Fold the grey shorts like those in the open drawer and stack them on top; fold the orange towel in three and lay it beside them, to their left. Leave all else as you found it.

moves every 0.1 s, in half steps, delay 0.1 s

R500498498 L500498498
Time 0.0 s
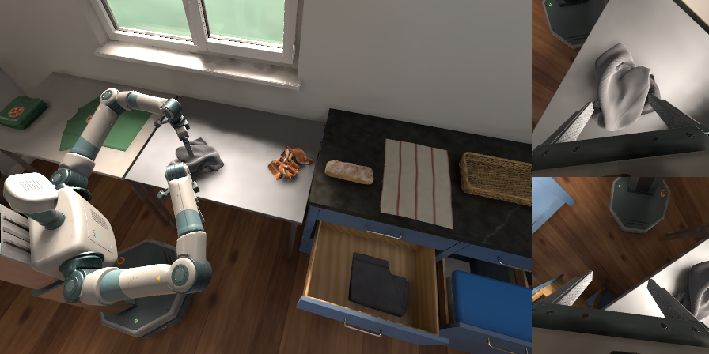C557 R421761379500600500452500588128e440706297 L392777475500600500452500588128e312722502

B502498503
B506492511
R500500498 L500498498 B511485523
B517477534
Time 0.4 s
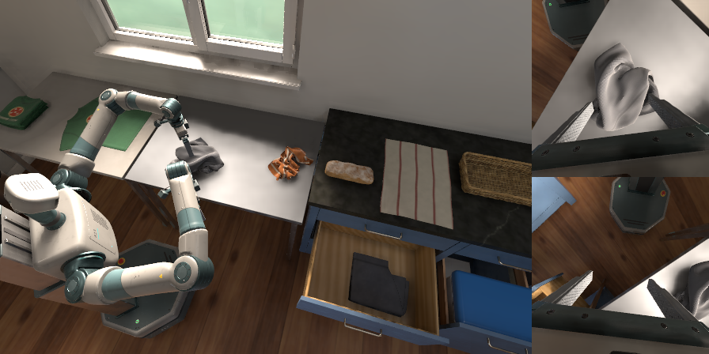C557 R423761383500600500448500585128e445706301 L390777478500600500448500585128e310722501

B523470543
B528465552
B532460560
B535456567
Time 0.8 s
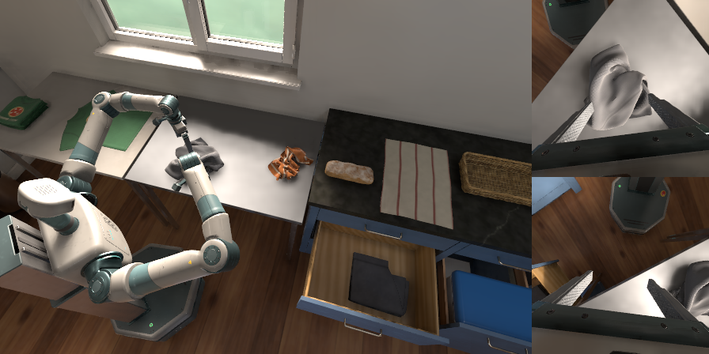C557 R433761394500600500436500577128e468706318 L386777483500600500436500577128e303722494

B538453572
B540451576
B541450577
B541450577
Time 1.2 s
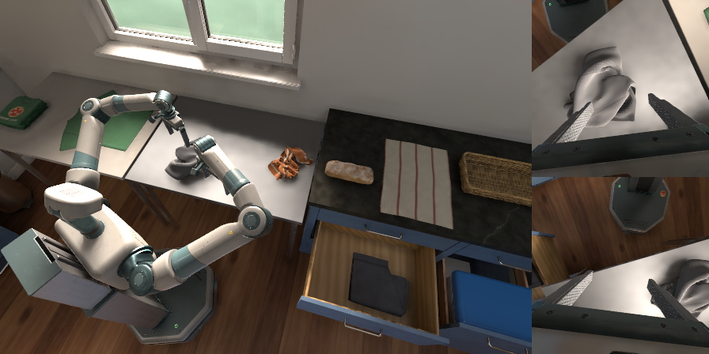C557 R444761417500600500418500558128e494706348 L376777491500600500419500558128e293722482

B541451575
B539454572
B535457566
B531461560
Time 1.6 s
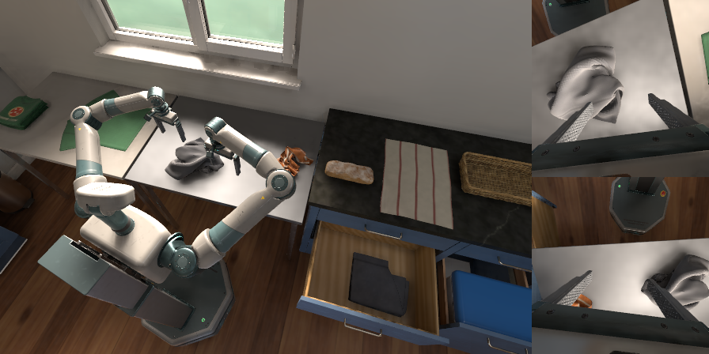C557 R449761436500600499409500541128e513706383 L368777496500600500409500542128e287722470

B527466552
B522472543
B516478532
B511485522
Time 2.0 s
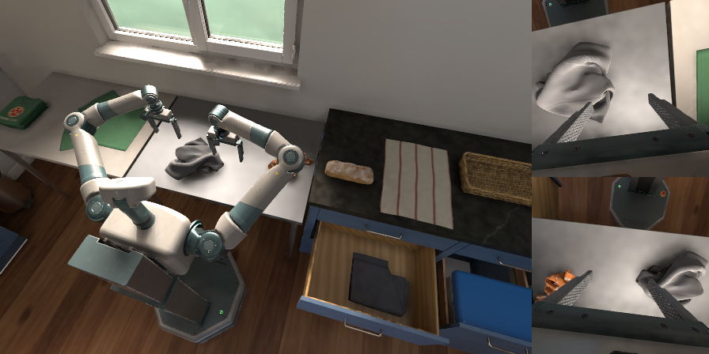C557 R450761450500600499404500529128e520706406 L361777498500600500404500529128e285722461

B505493511
hold
hold
hold
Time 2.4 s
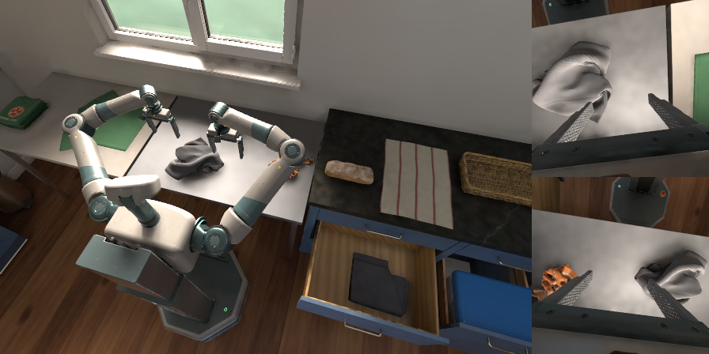C557 R449761452500600500404500527128e521706409 L359777498500600500404500527128e285722460

hold
hold
hold
hold
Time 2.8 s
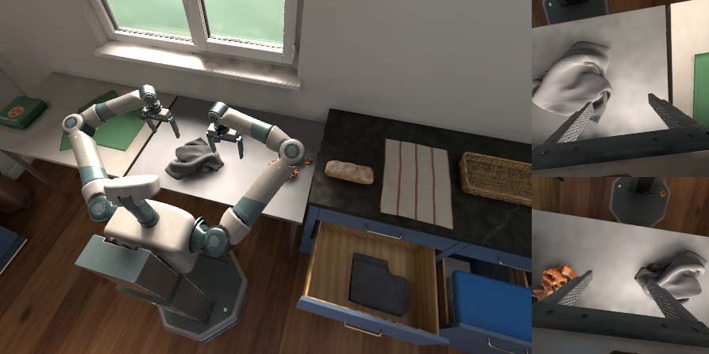C557 R449761452500600500404500527128e521706409 L360777498500600500404500527128e285722460

R523498492504504499500
R550498485507510496500
R587498476511516493500
R614496470515522492500e571508421
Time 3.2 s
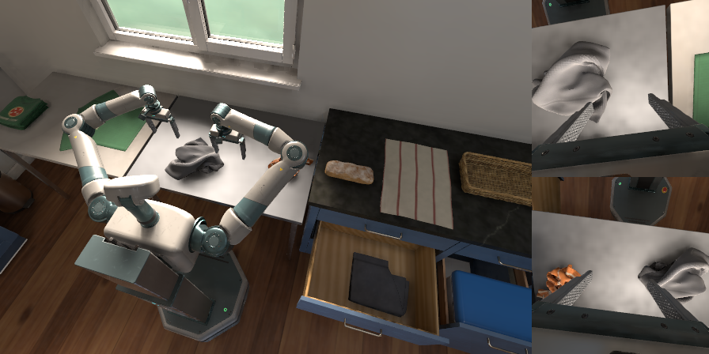C557 R456761450502600503405501531128e526707404 L360777498500600500404500527128e285722460

R630496468516524490500e578510406
R634494467516526490500e578514398
R633496465516526490500e571522398
R635496464516526490500e565526397
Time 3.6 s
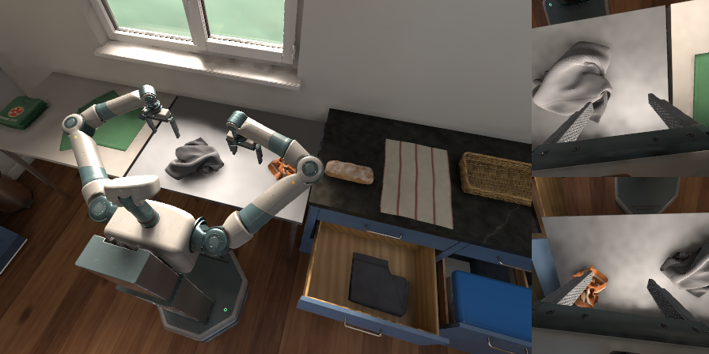C557 R479760445508599512411502546128e540709386 L360777498500600500404500527128e285722460

R635496464518526489500e559530397
R635494464518526489500e554534396
R635496462517528487500e549536397
R634494460516528488500e541538399
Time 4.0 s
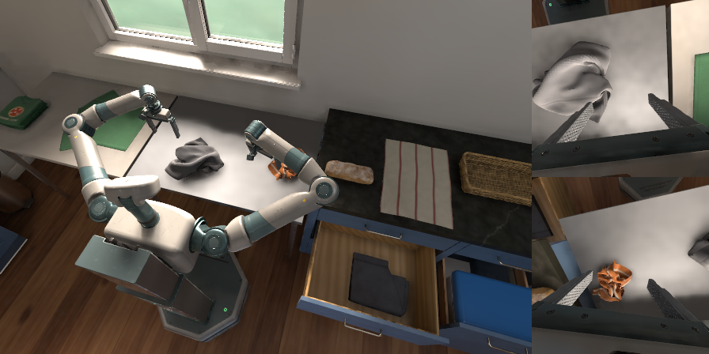C557 R503760439517596521419501559128e550715367 L360777498500600500404500527128e285722460

R629496454516526488500e536540396
R625496446516526488500
R618496436514528488500
R613498424509528487500
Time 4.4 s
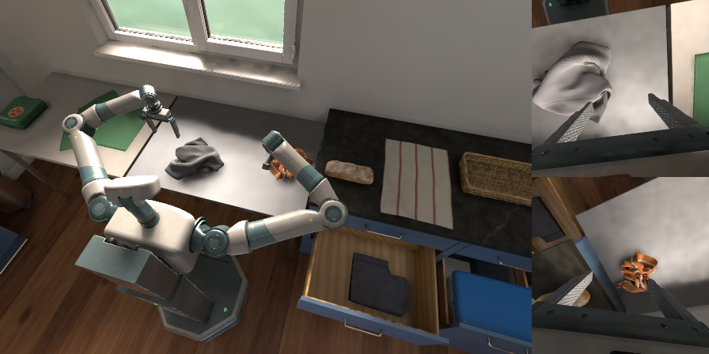C557 R525760430527593526430500572128e556722348 L360777498500600500404500527128e285722460

R606498414507530488500
R602500406505530488500
R600500403505530488500
R599500399503530489500
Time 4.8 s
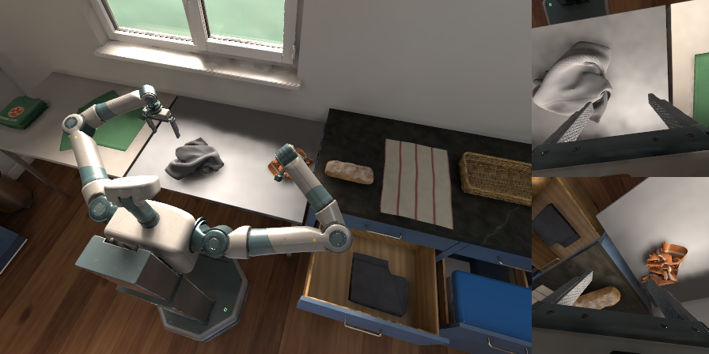C557 R543760415537590524444501583128e558731331 L360777498500600500404500527128e285722460

R596500398503530489500
R594500398503528489500
R581502412503526489500
R568500425504522491500
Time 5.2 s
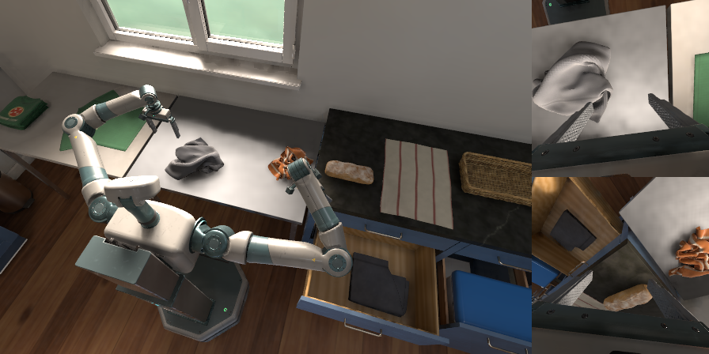C557 R560760398546587520459501591128e557740315 L360777498500600500404500527128e285722460

R558500436502518491500
R561500431502520491500
R574502418504524491500
R583506403506528490500e472528422
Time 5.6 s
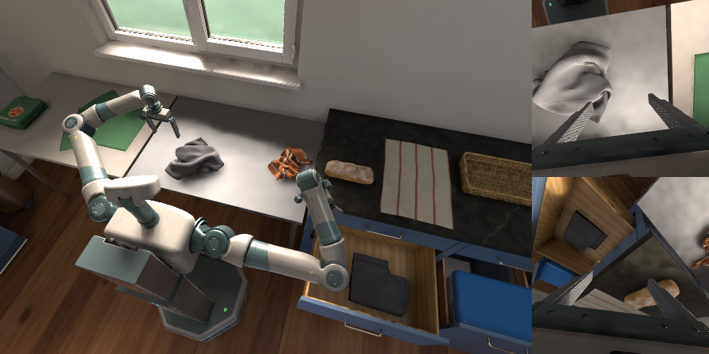C557 R572761386552584515470501595128e554746304 L360777498500600500404500527128e285722460

R587512394506528490500e464524406
R584516390502528493500e459506403
R580522389501526498500e454490404 Le502502501
R574528391500526502500e452470407
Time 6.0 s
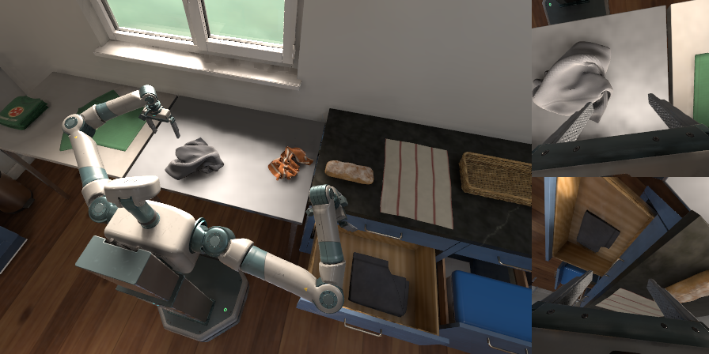C557 R587764368556582508486500599128e547748287 L360777498500600500404500527128e285722460

R571534388501526504500e446460408 Le502500501
R568538386501526504500e450470422
R567540387501526504500
R565542387501526504500
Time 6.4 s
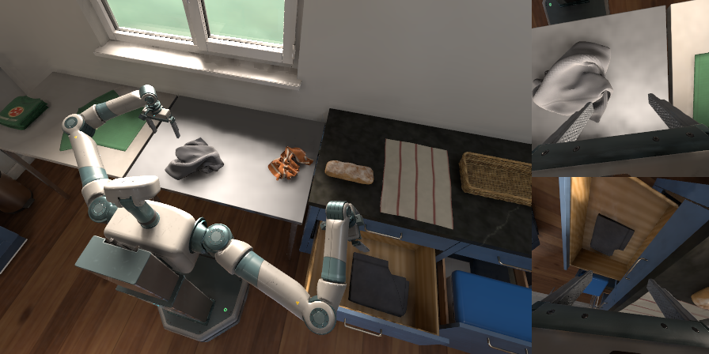C557 R599771349555584500502499600128e538744273 L360777498500600500404500527128e285722460

R565544387499526504500
R566542385499524504500e470504464
R565542387499524504500e476508471
R559540397501522504500e483508480
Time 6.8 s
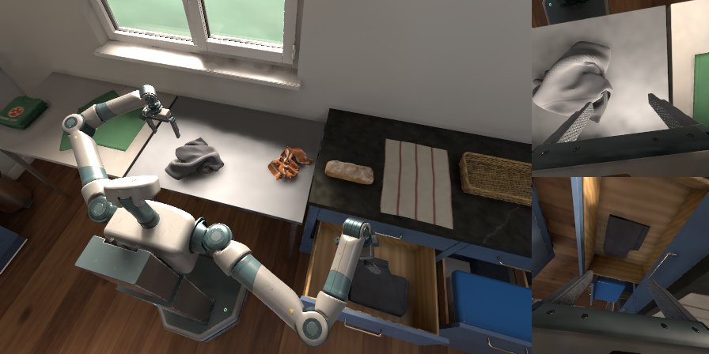C557 R611779329551586491517500599128e533744266 L360777498500600500404500527128e285722460

R547532414501520504500e488504486
R531522441500514502500e494502493
R515508469
hold
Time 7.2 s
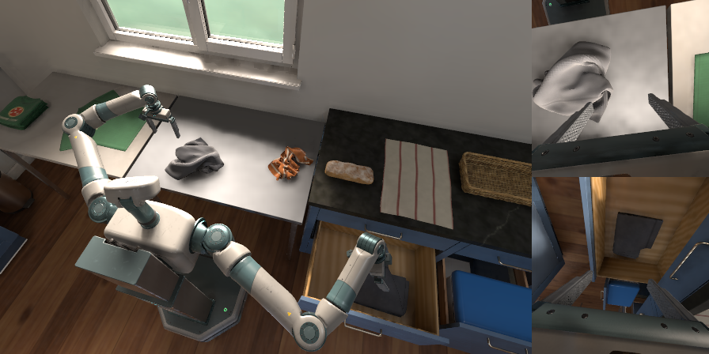C557 R618784317548587487526500597128e531745264 L360777498500600500404500527128e285722460

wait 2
R498498499
hold
R498496499
R496496499
hold
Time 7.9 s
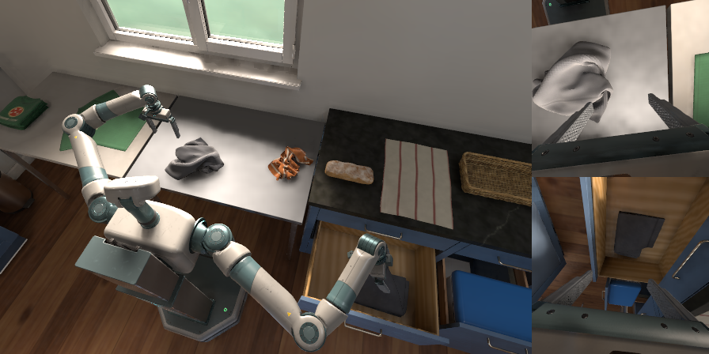C557 R618784317548587487526500596128e531745264 L360777498500600500404500527128e285722460

hold
R498496499
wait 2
R504518499501500504500
R509542502502500508500
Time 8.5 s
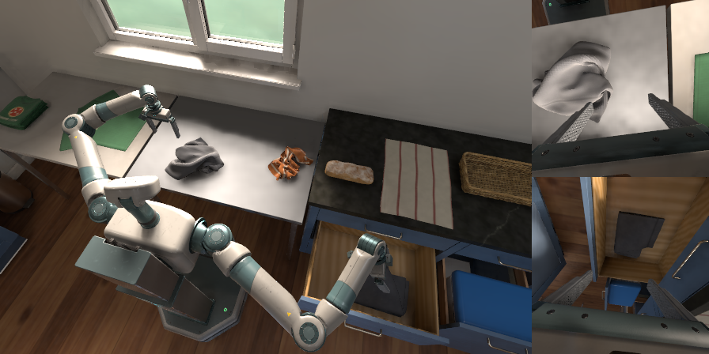C557 R618784317548587487526500596128e531744264 L360777498500600500404500527128e285722460

R517576504503500514500e515514519
R524600506504500516500e523520525 Le502500501
R527614510504500517500e524522529
R525618508505500519500e527520534
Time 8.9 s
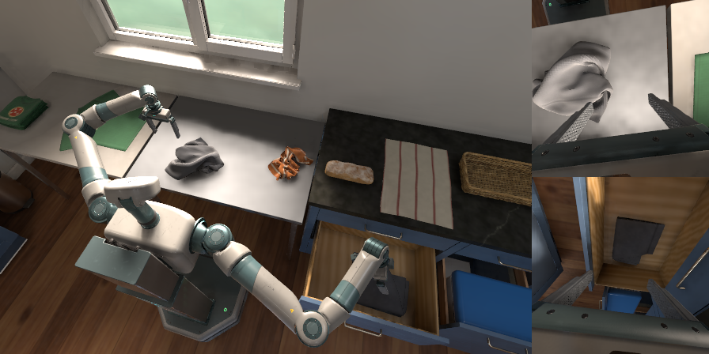C557 R623803319538592489526501596128e534747268 L360777498500600500404500527128e285722460

R519618510507500519500e525518533
R515618509506500517500e528514536
R507620511505500513500e522516532
R500620508503500512500e523520533
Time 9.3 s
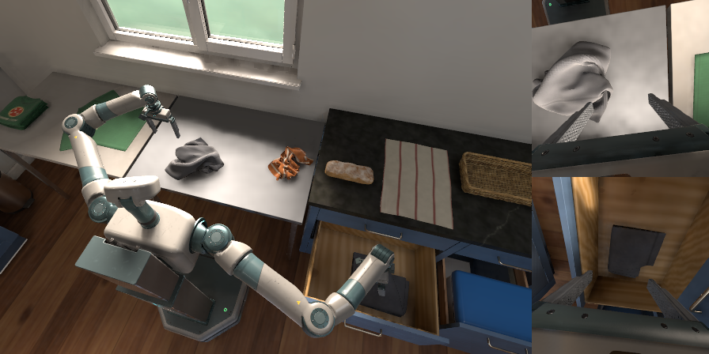C557 R625825320529595492527500596128e539750274 L360777498500600500404500527128e285722460

R494620510502500510500e520522532
R490620511504500507500
R484620512504500507500
R484616510504500507500e522514538
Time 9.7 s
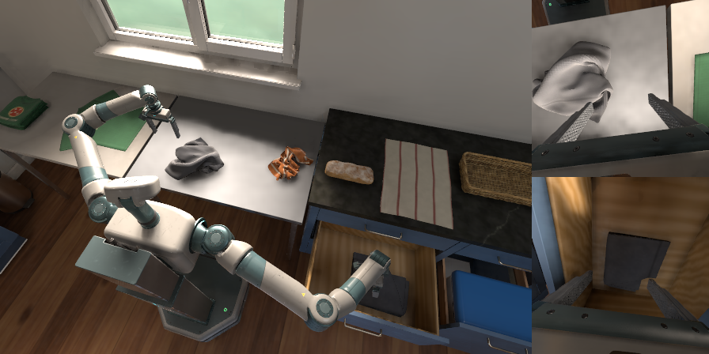C557 R624844322524597493527500596128e542753279 L360777498500600500404500527128e285722460

R485598508502500508500e522516540
R489576505501500506500
R493544504
R494518501
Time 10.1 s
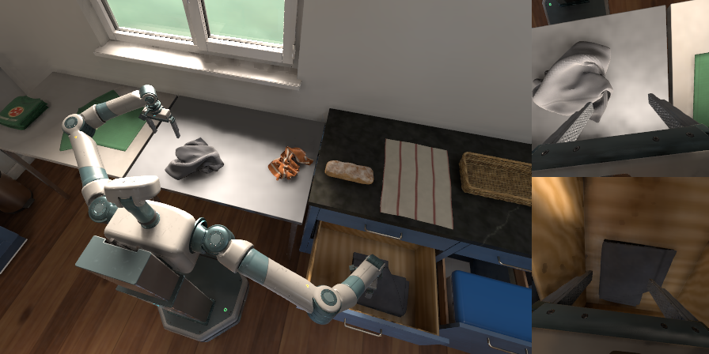C557 R623859323520598494527501596128e545755285 L360777498500600500404500527128e285722460

hold
hold
hold
hold
R498490500e500496502 L498492499e502494501
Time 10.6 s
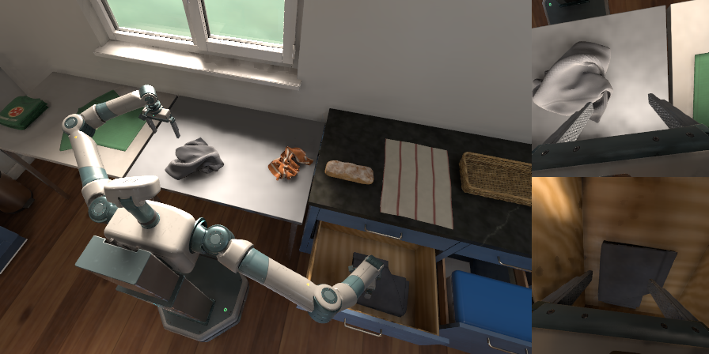C557 R622860324520598494527500596128e546755285 L360777498500600500404500527128e285722460

R498478500e500484502 L498480499e502484501
R498464499e500468502 L498466499e502468501
R500450498e500454502 L498452499e502456501
R500438498e500446500 L498440499e504446501
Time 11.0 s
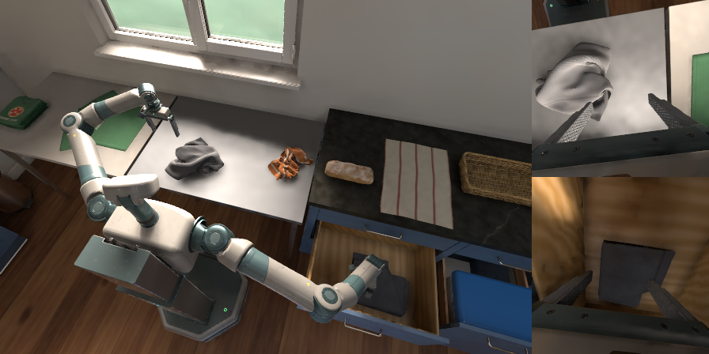C557 R622855324520598494527500596128e545751285 L360772498500600500404500527128e285717460

R498436499e500446498 L498438499e504446501
R498444499e500450500 L498444499e504450501
R498450499e500456502 L498452499e502454501
R498450500e501452504 L498452499e502454501
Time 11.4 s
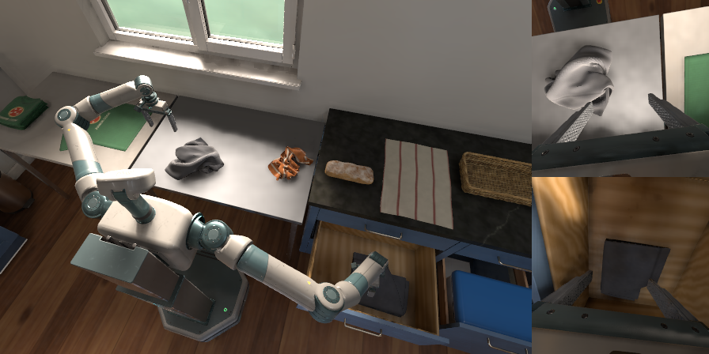C557 R622844324520598494527500596128e545742284 L360761498500600500404500527128e285708460

R498448500e500450502 L498450499e502452501
R498448500e501452504 L498450499e502452501
R498448499e501450504 L498450499e502450501
R500446498e501448504 L498448499e502448501
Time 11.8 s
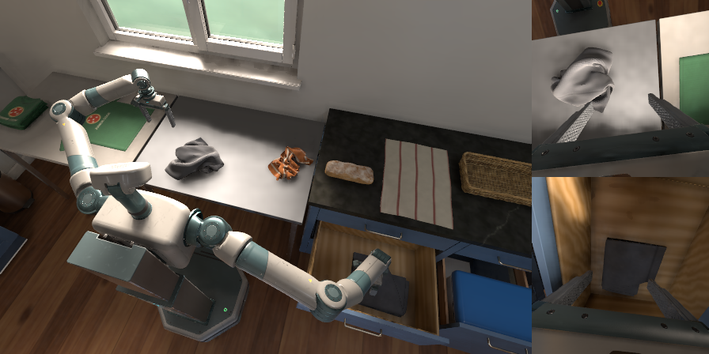C557 R622835324520598494527500596128e545734284 L360752498500600500404500527128e285700460

R500446498e503446503 L498448499e502448501
R498446500e500448502 L498448499e502450501
R498448499e501450504 L498450499e502450501
R498446499e501448504 L498446499e502448501
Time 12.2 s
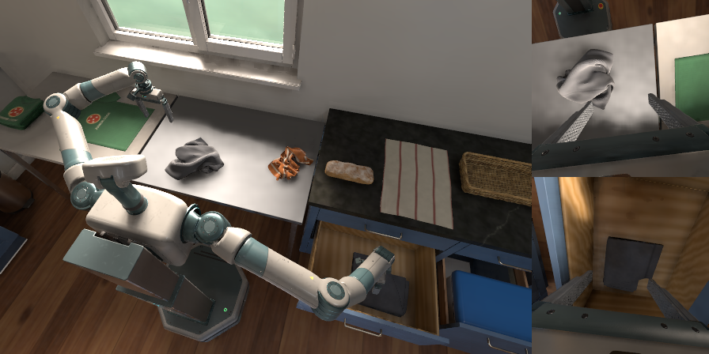C557 R622826324520598494527500596128e545725284 L360743498500600500404500527128e285691460

R498448499e503446505 L498450499e502448501
R498456499e504450507 L498458499e500454502
R498470499e504464507 L498474499e500468502
hold
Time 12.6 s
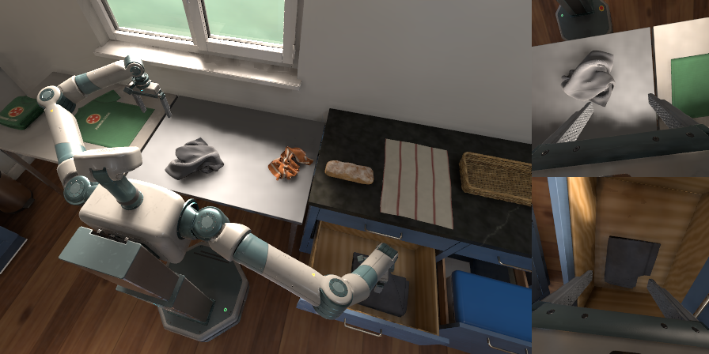C557 R622820324520598494527500596128e545716285 L360737498500600500404500527128e285683460

hold
hold
hold
hold
R490476500501498498500
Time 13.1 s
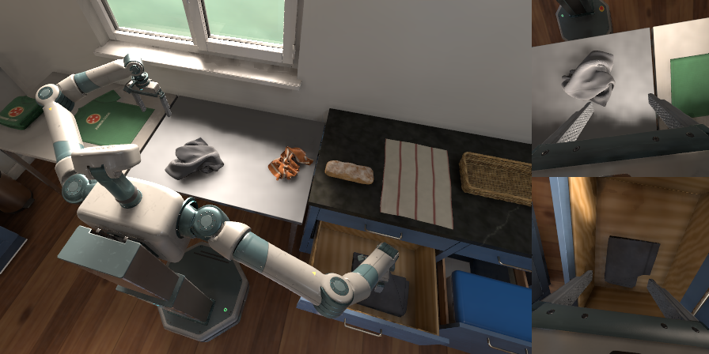C557 R622820324520598494527500596128e545715285 L360737498500600500404500527128e285682460

R480450503501496496500
R467416502499494494500e468488446
R459390502498494492500e459484436
R456376505498494490500e457482436
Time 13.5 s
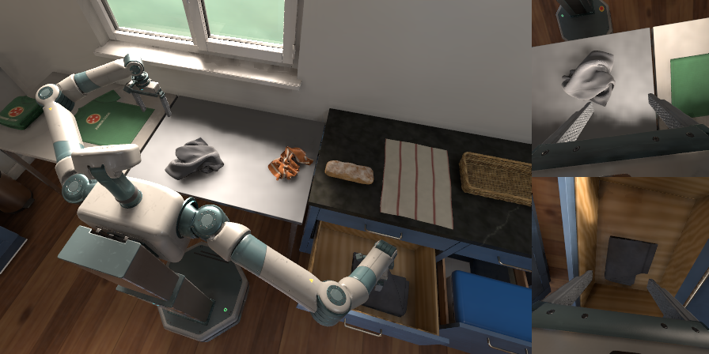C557 R618808324523597495524500597128e540714276 L360737498500600500404500527128e285682460

R452374508497494488500e461478444
R451380516497494488500e466482455 L498498499
R449386527497492488500e476484469
R446398540498490492500
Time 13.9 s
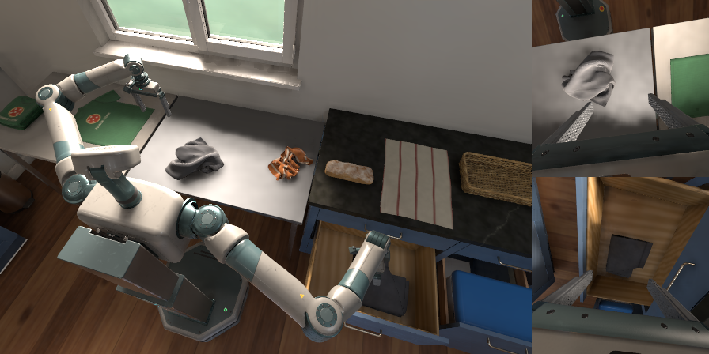C557 R610787327531595494520500598128e534710267 L360737498500600500404500527128e285682460

R443410551499484494500
R438420567500478498500
R437430578500472500500e512492514
R434442593500468502500e520498524
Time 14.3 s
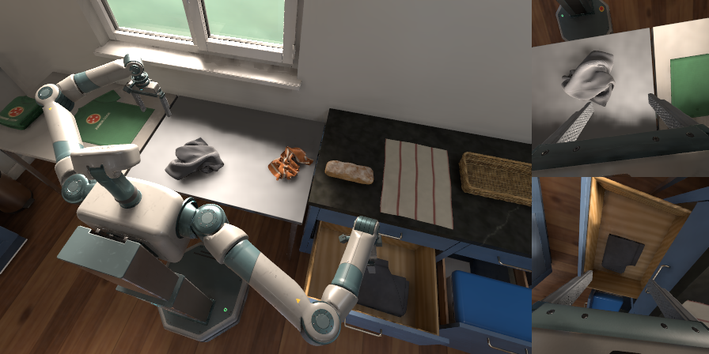C557 R600773338534594497508500600128e533707267 L360737498500600500404500527128e285682460

R433452603500466502500e530498536
R431458612501466504500e539492550
R430464614499466504500e544496559
R428466615501466504500
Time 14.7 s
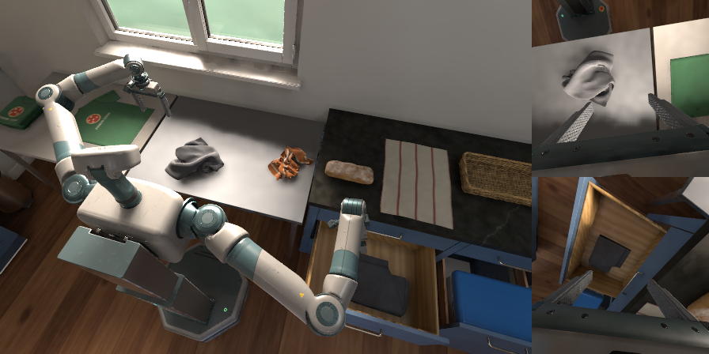C557 R588766356532595504488500599128e539707274 L360737498500600500404500527128e285682460

R425468613500466502500
R422474610500466502500
R418478611500466502500
R416482610499464502500
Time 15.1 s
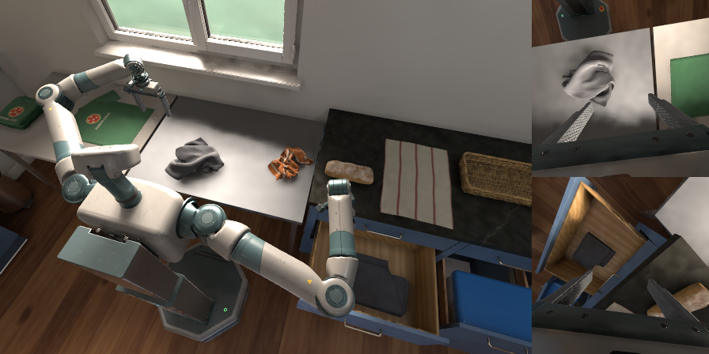C557 R576761376530595510468500595128e546705285 L360737498500600500404500527128e285682460

R412484609499460502500
R409488605499458502500
R406492602499458502500
R403494600499458502500
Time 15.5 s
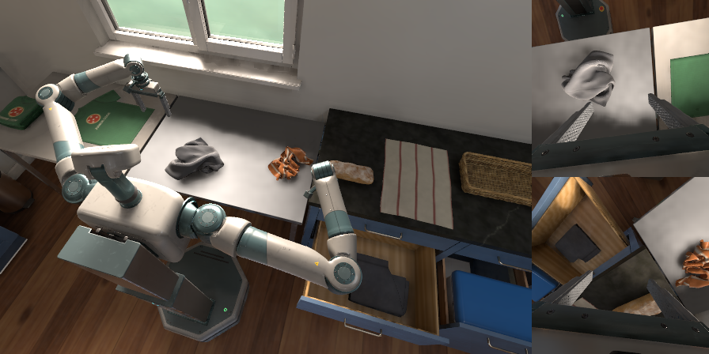C557 R558759397525595516443501582128e553704301 L360737498500600500404500527128e285682460

R400496601499458504500
R400496601499458504500
R399498599500458502500
R399498599500458502500e517492617 L498498499e502500501
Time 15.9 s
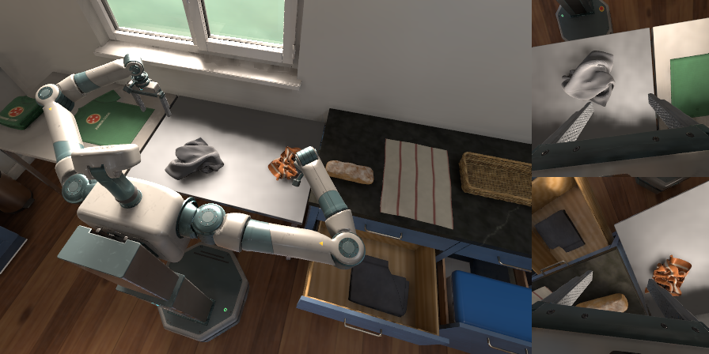C557 R543759413520596520427501568128e558704319 L360737498500600500404500527128e285682460

R398498595499458502500
R397498592499458502500
R394502586499458502500
R390506579500458502500
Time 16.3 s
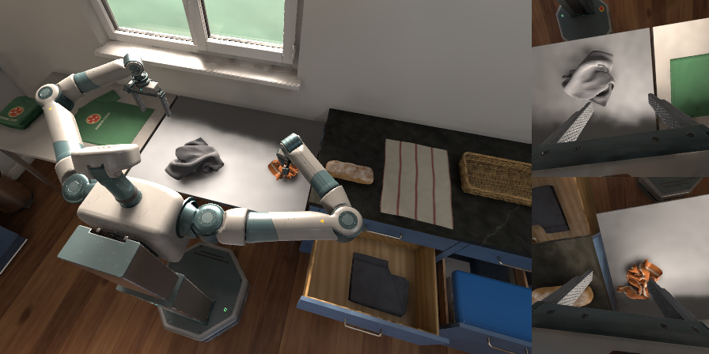C557 R526759430513596523412501547128e559702340 L360737498500600500404500527128e285682460

R384510572504458501500
R382512564507460502500e484498601
R377516560511462501500
R375518552513464501500
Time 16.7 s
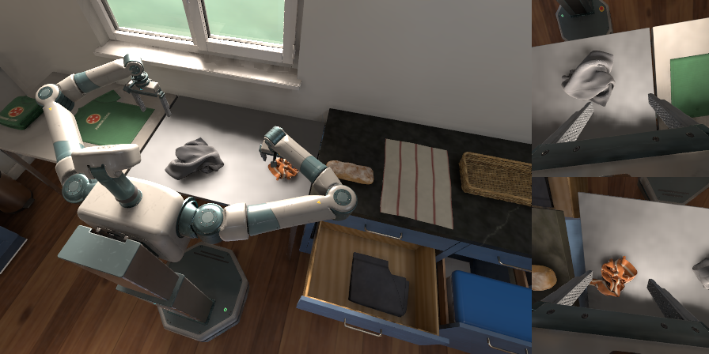C557 R503762443506595529402499522128e557702359 L360737498500600500404500527128e285682460

R371520546513464501500
R368524541511464503500
R365524538511464503500
R365524536513464503500
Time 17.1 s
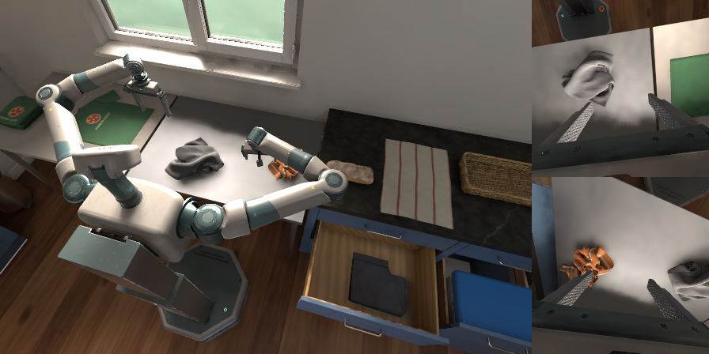C557 R480767451498593536400497500128e552705375 L360737498500600500404500527128e285682460

R365524536513464501500e455520600
R365524536513464501500
R364526534511464501500
R364526534511464501500
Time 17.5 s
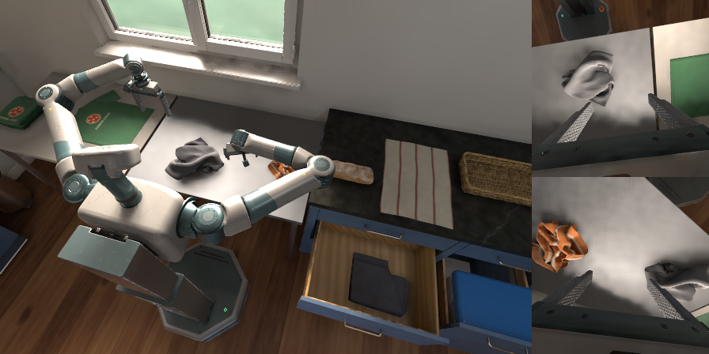C557 R460771456490591540402498481128e543709393 L360737498500600500404500527128e285682460

R366524533513464503500
R366524533513462503500
R370524532513464503500
R389522528511470501500
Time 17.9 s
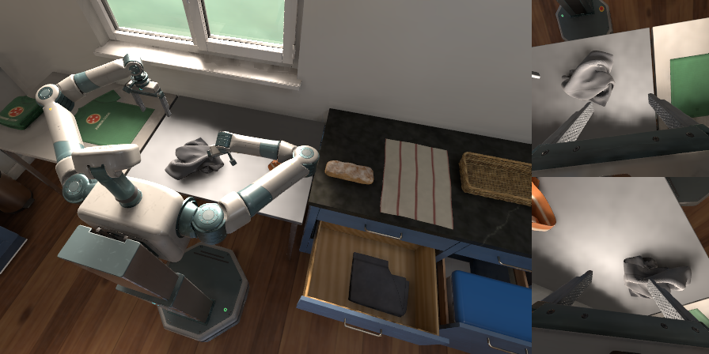C557 R436775463480588543408499460128e531715409 L360737498500600500404500527128e285682460

R414516519509476502500
R449508511
hold
hold
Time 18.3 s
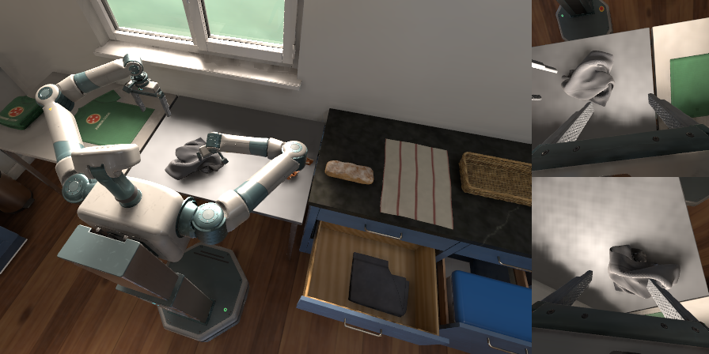C557 R425778466475587544413500451128e524718415 L360737499500600500404500527128e285682460

R500498498
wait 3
R501498498
R503498497
hold
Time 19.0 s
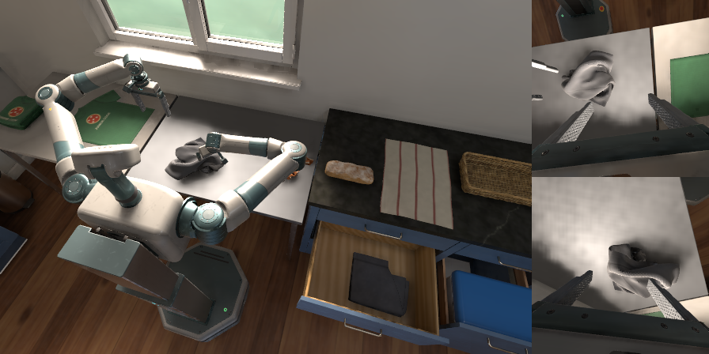C557 R425778466475586544413500450128e524718415 L360737499500600500404500527128e285682460

R503498497
hold
hold
hold
R493508489498504499492
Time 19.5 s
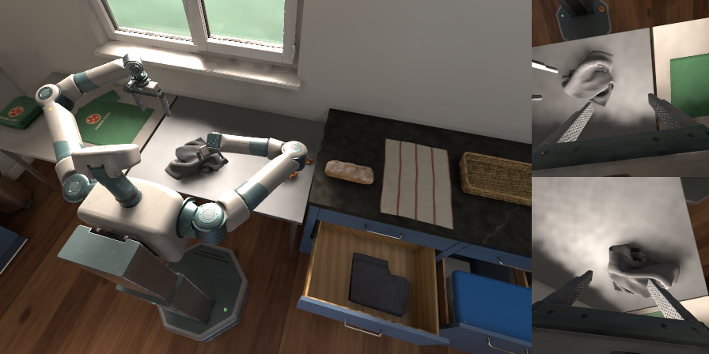C557 R425778466475586544413500450128e524718415 L360737498500600500404500527128e285682460

R484522479497508497475
R470540464495512497500
R460552454493518496484e449538535
R457560451491520496500e439542538
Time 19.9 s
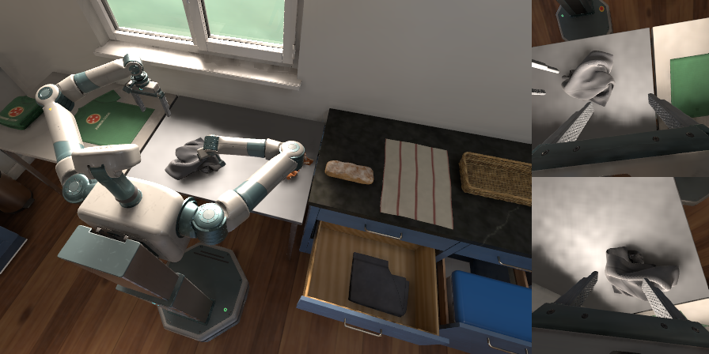C557 R422782462478588543411500455089e519722419 L360737498500600500404500527128e285682460

R458560457491520496500e436548534
R468560469493516498500e448548523
R475558483495510497500e462546514
R484556500
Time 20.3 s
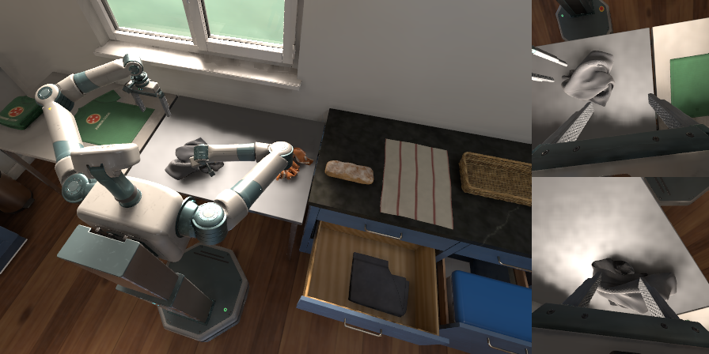C557 R415794456485590540406500466087e509730424 L359737499500600500404500527128e285682460

R488554511500500500497
R491552521500500500500
R493550520
R494544518
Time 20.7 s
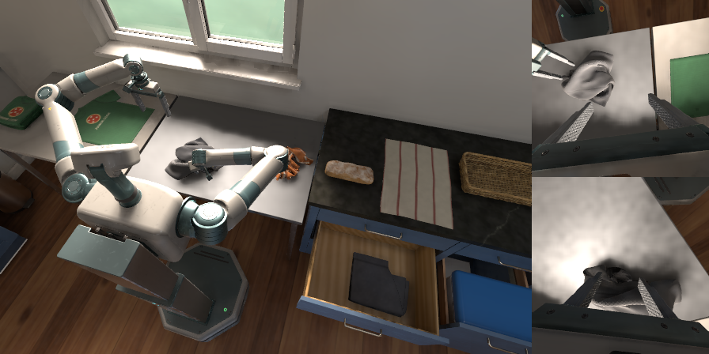C557 R413803458486591540406500466084e506736424 L360737499500600500404500527128e285682460

R495532514
R498518507
hold
hold
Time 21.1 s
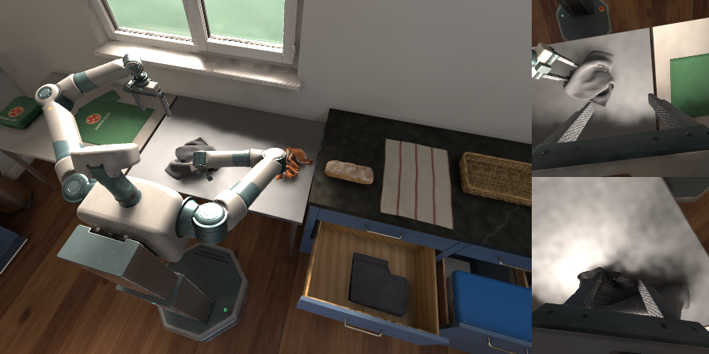C557 R412808460486591540406500466084e505739423 L360737498500600500404500527128e285682460

hold
R500500498500500502486
hold
hold
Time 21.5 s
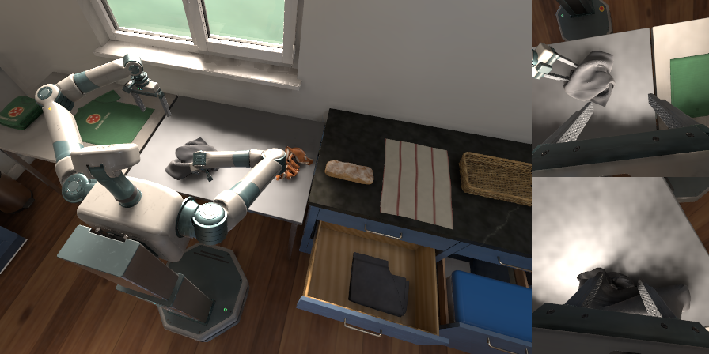C557 R412809460486591540406500466070e505739423 L360737499500600500404500527128e285682460

hold
R501498498500500500486
hold
R502498500500500500490
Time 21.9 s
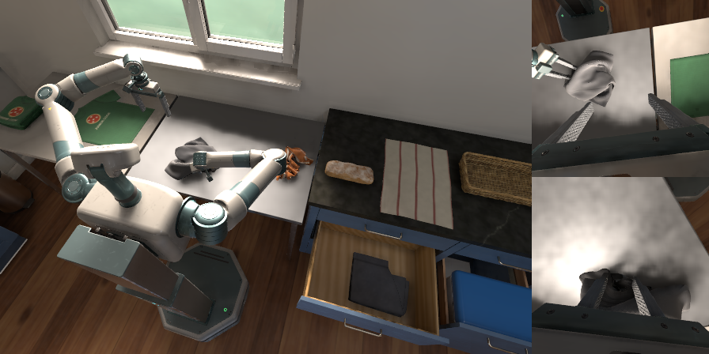C557 R412809460486591540406500466056e505739423 L360737499500600500404500527128e285682460

R500500500500500500490
R500500498500500500496
hold
R501498498
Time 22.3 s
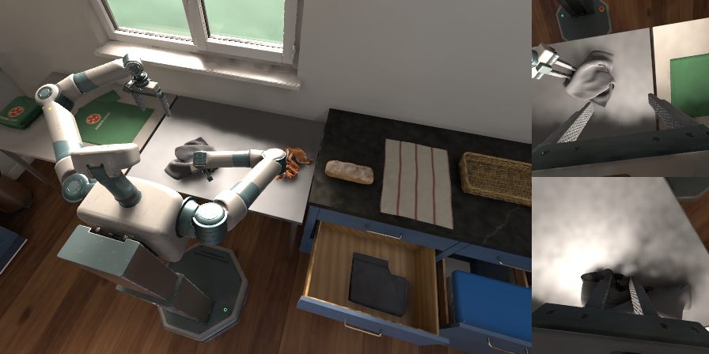C557 R412809461486591540406500466043e505739423 L360737499500600500404500527128e285682460

R501498498500500500490
R501498498500500502490
R501498498500500502495
hold
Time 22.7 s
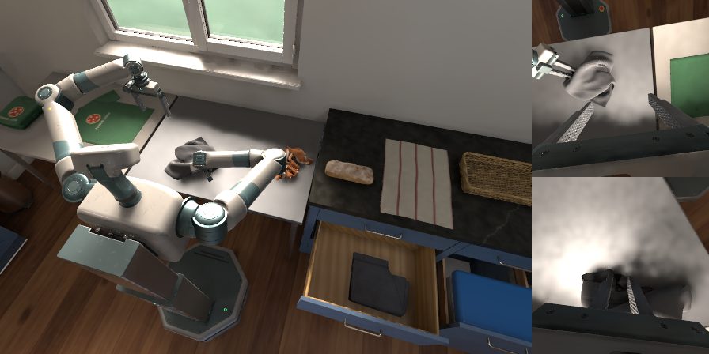C557 R412809460486591540406500466028e505739423 L360737499500600500404500527128e285682460

hold
R500500498500500500490
R500500498500500500490
R500498498500500500496
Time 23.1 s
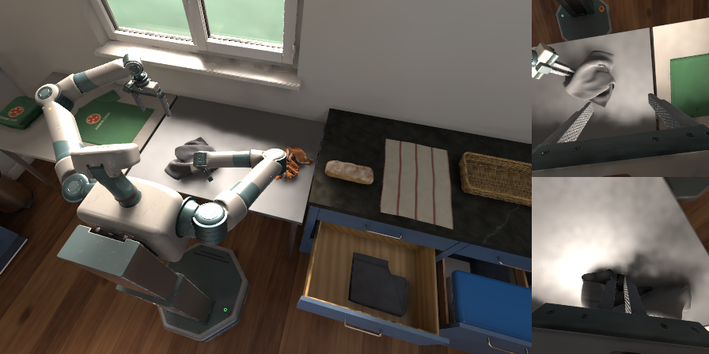C557 R412809460486591540406500466018e505739423 L360737498500600500404500527128e285682460

hold
R502498500500500500493
R502500500500500500493
R501500498500500500495
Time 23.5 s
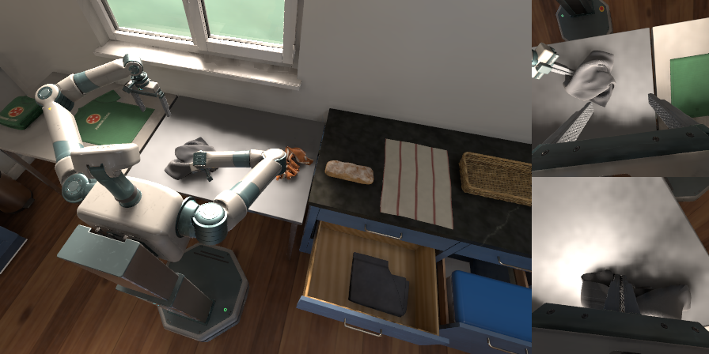C557 R412809461486591540406500466005e505739423 L360737499500600500404500527128e285682460

R501498498
hold
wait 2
R507484496
R513466493502504500500
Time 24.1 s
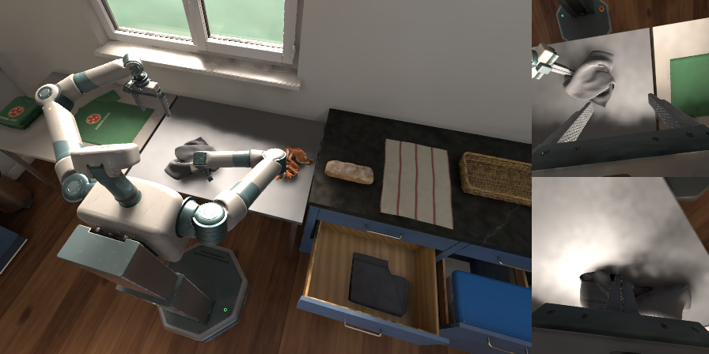C557 R412809461486591540406500466002e505739423 L360737499500600500404500527128e285682460

R522442490502506500500
R528426489500510500500
R534414489500510500500
R539412492500512500500
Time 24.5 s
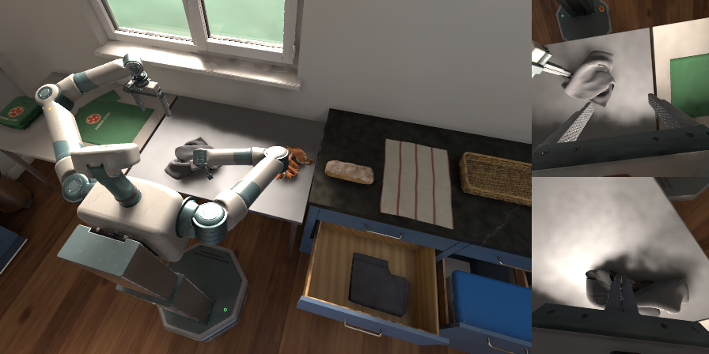C557 R416797459488590541404500471002e509732423 L360737499500600500404500527128e285682460

R540410496502510500500
R541412500504508501500
R543412506507508502500
R541412508509506502500
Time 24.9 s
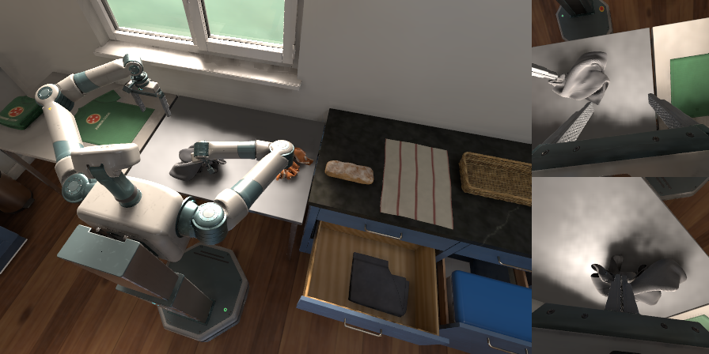C557 R422784459489590543403500476002e515722422 L360737499500600500404500527128e285682460

R544412512509506502500
R545414514509506502500
R545412516509508502500
R545416514511508501500
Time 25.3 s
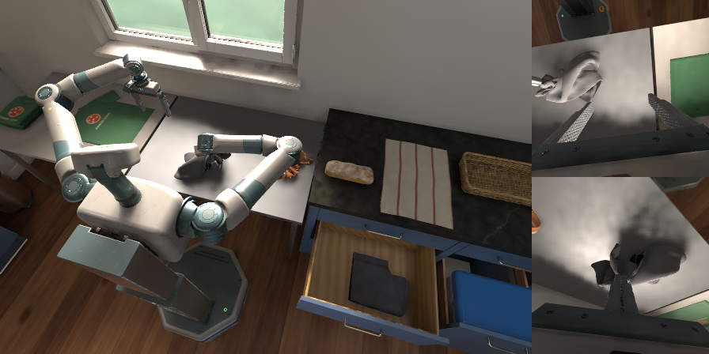C557 R430769462490587548402500479002e521712418 L360737499500600500404500527128e285682460

R538426511
R529444507506504500500
R517464504
hold
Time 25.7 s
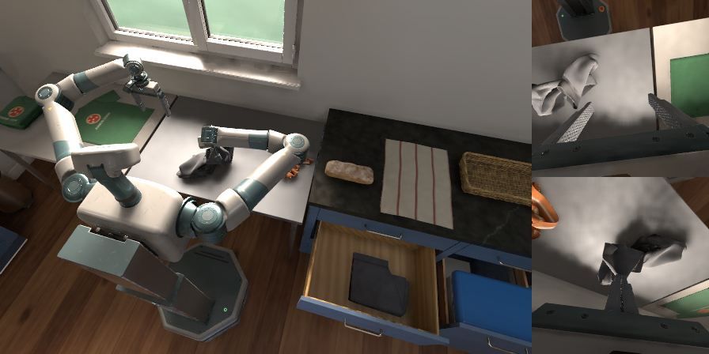C557 R436757464491585552402500482002e526706415 L360737498500600500404500527128e285682460

hold
hold
hold
hold
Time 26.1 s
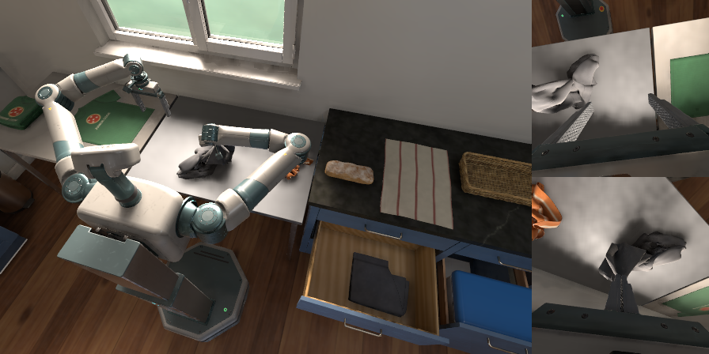C557 R437756464491585552402500483002e526705414 L360737499500600500404500527128e285682460

hold
hold
hold
hold
hold
R501498498
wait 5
R503484503504500501500 L500498498505504497500
R504470509506500500500 L500500500509510494500
R508450516509500502500 L498500500516518490500
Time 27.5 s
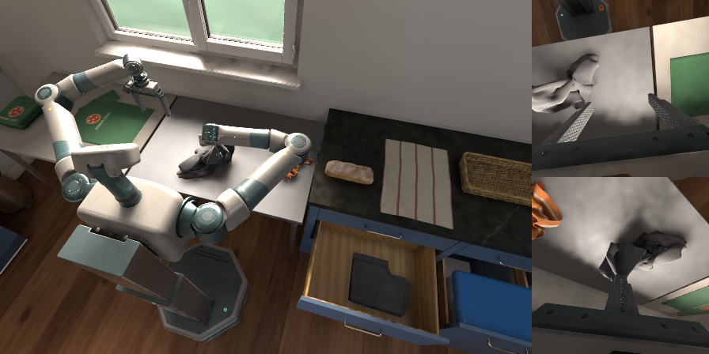C557 R437754465491584554402500483002e526705414 L360737499502600502404501529128e283682459

R510434522511502501500 L499502502521524486500
R511426526513502503500 L497502503525528484500
R511422528515502502500 L497502503527530483500
R513422528515500502500 L497500503527530483500
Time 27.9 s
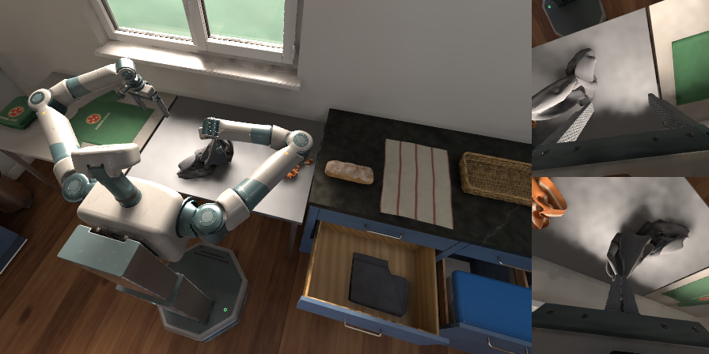C557 R439741470490579560401500483002e528699413 L359738500513598516411504546128e275686455

R514420530515500502500 L499500502527530483500
R514420530515500502500 L500500502527528483500
R513422528515500502500 L500500502527528483500
R513420528515500502500 L498500500527528483500
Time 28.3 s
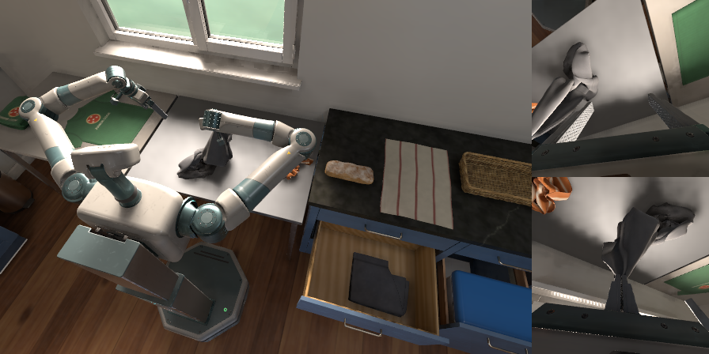C557 R441729475489575566401500483002e529693410 L359738501525593527420504560128e266691448

R513420528515500502500 L500498498527530483500
R513418526515500502500 L501500496527530483500
R512420524515502502500 L505498495526530481500
R510418524515502502500 L510500489521528478500
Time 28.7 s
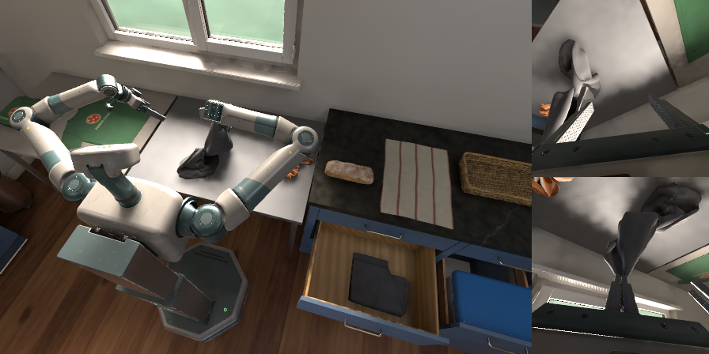C557 R443714481488568572401500483002e530688408 L359738500542584536434501575128e257696440

R508416523515500502500 L513500484518526475500
R507416521515500502500 L516500480516526471500
R507414519515500502500 L518500473515526469500
R506414517515500502500e498464490 L519498470515526468500
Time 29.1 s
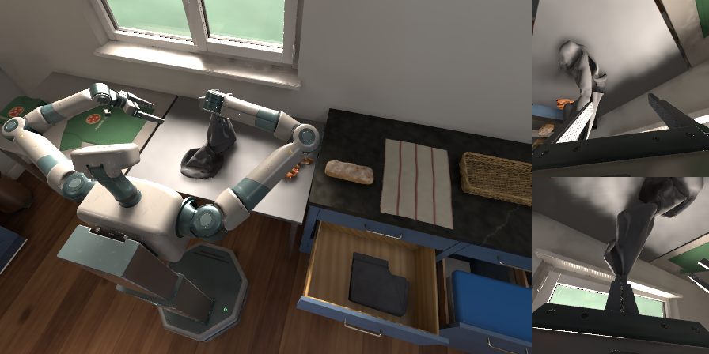C557 R444700485487562577401500483002e530683407 L362739497561572535447503585128e249701431

R506412515515500502500e496466493 L519498468515526468500
R508412515513500503500e496468493 L519498468515526468500
R506414515513500503500 L521498468515526469500
R506414517513502503500 L521498468515526469500
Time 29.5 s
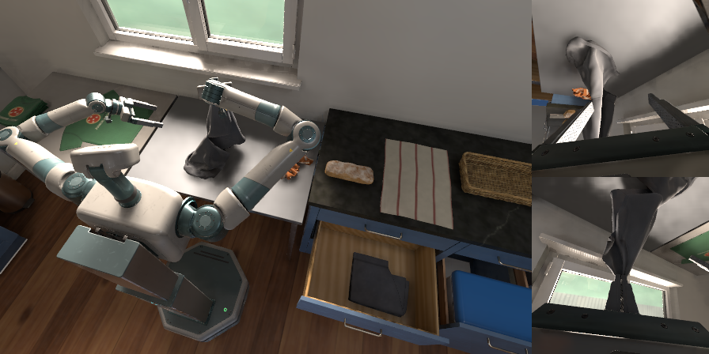C557 R444687488486557581402500483002e529677406 L364739493576558530460504592128e244705423

R506412517515502502500 L521498468515526469500
R508412515515500502500 L517498467515526468500
R507414513515500502500 L517498467513524470500
R507426511513500503500 L514496472512522474500
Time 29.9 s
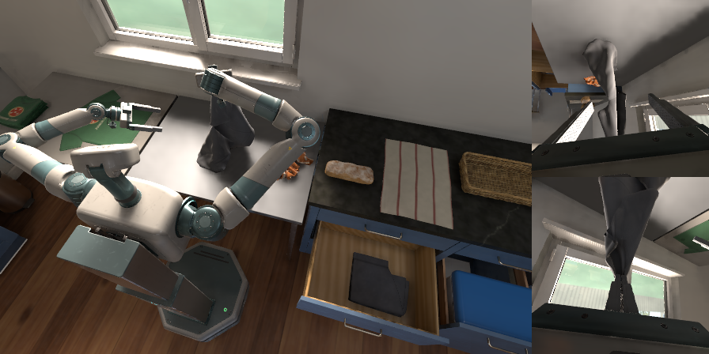C557 R445673491485550585401500483002e528672405 L367739487589540521476503597128e242708419

R504442509 L513496478510516481500
R503466505506500500500 L507496488507510488500
L504496493
L503498495501502498500
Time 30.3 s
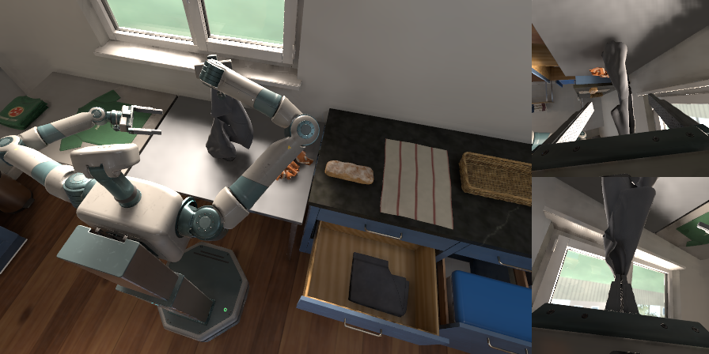C557 R446665493485547587401500483002e527670405 L369739485594531516483500599128e241710418

R503496495 L503498495
hold
hold
R501496496
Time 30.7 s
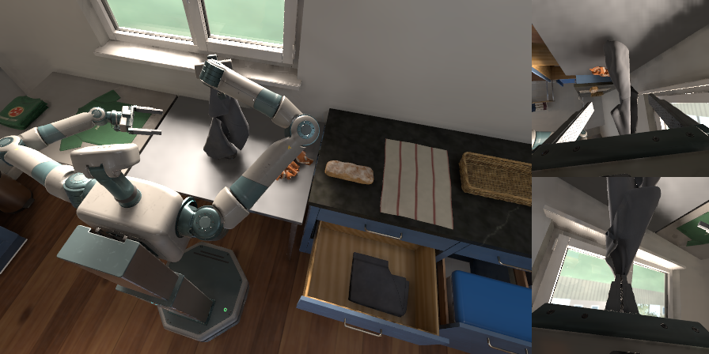C557 R446665493485547587401500483002e527670405 L369739485594531516483500599128e241711418

L501498496
R500496494 L502496493
hold
hold
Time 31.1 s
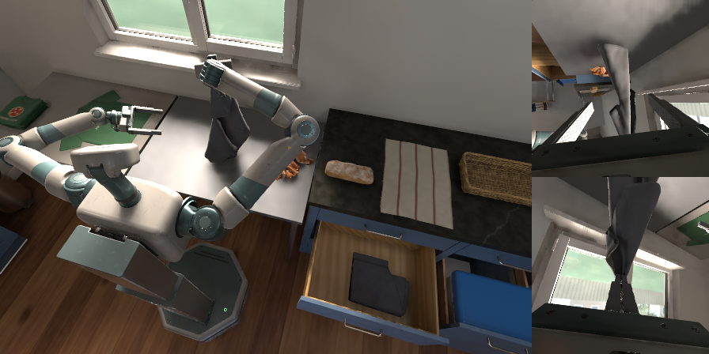C557 R446665493485547587401500483002e527670405 L369739484594531516483500599128e241710418

hold
hold
hold
hold
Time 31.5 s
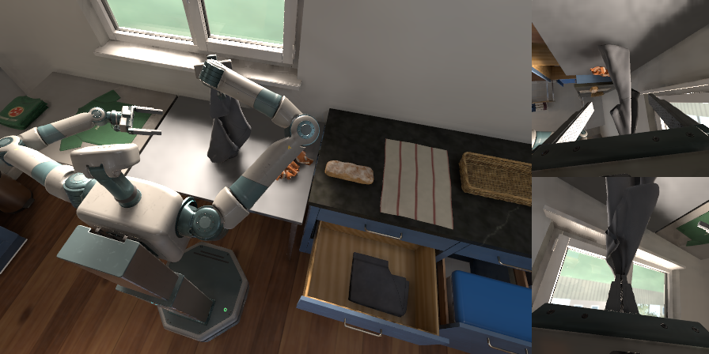C557 R446665493485547587401500483002e527670405 L369739484594531516483500599128e241710418

hold
hold
hold
hold
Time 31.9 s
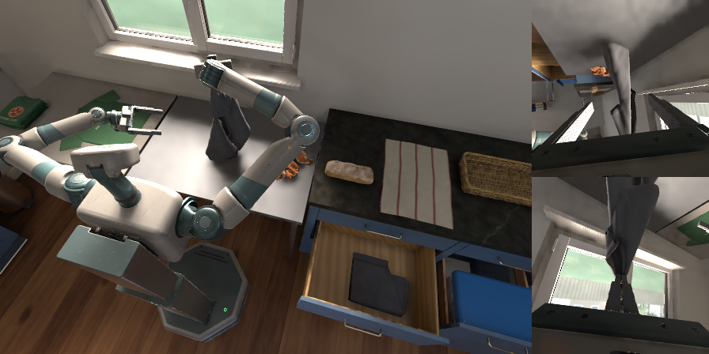C557 R446665493485547587401500483002e527670405 L369739484594531516483500599128e241710418

hold
hold
hold
hold
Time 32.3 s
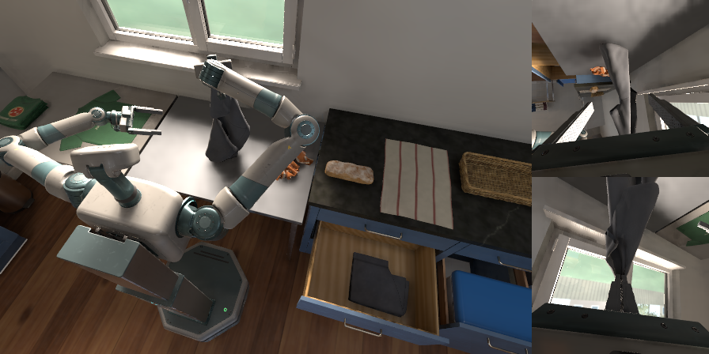C557 R446665493485547587401500483002e527670405 L369739484594531516483500599128e241710418

hold
hold
hold
hold
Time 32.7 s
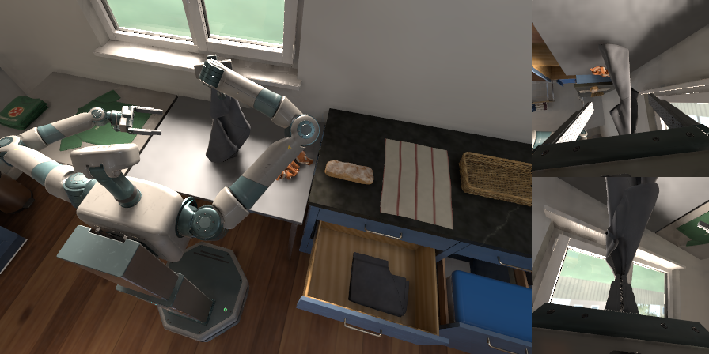C557 R446665493485547587401500483002e527670405 L369739484594531516483500599128e241710418

hold
hold
hold
hold
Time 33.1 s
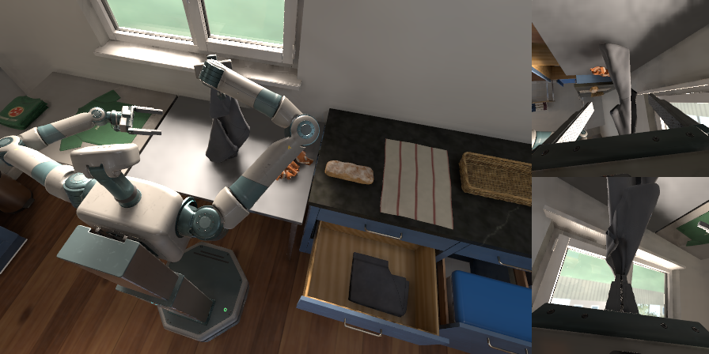C557 R446665493485547587401500483002e527670405 L369739484594531516483500599128e241710418

hold
hold
hold
hold
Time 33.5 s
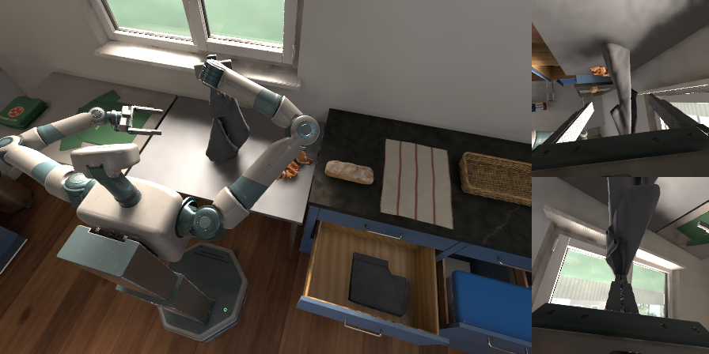C557 R446665493485547587401500483002e527670405 L369739484594531516483500599128e241710418

hold
hold
hold
hold
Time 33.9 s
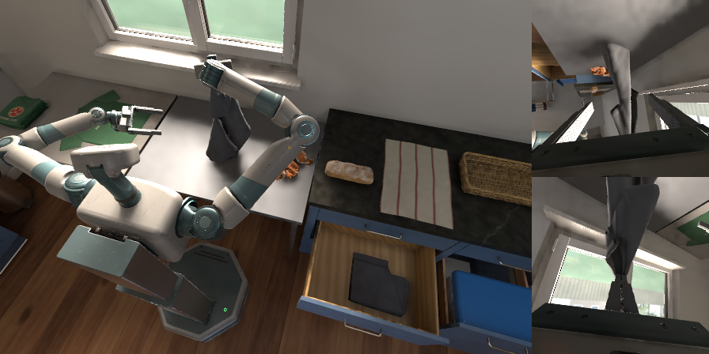C557 R446665493485547587401500483002e527670405 L369739484594531516483500599128e241710418

hold
hold
hold
hold
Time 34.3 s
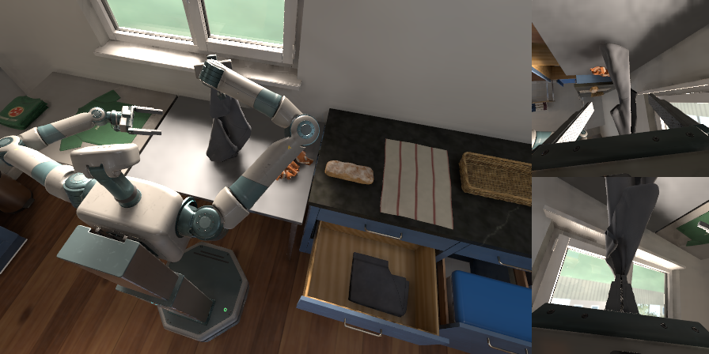C557 R446665493485547587401500483002e527670405 L369739484594531516483500599128e241710418

hold
hold
hold
hold
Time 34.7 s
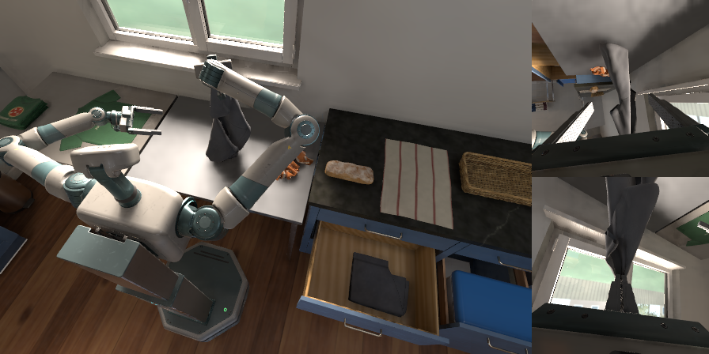C557 R446665493485547587401500483002e527670405 L369739484594531516483500599128e241710418

hold
hold
hold
hold
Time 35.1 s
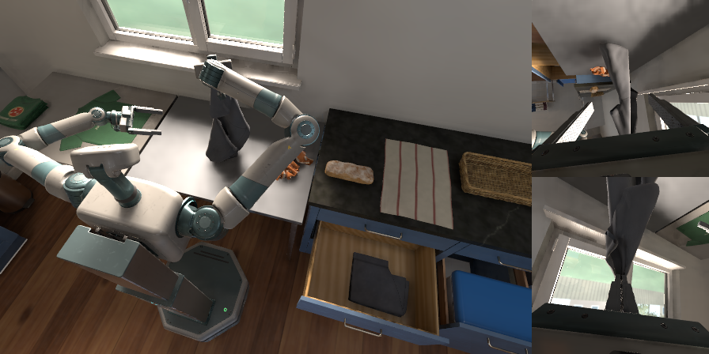C557 R446665493485547587401500483002e527670405 L369739484594531516483500599128e241710418

hold
hold
hold
hold
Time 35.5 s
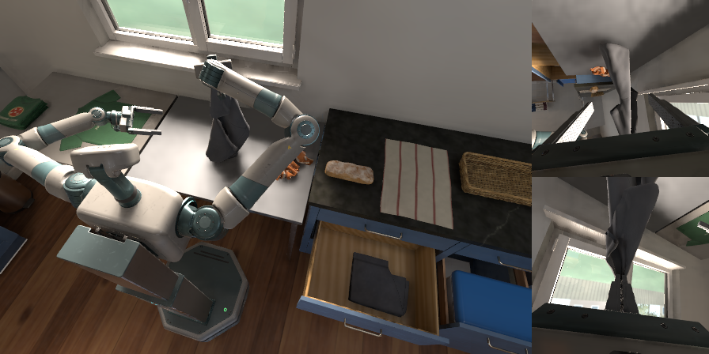C557 R446665493485547587401500483002e527670405 L369739484594531516483500599128e241710418

hold
hold
hold
hold
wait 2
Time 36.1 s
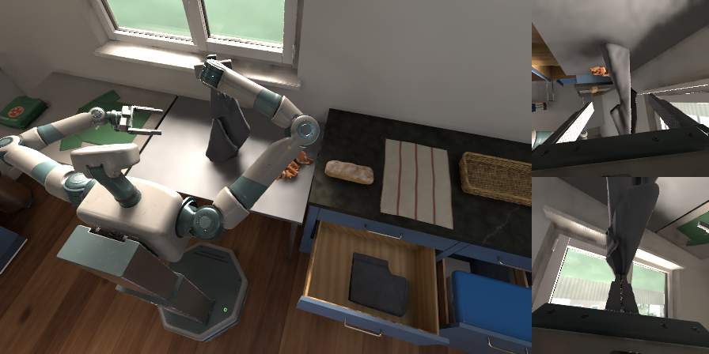C557 R446665493485547587401500483002e527670405 L369739484594531516483500599128e241710418

hold
hold
hold
hold
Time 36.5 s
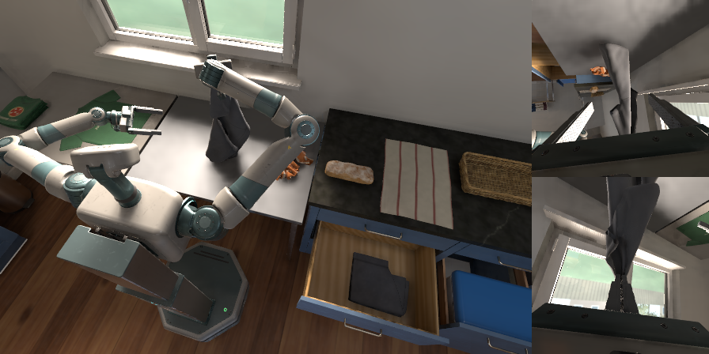C557 R446665493485547587401500483002e527670405 L369739484594531516483500599128e241710418

hold
hold
hold
hold
hold
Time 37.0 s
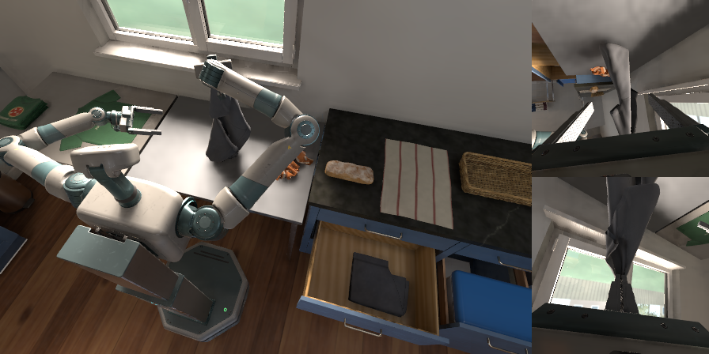C557 R446665493485547587401500483002e527670405 L369739484594531516483500599128e241710418

hold
hold
hold
hold
R503496495500496500500 L502496500500502500500
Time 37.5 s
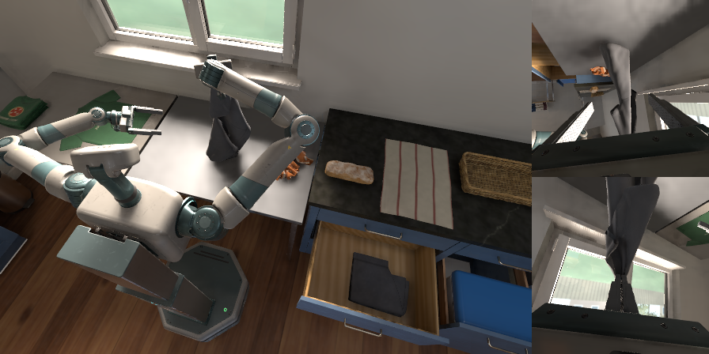C557 R446665493485547587401500483002e527670405 L369739484594531516483500599128e241710418

R504494493500490500500 L505496505500504500493
R506492490498484500500 L509496510500508500500
R507490488498478499500 L512496514500510500493
R507488488498474499500 L513494517500512500500
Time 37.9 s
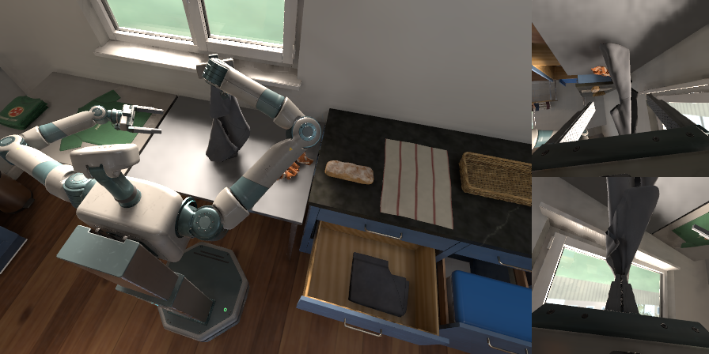C557 R446665492478548585403500475002e529671403 L370739486594531512487500599116e243712421

R507488488498474499500 L513494517500512500495
R507488486498474499500 L513494517502512500500e524506537
R507488486498474499500 L510494516502512500496
R506490484496472499500 L510492516500512500500
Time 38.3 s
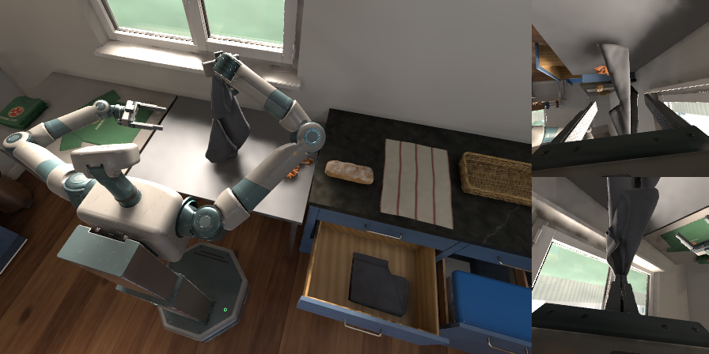C557 R447663490466551579408501460002e532674401 L372738490595531505495500600107e247713427

R507490486496472499500 L511492518500512500495
R506490484496472499500 L513494517500512500500
R507490486497474497500 L511494518500512500495
R506490484497474497500 L511494518500512500500
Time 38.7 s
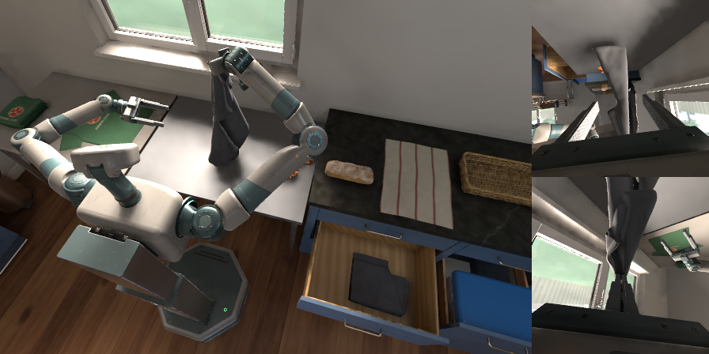C557 R448662488454553571416501445002e534676400 L373737493595531498502500600097e251714432

R506490484497474497500 L510494516500512500495
R506488484498474499500 L510494514500510500500
R505488486498476499500e483532533 L510494514502510500500
R503490489498482499500e463564565 L509494512502508501500
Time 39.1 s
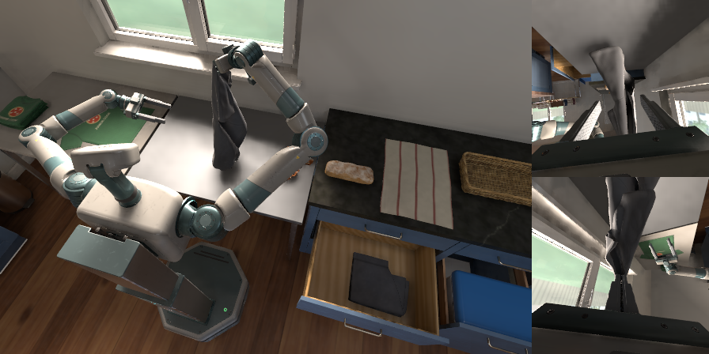C557 R449660486445556562425501433002e534679401 L375737497595530491509500600092e255716438

R502496491498488499500e447580583 L507496511500508502500
R503500495498494500500e450576572 L506498509
Re466548546 L503498503500502500497
R505498495
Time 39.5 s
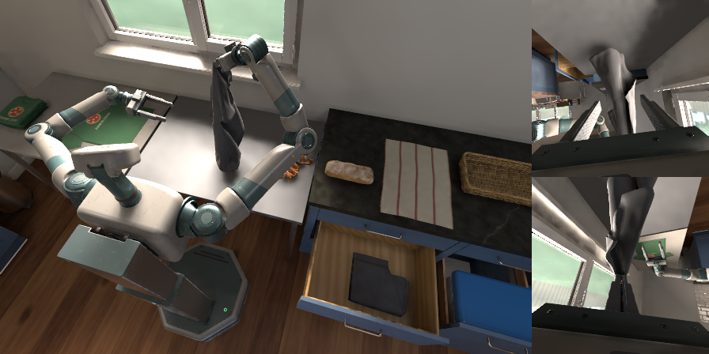C557 R449661486442557558429500429002e526690413 L376737499594531488513500599089e258716441

hold
hold
hold
hold
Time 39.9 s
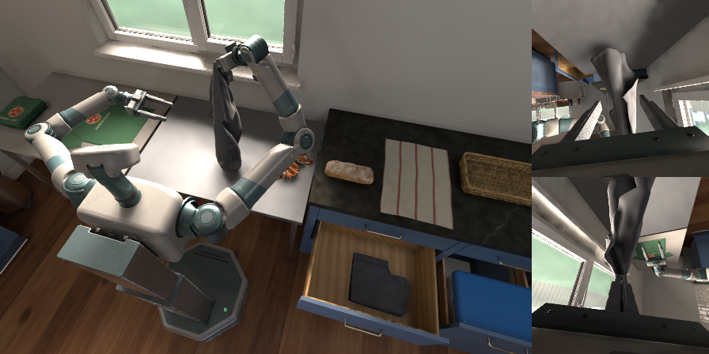C557 R450660485442557558429500429002e526691413 L376736498594531488512500599089e258716440

hold
hold
hold
R501496496
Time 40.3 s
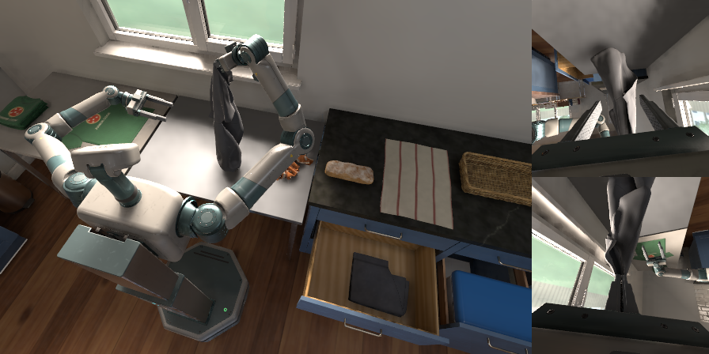C557 R449660486442557558429500429002e526691413 L376736499594531488512500599089e258716441

hold
hold
hold
hold
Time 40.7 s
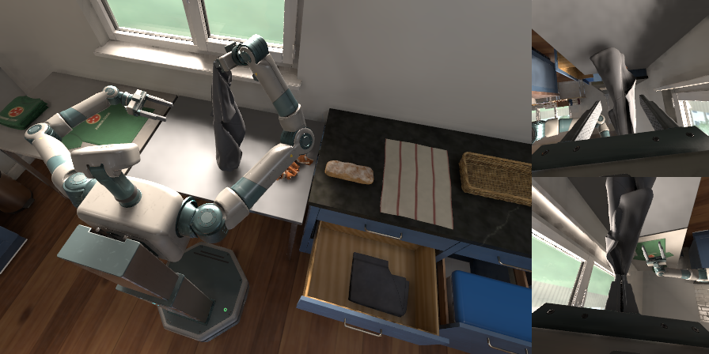C557 R449660486442557558429500429002e525691413 L376736499594531488512500599089e258716441

hold
hold
hold
hold
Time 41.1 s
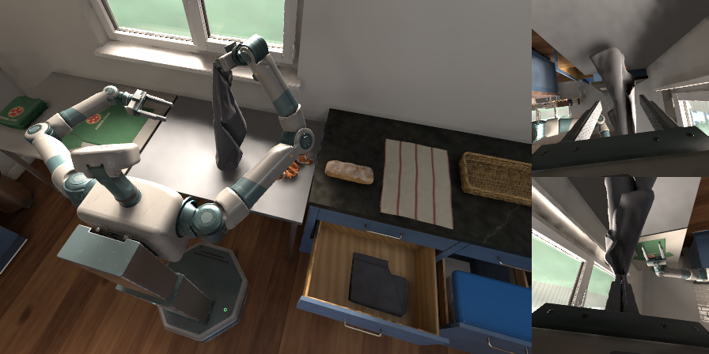C557 R449660486442557558429500429002e525691413 L376736499594531488512500599089e258716441

hold
hold
hold
hold
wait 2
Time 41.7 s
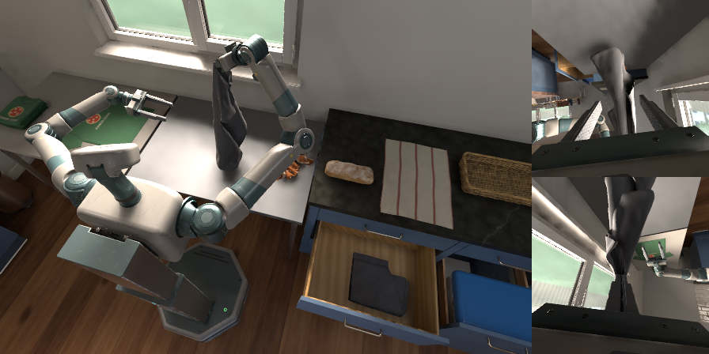C557 R449660486442557558429500429002e525691413 L376736499594531488512500599089e258716441

hold
hold
hold
hold
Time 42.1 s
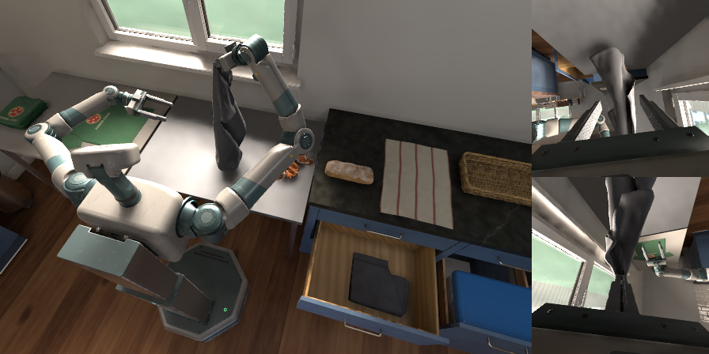C557 R449660486442557558429500429002e525691413 L376736499594531488512500599089e258716441

hold
hold
hold
hold
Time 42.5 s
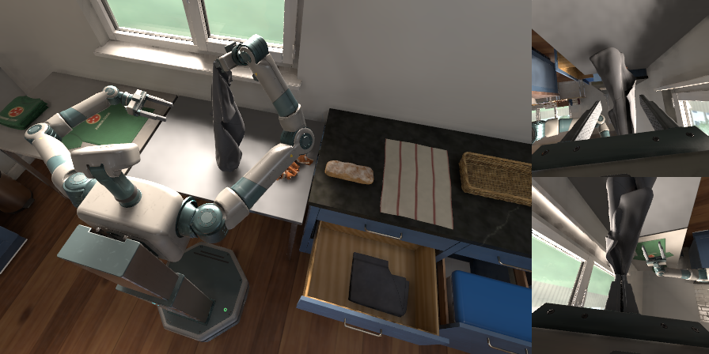C557 R449660486442557558429500429002e525691413 L376736499594531488512500599089e258716441

hold
hold
hold
hold
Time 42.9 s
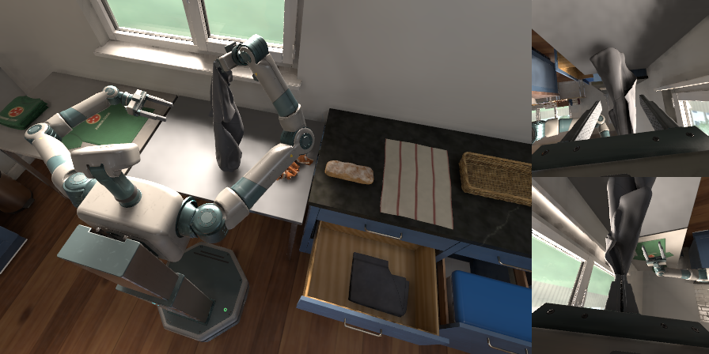C557 R449660486442557558429500429002e525691413 L376736499594531488512500599089e258716441

hold
hold
hold
L503498497500502500497
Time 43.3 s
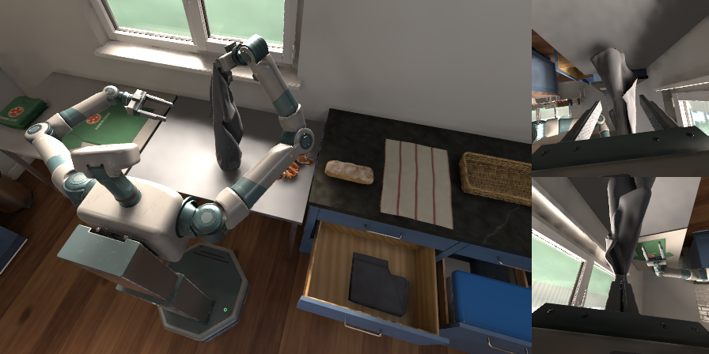C557 R449660486442557558429500429002e525691413 L376736499594531488512500599087e258716441

L515496500500504500500
L532494502500508500494
L553490505500512500500
L570488507500514500494e569522561
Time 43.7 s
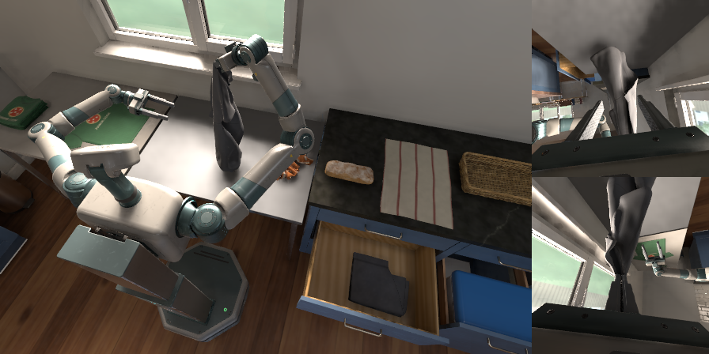C557 R449660486442557559429500429002e525691413 L380736499594531484517500599080e262717445

L581486509500516500500e578526563
L582488508500518500493e587518567
L582488508500518500500e591508566
L581486509502518500497e594506563
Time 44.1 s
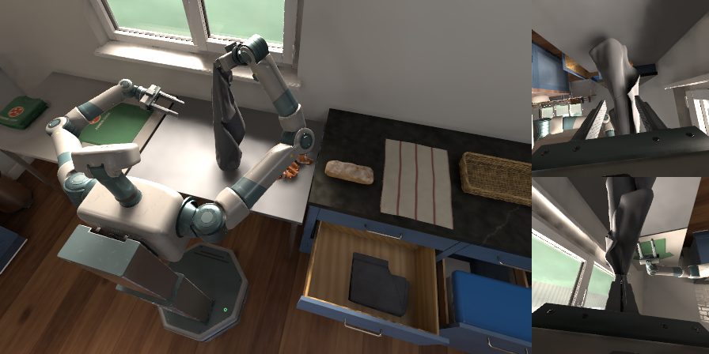C557 R450660486442557558429500429002e525691413 L394734501592531474527500596067e275720455

L568488508502514500500e582514550
L553490505502512500500e571520538
L532494502e547516523
Le526510512
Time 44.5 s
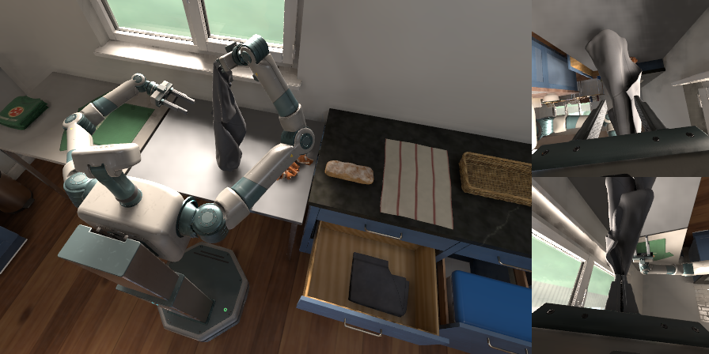C557 R450660486442557558429500429002e525691413 L404733503589531467535500594064e287722462

hold
hold
hold
hold
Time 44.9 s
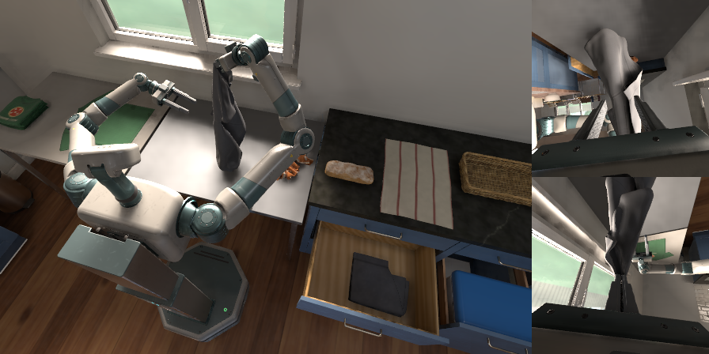C557 R450660485442557558429500429002e525691413 L404733503589531467535499594064e287723462

hold
hold
hold
hold
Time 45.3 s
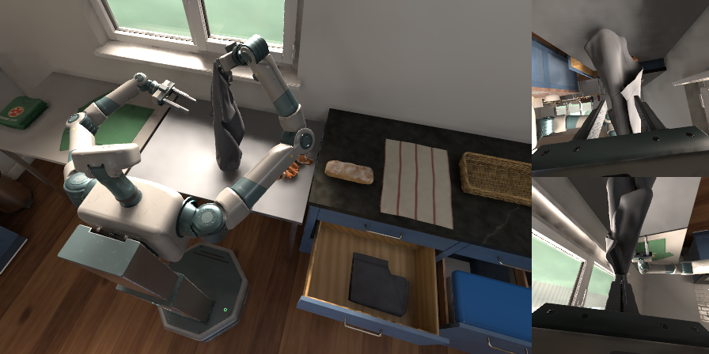C557 R450660486442557558429500429002e525691413 L405733503589531467535499594064e287723462

hold
hold
hold
hold
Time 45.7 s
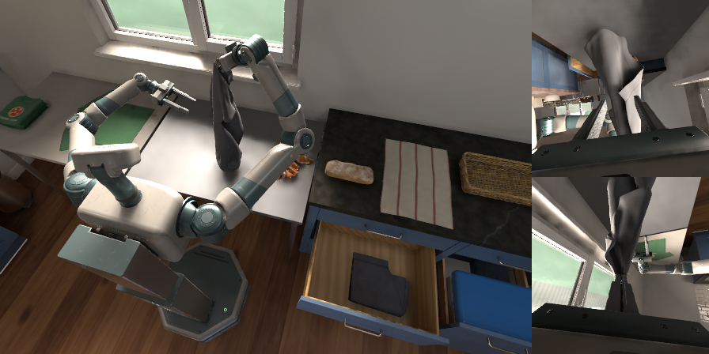C557 R450660486442557558429500429002e525691413 L404733503589531467535499594064e287723462

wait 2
L507498494500494502500
L513498493499486502495
L522500490499476504500
L528500489501468504497
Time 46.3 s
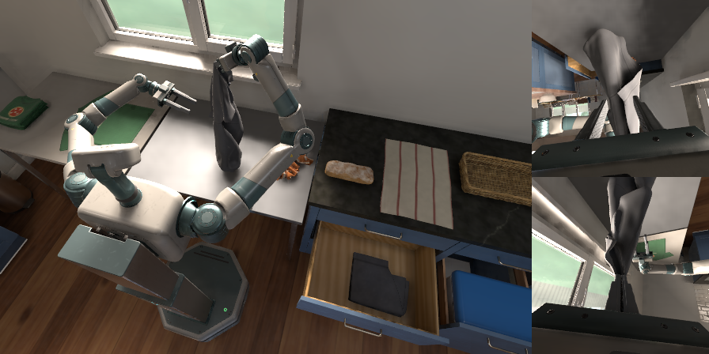C557 R450660486442557558429500429002e525691413 L407733502591532475526501597056e285722461

L531500490501464504500
L533498490501464504497
L533500490501464506500
L532500488501462506497
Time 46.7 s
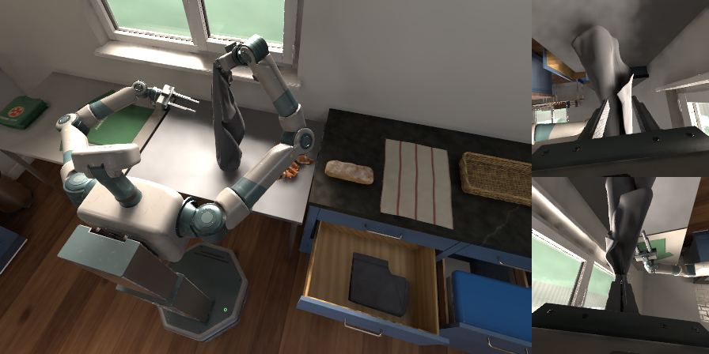C557 R450660486442557558429500429002e525691413 L413734501593535496504500600050e279719458

L533500490501462504500e485434498
L532500488501464504500e495418503
L533502492500472502500e513424511
L538506495500482502500
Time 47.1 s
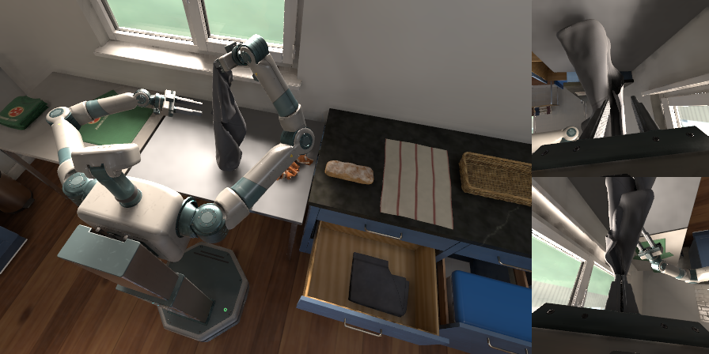C557 R450660485442557558429500429002e525691413 L418734500592537514485500599050e277706458

L543510500
L548516502
L549518504500498500500
L547518505
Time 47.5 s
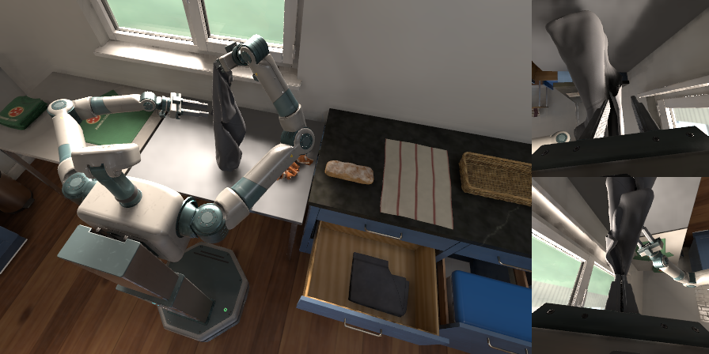C557 R450661486442557558429500429002e525691413 L426737501591538517482500598050e284702462

L540512504
L532510502
L518506500
L508502498
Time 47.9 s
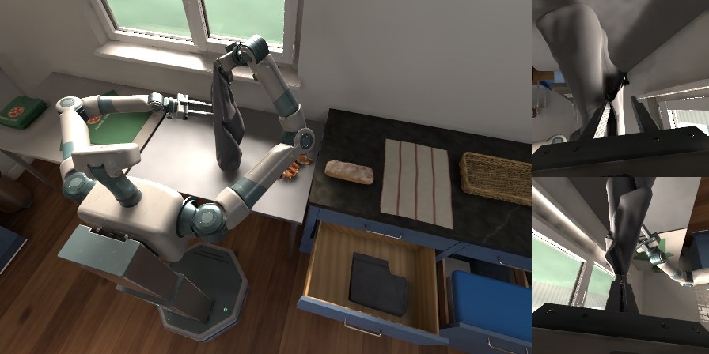C557 R450660486442557558429500429002e525691413 L432739502591537517482500598050e289702465

hold
hold
hold
hold
hold
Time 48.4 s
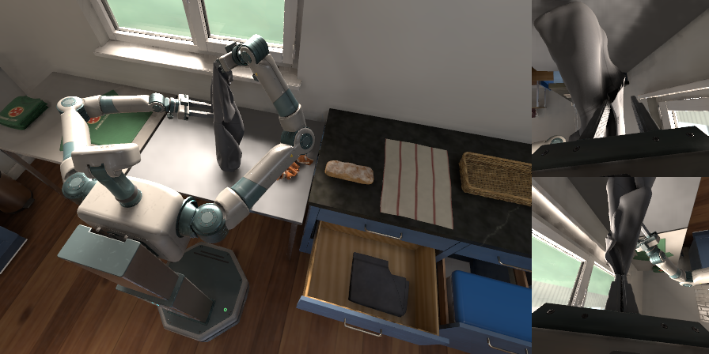C557 R450660486442557558429500429002e525691413 L432739502591537517481500598050e290702465

hold
hold
hold
hold
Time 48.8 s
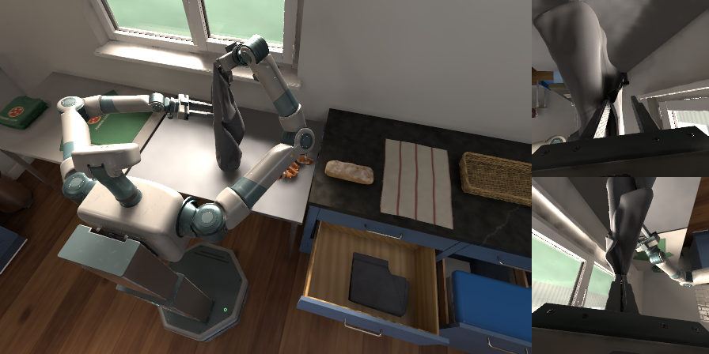C557 R450660486442557558429500429002e525691413 L432739502591537517481500598050e290702465

hold
hold
hold
hold
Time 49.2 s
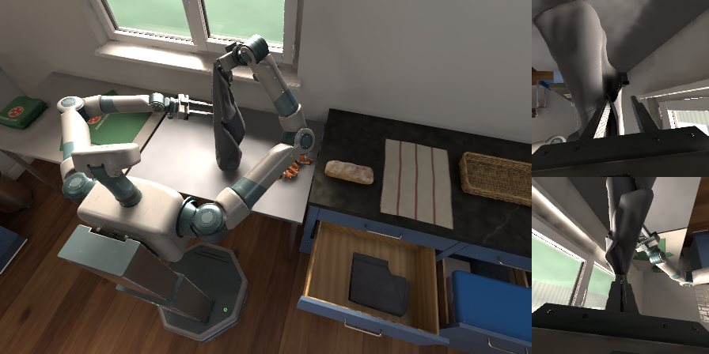C557 R450660486442557558429500429002e525691413 L432739502591537517481500598050e290702465

hold
hold
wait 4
L503500497500500500496e509496504
L507500496500500500486
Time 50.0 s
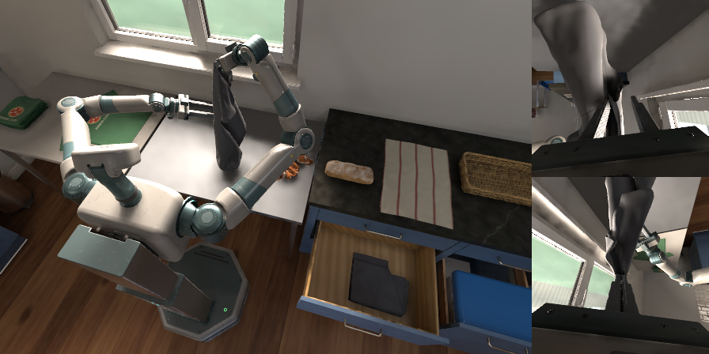C557 R450660486442557558429500429002e525691413 L432739502591537517481500598048e290702465

L512500497
L512502497
hold
hold
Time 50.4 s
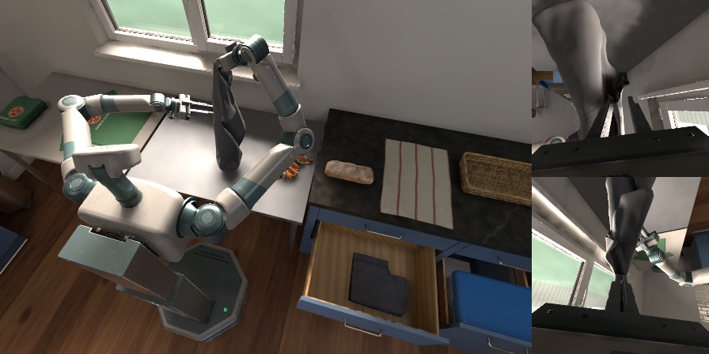C557 R450660486442557558429500429002e525691414 L433740503591537517482500598036e291701466

hold
L501498496500500500487
hold
L501498496
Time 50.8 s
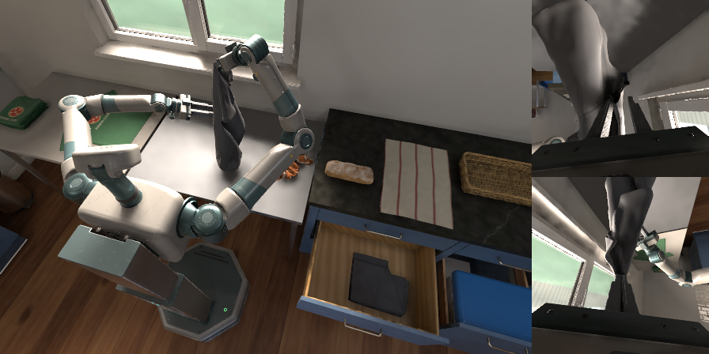C557 R450660486442557558429500429002e525691414 L434740503591537517482500598023e292701466

hold
L499498496500500500490
L499498496500500500490
L501498496500500500497
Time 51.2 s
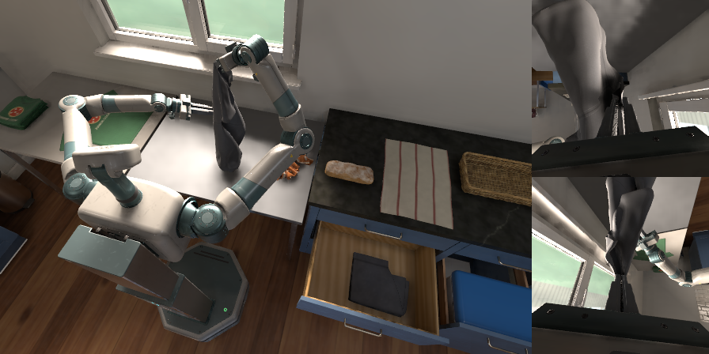C557 R450660486442557558429500429002e525691414 L434740503591537517482500598013e291701466

hold
L501498496500500500495
L499498496500500500495
hold
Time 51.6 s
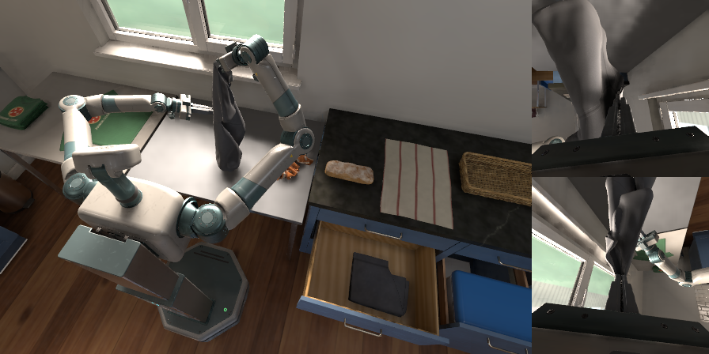C557 R450660486442557558429500429002e525691414 L434740503591537517482500598004e292701466

hold
hold
hold
hold
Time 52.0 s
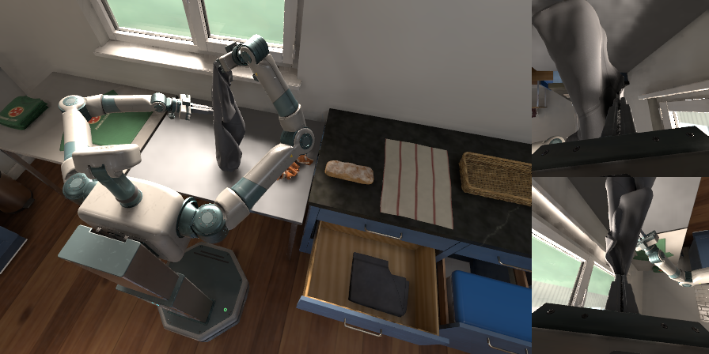C557 R450660486442557558429500429002e525691414 L433740503591537517482500598004e291701466

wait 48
L500498494
hold
hold
hold
R503494495 L490490494500500502500
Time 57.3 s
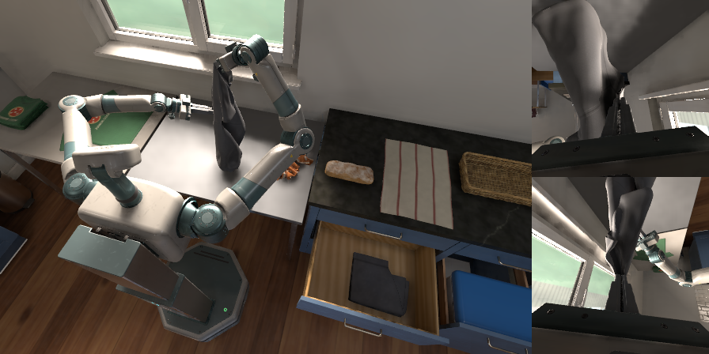C557 R450660486442557558429500429002e525691414 L433740502591538517482500598004e291701466

R506492492 L478478493
R510490489500504500500 L463464493501502506500
R513488486500506500500 L451454494500502508500
R515486486500506500500 L445446493500502508500
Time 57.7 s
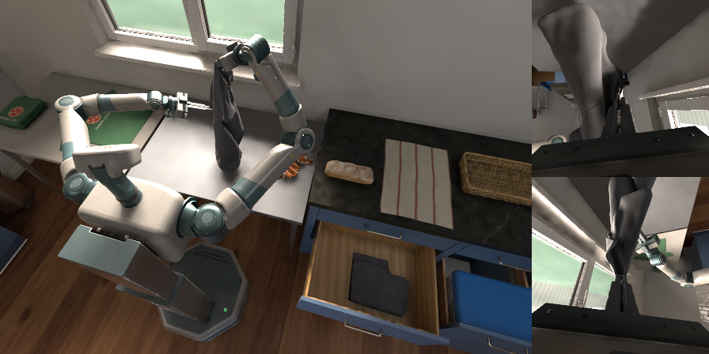C557 R452659484444557560427500431002e526690413 L427734502590541516482500598004e287699464

R517486485500506500500 L443446494498504509500
R517486487500506500500 L443446494498504509500
R517486487500506500500 L443444494498504509500e468480479
R516486488500506500500 L447440493500504508500
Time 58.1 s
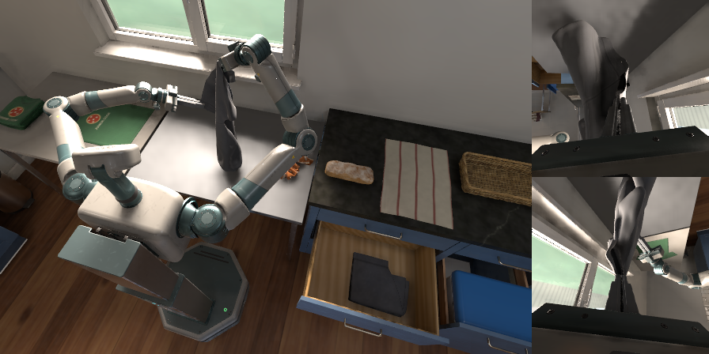C557 R454658483446557561425500434002e528688411 L418726502588545514484500599004e279697459

R515486486 L449438494500502508500
R515486486500504500500 L453438493500502508500
R516486488500504502500 L455434493500502506500
R516488488500506502500 L459432492498504507500
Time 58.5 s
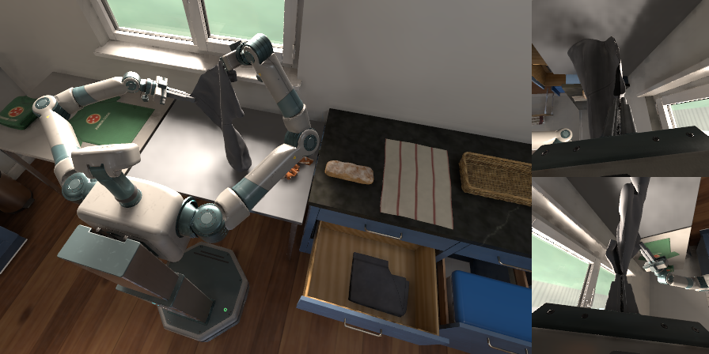C557 R457655481447557563424500436002e529687409 L409716501586549513485499599004e275692455

R516488488500506500500 L459430494498504507500
R516488488500506500500 L459430494498504509500e493468489
R516488488 L461430491500502508500e493464487
R516488488500504500500 L463430491500502508500e495464489
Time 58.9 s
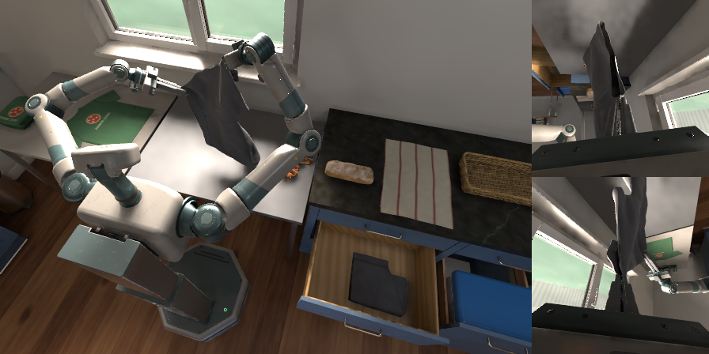C557 R460654479449557564421500438002e530685407 L401703500584554511487500599004e272687453

R516488488500506500500 L467430490500502508500e500466492
R516486488 L470428489500504506500
R515488486502506500500 L474426488500504506500
R515488486 L480424486500502506500
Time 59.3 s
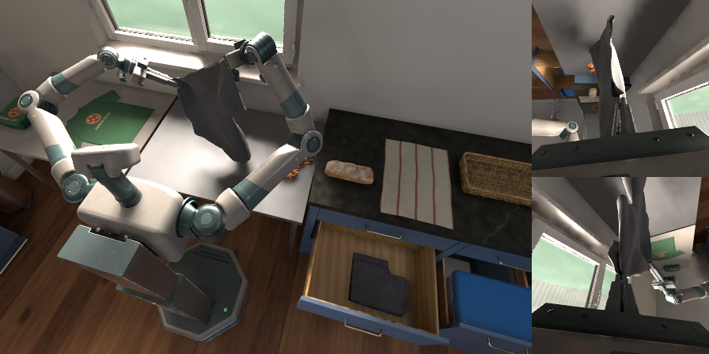C557 R462652478452557566419500441002e531684406 L396690499582557509489499599004e272681451

R516488488500506502500 L484422485500502508500
R516488488500506502500 L488422484500502508500e521456501
R516488488 L488422484498502509500e523454501
R516488488500504500500 L486420485498502509500e525452500
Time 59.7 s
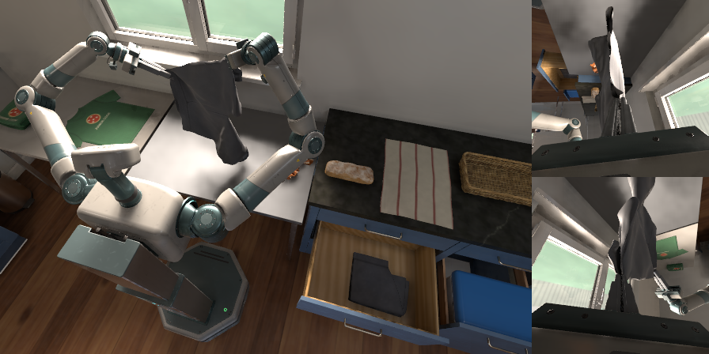C557 R465651477453557568418500443002e533683404 L394679497579561508490499599004e275674451

R516486488500504500500 L486422485500504506500e525456500
R514488488500506500500 L488434486500502506500
R510490489 L491450488501502504500
L496468493
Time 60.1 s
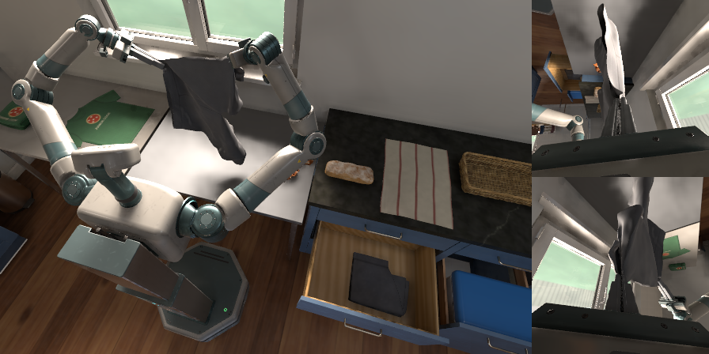C557 R467649475455557569416500446002e533682403 L392667495577564507491499600004e278667450

hold
hold
hold
L499498496
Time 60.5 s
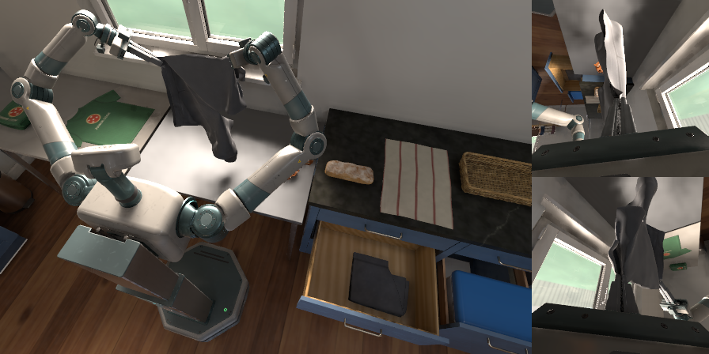C557 R467649475455557569416500446002e534682402 L392666495576564507492499600004e279666450

hold
hold
hold
R500500498 L498496499
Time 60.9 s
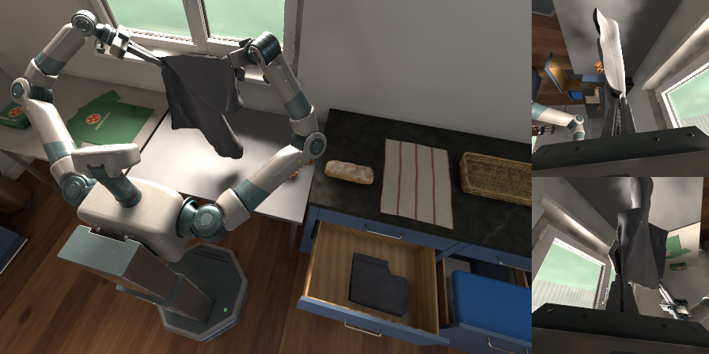C557 R467649475455557569416500446002e534682402 L391666495576564507492499600004e278666450

hold
hold
hold
hold
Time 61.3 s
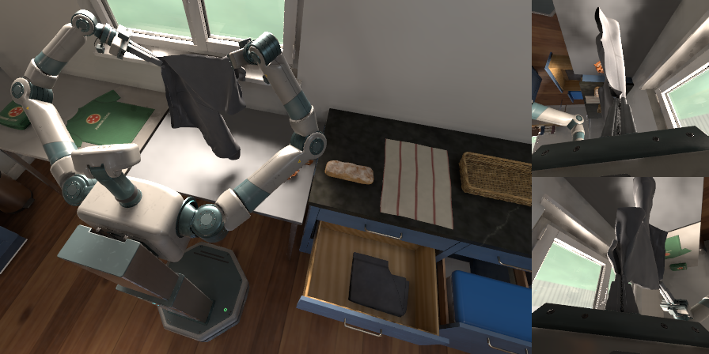C557 R467649475455557569416500446002e534682402 L391666495576564507492499600004e278666450

hold
hold
hold
hold
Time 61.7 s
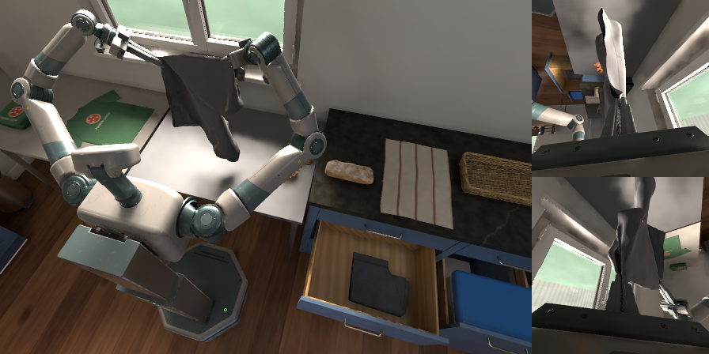C557 R467649475455557569416500446002e534682402 L391666495576564507492499600004e278666450

hold
hold
hold
hold
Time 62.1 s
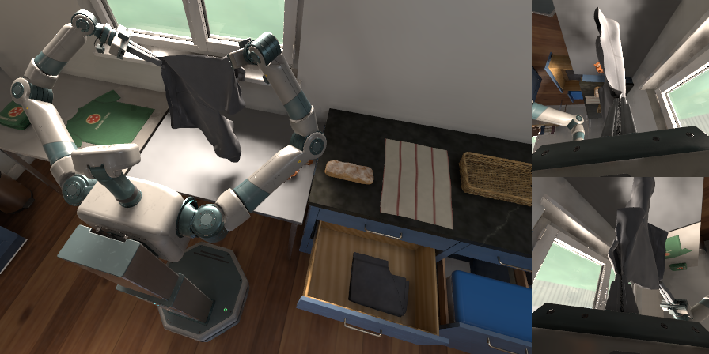C557 R467649475455557569416500446002e534682402 L391666495576564507492499600004e278666450

hold
hold
hold
hold
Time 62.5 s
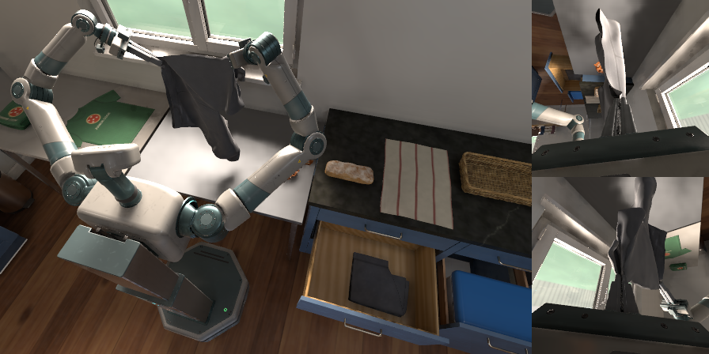C557 R467649475455557569416500446002e534682402 L391666495576564507492499600004e278666450

hold
hold
hold
hold
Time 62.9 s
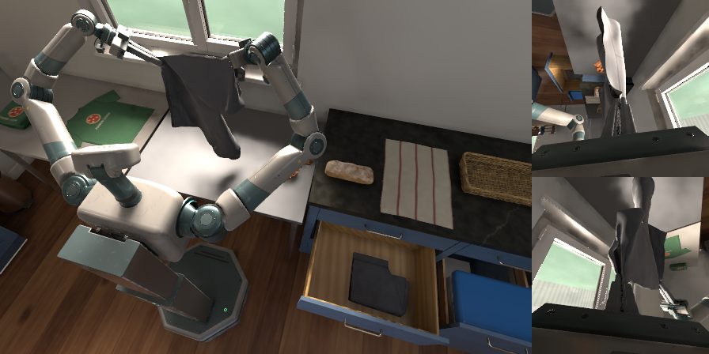C557 R467649475455557569416500446002e534682402 L391666495576564507492499600004e278666450

hold
hold
hold
hold
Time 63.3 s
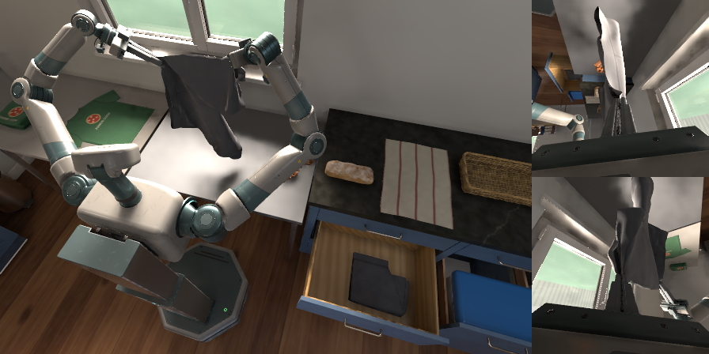C557 R467649475455557569416500446002e534682402 L391666495576564507492499600004e278666450

hold
hold
hold
hold
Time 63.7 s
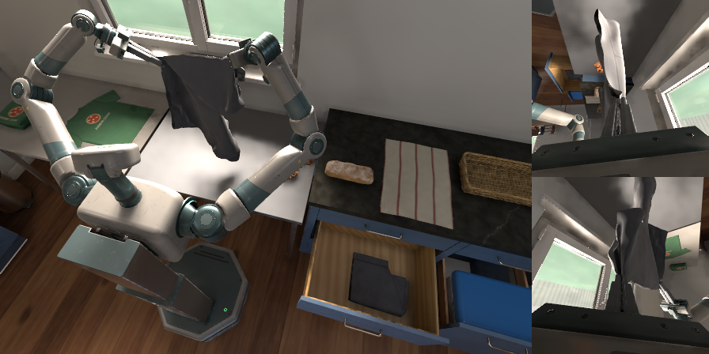C557 R467649475455557569416500446002e534682402 L391666495576564507492499600004e278666450

hold
hold
hold
hold
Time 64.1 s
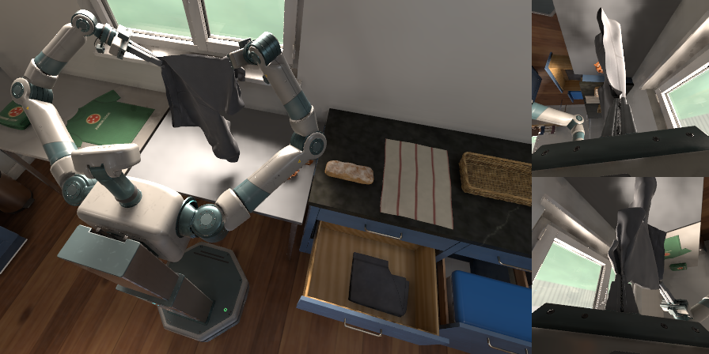C557 R467649475455557569416500446002e534682402 L391666495576564507492499600004e278666450

hold
hold
hold
hold
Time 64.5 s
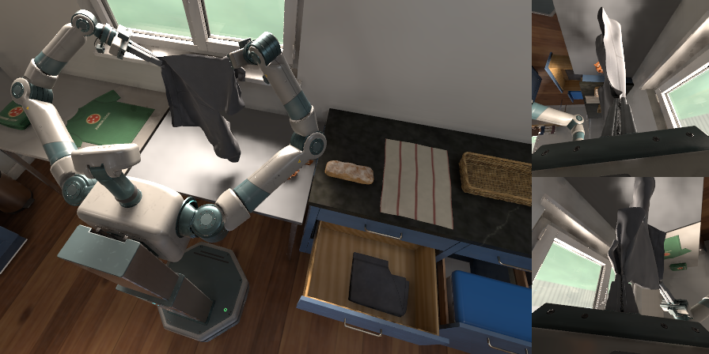C557 R467649475455557569416500446002e534682402 L391666495576564507492499600004e278666450

hold
hold
hold
hold
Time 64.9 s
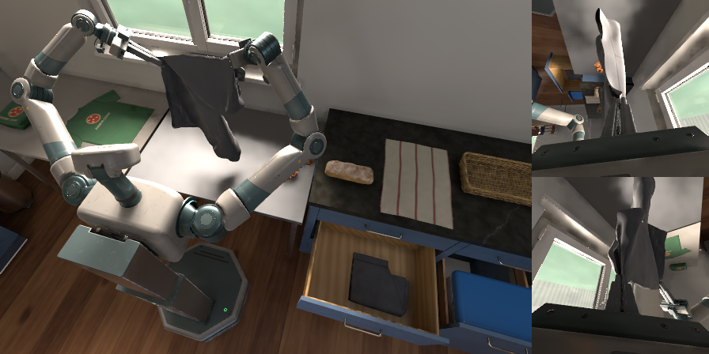C557 R467649475455557569416500446002e534682402 L391666495576564507492499600004e278666450

hold
hold
hold
hold
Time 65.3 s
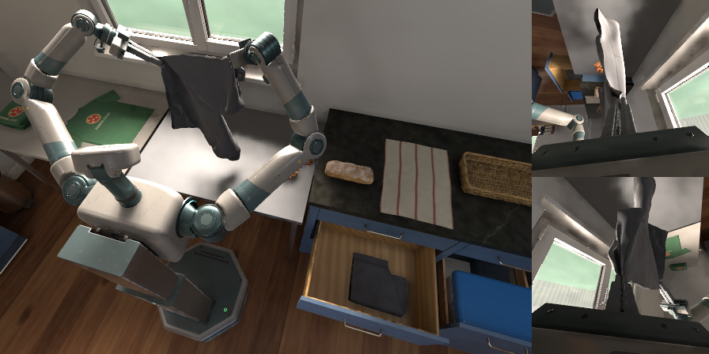C557 R467649475455557569416500446002e534682402 L391666495576564507492499600004e278666450

hold
hold
hold
R499514496 L501494498500498500500
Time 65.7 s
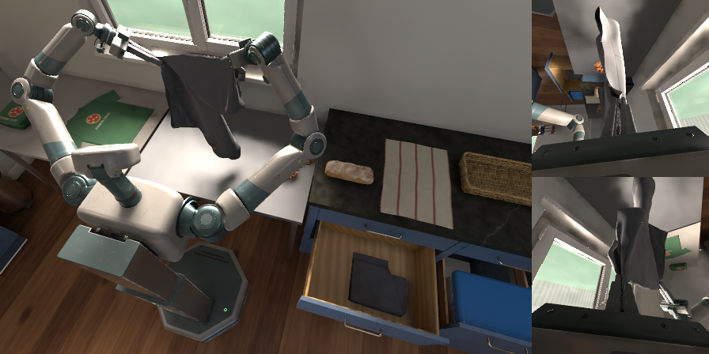C557 R467649475455557569416500446002e534682402 L391666495576564507492499600004e278666450

R499536496502500501500 L501490498500496500500
R501564496505500503500 L503484497500492500500
R501586496507500504500 L505478497500490500500
R501598496507500504500 L505476497500488500500
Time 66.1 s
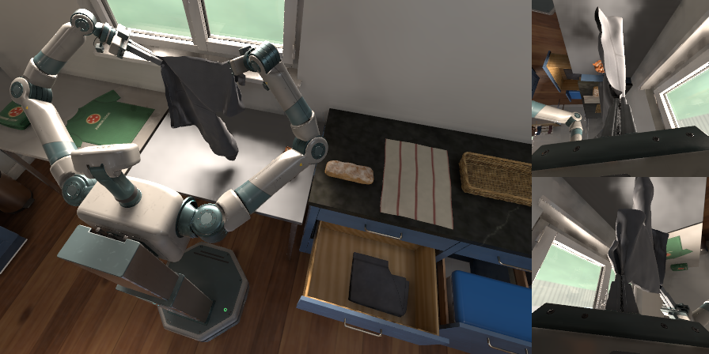C557 R467659475455555570416500446002e537691400 L392664495576564510488500599004e279664450

R497602497507500504500 L505474497500488500500
R489600499507500504500 L503476497500486498500
R480596501 L503478497500488498500
R470594503505500503500 L503478497
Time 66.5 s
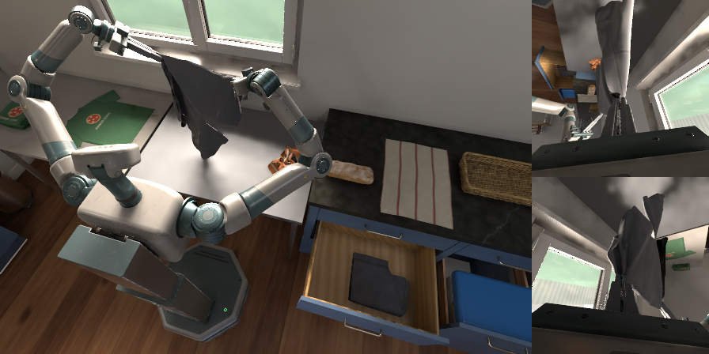C557 R465678476454551573416500446002e542706395 L393660495575564516479500598004e279661448

R461590508 L503480497500496500500
R453588510e484564512 L505482497
R443586512 L505482495
R437584514 L505484495
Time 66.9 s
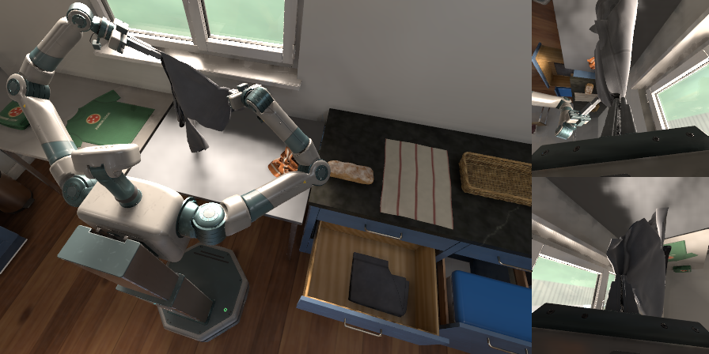C557 R458692478454550573416500446002e541717395 L394657495575565516478500598004e281659448

R434582515 L505484495
R434580515 L505484495
R434578515 L505484495
R443566512 L505486495
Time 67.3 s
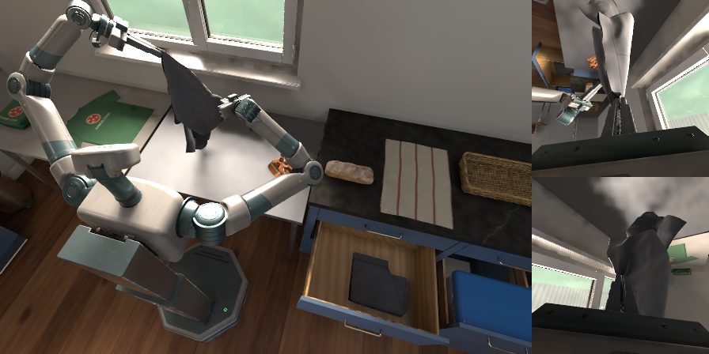C557 R445708481454550573416500446002e536727400 L395655495575565516478500598004e282658449

R457550509 L505488495e508490500
R476528504
R487512499
R497502497
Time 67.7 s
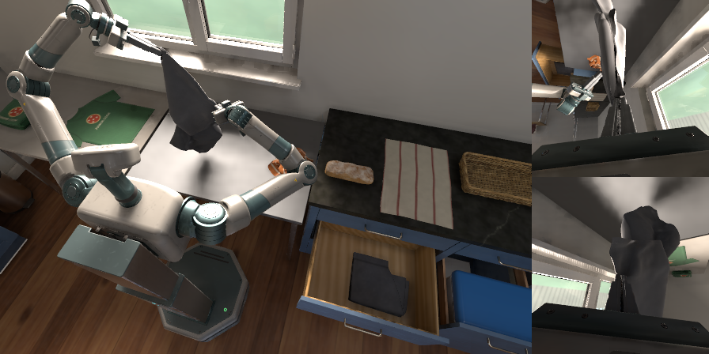C557 R441714482454550573416500446002e532731402 L395654495575565516478500598004e283657448

L500496498
L500496498
hold
R501498498500500500530
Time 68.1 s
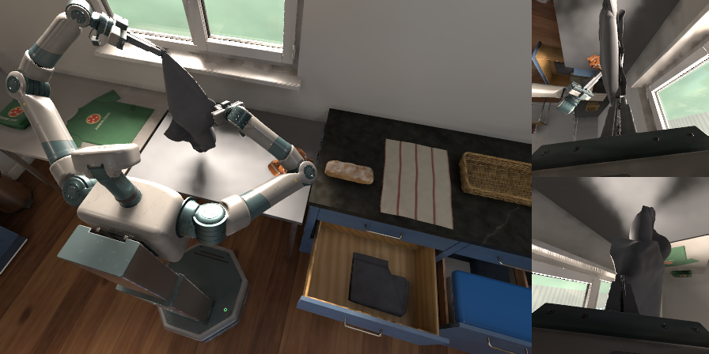C557 R441714482453550573416500446005e532731402 L395654495575565517478500598004e283657448

hold
hold
hold
R500498498500500500532
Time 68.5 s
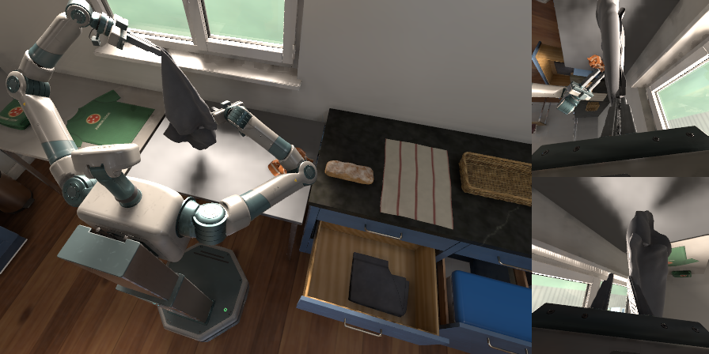C557 R441714482453550573416500446032e532731402 L395654495575565517478500598004e283657448

hold
hold
hold
hold
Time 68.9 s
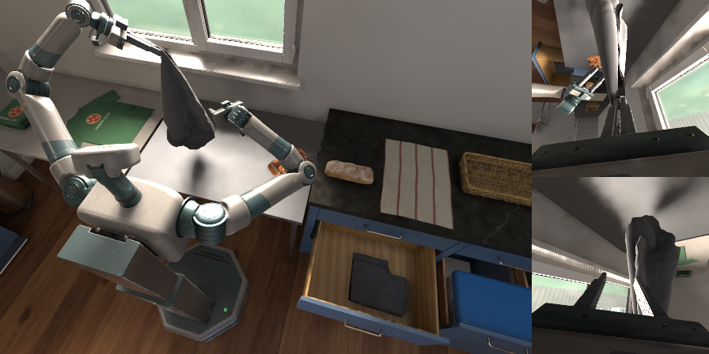C557 R441714482453550573416500446064e532731402 L395654495575565517478500598004e283657448

hold
hold
hold
hold
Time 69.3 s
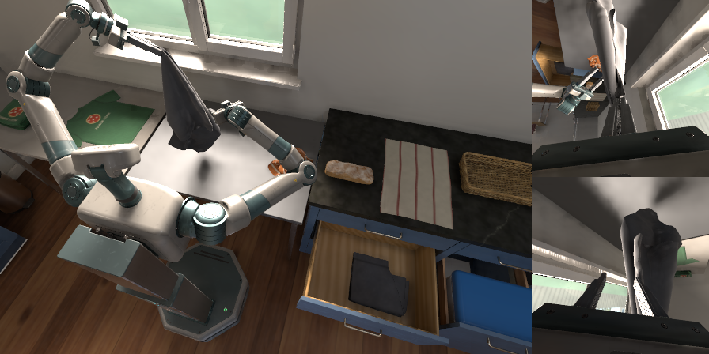C557 R441714482453550573416500446064e532731402 L395654495575565517478500598004e283657448

hold
hold
hold
hold
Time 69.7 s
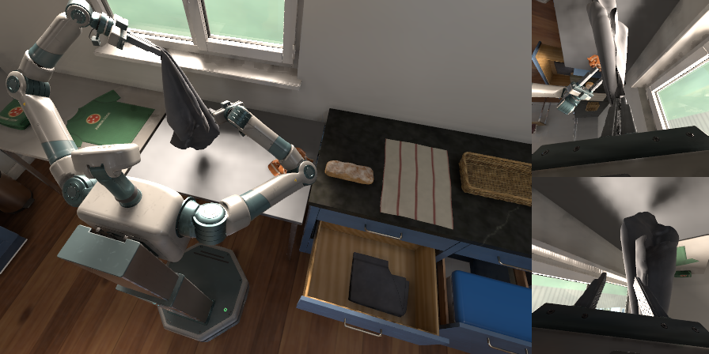C557 R441714482453550573416500446064e532731402 L395654495575565517478500598004e283657448

hold
hold
hold
hold
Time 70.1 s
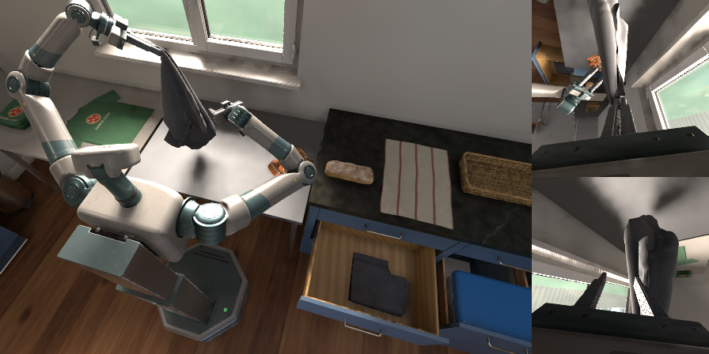C557 R441714482453550573416500446064e532731402 L395654495575565517478500598004e283657448

hold
hold
hold
hold
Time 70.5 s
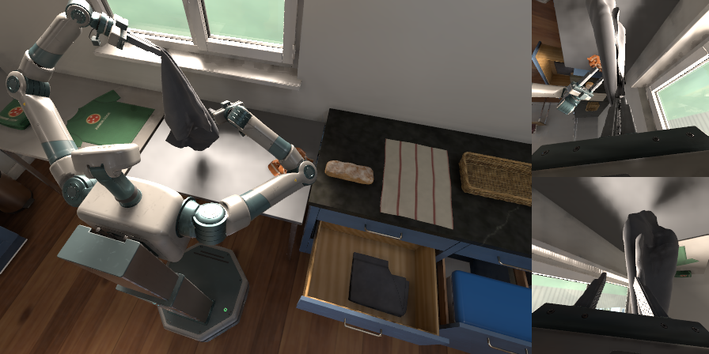C557 R441714482453550573416500446064e532731402 L395654495575565517478500598004e283657448

hold
hold
hold
hold
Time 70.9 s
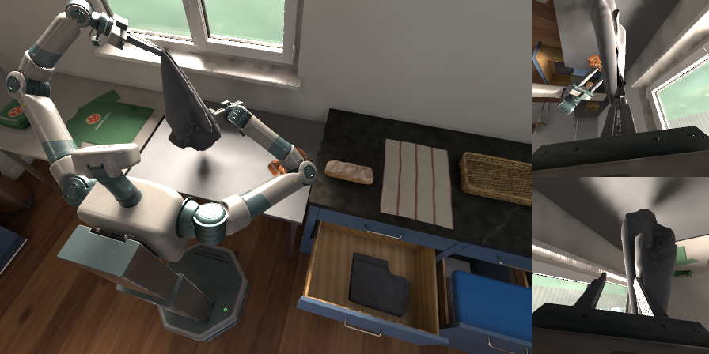C557 R441714482453550573416500446064e532731402 L395654495575564517478500598004e283657448

hold
hold
hold
hold
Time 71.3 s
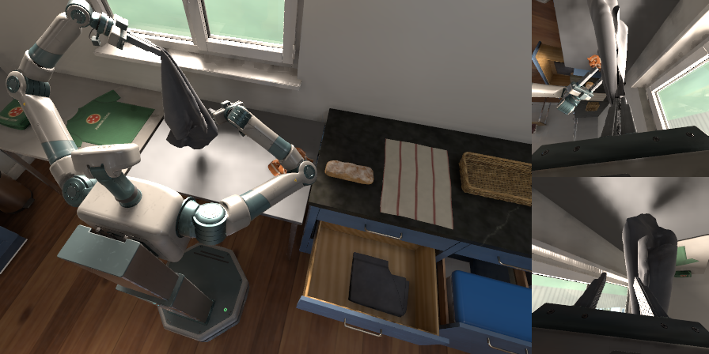C557 R441714482453550573416500446064e532731402 L395654495575565517478500598004e283657448

hold
hold
hold
hold
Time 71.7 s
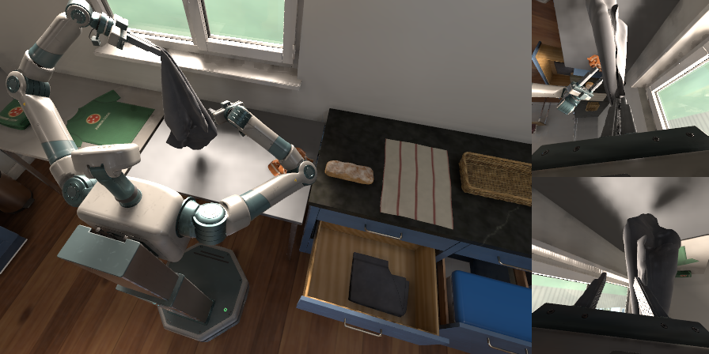C557 R441714482453550573416500446064e532731402 L395654495575565517478500598004e283657448

hold
hold
hold
hold
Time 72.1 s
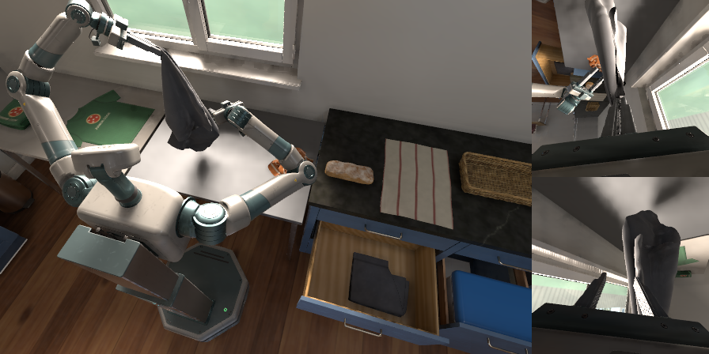C557 R441714482453550573416500446064e532731402 L395654495575565517478500598004e283657448

hold
hold
hold
hold
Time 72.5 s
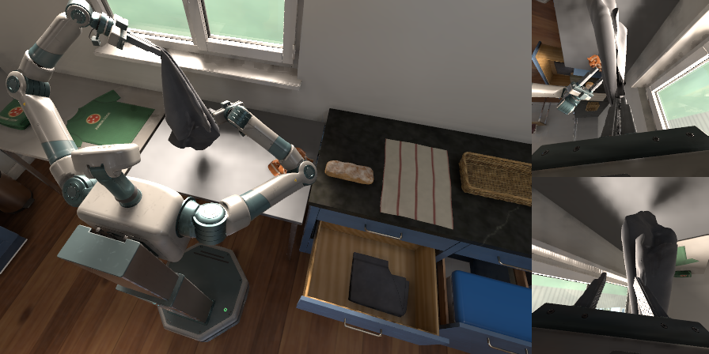C557 R441714482453550573416500446064e532731402 L395654495575565517478500598004e283657448

hold
R512502483500500500503
R527506468500502500508
R545510448500504500500
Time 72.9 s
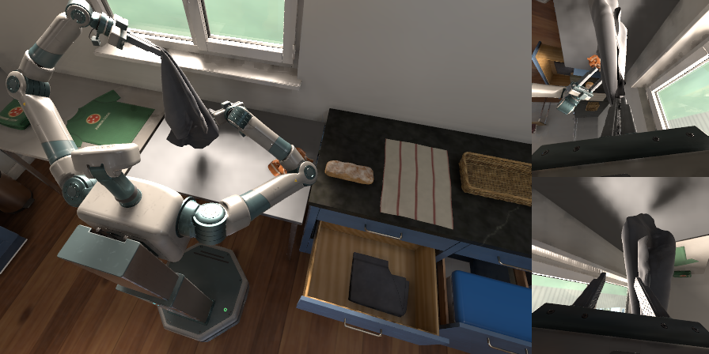C557 R444715479454550573415500447072e534731400 L395654495575564516478500598004e283657448

R556514436500506500505
R560516434500506500500 L503496495
R554518437 L503496497498498499500
R545518448500502500500 L503498497489490497500
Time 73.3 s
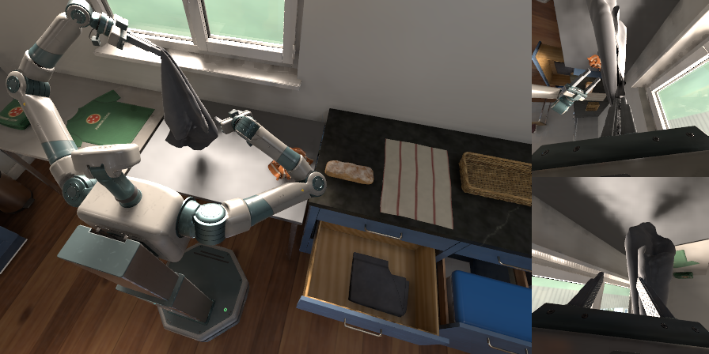C557 R452717470456550575414500450077e543733387 L395654495575564516478500598004e283657448

R534518456500500500503 L504498499478480493500
R527518467500498502500 L504498499469474493500
R518516475502498501500 L504496499467472492500
R513518478502496501500 L505496497467470492500
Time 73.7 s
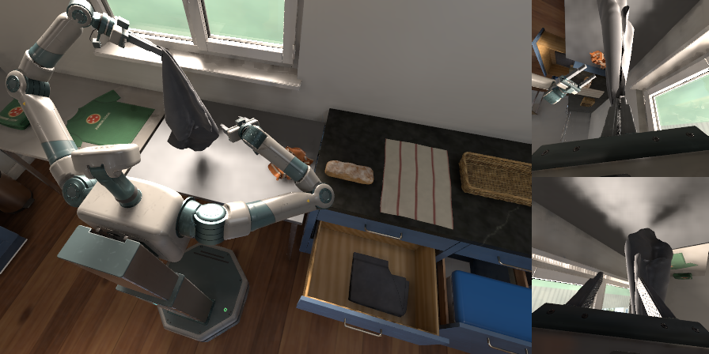C557 R458721463455549575414500449080e548734375 L396654495575564516464519591004e283656448

R510516481502496501503 L506496499467470492500
R508516484502496501500 L506496499467470492500e505486495
R509516485502496501500 L506496499467470492500
R509516485 L505494497467472492500
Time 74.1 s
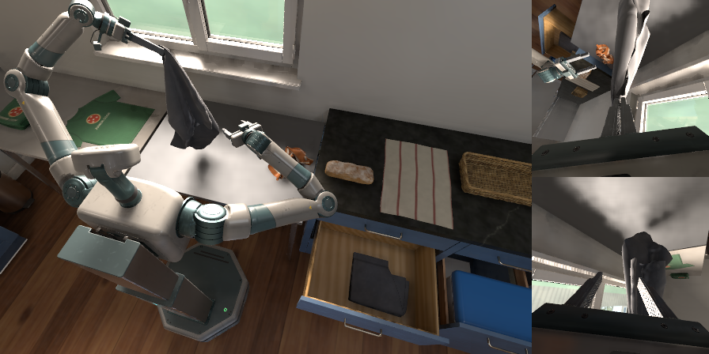C557 R460724461453547575415500447083e550736368 L397654495575564517451536580004e284653447

R509516485504498501503 L505496497467472490500
R509516485504498501500 L506496499467470490500
R509516485504496501500 L504496499465470490500
R506518484502496501500 L506496499465472492500
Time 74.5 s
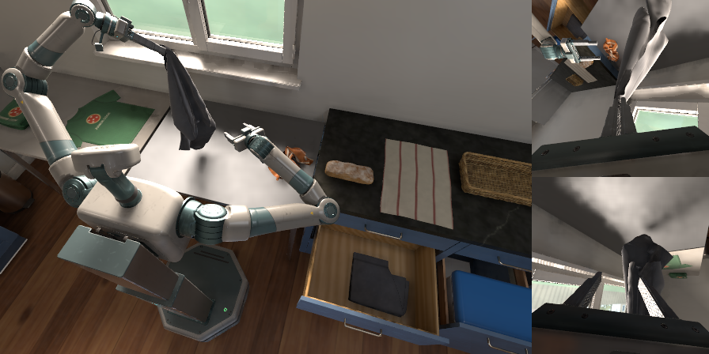C557 R461727459452545575416500446086e551737361 L399654495575564517441553561004e284652446

R508518484502496501500 L506496499467472492500e507486496
R507516486503496503500 L506498499467472492500
R507516486503498503504e502512467 L506496499467470492500
R507516488502498501500 L506496499467470492500
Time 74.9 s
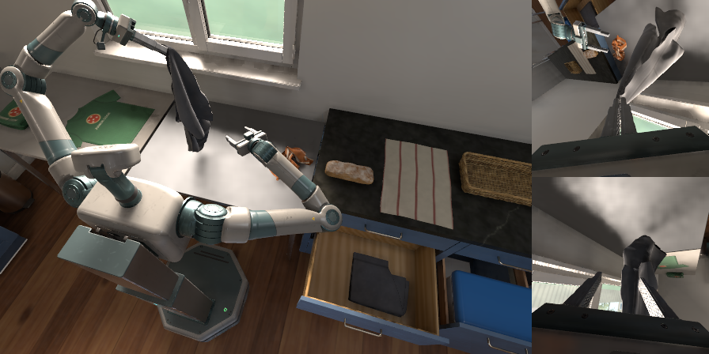C557 R463730457450544575417500444090e552738354 L400654496575564516435566537004e285650445

R505518488502498501500 L508496498467470492500
R504516491 L508498500467472492500
R502518493 L508498500467472492500
R501516496 L509496502467470492500
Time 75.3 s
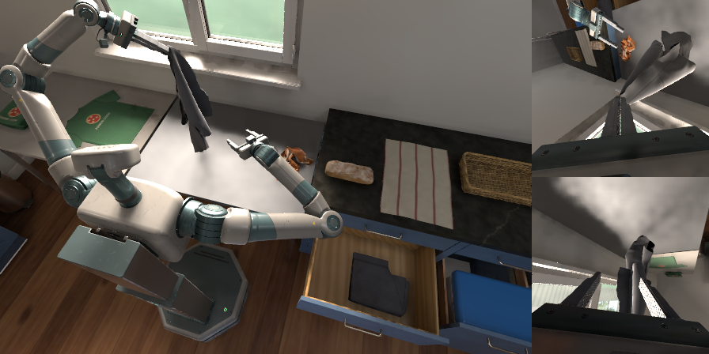C557 R464733455449542575418500443090e553739350 L402654496575564517434574511004e286648444

R501518496 L511496501467470490500e511484495
R499516496 L511496501467470490500
R499516496 L511496501467472492500
R499518496 L511496501467472492500
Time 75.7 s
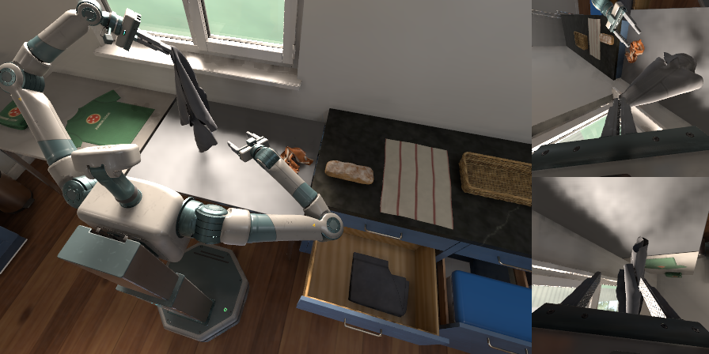C557 R464737455448542574418500443090e553740348 L404654497575564517439577481004e287645443

R500518498 L511496501467472492500
R500518498 L511498501467470492500
R498516499 L511498501467470492500
R498516499 L510496500467470492500
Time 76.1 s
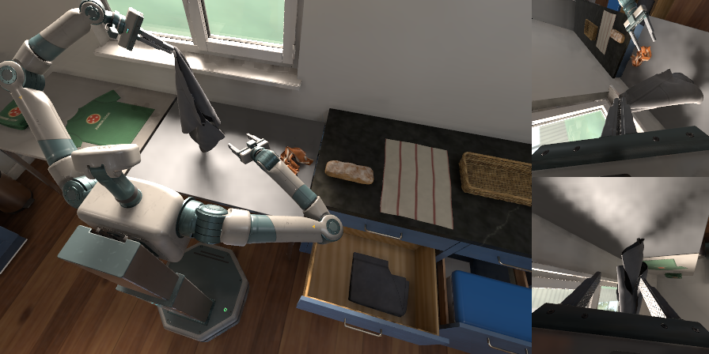C557 R464740455449542574418500443090e552741346 L406654498575564517446573458004e289643443

R498516499 L511496501467470492500e516482496
R500518498 L511496501467472490500e517482496
R499518496 L511496501467472492500e516484496
R499514496 L508496500471476493500e514490499
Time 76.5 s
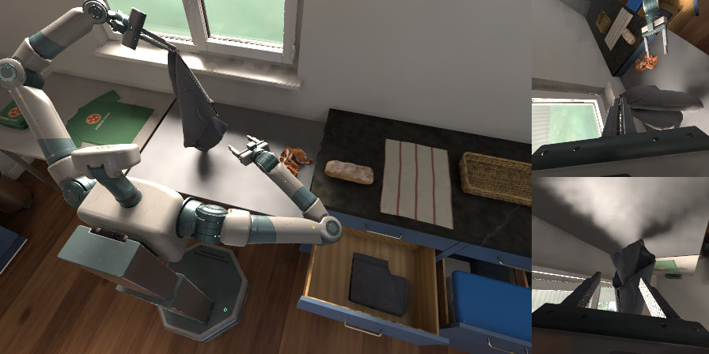C557 R464744455449542574418500443090e552743345 L408654498575564517461563433004e292640441

R498510499 L506496499478482495500
L502498500489488497500
L500498498495494497500
hold
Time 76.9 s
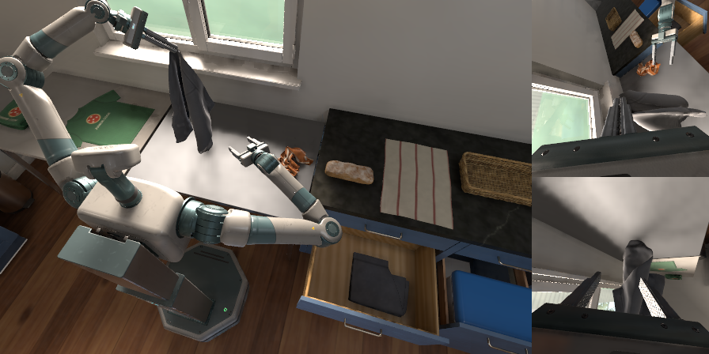C557 R464745455449542575418500443090e552743345 L409654499575564517466559426004e293639441

hold
hold
hold
hold
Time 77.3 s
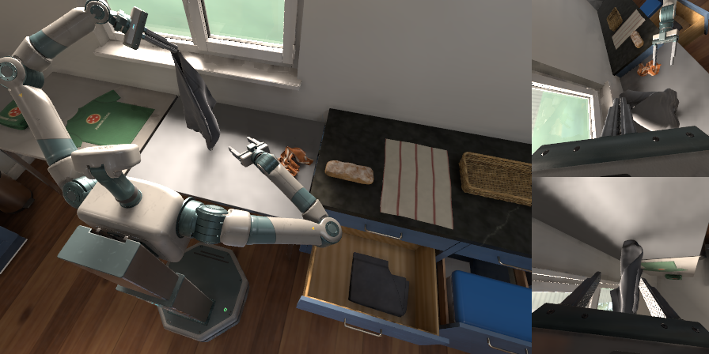C557 R464745455449542575418500443090e552743345 L409654499575564517467559426004e292639441

hold
hold
hold
hold
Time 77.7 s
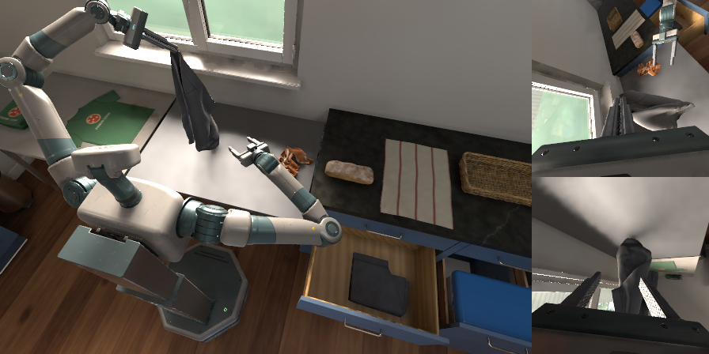C557 R464745455449542575418500443090e552743345 L409654499575564517467559426004e292639441

hold
hold
hold
hold
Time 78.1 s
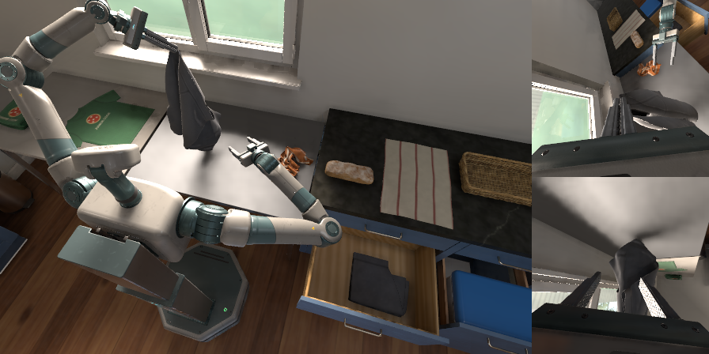C557 R464745455449542575418500443090e552743345 L409654499575564517467559426004e292639441

hold
L497496497500500500500
hold
hold
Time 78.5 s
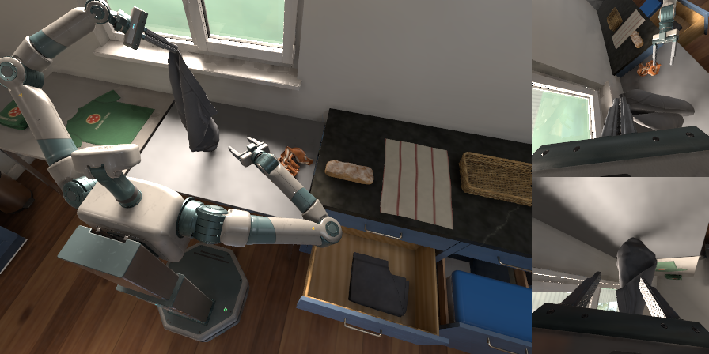C557 R464745455449542575418500443090e552743345 L409654499575564517466559426004e292639441

hold
hold
hold
hold
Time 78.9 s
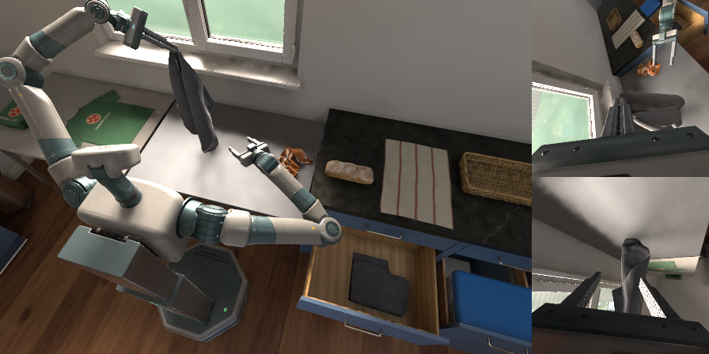C557 R464745455449542575418500443090e552743345 L409654499575564517466559426004e293639441

hold
hold
hold
hold
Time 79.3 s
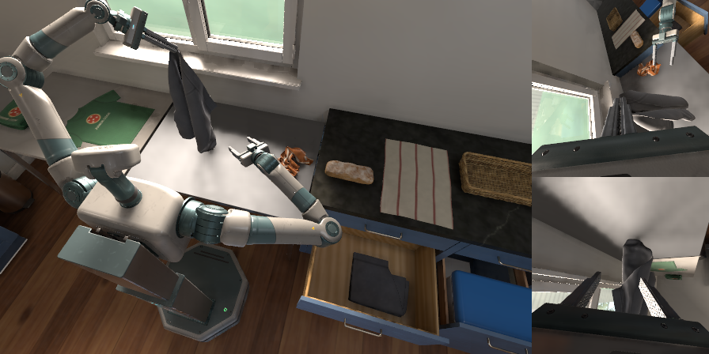C557 R464745455449542575418500443090e552743345 L409654499575564517466559426004e293639441

hold
hold
hold
hold
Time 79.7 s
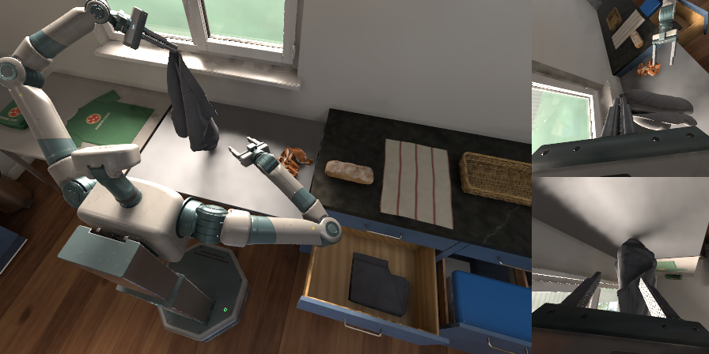C557 R464745455449542575418500443090e552743345 L409654499575564517466559426004e293639441

hold
hold
hold
hold
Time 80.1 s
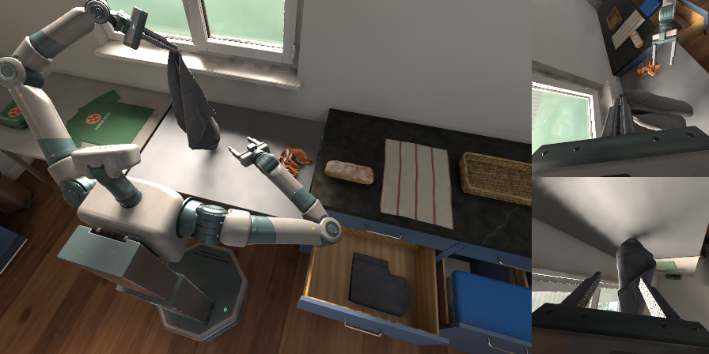C557 R464745455449542575418500443090e552743345 L409654499575564517466559426004e293639441

hold
hold
hold
hold
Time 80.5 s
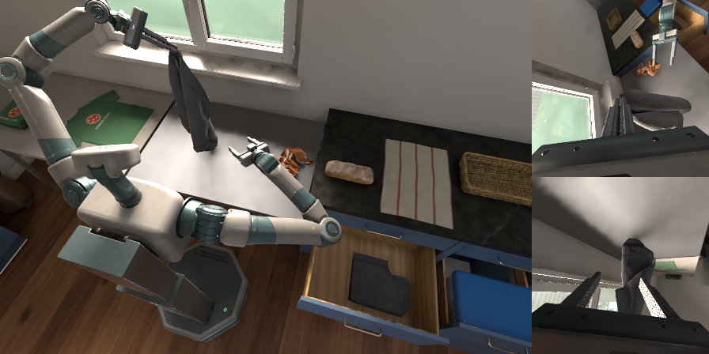C557 R464745455449542575418500443090e552743345 L409654499575564517466559426004e292639441

hold
hold
hold
hold
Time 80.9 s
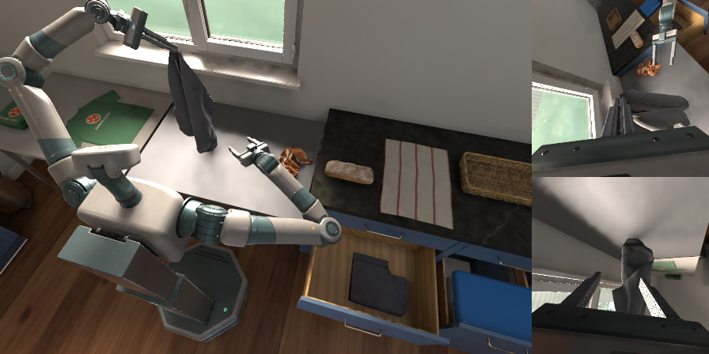C557 R464745455449542575418500443090e552743345 L409654499575564517466559426004e292639441

hold
hold
hold
hold
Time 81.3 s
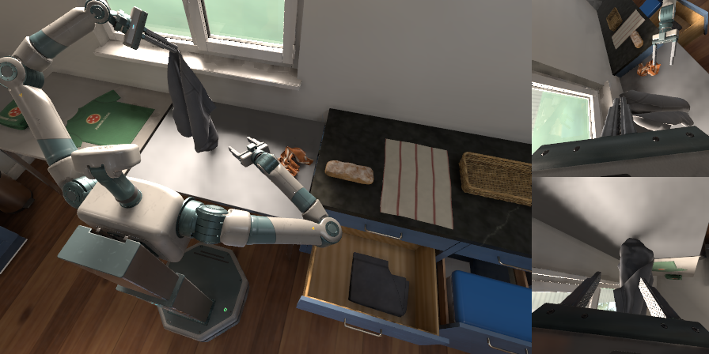C557 R464745455449542575418500443090e552743345 L409654499575564517466559426004e292639441

hold
hold
hold
hold
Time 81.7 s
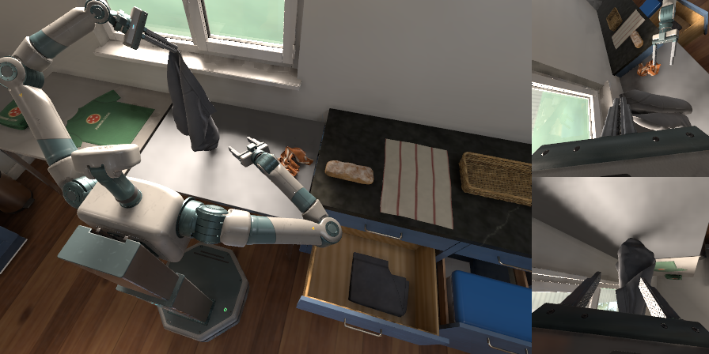C557 R464745455449542575418500443090e552743345 L409654499575564517466559426004e293639441

hold
hold
hold
hold
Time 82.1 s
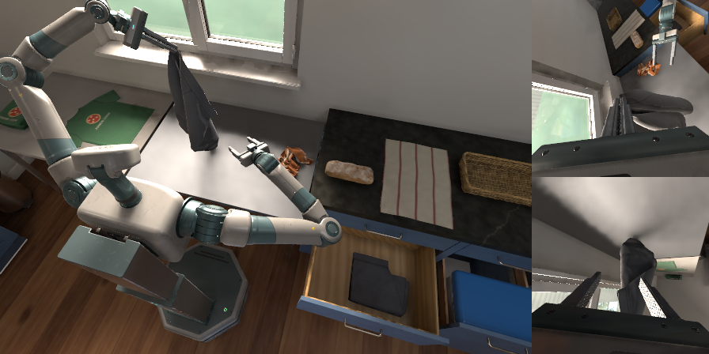C557 R464745455449542575418500443090e552743345 L409654499575564517466559426004e293639441

hold
hold
hold
hold
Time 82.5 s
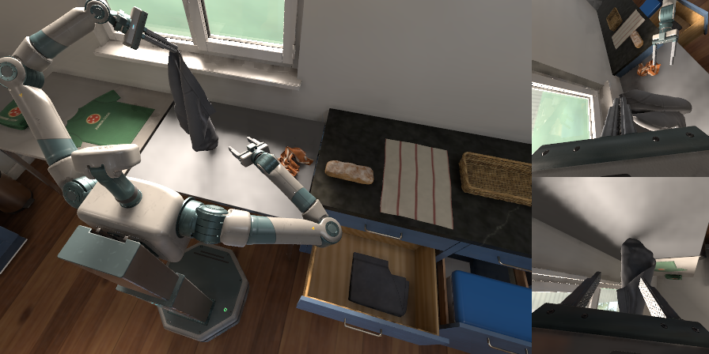C557 R464745455449542575418500443090e552743345 L409654499575564517466559426004e293639441

hold
hold
hold
hold
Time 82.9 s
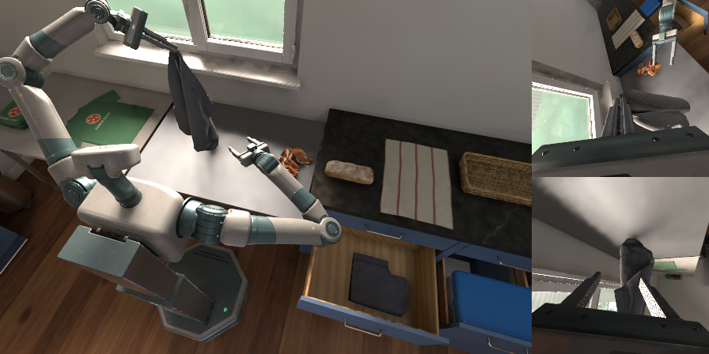C557 R464745455449542575418500443090e552743345 L409654499575564517466559426004e293639441

hold
hold
hold
hold
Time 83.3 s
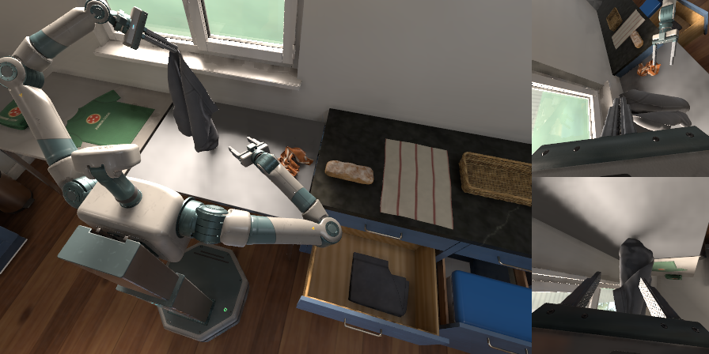C557 R464745455449542575418500443090e552743345 L409654499575564517466559426004e293639441

hold
hold
hold
hold
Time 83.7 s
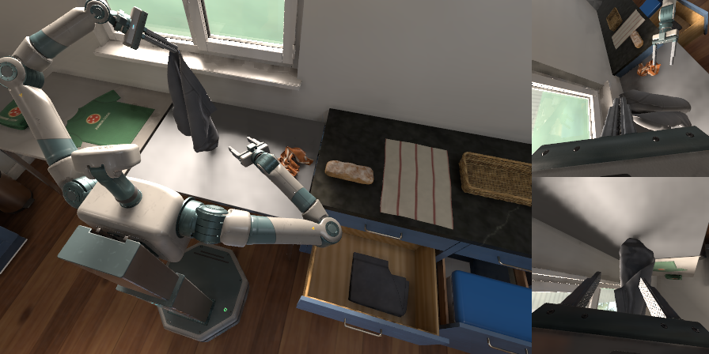C557 R464745455449542575418500443090e552743345 L409654499575564517466559426004e293639441

hold
hold
hold
hold
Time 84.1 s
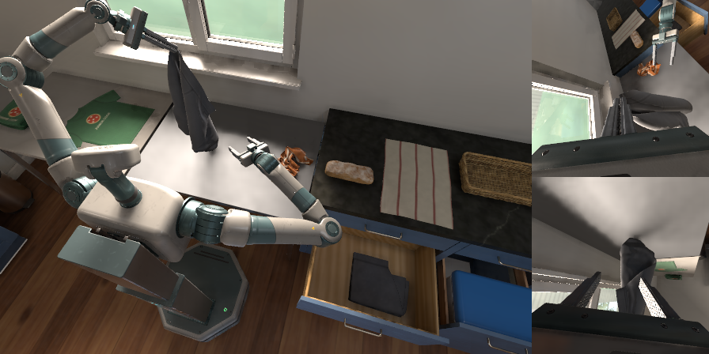C557 R464745455449542575418500443090e552743345 L409654499575564517466559426004e292639441

hold
hold
hold
hold
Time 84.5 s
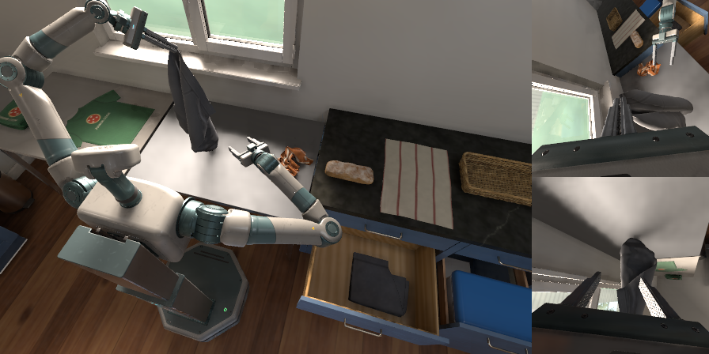C557 R464745455449542575418500443090e552743345 L409654499575564517466559426004e292639441

hold
hold
hold
hold
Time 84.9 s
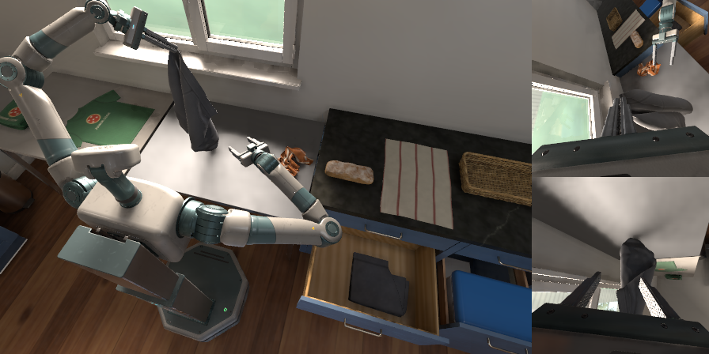C557 R464745455449542575418500443090e552743345 L409654499575564517466559426004e292639441

hold
hold
hold
hold
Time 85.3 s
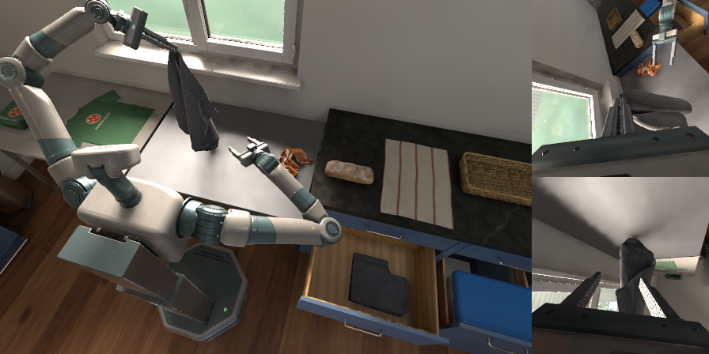C557 R464745455449542575418500443090e552743345 L409654499575564517466559426004e292639441

hold
hold
hold
hold
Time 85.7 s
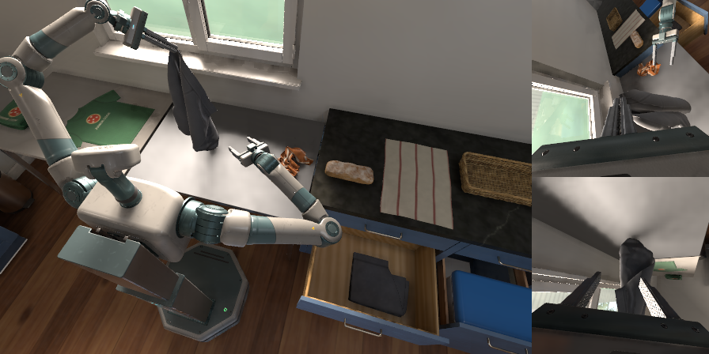C557 R464745455449542575418500443090e552743345 L409654499575564517466559426004e292639441

hold
hold
hold
hold
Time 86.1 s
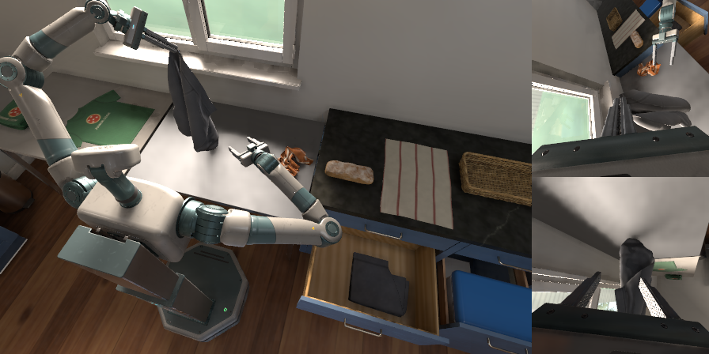C557 R464745455449542575418500443090e552743345 L409654499575564517466559426004e292639441

hold
hold
hold
hold
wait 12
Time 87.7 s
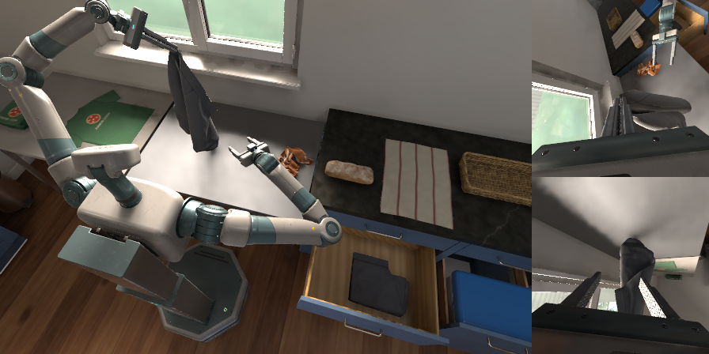C557 R464745455449542575418500443090e552743345 L409654499575564517466559426004e293639441

hold
hold
hold
hold
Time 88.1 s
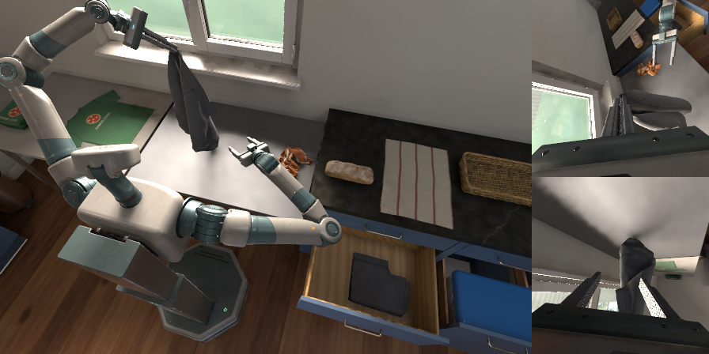C557 R464745455449542575418500443090e552743345 L409654499575564517466559426004e292639441

hold
hold
hold
hold
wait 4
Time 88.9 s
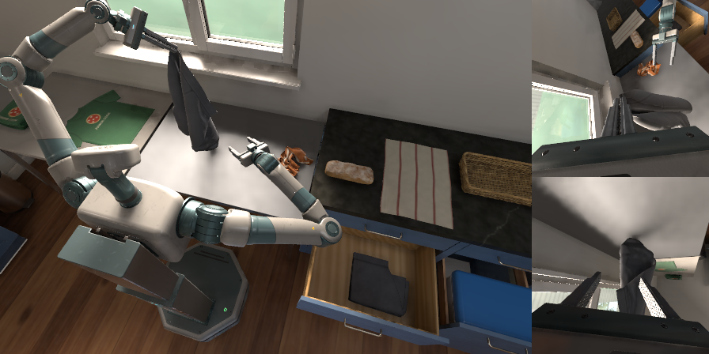C557 R464745455449542575418500443090e552743345 L409654499575564517466559426004e292639441

hold
hold
hold
hold
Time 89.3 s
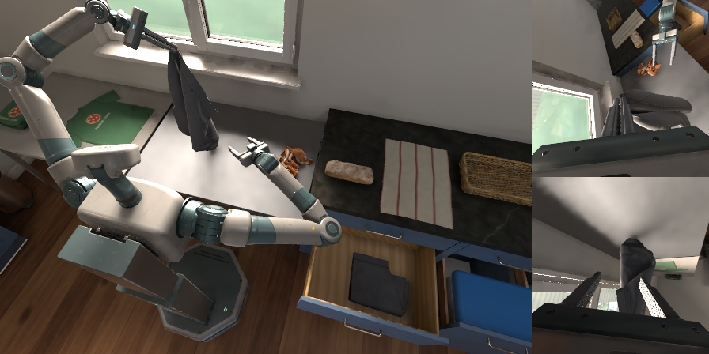C557 R464745455449542575418500443090e552743345 L409654499575564517466559426004e292639441

hold
hold
hold
hold
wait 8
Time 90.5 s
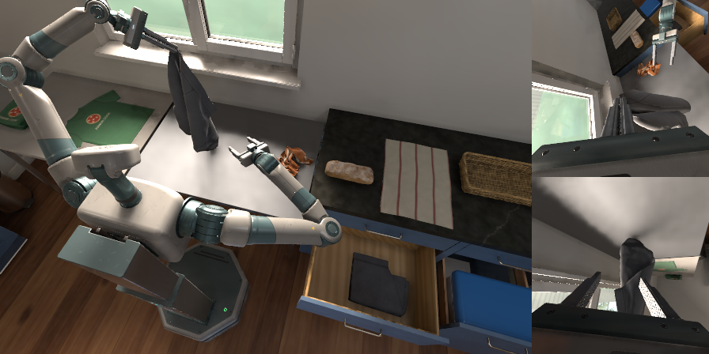C557 R464745455449542575418500443090e552743345 L409654499575564517466559426004e293639441

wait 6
L500498498502502500500
hold
L498496500504504501500
L498496500506504500500
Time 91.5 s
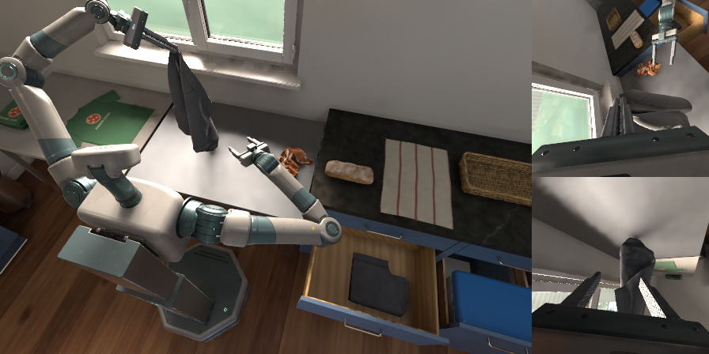C557 R464745455449542575418500443090e552743345 L409654499575564517465560428004e293639441

L498496500506506500500
L498496500509508502500
L498496500511508501500
L500496502513510503500
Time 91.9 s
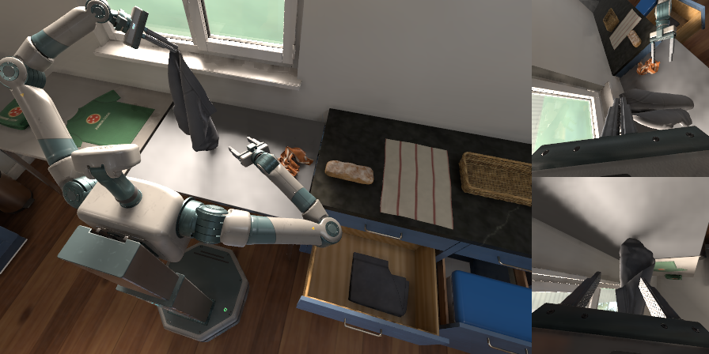C557 R464745455449542575418500443090e552743345 L409654499575564517462562432004e293639442

L500498502515512502500
L499498504517514504500
L499498504519516503500
L500496506521518503500
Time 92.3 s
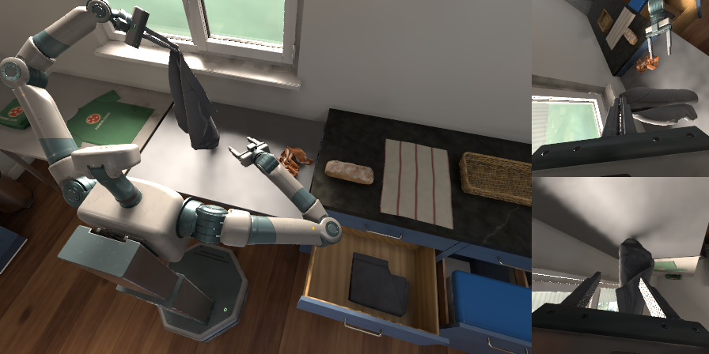C557 R464745455449542575418500443090e552743345 L410654501575564517455568442004e294641443

L500496506522518505500
L500498506522520505500
L501498504524520504500
L501498506524520504500e509506510
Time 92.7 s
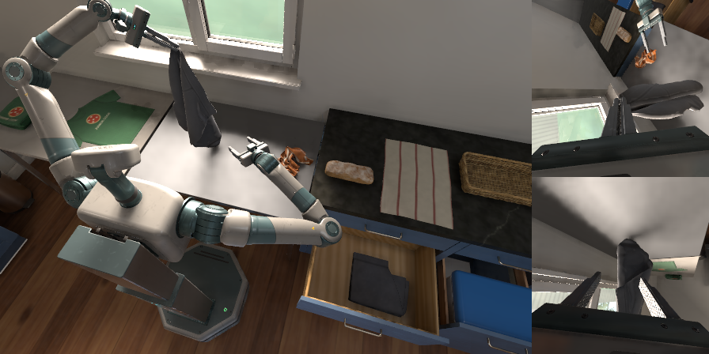C557 R464745455449542575418500443090e552743345 L410654502575564516446573459004e295643446

L500496506524520504500
L500496506524520504500
L500498506524520504500
L500498506522518505500
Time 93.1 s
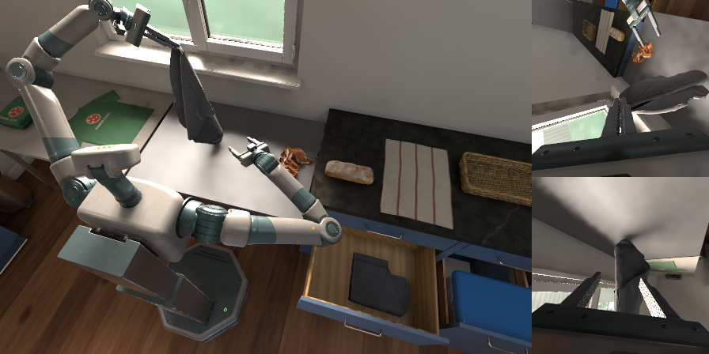C557 R464745455449542575418500443090e552743345 L411654504575564516440576476004e296644447

L500498506522518505500
L501496504519516503500
L500496502517514504500
L499496502515512502500
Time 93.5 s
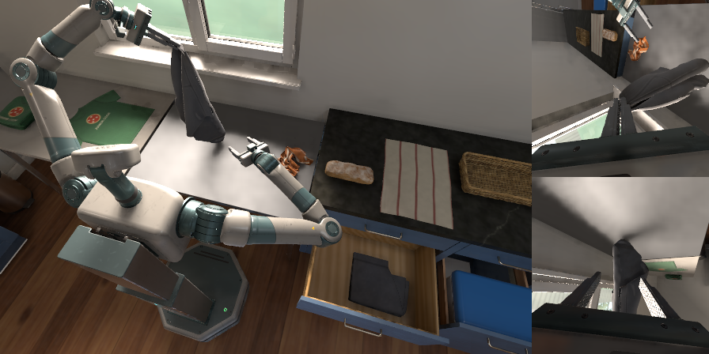C557 R464745455449542575418500443090e552743345 L411654505575564516437576489004e297645449

L499496502515512502500
L498498500513510501500
L498498500511508501500
L498498500509506502500
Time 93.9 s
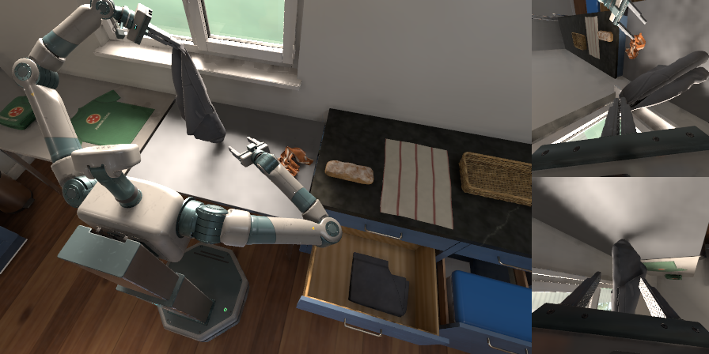C557 R464745455449542575418500443090e552743345 L411654506575564517435576499004e297646449

hold
L500496498504504501500
hold
hold
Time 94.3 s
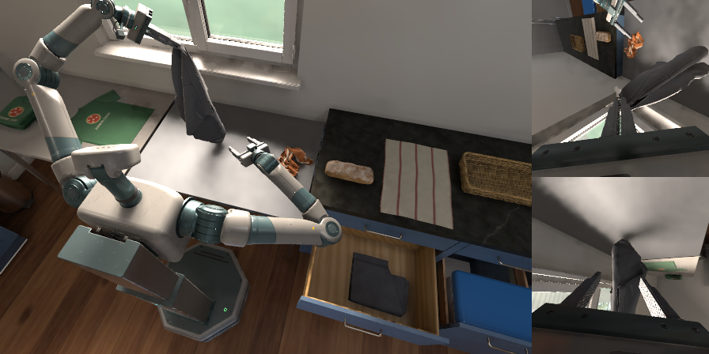C557 R464745455449542575418500443090e552743345 L411654506575565516434575503004e298646450

hold
hold
hold
hold
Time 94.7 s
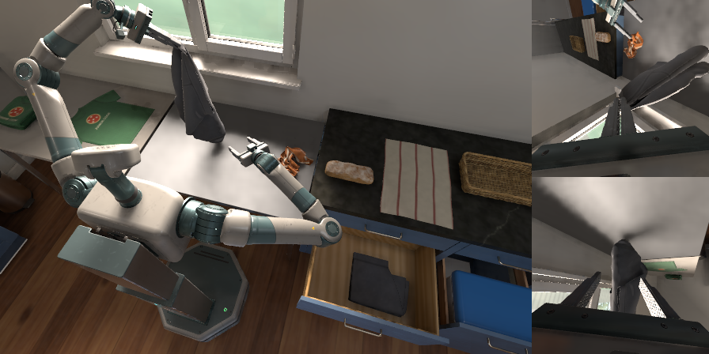C557 R464745455449542575418500443090e552743345 L411654506575565516434575503004e298646450

hold
hold
hold
hold
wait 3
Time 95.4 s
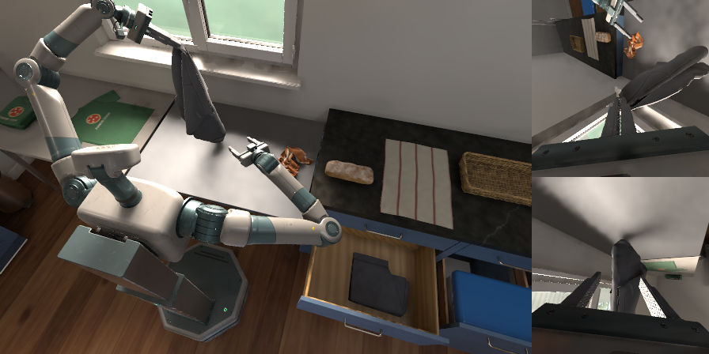C557 R464745455449542575418500443090e552743345 L411654506575565516434575503004e298646450

hold
hold
hold
hold
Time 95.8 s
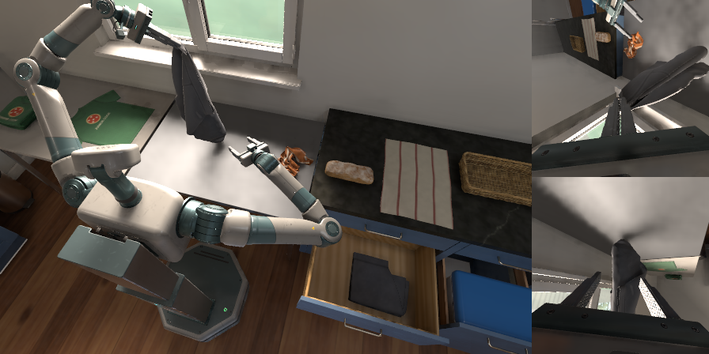C557 R464745455449542575418500443090e552743345 L411654506575565516434575503004e298646450

hold
hold
hold
hold
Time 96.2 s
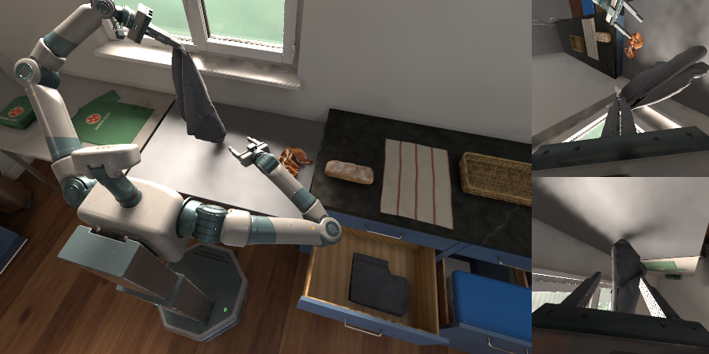C557 R464745455449542575418500443090e552743345 L411654506575565516434575503004e298646450

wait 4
R487492514502494500497
R478486528502490501492
R471482540502486501500 L498498499
R469482541502486501500
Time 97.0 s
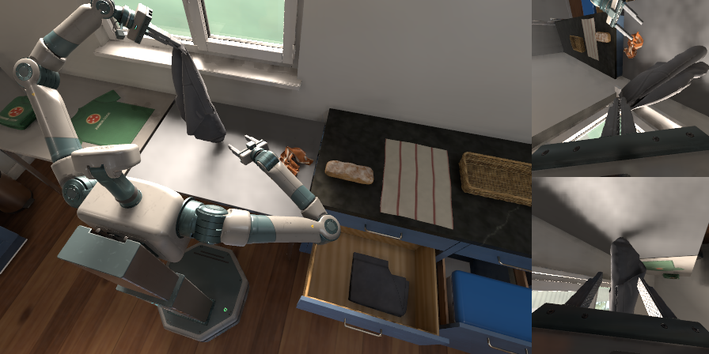C557 R461743459445542572420500439082e550745350 L411654506575565516434575503004e298646450

R469482541502488501500e490500560
R470482538502488501494e503462555
R473482532502488501500e515432544
R481486523e520424530
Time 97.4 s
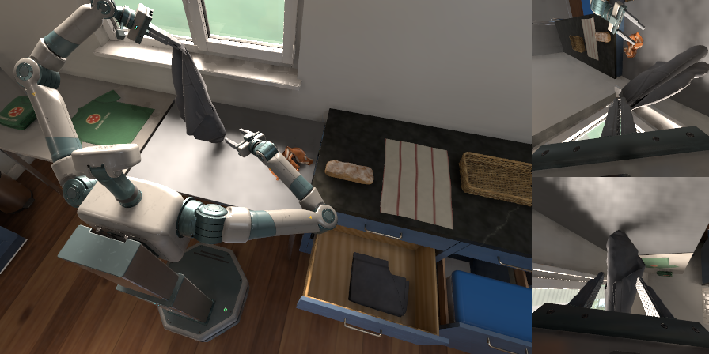C557 R456741467439540568426500433076e550741360 L411654506575565516434575503004e298646450

R486490518500494502500e518428522
R487492516500494502500e516428521
R489492515e512428522
R487490514500494500500e512424522
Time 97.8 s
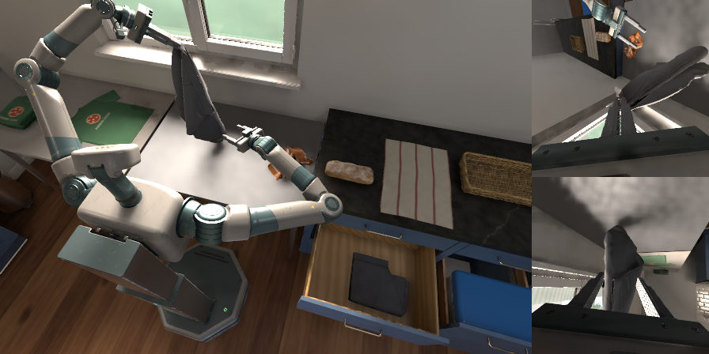C557 R454740470436539566428499431076e553728364 L411654506575565516434575503004e298646450

R485490514502494500500e508418525
R487490516502494500500e506410525
R485492514500494502500e499400531
R487492516500494500495e495392530 Le503504503
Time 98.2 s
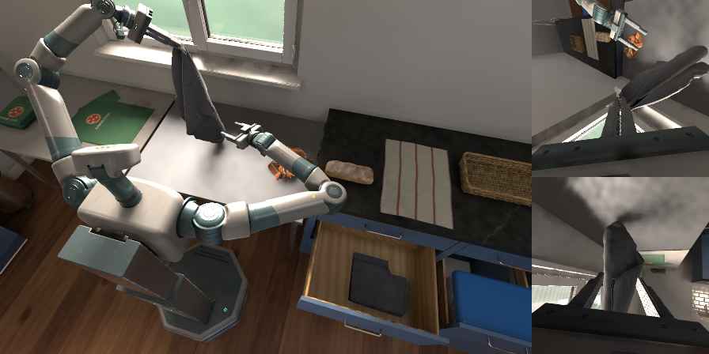C557 R451738473433538564431500428076e554713368 L411654506575565516434575503004e298646450

R481492513500494502500e490382535
R478494510500494500500e480372542
R486496510e469362543
R499494513e464366536
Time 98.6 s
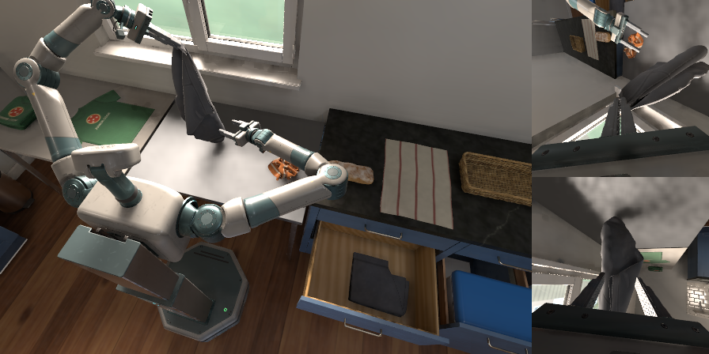C557 R448737476431537562433499426071e552691374 L411654506575565516434575503004e297646450

R501494514e463386534
R499494513502498500500e463410534
R494494510502496500500e462424536
R489494507e465442533
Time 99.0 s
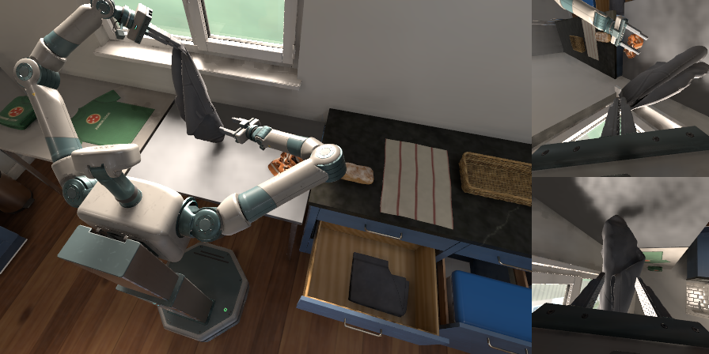C557 R448736479430537561435500424071e546674379 L411654506575564516434575503004e298646450

R488494509500496500500e470456530
R488494509500496500500e472466530
R488494509500496500500e474472527
R490492509500496500500e477476524
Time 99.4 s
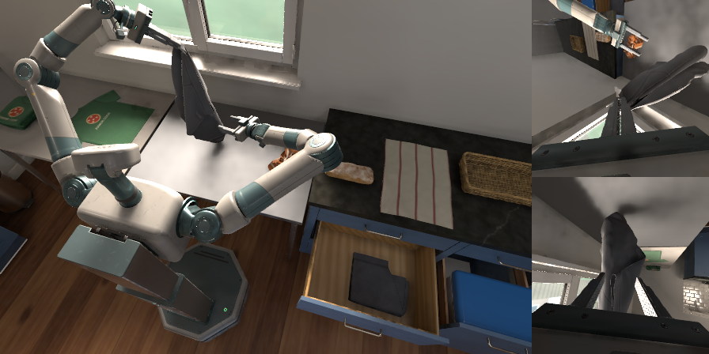C557 R447735481428537559436500423071e542668383 L411654506575565516434575503004e298646450

R490494511500496500495e478482526
R480488526502490501500e462472545
R462482547502482501495e439464571
R449482560502480501500e434478582
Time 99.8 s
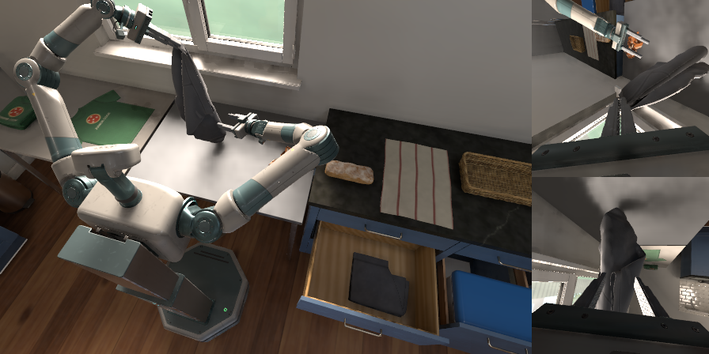C557 R444734485425535556441500420064e536663389 L411654506575565516434575503004e297646450

R443488560502484501500e447504577
R444500549e466530564
R450506539502496501500e478540553
R452512531e481542548
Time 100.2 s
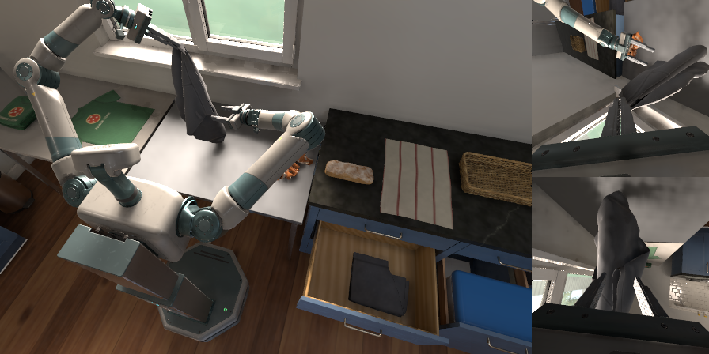C557 R434733495421535550447500415064e528665400 L411654506575564516434575503004e297646450

R453516528
R451518527
R451520529
R455518526
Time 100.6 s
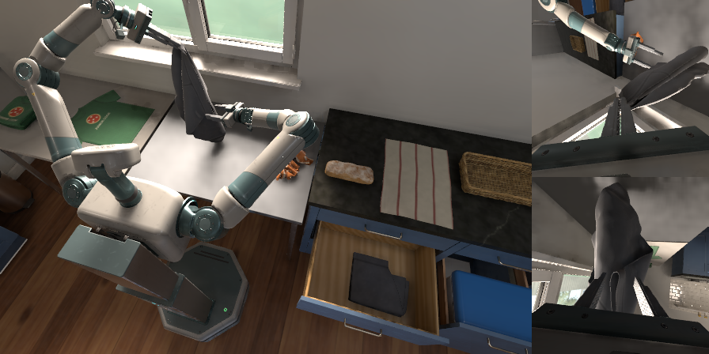C557 R426737500420534550447500415064e525671408 L411654506575565516434575503004e297646450

R464512521
R476506512
R488502503
hold
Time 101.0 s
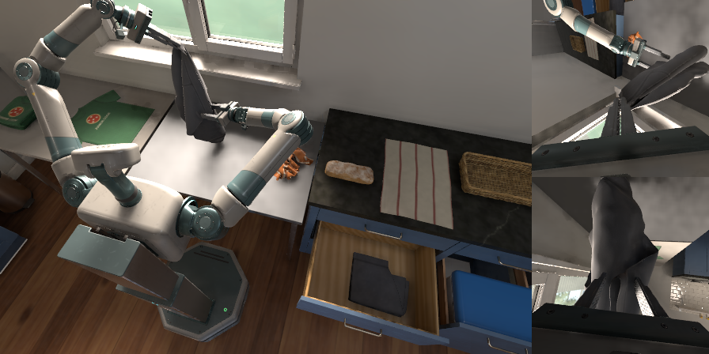C557 R421739503420534550447501415064e522674412 L411654506575564516434575503004e297646450

hold
hold
hold
hold
hold
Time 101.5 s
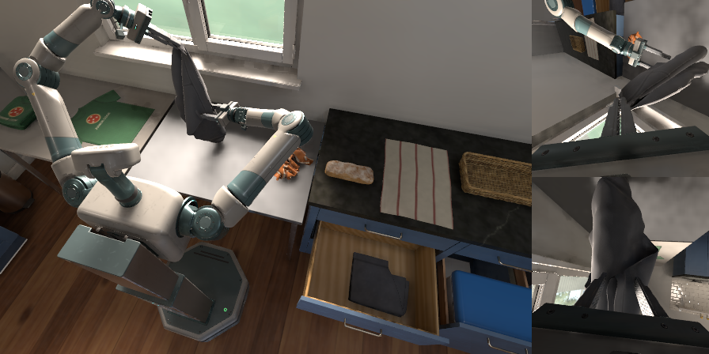C557 R421739503420534550447501415064e522675412 L411654506575564516434575503004e297646450

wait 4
R500498498500500500487
hold
hold
hold
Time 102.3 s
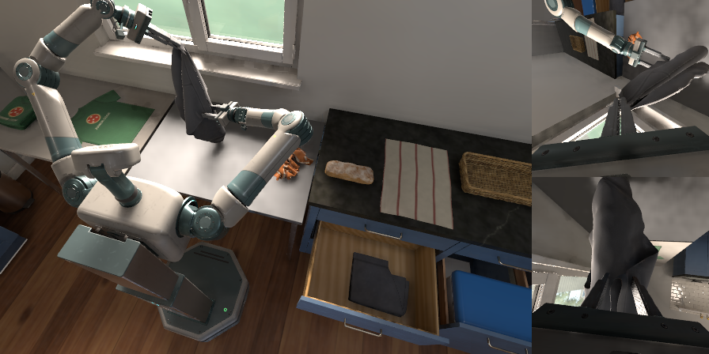C557 R421739503420534550447500415051e522675412 L411654506575564516434575503004e297646450

R501498496500500500487
hold
hold
hold
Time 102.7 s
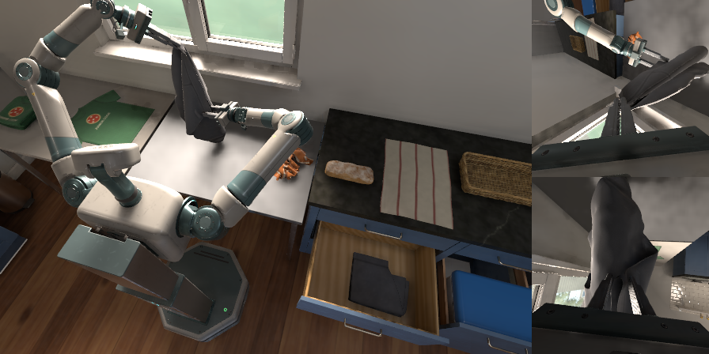C557 R421739503420534550447500415038e522674412 L411654506575564516434575503004e297646450

R500498498500500500490
R500498498500500500490
R500498498500500500497
hold
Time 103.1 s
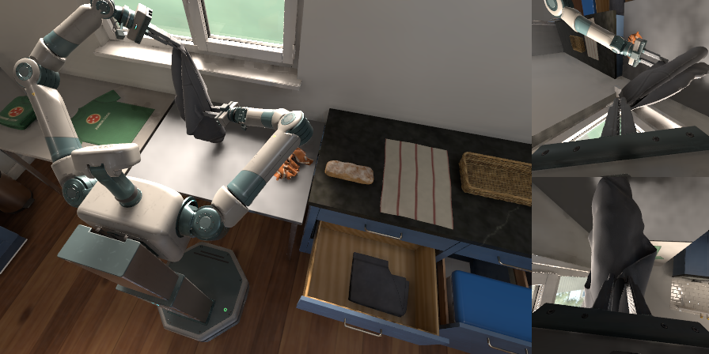C557 R421739503420534550447500415028e522674412 L411654506575564516434575503004e297646450

hold
hold
R499498496500500500490
R499498496500500500490
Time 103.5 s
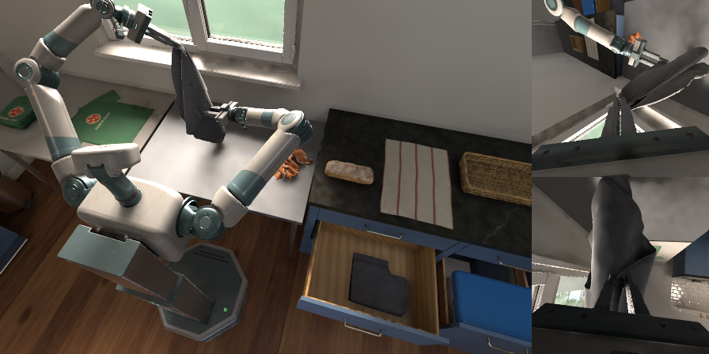C557 R421739503420535550447500415015e522674412 L411654506575564516434575503004e297646450

R499498496500500500497
hold
hold
hold
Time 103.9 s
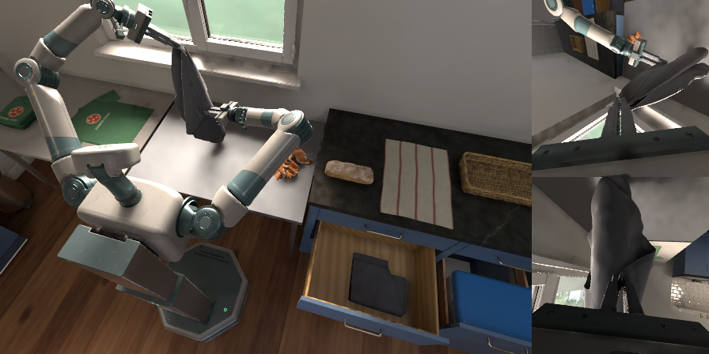C557 R421739503420535550447500415012e522674412 L411654506575564516434575503004e297646450

R500498498500500500494
R500498498500500500494
hold
hold
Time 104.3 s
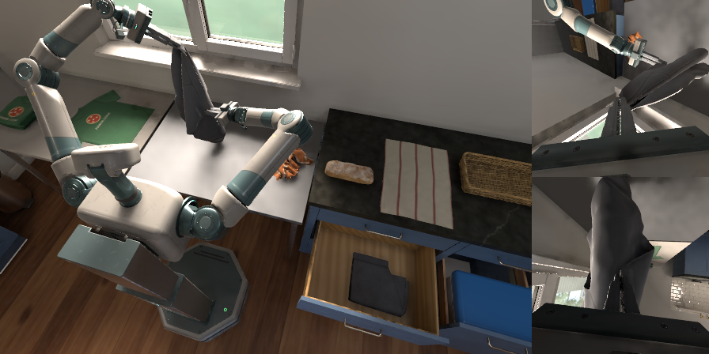C557 R421739504420535550447500415004e522674412 L411654506575564516434575503004e297646450

hold
hold
hold
hold
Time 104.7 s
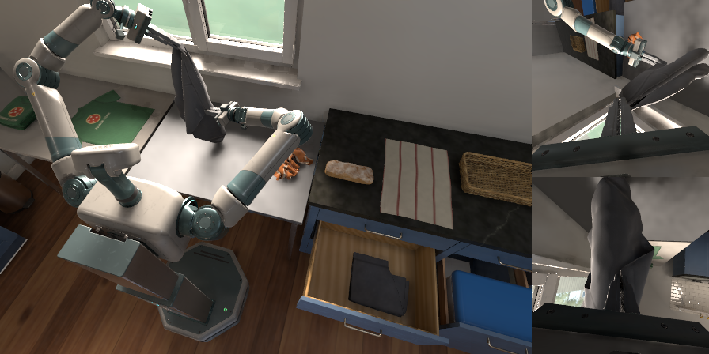C557 R421739504420535550447500415004e522674412 L411654506575564516434575503004e297646450

hold
hold
hold
hold
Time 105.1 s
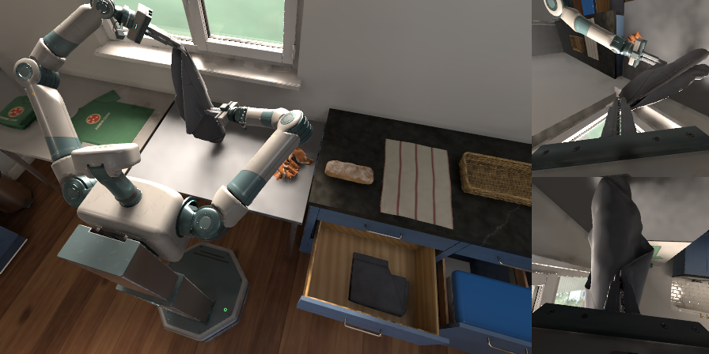C557 R421739503420535550447500415004e522674412 L411654506575564516434575503004e297646450

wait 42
R501498496
hold
hold
hold
R502496500500508500500 L498498499
R502496501500516498500 L493498504500496498500
R504496501497526497500 L489500507498494499500
R507494502497532495500e549624482 L486502510498492499500e498500499
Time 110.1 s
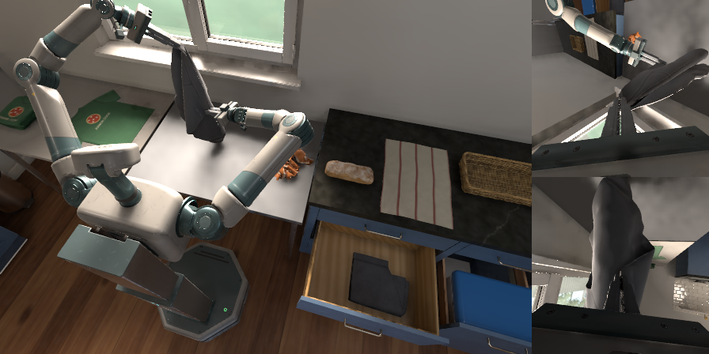C557 R421739504424535554442500418004e527681410 L410654507575564517435576502004e297646450

R517492504495536495500 L484502512498492499500e498500499
R526484506497540495500e526618489 L483502515496492499500e498502500
R536478505495536495500e516572490 L480504517495490497500e497506503
R546476503492530494500e512520489 L478504518493490498500
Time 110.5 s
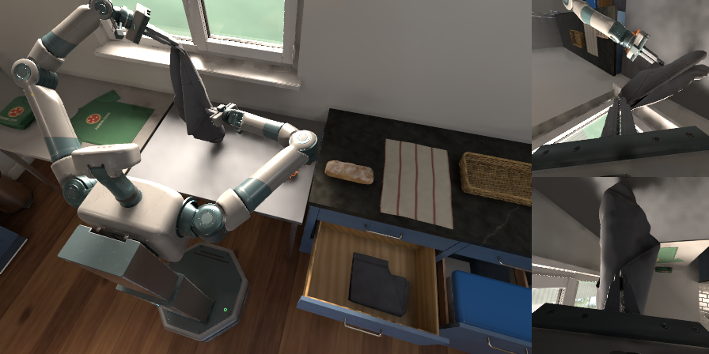C557 R424737505438540567426500432004e532700407 L408655510574564519435576497004e295646449

R556470501490522492500e511472485 L476506520493490498500
R561466497487518491500 L476504520493490498500
R568464493487516491500 L476506520493488498500
R570464493487514491500 L476506520493488498500
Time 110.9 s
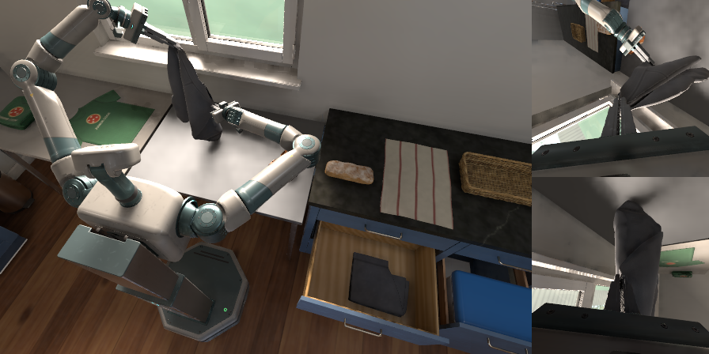C557 R434733506450547573418500443004e535694404 L404656514574564520437577489004e294648449

R567460496487514491500 L476506520493488498500
R562454499487512491500 L476506520493488498500
R554446501488510493500 L475506523493488498500
R546440503490506494500 L473506523493486498500
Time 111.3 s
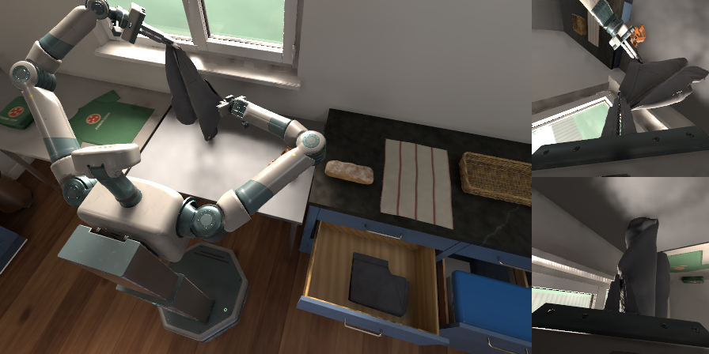C557 R445726505458555572413500450004e537683399 L400658518573564523439577481004e292649449

R540434504490504494500 L471506524493486498500
R539432507491504496500 L473506523493486498500
R537430507491504496500e488452495 L473506523491486496500
R534430506493504496500 L473506525491486496500
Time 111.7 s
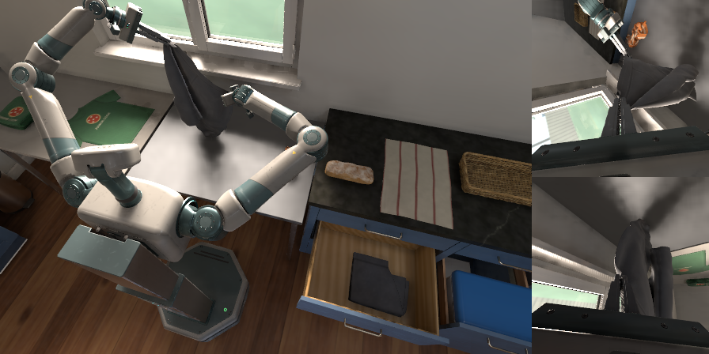C557 R453713507462561570412500453004e536675396 L394660523572564526442577471004e291650449

R532428506492504494500 L473506525491486496500
R532430506492504494500 L471506526493488498500e502504501
R527428510493504496500 L471506524493488498500e502504501
R523428511493504498500 L471506524493486498500e500504502
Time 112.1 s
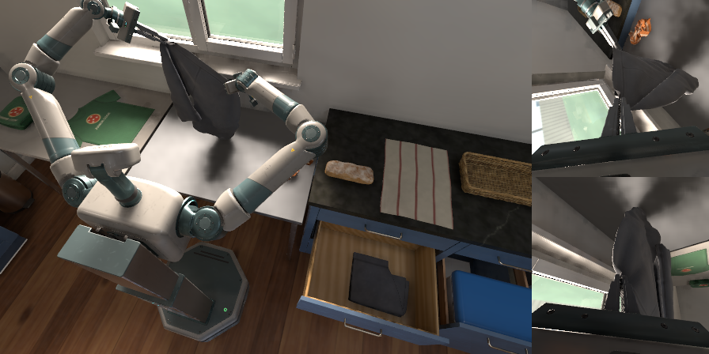C557 R458703508465565568411500454004e533668396 L390662528571564528446576464004e290651449

R514426513495502497500 L473506523493486496500e499506504
R506426515 L473506525493486496500
R498424517498502499500 L471506526493486496500
R494424518498502499500 L471506526493486498500
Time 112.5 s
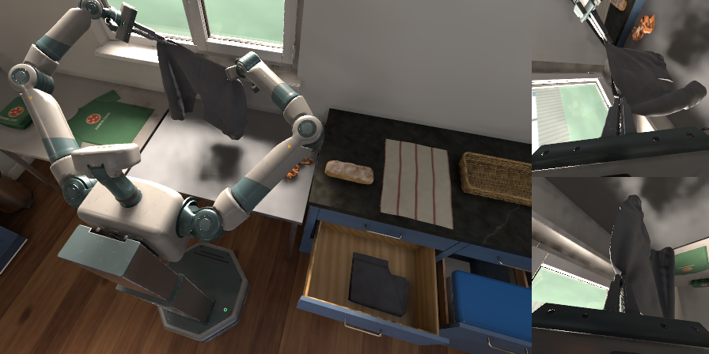C557 R460691511467567566411500455004e529662398 L386663532571564530451575456004e289652449

R492422518498500499500 L471506524493486498500
R492422518498500499500 L471506524493486498500
R494424518498500499500e453464526 L471506524493486496500
R494424518498502499500e451466527 L471506524493486496500
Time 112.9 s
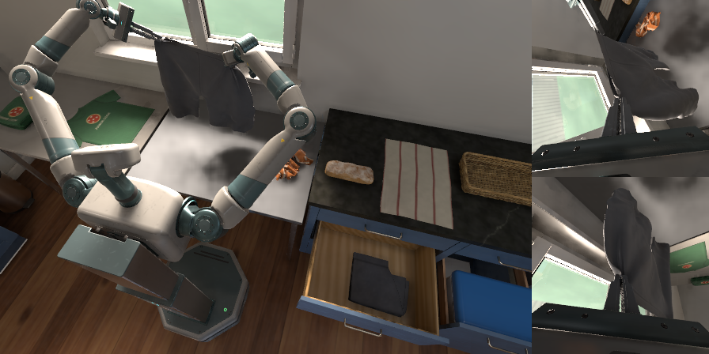C557 R458678515468569564411500455004e521656403 L381665537570564533456574449004e288653449

R496434516e458486531 L474506521493488498500
R499446511e468514539 L477504516496490499500
R503466505500502500500e482524533 L486504510496492501500
L493502504
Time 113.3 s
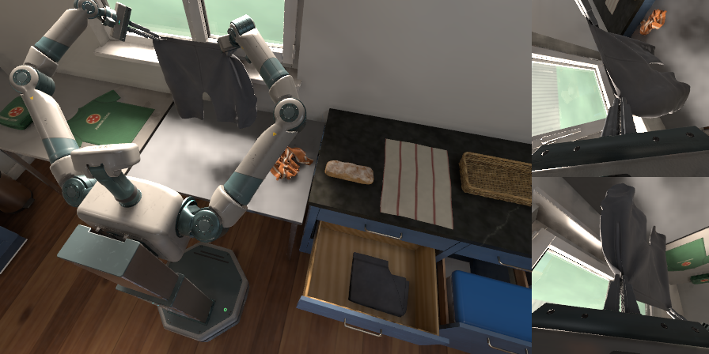C557 R456667518468571563411500455005e515656408 L377666541570563534461573444004e288654450

R510492498
hold
hold
hold
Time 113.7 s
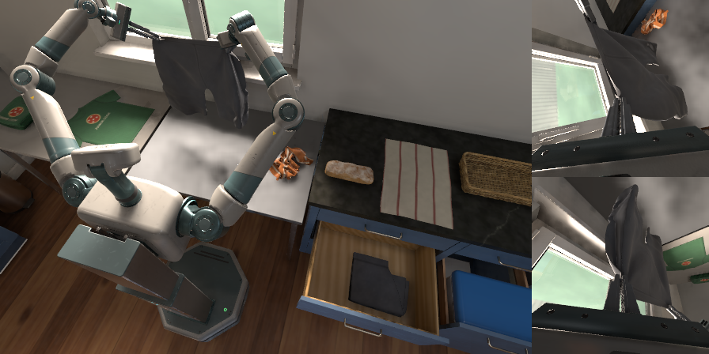C557 R457666519468571563411500455005e515656409 L377666541569564534462572442004e288654450

hold
hold
hold
hold
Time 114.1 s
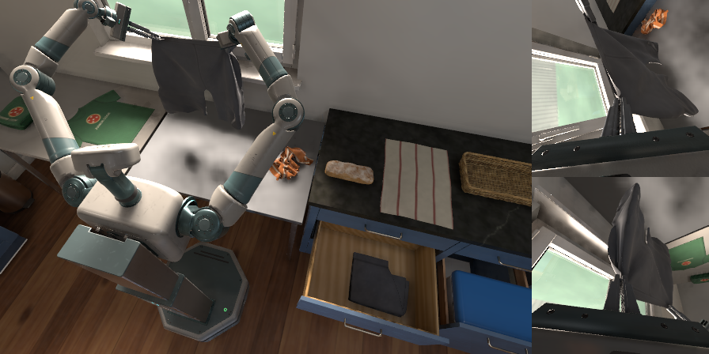C557 R457667519468571563411500455005e515656409 L377666541569564534462572442004e288654450

hold
hold
hold
hold
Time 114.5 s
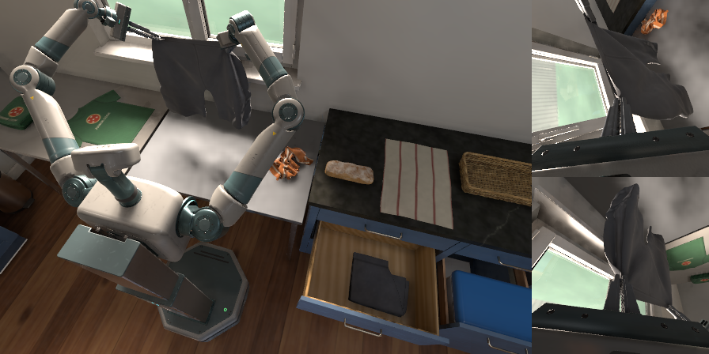C557 R457666519468571563411500455005e515656409 L377666541569564534462572442004e288654450

hold
hold
hold
hold
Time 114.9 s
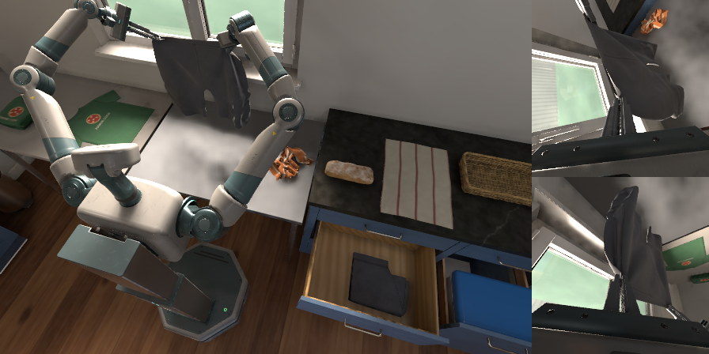C557 R457666519468571563411500455005e515656409 L377666541569564534462572442004e288654450

hold
hold
hold
hold
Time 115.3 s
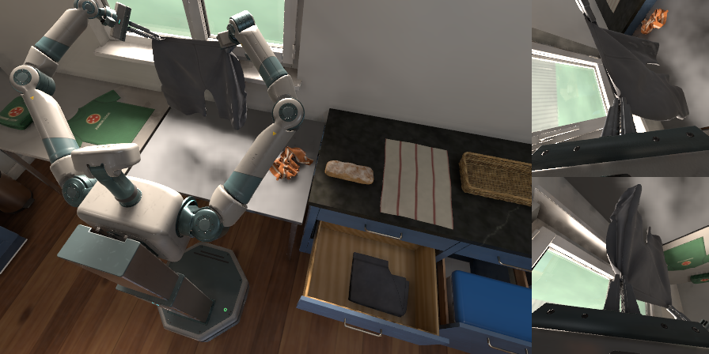C557 R457666519468571563411500455005e515656409 L377666541569564534462572442004e288654450

hold
hold
hold
hold
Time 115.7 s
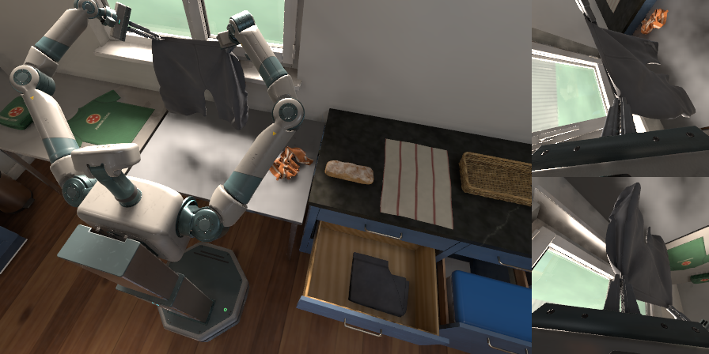C557 R457666519468571563411500455005e515656409 L377666541569564534462572442004e288654450

hold
hold
hold
hold
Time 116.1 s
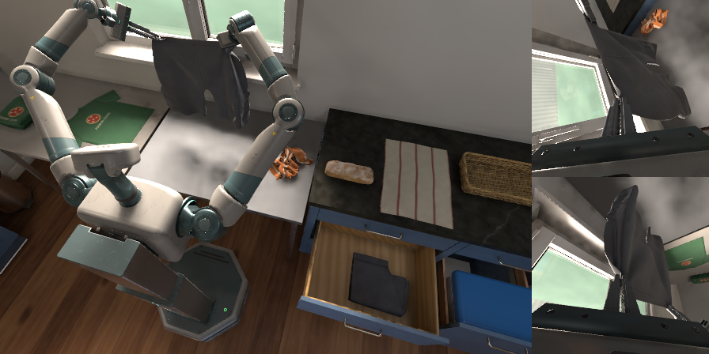C557 R457666519468571563411500455005e515656409 L377666541569564534462572442004e288654450

hold
hold
hold
hold
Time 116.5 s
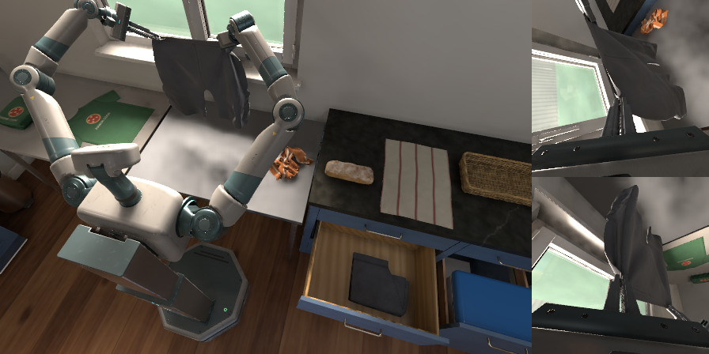C557 R457666519468571563411500455005e515656409 L377666541569564534462572442004e288654450

hold
hold
hold
hold
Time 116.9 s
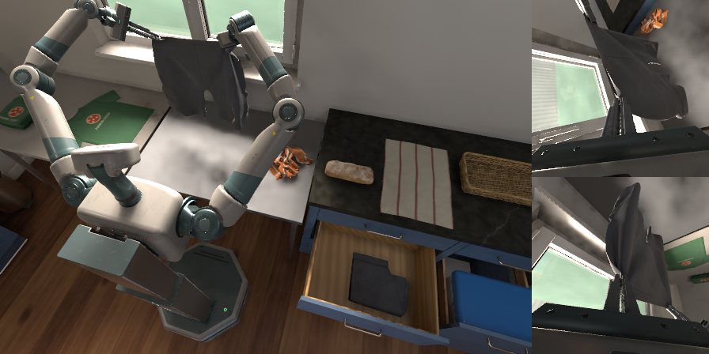C557 R457666519468571563411500455005e515656409 L377666541569564534462572442004e288654450

hold
hold
hold
hold
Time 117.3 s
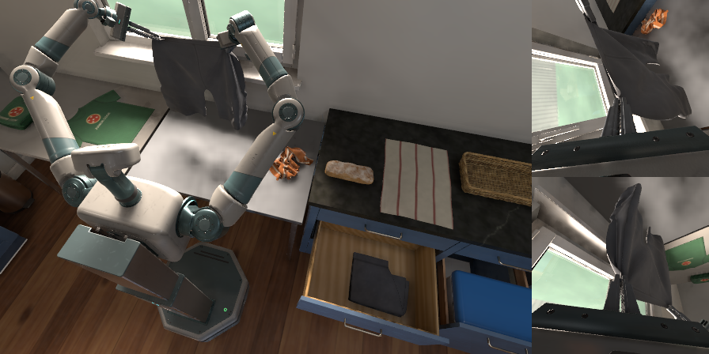C557 R457666519468571563411500455005e515656409 L377666541569564534462572442004e288654450

hold
hold
hold
hold
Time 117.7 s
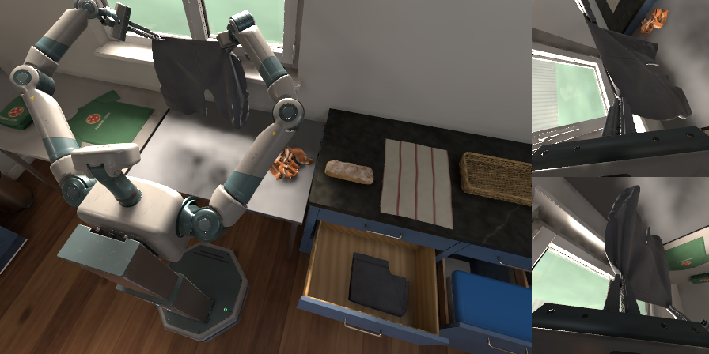C557 R457666519468571563411500455005e515656409 L377666541569564534462572442004e288654450

hold
hold
hold
hold
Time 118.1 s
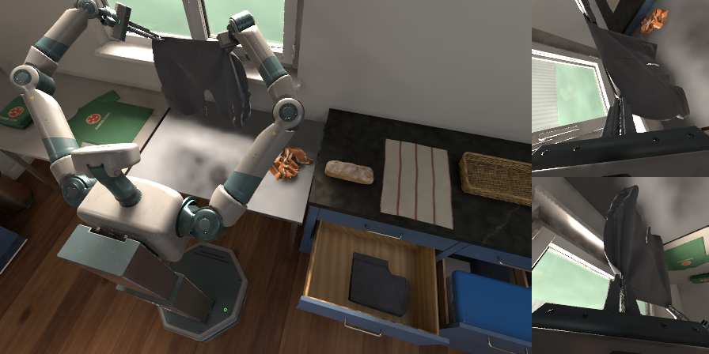C557 R457666519468571563411500455005e515656409 L377666541569564534462572442004e288654450

hold
hold
hold
hold
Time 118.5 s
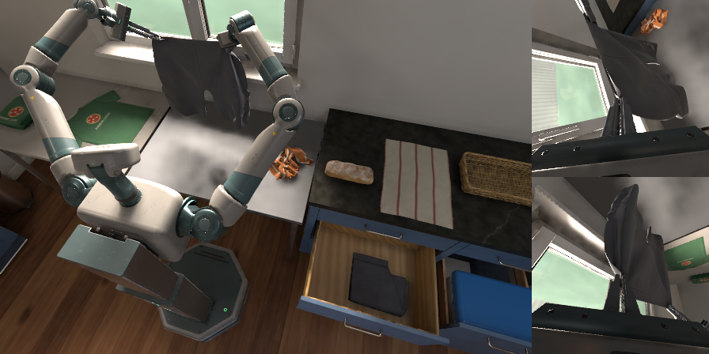C557 R457666519468571563411500455005e515656409 L377666541569564534462572442004e288654450

hold
hold
hold
hold
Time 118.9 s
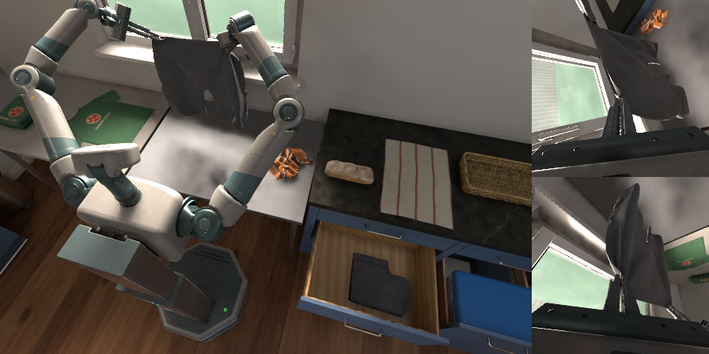C557 R457666519468571563411500455005e515656409 L377666541569564534462572442004e288654450

hold
hold
hold
hold
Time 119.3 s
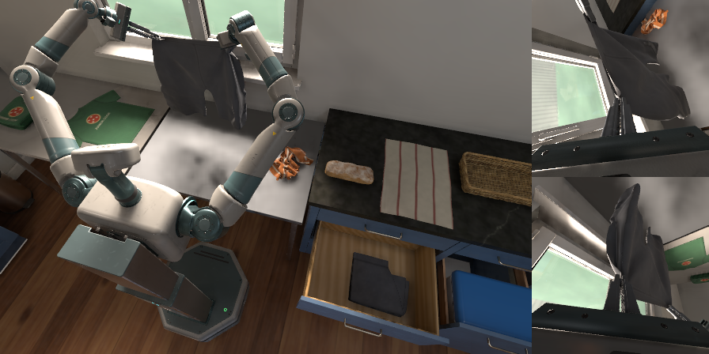C557 R457666519468571563411500455005e515656409 L377666541569564534462572442004e288654450

hold
hold
hold
hold
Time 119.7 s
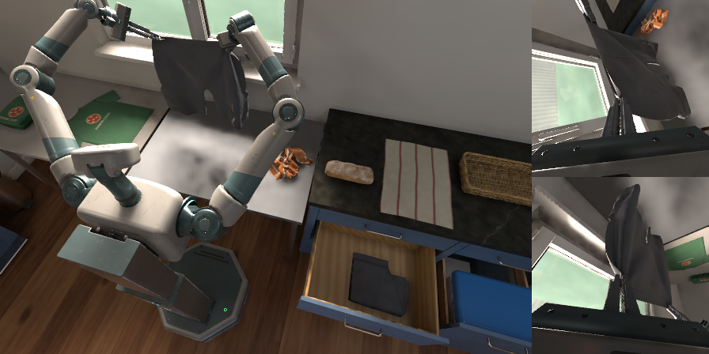C557 R457666519468571563411500455005e515656409 L377666541569564534462572442004e288654450

hold
hold
hold
hold
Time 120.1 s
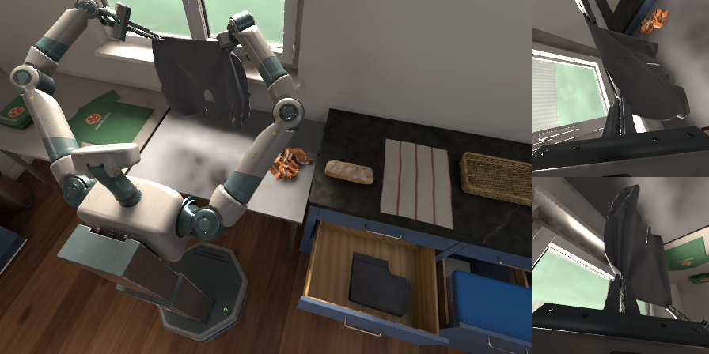C557 R457666519468571563411500455005e515656409 L377666541569564534462572442004e288654450

hold
R511504503502504501500 L498506507502498501500
R514512515505506503500 L500514516504496499500
R517526529509508502500 L504528532503494497500
R520536540511510503500 L506536542503492497500
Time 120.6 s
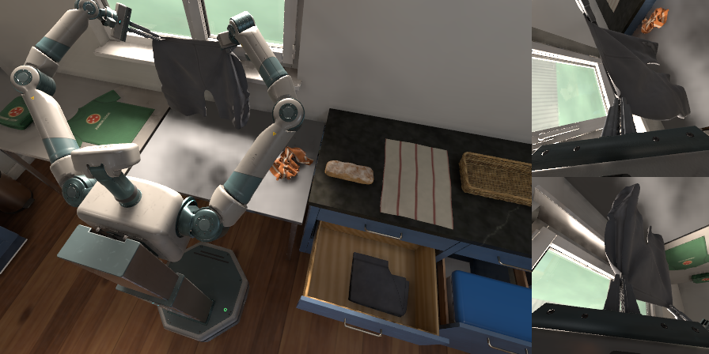C557 R457668521469570565410500457005e515658409 L378667543569563535463573443004e288655451

R524540546511512503500 L508544548505490495500
R524542548512514505500 L510544549505490495500e516524523
R524540548512514505500 L508544549505490495500e518526522
R524542548512514505500 L508542549507490494500e520526524
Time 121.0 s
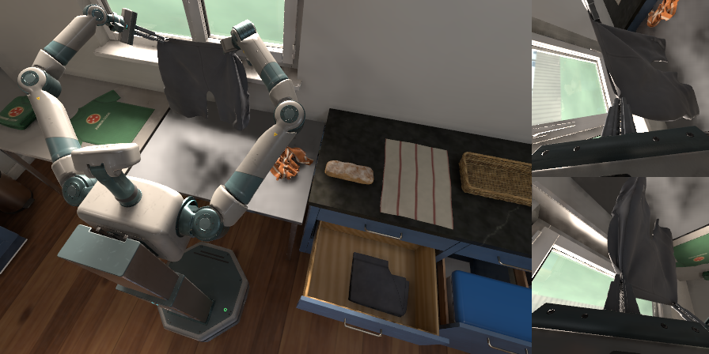C557 R460676530472565571407501463004e516663412 L380676552570559540469576443004e290660454

R524542548514514505500 L508544549507490494500e518530524
R524542546514514505500 L508544549507490494500
R522544538514514505500 L506548542505488495500
R519546526511514503500 L501550531505490495500
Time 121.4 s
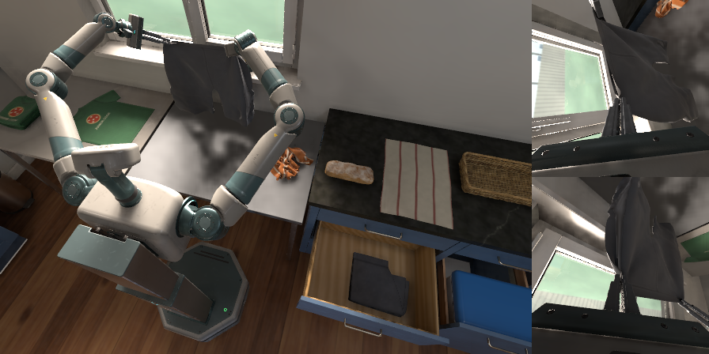C557 R463683538476560576405501469004e517668414 L382683560571555544474578443004e292665458

R514552507 L497554511505494497500
R510556489504504499500 L492558494506500500500
R502562468499500496500 L485562473505504503500
R499568453497498495500 L481568455505508505500e458528488
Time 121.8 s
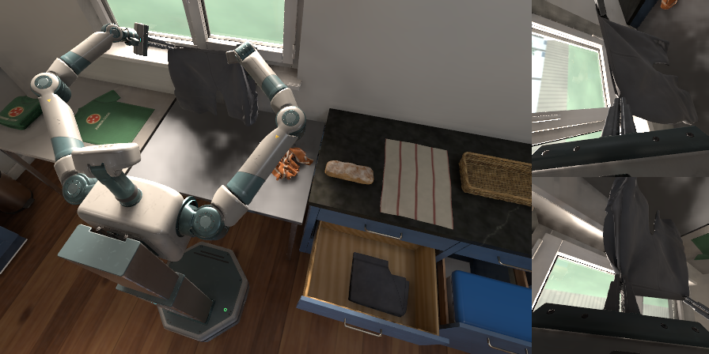C557 R463693540479557579404501473004e520673413 L383693562571553546476580445004e288670458

R493572440495496495500 L478572444505508505500
R491574432493494496500e535522475 L476574438503510505500
R490576428492494494500e531516476 L477578434504512507500
R490580428490492492500 L476580430504514509500
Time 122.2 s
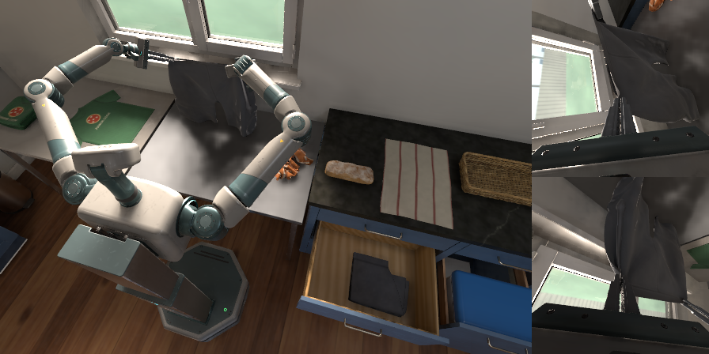C557 R461705531478561576405504470004e525676409 L380706553573553543472581448004e278675454

R488584427489492490500 L476584428506516509500
R487586425487490491500 L476586428506518509500
R487586423487490491500 L476586428506518509500
R486586421487490491500 L475586426506518509500
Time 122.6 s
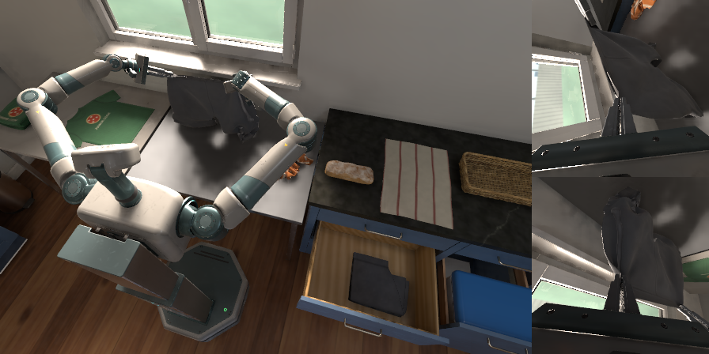C557 R457722517478567570407507464004e530679406 L376722539575555537462581455004e269683450

R485588421489490490500 L477584423506518509500e464538478
R485588421489492490500 L477586423504520509500e466540478
R485586423489492490500 L477586425504520509500e468538477
R485588421487490491500 L477586425506520509500e472540480
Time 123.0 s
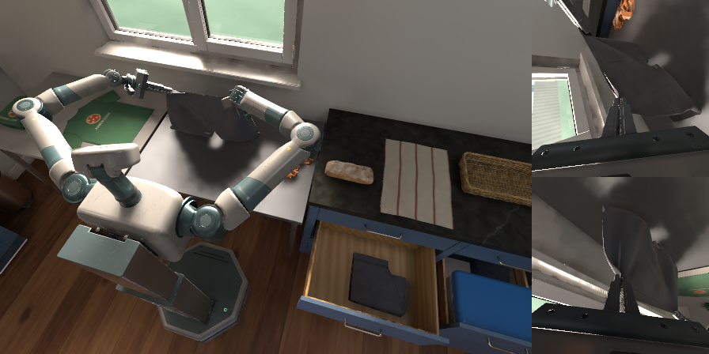C557 R454737505478573565410510458004e532684404 L372737527576557530454580462004e262690445

R485586421487490491500 L477586425506518509500e471536476
R484586419487490489500 L477584423506520509500e471534474
R482584420487490489500 L478584421506520509500
R482584418487488489500 L478582419506522509500
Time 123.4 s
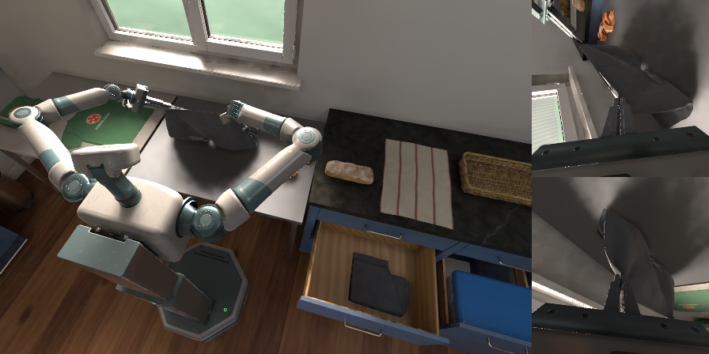C557 R451751492479579558413513452004e534688404 L369752514577560523447580471004e256696440

R481584416484488487500 L477582417507524511500
R481582414484486487500 L477580415507524511500
R480582412484486487500e489520515 L477578415507526511500
R478580413484486487500e488522517 L479578415507526511500
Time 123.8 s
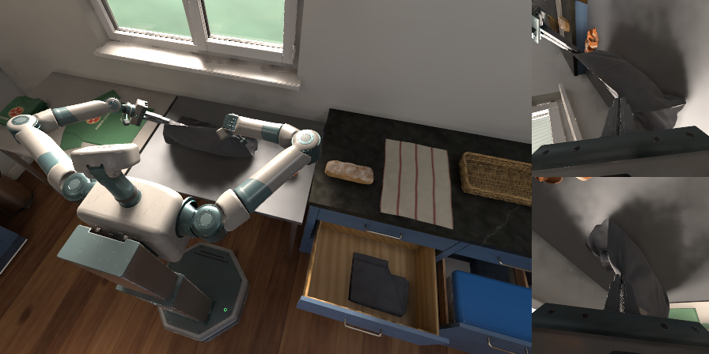C557 R447766478481585550419515444004e533692405 L365766501576563515439578482004e252702435

R478580413484488487500e488522519 L479578415507526511500
R478580413484488487500e485526522 L478580413507526511500
R479578415484488487500 L476578413507526511500
R479574415484486487500 L477576415507526511500
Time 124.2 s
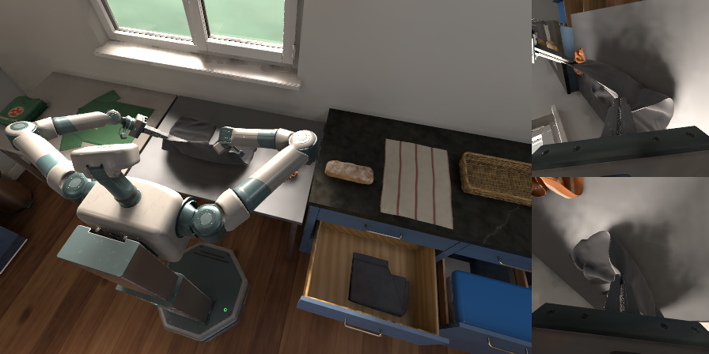C557 R444778466484589542423516438004e530696409 L361778488574566508434575493004e249706431

R479570415484486487500 L479570415506524509500
R482564418487488489500 L479566417506522509500
R480558418489490490500 L480558418506520509500e490510484
R480552420490492492500 L480550420506518507500e490504484
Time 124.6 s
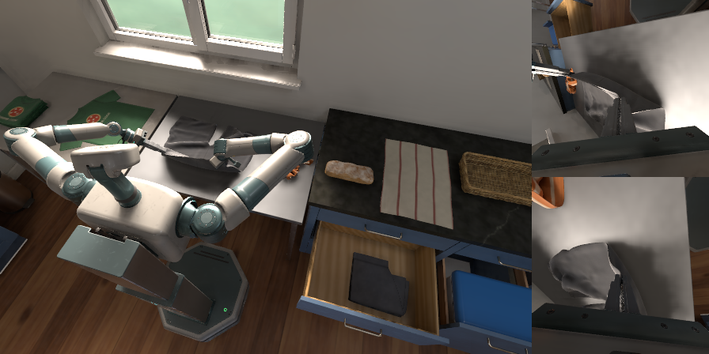C557 R439792450488594532430515430004e527702414 L357792473571570500430571507004e246709427

R481546422490492492500 L479544423503514505500
R481540424492492492500 L479540423503514505500
R481538424492492492500 L479538425503514505500
R482538426492494494500 L482536426503514505500
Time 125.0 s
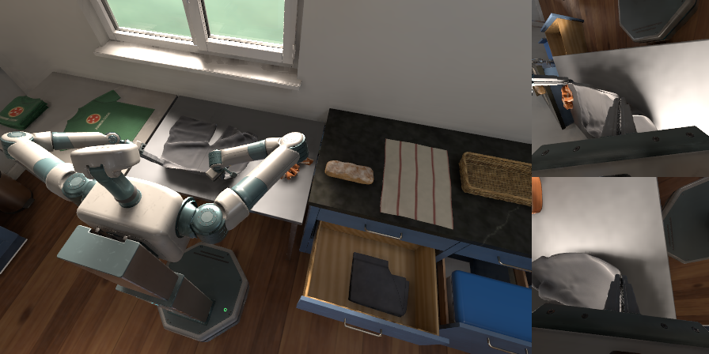C557 R436799439491596528434515427004e522708418 L354799461569572496429569514004e244710422

R485532438492494494500 L485530438503512505500
R490524451 L488524451503510505500
R494514468 L492514469
hold
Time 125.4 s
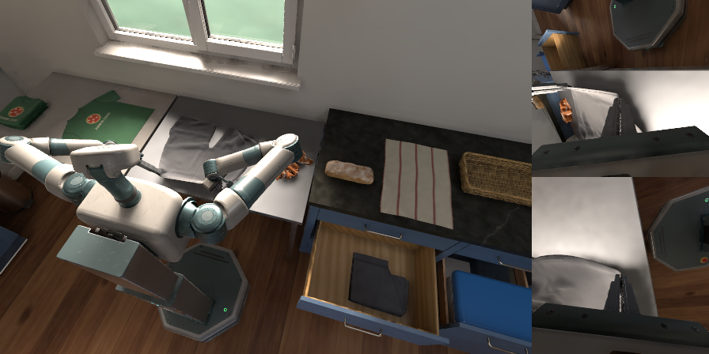C557 R433804429494597524437514424004e518714421 L351804451567574493428567520004e242711419

hold
R501498498
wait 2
R500508494e497500503
R499516488498500500515e497506503
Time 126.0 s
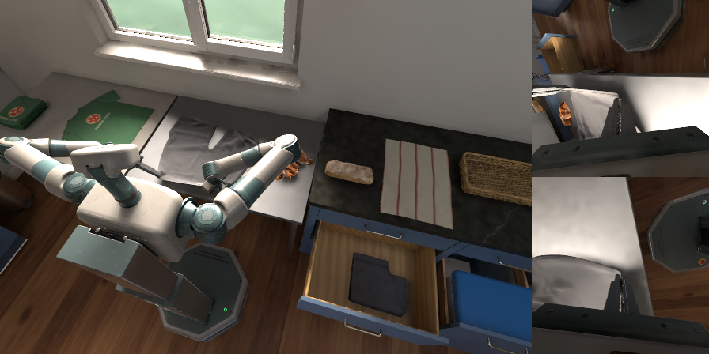C557 R433805428494597524437514424004e518714421 L351805450567574493428566520004e242711419

R499518486e494514501
R498512484500500500526
R499506486
R498498484500500500500
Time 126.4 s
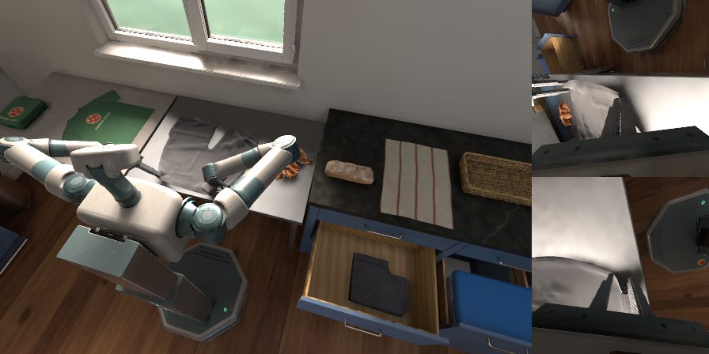C557 R433807426494597523437514424044e517716421 L351805450567574493428566520004e242711419

R500480482491502498500
R500460475483504496505
R501446473478508495500
R503440470476508494500
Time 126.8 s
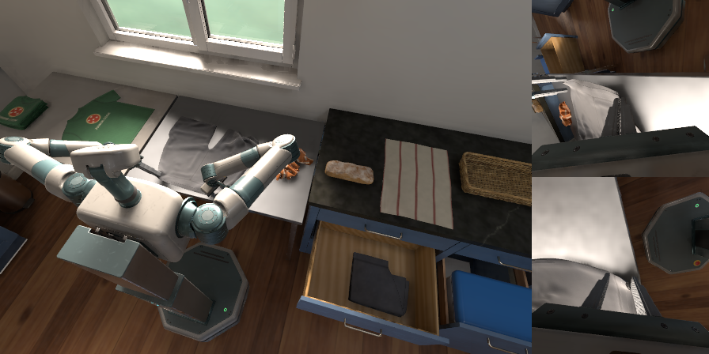C557 R433804423495598517436510424049e515711423 L351805450567574493428566520004e242711419

R503440470474510494500
R503442472476508494500
R503458479483506496500
R501478487491504498503
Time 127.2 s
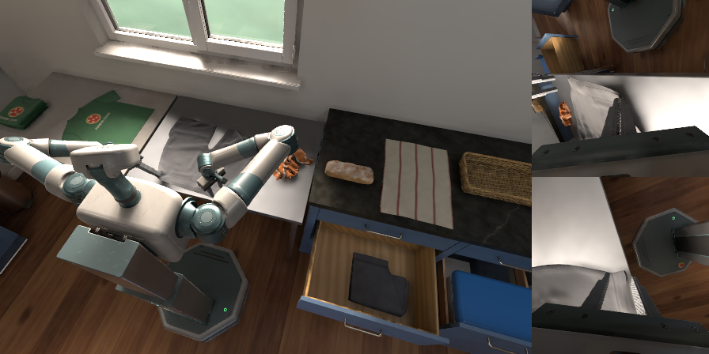C557 R433793418500600502432501427049e514701424 L351805450567574493428566520004e242711419

R501492496
R501498498498500500500
hold
hold
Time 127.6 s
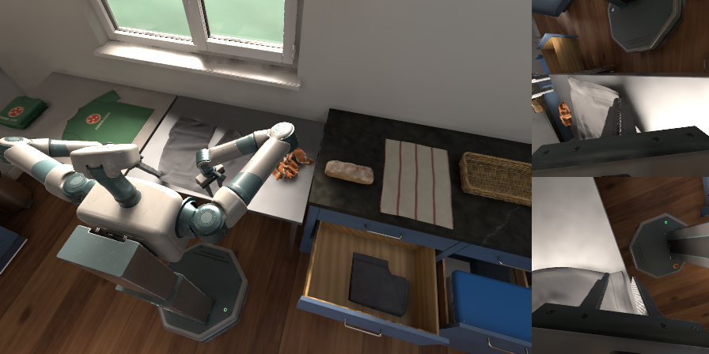C557 R433792418500600500431500427052e514701424 L351805450567574493428566520004e242711419

hold
hold
R512490514502506501500
R523482533505512503504
R540468560507520504500e550468461
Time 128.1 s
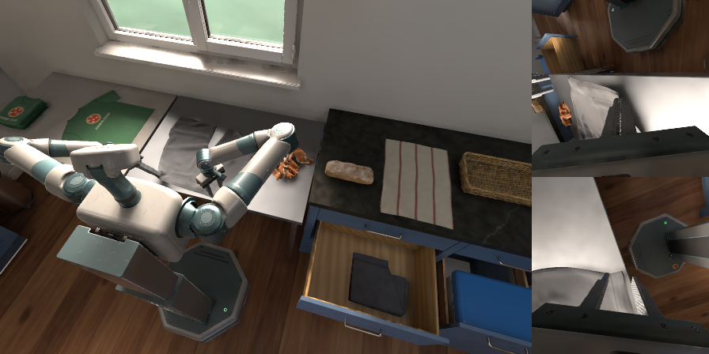C557 R434791419499600501430500429052e516700422 L351805450567574493428566520004e242711419

R553460580510524506500e561466448
R560452592512528507503e564464441
R563452596513530509506e557472440 L501498498
R562452598513530509500
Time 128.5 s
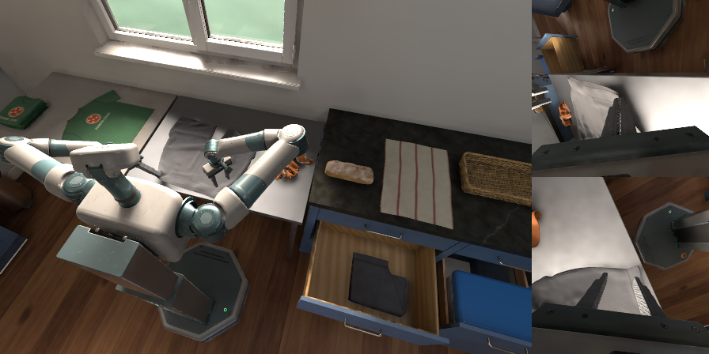C557 R444784435496600508419501442062e527694413 L351805450567574493428566520004e242711419

R560458599512530507500
R556466601512528507500
R553472604512528507505
R550482609514526505500e510498489
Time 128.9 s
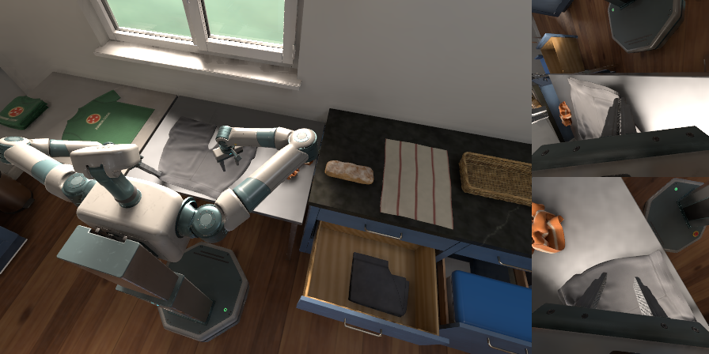C557 R452778451493599514411500455068e533692406 L351805450567574493428566520004e242711419

R546490612513522503500
R541498615513520503500
R538504618513520503504
R536510619513520503500
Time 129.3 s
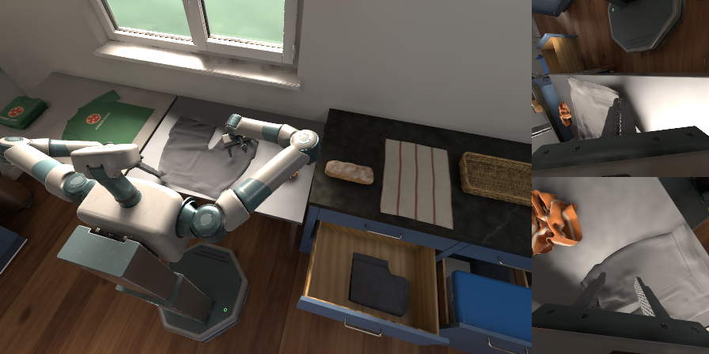C557 R460777471493597521405500467071e532693407 L351805450567574493428566520004e242711419

R534512619515520502500
R534512619515520502500e469520534
R534512619515520502504
R534510621513520503500
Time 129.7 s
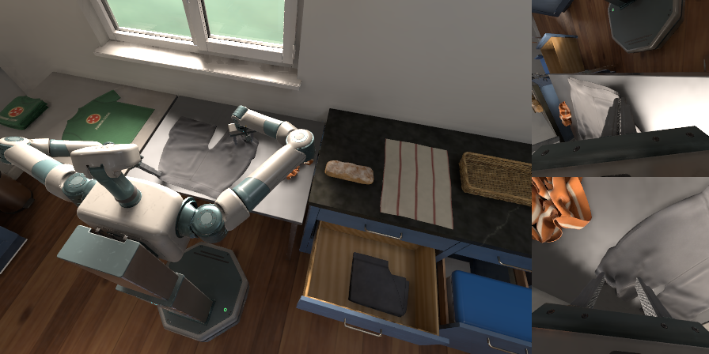C557 R466779492494596529402500479075e527697413 L351805450566574493428566520004e242711419

R533512615513518503500
R529510598513516501500
R523506575510512500500
R513502544506508500500
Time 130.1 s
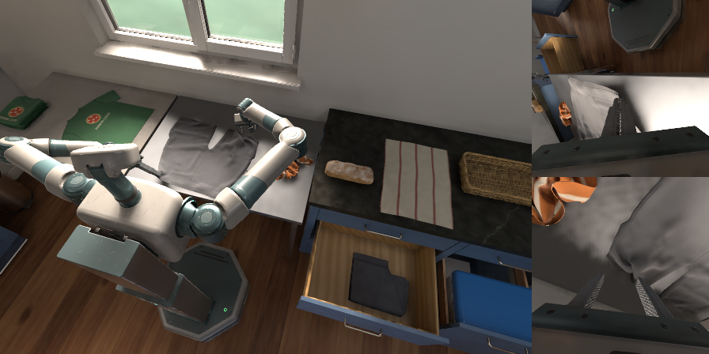C557 R472781513496593536400500490075e521701419 L351805450566574493428566520004e242711419

R505500519
hold
hold
R501498498502500500500
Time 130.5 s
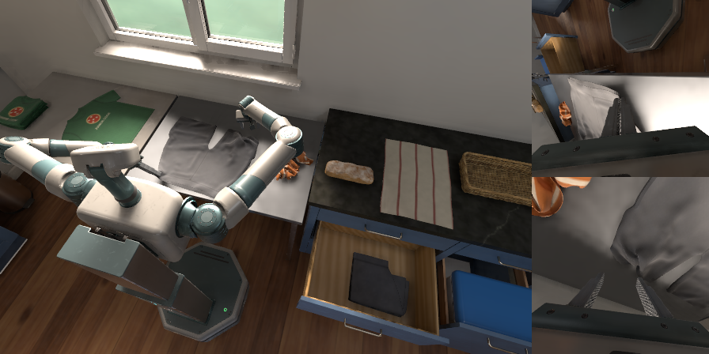C557 R472781516497593537400500492075e520702420 L351805450567574493428566520004e242711419

hold
hold
R502514500496500499494
R503534503487502499479
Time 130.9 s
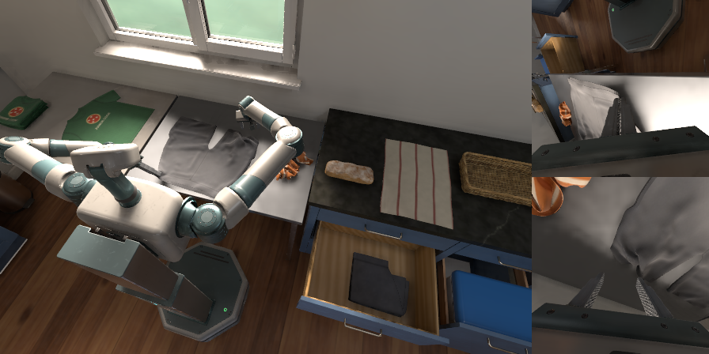C557 R473782516497593537400500492069e520702420 L351805450567574493428566520004e242711419

R504562507477504499500
R505578511471504499488
R504586509471504499500
R504584507473504499500
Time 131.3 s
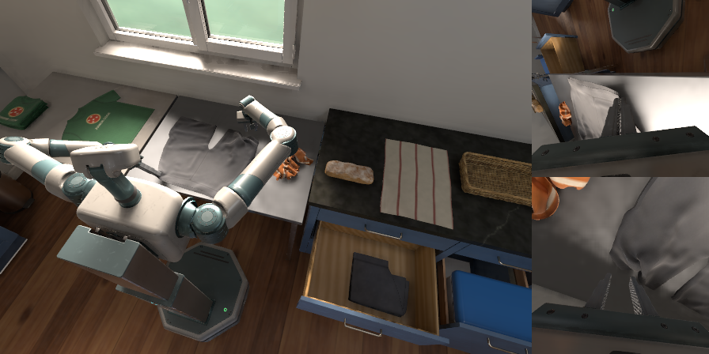C557 R473794518498597522400499494042e510709427 L351805450566574493428566520004e242711419

R503574503483502498500
R502562501491502498500
R501552498
R501542498
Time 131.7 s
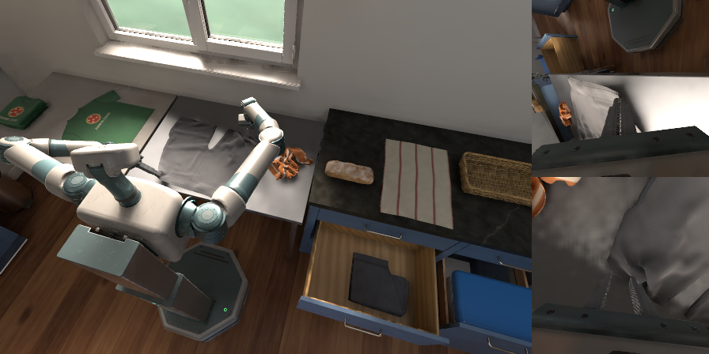C557 R474805519499599514400500496042e502717431 L351805450567574493428566520004e242711419

R501530498
R501516498
R501508498
hold
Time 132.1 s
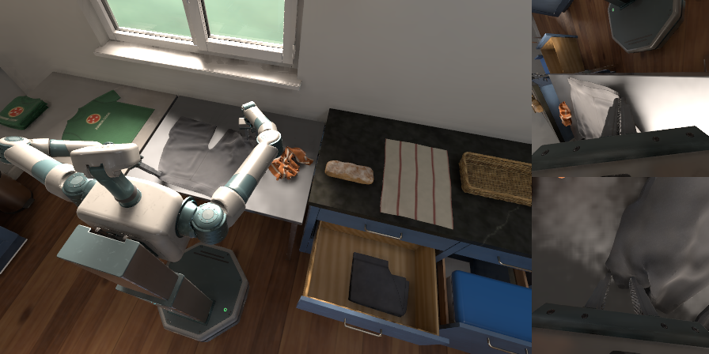C557 R474810519499599514400500496042e501719431 L351805450567574493428566520004e242711419

hold
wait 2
R500500498500500500492
hold
hold
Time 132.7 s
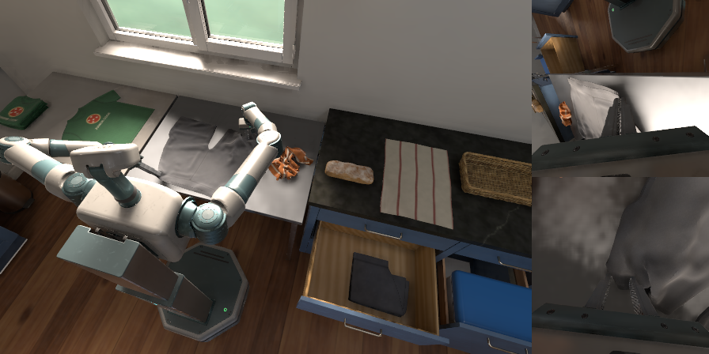C557 R474810519499599514400500496034e500719431 L351805450567574493428566520004e242711419

hold
R501500498500500500494
hold
hold
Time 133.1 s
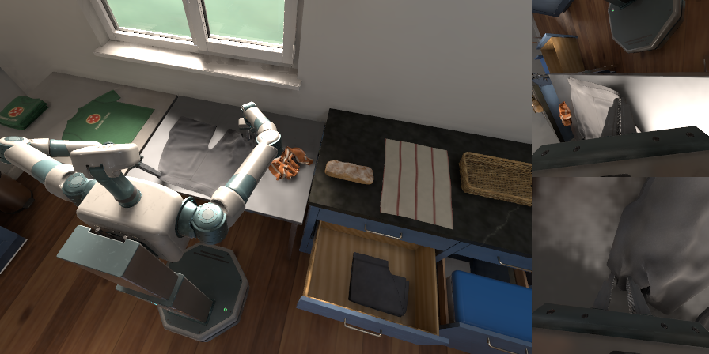C557 R473810519499599514400500496028e500719431 L351805450567574493428566520004e242711419

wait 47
R501500498500500500492
hold
hold
hold
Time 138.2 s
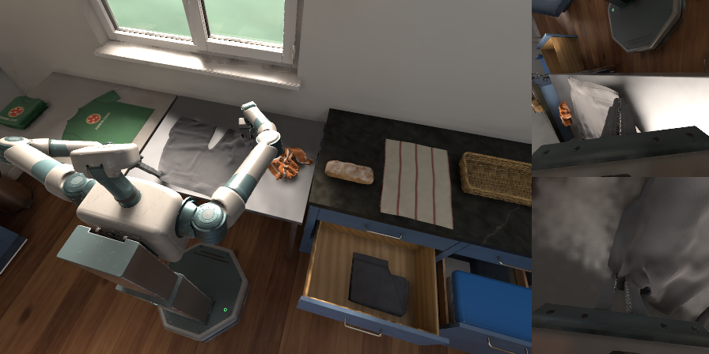C557 R474810519499599514400500495021e500719431 L351805450567574493428566520004e242711419

R501500496502500500493
hold
hold
hold
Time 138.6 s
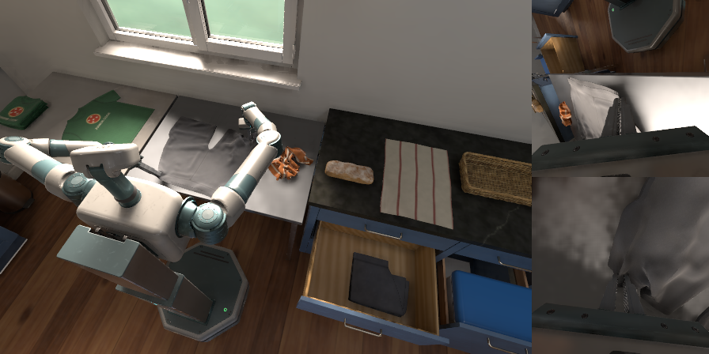C557 R473810519500599514400500496014e501719431 L351805450567574493428566520004e242711419

R501500498
R501500498500500500495
hold
R501500498500500500497
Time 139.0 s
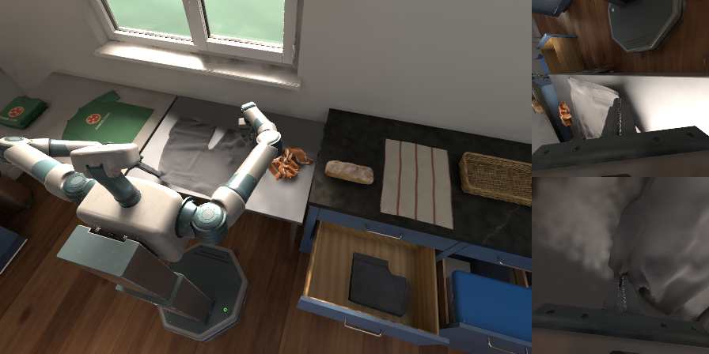C557 R474810519500599514400500496008e500719431 L351805450567574493428566520004e242711419

hold
hold
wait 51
R503494497502502501500
R508488500504502501500
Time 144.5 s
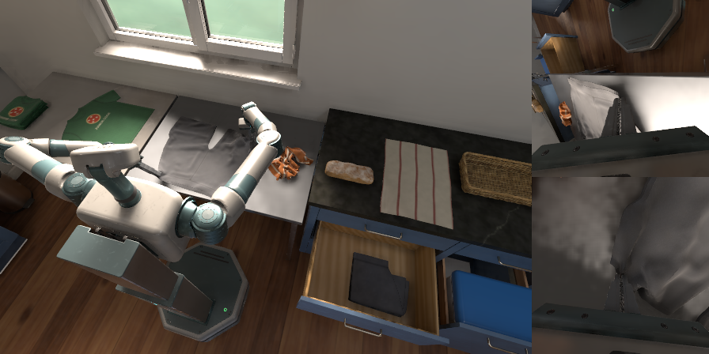C557 R474810519500599515400500496004e501719431 L351805450567574493428566520004e242711419

R515476502508506500500
R519468503513508501500
R526464504515508500500
R528466505515508500500
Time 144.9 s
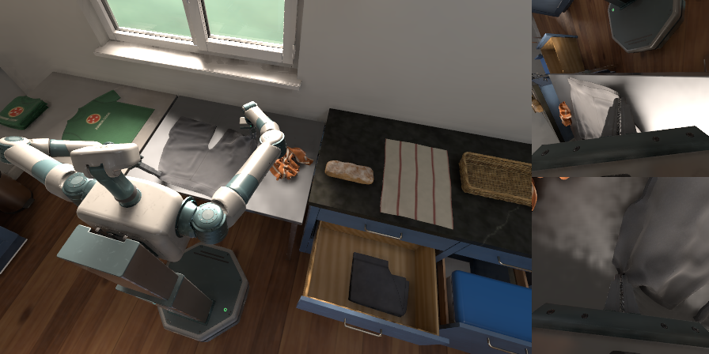C557 R477806520500598521400500500004e506716429 L351805450567574493428566520004e242711419

R532474506512510499500
R535484508508510500500
R539490509508510500500
R543494508506510500500
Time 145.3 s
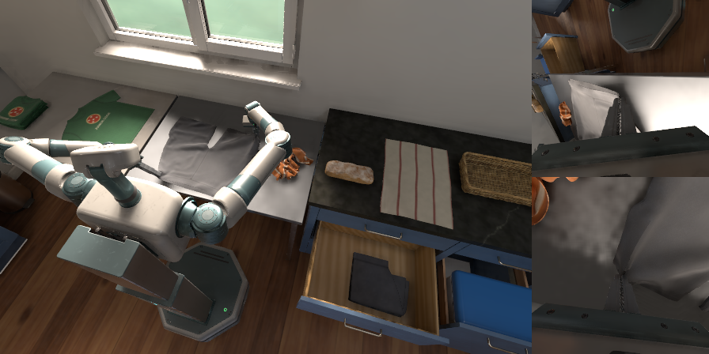C557 R482803521502596526400500505004e510714426 L351805450567574493428566520004e242711419

R545496507506510500500e509496494
R545496507506510500500e507498496
R539496507506508499500
R530498505506506499500
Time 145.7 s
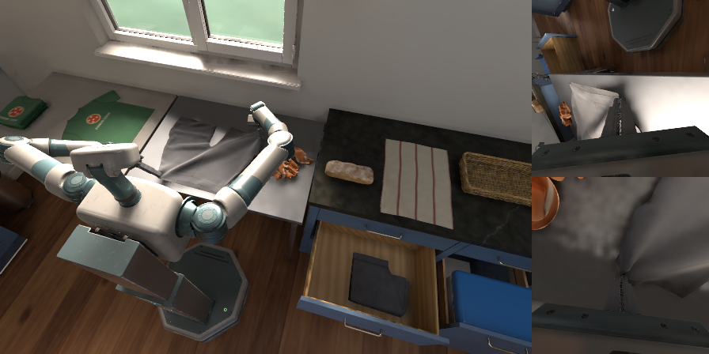C557 R489803523503596529401500511004e512714425 L351805450567574493428566520004e242711419

R519498503
hold
hold
hold
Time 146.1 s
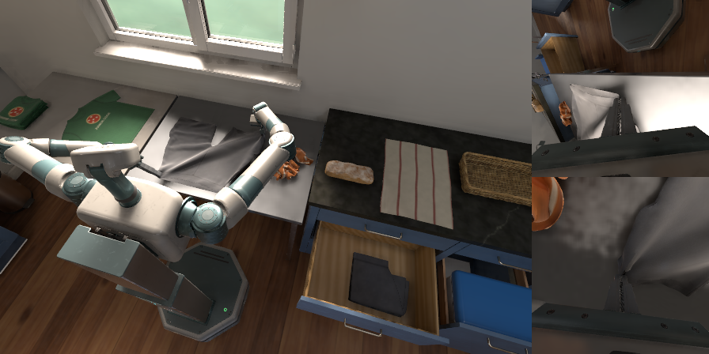C557 R491803523503595531401499512004e513714424 L351805450567574493428567520004e242711419

R500506494
R498514490
R495520487
R492522485
R492524485
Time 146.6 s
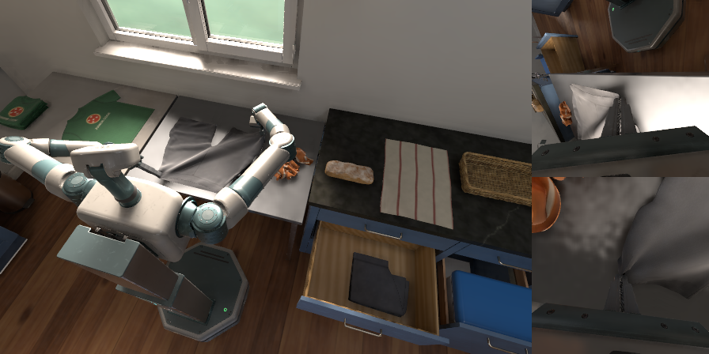C557 R490806522504595531401500512004e514715424 L351805450567574493428567520004e242711419

R492524485500500500522
R495516489
hold
hold
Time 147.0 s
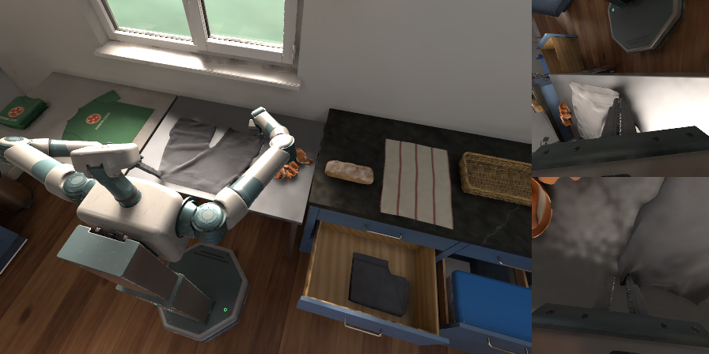C557 R489809521504595531401500513026e514717423 L351805450567574493428566520004e242711419

R501500496500500500513
hold
hold
hold
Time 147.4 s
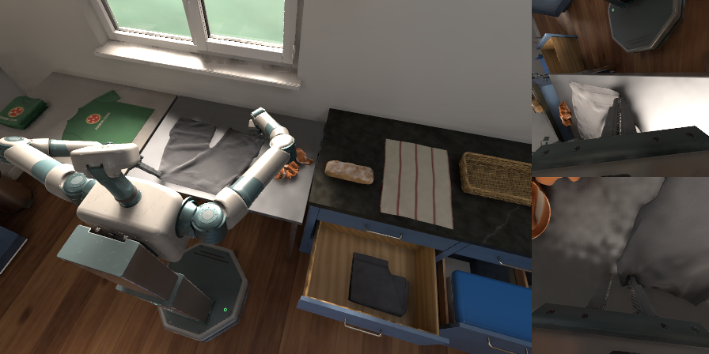C557 R489809520504595531401500513039e514717423 L351805450567574493428566520004e242711419

R499482496
R498464492
R495442489
R490428486
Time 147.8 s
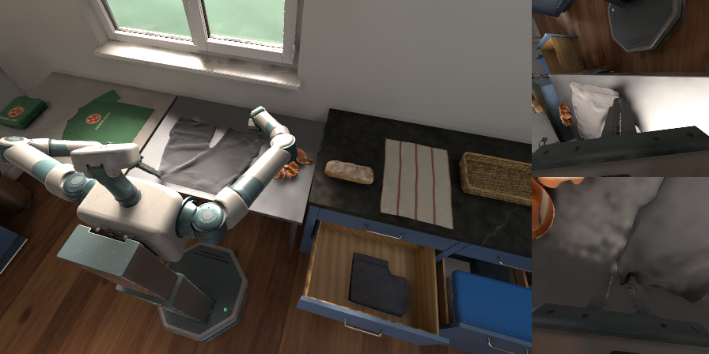C557 R489803519504595531401500513039e516714422 L351805450567574493428566520004e242711419

R477422489502498500500
R465424492504494499500
R450432496506490499500
R440438498506488500500
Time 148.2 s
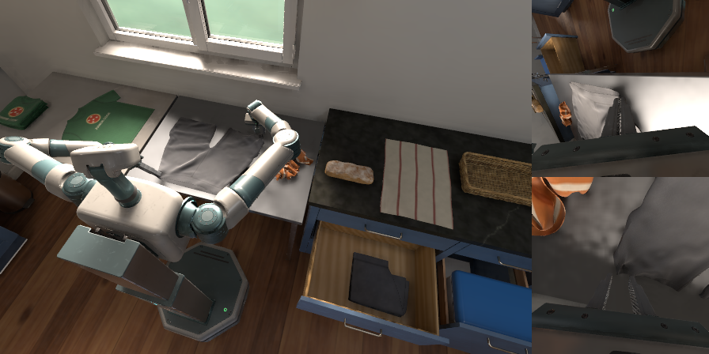C557 R483792518504594533400500510039e517706422 L351805450567574493428566520004e242711419

R430444501506488500500
R426446502506488500500
R422446503508486500500
R422448503508486500500
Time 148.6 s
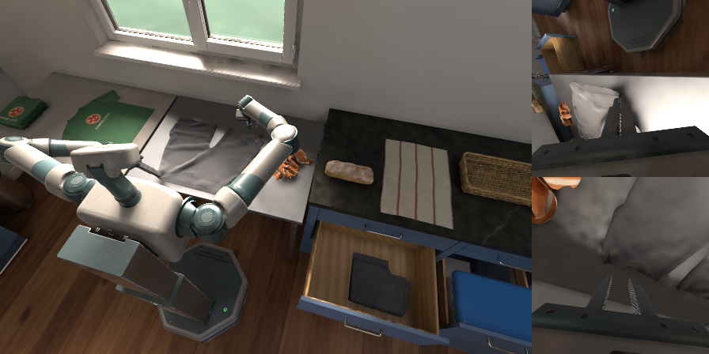C557 R471782519501593537400500502039e515701423 L351805450567574493428566520004e242711419

R422446503508486500500
R426448502506486500500
R436456501506488500500
R451464500506492500500
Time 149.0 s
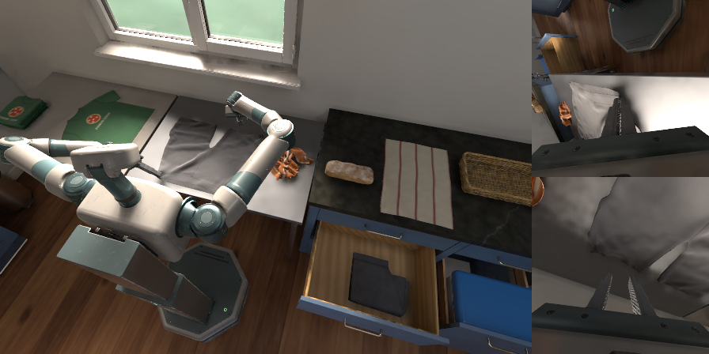C557 R458774520498591541400500494039e511697426 L351805450567574493428566520004e242711419

R471478499
hold
hold
hold
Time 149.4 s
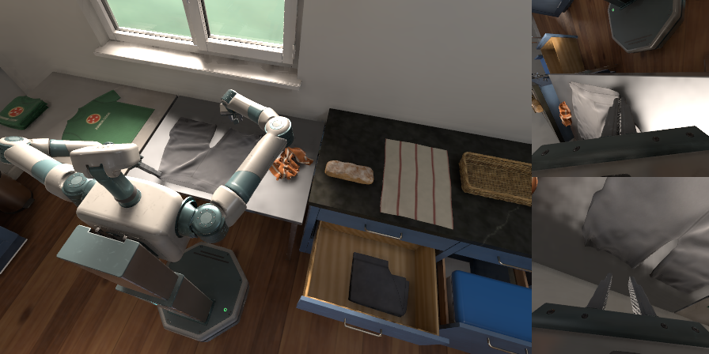C557 R454771520497590543400500492039e510696427 L351805450567574493428566520004e242711419

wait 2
L501498498
L505498495 B500502500
L509498494 B501504500
R501498498500498500500 L510498491 B502505500
L514498490 B503506500
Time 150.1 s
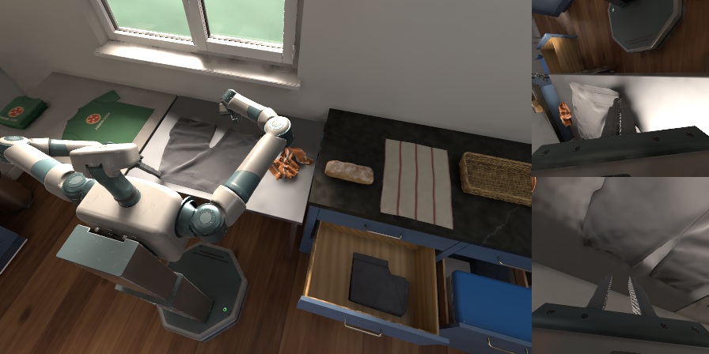C557 R453771521497590543400500492039e509696427 L351805450566574493428566520004e241711421

L519498487 B503508500
R501498498 L523498484 B503510500
L524498482 B503511500
L526498479 B504512500
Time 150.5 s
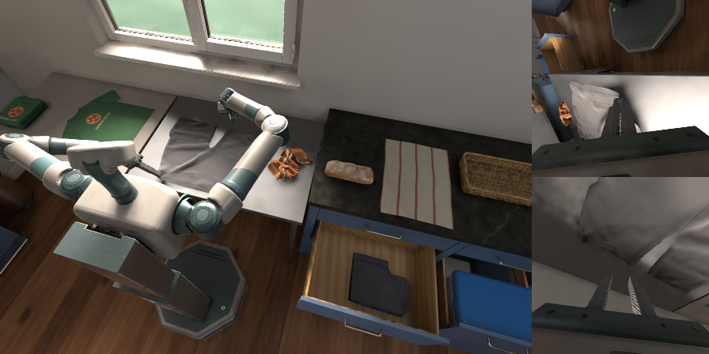C557 R449771523497590543400500492039e505696430 L350805451566574493428566520004e239712425

L530498478 B504513500
L532498478 B505514500
L533498475 B505515500
L535498475 B505515500
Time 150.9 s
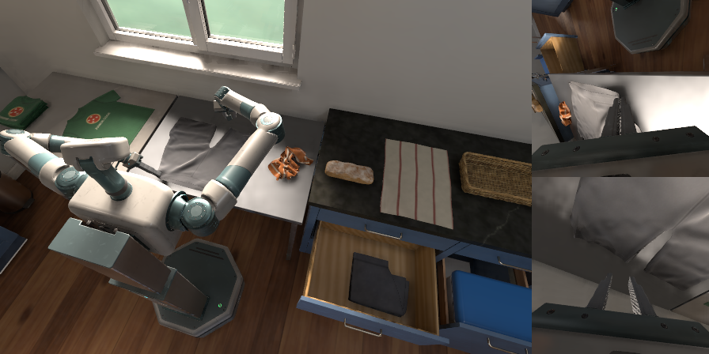C557 R444771527497590543400500492039e500696433 L350805451566574493428566520004e235712432

L535498475e523502533 B505515500
Re495496503 L535496475 B505515500
L535498475 B505515500
L535498475 B505514500
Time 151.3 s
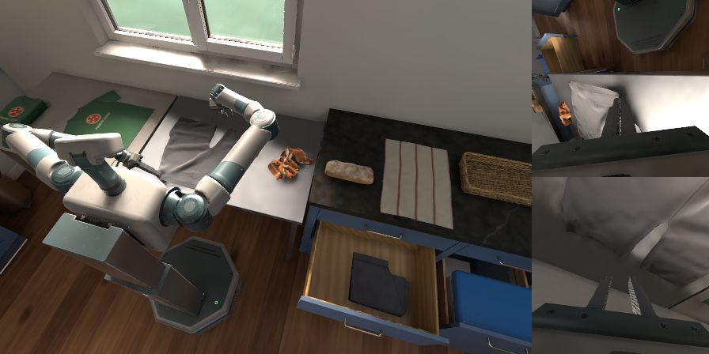C557 R438771531497590543400500492039e494695437 L350805451566574493428566520004e233713441

L533498475 B505514500
L533498477 B504514500
L530498478 B504513500
L528498479 B504511500
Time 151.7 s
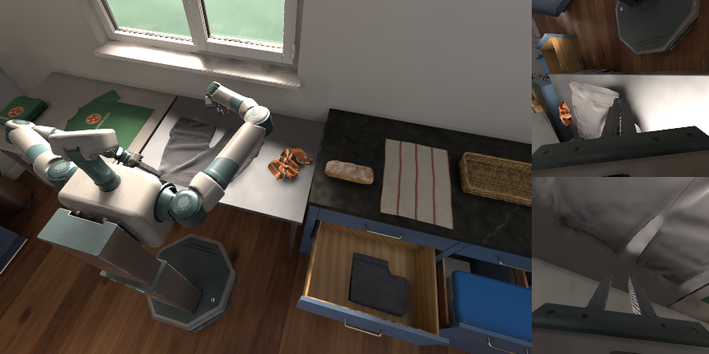C557 R432771535497590542400500492039e488695441 L350805451566574493428566520004e230716448

L524498482 B503510500
L525498484 B503509500
L519498485 B503507500
L514498488 B502505500
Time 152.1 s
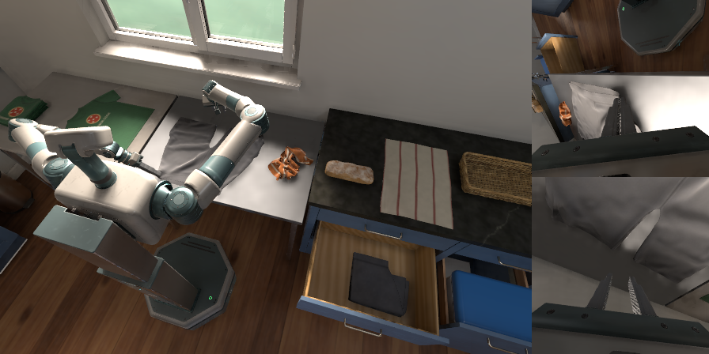C557 R429771537497590543400500492039e485695443 L351805451566574493428566520004e229719452

L512498491 B501504500
hold
hold
hold
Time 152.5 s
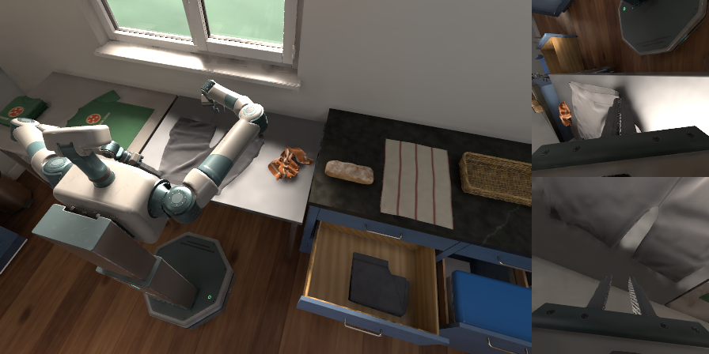C557 R428771537497590543400500492039e484695444 L351805450567574493428566520004e229720454

hold
L501498498
hold
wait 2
R486504501
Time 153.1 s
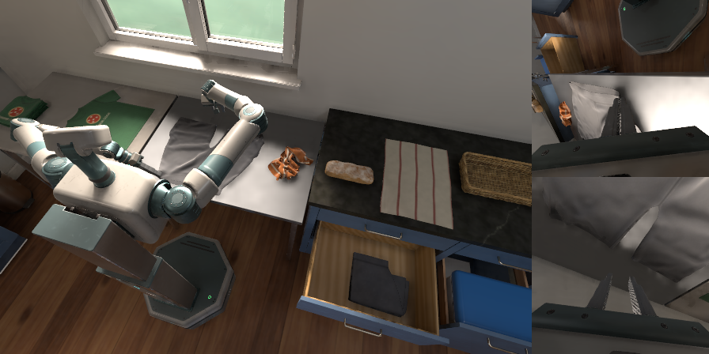C557 R428771537497590543400500492039e484695444 L351805450567574493428566520004e229720453

R467510506502500501500
R439518513504500501500
R420526518506498500500
R408530519506498500500
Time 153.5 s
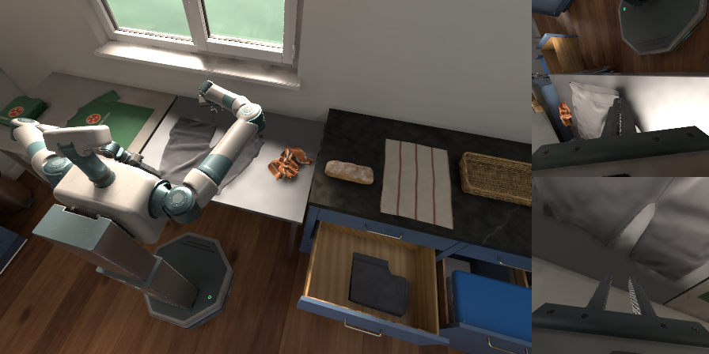C557 R420774540496590544400500491039e478697448 L351805450566574493428566520004e229720453

R406530519506498500500
R404530520508500500500
R404530520508498500500
R404530522509498502500
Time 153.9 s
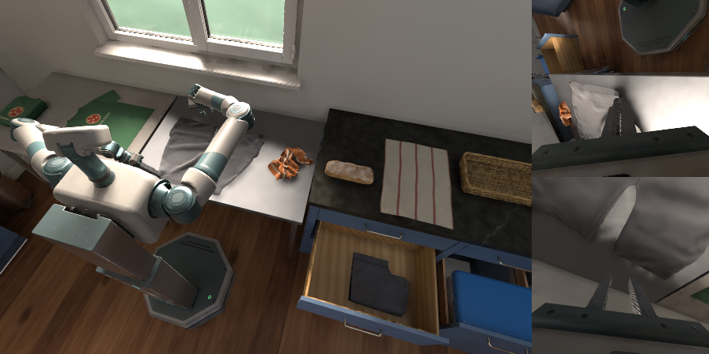C557 R403780544496588547400500490039e465702454 L351805450567574493428566520004e229720454

R406530521507498502503
R404532520507498502500
R404530520506498500500 L501498498
R404530520508500500500
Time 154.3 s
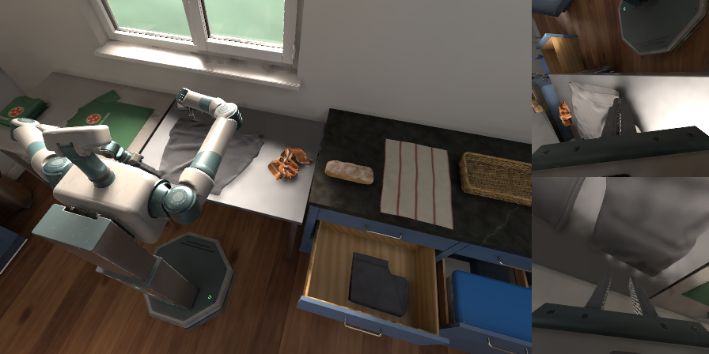C557 R386786548494586550401500489042e451707458 L351805450566574493428566520004e229720454

R406530519508500500500
R406528521509498502500
R408528521507498502500
R422524517507498502500
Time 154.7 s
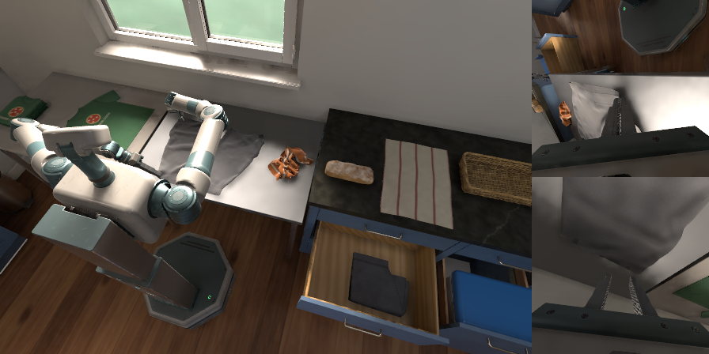C557 R369792552494584554401500489042e435713460 L351805450566574493428566520004e229720454

R439518511
R464508505
hold
R498498499502500500500
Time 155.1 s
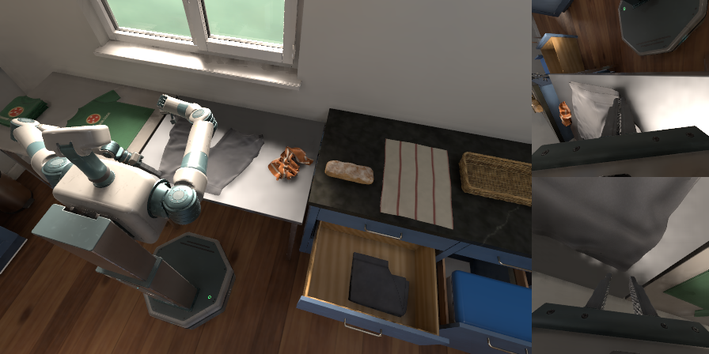C557 R361794554493583555401500488042e426716461 L351805450567574493428566520004e229720454

hold
hold
hold
R500508500
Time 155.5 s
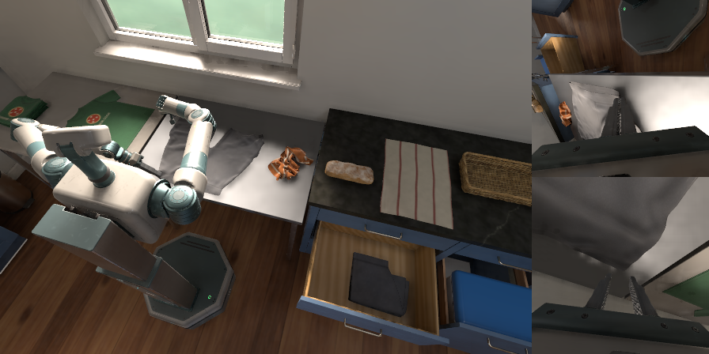C557 R361794554493583556401500488042e426716460 L351805450567574493428566520004e229720454

R499518504500500500503
R499532511
R498542517
R499546519
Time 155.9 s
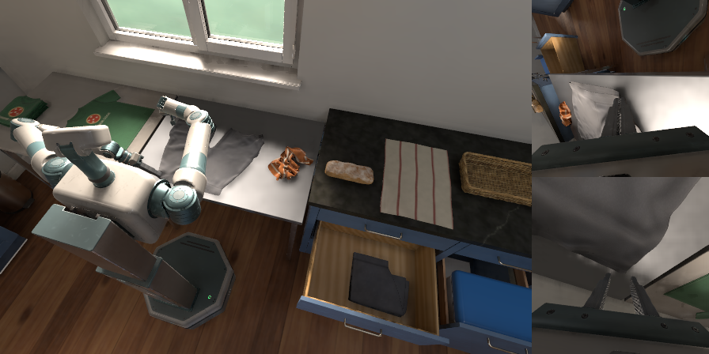C557 R361799556493583555401500488045e423720460 L351805450567574493428566520004e229720454

R498548515
R499540513
R500534506
R500522502
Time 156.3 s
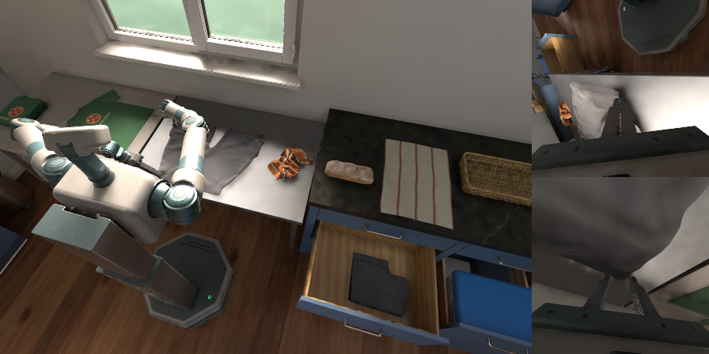C557 R360807559494583555401500488045e416726458 L351805450567574493428566520004e229720454

R500514498
R501504498
hold
hold
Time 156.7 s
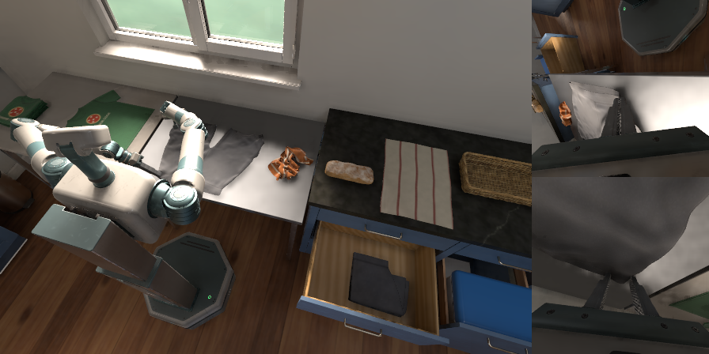C557 R360809559494583555401500488045e415727458 L351805450567574493428566520004e229720454

R501500498500500500494
hold
hold
hold
R501500496500500502492
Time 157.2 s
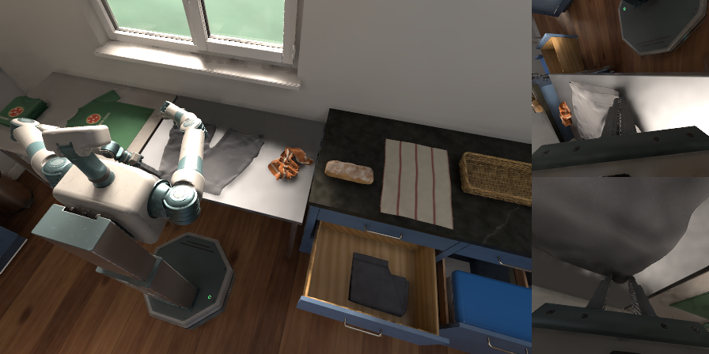C557 R360809560494583556401500488039e415727458 L351805450567574493428566520004e229720454

hold
hold
hold
hold
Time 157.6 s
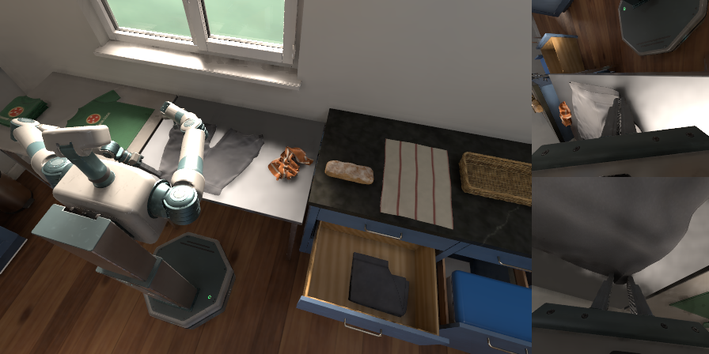C557 R360809560493583556401500488031e415727458 L351805450567574493428566520004e229720454

R501500496500500500492
hold
hold
hold
R501500496500500500492
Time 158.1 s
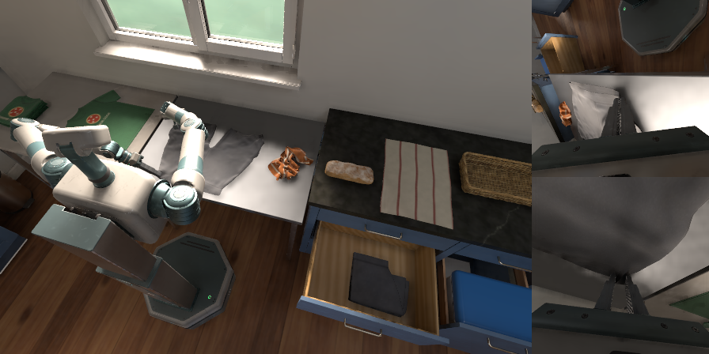C557 R360809559494583556401500488023e415727458 L351805450567574493428566520004e229720454

hold
hold
hold
R501500496498500500494
hold
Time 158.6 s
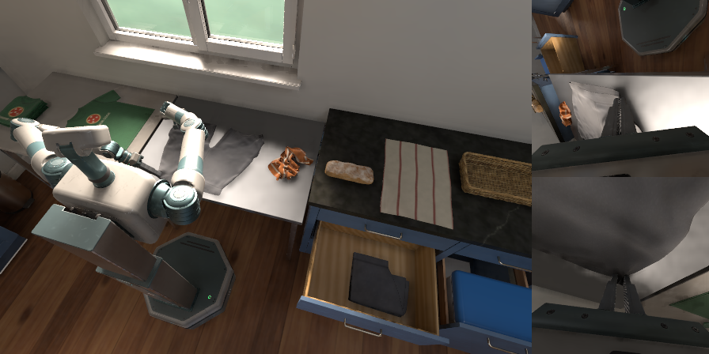C557 R360809559494583556401500488008e415727458 L351805450567574493428566520004e229720454

R501500498500500500497
hold
hold
hold
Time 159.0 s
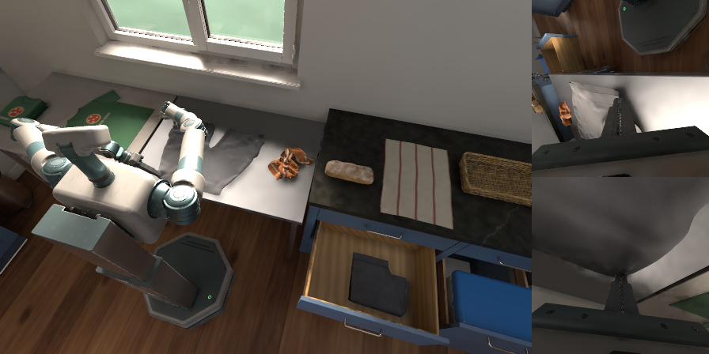C557 R360809559494583556401500488003e415727458 L351805450567574493428566520004e229720454

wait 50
R509468494499502502500 L505480497498502507500
R516438492499504502500 L511462495493506514500
R525410492499506502500 L517448494491508521500
R528406487499506502500 L518446491491510523500
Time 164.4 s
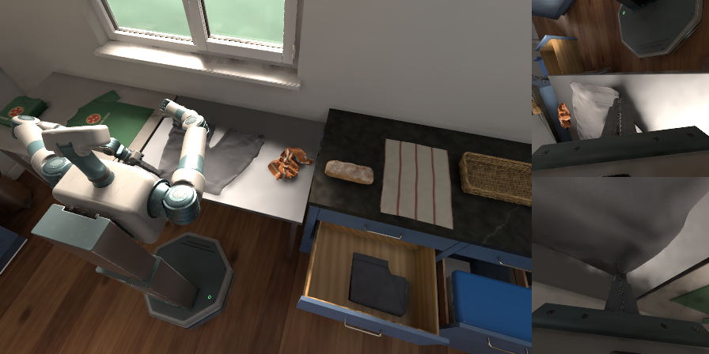C557 R362801559494583556400499490003e421722460 L352800450561578489424562520004e232716458

R532406486499506502500 L520446489491510521500
R535408485497504503500 L522448490491510521500
R539408484497504503500 L524450490489510521500e569450561
R546410485497506503500 L528450489489510523500
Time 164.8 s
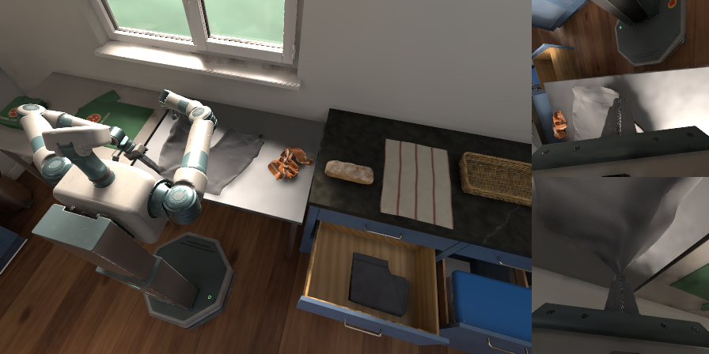C557 R367786557494584555400498493003e431710461 L356791449550584481418553521004e242709468

R551414483 L532452488489510521500
R553416483499506502500 L534452487489510521500
R557420480 L536454487489510521500
R559424479498506500500 L536456487491510521500
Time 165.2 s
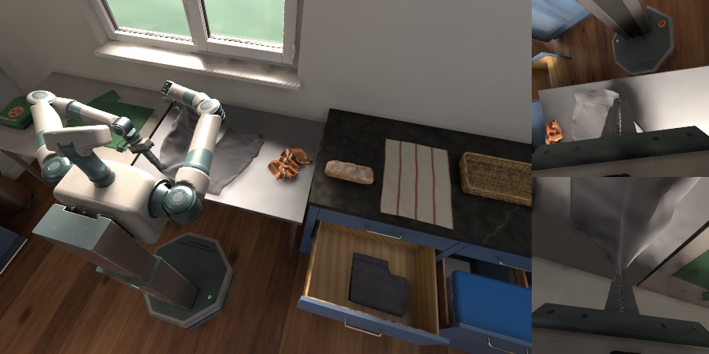C557 R376771554495584554400496497003e441701460 L361783448538589473413544523004e256700478

R563428478496506501500 L539458484495506520500e591452543
R566432475497506503500 L539462484499504519500e588450538
R570436476497506503500 L543464483502502518500
R574440473 L546466485504500516500
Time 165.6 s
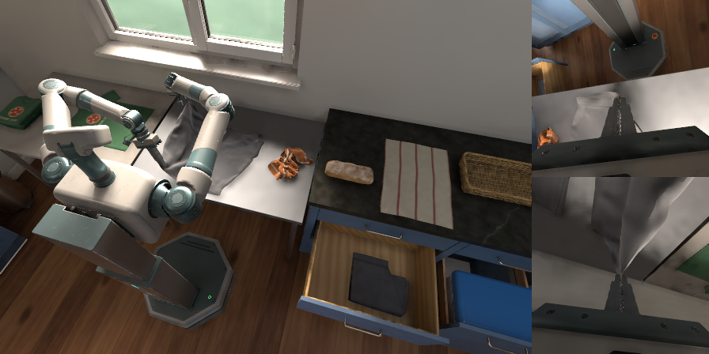C557 R389758550496585553400495501003e453693457 L369776445525592470409533525004e271691485

R574446475499506502500 L548468484504500516500
R576452473499506502500 L548472484504500516500
R578458472499506502500 L547476482504500516500
R582462471496506501500 L549480482504500516500
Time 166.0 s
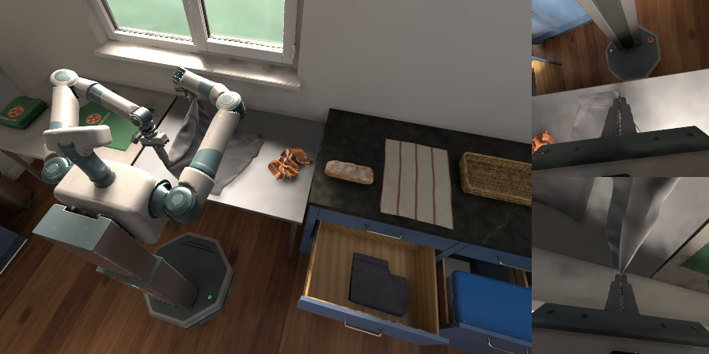C557 R401751547497585552400494503003e465687453 L376772443517595472406524525004e288684488

R584466473 L551482483504500516500
R584472473497506503500 L551486483504500516500
R583480471 L553488483504500516500e601474502
R583484471499506502500 L551490483506500515500e600476498
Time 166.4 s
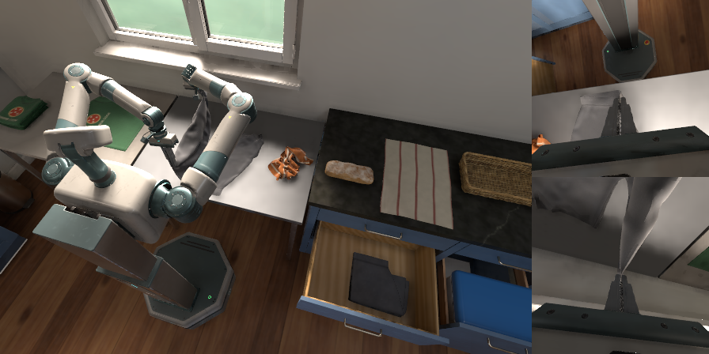C557 R417746542497586551401493507003e476685447 L386769440507597475404514526004e305678490

R583490471497506503500 L551494481505502511500e593478493
R583496471497506505500 L551498481506502509500e587486493
R584504473496506507500 L549502484508502506500e582490490
R578508474496504507500 L548504484508502506500
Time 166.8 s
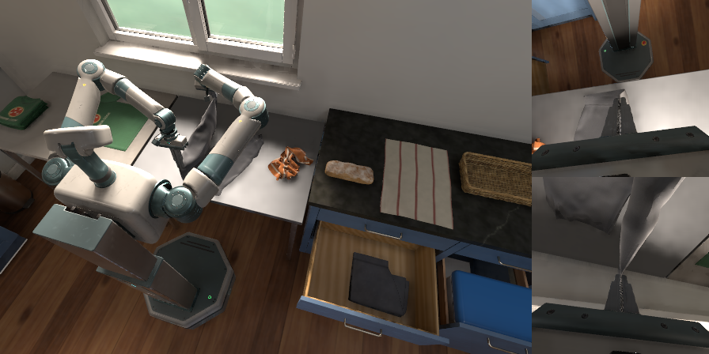C557 R430746538496587550401490510003e488685439 L394769438501598478404507527003e322674488

R555506480 L534504487507502502500
R526502489
hold
hold
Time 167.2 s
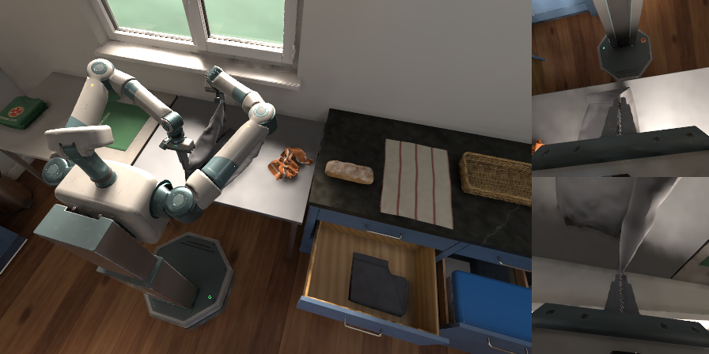C557 R437747536495587549401488511003e493686436 L399769437500598481404505528003e329674487

hold
hold
hold
R498498499
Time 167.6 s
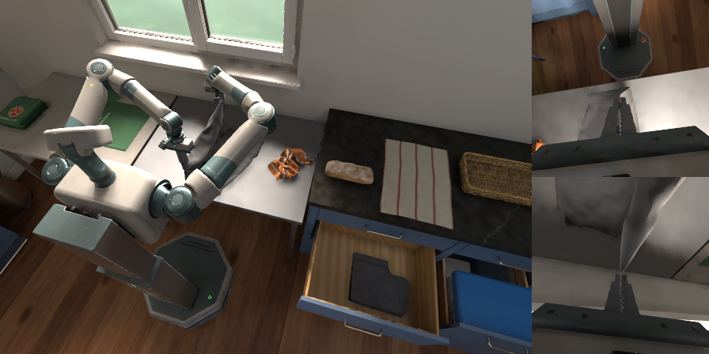C557 R437747536495587549401488511003e493686436 L398769437500598481404506528003e328674487

hold
hold
hold
hold
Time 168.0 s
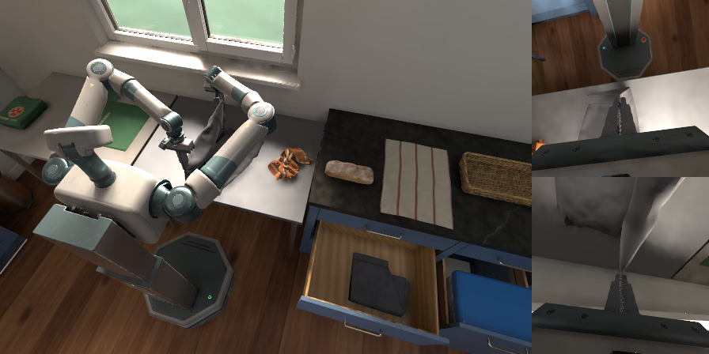C557 R437747536495587549401488511003e493686436 L398769437500598481404506528003e328674487

hold
hold
hold
hold
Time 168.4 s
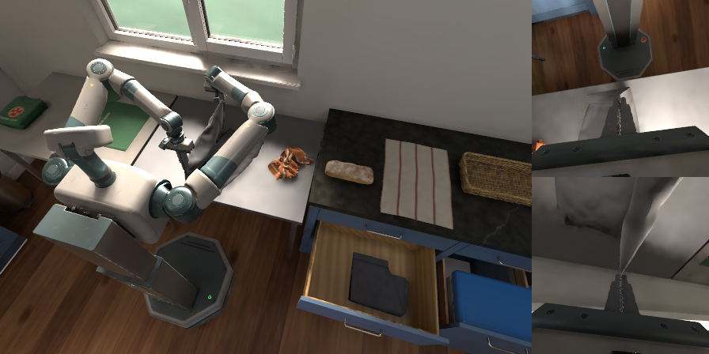C557 R437747536495587549401488511003e493686436 L398769437500598481404506528003e328674487

hold
hold
hold
hold
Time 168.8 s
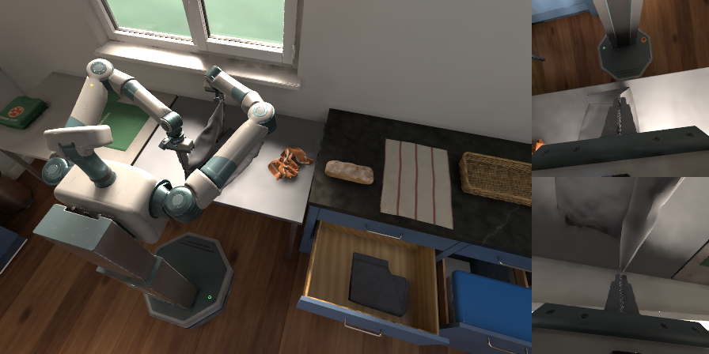C557 R437747536495587549401488511003e493686436 L398769437500598481404506528003e328674487

hold
hold
hold
hold
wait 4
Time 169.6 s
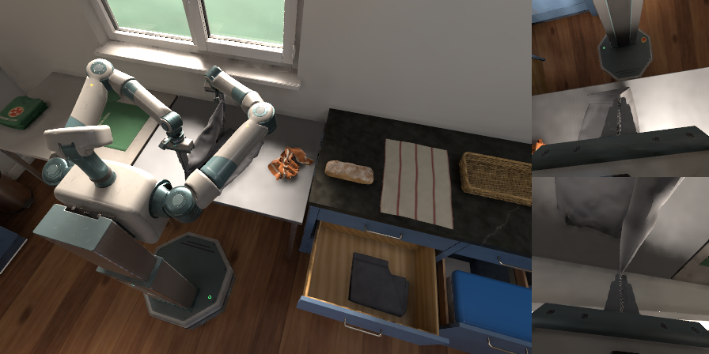C557 R437747536495587549401488511003e493686436 L398769437500598481404506528003e328674487

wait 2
R526506489499502502500 L515504494503500503500
R553514481497504505500 L530510488505502505500
R574526475498506507500 L544516485508502506500
R578532472498506507500 L549518484508502506500
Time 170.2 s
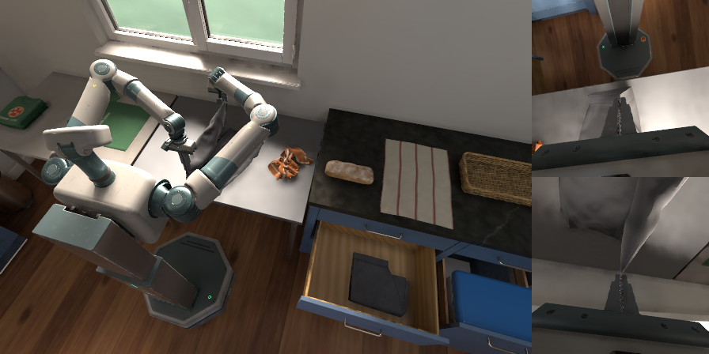C557 R444750534494588548402486513003e498689432 L403771436498599483404503529003e336674486

R576536475496504507500 L548520484508502506500
R572540476496504507500 L544524485510502506500
R568546477495506505500 L540528486509504504500
R565552478495506505500 L538530486509504504500
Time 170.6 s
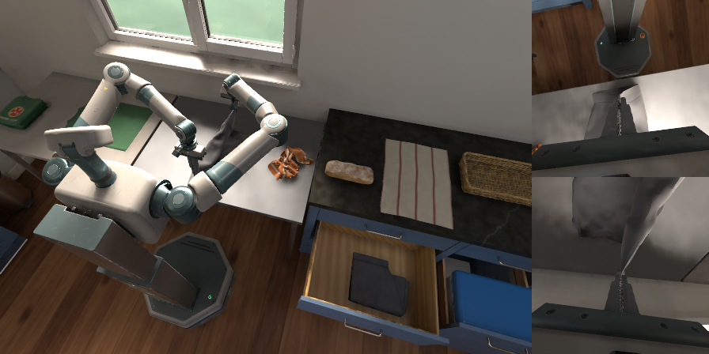C557 R457757530492589546403482517003e506694425 L411775433494599488405498530003e349675482

R563558478495506505500 L536532487509502504500
R561562479496506507500e526532473 L534534487511502501500
R557566480498504507500e523536476 L534538487510504500500
R553568481498504507500 L532538488510504500500
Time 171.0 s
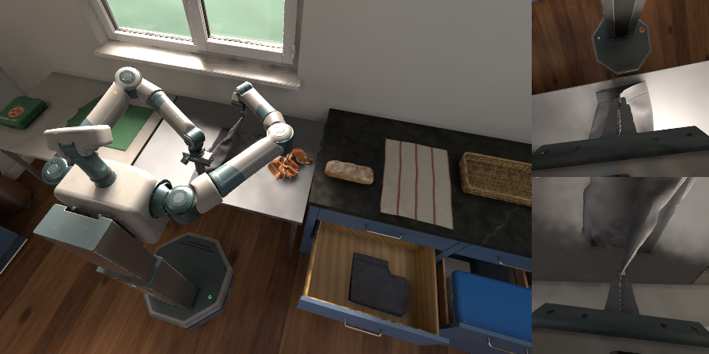C557 R468768526489589544404479520003e511699420 L418782431492599494405494532003e360678478

R549574482496506507500 L528542489510504500500
R546574485496506507500 L527542491512504499500
R542578485495506505500 L525544492512504499500e547520474
R537580485497506505500 L523546492512504499500
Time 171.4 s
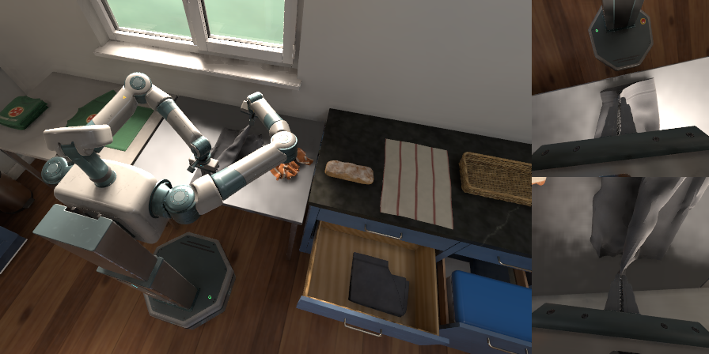C557 R477781524487590542406475524003e514707416 L423790430491600501406492534003e369681473

R532582486498506507500 L519546493510502500500e539544482
R528584489498504507500 L515548492510504500500e529564493
R522588490496504507500 L513550495510504498500e520576499
R517584494497504505500 L511548495510504498500e515574500
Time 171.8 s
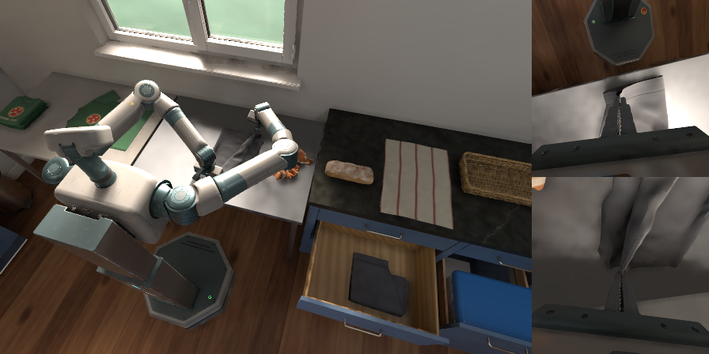C557 R483799522484590540408471527003e514716415 L427799429492599508407490535003e374690471

R511558495497504503500 L505532497508502498500e510556500
Le506530499
R499504496 L500502498
hold
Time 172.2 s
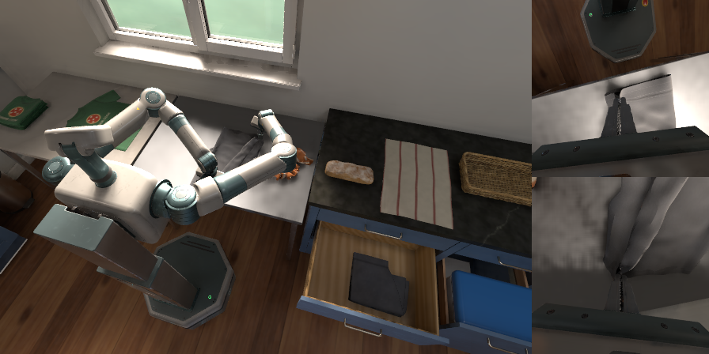C557 R484804521483591539409471529003e513720415 L427803428492599510407489535003e376697471

hold
hold
R501500498 L501506498e499516502
R505502497500500500517 L503514497500500500516e500532502
R507502496 L505516497e497540505
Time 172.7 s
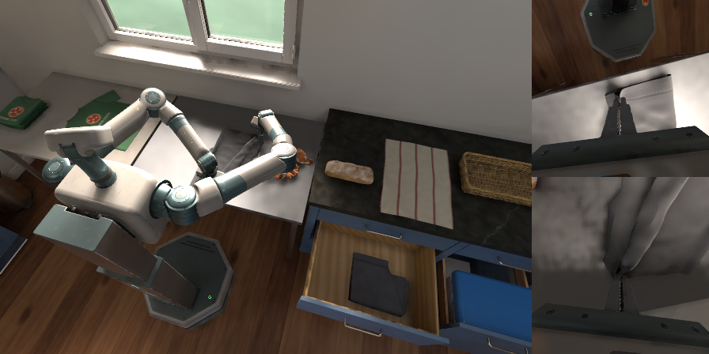C557 R484804521483591539409471529005e513720415 L428803428492599510407489535005e376699471

R505500497500500500517 L503510497500500500518e499536502
R507498496e499500502 L505504497e502524501
R511496495 L509496496e505518497
R523494492502500500500 L521490493e509520494
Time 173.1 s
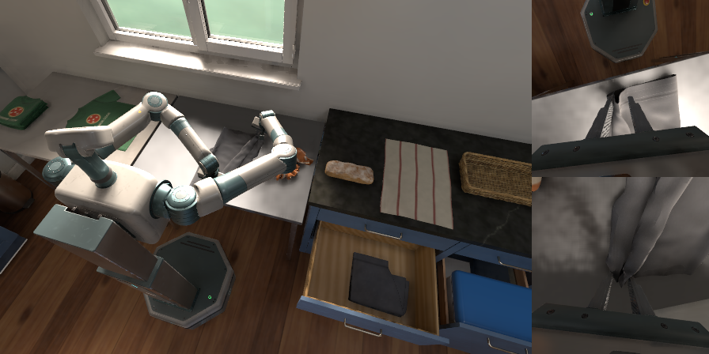C557 R486805521483591539409471529036e514719414 L429805428492599510407489536036e376703471

R532494488e506506492 L530488488e510534491
R536492487e509502485 L532478488e515524492
R532486488 L529466491e516504488
R520488491 L517472494e512492491
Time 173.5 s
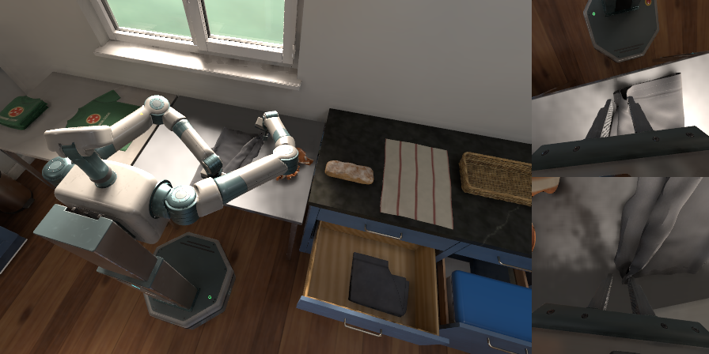C557 R492804519483590539409470529036e516719411 L434802426492599510407489536036e378706470

L507482496e503496497
hold
hold
hold
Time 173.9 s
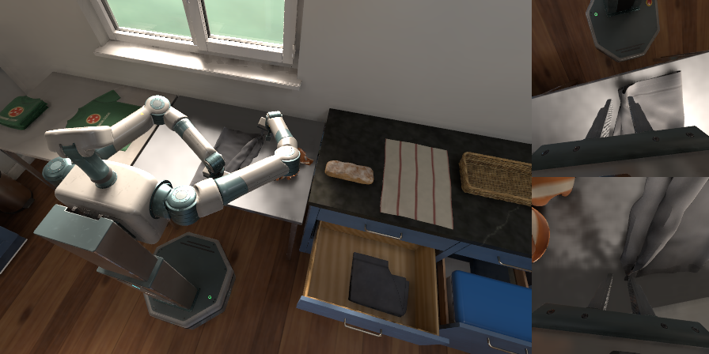C557 R494803519483590540409470529036e516719411 L436800426492599510407489536036e378705469

R498498499
hold
hold
L496500501
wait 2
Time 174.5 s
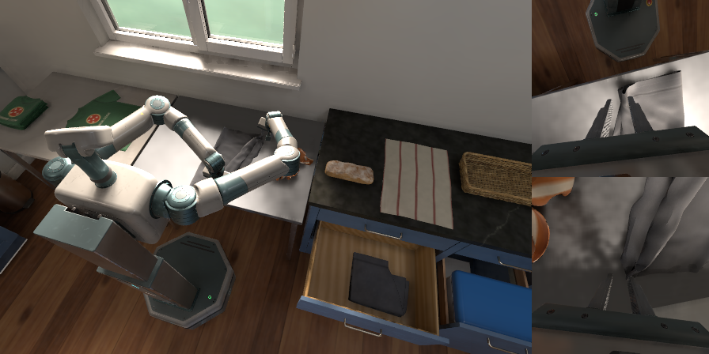C557 R494803519483590539409470529036e516719411 L436800426492599510407489536036e378706469

L498498499
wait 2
R499478496 L496480499
R500458492500500500503 L490462502500500500503
R498436484 L482440509
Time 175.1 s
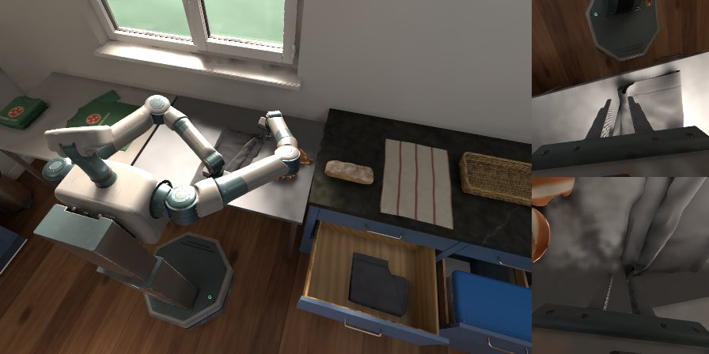C557 R494801519483590540409470529038e517717410 L436797426492599510407489536039e378704470

R494426475498500499500 L471426515
R491430465492500494500 L457424525498506499500
R488442453484502485500 L445430534493510496500
R484458444479502481500 L434440543490514494500
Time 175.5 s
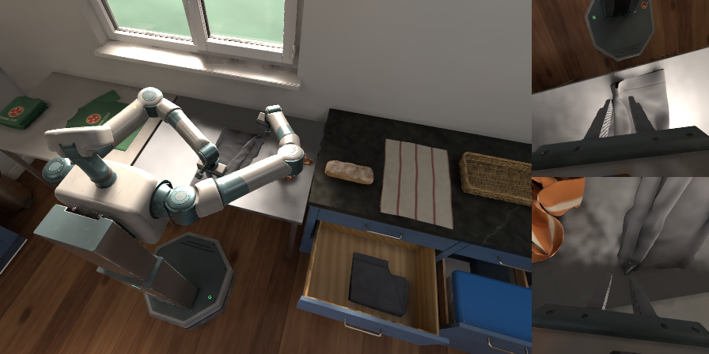C557 R493789513486592536408475530039e519711407 L430785430494599509408491538039e369696476

R483468438476502479500 L426448549490514494500
R481474433476502477500 L420452553490514494500
R481476431476502479500 L418456553490514494500e380478548
R476478430479504483500 L417460554493516496500
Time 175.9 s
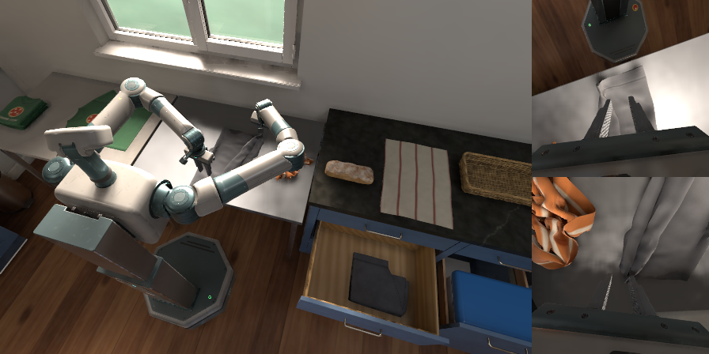C557 R490785502499597523406491534039e519704407 L417777440499600503411497546039e349692485

R472480429480504486500 L415466554497518497500
R468484428484506494500e502478493 L410474553501518496500
R466484428487508499500 L409480556505518495500
R461488425488510503500 L407486556507518496500
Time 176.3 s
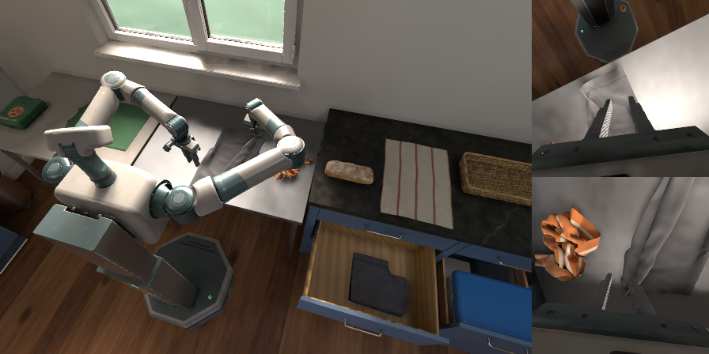C557 R486782490505599514407499538039e520700406 L402772449502600503417501556039e328689491

R459488428491510504500 L410486553507518496500e387488510
R464490439490508502500 L422490544507516496500
R474492453492506502500 L438492534505512497500
R483496471 L462496520
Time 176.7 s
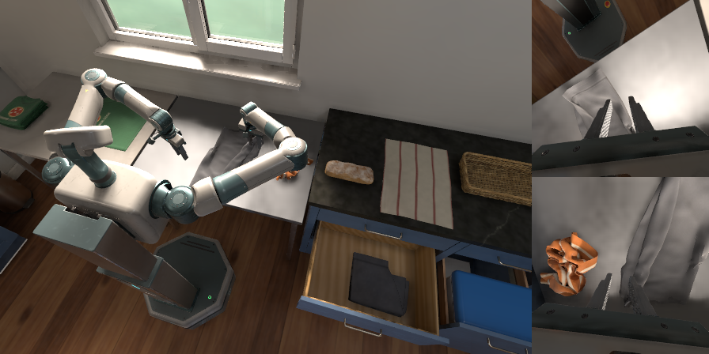C557 R480780479504599509409500542039e522698403 L388770458506600506423501564039e310688492

L482498511
R497498495
hold
hold
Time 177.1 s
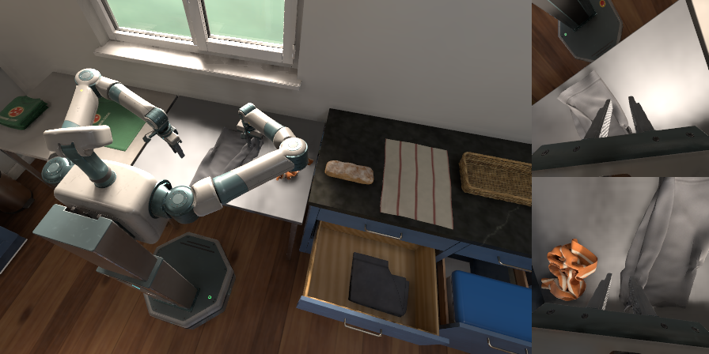C557 R479780478504600508410500543039e522698402 L386770459506600507424500565039e307688492

hold
R489500497500508502503
R481502497500516502510
R470508495500530502500
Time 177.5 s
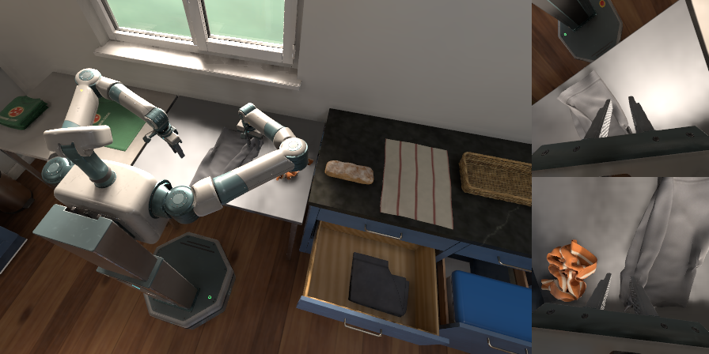C557 R478781477503600508411499546049e522698402 L386770459506600507424500564039e307687492

R463510493500538502507
R458512490499544502500
R456512490499546502507
R454514491499548502500
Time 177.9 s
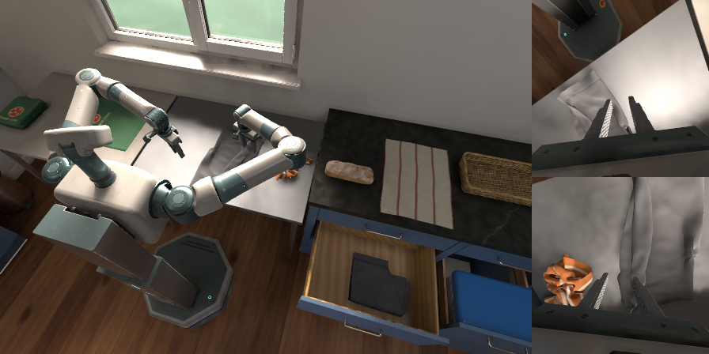C557 R470783476504600506428499569063e520699406 L386770459506600507424500564039e307687492

R454514491499548502507
R454514491499546502500
R454512491499546502507
R456514490499546502500
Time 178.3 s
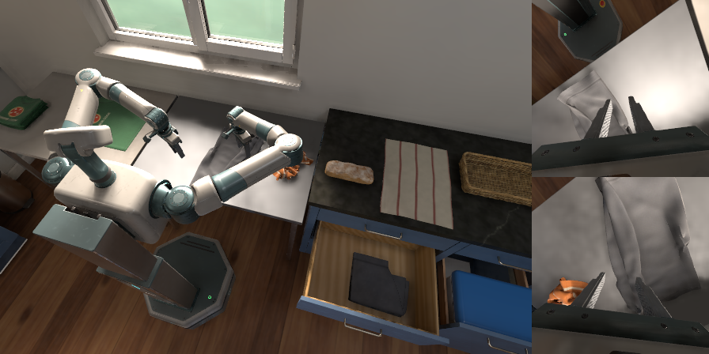C557 R464786475504600504448499585077e517701411 L386770459506600507424500564039e307687492

R454514491501548504507e482508527
R454514491501548504500
R454514491501546504507
R454512491499546502500
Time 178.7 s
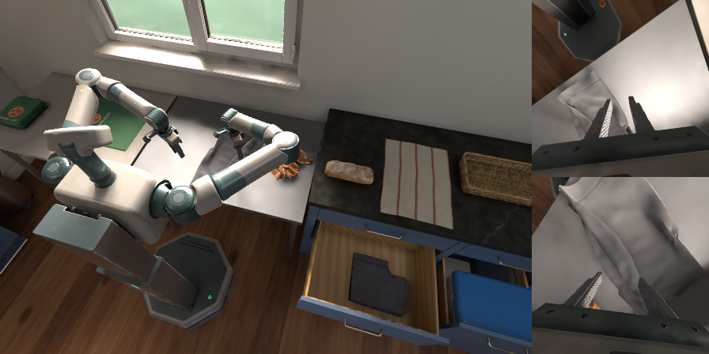C557 R456789474503600503474498597091e515703415 L386770459506600507424500564039e307687492

R457512492499546502507
R454514491499548502500
R454514491499548504507
R454514491499546504500
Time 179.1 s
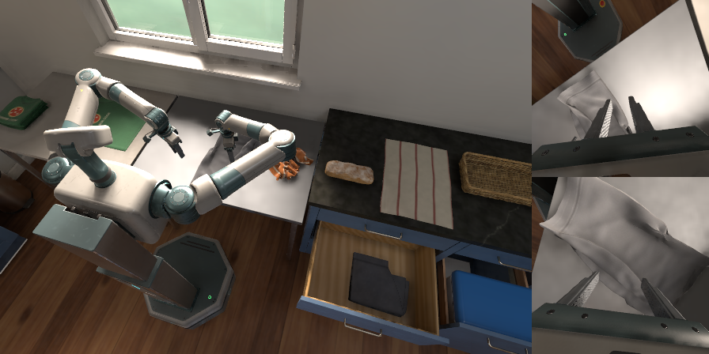C557 R448791472502600501506499600105e512705419 L386770459506600507424500564039e307687492

R456514490499546502507
R456514490499546502500e478514526
R457514492500546502507e479514524
R457516492500546502500e479514524
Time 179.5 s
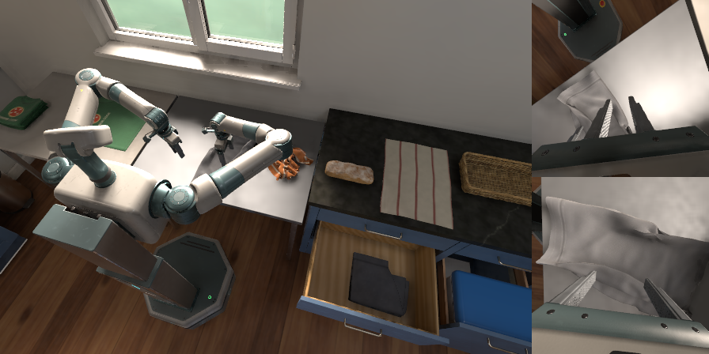C557 R440794471501600500534499594119e508708423 L386770459506600507424500564039e308687492

R463522491500544502500
R471530493499530502500
R483540496
R491548498500504502500
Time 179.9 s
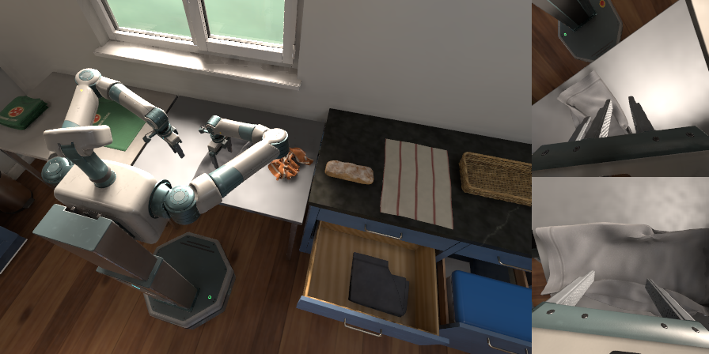C557 R436800470500600500549500587119e506712426 L386770459506600507424500564039e307687492

R496550499
R500544498
R500534498
hold
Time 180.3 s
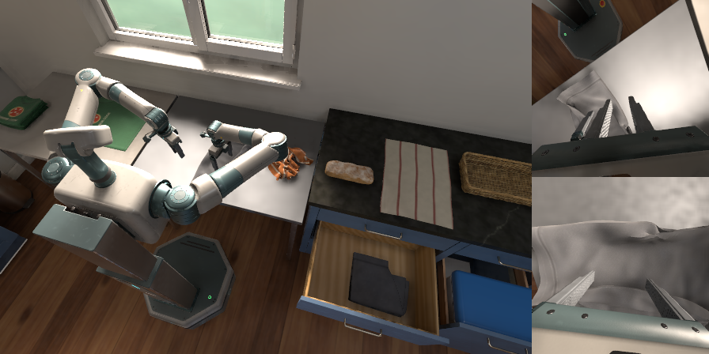C557 R436808470499600500549500587119e505717426 L386770459506600507424500564039e307687492

R498506499
hold
hold
hold
R507498494
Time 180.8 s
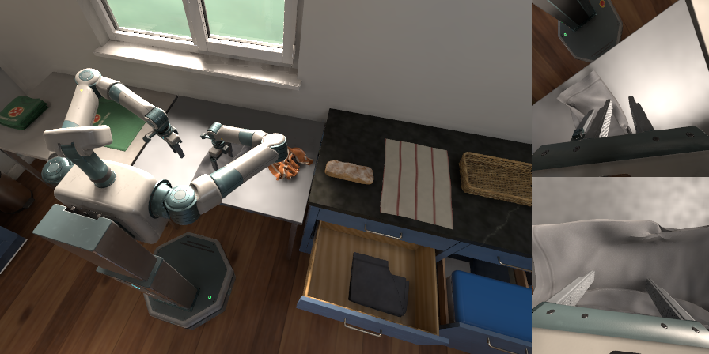C557 R436808470499600500549500587119e505717426 L386770459506600507424500564039e307687492

R516498490
R531498482
R539498476
R545498472e529490466
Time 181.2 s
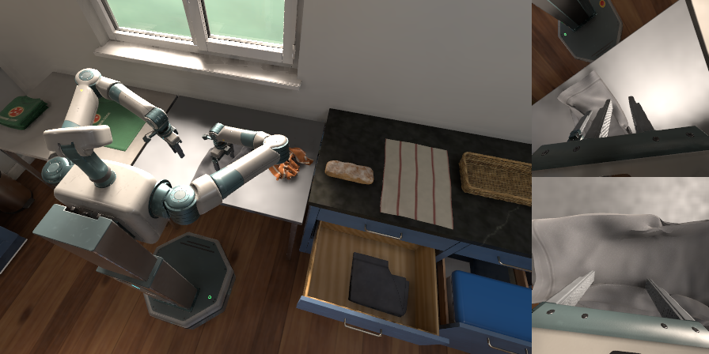C557 R441808467499600500549500587119e508717422 L386770459506600507424500564039e307687492

R546498470
R547496472
R547494472
R547492472
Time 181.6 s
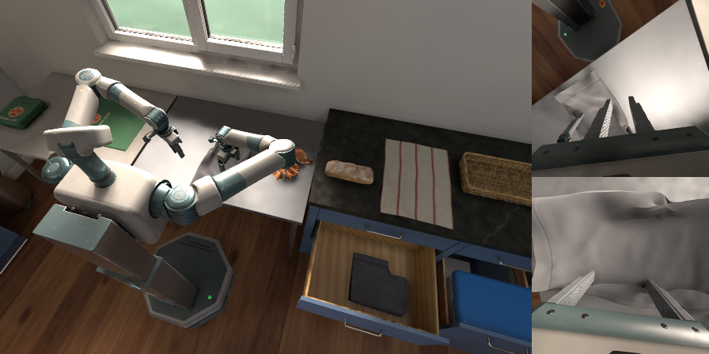C557 R450808463499600500549500587119e514715415 L386770459506600507424500564039e307687492

R547492472
R547492472
R545492472
R545490472
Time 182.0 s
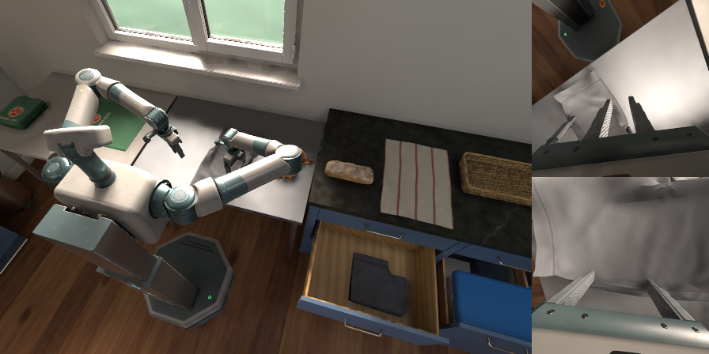C557 R457807459499600500549500587119e520714406 L386770459506600507424500564039e307687492

R545488472
R543476475
R537460476
R530434480e518462465
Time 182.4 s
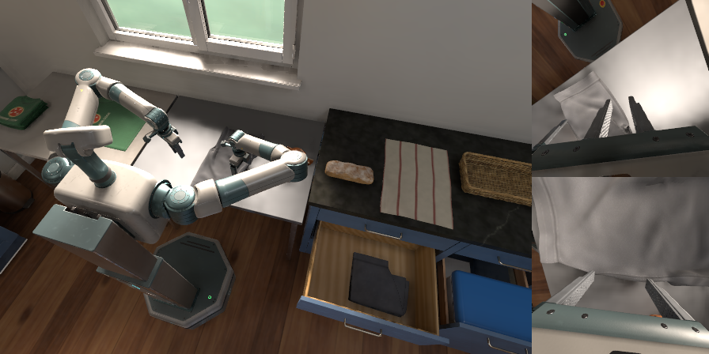C557 R465802454499600500549500587119e524712398 L386770459506600507424500564039e307687492

R525412484e517452467
R521398486e515448469
R519396487e511452470
R516410488
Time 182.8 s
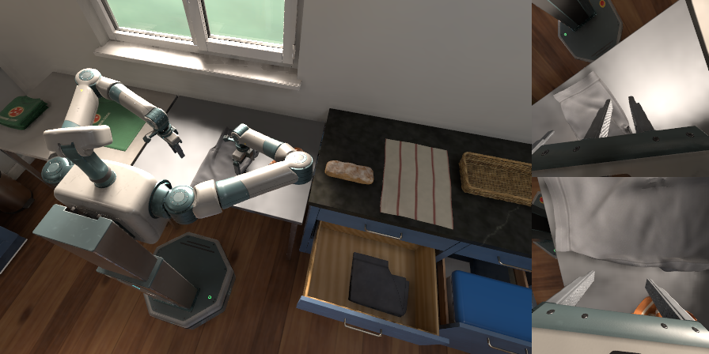C557 R469787452499600501549500587119e527703391 L386770459506600507424500564039e307687492

R512430491
R507458494
hold
hold
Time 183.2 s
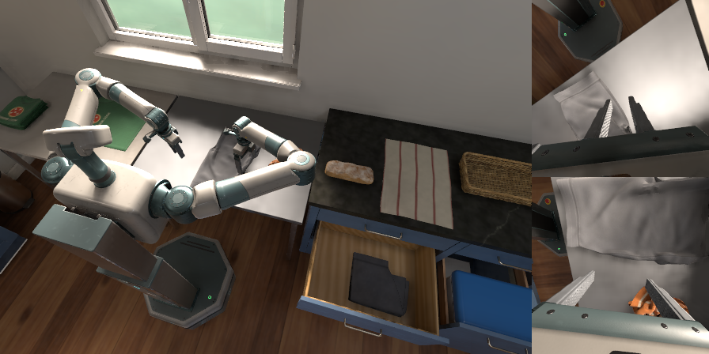C557 R471779451499600500549500587119e528700388 L386770459506600507424500564039e307687492

hold
R497498497 B500499500
B497491500
B493478500
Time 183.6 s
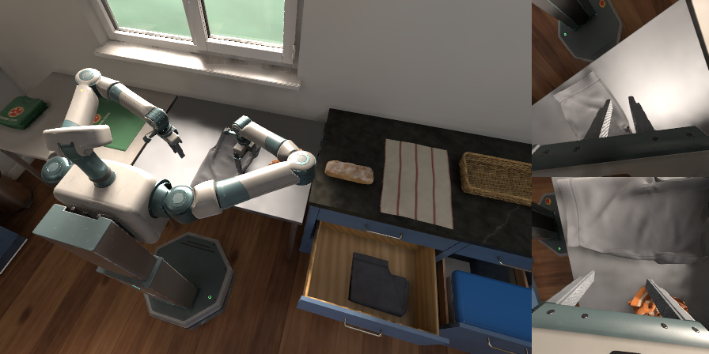C557 R472778450500600500549500587119e529700387 L387770458506600506424501564039e309687491

B488464501
B485454501
B484451500
B486455500
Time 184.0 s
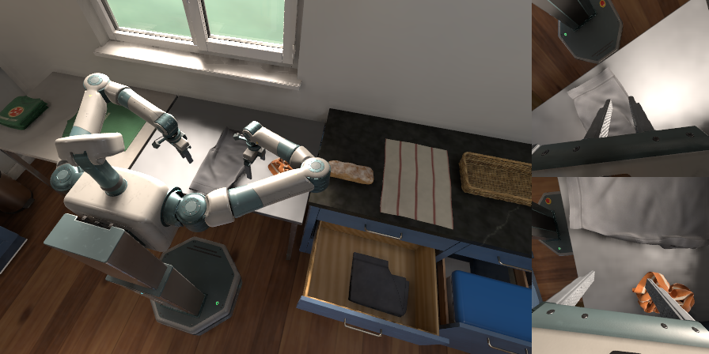C557 R491779437499600500549500587119e545700377 L406770446506600507424500564039e325687480

B489464500
B493478501
hold
hold
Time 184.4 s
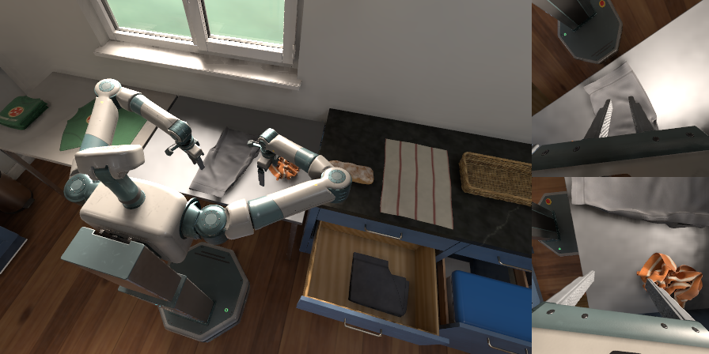C557 R498779433499600500549500587119e554700372 L413770441505600507423500564039e333687474

R494496501
L501498496
hold
hold
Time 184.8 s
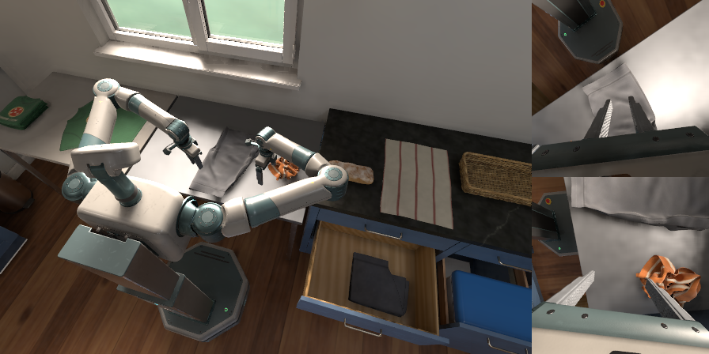C557 R497779434499600500549500587119e554700371 L412770442506600507423500564039e333687474

hold
hold
R479500497500498500497 L493504498500508498500
R463506493500496502500 L492510494501518498507
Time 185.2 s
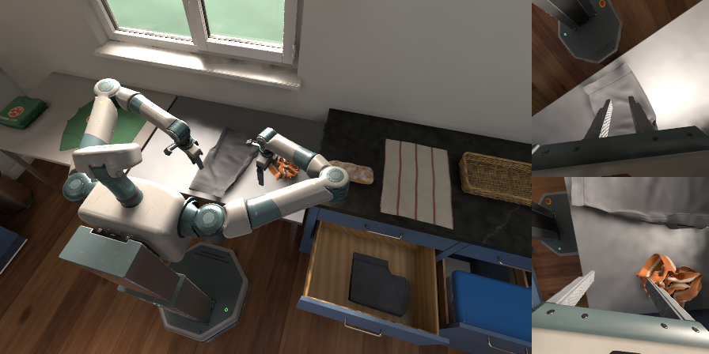C557 R497779434499600500548500588116e554700372 L412770442506600506424500565039e333687474

R437512489503494505496 L487520491501530498500
R419514487504492507492 L483526488501538496504
R406516486504490507500 L480530486501544496500
R402518487502490508495 L480530486502546493505
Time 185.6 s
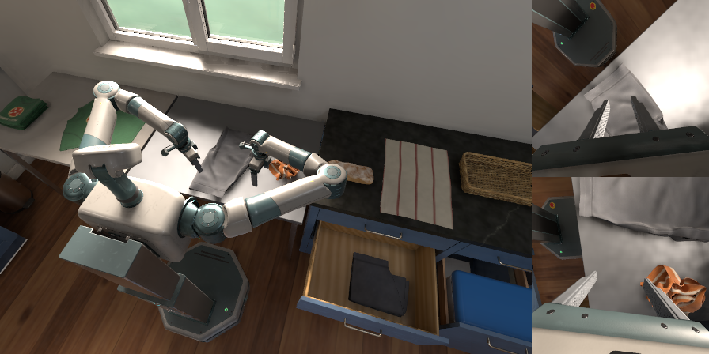C557 R482782431496600502544500590103e552702378 L410775440510599505442501582055e329691475

R400518486502490508500e474514560 L480532486503546495500
R400518486504490509496e470512563 L480532486503546495505
R402518485504490509500 L480530486501546496500
R401518483504490509495 L480530484501548496505
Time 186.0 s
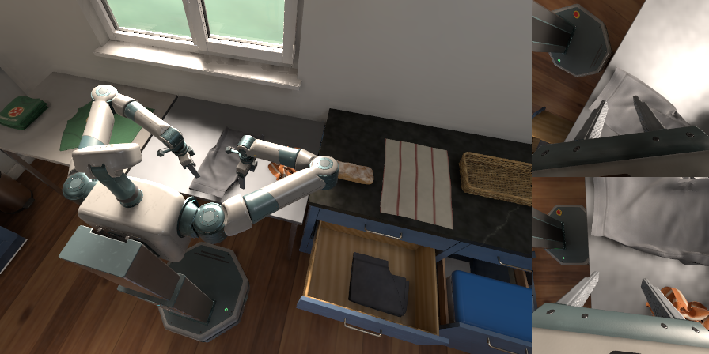C557 R465785429491600503538500592094e547704388 L406781438514599503467502594065e324696475

R402518485502490508500 L480532484501548496500
R400518486502490508496 L480532484502546493505e466520496
R402520485502490508500 L480532486502546493500e466518494
R402518485504490509495e448530564 L480530484502546493504
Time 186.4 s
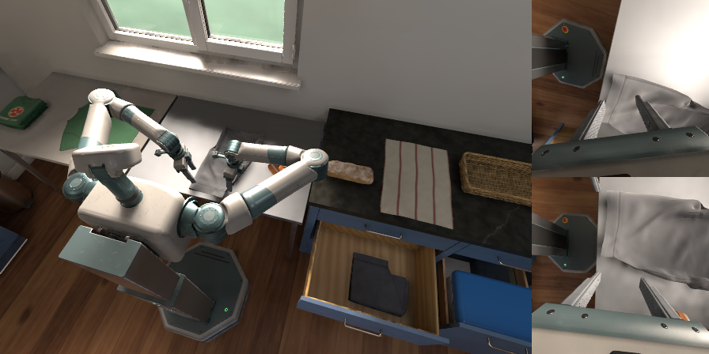C557 R451788428487599504533501594090e539709400 L403786436518598500492501600070e319700474

R401518483504490509500e446532563 L480530484501546496500
R403514485504490509500e441526562 L482528486501546496503
R418518485502492508500 L482528486501540498500
R437512489501494506500 L487520491501530496500
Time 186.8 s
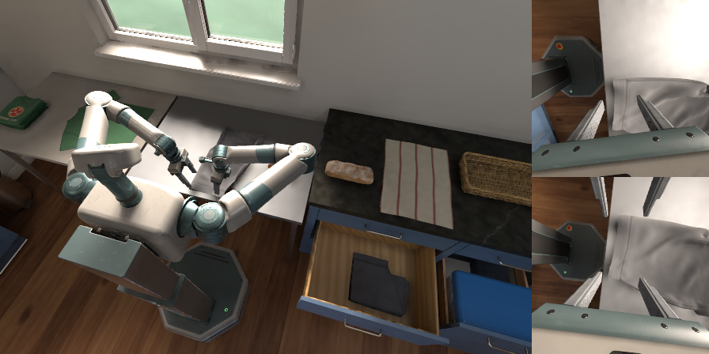C557 R433792425482598505527500596085e529714411 L400792433520598495521500598077e314703473

R463506493 L492510494501518498500
R483502496502498501497 L497504495
R495500497502500501497
hold
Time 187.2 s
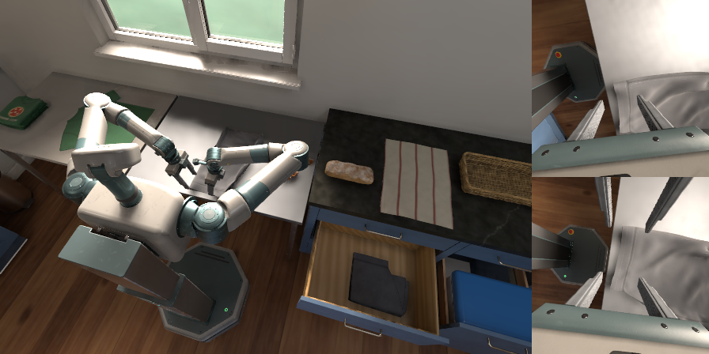C557 R430793424480598506526500596082e526716414 L399793433520598495527500596077e313704473

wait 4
R500498498
hold
R501498498 L503498497
hold
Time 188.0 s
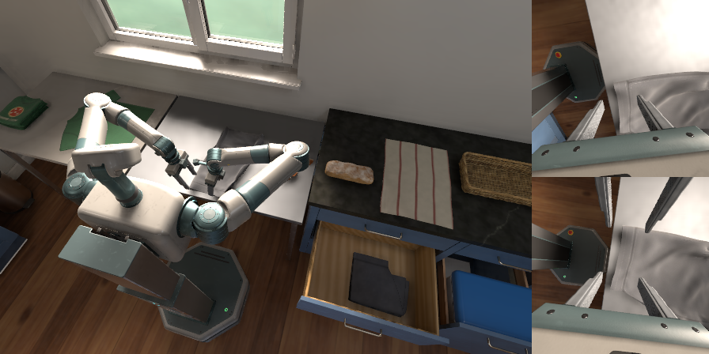C557 R430793424480598506527500596082e526716414 L399793433520598495527500596077e313704473

hold
hold
hold
R498510500 L500510500
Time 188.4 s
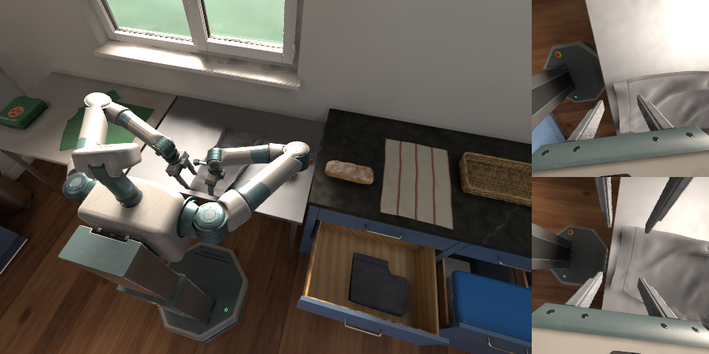C557 R430793424480598506527500596082e527716413 L400793433520598495527500596077e313704473

R496524501500500500497 L502524500
R497542503502500500500 L506542500502500500500
R495556503504500499496 L508554500504498499500
R495560503 L508560500506498499500
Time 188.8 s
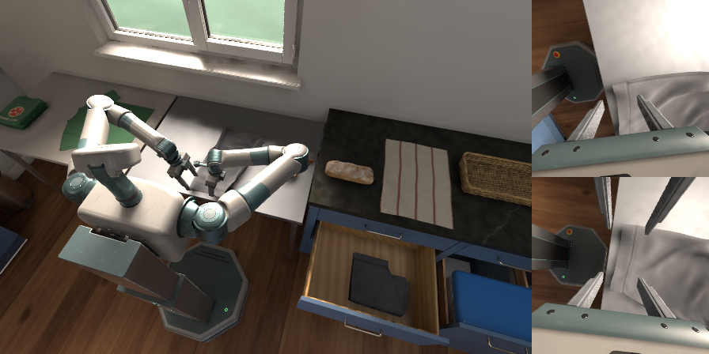C557 R429800425480598507527499596077e526721413 L401800433521598496526499596077e315709473

R495558503504498499500 L508558500
R497548503e491530498 L506548500504500499500
R496536501 L503536497
R498524500502500500500 L501524498
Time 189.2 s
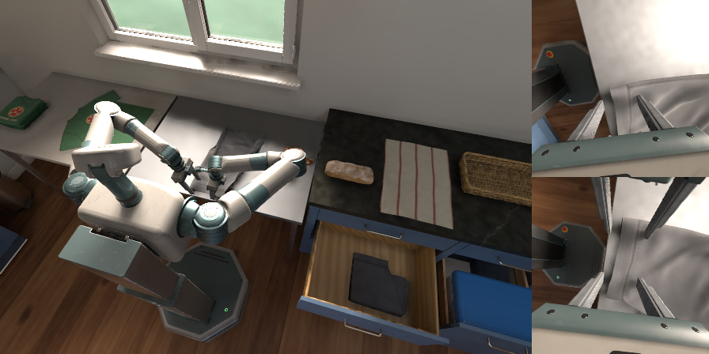C557 R429808426481598508526498597077e524727413 L402808433521598497526497596077e317717473

R500516498 L500516498
hold
R500502498
hold
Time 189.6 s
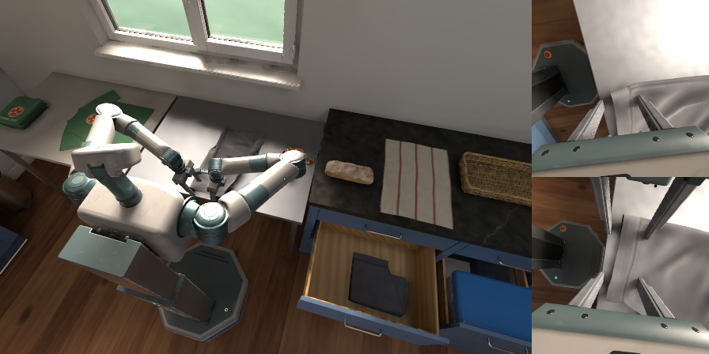C557 R428810426481598508526497597077e524729413 L402810433521598498526496596077e317718473

hold
R500500502500500500491 L500500502500500500490
R501500506500500500481 L501500506500500500481
R502500508 L502500508
R502500508500500500490 L502502508498500500490
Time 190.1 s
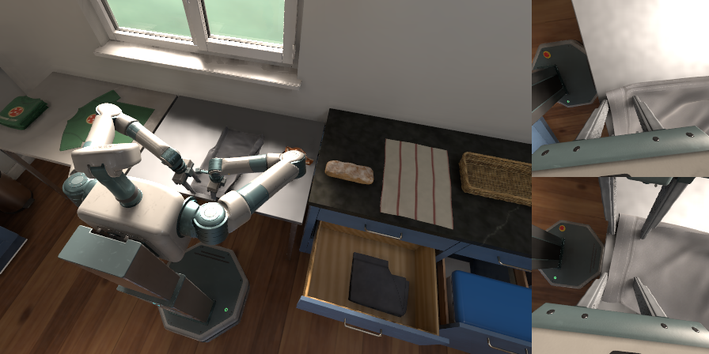C557 R429810427481598509526496597058e524729413 L402810434521598498526496596058e317718473

R502500510 L502502510
R502502510500502500490 L502502510500500500490
R503502512 L502502510
R502502510498500500490 L502502510500500500490
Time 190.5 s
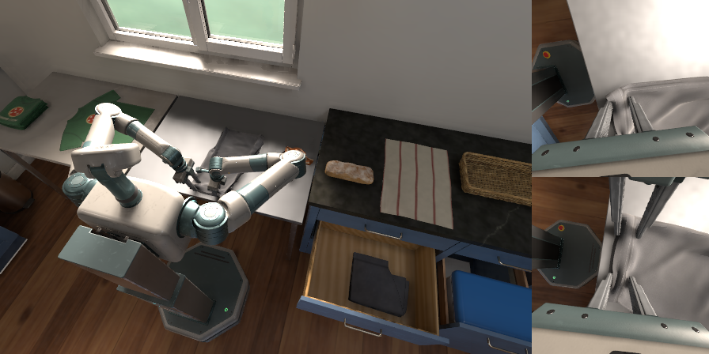C557 R429810428481598509526496596038e524728413 L403810436521598498526496596038e316717473

R502502510 L502502510
R502502510500500500490 L502502510498500500490
R503502512 L502502510
R504504509500500500490 L500504510500500500491
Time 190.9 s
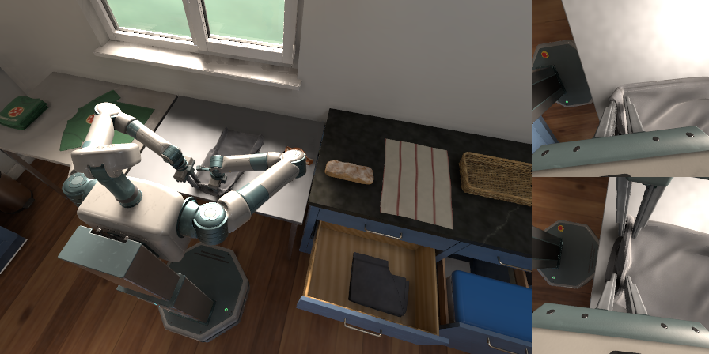C557 R429810430481598509526497597019e524728413 L403810437521598498526497596019e316717473

R504504509 L500504510
R504504509500500500493 L500504510500500502494
R505504511500500500493 L501504512500500502494
R506504509 L501506512500500502495
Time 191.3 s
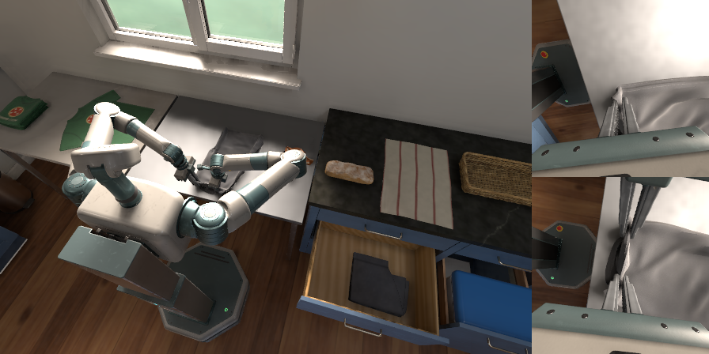C557 R430810432480598509526496597007e525727413 L404810439521598497527497596010e316716473

L498504509500498500495
hold
hold
L496504501500500502500
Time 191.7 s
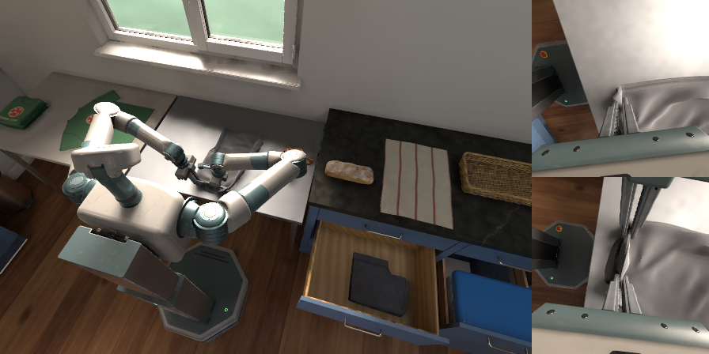C557 R430810433480598509526497597007e525727412 L404810440522598497526497597009e316716473

hold
hold
R504496501 L497496503
R505484503498500499500 L497484505
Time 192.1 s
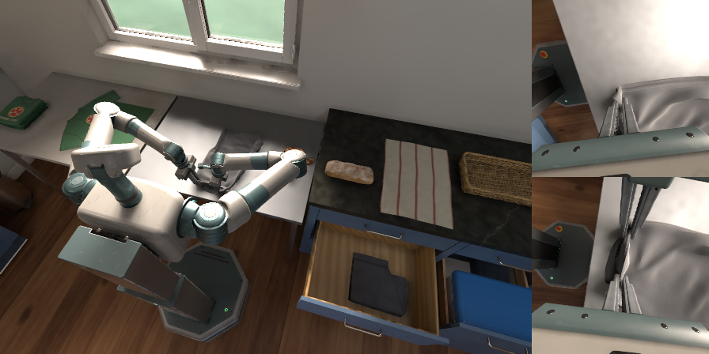C557 R430810433480598509526497597007e525727413 L404810440521598497526497596009e316716473

R505466505 L498466507
R504452507498500499500e500458510 L498452507499500502500
R504442507 L500442506
R504438507496500501500 L500438508496500501500
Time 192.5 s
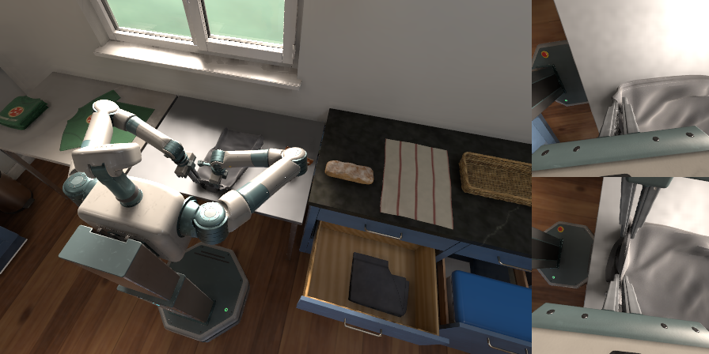C557 R430803435480598508526498597007e525721414 L405803442521598497526498597009e316711473

R506438507 L500438510e494446501
R506442507 L500440510496500501500
R506450507498500499500 L500448508
R503460503 L497460505
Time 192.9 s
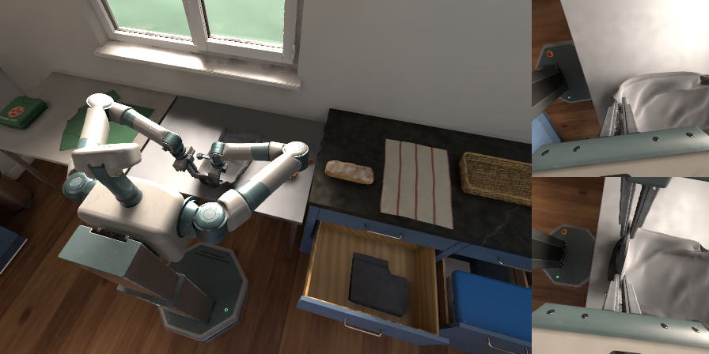C557 R431794436480598506526499597007e526715414 L405794443521598495526499597009e315702473

R502474501 L497476503
R502486500498500500500
hold
hold
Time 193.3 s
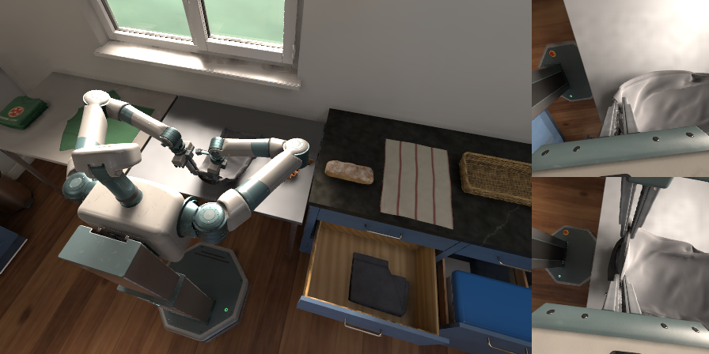C557 R431790437480598505526500597007e526713414 L405790444521598494526500597009e314700473

hold
R503488505 L498486507
R505476513 L501474514
R511458526 L505458528
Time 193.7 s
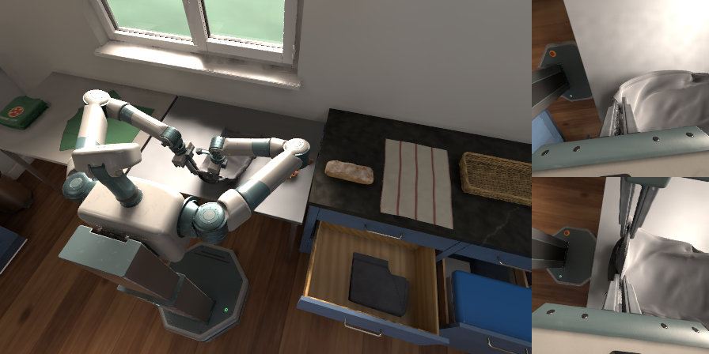C557 R431789438479598505526501597007e527712414 L406789445521598495526500597009e314699473

R515446535 L509446537
R517440543e500452502 L511438545
R517438545e500454502 L512438547
R518440549 L513440550
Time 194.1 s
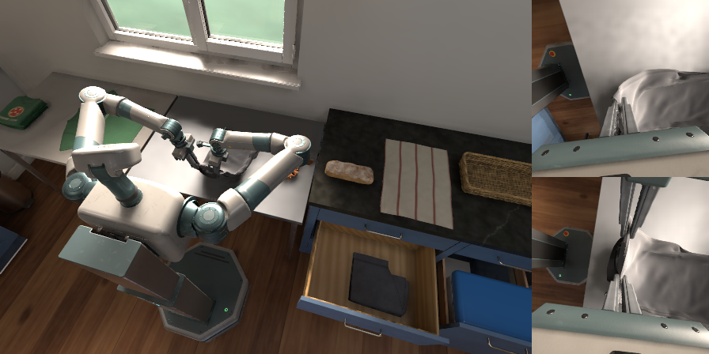C557 R433781444479598505526501597007e527704414 L408781451521598494526500597009e313693472

R519444553 L514446554
R523454558 L516452558
R524458562 L517456562
R524460564 L518460565
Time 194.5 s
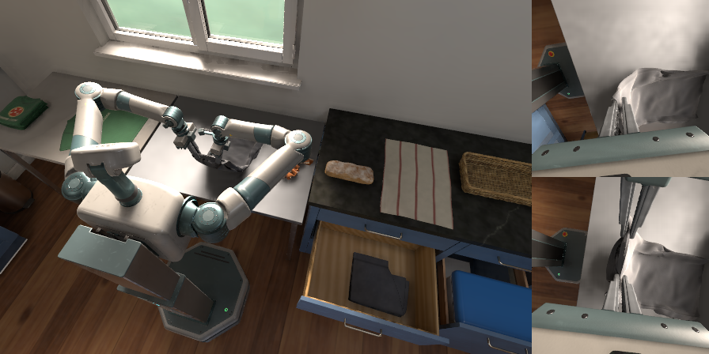C557 R437772454479598505526501597007e527700414 L411772461521598494526500597009e314688472

R522462563 L518462565
R520468555 L516468556
R516474541 L511474543
R512484524 L506484525
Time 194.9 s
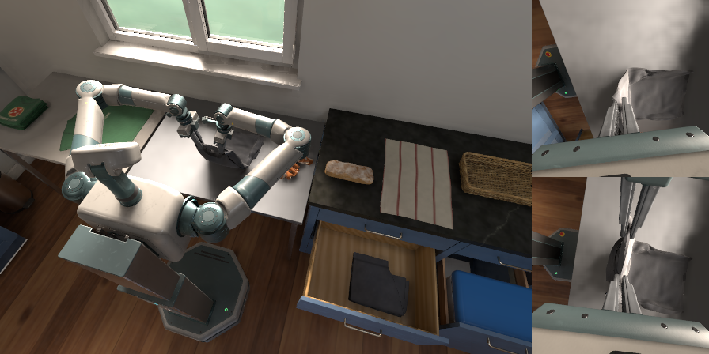C557 R440766465479598504526501597007e525698416 L414766472520598494526500597009e317687472

R507490511 L501490512
hold
hold
hold
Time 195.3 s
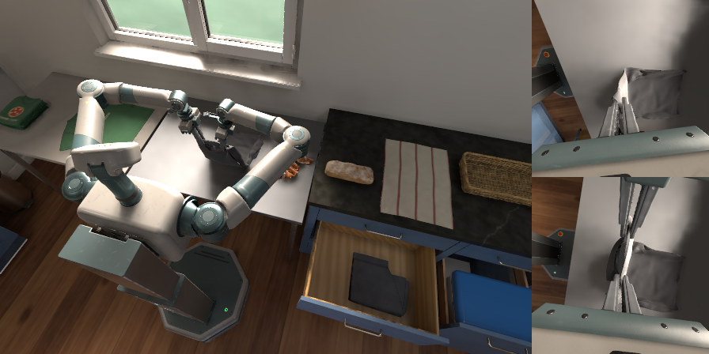C557 R441765467479598505526501597007e525697416 L415765474521598495526500597009e317687472

hold
B505500500
B515499500
B525499500
B534499500
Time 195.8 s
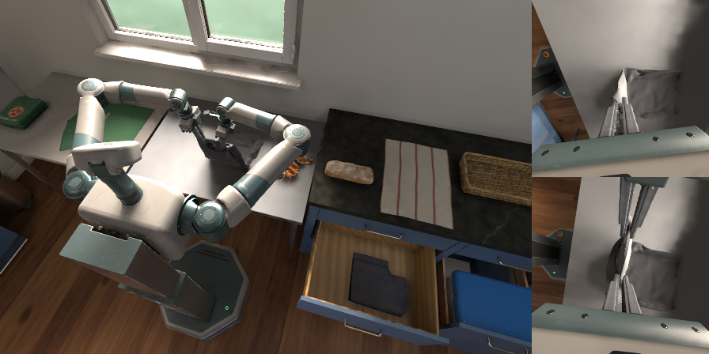C557 R443765474480598505526500597007e527697422 L417765481521598495526500597009e319687478

B541498499
B544498499
B544498500
B542498500
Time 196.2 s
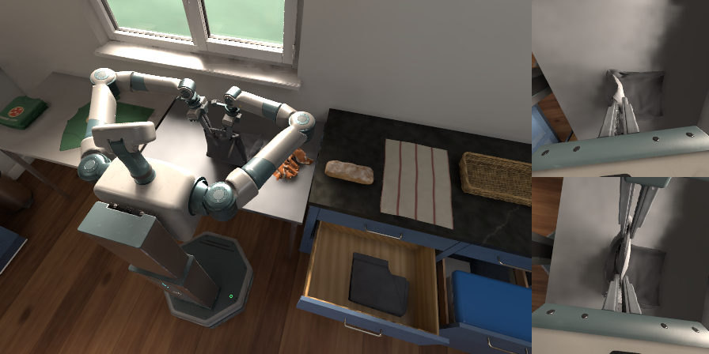C557 R449766491479598505526501597007e532697439 L423766498520598494526500596009e325687496

B536499500
B528499500
B518499500
hold
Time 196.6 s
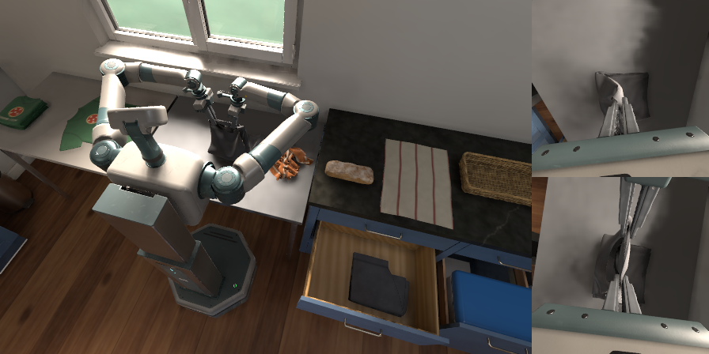C557 R452766503479598505526501597007e536697451 L427766510520598494526500596009e329687508

hold
hold
hold
hold
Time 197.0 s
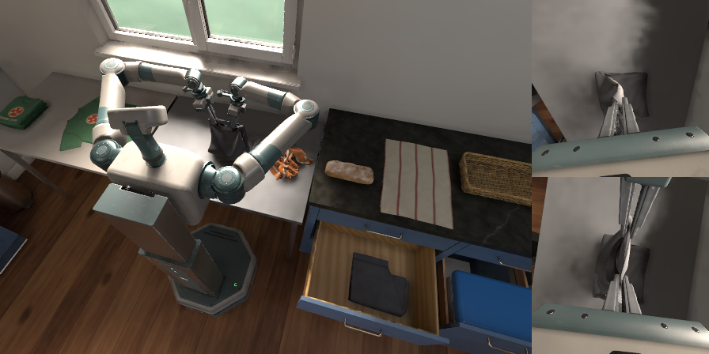C557 R452765502480598505526500597007e536697451 L426765509521598495526499596009e329687508

hold
hold
hold
hold
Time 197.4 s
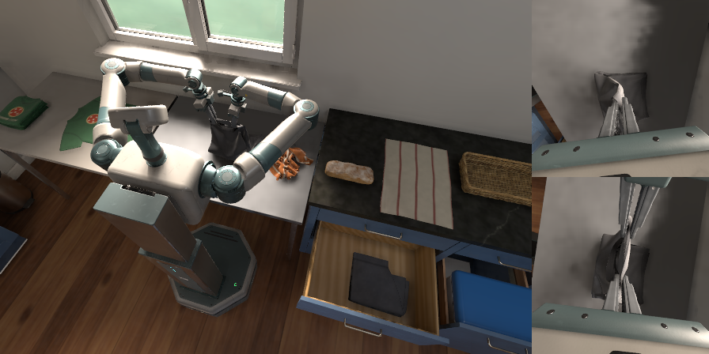C557 R452765503479598505526501597007e536697452 L427765510520598494526500596009e329687508

hold
hold
R501506506 L501506506
R506514515 L504514516
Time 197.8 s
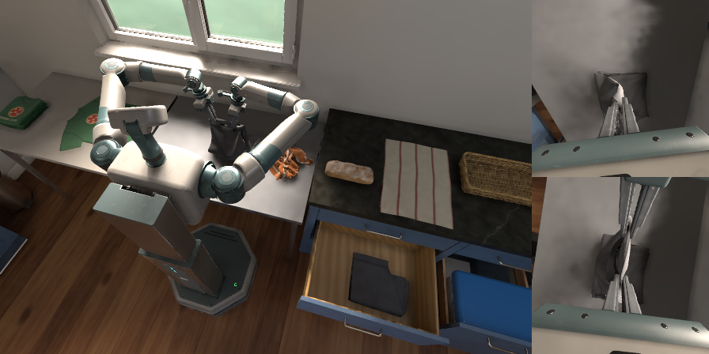C557 R452766503480598505526501597007e536697452 L427766510520598494526500596009e329687508

R511524526 L507524527
R513532536 L509532537
R515538542 L511538543
R517540545 L512540547
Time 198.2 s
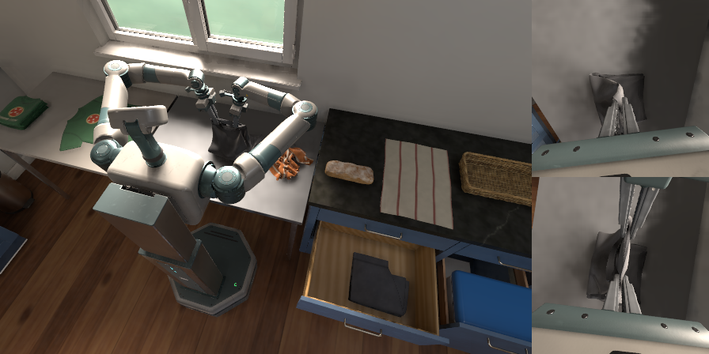C557 R454771509480598504526501597007e535701453 L429771516520598494526500596009e331691509

R517540545 L512540547
R517538545 L511540545
R516540541 L511540543498500500500
R516542539496500501500 L510542541495500503500e536530505
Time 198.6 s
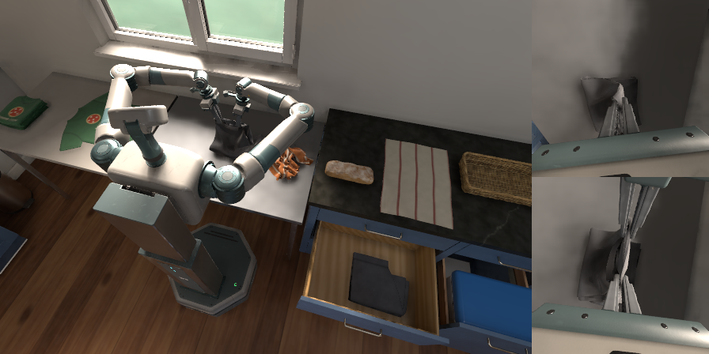C557 R457778517479598504526501597007e532706455 L431778524520598493527501596009e335697510

R515544537490502502500 L510544539491500504500e543536506
R515548533484502504500 L509546537487500505500e547540505
R514546532483500504500 L508548533483500504500e550548504
R514550530483500504500 L508550531483500504500e556548502
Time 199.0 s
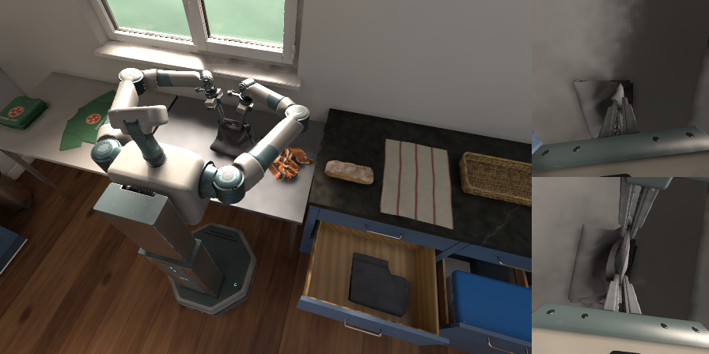C557 R459788524477597495526511596007e527711459 L433788531517597484527511596009e343703511

R514548530483500504500 L508550531483500504500
R515548527482500502500 L507550529483500506500
R513550528 L507550529
R513552526 L507550527
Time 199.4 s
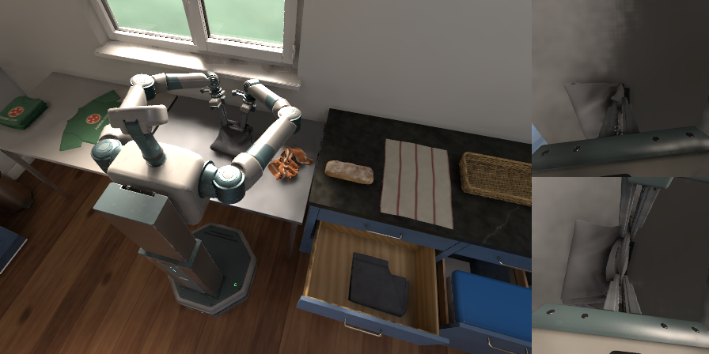C557 R461795528475596486525520595007e519717464 L435796536515596475526520594009e353711511

R512544522 L503544522
R510534516 L502534516
R506520509 L500520510
L497508505500500500500
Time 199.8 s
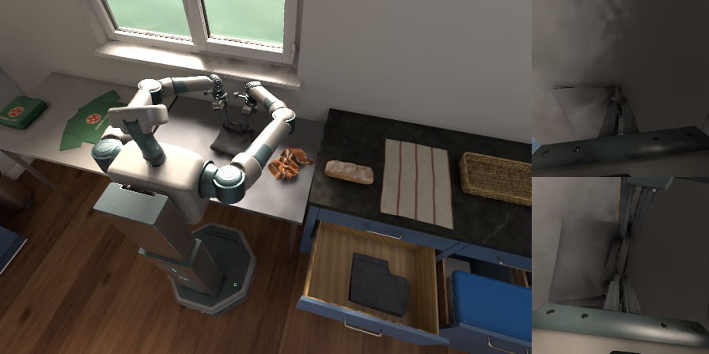C557 R462802532475596486525521594007e515721465 L436802539514596475526521594009e357716510

hold
R504498499
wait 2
R505498503500502500519 L499498502500500500517
R506498507500502500540 L500498508500500500540
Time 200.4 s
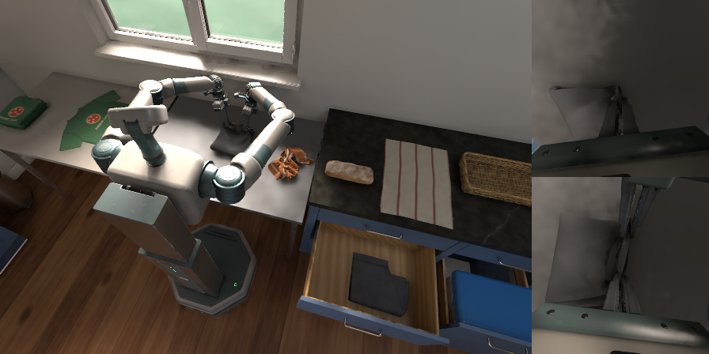C557 R462803532475596486526521594013e514721465 L436803539515596474526521594009e357717510

R507496513500500500539 L501496514500500500540
R504492516500500500534 L504492516502500500537
R504486517 L506488517
R504482517500500500525 L504482517502500500536
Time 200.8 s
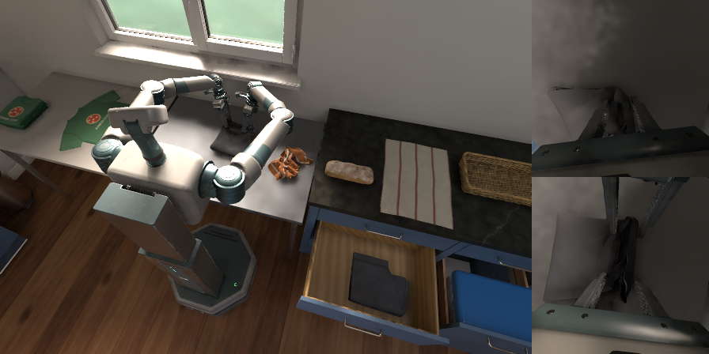C557 R463802535475596486526521594077e512721467 L437802542515596475526521594077e360717510

R504476517 L504476516500500500500
R503474514 L503474514
R502480508 L502480508
hold
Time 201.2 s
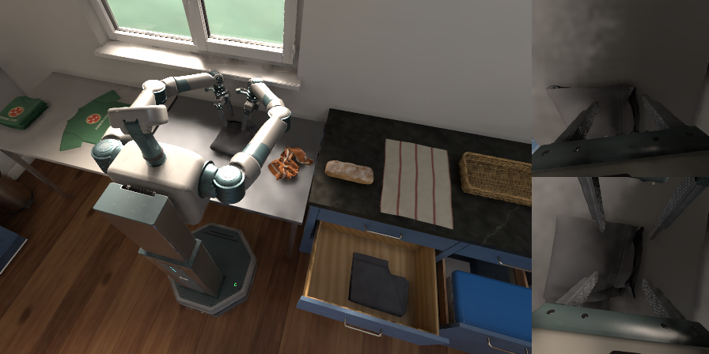C557 R464799538474596486526521594102e510719468 L437799545515596475526521594102e362715510

R500496498
hold
hold
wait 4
R502484493503500497500 L487484497504500499500e484484502
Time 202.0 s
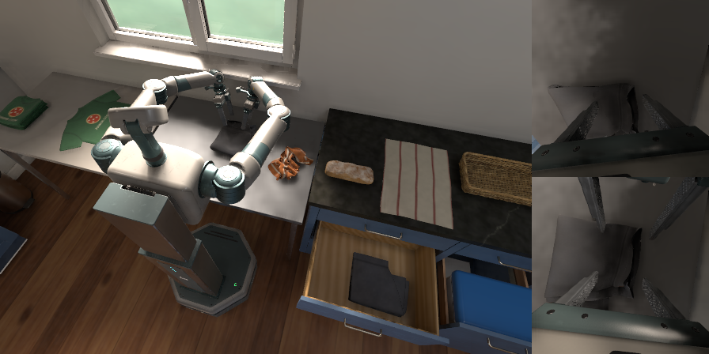C557 R464798538475596486526521594102e510719468 L438798545515596475526521594102e362715510

R505468486509498494500 L474468496509500496500
R507446480516496490500 L455444495515498492500
R510430475520496489500 L440430492520498489500
R509424471521496486500 L432422492521498486500
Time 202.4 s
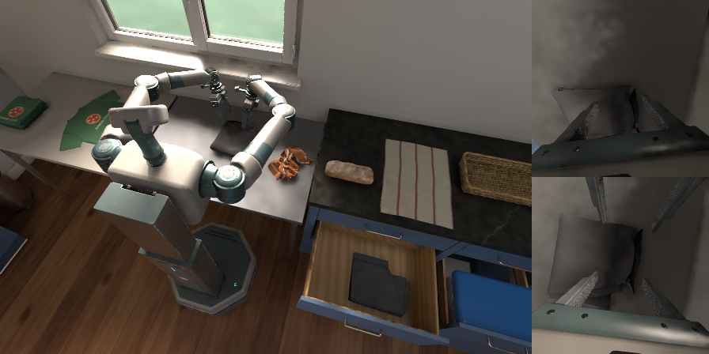C557 R465791536480598493525512596102e518713465 L431791545518597482526512596102e348708511

R511426470521494486500 L425426490521500486495
R510438467516484488500 L422438486515498484500
R510452465509476487500e521458486 L418450483506496484488e378478475
R507466463503468489500 L410464479500494482500e377494469
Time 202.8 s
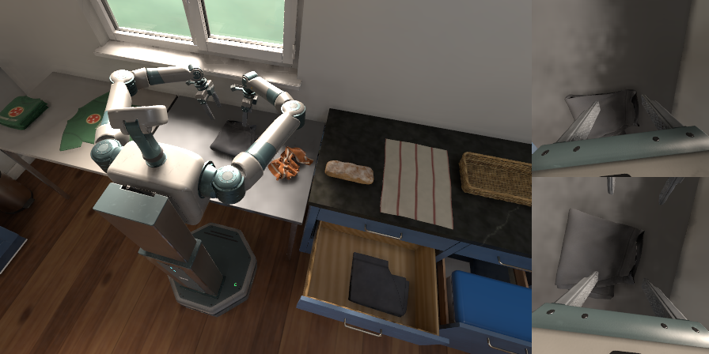C557 R467779530489599502515499599102e526705460 L416779543529596493525499597090e325702509

R505476462501462487500 L405472476497494480494e372504460
R504484458499460488500 L401480473495494479500e375514453
R504484458499458488500 L400482471493494479493
R504486460499458488500 L407484474493492479500
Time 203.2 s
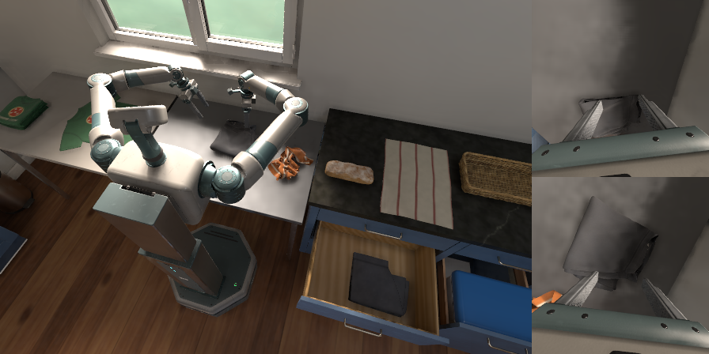C557 R468776523496600501491499600102e527700459 L399775539541591492521499598077e302702501

R503488462500458490500 L415486474495494479500
R500492465500458492500 L428490477495496481500
R496494468500458494500 L440494476496498483500
R493496473500456498500 L455498478497498486500
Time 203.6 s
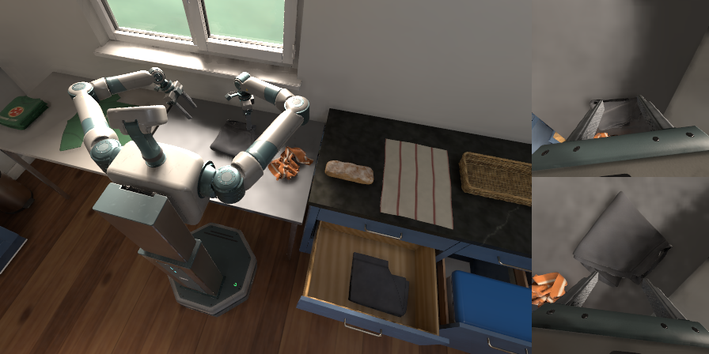C557 R468775518500600501469499595102e529698458 L388774536550586491518499598077e286706491

R490498476500456500500 L466502480497500488500
R488498476498456500500 L473502482497500488500
R488498478500456500500 L477504481497500488500
R486498479500454500500 L479502483497500488500
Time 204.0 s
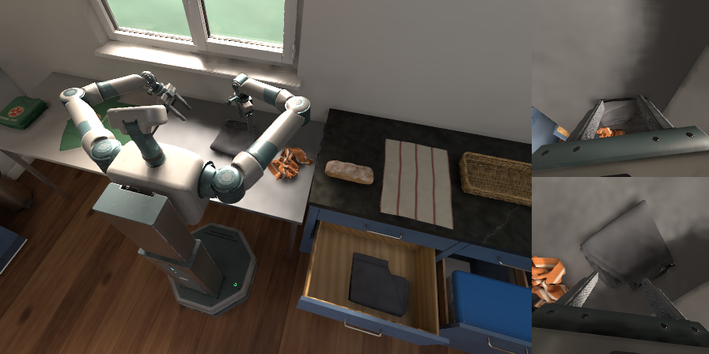C557 R466775514500600501442500581102e529698458 L381775532557581490518500598077e279708485

R485500481500454500500 L482502484498500490500
R484504483498454499500 L487500489498500492500
R482506486497456495500 L492500492
R481508488497456495500
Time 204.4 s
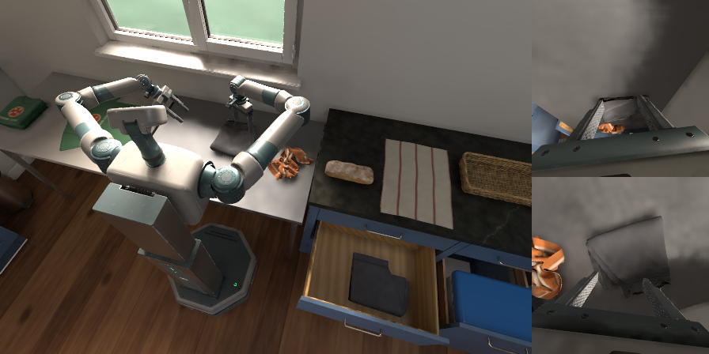C557 R463776512501600500424501565102e528699458 L379775531560579489517500598077e275710482

R481508490497458495500
R484508492497462495500 L501498496
R488506495497472497500
R493502496498482499500
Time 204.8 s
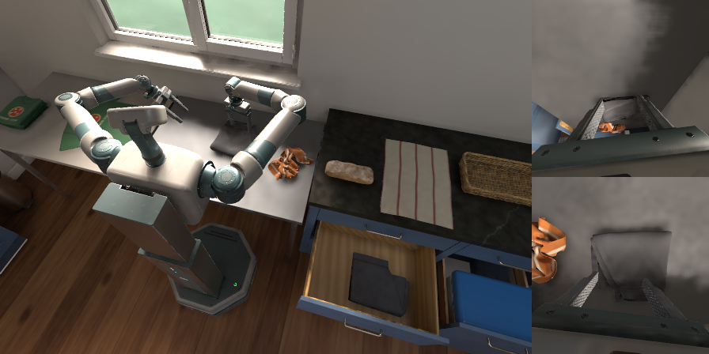C557 R460777511504600498411505546102e525699461 L379775531561579489517500598077e275710481

hold
R501498498500498500500
R501498498
hold
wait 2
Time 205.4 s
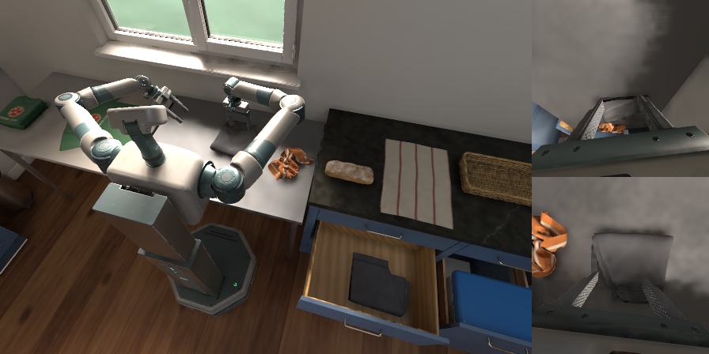C557 R459777511505600498410505543102e524699461 L379775531561579489517500598077e275710481

hold
L503498497
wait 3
R484506500500498500500 L495496497501500498503
R466516504500494498497e463502524 L487494497501500496510
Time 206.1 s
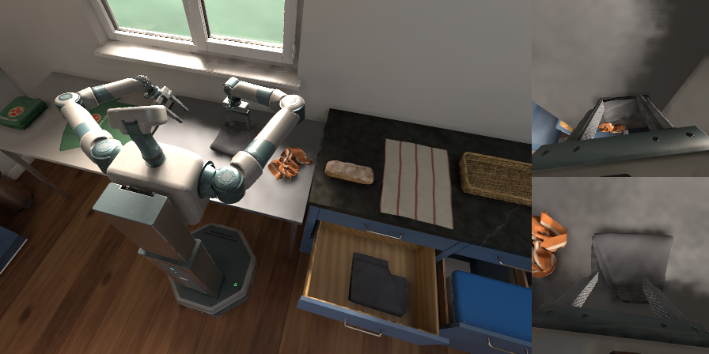C557 R459778511505600498410505543102e523700462 L379775530561579489518500598077e275710481

R438528509500490498500e441512535 L474490496500500494500e484500483
R417534514500486498500 L466488494498500492507e481498480
R405540517500484498497 L461488493498500490500e478500477
R403542516501484498495 L463488493497500488508e477506475
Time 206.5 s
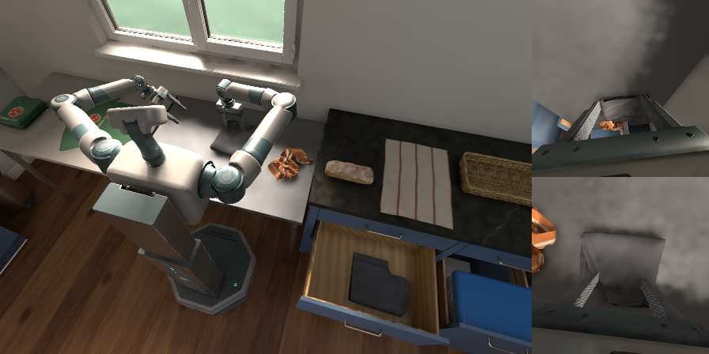C557 R444784514507600497406507535094e512702469 L373774530565575489517500598103e271710477

R409544514501484498500 L465488492497500488500e480504478
R417546513502484500500 L469488493500500490500
R436552510 L476492494500500492500
R458556506500494500500 L484494496
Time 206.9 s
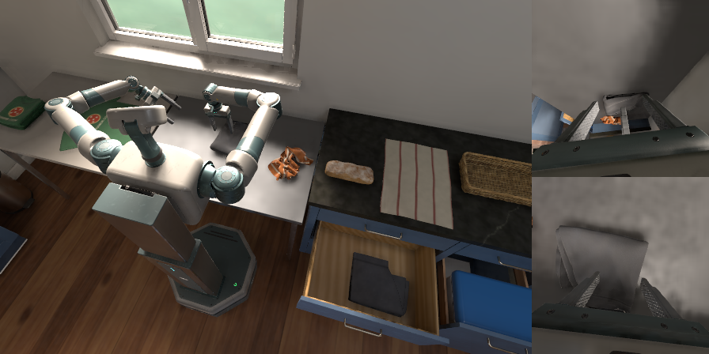C557 R431792516508600498404508527094e498708474 L368773529569571488517499598102e267710473

R480562503
R494564500
R500558498
R501550498502500501500
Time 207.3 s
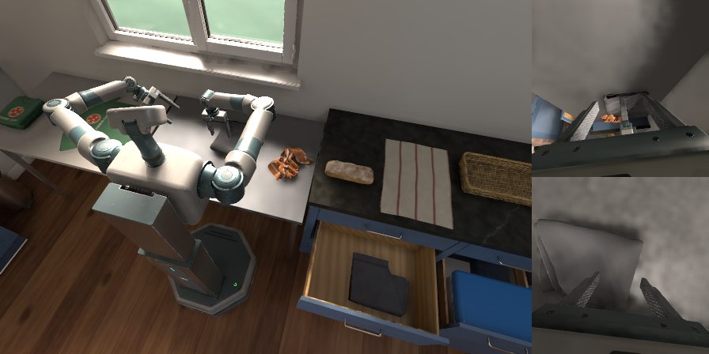C557 R428804517508600498404508526094e494715475 L367772529570571488517499598102e266710472

R501538498
R501530498
R502520500
R501514498
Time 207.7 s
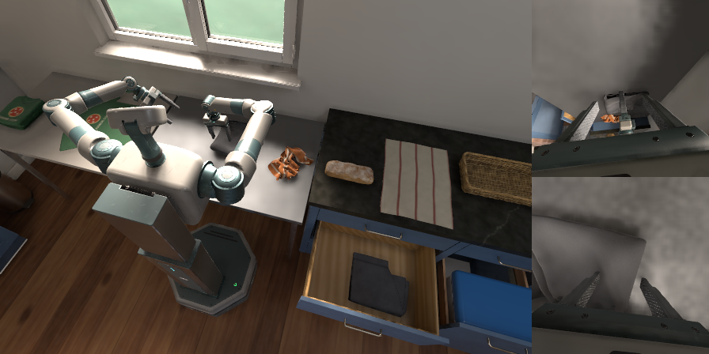C557 R428809517508600498404508526094e493718475 L367772529570571488517499598102e266710472

hold
R501502498
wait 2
R505500497500500500491
R509500496500500498482
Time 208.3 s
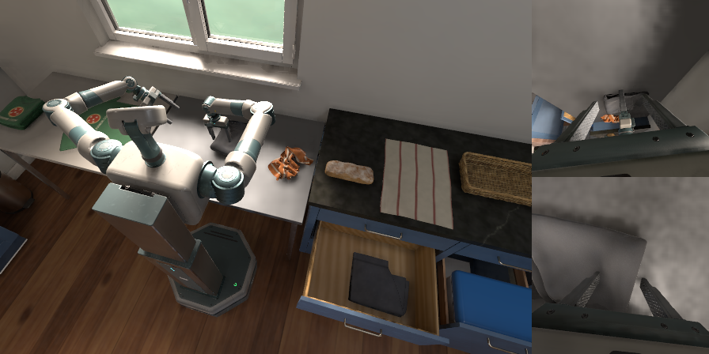C557 R428810517508600498404508526094e493719474 L367772529570571488517499598102e266710472

R513498495
R513498495500500498491
R515500494
R515500494500500498490
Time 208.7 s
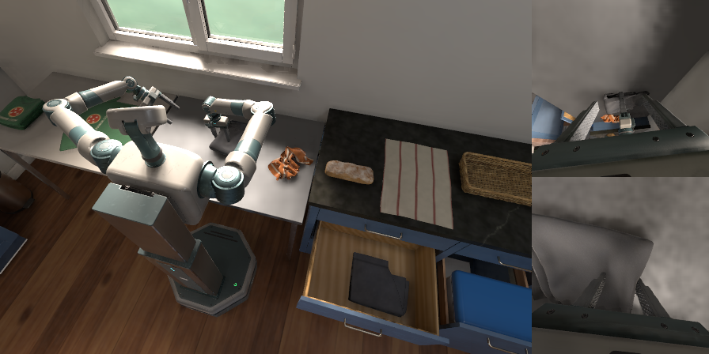C557 R430810516509600498404510526067e494718474 L367772529570571488517499598102e266710472

R515500494499500496500
R513500493499500496490
R513500493499500496500
R513500493499500496491
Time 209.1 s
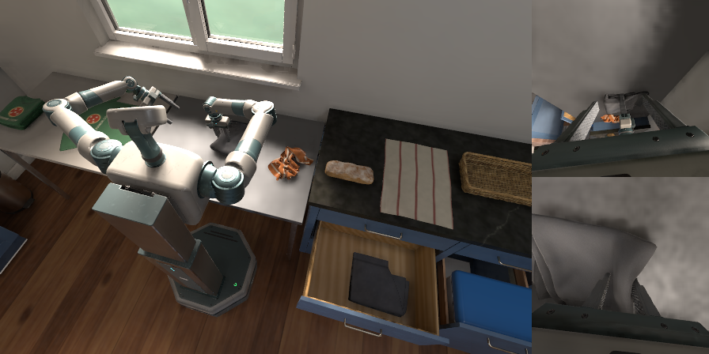C557 R432810516511599497404512526047e494718474 L367772529570571488517499598102e266710472

R515500494499500494500
R515500494498500492490
R515500494498500490490
R513502495498500490490
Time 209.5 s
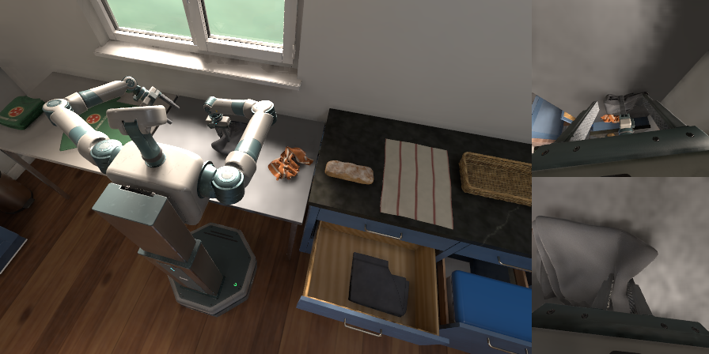C557 R435810515515599496405516526030e493717475 L367772529570571488517499598102e266710472

R515502494497500486490
R515502494497500486490
R511502495497500488500
R507504494498500492492
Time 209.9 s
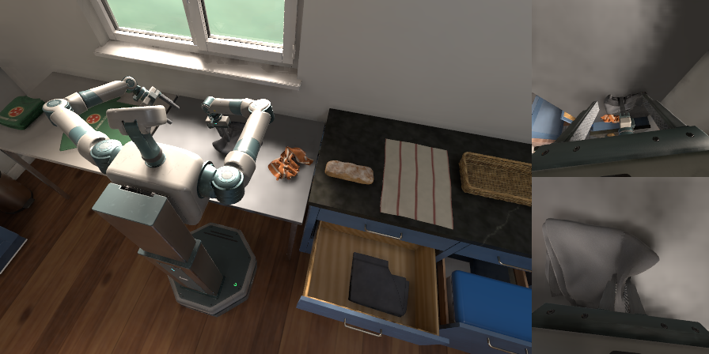C557 R437809515523597494406524526015e490716476 L367772529570571488517499598102e266710472

R505506497499500496493
R503508495500500498494
R501506496500500500494
R501506496500500502494
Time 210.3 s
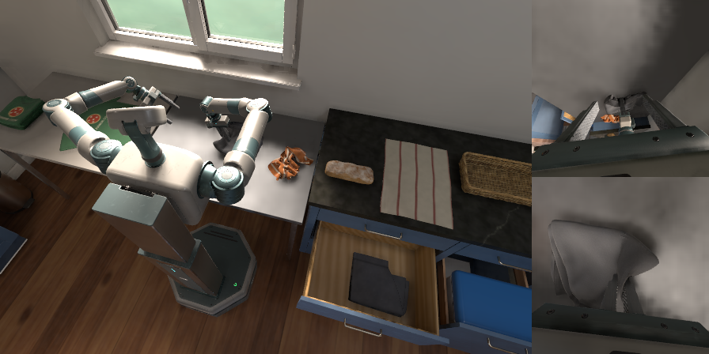C557 R437809515526596494407526526011e489716476 L367772529570571488517499598102e266710472

hold
hold
hold
hold
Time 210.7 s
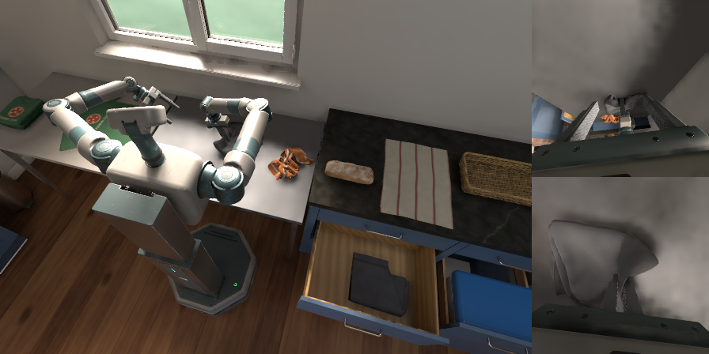C557 R437809515525597494407526526011e489716476 L367772529570571488517499598102e266710472

R503500495500500498500
R505490495499500496500
R507478494497500495500
R507464496496500493500
R507456496498500492500
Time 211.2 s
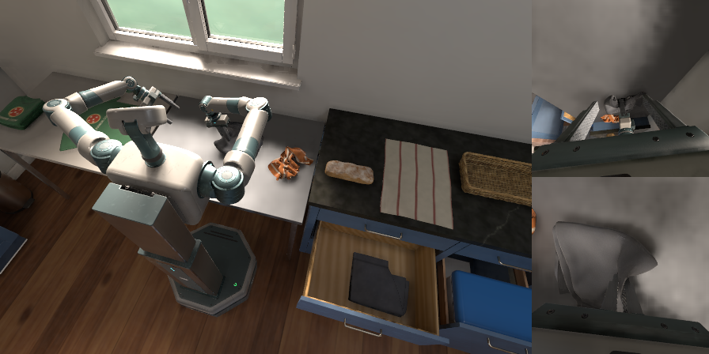C557 R438806514528596492408529525010e488714476 L367773529570571488517499598102e266710472

R507450496498500490500
R509450496498500490500
R509450494498500490500
R509458496498500490500
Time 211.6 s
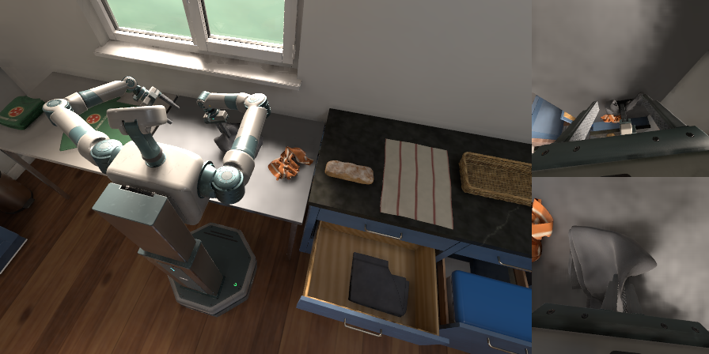C557 R440798514533594491410534525010e487709477 L367772529570571488517499598102e266710472

R507466496
hold
R501488498500500498500
hold
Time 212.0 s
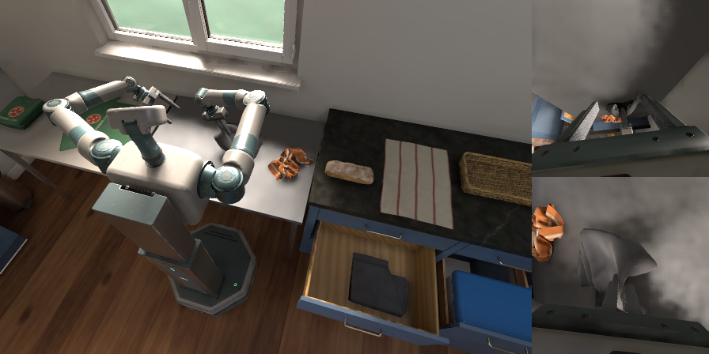C557 R440794514536593490411537525010e486706477 L367772529570571488517499598102e266710472

hold
hold
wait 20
R503490495
R507480494500500498500
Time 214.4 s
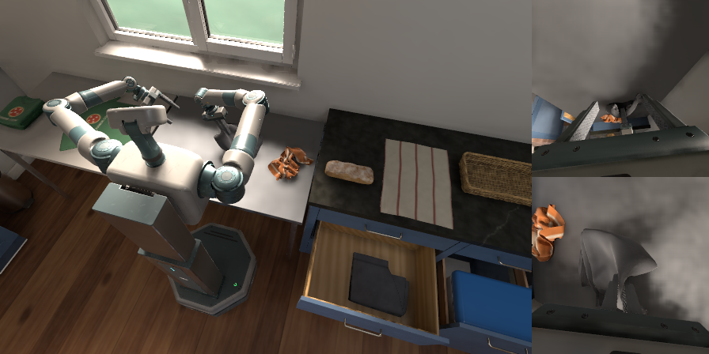C557 R440793514536593490411538525010e486706477 L367773529570571488517499598102e266710472

R511466495
R515456494499500496500
R517450494499500496500
R517448494499500496500
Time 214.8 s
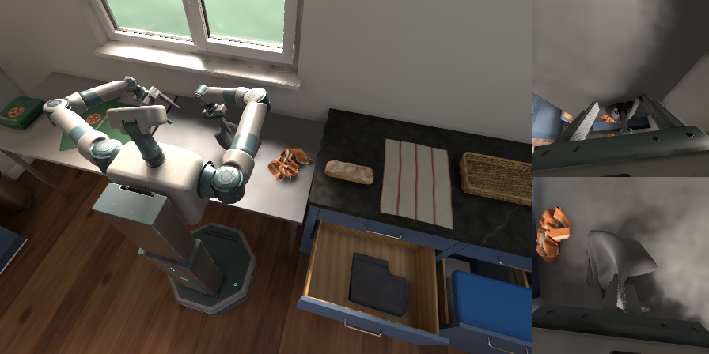C557 R443786513538592490411539524010e487702477 L367772529570571488517499598102e266710472

R516448492499500496500
R516448492499500496500
R517448494499500496500
R516450492
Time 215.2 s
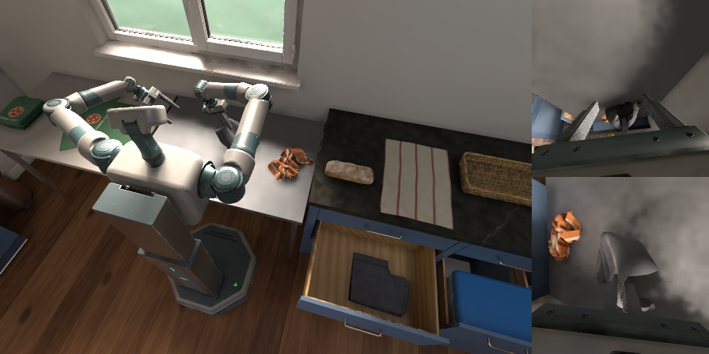C557 R445779512539591490412541524010e490696476 L367772529570571488517499598102e266710472

R515456492499500496500e498468499
R511466493e495464497
R507478496
hold
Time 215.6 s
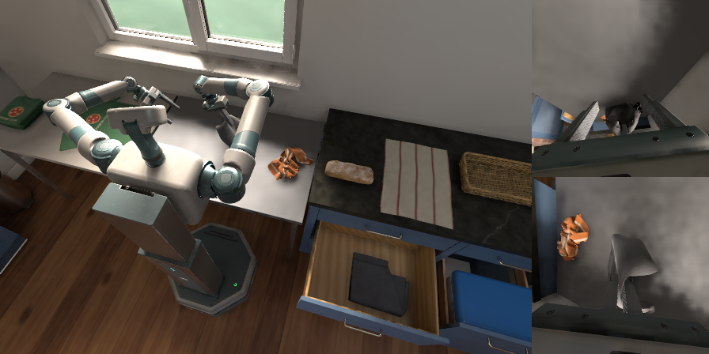C557 R447773512541591490412542524010e490690476 L367773529570571488517499598102e266711472

hold
L501496498
hold
hold
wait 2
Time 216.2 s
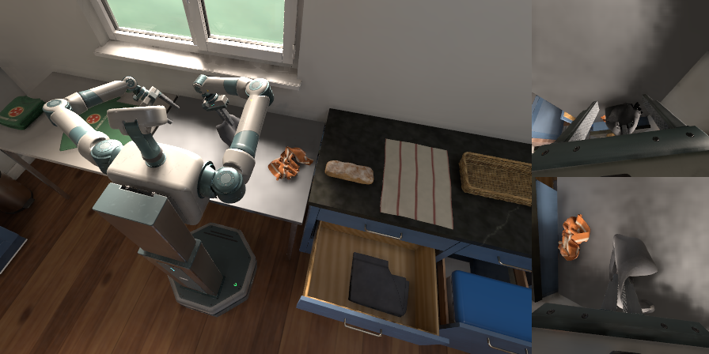C557 R447772512541591489413542524010e490690476 L367772529570571488517499598102e266711472

R505486497 L498492492
R509472496502500500500 L495486487500500498500
R515454492504500499500 L492476477499500494500
R518442491506500500500 L489470472498500492500
R520434491506500500500e519446485 L488466468498500492500
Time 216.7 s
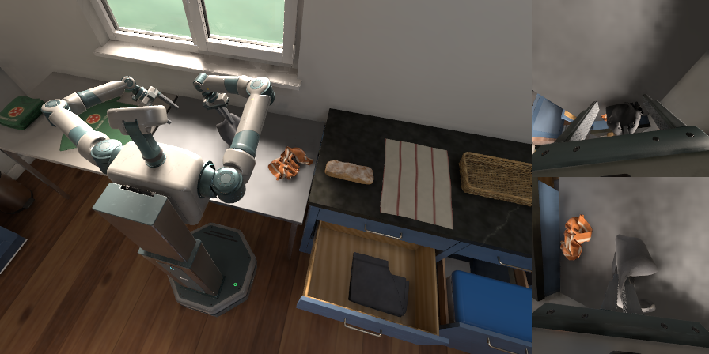C557 R448768511541591491413542525010e493686474 L366770527571569488517500598102e264710469

R522430490506500500500e516432482 L488464468498500492500
R522430490506500500500e516432480 L488464470498500492500
R522430488506500500500e519442479 L488464470498502492500
R517430487507500502500e521450478 L489464472498502492500
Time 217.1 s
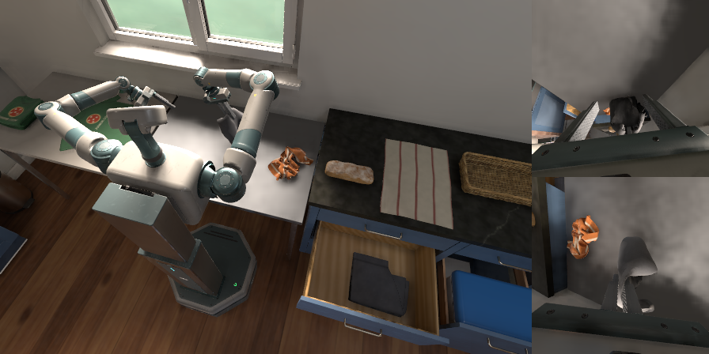C557 R452755510540592495412540527010e497674470 L363764522574565487517500598102e260708464

R512430483507500502500 L494462475498500492500
R508428482507500502500 L497462478500500492500
R507430480507500502500 L497460480500500492500
R505430478507500502500 L499462480498500492500
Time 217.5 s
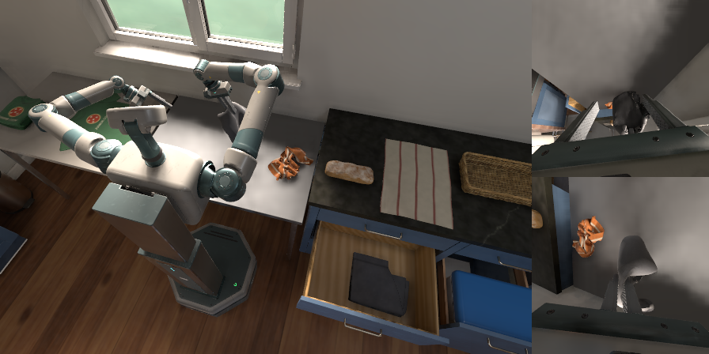C557 R454743507538592499411537528010e501666466 L362757518578562487517499598102e257707460

R505432478507500502500 L499464480498500492500
R503442481506500500500 L500468484498500492500
R504454484506500500500 L499474488
R503472489 L500484492499502496500
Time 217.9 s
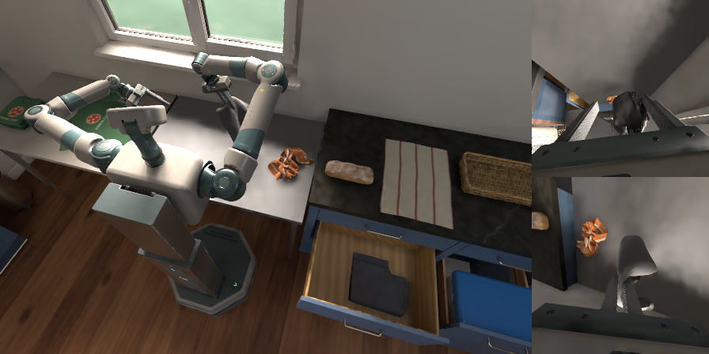C557 R454734505537593503411535529010e504660462 L361752516580559486517500598102e256706457

hold
hold
R501496498
hold
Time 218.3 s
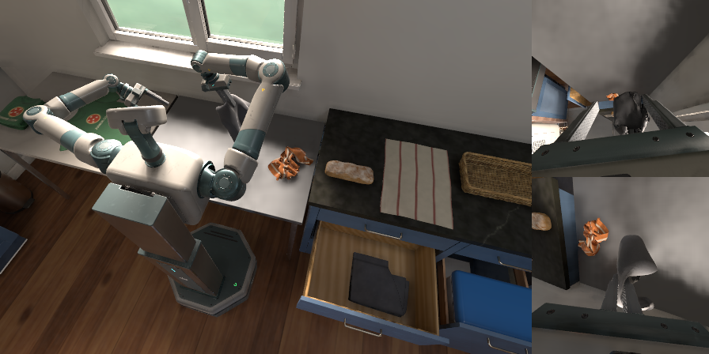C557 R455732504537593504411534529010e505659462 L361751515580558485518500598102e256706457

hold
hold
hold
hold
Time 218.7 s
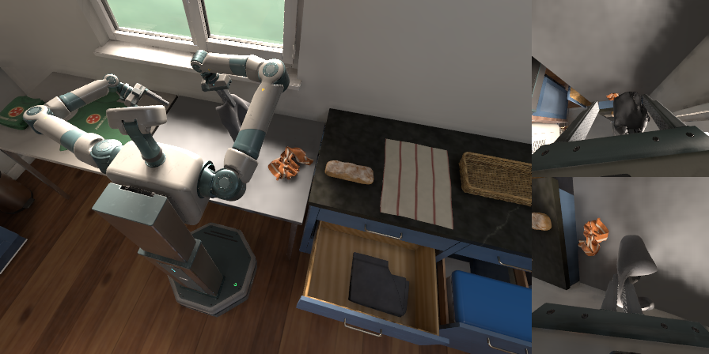C557 R455731504537593504411534529010e505659462 L361751515580558485518500598102e255706457

hold
hold
hold
R503492497 L501492498
R503480497e498482500 L501480498e501484504
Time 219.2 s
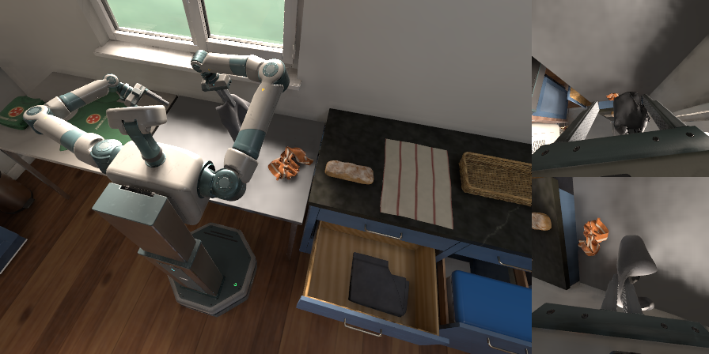C557 R455731504537593504411534529010e505659462 L361751515580558485518500598102e256706457

R501462498e498464500 L501464498e501466504
R501446496e496448501 L501446496e500450502
R501434496e496444501 L501436496e500444502
R501430496e496442499 L501432496e501444504
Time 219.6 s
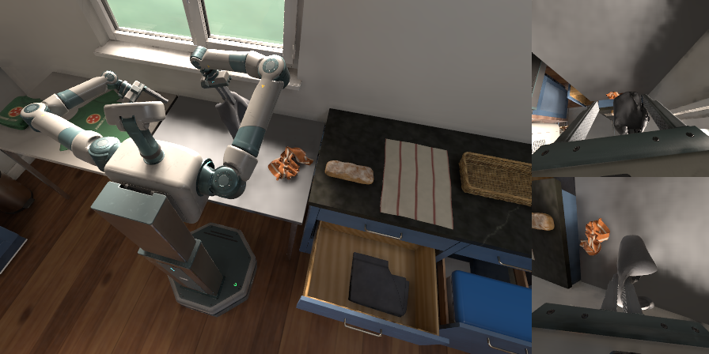C557 R455724504537593504411534529010e505651461 L361743515581557485518500598102e255699457

R501438498e496446501 L501438498e503448503
R501444498e496448501 L503442497e503448503
R501452498e497454503 L503450497e503452503
R501464498e497462505 L501464498e503456503
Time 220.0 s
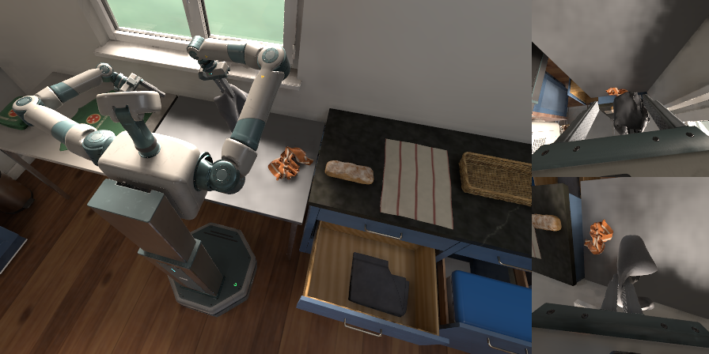C557 R455714504537593504411534529010e505642461 L361733515580558485518500598102e255690457

R501480496
L501492498
hold
hold
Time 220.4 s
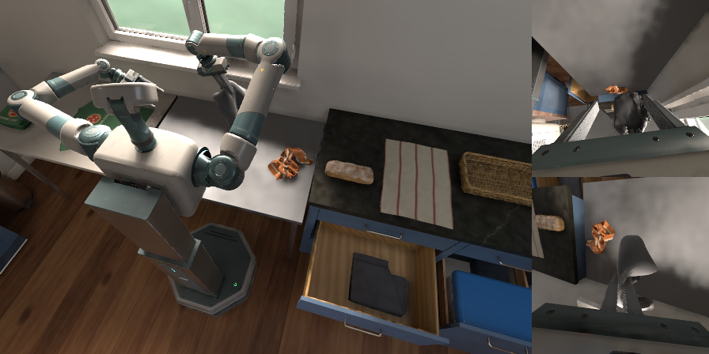C557 R455712504537593504411534529010e505639461 L361731515580558485518500598102e256686457

hold
hold
B499499500
B492493500
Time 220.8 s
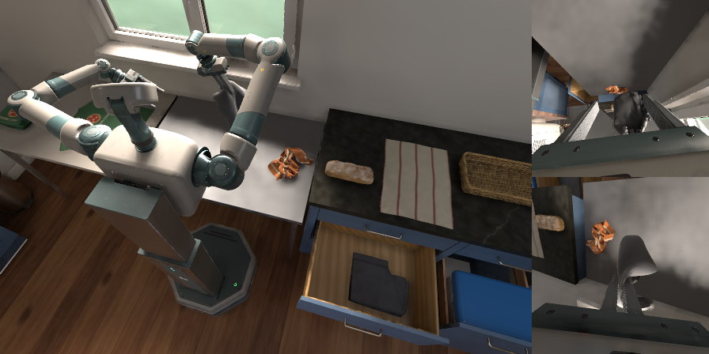C557 R455712504537593504411534529010e505639461 L361731515580558485518500598102e256686457

B482485500
B472476500
R506490484502500501500 B465469500
B459464500
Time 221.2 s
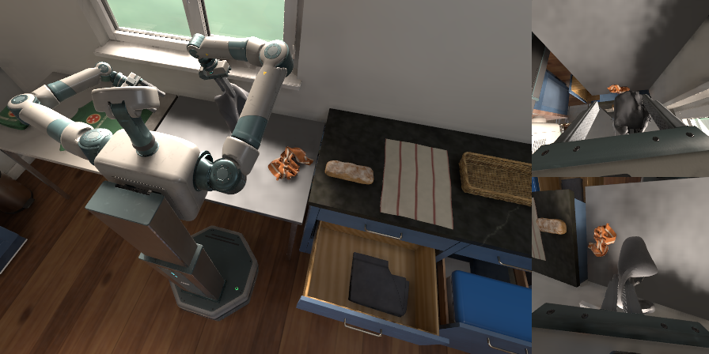C557 R459712494537593504411535529010e512638447 L366732505581557485518500598102e262686443

B455461500
B454460500
B456462500
B460465500
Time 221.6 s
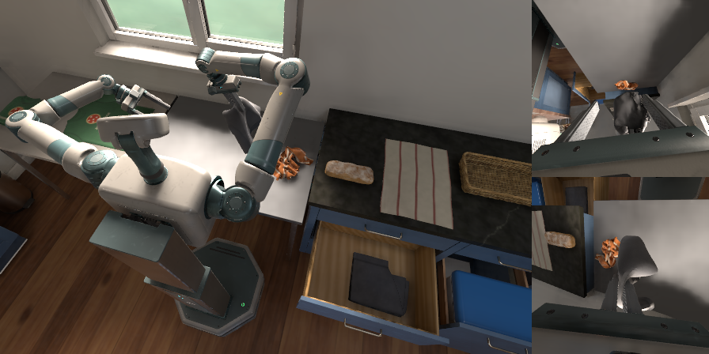C557 R473711466536593504411534530010e523639424 L379731478580558485518500598102e273686420

B466471500
L500500500 B475478500
B484486500
R499500504
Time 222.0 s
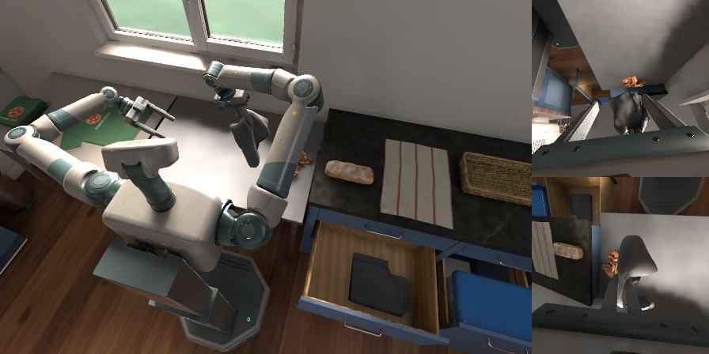C557 R480711452536593504411534530010e529639410 L386731463580558486518500598102e280686406

hold
hold
hold
hold
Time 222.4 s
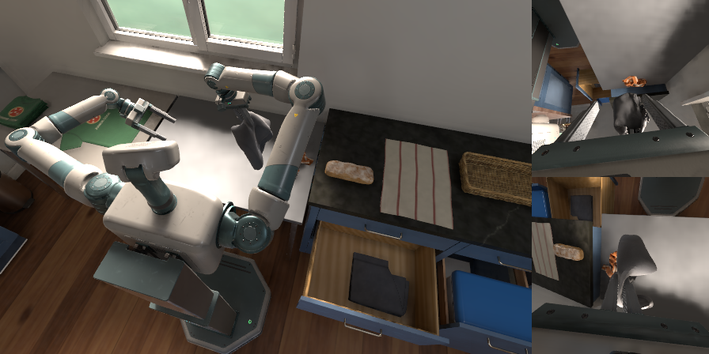C557 R479712454537593504411534529010e529639410 L385732465581557485518500598102e280686406

hold
hold
hold
hold
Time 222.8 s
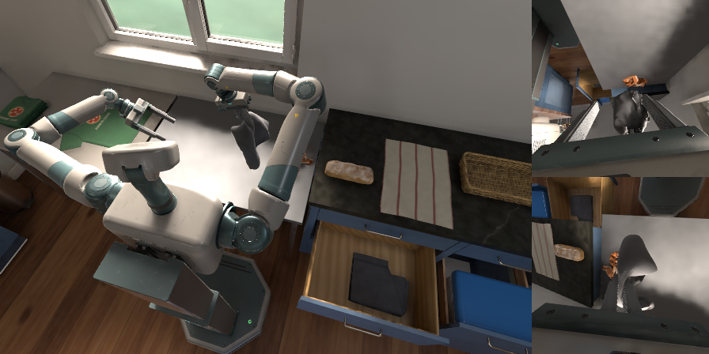C557 R479711452536593504411534529010e529639410 L386731463580558485518500598102e280686406

hold
hold
hold
hold
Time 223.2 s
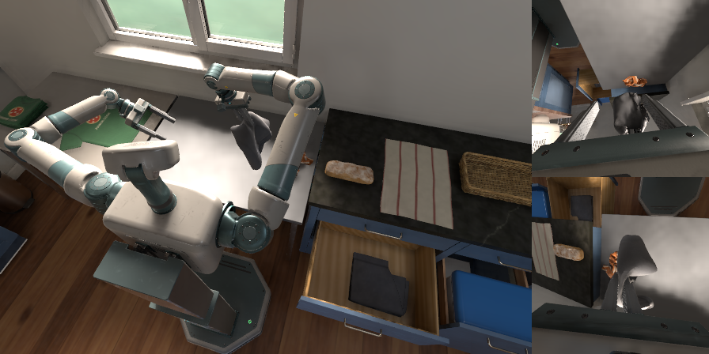C557 R479712453537593504411534529010e529639410 L386731464580557485518500598102e280686406

B499496500
B496489500
B493481500
B491473500
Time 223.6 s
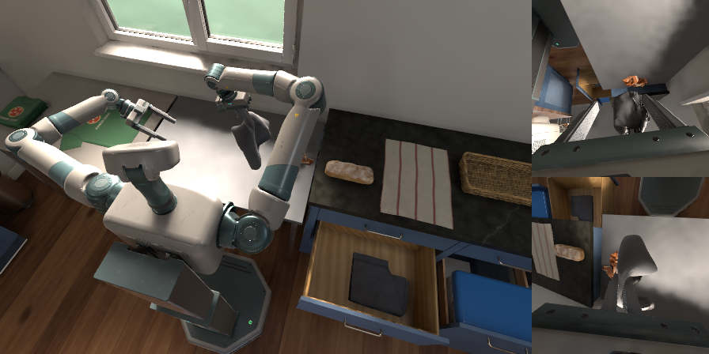C557 R482712451537593504411534529010e534639407 L389732462581557485518500598102e284686403

B488465500
B485458500
B483452500
B482447500
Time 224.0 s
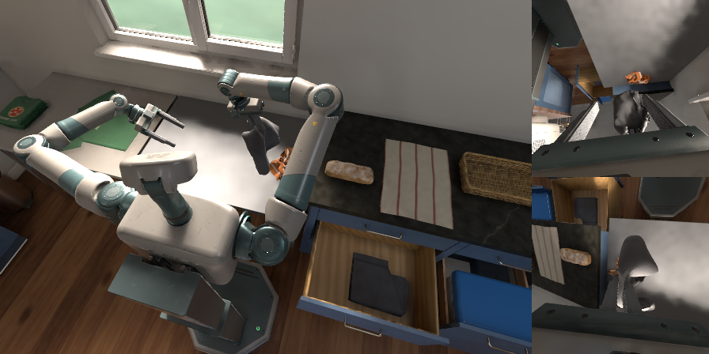C557 R499711439537593504411534529010e549639396 L405731450580558485518500598102e299686392

B480443499
B479440499
B478437500
B478435500
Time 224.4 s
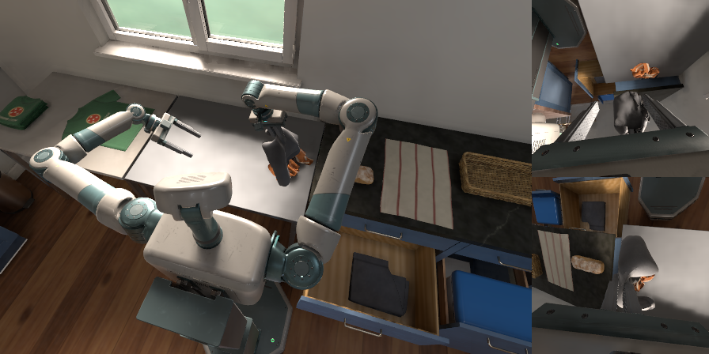C557 R519712426537593504411534530010e572639380 L425731437580557485518500598102e323686376

B477435500
B477436500
B478437499
B480440499
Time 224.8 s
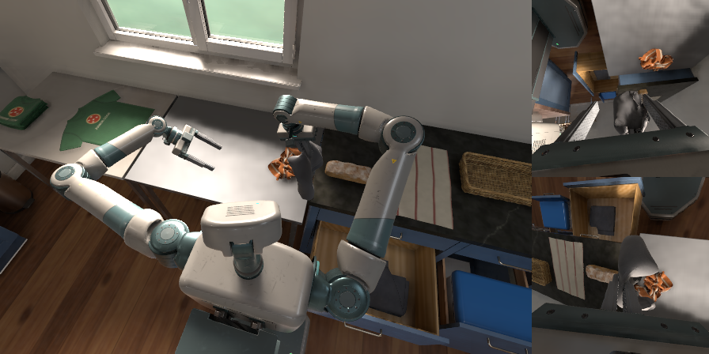C557 R544711408536593504411534530010e597639363 L450731419580558485518500598102e348686359

B481444500
B482449500
B484454500
B487461500
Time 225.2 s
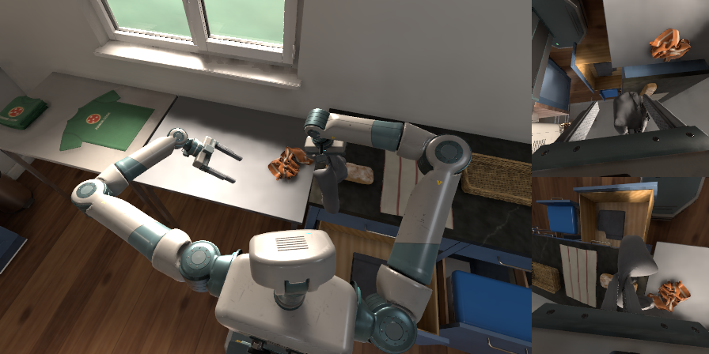C557 R565712394536593504411534530010e617639349 L472731405580558485518500598102e368686346

B489468500
B491476500
B494484500
B497492500
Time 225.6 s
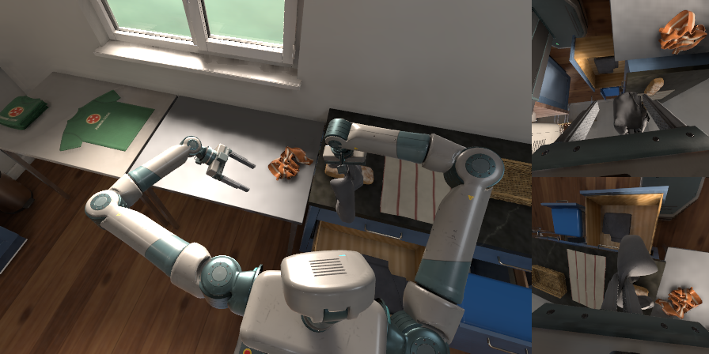C557 R577712386536593504411534530010e627639342 L483731397580558485518500598102e377686339

hold
hold
hold
hold
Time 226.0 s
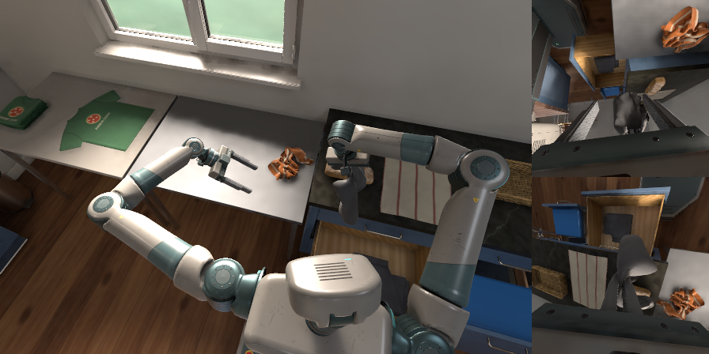C557 R577712385537593504411534530010e627639342 L483732397580557485518500598102e378686338

hold
R513498484
R521500476
R534504461500498502500
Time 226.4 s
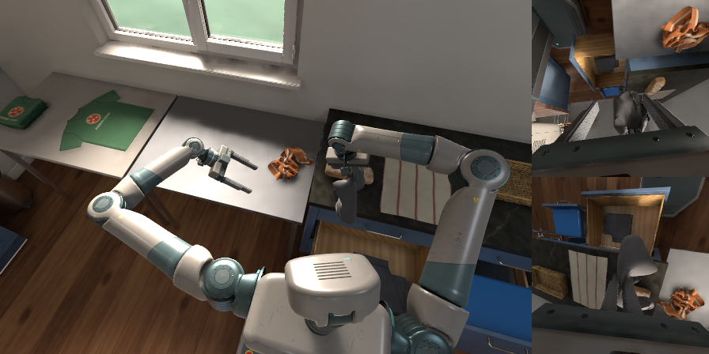C557 R578712384537593504411534530010e629639341 L484731396580558485518500598102e378686338

R547504449
R555506441
R556506436500500502500
R556506436499500502500
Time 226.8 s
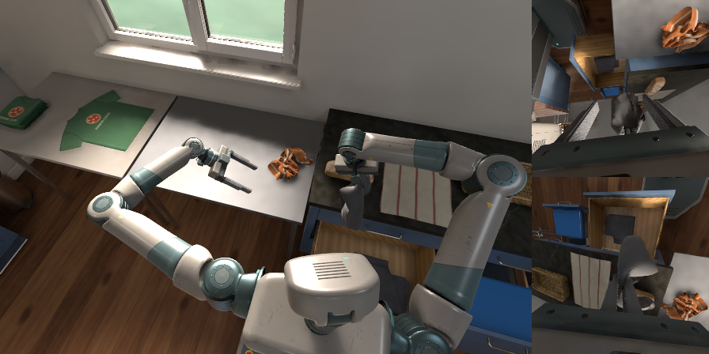C557 R586713376536593505410533529010e640639335 L484731396580557485518500598102e378686338

R555506439499498502500e562504458
R555506439499498502500e563504453
R557506438500498502500e562506452
R556506436500500502500e564510449
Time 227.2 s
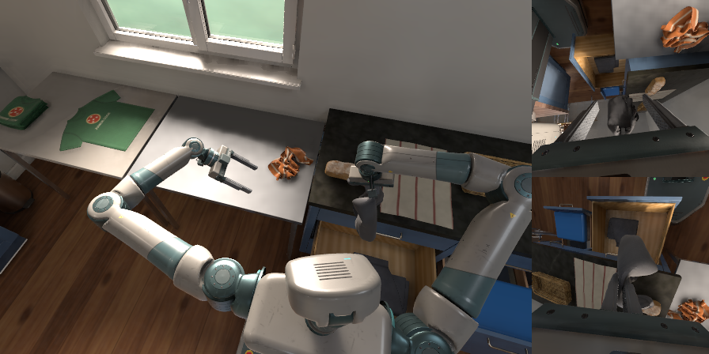C557 R595715366534594505409531528010e651640327 L484731396580557485518500598102e378686338

R556508436500500502500e561512448
R557508438499500502500e561514446
R557508438499498502500e560514442
R557506438e559516440
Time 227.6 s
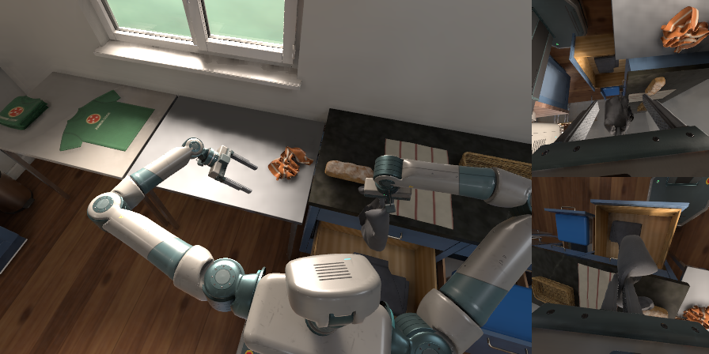C557 R605716355532594506408529527010e662642317 L484731396580557485518500598102e378686338

R555506439500498502500e558518436
R555508441e556522436
R556512443500500502500e555524433
R558518444499500502500e555530431
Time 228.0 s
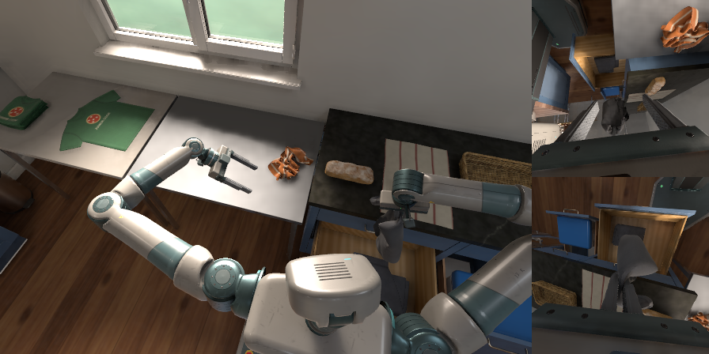C557 R615718345531595507408528526010e672646305 L484731396580557485518500598102e378686338

R559522446499500504500e552538427
R558526451497500505500e551540425
R558528453e549540424
R559532454497498503500
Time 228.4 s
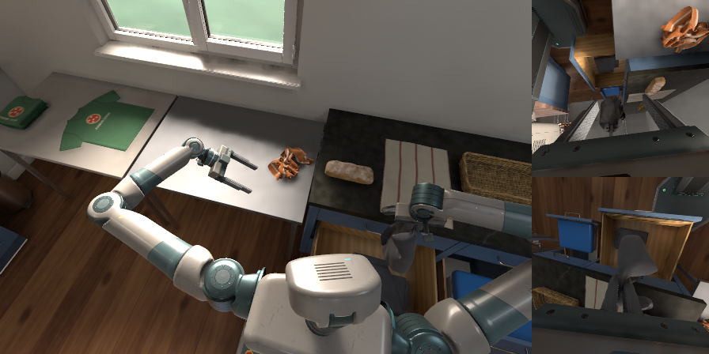C557 R626723336528596506407526526010e682652292 L484731396580558485518500598102e378686338

R559536456497498503500
R560538458497500505500
R559538456497500505500
R559538456497500505500
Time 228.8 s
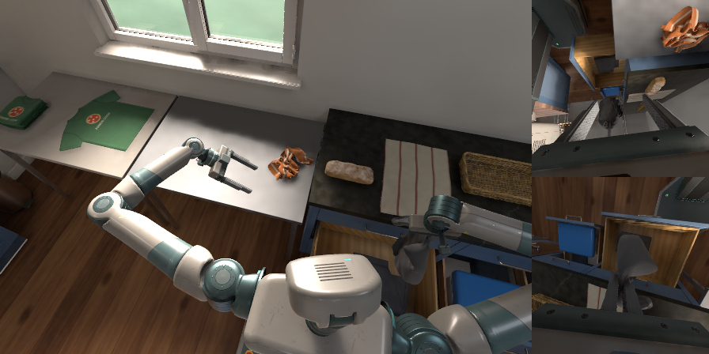C557 R635729330526597504406524525010e689661277 L484731396580558485518500598102e378686338

R557538457497500503500
R558538459497500503500
R556540461497500503500
R553544464497500503500
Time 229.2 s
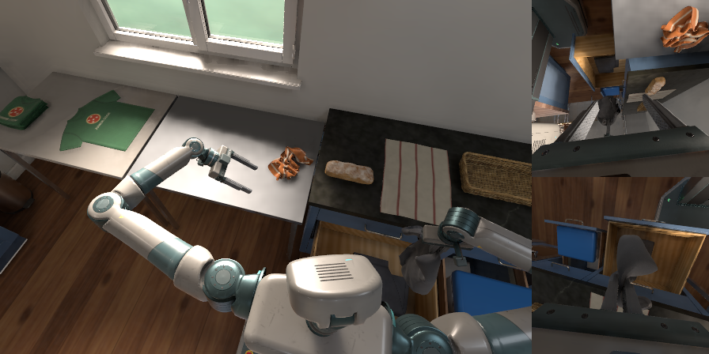C557 R645736323523597502406522524010e693670262 L484731396580558485518500598102e378686338

R550548467497500503500
R547554472
R544558477
R540562480
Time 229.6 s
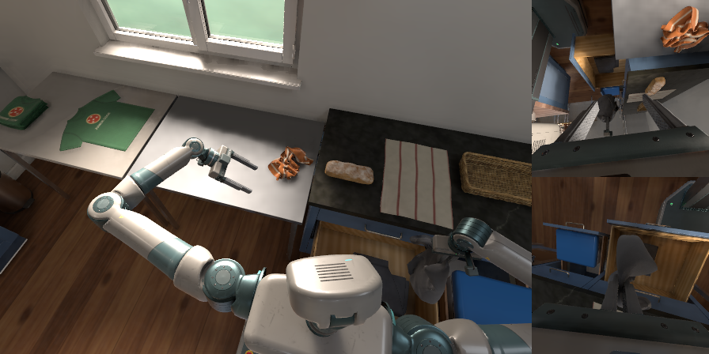C557 R654746318521598500405521524010e694677251 L484731396580558485518500598102e378686339

R537564483
R535566483
R533568485
R533570484
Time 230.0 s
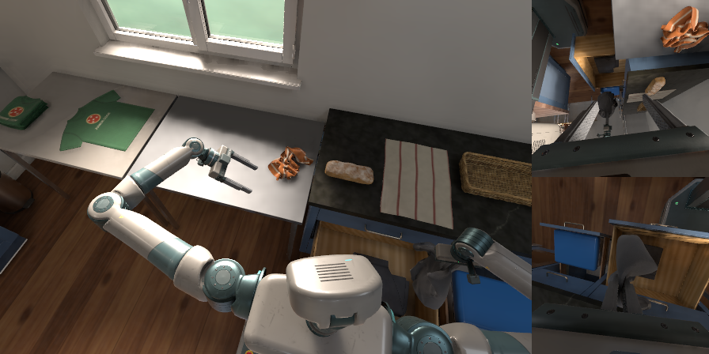C557 R661757315522598500405521524010e694682245 L484731396580558485518500598102e378686339

R532568486
R528558487
R520544491
R513524493
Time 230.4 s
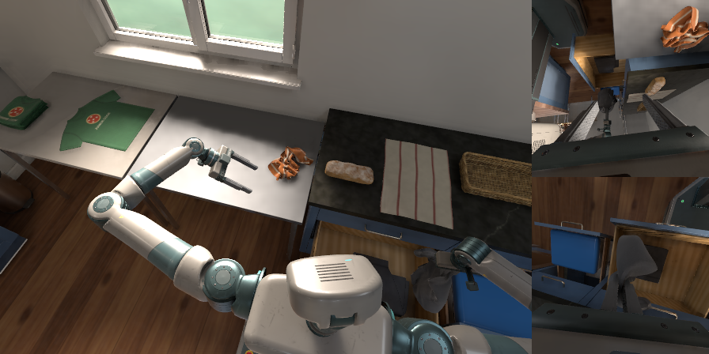C557 R666769313522598500405521524010e693684241 L484731396580558485518500598102e378686339

hold
hold
hold
hold
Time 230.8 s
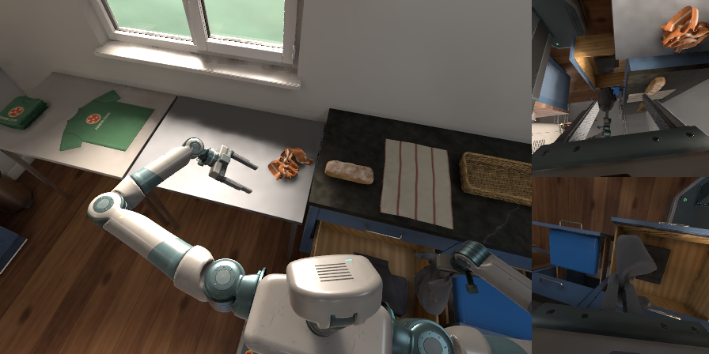C557 R667772312522598500405521524010e693685240 L484731396580558485518500598102e378686339

hold
R498496499
R496496501
hold
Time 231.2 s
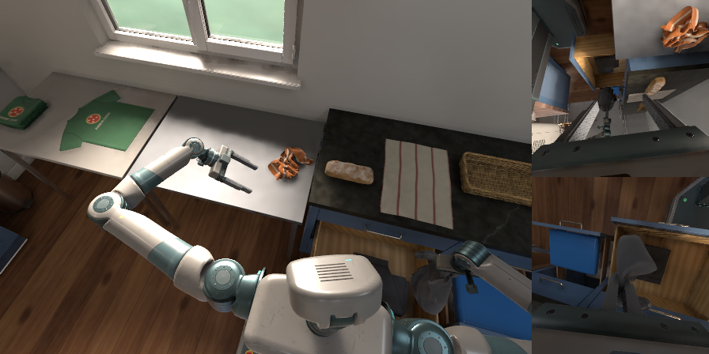C557 R667772312522598500405521524010e693685241 L484731396580558485518500598102e378686339

hold
hold
hold
R500504498 L500504498
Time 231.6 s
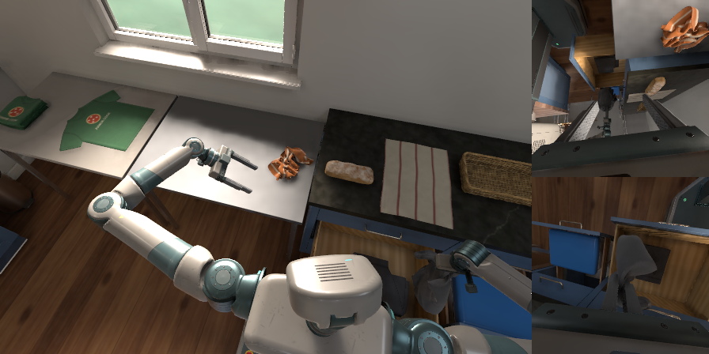C557 R667772313522598500405521524010e693685241 L484731396580558485518500598102e378686339

R500514498e500510500 L500514498e501518504
R500528498e500524500 L500530498e501532504
R500540498e500536502 L500544498e501542504
R498550499e501542504 L500552498e501546504
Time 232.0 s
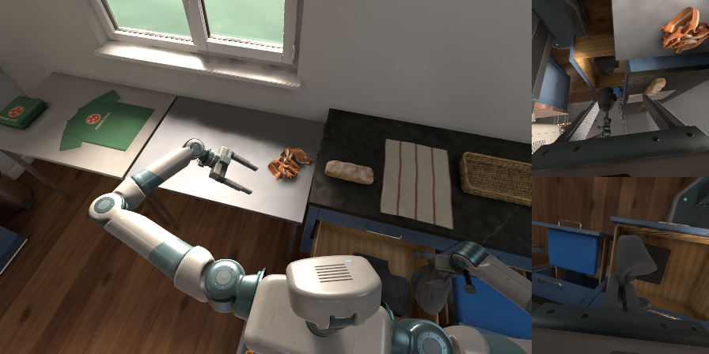C557 R667775313522598500405521524010e693688241 L484735396580558485518500598102e378691339

R498552499e501546504 L500552498e501548504
R498550499e500550502 L500550498e500552502
R500550498e500554500 L500552498e500554502
R500552498e500556500 L497554497e500558502
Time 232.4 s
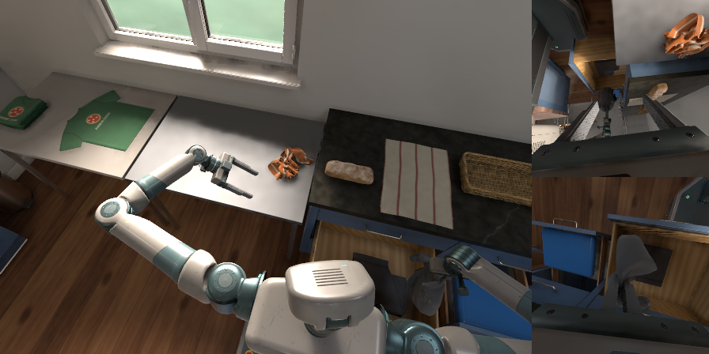C557 R667785313522598500405521524010e693697242 L484744396580558485518500598102e378699339

R500552498e500556500 L499554496e500558502
R500554498e500556500 L500556498e500558502
R500554498e500556500 L500554498e503558503
R500552498e500554500 L500552498e503556503
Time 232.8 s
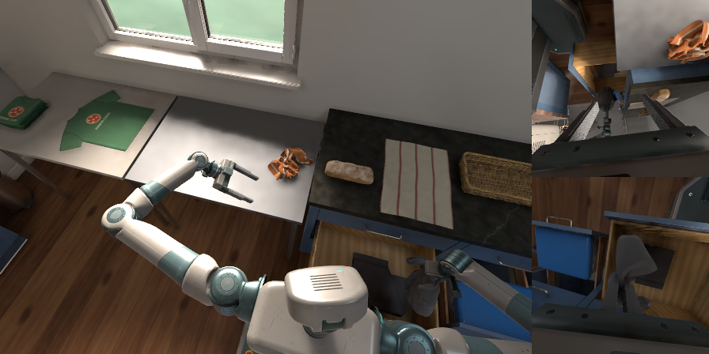C557 R667795312522598500405521524010e693707241 L484754396580558485518500598102e378709339

R500548498e500550500 L500548498e501552504
R498546499e500548500 L500548498e501550504
R498548499e500550500 L500550498e501552504
R498550499e500554500 L500552498e500554502
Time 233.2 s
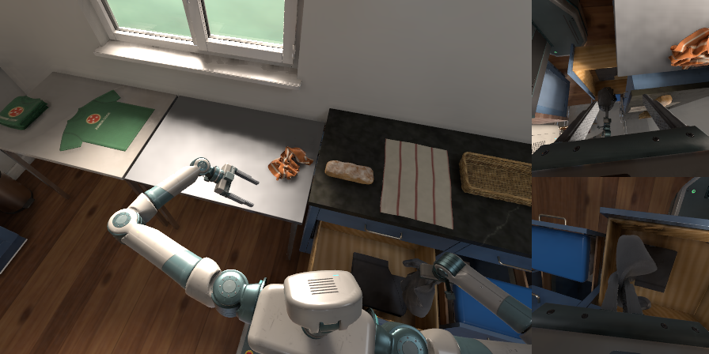C557 R667804312522598500405521524010e693716241 L484763396580558485518500598102e378718339

R500550498e500554500 L500552498e500556502
R500542500e500554498 L500544498e500554502
R500532500e500544498 L498532499e500546502
R500518498 L498518499
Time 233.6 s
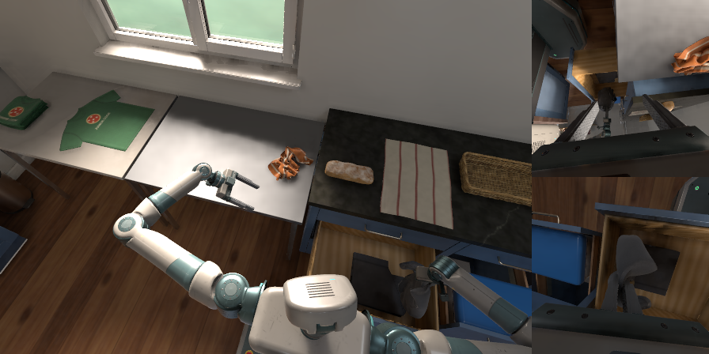C557 R667812312522598500405521524010e693725241 L484772396580558485518500598102e378727339

R500506498
hold
hold
hold
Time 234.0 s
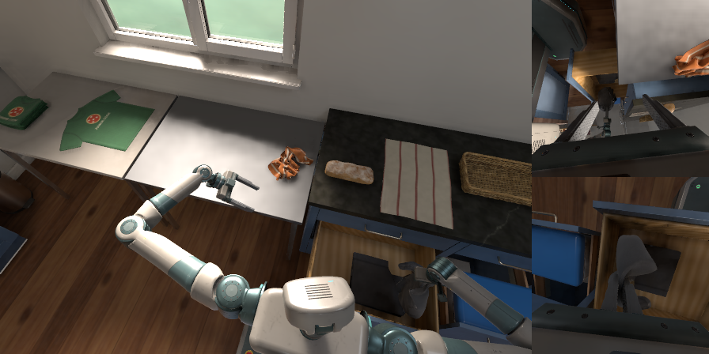C557 R667814312522598500405521524010e693726241 L484774396580558485518500598102e378729339

hold
hold
hold
hold
hold
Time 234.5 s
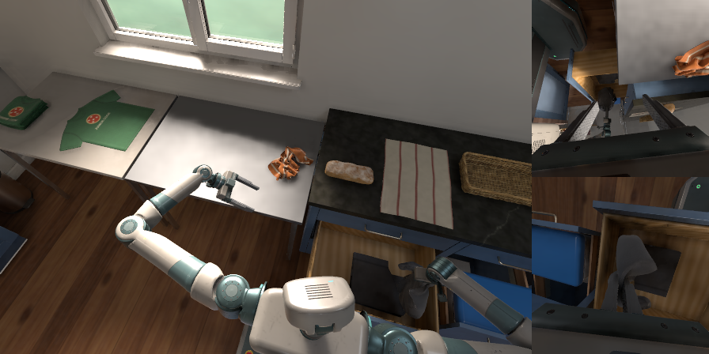C557 R667814312522598500405521524010e693726241 L484774396580558485518500598102e378729339

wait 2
R504504501
R509510504
R518520506498498500500
R525526510496498499500
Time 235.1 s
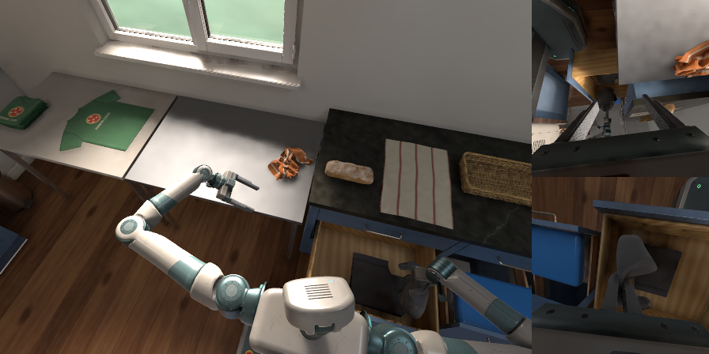C557 R668815313522598500405521524010e693727242 L484774396580558485518500598102e378729339

R530530511
R530530513496500499500
R530532511496500499500
R527532510496500499500
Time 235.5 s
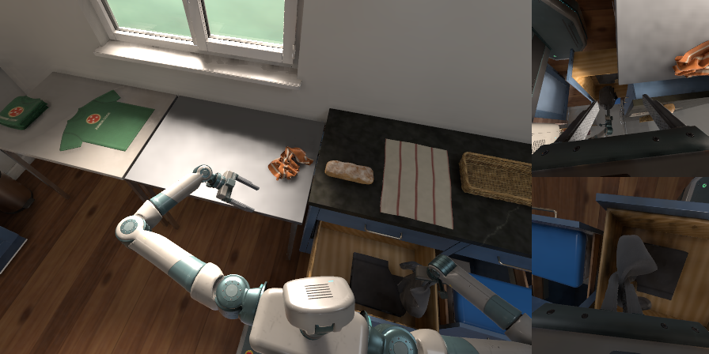C557 R674822315522597496405522523010e694727246 L484774396580558485518500598102e378729339

R520534507497500497500
R514536507
R505538505499498496500
R497540503499498496500
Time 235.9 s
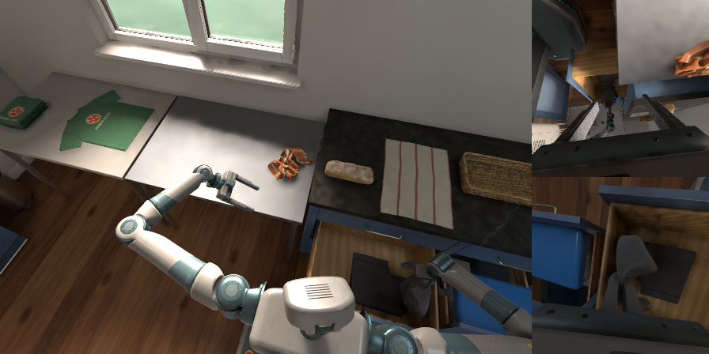C557 R677828317523597495406524522010e694728250 L484774396580558485518500598102e378729339

R488540503499500494500
R482538502499500494500
R476536504499500494500
R474536504499500494500
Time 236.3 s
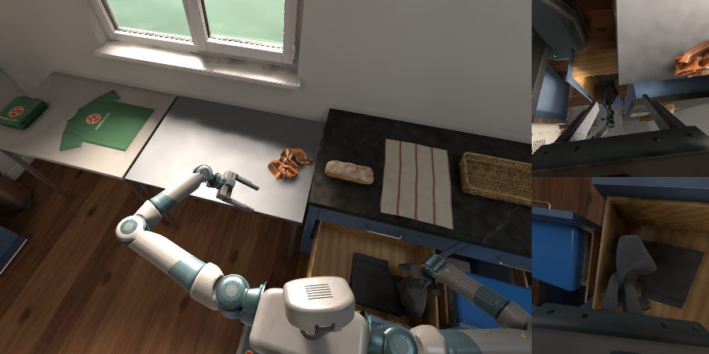C557 R675835318527596494406527522010e694730258 L484774396580558485518500598102e378729339

R472534505498500492500e495524553
R471534507500500492500
R469532508500500494500
R469532508500500494500
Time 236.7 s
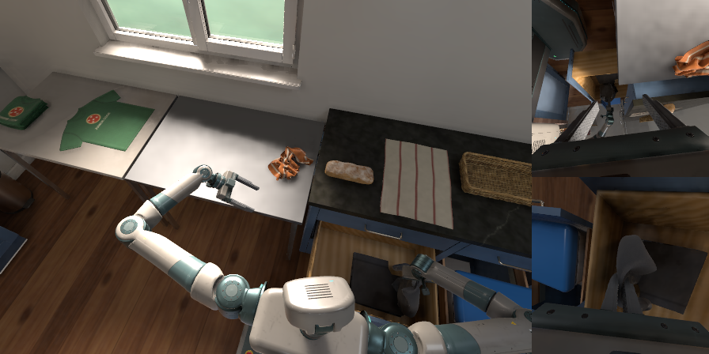C557 R669842319531595493408532522010e693734266 L484774396580558485518500598102e378729339

R470532505499500494500
R471532507499500494500
R469532508498498492500
R469532508
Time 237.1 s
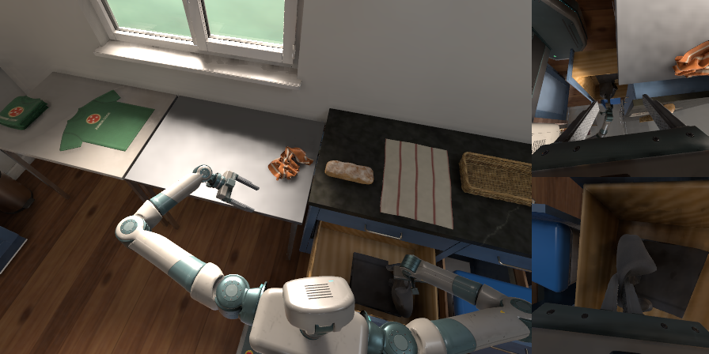C557 R665848320534594492409535522010e691738275 L484774396580558485518500598102e378729339

R468532506498500492500
R470532505
R470532505499500494500
R470534505499500494500
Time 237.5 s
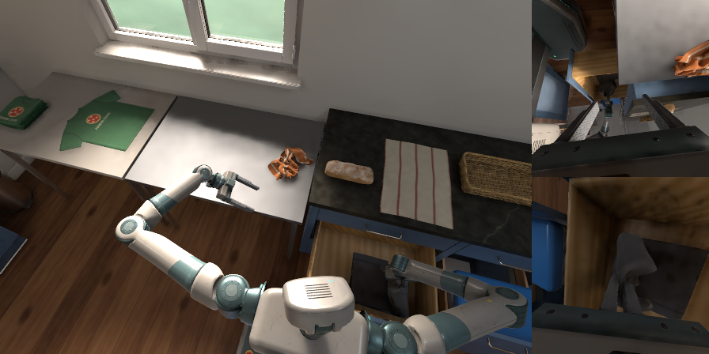C557 R660854322538592491410539521010e688744284 L484774396580558485518500598102e378729339

R469534508
R469534508499500496500 L501498498
R469534508501498496500
R470532505501500496500
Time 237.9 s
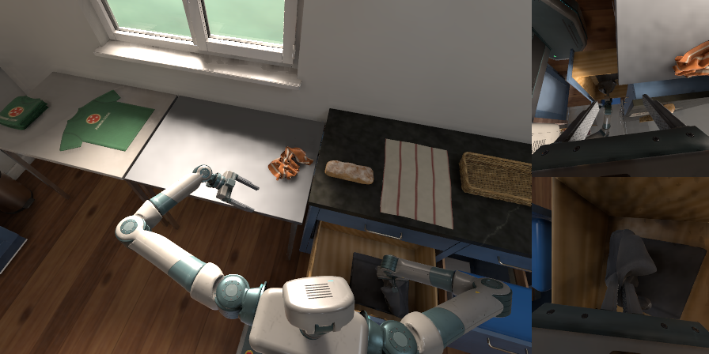C557 R654860323540591490411541521010e684750292 L484774396580558485518500598102e378729339

R474526504
R481520505500500498500
R488512503
hold
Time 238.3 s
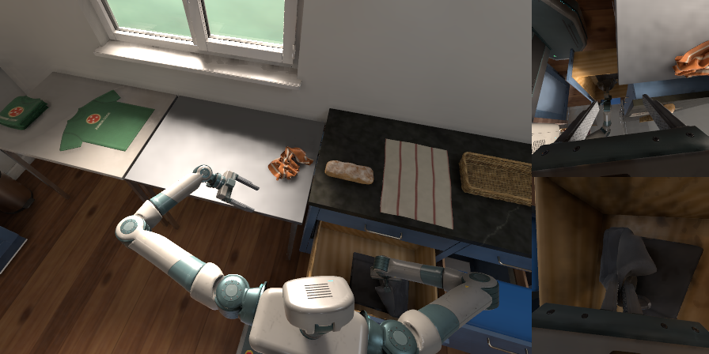C557 R650865324542590490412543521010e681754296 L484774396580558485518500598102e378729339

hold
hold
R496500501500500498500
R488504503
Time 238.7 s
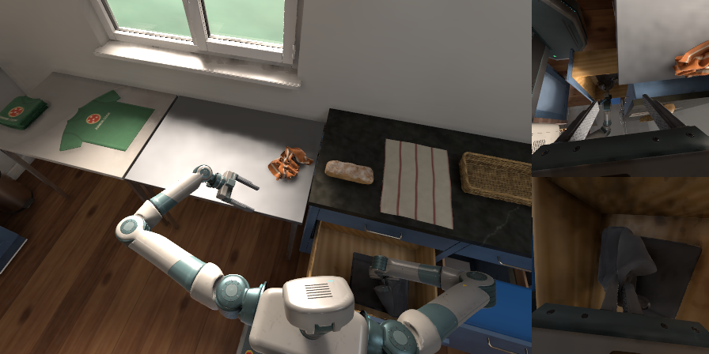C557 R649865325542590490412543521010e680754297 L484774396580558485518500598102e378729339

R479510507499500496500
R472512511
R468514514499500496500
R468514514
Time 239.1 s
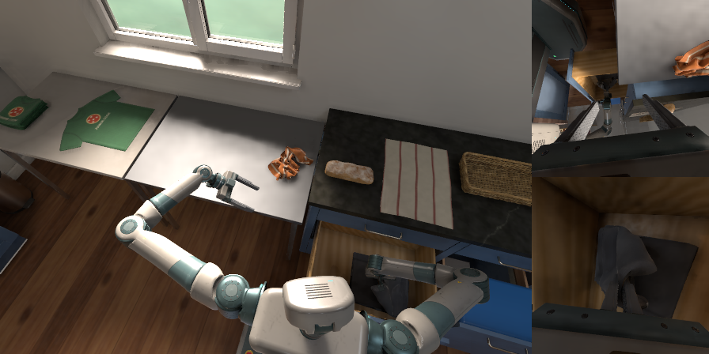C557 R645868327544589489413545520010e677757302 L484774396580558485518500598102e378729339

R468516512501498496500
R468518512501498496500
R468520512
R470520512499500496500
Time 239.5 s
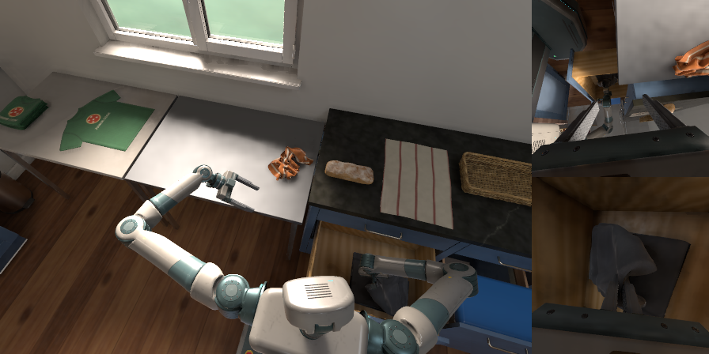C557 R639871329546588490414547520010e672762307 L484774396580558485518500598102e378729339

R469520510
R471522509499500496500e467522533
R469522510e465522533
R471522509
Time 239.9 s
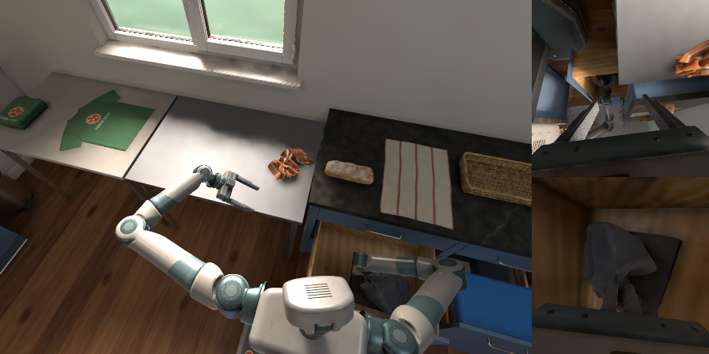C557 R634876331547587489415549520010e666766313 L484774396580558485518500598102e378729339

R475524508500500498500
R479528507
R484534504
R486536503
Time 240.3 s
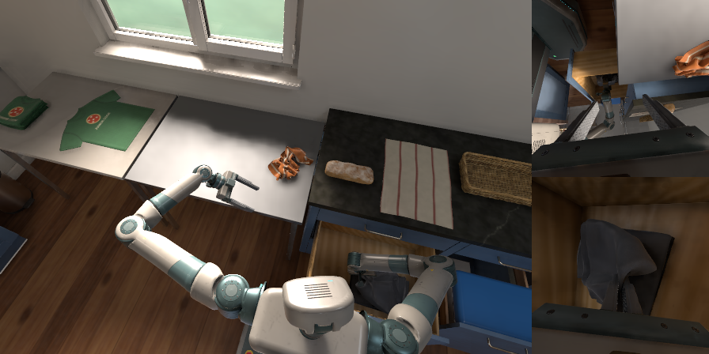C557 R630881332548587489415549520010e662770316 L484774396580558485518500598102e378729339

R492530502
R494524500
hold
hold
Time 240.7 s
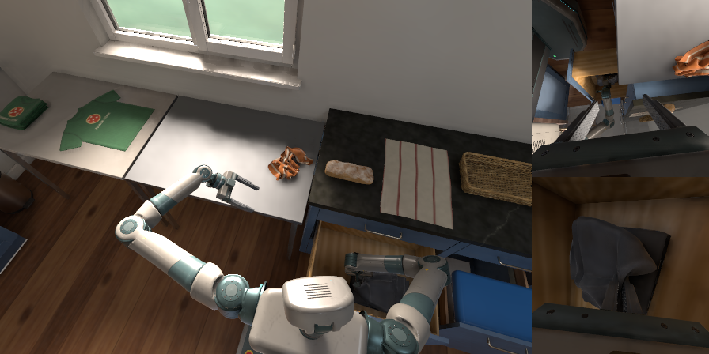C557 R629885332548587489415549520010e659773316 L484774396580558485518500598102e378729339

R500500500
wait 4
R502500500
hold
hold
hold
R496502499502500508510
R490504500504500516525
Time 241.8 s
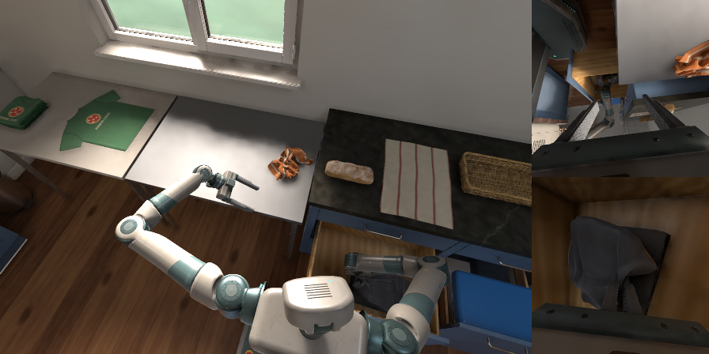C557 R629885333548587489415549520010e659773316 L484774396580558485518500598102e378729339

R486504501505500521500
R483504504506500523520
R481504505506500525500
R475504506506500525520
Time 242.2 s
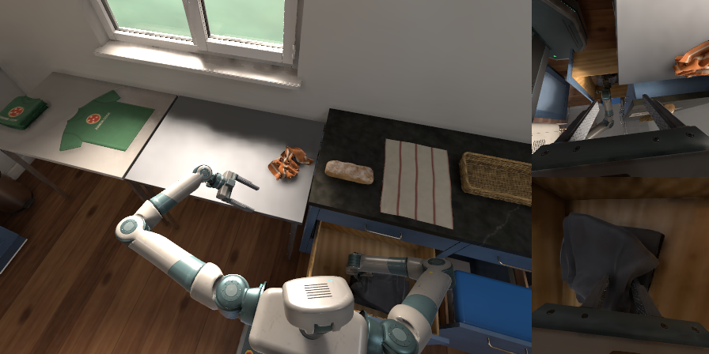C557 R626886333535593492409536521055e664771312 L484774396580558485518500598102e378729339

R474502504506500525500
R472502505505500521520
R472500505505500519500
R470500505504500516515
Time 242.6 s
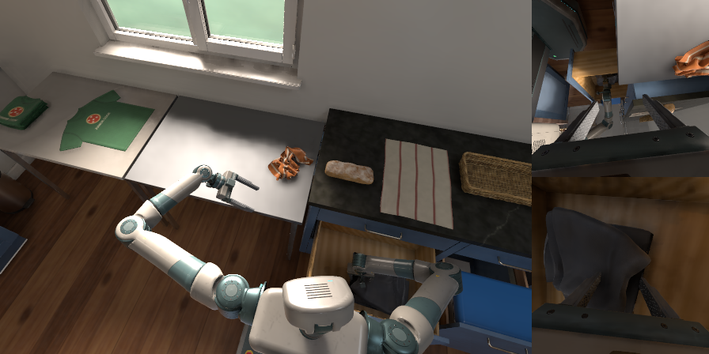C557 R621887334522597495405523522095e667770308 L484774396580558485518500598102e378729339

R474500504503500514500
R478500503502500510500
R488500501
R494500500501500504500
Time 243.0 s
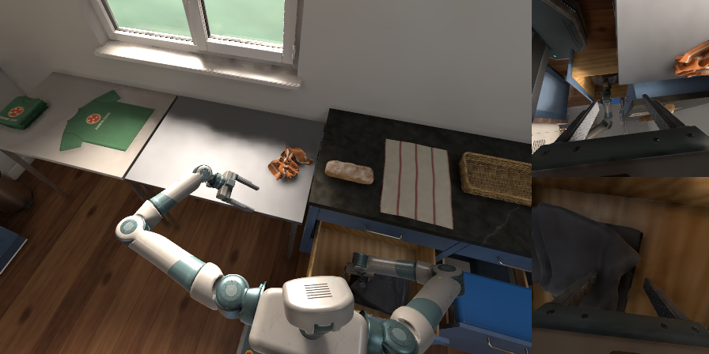C557 R617887335516599496404517522110e668770307 L484774396580558485518500598102e378729339

hold
hold
hold
R498484499
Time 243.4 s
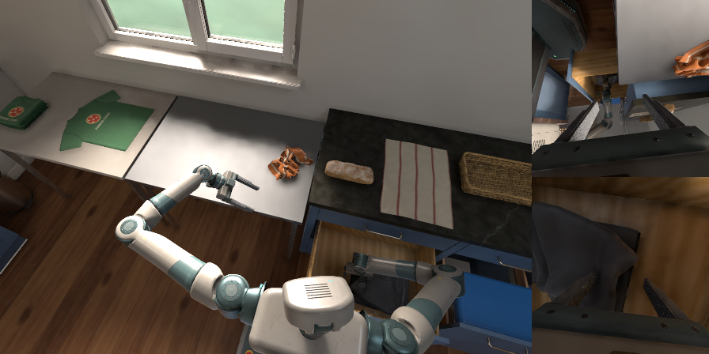C557 R617887335515599496404516522110e668770307 L484774396580558485518500598102e378729339

R494468500500500500504
R490448502
R488434503500500500503
R493424504
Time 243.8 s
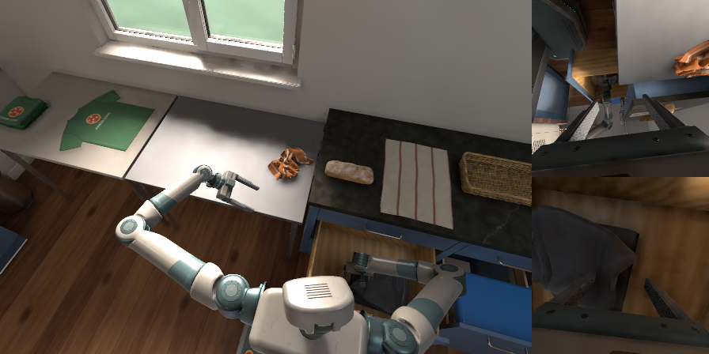C557 R616880336515599496404516522117e670767307 L484774396580558485518500598102e378729339

R500422502502500500503
R514422499502502501500
R524424498502502501503
R532426496502502501500
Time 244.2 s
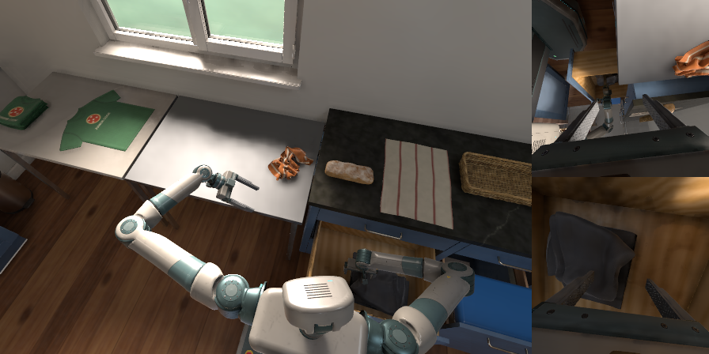C557 R616868336515599498404515523123e674759305 L484774396580557485518500598102e378729339

R536426497502504501504
R540428496502504501500e534446465
R540430496502504501500e533444465
R534440496
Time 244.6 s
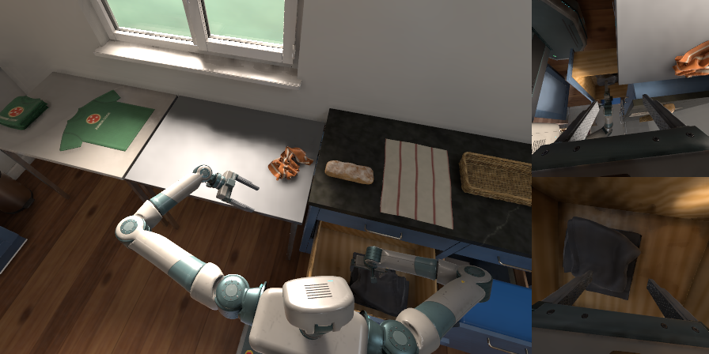C557 R623855336514599499404514525127e681750299 L484774396580557485518500598102e378729339

R526452498502502500500
R514470499
R508486498
R503496497500500500500
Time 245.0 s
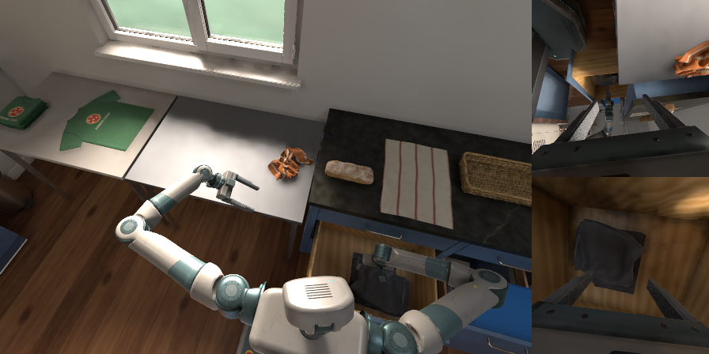C557 R627847336514599500404514526127e683745295 L484774396580558485518500598102e378729339

hold
hold
hold
R498500500502508500500
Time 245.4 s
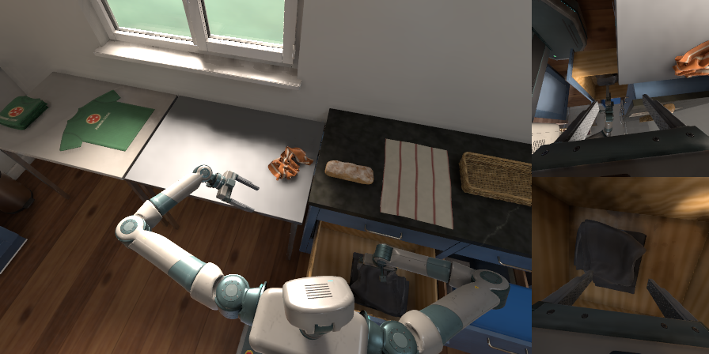C557 R627847336514599500404513526127e683745295 L484774396580558485518500598102e378729339

R494502501506516500500
R491504504510526500500
R487506505512534499500
R485506508514538499500
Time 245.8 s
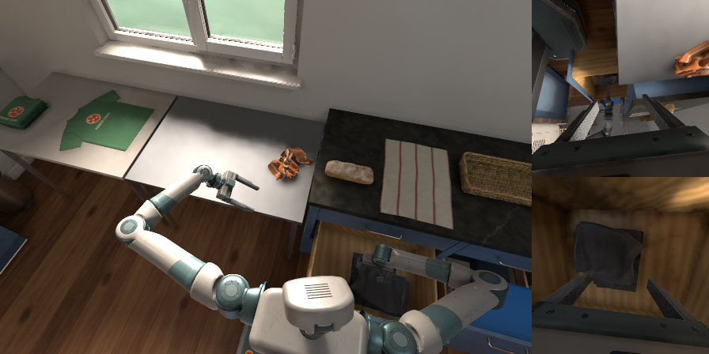C557 R626848336515599503409512539127e683747295 L484774396580558485518500598102e378729339

R485506508514540499500
R487506505514542499500
R487506507516542498500
R485508506516542498500
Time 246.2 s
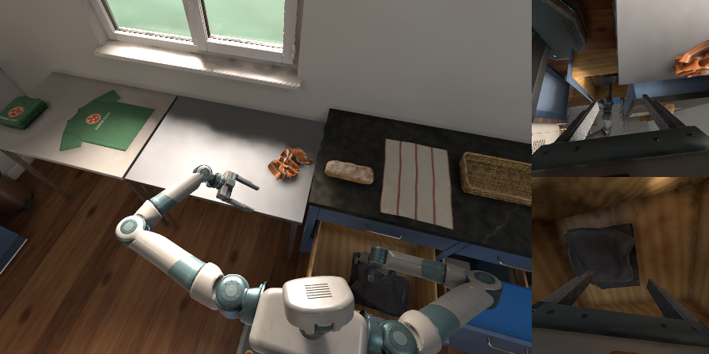C557 R623850338517598508424508564127e682752296 L484774396580558485518500598102e378729339

R485508508516542498500
R485508508514542499500
R487508507514540499500
R487508505514540497500
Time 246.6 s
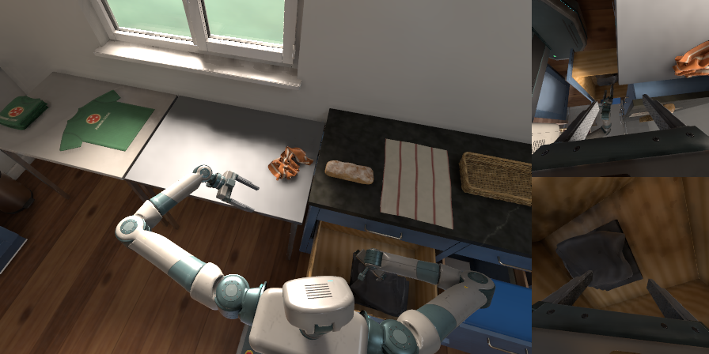C557 R621851339520597511440504580127e679757297 L484774396580558485518500598102e378729339

R488510503511540493500e476530527
R490512502508540490500e466530539
R491516504505540486500e462534545
R492518502504542483500
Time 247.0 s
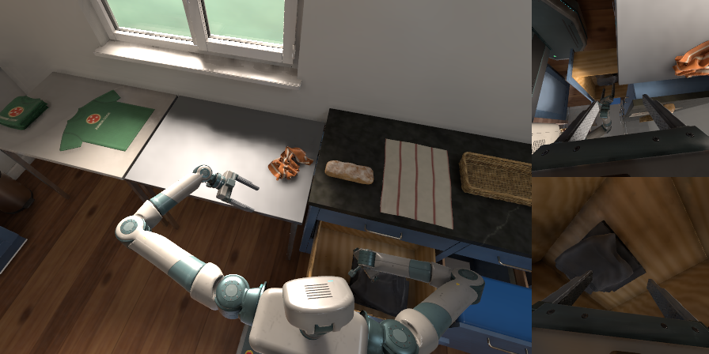C557 R619854340530595509465502593127e674763303 L484774396580558485518500598102e378729339

R492518502504542483500
R492516502504540483500
R490518500502540483500
R490518500502540483500
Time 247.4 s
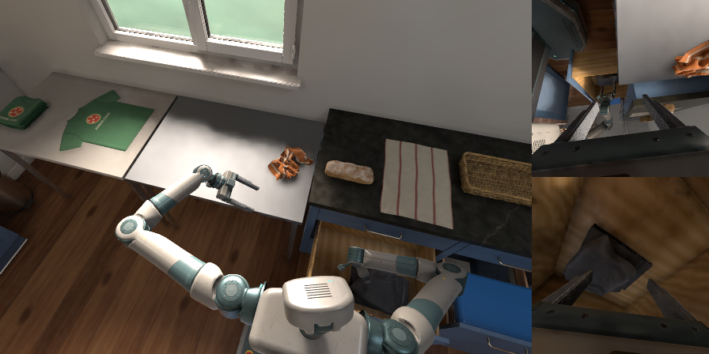C557 R617856341540592503486503599127e666770310 L484774396580558485518500598102e378729339

R489518499502540483500e450528541
R492516500502540483500e452512549
R492516500502540485500e453502551
R492514500503534487500e460500545
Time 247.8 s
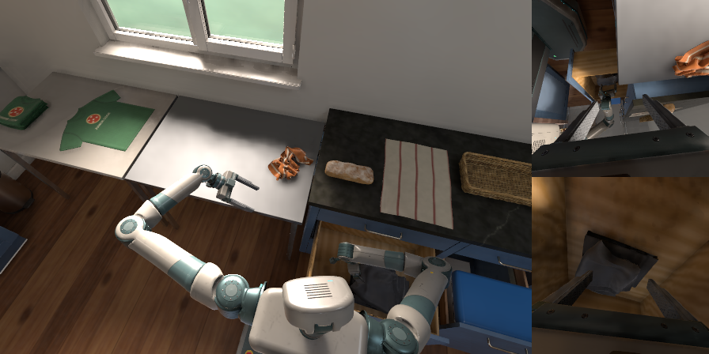C557 R615860341549587492514502599127e658774317 L484774396580558485518500598102e378729339

R494510500503526489500e469498534
hold
hold
R500500500500502500500
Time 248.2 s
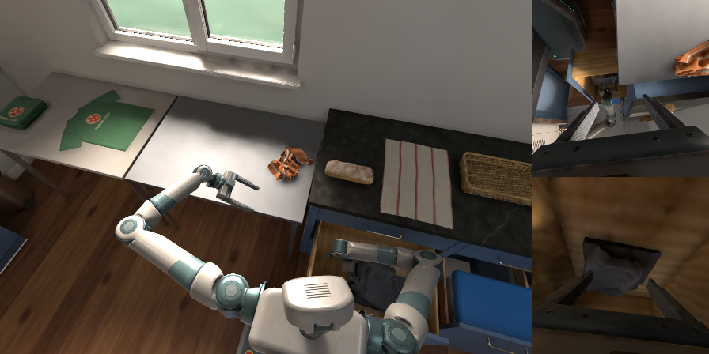C557 R615861341551585488523500597127e654773321 L484774396580558485518500598102e378729339

hold
hold
hold
R515506494501500506492
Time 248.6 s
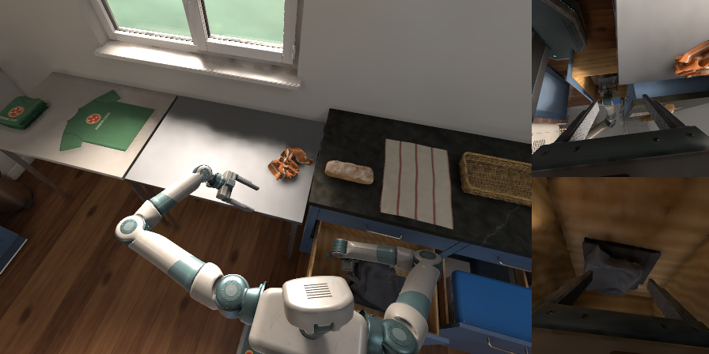C557 R614861341551585488523500597127e654773322 L484774396580558485518500598102e378729339

R530512488503502512475
R551522483507502521500
R565530480509502529482
R572534476508502533500
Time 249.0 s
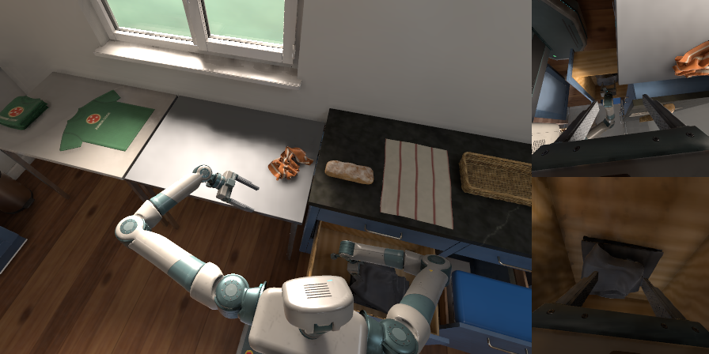C557 R622865339542590490524500597084e664771312 L484774396580557485518500598102e378729339

R574534475509502535483
R572534476511504534500
R571534478511504534493
R560536483509502529500
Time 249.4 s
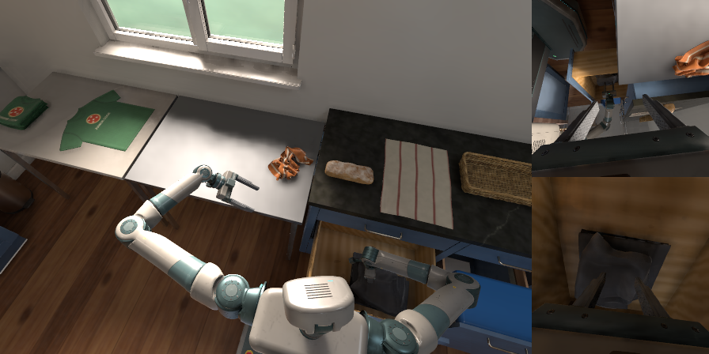C557 R636872335520598494526500597060e678765293 L484774396580558485518500598102e378729338

R546540486507502521500
R525542492
R511544495
R501546498
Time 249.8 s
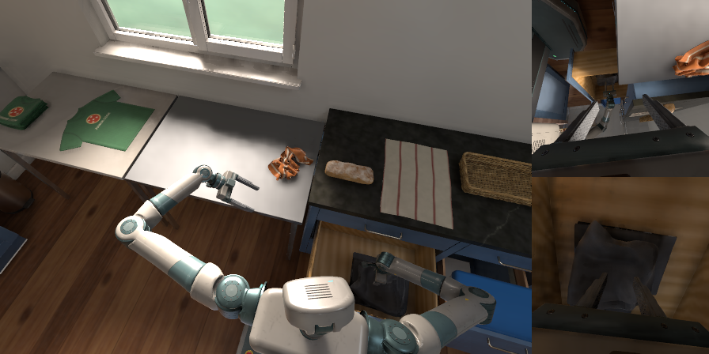C557 R640880334514599497527500596060e681765285 L484774396580558485518500598102e378729339

R500546500
R500548498
R502546500
R500538498
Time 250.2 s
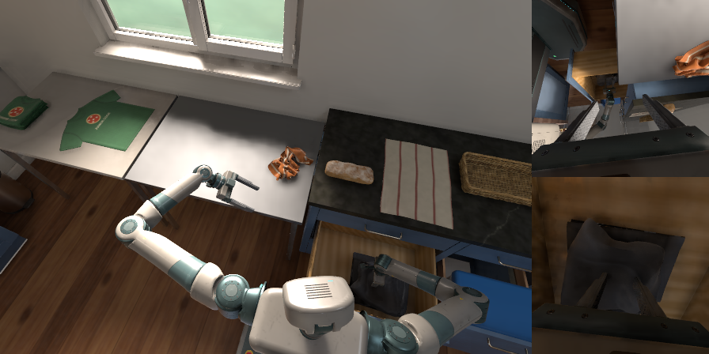C557 R640887334514599497527500596060e678770287 L484774396580558485518500598102e378729339

R500530498e489512513
R500518498e492506510
hold
hold
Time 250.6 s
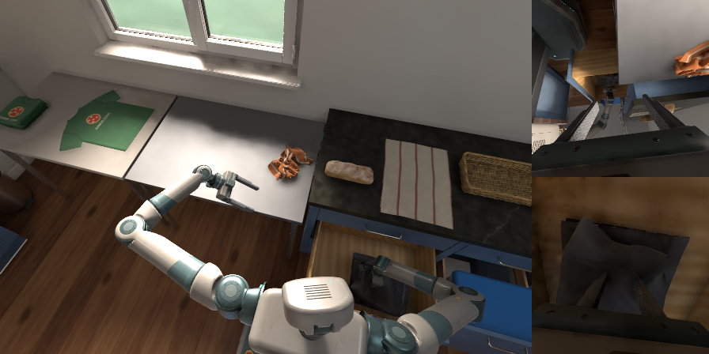C557 R640889334514599497527499596060e678771288 L484774396580557485518500598102e378729339

hold
hold
R501514496498500500490
hold
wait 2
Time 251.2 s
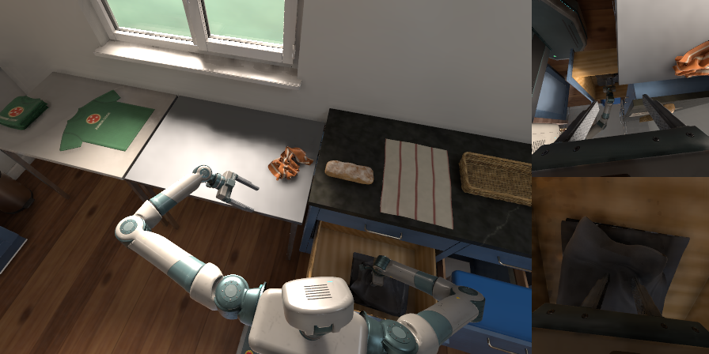C557 R640889334514599497527499596051e678771288 L484774396580557485518500598102e378729339

R501514496500500500490
hold
R501512496500500500490
R501514496498500500490
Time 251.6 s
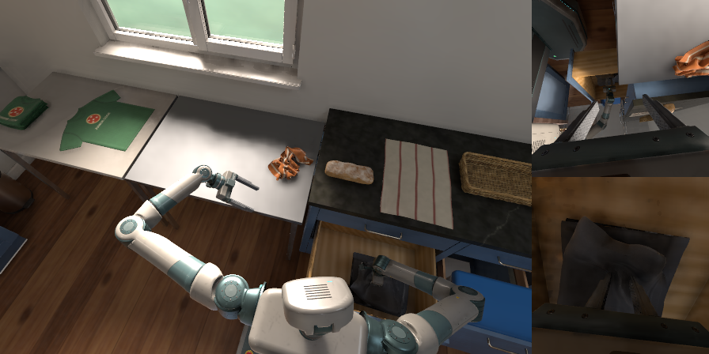C557 R640889334514599497526499596033e678771288 L484774396580557485518500598102e378729339

R501514496498500500497
hold
R501512496500500500490
hold
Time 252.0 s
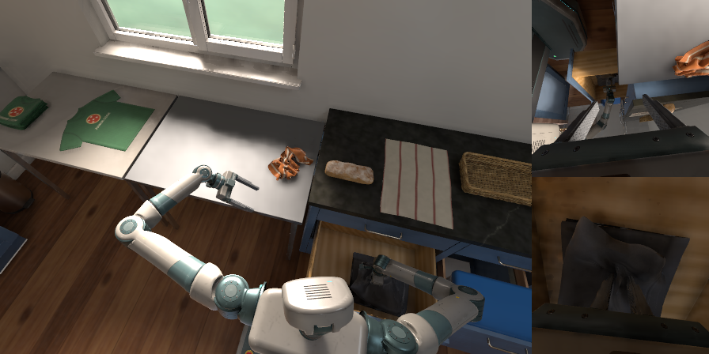C557 R640889334513599496527500596023e677771288 L484774396580557485518500598102e378729339

R503512495500500500497
hold
R503512495500500500490
hold
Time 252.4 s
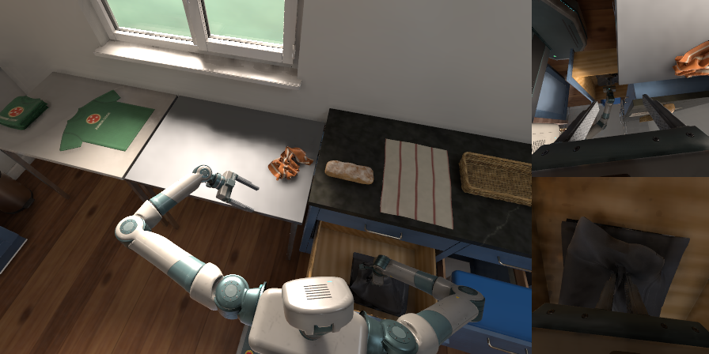C557 R640889334513599496526500596012e678771288 L484774396580557485518500598102e378729339

R503512495500500500494
R503512495500500498494
hold
hold
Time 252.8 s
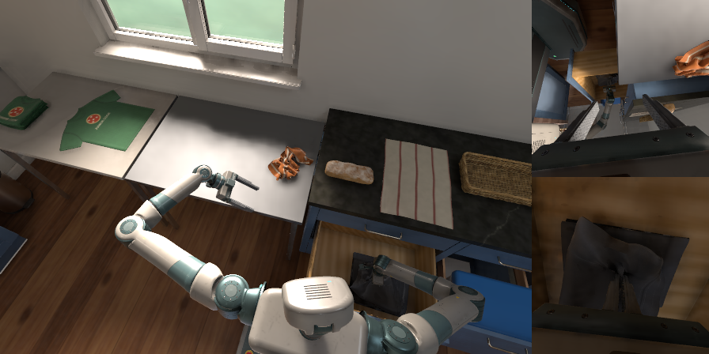C557 R640889334513599497527500596007e677771288 L484774396580557485518500598102e378729339

R502512493500500500500
hold
hold
hold
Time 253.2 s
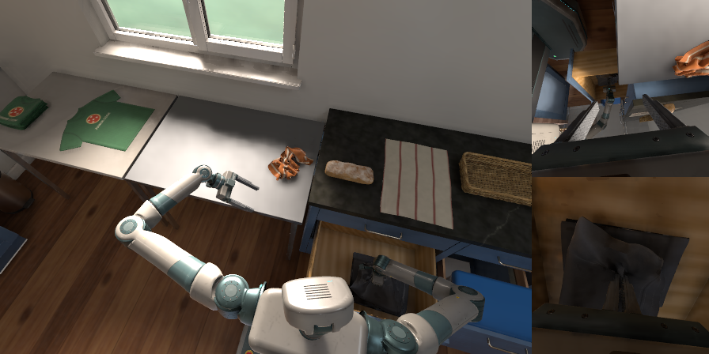C557 R640889334513599497526499596007e678771288 L484774396580557485518500598102e378729339

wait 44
R502504493
R502494491499500496500
R501478489499500494500 L501498498
R500462490497500495500
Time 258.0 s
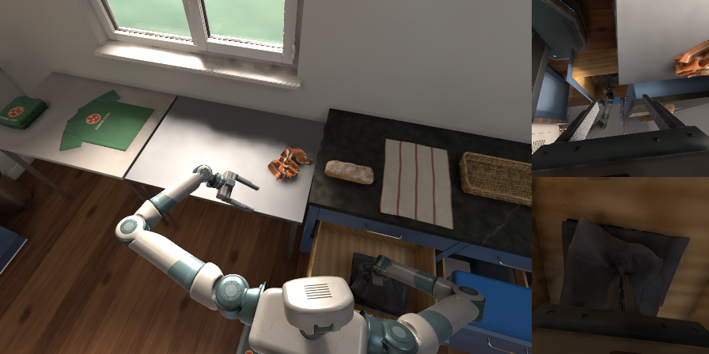C557 R640888333515599497526499596005e678770287 L484774396580558485518500598102e378729339

R500450490497500495500
R498446492499500494500
R498446492498500492500
R498446492498500492500
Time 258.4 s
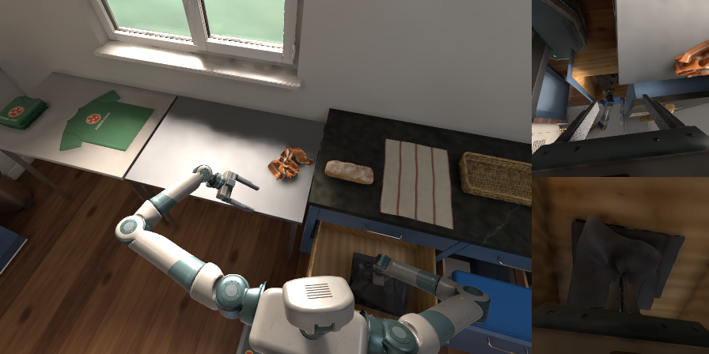C557 R640878332519598495526499596005e680767287 L484774396580558485518500598102e378729338

R498448490496500493500
R500448490498500492500
R498446492499500494500
R498448492499500494500
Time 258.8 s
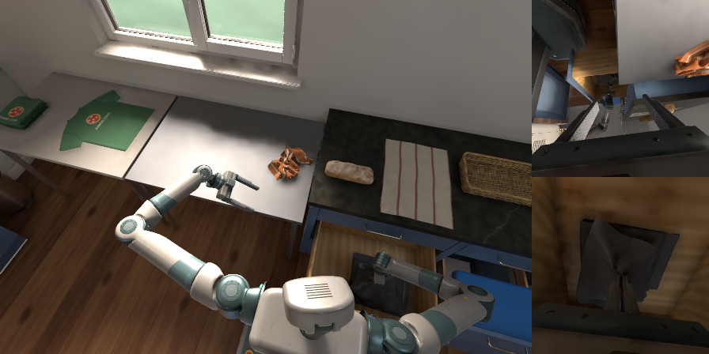C557 R639870331522597495526499596005e681763287 L484774396580558485518500598102e378729338

R499454494497500495500
R500466494
R501480496
R501490496500500498500
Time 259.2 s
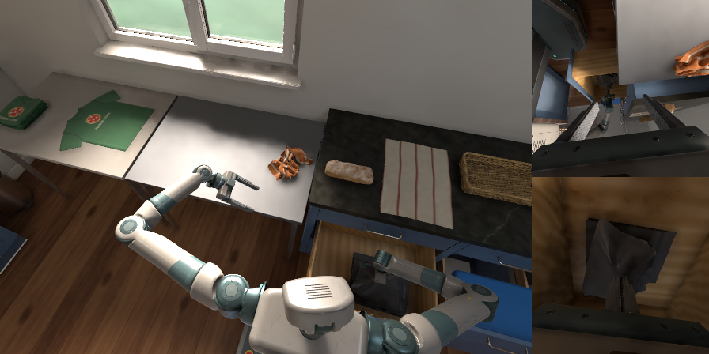C557 R639864330525597493526500597005e682761287 L484774396580558485518500598102e378729338

R500496498
hold
hold
hold
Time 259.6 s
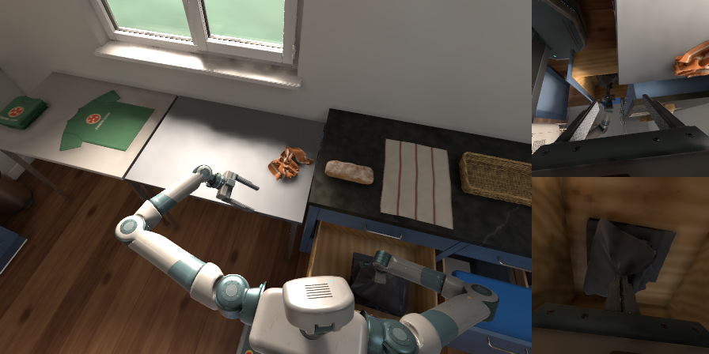C557 R639864330525597493526500597005e682761287 L484774396580558485518500598102e378729338

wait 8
L513500484
L530502470500498502496
L549504449501496504500
L566504432501496506494
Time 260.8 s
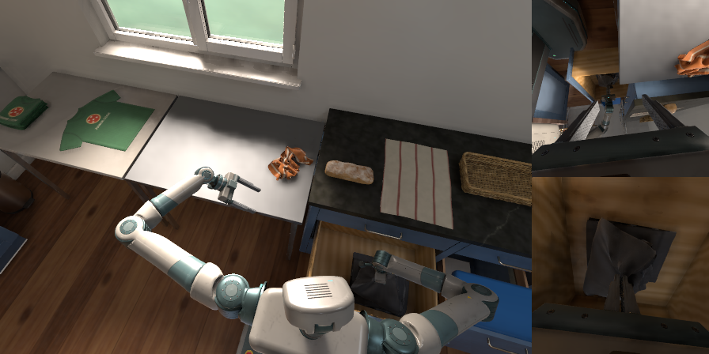C557 R639864330525597493526500597005e682761287 L488774392580558486517500598098e378729338

L574504424501496506500
L577506421501496506497
L578508423501496506500
L580510422500496506500
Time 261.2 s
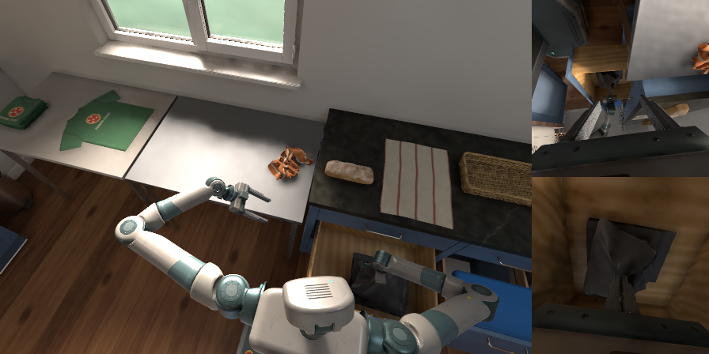C557 R639864330525597493526500596005e682761287 L501776379578562489515500599092e378729339

L583512428500496506500
L586514431501496506495e539500558
Re501494506 L588516439501496506500e548498570
L589520443e561500578
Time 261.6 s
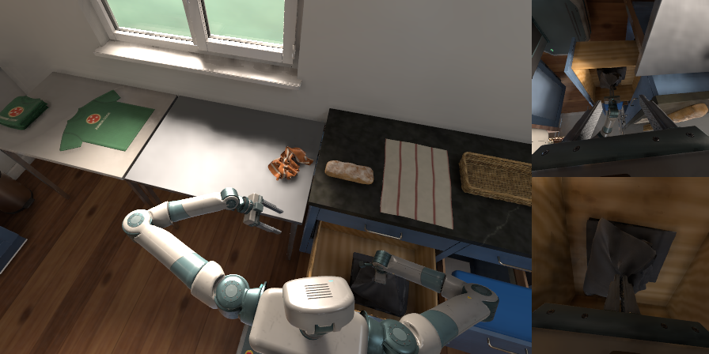C557 R639864330525597493526500596005e682761288 L516779368575565491512500599087e384729348

L592524448501496504500
L595528452501496504495
L596530454500496506500
L596530454499496504500
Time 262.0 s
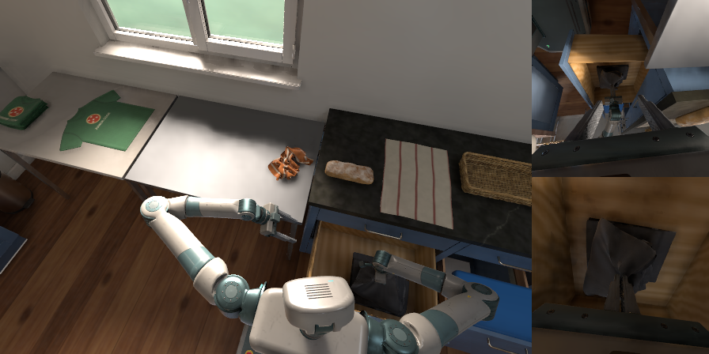C557 R639864330525597493526500597005e682760288 L532784359574567492510500599082e398731363

L597532457501496504500
L595534458501496504496
L589540461501494506500
L584546465
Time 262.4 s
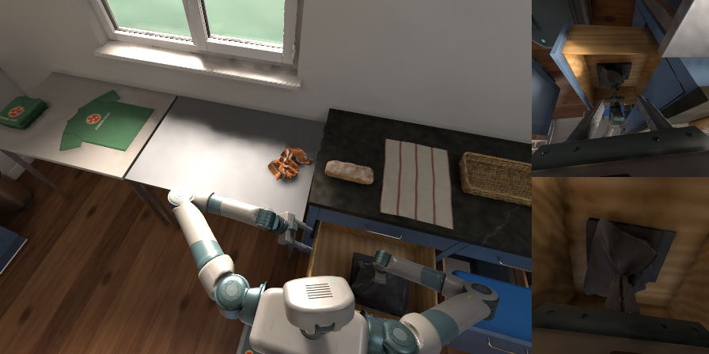C557 R639864330525597493526500597005e682760288 L548790352571570494508500600078e418740378

L579556470500496502500
L572564474
L563576480
L558584485e568576500
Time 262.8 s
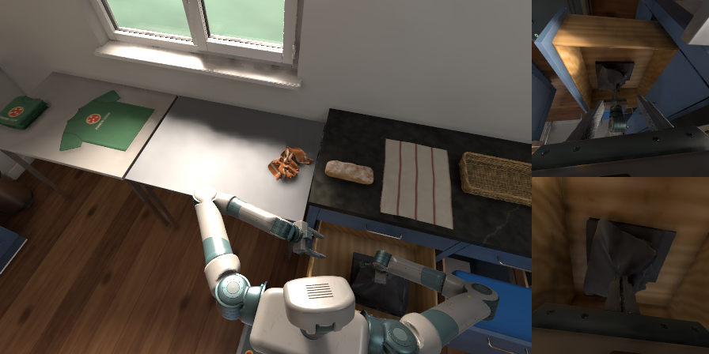C557 R639864330525597493526500597005e682760288 L563803347571571495506501600078e436753383

L553590489e558574494
L551594491
L549596492
L549598492
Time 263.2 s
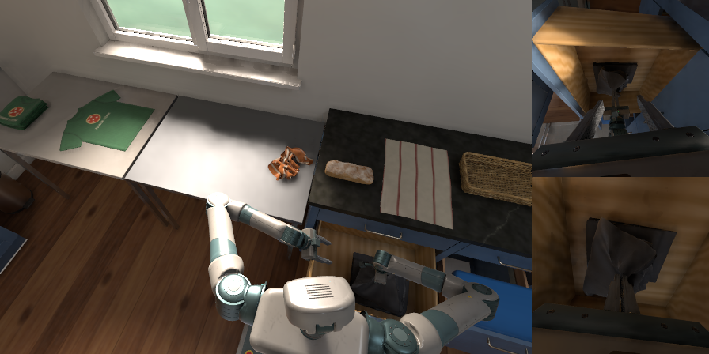C557 R639864330525597493526500597005e682760288 L571818346571571495506501600078e445767381

L548598492
L546594493
L540580494
L530562495e533534485
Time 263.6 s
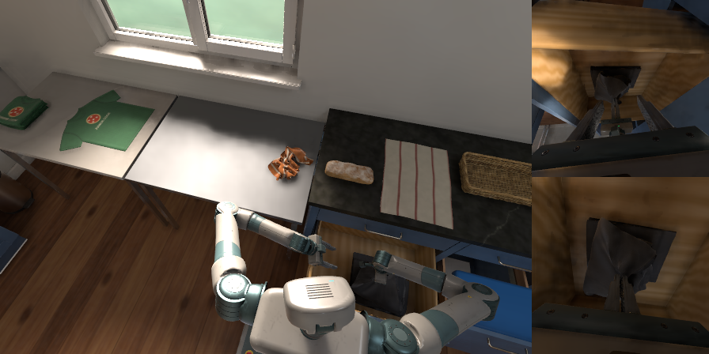C557 R639864330525597493526500597005e682760288 L581836345571571495506501600078e453779377

L517536496e521518493
Le512508497
hold
hold
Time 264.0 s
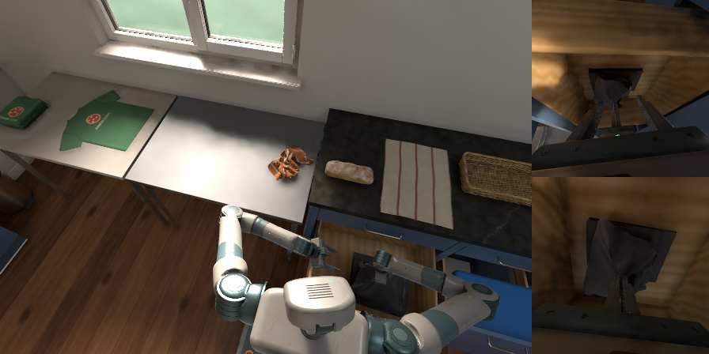C557 R639864330525597493526500597005e682760288 L582839345571571495506500600078e455781376

hold
hold
L498498500
L496498501
L494498501
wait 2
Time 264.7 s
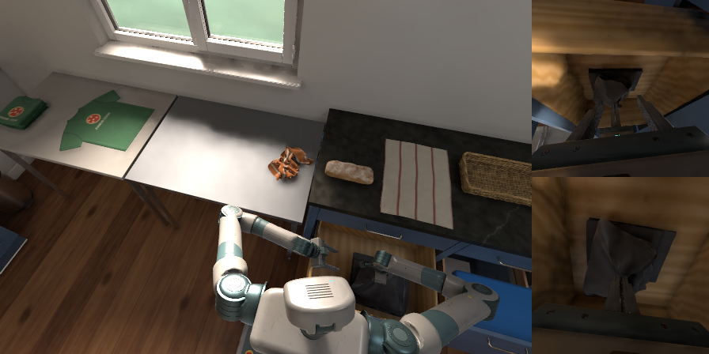C557 R639864330525597493526500597005e682760288 L582839345571570495506500600078e455781376

hold
R499492494
R495488489
R493482481
R490478476
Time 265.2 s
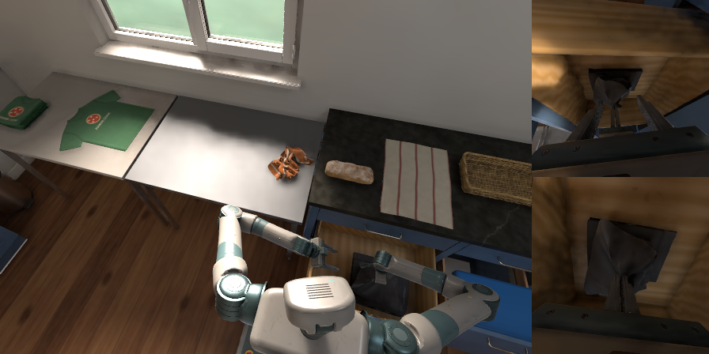C557 R639863329525597493526500597005e683760287 L582839345571570495506500600078e455781376

R489474472
R488474470
R488474470
R488474470
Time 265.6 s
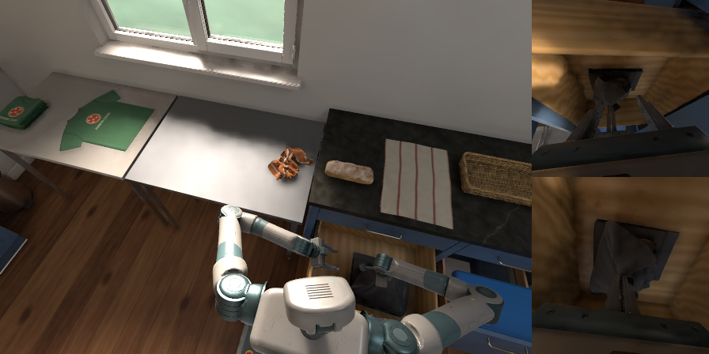C557 R637859324525597493526500597005e684759284 L582839345571570495506500600078e455781376

R488474470
R488474470
R488474470
R488474470
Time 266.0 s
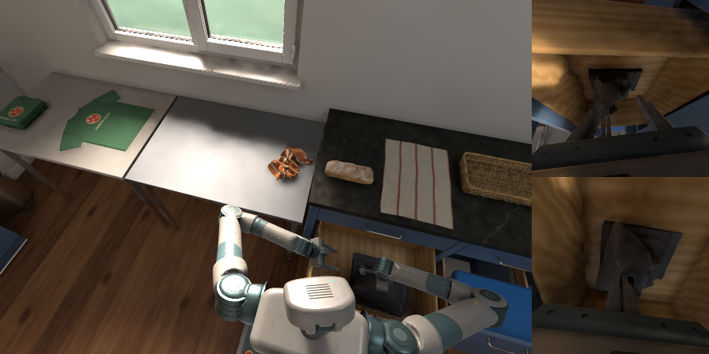C557 R635854318525597494526500597005e685757282 L582839345571570495506500600078e455781376

R490478476
R491482482
R493488487
hold
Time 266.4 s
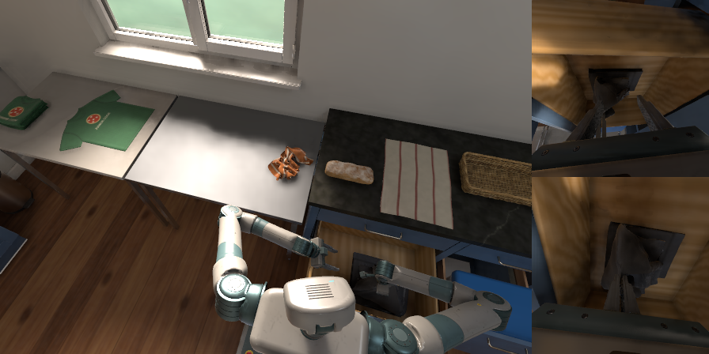C557 R634852315525597494526500597005e686757280 L582839345571570495506500600078e455781376

hold
R500498498
hold
hold
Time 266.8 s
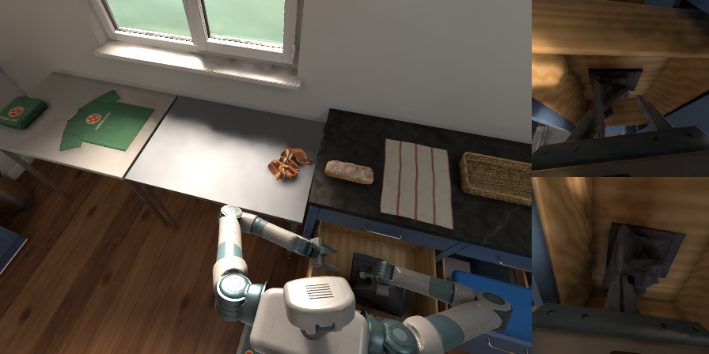C557 R634851315525597493526500597005e686757280 L582839345571570495506500600078e455781376

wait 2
R496502501
R493506504
R487514507
R484518510
R482522511
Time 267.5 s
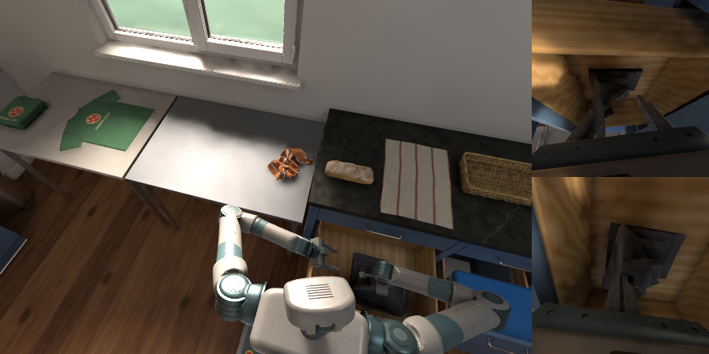C557 R633853316525597493526500596005e685758282 L582839345571570495506500600078e455781376

R482524511
R484526512
R486526512e487514522
R491526513e488512519
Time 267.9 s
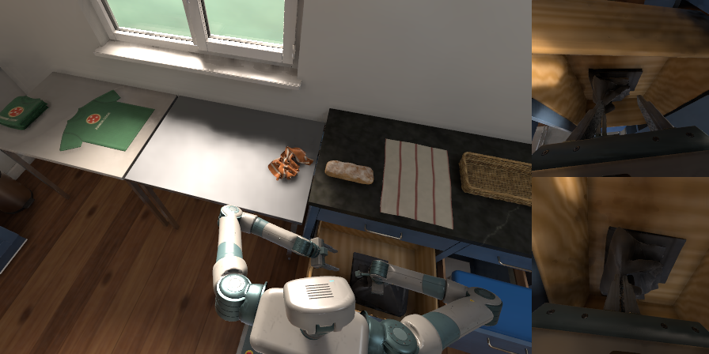C557 R630858318525597493526500596005e682762285 L582839345571571495506500600078e455781376

R493528512e488514517
R495528512e489516513
R495526512e489516513
R494522510e490514511
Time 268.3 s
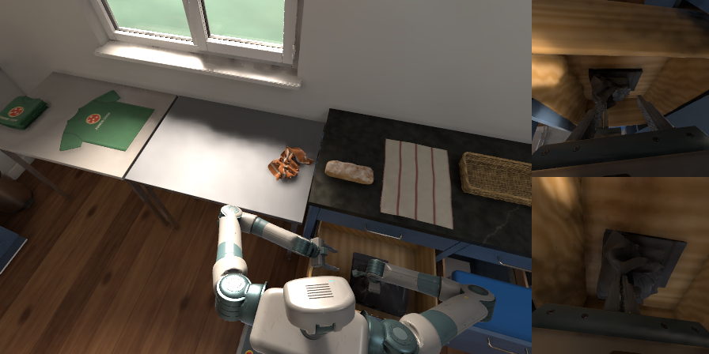C557 R629863320525597493526500596005e680764288 L582839345571571495506500600078e455781376

R496518507e492512508
R497510505e495506505
Re497502505
hold
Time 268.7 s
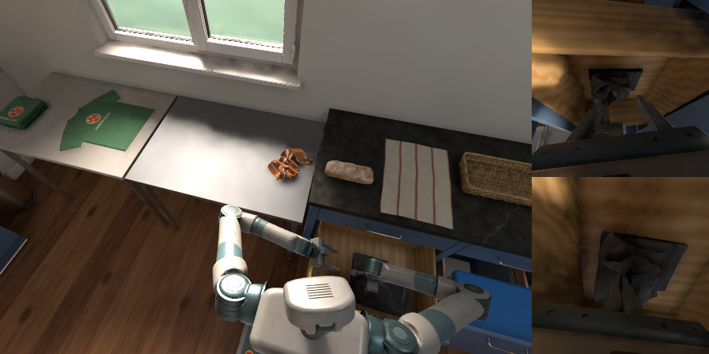C557 R629866321525597493526500597005e679766289 L582839345571570495506500600078e455781376

hold
hold
hold
R498496499
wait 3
R498500492
R499504486
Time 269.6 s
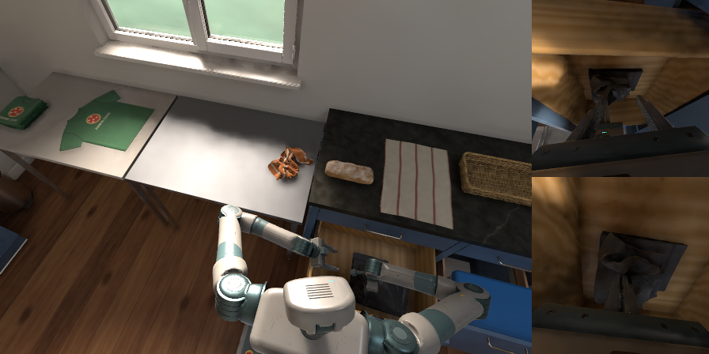C557 R629866321525597493526500597005e679766289 L582839345571570495506500600078e455781376

R500508475
R500510467
R501512463
R501512461
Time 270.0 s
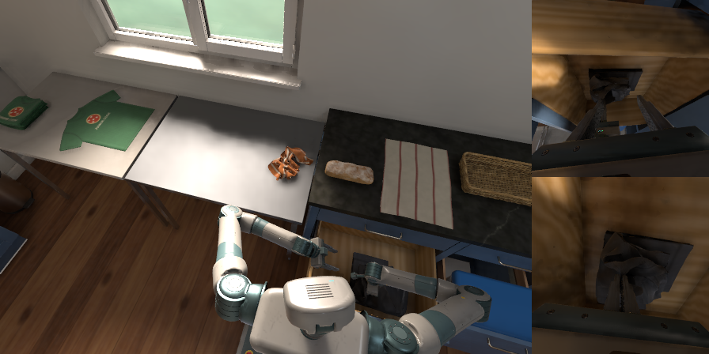C557 R629868316525597493526500597005e680767286 L582839345571570495506500600078e455781376

R501512461
R501512463
R501510469
R500508475
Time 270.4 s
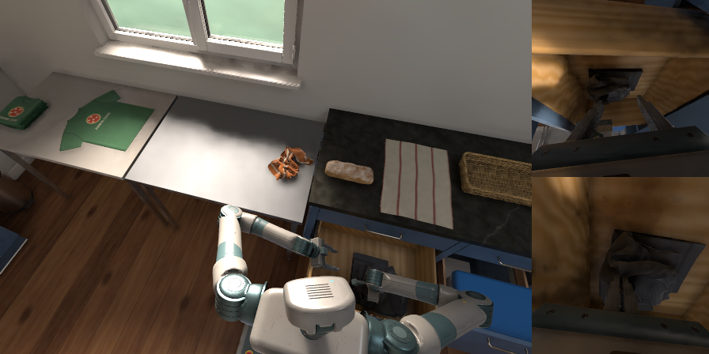C557 R629871310525597493526500597005e681768282 L582839345571570495506500600078e455781376

R500504484
hold
hold
hold
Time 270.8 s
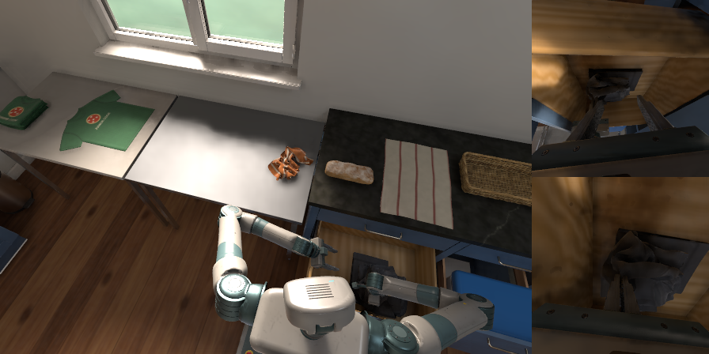C557 R629871308525597493526500597005e681768281 L582839345571570495506500600078e455781376

hold
R498498499500500500511
hold
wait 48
R500498500500500500514
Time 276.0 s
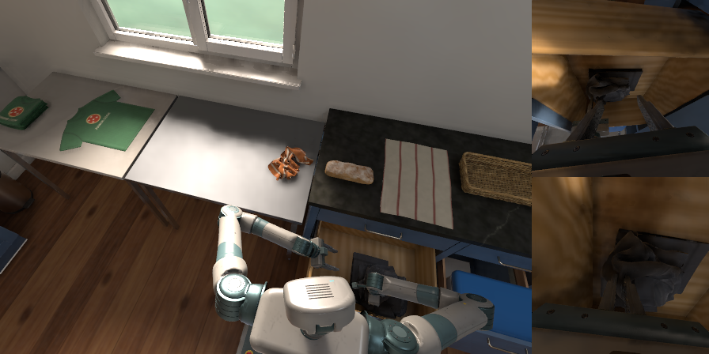C557 R629871308525597493526500597016e681768281 L582839345571570495506500600078e455781376

hold
hold
R498496499
R498496499500500500515
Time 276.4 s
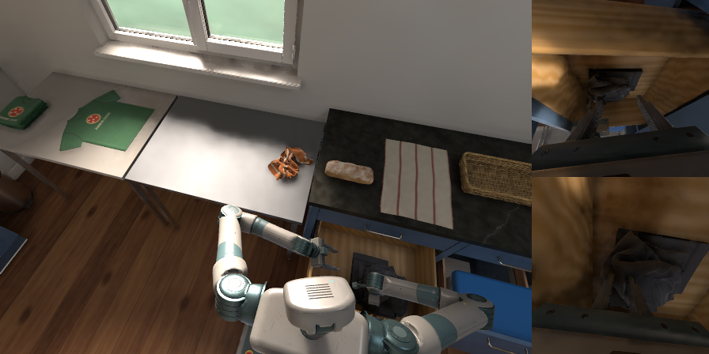C557 R629871308525597493526500596030e681768281 L582839345571570495506500600078e455781376

hold
hold
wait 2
R500488500
R502474501502500500505
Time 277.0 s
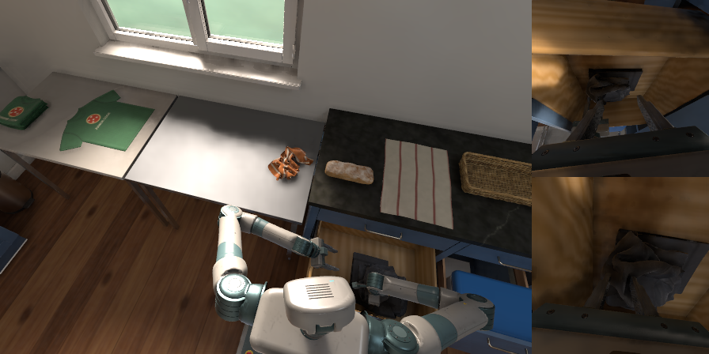C557 R629871308525597493526500597045e681768281 L582839345571570495506500600078e455781376

R505456503
R507442502500502500503
R514438505
R522438507500500502503e521452484
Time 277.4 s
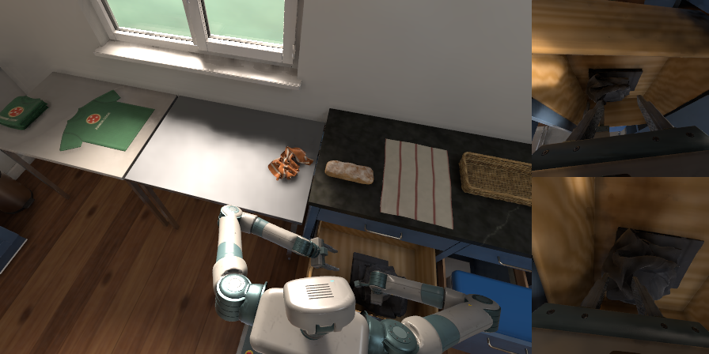C557 R631862309525597493527500596052e684763279 L582839345571570495506500600078e455781376

R531446509501500506500
R539450509502500508504
R546454511502500508500
R548456513502500510503
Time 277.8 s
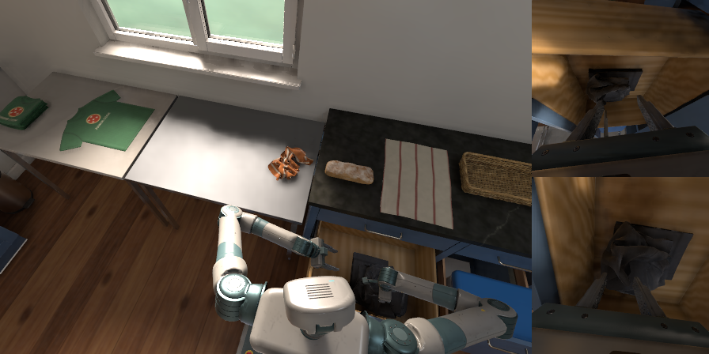C557 R637853311521598494527500596059e688754272 L582839345571570495506500600078e455781376

R551456514502500510500
R548458513502500510500
R542464510504500507500
R531472509503500505500
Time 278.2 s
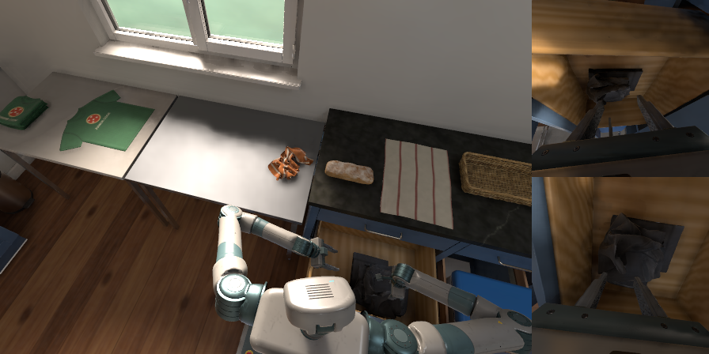C557 R646847313515599496527500596062e692745262 L582839345571570495506500600078e455781376

R517482504
hold
hold
hold
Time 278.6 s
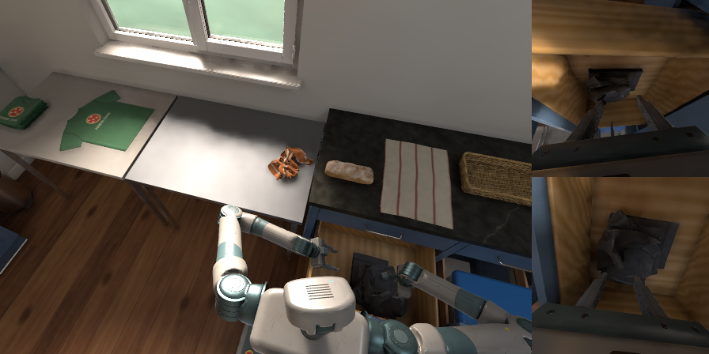C557 R648845314514599497526499596062e692743260 L582839345571570495506500600078e454781376

R500510498500494502500
R501524498499486502496
R503542497499476504500
R503556497499468504497
R503564495501464506500
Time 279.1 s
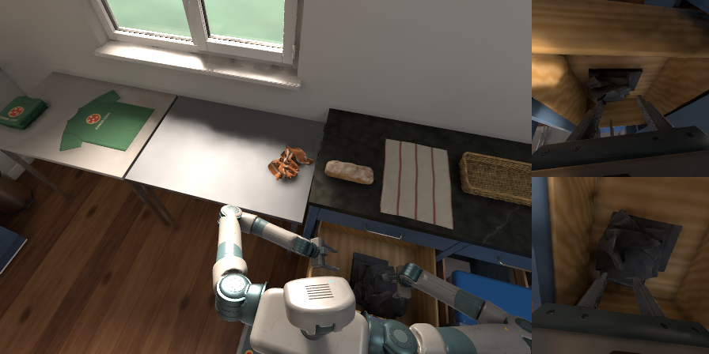C557 R649851314512599498515501599055e692745260 L582839345571570495506500600078e455781376

R501566496501464506500
R501568496501472504500
R500566498501482504500e493522522
R500556498
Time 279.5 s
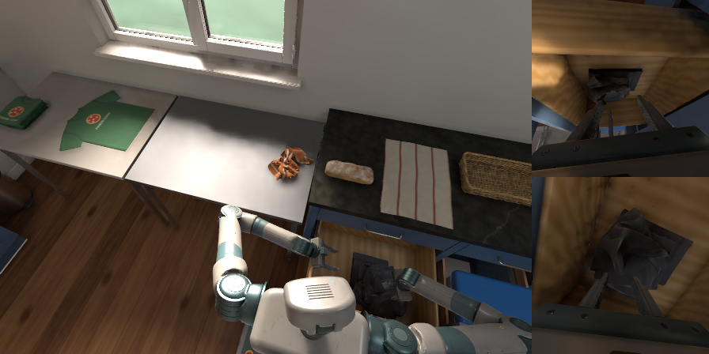C557 R649862313509600499498501600055e691749261 L582839345571571495506500600078e455781376

R500542498
R500524498
hold
hold
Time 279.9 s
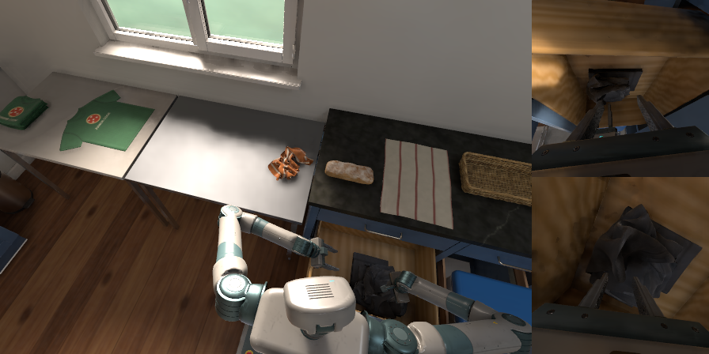C557 R650869313508600500496500600055e690751263 L582839345571570495506500600078e455781376

hold
R498510500
R500526502
R500536502
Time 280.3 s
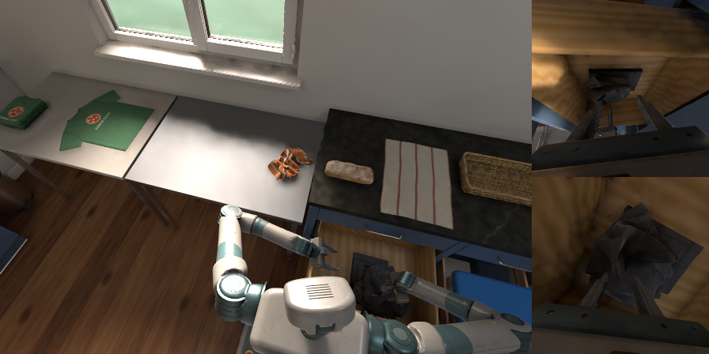C557 R650872313508600500496500600055e690752264 L582839345571570495506500600078e455781376

R500536502
R500524500
hold
R498502499
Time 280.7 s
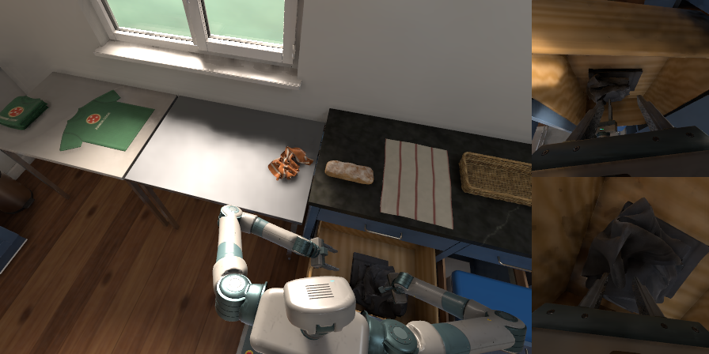C557 R650876313508600500496500600055e689755265 L582839345571571495506500600078e455781376

hold
R498498499
hold
R500498500500500498485
hold
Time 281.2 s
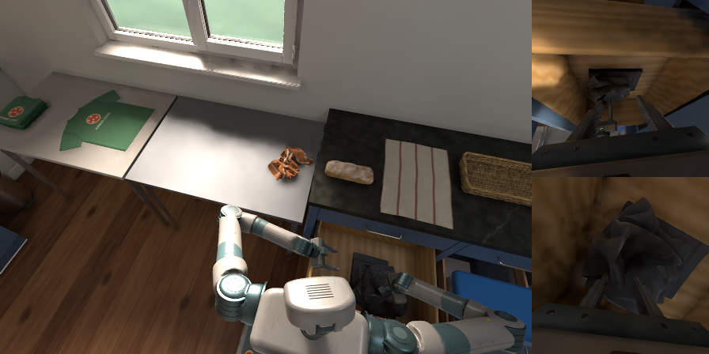C557 R650876313509600500496500600042e689755265 L582839345571570495506500600078e455781376

R498498500
hold
R498498499500500500487
hold
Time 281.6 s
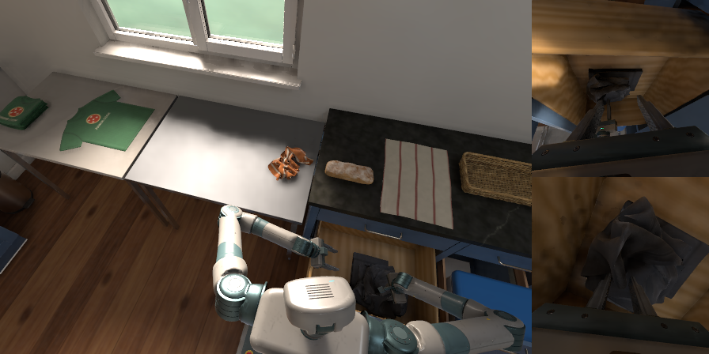C557 R650876313509600500496501600027e689755266 L582839345571570495506500600078e455781376

R498498499500500500490
R498496499500500500490
R498496500500500500496
hold
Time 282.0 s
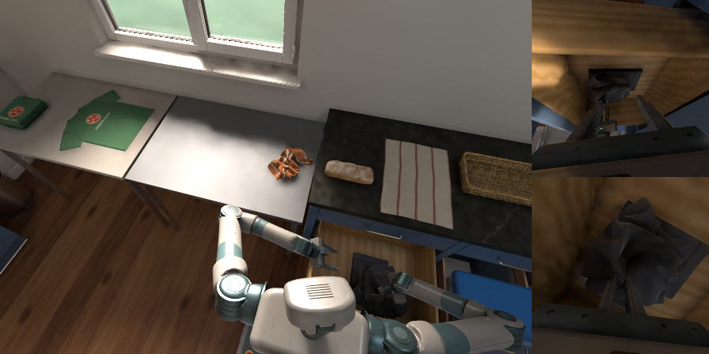C557 R650876313509600500496501600013e689755266 L582839345571570495506500600078e455781376

R500498500
hold
R500498498502500500493
R498498499502500500493
R498498499
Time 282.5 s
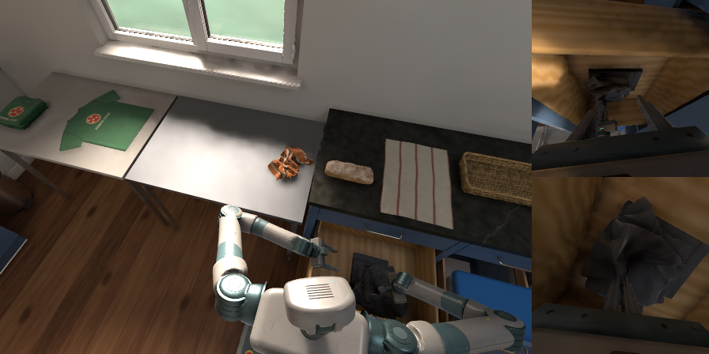C557 R650876313509600500496500600005e689755265 L582839345571570495506500600078e455781376

hold
hold
R500498498500500500490
hold
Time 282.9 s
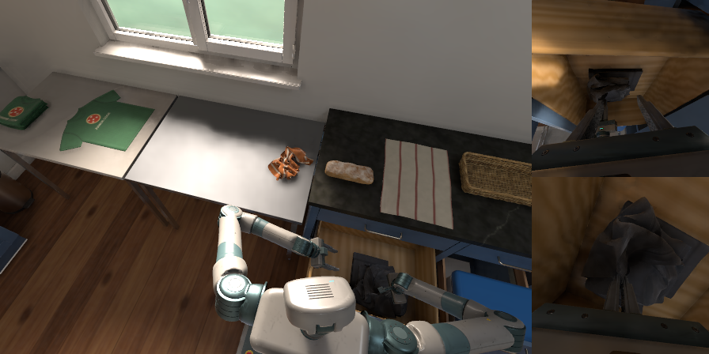C557 R650876313509600501496500600005e689755265 L582839345571570495506500600078e455781376

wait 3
R502492508504500499500
R506486517508502500500
R513478528515504500500
R517472537518506500500
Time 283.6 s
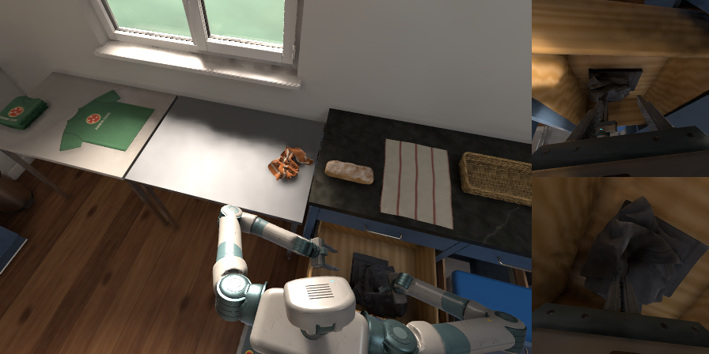C557 R651875315509600503496497600005e690754264 L582839345571570495506500600078e455781376

R521472542523506501500
R520474547525506500500
R520480549525504500500
R519486551527504500500
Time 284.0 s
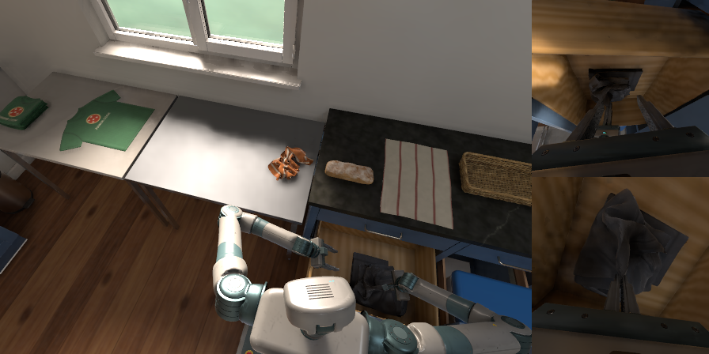C557 R655871324509598517500483598004e690752260 L582839345571570495506500600078e455781376

R519492553526504498500
R519496553526504498500
R519502553526504498500
R517506553527504500500e497512505
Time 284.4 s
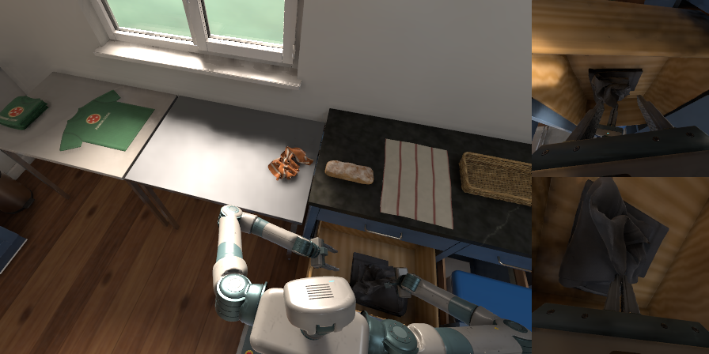C557 R658870332510595530502470595004e690753258 L582839345571570495506500600078e454781376

R517508553526504498500e496516507
R516508556526502498500e493524504
R512506547522502499500e488538486
R511504536518502500500e487546472
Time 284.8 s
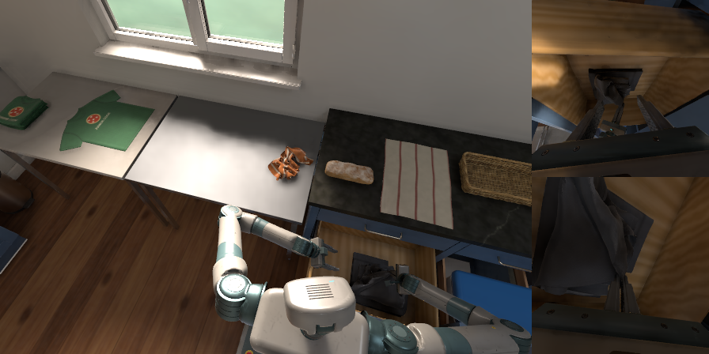C557 R661872341511589543503456590004e689757258 L582839345571570495506500600078e454781376

Re489536472
hold
hold
R500498500
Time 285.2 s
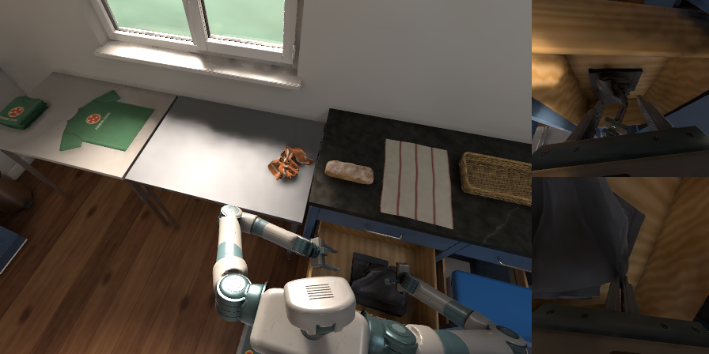C557 R662873345512587548504451587004e688761255 L582839345571570495506500600078e454781376

hold
hold
R499490502
R499484502
R499474504
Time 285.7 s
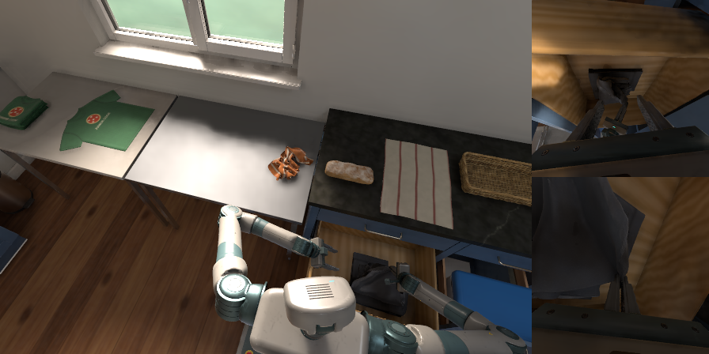C557 R663872345512587549504451587004e688761255 L582839345571570495506500600078e454781376

R498468507500500498500
R498464509
R498464507498500500500
R498464507498500500500
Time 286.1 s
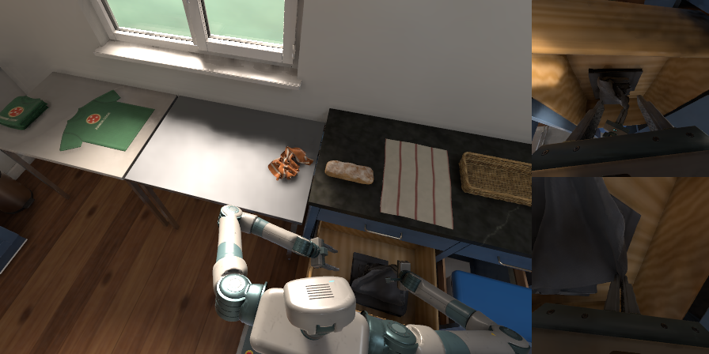C557 R662867346512587548504451587004e689758254 L582839345571570495506500600078e454781376

R498462507
R498464507498502500500
R498464507
R498468507498500500500
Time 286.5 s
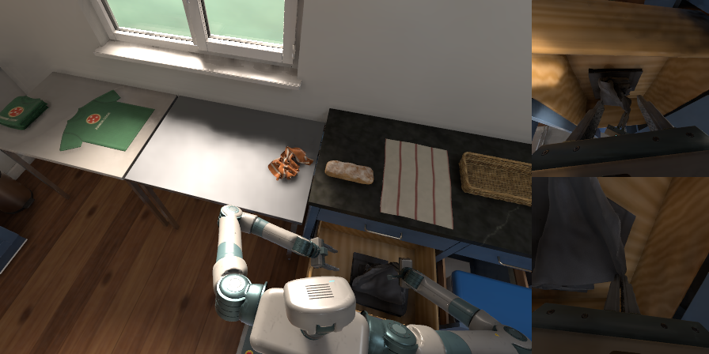C557 R662861348512588547505453588004e690755254 L582839345571570495506500600078e454781376

R497476505
R499484504
hold
hold
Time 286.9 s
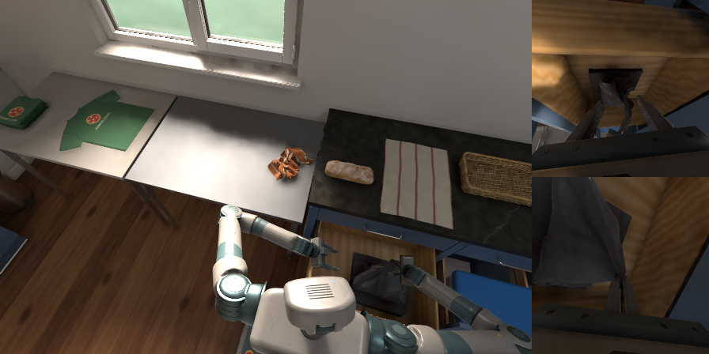C557 R662858349512588546504453588004e690754254 L582839345571570495506500600078e454781376

hold
R497502495498502500500
R497510488
R496518483494502500500
R497526478494504500500
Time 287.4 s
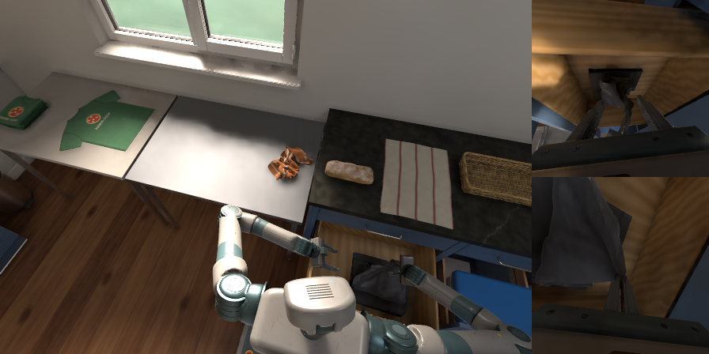C557 R662859347512589545505454589004e690755255 L582839345571570495506500600078e454781376

R496528476492504500500
R496530474492504500500
R495530472490504500500
R495530472490504500500
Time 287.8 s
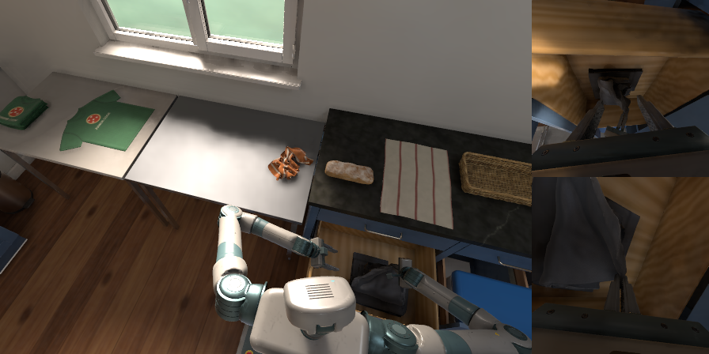C557 R662864344513591540507459591004e689757255 L582839345571570495506500600078e454781376

R495532472488506503500
R495532472488506503500
R498532474486506501500
R497532472484506502500e495512522
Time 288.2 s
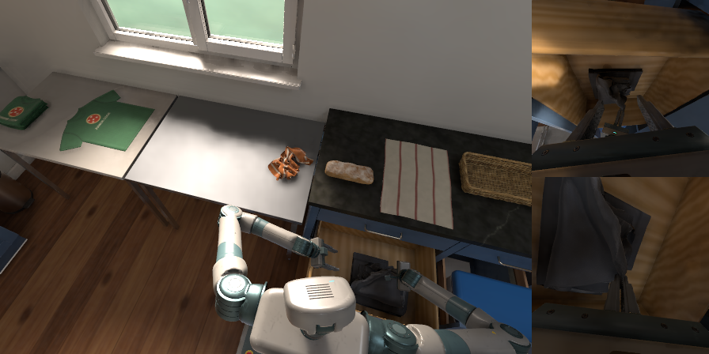C557 R661870339513594533510466593004e688759257 L582839345571570495506500600078e454781376

R497532472484506502500e496510524
R497532472484508502500
R495532472484508502500
R496530474484508502500
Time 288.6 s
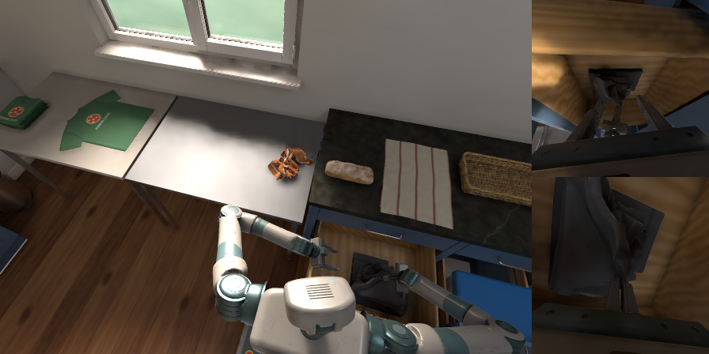C557 R661876334512596524514475596004e688761260 L582839345571570495506500600078e455781376

R499524478486506501500
R498518482488504503500
R497510488494502501500
hold
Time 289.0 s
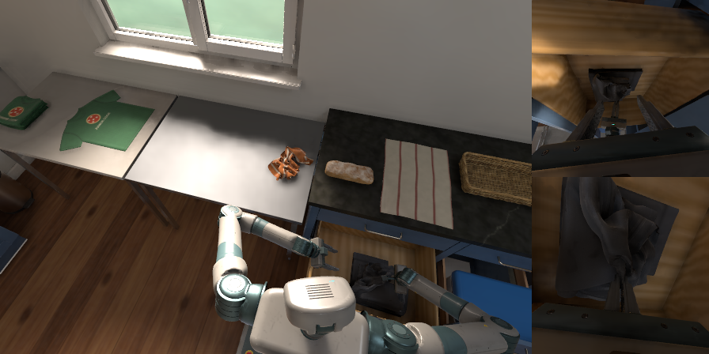C557 R661881331512598516518482597004e687763262 L582839345571570495506500600078e455781376

hold
hold
hold
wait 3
R500498500500500502500 L506502500497494503497
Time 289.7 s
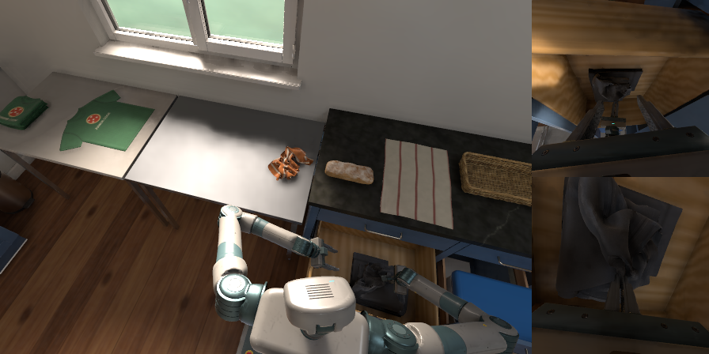C557 R661881330512598515518483597004e687763262 L582839345571570495506500600078e455781376

R500498500501500504500 L516508500491488504495
R500498500502500508500 L531516501482478509500
R498498499501500512500 L539522501476472510497
R498498499501500514500 L546526501474468511500
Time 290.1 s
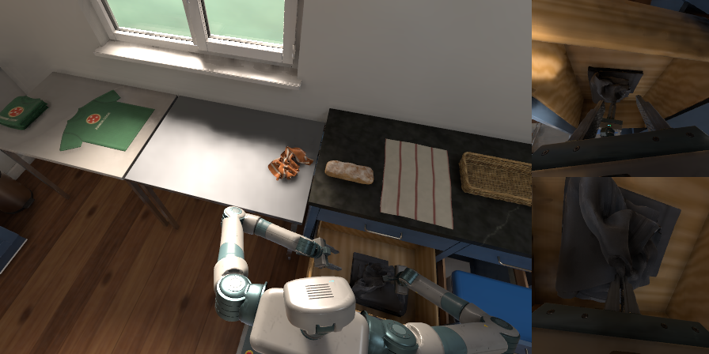C557 R661881330507598516519483597004e687762261 L588842345568574496493512599070e460784374

R498498499503502514500 L548526501472468511497
R498498499503500514500 L546528501472468513500
R498498499503500514500 L546526501472466513497
R500498500503500514500 L548526501472466511500
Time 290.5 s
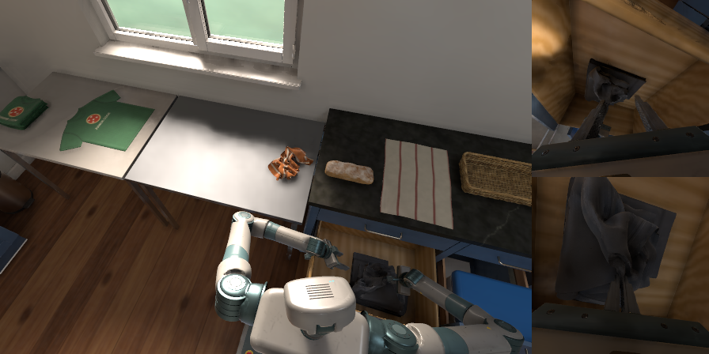C557 R660882330499598518520483596004e688760259 L595847346563578496475525594064e471790371

R500496500503500512500 L548526501472466511497
R498496500501500512500 L548528501472468511500
R498496499501500514500 L547530499472468511497
R498498499501502514500 L549532500474466511500
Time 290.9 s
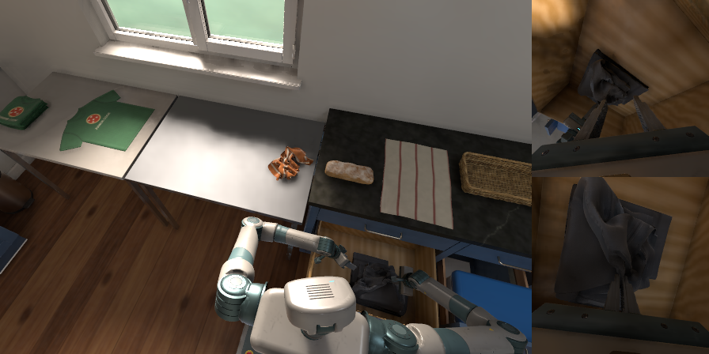C557 R661881330492598519521483596004e689759258 L604852346558581494455538581058e481795366

R498498499503502512500 L549536500474466511500e563522470
L552540501479466507500e559526465
L552544503482464502500e553530458
R500496500 L556550501485462500500
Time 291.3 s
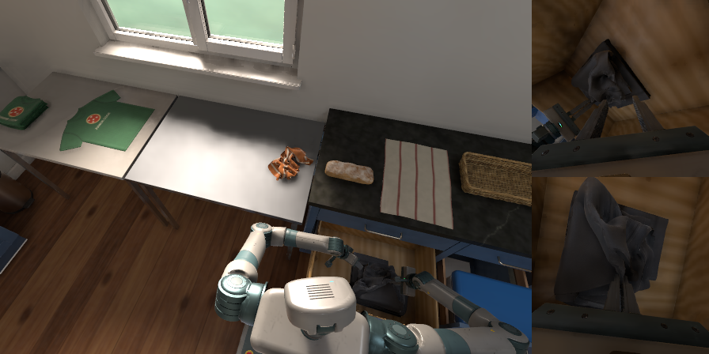C557 R660882330487597520523483596004e689758257 L614860346555583495436547561058e491800360

L556552502487462497497
L558556500487462497500
R498498499 L556554502487464499500
R498498499 L548546502489468499500
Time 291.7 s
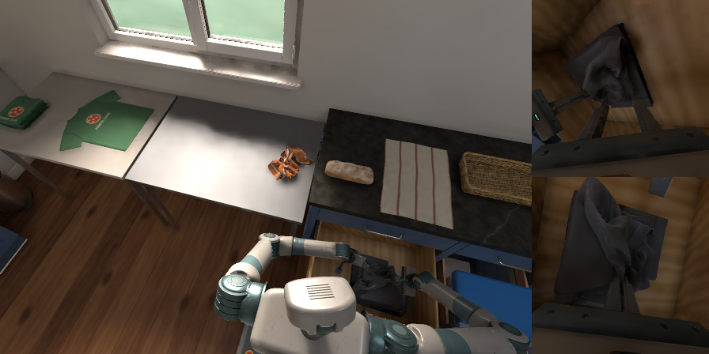C557 R661881330487597520523483596004e689758257 L623869347556583499426551544055e500806350

L535536501491476498500
L519522501496484499500
L508508500
hold
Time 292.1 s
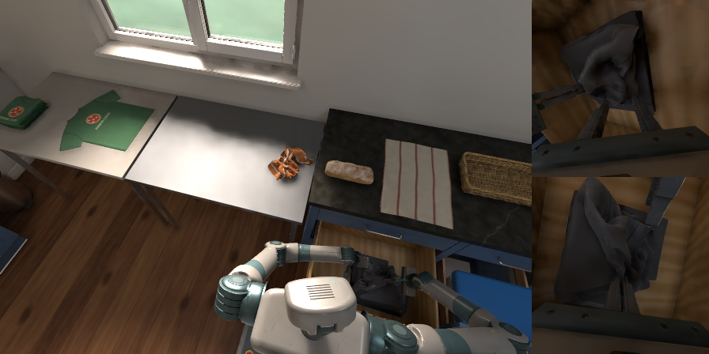C557 R661881330487597520523483596004e689758257 L628874347556583502422553533055e505809344

hold
L503504497
L507512496
L509520496
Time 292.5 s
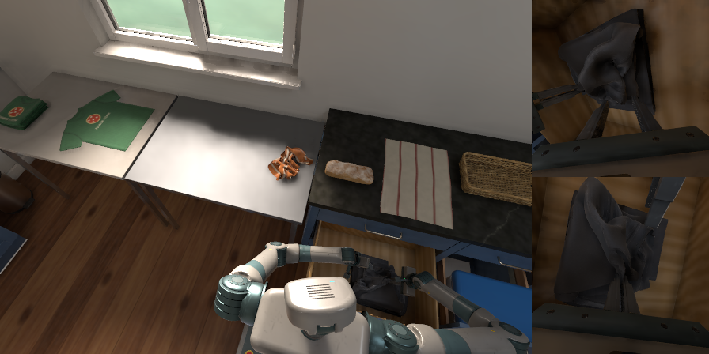C557 R661881330487597520523483596004e689758257 L629875347556582503422553533055e506809343

L510522498
L508522498
L508520498
hold
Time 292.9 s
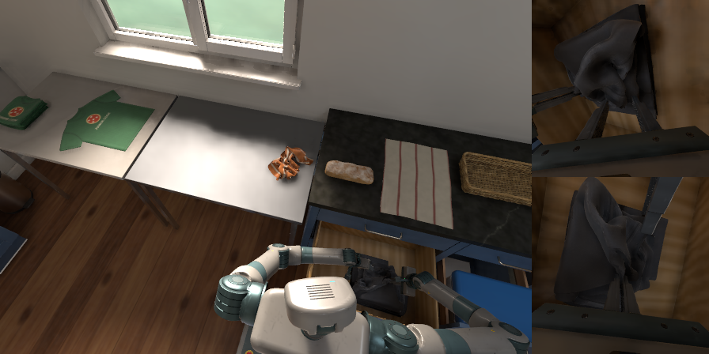C557 R661881330487597520523483596004e689758257 L631880347556583503422553533055e508809341

L503504497
L500500498
hold
hold
L502500500500500500489
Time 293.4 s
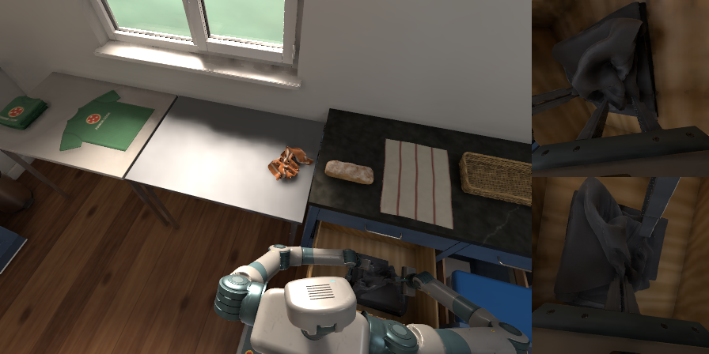C557 R661881330487597520523483596004e689758257 L631880346556582503422553533055e509810341

L508502500500500500478
L510504500
L512504497502500500489
L510506498
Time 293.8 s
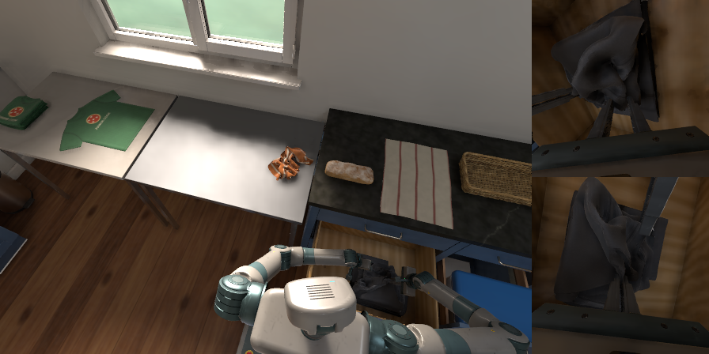C557 R661881330487597520523483596004e689758257 L633881346556583503422553533022e511809340

L512504497500500500490e518492498
L512504497e518492500
L510504498500500498494e516494498
L510504498500500498494
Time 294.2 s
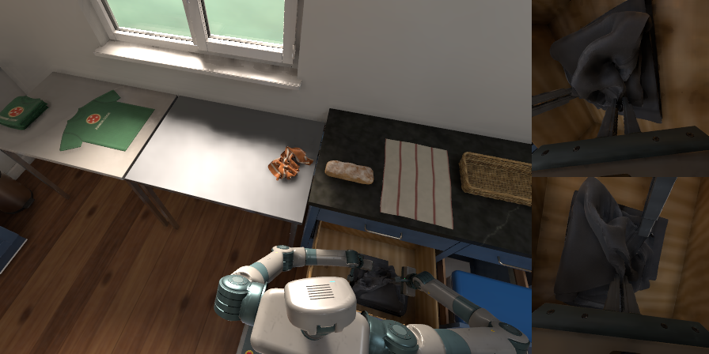C557 R661881330487597520523483596004e689758257 L635882346557582503422553533004e514808339

L510504500
hold
hold
hold
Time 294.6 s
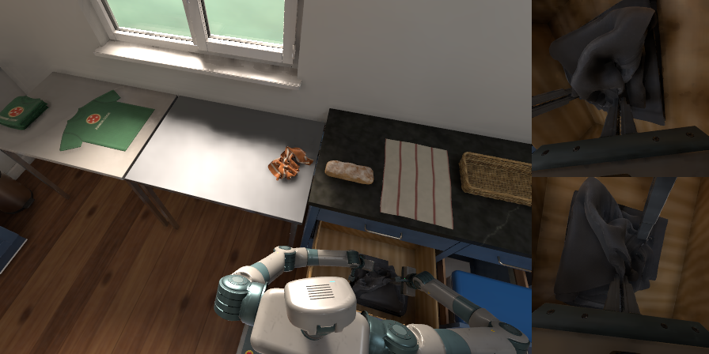C557 R661881330487597520523483596004e689758257 L636883346557582502422553533004e515808339

hold
L494490501
L491482506
L488476509
L488474509
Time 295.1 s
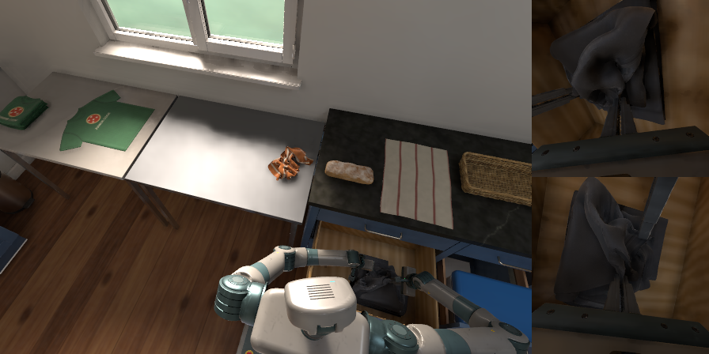C557 R661881330487597520523483596004e689758257 L636881347557582503422553533004e514808340

L488474509
L488476509
L491482506
L495490503
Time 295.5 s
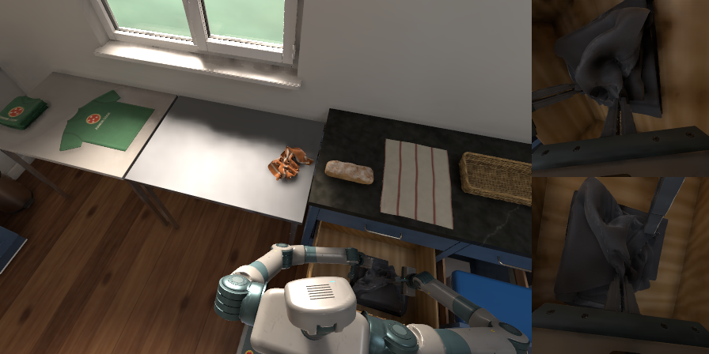C557 R661881330487597520523483596004e689758257 L634877348557582503422553533004e511807342

hold
hold
hold
R499490502504500499500 L496496501502500501500
R498482507508500498500 L495494505506500500500
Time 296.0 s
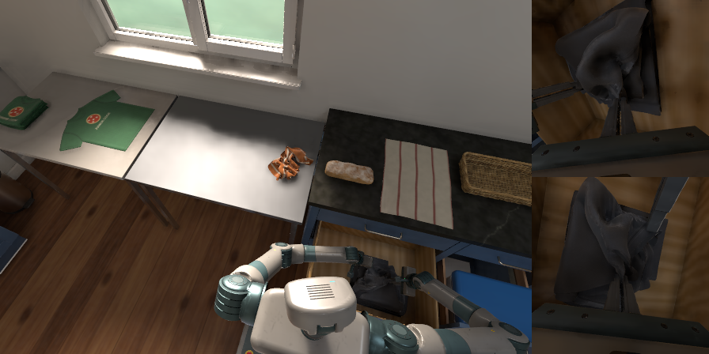C557 R661881330487597520523483596004e689758257 L634877349557582503422553533004e511807342

R499472511511500495500 L492492508508500500500
R497466513515500492500 L489490513510498500500
R498460517518500491500 L487490514511498501500
R498458517520500491500 L487490516513498501500
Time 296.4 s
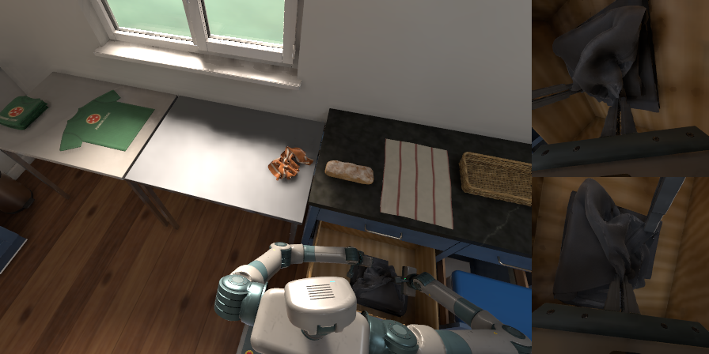C557 R661877332490596527522476595004e690756254 L632876351557582507422551535004e510808343

R500458518520500491500 L487488516513500501500
R500458518518500491500 L487490516513500501500
R501460520515500492500 L486492520511500501500
R499464523511500493500 L485494522508498500500
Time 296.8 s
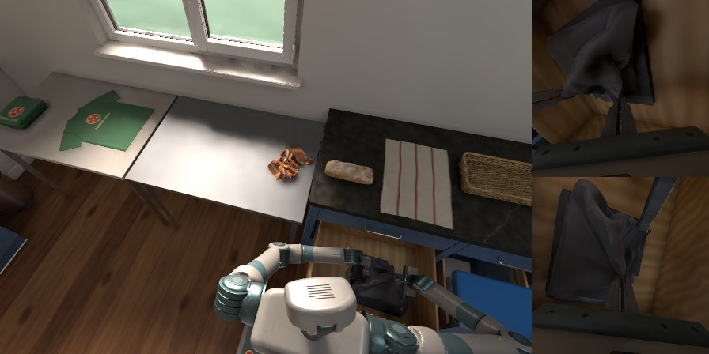C557 R661869336495592538520463591004e690754249 L630875354556582514421547539004e508808344

R502468526507500496500 L486498528e492492516
R501470531 L485500531e492490518
R504472532 L485500532
R504474532 L485500532
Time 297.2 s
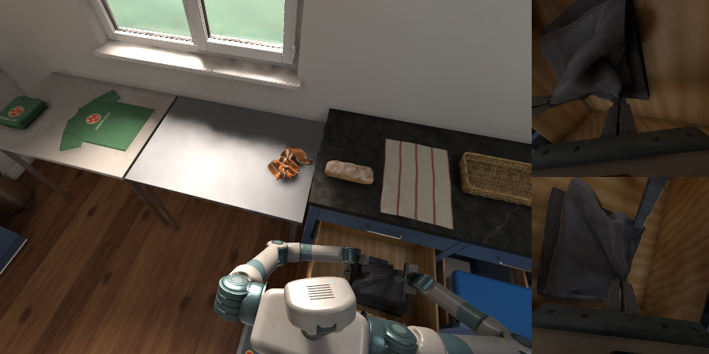C557 R661864341497591541519460590004e690753250 L628875359556582516421547539004e506807346

R502478526 L488500528
R501482520 L491500521
R500488510 L493500512
R499492504
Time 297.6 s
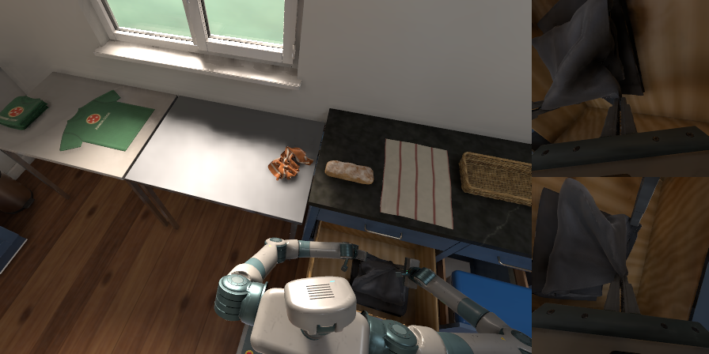C557 R662862345497591541519460590004e691752252 L627875363556581516421547539004e505806348

hold
hold
hold
R501500504502502500500 L496500501
R502504510503502497500 L497500503
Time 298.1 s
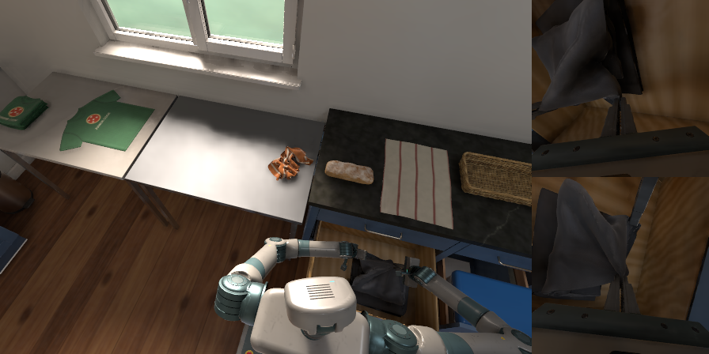C557 R662862345497591541519460590004e690752252 L626875363556581516421547539004e505806348

R504508517505500497500 L497502503
R506510523507500496500 L497502505
R506512525509502496500e496514517 L497504505
R507512527509502496500e496514517 L497504505
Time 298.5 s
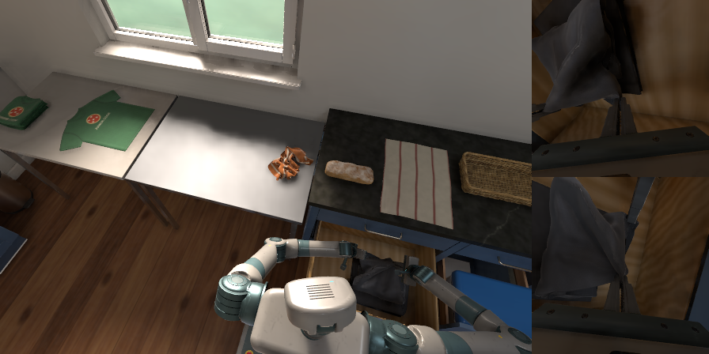C557 R663864349499590544519457588004e690755254 L626876364556581516421547539004e505806348

R507512527509502496500 L497504505
R507512527509500496500 L497504505
R505514519507500496500 L497506505
R503516512505500497500 L497506503
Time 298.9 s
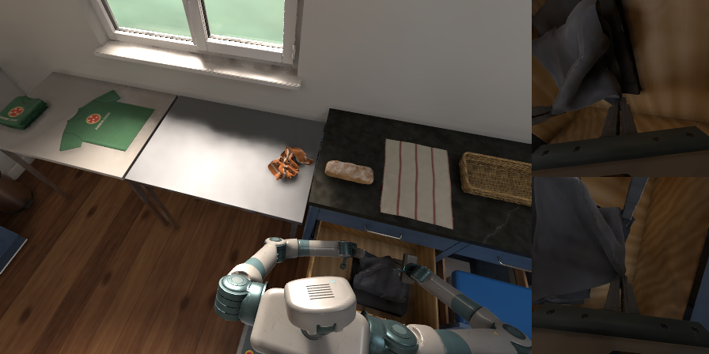C557 R664867354501587549518452586004e689758257 L626878365556581516421547539004e505806348

R500518502503502497500 L496508501
R499520494 L496508501
R497522486 L498508500
R493524481 L498506499
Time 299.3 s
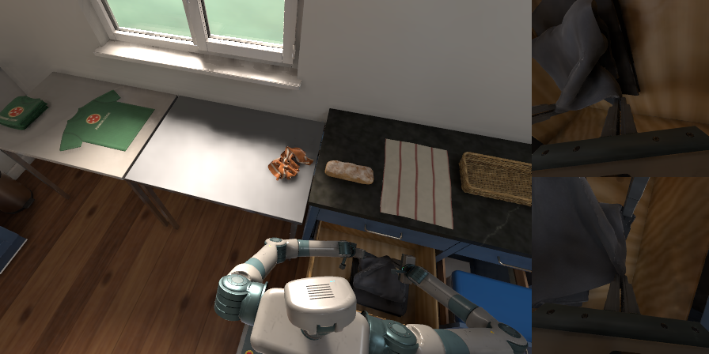C557 R664871353502587550518451585004e688761257 L626879366556581516421547539004e505806347

R493522479498500500500 L497506497
R492520475496500501500 L497506497
R491516471493500504500 L497506497
R490514469491498504500 L499504496
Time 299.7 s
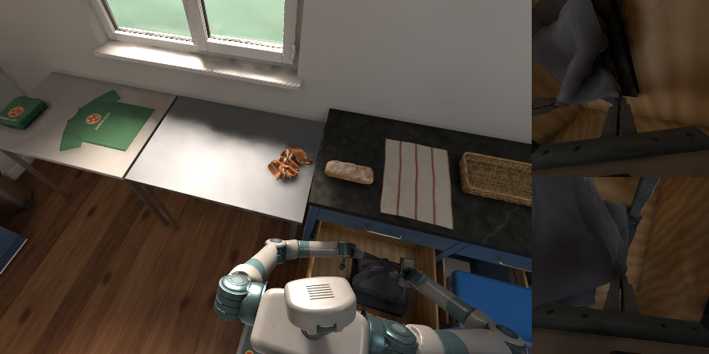C557 R663875349501588548518453586004e688762256 L626881365556581516421547539004e505807347

R490512467491498504500 L497504495
R490510467491500504500 L497502495
R488510468491500504500 L497504495
R487510466489500505500 L499502494
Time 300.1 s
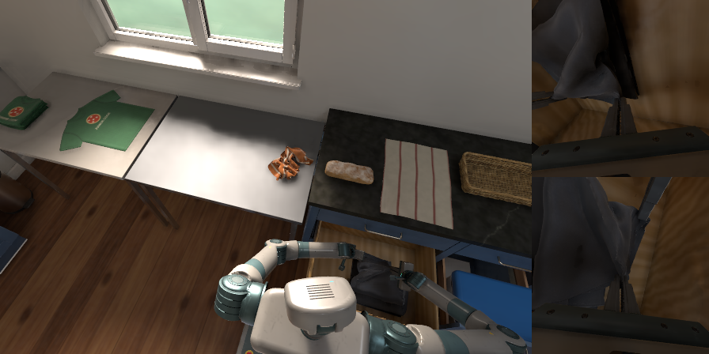C557 R661877343498591542519459589004e688761255 L625882364556582516421547539004e505807346

R489512466486500503500 L498504492
R489510466484502504500 L498502492
R489510466484502504500 L498504492
R487510466486502503500 L498502492
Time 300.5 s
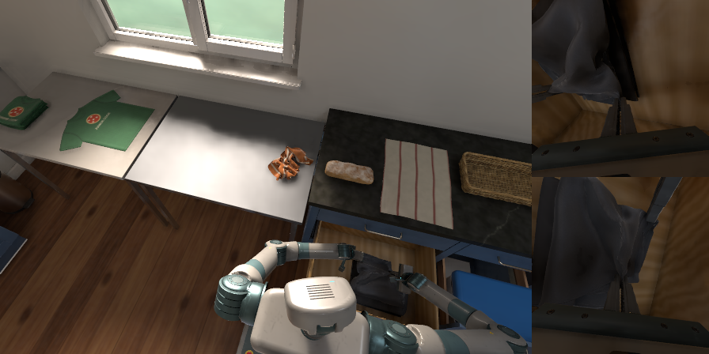C557 R660880337496594534521468592004e688760256 L625883363556582516421547539004e505808345

R490508469488502501500 L498502492
R492506477490502500500 L499502494
R495502487 L499500496
hold
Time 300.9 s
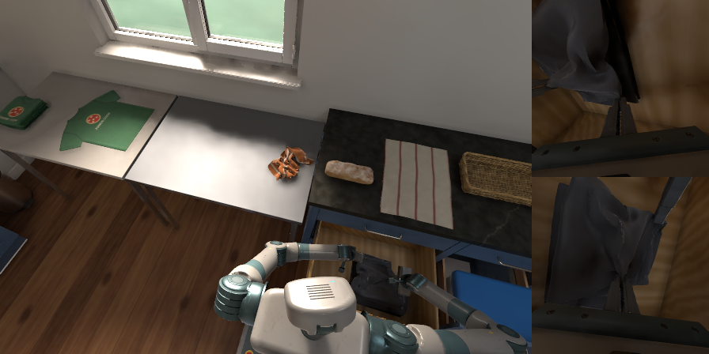C557 R659881334496595529522472594004e688760256 L626884362556581516421547539004e505809344

hold
hold
R500496502500500500511
R502494508500500500526
R503492512
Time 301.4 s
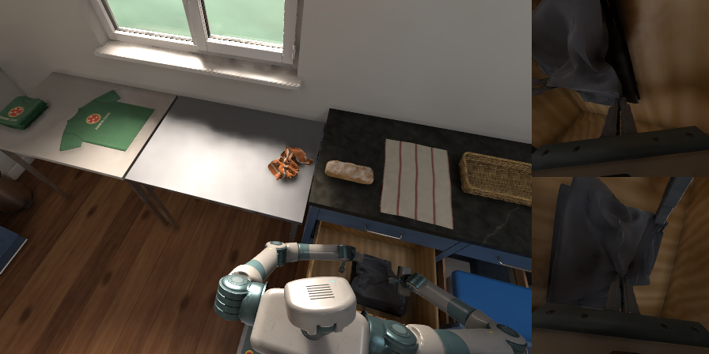C557 R659881334496596529522473594019e688760256 L626884362556581516421547539004e505809344

R501492512500500500508
R500494510
R500496508
hold
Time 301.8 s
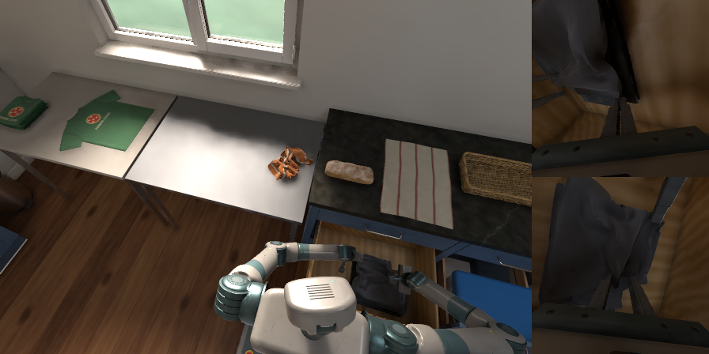C557 R659880336495596529522473594039e688760257 L625884362556582516421547539004e505809344

hold
hold
hold
R498478500500500500507
R499462502500500500513
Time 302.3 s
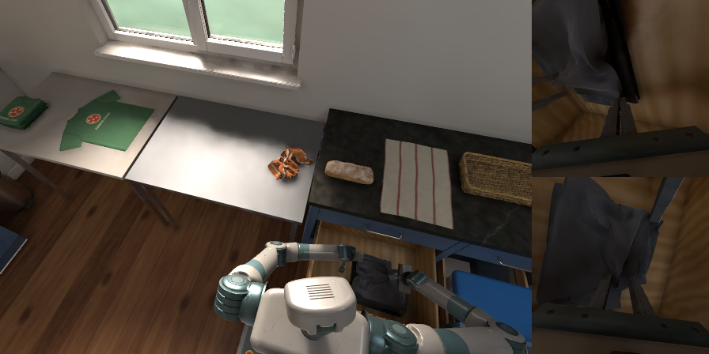C557 R660880337495596529522473594039e688760258 L626884362556582516421547539004e505809344

R501450506e510470498
R502452510500500500506
R503458520 L498498499
R502466526
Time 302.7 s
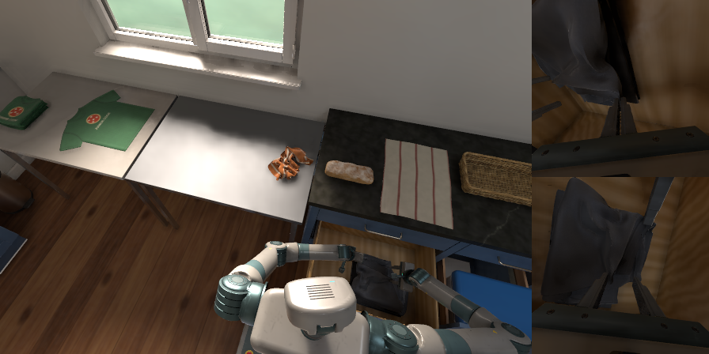C557 R660872338495596529522473594058e690755257 L626883362556581516421547539004e505809344

R501476522
hold
hold
hold
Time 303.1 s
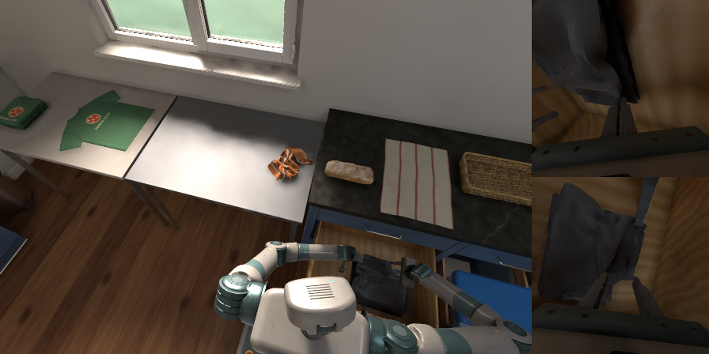C557 R660869342495596529522473594058e690755258 L625884362556582516421547539004e505809344

hold
R495502503501500498493
R493508506505500497478
R488516511509502496500
R487522514513502495486
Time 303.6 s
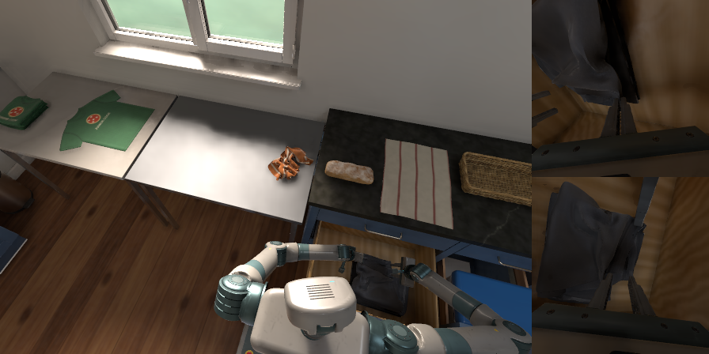C557 R660870342496595530522471593036e689756259 L625884362556582516421547539004e505809344

R485524516515502494500
R486524518517502494487
R486526518517502494500
R487526516515502494500
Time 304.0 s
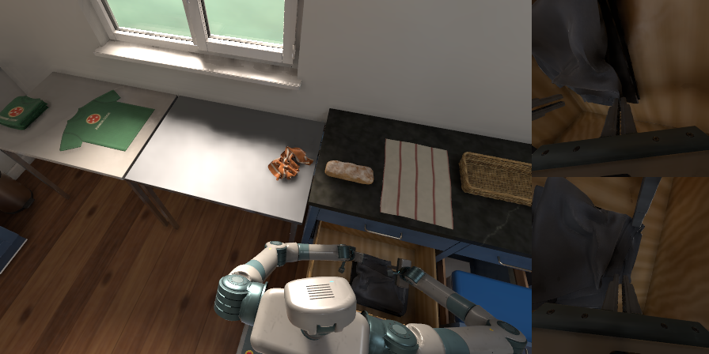C557 R658875345500592539522462590007e688762259 L625884362556582516421547539004e505809344

R490528511511500495500
R493530504
R494532501
R498532499
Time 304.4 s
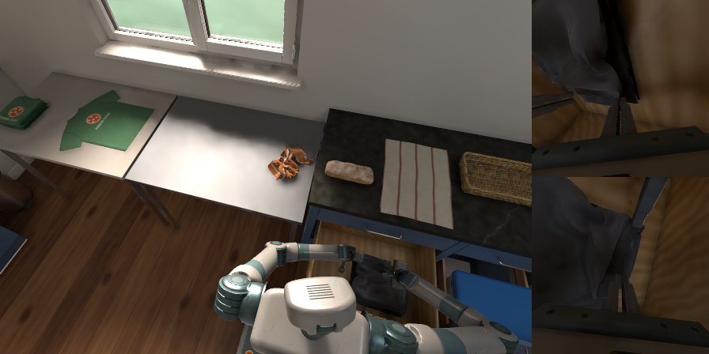C557 R656880347502590544521457588007e685767259 L625884362556582516421547539004e505809344

R500526498
R497520497
hold
R498504499
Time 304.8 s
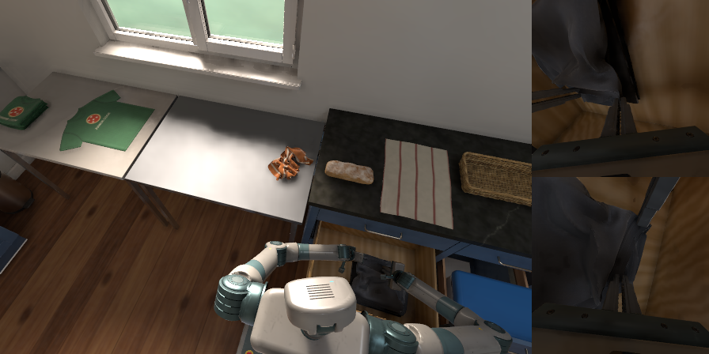C557 R656885347502590544521457588007e684770259 L625884362556582516421547539004e505809344

hold
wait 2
R500500498
R500504500
R501506504
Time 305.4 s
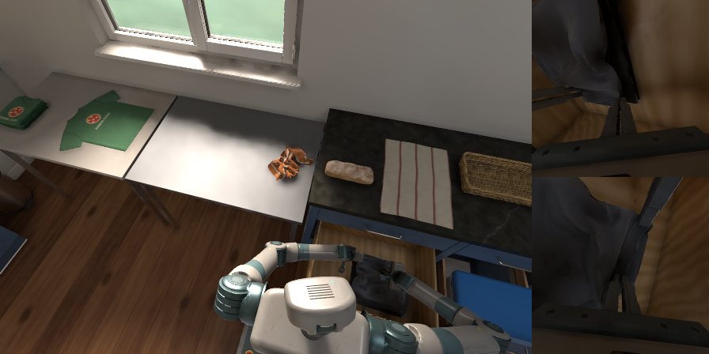C557 R656886347502590544521457588007e684770260 L625884362556582516421547539004e505809344

R502506510
R505504513
R506502517
R506502517
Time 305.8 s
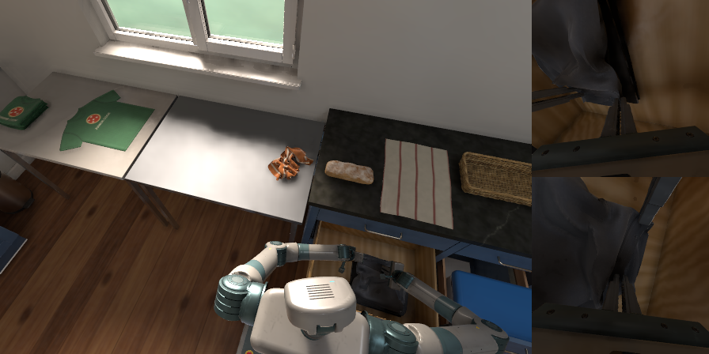C557 R657887349502590544521457588007e684771261 L625884362556582516421547539004e505809344

R507502519
R507502519501500498500
R507500519
R507500519503498495500e497502519
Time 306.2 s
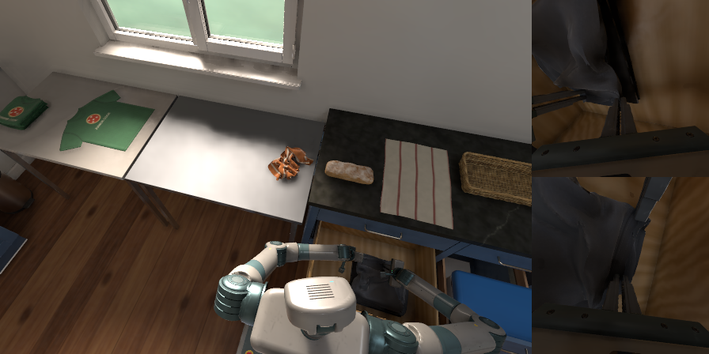C557 R658888352502590544520456588007e683772263 L625884362556582516421547539004e505809344

R507500519e497502519
R507502519503496495497
R507502519503496495500
R506500517503496495508
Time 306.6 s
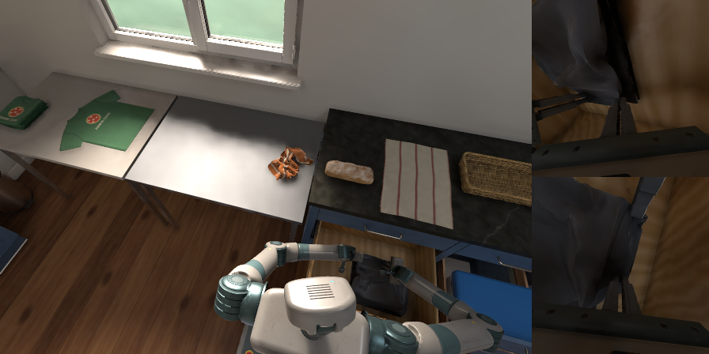C557 R660888355504589546518455587000e682773266 L625884362556582516421547539004e505809344

R505498513
hold
hold
hold
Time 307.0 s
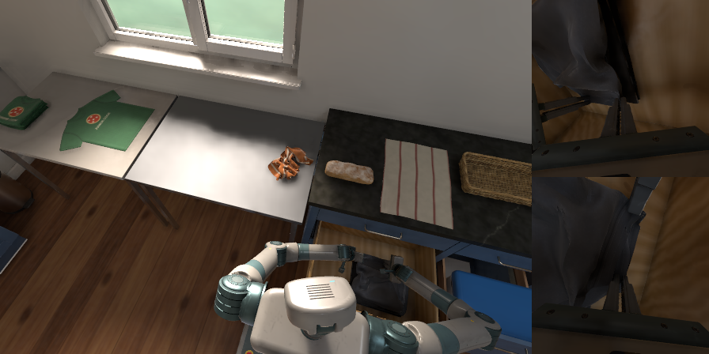C557 R661889358504588546516453587006e682773267 L625884362556582516421547539004e505809344

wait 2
R499488496500500500503
R500476492500500500505
R505458486
R506448482500498500505
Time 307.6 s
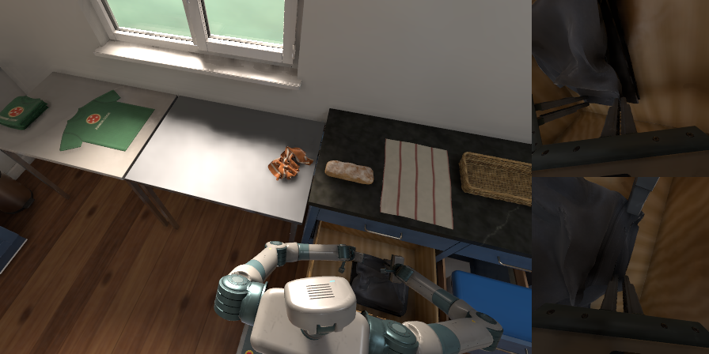C557 R661885357504588546516454587011e683771265 L625884362556582516421547539004e505809344

R505446480500492498500
R503452481497484495505
R501460481496476491500
R502466483493468489505
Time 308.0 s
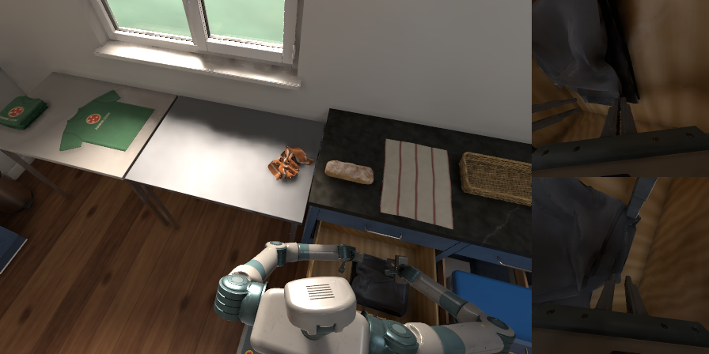C557 R662877354503589546508454589021e687764262 L625884362556581516421547539004e505809344

R501472481493462487500
R502474483493460487506
R501478481490458486500
R502478483490460486505
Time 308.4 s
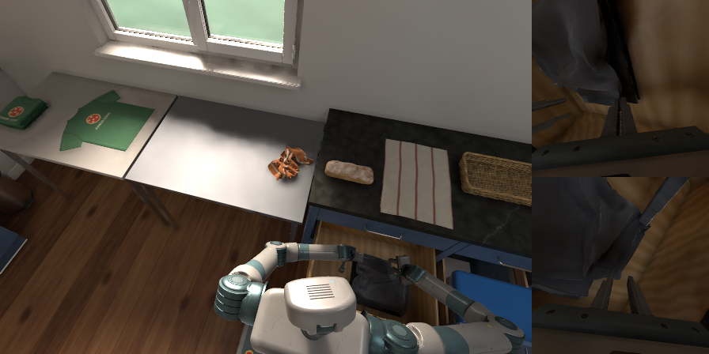C557 R663873351500591542484459590032e689758262 L625884362556582516421547539004e505809344

R500478484490460486500e509466512
R498480484493460487504
R499484486493458487500
R497488488495460487504
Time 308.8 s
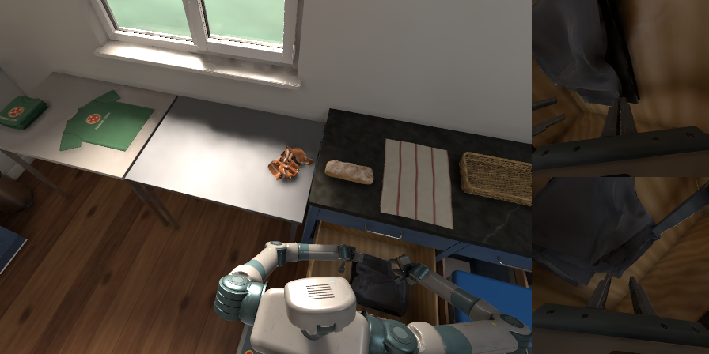C557 R663870348497593537456466583045e690752263 L625884362556581516421547539004e505809344

R496492491494460485500
R492498492494460485503
R491498496496458484500
R491500496496458484504
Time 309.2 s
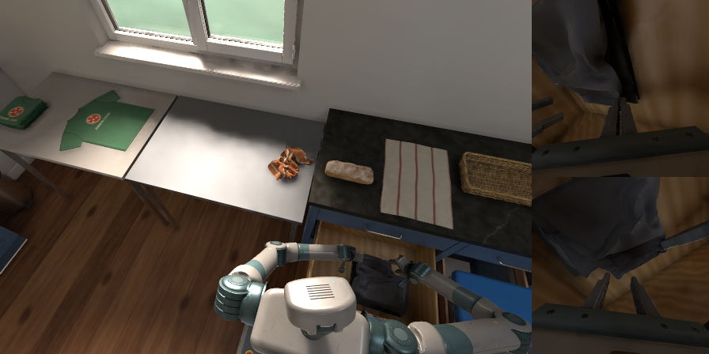C557 R662869347497594534437472572048e690751265 L625884362556582516421547539004e505809344

R491500496496460484500
R490500494497460486504
R490500494497460486500
R493500496497460486500
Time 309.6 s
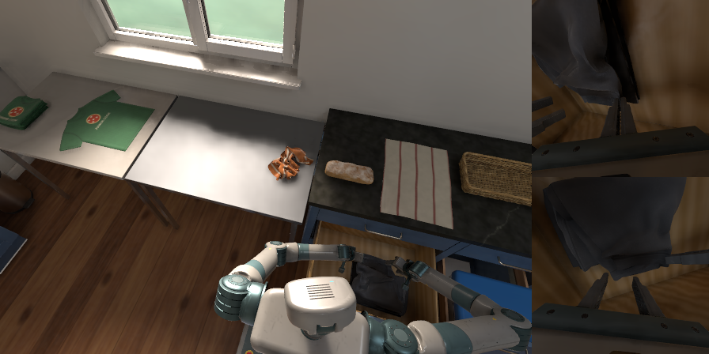C557 R661870346497595531417481552056e690750267 L625884362556582516421547539004e505809344

R493500496497466486500
R495500497498474490500e497496521
R498498499499486494500
hold
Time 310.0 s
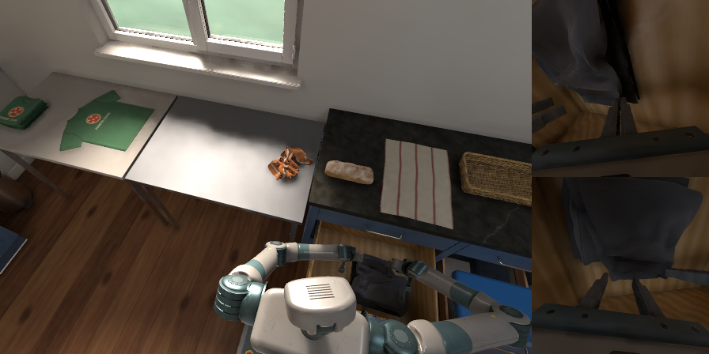C557 R660870346498596529409486540056e690749269 L625884362556582516421547539004e505809344

R498498499
hold
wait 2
R498506500499498496500
R499514502497496495495
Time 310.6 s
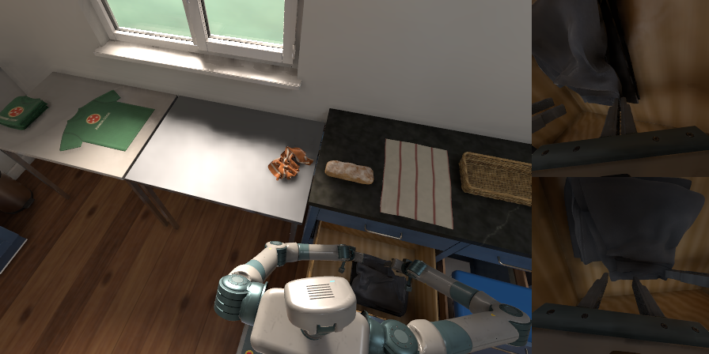C557 R660871346499596529409487539056e690749270 L625884362556582516421547539004e505809344

R497528505496494491500
R498538507495492487495
R498544507494490485500
R498546507495490487500
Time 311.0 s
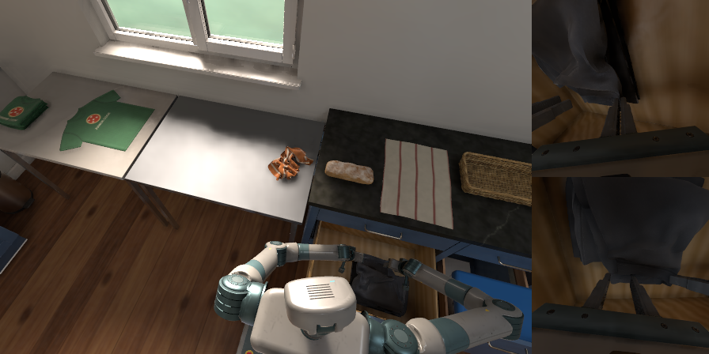C557 R660877347503596526407494535046e688753275 L625884362556582516421547539004e505809344

R499546504498494490500
R499544502
R498538500
R498528500
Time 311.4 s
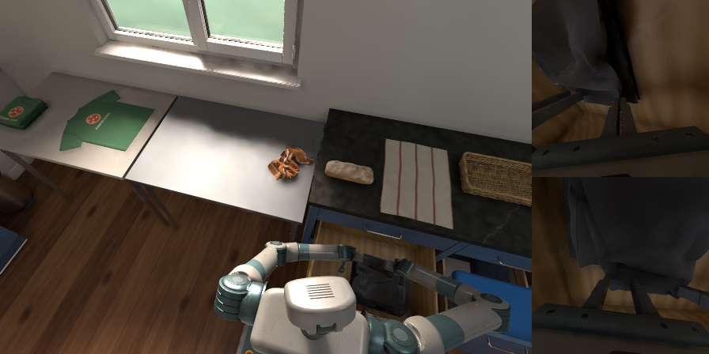C557 R660886348507597525406498533046e685758280 L625884362556582516421547539004e505809344

R498516499
hold
hold
hold
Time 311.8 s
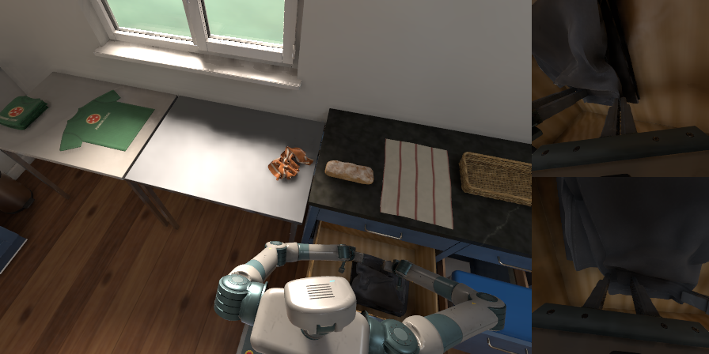C557 R660887348507597525406498533046e685760280 L625884362556582516421547539004e505809344

R496498501500500500490
R490498502500500500490
R486498503500500500492
R484498502500500500490
R486498501500500498490
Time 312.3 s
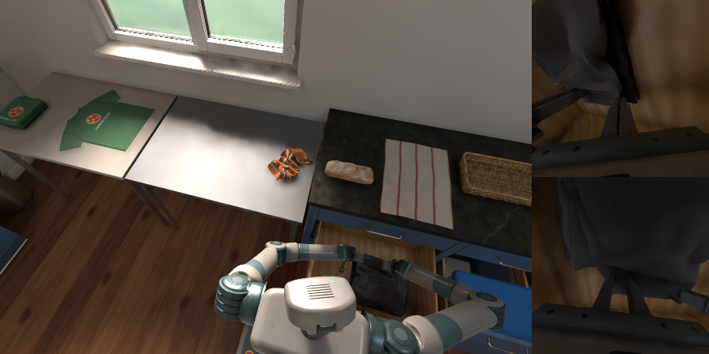C557 R659887348507597525406498533026e684761281 L625884362556582516421547539004e505809344

R486498501500500498490
R486498503500500500491
R484498504500500500492
R484498502500500500495
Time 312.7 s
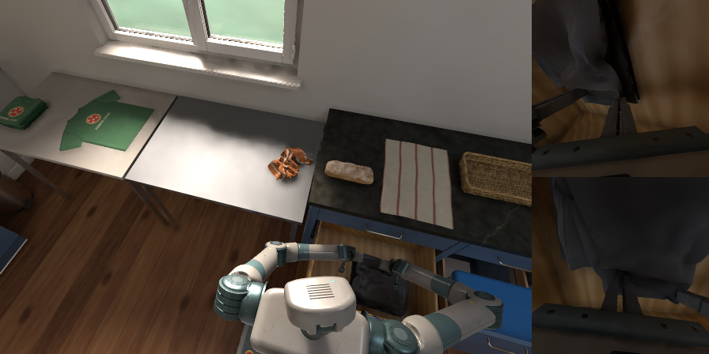C557 R657887349507597525406498533009e684761282 L625884362556582516421547539004e505809344

R486498501500500500495
R490498500
hold
hold
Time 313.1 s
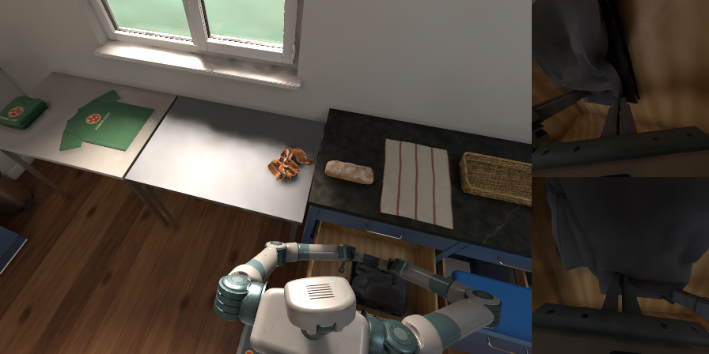C557 R654888349507597525406498533008e683762283 L625884362556582516421547539004e505809344

hold
R502490501
R505484503
R505478503
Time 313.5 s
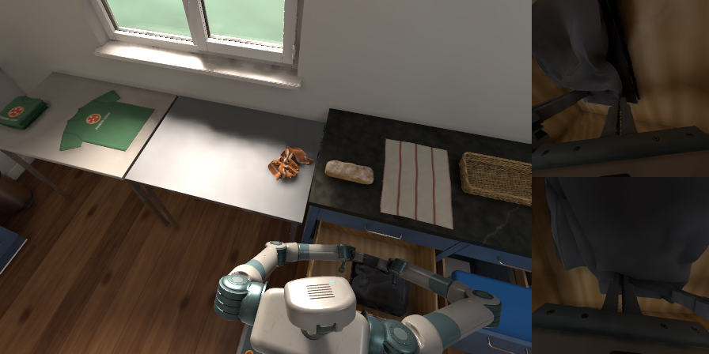C557 R655886350507597525406498533008e683761283 L625884362556582516421547539004e505809344

R505476503
R505476505
R505478505e504482507
R503484503e502486508
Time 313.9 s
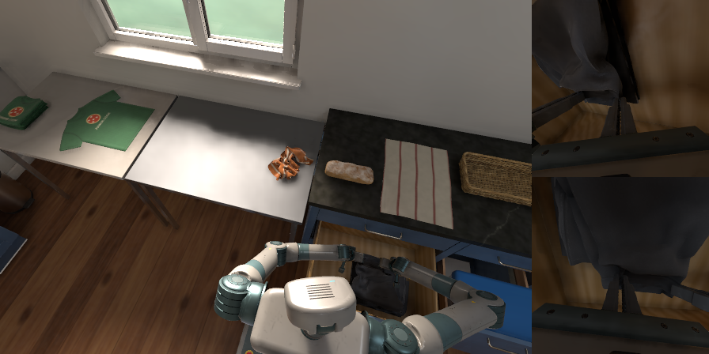C557 R656883350507597525406498533008e684759282 L625884362556582516421547539004e505809344

Re501492506
R500494500
hold
hold
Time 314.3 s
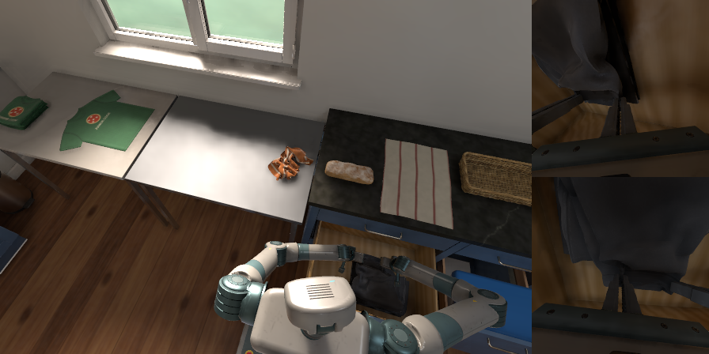C557 R656882351507597525406498533008e685758283 L625884362556582516421547539004e505809344

hold
R500498502502498500500 L498498500
R502500508 L499498502502500500500
R505500513506498499500 L498496507504500499500
R506500517506498500500 L498496509
R507500521508498500500 L499496511504500499500
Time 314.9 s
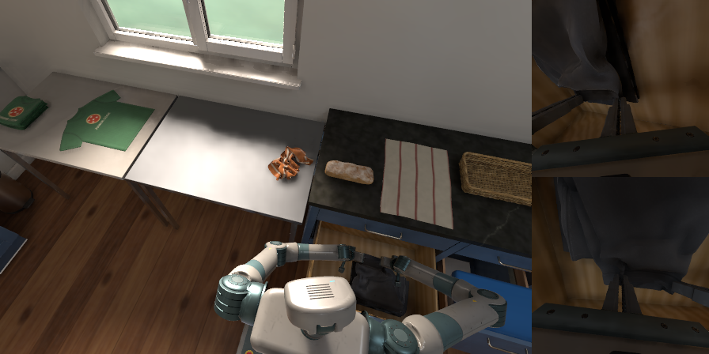C557 R657882353507596528405497532008e685758283 L625883364556581517421546540004e505809345

R508500523508498500500 L499496513506500499500
R508500523510496498500 L499496511
R508500523510496498500 L497496511506500499500
R510500522510496500500 L497496511
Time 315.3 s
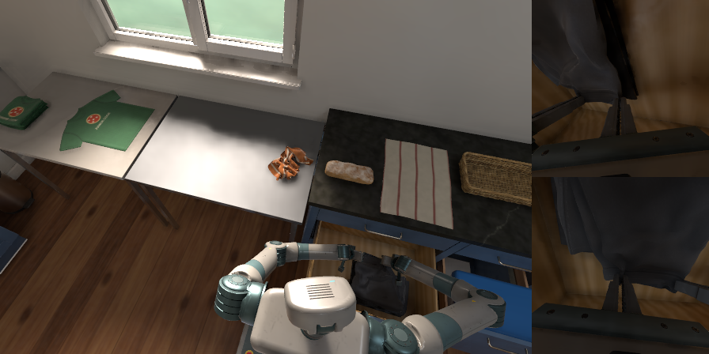C557 R659883357506594533405496530008e684759282 L625883366557580519421546541004e505809345

R509502520508498500500 L499496511506500499500
R506500517508498500500 L498498509
R505500513 L498498507
hold
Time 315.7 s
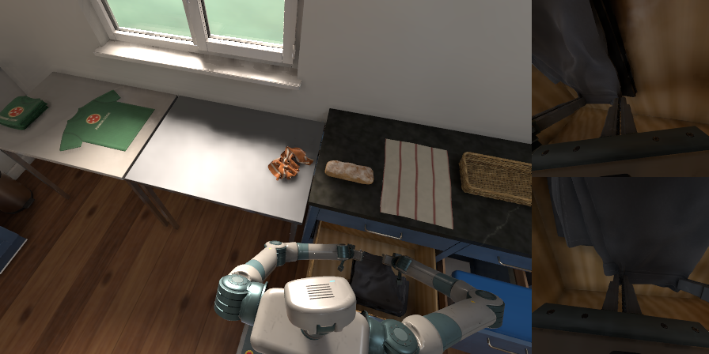C557 R660884360506593537404495528008e684760282 L625883367557579521421545542004e505809345

hold
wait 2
R501502496 L495502495
R500508490 L493508489e500500498
R499514486 L490512486
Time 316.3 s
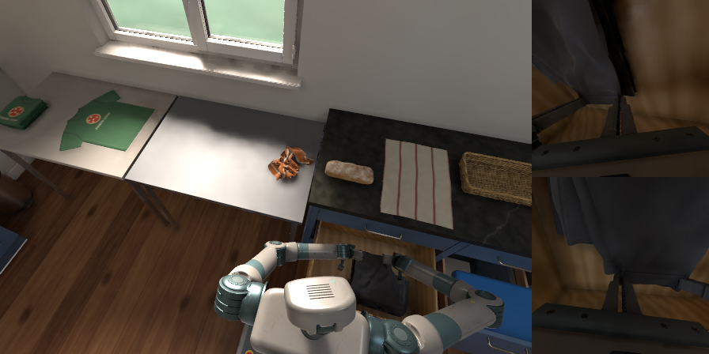C557 R660884360506593537404495528008e684761282 L625884367557579521421545542004e504809344

R498514484 L490512486
R499510488 L491508490
R500504494501500498500
hold
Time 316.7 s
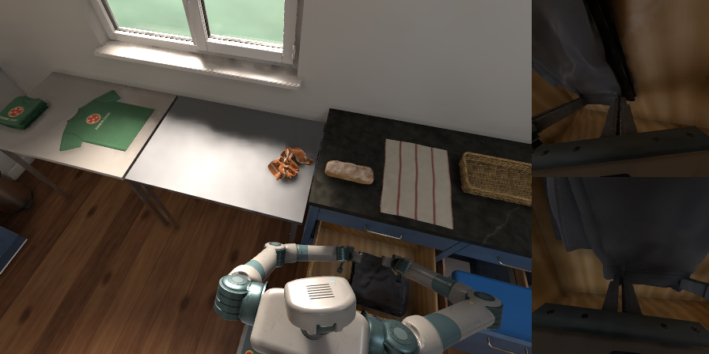C557 R660886358505593537404494528008e684762281 L625885365557579521422546542004e504810343

hold
hold
R509496496500500498512 L490500500500500500513
R515496492500500498526 L484498502500500502527
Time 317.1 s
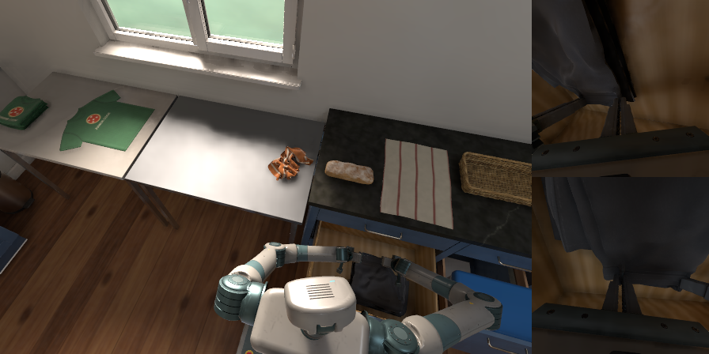C557 R660887358506593538404494528011e684762281 L625886365557579521422546542004e503810344

R516496492 L482494502
R515496494500500500511 L484490504500502500511
R515496494 L484490504
R515496494 L484490504
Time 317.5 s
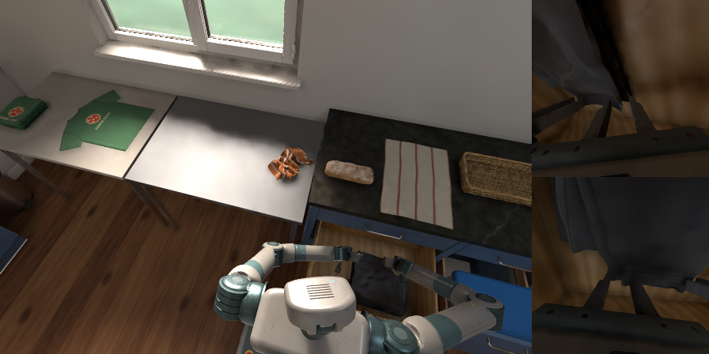C557 R664886357506593537404495528045e684761280 L621885366557580521422545542042e500810345

hold
R506496499
hold
hold
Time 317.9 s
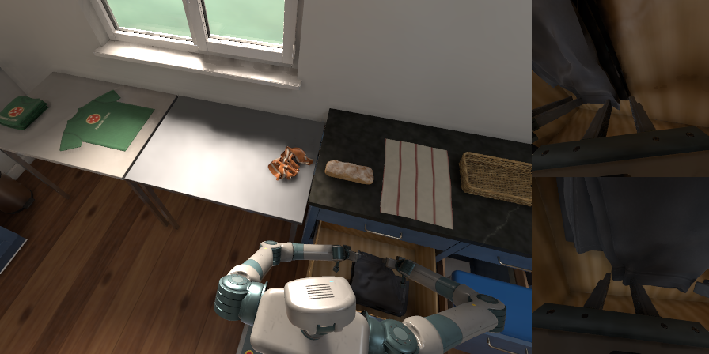C557 R665886357506593537404495528045e685761279 L620884366557579521422545543042e499810345

hold
R496484493500500500503 L493486496
R493470487500500500505 L486474493502500500503
R490448478 L474458488
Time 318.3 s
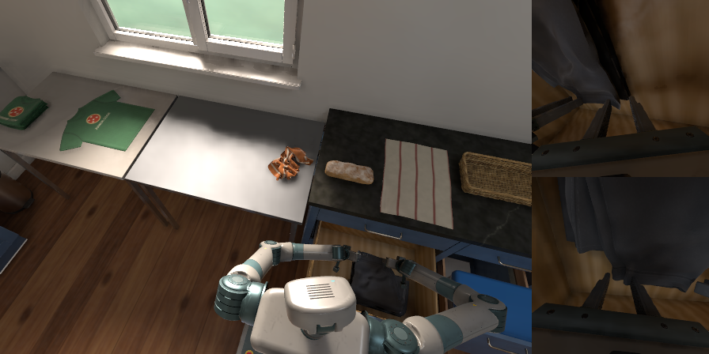C557 R665884356506593537404495528050e685759278 L619883366557579521422545543042e498810346

R486436470500500500503 L469446483500500500504e464496519
R485428465496504501500 L468442477498504500500e465490525
R483426463494508501500 L468444473497508503500e470484530
R483424463490512502500 L471450468495512505500
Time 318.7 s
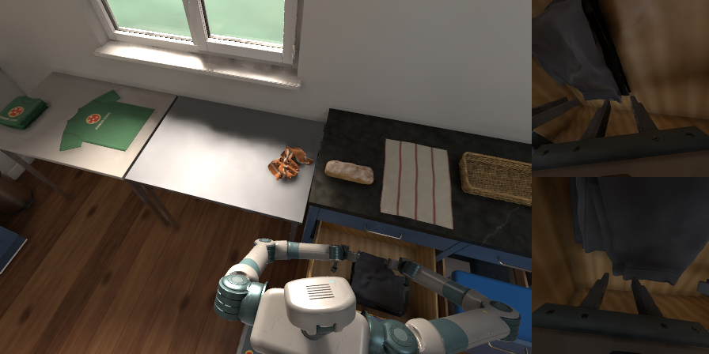C557 R663873351507593536405495530053e689753271 L614874362557580519422545544046e491809349

R482426461488514503504 L473454466496514507504
R482426461486516503500 L474456463494516508500
R480426460486518503500 L474456463494518508500
R482426459486518503500 L474456461494518508500
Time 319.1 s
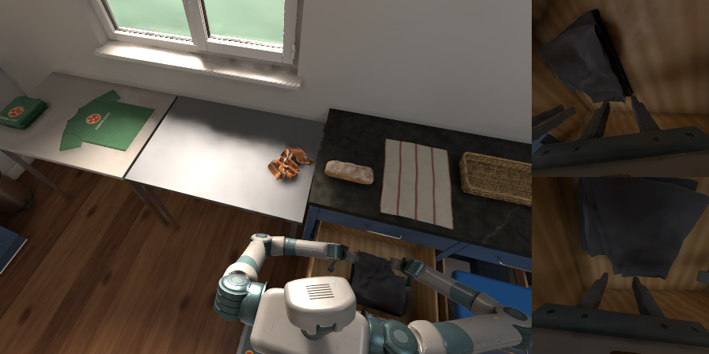C557 R660860344508596529408496540057e691746266 L610866356555583512424543549050e488806354

R480426460486518503504 L476456461494518508505
R482426461486516503500e507464486 L476458461494518508500
R480426460486516503500 L474458461494518508500
R482426459486516503500 L474456461494518508500e499470531
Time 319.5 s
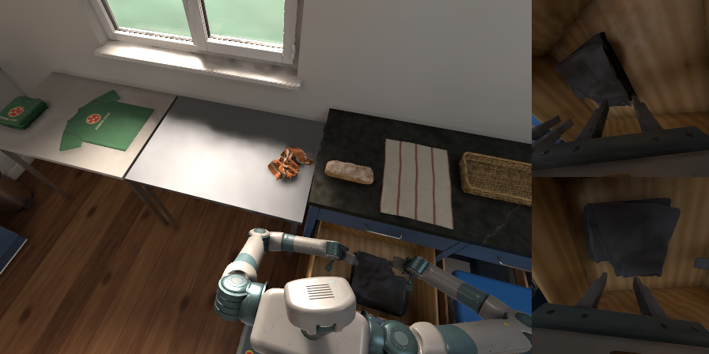C557 R656846336509598519413498550061e693740262 L605858349552586502429541557055e486802359

R480428462486518503503 L474456461494516508503
R484438467488514503500 L480462468494514508500
R485452475490512502500 L483472473495512505500
R492470484 L490482484
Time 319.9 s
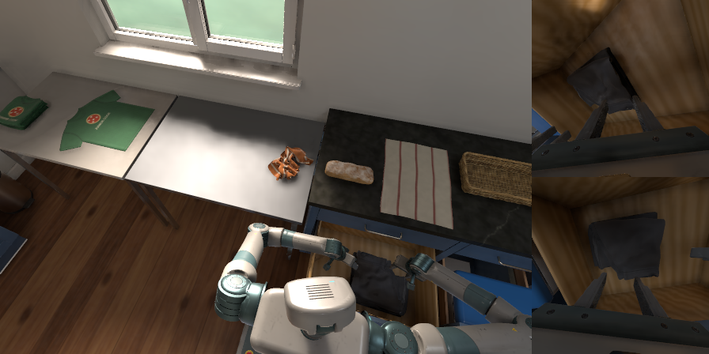C557 R654836331508599512418500557064e693736259 L602852344548588496432540561058e486798363

hold
hold
hold
hold
R496478499500498500500 L494480500500498502500
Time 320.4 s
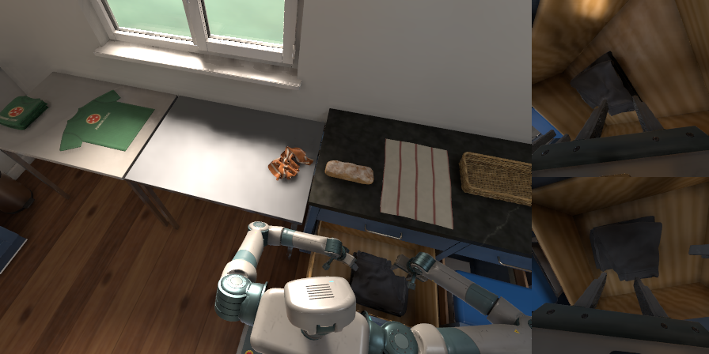C557 R654835330508599511419500558064e693735259 L601851343548588495432540562058e486798364

R494456500500494500500 L489460497503498505503
R491426498500490500500 L483432496506498507500
R487406499500488500500 L476412494506498509500
R487392499498486500500 L472400495507496511500e525448535
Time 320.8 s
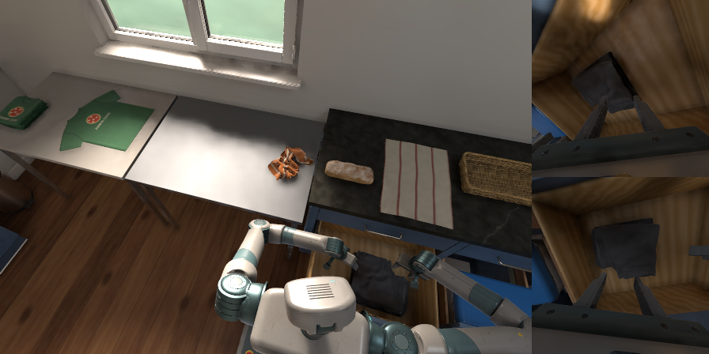C557 R653824331507599512416500554064e694732256 L599842343545589498430536562061e488794366

R486390501498486500500 L468396496507496511500e530442538
R487394505500486500500 L465398499507496513500
R488402509500486500500 L459402502507496513503
R489410515500486500500 L451406508507496513500
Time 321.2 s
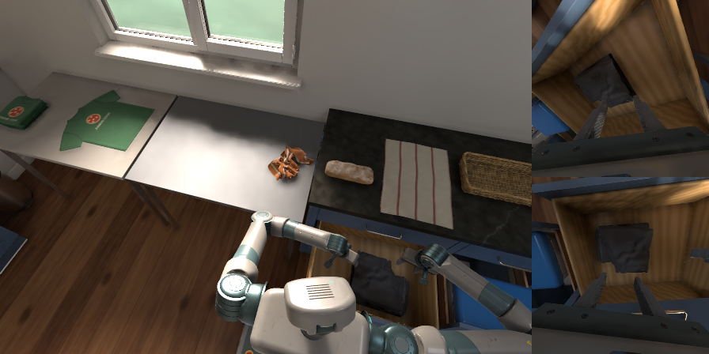C557 R651806332506599512412500547064e694728254 L593824342539592503426529561064e492784373

R489418523500488500503 L443412512509496510500
R491426529500490498500e499474529 L437418520509494510500
R492436535501490498503e499474535 L430422524509492510500e482430542
R492444541501492498500 L423426530511492510500e470404553
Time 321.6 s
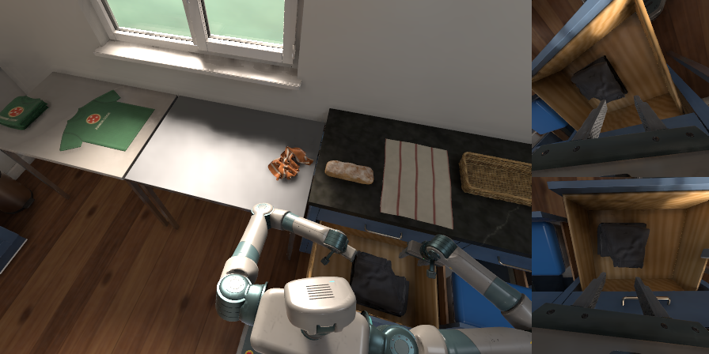C557 R650792337506599513408500540068e694723258 L581808346533594510422521560064e491775379

R495452547504492499500 L416430533510492508500e456388556
R494456551504492499500 L412434536510492508500e444376555
R497460552504492499504 L408434537508492508500e440388542
R495462553504492499500 L406436538509492510500e431386538
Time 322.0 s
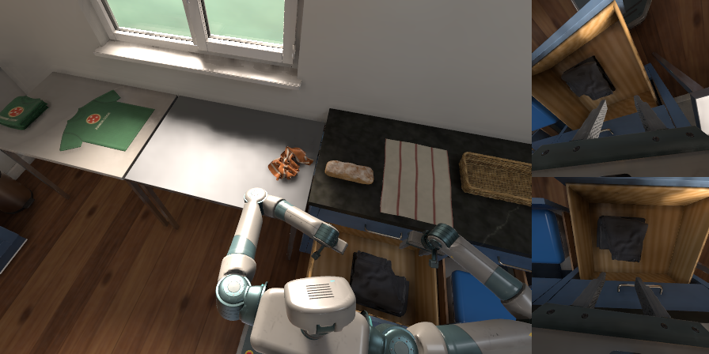C557 R649785346506599516406500535072e693720265 L566797353528594517419513557064e482755388

R495464553504492499500 L406436538509492510500e427390531
R495464553504492499500 L407436540509492510500e429402520
R495462555503492497504 L407436540508492508500e422406511
R495462555503492497500 L406436538508492508500e417416506
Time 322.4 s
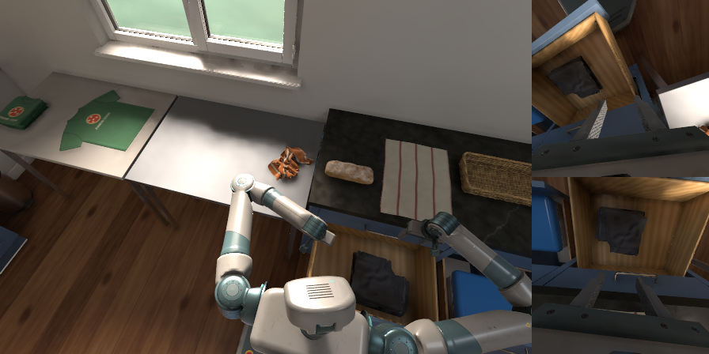C557 R649780355505598517405500531076e692718272 L553787359523595523416507554064e470738392

R495464553503492497500 L408438537510492508500e421420499
R497468544504494499500e493484531 L421446532508494508500e429426495
R496474534504494499500e493488529 L440456523506494507500e444426491
R499486519 L462476512e463448493
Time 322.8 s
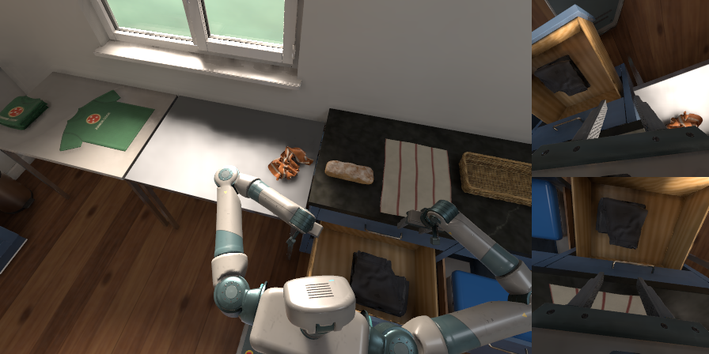C557 R648774363505598519404500527076e690715278 L539778365518594529414501551064e457724392

hold
hold
L498498500
hold
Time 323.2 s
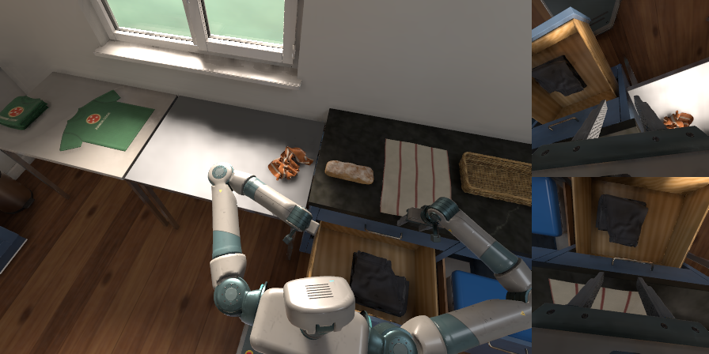C557 R648774364505598520404500526076e690715279 L537777366517594529413500550064e455720391

L498498499
R498494499e499494504 L498494499e500498500
R498482499e499482504 L498482499e500486500
R498464499e499466504 L498466499e500470500
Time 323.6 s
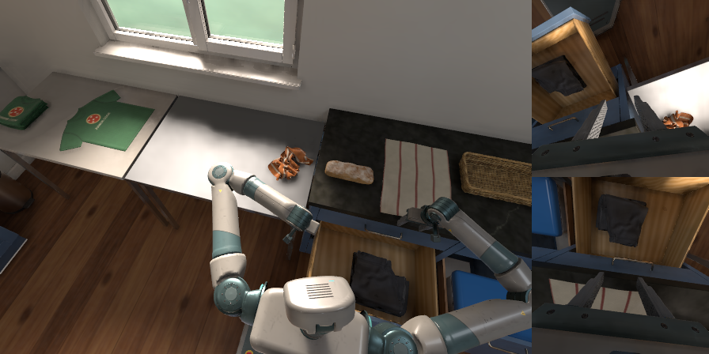C557 R648772364505598520404500526076e690714279 L537775366517594529413500550064e454719391

R498446499e499452504 L497450497e500454500
R498434499e499442504 L497436497e500442500
R498430499e497440505 L498430499e500438500
R498434499e498442507 L498434499e498440500
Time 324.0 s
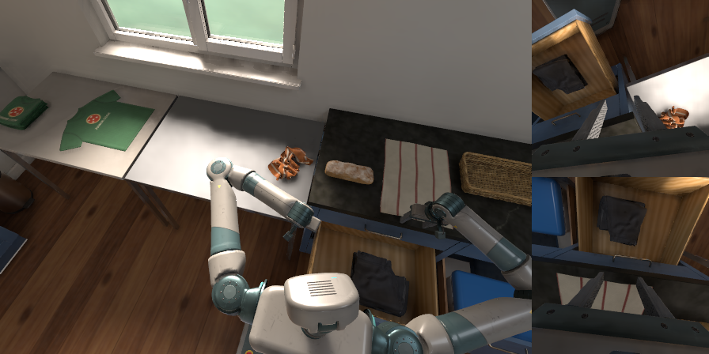C557 R648763364505598520404500526076e690705279 L537766365517594529413500550064e455710391

R498440499e500446506 L498440499e498444500
R498446499e499446504 L498448499e498450500
R498458499e499452504 L498460499e498460500
hold
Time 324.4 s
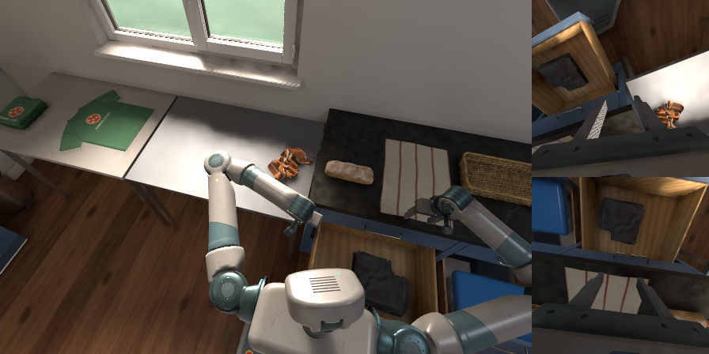C557 R648753364505598520404500526076e690695279 L537756366517594529413500550064e455700391

L498490499
hold
hold
hold
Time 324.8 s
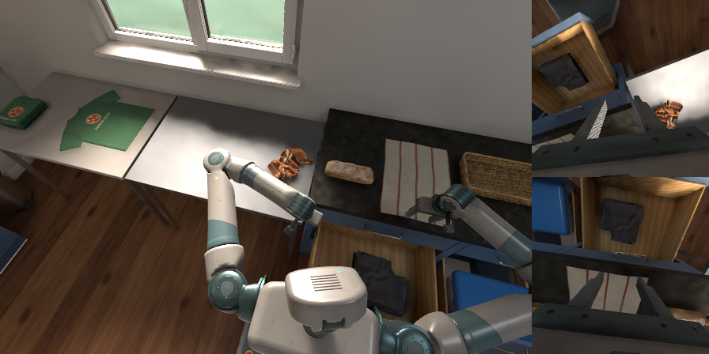C557 R648753364505598520404500526076e690694279 L537756366517594529413500550064e455699391

hold
B501502500
B502506500
B504513500
B506520500
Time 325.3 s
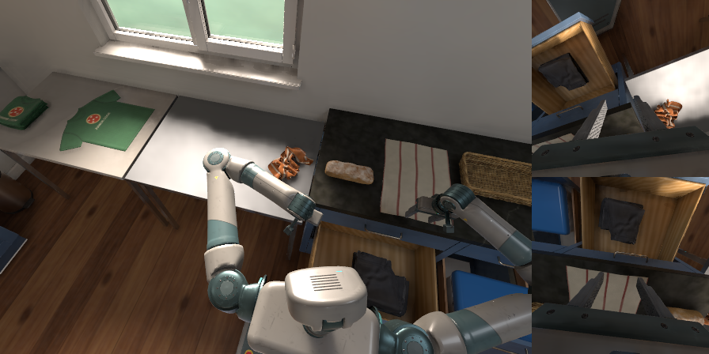C557 R647753365505598520404500527076e688694281 L536755366516594529413500550064e452699393

B507526500
B509532500
B511538500
B513544500
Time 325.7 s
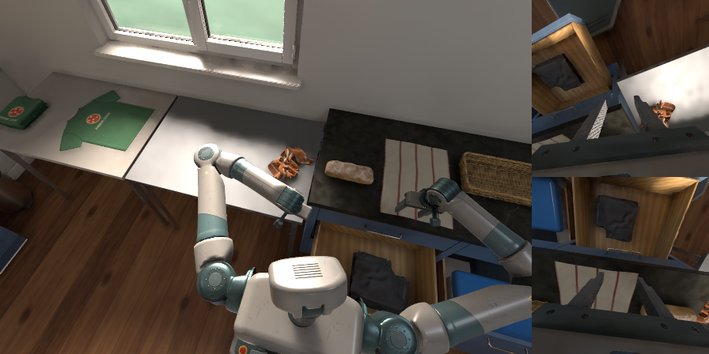C557 R636752372505598520404500526076e675694289 L524755373517594529413500550064e439699400

B515549501
B516553501
B517557500
B518561500
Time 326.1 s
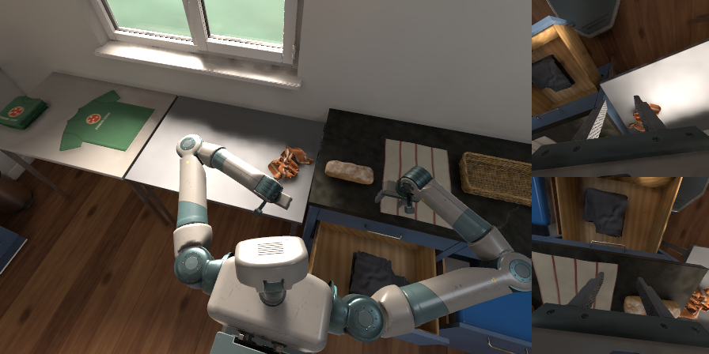C557 R613752387505598520404500526076e655694302 L501755388517594529413500550064e419699413

R497496497 B519564501
B519565501
B519567500
B520568500
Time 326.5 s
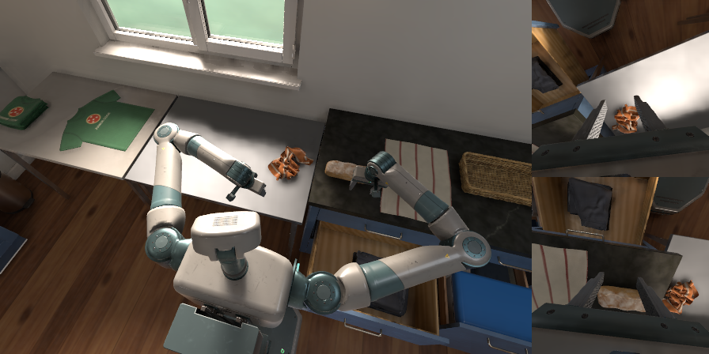C557 R590752400505598520403500526076e629694318 L479755402517594529413500550064e393699429

B520568501
B520567501
B520566500
B519565500
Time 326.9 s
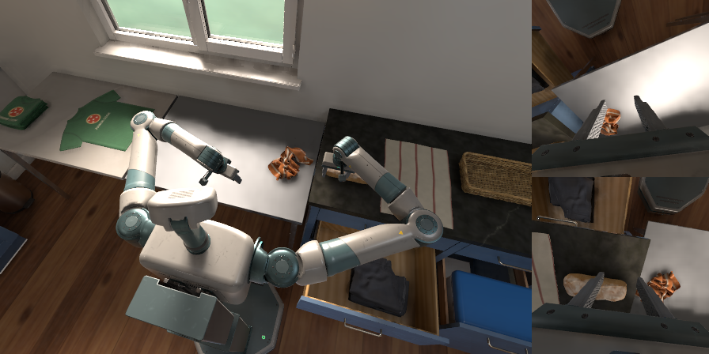C557 R560752419505598520403500526076e603694334 L449755420517594529413500550064e367699445

B518562501
B518559501
B517555500
B515551500
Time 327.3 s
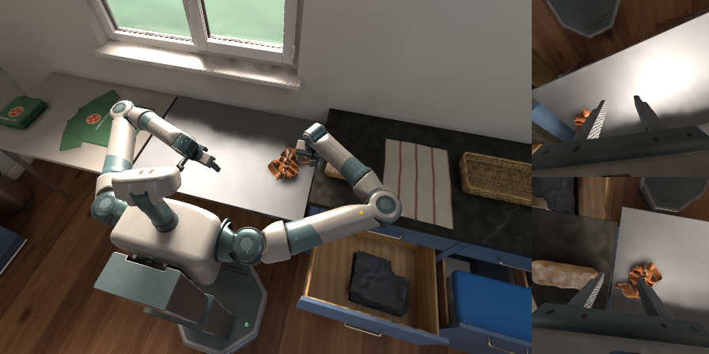C557 R539752432505598520403500526076e579694349 L428755433517594529413500550064e343699460

B513546500
B512541500
B510535500
B508529500
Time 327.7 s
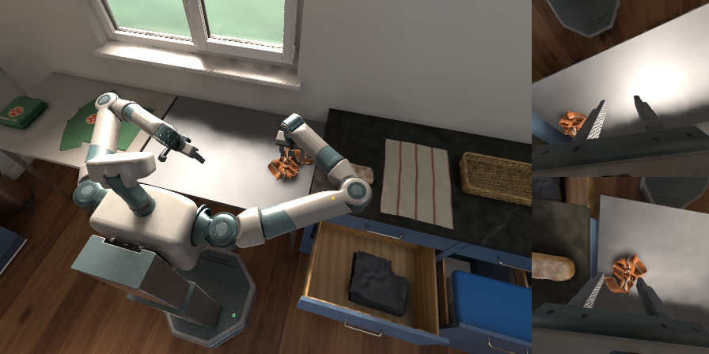C557 R520752444505598520403500526076e563694359 L409755445517594529413500550064e327699470

B507522500
B505516500
B503509501
hold
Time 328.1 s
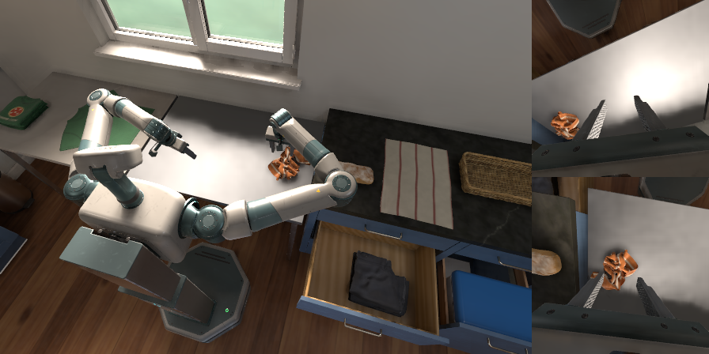C557 R514752448505598520403500526076e556694363 L402756449517594529413500550064e320699474

hold
R504514501500500500503
R505530505498500500505
R507552513496500501500
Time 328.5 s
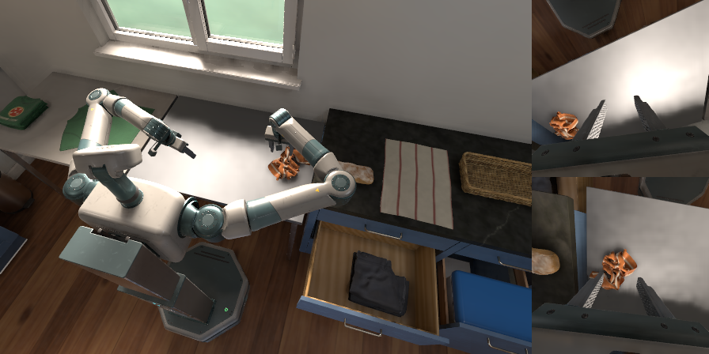C557 R514754448505598520403500526081e556694364 L403755449516594529413500549064e320699474

R508568516496500501503
R513580517496500501500
R515584517496500501504
R515584517496502501500
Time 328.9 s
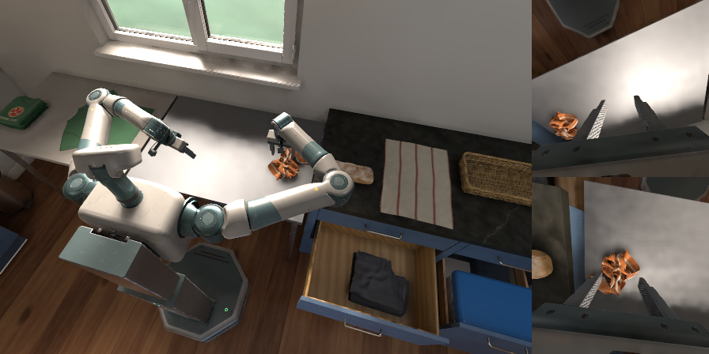C557 R517768452504599516403500526088e556700367 L402755449516594529413500549064e320699474

R513582517496502501500
R510568516496500501500e496524524
R509552512e495514520
R504530507
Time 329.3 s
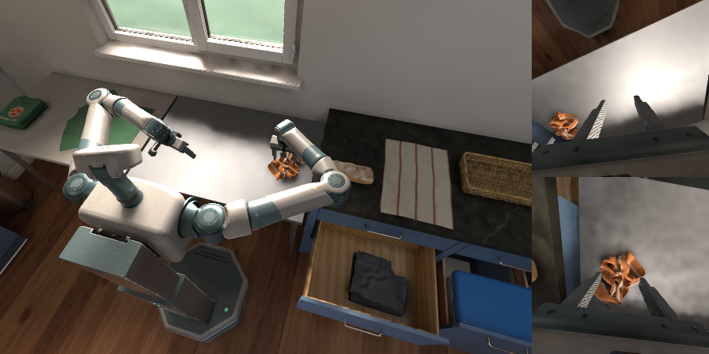C557 R519780455503599514404500526088e555704370 L402755449516594529413500549064e320699474

R500512502
hold
hold
hold
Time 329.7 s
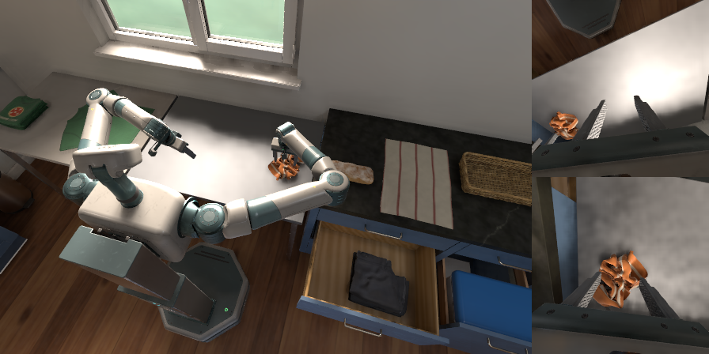C557 R520783455503599514403500526088e555705370 L402755449516594529413500549064e320699474

hold
hold
R496496499
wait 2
R495502497498508500500
R492508494498514500492
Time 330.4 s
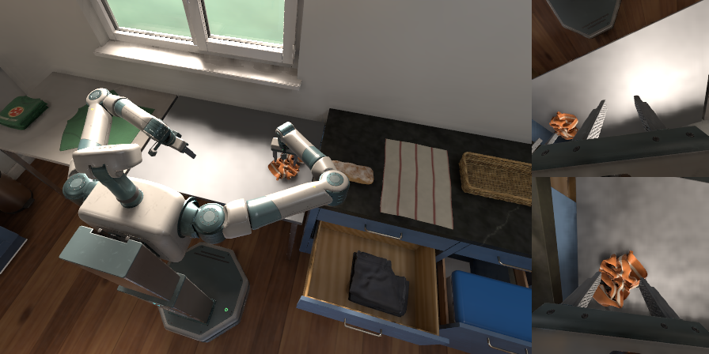C557 R519782455503599514404500526088e555705371 L402755449516594529413500549064e320699474

R487516491498524500500
R484522487498532500494
R484526485498538500500
R484528483499538502494
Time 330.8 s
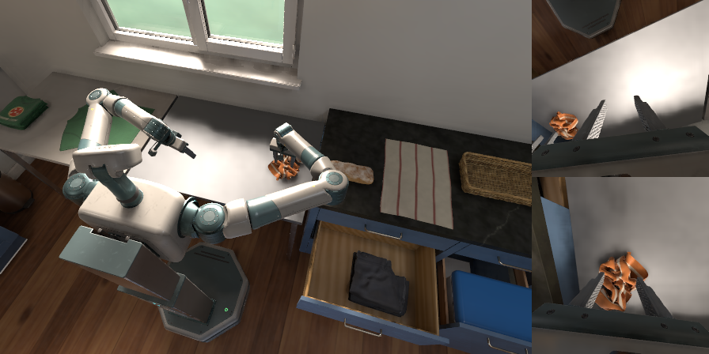C557 R517786454505599511410500543074e554706372 L402755449516594529413500549064e320699474

R482526486499538502500
R482526484499538502494
R482526484498538500500
R482526484498538500494
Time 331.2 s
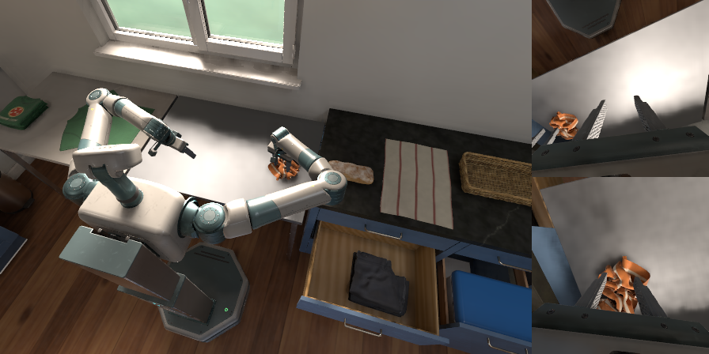C557 R515791451506599509422499563062e554709373 L402755449516594529413500549064e320699474

R482526486498538500500
R482528486499538502494
R482528486499538502500
R484530485499536502500e493514514
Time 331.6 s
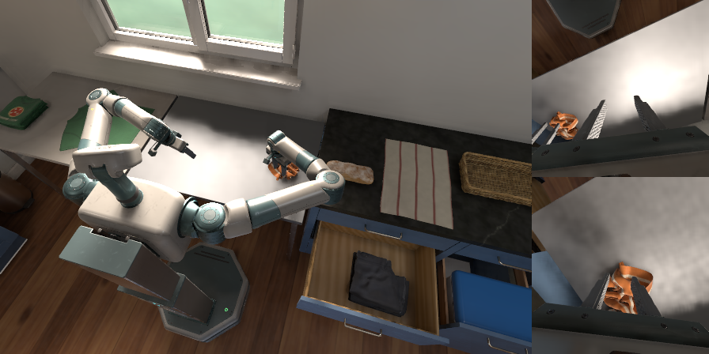C557 R512796449507600507437499577050e553712375 L402755449516594529413500549064e320699474

R487536489498528500500e493516514
R490540492498518500500e493516514
R492546494
R495550495500504500500
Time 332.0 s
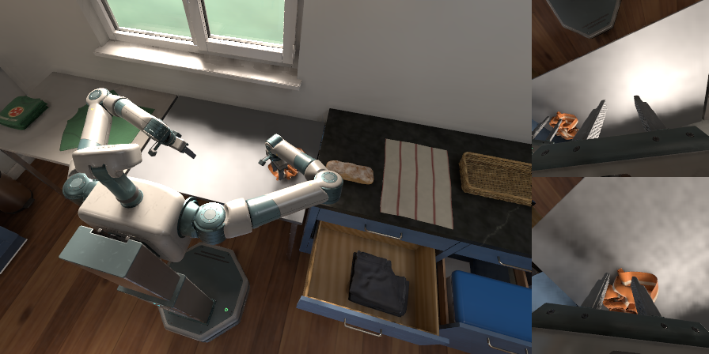C557 R510803448507600504450500586050e552714377 L402755449516594529413500549064e320699474

R498542499
R498532499
R498518499
hold
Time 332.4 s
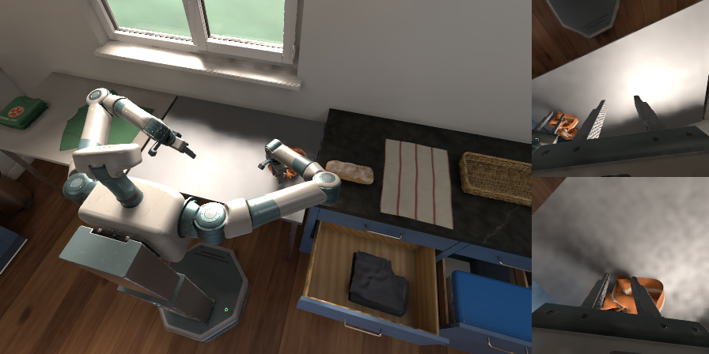C557 R510810447507600504451500587050e551718378 L402755449516594529413500549064e320699474

hold
hold
hold
R498498499500500500489
hold
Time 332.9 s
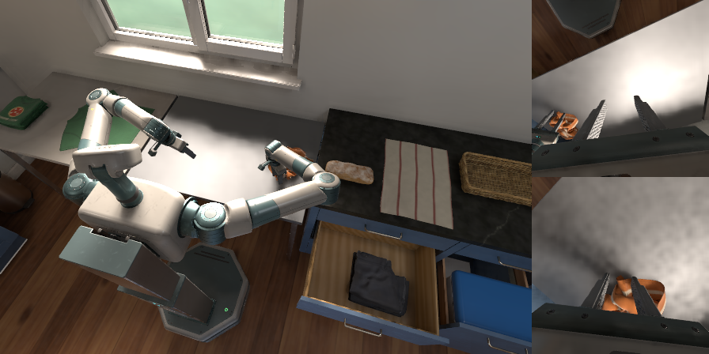C557 R510811447507600504451500587039e551718378 L402755449516594529413500549064e320699474

hold
hold
R500498498500500500490
hold
hold
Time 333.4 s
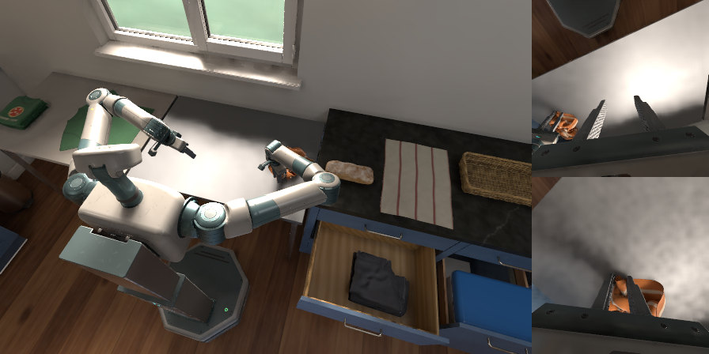C557 R510811447507600504451500587029e551718377 L402755449516594529413500549064e320699474

hold
R498498499500500500490
hold
hold
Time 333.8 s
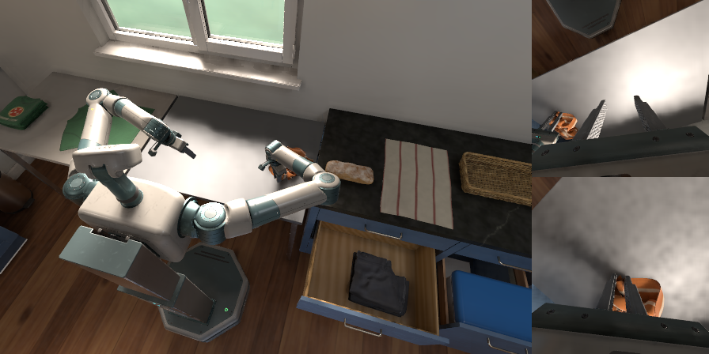C557 R510811447507600504451500587019e551718377 L402755449516594529413500549064e320699474

hold
R498498499500500500490
hold
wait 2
R498498500500500500495
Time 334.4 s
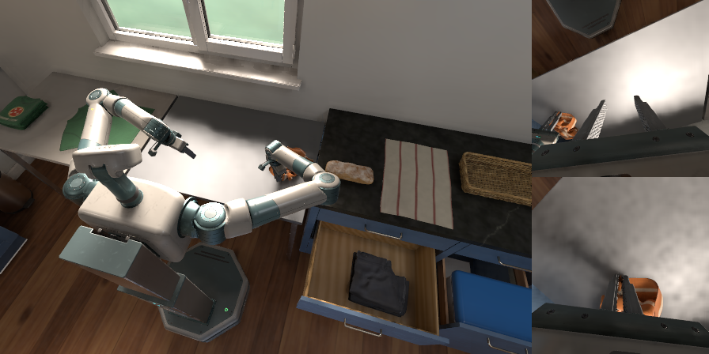C557 R510811447507600504451500587011e551718377 L402755449516594529413500549064e320699474

R498498500500500500495
hold
hold
hold
hold
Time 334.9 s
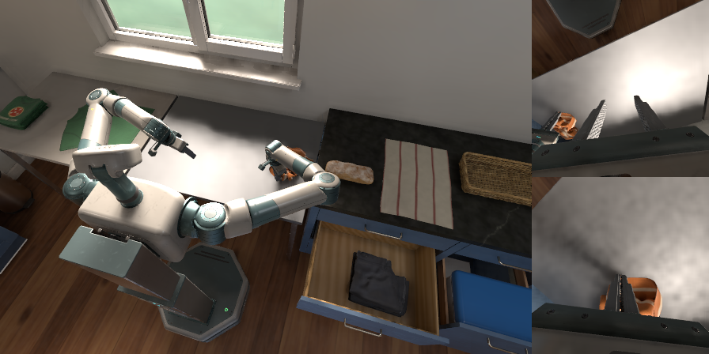C557 R510811447507600504451500587003e551718378 L402755449516594529413500549064e320699474

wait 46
R495486497
R491474498
R485456498
R479444497
R475436498
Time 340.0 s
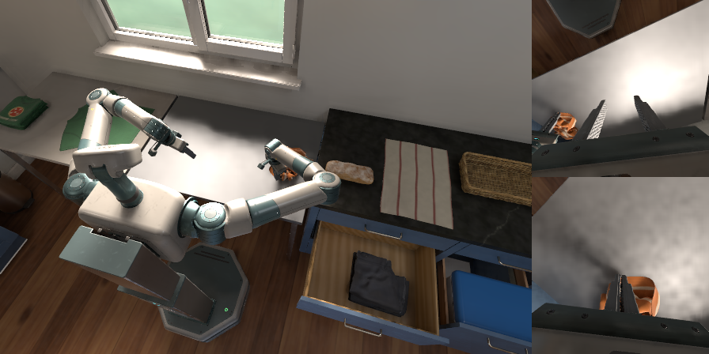C557 R509806447507600504451500587003e551716378 L402755449516594529413500549064e320699474

R474434496500500498500
R475432498
R477434498
R481444499500500500500e497474511
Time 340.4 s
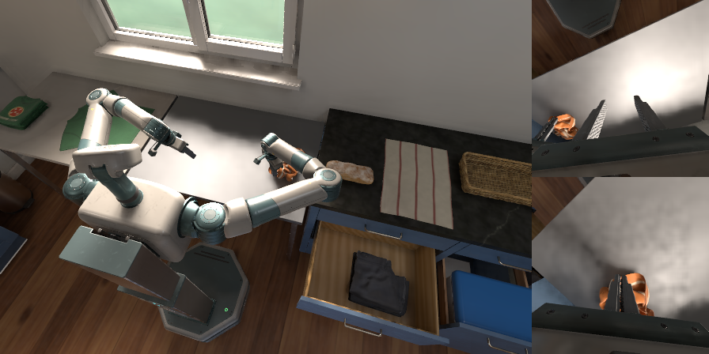C557 R504794447508600504451500587003e551711379 L402755449516594529413500549064e320699474

R483458496e498474509
R489474497e496484509
hold
R498494499
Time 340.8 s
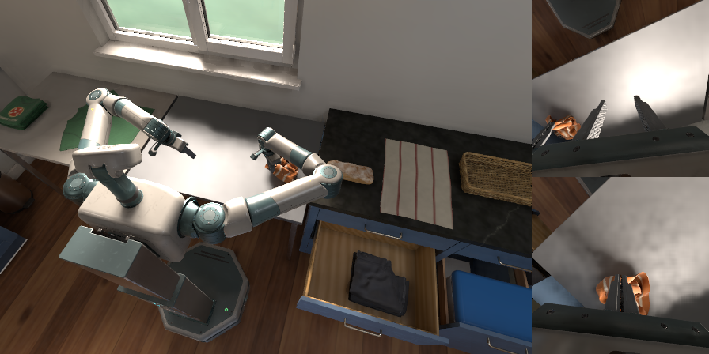C557 R502788447508600504451500587003e551708380 L402755449516594529413500549064e320699474

hold
hold
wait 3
R499478504503496497500 L498498507501504498500
R498456509506494492500 L498498515503508497500
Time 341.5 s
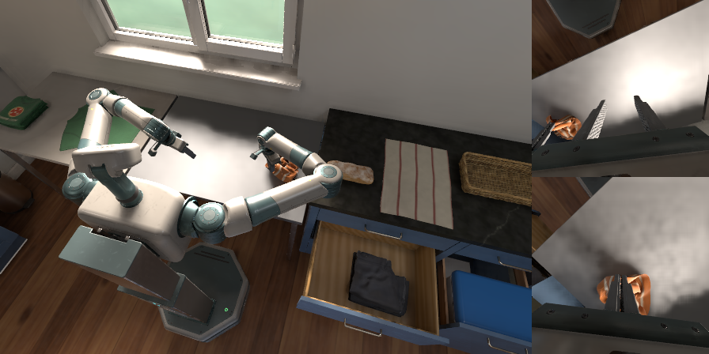C557 R502788447508600505450500587003e551708379 L402755449517594529413500550064e319699474

R498426515509488487500 L497500528507514494500
R497404519511486485500 L497500536510520491503
R496390526515482484500 L498500542510522489500
R496386526514482482500 L499498544512524489500
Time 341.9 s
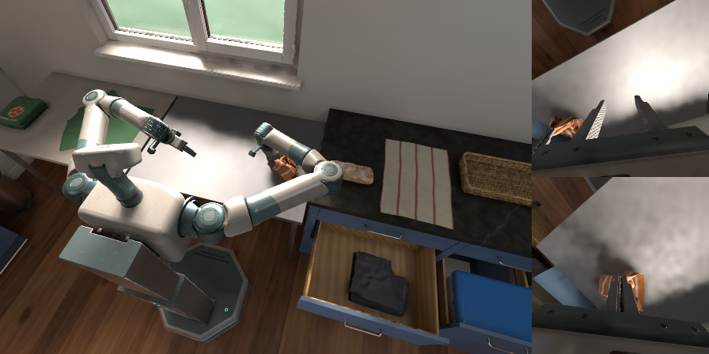C557 R502773451515598512443498582003e551701381 L402756455524592531419501559067e311701472

R498386525514482482500 L499498544512524489500
R498384525514482482500e489444513 L499500544512524491500
R498384525514482482500e485440514 L499498544512522491500
R496384526514482480500e485440514 L500498541512522489503
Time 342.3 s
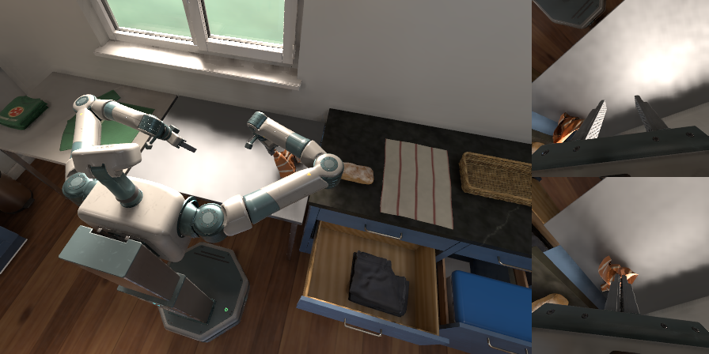C557 R502753455523595523434498575003e549692382 L403756463534588533428501570067e301705469

R494384524516482480500e483444515 L499498539512524489500
R488386526516482482500e481446515 L499500537512524489500
R482388525516482482500e481446515 L500500535510524489500
R478390526517482484500 L502500534510524489500
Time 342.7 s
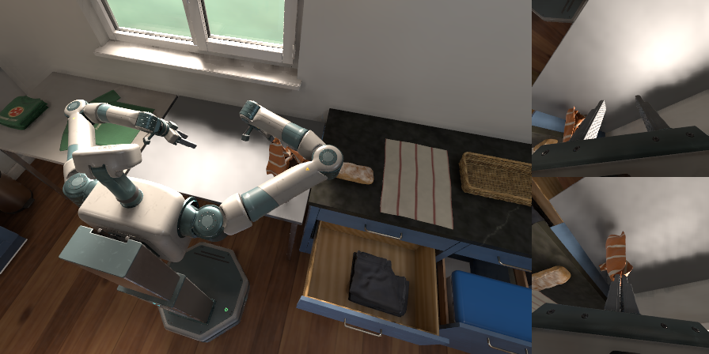C557 R501736460529590533427499569003e546682384 L403756469543584533438501578070e291709465

R472390528519482485500 L504498532509524487500
R466392529521480486500 L503498528508524484500
R460392529521480486500 L504498524506524482500
R453394528523480486500 L505498519506524482500
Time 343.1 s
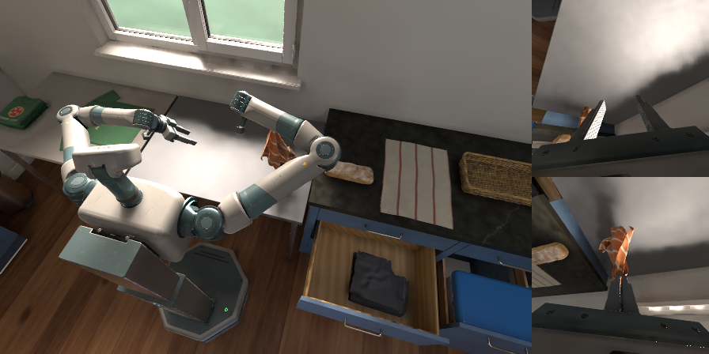C557 R496718465532583546420498560003e543673386 L403756475554579530450501587070e282712460

R448394530524480488500 L506498517506524484500
R445396528524478488500e472452513 L506498517506526484500
R443396529524478488500e470450512 L506500517506526484500
R443396529524478488500 L506500515506526482500
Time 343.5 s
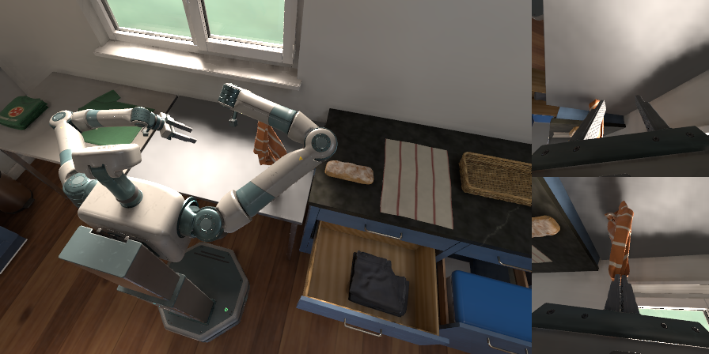C557 R487699470532573561413497549003e538665389 L405756478565572523464502593070e276715455

R443396527524480488500 L506498515506524482500
R443396527524480488500 L504498516506524482500
R443396527524478488500 L506498515506524482500
R445398526524480488500 L506498515506524484500
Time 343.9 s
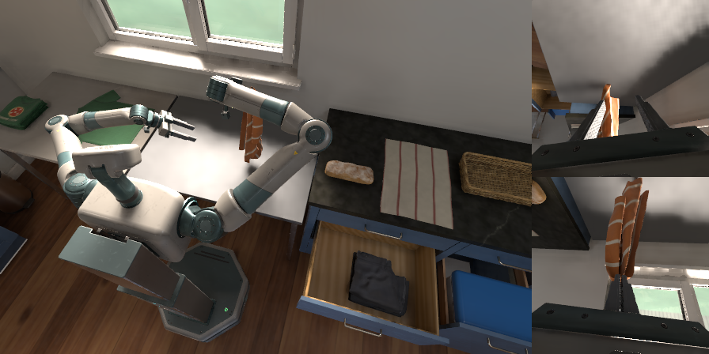C557 R476679476528560575407498536003e533657391 L406756482576563513481502598070e272718452

R452412522520482491500 L505498513507520486500
R463432515516486492500 L504496509505516488500
R479458507 L501498504
hold
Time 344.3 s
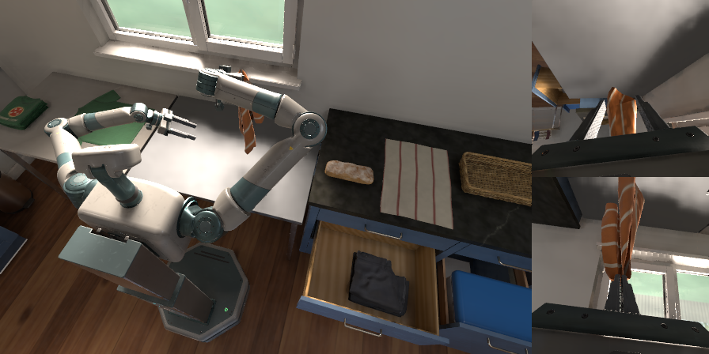C557 R469668479524551583404500528003e529653392 L406756484581558507491500600070e271720451

R498492499
hold
hold
hold
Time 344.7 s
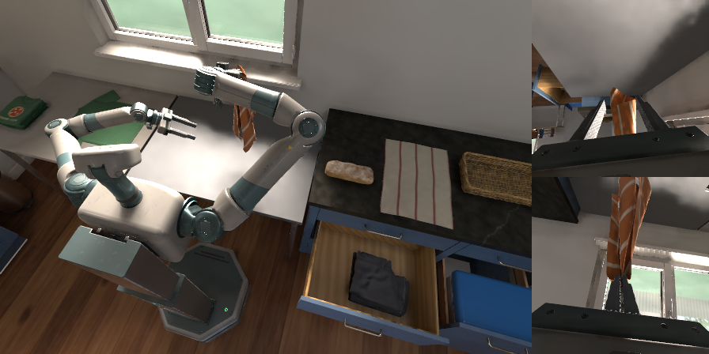C557 R468666480523550583404500527003e529653392 L406756484582557507492500600070e271720451

hold
R501500496
R503500495 L503500497
R503500495
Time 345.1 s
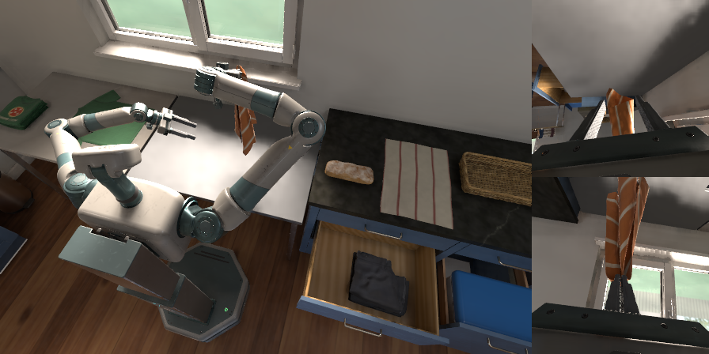C557 R469666480523550583404500527003e529653392 L406756484582557507491500600070e271720451

R503500495
hold
L499498496
hold
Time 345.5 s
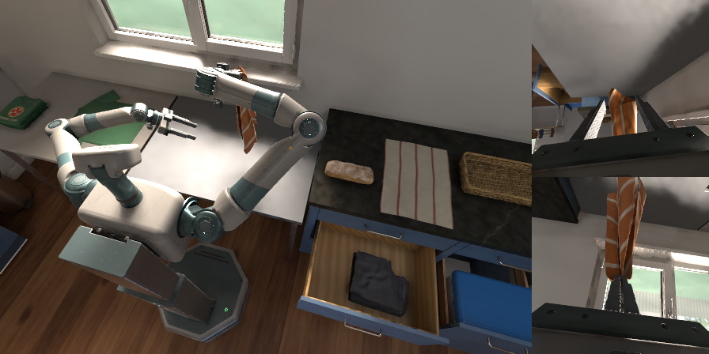C557 R469667480523550583404500527003e529653392 L407756484582557507491500600070e271720451

hold
hold
hold
hold
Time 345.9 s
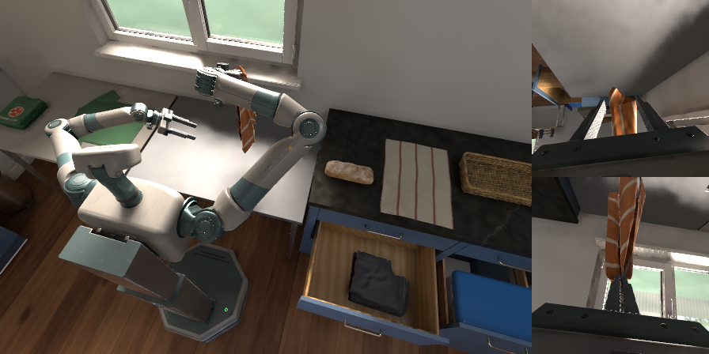C557 R469667480523550583404500527003e529653392 L406756484582557507491500600070e271720451

hold
hold
hold
hold
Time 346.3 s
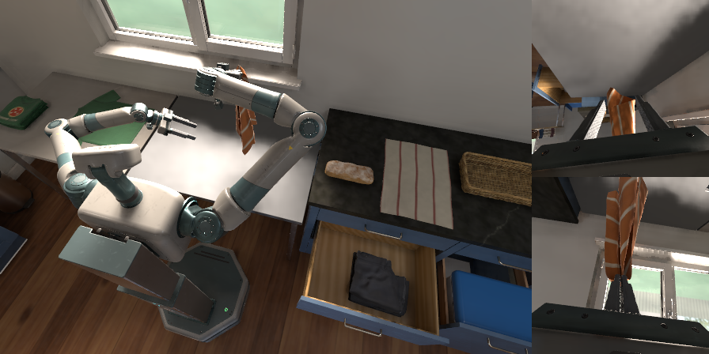C557 R469667480523550583404500527003e529653392 L406756484582557507491500600070e271720451

hold
hold
hold
hold
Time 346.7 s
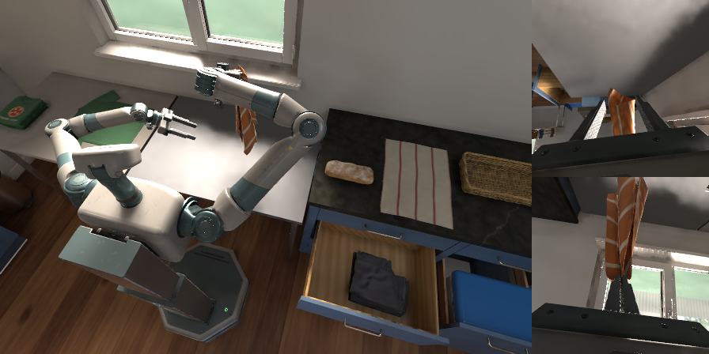C557 R469667480523550583404500527003e529653392 L406756484582557507491500600070e271720451

hold
hold
hold
hold
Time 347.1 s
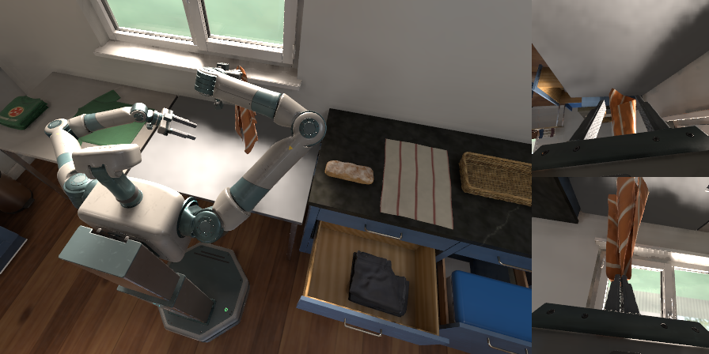C557 R469667480523550583404500527003e529653392 L406756484582557507491500600070e271720451

hold
hold
hold
hold
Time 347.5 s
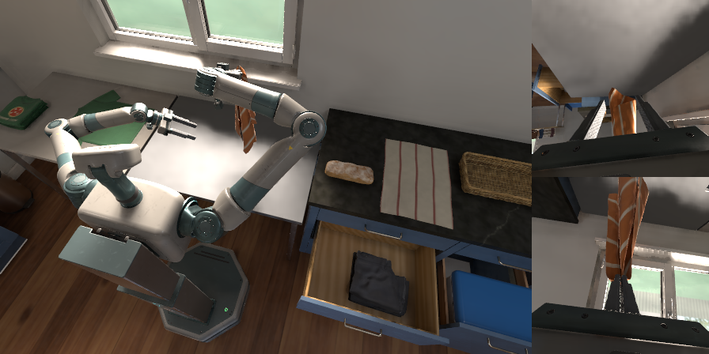C557 R469667480523550583404500527003e529653392 L406756484582557507491500600070e271720451

hold
hold
hold
hold
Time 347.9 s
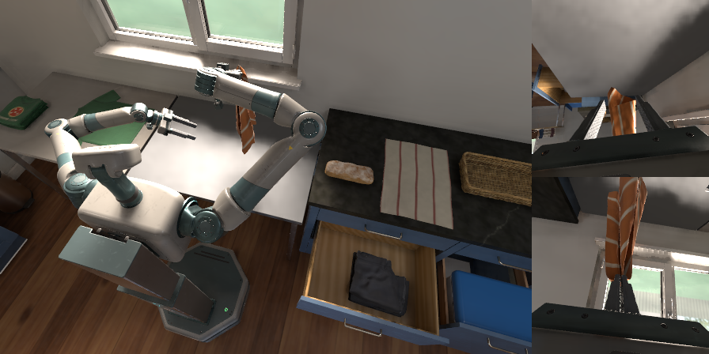C557 R469667480523550583404500527003e529653392 L406756484582557507491500600070e271720451

hold
hold
hold
hold
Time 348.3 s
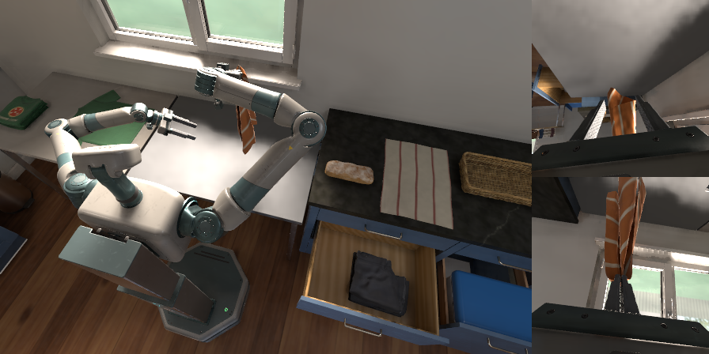C557 R469667480523550583404500527003e529653392 L406756484582557507491500600070e271720451

hold
hold
hold
hold
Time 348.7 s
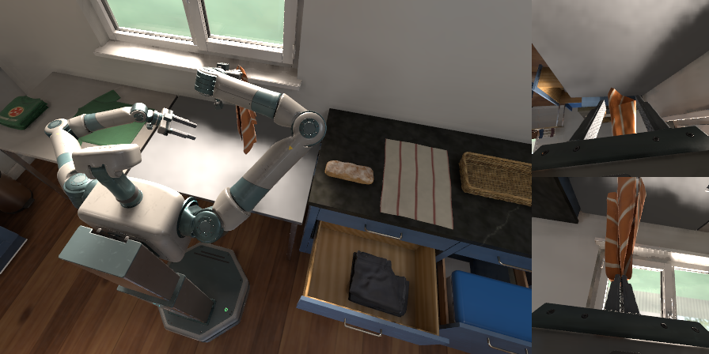C557 R469667480523550583404500527003e529653392 L406756484582557507491500600070e271720451

hold
hold
hold
hold
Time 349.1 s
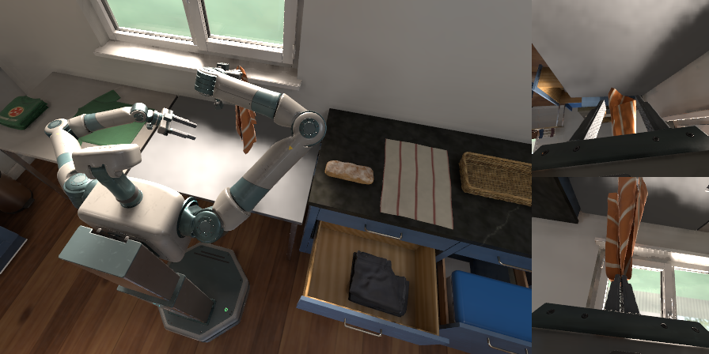C557 R469667480523550583404500527003e529653392 L406756484582557507491500600070e271720451

hold
hold
hold
hold
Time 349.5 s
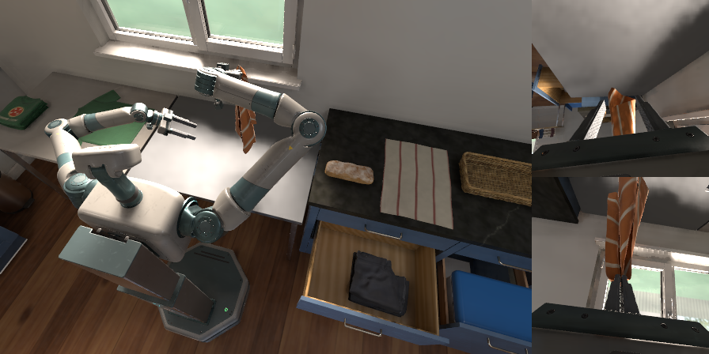C557 R469667480523550583404500527003e529653392 L406756484582557507491500600070e271720451

hold
R498498500 L506500499500496500500
R495498505 L514500499500490500497e508494508
R493498512500502500500 L524502498500480500500
R490496517500504500500 L530502497502474500500
R488496519 L534504496502470500500
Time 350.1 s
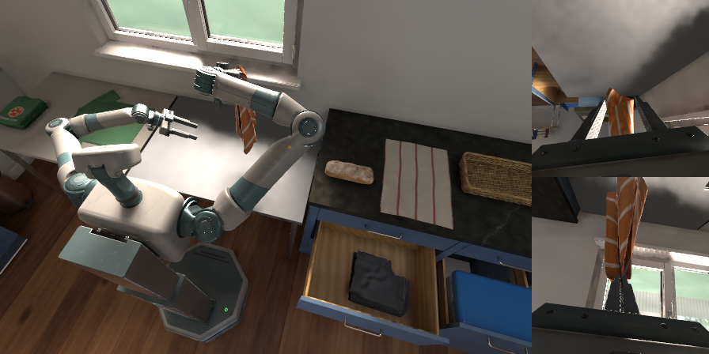C557 R468666482524550583404500528003e527652394 L410757484581557515482500598067e273720453

R486496520502504500500 L534504496500468500496
R486496520502504500500 L534502498500468500500
R488496519502504500500 L534504498500468500500
R488496519502504500500 L534504498502466500500
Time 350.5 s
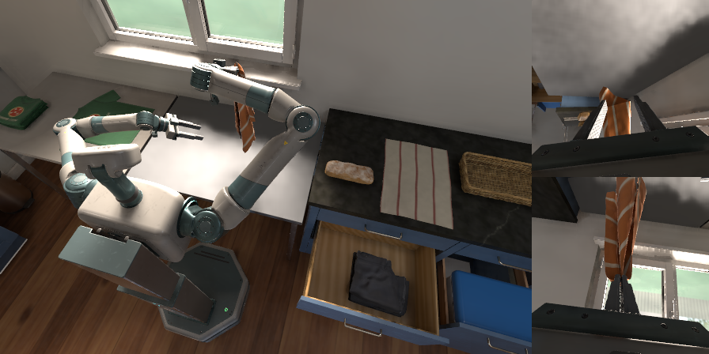C557 R466666485526550583405500530003e524651398 L415758484577558528466500594063e280725456

R488496517500504500500 L534504498502466500496
R488496517500504500500 L534502498502466500500
R486496520500504500500 L534502498500468500500
R486496520502504500500 L534502496500468498500
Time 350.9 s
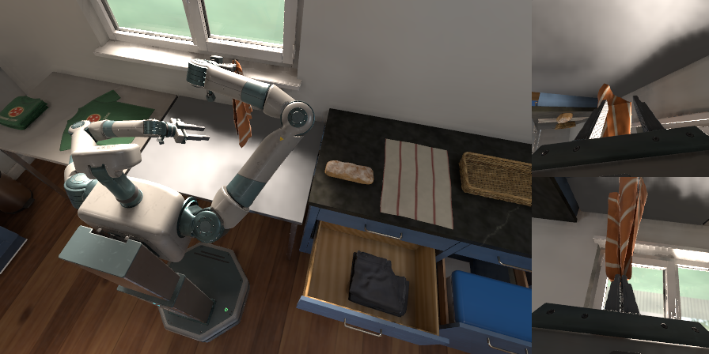C557 R463666490528550582405500533003e520650401 L421759483569558544446500584059e292734461

R487496522502504500500 L534502496501468498497e589532525
R486496520 L534502496502468500500e593532524
R486496520 L536502495504468499500e600530522
R486496520 L536502495504468499500e603534518
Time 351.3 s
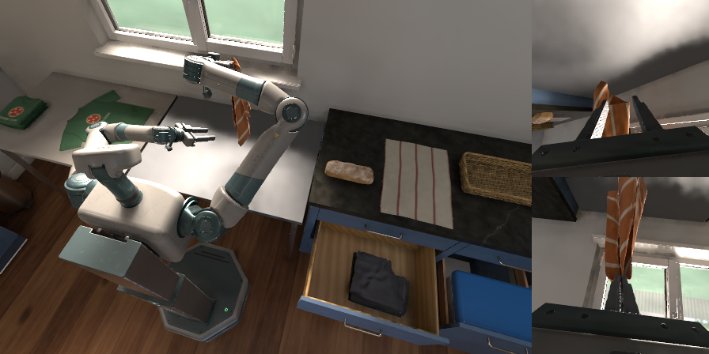C557 R461666494530550581406500534003e516650404 L427760483560557557431500573056e307739465

R486496520 L535502493503466497500e606534513
R487496522 L535502493501466498500
R484496520 L537502493503468497497
R485496522 L538502495504468499500
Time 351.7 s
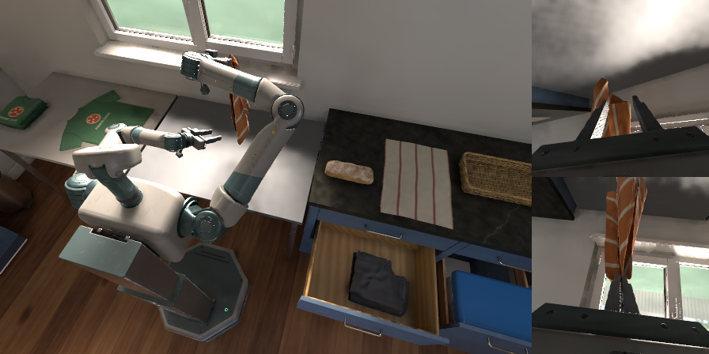C557 R458665498530550581406500534003e513650407 L434761483548555568418500558053e325745467

R485498522 L537502493504468499500
R485498522 L535502493502468500500
R484498520 L535502491502468500500
R487496516 L529500493502472500500
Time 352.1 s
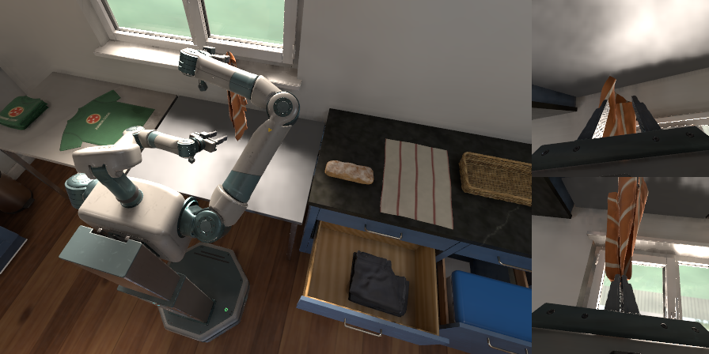C557 R456665502530550581406500534003e509650410 L439762482536554576410500543053e344749466

R489496513 L521498493504478499500
L511498495
hold
hold
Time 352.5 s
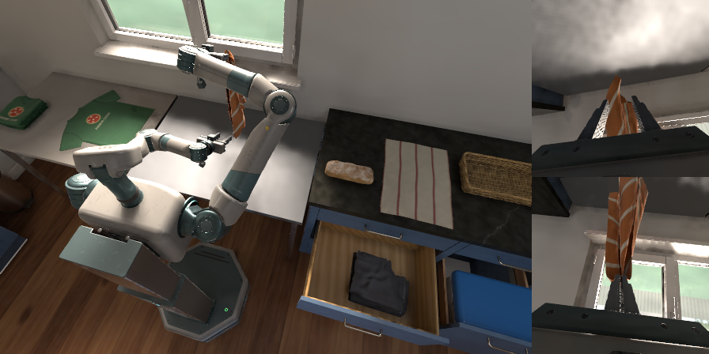C557 R455665504530550581406500534003e508650411 L443762481527553581405500532053e353750464

hold
hold
hold
hold
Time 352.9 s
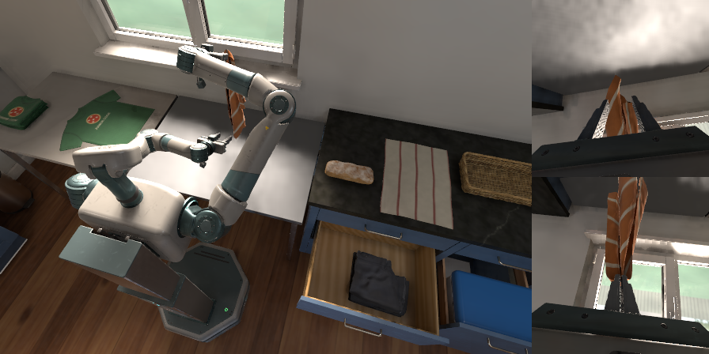C557 R455665504530550582406500534003e508650411 L443762481527553581405500532053e353750464

hold
R495496497 L498498499
hold
hold
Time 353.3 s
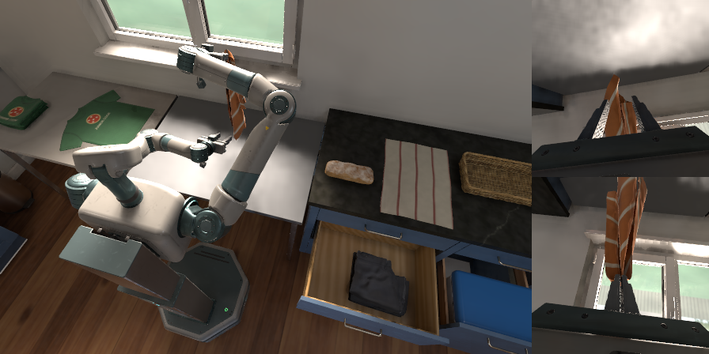C557 R455665504530550582406500534003e508650411 L443762481527553581405500532053e353750464

hold
hold
hold
hold
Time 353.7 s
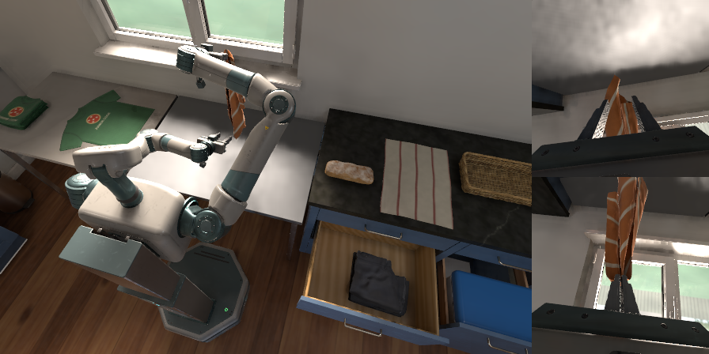C557 R455665504530550582406500534003e508650411 L443762481527553581405500532053e353750464

hold
hold
hold
hold
hold
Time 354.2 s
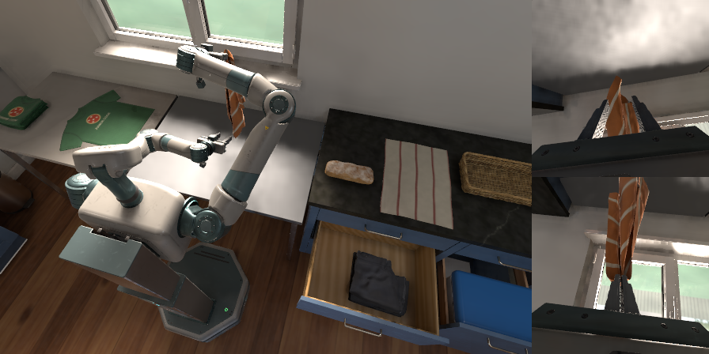C557 R455665504530550582406500534003e508650411 L443762481527553581405500532053e353750464

hold
hold
hold
hold
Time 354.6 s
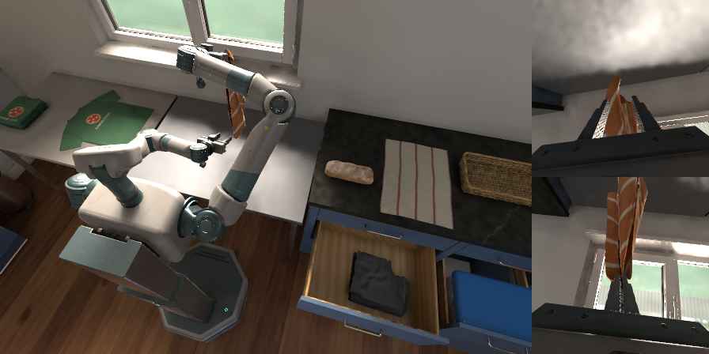C557 R455665504530550582406500534003e508650411 L443762481527553581405500532053e353750464

hold
hold
R500500498 L498498499
R502508500498500500500 L493502498496500501500
R504522501495500503500 L486508495494502501500e479498505
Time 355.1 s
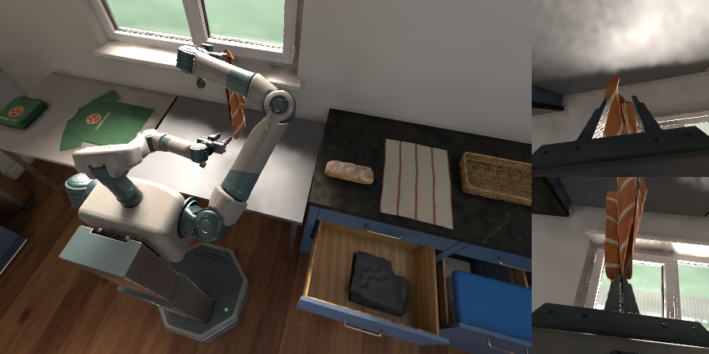C557 R455665504530550582406500534003e508650411 L443762481527553581405500532053e353750464

R509540502493500504500 L476518494490504502500
R513554503491500504500 L469524493486506503500
R514564505489500505500 L465528492484508504500
R514566505487500505500 L463528493485508506500
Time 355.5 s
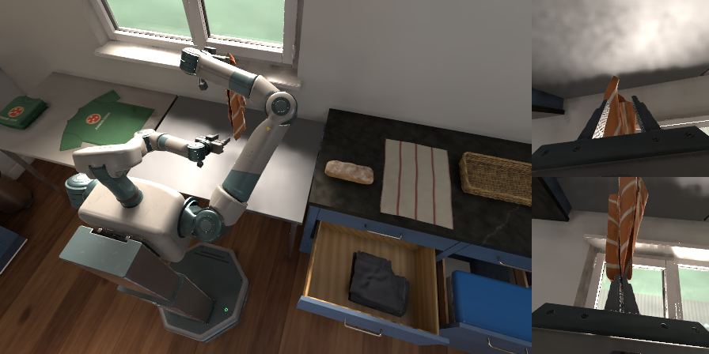C557 R457673505529554579406500534003e510654412 L439765481528558576406500535053e347751464

R509562504487500505500 L463530491485508506500
R503558503488502503500 L461530491485506506500
R492552502492502502500 L456532490488504503500
R480548501 L451534494
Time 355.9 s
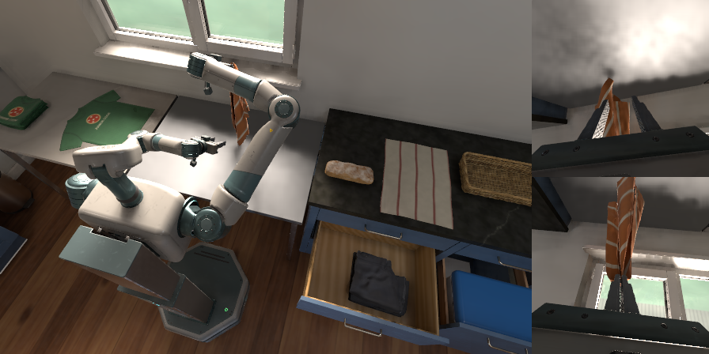C557 R458684506528560575406500535003e511659414 L433771480529565570408500538053e338753464

R469542501498500500500 L447534493
R461536499 L445534493e435512489
R454534499 L445536493
R450532498 L445536495
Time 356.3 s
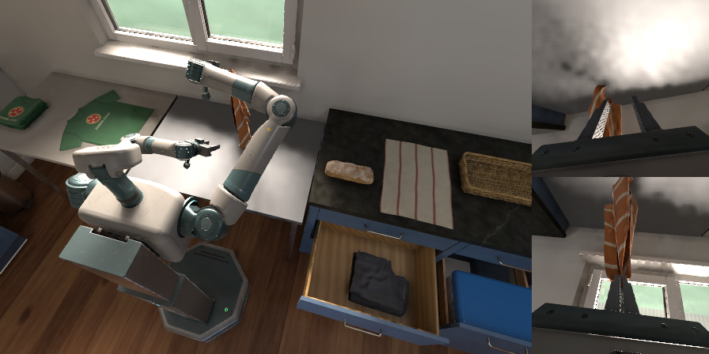C557 R453691507528562574406500535003e508661418 L424777479530567568408501539053e327756462

R448528499 L447532495
R446522499 L450530496
R442518498 L454524497
R440514498 L456522499
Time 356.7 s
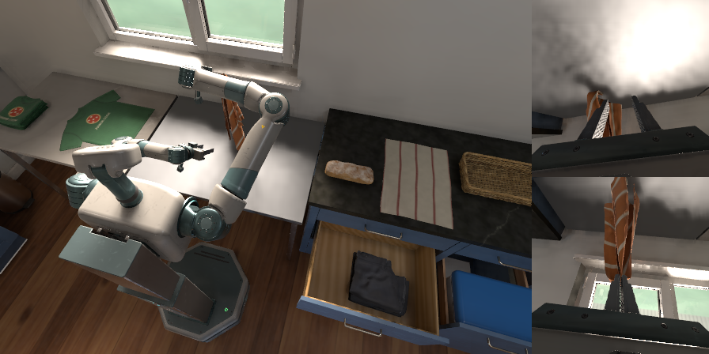C557 R444696507528562574406500535003e501662423 L415783478530567568408501539053e316758458

R435510498 L461518499
R434506498 L465514500
R433504496 L467510502
R433502496 L467510502e459490492
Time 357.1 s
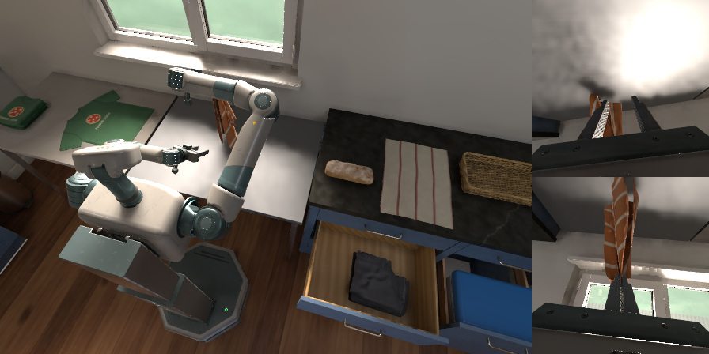C557 R433698507528562574406500535003e492662427 L408786478530567568408501539053e308759456

R433502496 L467510502
R432502498 L467510502
R432502498 L467512500
R435502498 L467510500
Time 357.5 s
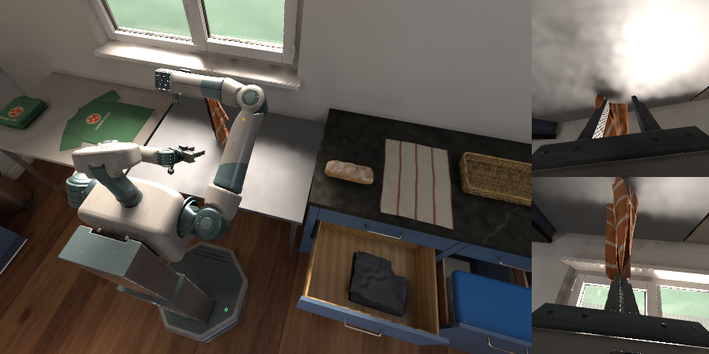C557 R419699507528562574406500535003e481661431 L401789479530567568408501539053e301758454

R446502497 L473508500
R458500496 L480506501
R476500496
L496500499500500502500
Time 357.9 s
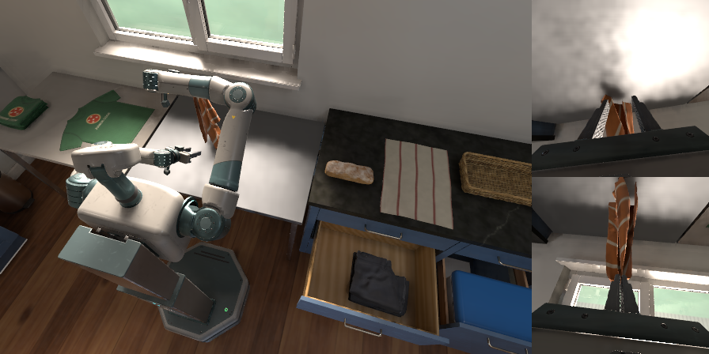C557 R411700507528562574406500535003e474660432 L397790480530567568408501539053e296757452

hold
R501498498 L501498498
hold
hold
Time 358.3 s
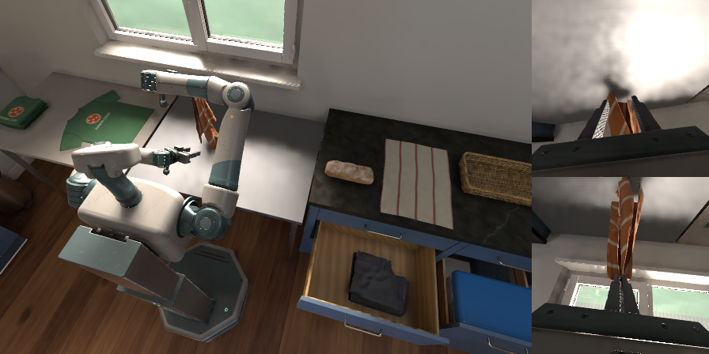C557 R411700507528562574406500535003e473661433 L397790480529567568408500539053e296757452

hold
hold
R505496497 L503498497
hold
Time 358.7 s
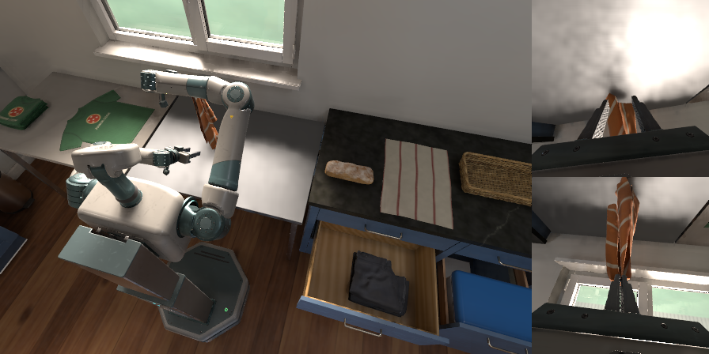C557 R411700507528562574406500535003e473661433 L397790480529567568408500539053e296757452

hold
hold
L501498498
hold
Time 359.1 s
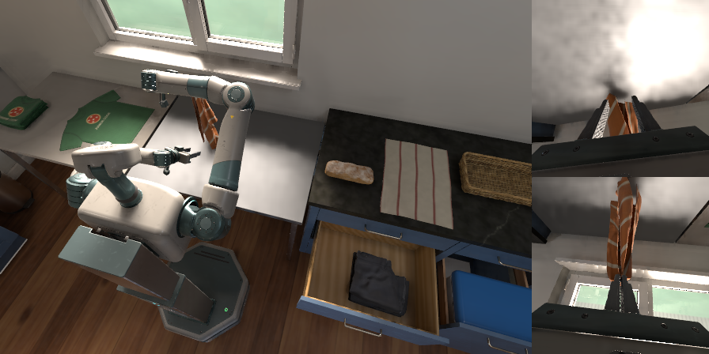C557 R411700507528562574406500535003e474660432 L397790480529567568408500539053e296757452

hold
hold
hold
hold
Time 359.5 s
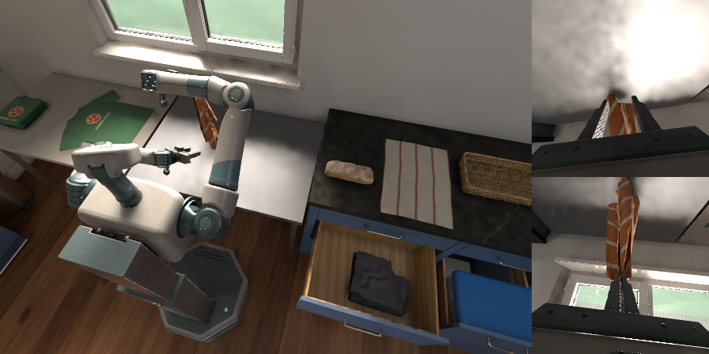C557 R411700507528562574406500535003e474660432 L397790480529567568408500539053e296757452

hold
hold
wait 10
R497500497500502500500 L500500498
R493502496500506500500 L496502501498498500500
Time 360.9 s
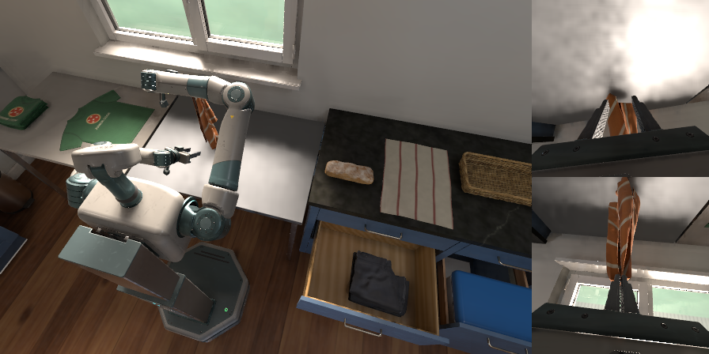C557 R411700507528562574406500535003e473660432 L397790480529567568408500539053e296757452

R484506496498512500500 L493504504498496500500
R478508495499516502500 L491504504498494500500
R474508494499518502500e442496506 L489506505498492500500
R474508494498520500500e439490503 L489506505498492500500
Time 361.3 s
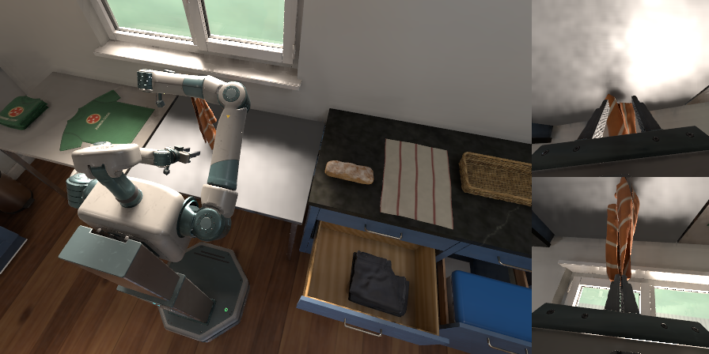C557 R408701507532563571409500542003e466661434 L396791481527568568407501537053e296758451

R474506494500520500500e436486499 L489506507498492500500
R474508494500518500500e436488499 L489504505498492500500
R474508494500518502500e435490498 L489506505496492501500
R474508494499518502500e435492496 L489506505497492503500
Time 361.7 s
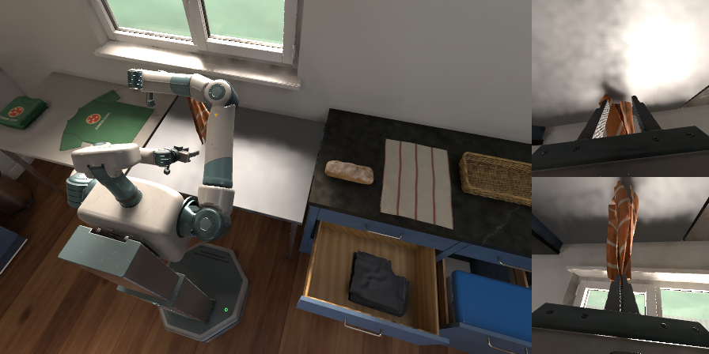C557 R403703507541563566415500553003e455658433 L393793482523569568405501532053e296758451

R474508494498520500500e433496496 L489506507497492503500
R476508494498518500500e433498496 L489506507498492500500
R478506493498516500500 L491504504498494500500
R484504494500512502500 L492504502
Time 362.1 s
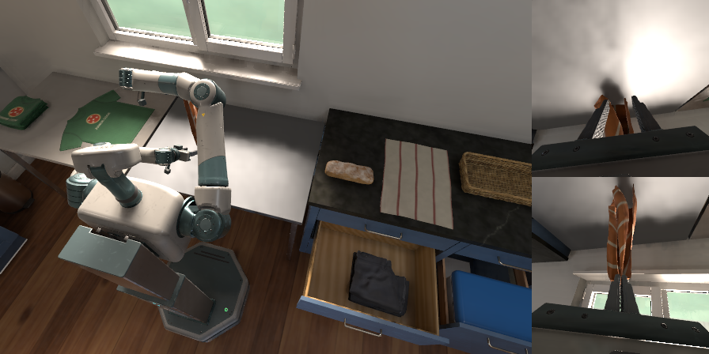C557 R398705506548564560422500562003e444657432 L391794484520571568404501527053e296758451

hold
L500500500500498500500
R501498496
hold
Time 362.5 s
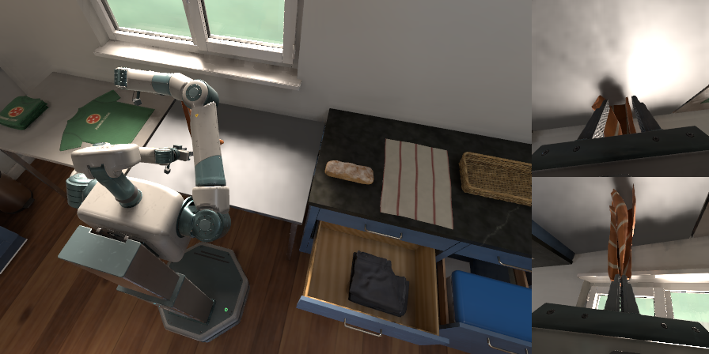C557 R397706506549564558424500565003e442657432 L391795484519571568404501526053e296759451

hold
hold
hold
hold
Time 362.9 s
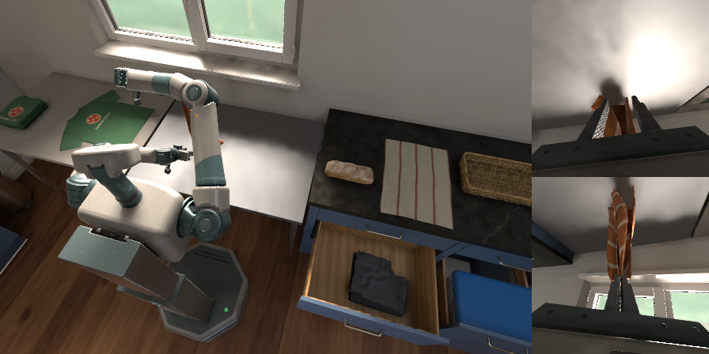C557 R396706506549564559424499565003e441657432 L391795484519571568403501526053e296759451

hold
hold
hold
hold
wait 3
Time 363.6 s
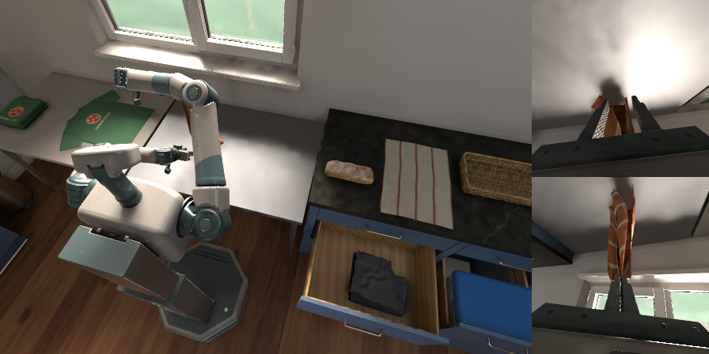C557 R397706506549564559424499565003e441657432 L391795484519571568403501526053e296759451

hold
L501498498500500500497
L501500504500502500500
L501504512500502500497
L498510525500504502500
R501498498 L498516533500504502497e482484500
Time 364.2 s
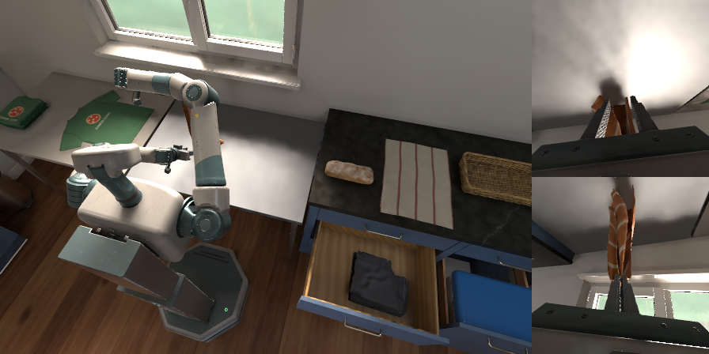C557 R397706506549564559424499565003e441657432 L391796486519571568404501527047e295758451

L498518540500506500500
L498518540
L500518541500504500500
L504516540502504500497
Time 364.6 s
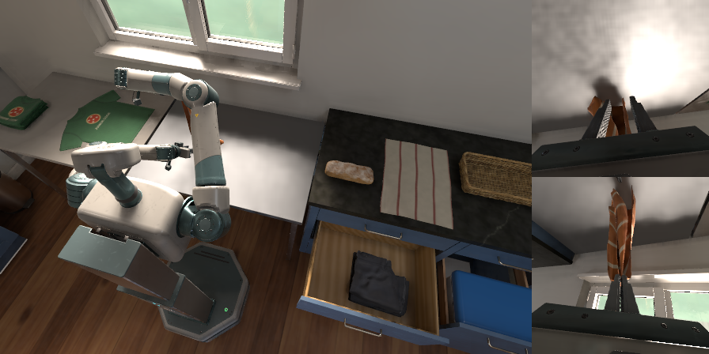C557 R396706506549564559424499565003e441657432 L390799494521571567405501530044e292756451

L506516542
L508514541
L510514541
L512512540
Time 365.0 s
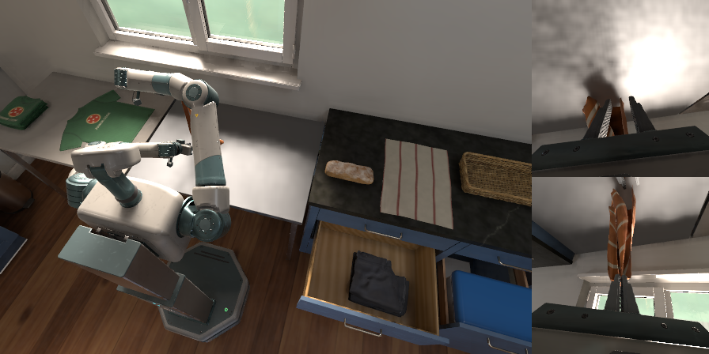C557 R396706506549564559424499565003e441657432 L391802500522571567405500531041e292756451

L511512534
L508508525500500500497e508494508
L505504513
hold
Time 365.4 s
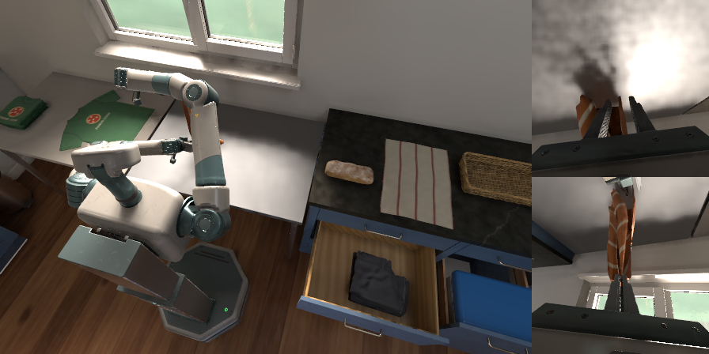C557 R397706506549564559424499565003e441657432 L393804506522571567405500531038e294755452

hold
hold
L500498498
hold
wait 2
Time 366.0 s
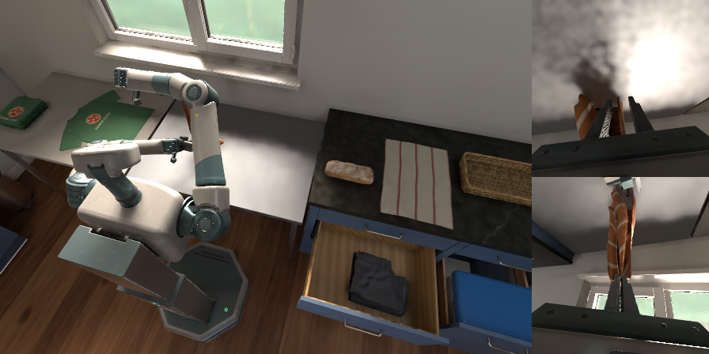C557 R396706506549564559424499565003e441657432 L393805507522571567405500531038e294755452

L501498498500500500491
hold
hold
hold
L501498498500500500490
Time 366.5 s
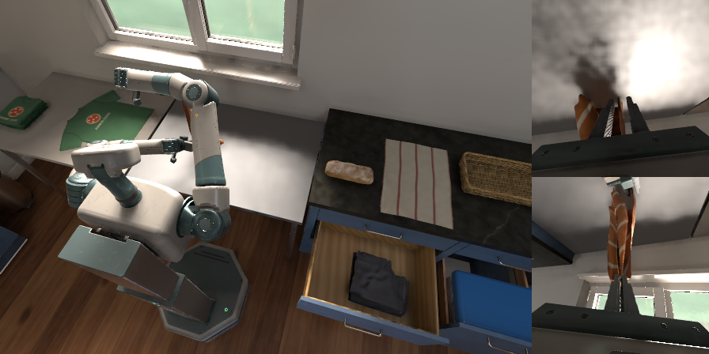C557 R396706506549564559424499565003e441657432 L393805507522571567405501531029e294755452

hold
hold
hold
L501498498500500500491
hold
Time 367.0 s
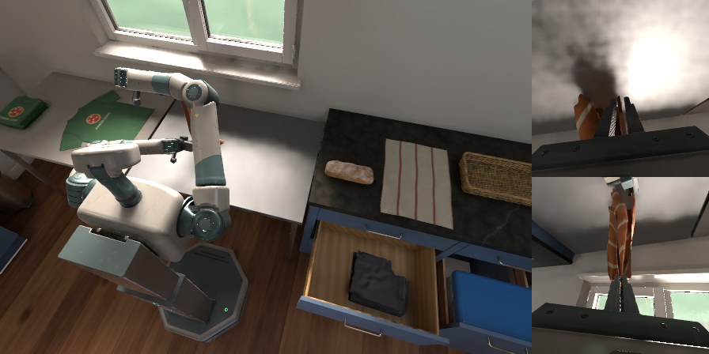C557 R396706506549564559424499565003e441657432 L393805507522571567405501531010e294755452

hold
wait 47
L501496498500500500495
L501496498500500500495
hold
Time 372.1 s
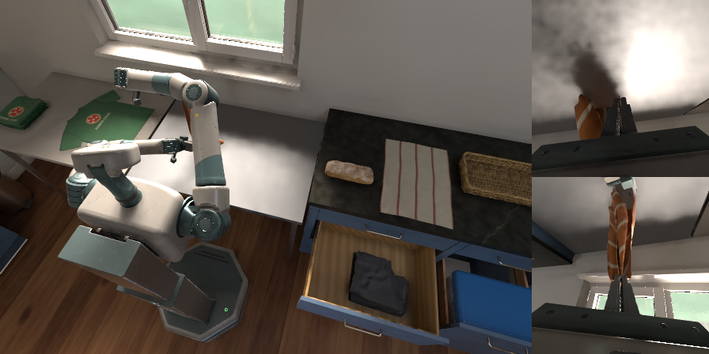C557 R396706506549564559424499565003e441657432 L393805507522571567405501531002e294755452

hold
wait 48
R517496496 L500488498500502502500
R533496494498498500500 L498476500499504504500
R555494490498494500500 L497458503498506507500
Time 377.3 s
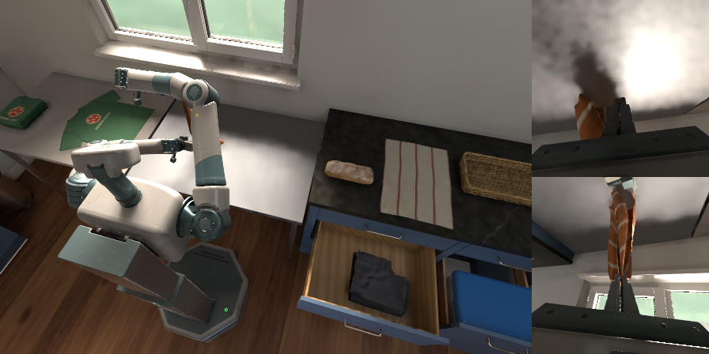C557 R399705506549565559424500564003e444657432 L392803507522571566405500532002e294754453

R571494486496492501500 L499444502494508510500
R581492486497490503500 L497436503494508510500
R583492486497490503500 L497434503495508512500
R583494486497490503500 L495436503493508512500e502448526
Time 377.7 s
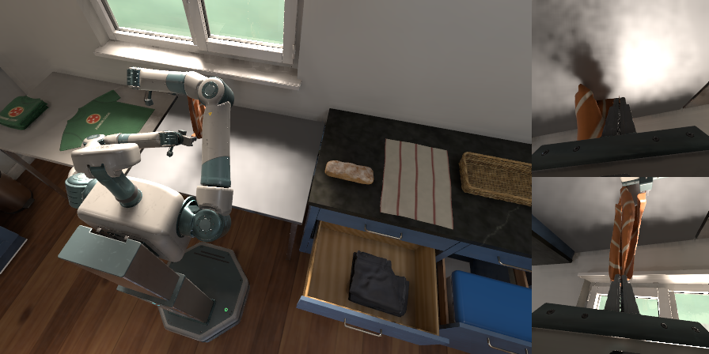C557 R411705504545566560420500560003e460654431 L392794508521574563407496536002e293747456

R583494486496490501500 L495434503493510512500e504446526
R585494485496490501500 L495434505494510510500e504446524
R585492485496490501500 L495434503494508510500
R585492485497490503500 L495434503494508510500
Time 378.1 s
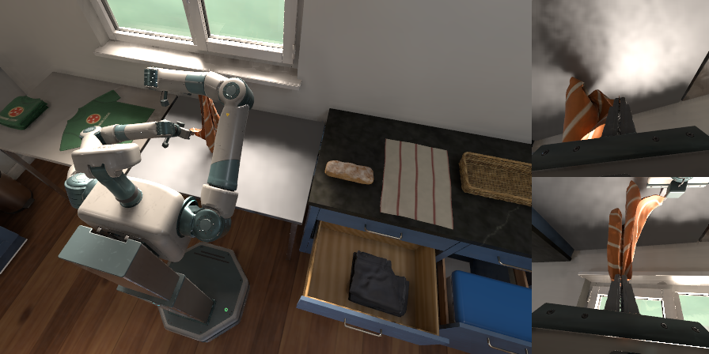C557 R427704502540568562416500554003e477653428 L390781509520579559410491542002e294738460

R583494486495490503500 L497432503493508512500
R583498486495492503500 L497432505493510512500
R583502487496492501500 L500430506495510512500
R582508488496490501500 L502430508495510512500
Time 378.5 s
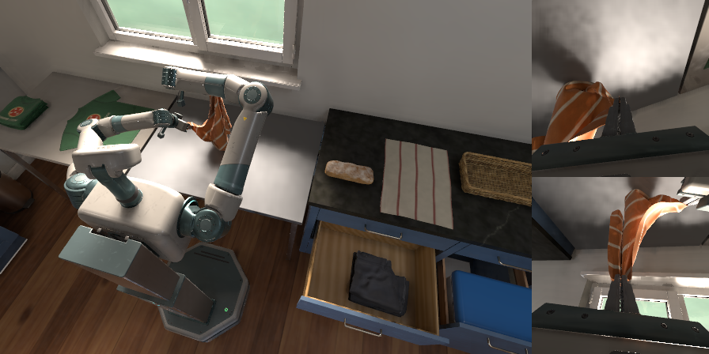C557 R440704501535570562413500550003e493654422 L390771510518582555413487547002e295730463

R580512488494490501500 L504428509495510514500
R577518487493490504500 L506426509496510517500
R577522487491490504500 L507424511497512519500e535436524
R575526487491488504500 L509420512497512521500
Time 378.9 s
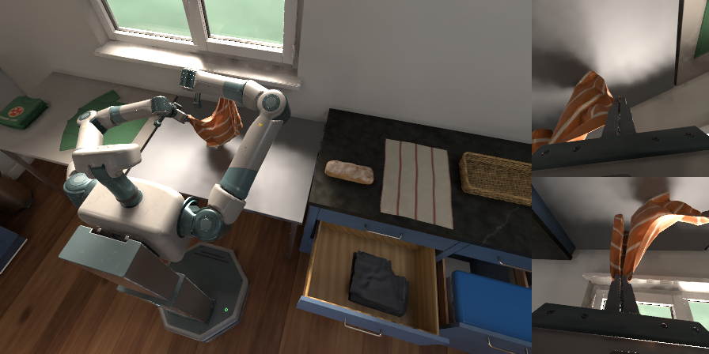C557 R453707499530573561410501544003e507658416 L391759512513584552417480553002e300720467

R573530488491488504500 L510418514497512521500
R571536488491488504500 L512418516499512523500
R572538490492488502500 L512418516499514523500
R572540490492488502500 L512418516499514521500
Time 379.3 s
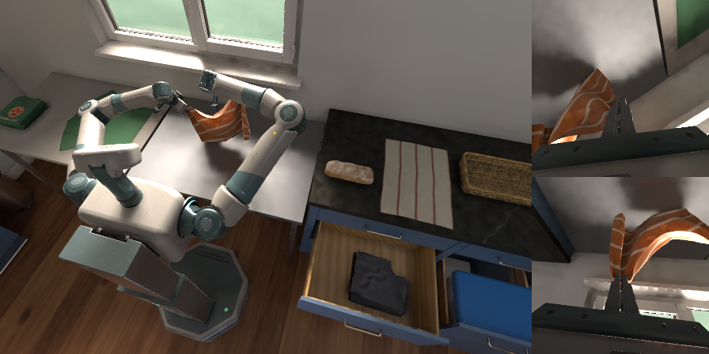C557 R468714498524577559407501536003e520664410 L393743516505587550426470560002e307709471

R572540490490488502500 L514416515497514521500e546418511
R569540489491488504500 L515416517499514521500e545408507
R567538489491490504500 L512416516499512521500e544396501
R557532490493490504500 L509428512500510518500e536410497
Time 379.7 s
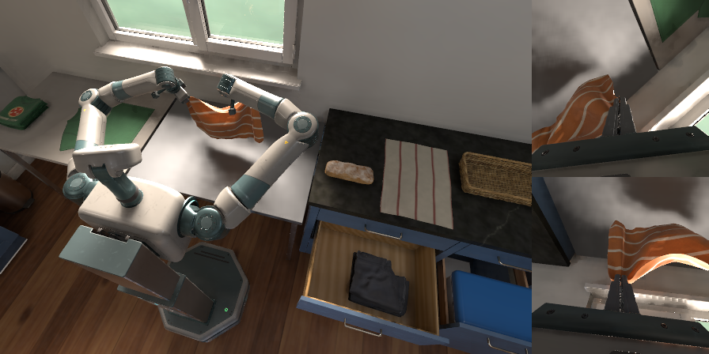C557 R480721496518581556404501530003e530670403 L395729519498587549436462566002e315693472

R546524493 L507444511500508515500e530436497
R526512496496496501500 L503466505e518466498
hold
R500500498
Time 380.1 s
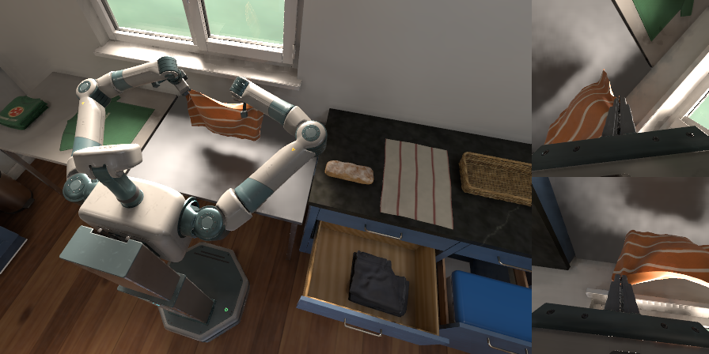C557 R485724496516582555404500527003e534673399 L396724520495587548440459568002e318685472

hold
hold
hold
hold
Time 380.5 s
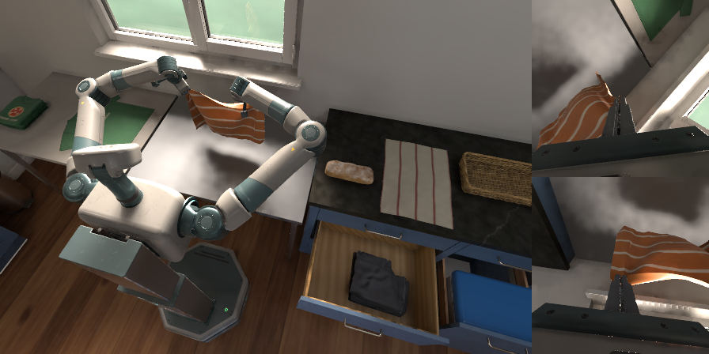C557 R485724496516582555404500527003e534674399 L396724520495587548439459568002e318685472

L498498499
R496496499
L496498499
hold
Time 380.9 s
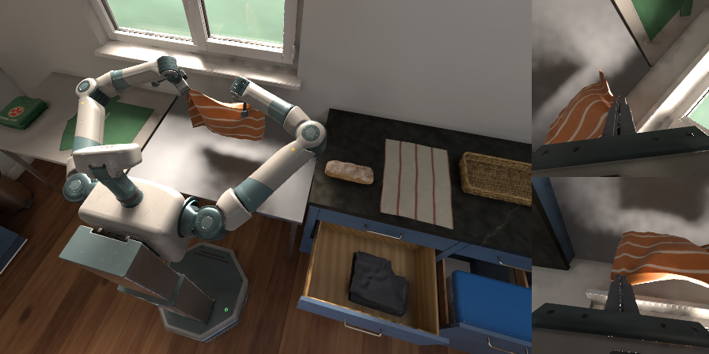C557 R484724496516582555404500527003e534673399 L396724520495587548439459568002e318685472

hold
hold
hold
hold
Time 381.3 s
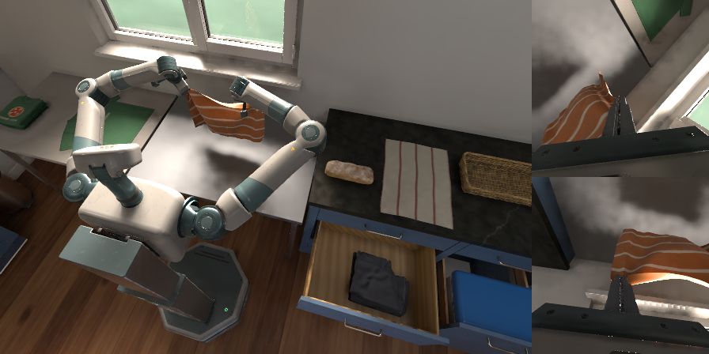C557 R484724496516582555404500527003e534673399 L396724520495587548439459568002e318685472

hold
hold
hold
hold
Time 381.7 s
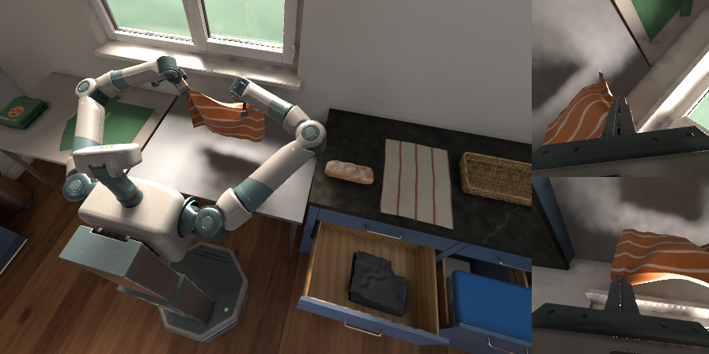C557 R484724496516582555404500527003e534673399 L396724520495587548439459568002e318685472

hold
hold
hold
hold
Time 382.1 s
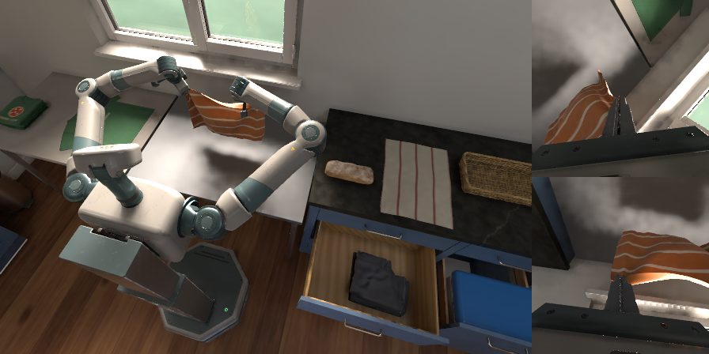C557 R484724496516582555404500527003e534673399 L396724520495587548439459568002e318685472

hold
hold
hold
hold
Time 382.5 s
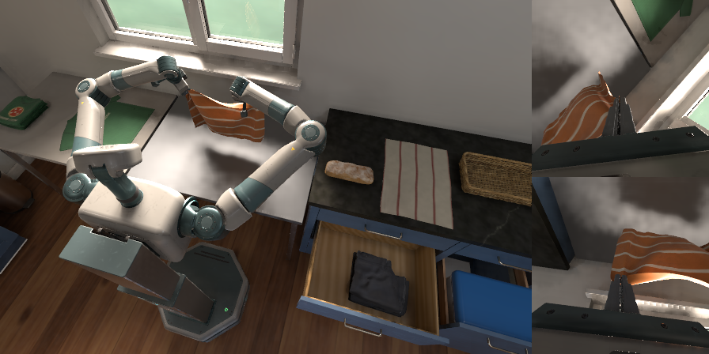C557 R484724496516582555404500527003e534673399 L396724520495587548439459568002e318685472

hold
hold
hold
hold
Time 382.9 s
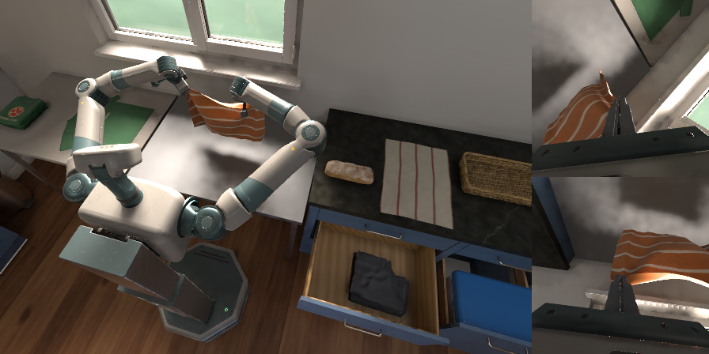C557 R484724496516582555404500527003e534673399 L396724520495587548439459568002e318685472

hold
hold
hold
hold
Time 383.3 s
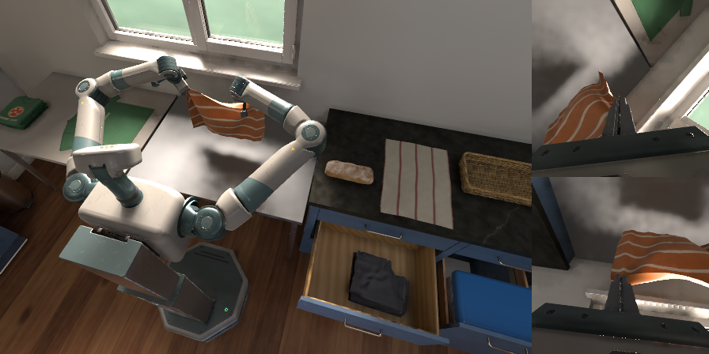C557 R484724496516582555404500527003e534673399 L396724520495587548439459568002e318685472

hold
hold
hold
hold
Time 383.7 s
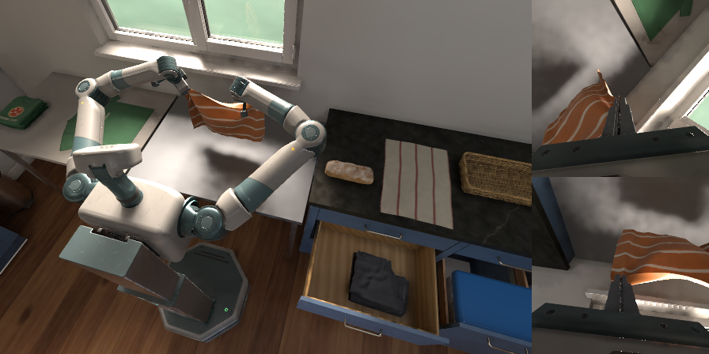C557 R484724496516582555404500527003e534673399 L396724520495587548439459568002e318685472

hold
hold
hold
hold
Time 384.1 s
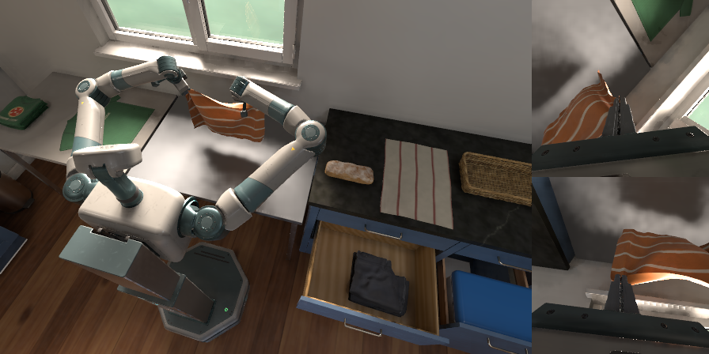C557 R484724496516582555404500527003e534673399 L396724520495587548439459568002e318685472

hold
hold
hold
hold
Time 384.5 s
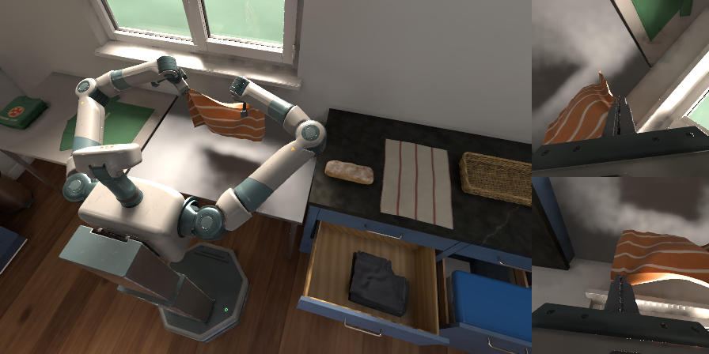C557 R484724496516582555404500527003e534673399 L396724520495587548439459568002e318685472

hold
R504506509 L500504510
R510512524 L504510526
R517522543502498500500 L507520546
R522530556 L509528562
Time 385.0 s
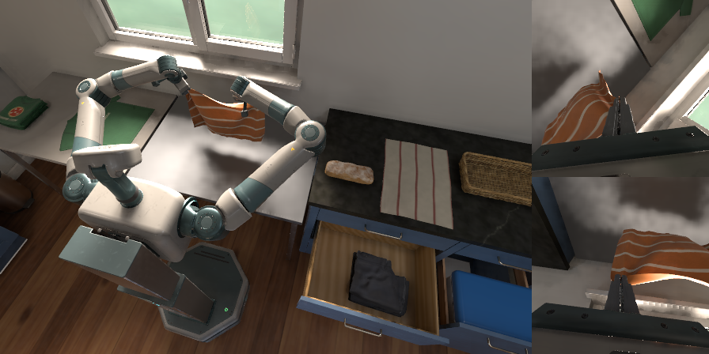C557 R485725498516582555404500527003e534675401 L396725523495587548439459568002e319686472

R525538558 L508534566
R523542552 L507538560
R517548537 L504546542500502500500
R511554518500500502500 L501552522
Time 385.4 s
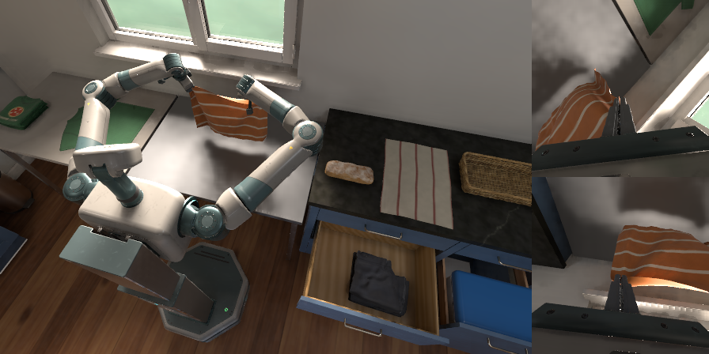C557 R490732508515582555404500526003e532680405 L398732534495588548439459568002e323690473

R501564498499500502500 L496562499498502500500
R495570481496500501500 L493570481e486536501
R490572467494500501500 L490572467498502500500
R488570460494500501500e509526496 L488572460498502500500
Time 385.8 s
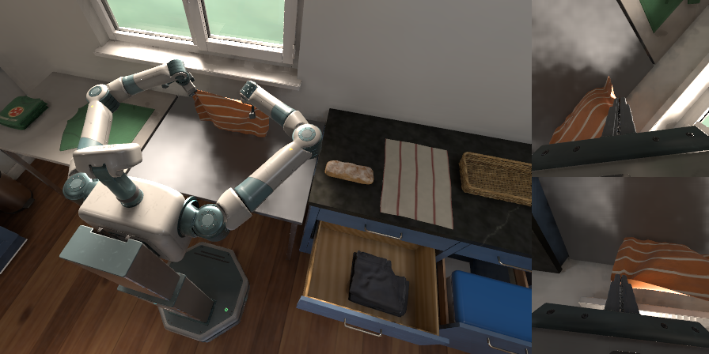C557 R490744508515583554404500526003e533686405 L398743534495588547440460569002e321696474

R486568452494500501500 L486568452496502501500
R486566446492500502500 L485566446495502503500
R484562444492500502500 L484562442495502503500
R484562442490500502500 L483562440495502503500
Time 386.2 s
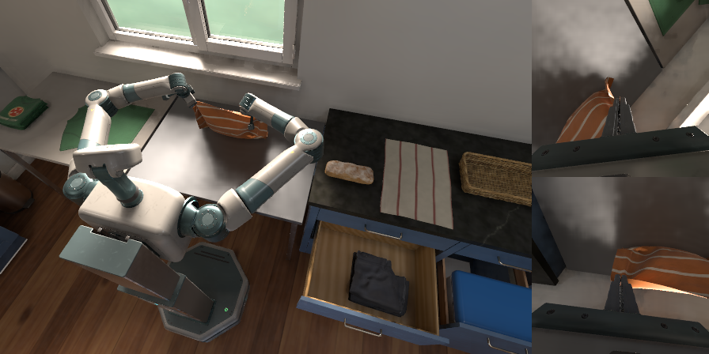C557 R488756500514585550404500527003e536690403 L395755527494589545442460571002e316703473

R483562440490500502500 L483562440
R483562440490500502500 L483562440494502501500
R483560438492500502500 L483560440494502501500e480530495
R483558438492498502500 L483560438494502501500
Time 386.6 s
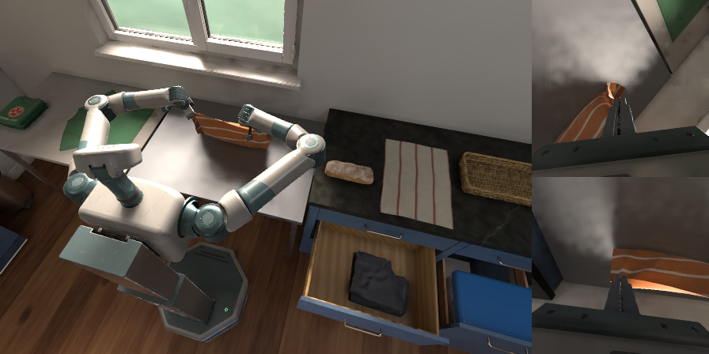C557 R485767490513588546404500527003e538695401 L392766516494590543443461573002e312709472

R482558436490498502500 L482558436495504503500
R484558436490500502500 L482556435
R482556436490500502500 L482556435495502503500
R482556435491500504500 L482556435495502503500
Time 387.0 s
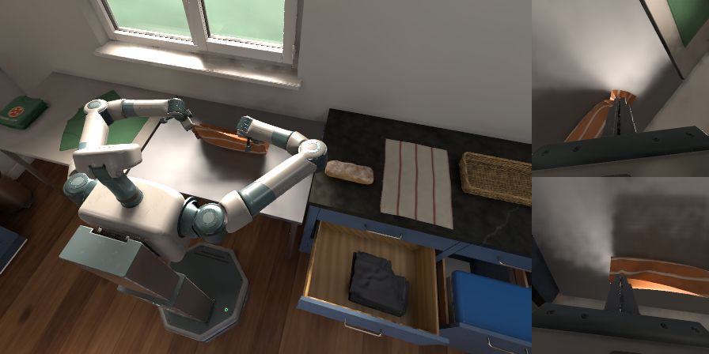C557 R482777480511590541403500526003e540700399 L390776506493591541445462574002e309714471

R482554435490500502500 L480554435495502503500
R481554433490500502500e505524495 L480554435494502501500
R481554433490500502500e503524495 L482554435492502502500
R481554433490500502500e503526495 L481554433492502502500
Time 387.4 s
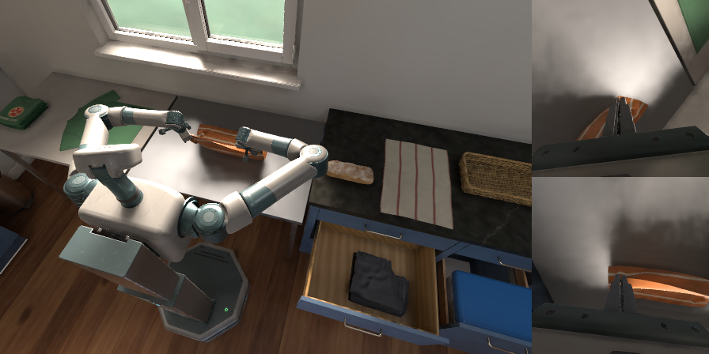C557 R479787469510593536403500526003e541705398 L386786495492592538446464576002e306720470

R481552433490500502500 L481550431493504504500
R481550431490500502500 L480550429493504504500e496528493
R480548429488500503500 L480548429
R480546429488500503500 L480546429495502503500
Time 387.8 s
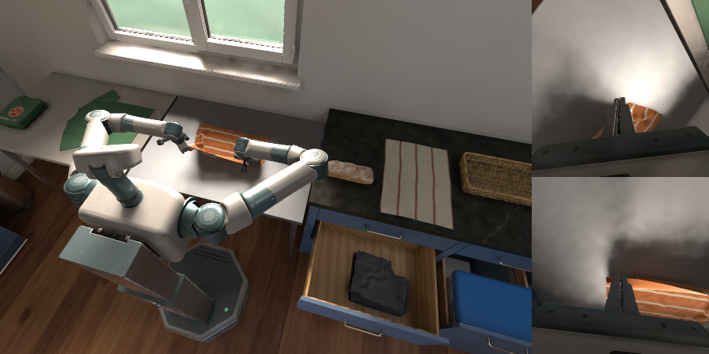C557 R476797456508595530404500526003e542710396 L383797481491593534449466579002e305725468

R480544427488500503500 L480544427493502504500
R479540425488500503500 L480540427493504504500
R477536423490500502500 L479536425
R479532425492500502500 L477532423495502503500
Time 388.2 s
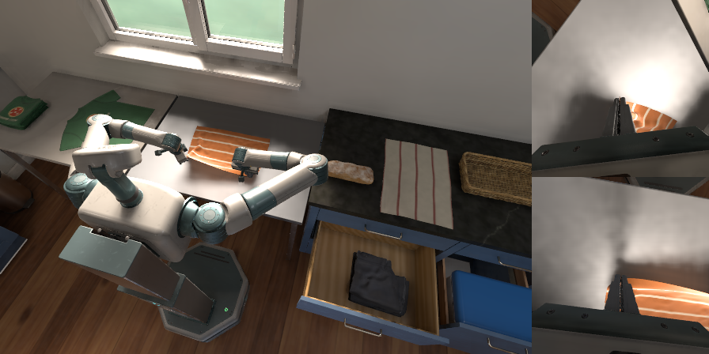C557 R472805443507597524404500526003e542715395 L379804469490594531451468581002e304731466

R481526433492500502500 L479526433
R485518448 L485518448496502501500
R490510467 L492510467
R496504484498500500500 L496504484498500500500
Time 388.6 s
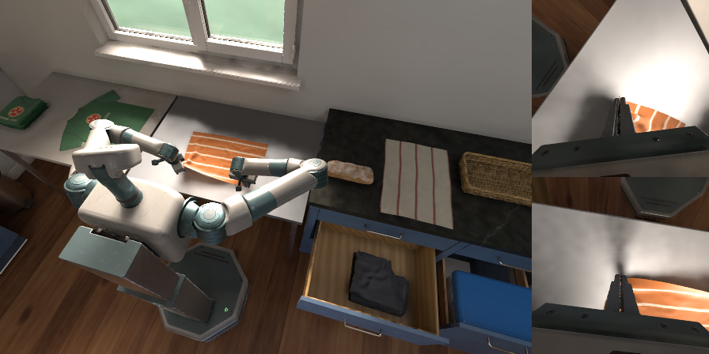C557 R469809433506598521404500526003e543719394 L377808459490595530452469582002e303736465

hold
hold
hold
R505498495500500500520 L492496494500500500517
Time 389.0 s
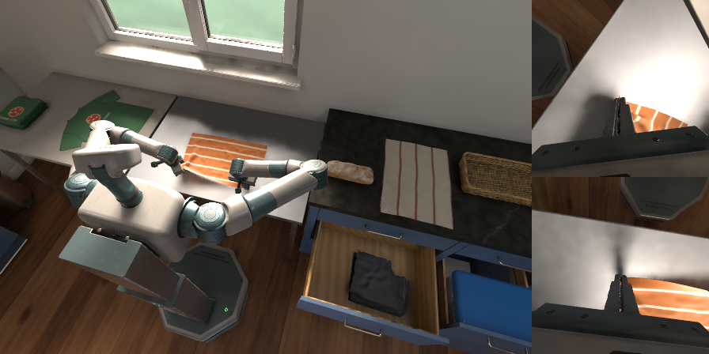C557 R470809433506598520404500526003e543719394 L377808459489595529452469582002e304736465

R511500493500500500540e508492490 L487496489500500500536e492492500
R516502490500500500522 L484494485
R516502492 L484494485
hold
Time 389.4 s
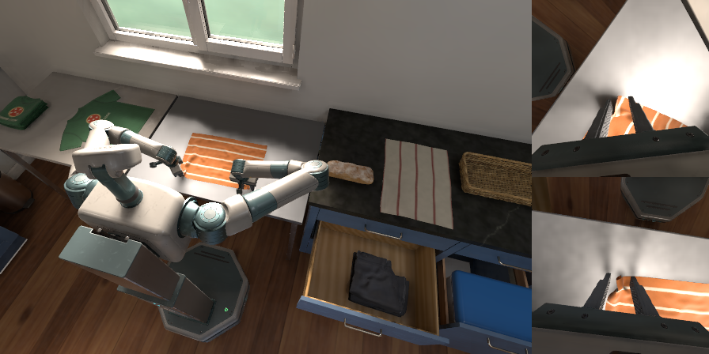C557 R472810432506598520404500526045e544718391 L375808457489595529452469582038e302735465

R505500497
hold
hold
hold
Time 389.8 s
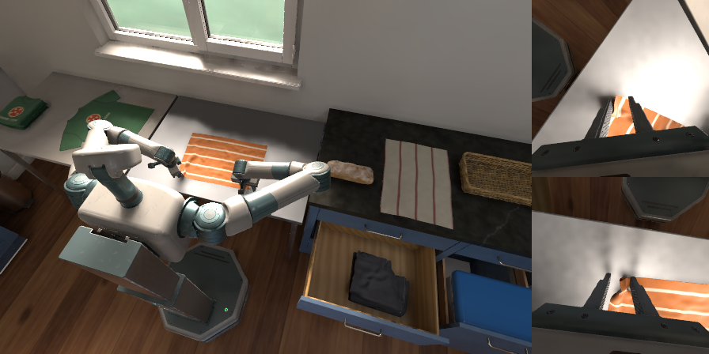C557 R473810431506598520404500526045e545718390 L374807457489595529452469582038e302735465

R502484493502500500503 L497480495500500500505
R505468488500500500509 L496460493500500500513
R510452483 L504440499
R512448483 L518434508501498498500
R511452485496500501500 L536438522502494491500
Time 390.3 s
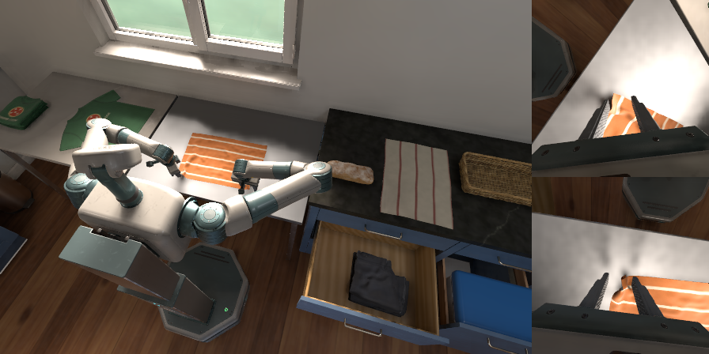C557 R474804430505598520404500526054e547714387 L374801456489595529451469582051e302731466

R508462490492500502500 L554448534502490485500
R504474493490500502500 L570464549501486481500
R503482497488500503500 L581476560501484479500
R502486500488500503500 L589482567503484479500e538494513
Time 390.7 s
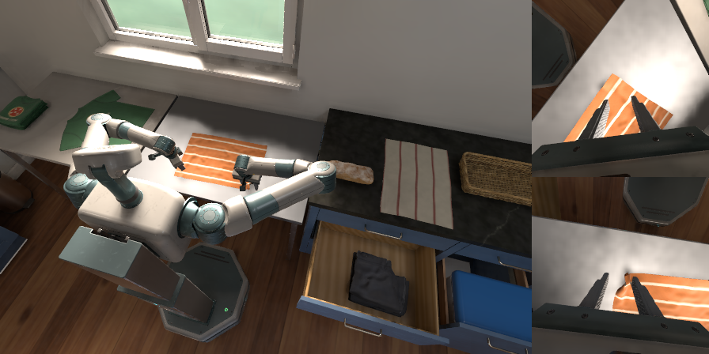C557 R475798428504599516404500526054e548710386 L384793463495595530444473578051e307728468

R502488501488500503500 L593482567503484479500
R500488500490500502500 L593482567502484477500
R502488500490500502500 L593484567502484477500
R502488500490500502500 L593486567504486476500
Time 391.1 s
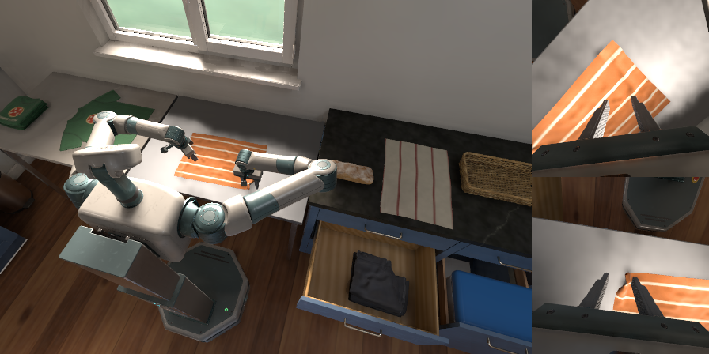C557 R476797428503600510404500526054e548708386 L400790475504595530433480572051e315727470

R502490500488500503500e498484507 L593486567505486478500
R500490500488500503500 L596488563505486478500
R500492500488500503500 L597490558505484478500
R499492502 L598496548503486481500
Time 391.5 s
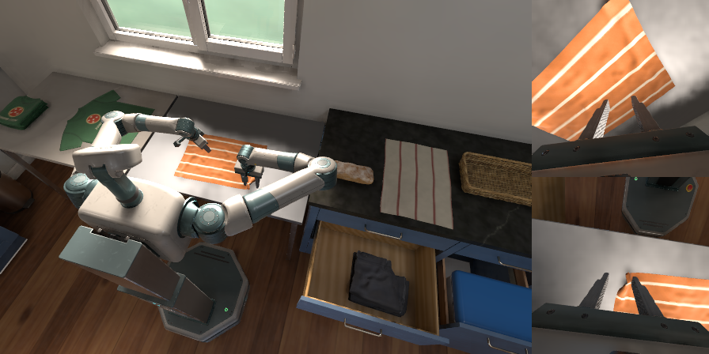C557 R476795429501600503404500526054e548705387 L417788487513594532425488565051e325729472

R499494504 L602498538504486484500e579512503
R499496504 L608506527505488488500e593508502
R500496506 L610510518508488490500
R500498506 L611512514508490490500
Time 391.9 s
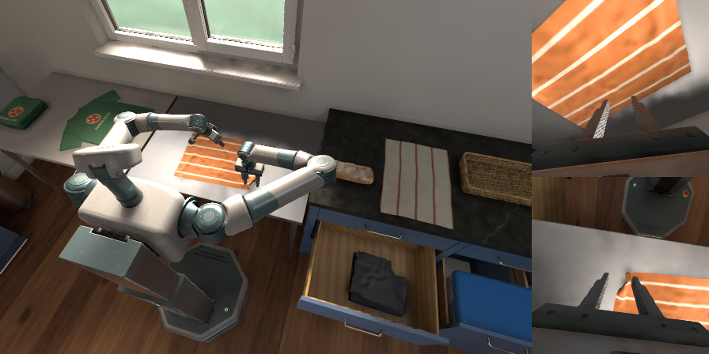C557 R477794430500600501404500526054e547705388 L435788493518592535419493559051e340731472

R498498507 L612514511506490490503
R498498507 L612514509506488490500
R496498507 L612514509506488490500
R498498507 L612514509508488490500
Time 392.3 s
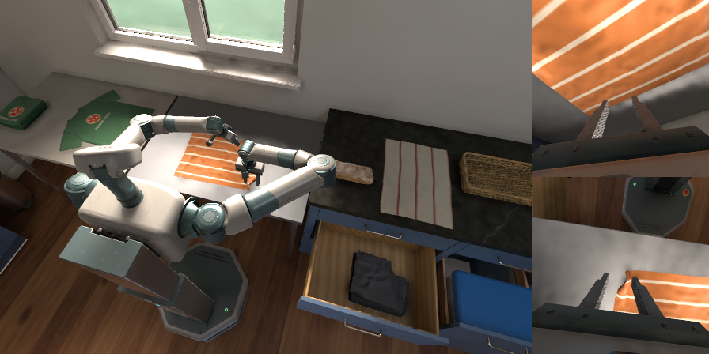C557 R477794431500600501404500526054e547705389 L457791496520589540415496552054e358734469

R497498505 L608514510506490490500e599510469
R497498505 L593512508506492490500e588504472
L571508505504494493500
R497498503 L540504502505496495500
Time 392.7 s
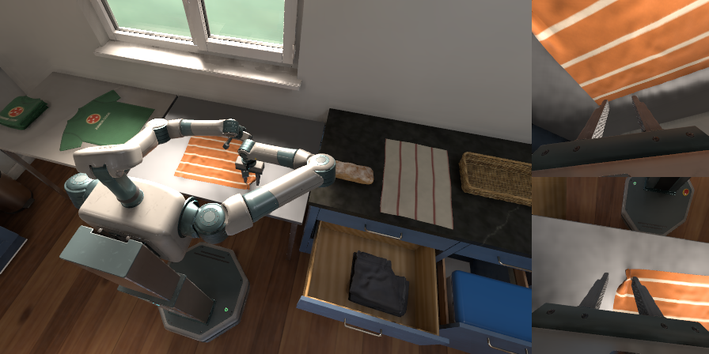C557 R477795432500600501404500526054e546705389 L474794498522587543412499547054e374735464

L516500500
hold
hold
hold
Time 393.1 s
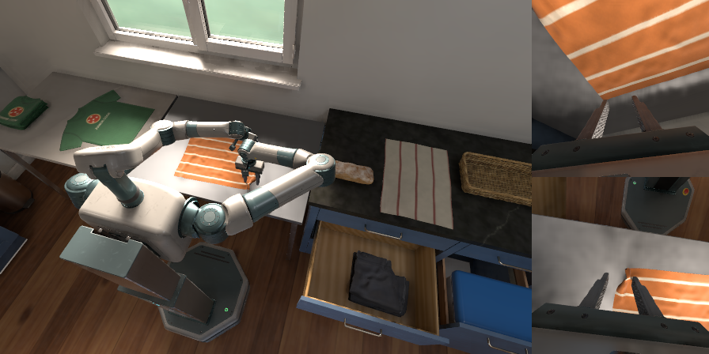C557 R477794433500600501404500526054e546705390 L476794498523587545411500546054e376735463

hold
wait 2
L496498501
hold
hold
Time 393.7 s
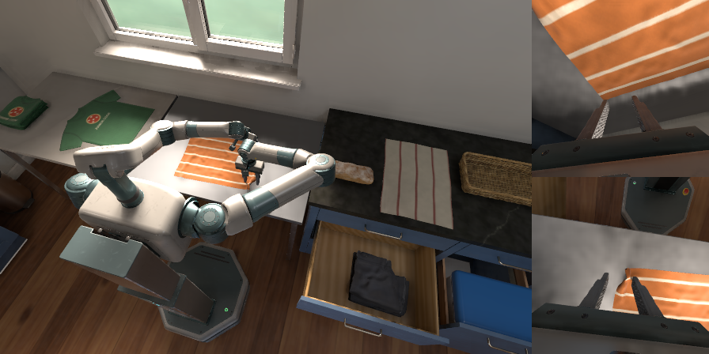C557 R477794433500600501404500526054e546705390 L476794498523586545411500546054e376735463

L498496499
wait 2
R496500499 L504500499498498500497
R494504500502498500495 L512506499498498500495
R492510500504498499500 L524512498496496501500
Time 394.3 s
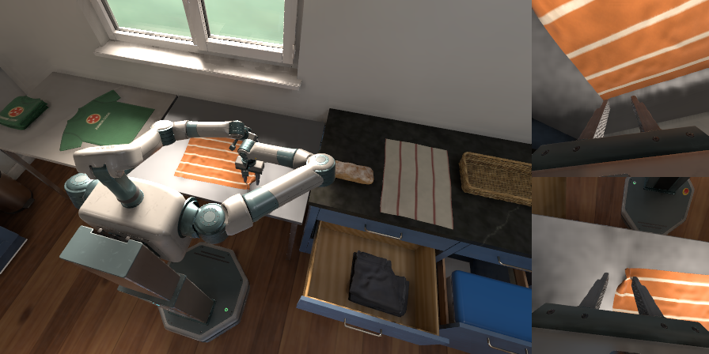C557 R476795433500600501403500526049e546705390 L478795498522587544411500546049e377735463

R492514500506498499497 L531516501494494501497
R492514502508498498500 L537518499494494501500
R490516502508498498497 L537520499494492501497
R490516502508498498500 L537520499495492503500
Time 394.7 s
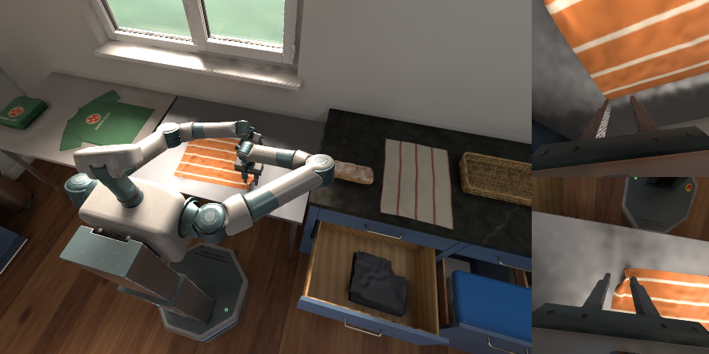C557 R475798433501600505403500525044e546707390 L484798499519589541409500542043e385736459

R488516501506498499497 L537520499495494503497
R490516500506498499500 L537518499495494503500
R490518502506498499500 L535518500494494501500
R490522502506498499500 L531520499496494501500
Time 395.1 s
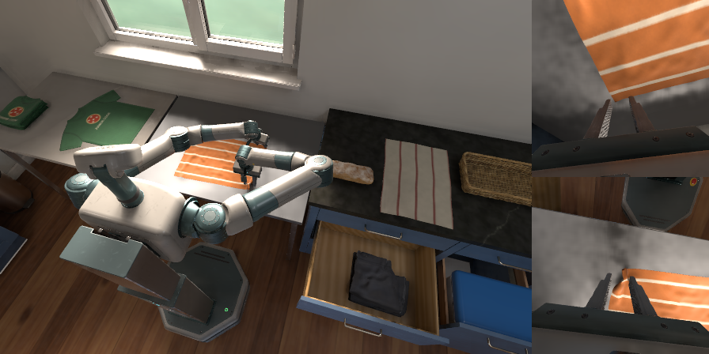C557 R474801434502600508403500524041e545710392 L490802499516591539408500539040e397735452

R492526500506498499500 L522524499498496500500
R494532500 L514528499
R496538499502500500497e495520505 L504528501500498500500
R498536499500500500497 L500524500
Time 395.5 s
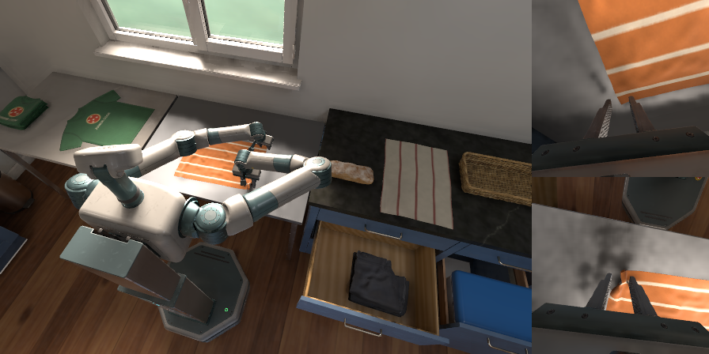C557 R473808434502599511403500523038e544714393 L494807499515591538407500537040e403736447

R498526500 L498520499
R498514499
R498506499
hold
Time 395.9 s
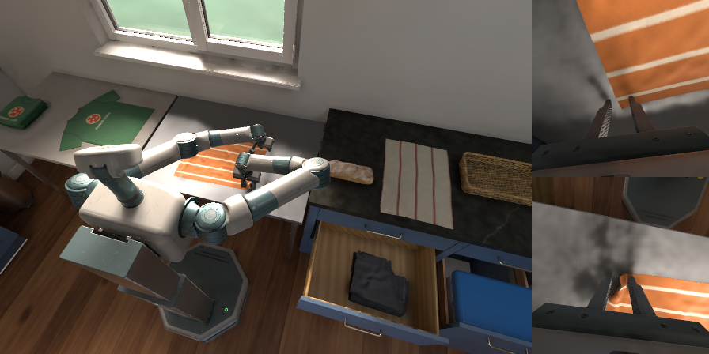C557 R473810434502599510403500523038e544715393 L494810499515591538407500536040e404737446

hold
hold
L498498499
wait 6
R496498501
hold
hold
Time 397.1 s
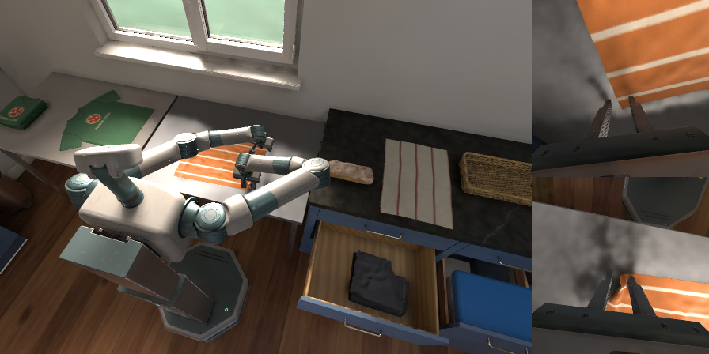C557 R473811434502599510403500523038e544715393 L494810499515591538407500537040e404737446

R498498499
hold
hold
R494498500500500500493 L494496500500500500491
R492498500500500500486 L490496500500500500483
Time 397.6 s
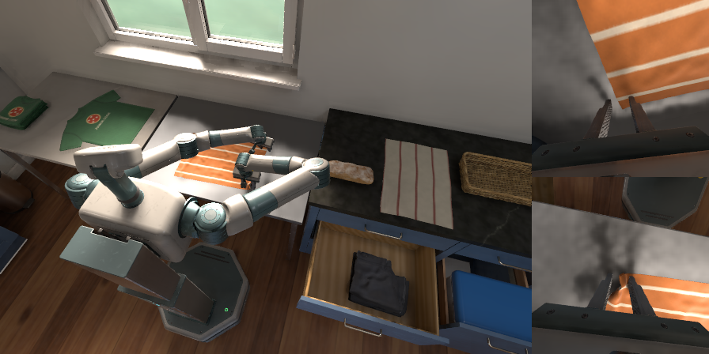C557 R473811434502599510403500523030e543715393 L494810499515591538407500537031e404737446

R488498501 L486496501
R488498501502500500491 L486498501500500498492
R486498501 L486498501
R488498501500500500494 L486498503500500500494
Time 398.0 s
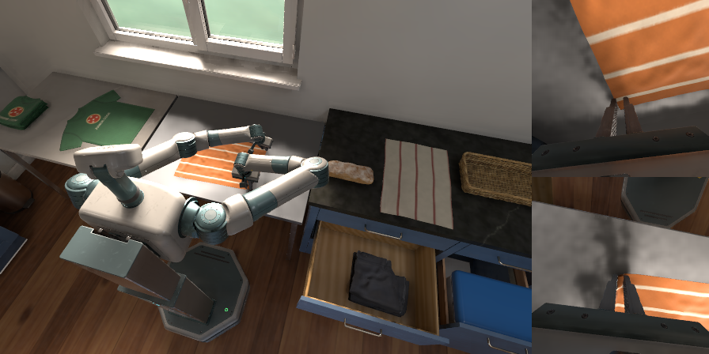C557 R471811435502599511403500523015e542716395 L492810500515591538407500536015e401738448

R488496501 L486496503
R488498501500500500495 L486498501500500500495
R486498501500500500495 L486498501
R486498501 L488498501
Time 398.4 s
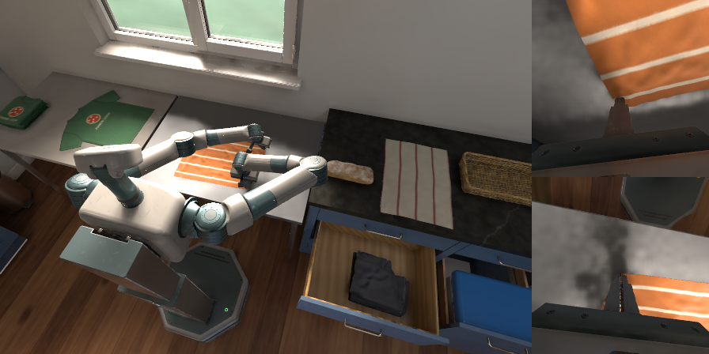C557 R469811435502599511403499523003e541716396 L490810500515591538407500537000e399738449

hold
L494496500
hold
hold
hold
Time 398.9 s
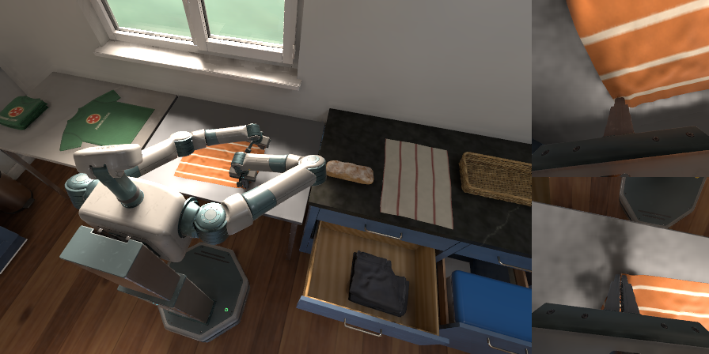C557 R468810435502599510403499523003e541716397 L490810501515591538407500536000e398738450

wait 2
L498494499498504500500
L498492499495508503508
L498486499491514504500
L499484496487516505524
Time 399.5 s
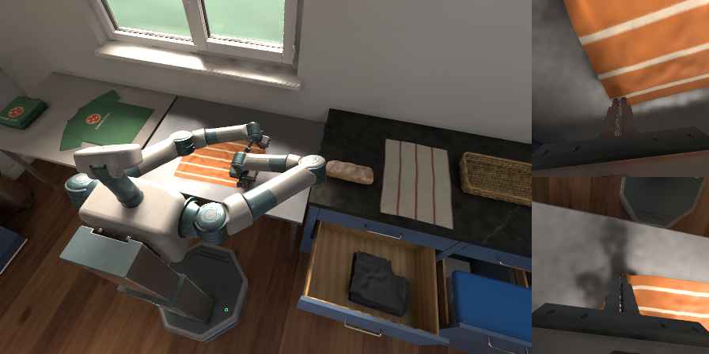C557 R468810435502599510403499523003e541716397 L490808501515593534409500542021e399737449

L503486495489514505500
L506490492493508504513
L508496490
L506502490500502500500
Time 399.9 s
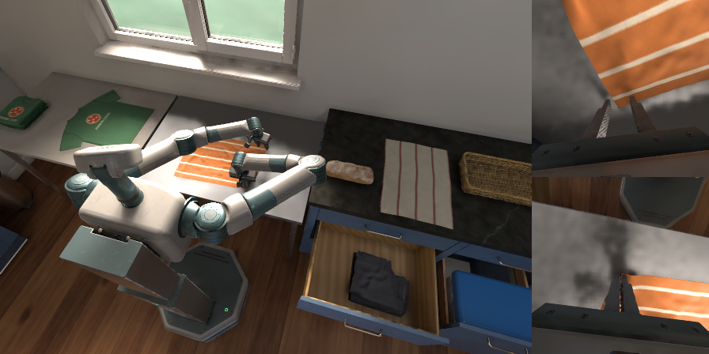C557 R468811435502599510403499523003e541716397 L491807500515595529411500546044e402735448

L501510496
L498514499
L498514499
L497510497
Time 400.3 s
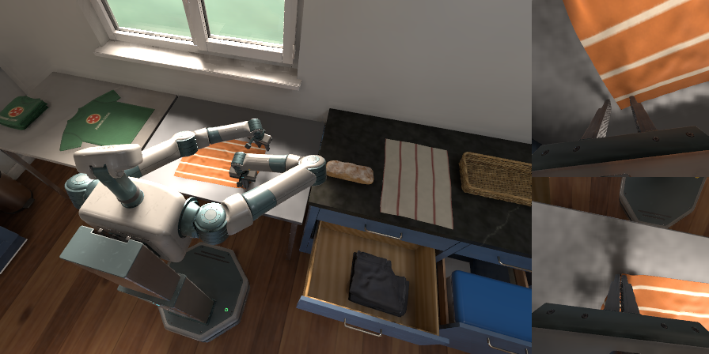C557 R468810435502599510403499523003e541716397 L492810500515595529411500546044e403736447

L497506497
L497502497
hold
hold
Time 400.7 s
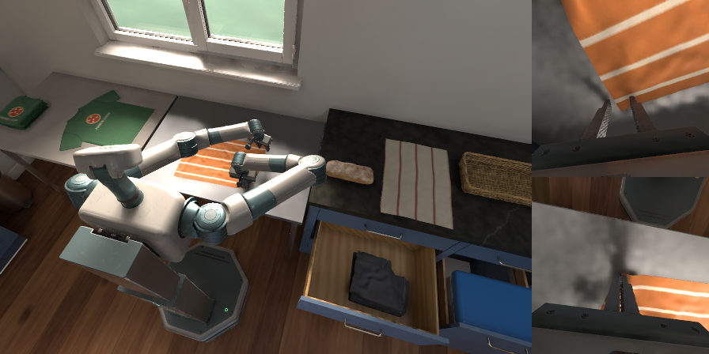C557 R468810435502599511403499523003e541716397 L492810500515595529411500546044e404736446

L493502498500498502493
L492500500503496505487
L490498500504496507500
L488498503504496509493
L486498503
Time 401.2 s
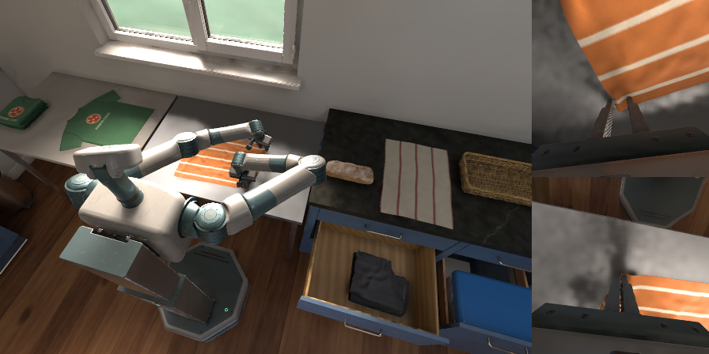C557 R468811435502599510403499523003e541716397 L491810500511594531411496545024e406735444

L486498503503498503493
L484500504
L486500503500500500493
L486500503
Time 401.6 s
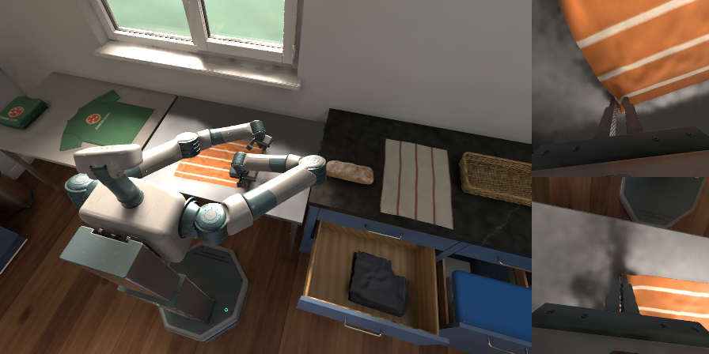C557 R468810435502599510403499523003e541716397 L490810501509594532410493544011e406735445

L486500503500500500496
L488500501e497494505
L488500501e497496505
L488500501
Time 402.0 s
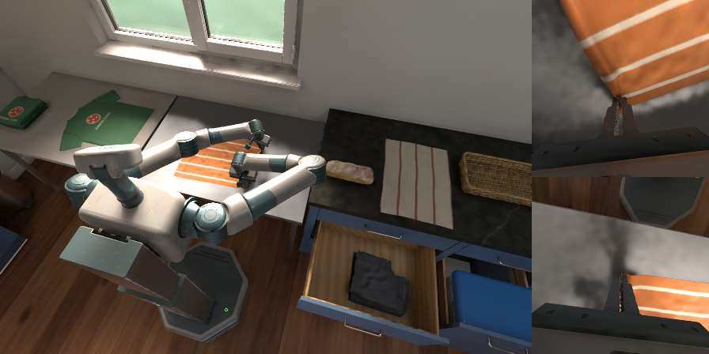C557 R468810435502599511403499523003e541716397 L488810502509594532410493544008e404734447

L490500500
L492500500
hold
hold
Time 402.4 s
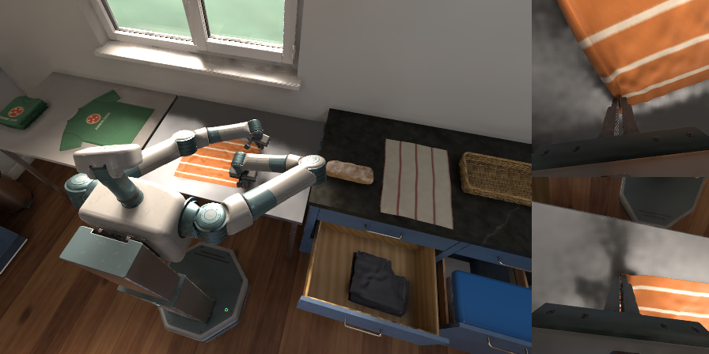C557 R468810435502599510403499523003e541716397 L487810502509594532410493544008e403735448

hold
R498494499 L496496499
R496488499 L496490499500500498500
R494482500 L493482498499502496500
R494478500 L493472498499502494500
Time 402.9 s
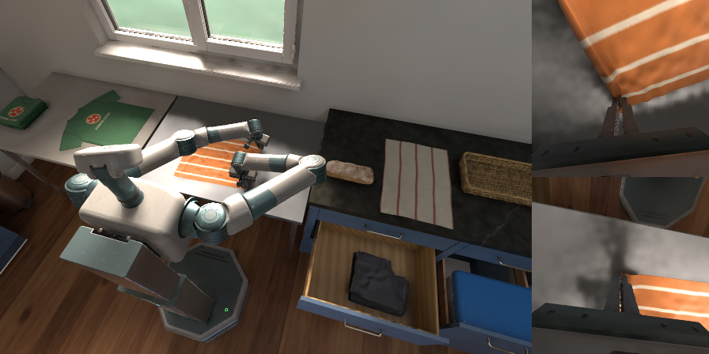C557 R468809435502599511403499523003e541716397 L486809502510594532411494544008e401735449

R494474500 L491468496497502495500
R494474500 L493468496497502495500
R493474498 L493470498497502495500
R494474500 L493470498
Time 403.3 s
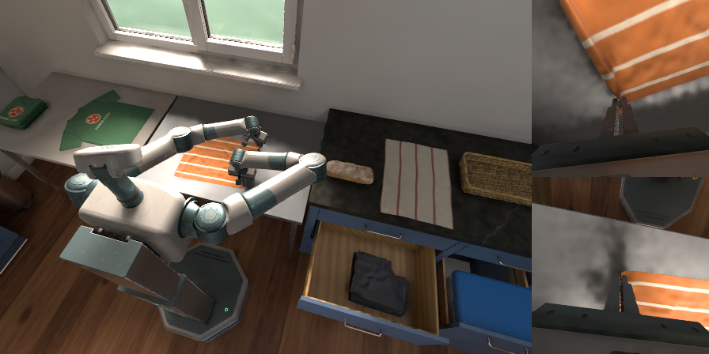C557 R467805435502599511403499523003e541713398 L486804502513594530411498545008e397734452

R494478500 L494474500497502497500
R496482499 L495478497
hold
R498494499 L498492499500500498500
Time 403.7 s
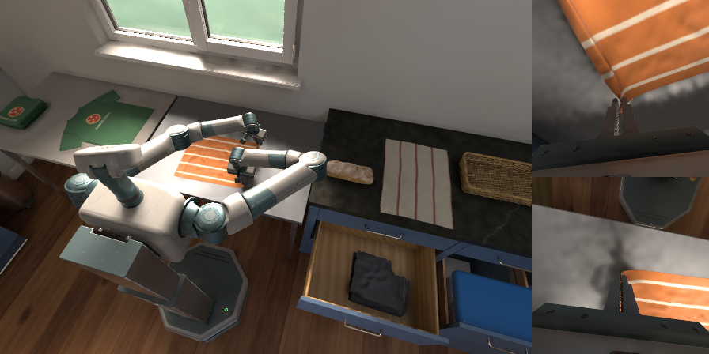C557 R467802436502599511403499523003e541712398 L485801502514595529411499546008e395733454

L498496499
hold
hold
R494490500500500498500 L489488499500500498500
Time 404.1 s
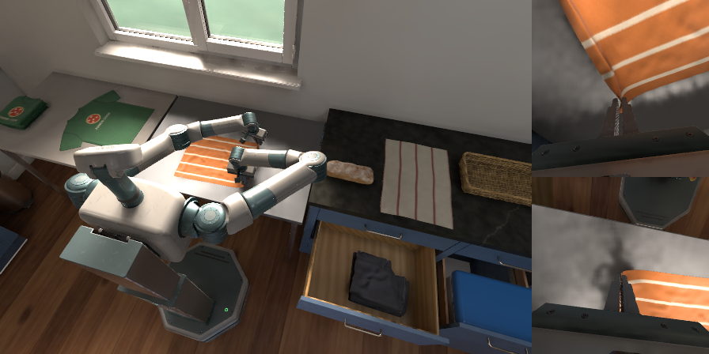C557 R467802436502599510403499523003e541712398 L485801502515595529411500546008e394733454

R488482501499500496500 L484476500499500496500
R482474502 L476468504499500494500
R476470504499500494500 L470464505498500492500
R472470505500500492500 L463462507498500492500
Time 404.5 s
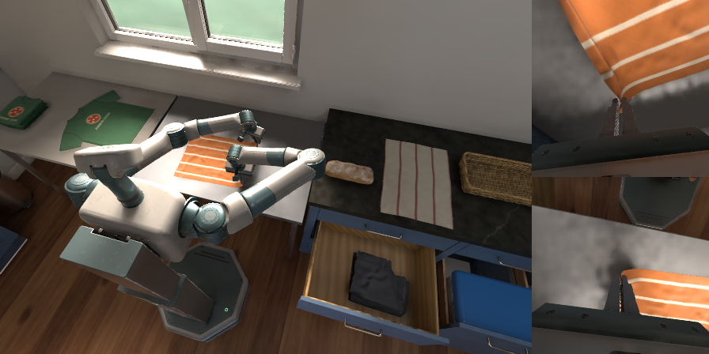C557 R464798436505599510403502523003e538710401 L481796503518594528411503546008e388732458

R466470504498502490500 L459460508498500490500
R458470506498502490500e452476557 L451460510495502487500e428496534
R453470510497502488500 L443462512494500485500
R449472509497500486500 L434464516494500483500
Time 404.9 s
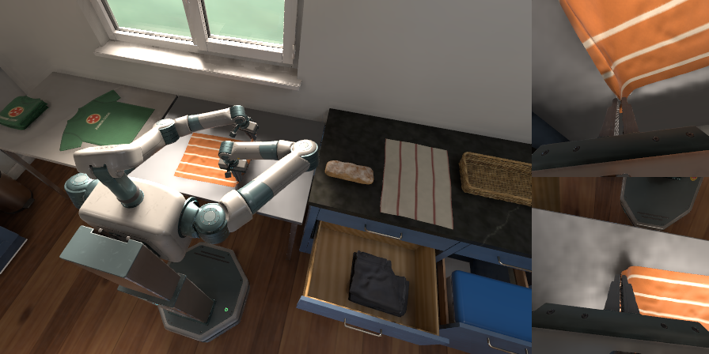C557 R458793438510599509403508524003e531706411 L474790505524593526412510546008e376732464

R443476510497500486500 L428470516493500481500
R439480511496502484500 L420476520495502481500
R435486512496502484500 L416480519495502479500
R431492513498502482500 L412488520492500477500
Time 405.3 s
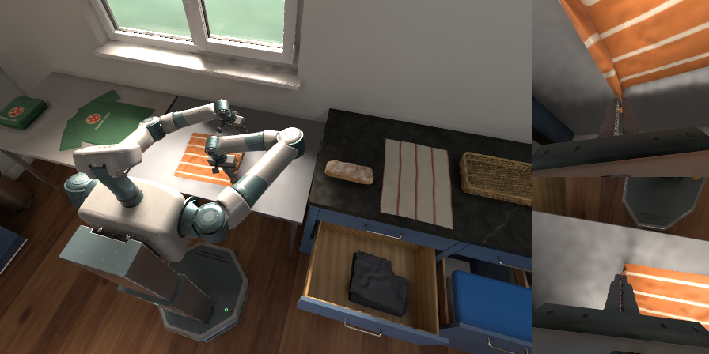C557 R448790440519598506404517524003e517703423 L462786508535591523414521546008e357736469

R431498513498502482500 L410496520492500477500e382530505
R431504513498502482500 L413504522492500477500e386530497
R433510513496502483500 L415510521492502477500
R437518512496502484500 L418518518493502479500
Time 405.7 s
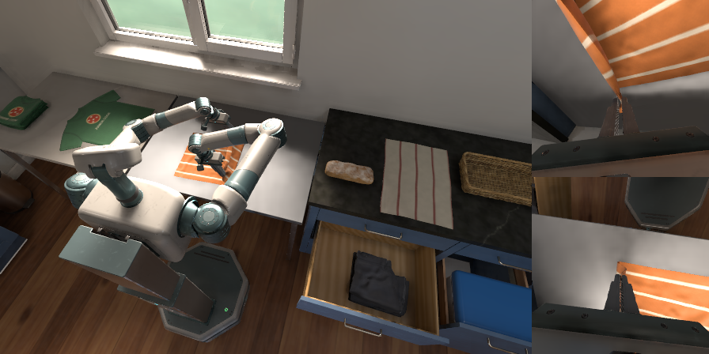C557 R435791443531595503408529525003e498703434 L445786513549585519419537545008e336741469

R441522511496502484500 L424524517495500481500
R447528511499502486500 L432532515496500483500
R451530510499500488500 L440536515496500483500
R458534506498500490500 L448540513496500484500
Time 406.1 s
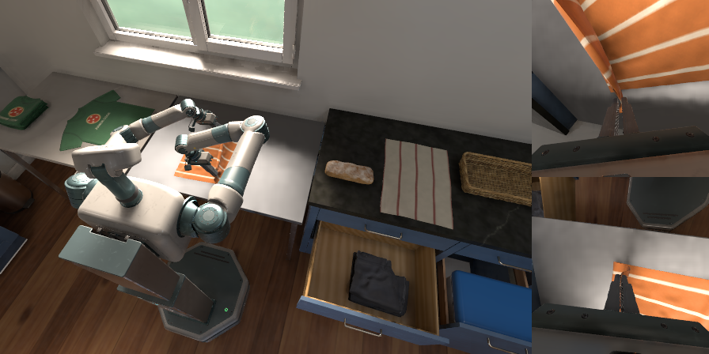C557 R426796445539592501411537525003e482707440 L433792516558580516423547544008e321748465

R464536505498500492500 L455540511497500488500
R472536505499500494500 L465542507498500490500
R480536503499500496500 L470542505498500492500
R486534501501500496500 L480540503
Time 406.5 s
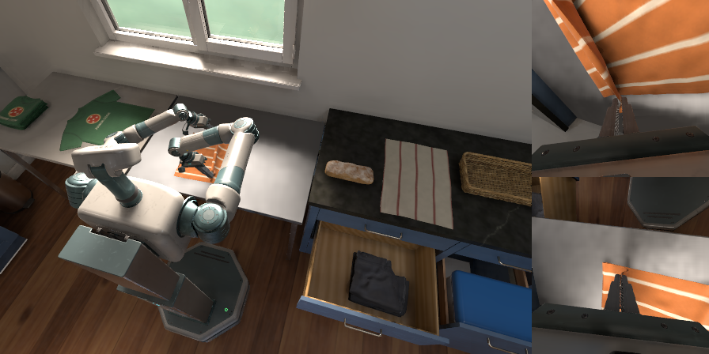C557 R421803446542591500412541525003e473712442 L426800517563577515426552543008e314753461

R490532500 L486538501499500496500
R494530500 L492534500
R498524499500500500500 L496530499
R500516498 L498518500
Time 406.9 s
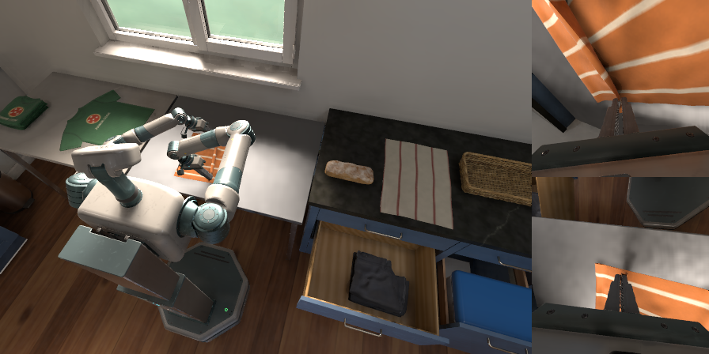C557 R420807446543590500413542525003e470716442 L425805518564576514427553543008e313756459

hold
L501502498
hold
L501498498
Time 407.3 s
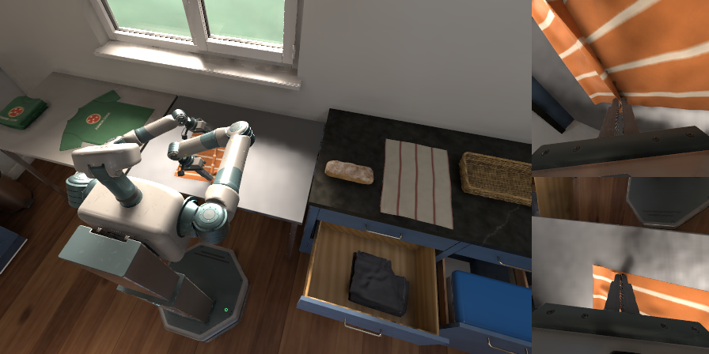C557 R420809447543590500413542525003e469717442 L425807518564576514427553543008e313757458

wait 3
R503498497 L503496497
R505498497 L505496497
hold
hold
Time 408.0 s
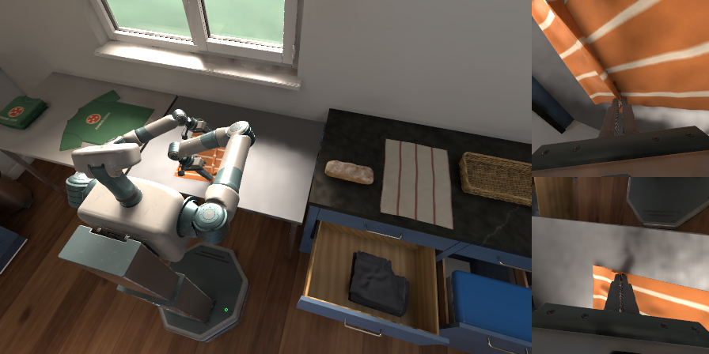C557 R420809446543590500413542525003e470717442 L425807518564576514427553543008e313757458

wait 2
R503496497 L503496497
R507494496 L508494498
R513490495 L516490496
R517490494 L519488495500498502500
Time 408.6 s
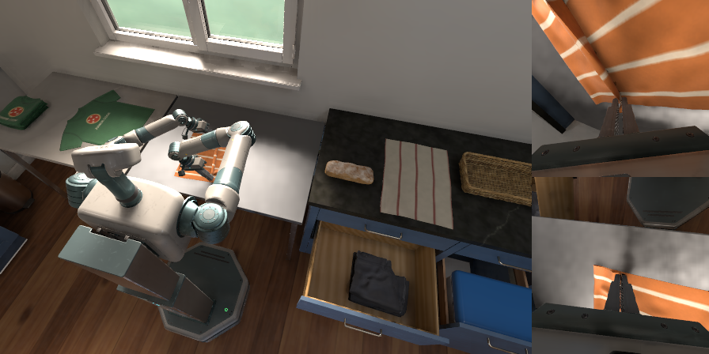C557 R421808446543590500413542525003e471716442 L426806518564576514427553543008e314757459

R517494494500500508500 L517494494503496512500
R513500495502500516500 L513500495504492524500e534474522
R511502495503498522500 L511504495506488532500
R509504496504498524500 L508506498507486535500
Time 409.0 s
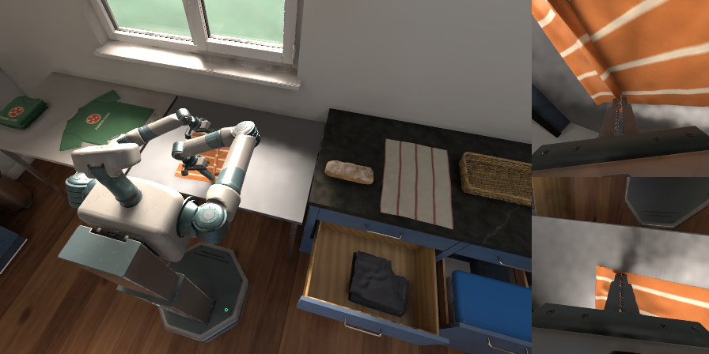C557 R423808446536593501410535525003e478716440 L429806517555582518420544540008e319754462

R507506496504498524500 L507506496507486535500
R505506497504498524500 L505504497507486535500
R503506497503498520500 L505504497505488530500
R503502495502498516500 L503502497506490523500
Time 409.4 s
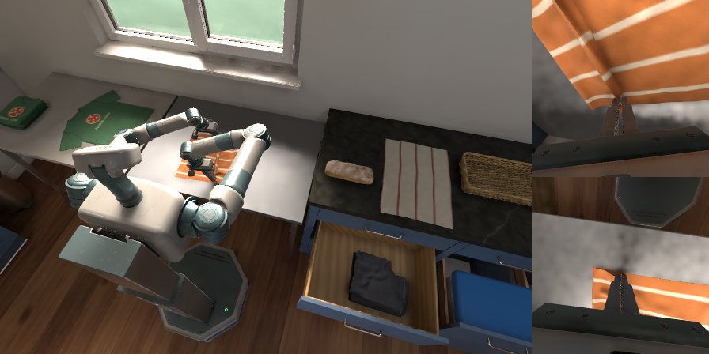C557 R424809446522597504405520524003e489717437 L430808517534591525409524534008e328749465

L501500498503494514500
hold
R500500498500500502500
hold
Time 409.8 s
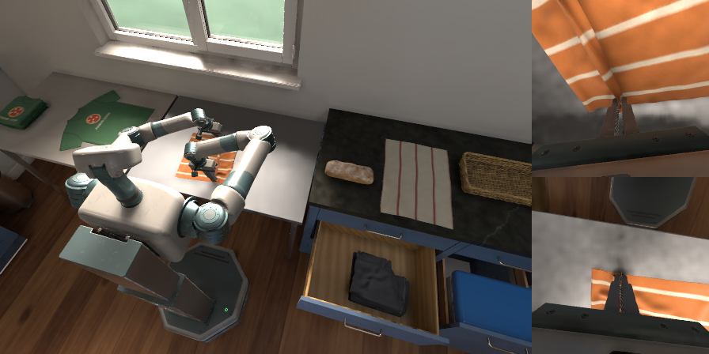C557 R424809445519598505404518524003e492717436 L430808517529592527408520533008e332748466

hold
hold
R501498498502500510519 L500498498503496512515
R501496498505498519535 L500496498505492521530
R501498498506498525500e565502471 L501498498509490529500
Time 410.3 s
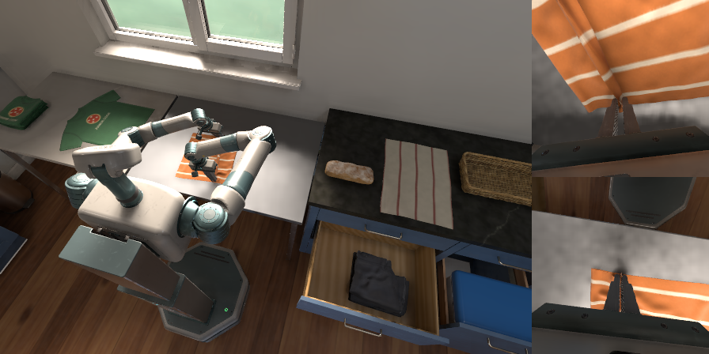C557 R424809445516599505404515524033e496718434 L430808517526593528407517532037e335747466

R503500497507498527500 L503498497509490529500
L501500498507492521500
hold
L498498499
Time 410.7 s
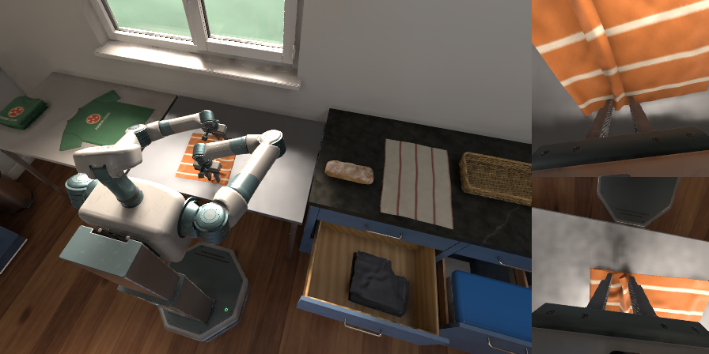C557 R425809445503600509403501523038e504719430 L430808517510594533404501527038e342745467

R498498499500500502500 L496498499500500502500
hold
hold
hold
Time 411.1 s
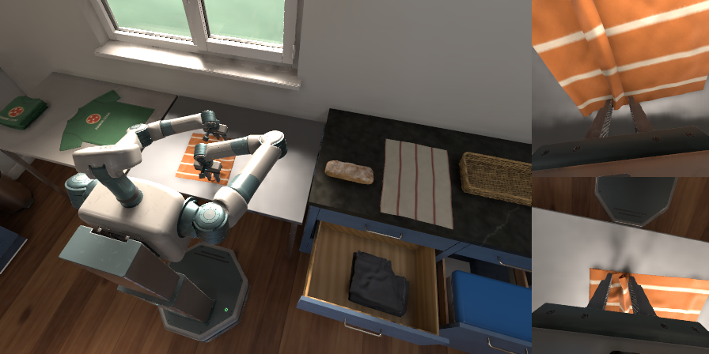C557 R425809445502600509403500523038e504719430 L430808517509594533404500527038e343745467

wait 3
R498500499 L498498499
hold
hold
R498498499
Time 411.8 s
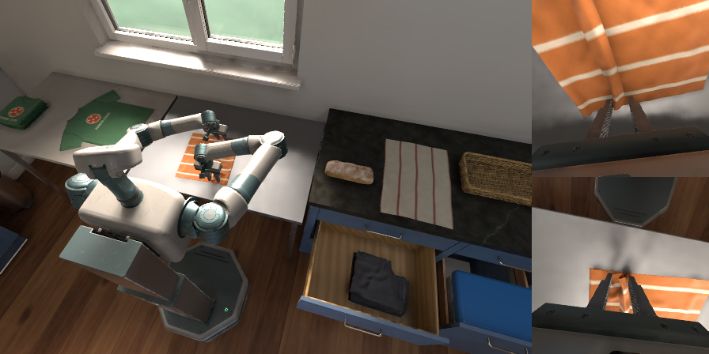C557 R424809445502600509403500523038e504719430 L430808517509594533404500527038e343745467

hold
hold
hold
R500492498500500500497 L500492498
R500484498500500500496 L500484498500500500496
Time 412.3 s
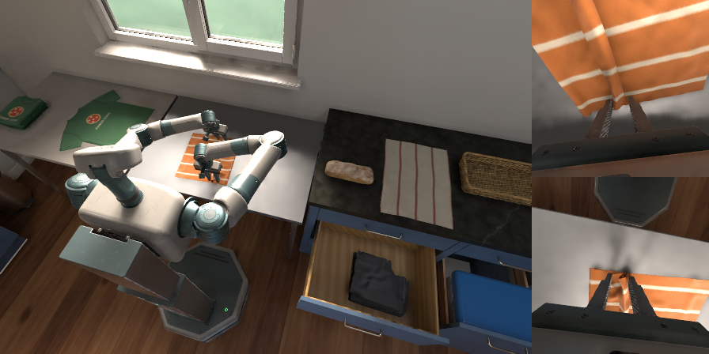C557 R424809445502600509403500523035e504719430 L430808517509594533404500527038e343745467

R500474498 L500474498
R500466500500500500495 L499468496500500500493
R502464500 L503468495500498502500
R506470499501498504491 L506472492501498504491e518480506
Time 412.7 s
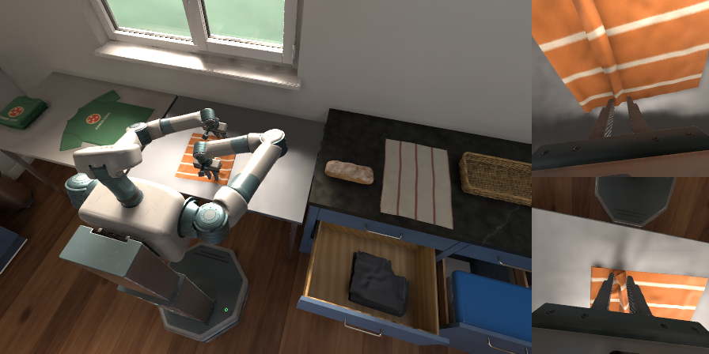C557 R425803446502600509403500523020e505715430 L430803517509594533404500526020e343743468

R512480499502498508500 L516482488502496508500e533482502
R520490499503498512492 L522492482503494512492
R523496501503498514500 L528500479503492514500
R525498500504496516495 L527502477503490514495
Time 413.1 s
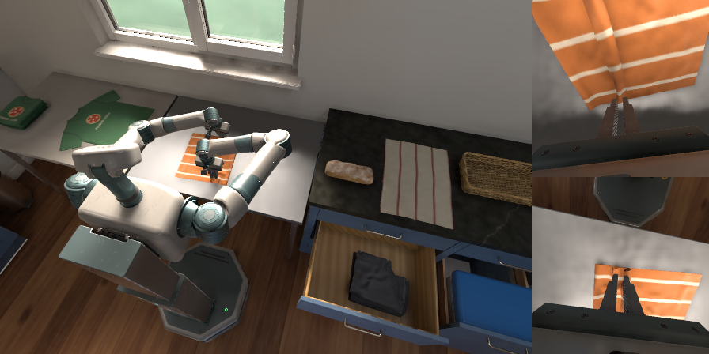C557 R427802446496599510403494522012e511715426 L433802514502594535403494524012e349740468

R523500501504496516500 L526502479503490514500
R521502501503496514500 L524504480503492514500
R513514501502498510500 L517512485
R506524500 L510520489
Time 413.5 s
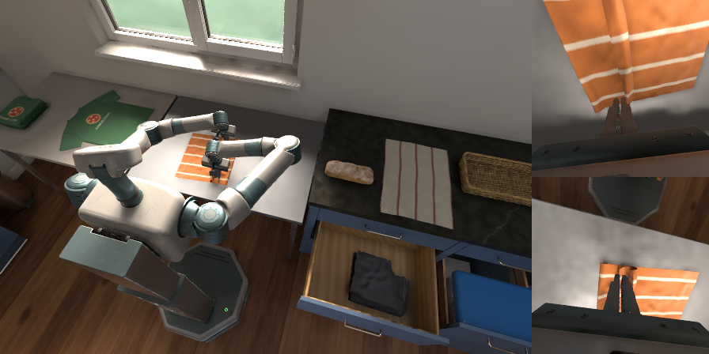C557 R431803446487598512403485519005e520716420 L437803511493593536403486519005e359740467

R502534500 L503528495
R500536500 L498530499
R500532498 L498526499
R498524499 L498520499
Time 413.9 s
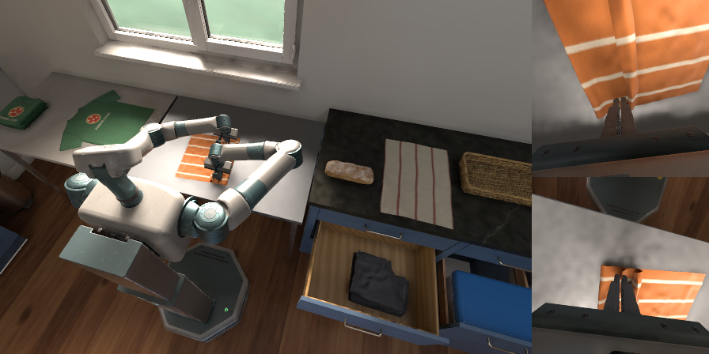C557 R432809446487598512403484519005e520721419 L438809511493593536403485518005e360743466

L500510498
hold
R500502498500500500497
hold
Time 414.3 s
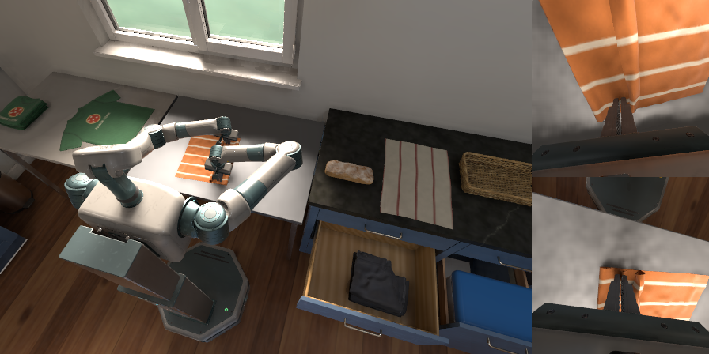C557 R431810446486598512403484519000e520722419 L438810511493593536403486518005e360744465

R500502498500500500507
hold
hold
hold
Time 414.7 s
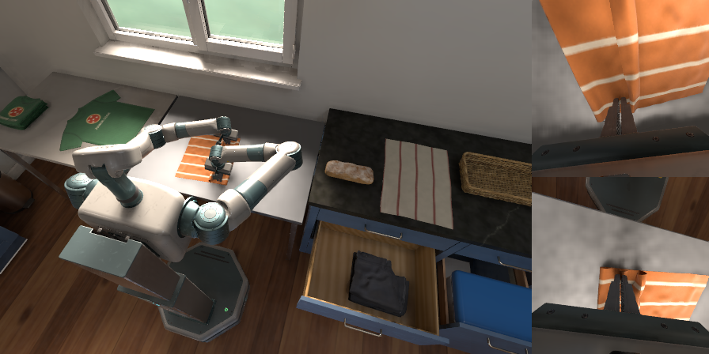C557 R431810446486598512403484519004e520722419 L438810511493593536403486518005e360744465

hold
R494502500499500496512 L492498500501500496511
R488502501498502492524 L486498501500502492523
R484504500497502488500 L482500502498502490500
R482504500498502490512 L480502503498504490512
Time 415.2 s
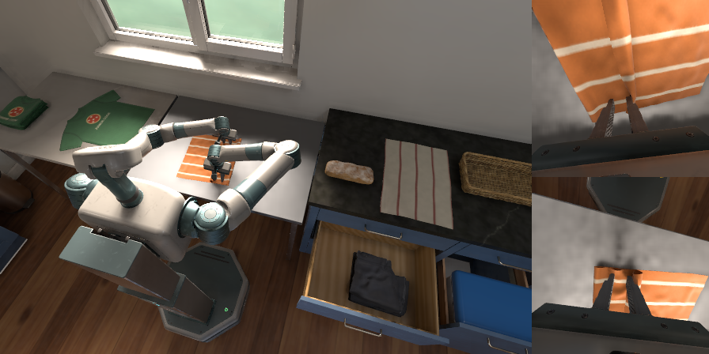C557 R430810447490599511403488520028e516721422 L436809511497593536402489519028e356744466

R480504501500500492500 L482502502
R482504502500500494512 L482502502499502494512
R482504502499500494500 L482500502
R482504502499500496512 L482500502499502496512e476498504
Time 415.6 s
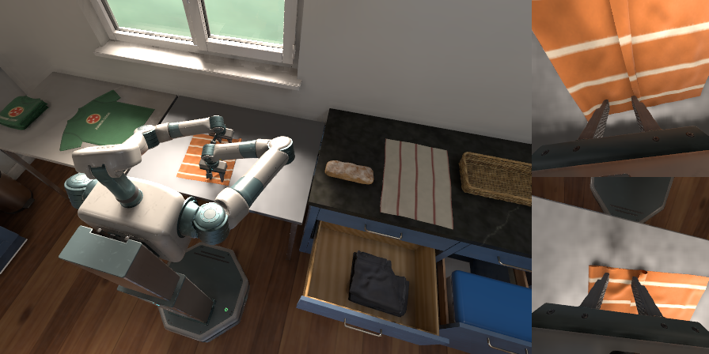C557 R427810447495599511402493520052e511721426 L434809512501594535402493521052e351745466

R480504503 L482500502
R480502503500500498512 L482500502500502498512
R480502503 L480500503500500498500
R482502502500500500512 L482500502500500498512
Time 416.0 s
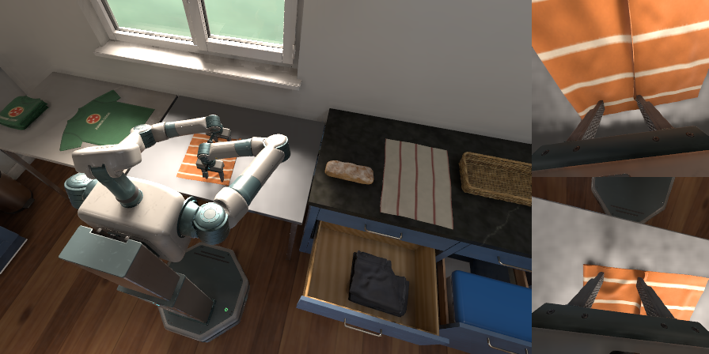C557 R424810448497600510402495520076e506721428 L431809512503594535403495522076e346745467

R482502502500500500500 L482500502
R482502500500502500512 L483500504500500498512
R482502500 L482500502
R482502500502500500510 L482500502500500500510
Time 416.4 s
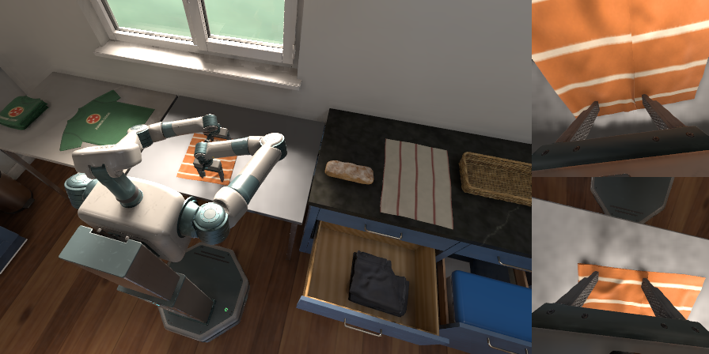C557 R421810449498600509402496521111e503721430 L427810513505594534402497522110e343746467

R482502502 L482500502
R484502502500500500508 L484500502500502500508
R484502502 L486500501
R486502501 L488500501
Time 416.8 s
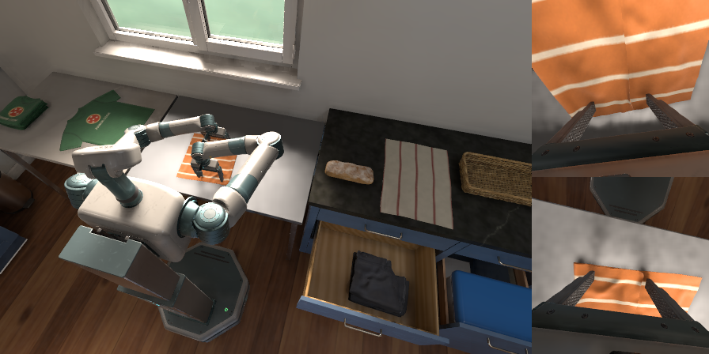C557 R418810449500600509402498521119e500721432 L425810514506594534403497523118e339746467

hold
hold
hold
hold
R498484499500500502496 L498482499500500502496
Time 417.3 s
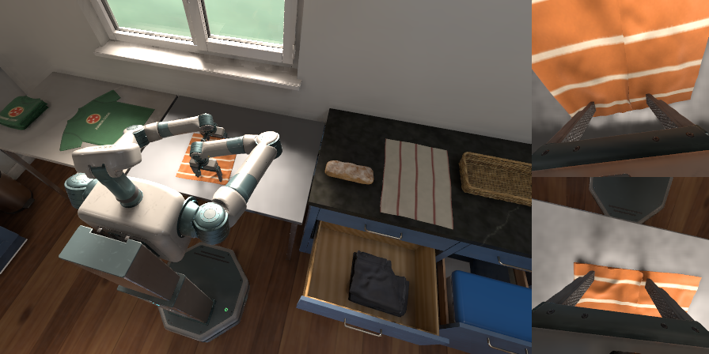C557 R418810449500600509402498521117e499721432 L424810514505594534403497523118e339746467

R498468499500500502487 L496466499500500500488
R506452507502500501500 L481450499498500500500
R516448517502500501491 L464446497498500500491
R527452526504498499500 L445452495496500501500e449474509
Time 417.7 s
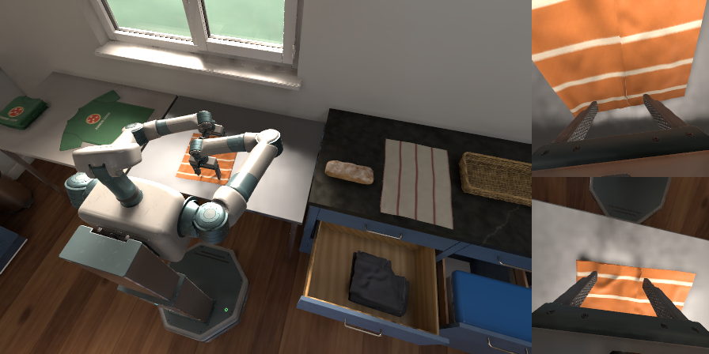C557 R419803451499599510402497521097e501717432 L420802514505594533403497523097e336743468

R533462535503498497491 L430464493494502500491e435478506
R539472542505498497500 L416474492494502500500e424482500
R543480549505498497491 L407480492492504500491
R546484550505498497500 L403484491492504500500
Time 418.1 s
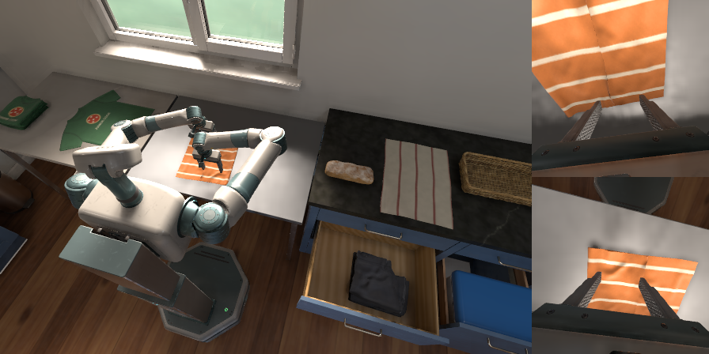C557 R425799458500599512402498520079e505712430 L408798513506595530403498524079e322739468

R546486550505498497491 L403486491492504500491
R546486552505498497500 L404486489492502500500
R540486554507498496493 L407488484492502500492
R529488559507498496500 L413490474492502500500
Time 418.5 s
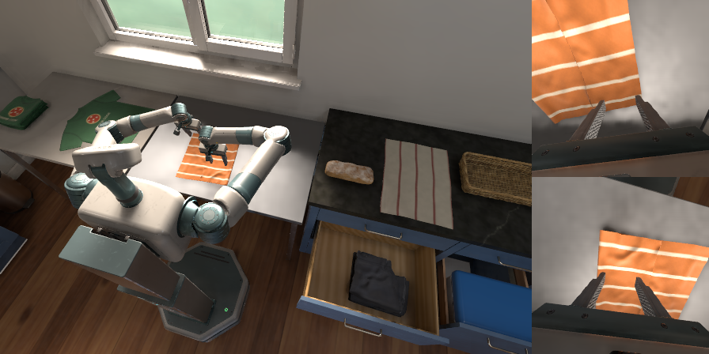C557 R433796469502599516402499518063e509710428 L389795511507597525403500526062e307738465

R518492564507496496495e491486506 L423494464492500500495
R501496572509494496500e473492517 L434496449490498500500e439492478
R489498579509492496495 L443498438490496500495
R476498584511492495500 L453502425488496501500
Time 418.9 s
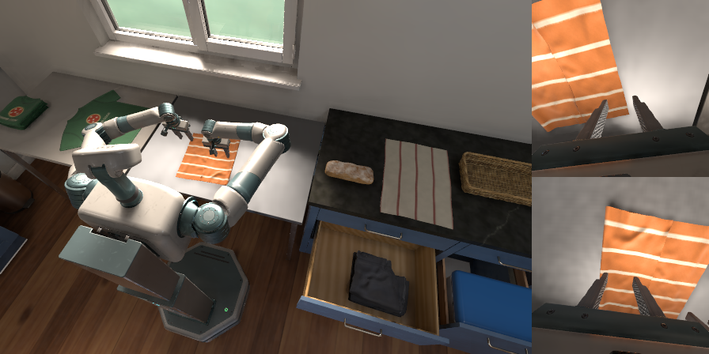C557 R434796480504598520401501515053e505708430 L378795504507598521403501525052e294737461

R469500590511492495495 L457504418487496499495
R463502592511492495500 L460504413487496499500
R461502592511490495495 L460504413487494499495
R461502590511490495500 L462506415485494500500
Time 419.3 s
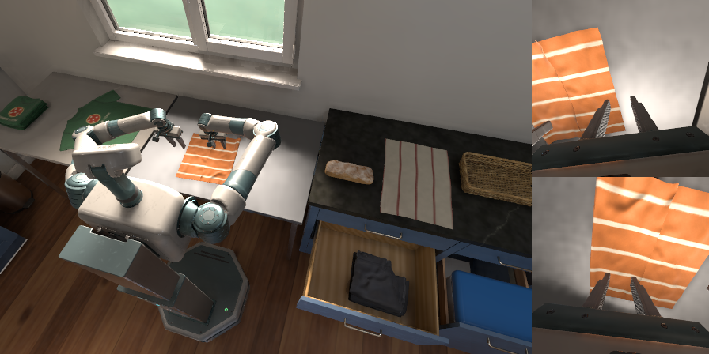C557 R428796496506597525401503510043e494709436 L371796490507599514403504522042e285737456

R460502588511490495496 L465506416485496500496
R454504580511492495500 L472506420487496499500
R446504571512494497500 L479506425490496500500e473500482
R434506560508496498500 L490508435
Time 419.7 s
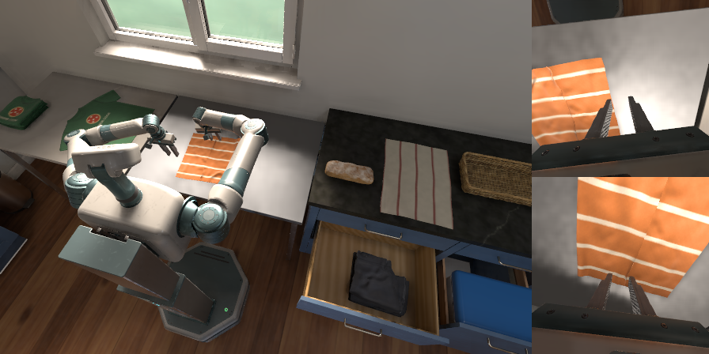C557 R420797511507595531400506505039e481711440 L365798476507599508402506519038e278738451

R425506547 L498508443
R417508537 L506510451
R410510529502498500497 L512512456
R405512526502500501497 L516512457
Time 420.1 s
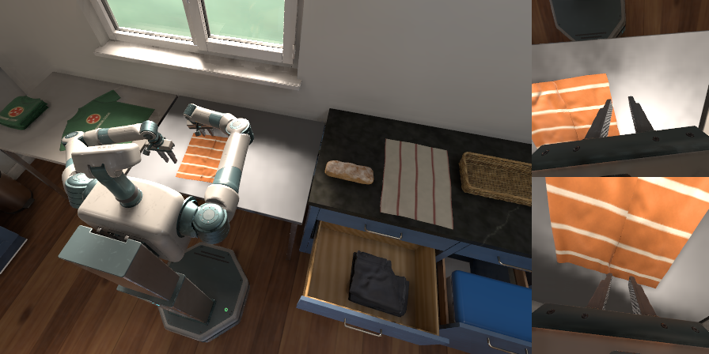C557 R404799519507595532400506504036e464714443 L366800466507600506402506519038e278740450

R405510524 L518512458
R405510524 L518510458
R408510521 L519512460500500498497
R422508517 L516510465500500498497
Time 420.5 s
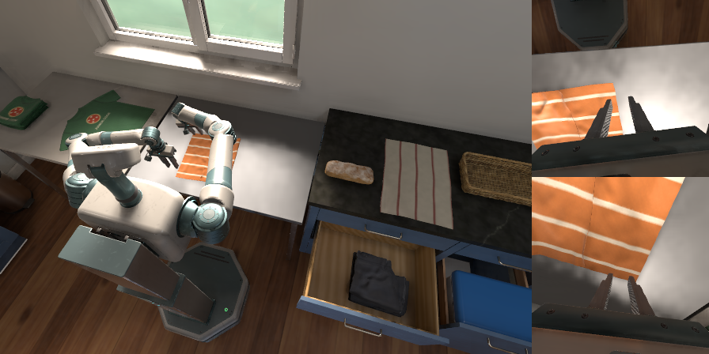C557 R388802524507595532400506504036e444718443 L369802460507600506402506518035e280743450

R439506513 L512506472
R465502507 L508502482
hold
hold
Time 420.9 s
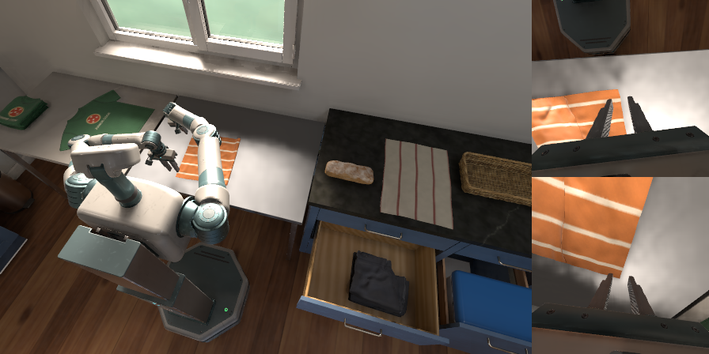C557 R381802525507594532400505504036e433720441 L370803457508600506402507518035e281744450

hold
hold
hold
hold
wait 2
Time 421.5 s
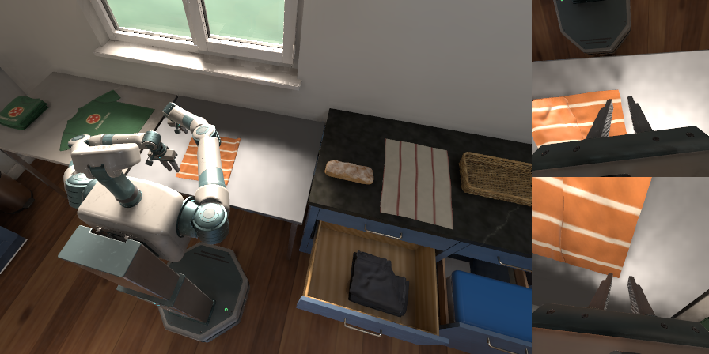C557 R381802525507594533400505504036e433720441 L370803457508600506402507518035e281744450

hold
R503496495 L503498497
R505496495
hold
L504498499
hold
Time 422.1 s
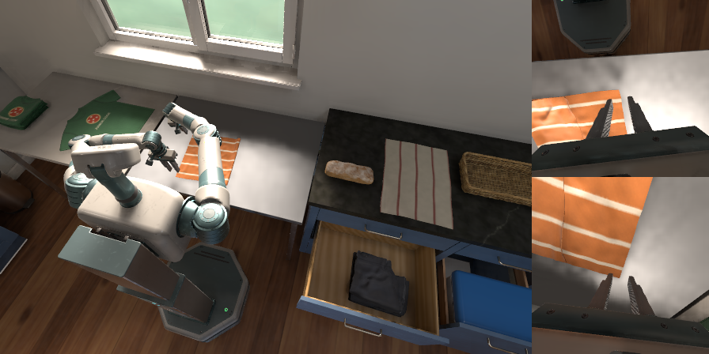C557 R382802525507594533400505504036e434720441 L370803457508600506402507518035e281745450

hold
hold
R501500498 L501502498
R503504497 L503506497
R503512495 L503514497
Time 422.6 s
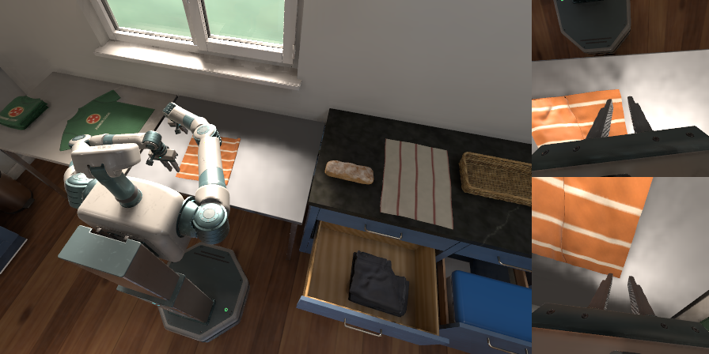C557 R382803525507594533400505504036e434720441 L371804457508600506402507518035e282745450

R505518495 L506518499
R505520495 L506520499
R505520495 L508520500
R505520497 L508520500
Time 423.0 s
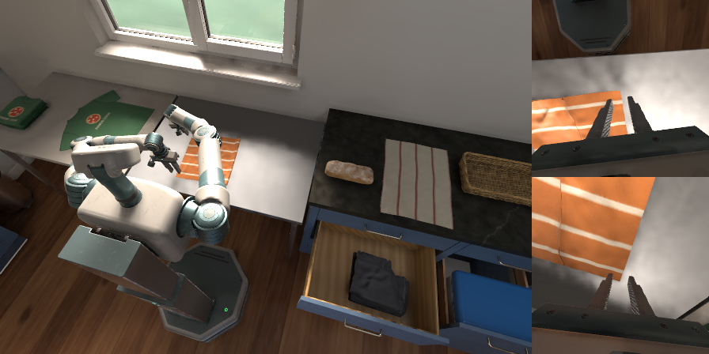C557 R382807525507594532400505504036e433722441 L372808457508600506402507519035e282747450

R505520497 L506520500
R505516497 L504518499
R503512495 L503514497
hold
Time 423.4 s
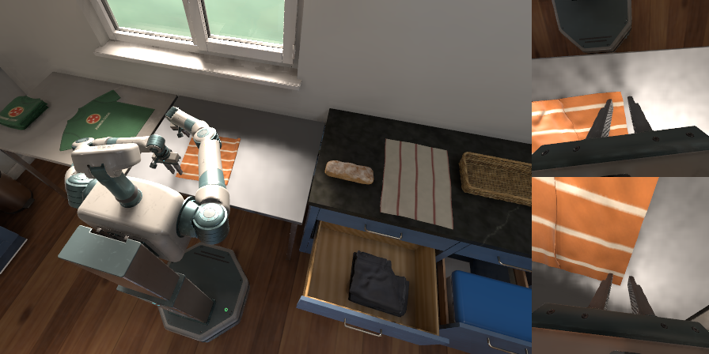C557 R383810525507594533400505504036e433725440 L372811458508600506402507518035e283749449

hold
hold
R505500497500500500495 L506502499500500500495
R507500496500500500490 L508502498500500500490
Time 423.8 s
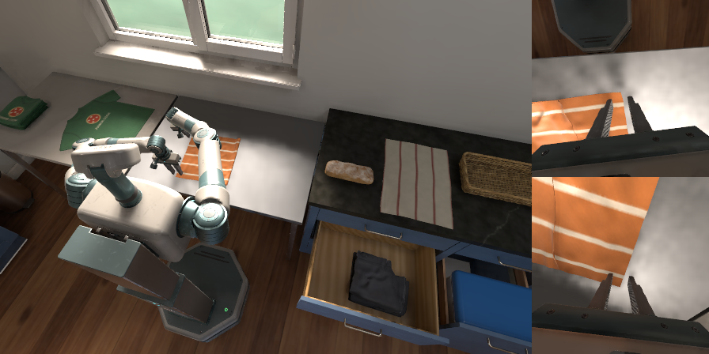C557 R383810525506594533400505504031e433725440 L372811458507600506402506518034e283749449

R510502498 L512502497
R512500497500500500494 L512502497500500500494
R514500497 L514502497
R514500497500500500494 L512502497500500498494
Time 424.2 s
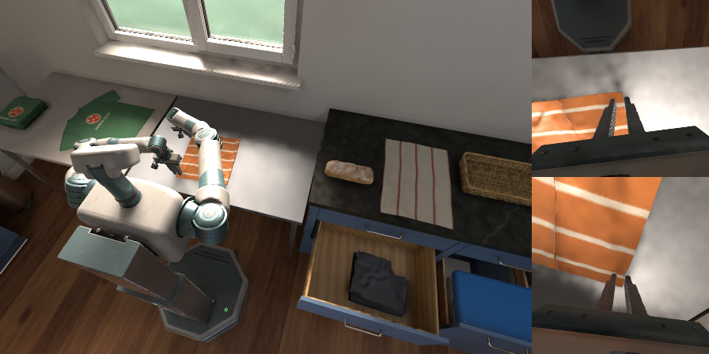C557 R384810525506594533400505504020e434725441 L373811457506600506402505518020e285749450

R512500497 L512502497
R510502498500500500496 L509502496500500498495
R508502498 L509502496
R509502496500500500497 L509502496500500500497
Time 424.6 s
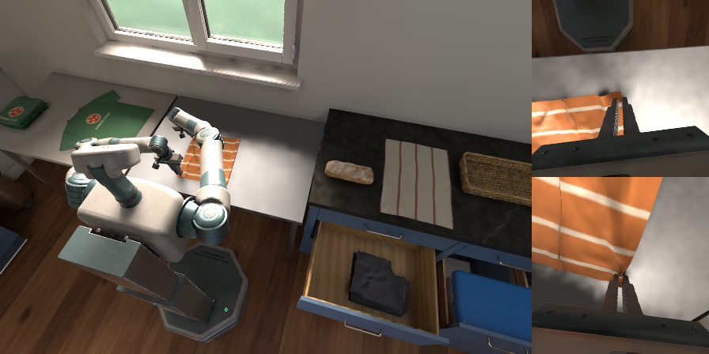C557 R386810525506594533400505504010e436725441 L375811457508600505402507519010e286750451

R509502496 L509502496
R510502498 L509504496
R510502498 L507504496
R510502498 L505504497
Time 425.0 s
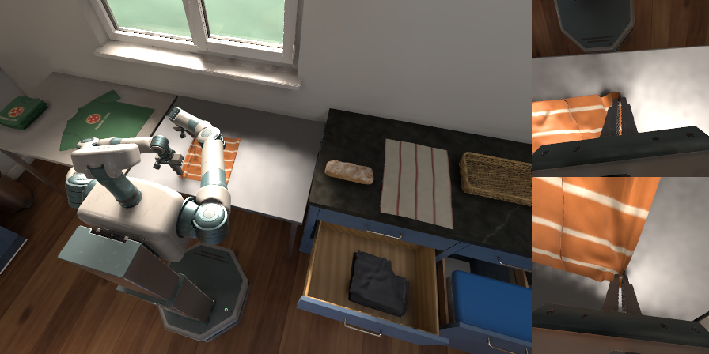C557 R387810525506594533400505504007e437724441 L376811457508600505402507519005e287751451

hold
L503504497
hold
hold
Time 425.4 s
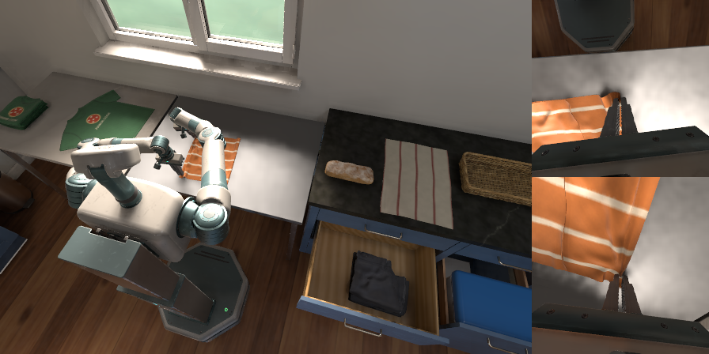C557 R387810525506594533400505504007e438724441 L377811457508600505402507519005e288751451

hold
R503490497 L501488498
R505476497 L503472497
R507462496 L506460499502500501495
R509452496 L507454496
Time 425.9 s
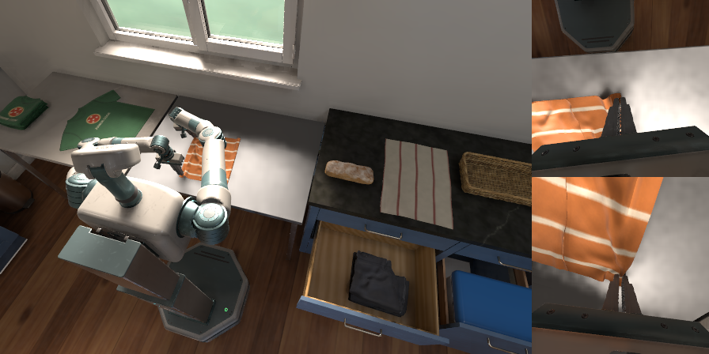C557 R388809525507594532400505504003e440722442 L377809457508600505402506519000e288749452

R511450493500498502495 L511452495500500502500e516476521
R511462495501498504500 L511462495
L507478496
hold
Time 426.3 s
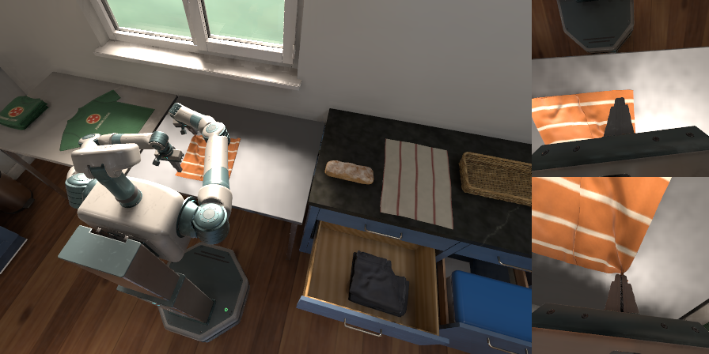C557 R389801524505594533400504504002e445718443 L378802456507600506402506519000e291746455

R501496496
hold
hold
hold
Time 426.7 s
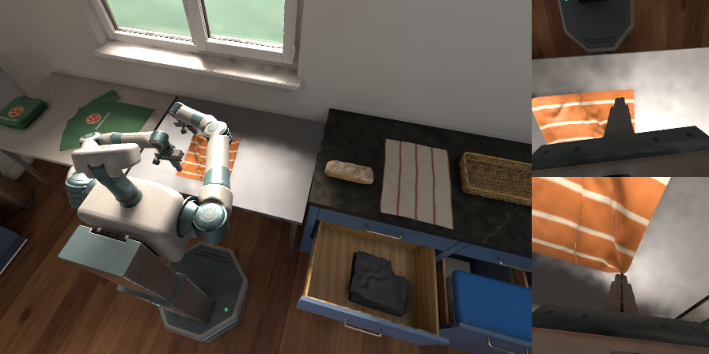C557 R389801524505594533400504504002e445718443 L378801456507600506402506519000e291746455

hold
L498500500500502502510
L493504504500502502528
L485508508499504504500
L482512511499504504518
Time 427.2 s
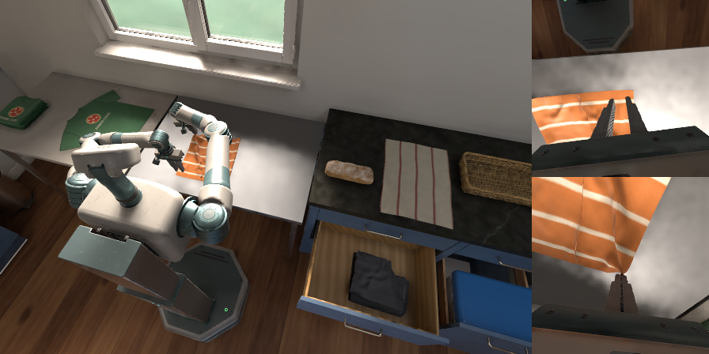C557 R389801524505594533400504504002e445718443 L377802457506600505402504520028e290746455

L480516511500506506500
L480518511500506506500
L485520508
L493524504
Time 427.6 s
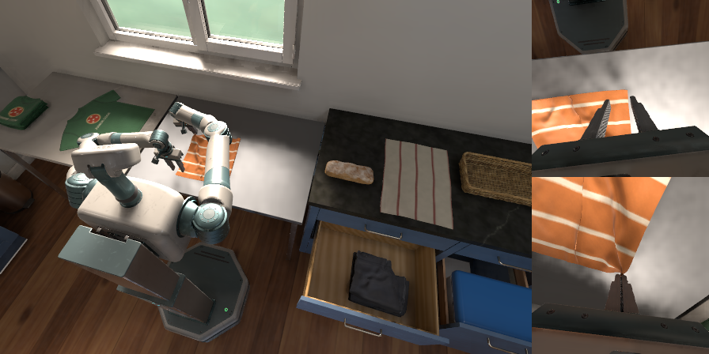C557 R389801524505594533400504504002e445718443 L374805460503600505403501523046e288746454

L498528500
L500528498
L501524498
L501518498
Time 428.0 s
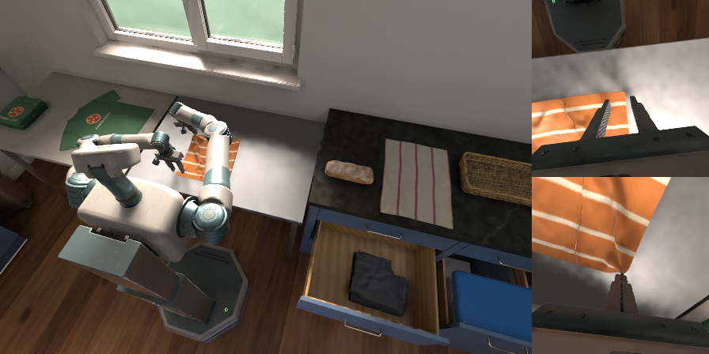C557 R389801524505594533400504504002e445718443 L373810460502600504403501523046e288748453

hold
hold
hold
L503504497500500502495
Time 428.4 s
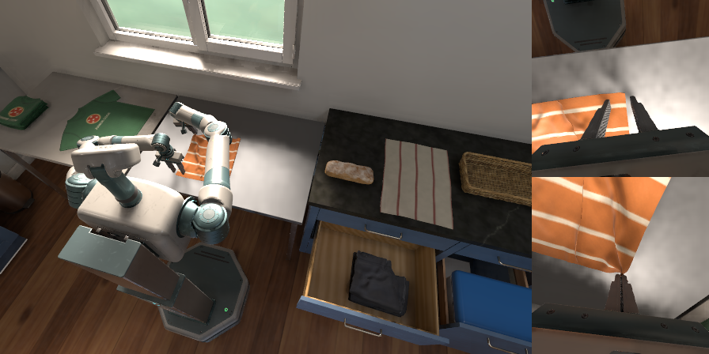C557 R389801524505594533400504504002e445718443 L374811460503600504403502523046e288748452

L505504497500500502489
L507504496
L507504496500500500493
L509504496
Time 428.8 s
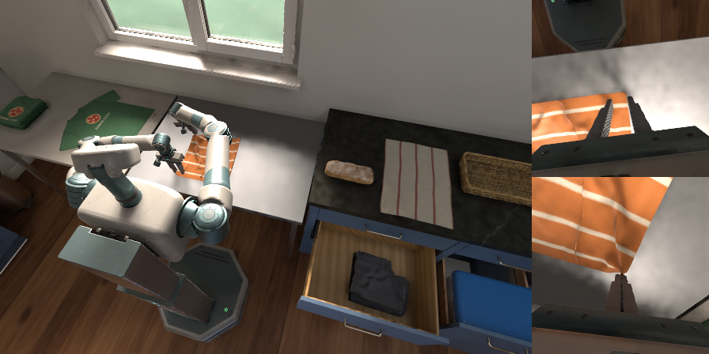C557 R389801524505594533400504504002e445718443 L375811460503600504403501523028e289749453

L509504496502500500495
L509504496
L509504496500500500495
L509504496
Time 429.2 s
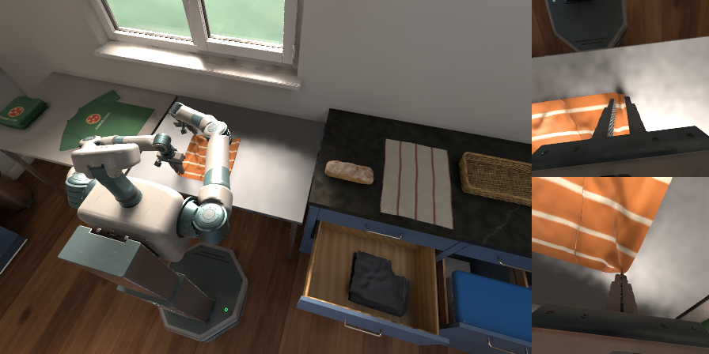C557 R389801524505594533400504504002e445718443 L376811459503600505403502523017e290749453

L509504496500500500494
L509504496
L509504496502500500497
L511504495
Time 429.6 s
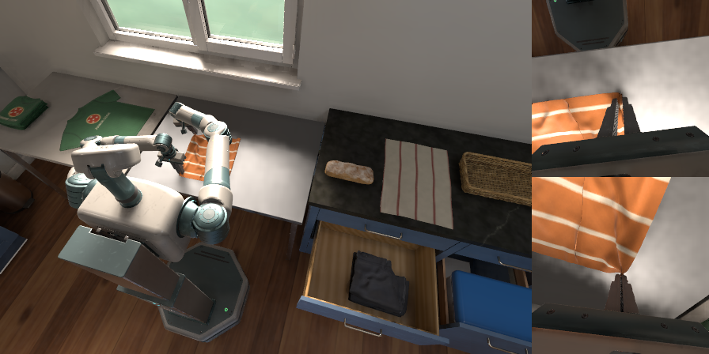C557 R389801524505594533400504504002e445718443 L377811459503600505403502523008e291750454

L511504493500500498500
L511504493
L509504494
L507504496
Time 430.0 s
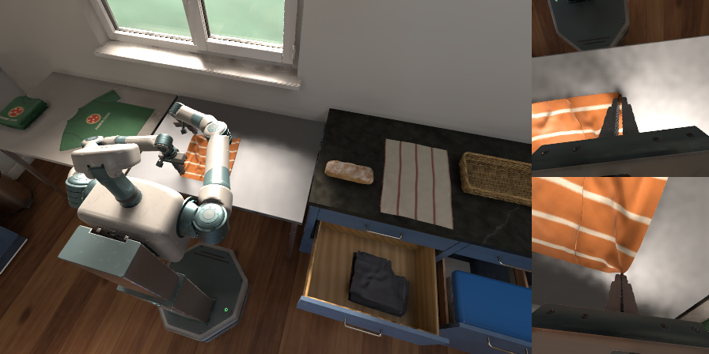C557 R389801524505594533400504504002e445718443 L379811459504600504403503523008e292750454

hold
hold
hold
L503500497
L503494495
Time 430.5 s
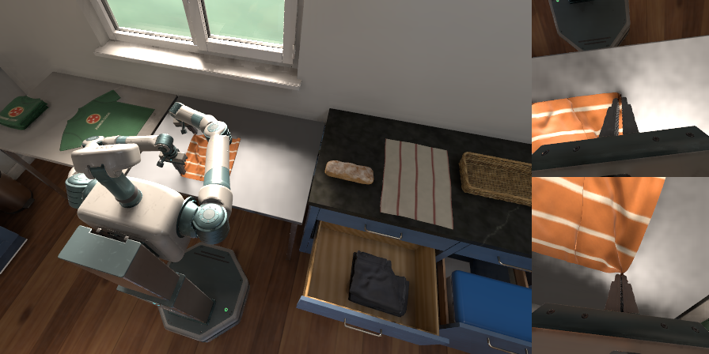C557 R389801524505594533400504504002e445718443 L379811459504600504403503523008e292750454

L505486495
L505476495500500500495
L505470495
L505468495
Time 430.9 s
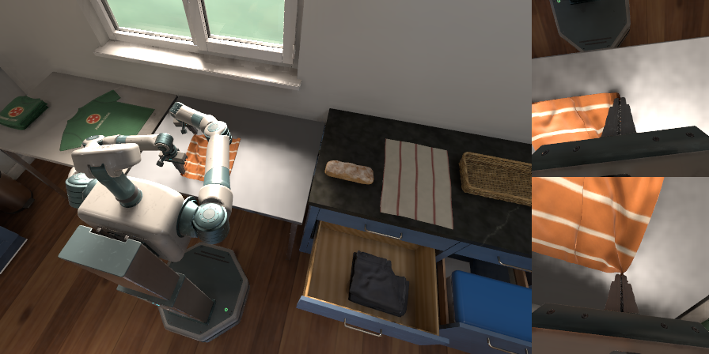C557 R389801524505594533400504504002e445718443 L380808458504600504403503523003e293749455

L505470495
L505470497
L505474497
L503480497
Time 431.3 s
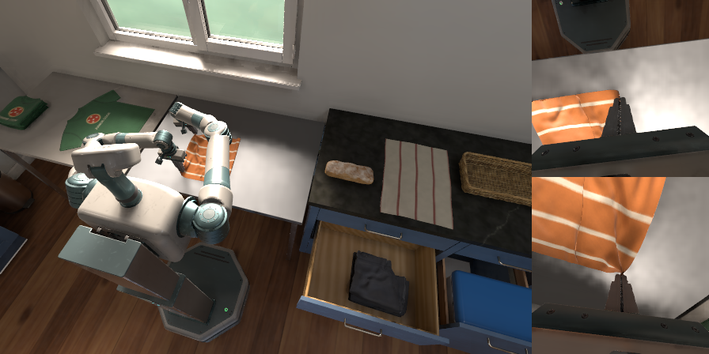C557 R389801524505594533400504504002e445718443 L380803458504600504403503523003e294747456

L503488497
hold
L501496498
hold
hold
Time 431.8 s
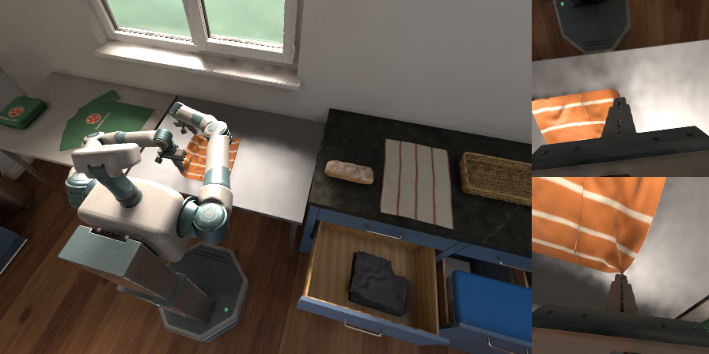C557 R389801524505594533400504504002e445718443 L381802458504600504403503523003e294747457

R505486497 L505486497
R511474495500500502500 L511476495
R519462493501500504500 L517464494502500501500
R525456492500500506500 L521460493e528478522
R531454492500498506500 L527458491501498504500e536464530
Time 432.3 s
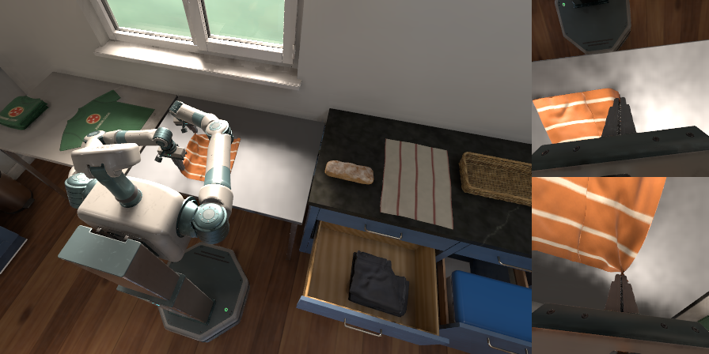C557 R391797524504594533400503504002e451714444 L382798457504600505403503523003e297745459

R535452491500498508500 L533456490501498504500e542448537
R543452489500498508500 L538454488501498506500e549442541
R549454488500500510500 L544454487501500506500e560434543
R556456486501498512500 L552458485500500506500e570426542
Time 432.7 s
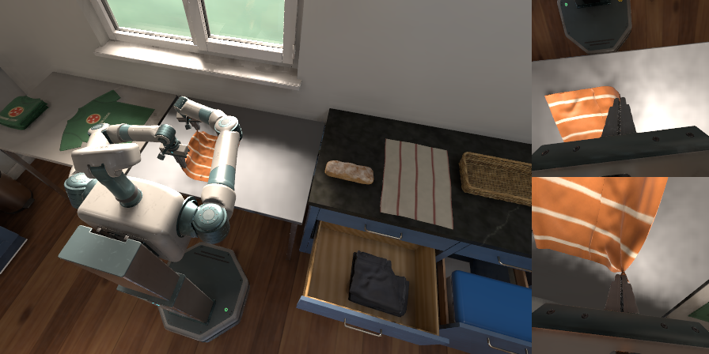C557 R397789523499594533400498503002e462710444 L388790456502600506403500523003e306735466

R562458485501498514500 L558460484502498508500e578428540
R570464483501498514500 L564464482502498508500e587424536
R576468483502498516500 L567470481502498508500e596438528
R578474483502498518500 L571478480502498508500e600456520
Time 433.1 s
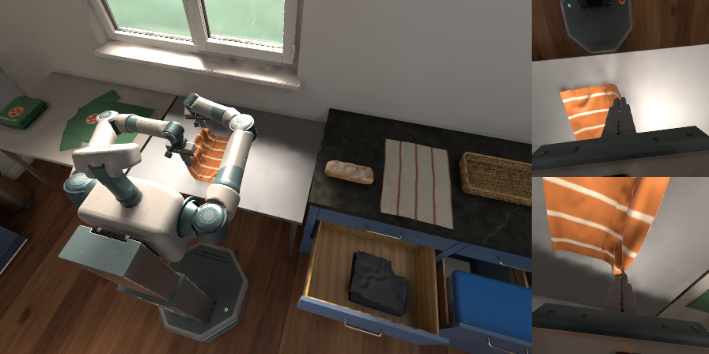C557 R408783520492593534400490502002e480707441 L398784453497600507403496522003e321722473

R582482482500498518500 L575484479502498508500e605458515
R583492479500498518500 L577492479502498510500e610460510
R584500481500498518500 L578500481502498510500e606466504
R582510482502498518500 L575510479504498509500e602490497
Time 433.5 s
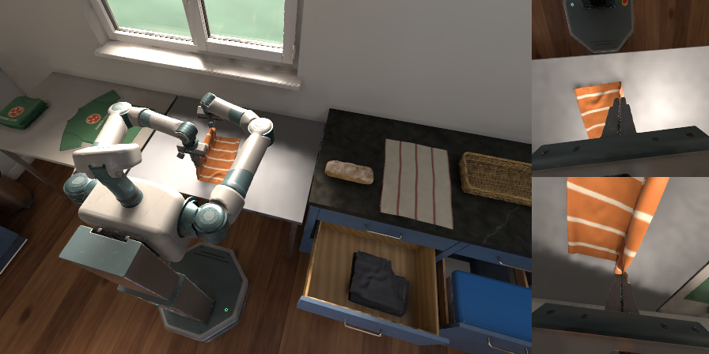C557 R422780518481592535402480501002e498709434 L411782450491599507403490520003e340715475

R580518482502498516500 L572516482504498507500e597506490
R574522484502498516500 L567524481504498507500e590512488
R568530483501498514500 L562530485503500505500e581520484
R560536485501498514500 L556536484503500505500e570522485
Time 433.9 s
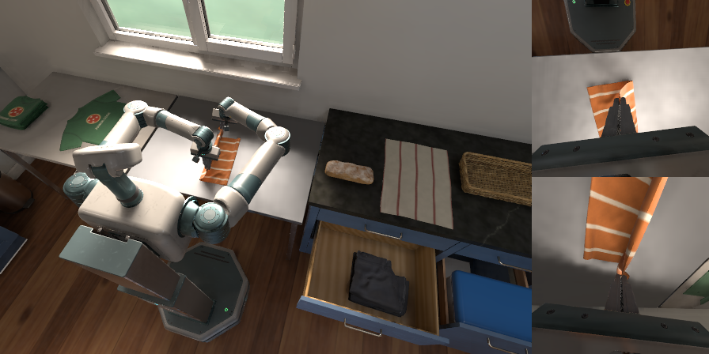C557 R438784515471589536405469499002e512714426 L425786447485598509403484519003e356717473

R554540486501498512500 L550538485501500506500
R545544491500498510500 L542542487501498504500
R539546490502498508500 L534544489501498504500
R531546492501500506500 L527546491
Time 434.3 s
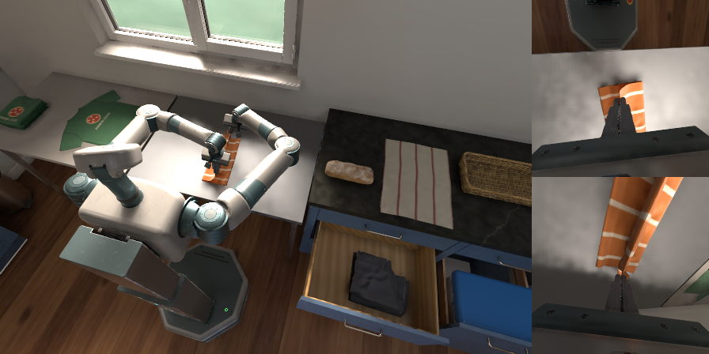C557 R446791513465587536407463498002e519721420 L432792445482598510404481518002e367721470

R523546494501500506500 L521546493502500501500
R516542496 L513544495
R510540498 L509540496
R505536497 L505536497500500500500
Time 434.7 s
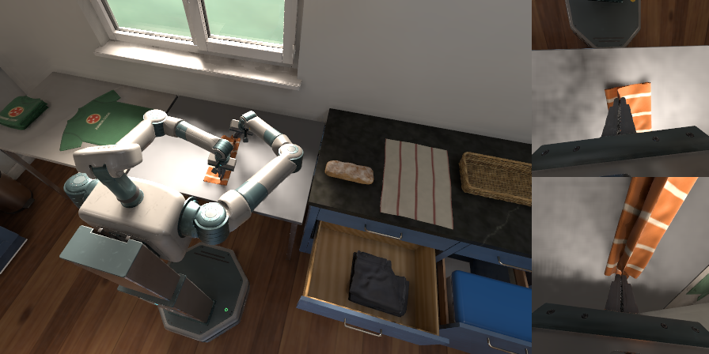C557 R450799512462585536408461497002e521726417 L436801444481598511404479518002e371726468

R501532498 L501532498
R500520498 L500520498
hold
hold
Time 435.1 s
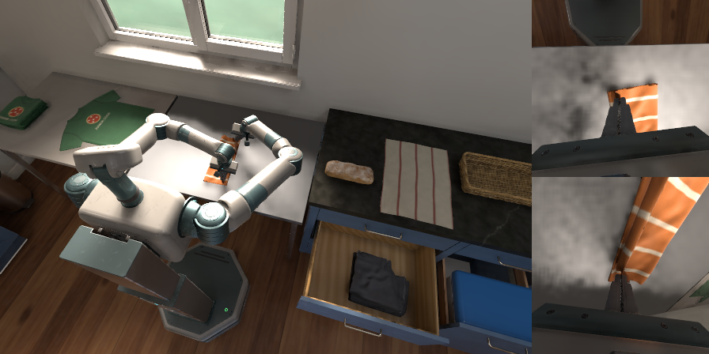C557 R451804512462585536408461497002e520729417 L437806444481598511404479518002e371729467

hold
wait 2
R496498499
L495498497
R496498501
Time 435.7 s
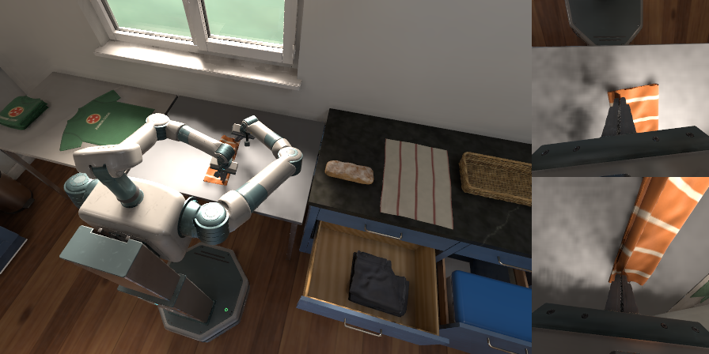C557 R451804512462585536408461497002e520729417 L437806444481598511404479518002e371729467

hold
hold
hold
R488492501501502496500 L490492500
R478486503500502492500 L480486501
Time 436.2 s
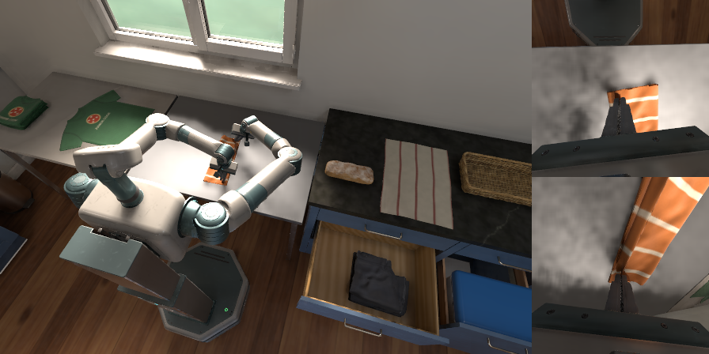C557 R451804512463585536408461498002e520729417 L437806444481598511404479518002e371729467

R464478505499504486500 L466476504500500498500
R454470507497506480500 L456470507499500496500
R447466511498508476500 L451466508
R447464511498508474500 L449466509499500496500
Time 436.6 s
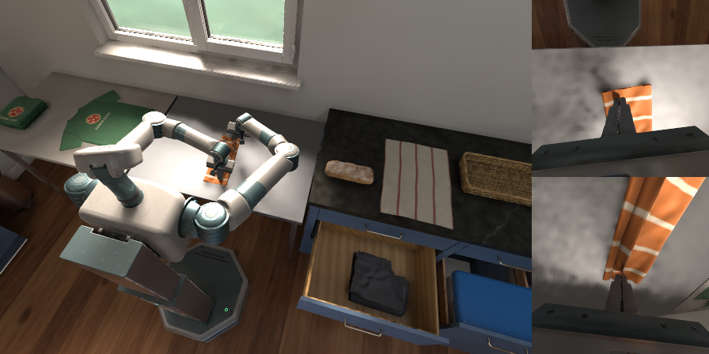C557 R445801513471589536405469500002e513723423 L431802445483598511403481518002e363726470

R447464511499506478500 L447464509499500496500e442476516
R447464509500506482500 L447464509499500494500e436476516
R445464510499504486500 L447464509496500493500e428474516
R445464510499504488500 L445466510496500493500e425482513
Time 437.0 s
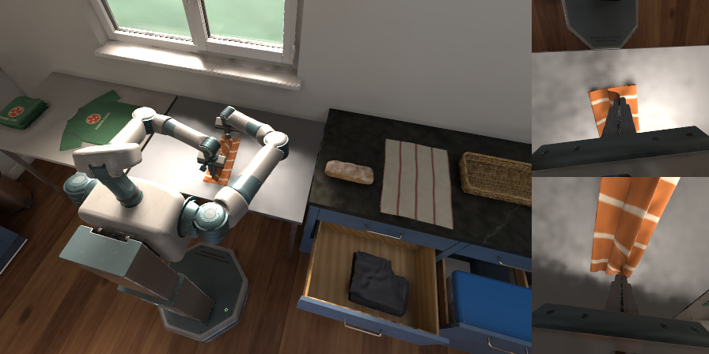C557 R436795515484592536402481504002e503717431 L422796447486598510403484518003e352722473

R443464510499504488500 L443464510498500492500e422484509
R443464510499504488500 L442466508498500492500e421482507
R443468510500504490500 L445468510498500492500
R443472510500504490500 L443474510498500492500
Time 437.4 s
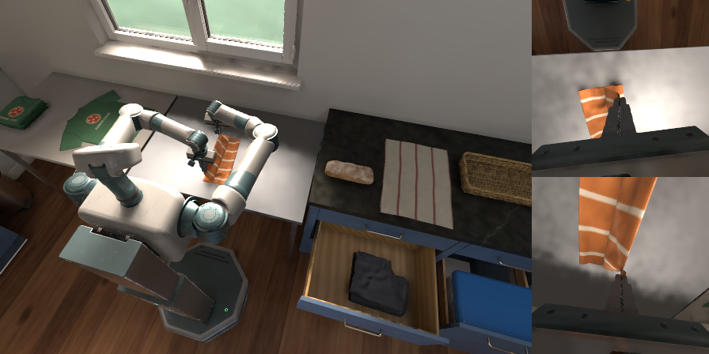C557 R424789518492593535401489507002e491712437 L411790450492599509402490519003e338719474

R443482510500504490500 L443482510498502492500
R441492511499504488500 L441490511498502490500
R439500511500506485500 L439500511498500490500
R439506511500506485500 L439508511497500488500
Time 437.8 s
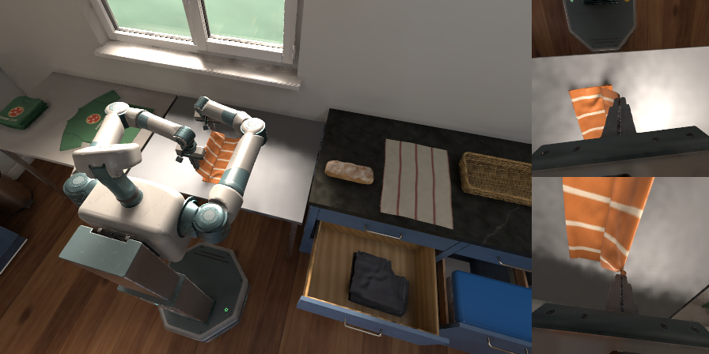C557 R416787520498594534401494509002e478710441 L402788452497600508402495520003e323718473

R438510509500504485500 L439512511497500488500
R443512510500504485500 L441512511497500488500
R451510508499504488500 L451510508498500492500
R462506505500504492500 L462508505499500494500
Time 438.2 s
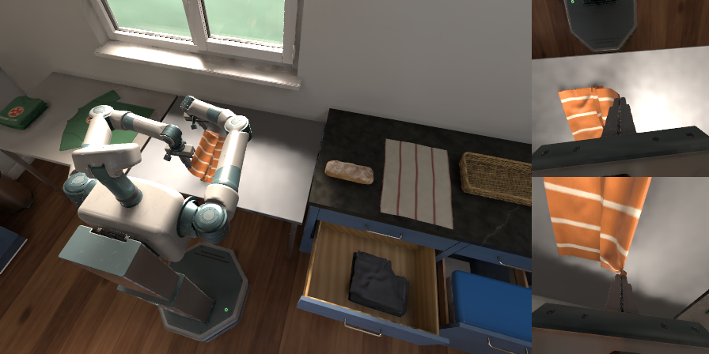C557 R404789522508594533401504512002e461710444 L391790454504600506402503520003e306720469

R478502501 L480504503
L492502500
hold
hold
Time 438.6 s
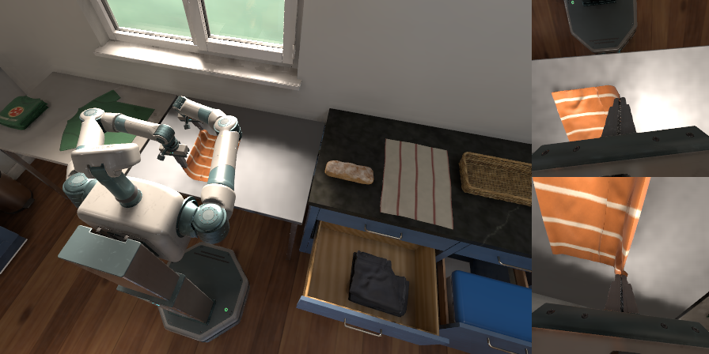C557 R401790523510594534401506513002e457711444 L388791455506600506402505520003e302721468

hold
hold
hold
hold
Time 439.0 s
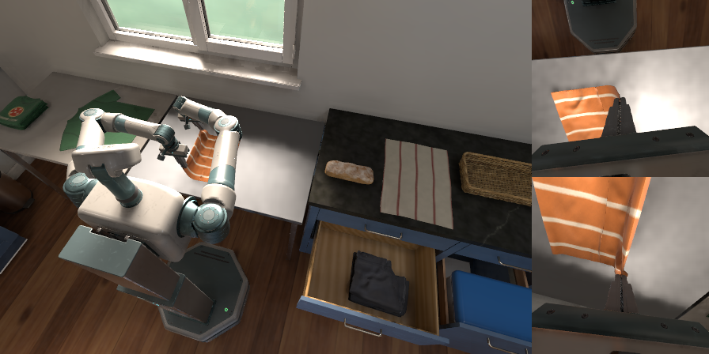C557 R401790523510594534401506513002e457711444 L388791455506600506402504520003e301721468

R505498497 L503498497500500498500
L505498497
hold
hold
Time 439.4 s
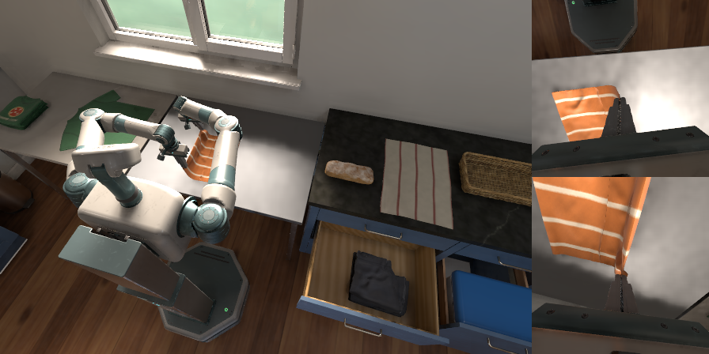C557 R401790523510594534401506513002e457711444 L388791455506600505402505520003e301721468

hold
R509498496500500502500 L509498496500500502500
R519498493501498506500 L517498494501500506500
R533496492500496510500 L531498490502500510500
R543496489501494514500 L542498487503500514500
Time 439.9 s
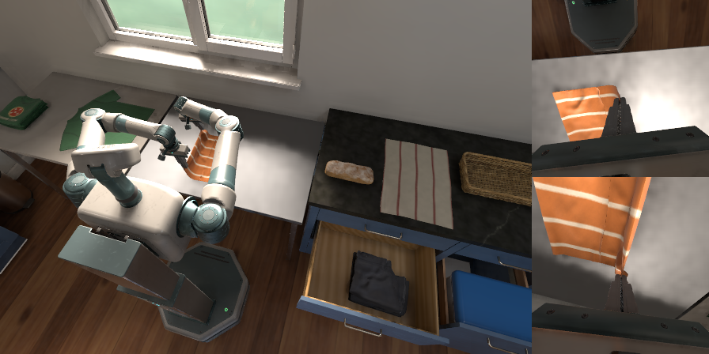C557 R403790522508594534401504513002e462711443 L390791455505600506402503520003e306721469

R549498488500494516500 L548498486504500516500
R549498488502494518500 L549498488504500516500
R549498488502494518500 L549498488503498514500e591488517
R547498488502494518500 L546498486503498514500e590490513
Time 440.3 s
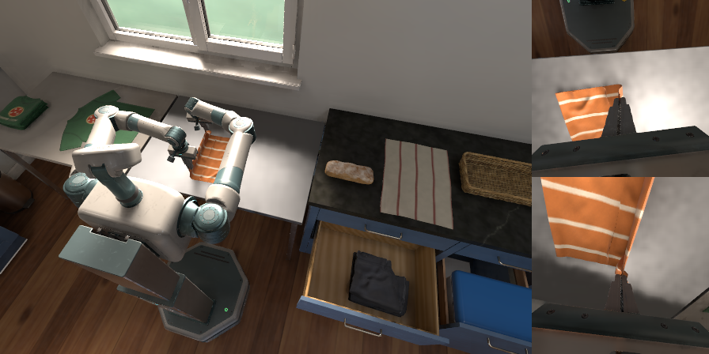C557 R412790520496594535401493509002e477712441 L399791453495600508402493519003e322720473

R546502486502494516500 L546500486503498514500
R547504488502494516500 L546506486504500516500
R545510489502494518500 L546510486504500516500
R545512489502492518500 L544512487504500516500
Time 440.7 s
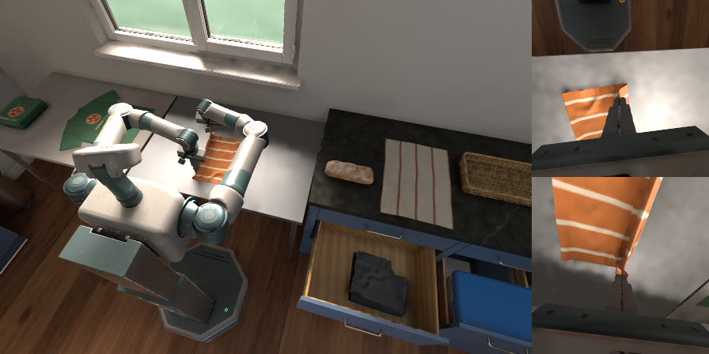C557 R420791519486592536402483505002e491715437 L407792451486598510403484518002e338720474

R545516489502492518500 L544514487504498516500
R543516489502494518500 L542518487504498516500e585492493
R543518489502494518500 L542518487503498514500e588480490
R541518490503494520500 L541518490503500514500e582478490
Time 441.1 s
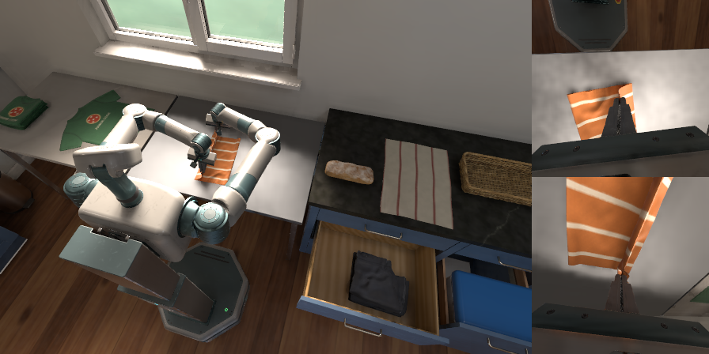C557 R428794517475590536404473501002e502720431 L414795449476596512405474517002e353719473

R541518490502494518500 L542518487503500514500
R543520489502494516500 L540520488501500514500
R543520489502494516500 L540520488503498514500e579500478
R541520490502494516500 L540520488503498512500e581488476
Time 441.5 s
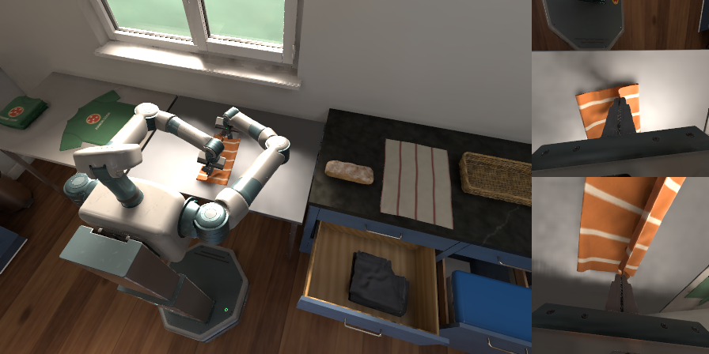C557 R434797516465587536407464497002e511725425 L421798448469594513407467516002e367718470

R541520490502494516500 L542520487503500512500e580486474
R543520489501496514500 L543520489502500510500
R543520489502496510500 L543520489502500508500
R541520490502498508500 L540520488501500506500
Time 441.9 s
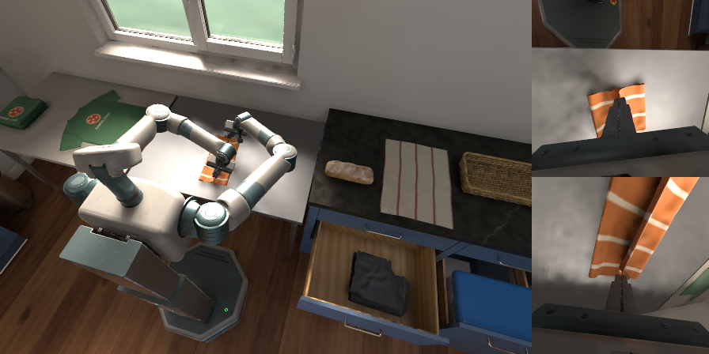C557 R442801514457583535411456494002e517731419 L428802446462591514410460515002e380717466

R535514491 L534516489501500504500
R527512491 L527512491
R517506496 L515506494
hold
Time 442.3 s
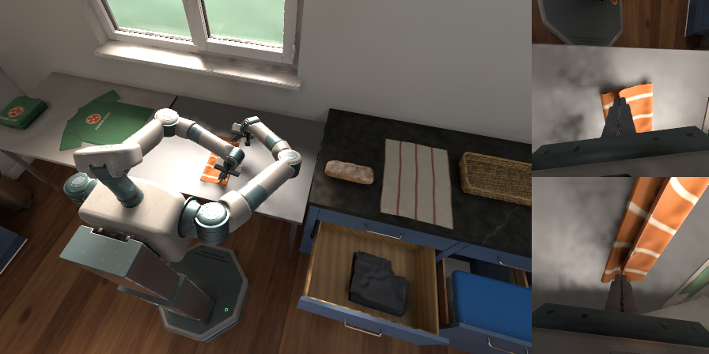C557 R448804513454582535412453493002e520733416 L435805445460590515411458515002e386719463

hold
hold
R498492499499502494514 L503494495497500495514
R501488498497504488530 L507490494496500491530
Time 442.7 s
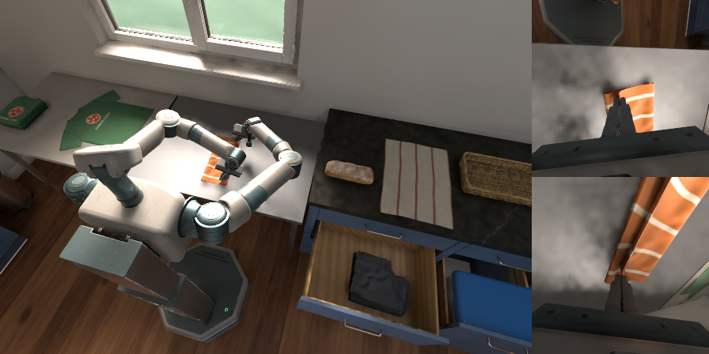C557 R449804513455582535411454494008e520733416 L435805444461591514410459515011e386719463

R505486497496506483500 L511488495495500487500
R511492493496506483500 L511490495494500485500
R509494496497504486500
hold
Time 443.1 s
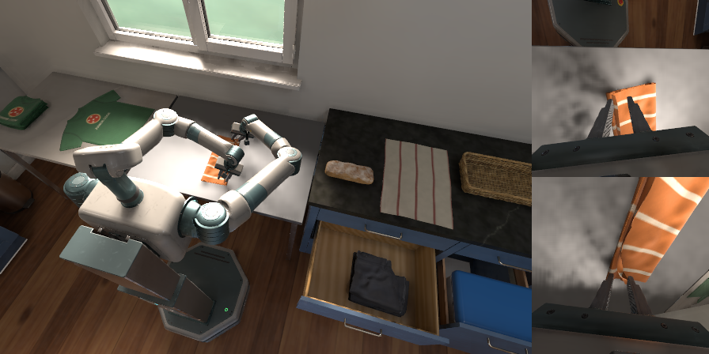C557 R450803512464587534407462497032e519728418 L437804444468594511407466517032e382719464

hold
hold
hold
hold
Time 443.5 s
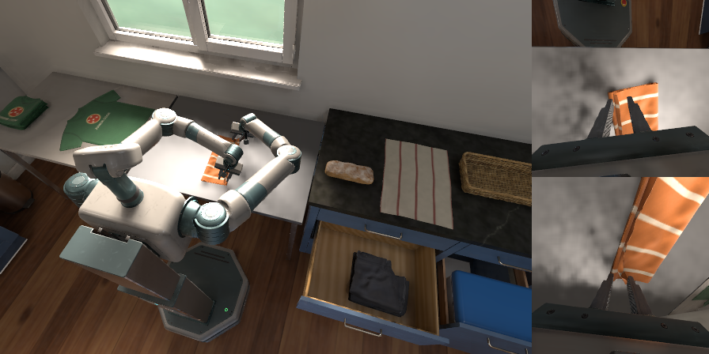C557 R451803512465587534407463498032e519727418 L438804444468594511407467517032e382719464

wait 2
R493496498 L496498501
hold
L496498499
L496498499
hold
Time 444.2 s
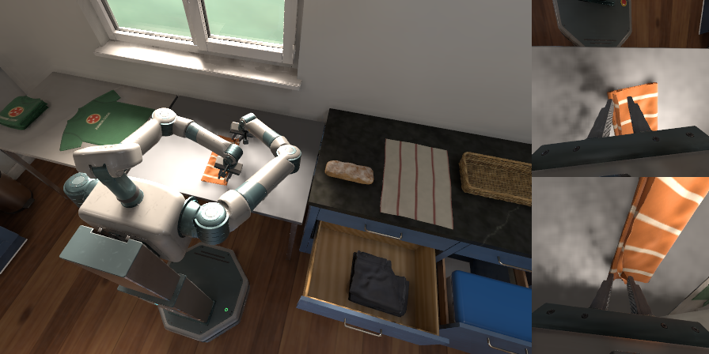C557 R450803512465587534407463498032e519727418 L437804444468594511407467517032e382719465

hold
hold
R499496496499502494505 L500496500497500495505
R501494496497504488515 L502492500495500489515
R502488493495508479500 L504488501491500482500
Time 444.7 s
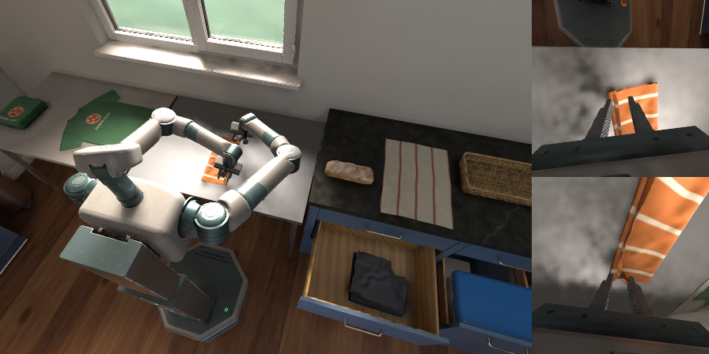C557 R450802512467588534406466499047e518726419 L438804444470595510406469517047e380719465

R504486491493510471510 L507486504490500476509
R504484491492512467500 L509484504489502474500
R505486488492512467505 L510486506489502474505
R503490487494510475500 L509490510491500480500
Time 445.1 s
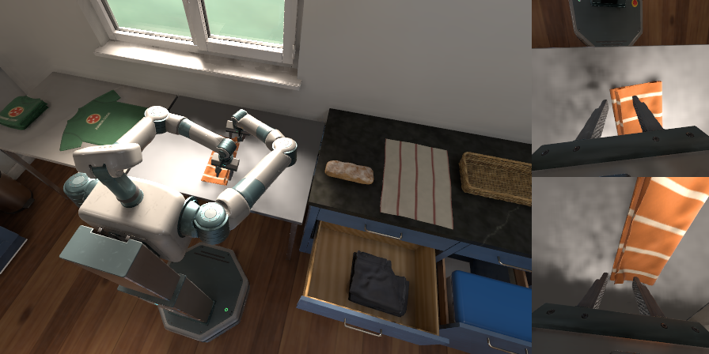C557 R451800511486594531402483506062e513719424 L439801445485599504403484519061e371719469

R499494486 L504496517495500489503
R495500487 L502500518
R495502489 L502502516
L500502508
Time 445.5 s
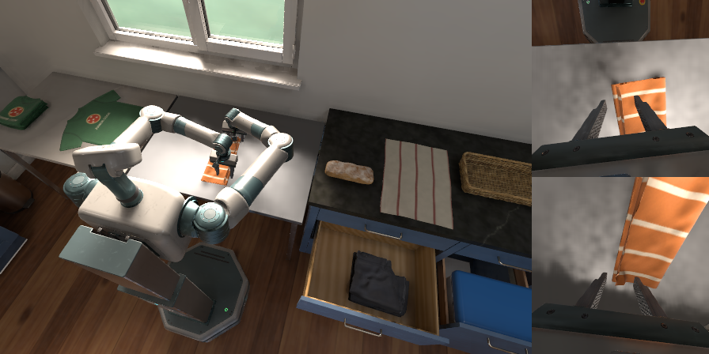C557 R451800509492595530401489509062e511718426 L440801448489599502403489520064e367720470

R497500497500500500503
hold
hold
hold
hold
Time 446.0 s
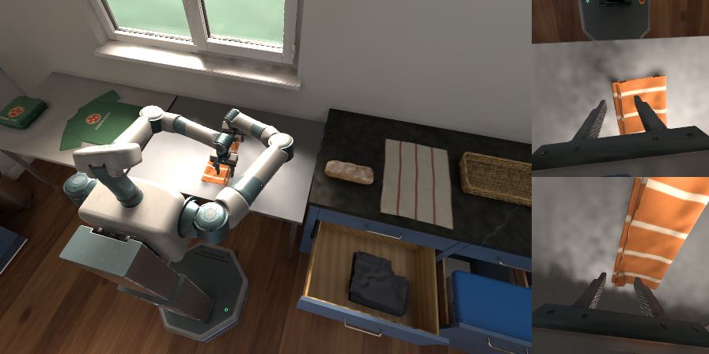C557 R451801508492595530401489509065e511718426 L440802449489599502403489520064e367720470

hold
R498510499498502499497 L500510500498498499497
R500522498497504497495 L500522500497498497496e496514499
R500532498495506497500 L500532500495498497500
R500534498495508497500 L500534500495498497500
R500534498493508498500 L500534500495498497500
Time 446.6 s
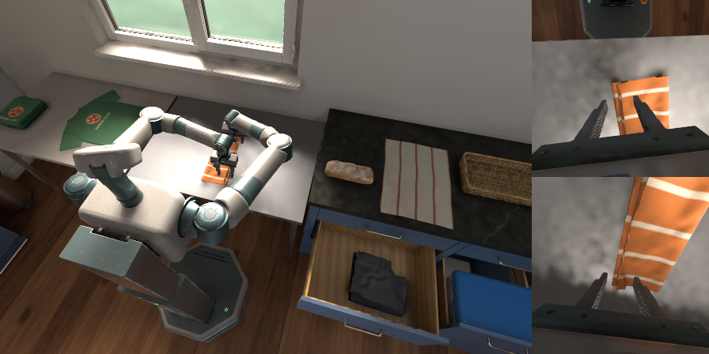C557 R451805508494596528401490512060e509720427 L440806449490600500402491519060e366723470

R500532500495506497500 L500532500497498497500
R500522498495504497500 L500522500497500497497
R498510499498502499492 L500512498500500498500
R496502499 L496502499500500498494
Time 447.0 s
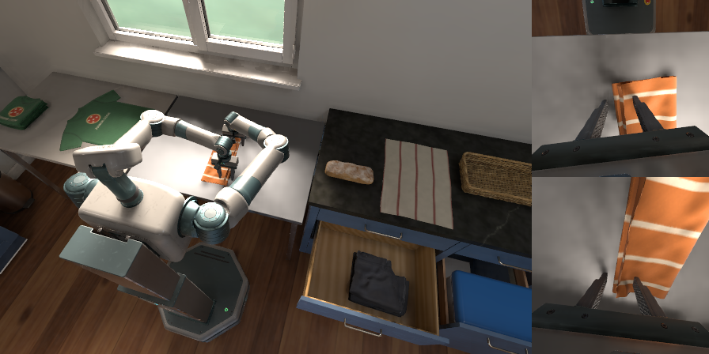C557 R451810509496597525401492515060e506722428 L441811449492600497402493518057e365726469

R494500500500500500494 L492502500500500500488
R492498500 L490500500
R490498500500500500493 L488500501500500500493
R487498499 L486500501
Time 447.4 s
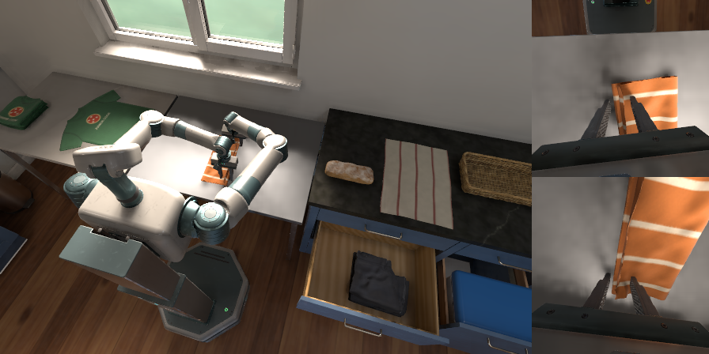C557 R450810509496597525401492515039e505723429 L440811449493600497402493518038e364726470

R489498499502500500494 L486500501500500502494
R487498499 L488500501
R490498500500500500493 L488500501500500502493
R490498500 L488502501
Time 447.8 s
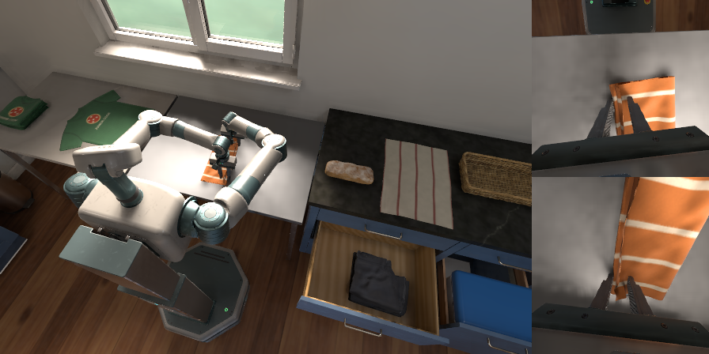C557 R449810509496597525402492516026e504723429 L438811450492600497402493518026e362726470

R490498500500500500493 L488502501500500500493
R489500499 L487502499
R489500499500500500494 L489502499500500500494
R490500500 L489502499
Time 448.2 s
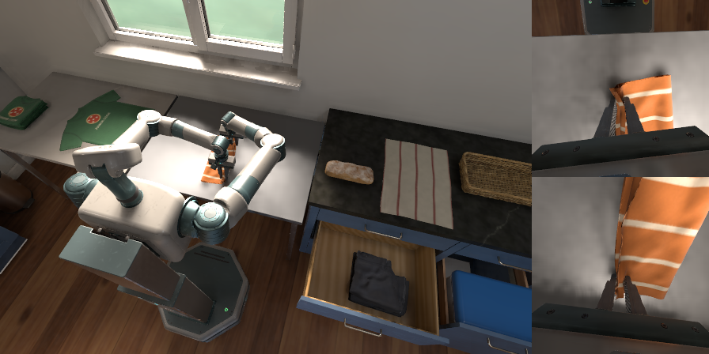C557 R447810509496597525402492516013e503723430 L437811450492600497402493518013e361726470

R490500500500500500495 L490502500500498500495
R490500500 L488502501
R490500500500500500494 L488502501500500500495
R490500500500500500494 L487504499
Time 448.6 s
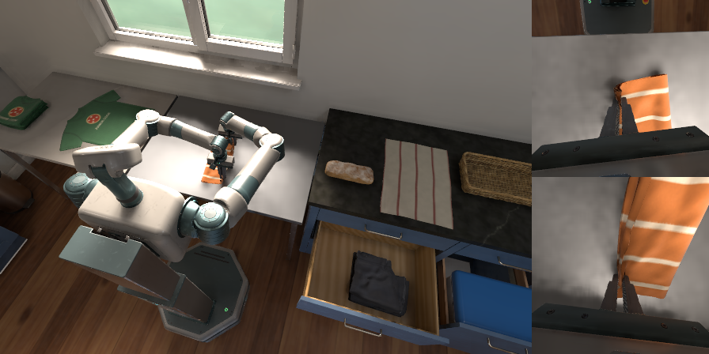C557 R446810509496597525402492516010e502723430 L435811450492600498402493518004e359726471

R490500500500500500495 L489504499
R492500500500500500495 L491504498
R496500499500500500495
hold
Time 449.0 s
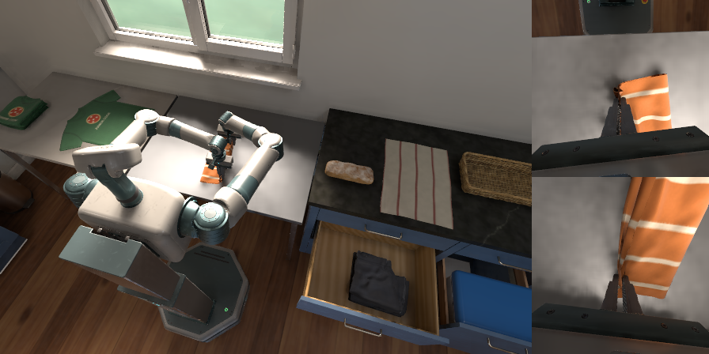C557 R444810510496597525402492515010e501723431 L434811450493600498402493518004e358726471

hold
hold
R498494499 L496496499
R496486499502500501500 L496490499499500502500
R496476499501500504500 L496478499499500504500
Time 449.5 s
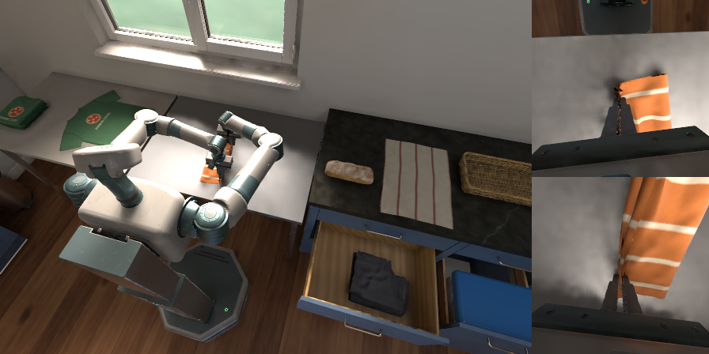C557 R444810510496597525402492515010e501723431 L434811451492600498402493518004e358726471

R496466499501498506500 L496466499501500506500
R496460499e504478501 L495460497e509470504
R494460500 L493460498501500504500
R492460500 L492460500
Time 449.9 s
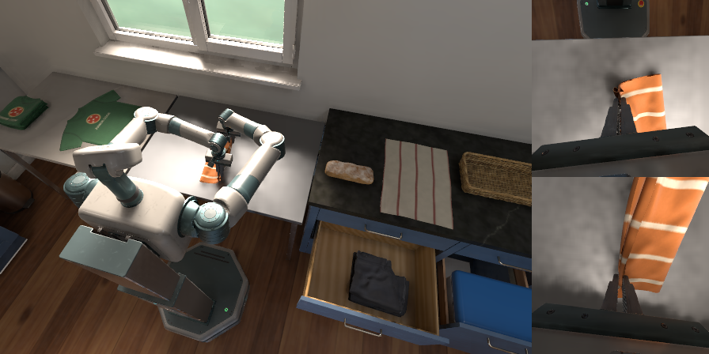C557 R443803510493596526402489514010e503719431 L433804451489599498402490518004e359721472

R490462500 L490462500
R489462499 L490462500
R492462500 L489462499
R494466500 L491468498
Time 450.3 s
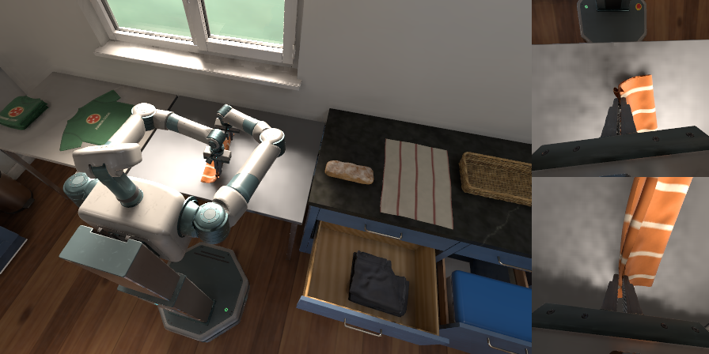C557 R442798510493596525402489514010e503715431 L431798451489599498402490518004e358717473

R494474500 L494474500
R496484499
L498492499
hold
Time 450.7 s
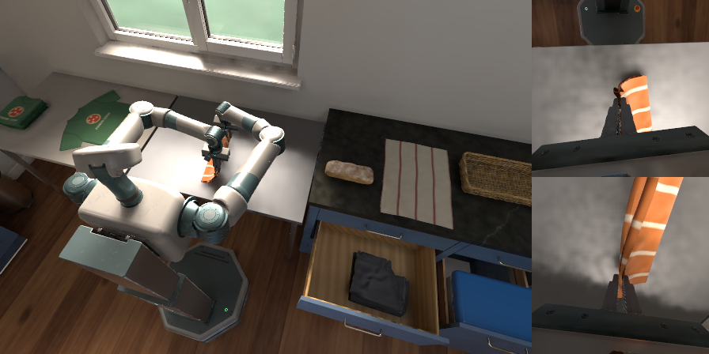C557 R441794510493597525402489514010e502714431 L431795451489599498402489518004e357716473

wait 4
L501498498
hold
hold
hold
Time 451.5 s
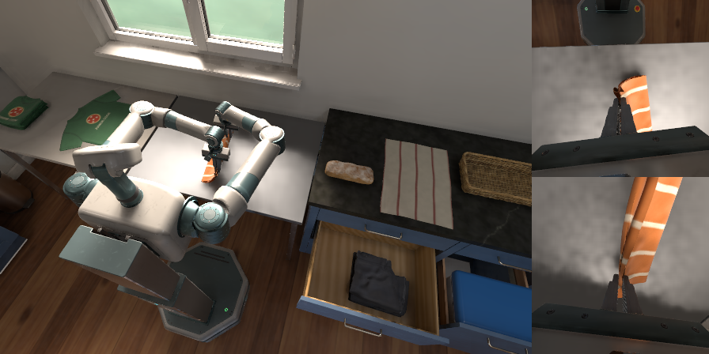C557 R441794510493596525402489514010e503714431 L431795451489599498402489518004e357716473

hold
R497488497 L496488499
R493476498 L491476498
R487458499 L485458500
R482444500 L482446500
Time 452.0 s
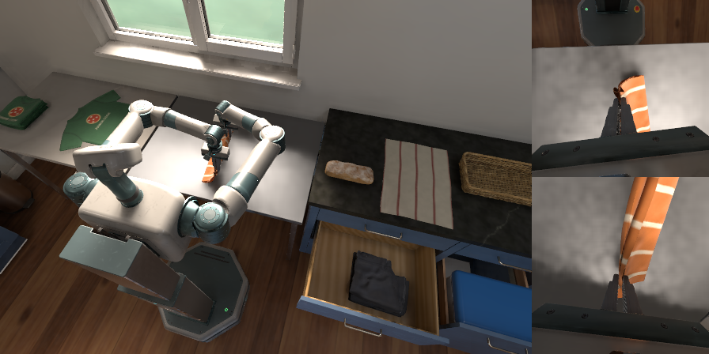C557 R440790510493596525402489515010e502712432 L430791451489599498402490518004e356714473

R479438499 L480438501
R479436497 L479436499
R480436495 L478438495e483458504
R481438490 L479440489
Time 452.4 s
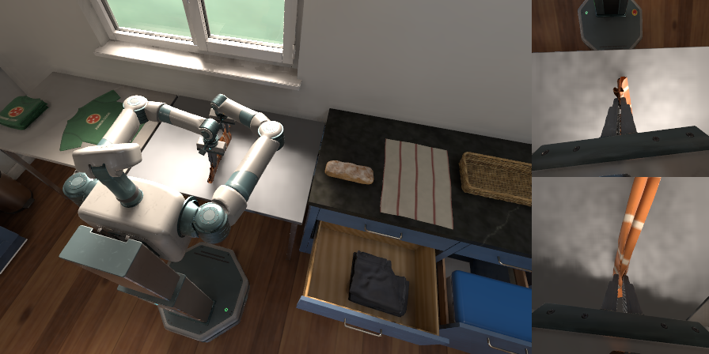C557 R437781510493596526402489514010e501706433 L427781451489599498402490518004e352707474

R481442482500502502500 L479442483
R480444476 L478444477499502502500
R482446469500502502500 L476446471497502503500
R483448465499502502500 L477448465
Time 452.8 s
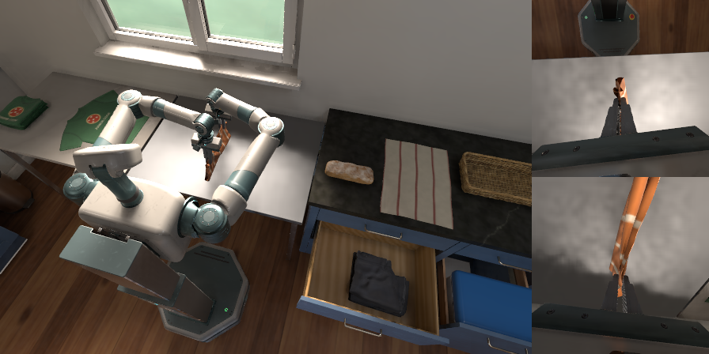C557 R434770506493596526402488515010e502701432 L422771447488599498402489519004e350700474

R484452459499502504500 L476450461497502503500
R483452457 L477452458497504503500
R483454455501502504500 L477452456
R483452455 L476454454497504503500
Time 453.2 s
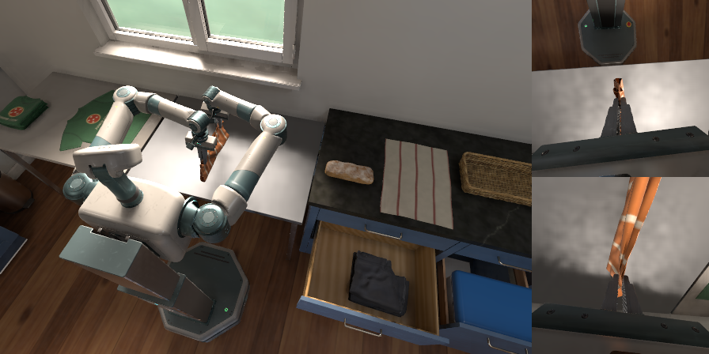C557 R431762499491596526402486517010e504696430 L418762440487599496403488521004e349695474

R482454453499502504500 L476454454
R484458451 L476456452497502503500
R483462449499502504500 L475460451497502503500
R483464447 L477464448497504503500
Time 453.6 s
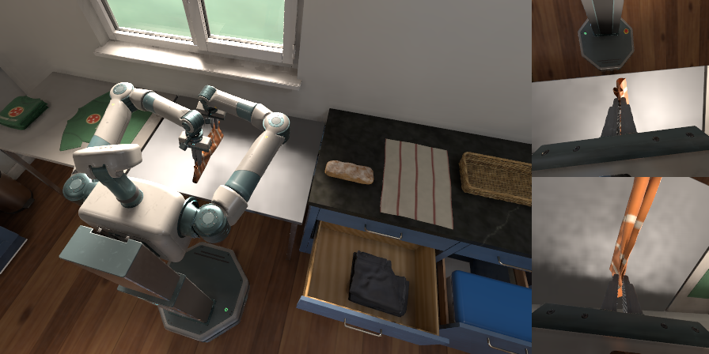C557 R428756492489596526403484518010e507692428 L415756434486599495403488522004e348690474

R482468445499502504500e514476488 L476468446497504503500
R484470442499504504500e514478488 L476470444497504503500
R483472440 L477472442496504501500
R483476438499502504500 L476476438495504503500
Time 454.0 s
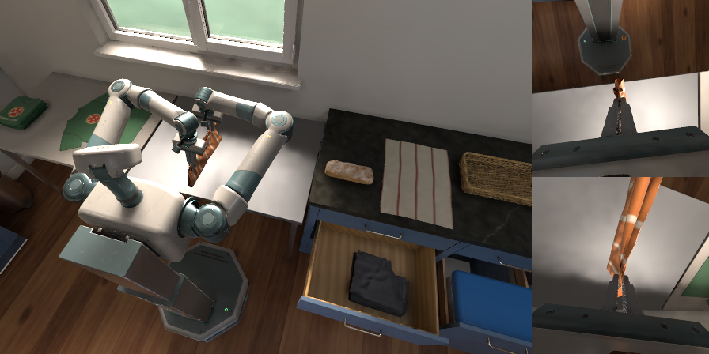C557 R426750482488596527404482519010e510688426 L411751424485599494404487525004e350686473

R482478436499502504500 L476478438
R485478438499502504500 L477478440497504503500
R487480448 L479480450
R490484459500502502500 L484486461496502501500
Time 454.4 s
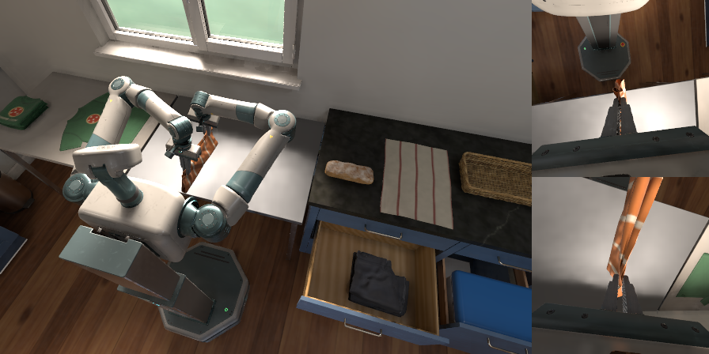C557 R423747472486595527404480520010e512685424 L407747414484598493405486527004e353682472

R492492475 L490492476
hold
L497498495
hold
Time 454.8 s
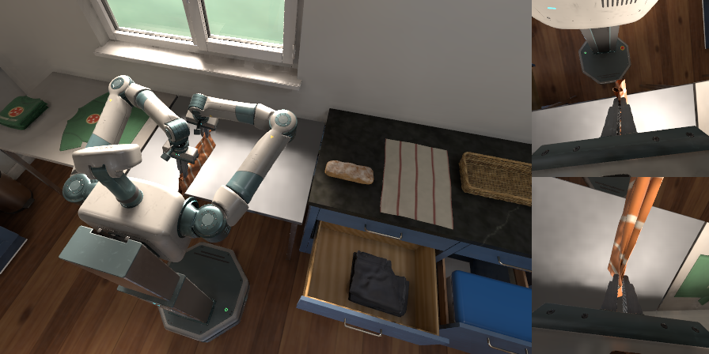C557 R422746470485595527404479521010e512685424 L406746412484598491405486527004e353682472

hold
hold
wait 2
B499498500
B498493500
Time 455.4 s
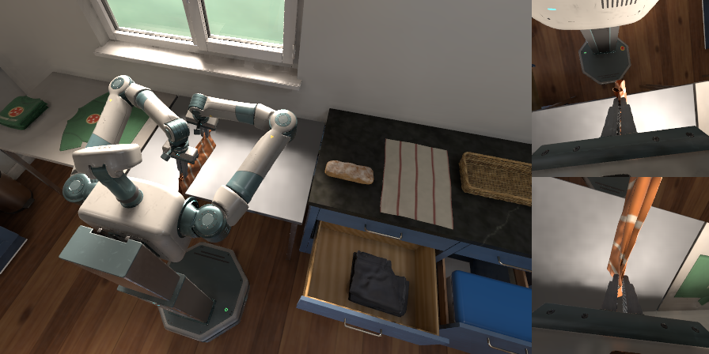C557 R422746469486595527404480521010e512685424 L406746411484598491405487527004e353682471

B496487500
B494481500
R505496495500500502500 L505498495500502502500 B493475500
B492469500
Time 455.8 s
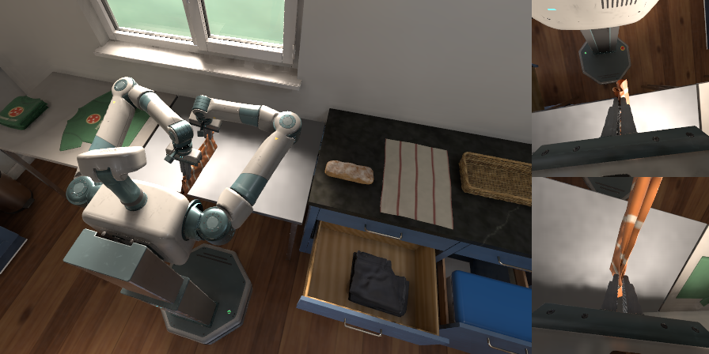C557 R429746465486595527404480521010e519685420 L413746407484598491405487528004e360682467

R503498497 B490464500
B488459500
B486454500
B485450500
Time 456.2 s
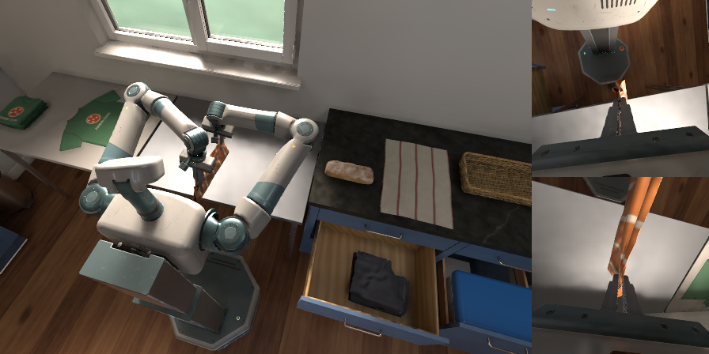C557 R447746454485595527404479521010e535685410 L431746396483598491405486528004e377682457

B484446500
L501498498 B484443500
B483440500
B482437500
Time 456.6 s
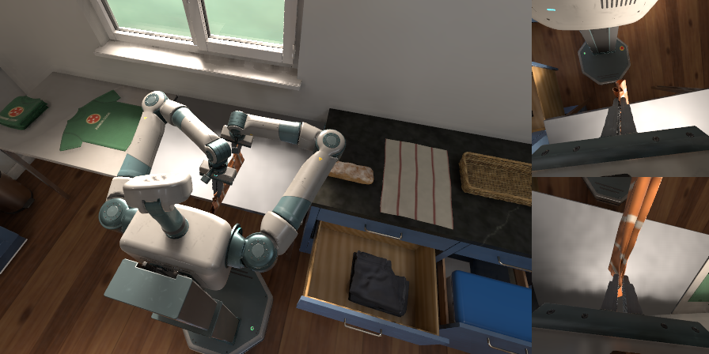C557 R468746442485595527404479521010e558685396 L451746384483598491405486528004e399682444

B481434500
B480432499
B479432499
B480431500
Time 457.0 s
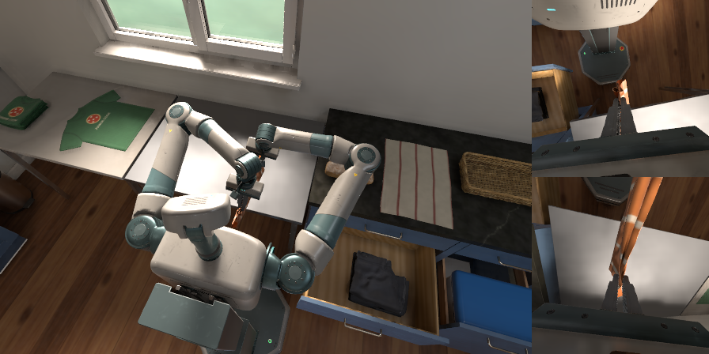C557 R498746423485595527405479521010e584685380 L482746365483598492405486528004e425682428

B480431500
B480431500
B480432500
B481433500
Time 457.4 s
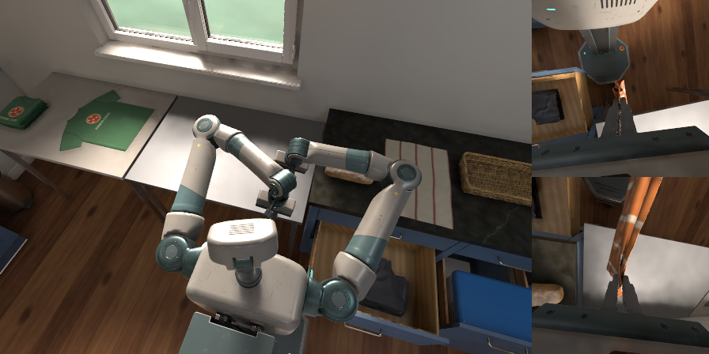C557 R525746407485595527405479521010e611685363 L509746349483598491405486528004e452682411

B481435500
B482438500
B482441500
B483444500
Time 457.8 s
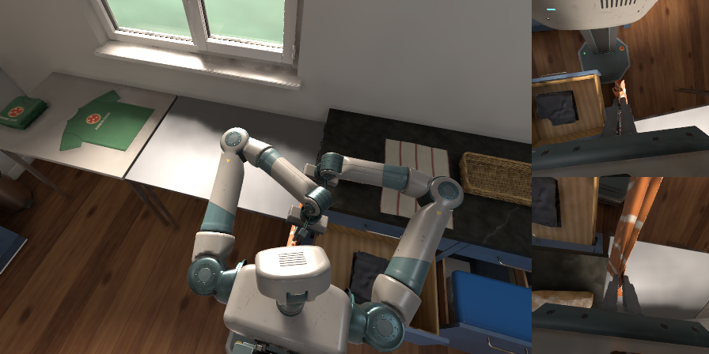C557 R549746392485595527405479521010e636685348 L533746334483598492405486528004e477682396

B485447500
B486451500
B487456500
B489461500
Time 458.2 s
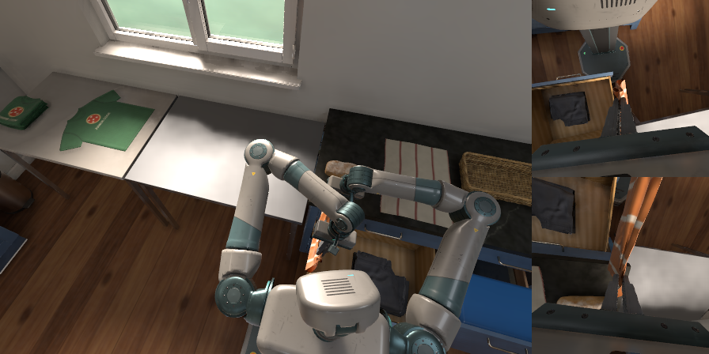C557 R568746380485595527405479521010e656685336 L552746323483598492405486528004e497682384

B490466500
B492472500
B493477500
B495483500
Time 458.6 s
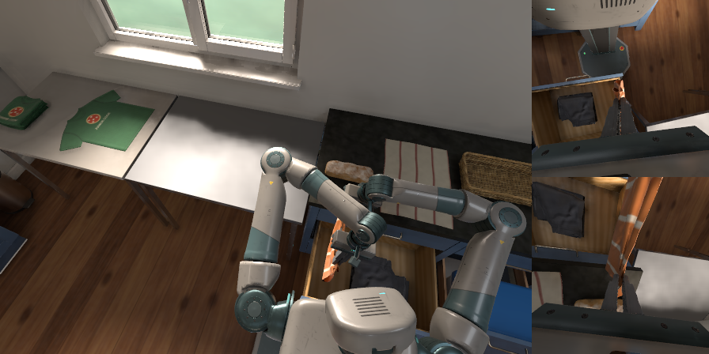C557 R578746374485595527405479521010e667685329 L562746316483598492405486528004e508682377

B497489500
B499495499
hold
hold
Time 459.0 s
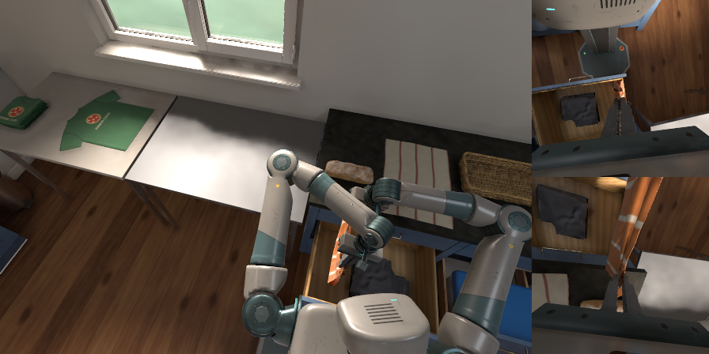C557 R580746373485595527405479521010e670685327 L564746315483598492405486528004e511682376

hold
hold
hold
hold
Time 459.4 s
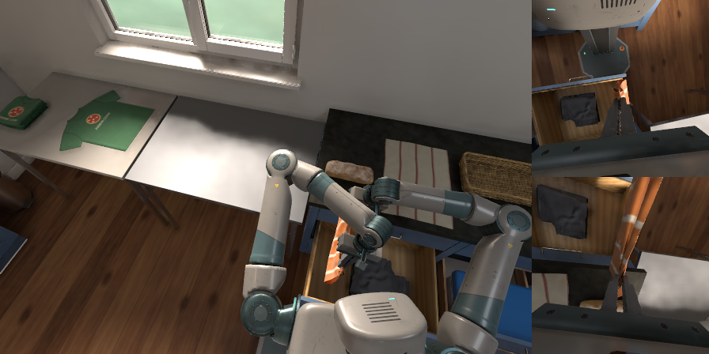C557 R580746373485595527405479521010e670685327 L564746315483598492405486528004e511682376

hold
hold
hold
hold
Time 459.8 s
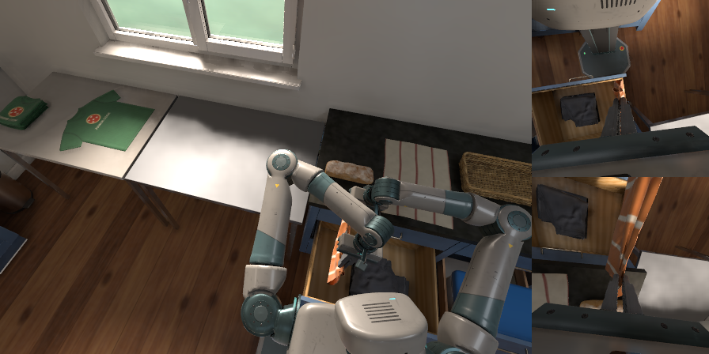C557 R580746373485595527405479521010e670685327 L564746315483598491405486528004e511682376

hold
hold
hold
hold
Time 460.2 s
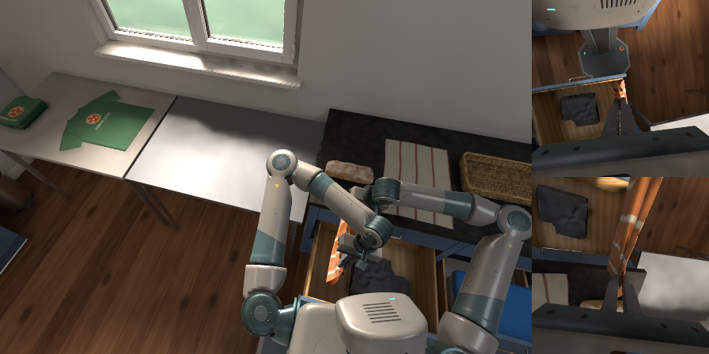C557 R580746373485595527405479521010e670685327 L564746315483598492405486528004e511682376

hold
hold
hold
hold
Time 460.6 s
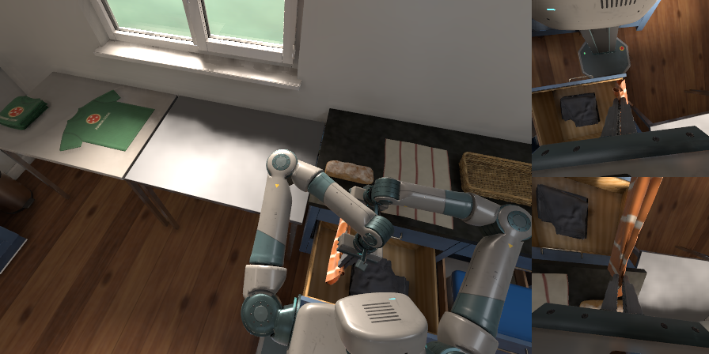C557 R580746373485595527405479521010e670685327 L564746315483598491405486528004e511682376

hold
hold
hold
hold
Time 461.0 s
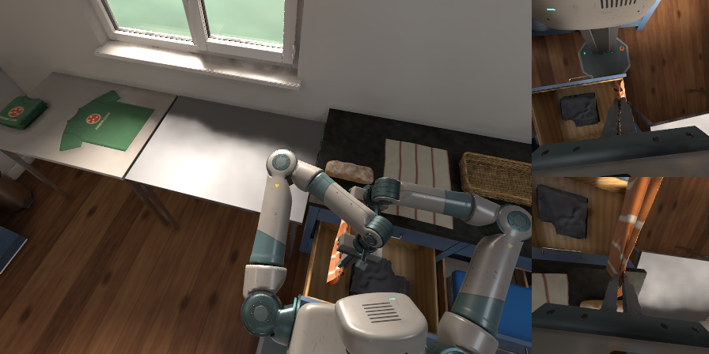C557 R580746373485595527405479521010e670685327 L564746315483598491405486528004e511682376

hold
hold
hold
R500502498 L500504498
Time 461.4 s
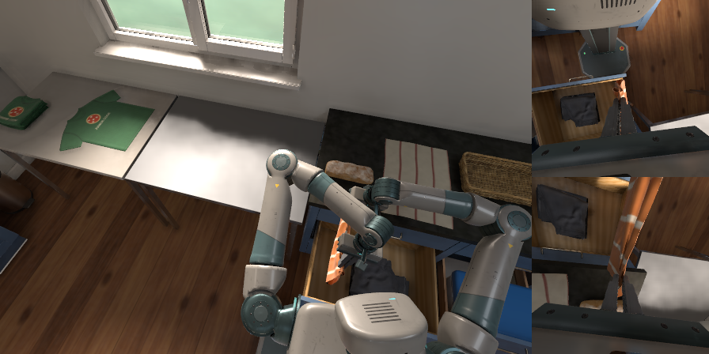C557 R580746373485595527405479521010e670685327 L564746315483598492405486528004e511682376

R500512498e500518500 L500514498e496518501
R500528498e500534500 L500528498e496534501
R500544498e500550500 L498542499e496550501
R498554499e500558502 L498554499e497560503
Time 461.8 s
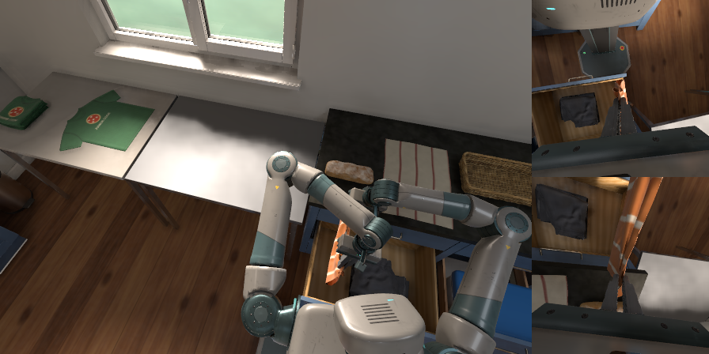C557 R580750373485595527405479521010e670689327 L564751315483598492405486528004e511686376

R498564499e500562502 L498564499e499564502
R498560499e500562502 L499560496e499562502
R500558498e500560502 L499558496e499562502
R500548498e500554500 L500550498e498556500
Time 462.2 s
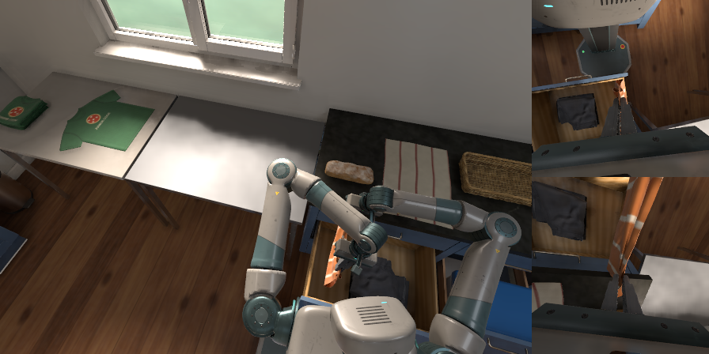C557 R580761373485595527405479521010e670699328 L564762315483598491405486528004e511696376

R500548498e500554500 L500550498e496554501
R500550498e500556500 L498552499e496556501
R500550498e500556500 L498550499e496556501
R500550498e500556500 L498550499e496558501
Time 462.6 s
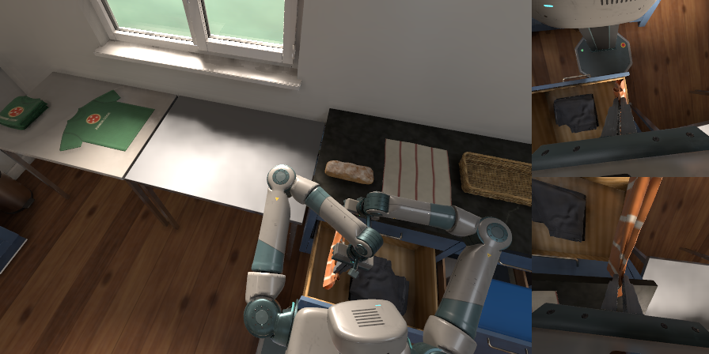C557 R580771373485595527405479521010e670709328 L564772315483598492405486528004e511705376

R500554498e500558502 L500554498e498560500
R498552499e500558502 L500552498e498558500
R498550499e500556502 L500550498e498554500
R498540499e498548500 L500540498e496548501
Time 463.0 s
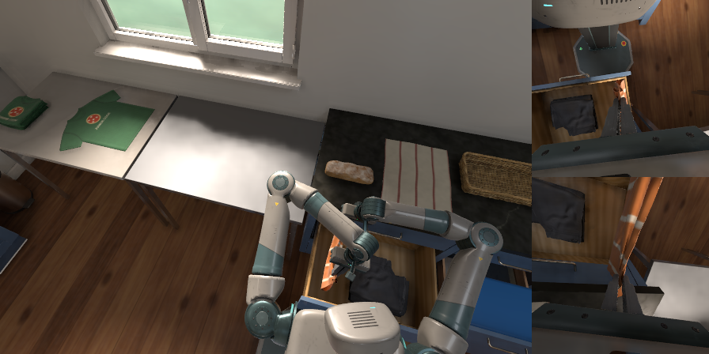C557 R580780373485595527405479521010e670718328 L564780315483598491405486528004e511715376

R500528498e500538500 L499528496e496538499
hold
hold
hold
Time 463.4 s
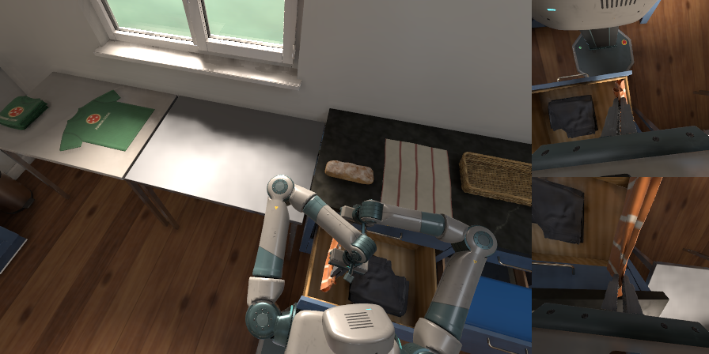C557 R580783373485595527405479521010e670722327 L564783315483598492405486528004e511719376

hold
hold
R498510499 L500512500
R496524499502500500500 L500526500502500500500
R492542502504500499500 L502546500
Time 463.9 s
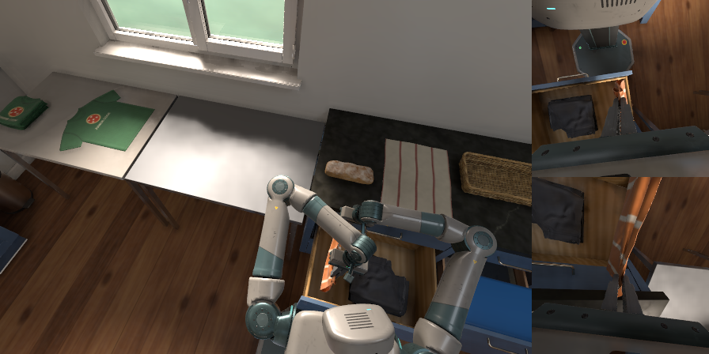C557 R580785373485595527405479521010e670723328 L564785315483598492405486528004e511720376

R493556504505500497500 L502560501504500499500
R493564504506500499500 L503568503506500499500
R493566506508500498500 L503570505507500496500
R494566508508500500500 L505570505507500496500
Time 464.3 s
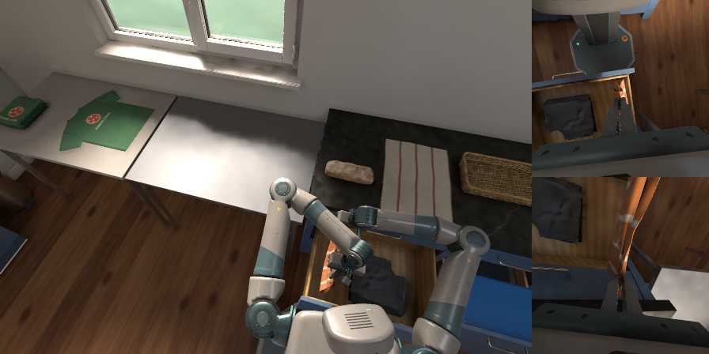C557 R579796374486594530404480520010e669730329 L564797316484599494405486528004e513727377

R492566508508500500500 L506570507507500496500
R492566510508500500500 L504570507508500498500
R494566510508500500500 L504570507508500498500
R494566508 L504570507
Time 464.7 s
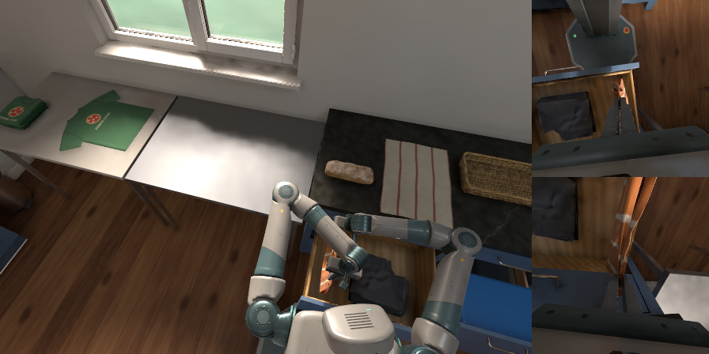C557 R578809376486593535404479519010e668738331 L566811318485599499405486527004e515735377

R495566505506498500500 L503570505504500499500
R495566503e500546500 L501570504504500501500
R497566503e496542501 L500570502
R499564502502500501500 L500570500502502501500
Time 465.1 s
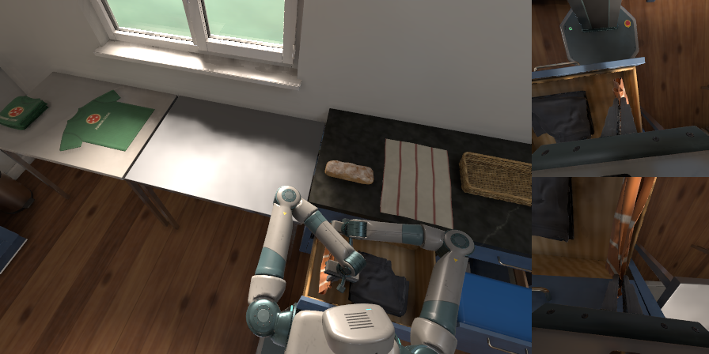C557 R577819377486592537404478518010e668746331 L566822319485599501405485526004e517744377

R498566500500500502500 L500570500500500502500
R498564500 L500570500500500502500
R498566500500500502500 L500570502501500504500
R498566500 L500570500
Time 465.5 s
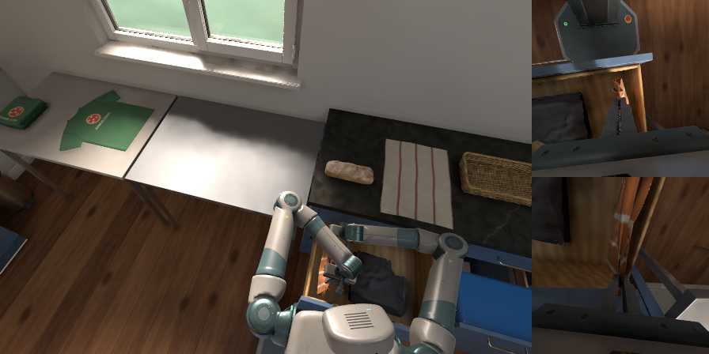C557 R577831378485592537404477518010e667754331 L566834319483599501405483526004e518753376

R498566500501500504500 L500570500
R498566500 L500570500502500501500
R498566500 L500570500
R496566501502498501500 L500570502
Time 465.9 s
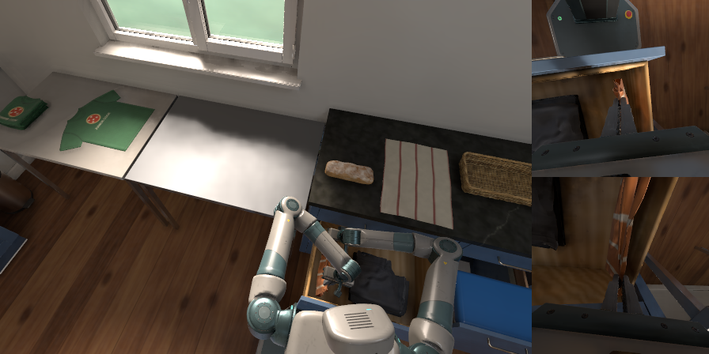C557 R577843378483592537405476518010e667762329 L567847319481598501405482526004e519762375

R496566501502498501500 L500570502500502502500
R498566500 L500570500501502504500
R498564500500500502500 L502568500
R498552500 L500558500
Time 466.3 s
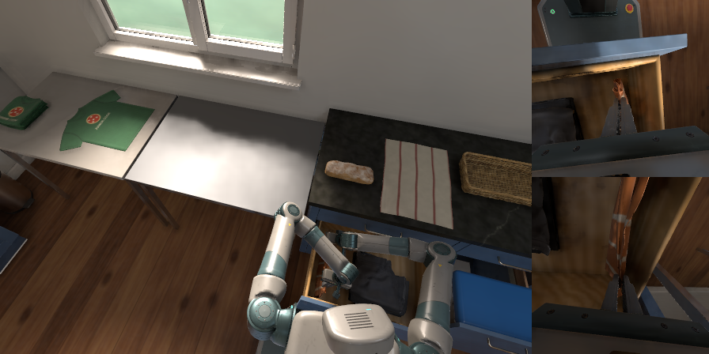C557 R576855379482591537405475517010e666771328 L567859320480598502406480527004e520771372

R498540499500500502500 L500544500
R500524498 L498524500
L500510500
L500502498500500502500
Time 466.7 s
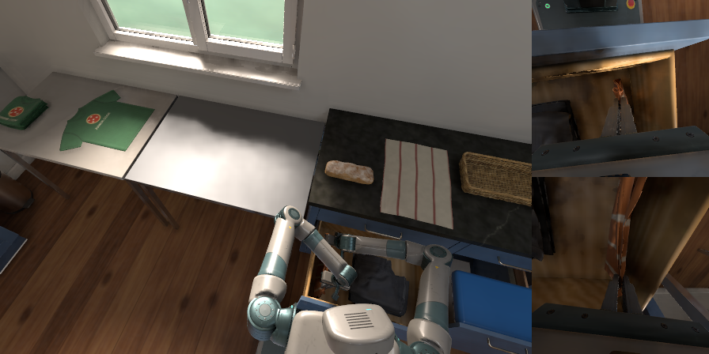C557 R576860378481591537405474517010e665774327 L567865320480598502406480527004e519775371

hold
hold
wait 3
R499502502 L498504500
R497508503 L497510503
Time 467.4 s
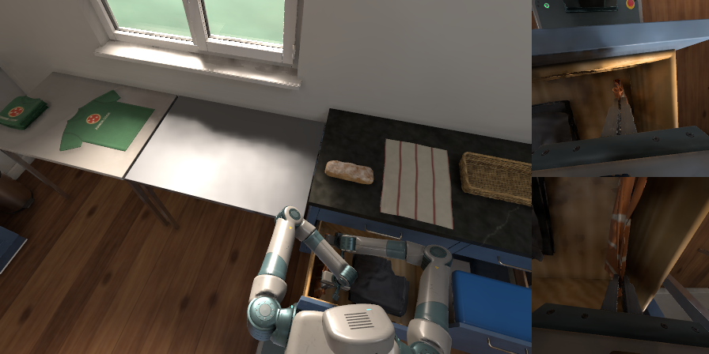C557 R576860379482591537405474517010e665775327 L567865320479598502406479527004e520775371

R497518505 L495520505498500500500
R498524507 L494526510499500502500
R498526507498500500500 L496530509499500502500
R498526507 L496530509499500502500e495510497
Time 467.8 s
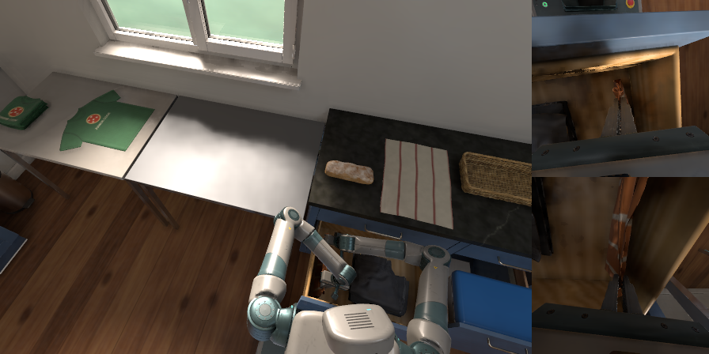C557 R576864380482591537405474517010e664777327 L566869321478598501406478527004e519777371

R500524506499500502500 L500528508497500503500e497510497
R505524505 L501526506497500503500e501510496
R513522503501498504500 L505524503497500503500
R518520500501498504500 L509520502497500505500
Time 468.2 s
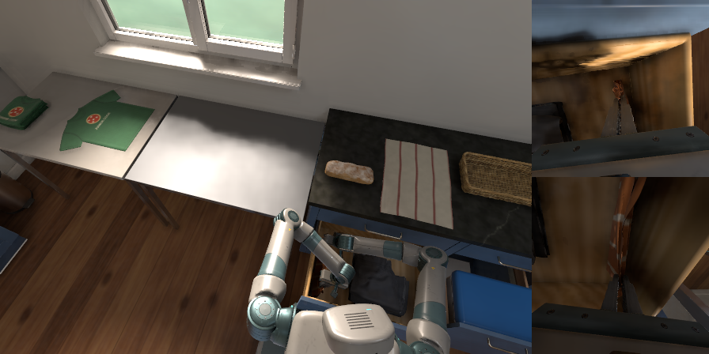C557 R576868381481591536405473517010e664779326 L566874322476597499407477527004e519779370

R522520499501498504500 L513518501
R526518498499500504500 L515516500497500505500
R528518497500500506500 L514516499497502505500
R528516495 L514516499497502505500
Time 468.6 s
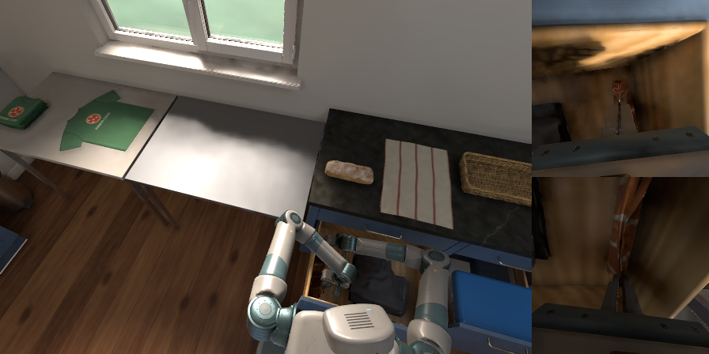C557 R580872381478591536406471516010e667780323 L568878323473596498407475528004e522781368

R526518496501498506500 L514516499497500505500
R526518496501498506500 L514516499497500505500
R526518496 L515516500497500505500
R528518495501498504500 L514516499499502504500
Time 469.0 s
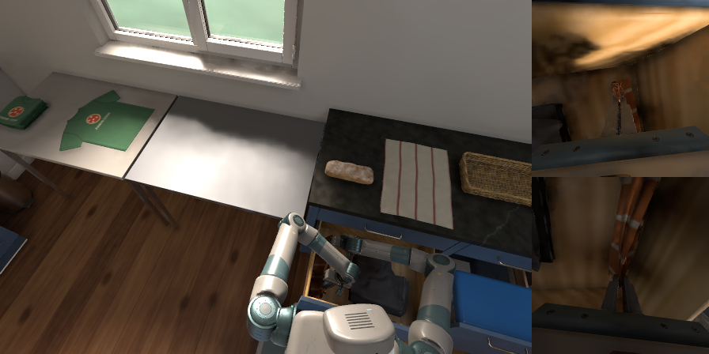C557 R586876380474590536407467515010e672782319 L572881323470595495408473529004e525784366

R526520496501498504500 L514516497499500504500
R524522496499498504500 L514516497501500504500
R523522494499500504500 L516516496501500504500
R523522494501500504500 L516518496
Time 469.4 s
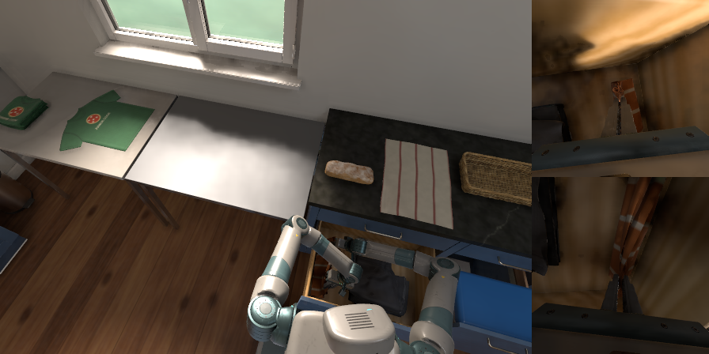C557 R590880380472589535407465514010e675783316 L574884322467594495409470529004e529786364

R523522492501500504500 L516518496501502504500
R523524494 L514518497
R521522495501498504500 L516518496
R521522495 L514518497502500501500
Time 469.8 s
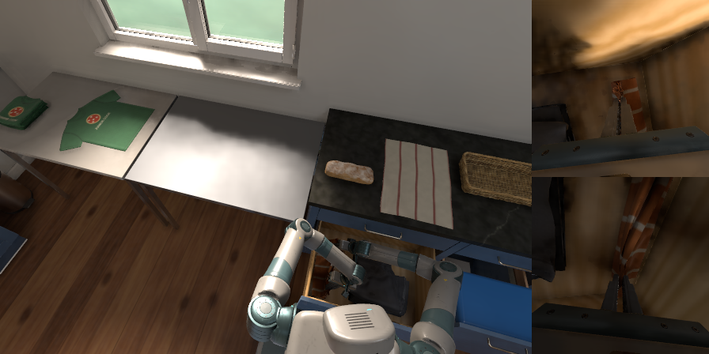C557 R594884379470588536408463514010e677785313 L577887322466594496410468530004e533788361

R521524495e508502492 L514516497503500503500
R521524493500500502500 L516516496
R523524492501500504500 L514516497501500504500
R521522493 L514518497
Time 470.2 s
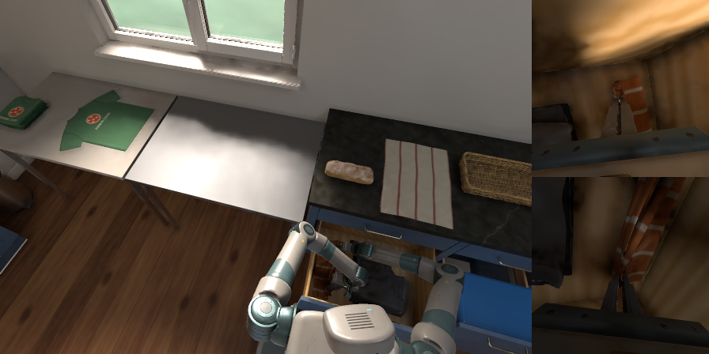C557 R598888378468588536409461513010e679786311 L579891322464593497410467529004e536791358

R521522495499498504500 L513518495501502504500e526508481
R521522495 L516518496
R523522494500498502500 L516518496
R521522495500500502500 L516516496500500502500
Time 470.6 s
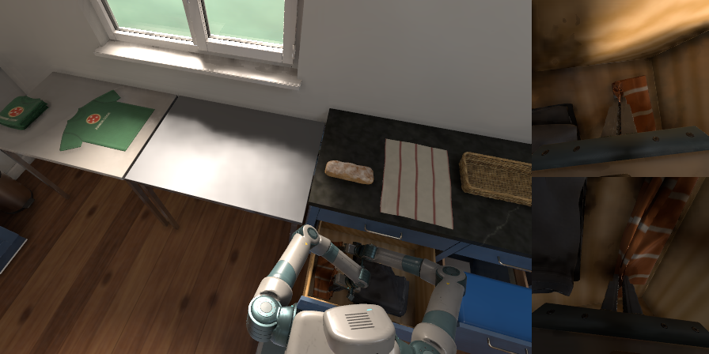C557 R602893377465587535410459512010e680786309 L583895321462592497411464530004e540792355

R517520496500500502500 L512514497
R514514497500500502500 L508510498502500501500
R507508496 L503506497
hold
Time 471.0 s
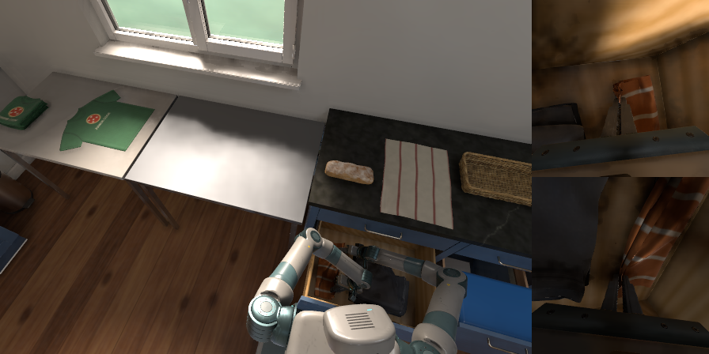C557 R605896377464586535410458512010e681787308 L584897321461592497412464529004e543794353

L500500498500500502500
R500500498
hold
hold
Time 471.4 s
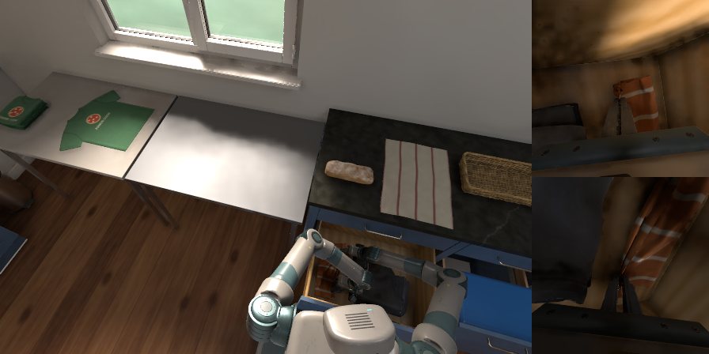C557 R605896376464586535410458512010e681787308 L585897320460592498412463529004e543794352

R502498500499502496510 L502498500499500496510
R502498500498502492508 L506498499499500494514
R502498500496502491500 L508500498498498492500
R504500499495504489504 L507500496498498492507
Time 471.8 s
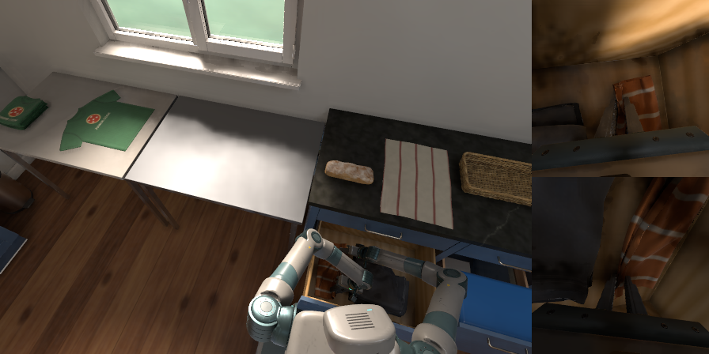C557 R606897376467588535409461513018e680787308 L585897320463593497411465529018e542794353

R505500497495504489500 L507500496498498490500
R503500497495504489506 L507500496498500490507
R503498497495502489500 L507498496498500490500
R503498497495502489504 L509500496498500492507
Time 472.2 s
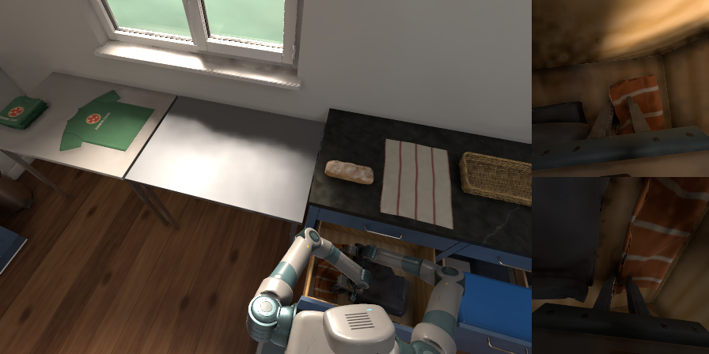C557 R607897376473591533407467516026e678787310 L587897320467594496409470529032e540794354

R504498499495504489500 L507498496498498492500
R506500499497504488504 L509500496498498492506
R505498497497504486500 L510498498498498490500
R503498497495502489500 L509500496498500492500
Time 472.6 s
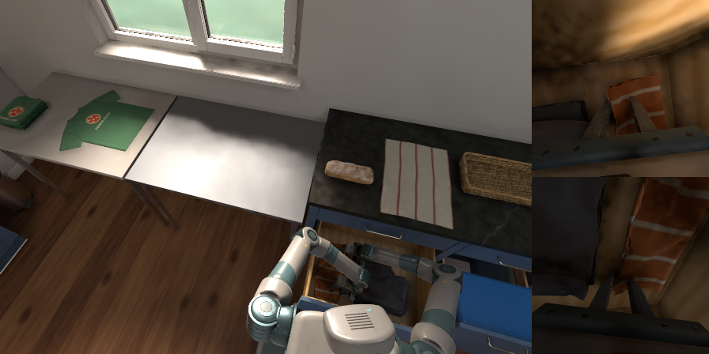C557 R608897376480593531405473519034e676786312 L588897319472596494408474529045e538794355

R501498498496502493500 L505498497499500494500
L501498498
hold
hold
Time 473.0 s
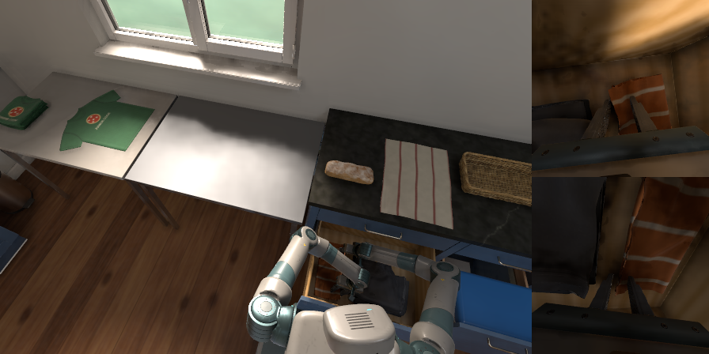C557 R608897376484594529405478520034e675786314 L589897319474596493407477529045e537795355

hold
hold
L498500500
hold
hold
L498498500
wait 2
R501496498499502494500 L504496499499498494496
R505494497498502490496 L510496498497498488492
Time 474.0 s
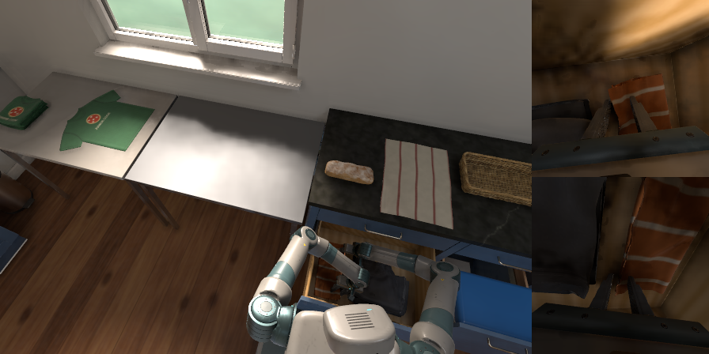C557 R608897376485594529405478521034e675786314 L590897319475597493407478529041e537795356

R507494496497502486500 L514496497497498486500
R509494496496504484500 L515496494497498486496
R510494498496504484500 L517496494496498484500e484498510
R510494498497504486496 L515496494496498484496
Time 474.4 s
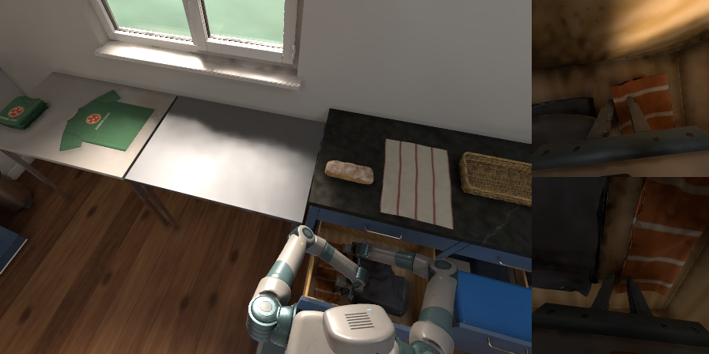C557 R610896375493596527404487523030e673785316 L592897318483598491405486528033e534795357

R509496496497504486500 L514496497496498484500
R507496496497504486500 L514496497497498486496
R507496496497502486500 L516496496497498486500
R507496496497502488495 L515496494495498489496
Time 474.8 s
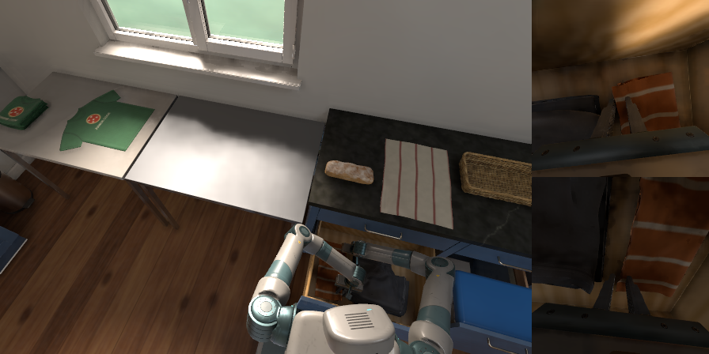C557 R612896375501597525403495525026e670784319 L595896318492599488404495527025e530795359

R509496496 L515498494
R509496496 L513498495
R503486497 L507488496
R498474499 L498474499
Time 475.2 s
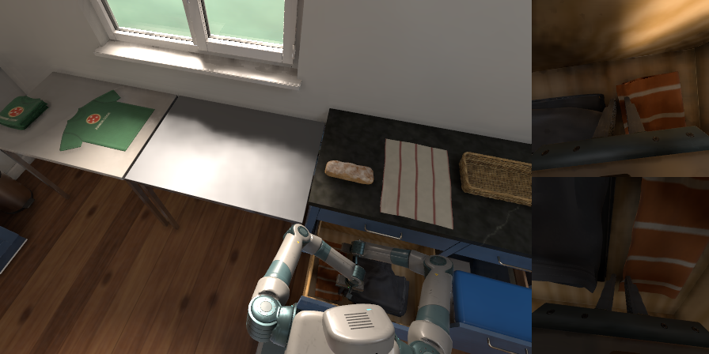C557 R613895374504597525403498526021e670784319 L597895317495599487404498526021e530795358

R482460500 L482460500
R466452502 L466452502
R447444503 L449446502
R437440503 L437442503e451460537
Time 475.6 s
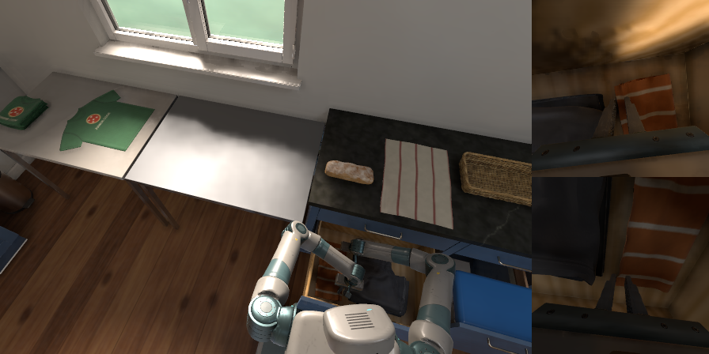C557 R609888375504597525403498526021e669780322 L593888317495599487404499526021e525791362

R433438502 L433438502
R434442500 L434442500
R446452497 L446452499
R462464497 L462466497
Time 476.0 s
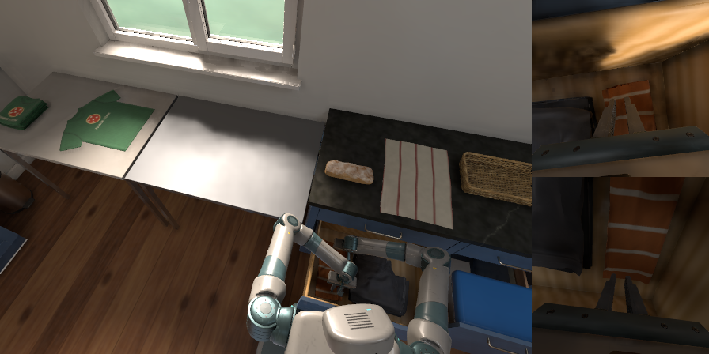C557 R598878375505597525403498526021e664776327 L582879318495599487404499526021e516785368

R479480497 L479480497
hold
hold
hold
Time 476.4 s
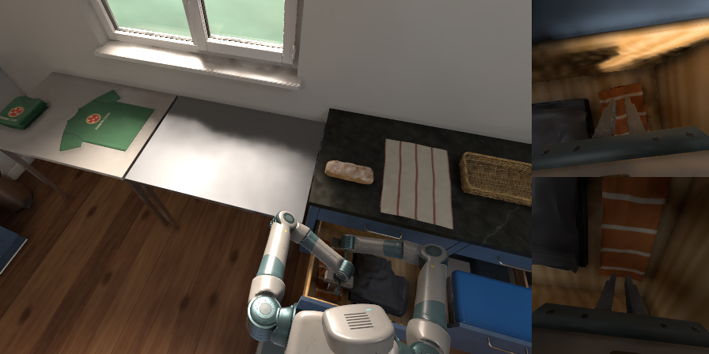C557 R595876375505597524403498526021e663775328 L579876318495599487404499526021e514783369

R498482499500500500503 L496482499502500500503
R497464495501500498508 L494460500504500499508
R496438493 L492432500506500499500
R495420489501500498506e509450510 L490412500505500497506e495444520
R495410489501502498500e509442512 L487400499505500497500e493434522
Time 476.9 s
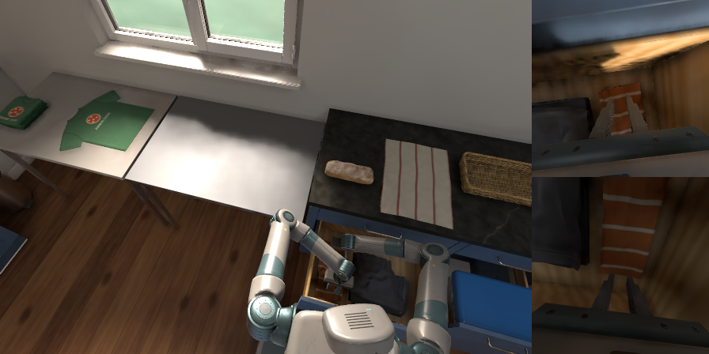C557 R594867374505597525403499526035e664770329 L578867318496599489404499526035e514778372

R495406487501502498507 L486396501505500497507
R498406484 L482398502505500497500
R504406483501500498513 L478398503506500499513
R513408476500500498500 L473400507506500499500
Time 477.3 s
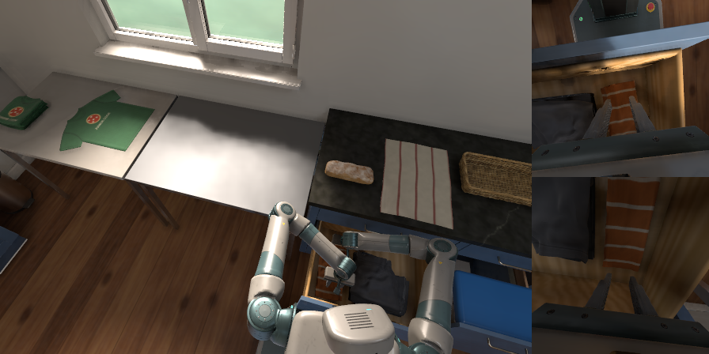C557 R594851372507596526404499526055e667760330 L575849319499600493404500526055e512766375

R518410473498500499513 L469400508504500499513
R523412469496500501500 L464404511e468422514
R528414464496500501512 L460406514502500500512
R533416459494500501500 L455412517504500499500
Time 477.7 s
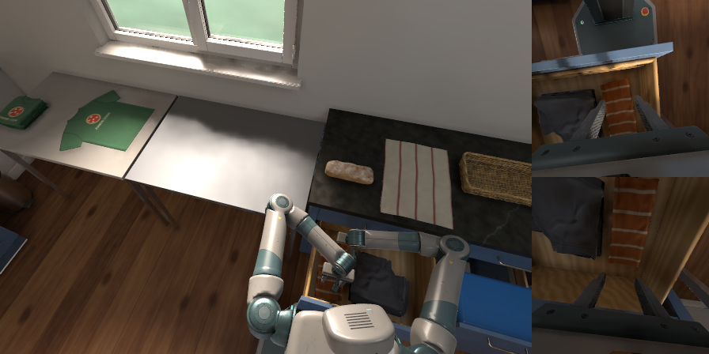C557 R597838367507596525404500526080e673750327 L570834320499600495403501526080e506752378

R535420452492500502511 L451416520504500499511
R536424448489500505500 L451424525503500495500
R539426441487500507510 L448430530500500494511
R542430436485500508500 L444438532500500492500
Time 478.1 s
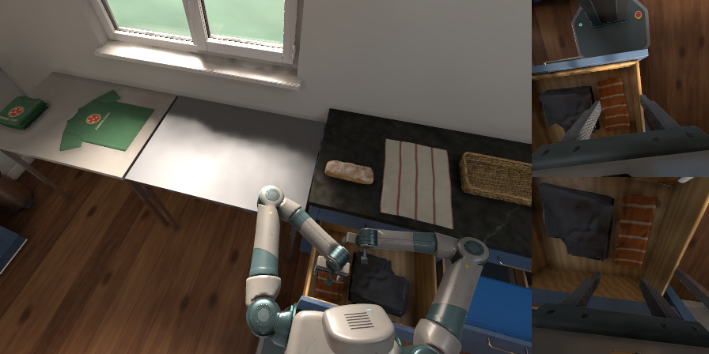C557 R605822358504598520404498526101e682741321 L561818325502600497404503526102e494741379

R545430433484500508511 L443442535500500492510
R547432431484498508500e560456434 L441444537500500492500
R547432431484498508511 L441444537500500492511
R546432429484500508500 L442444539500500490500
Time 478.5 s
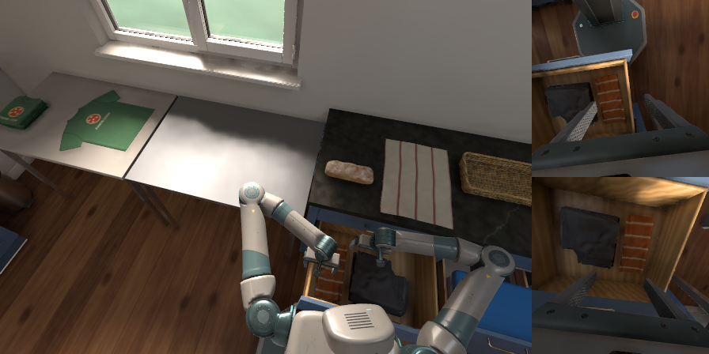C557 R612812348499599513403496526123e692733309 L552810331507600497404508526123e474735377

R545434431484500508505 L443446537500500490505
R537444441485500508500 L452454531
R528456454489500505500 L463466524499500496500
R517474471493500504500 L477478514500500498500
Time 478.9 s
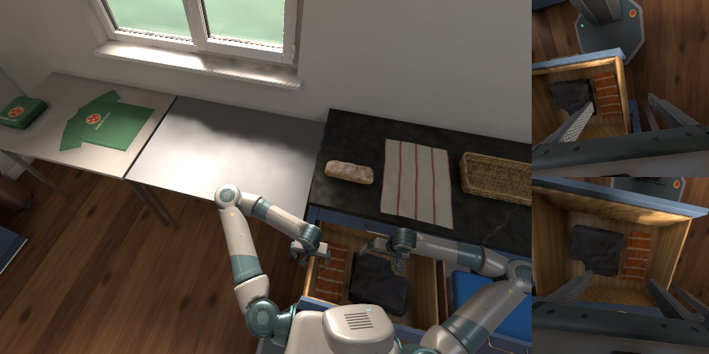C557 R619801337494600504404493526128e700729298 L543801337513599496404513526128e455731371

hold
hold
hold
hold
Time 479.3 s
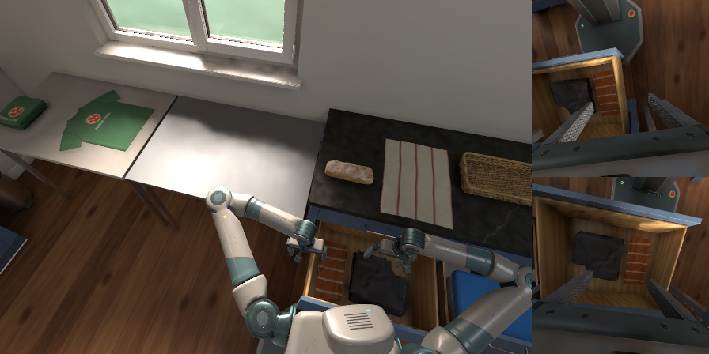C557 R620799334493600502404492526128e701728296 L541799338513599496405514526128e453731370

hold
hold
L501500498
hold
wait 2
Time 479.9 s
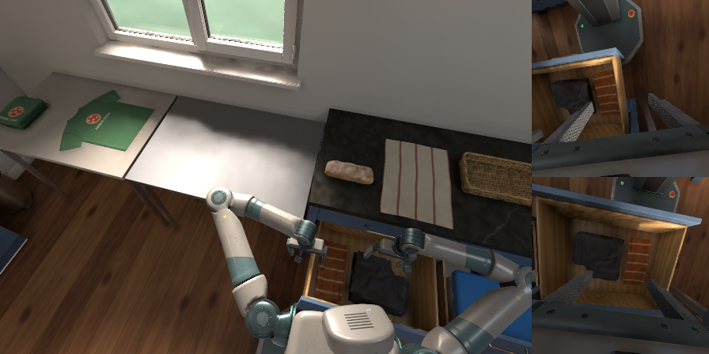C557 R620799334493600502404493526128e701728296 L541799338513599496404514526128e453731370

hold
hold
hold
hold
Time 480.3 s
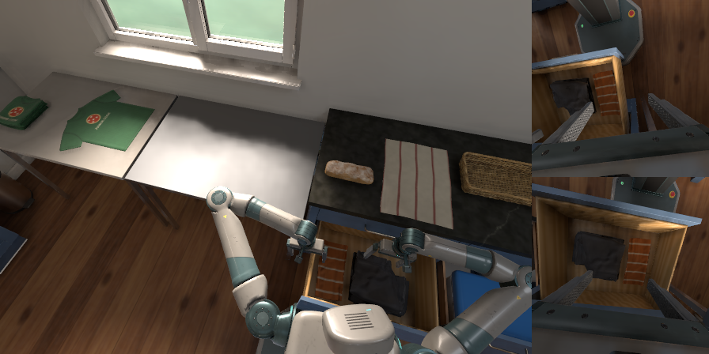C557 R620799334493600502404493526128e701728296 L541799338513599496404514526128e453731370

hold
hold
hold
hold
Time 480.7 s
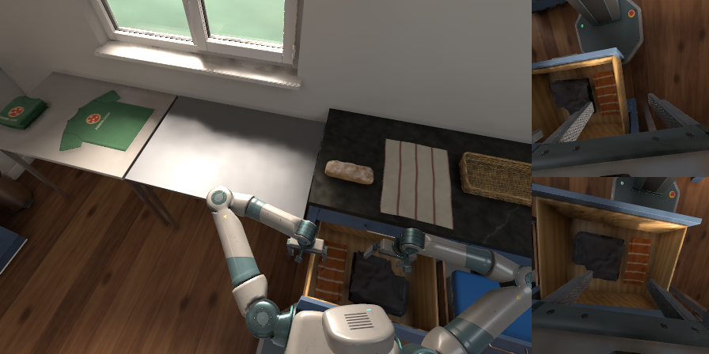C557 R620799334493600502404493526128e701728296 L541799338513599496404514526128e453731370

done
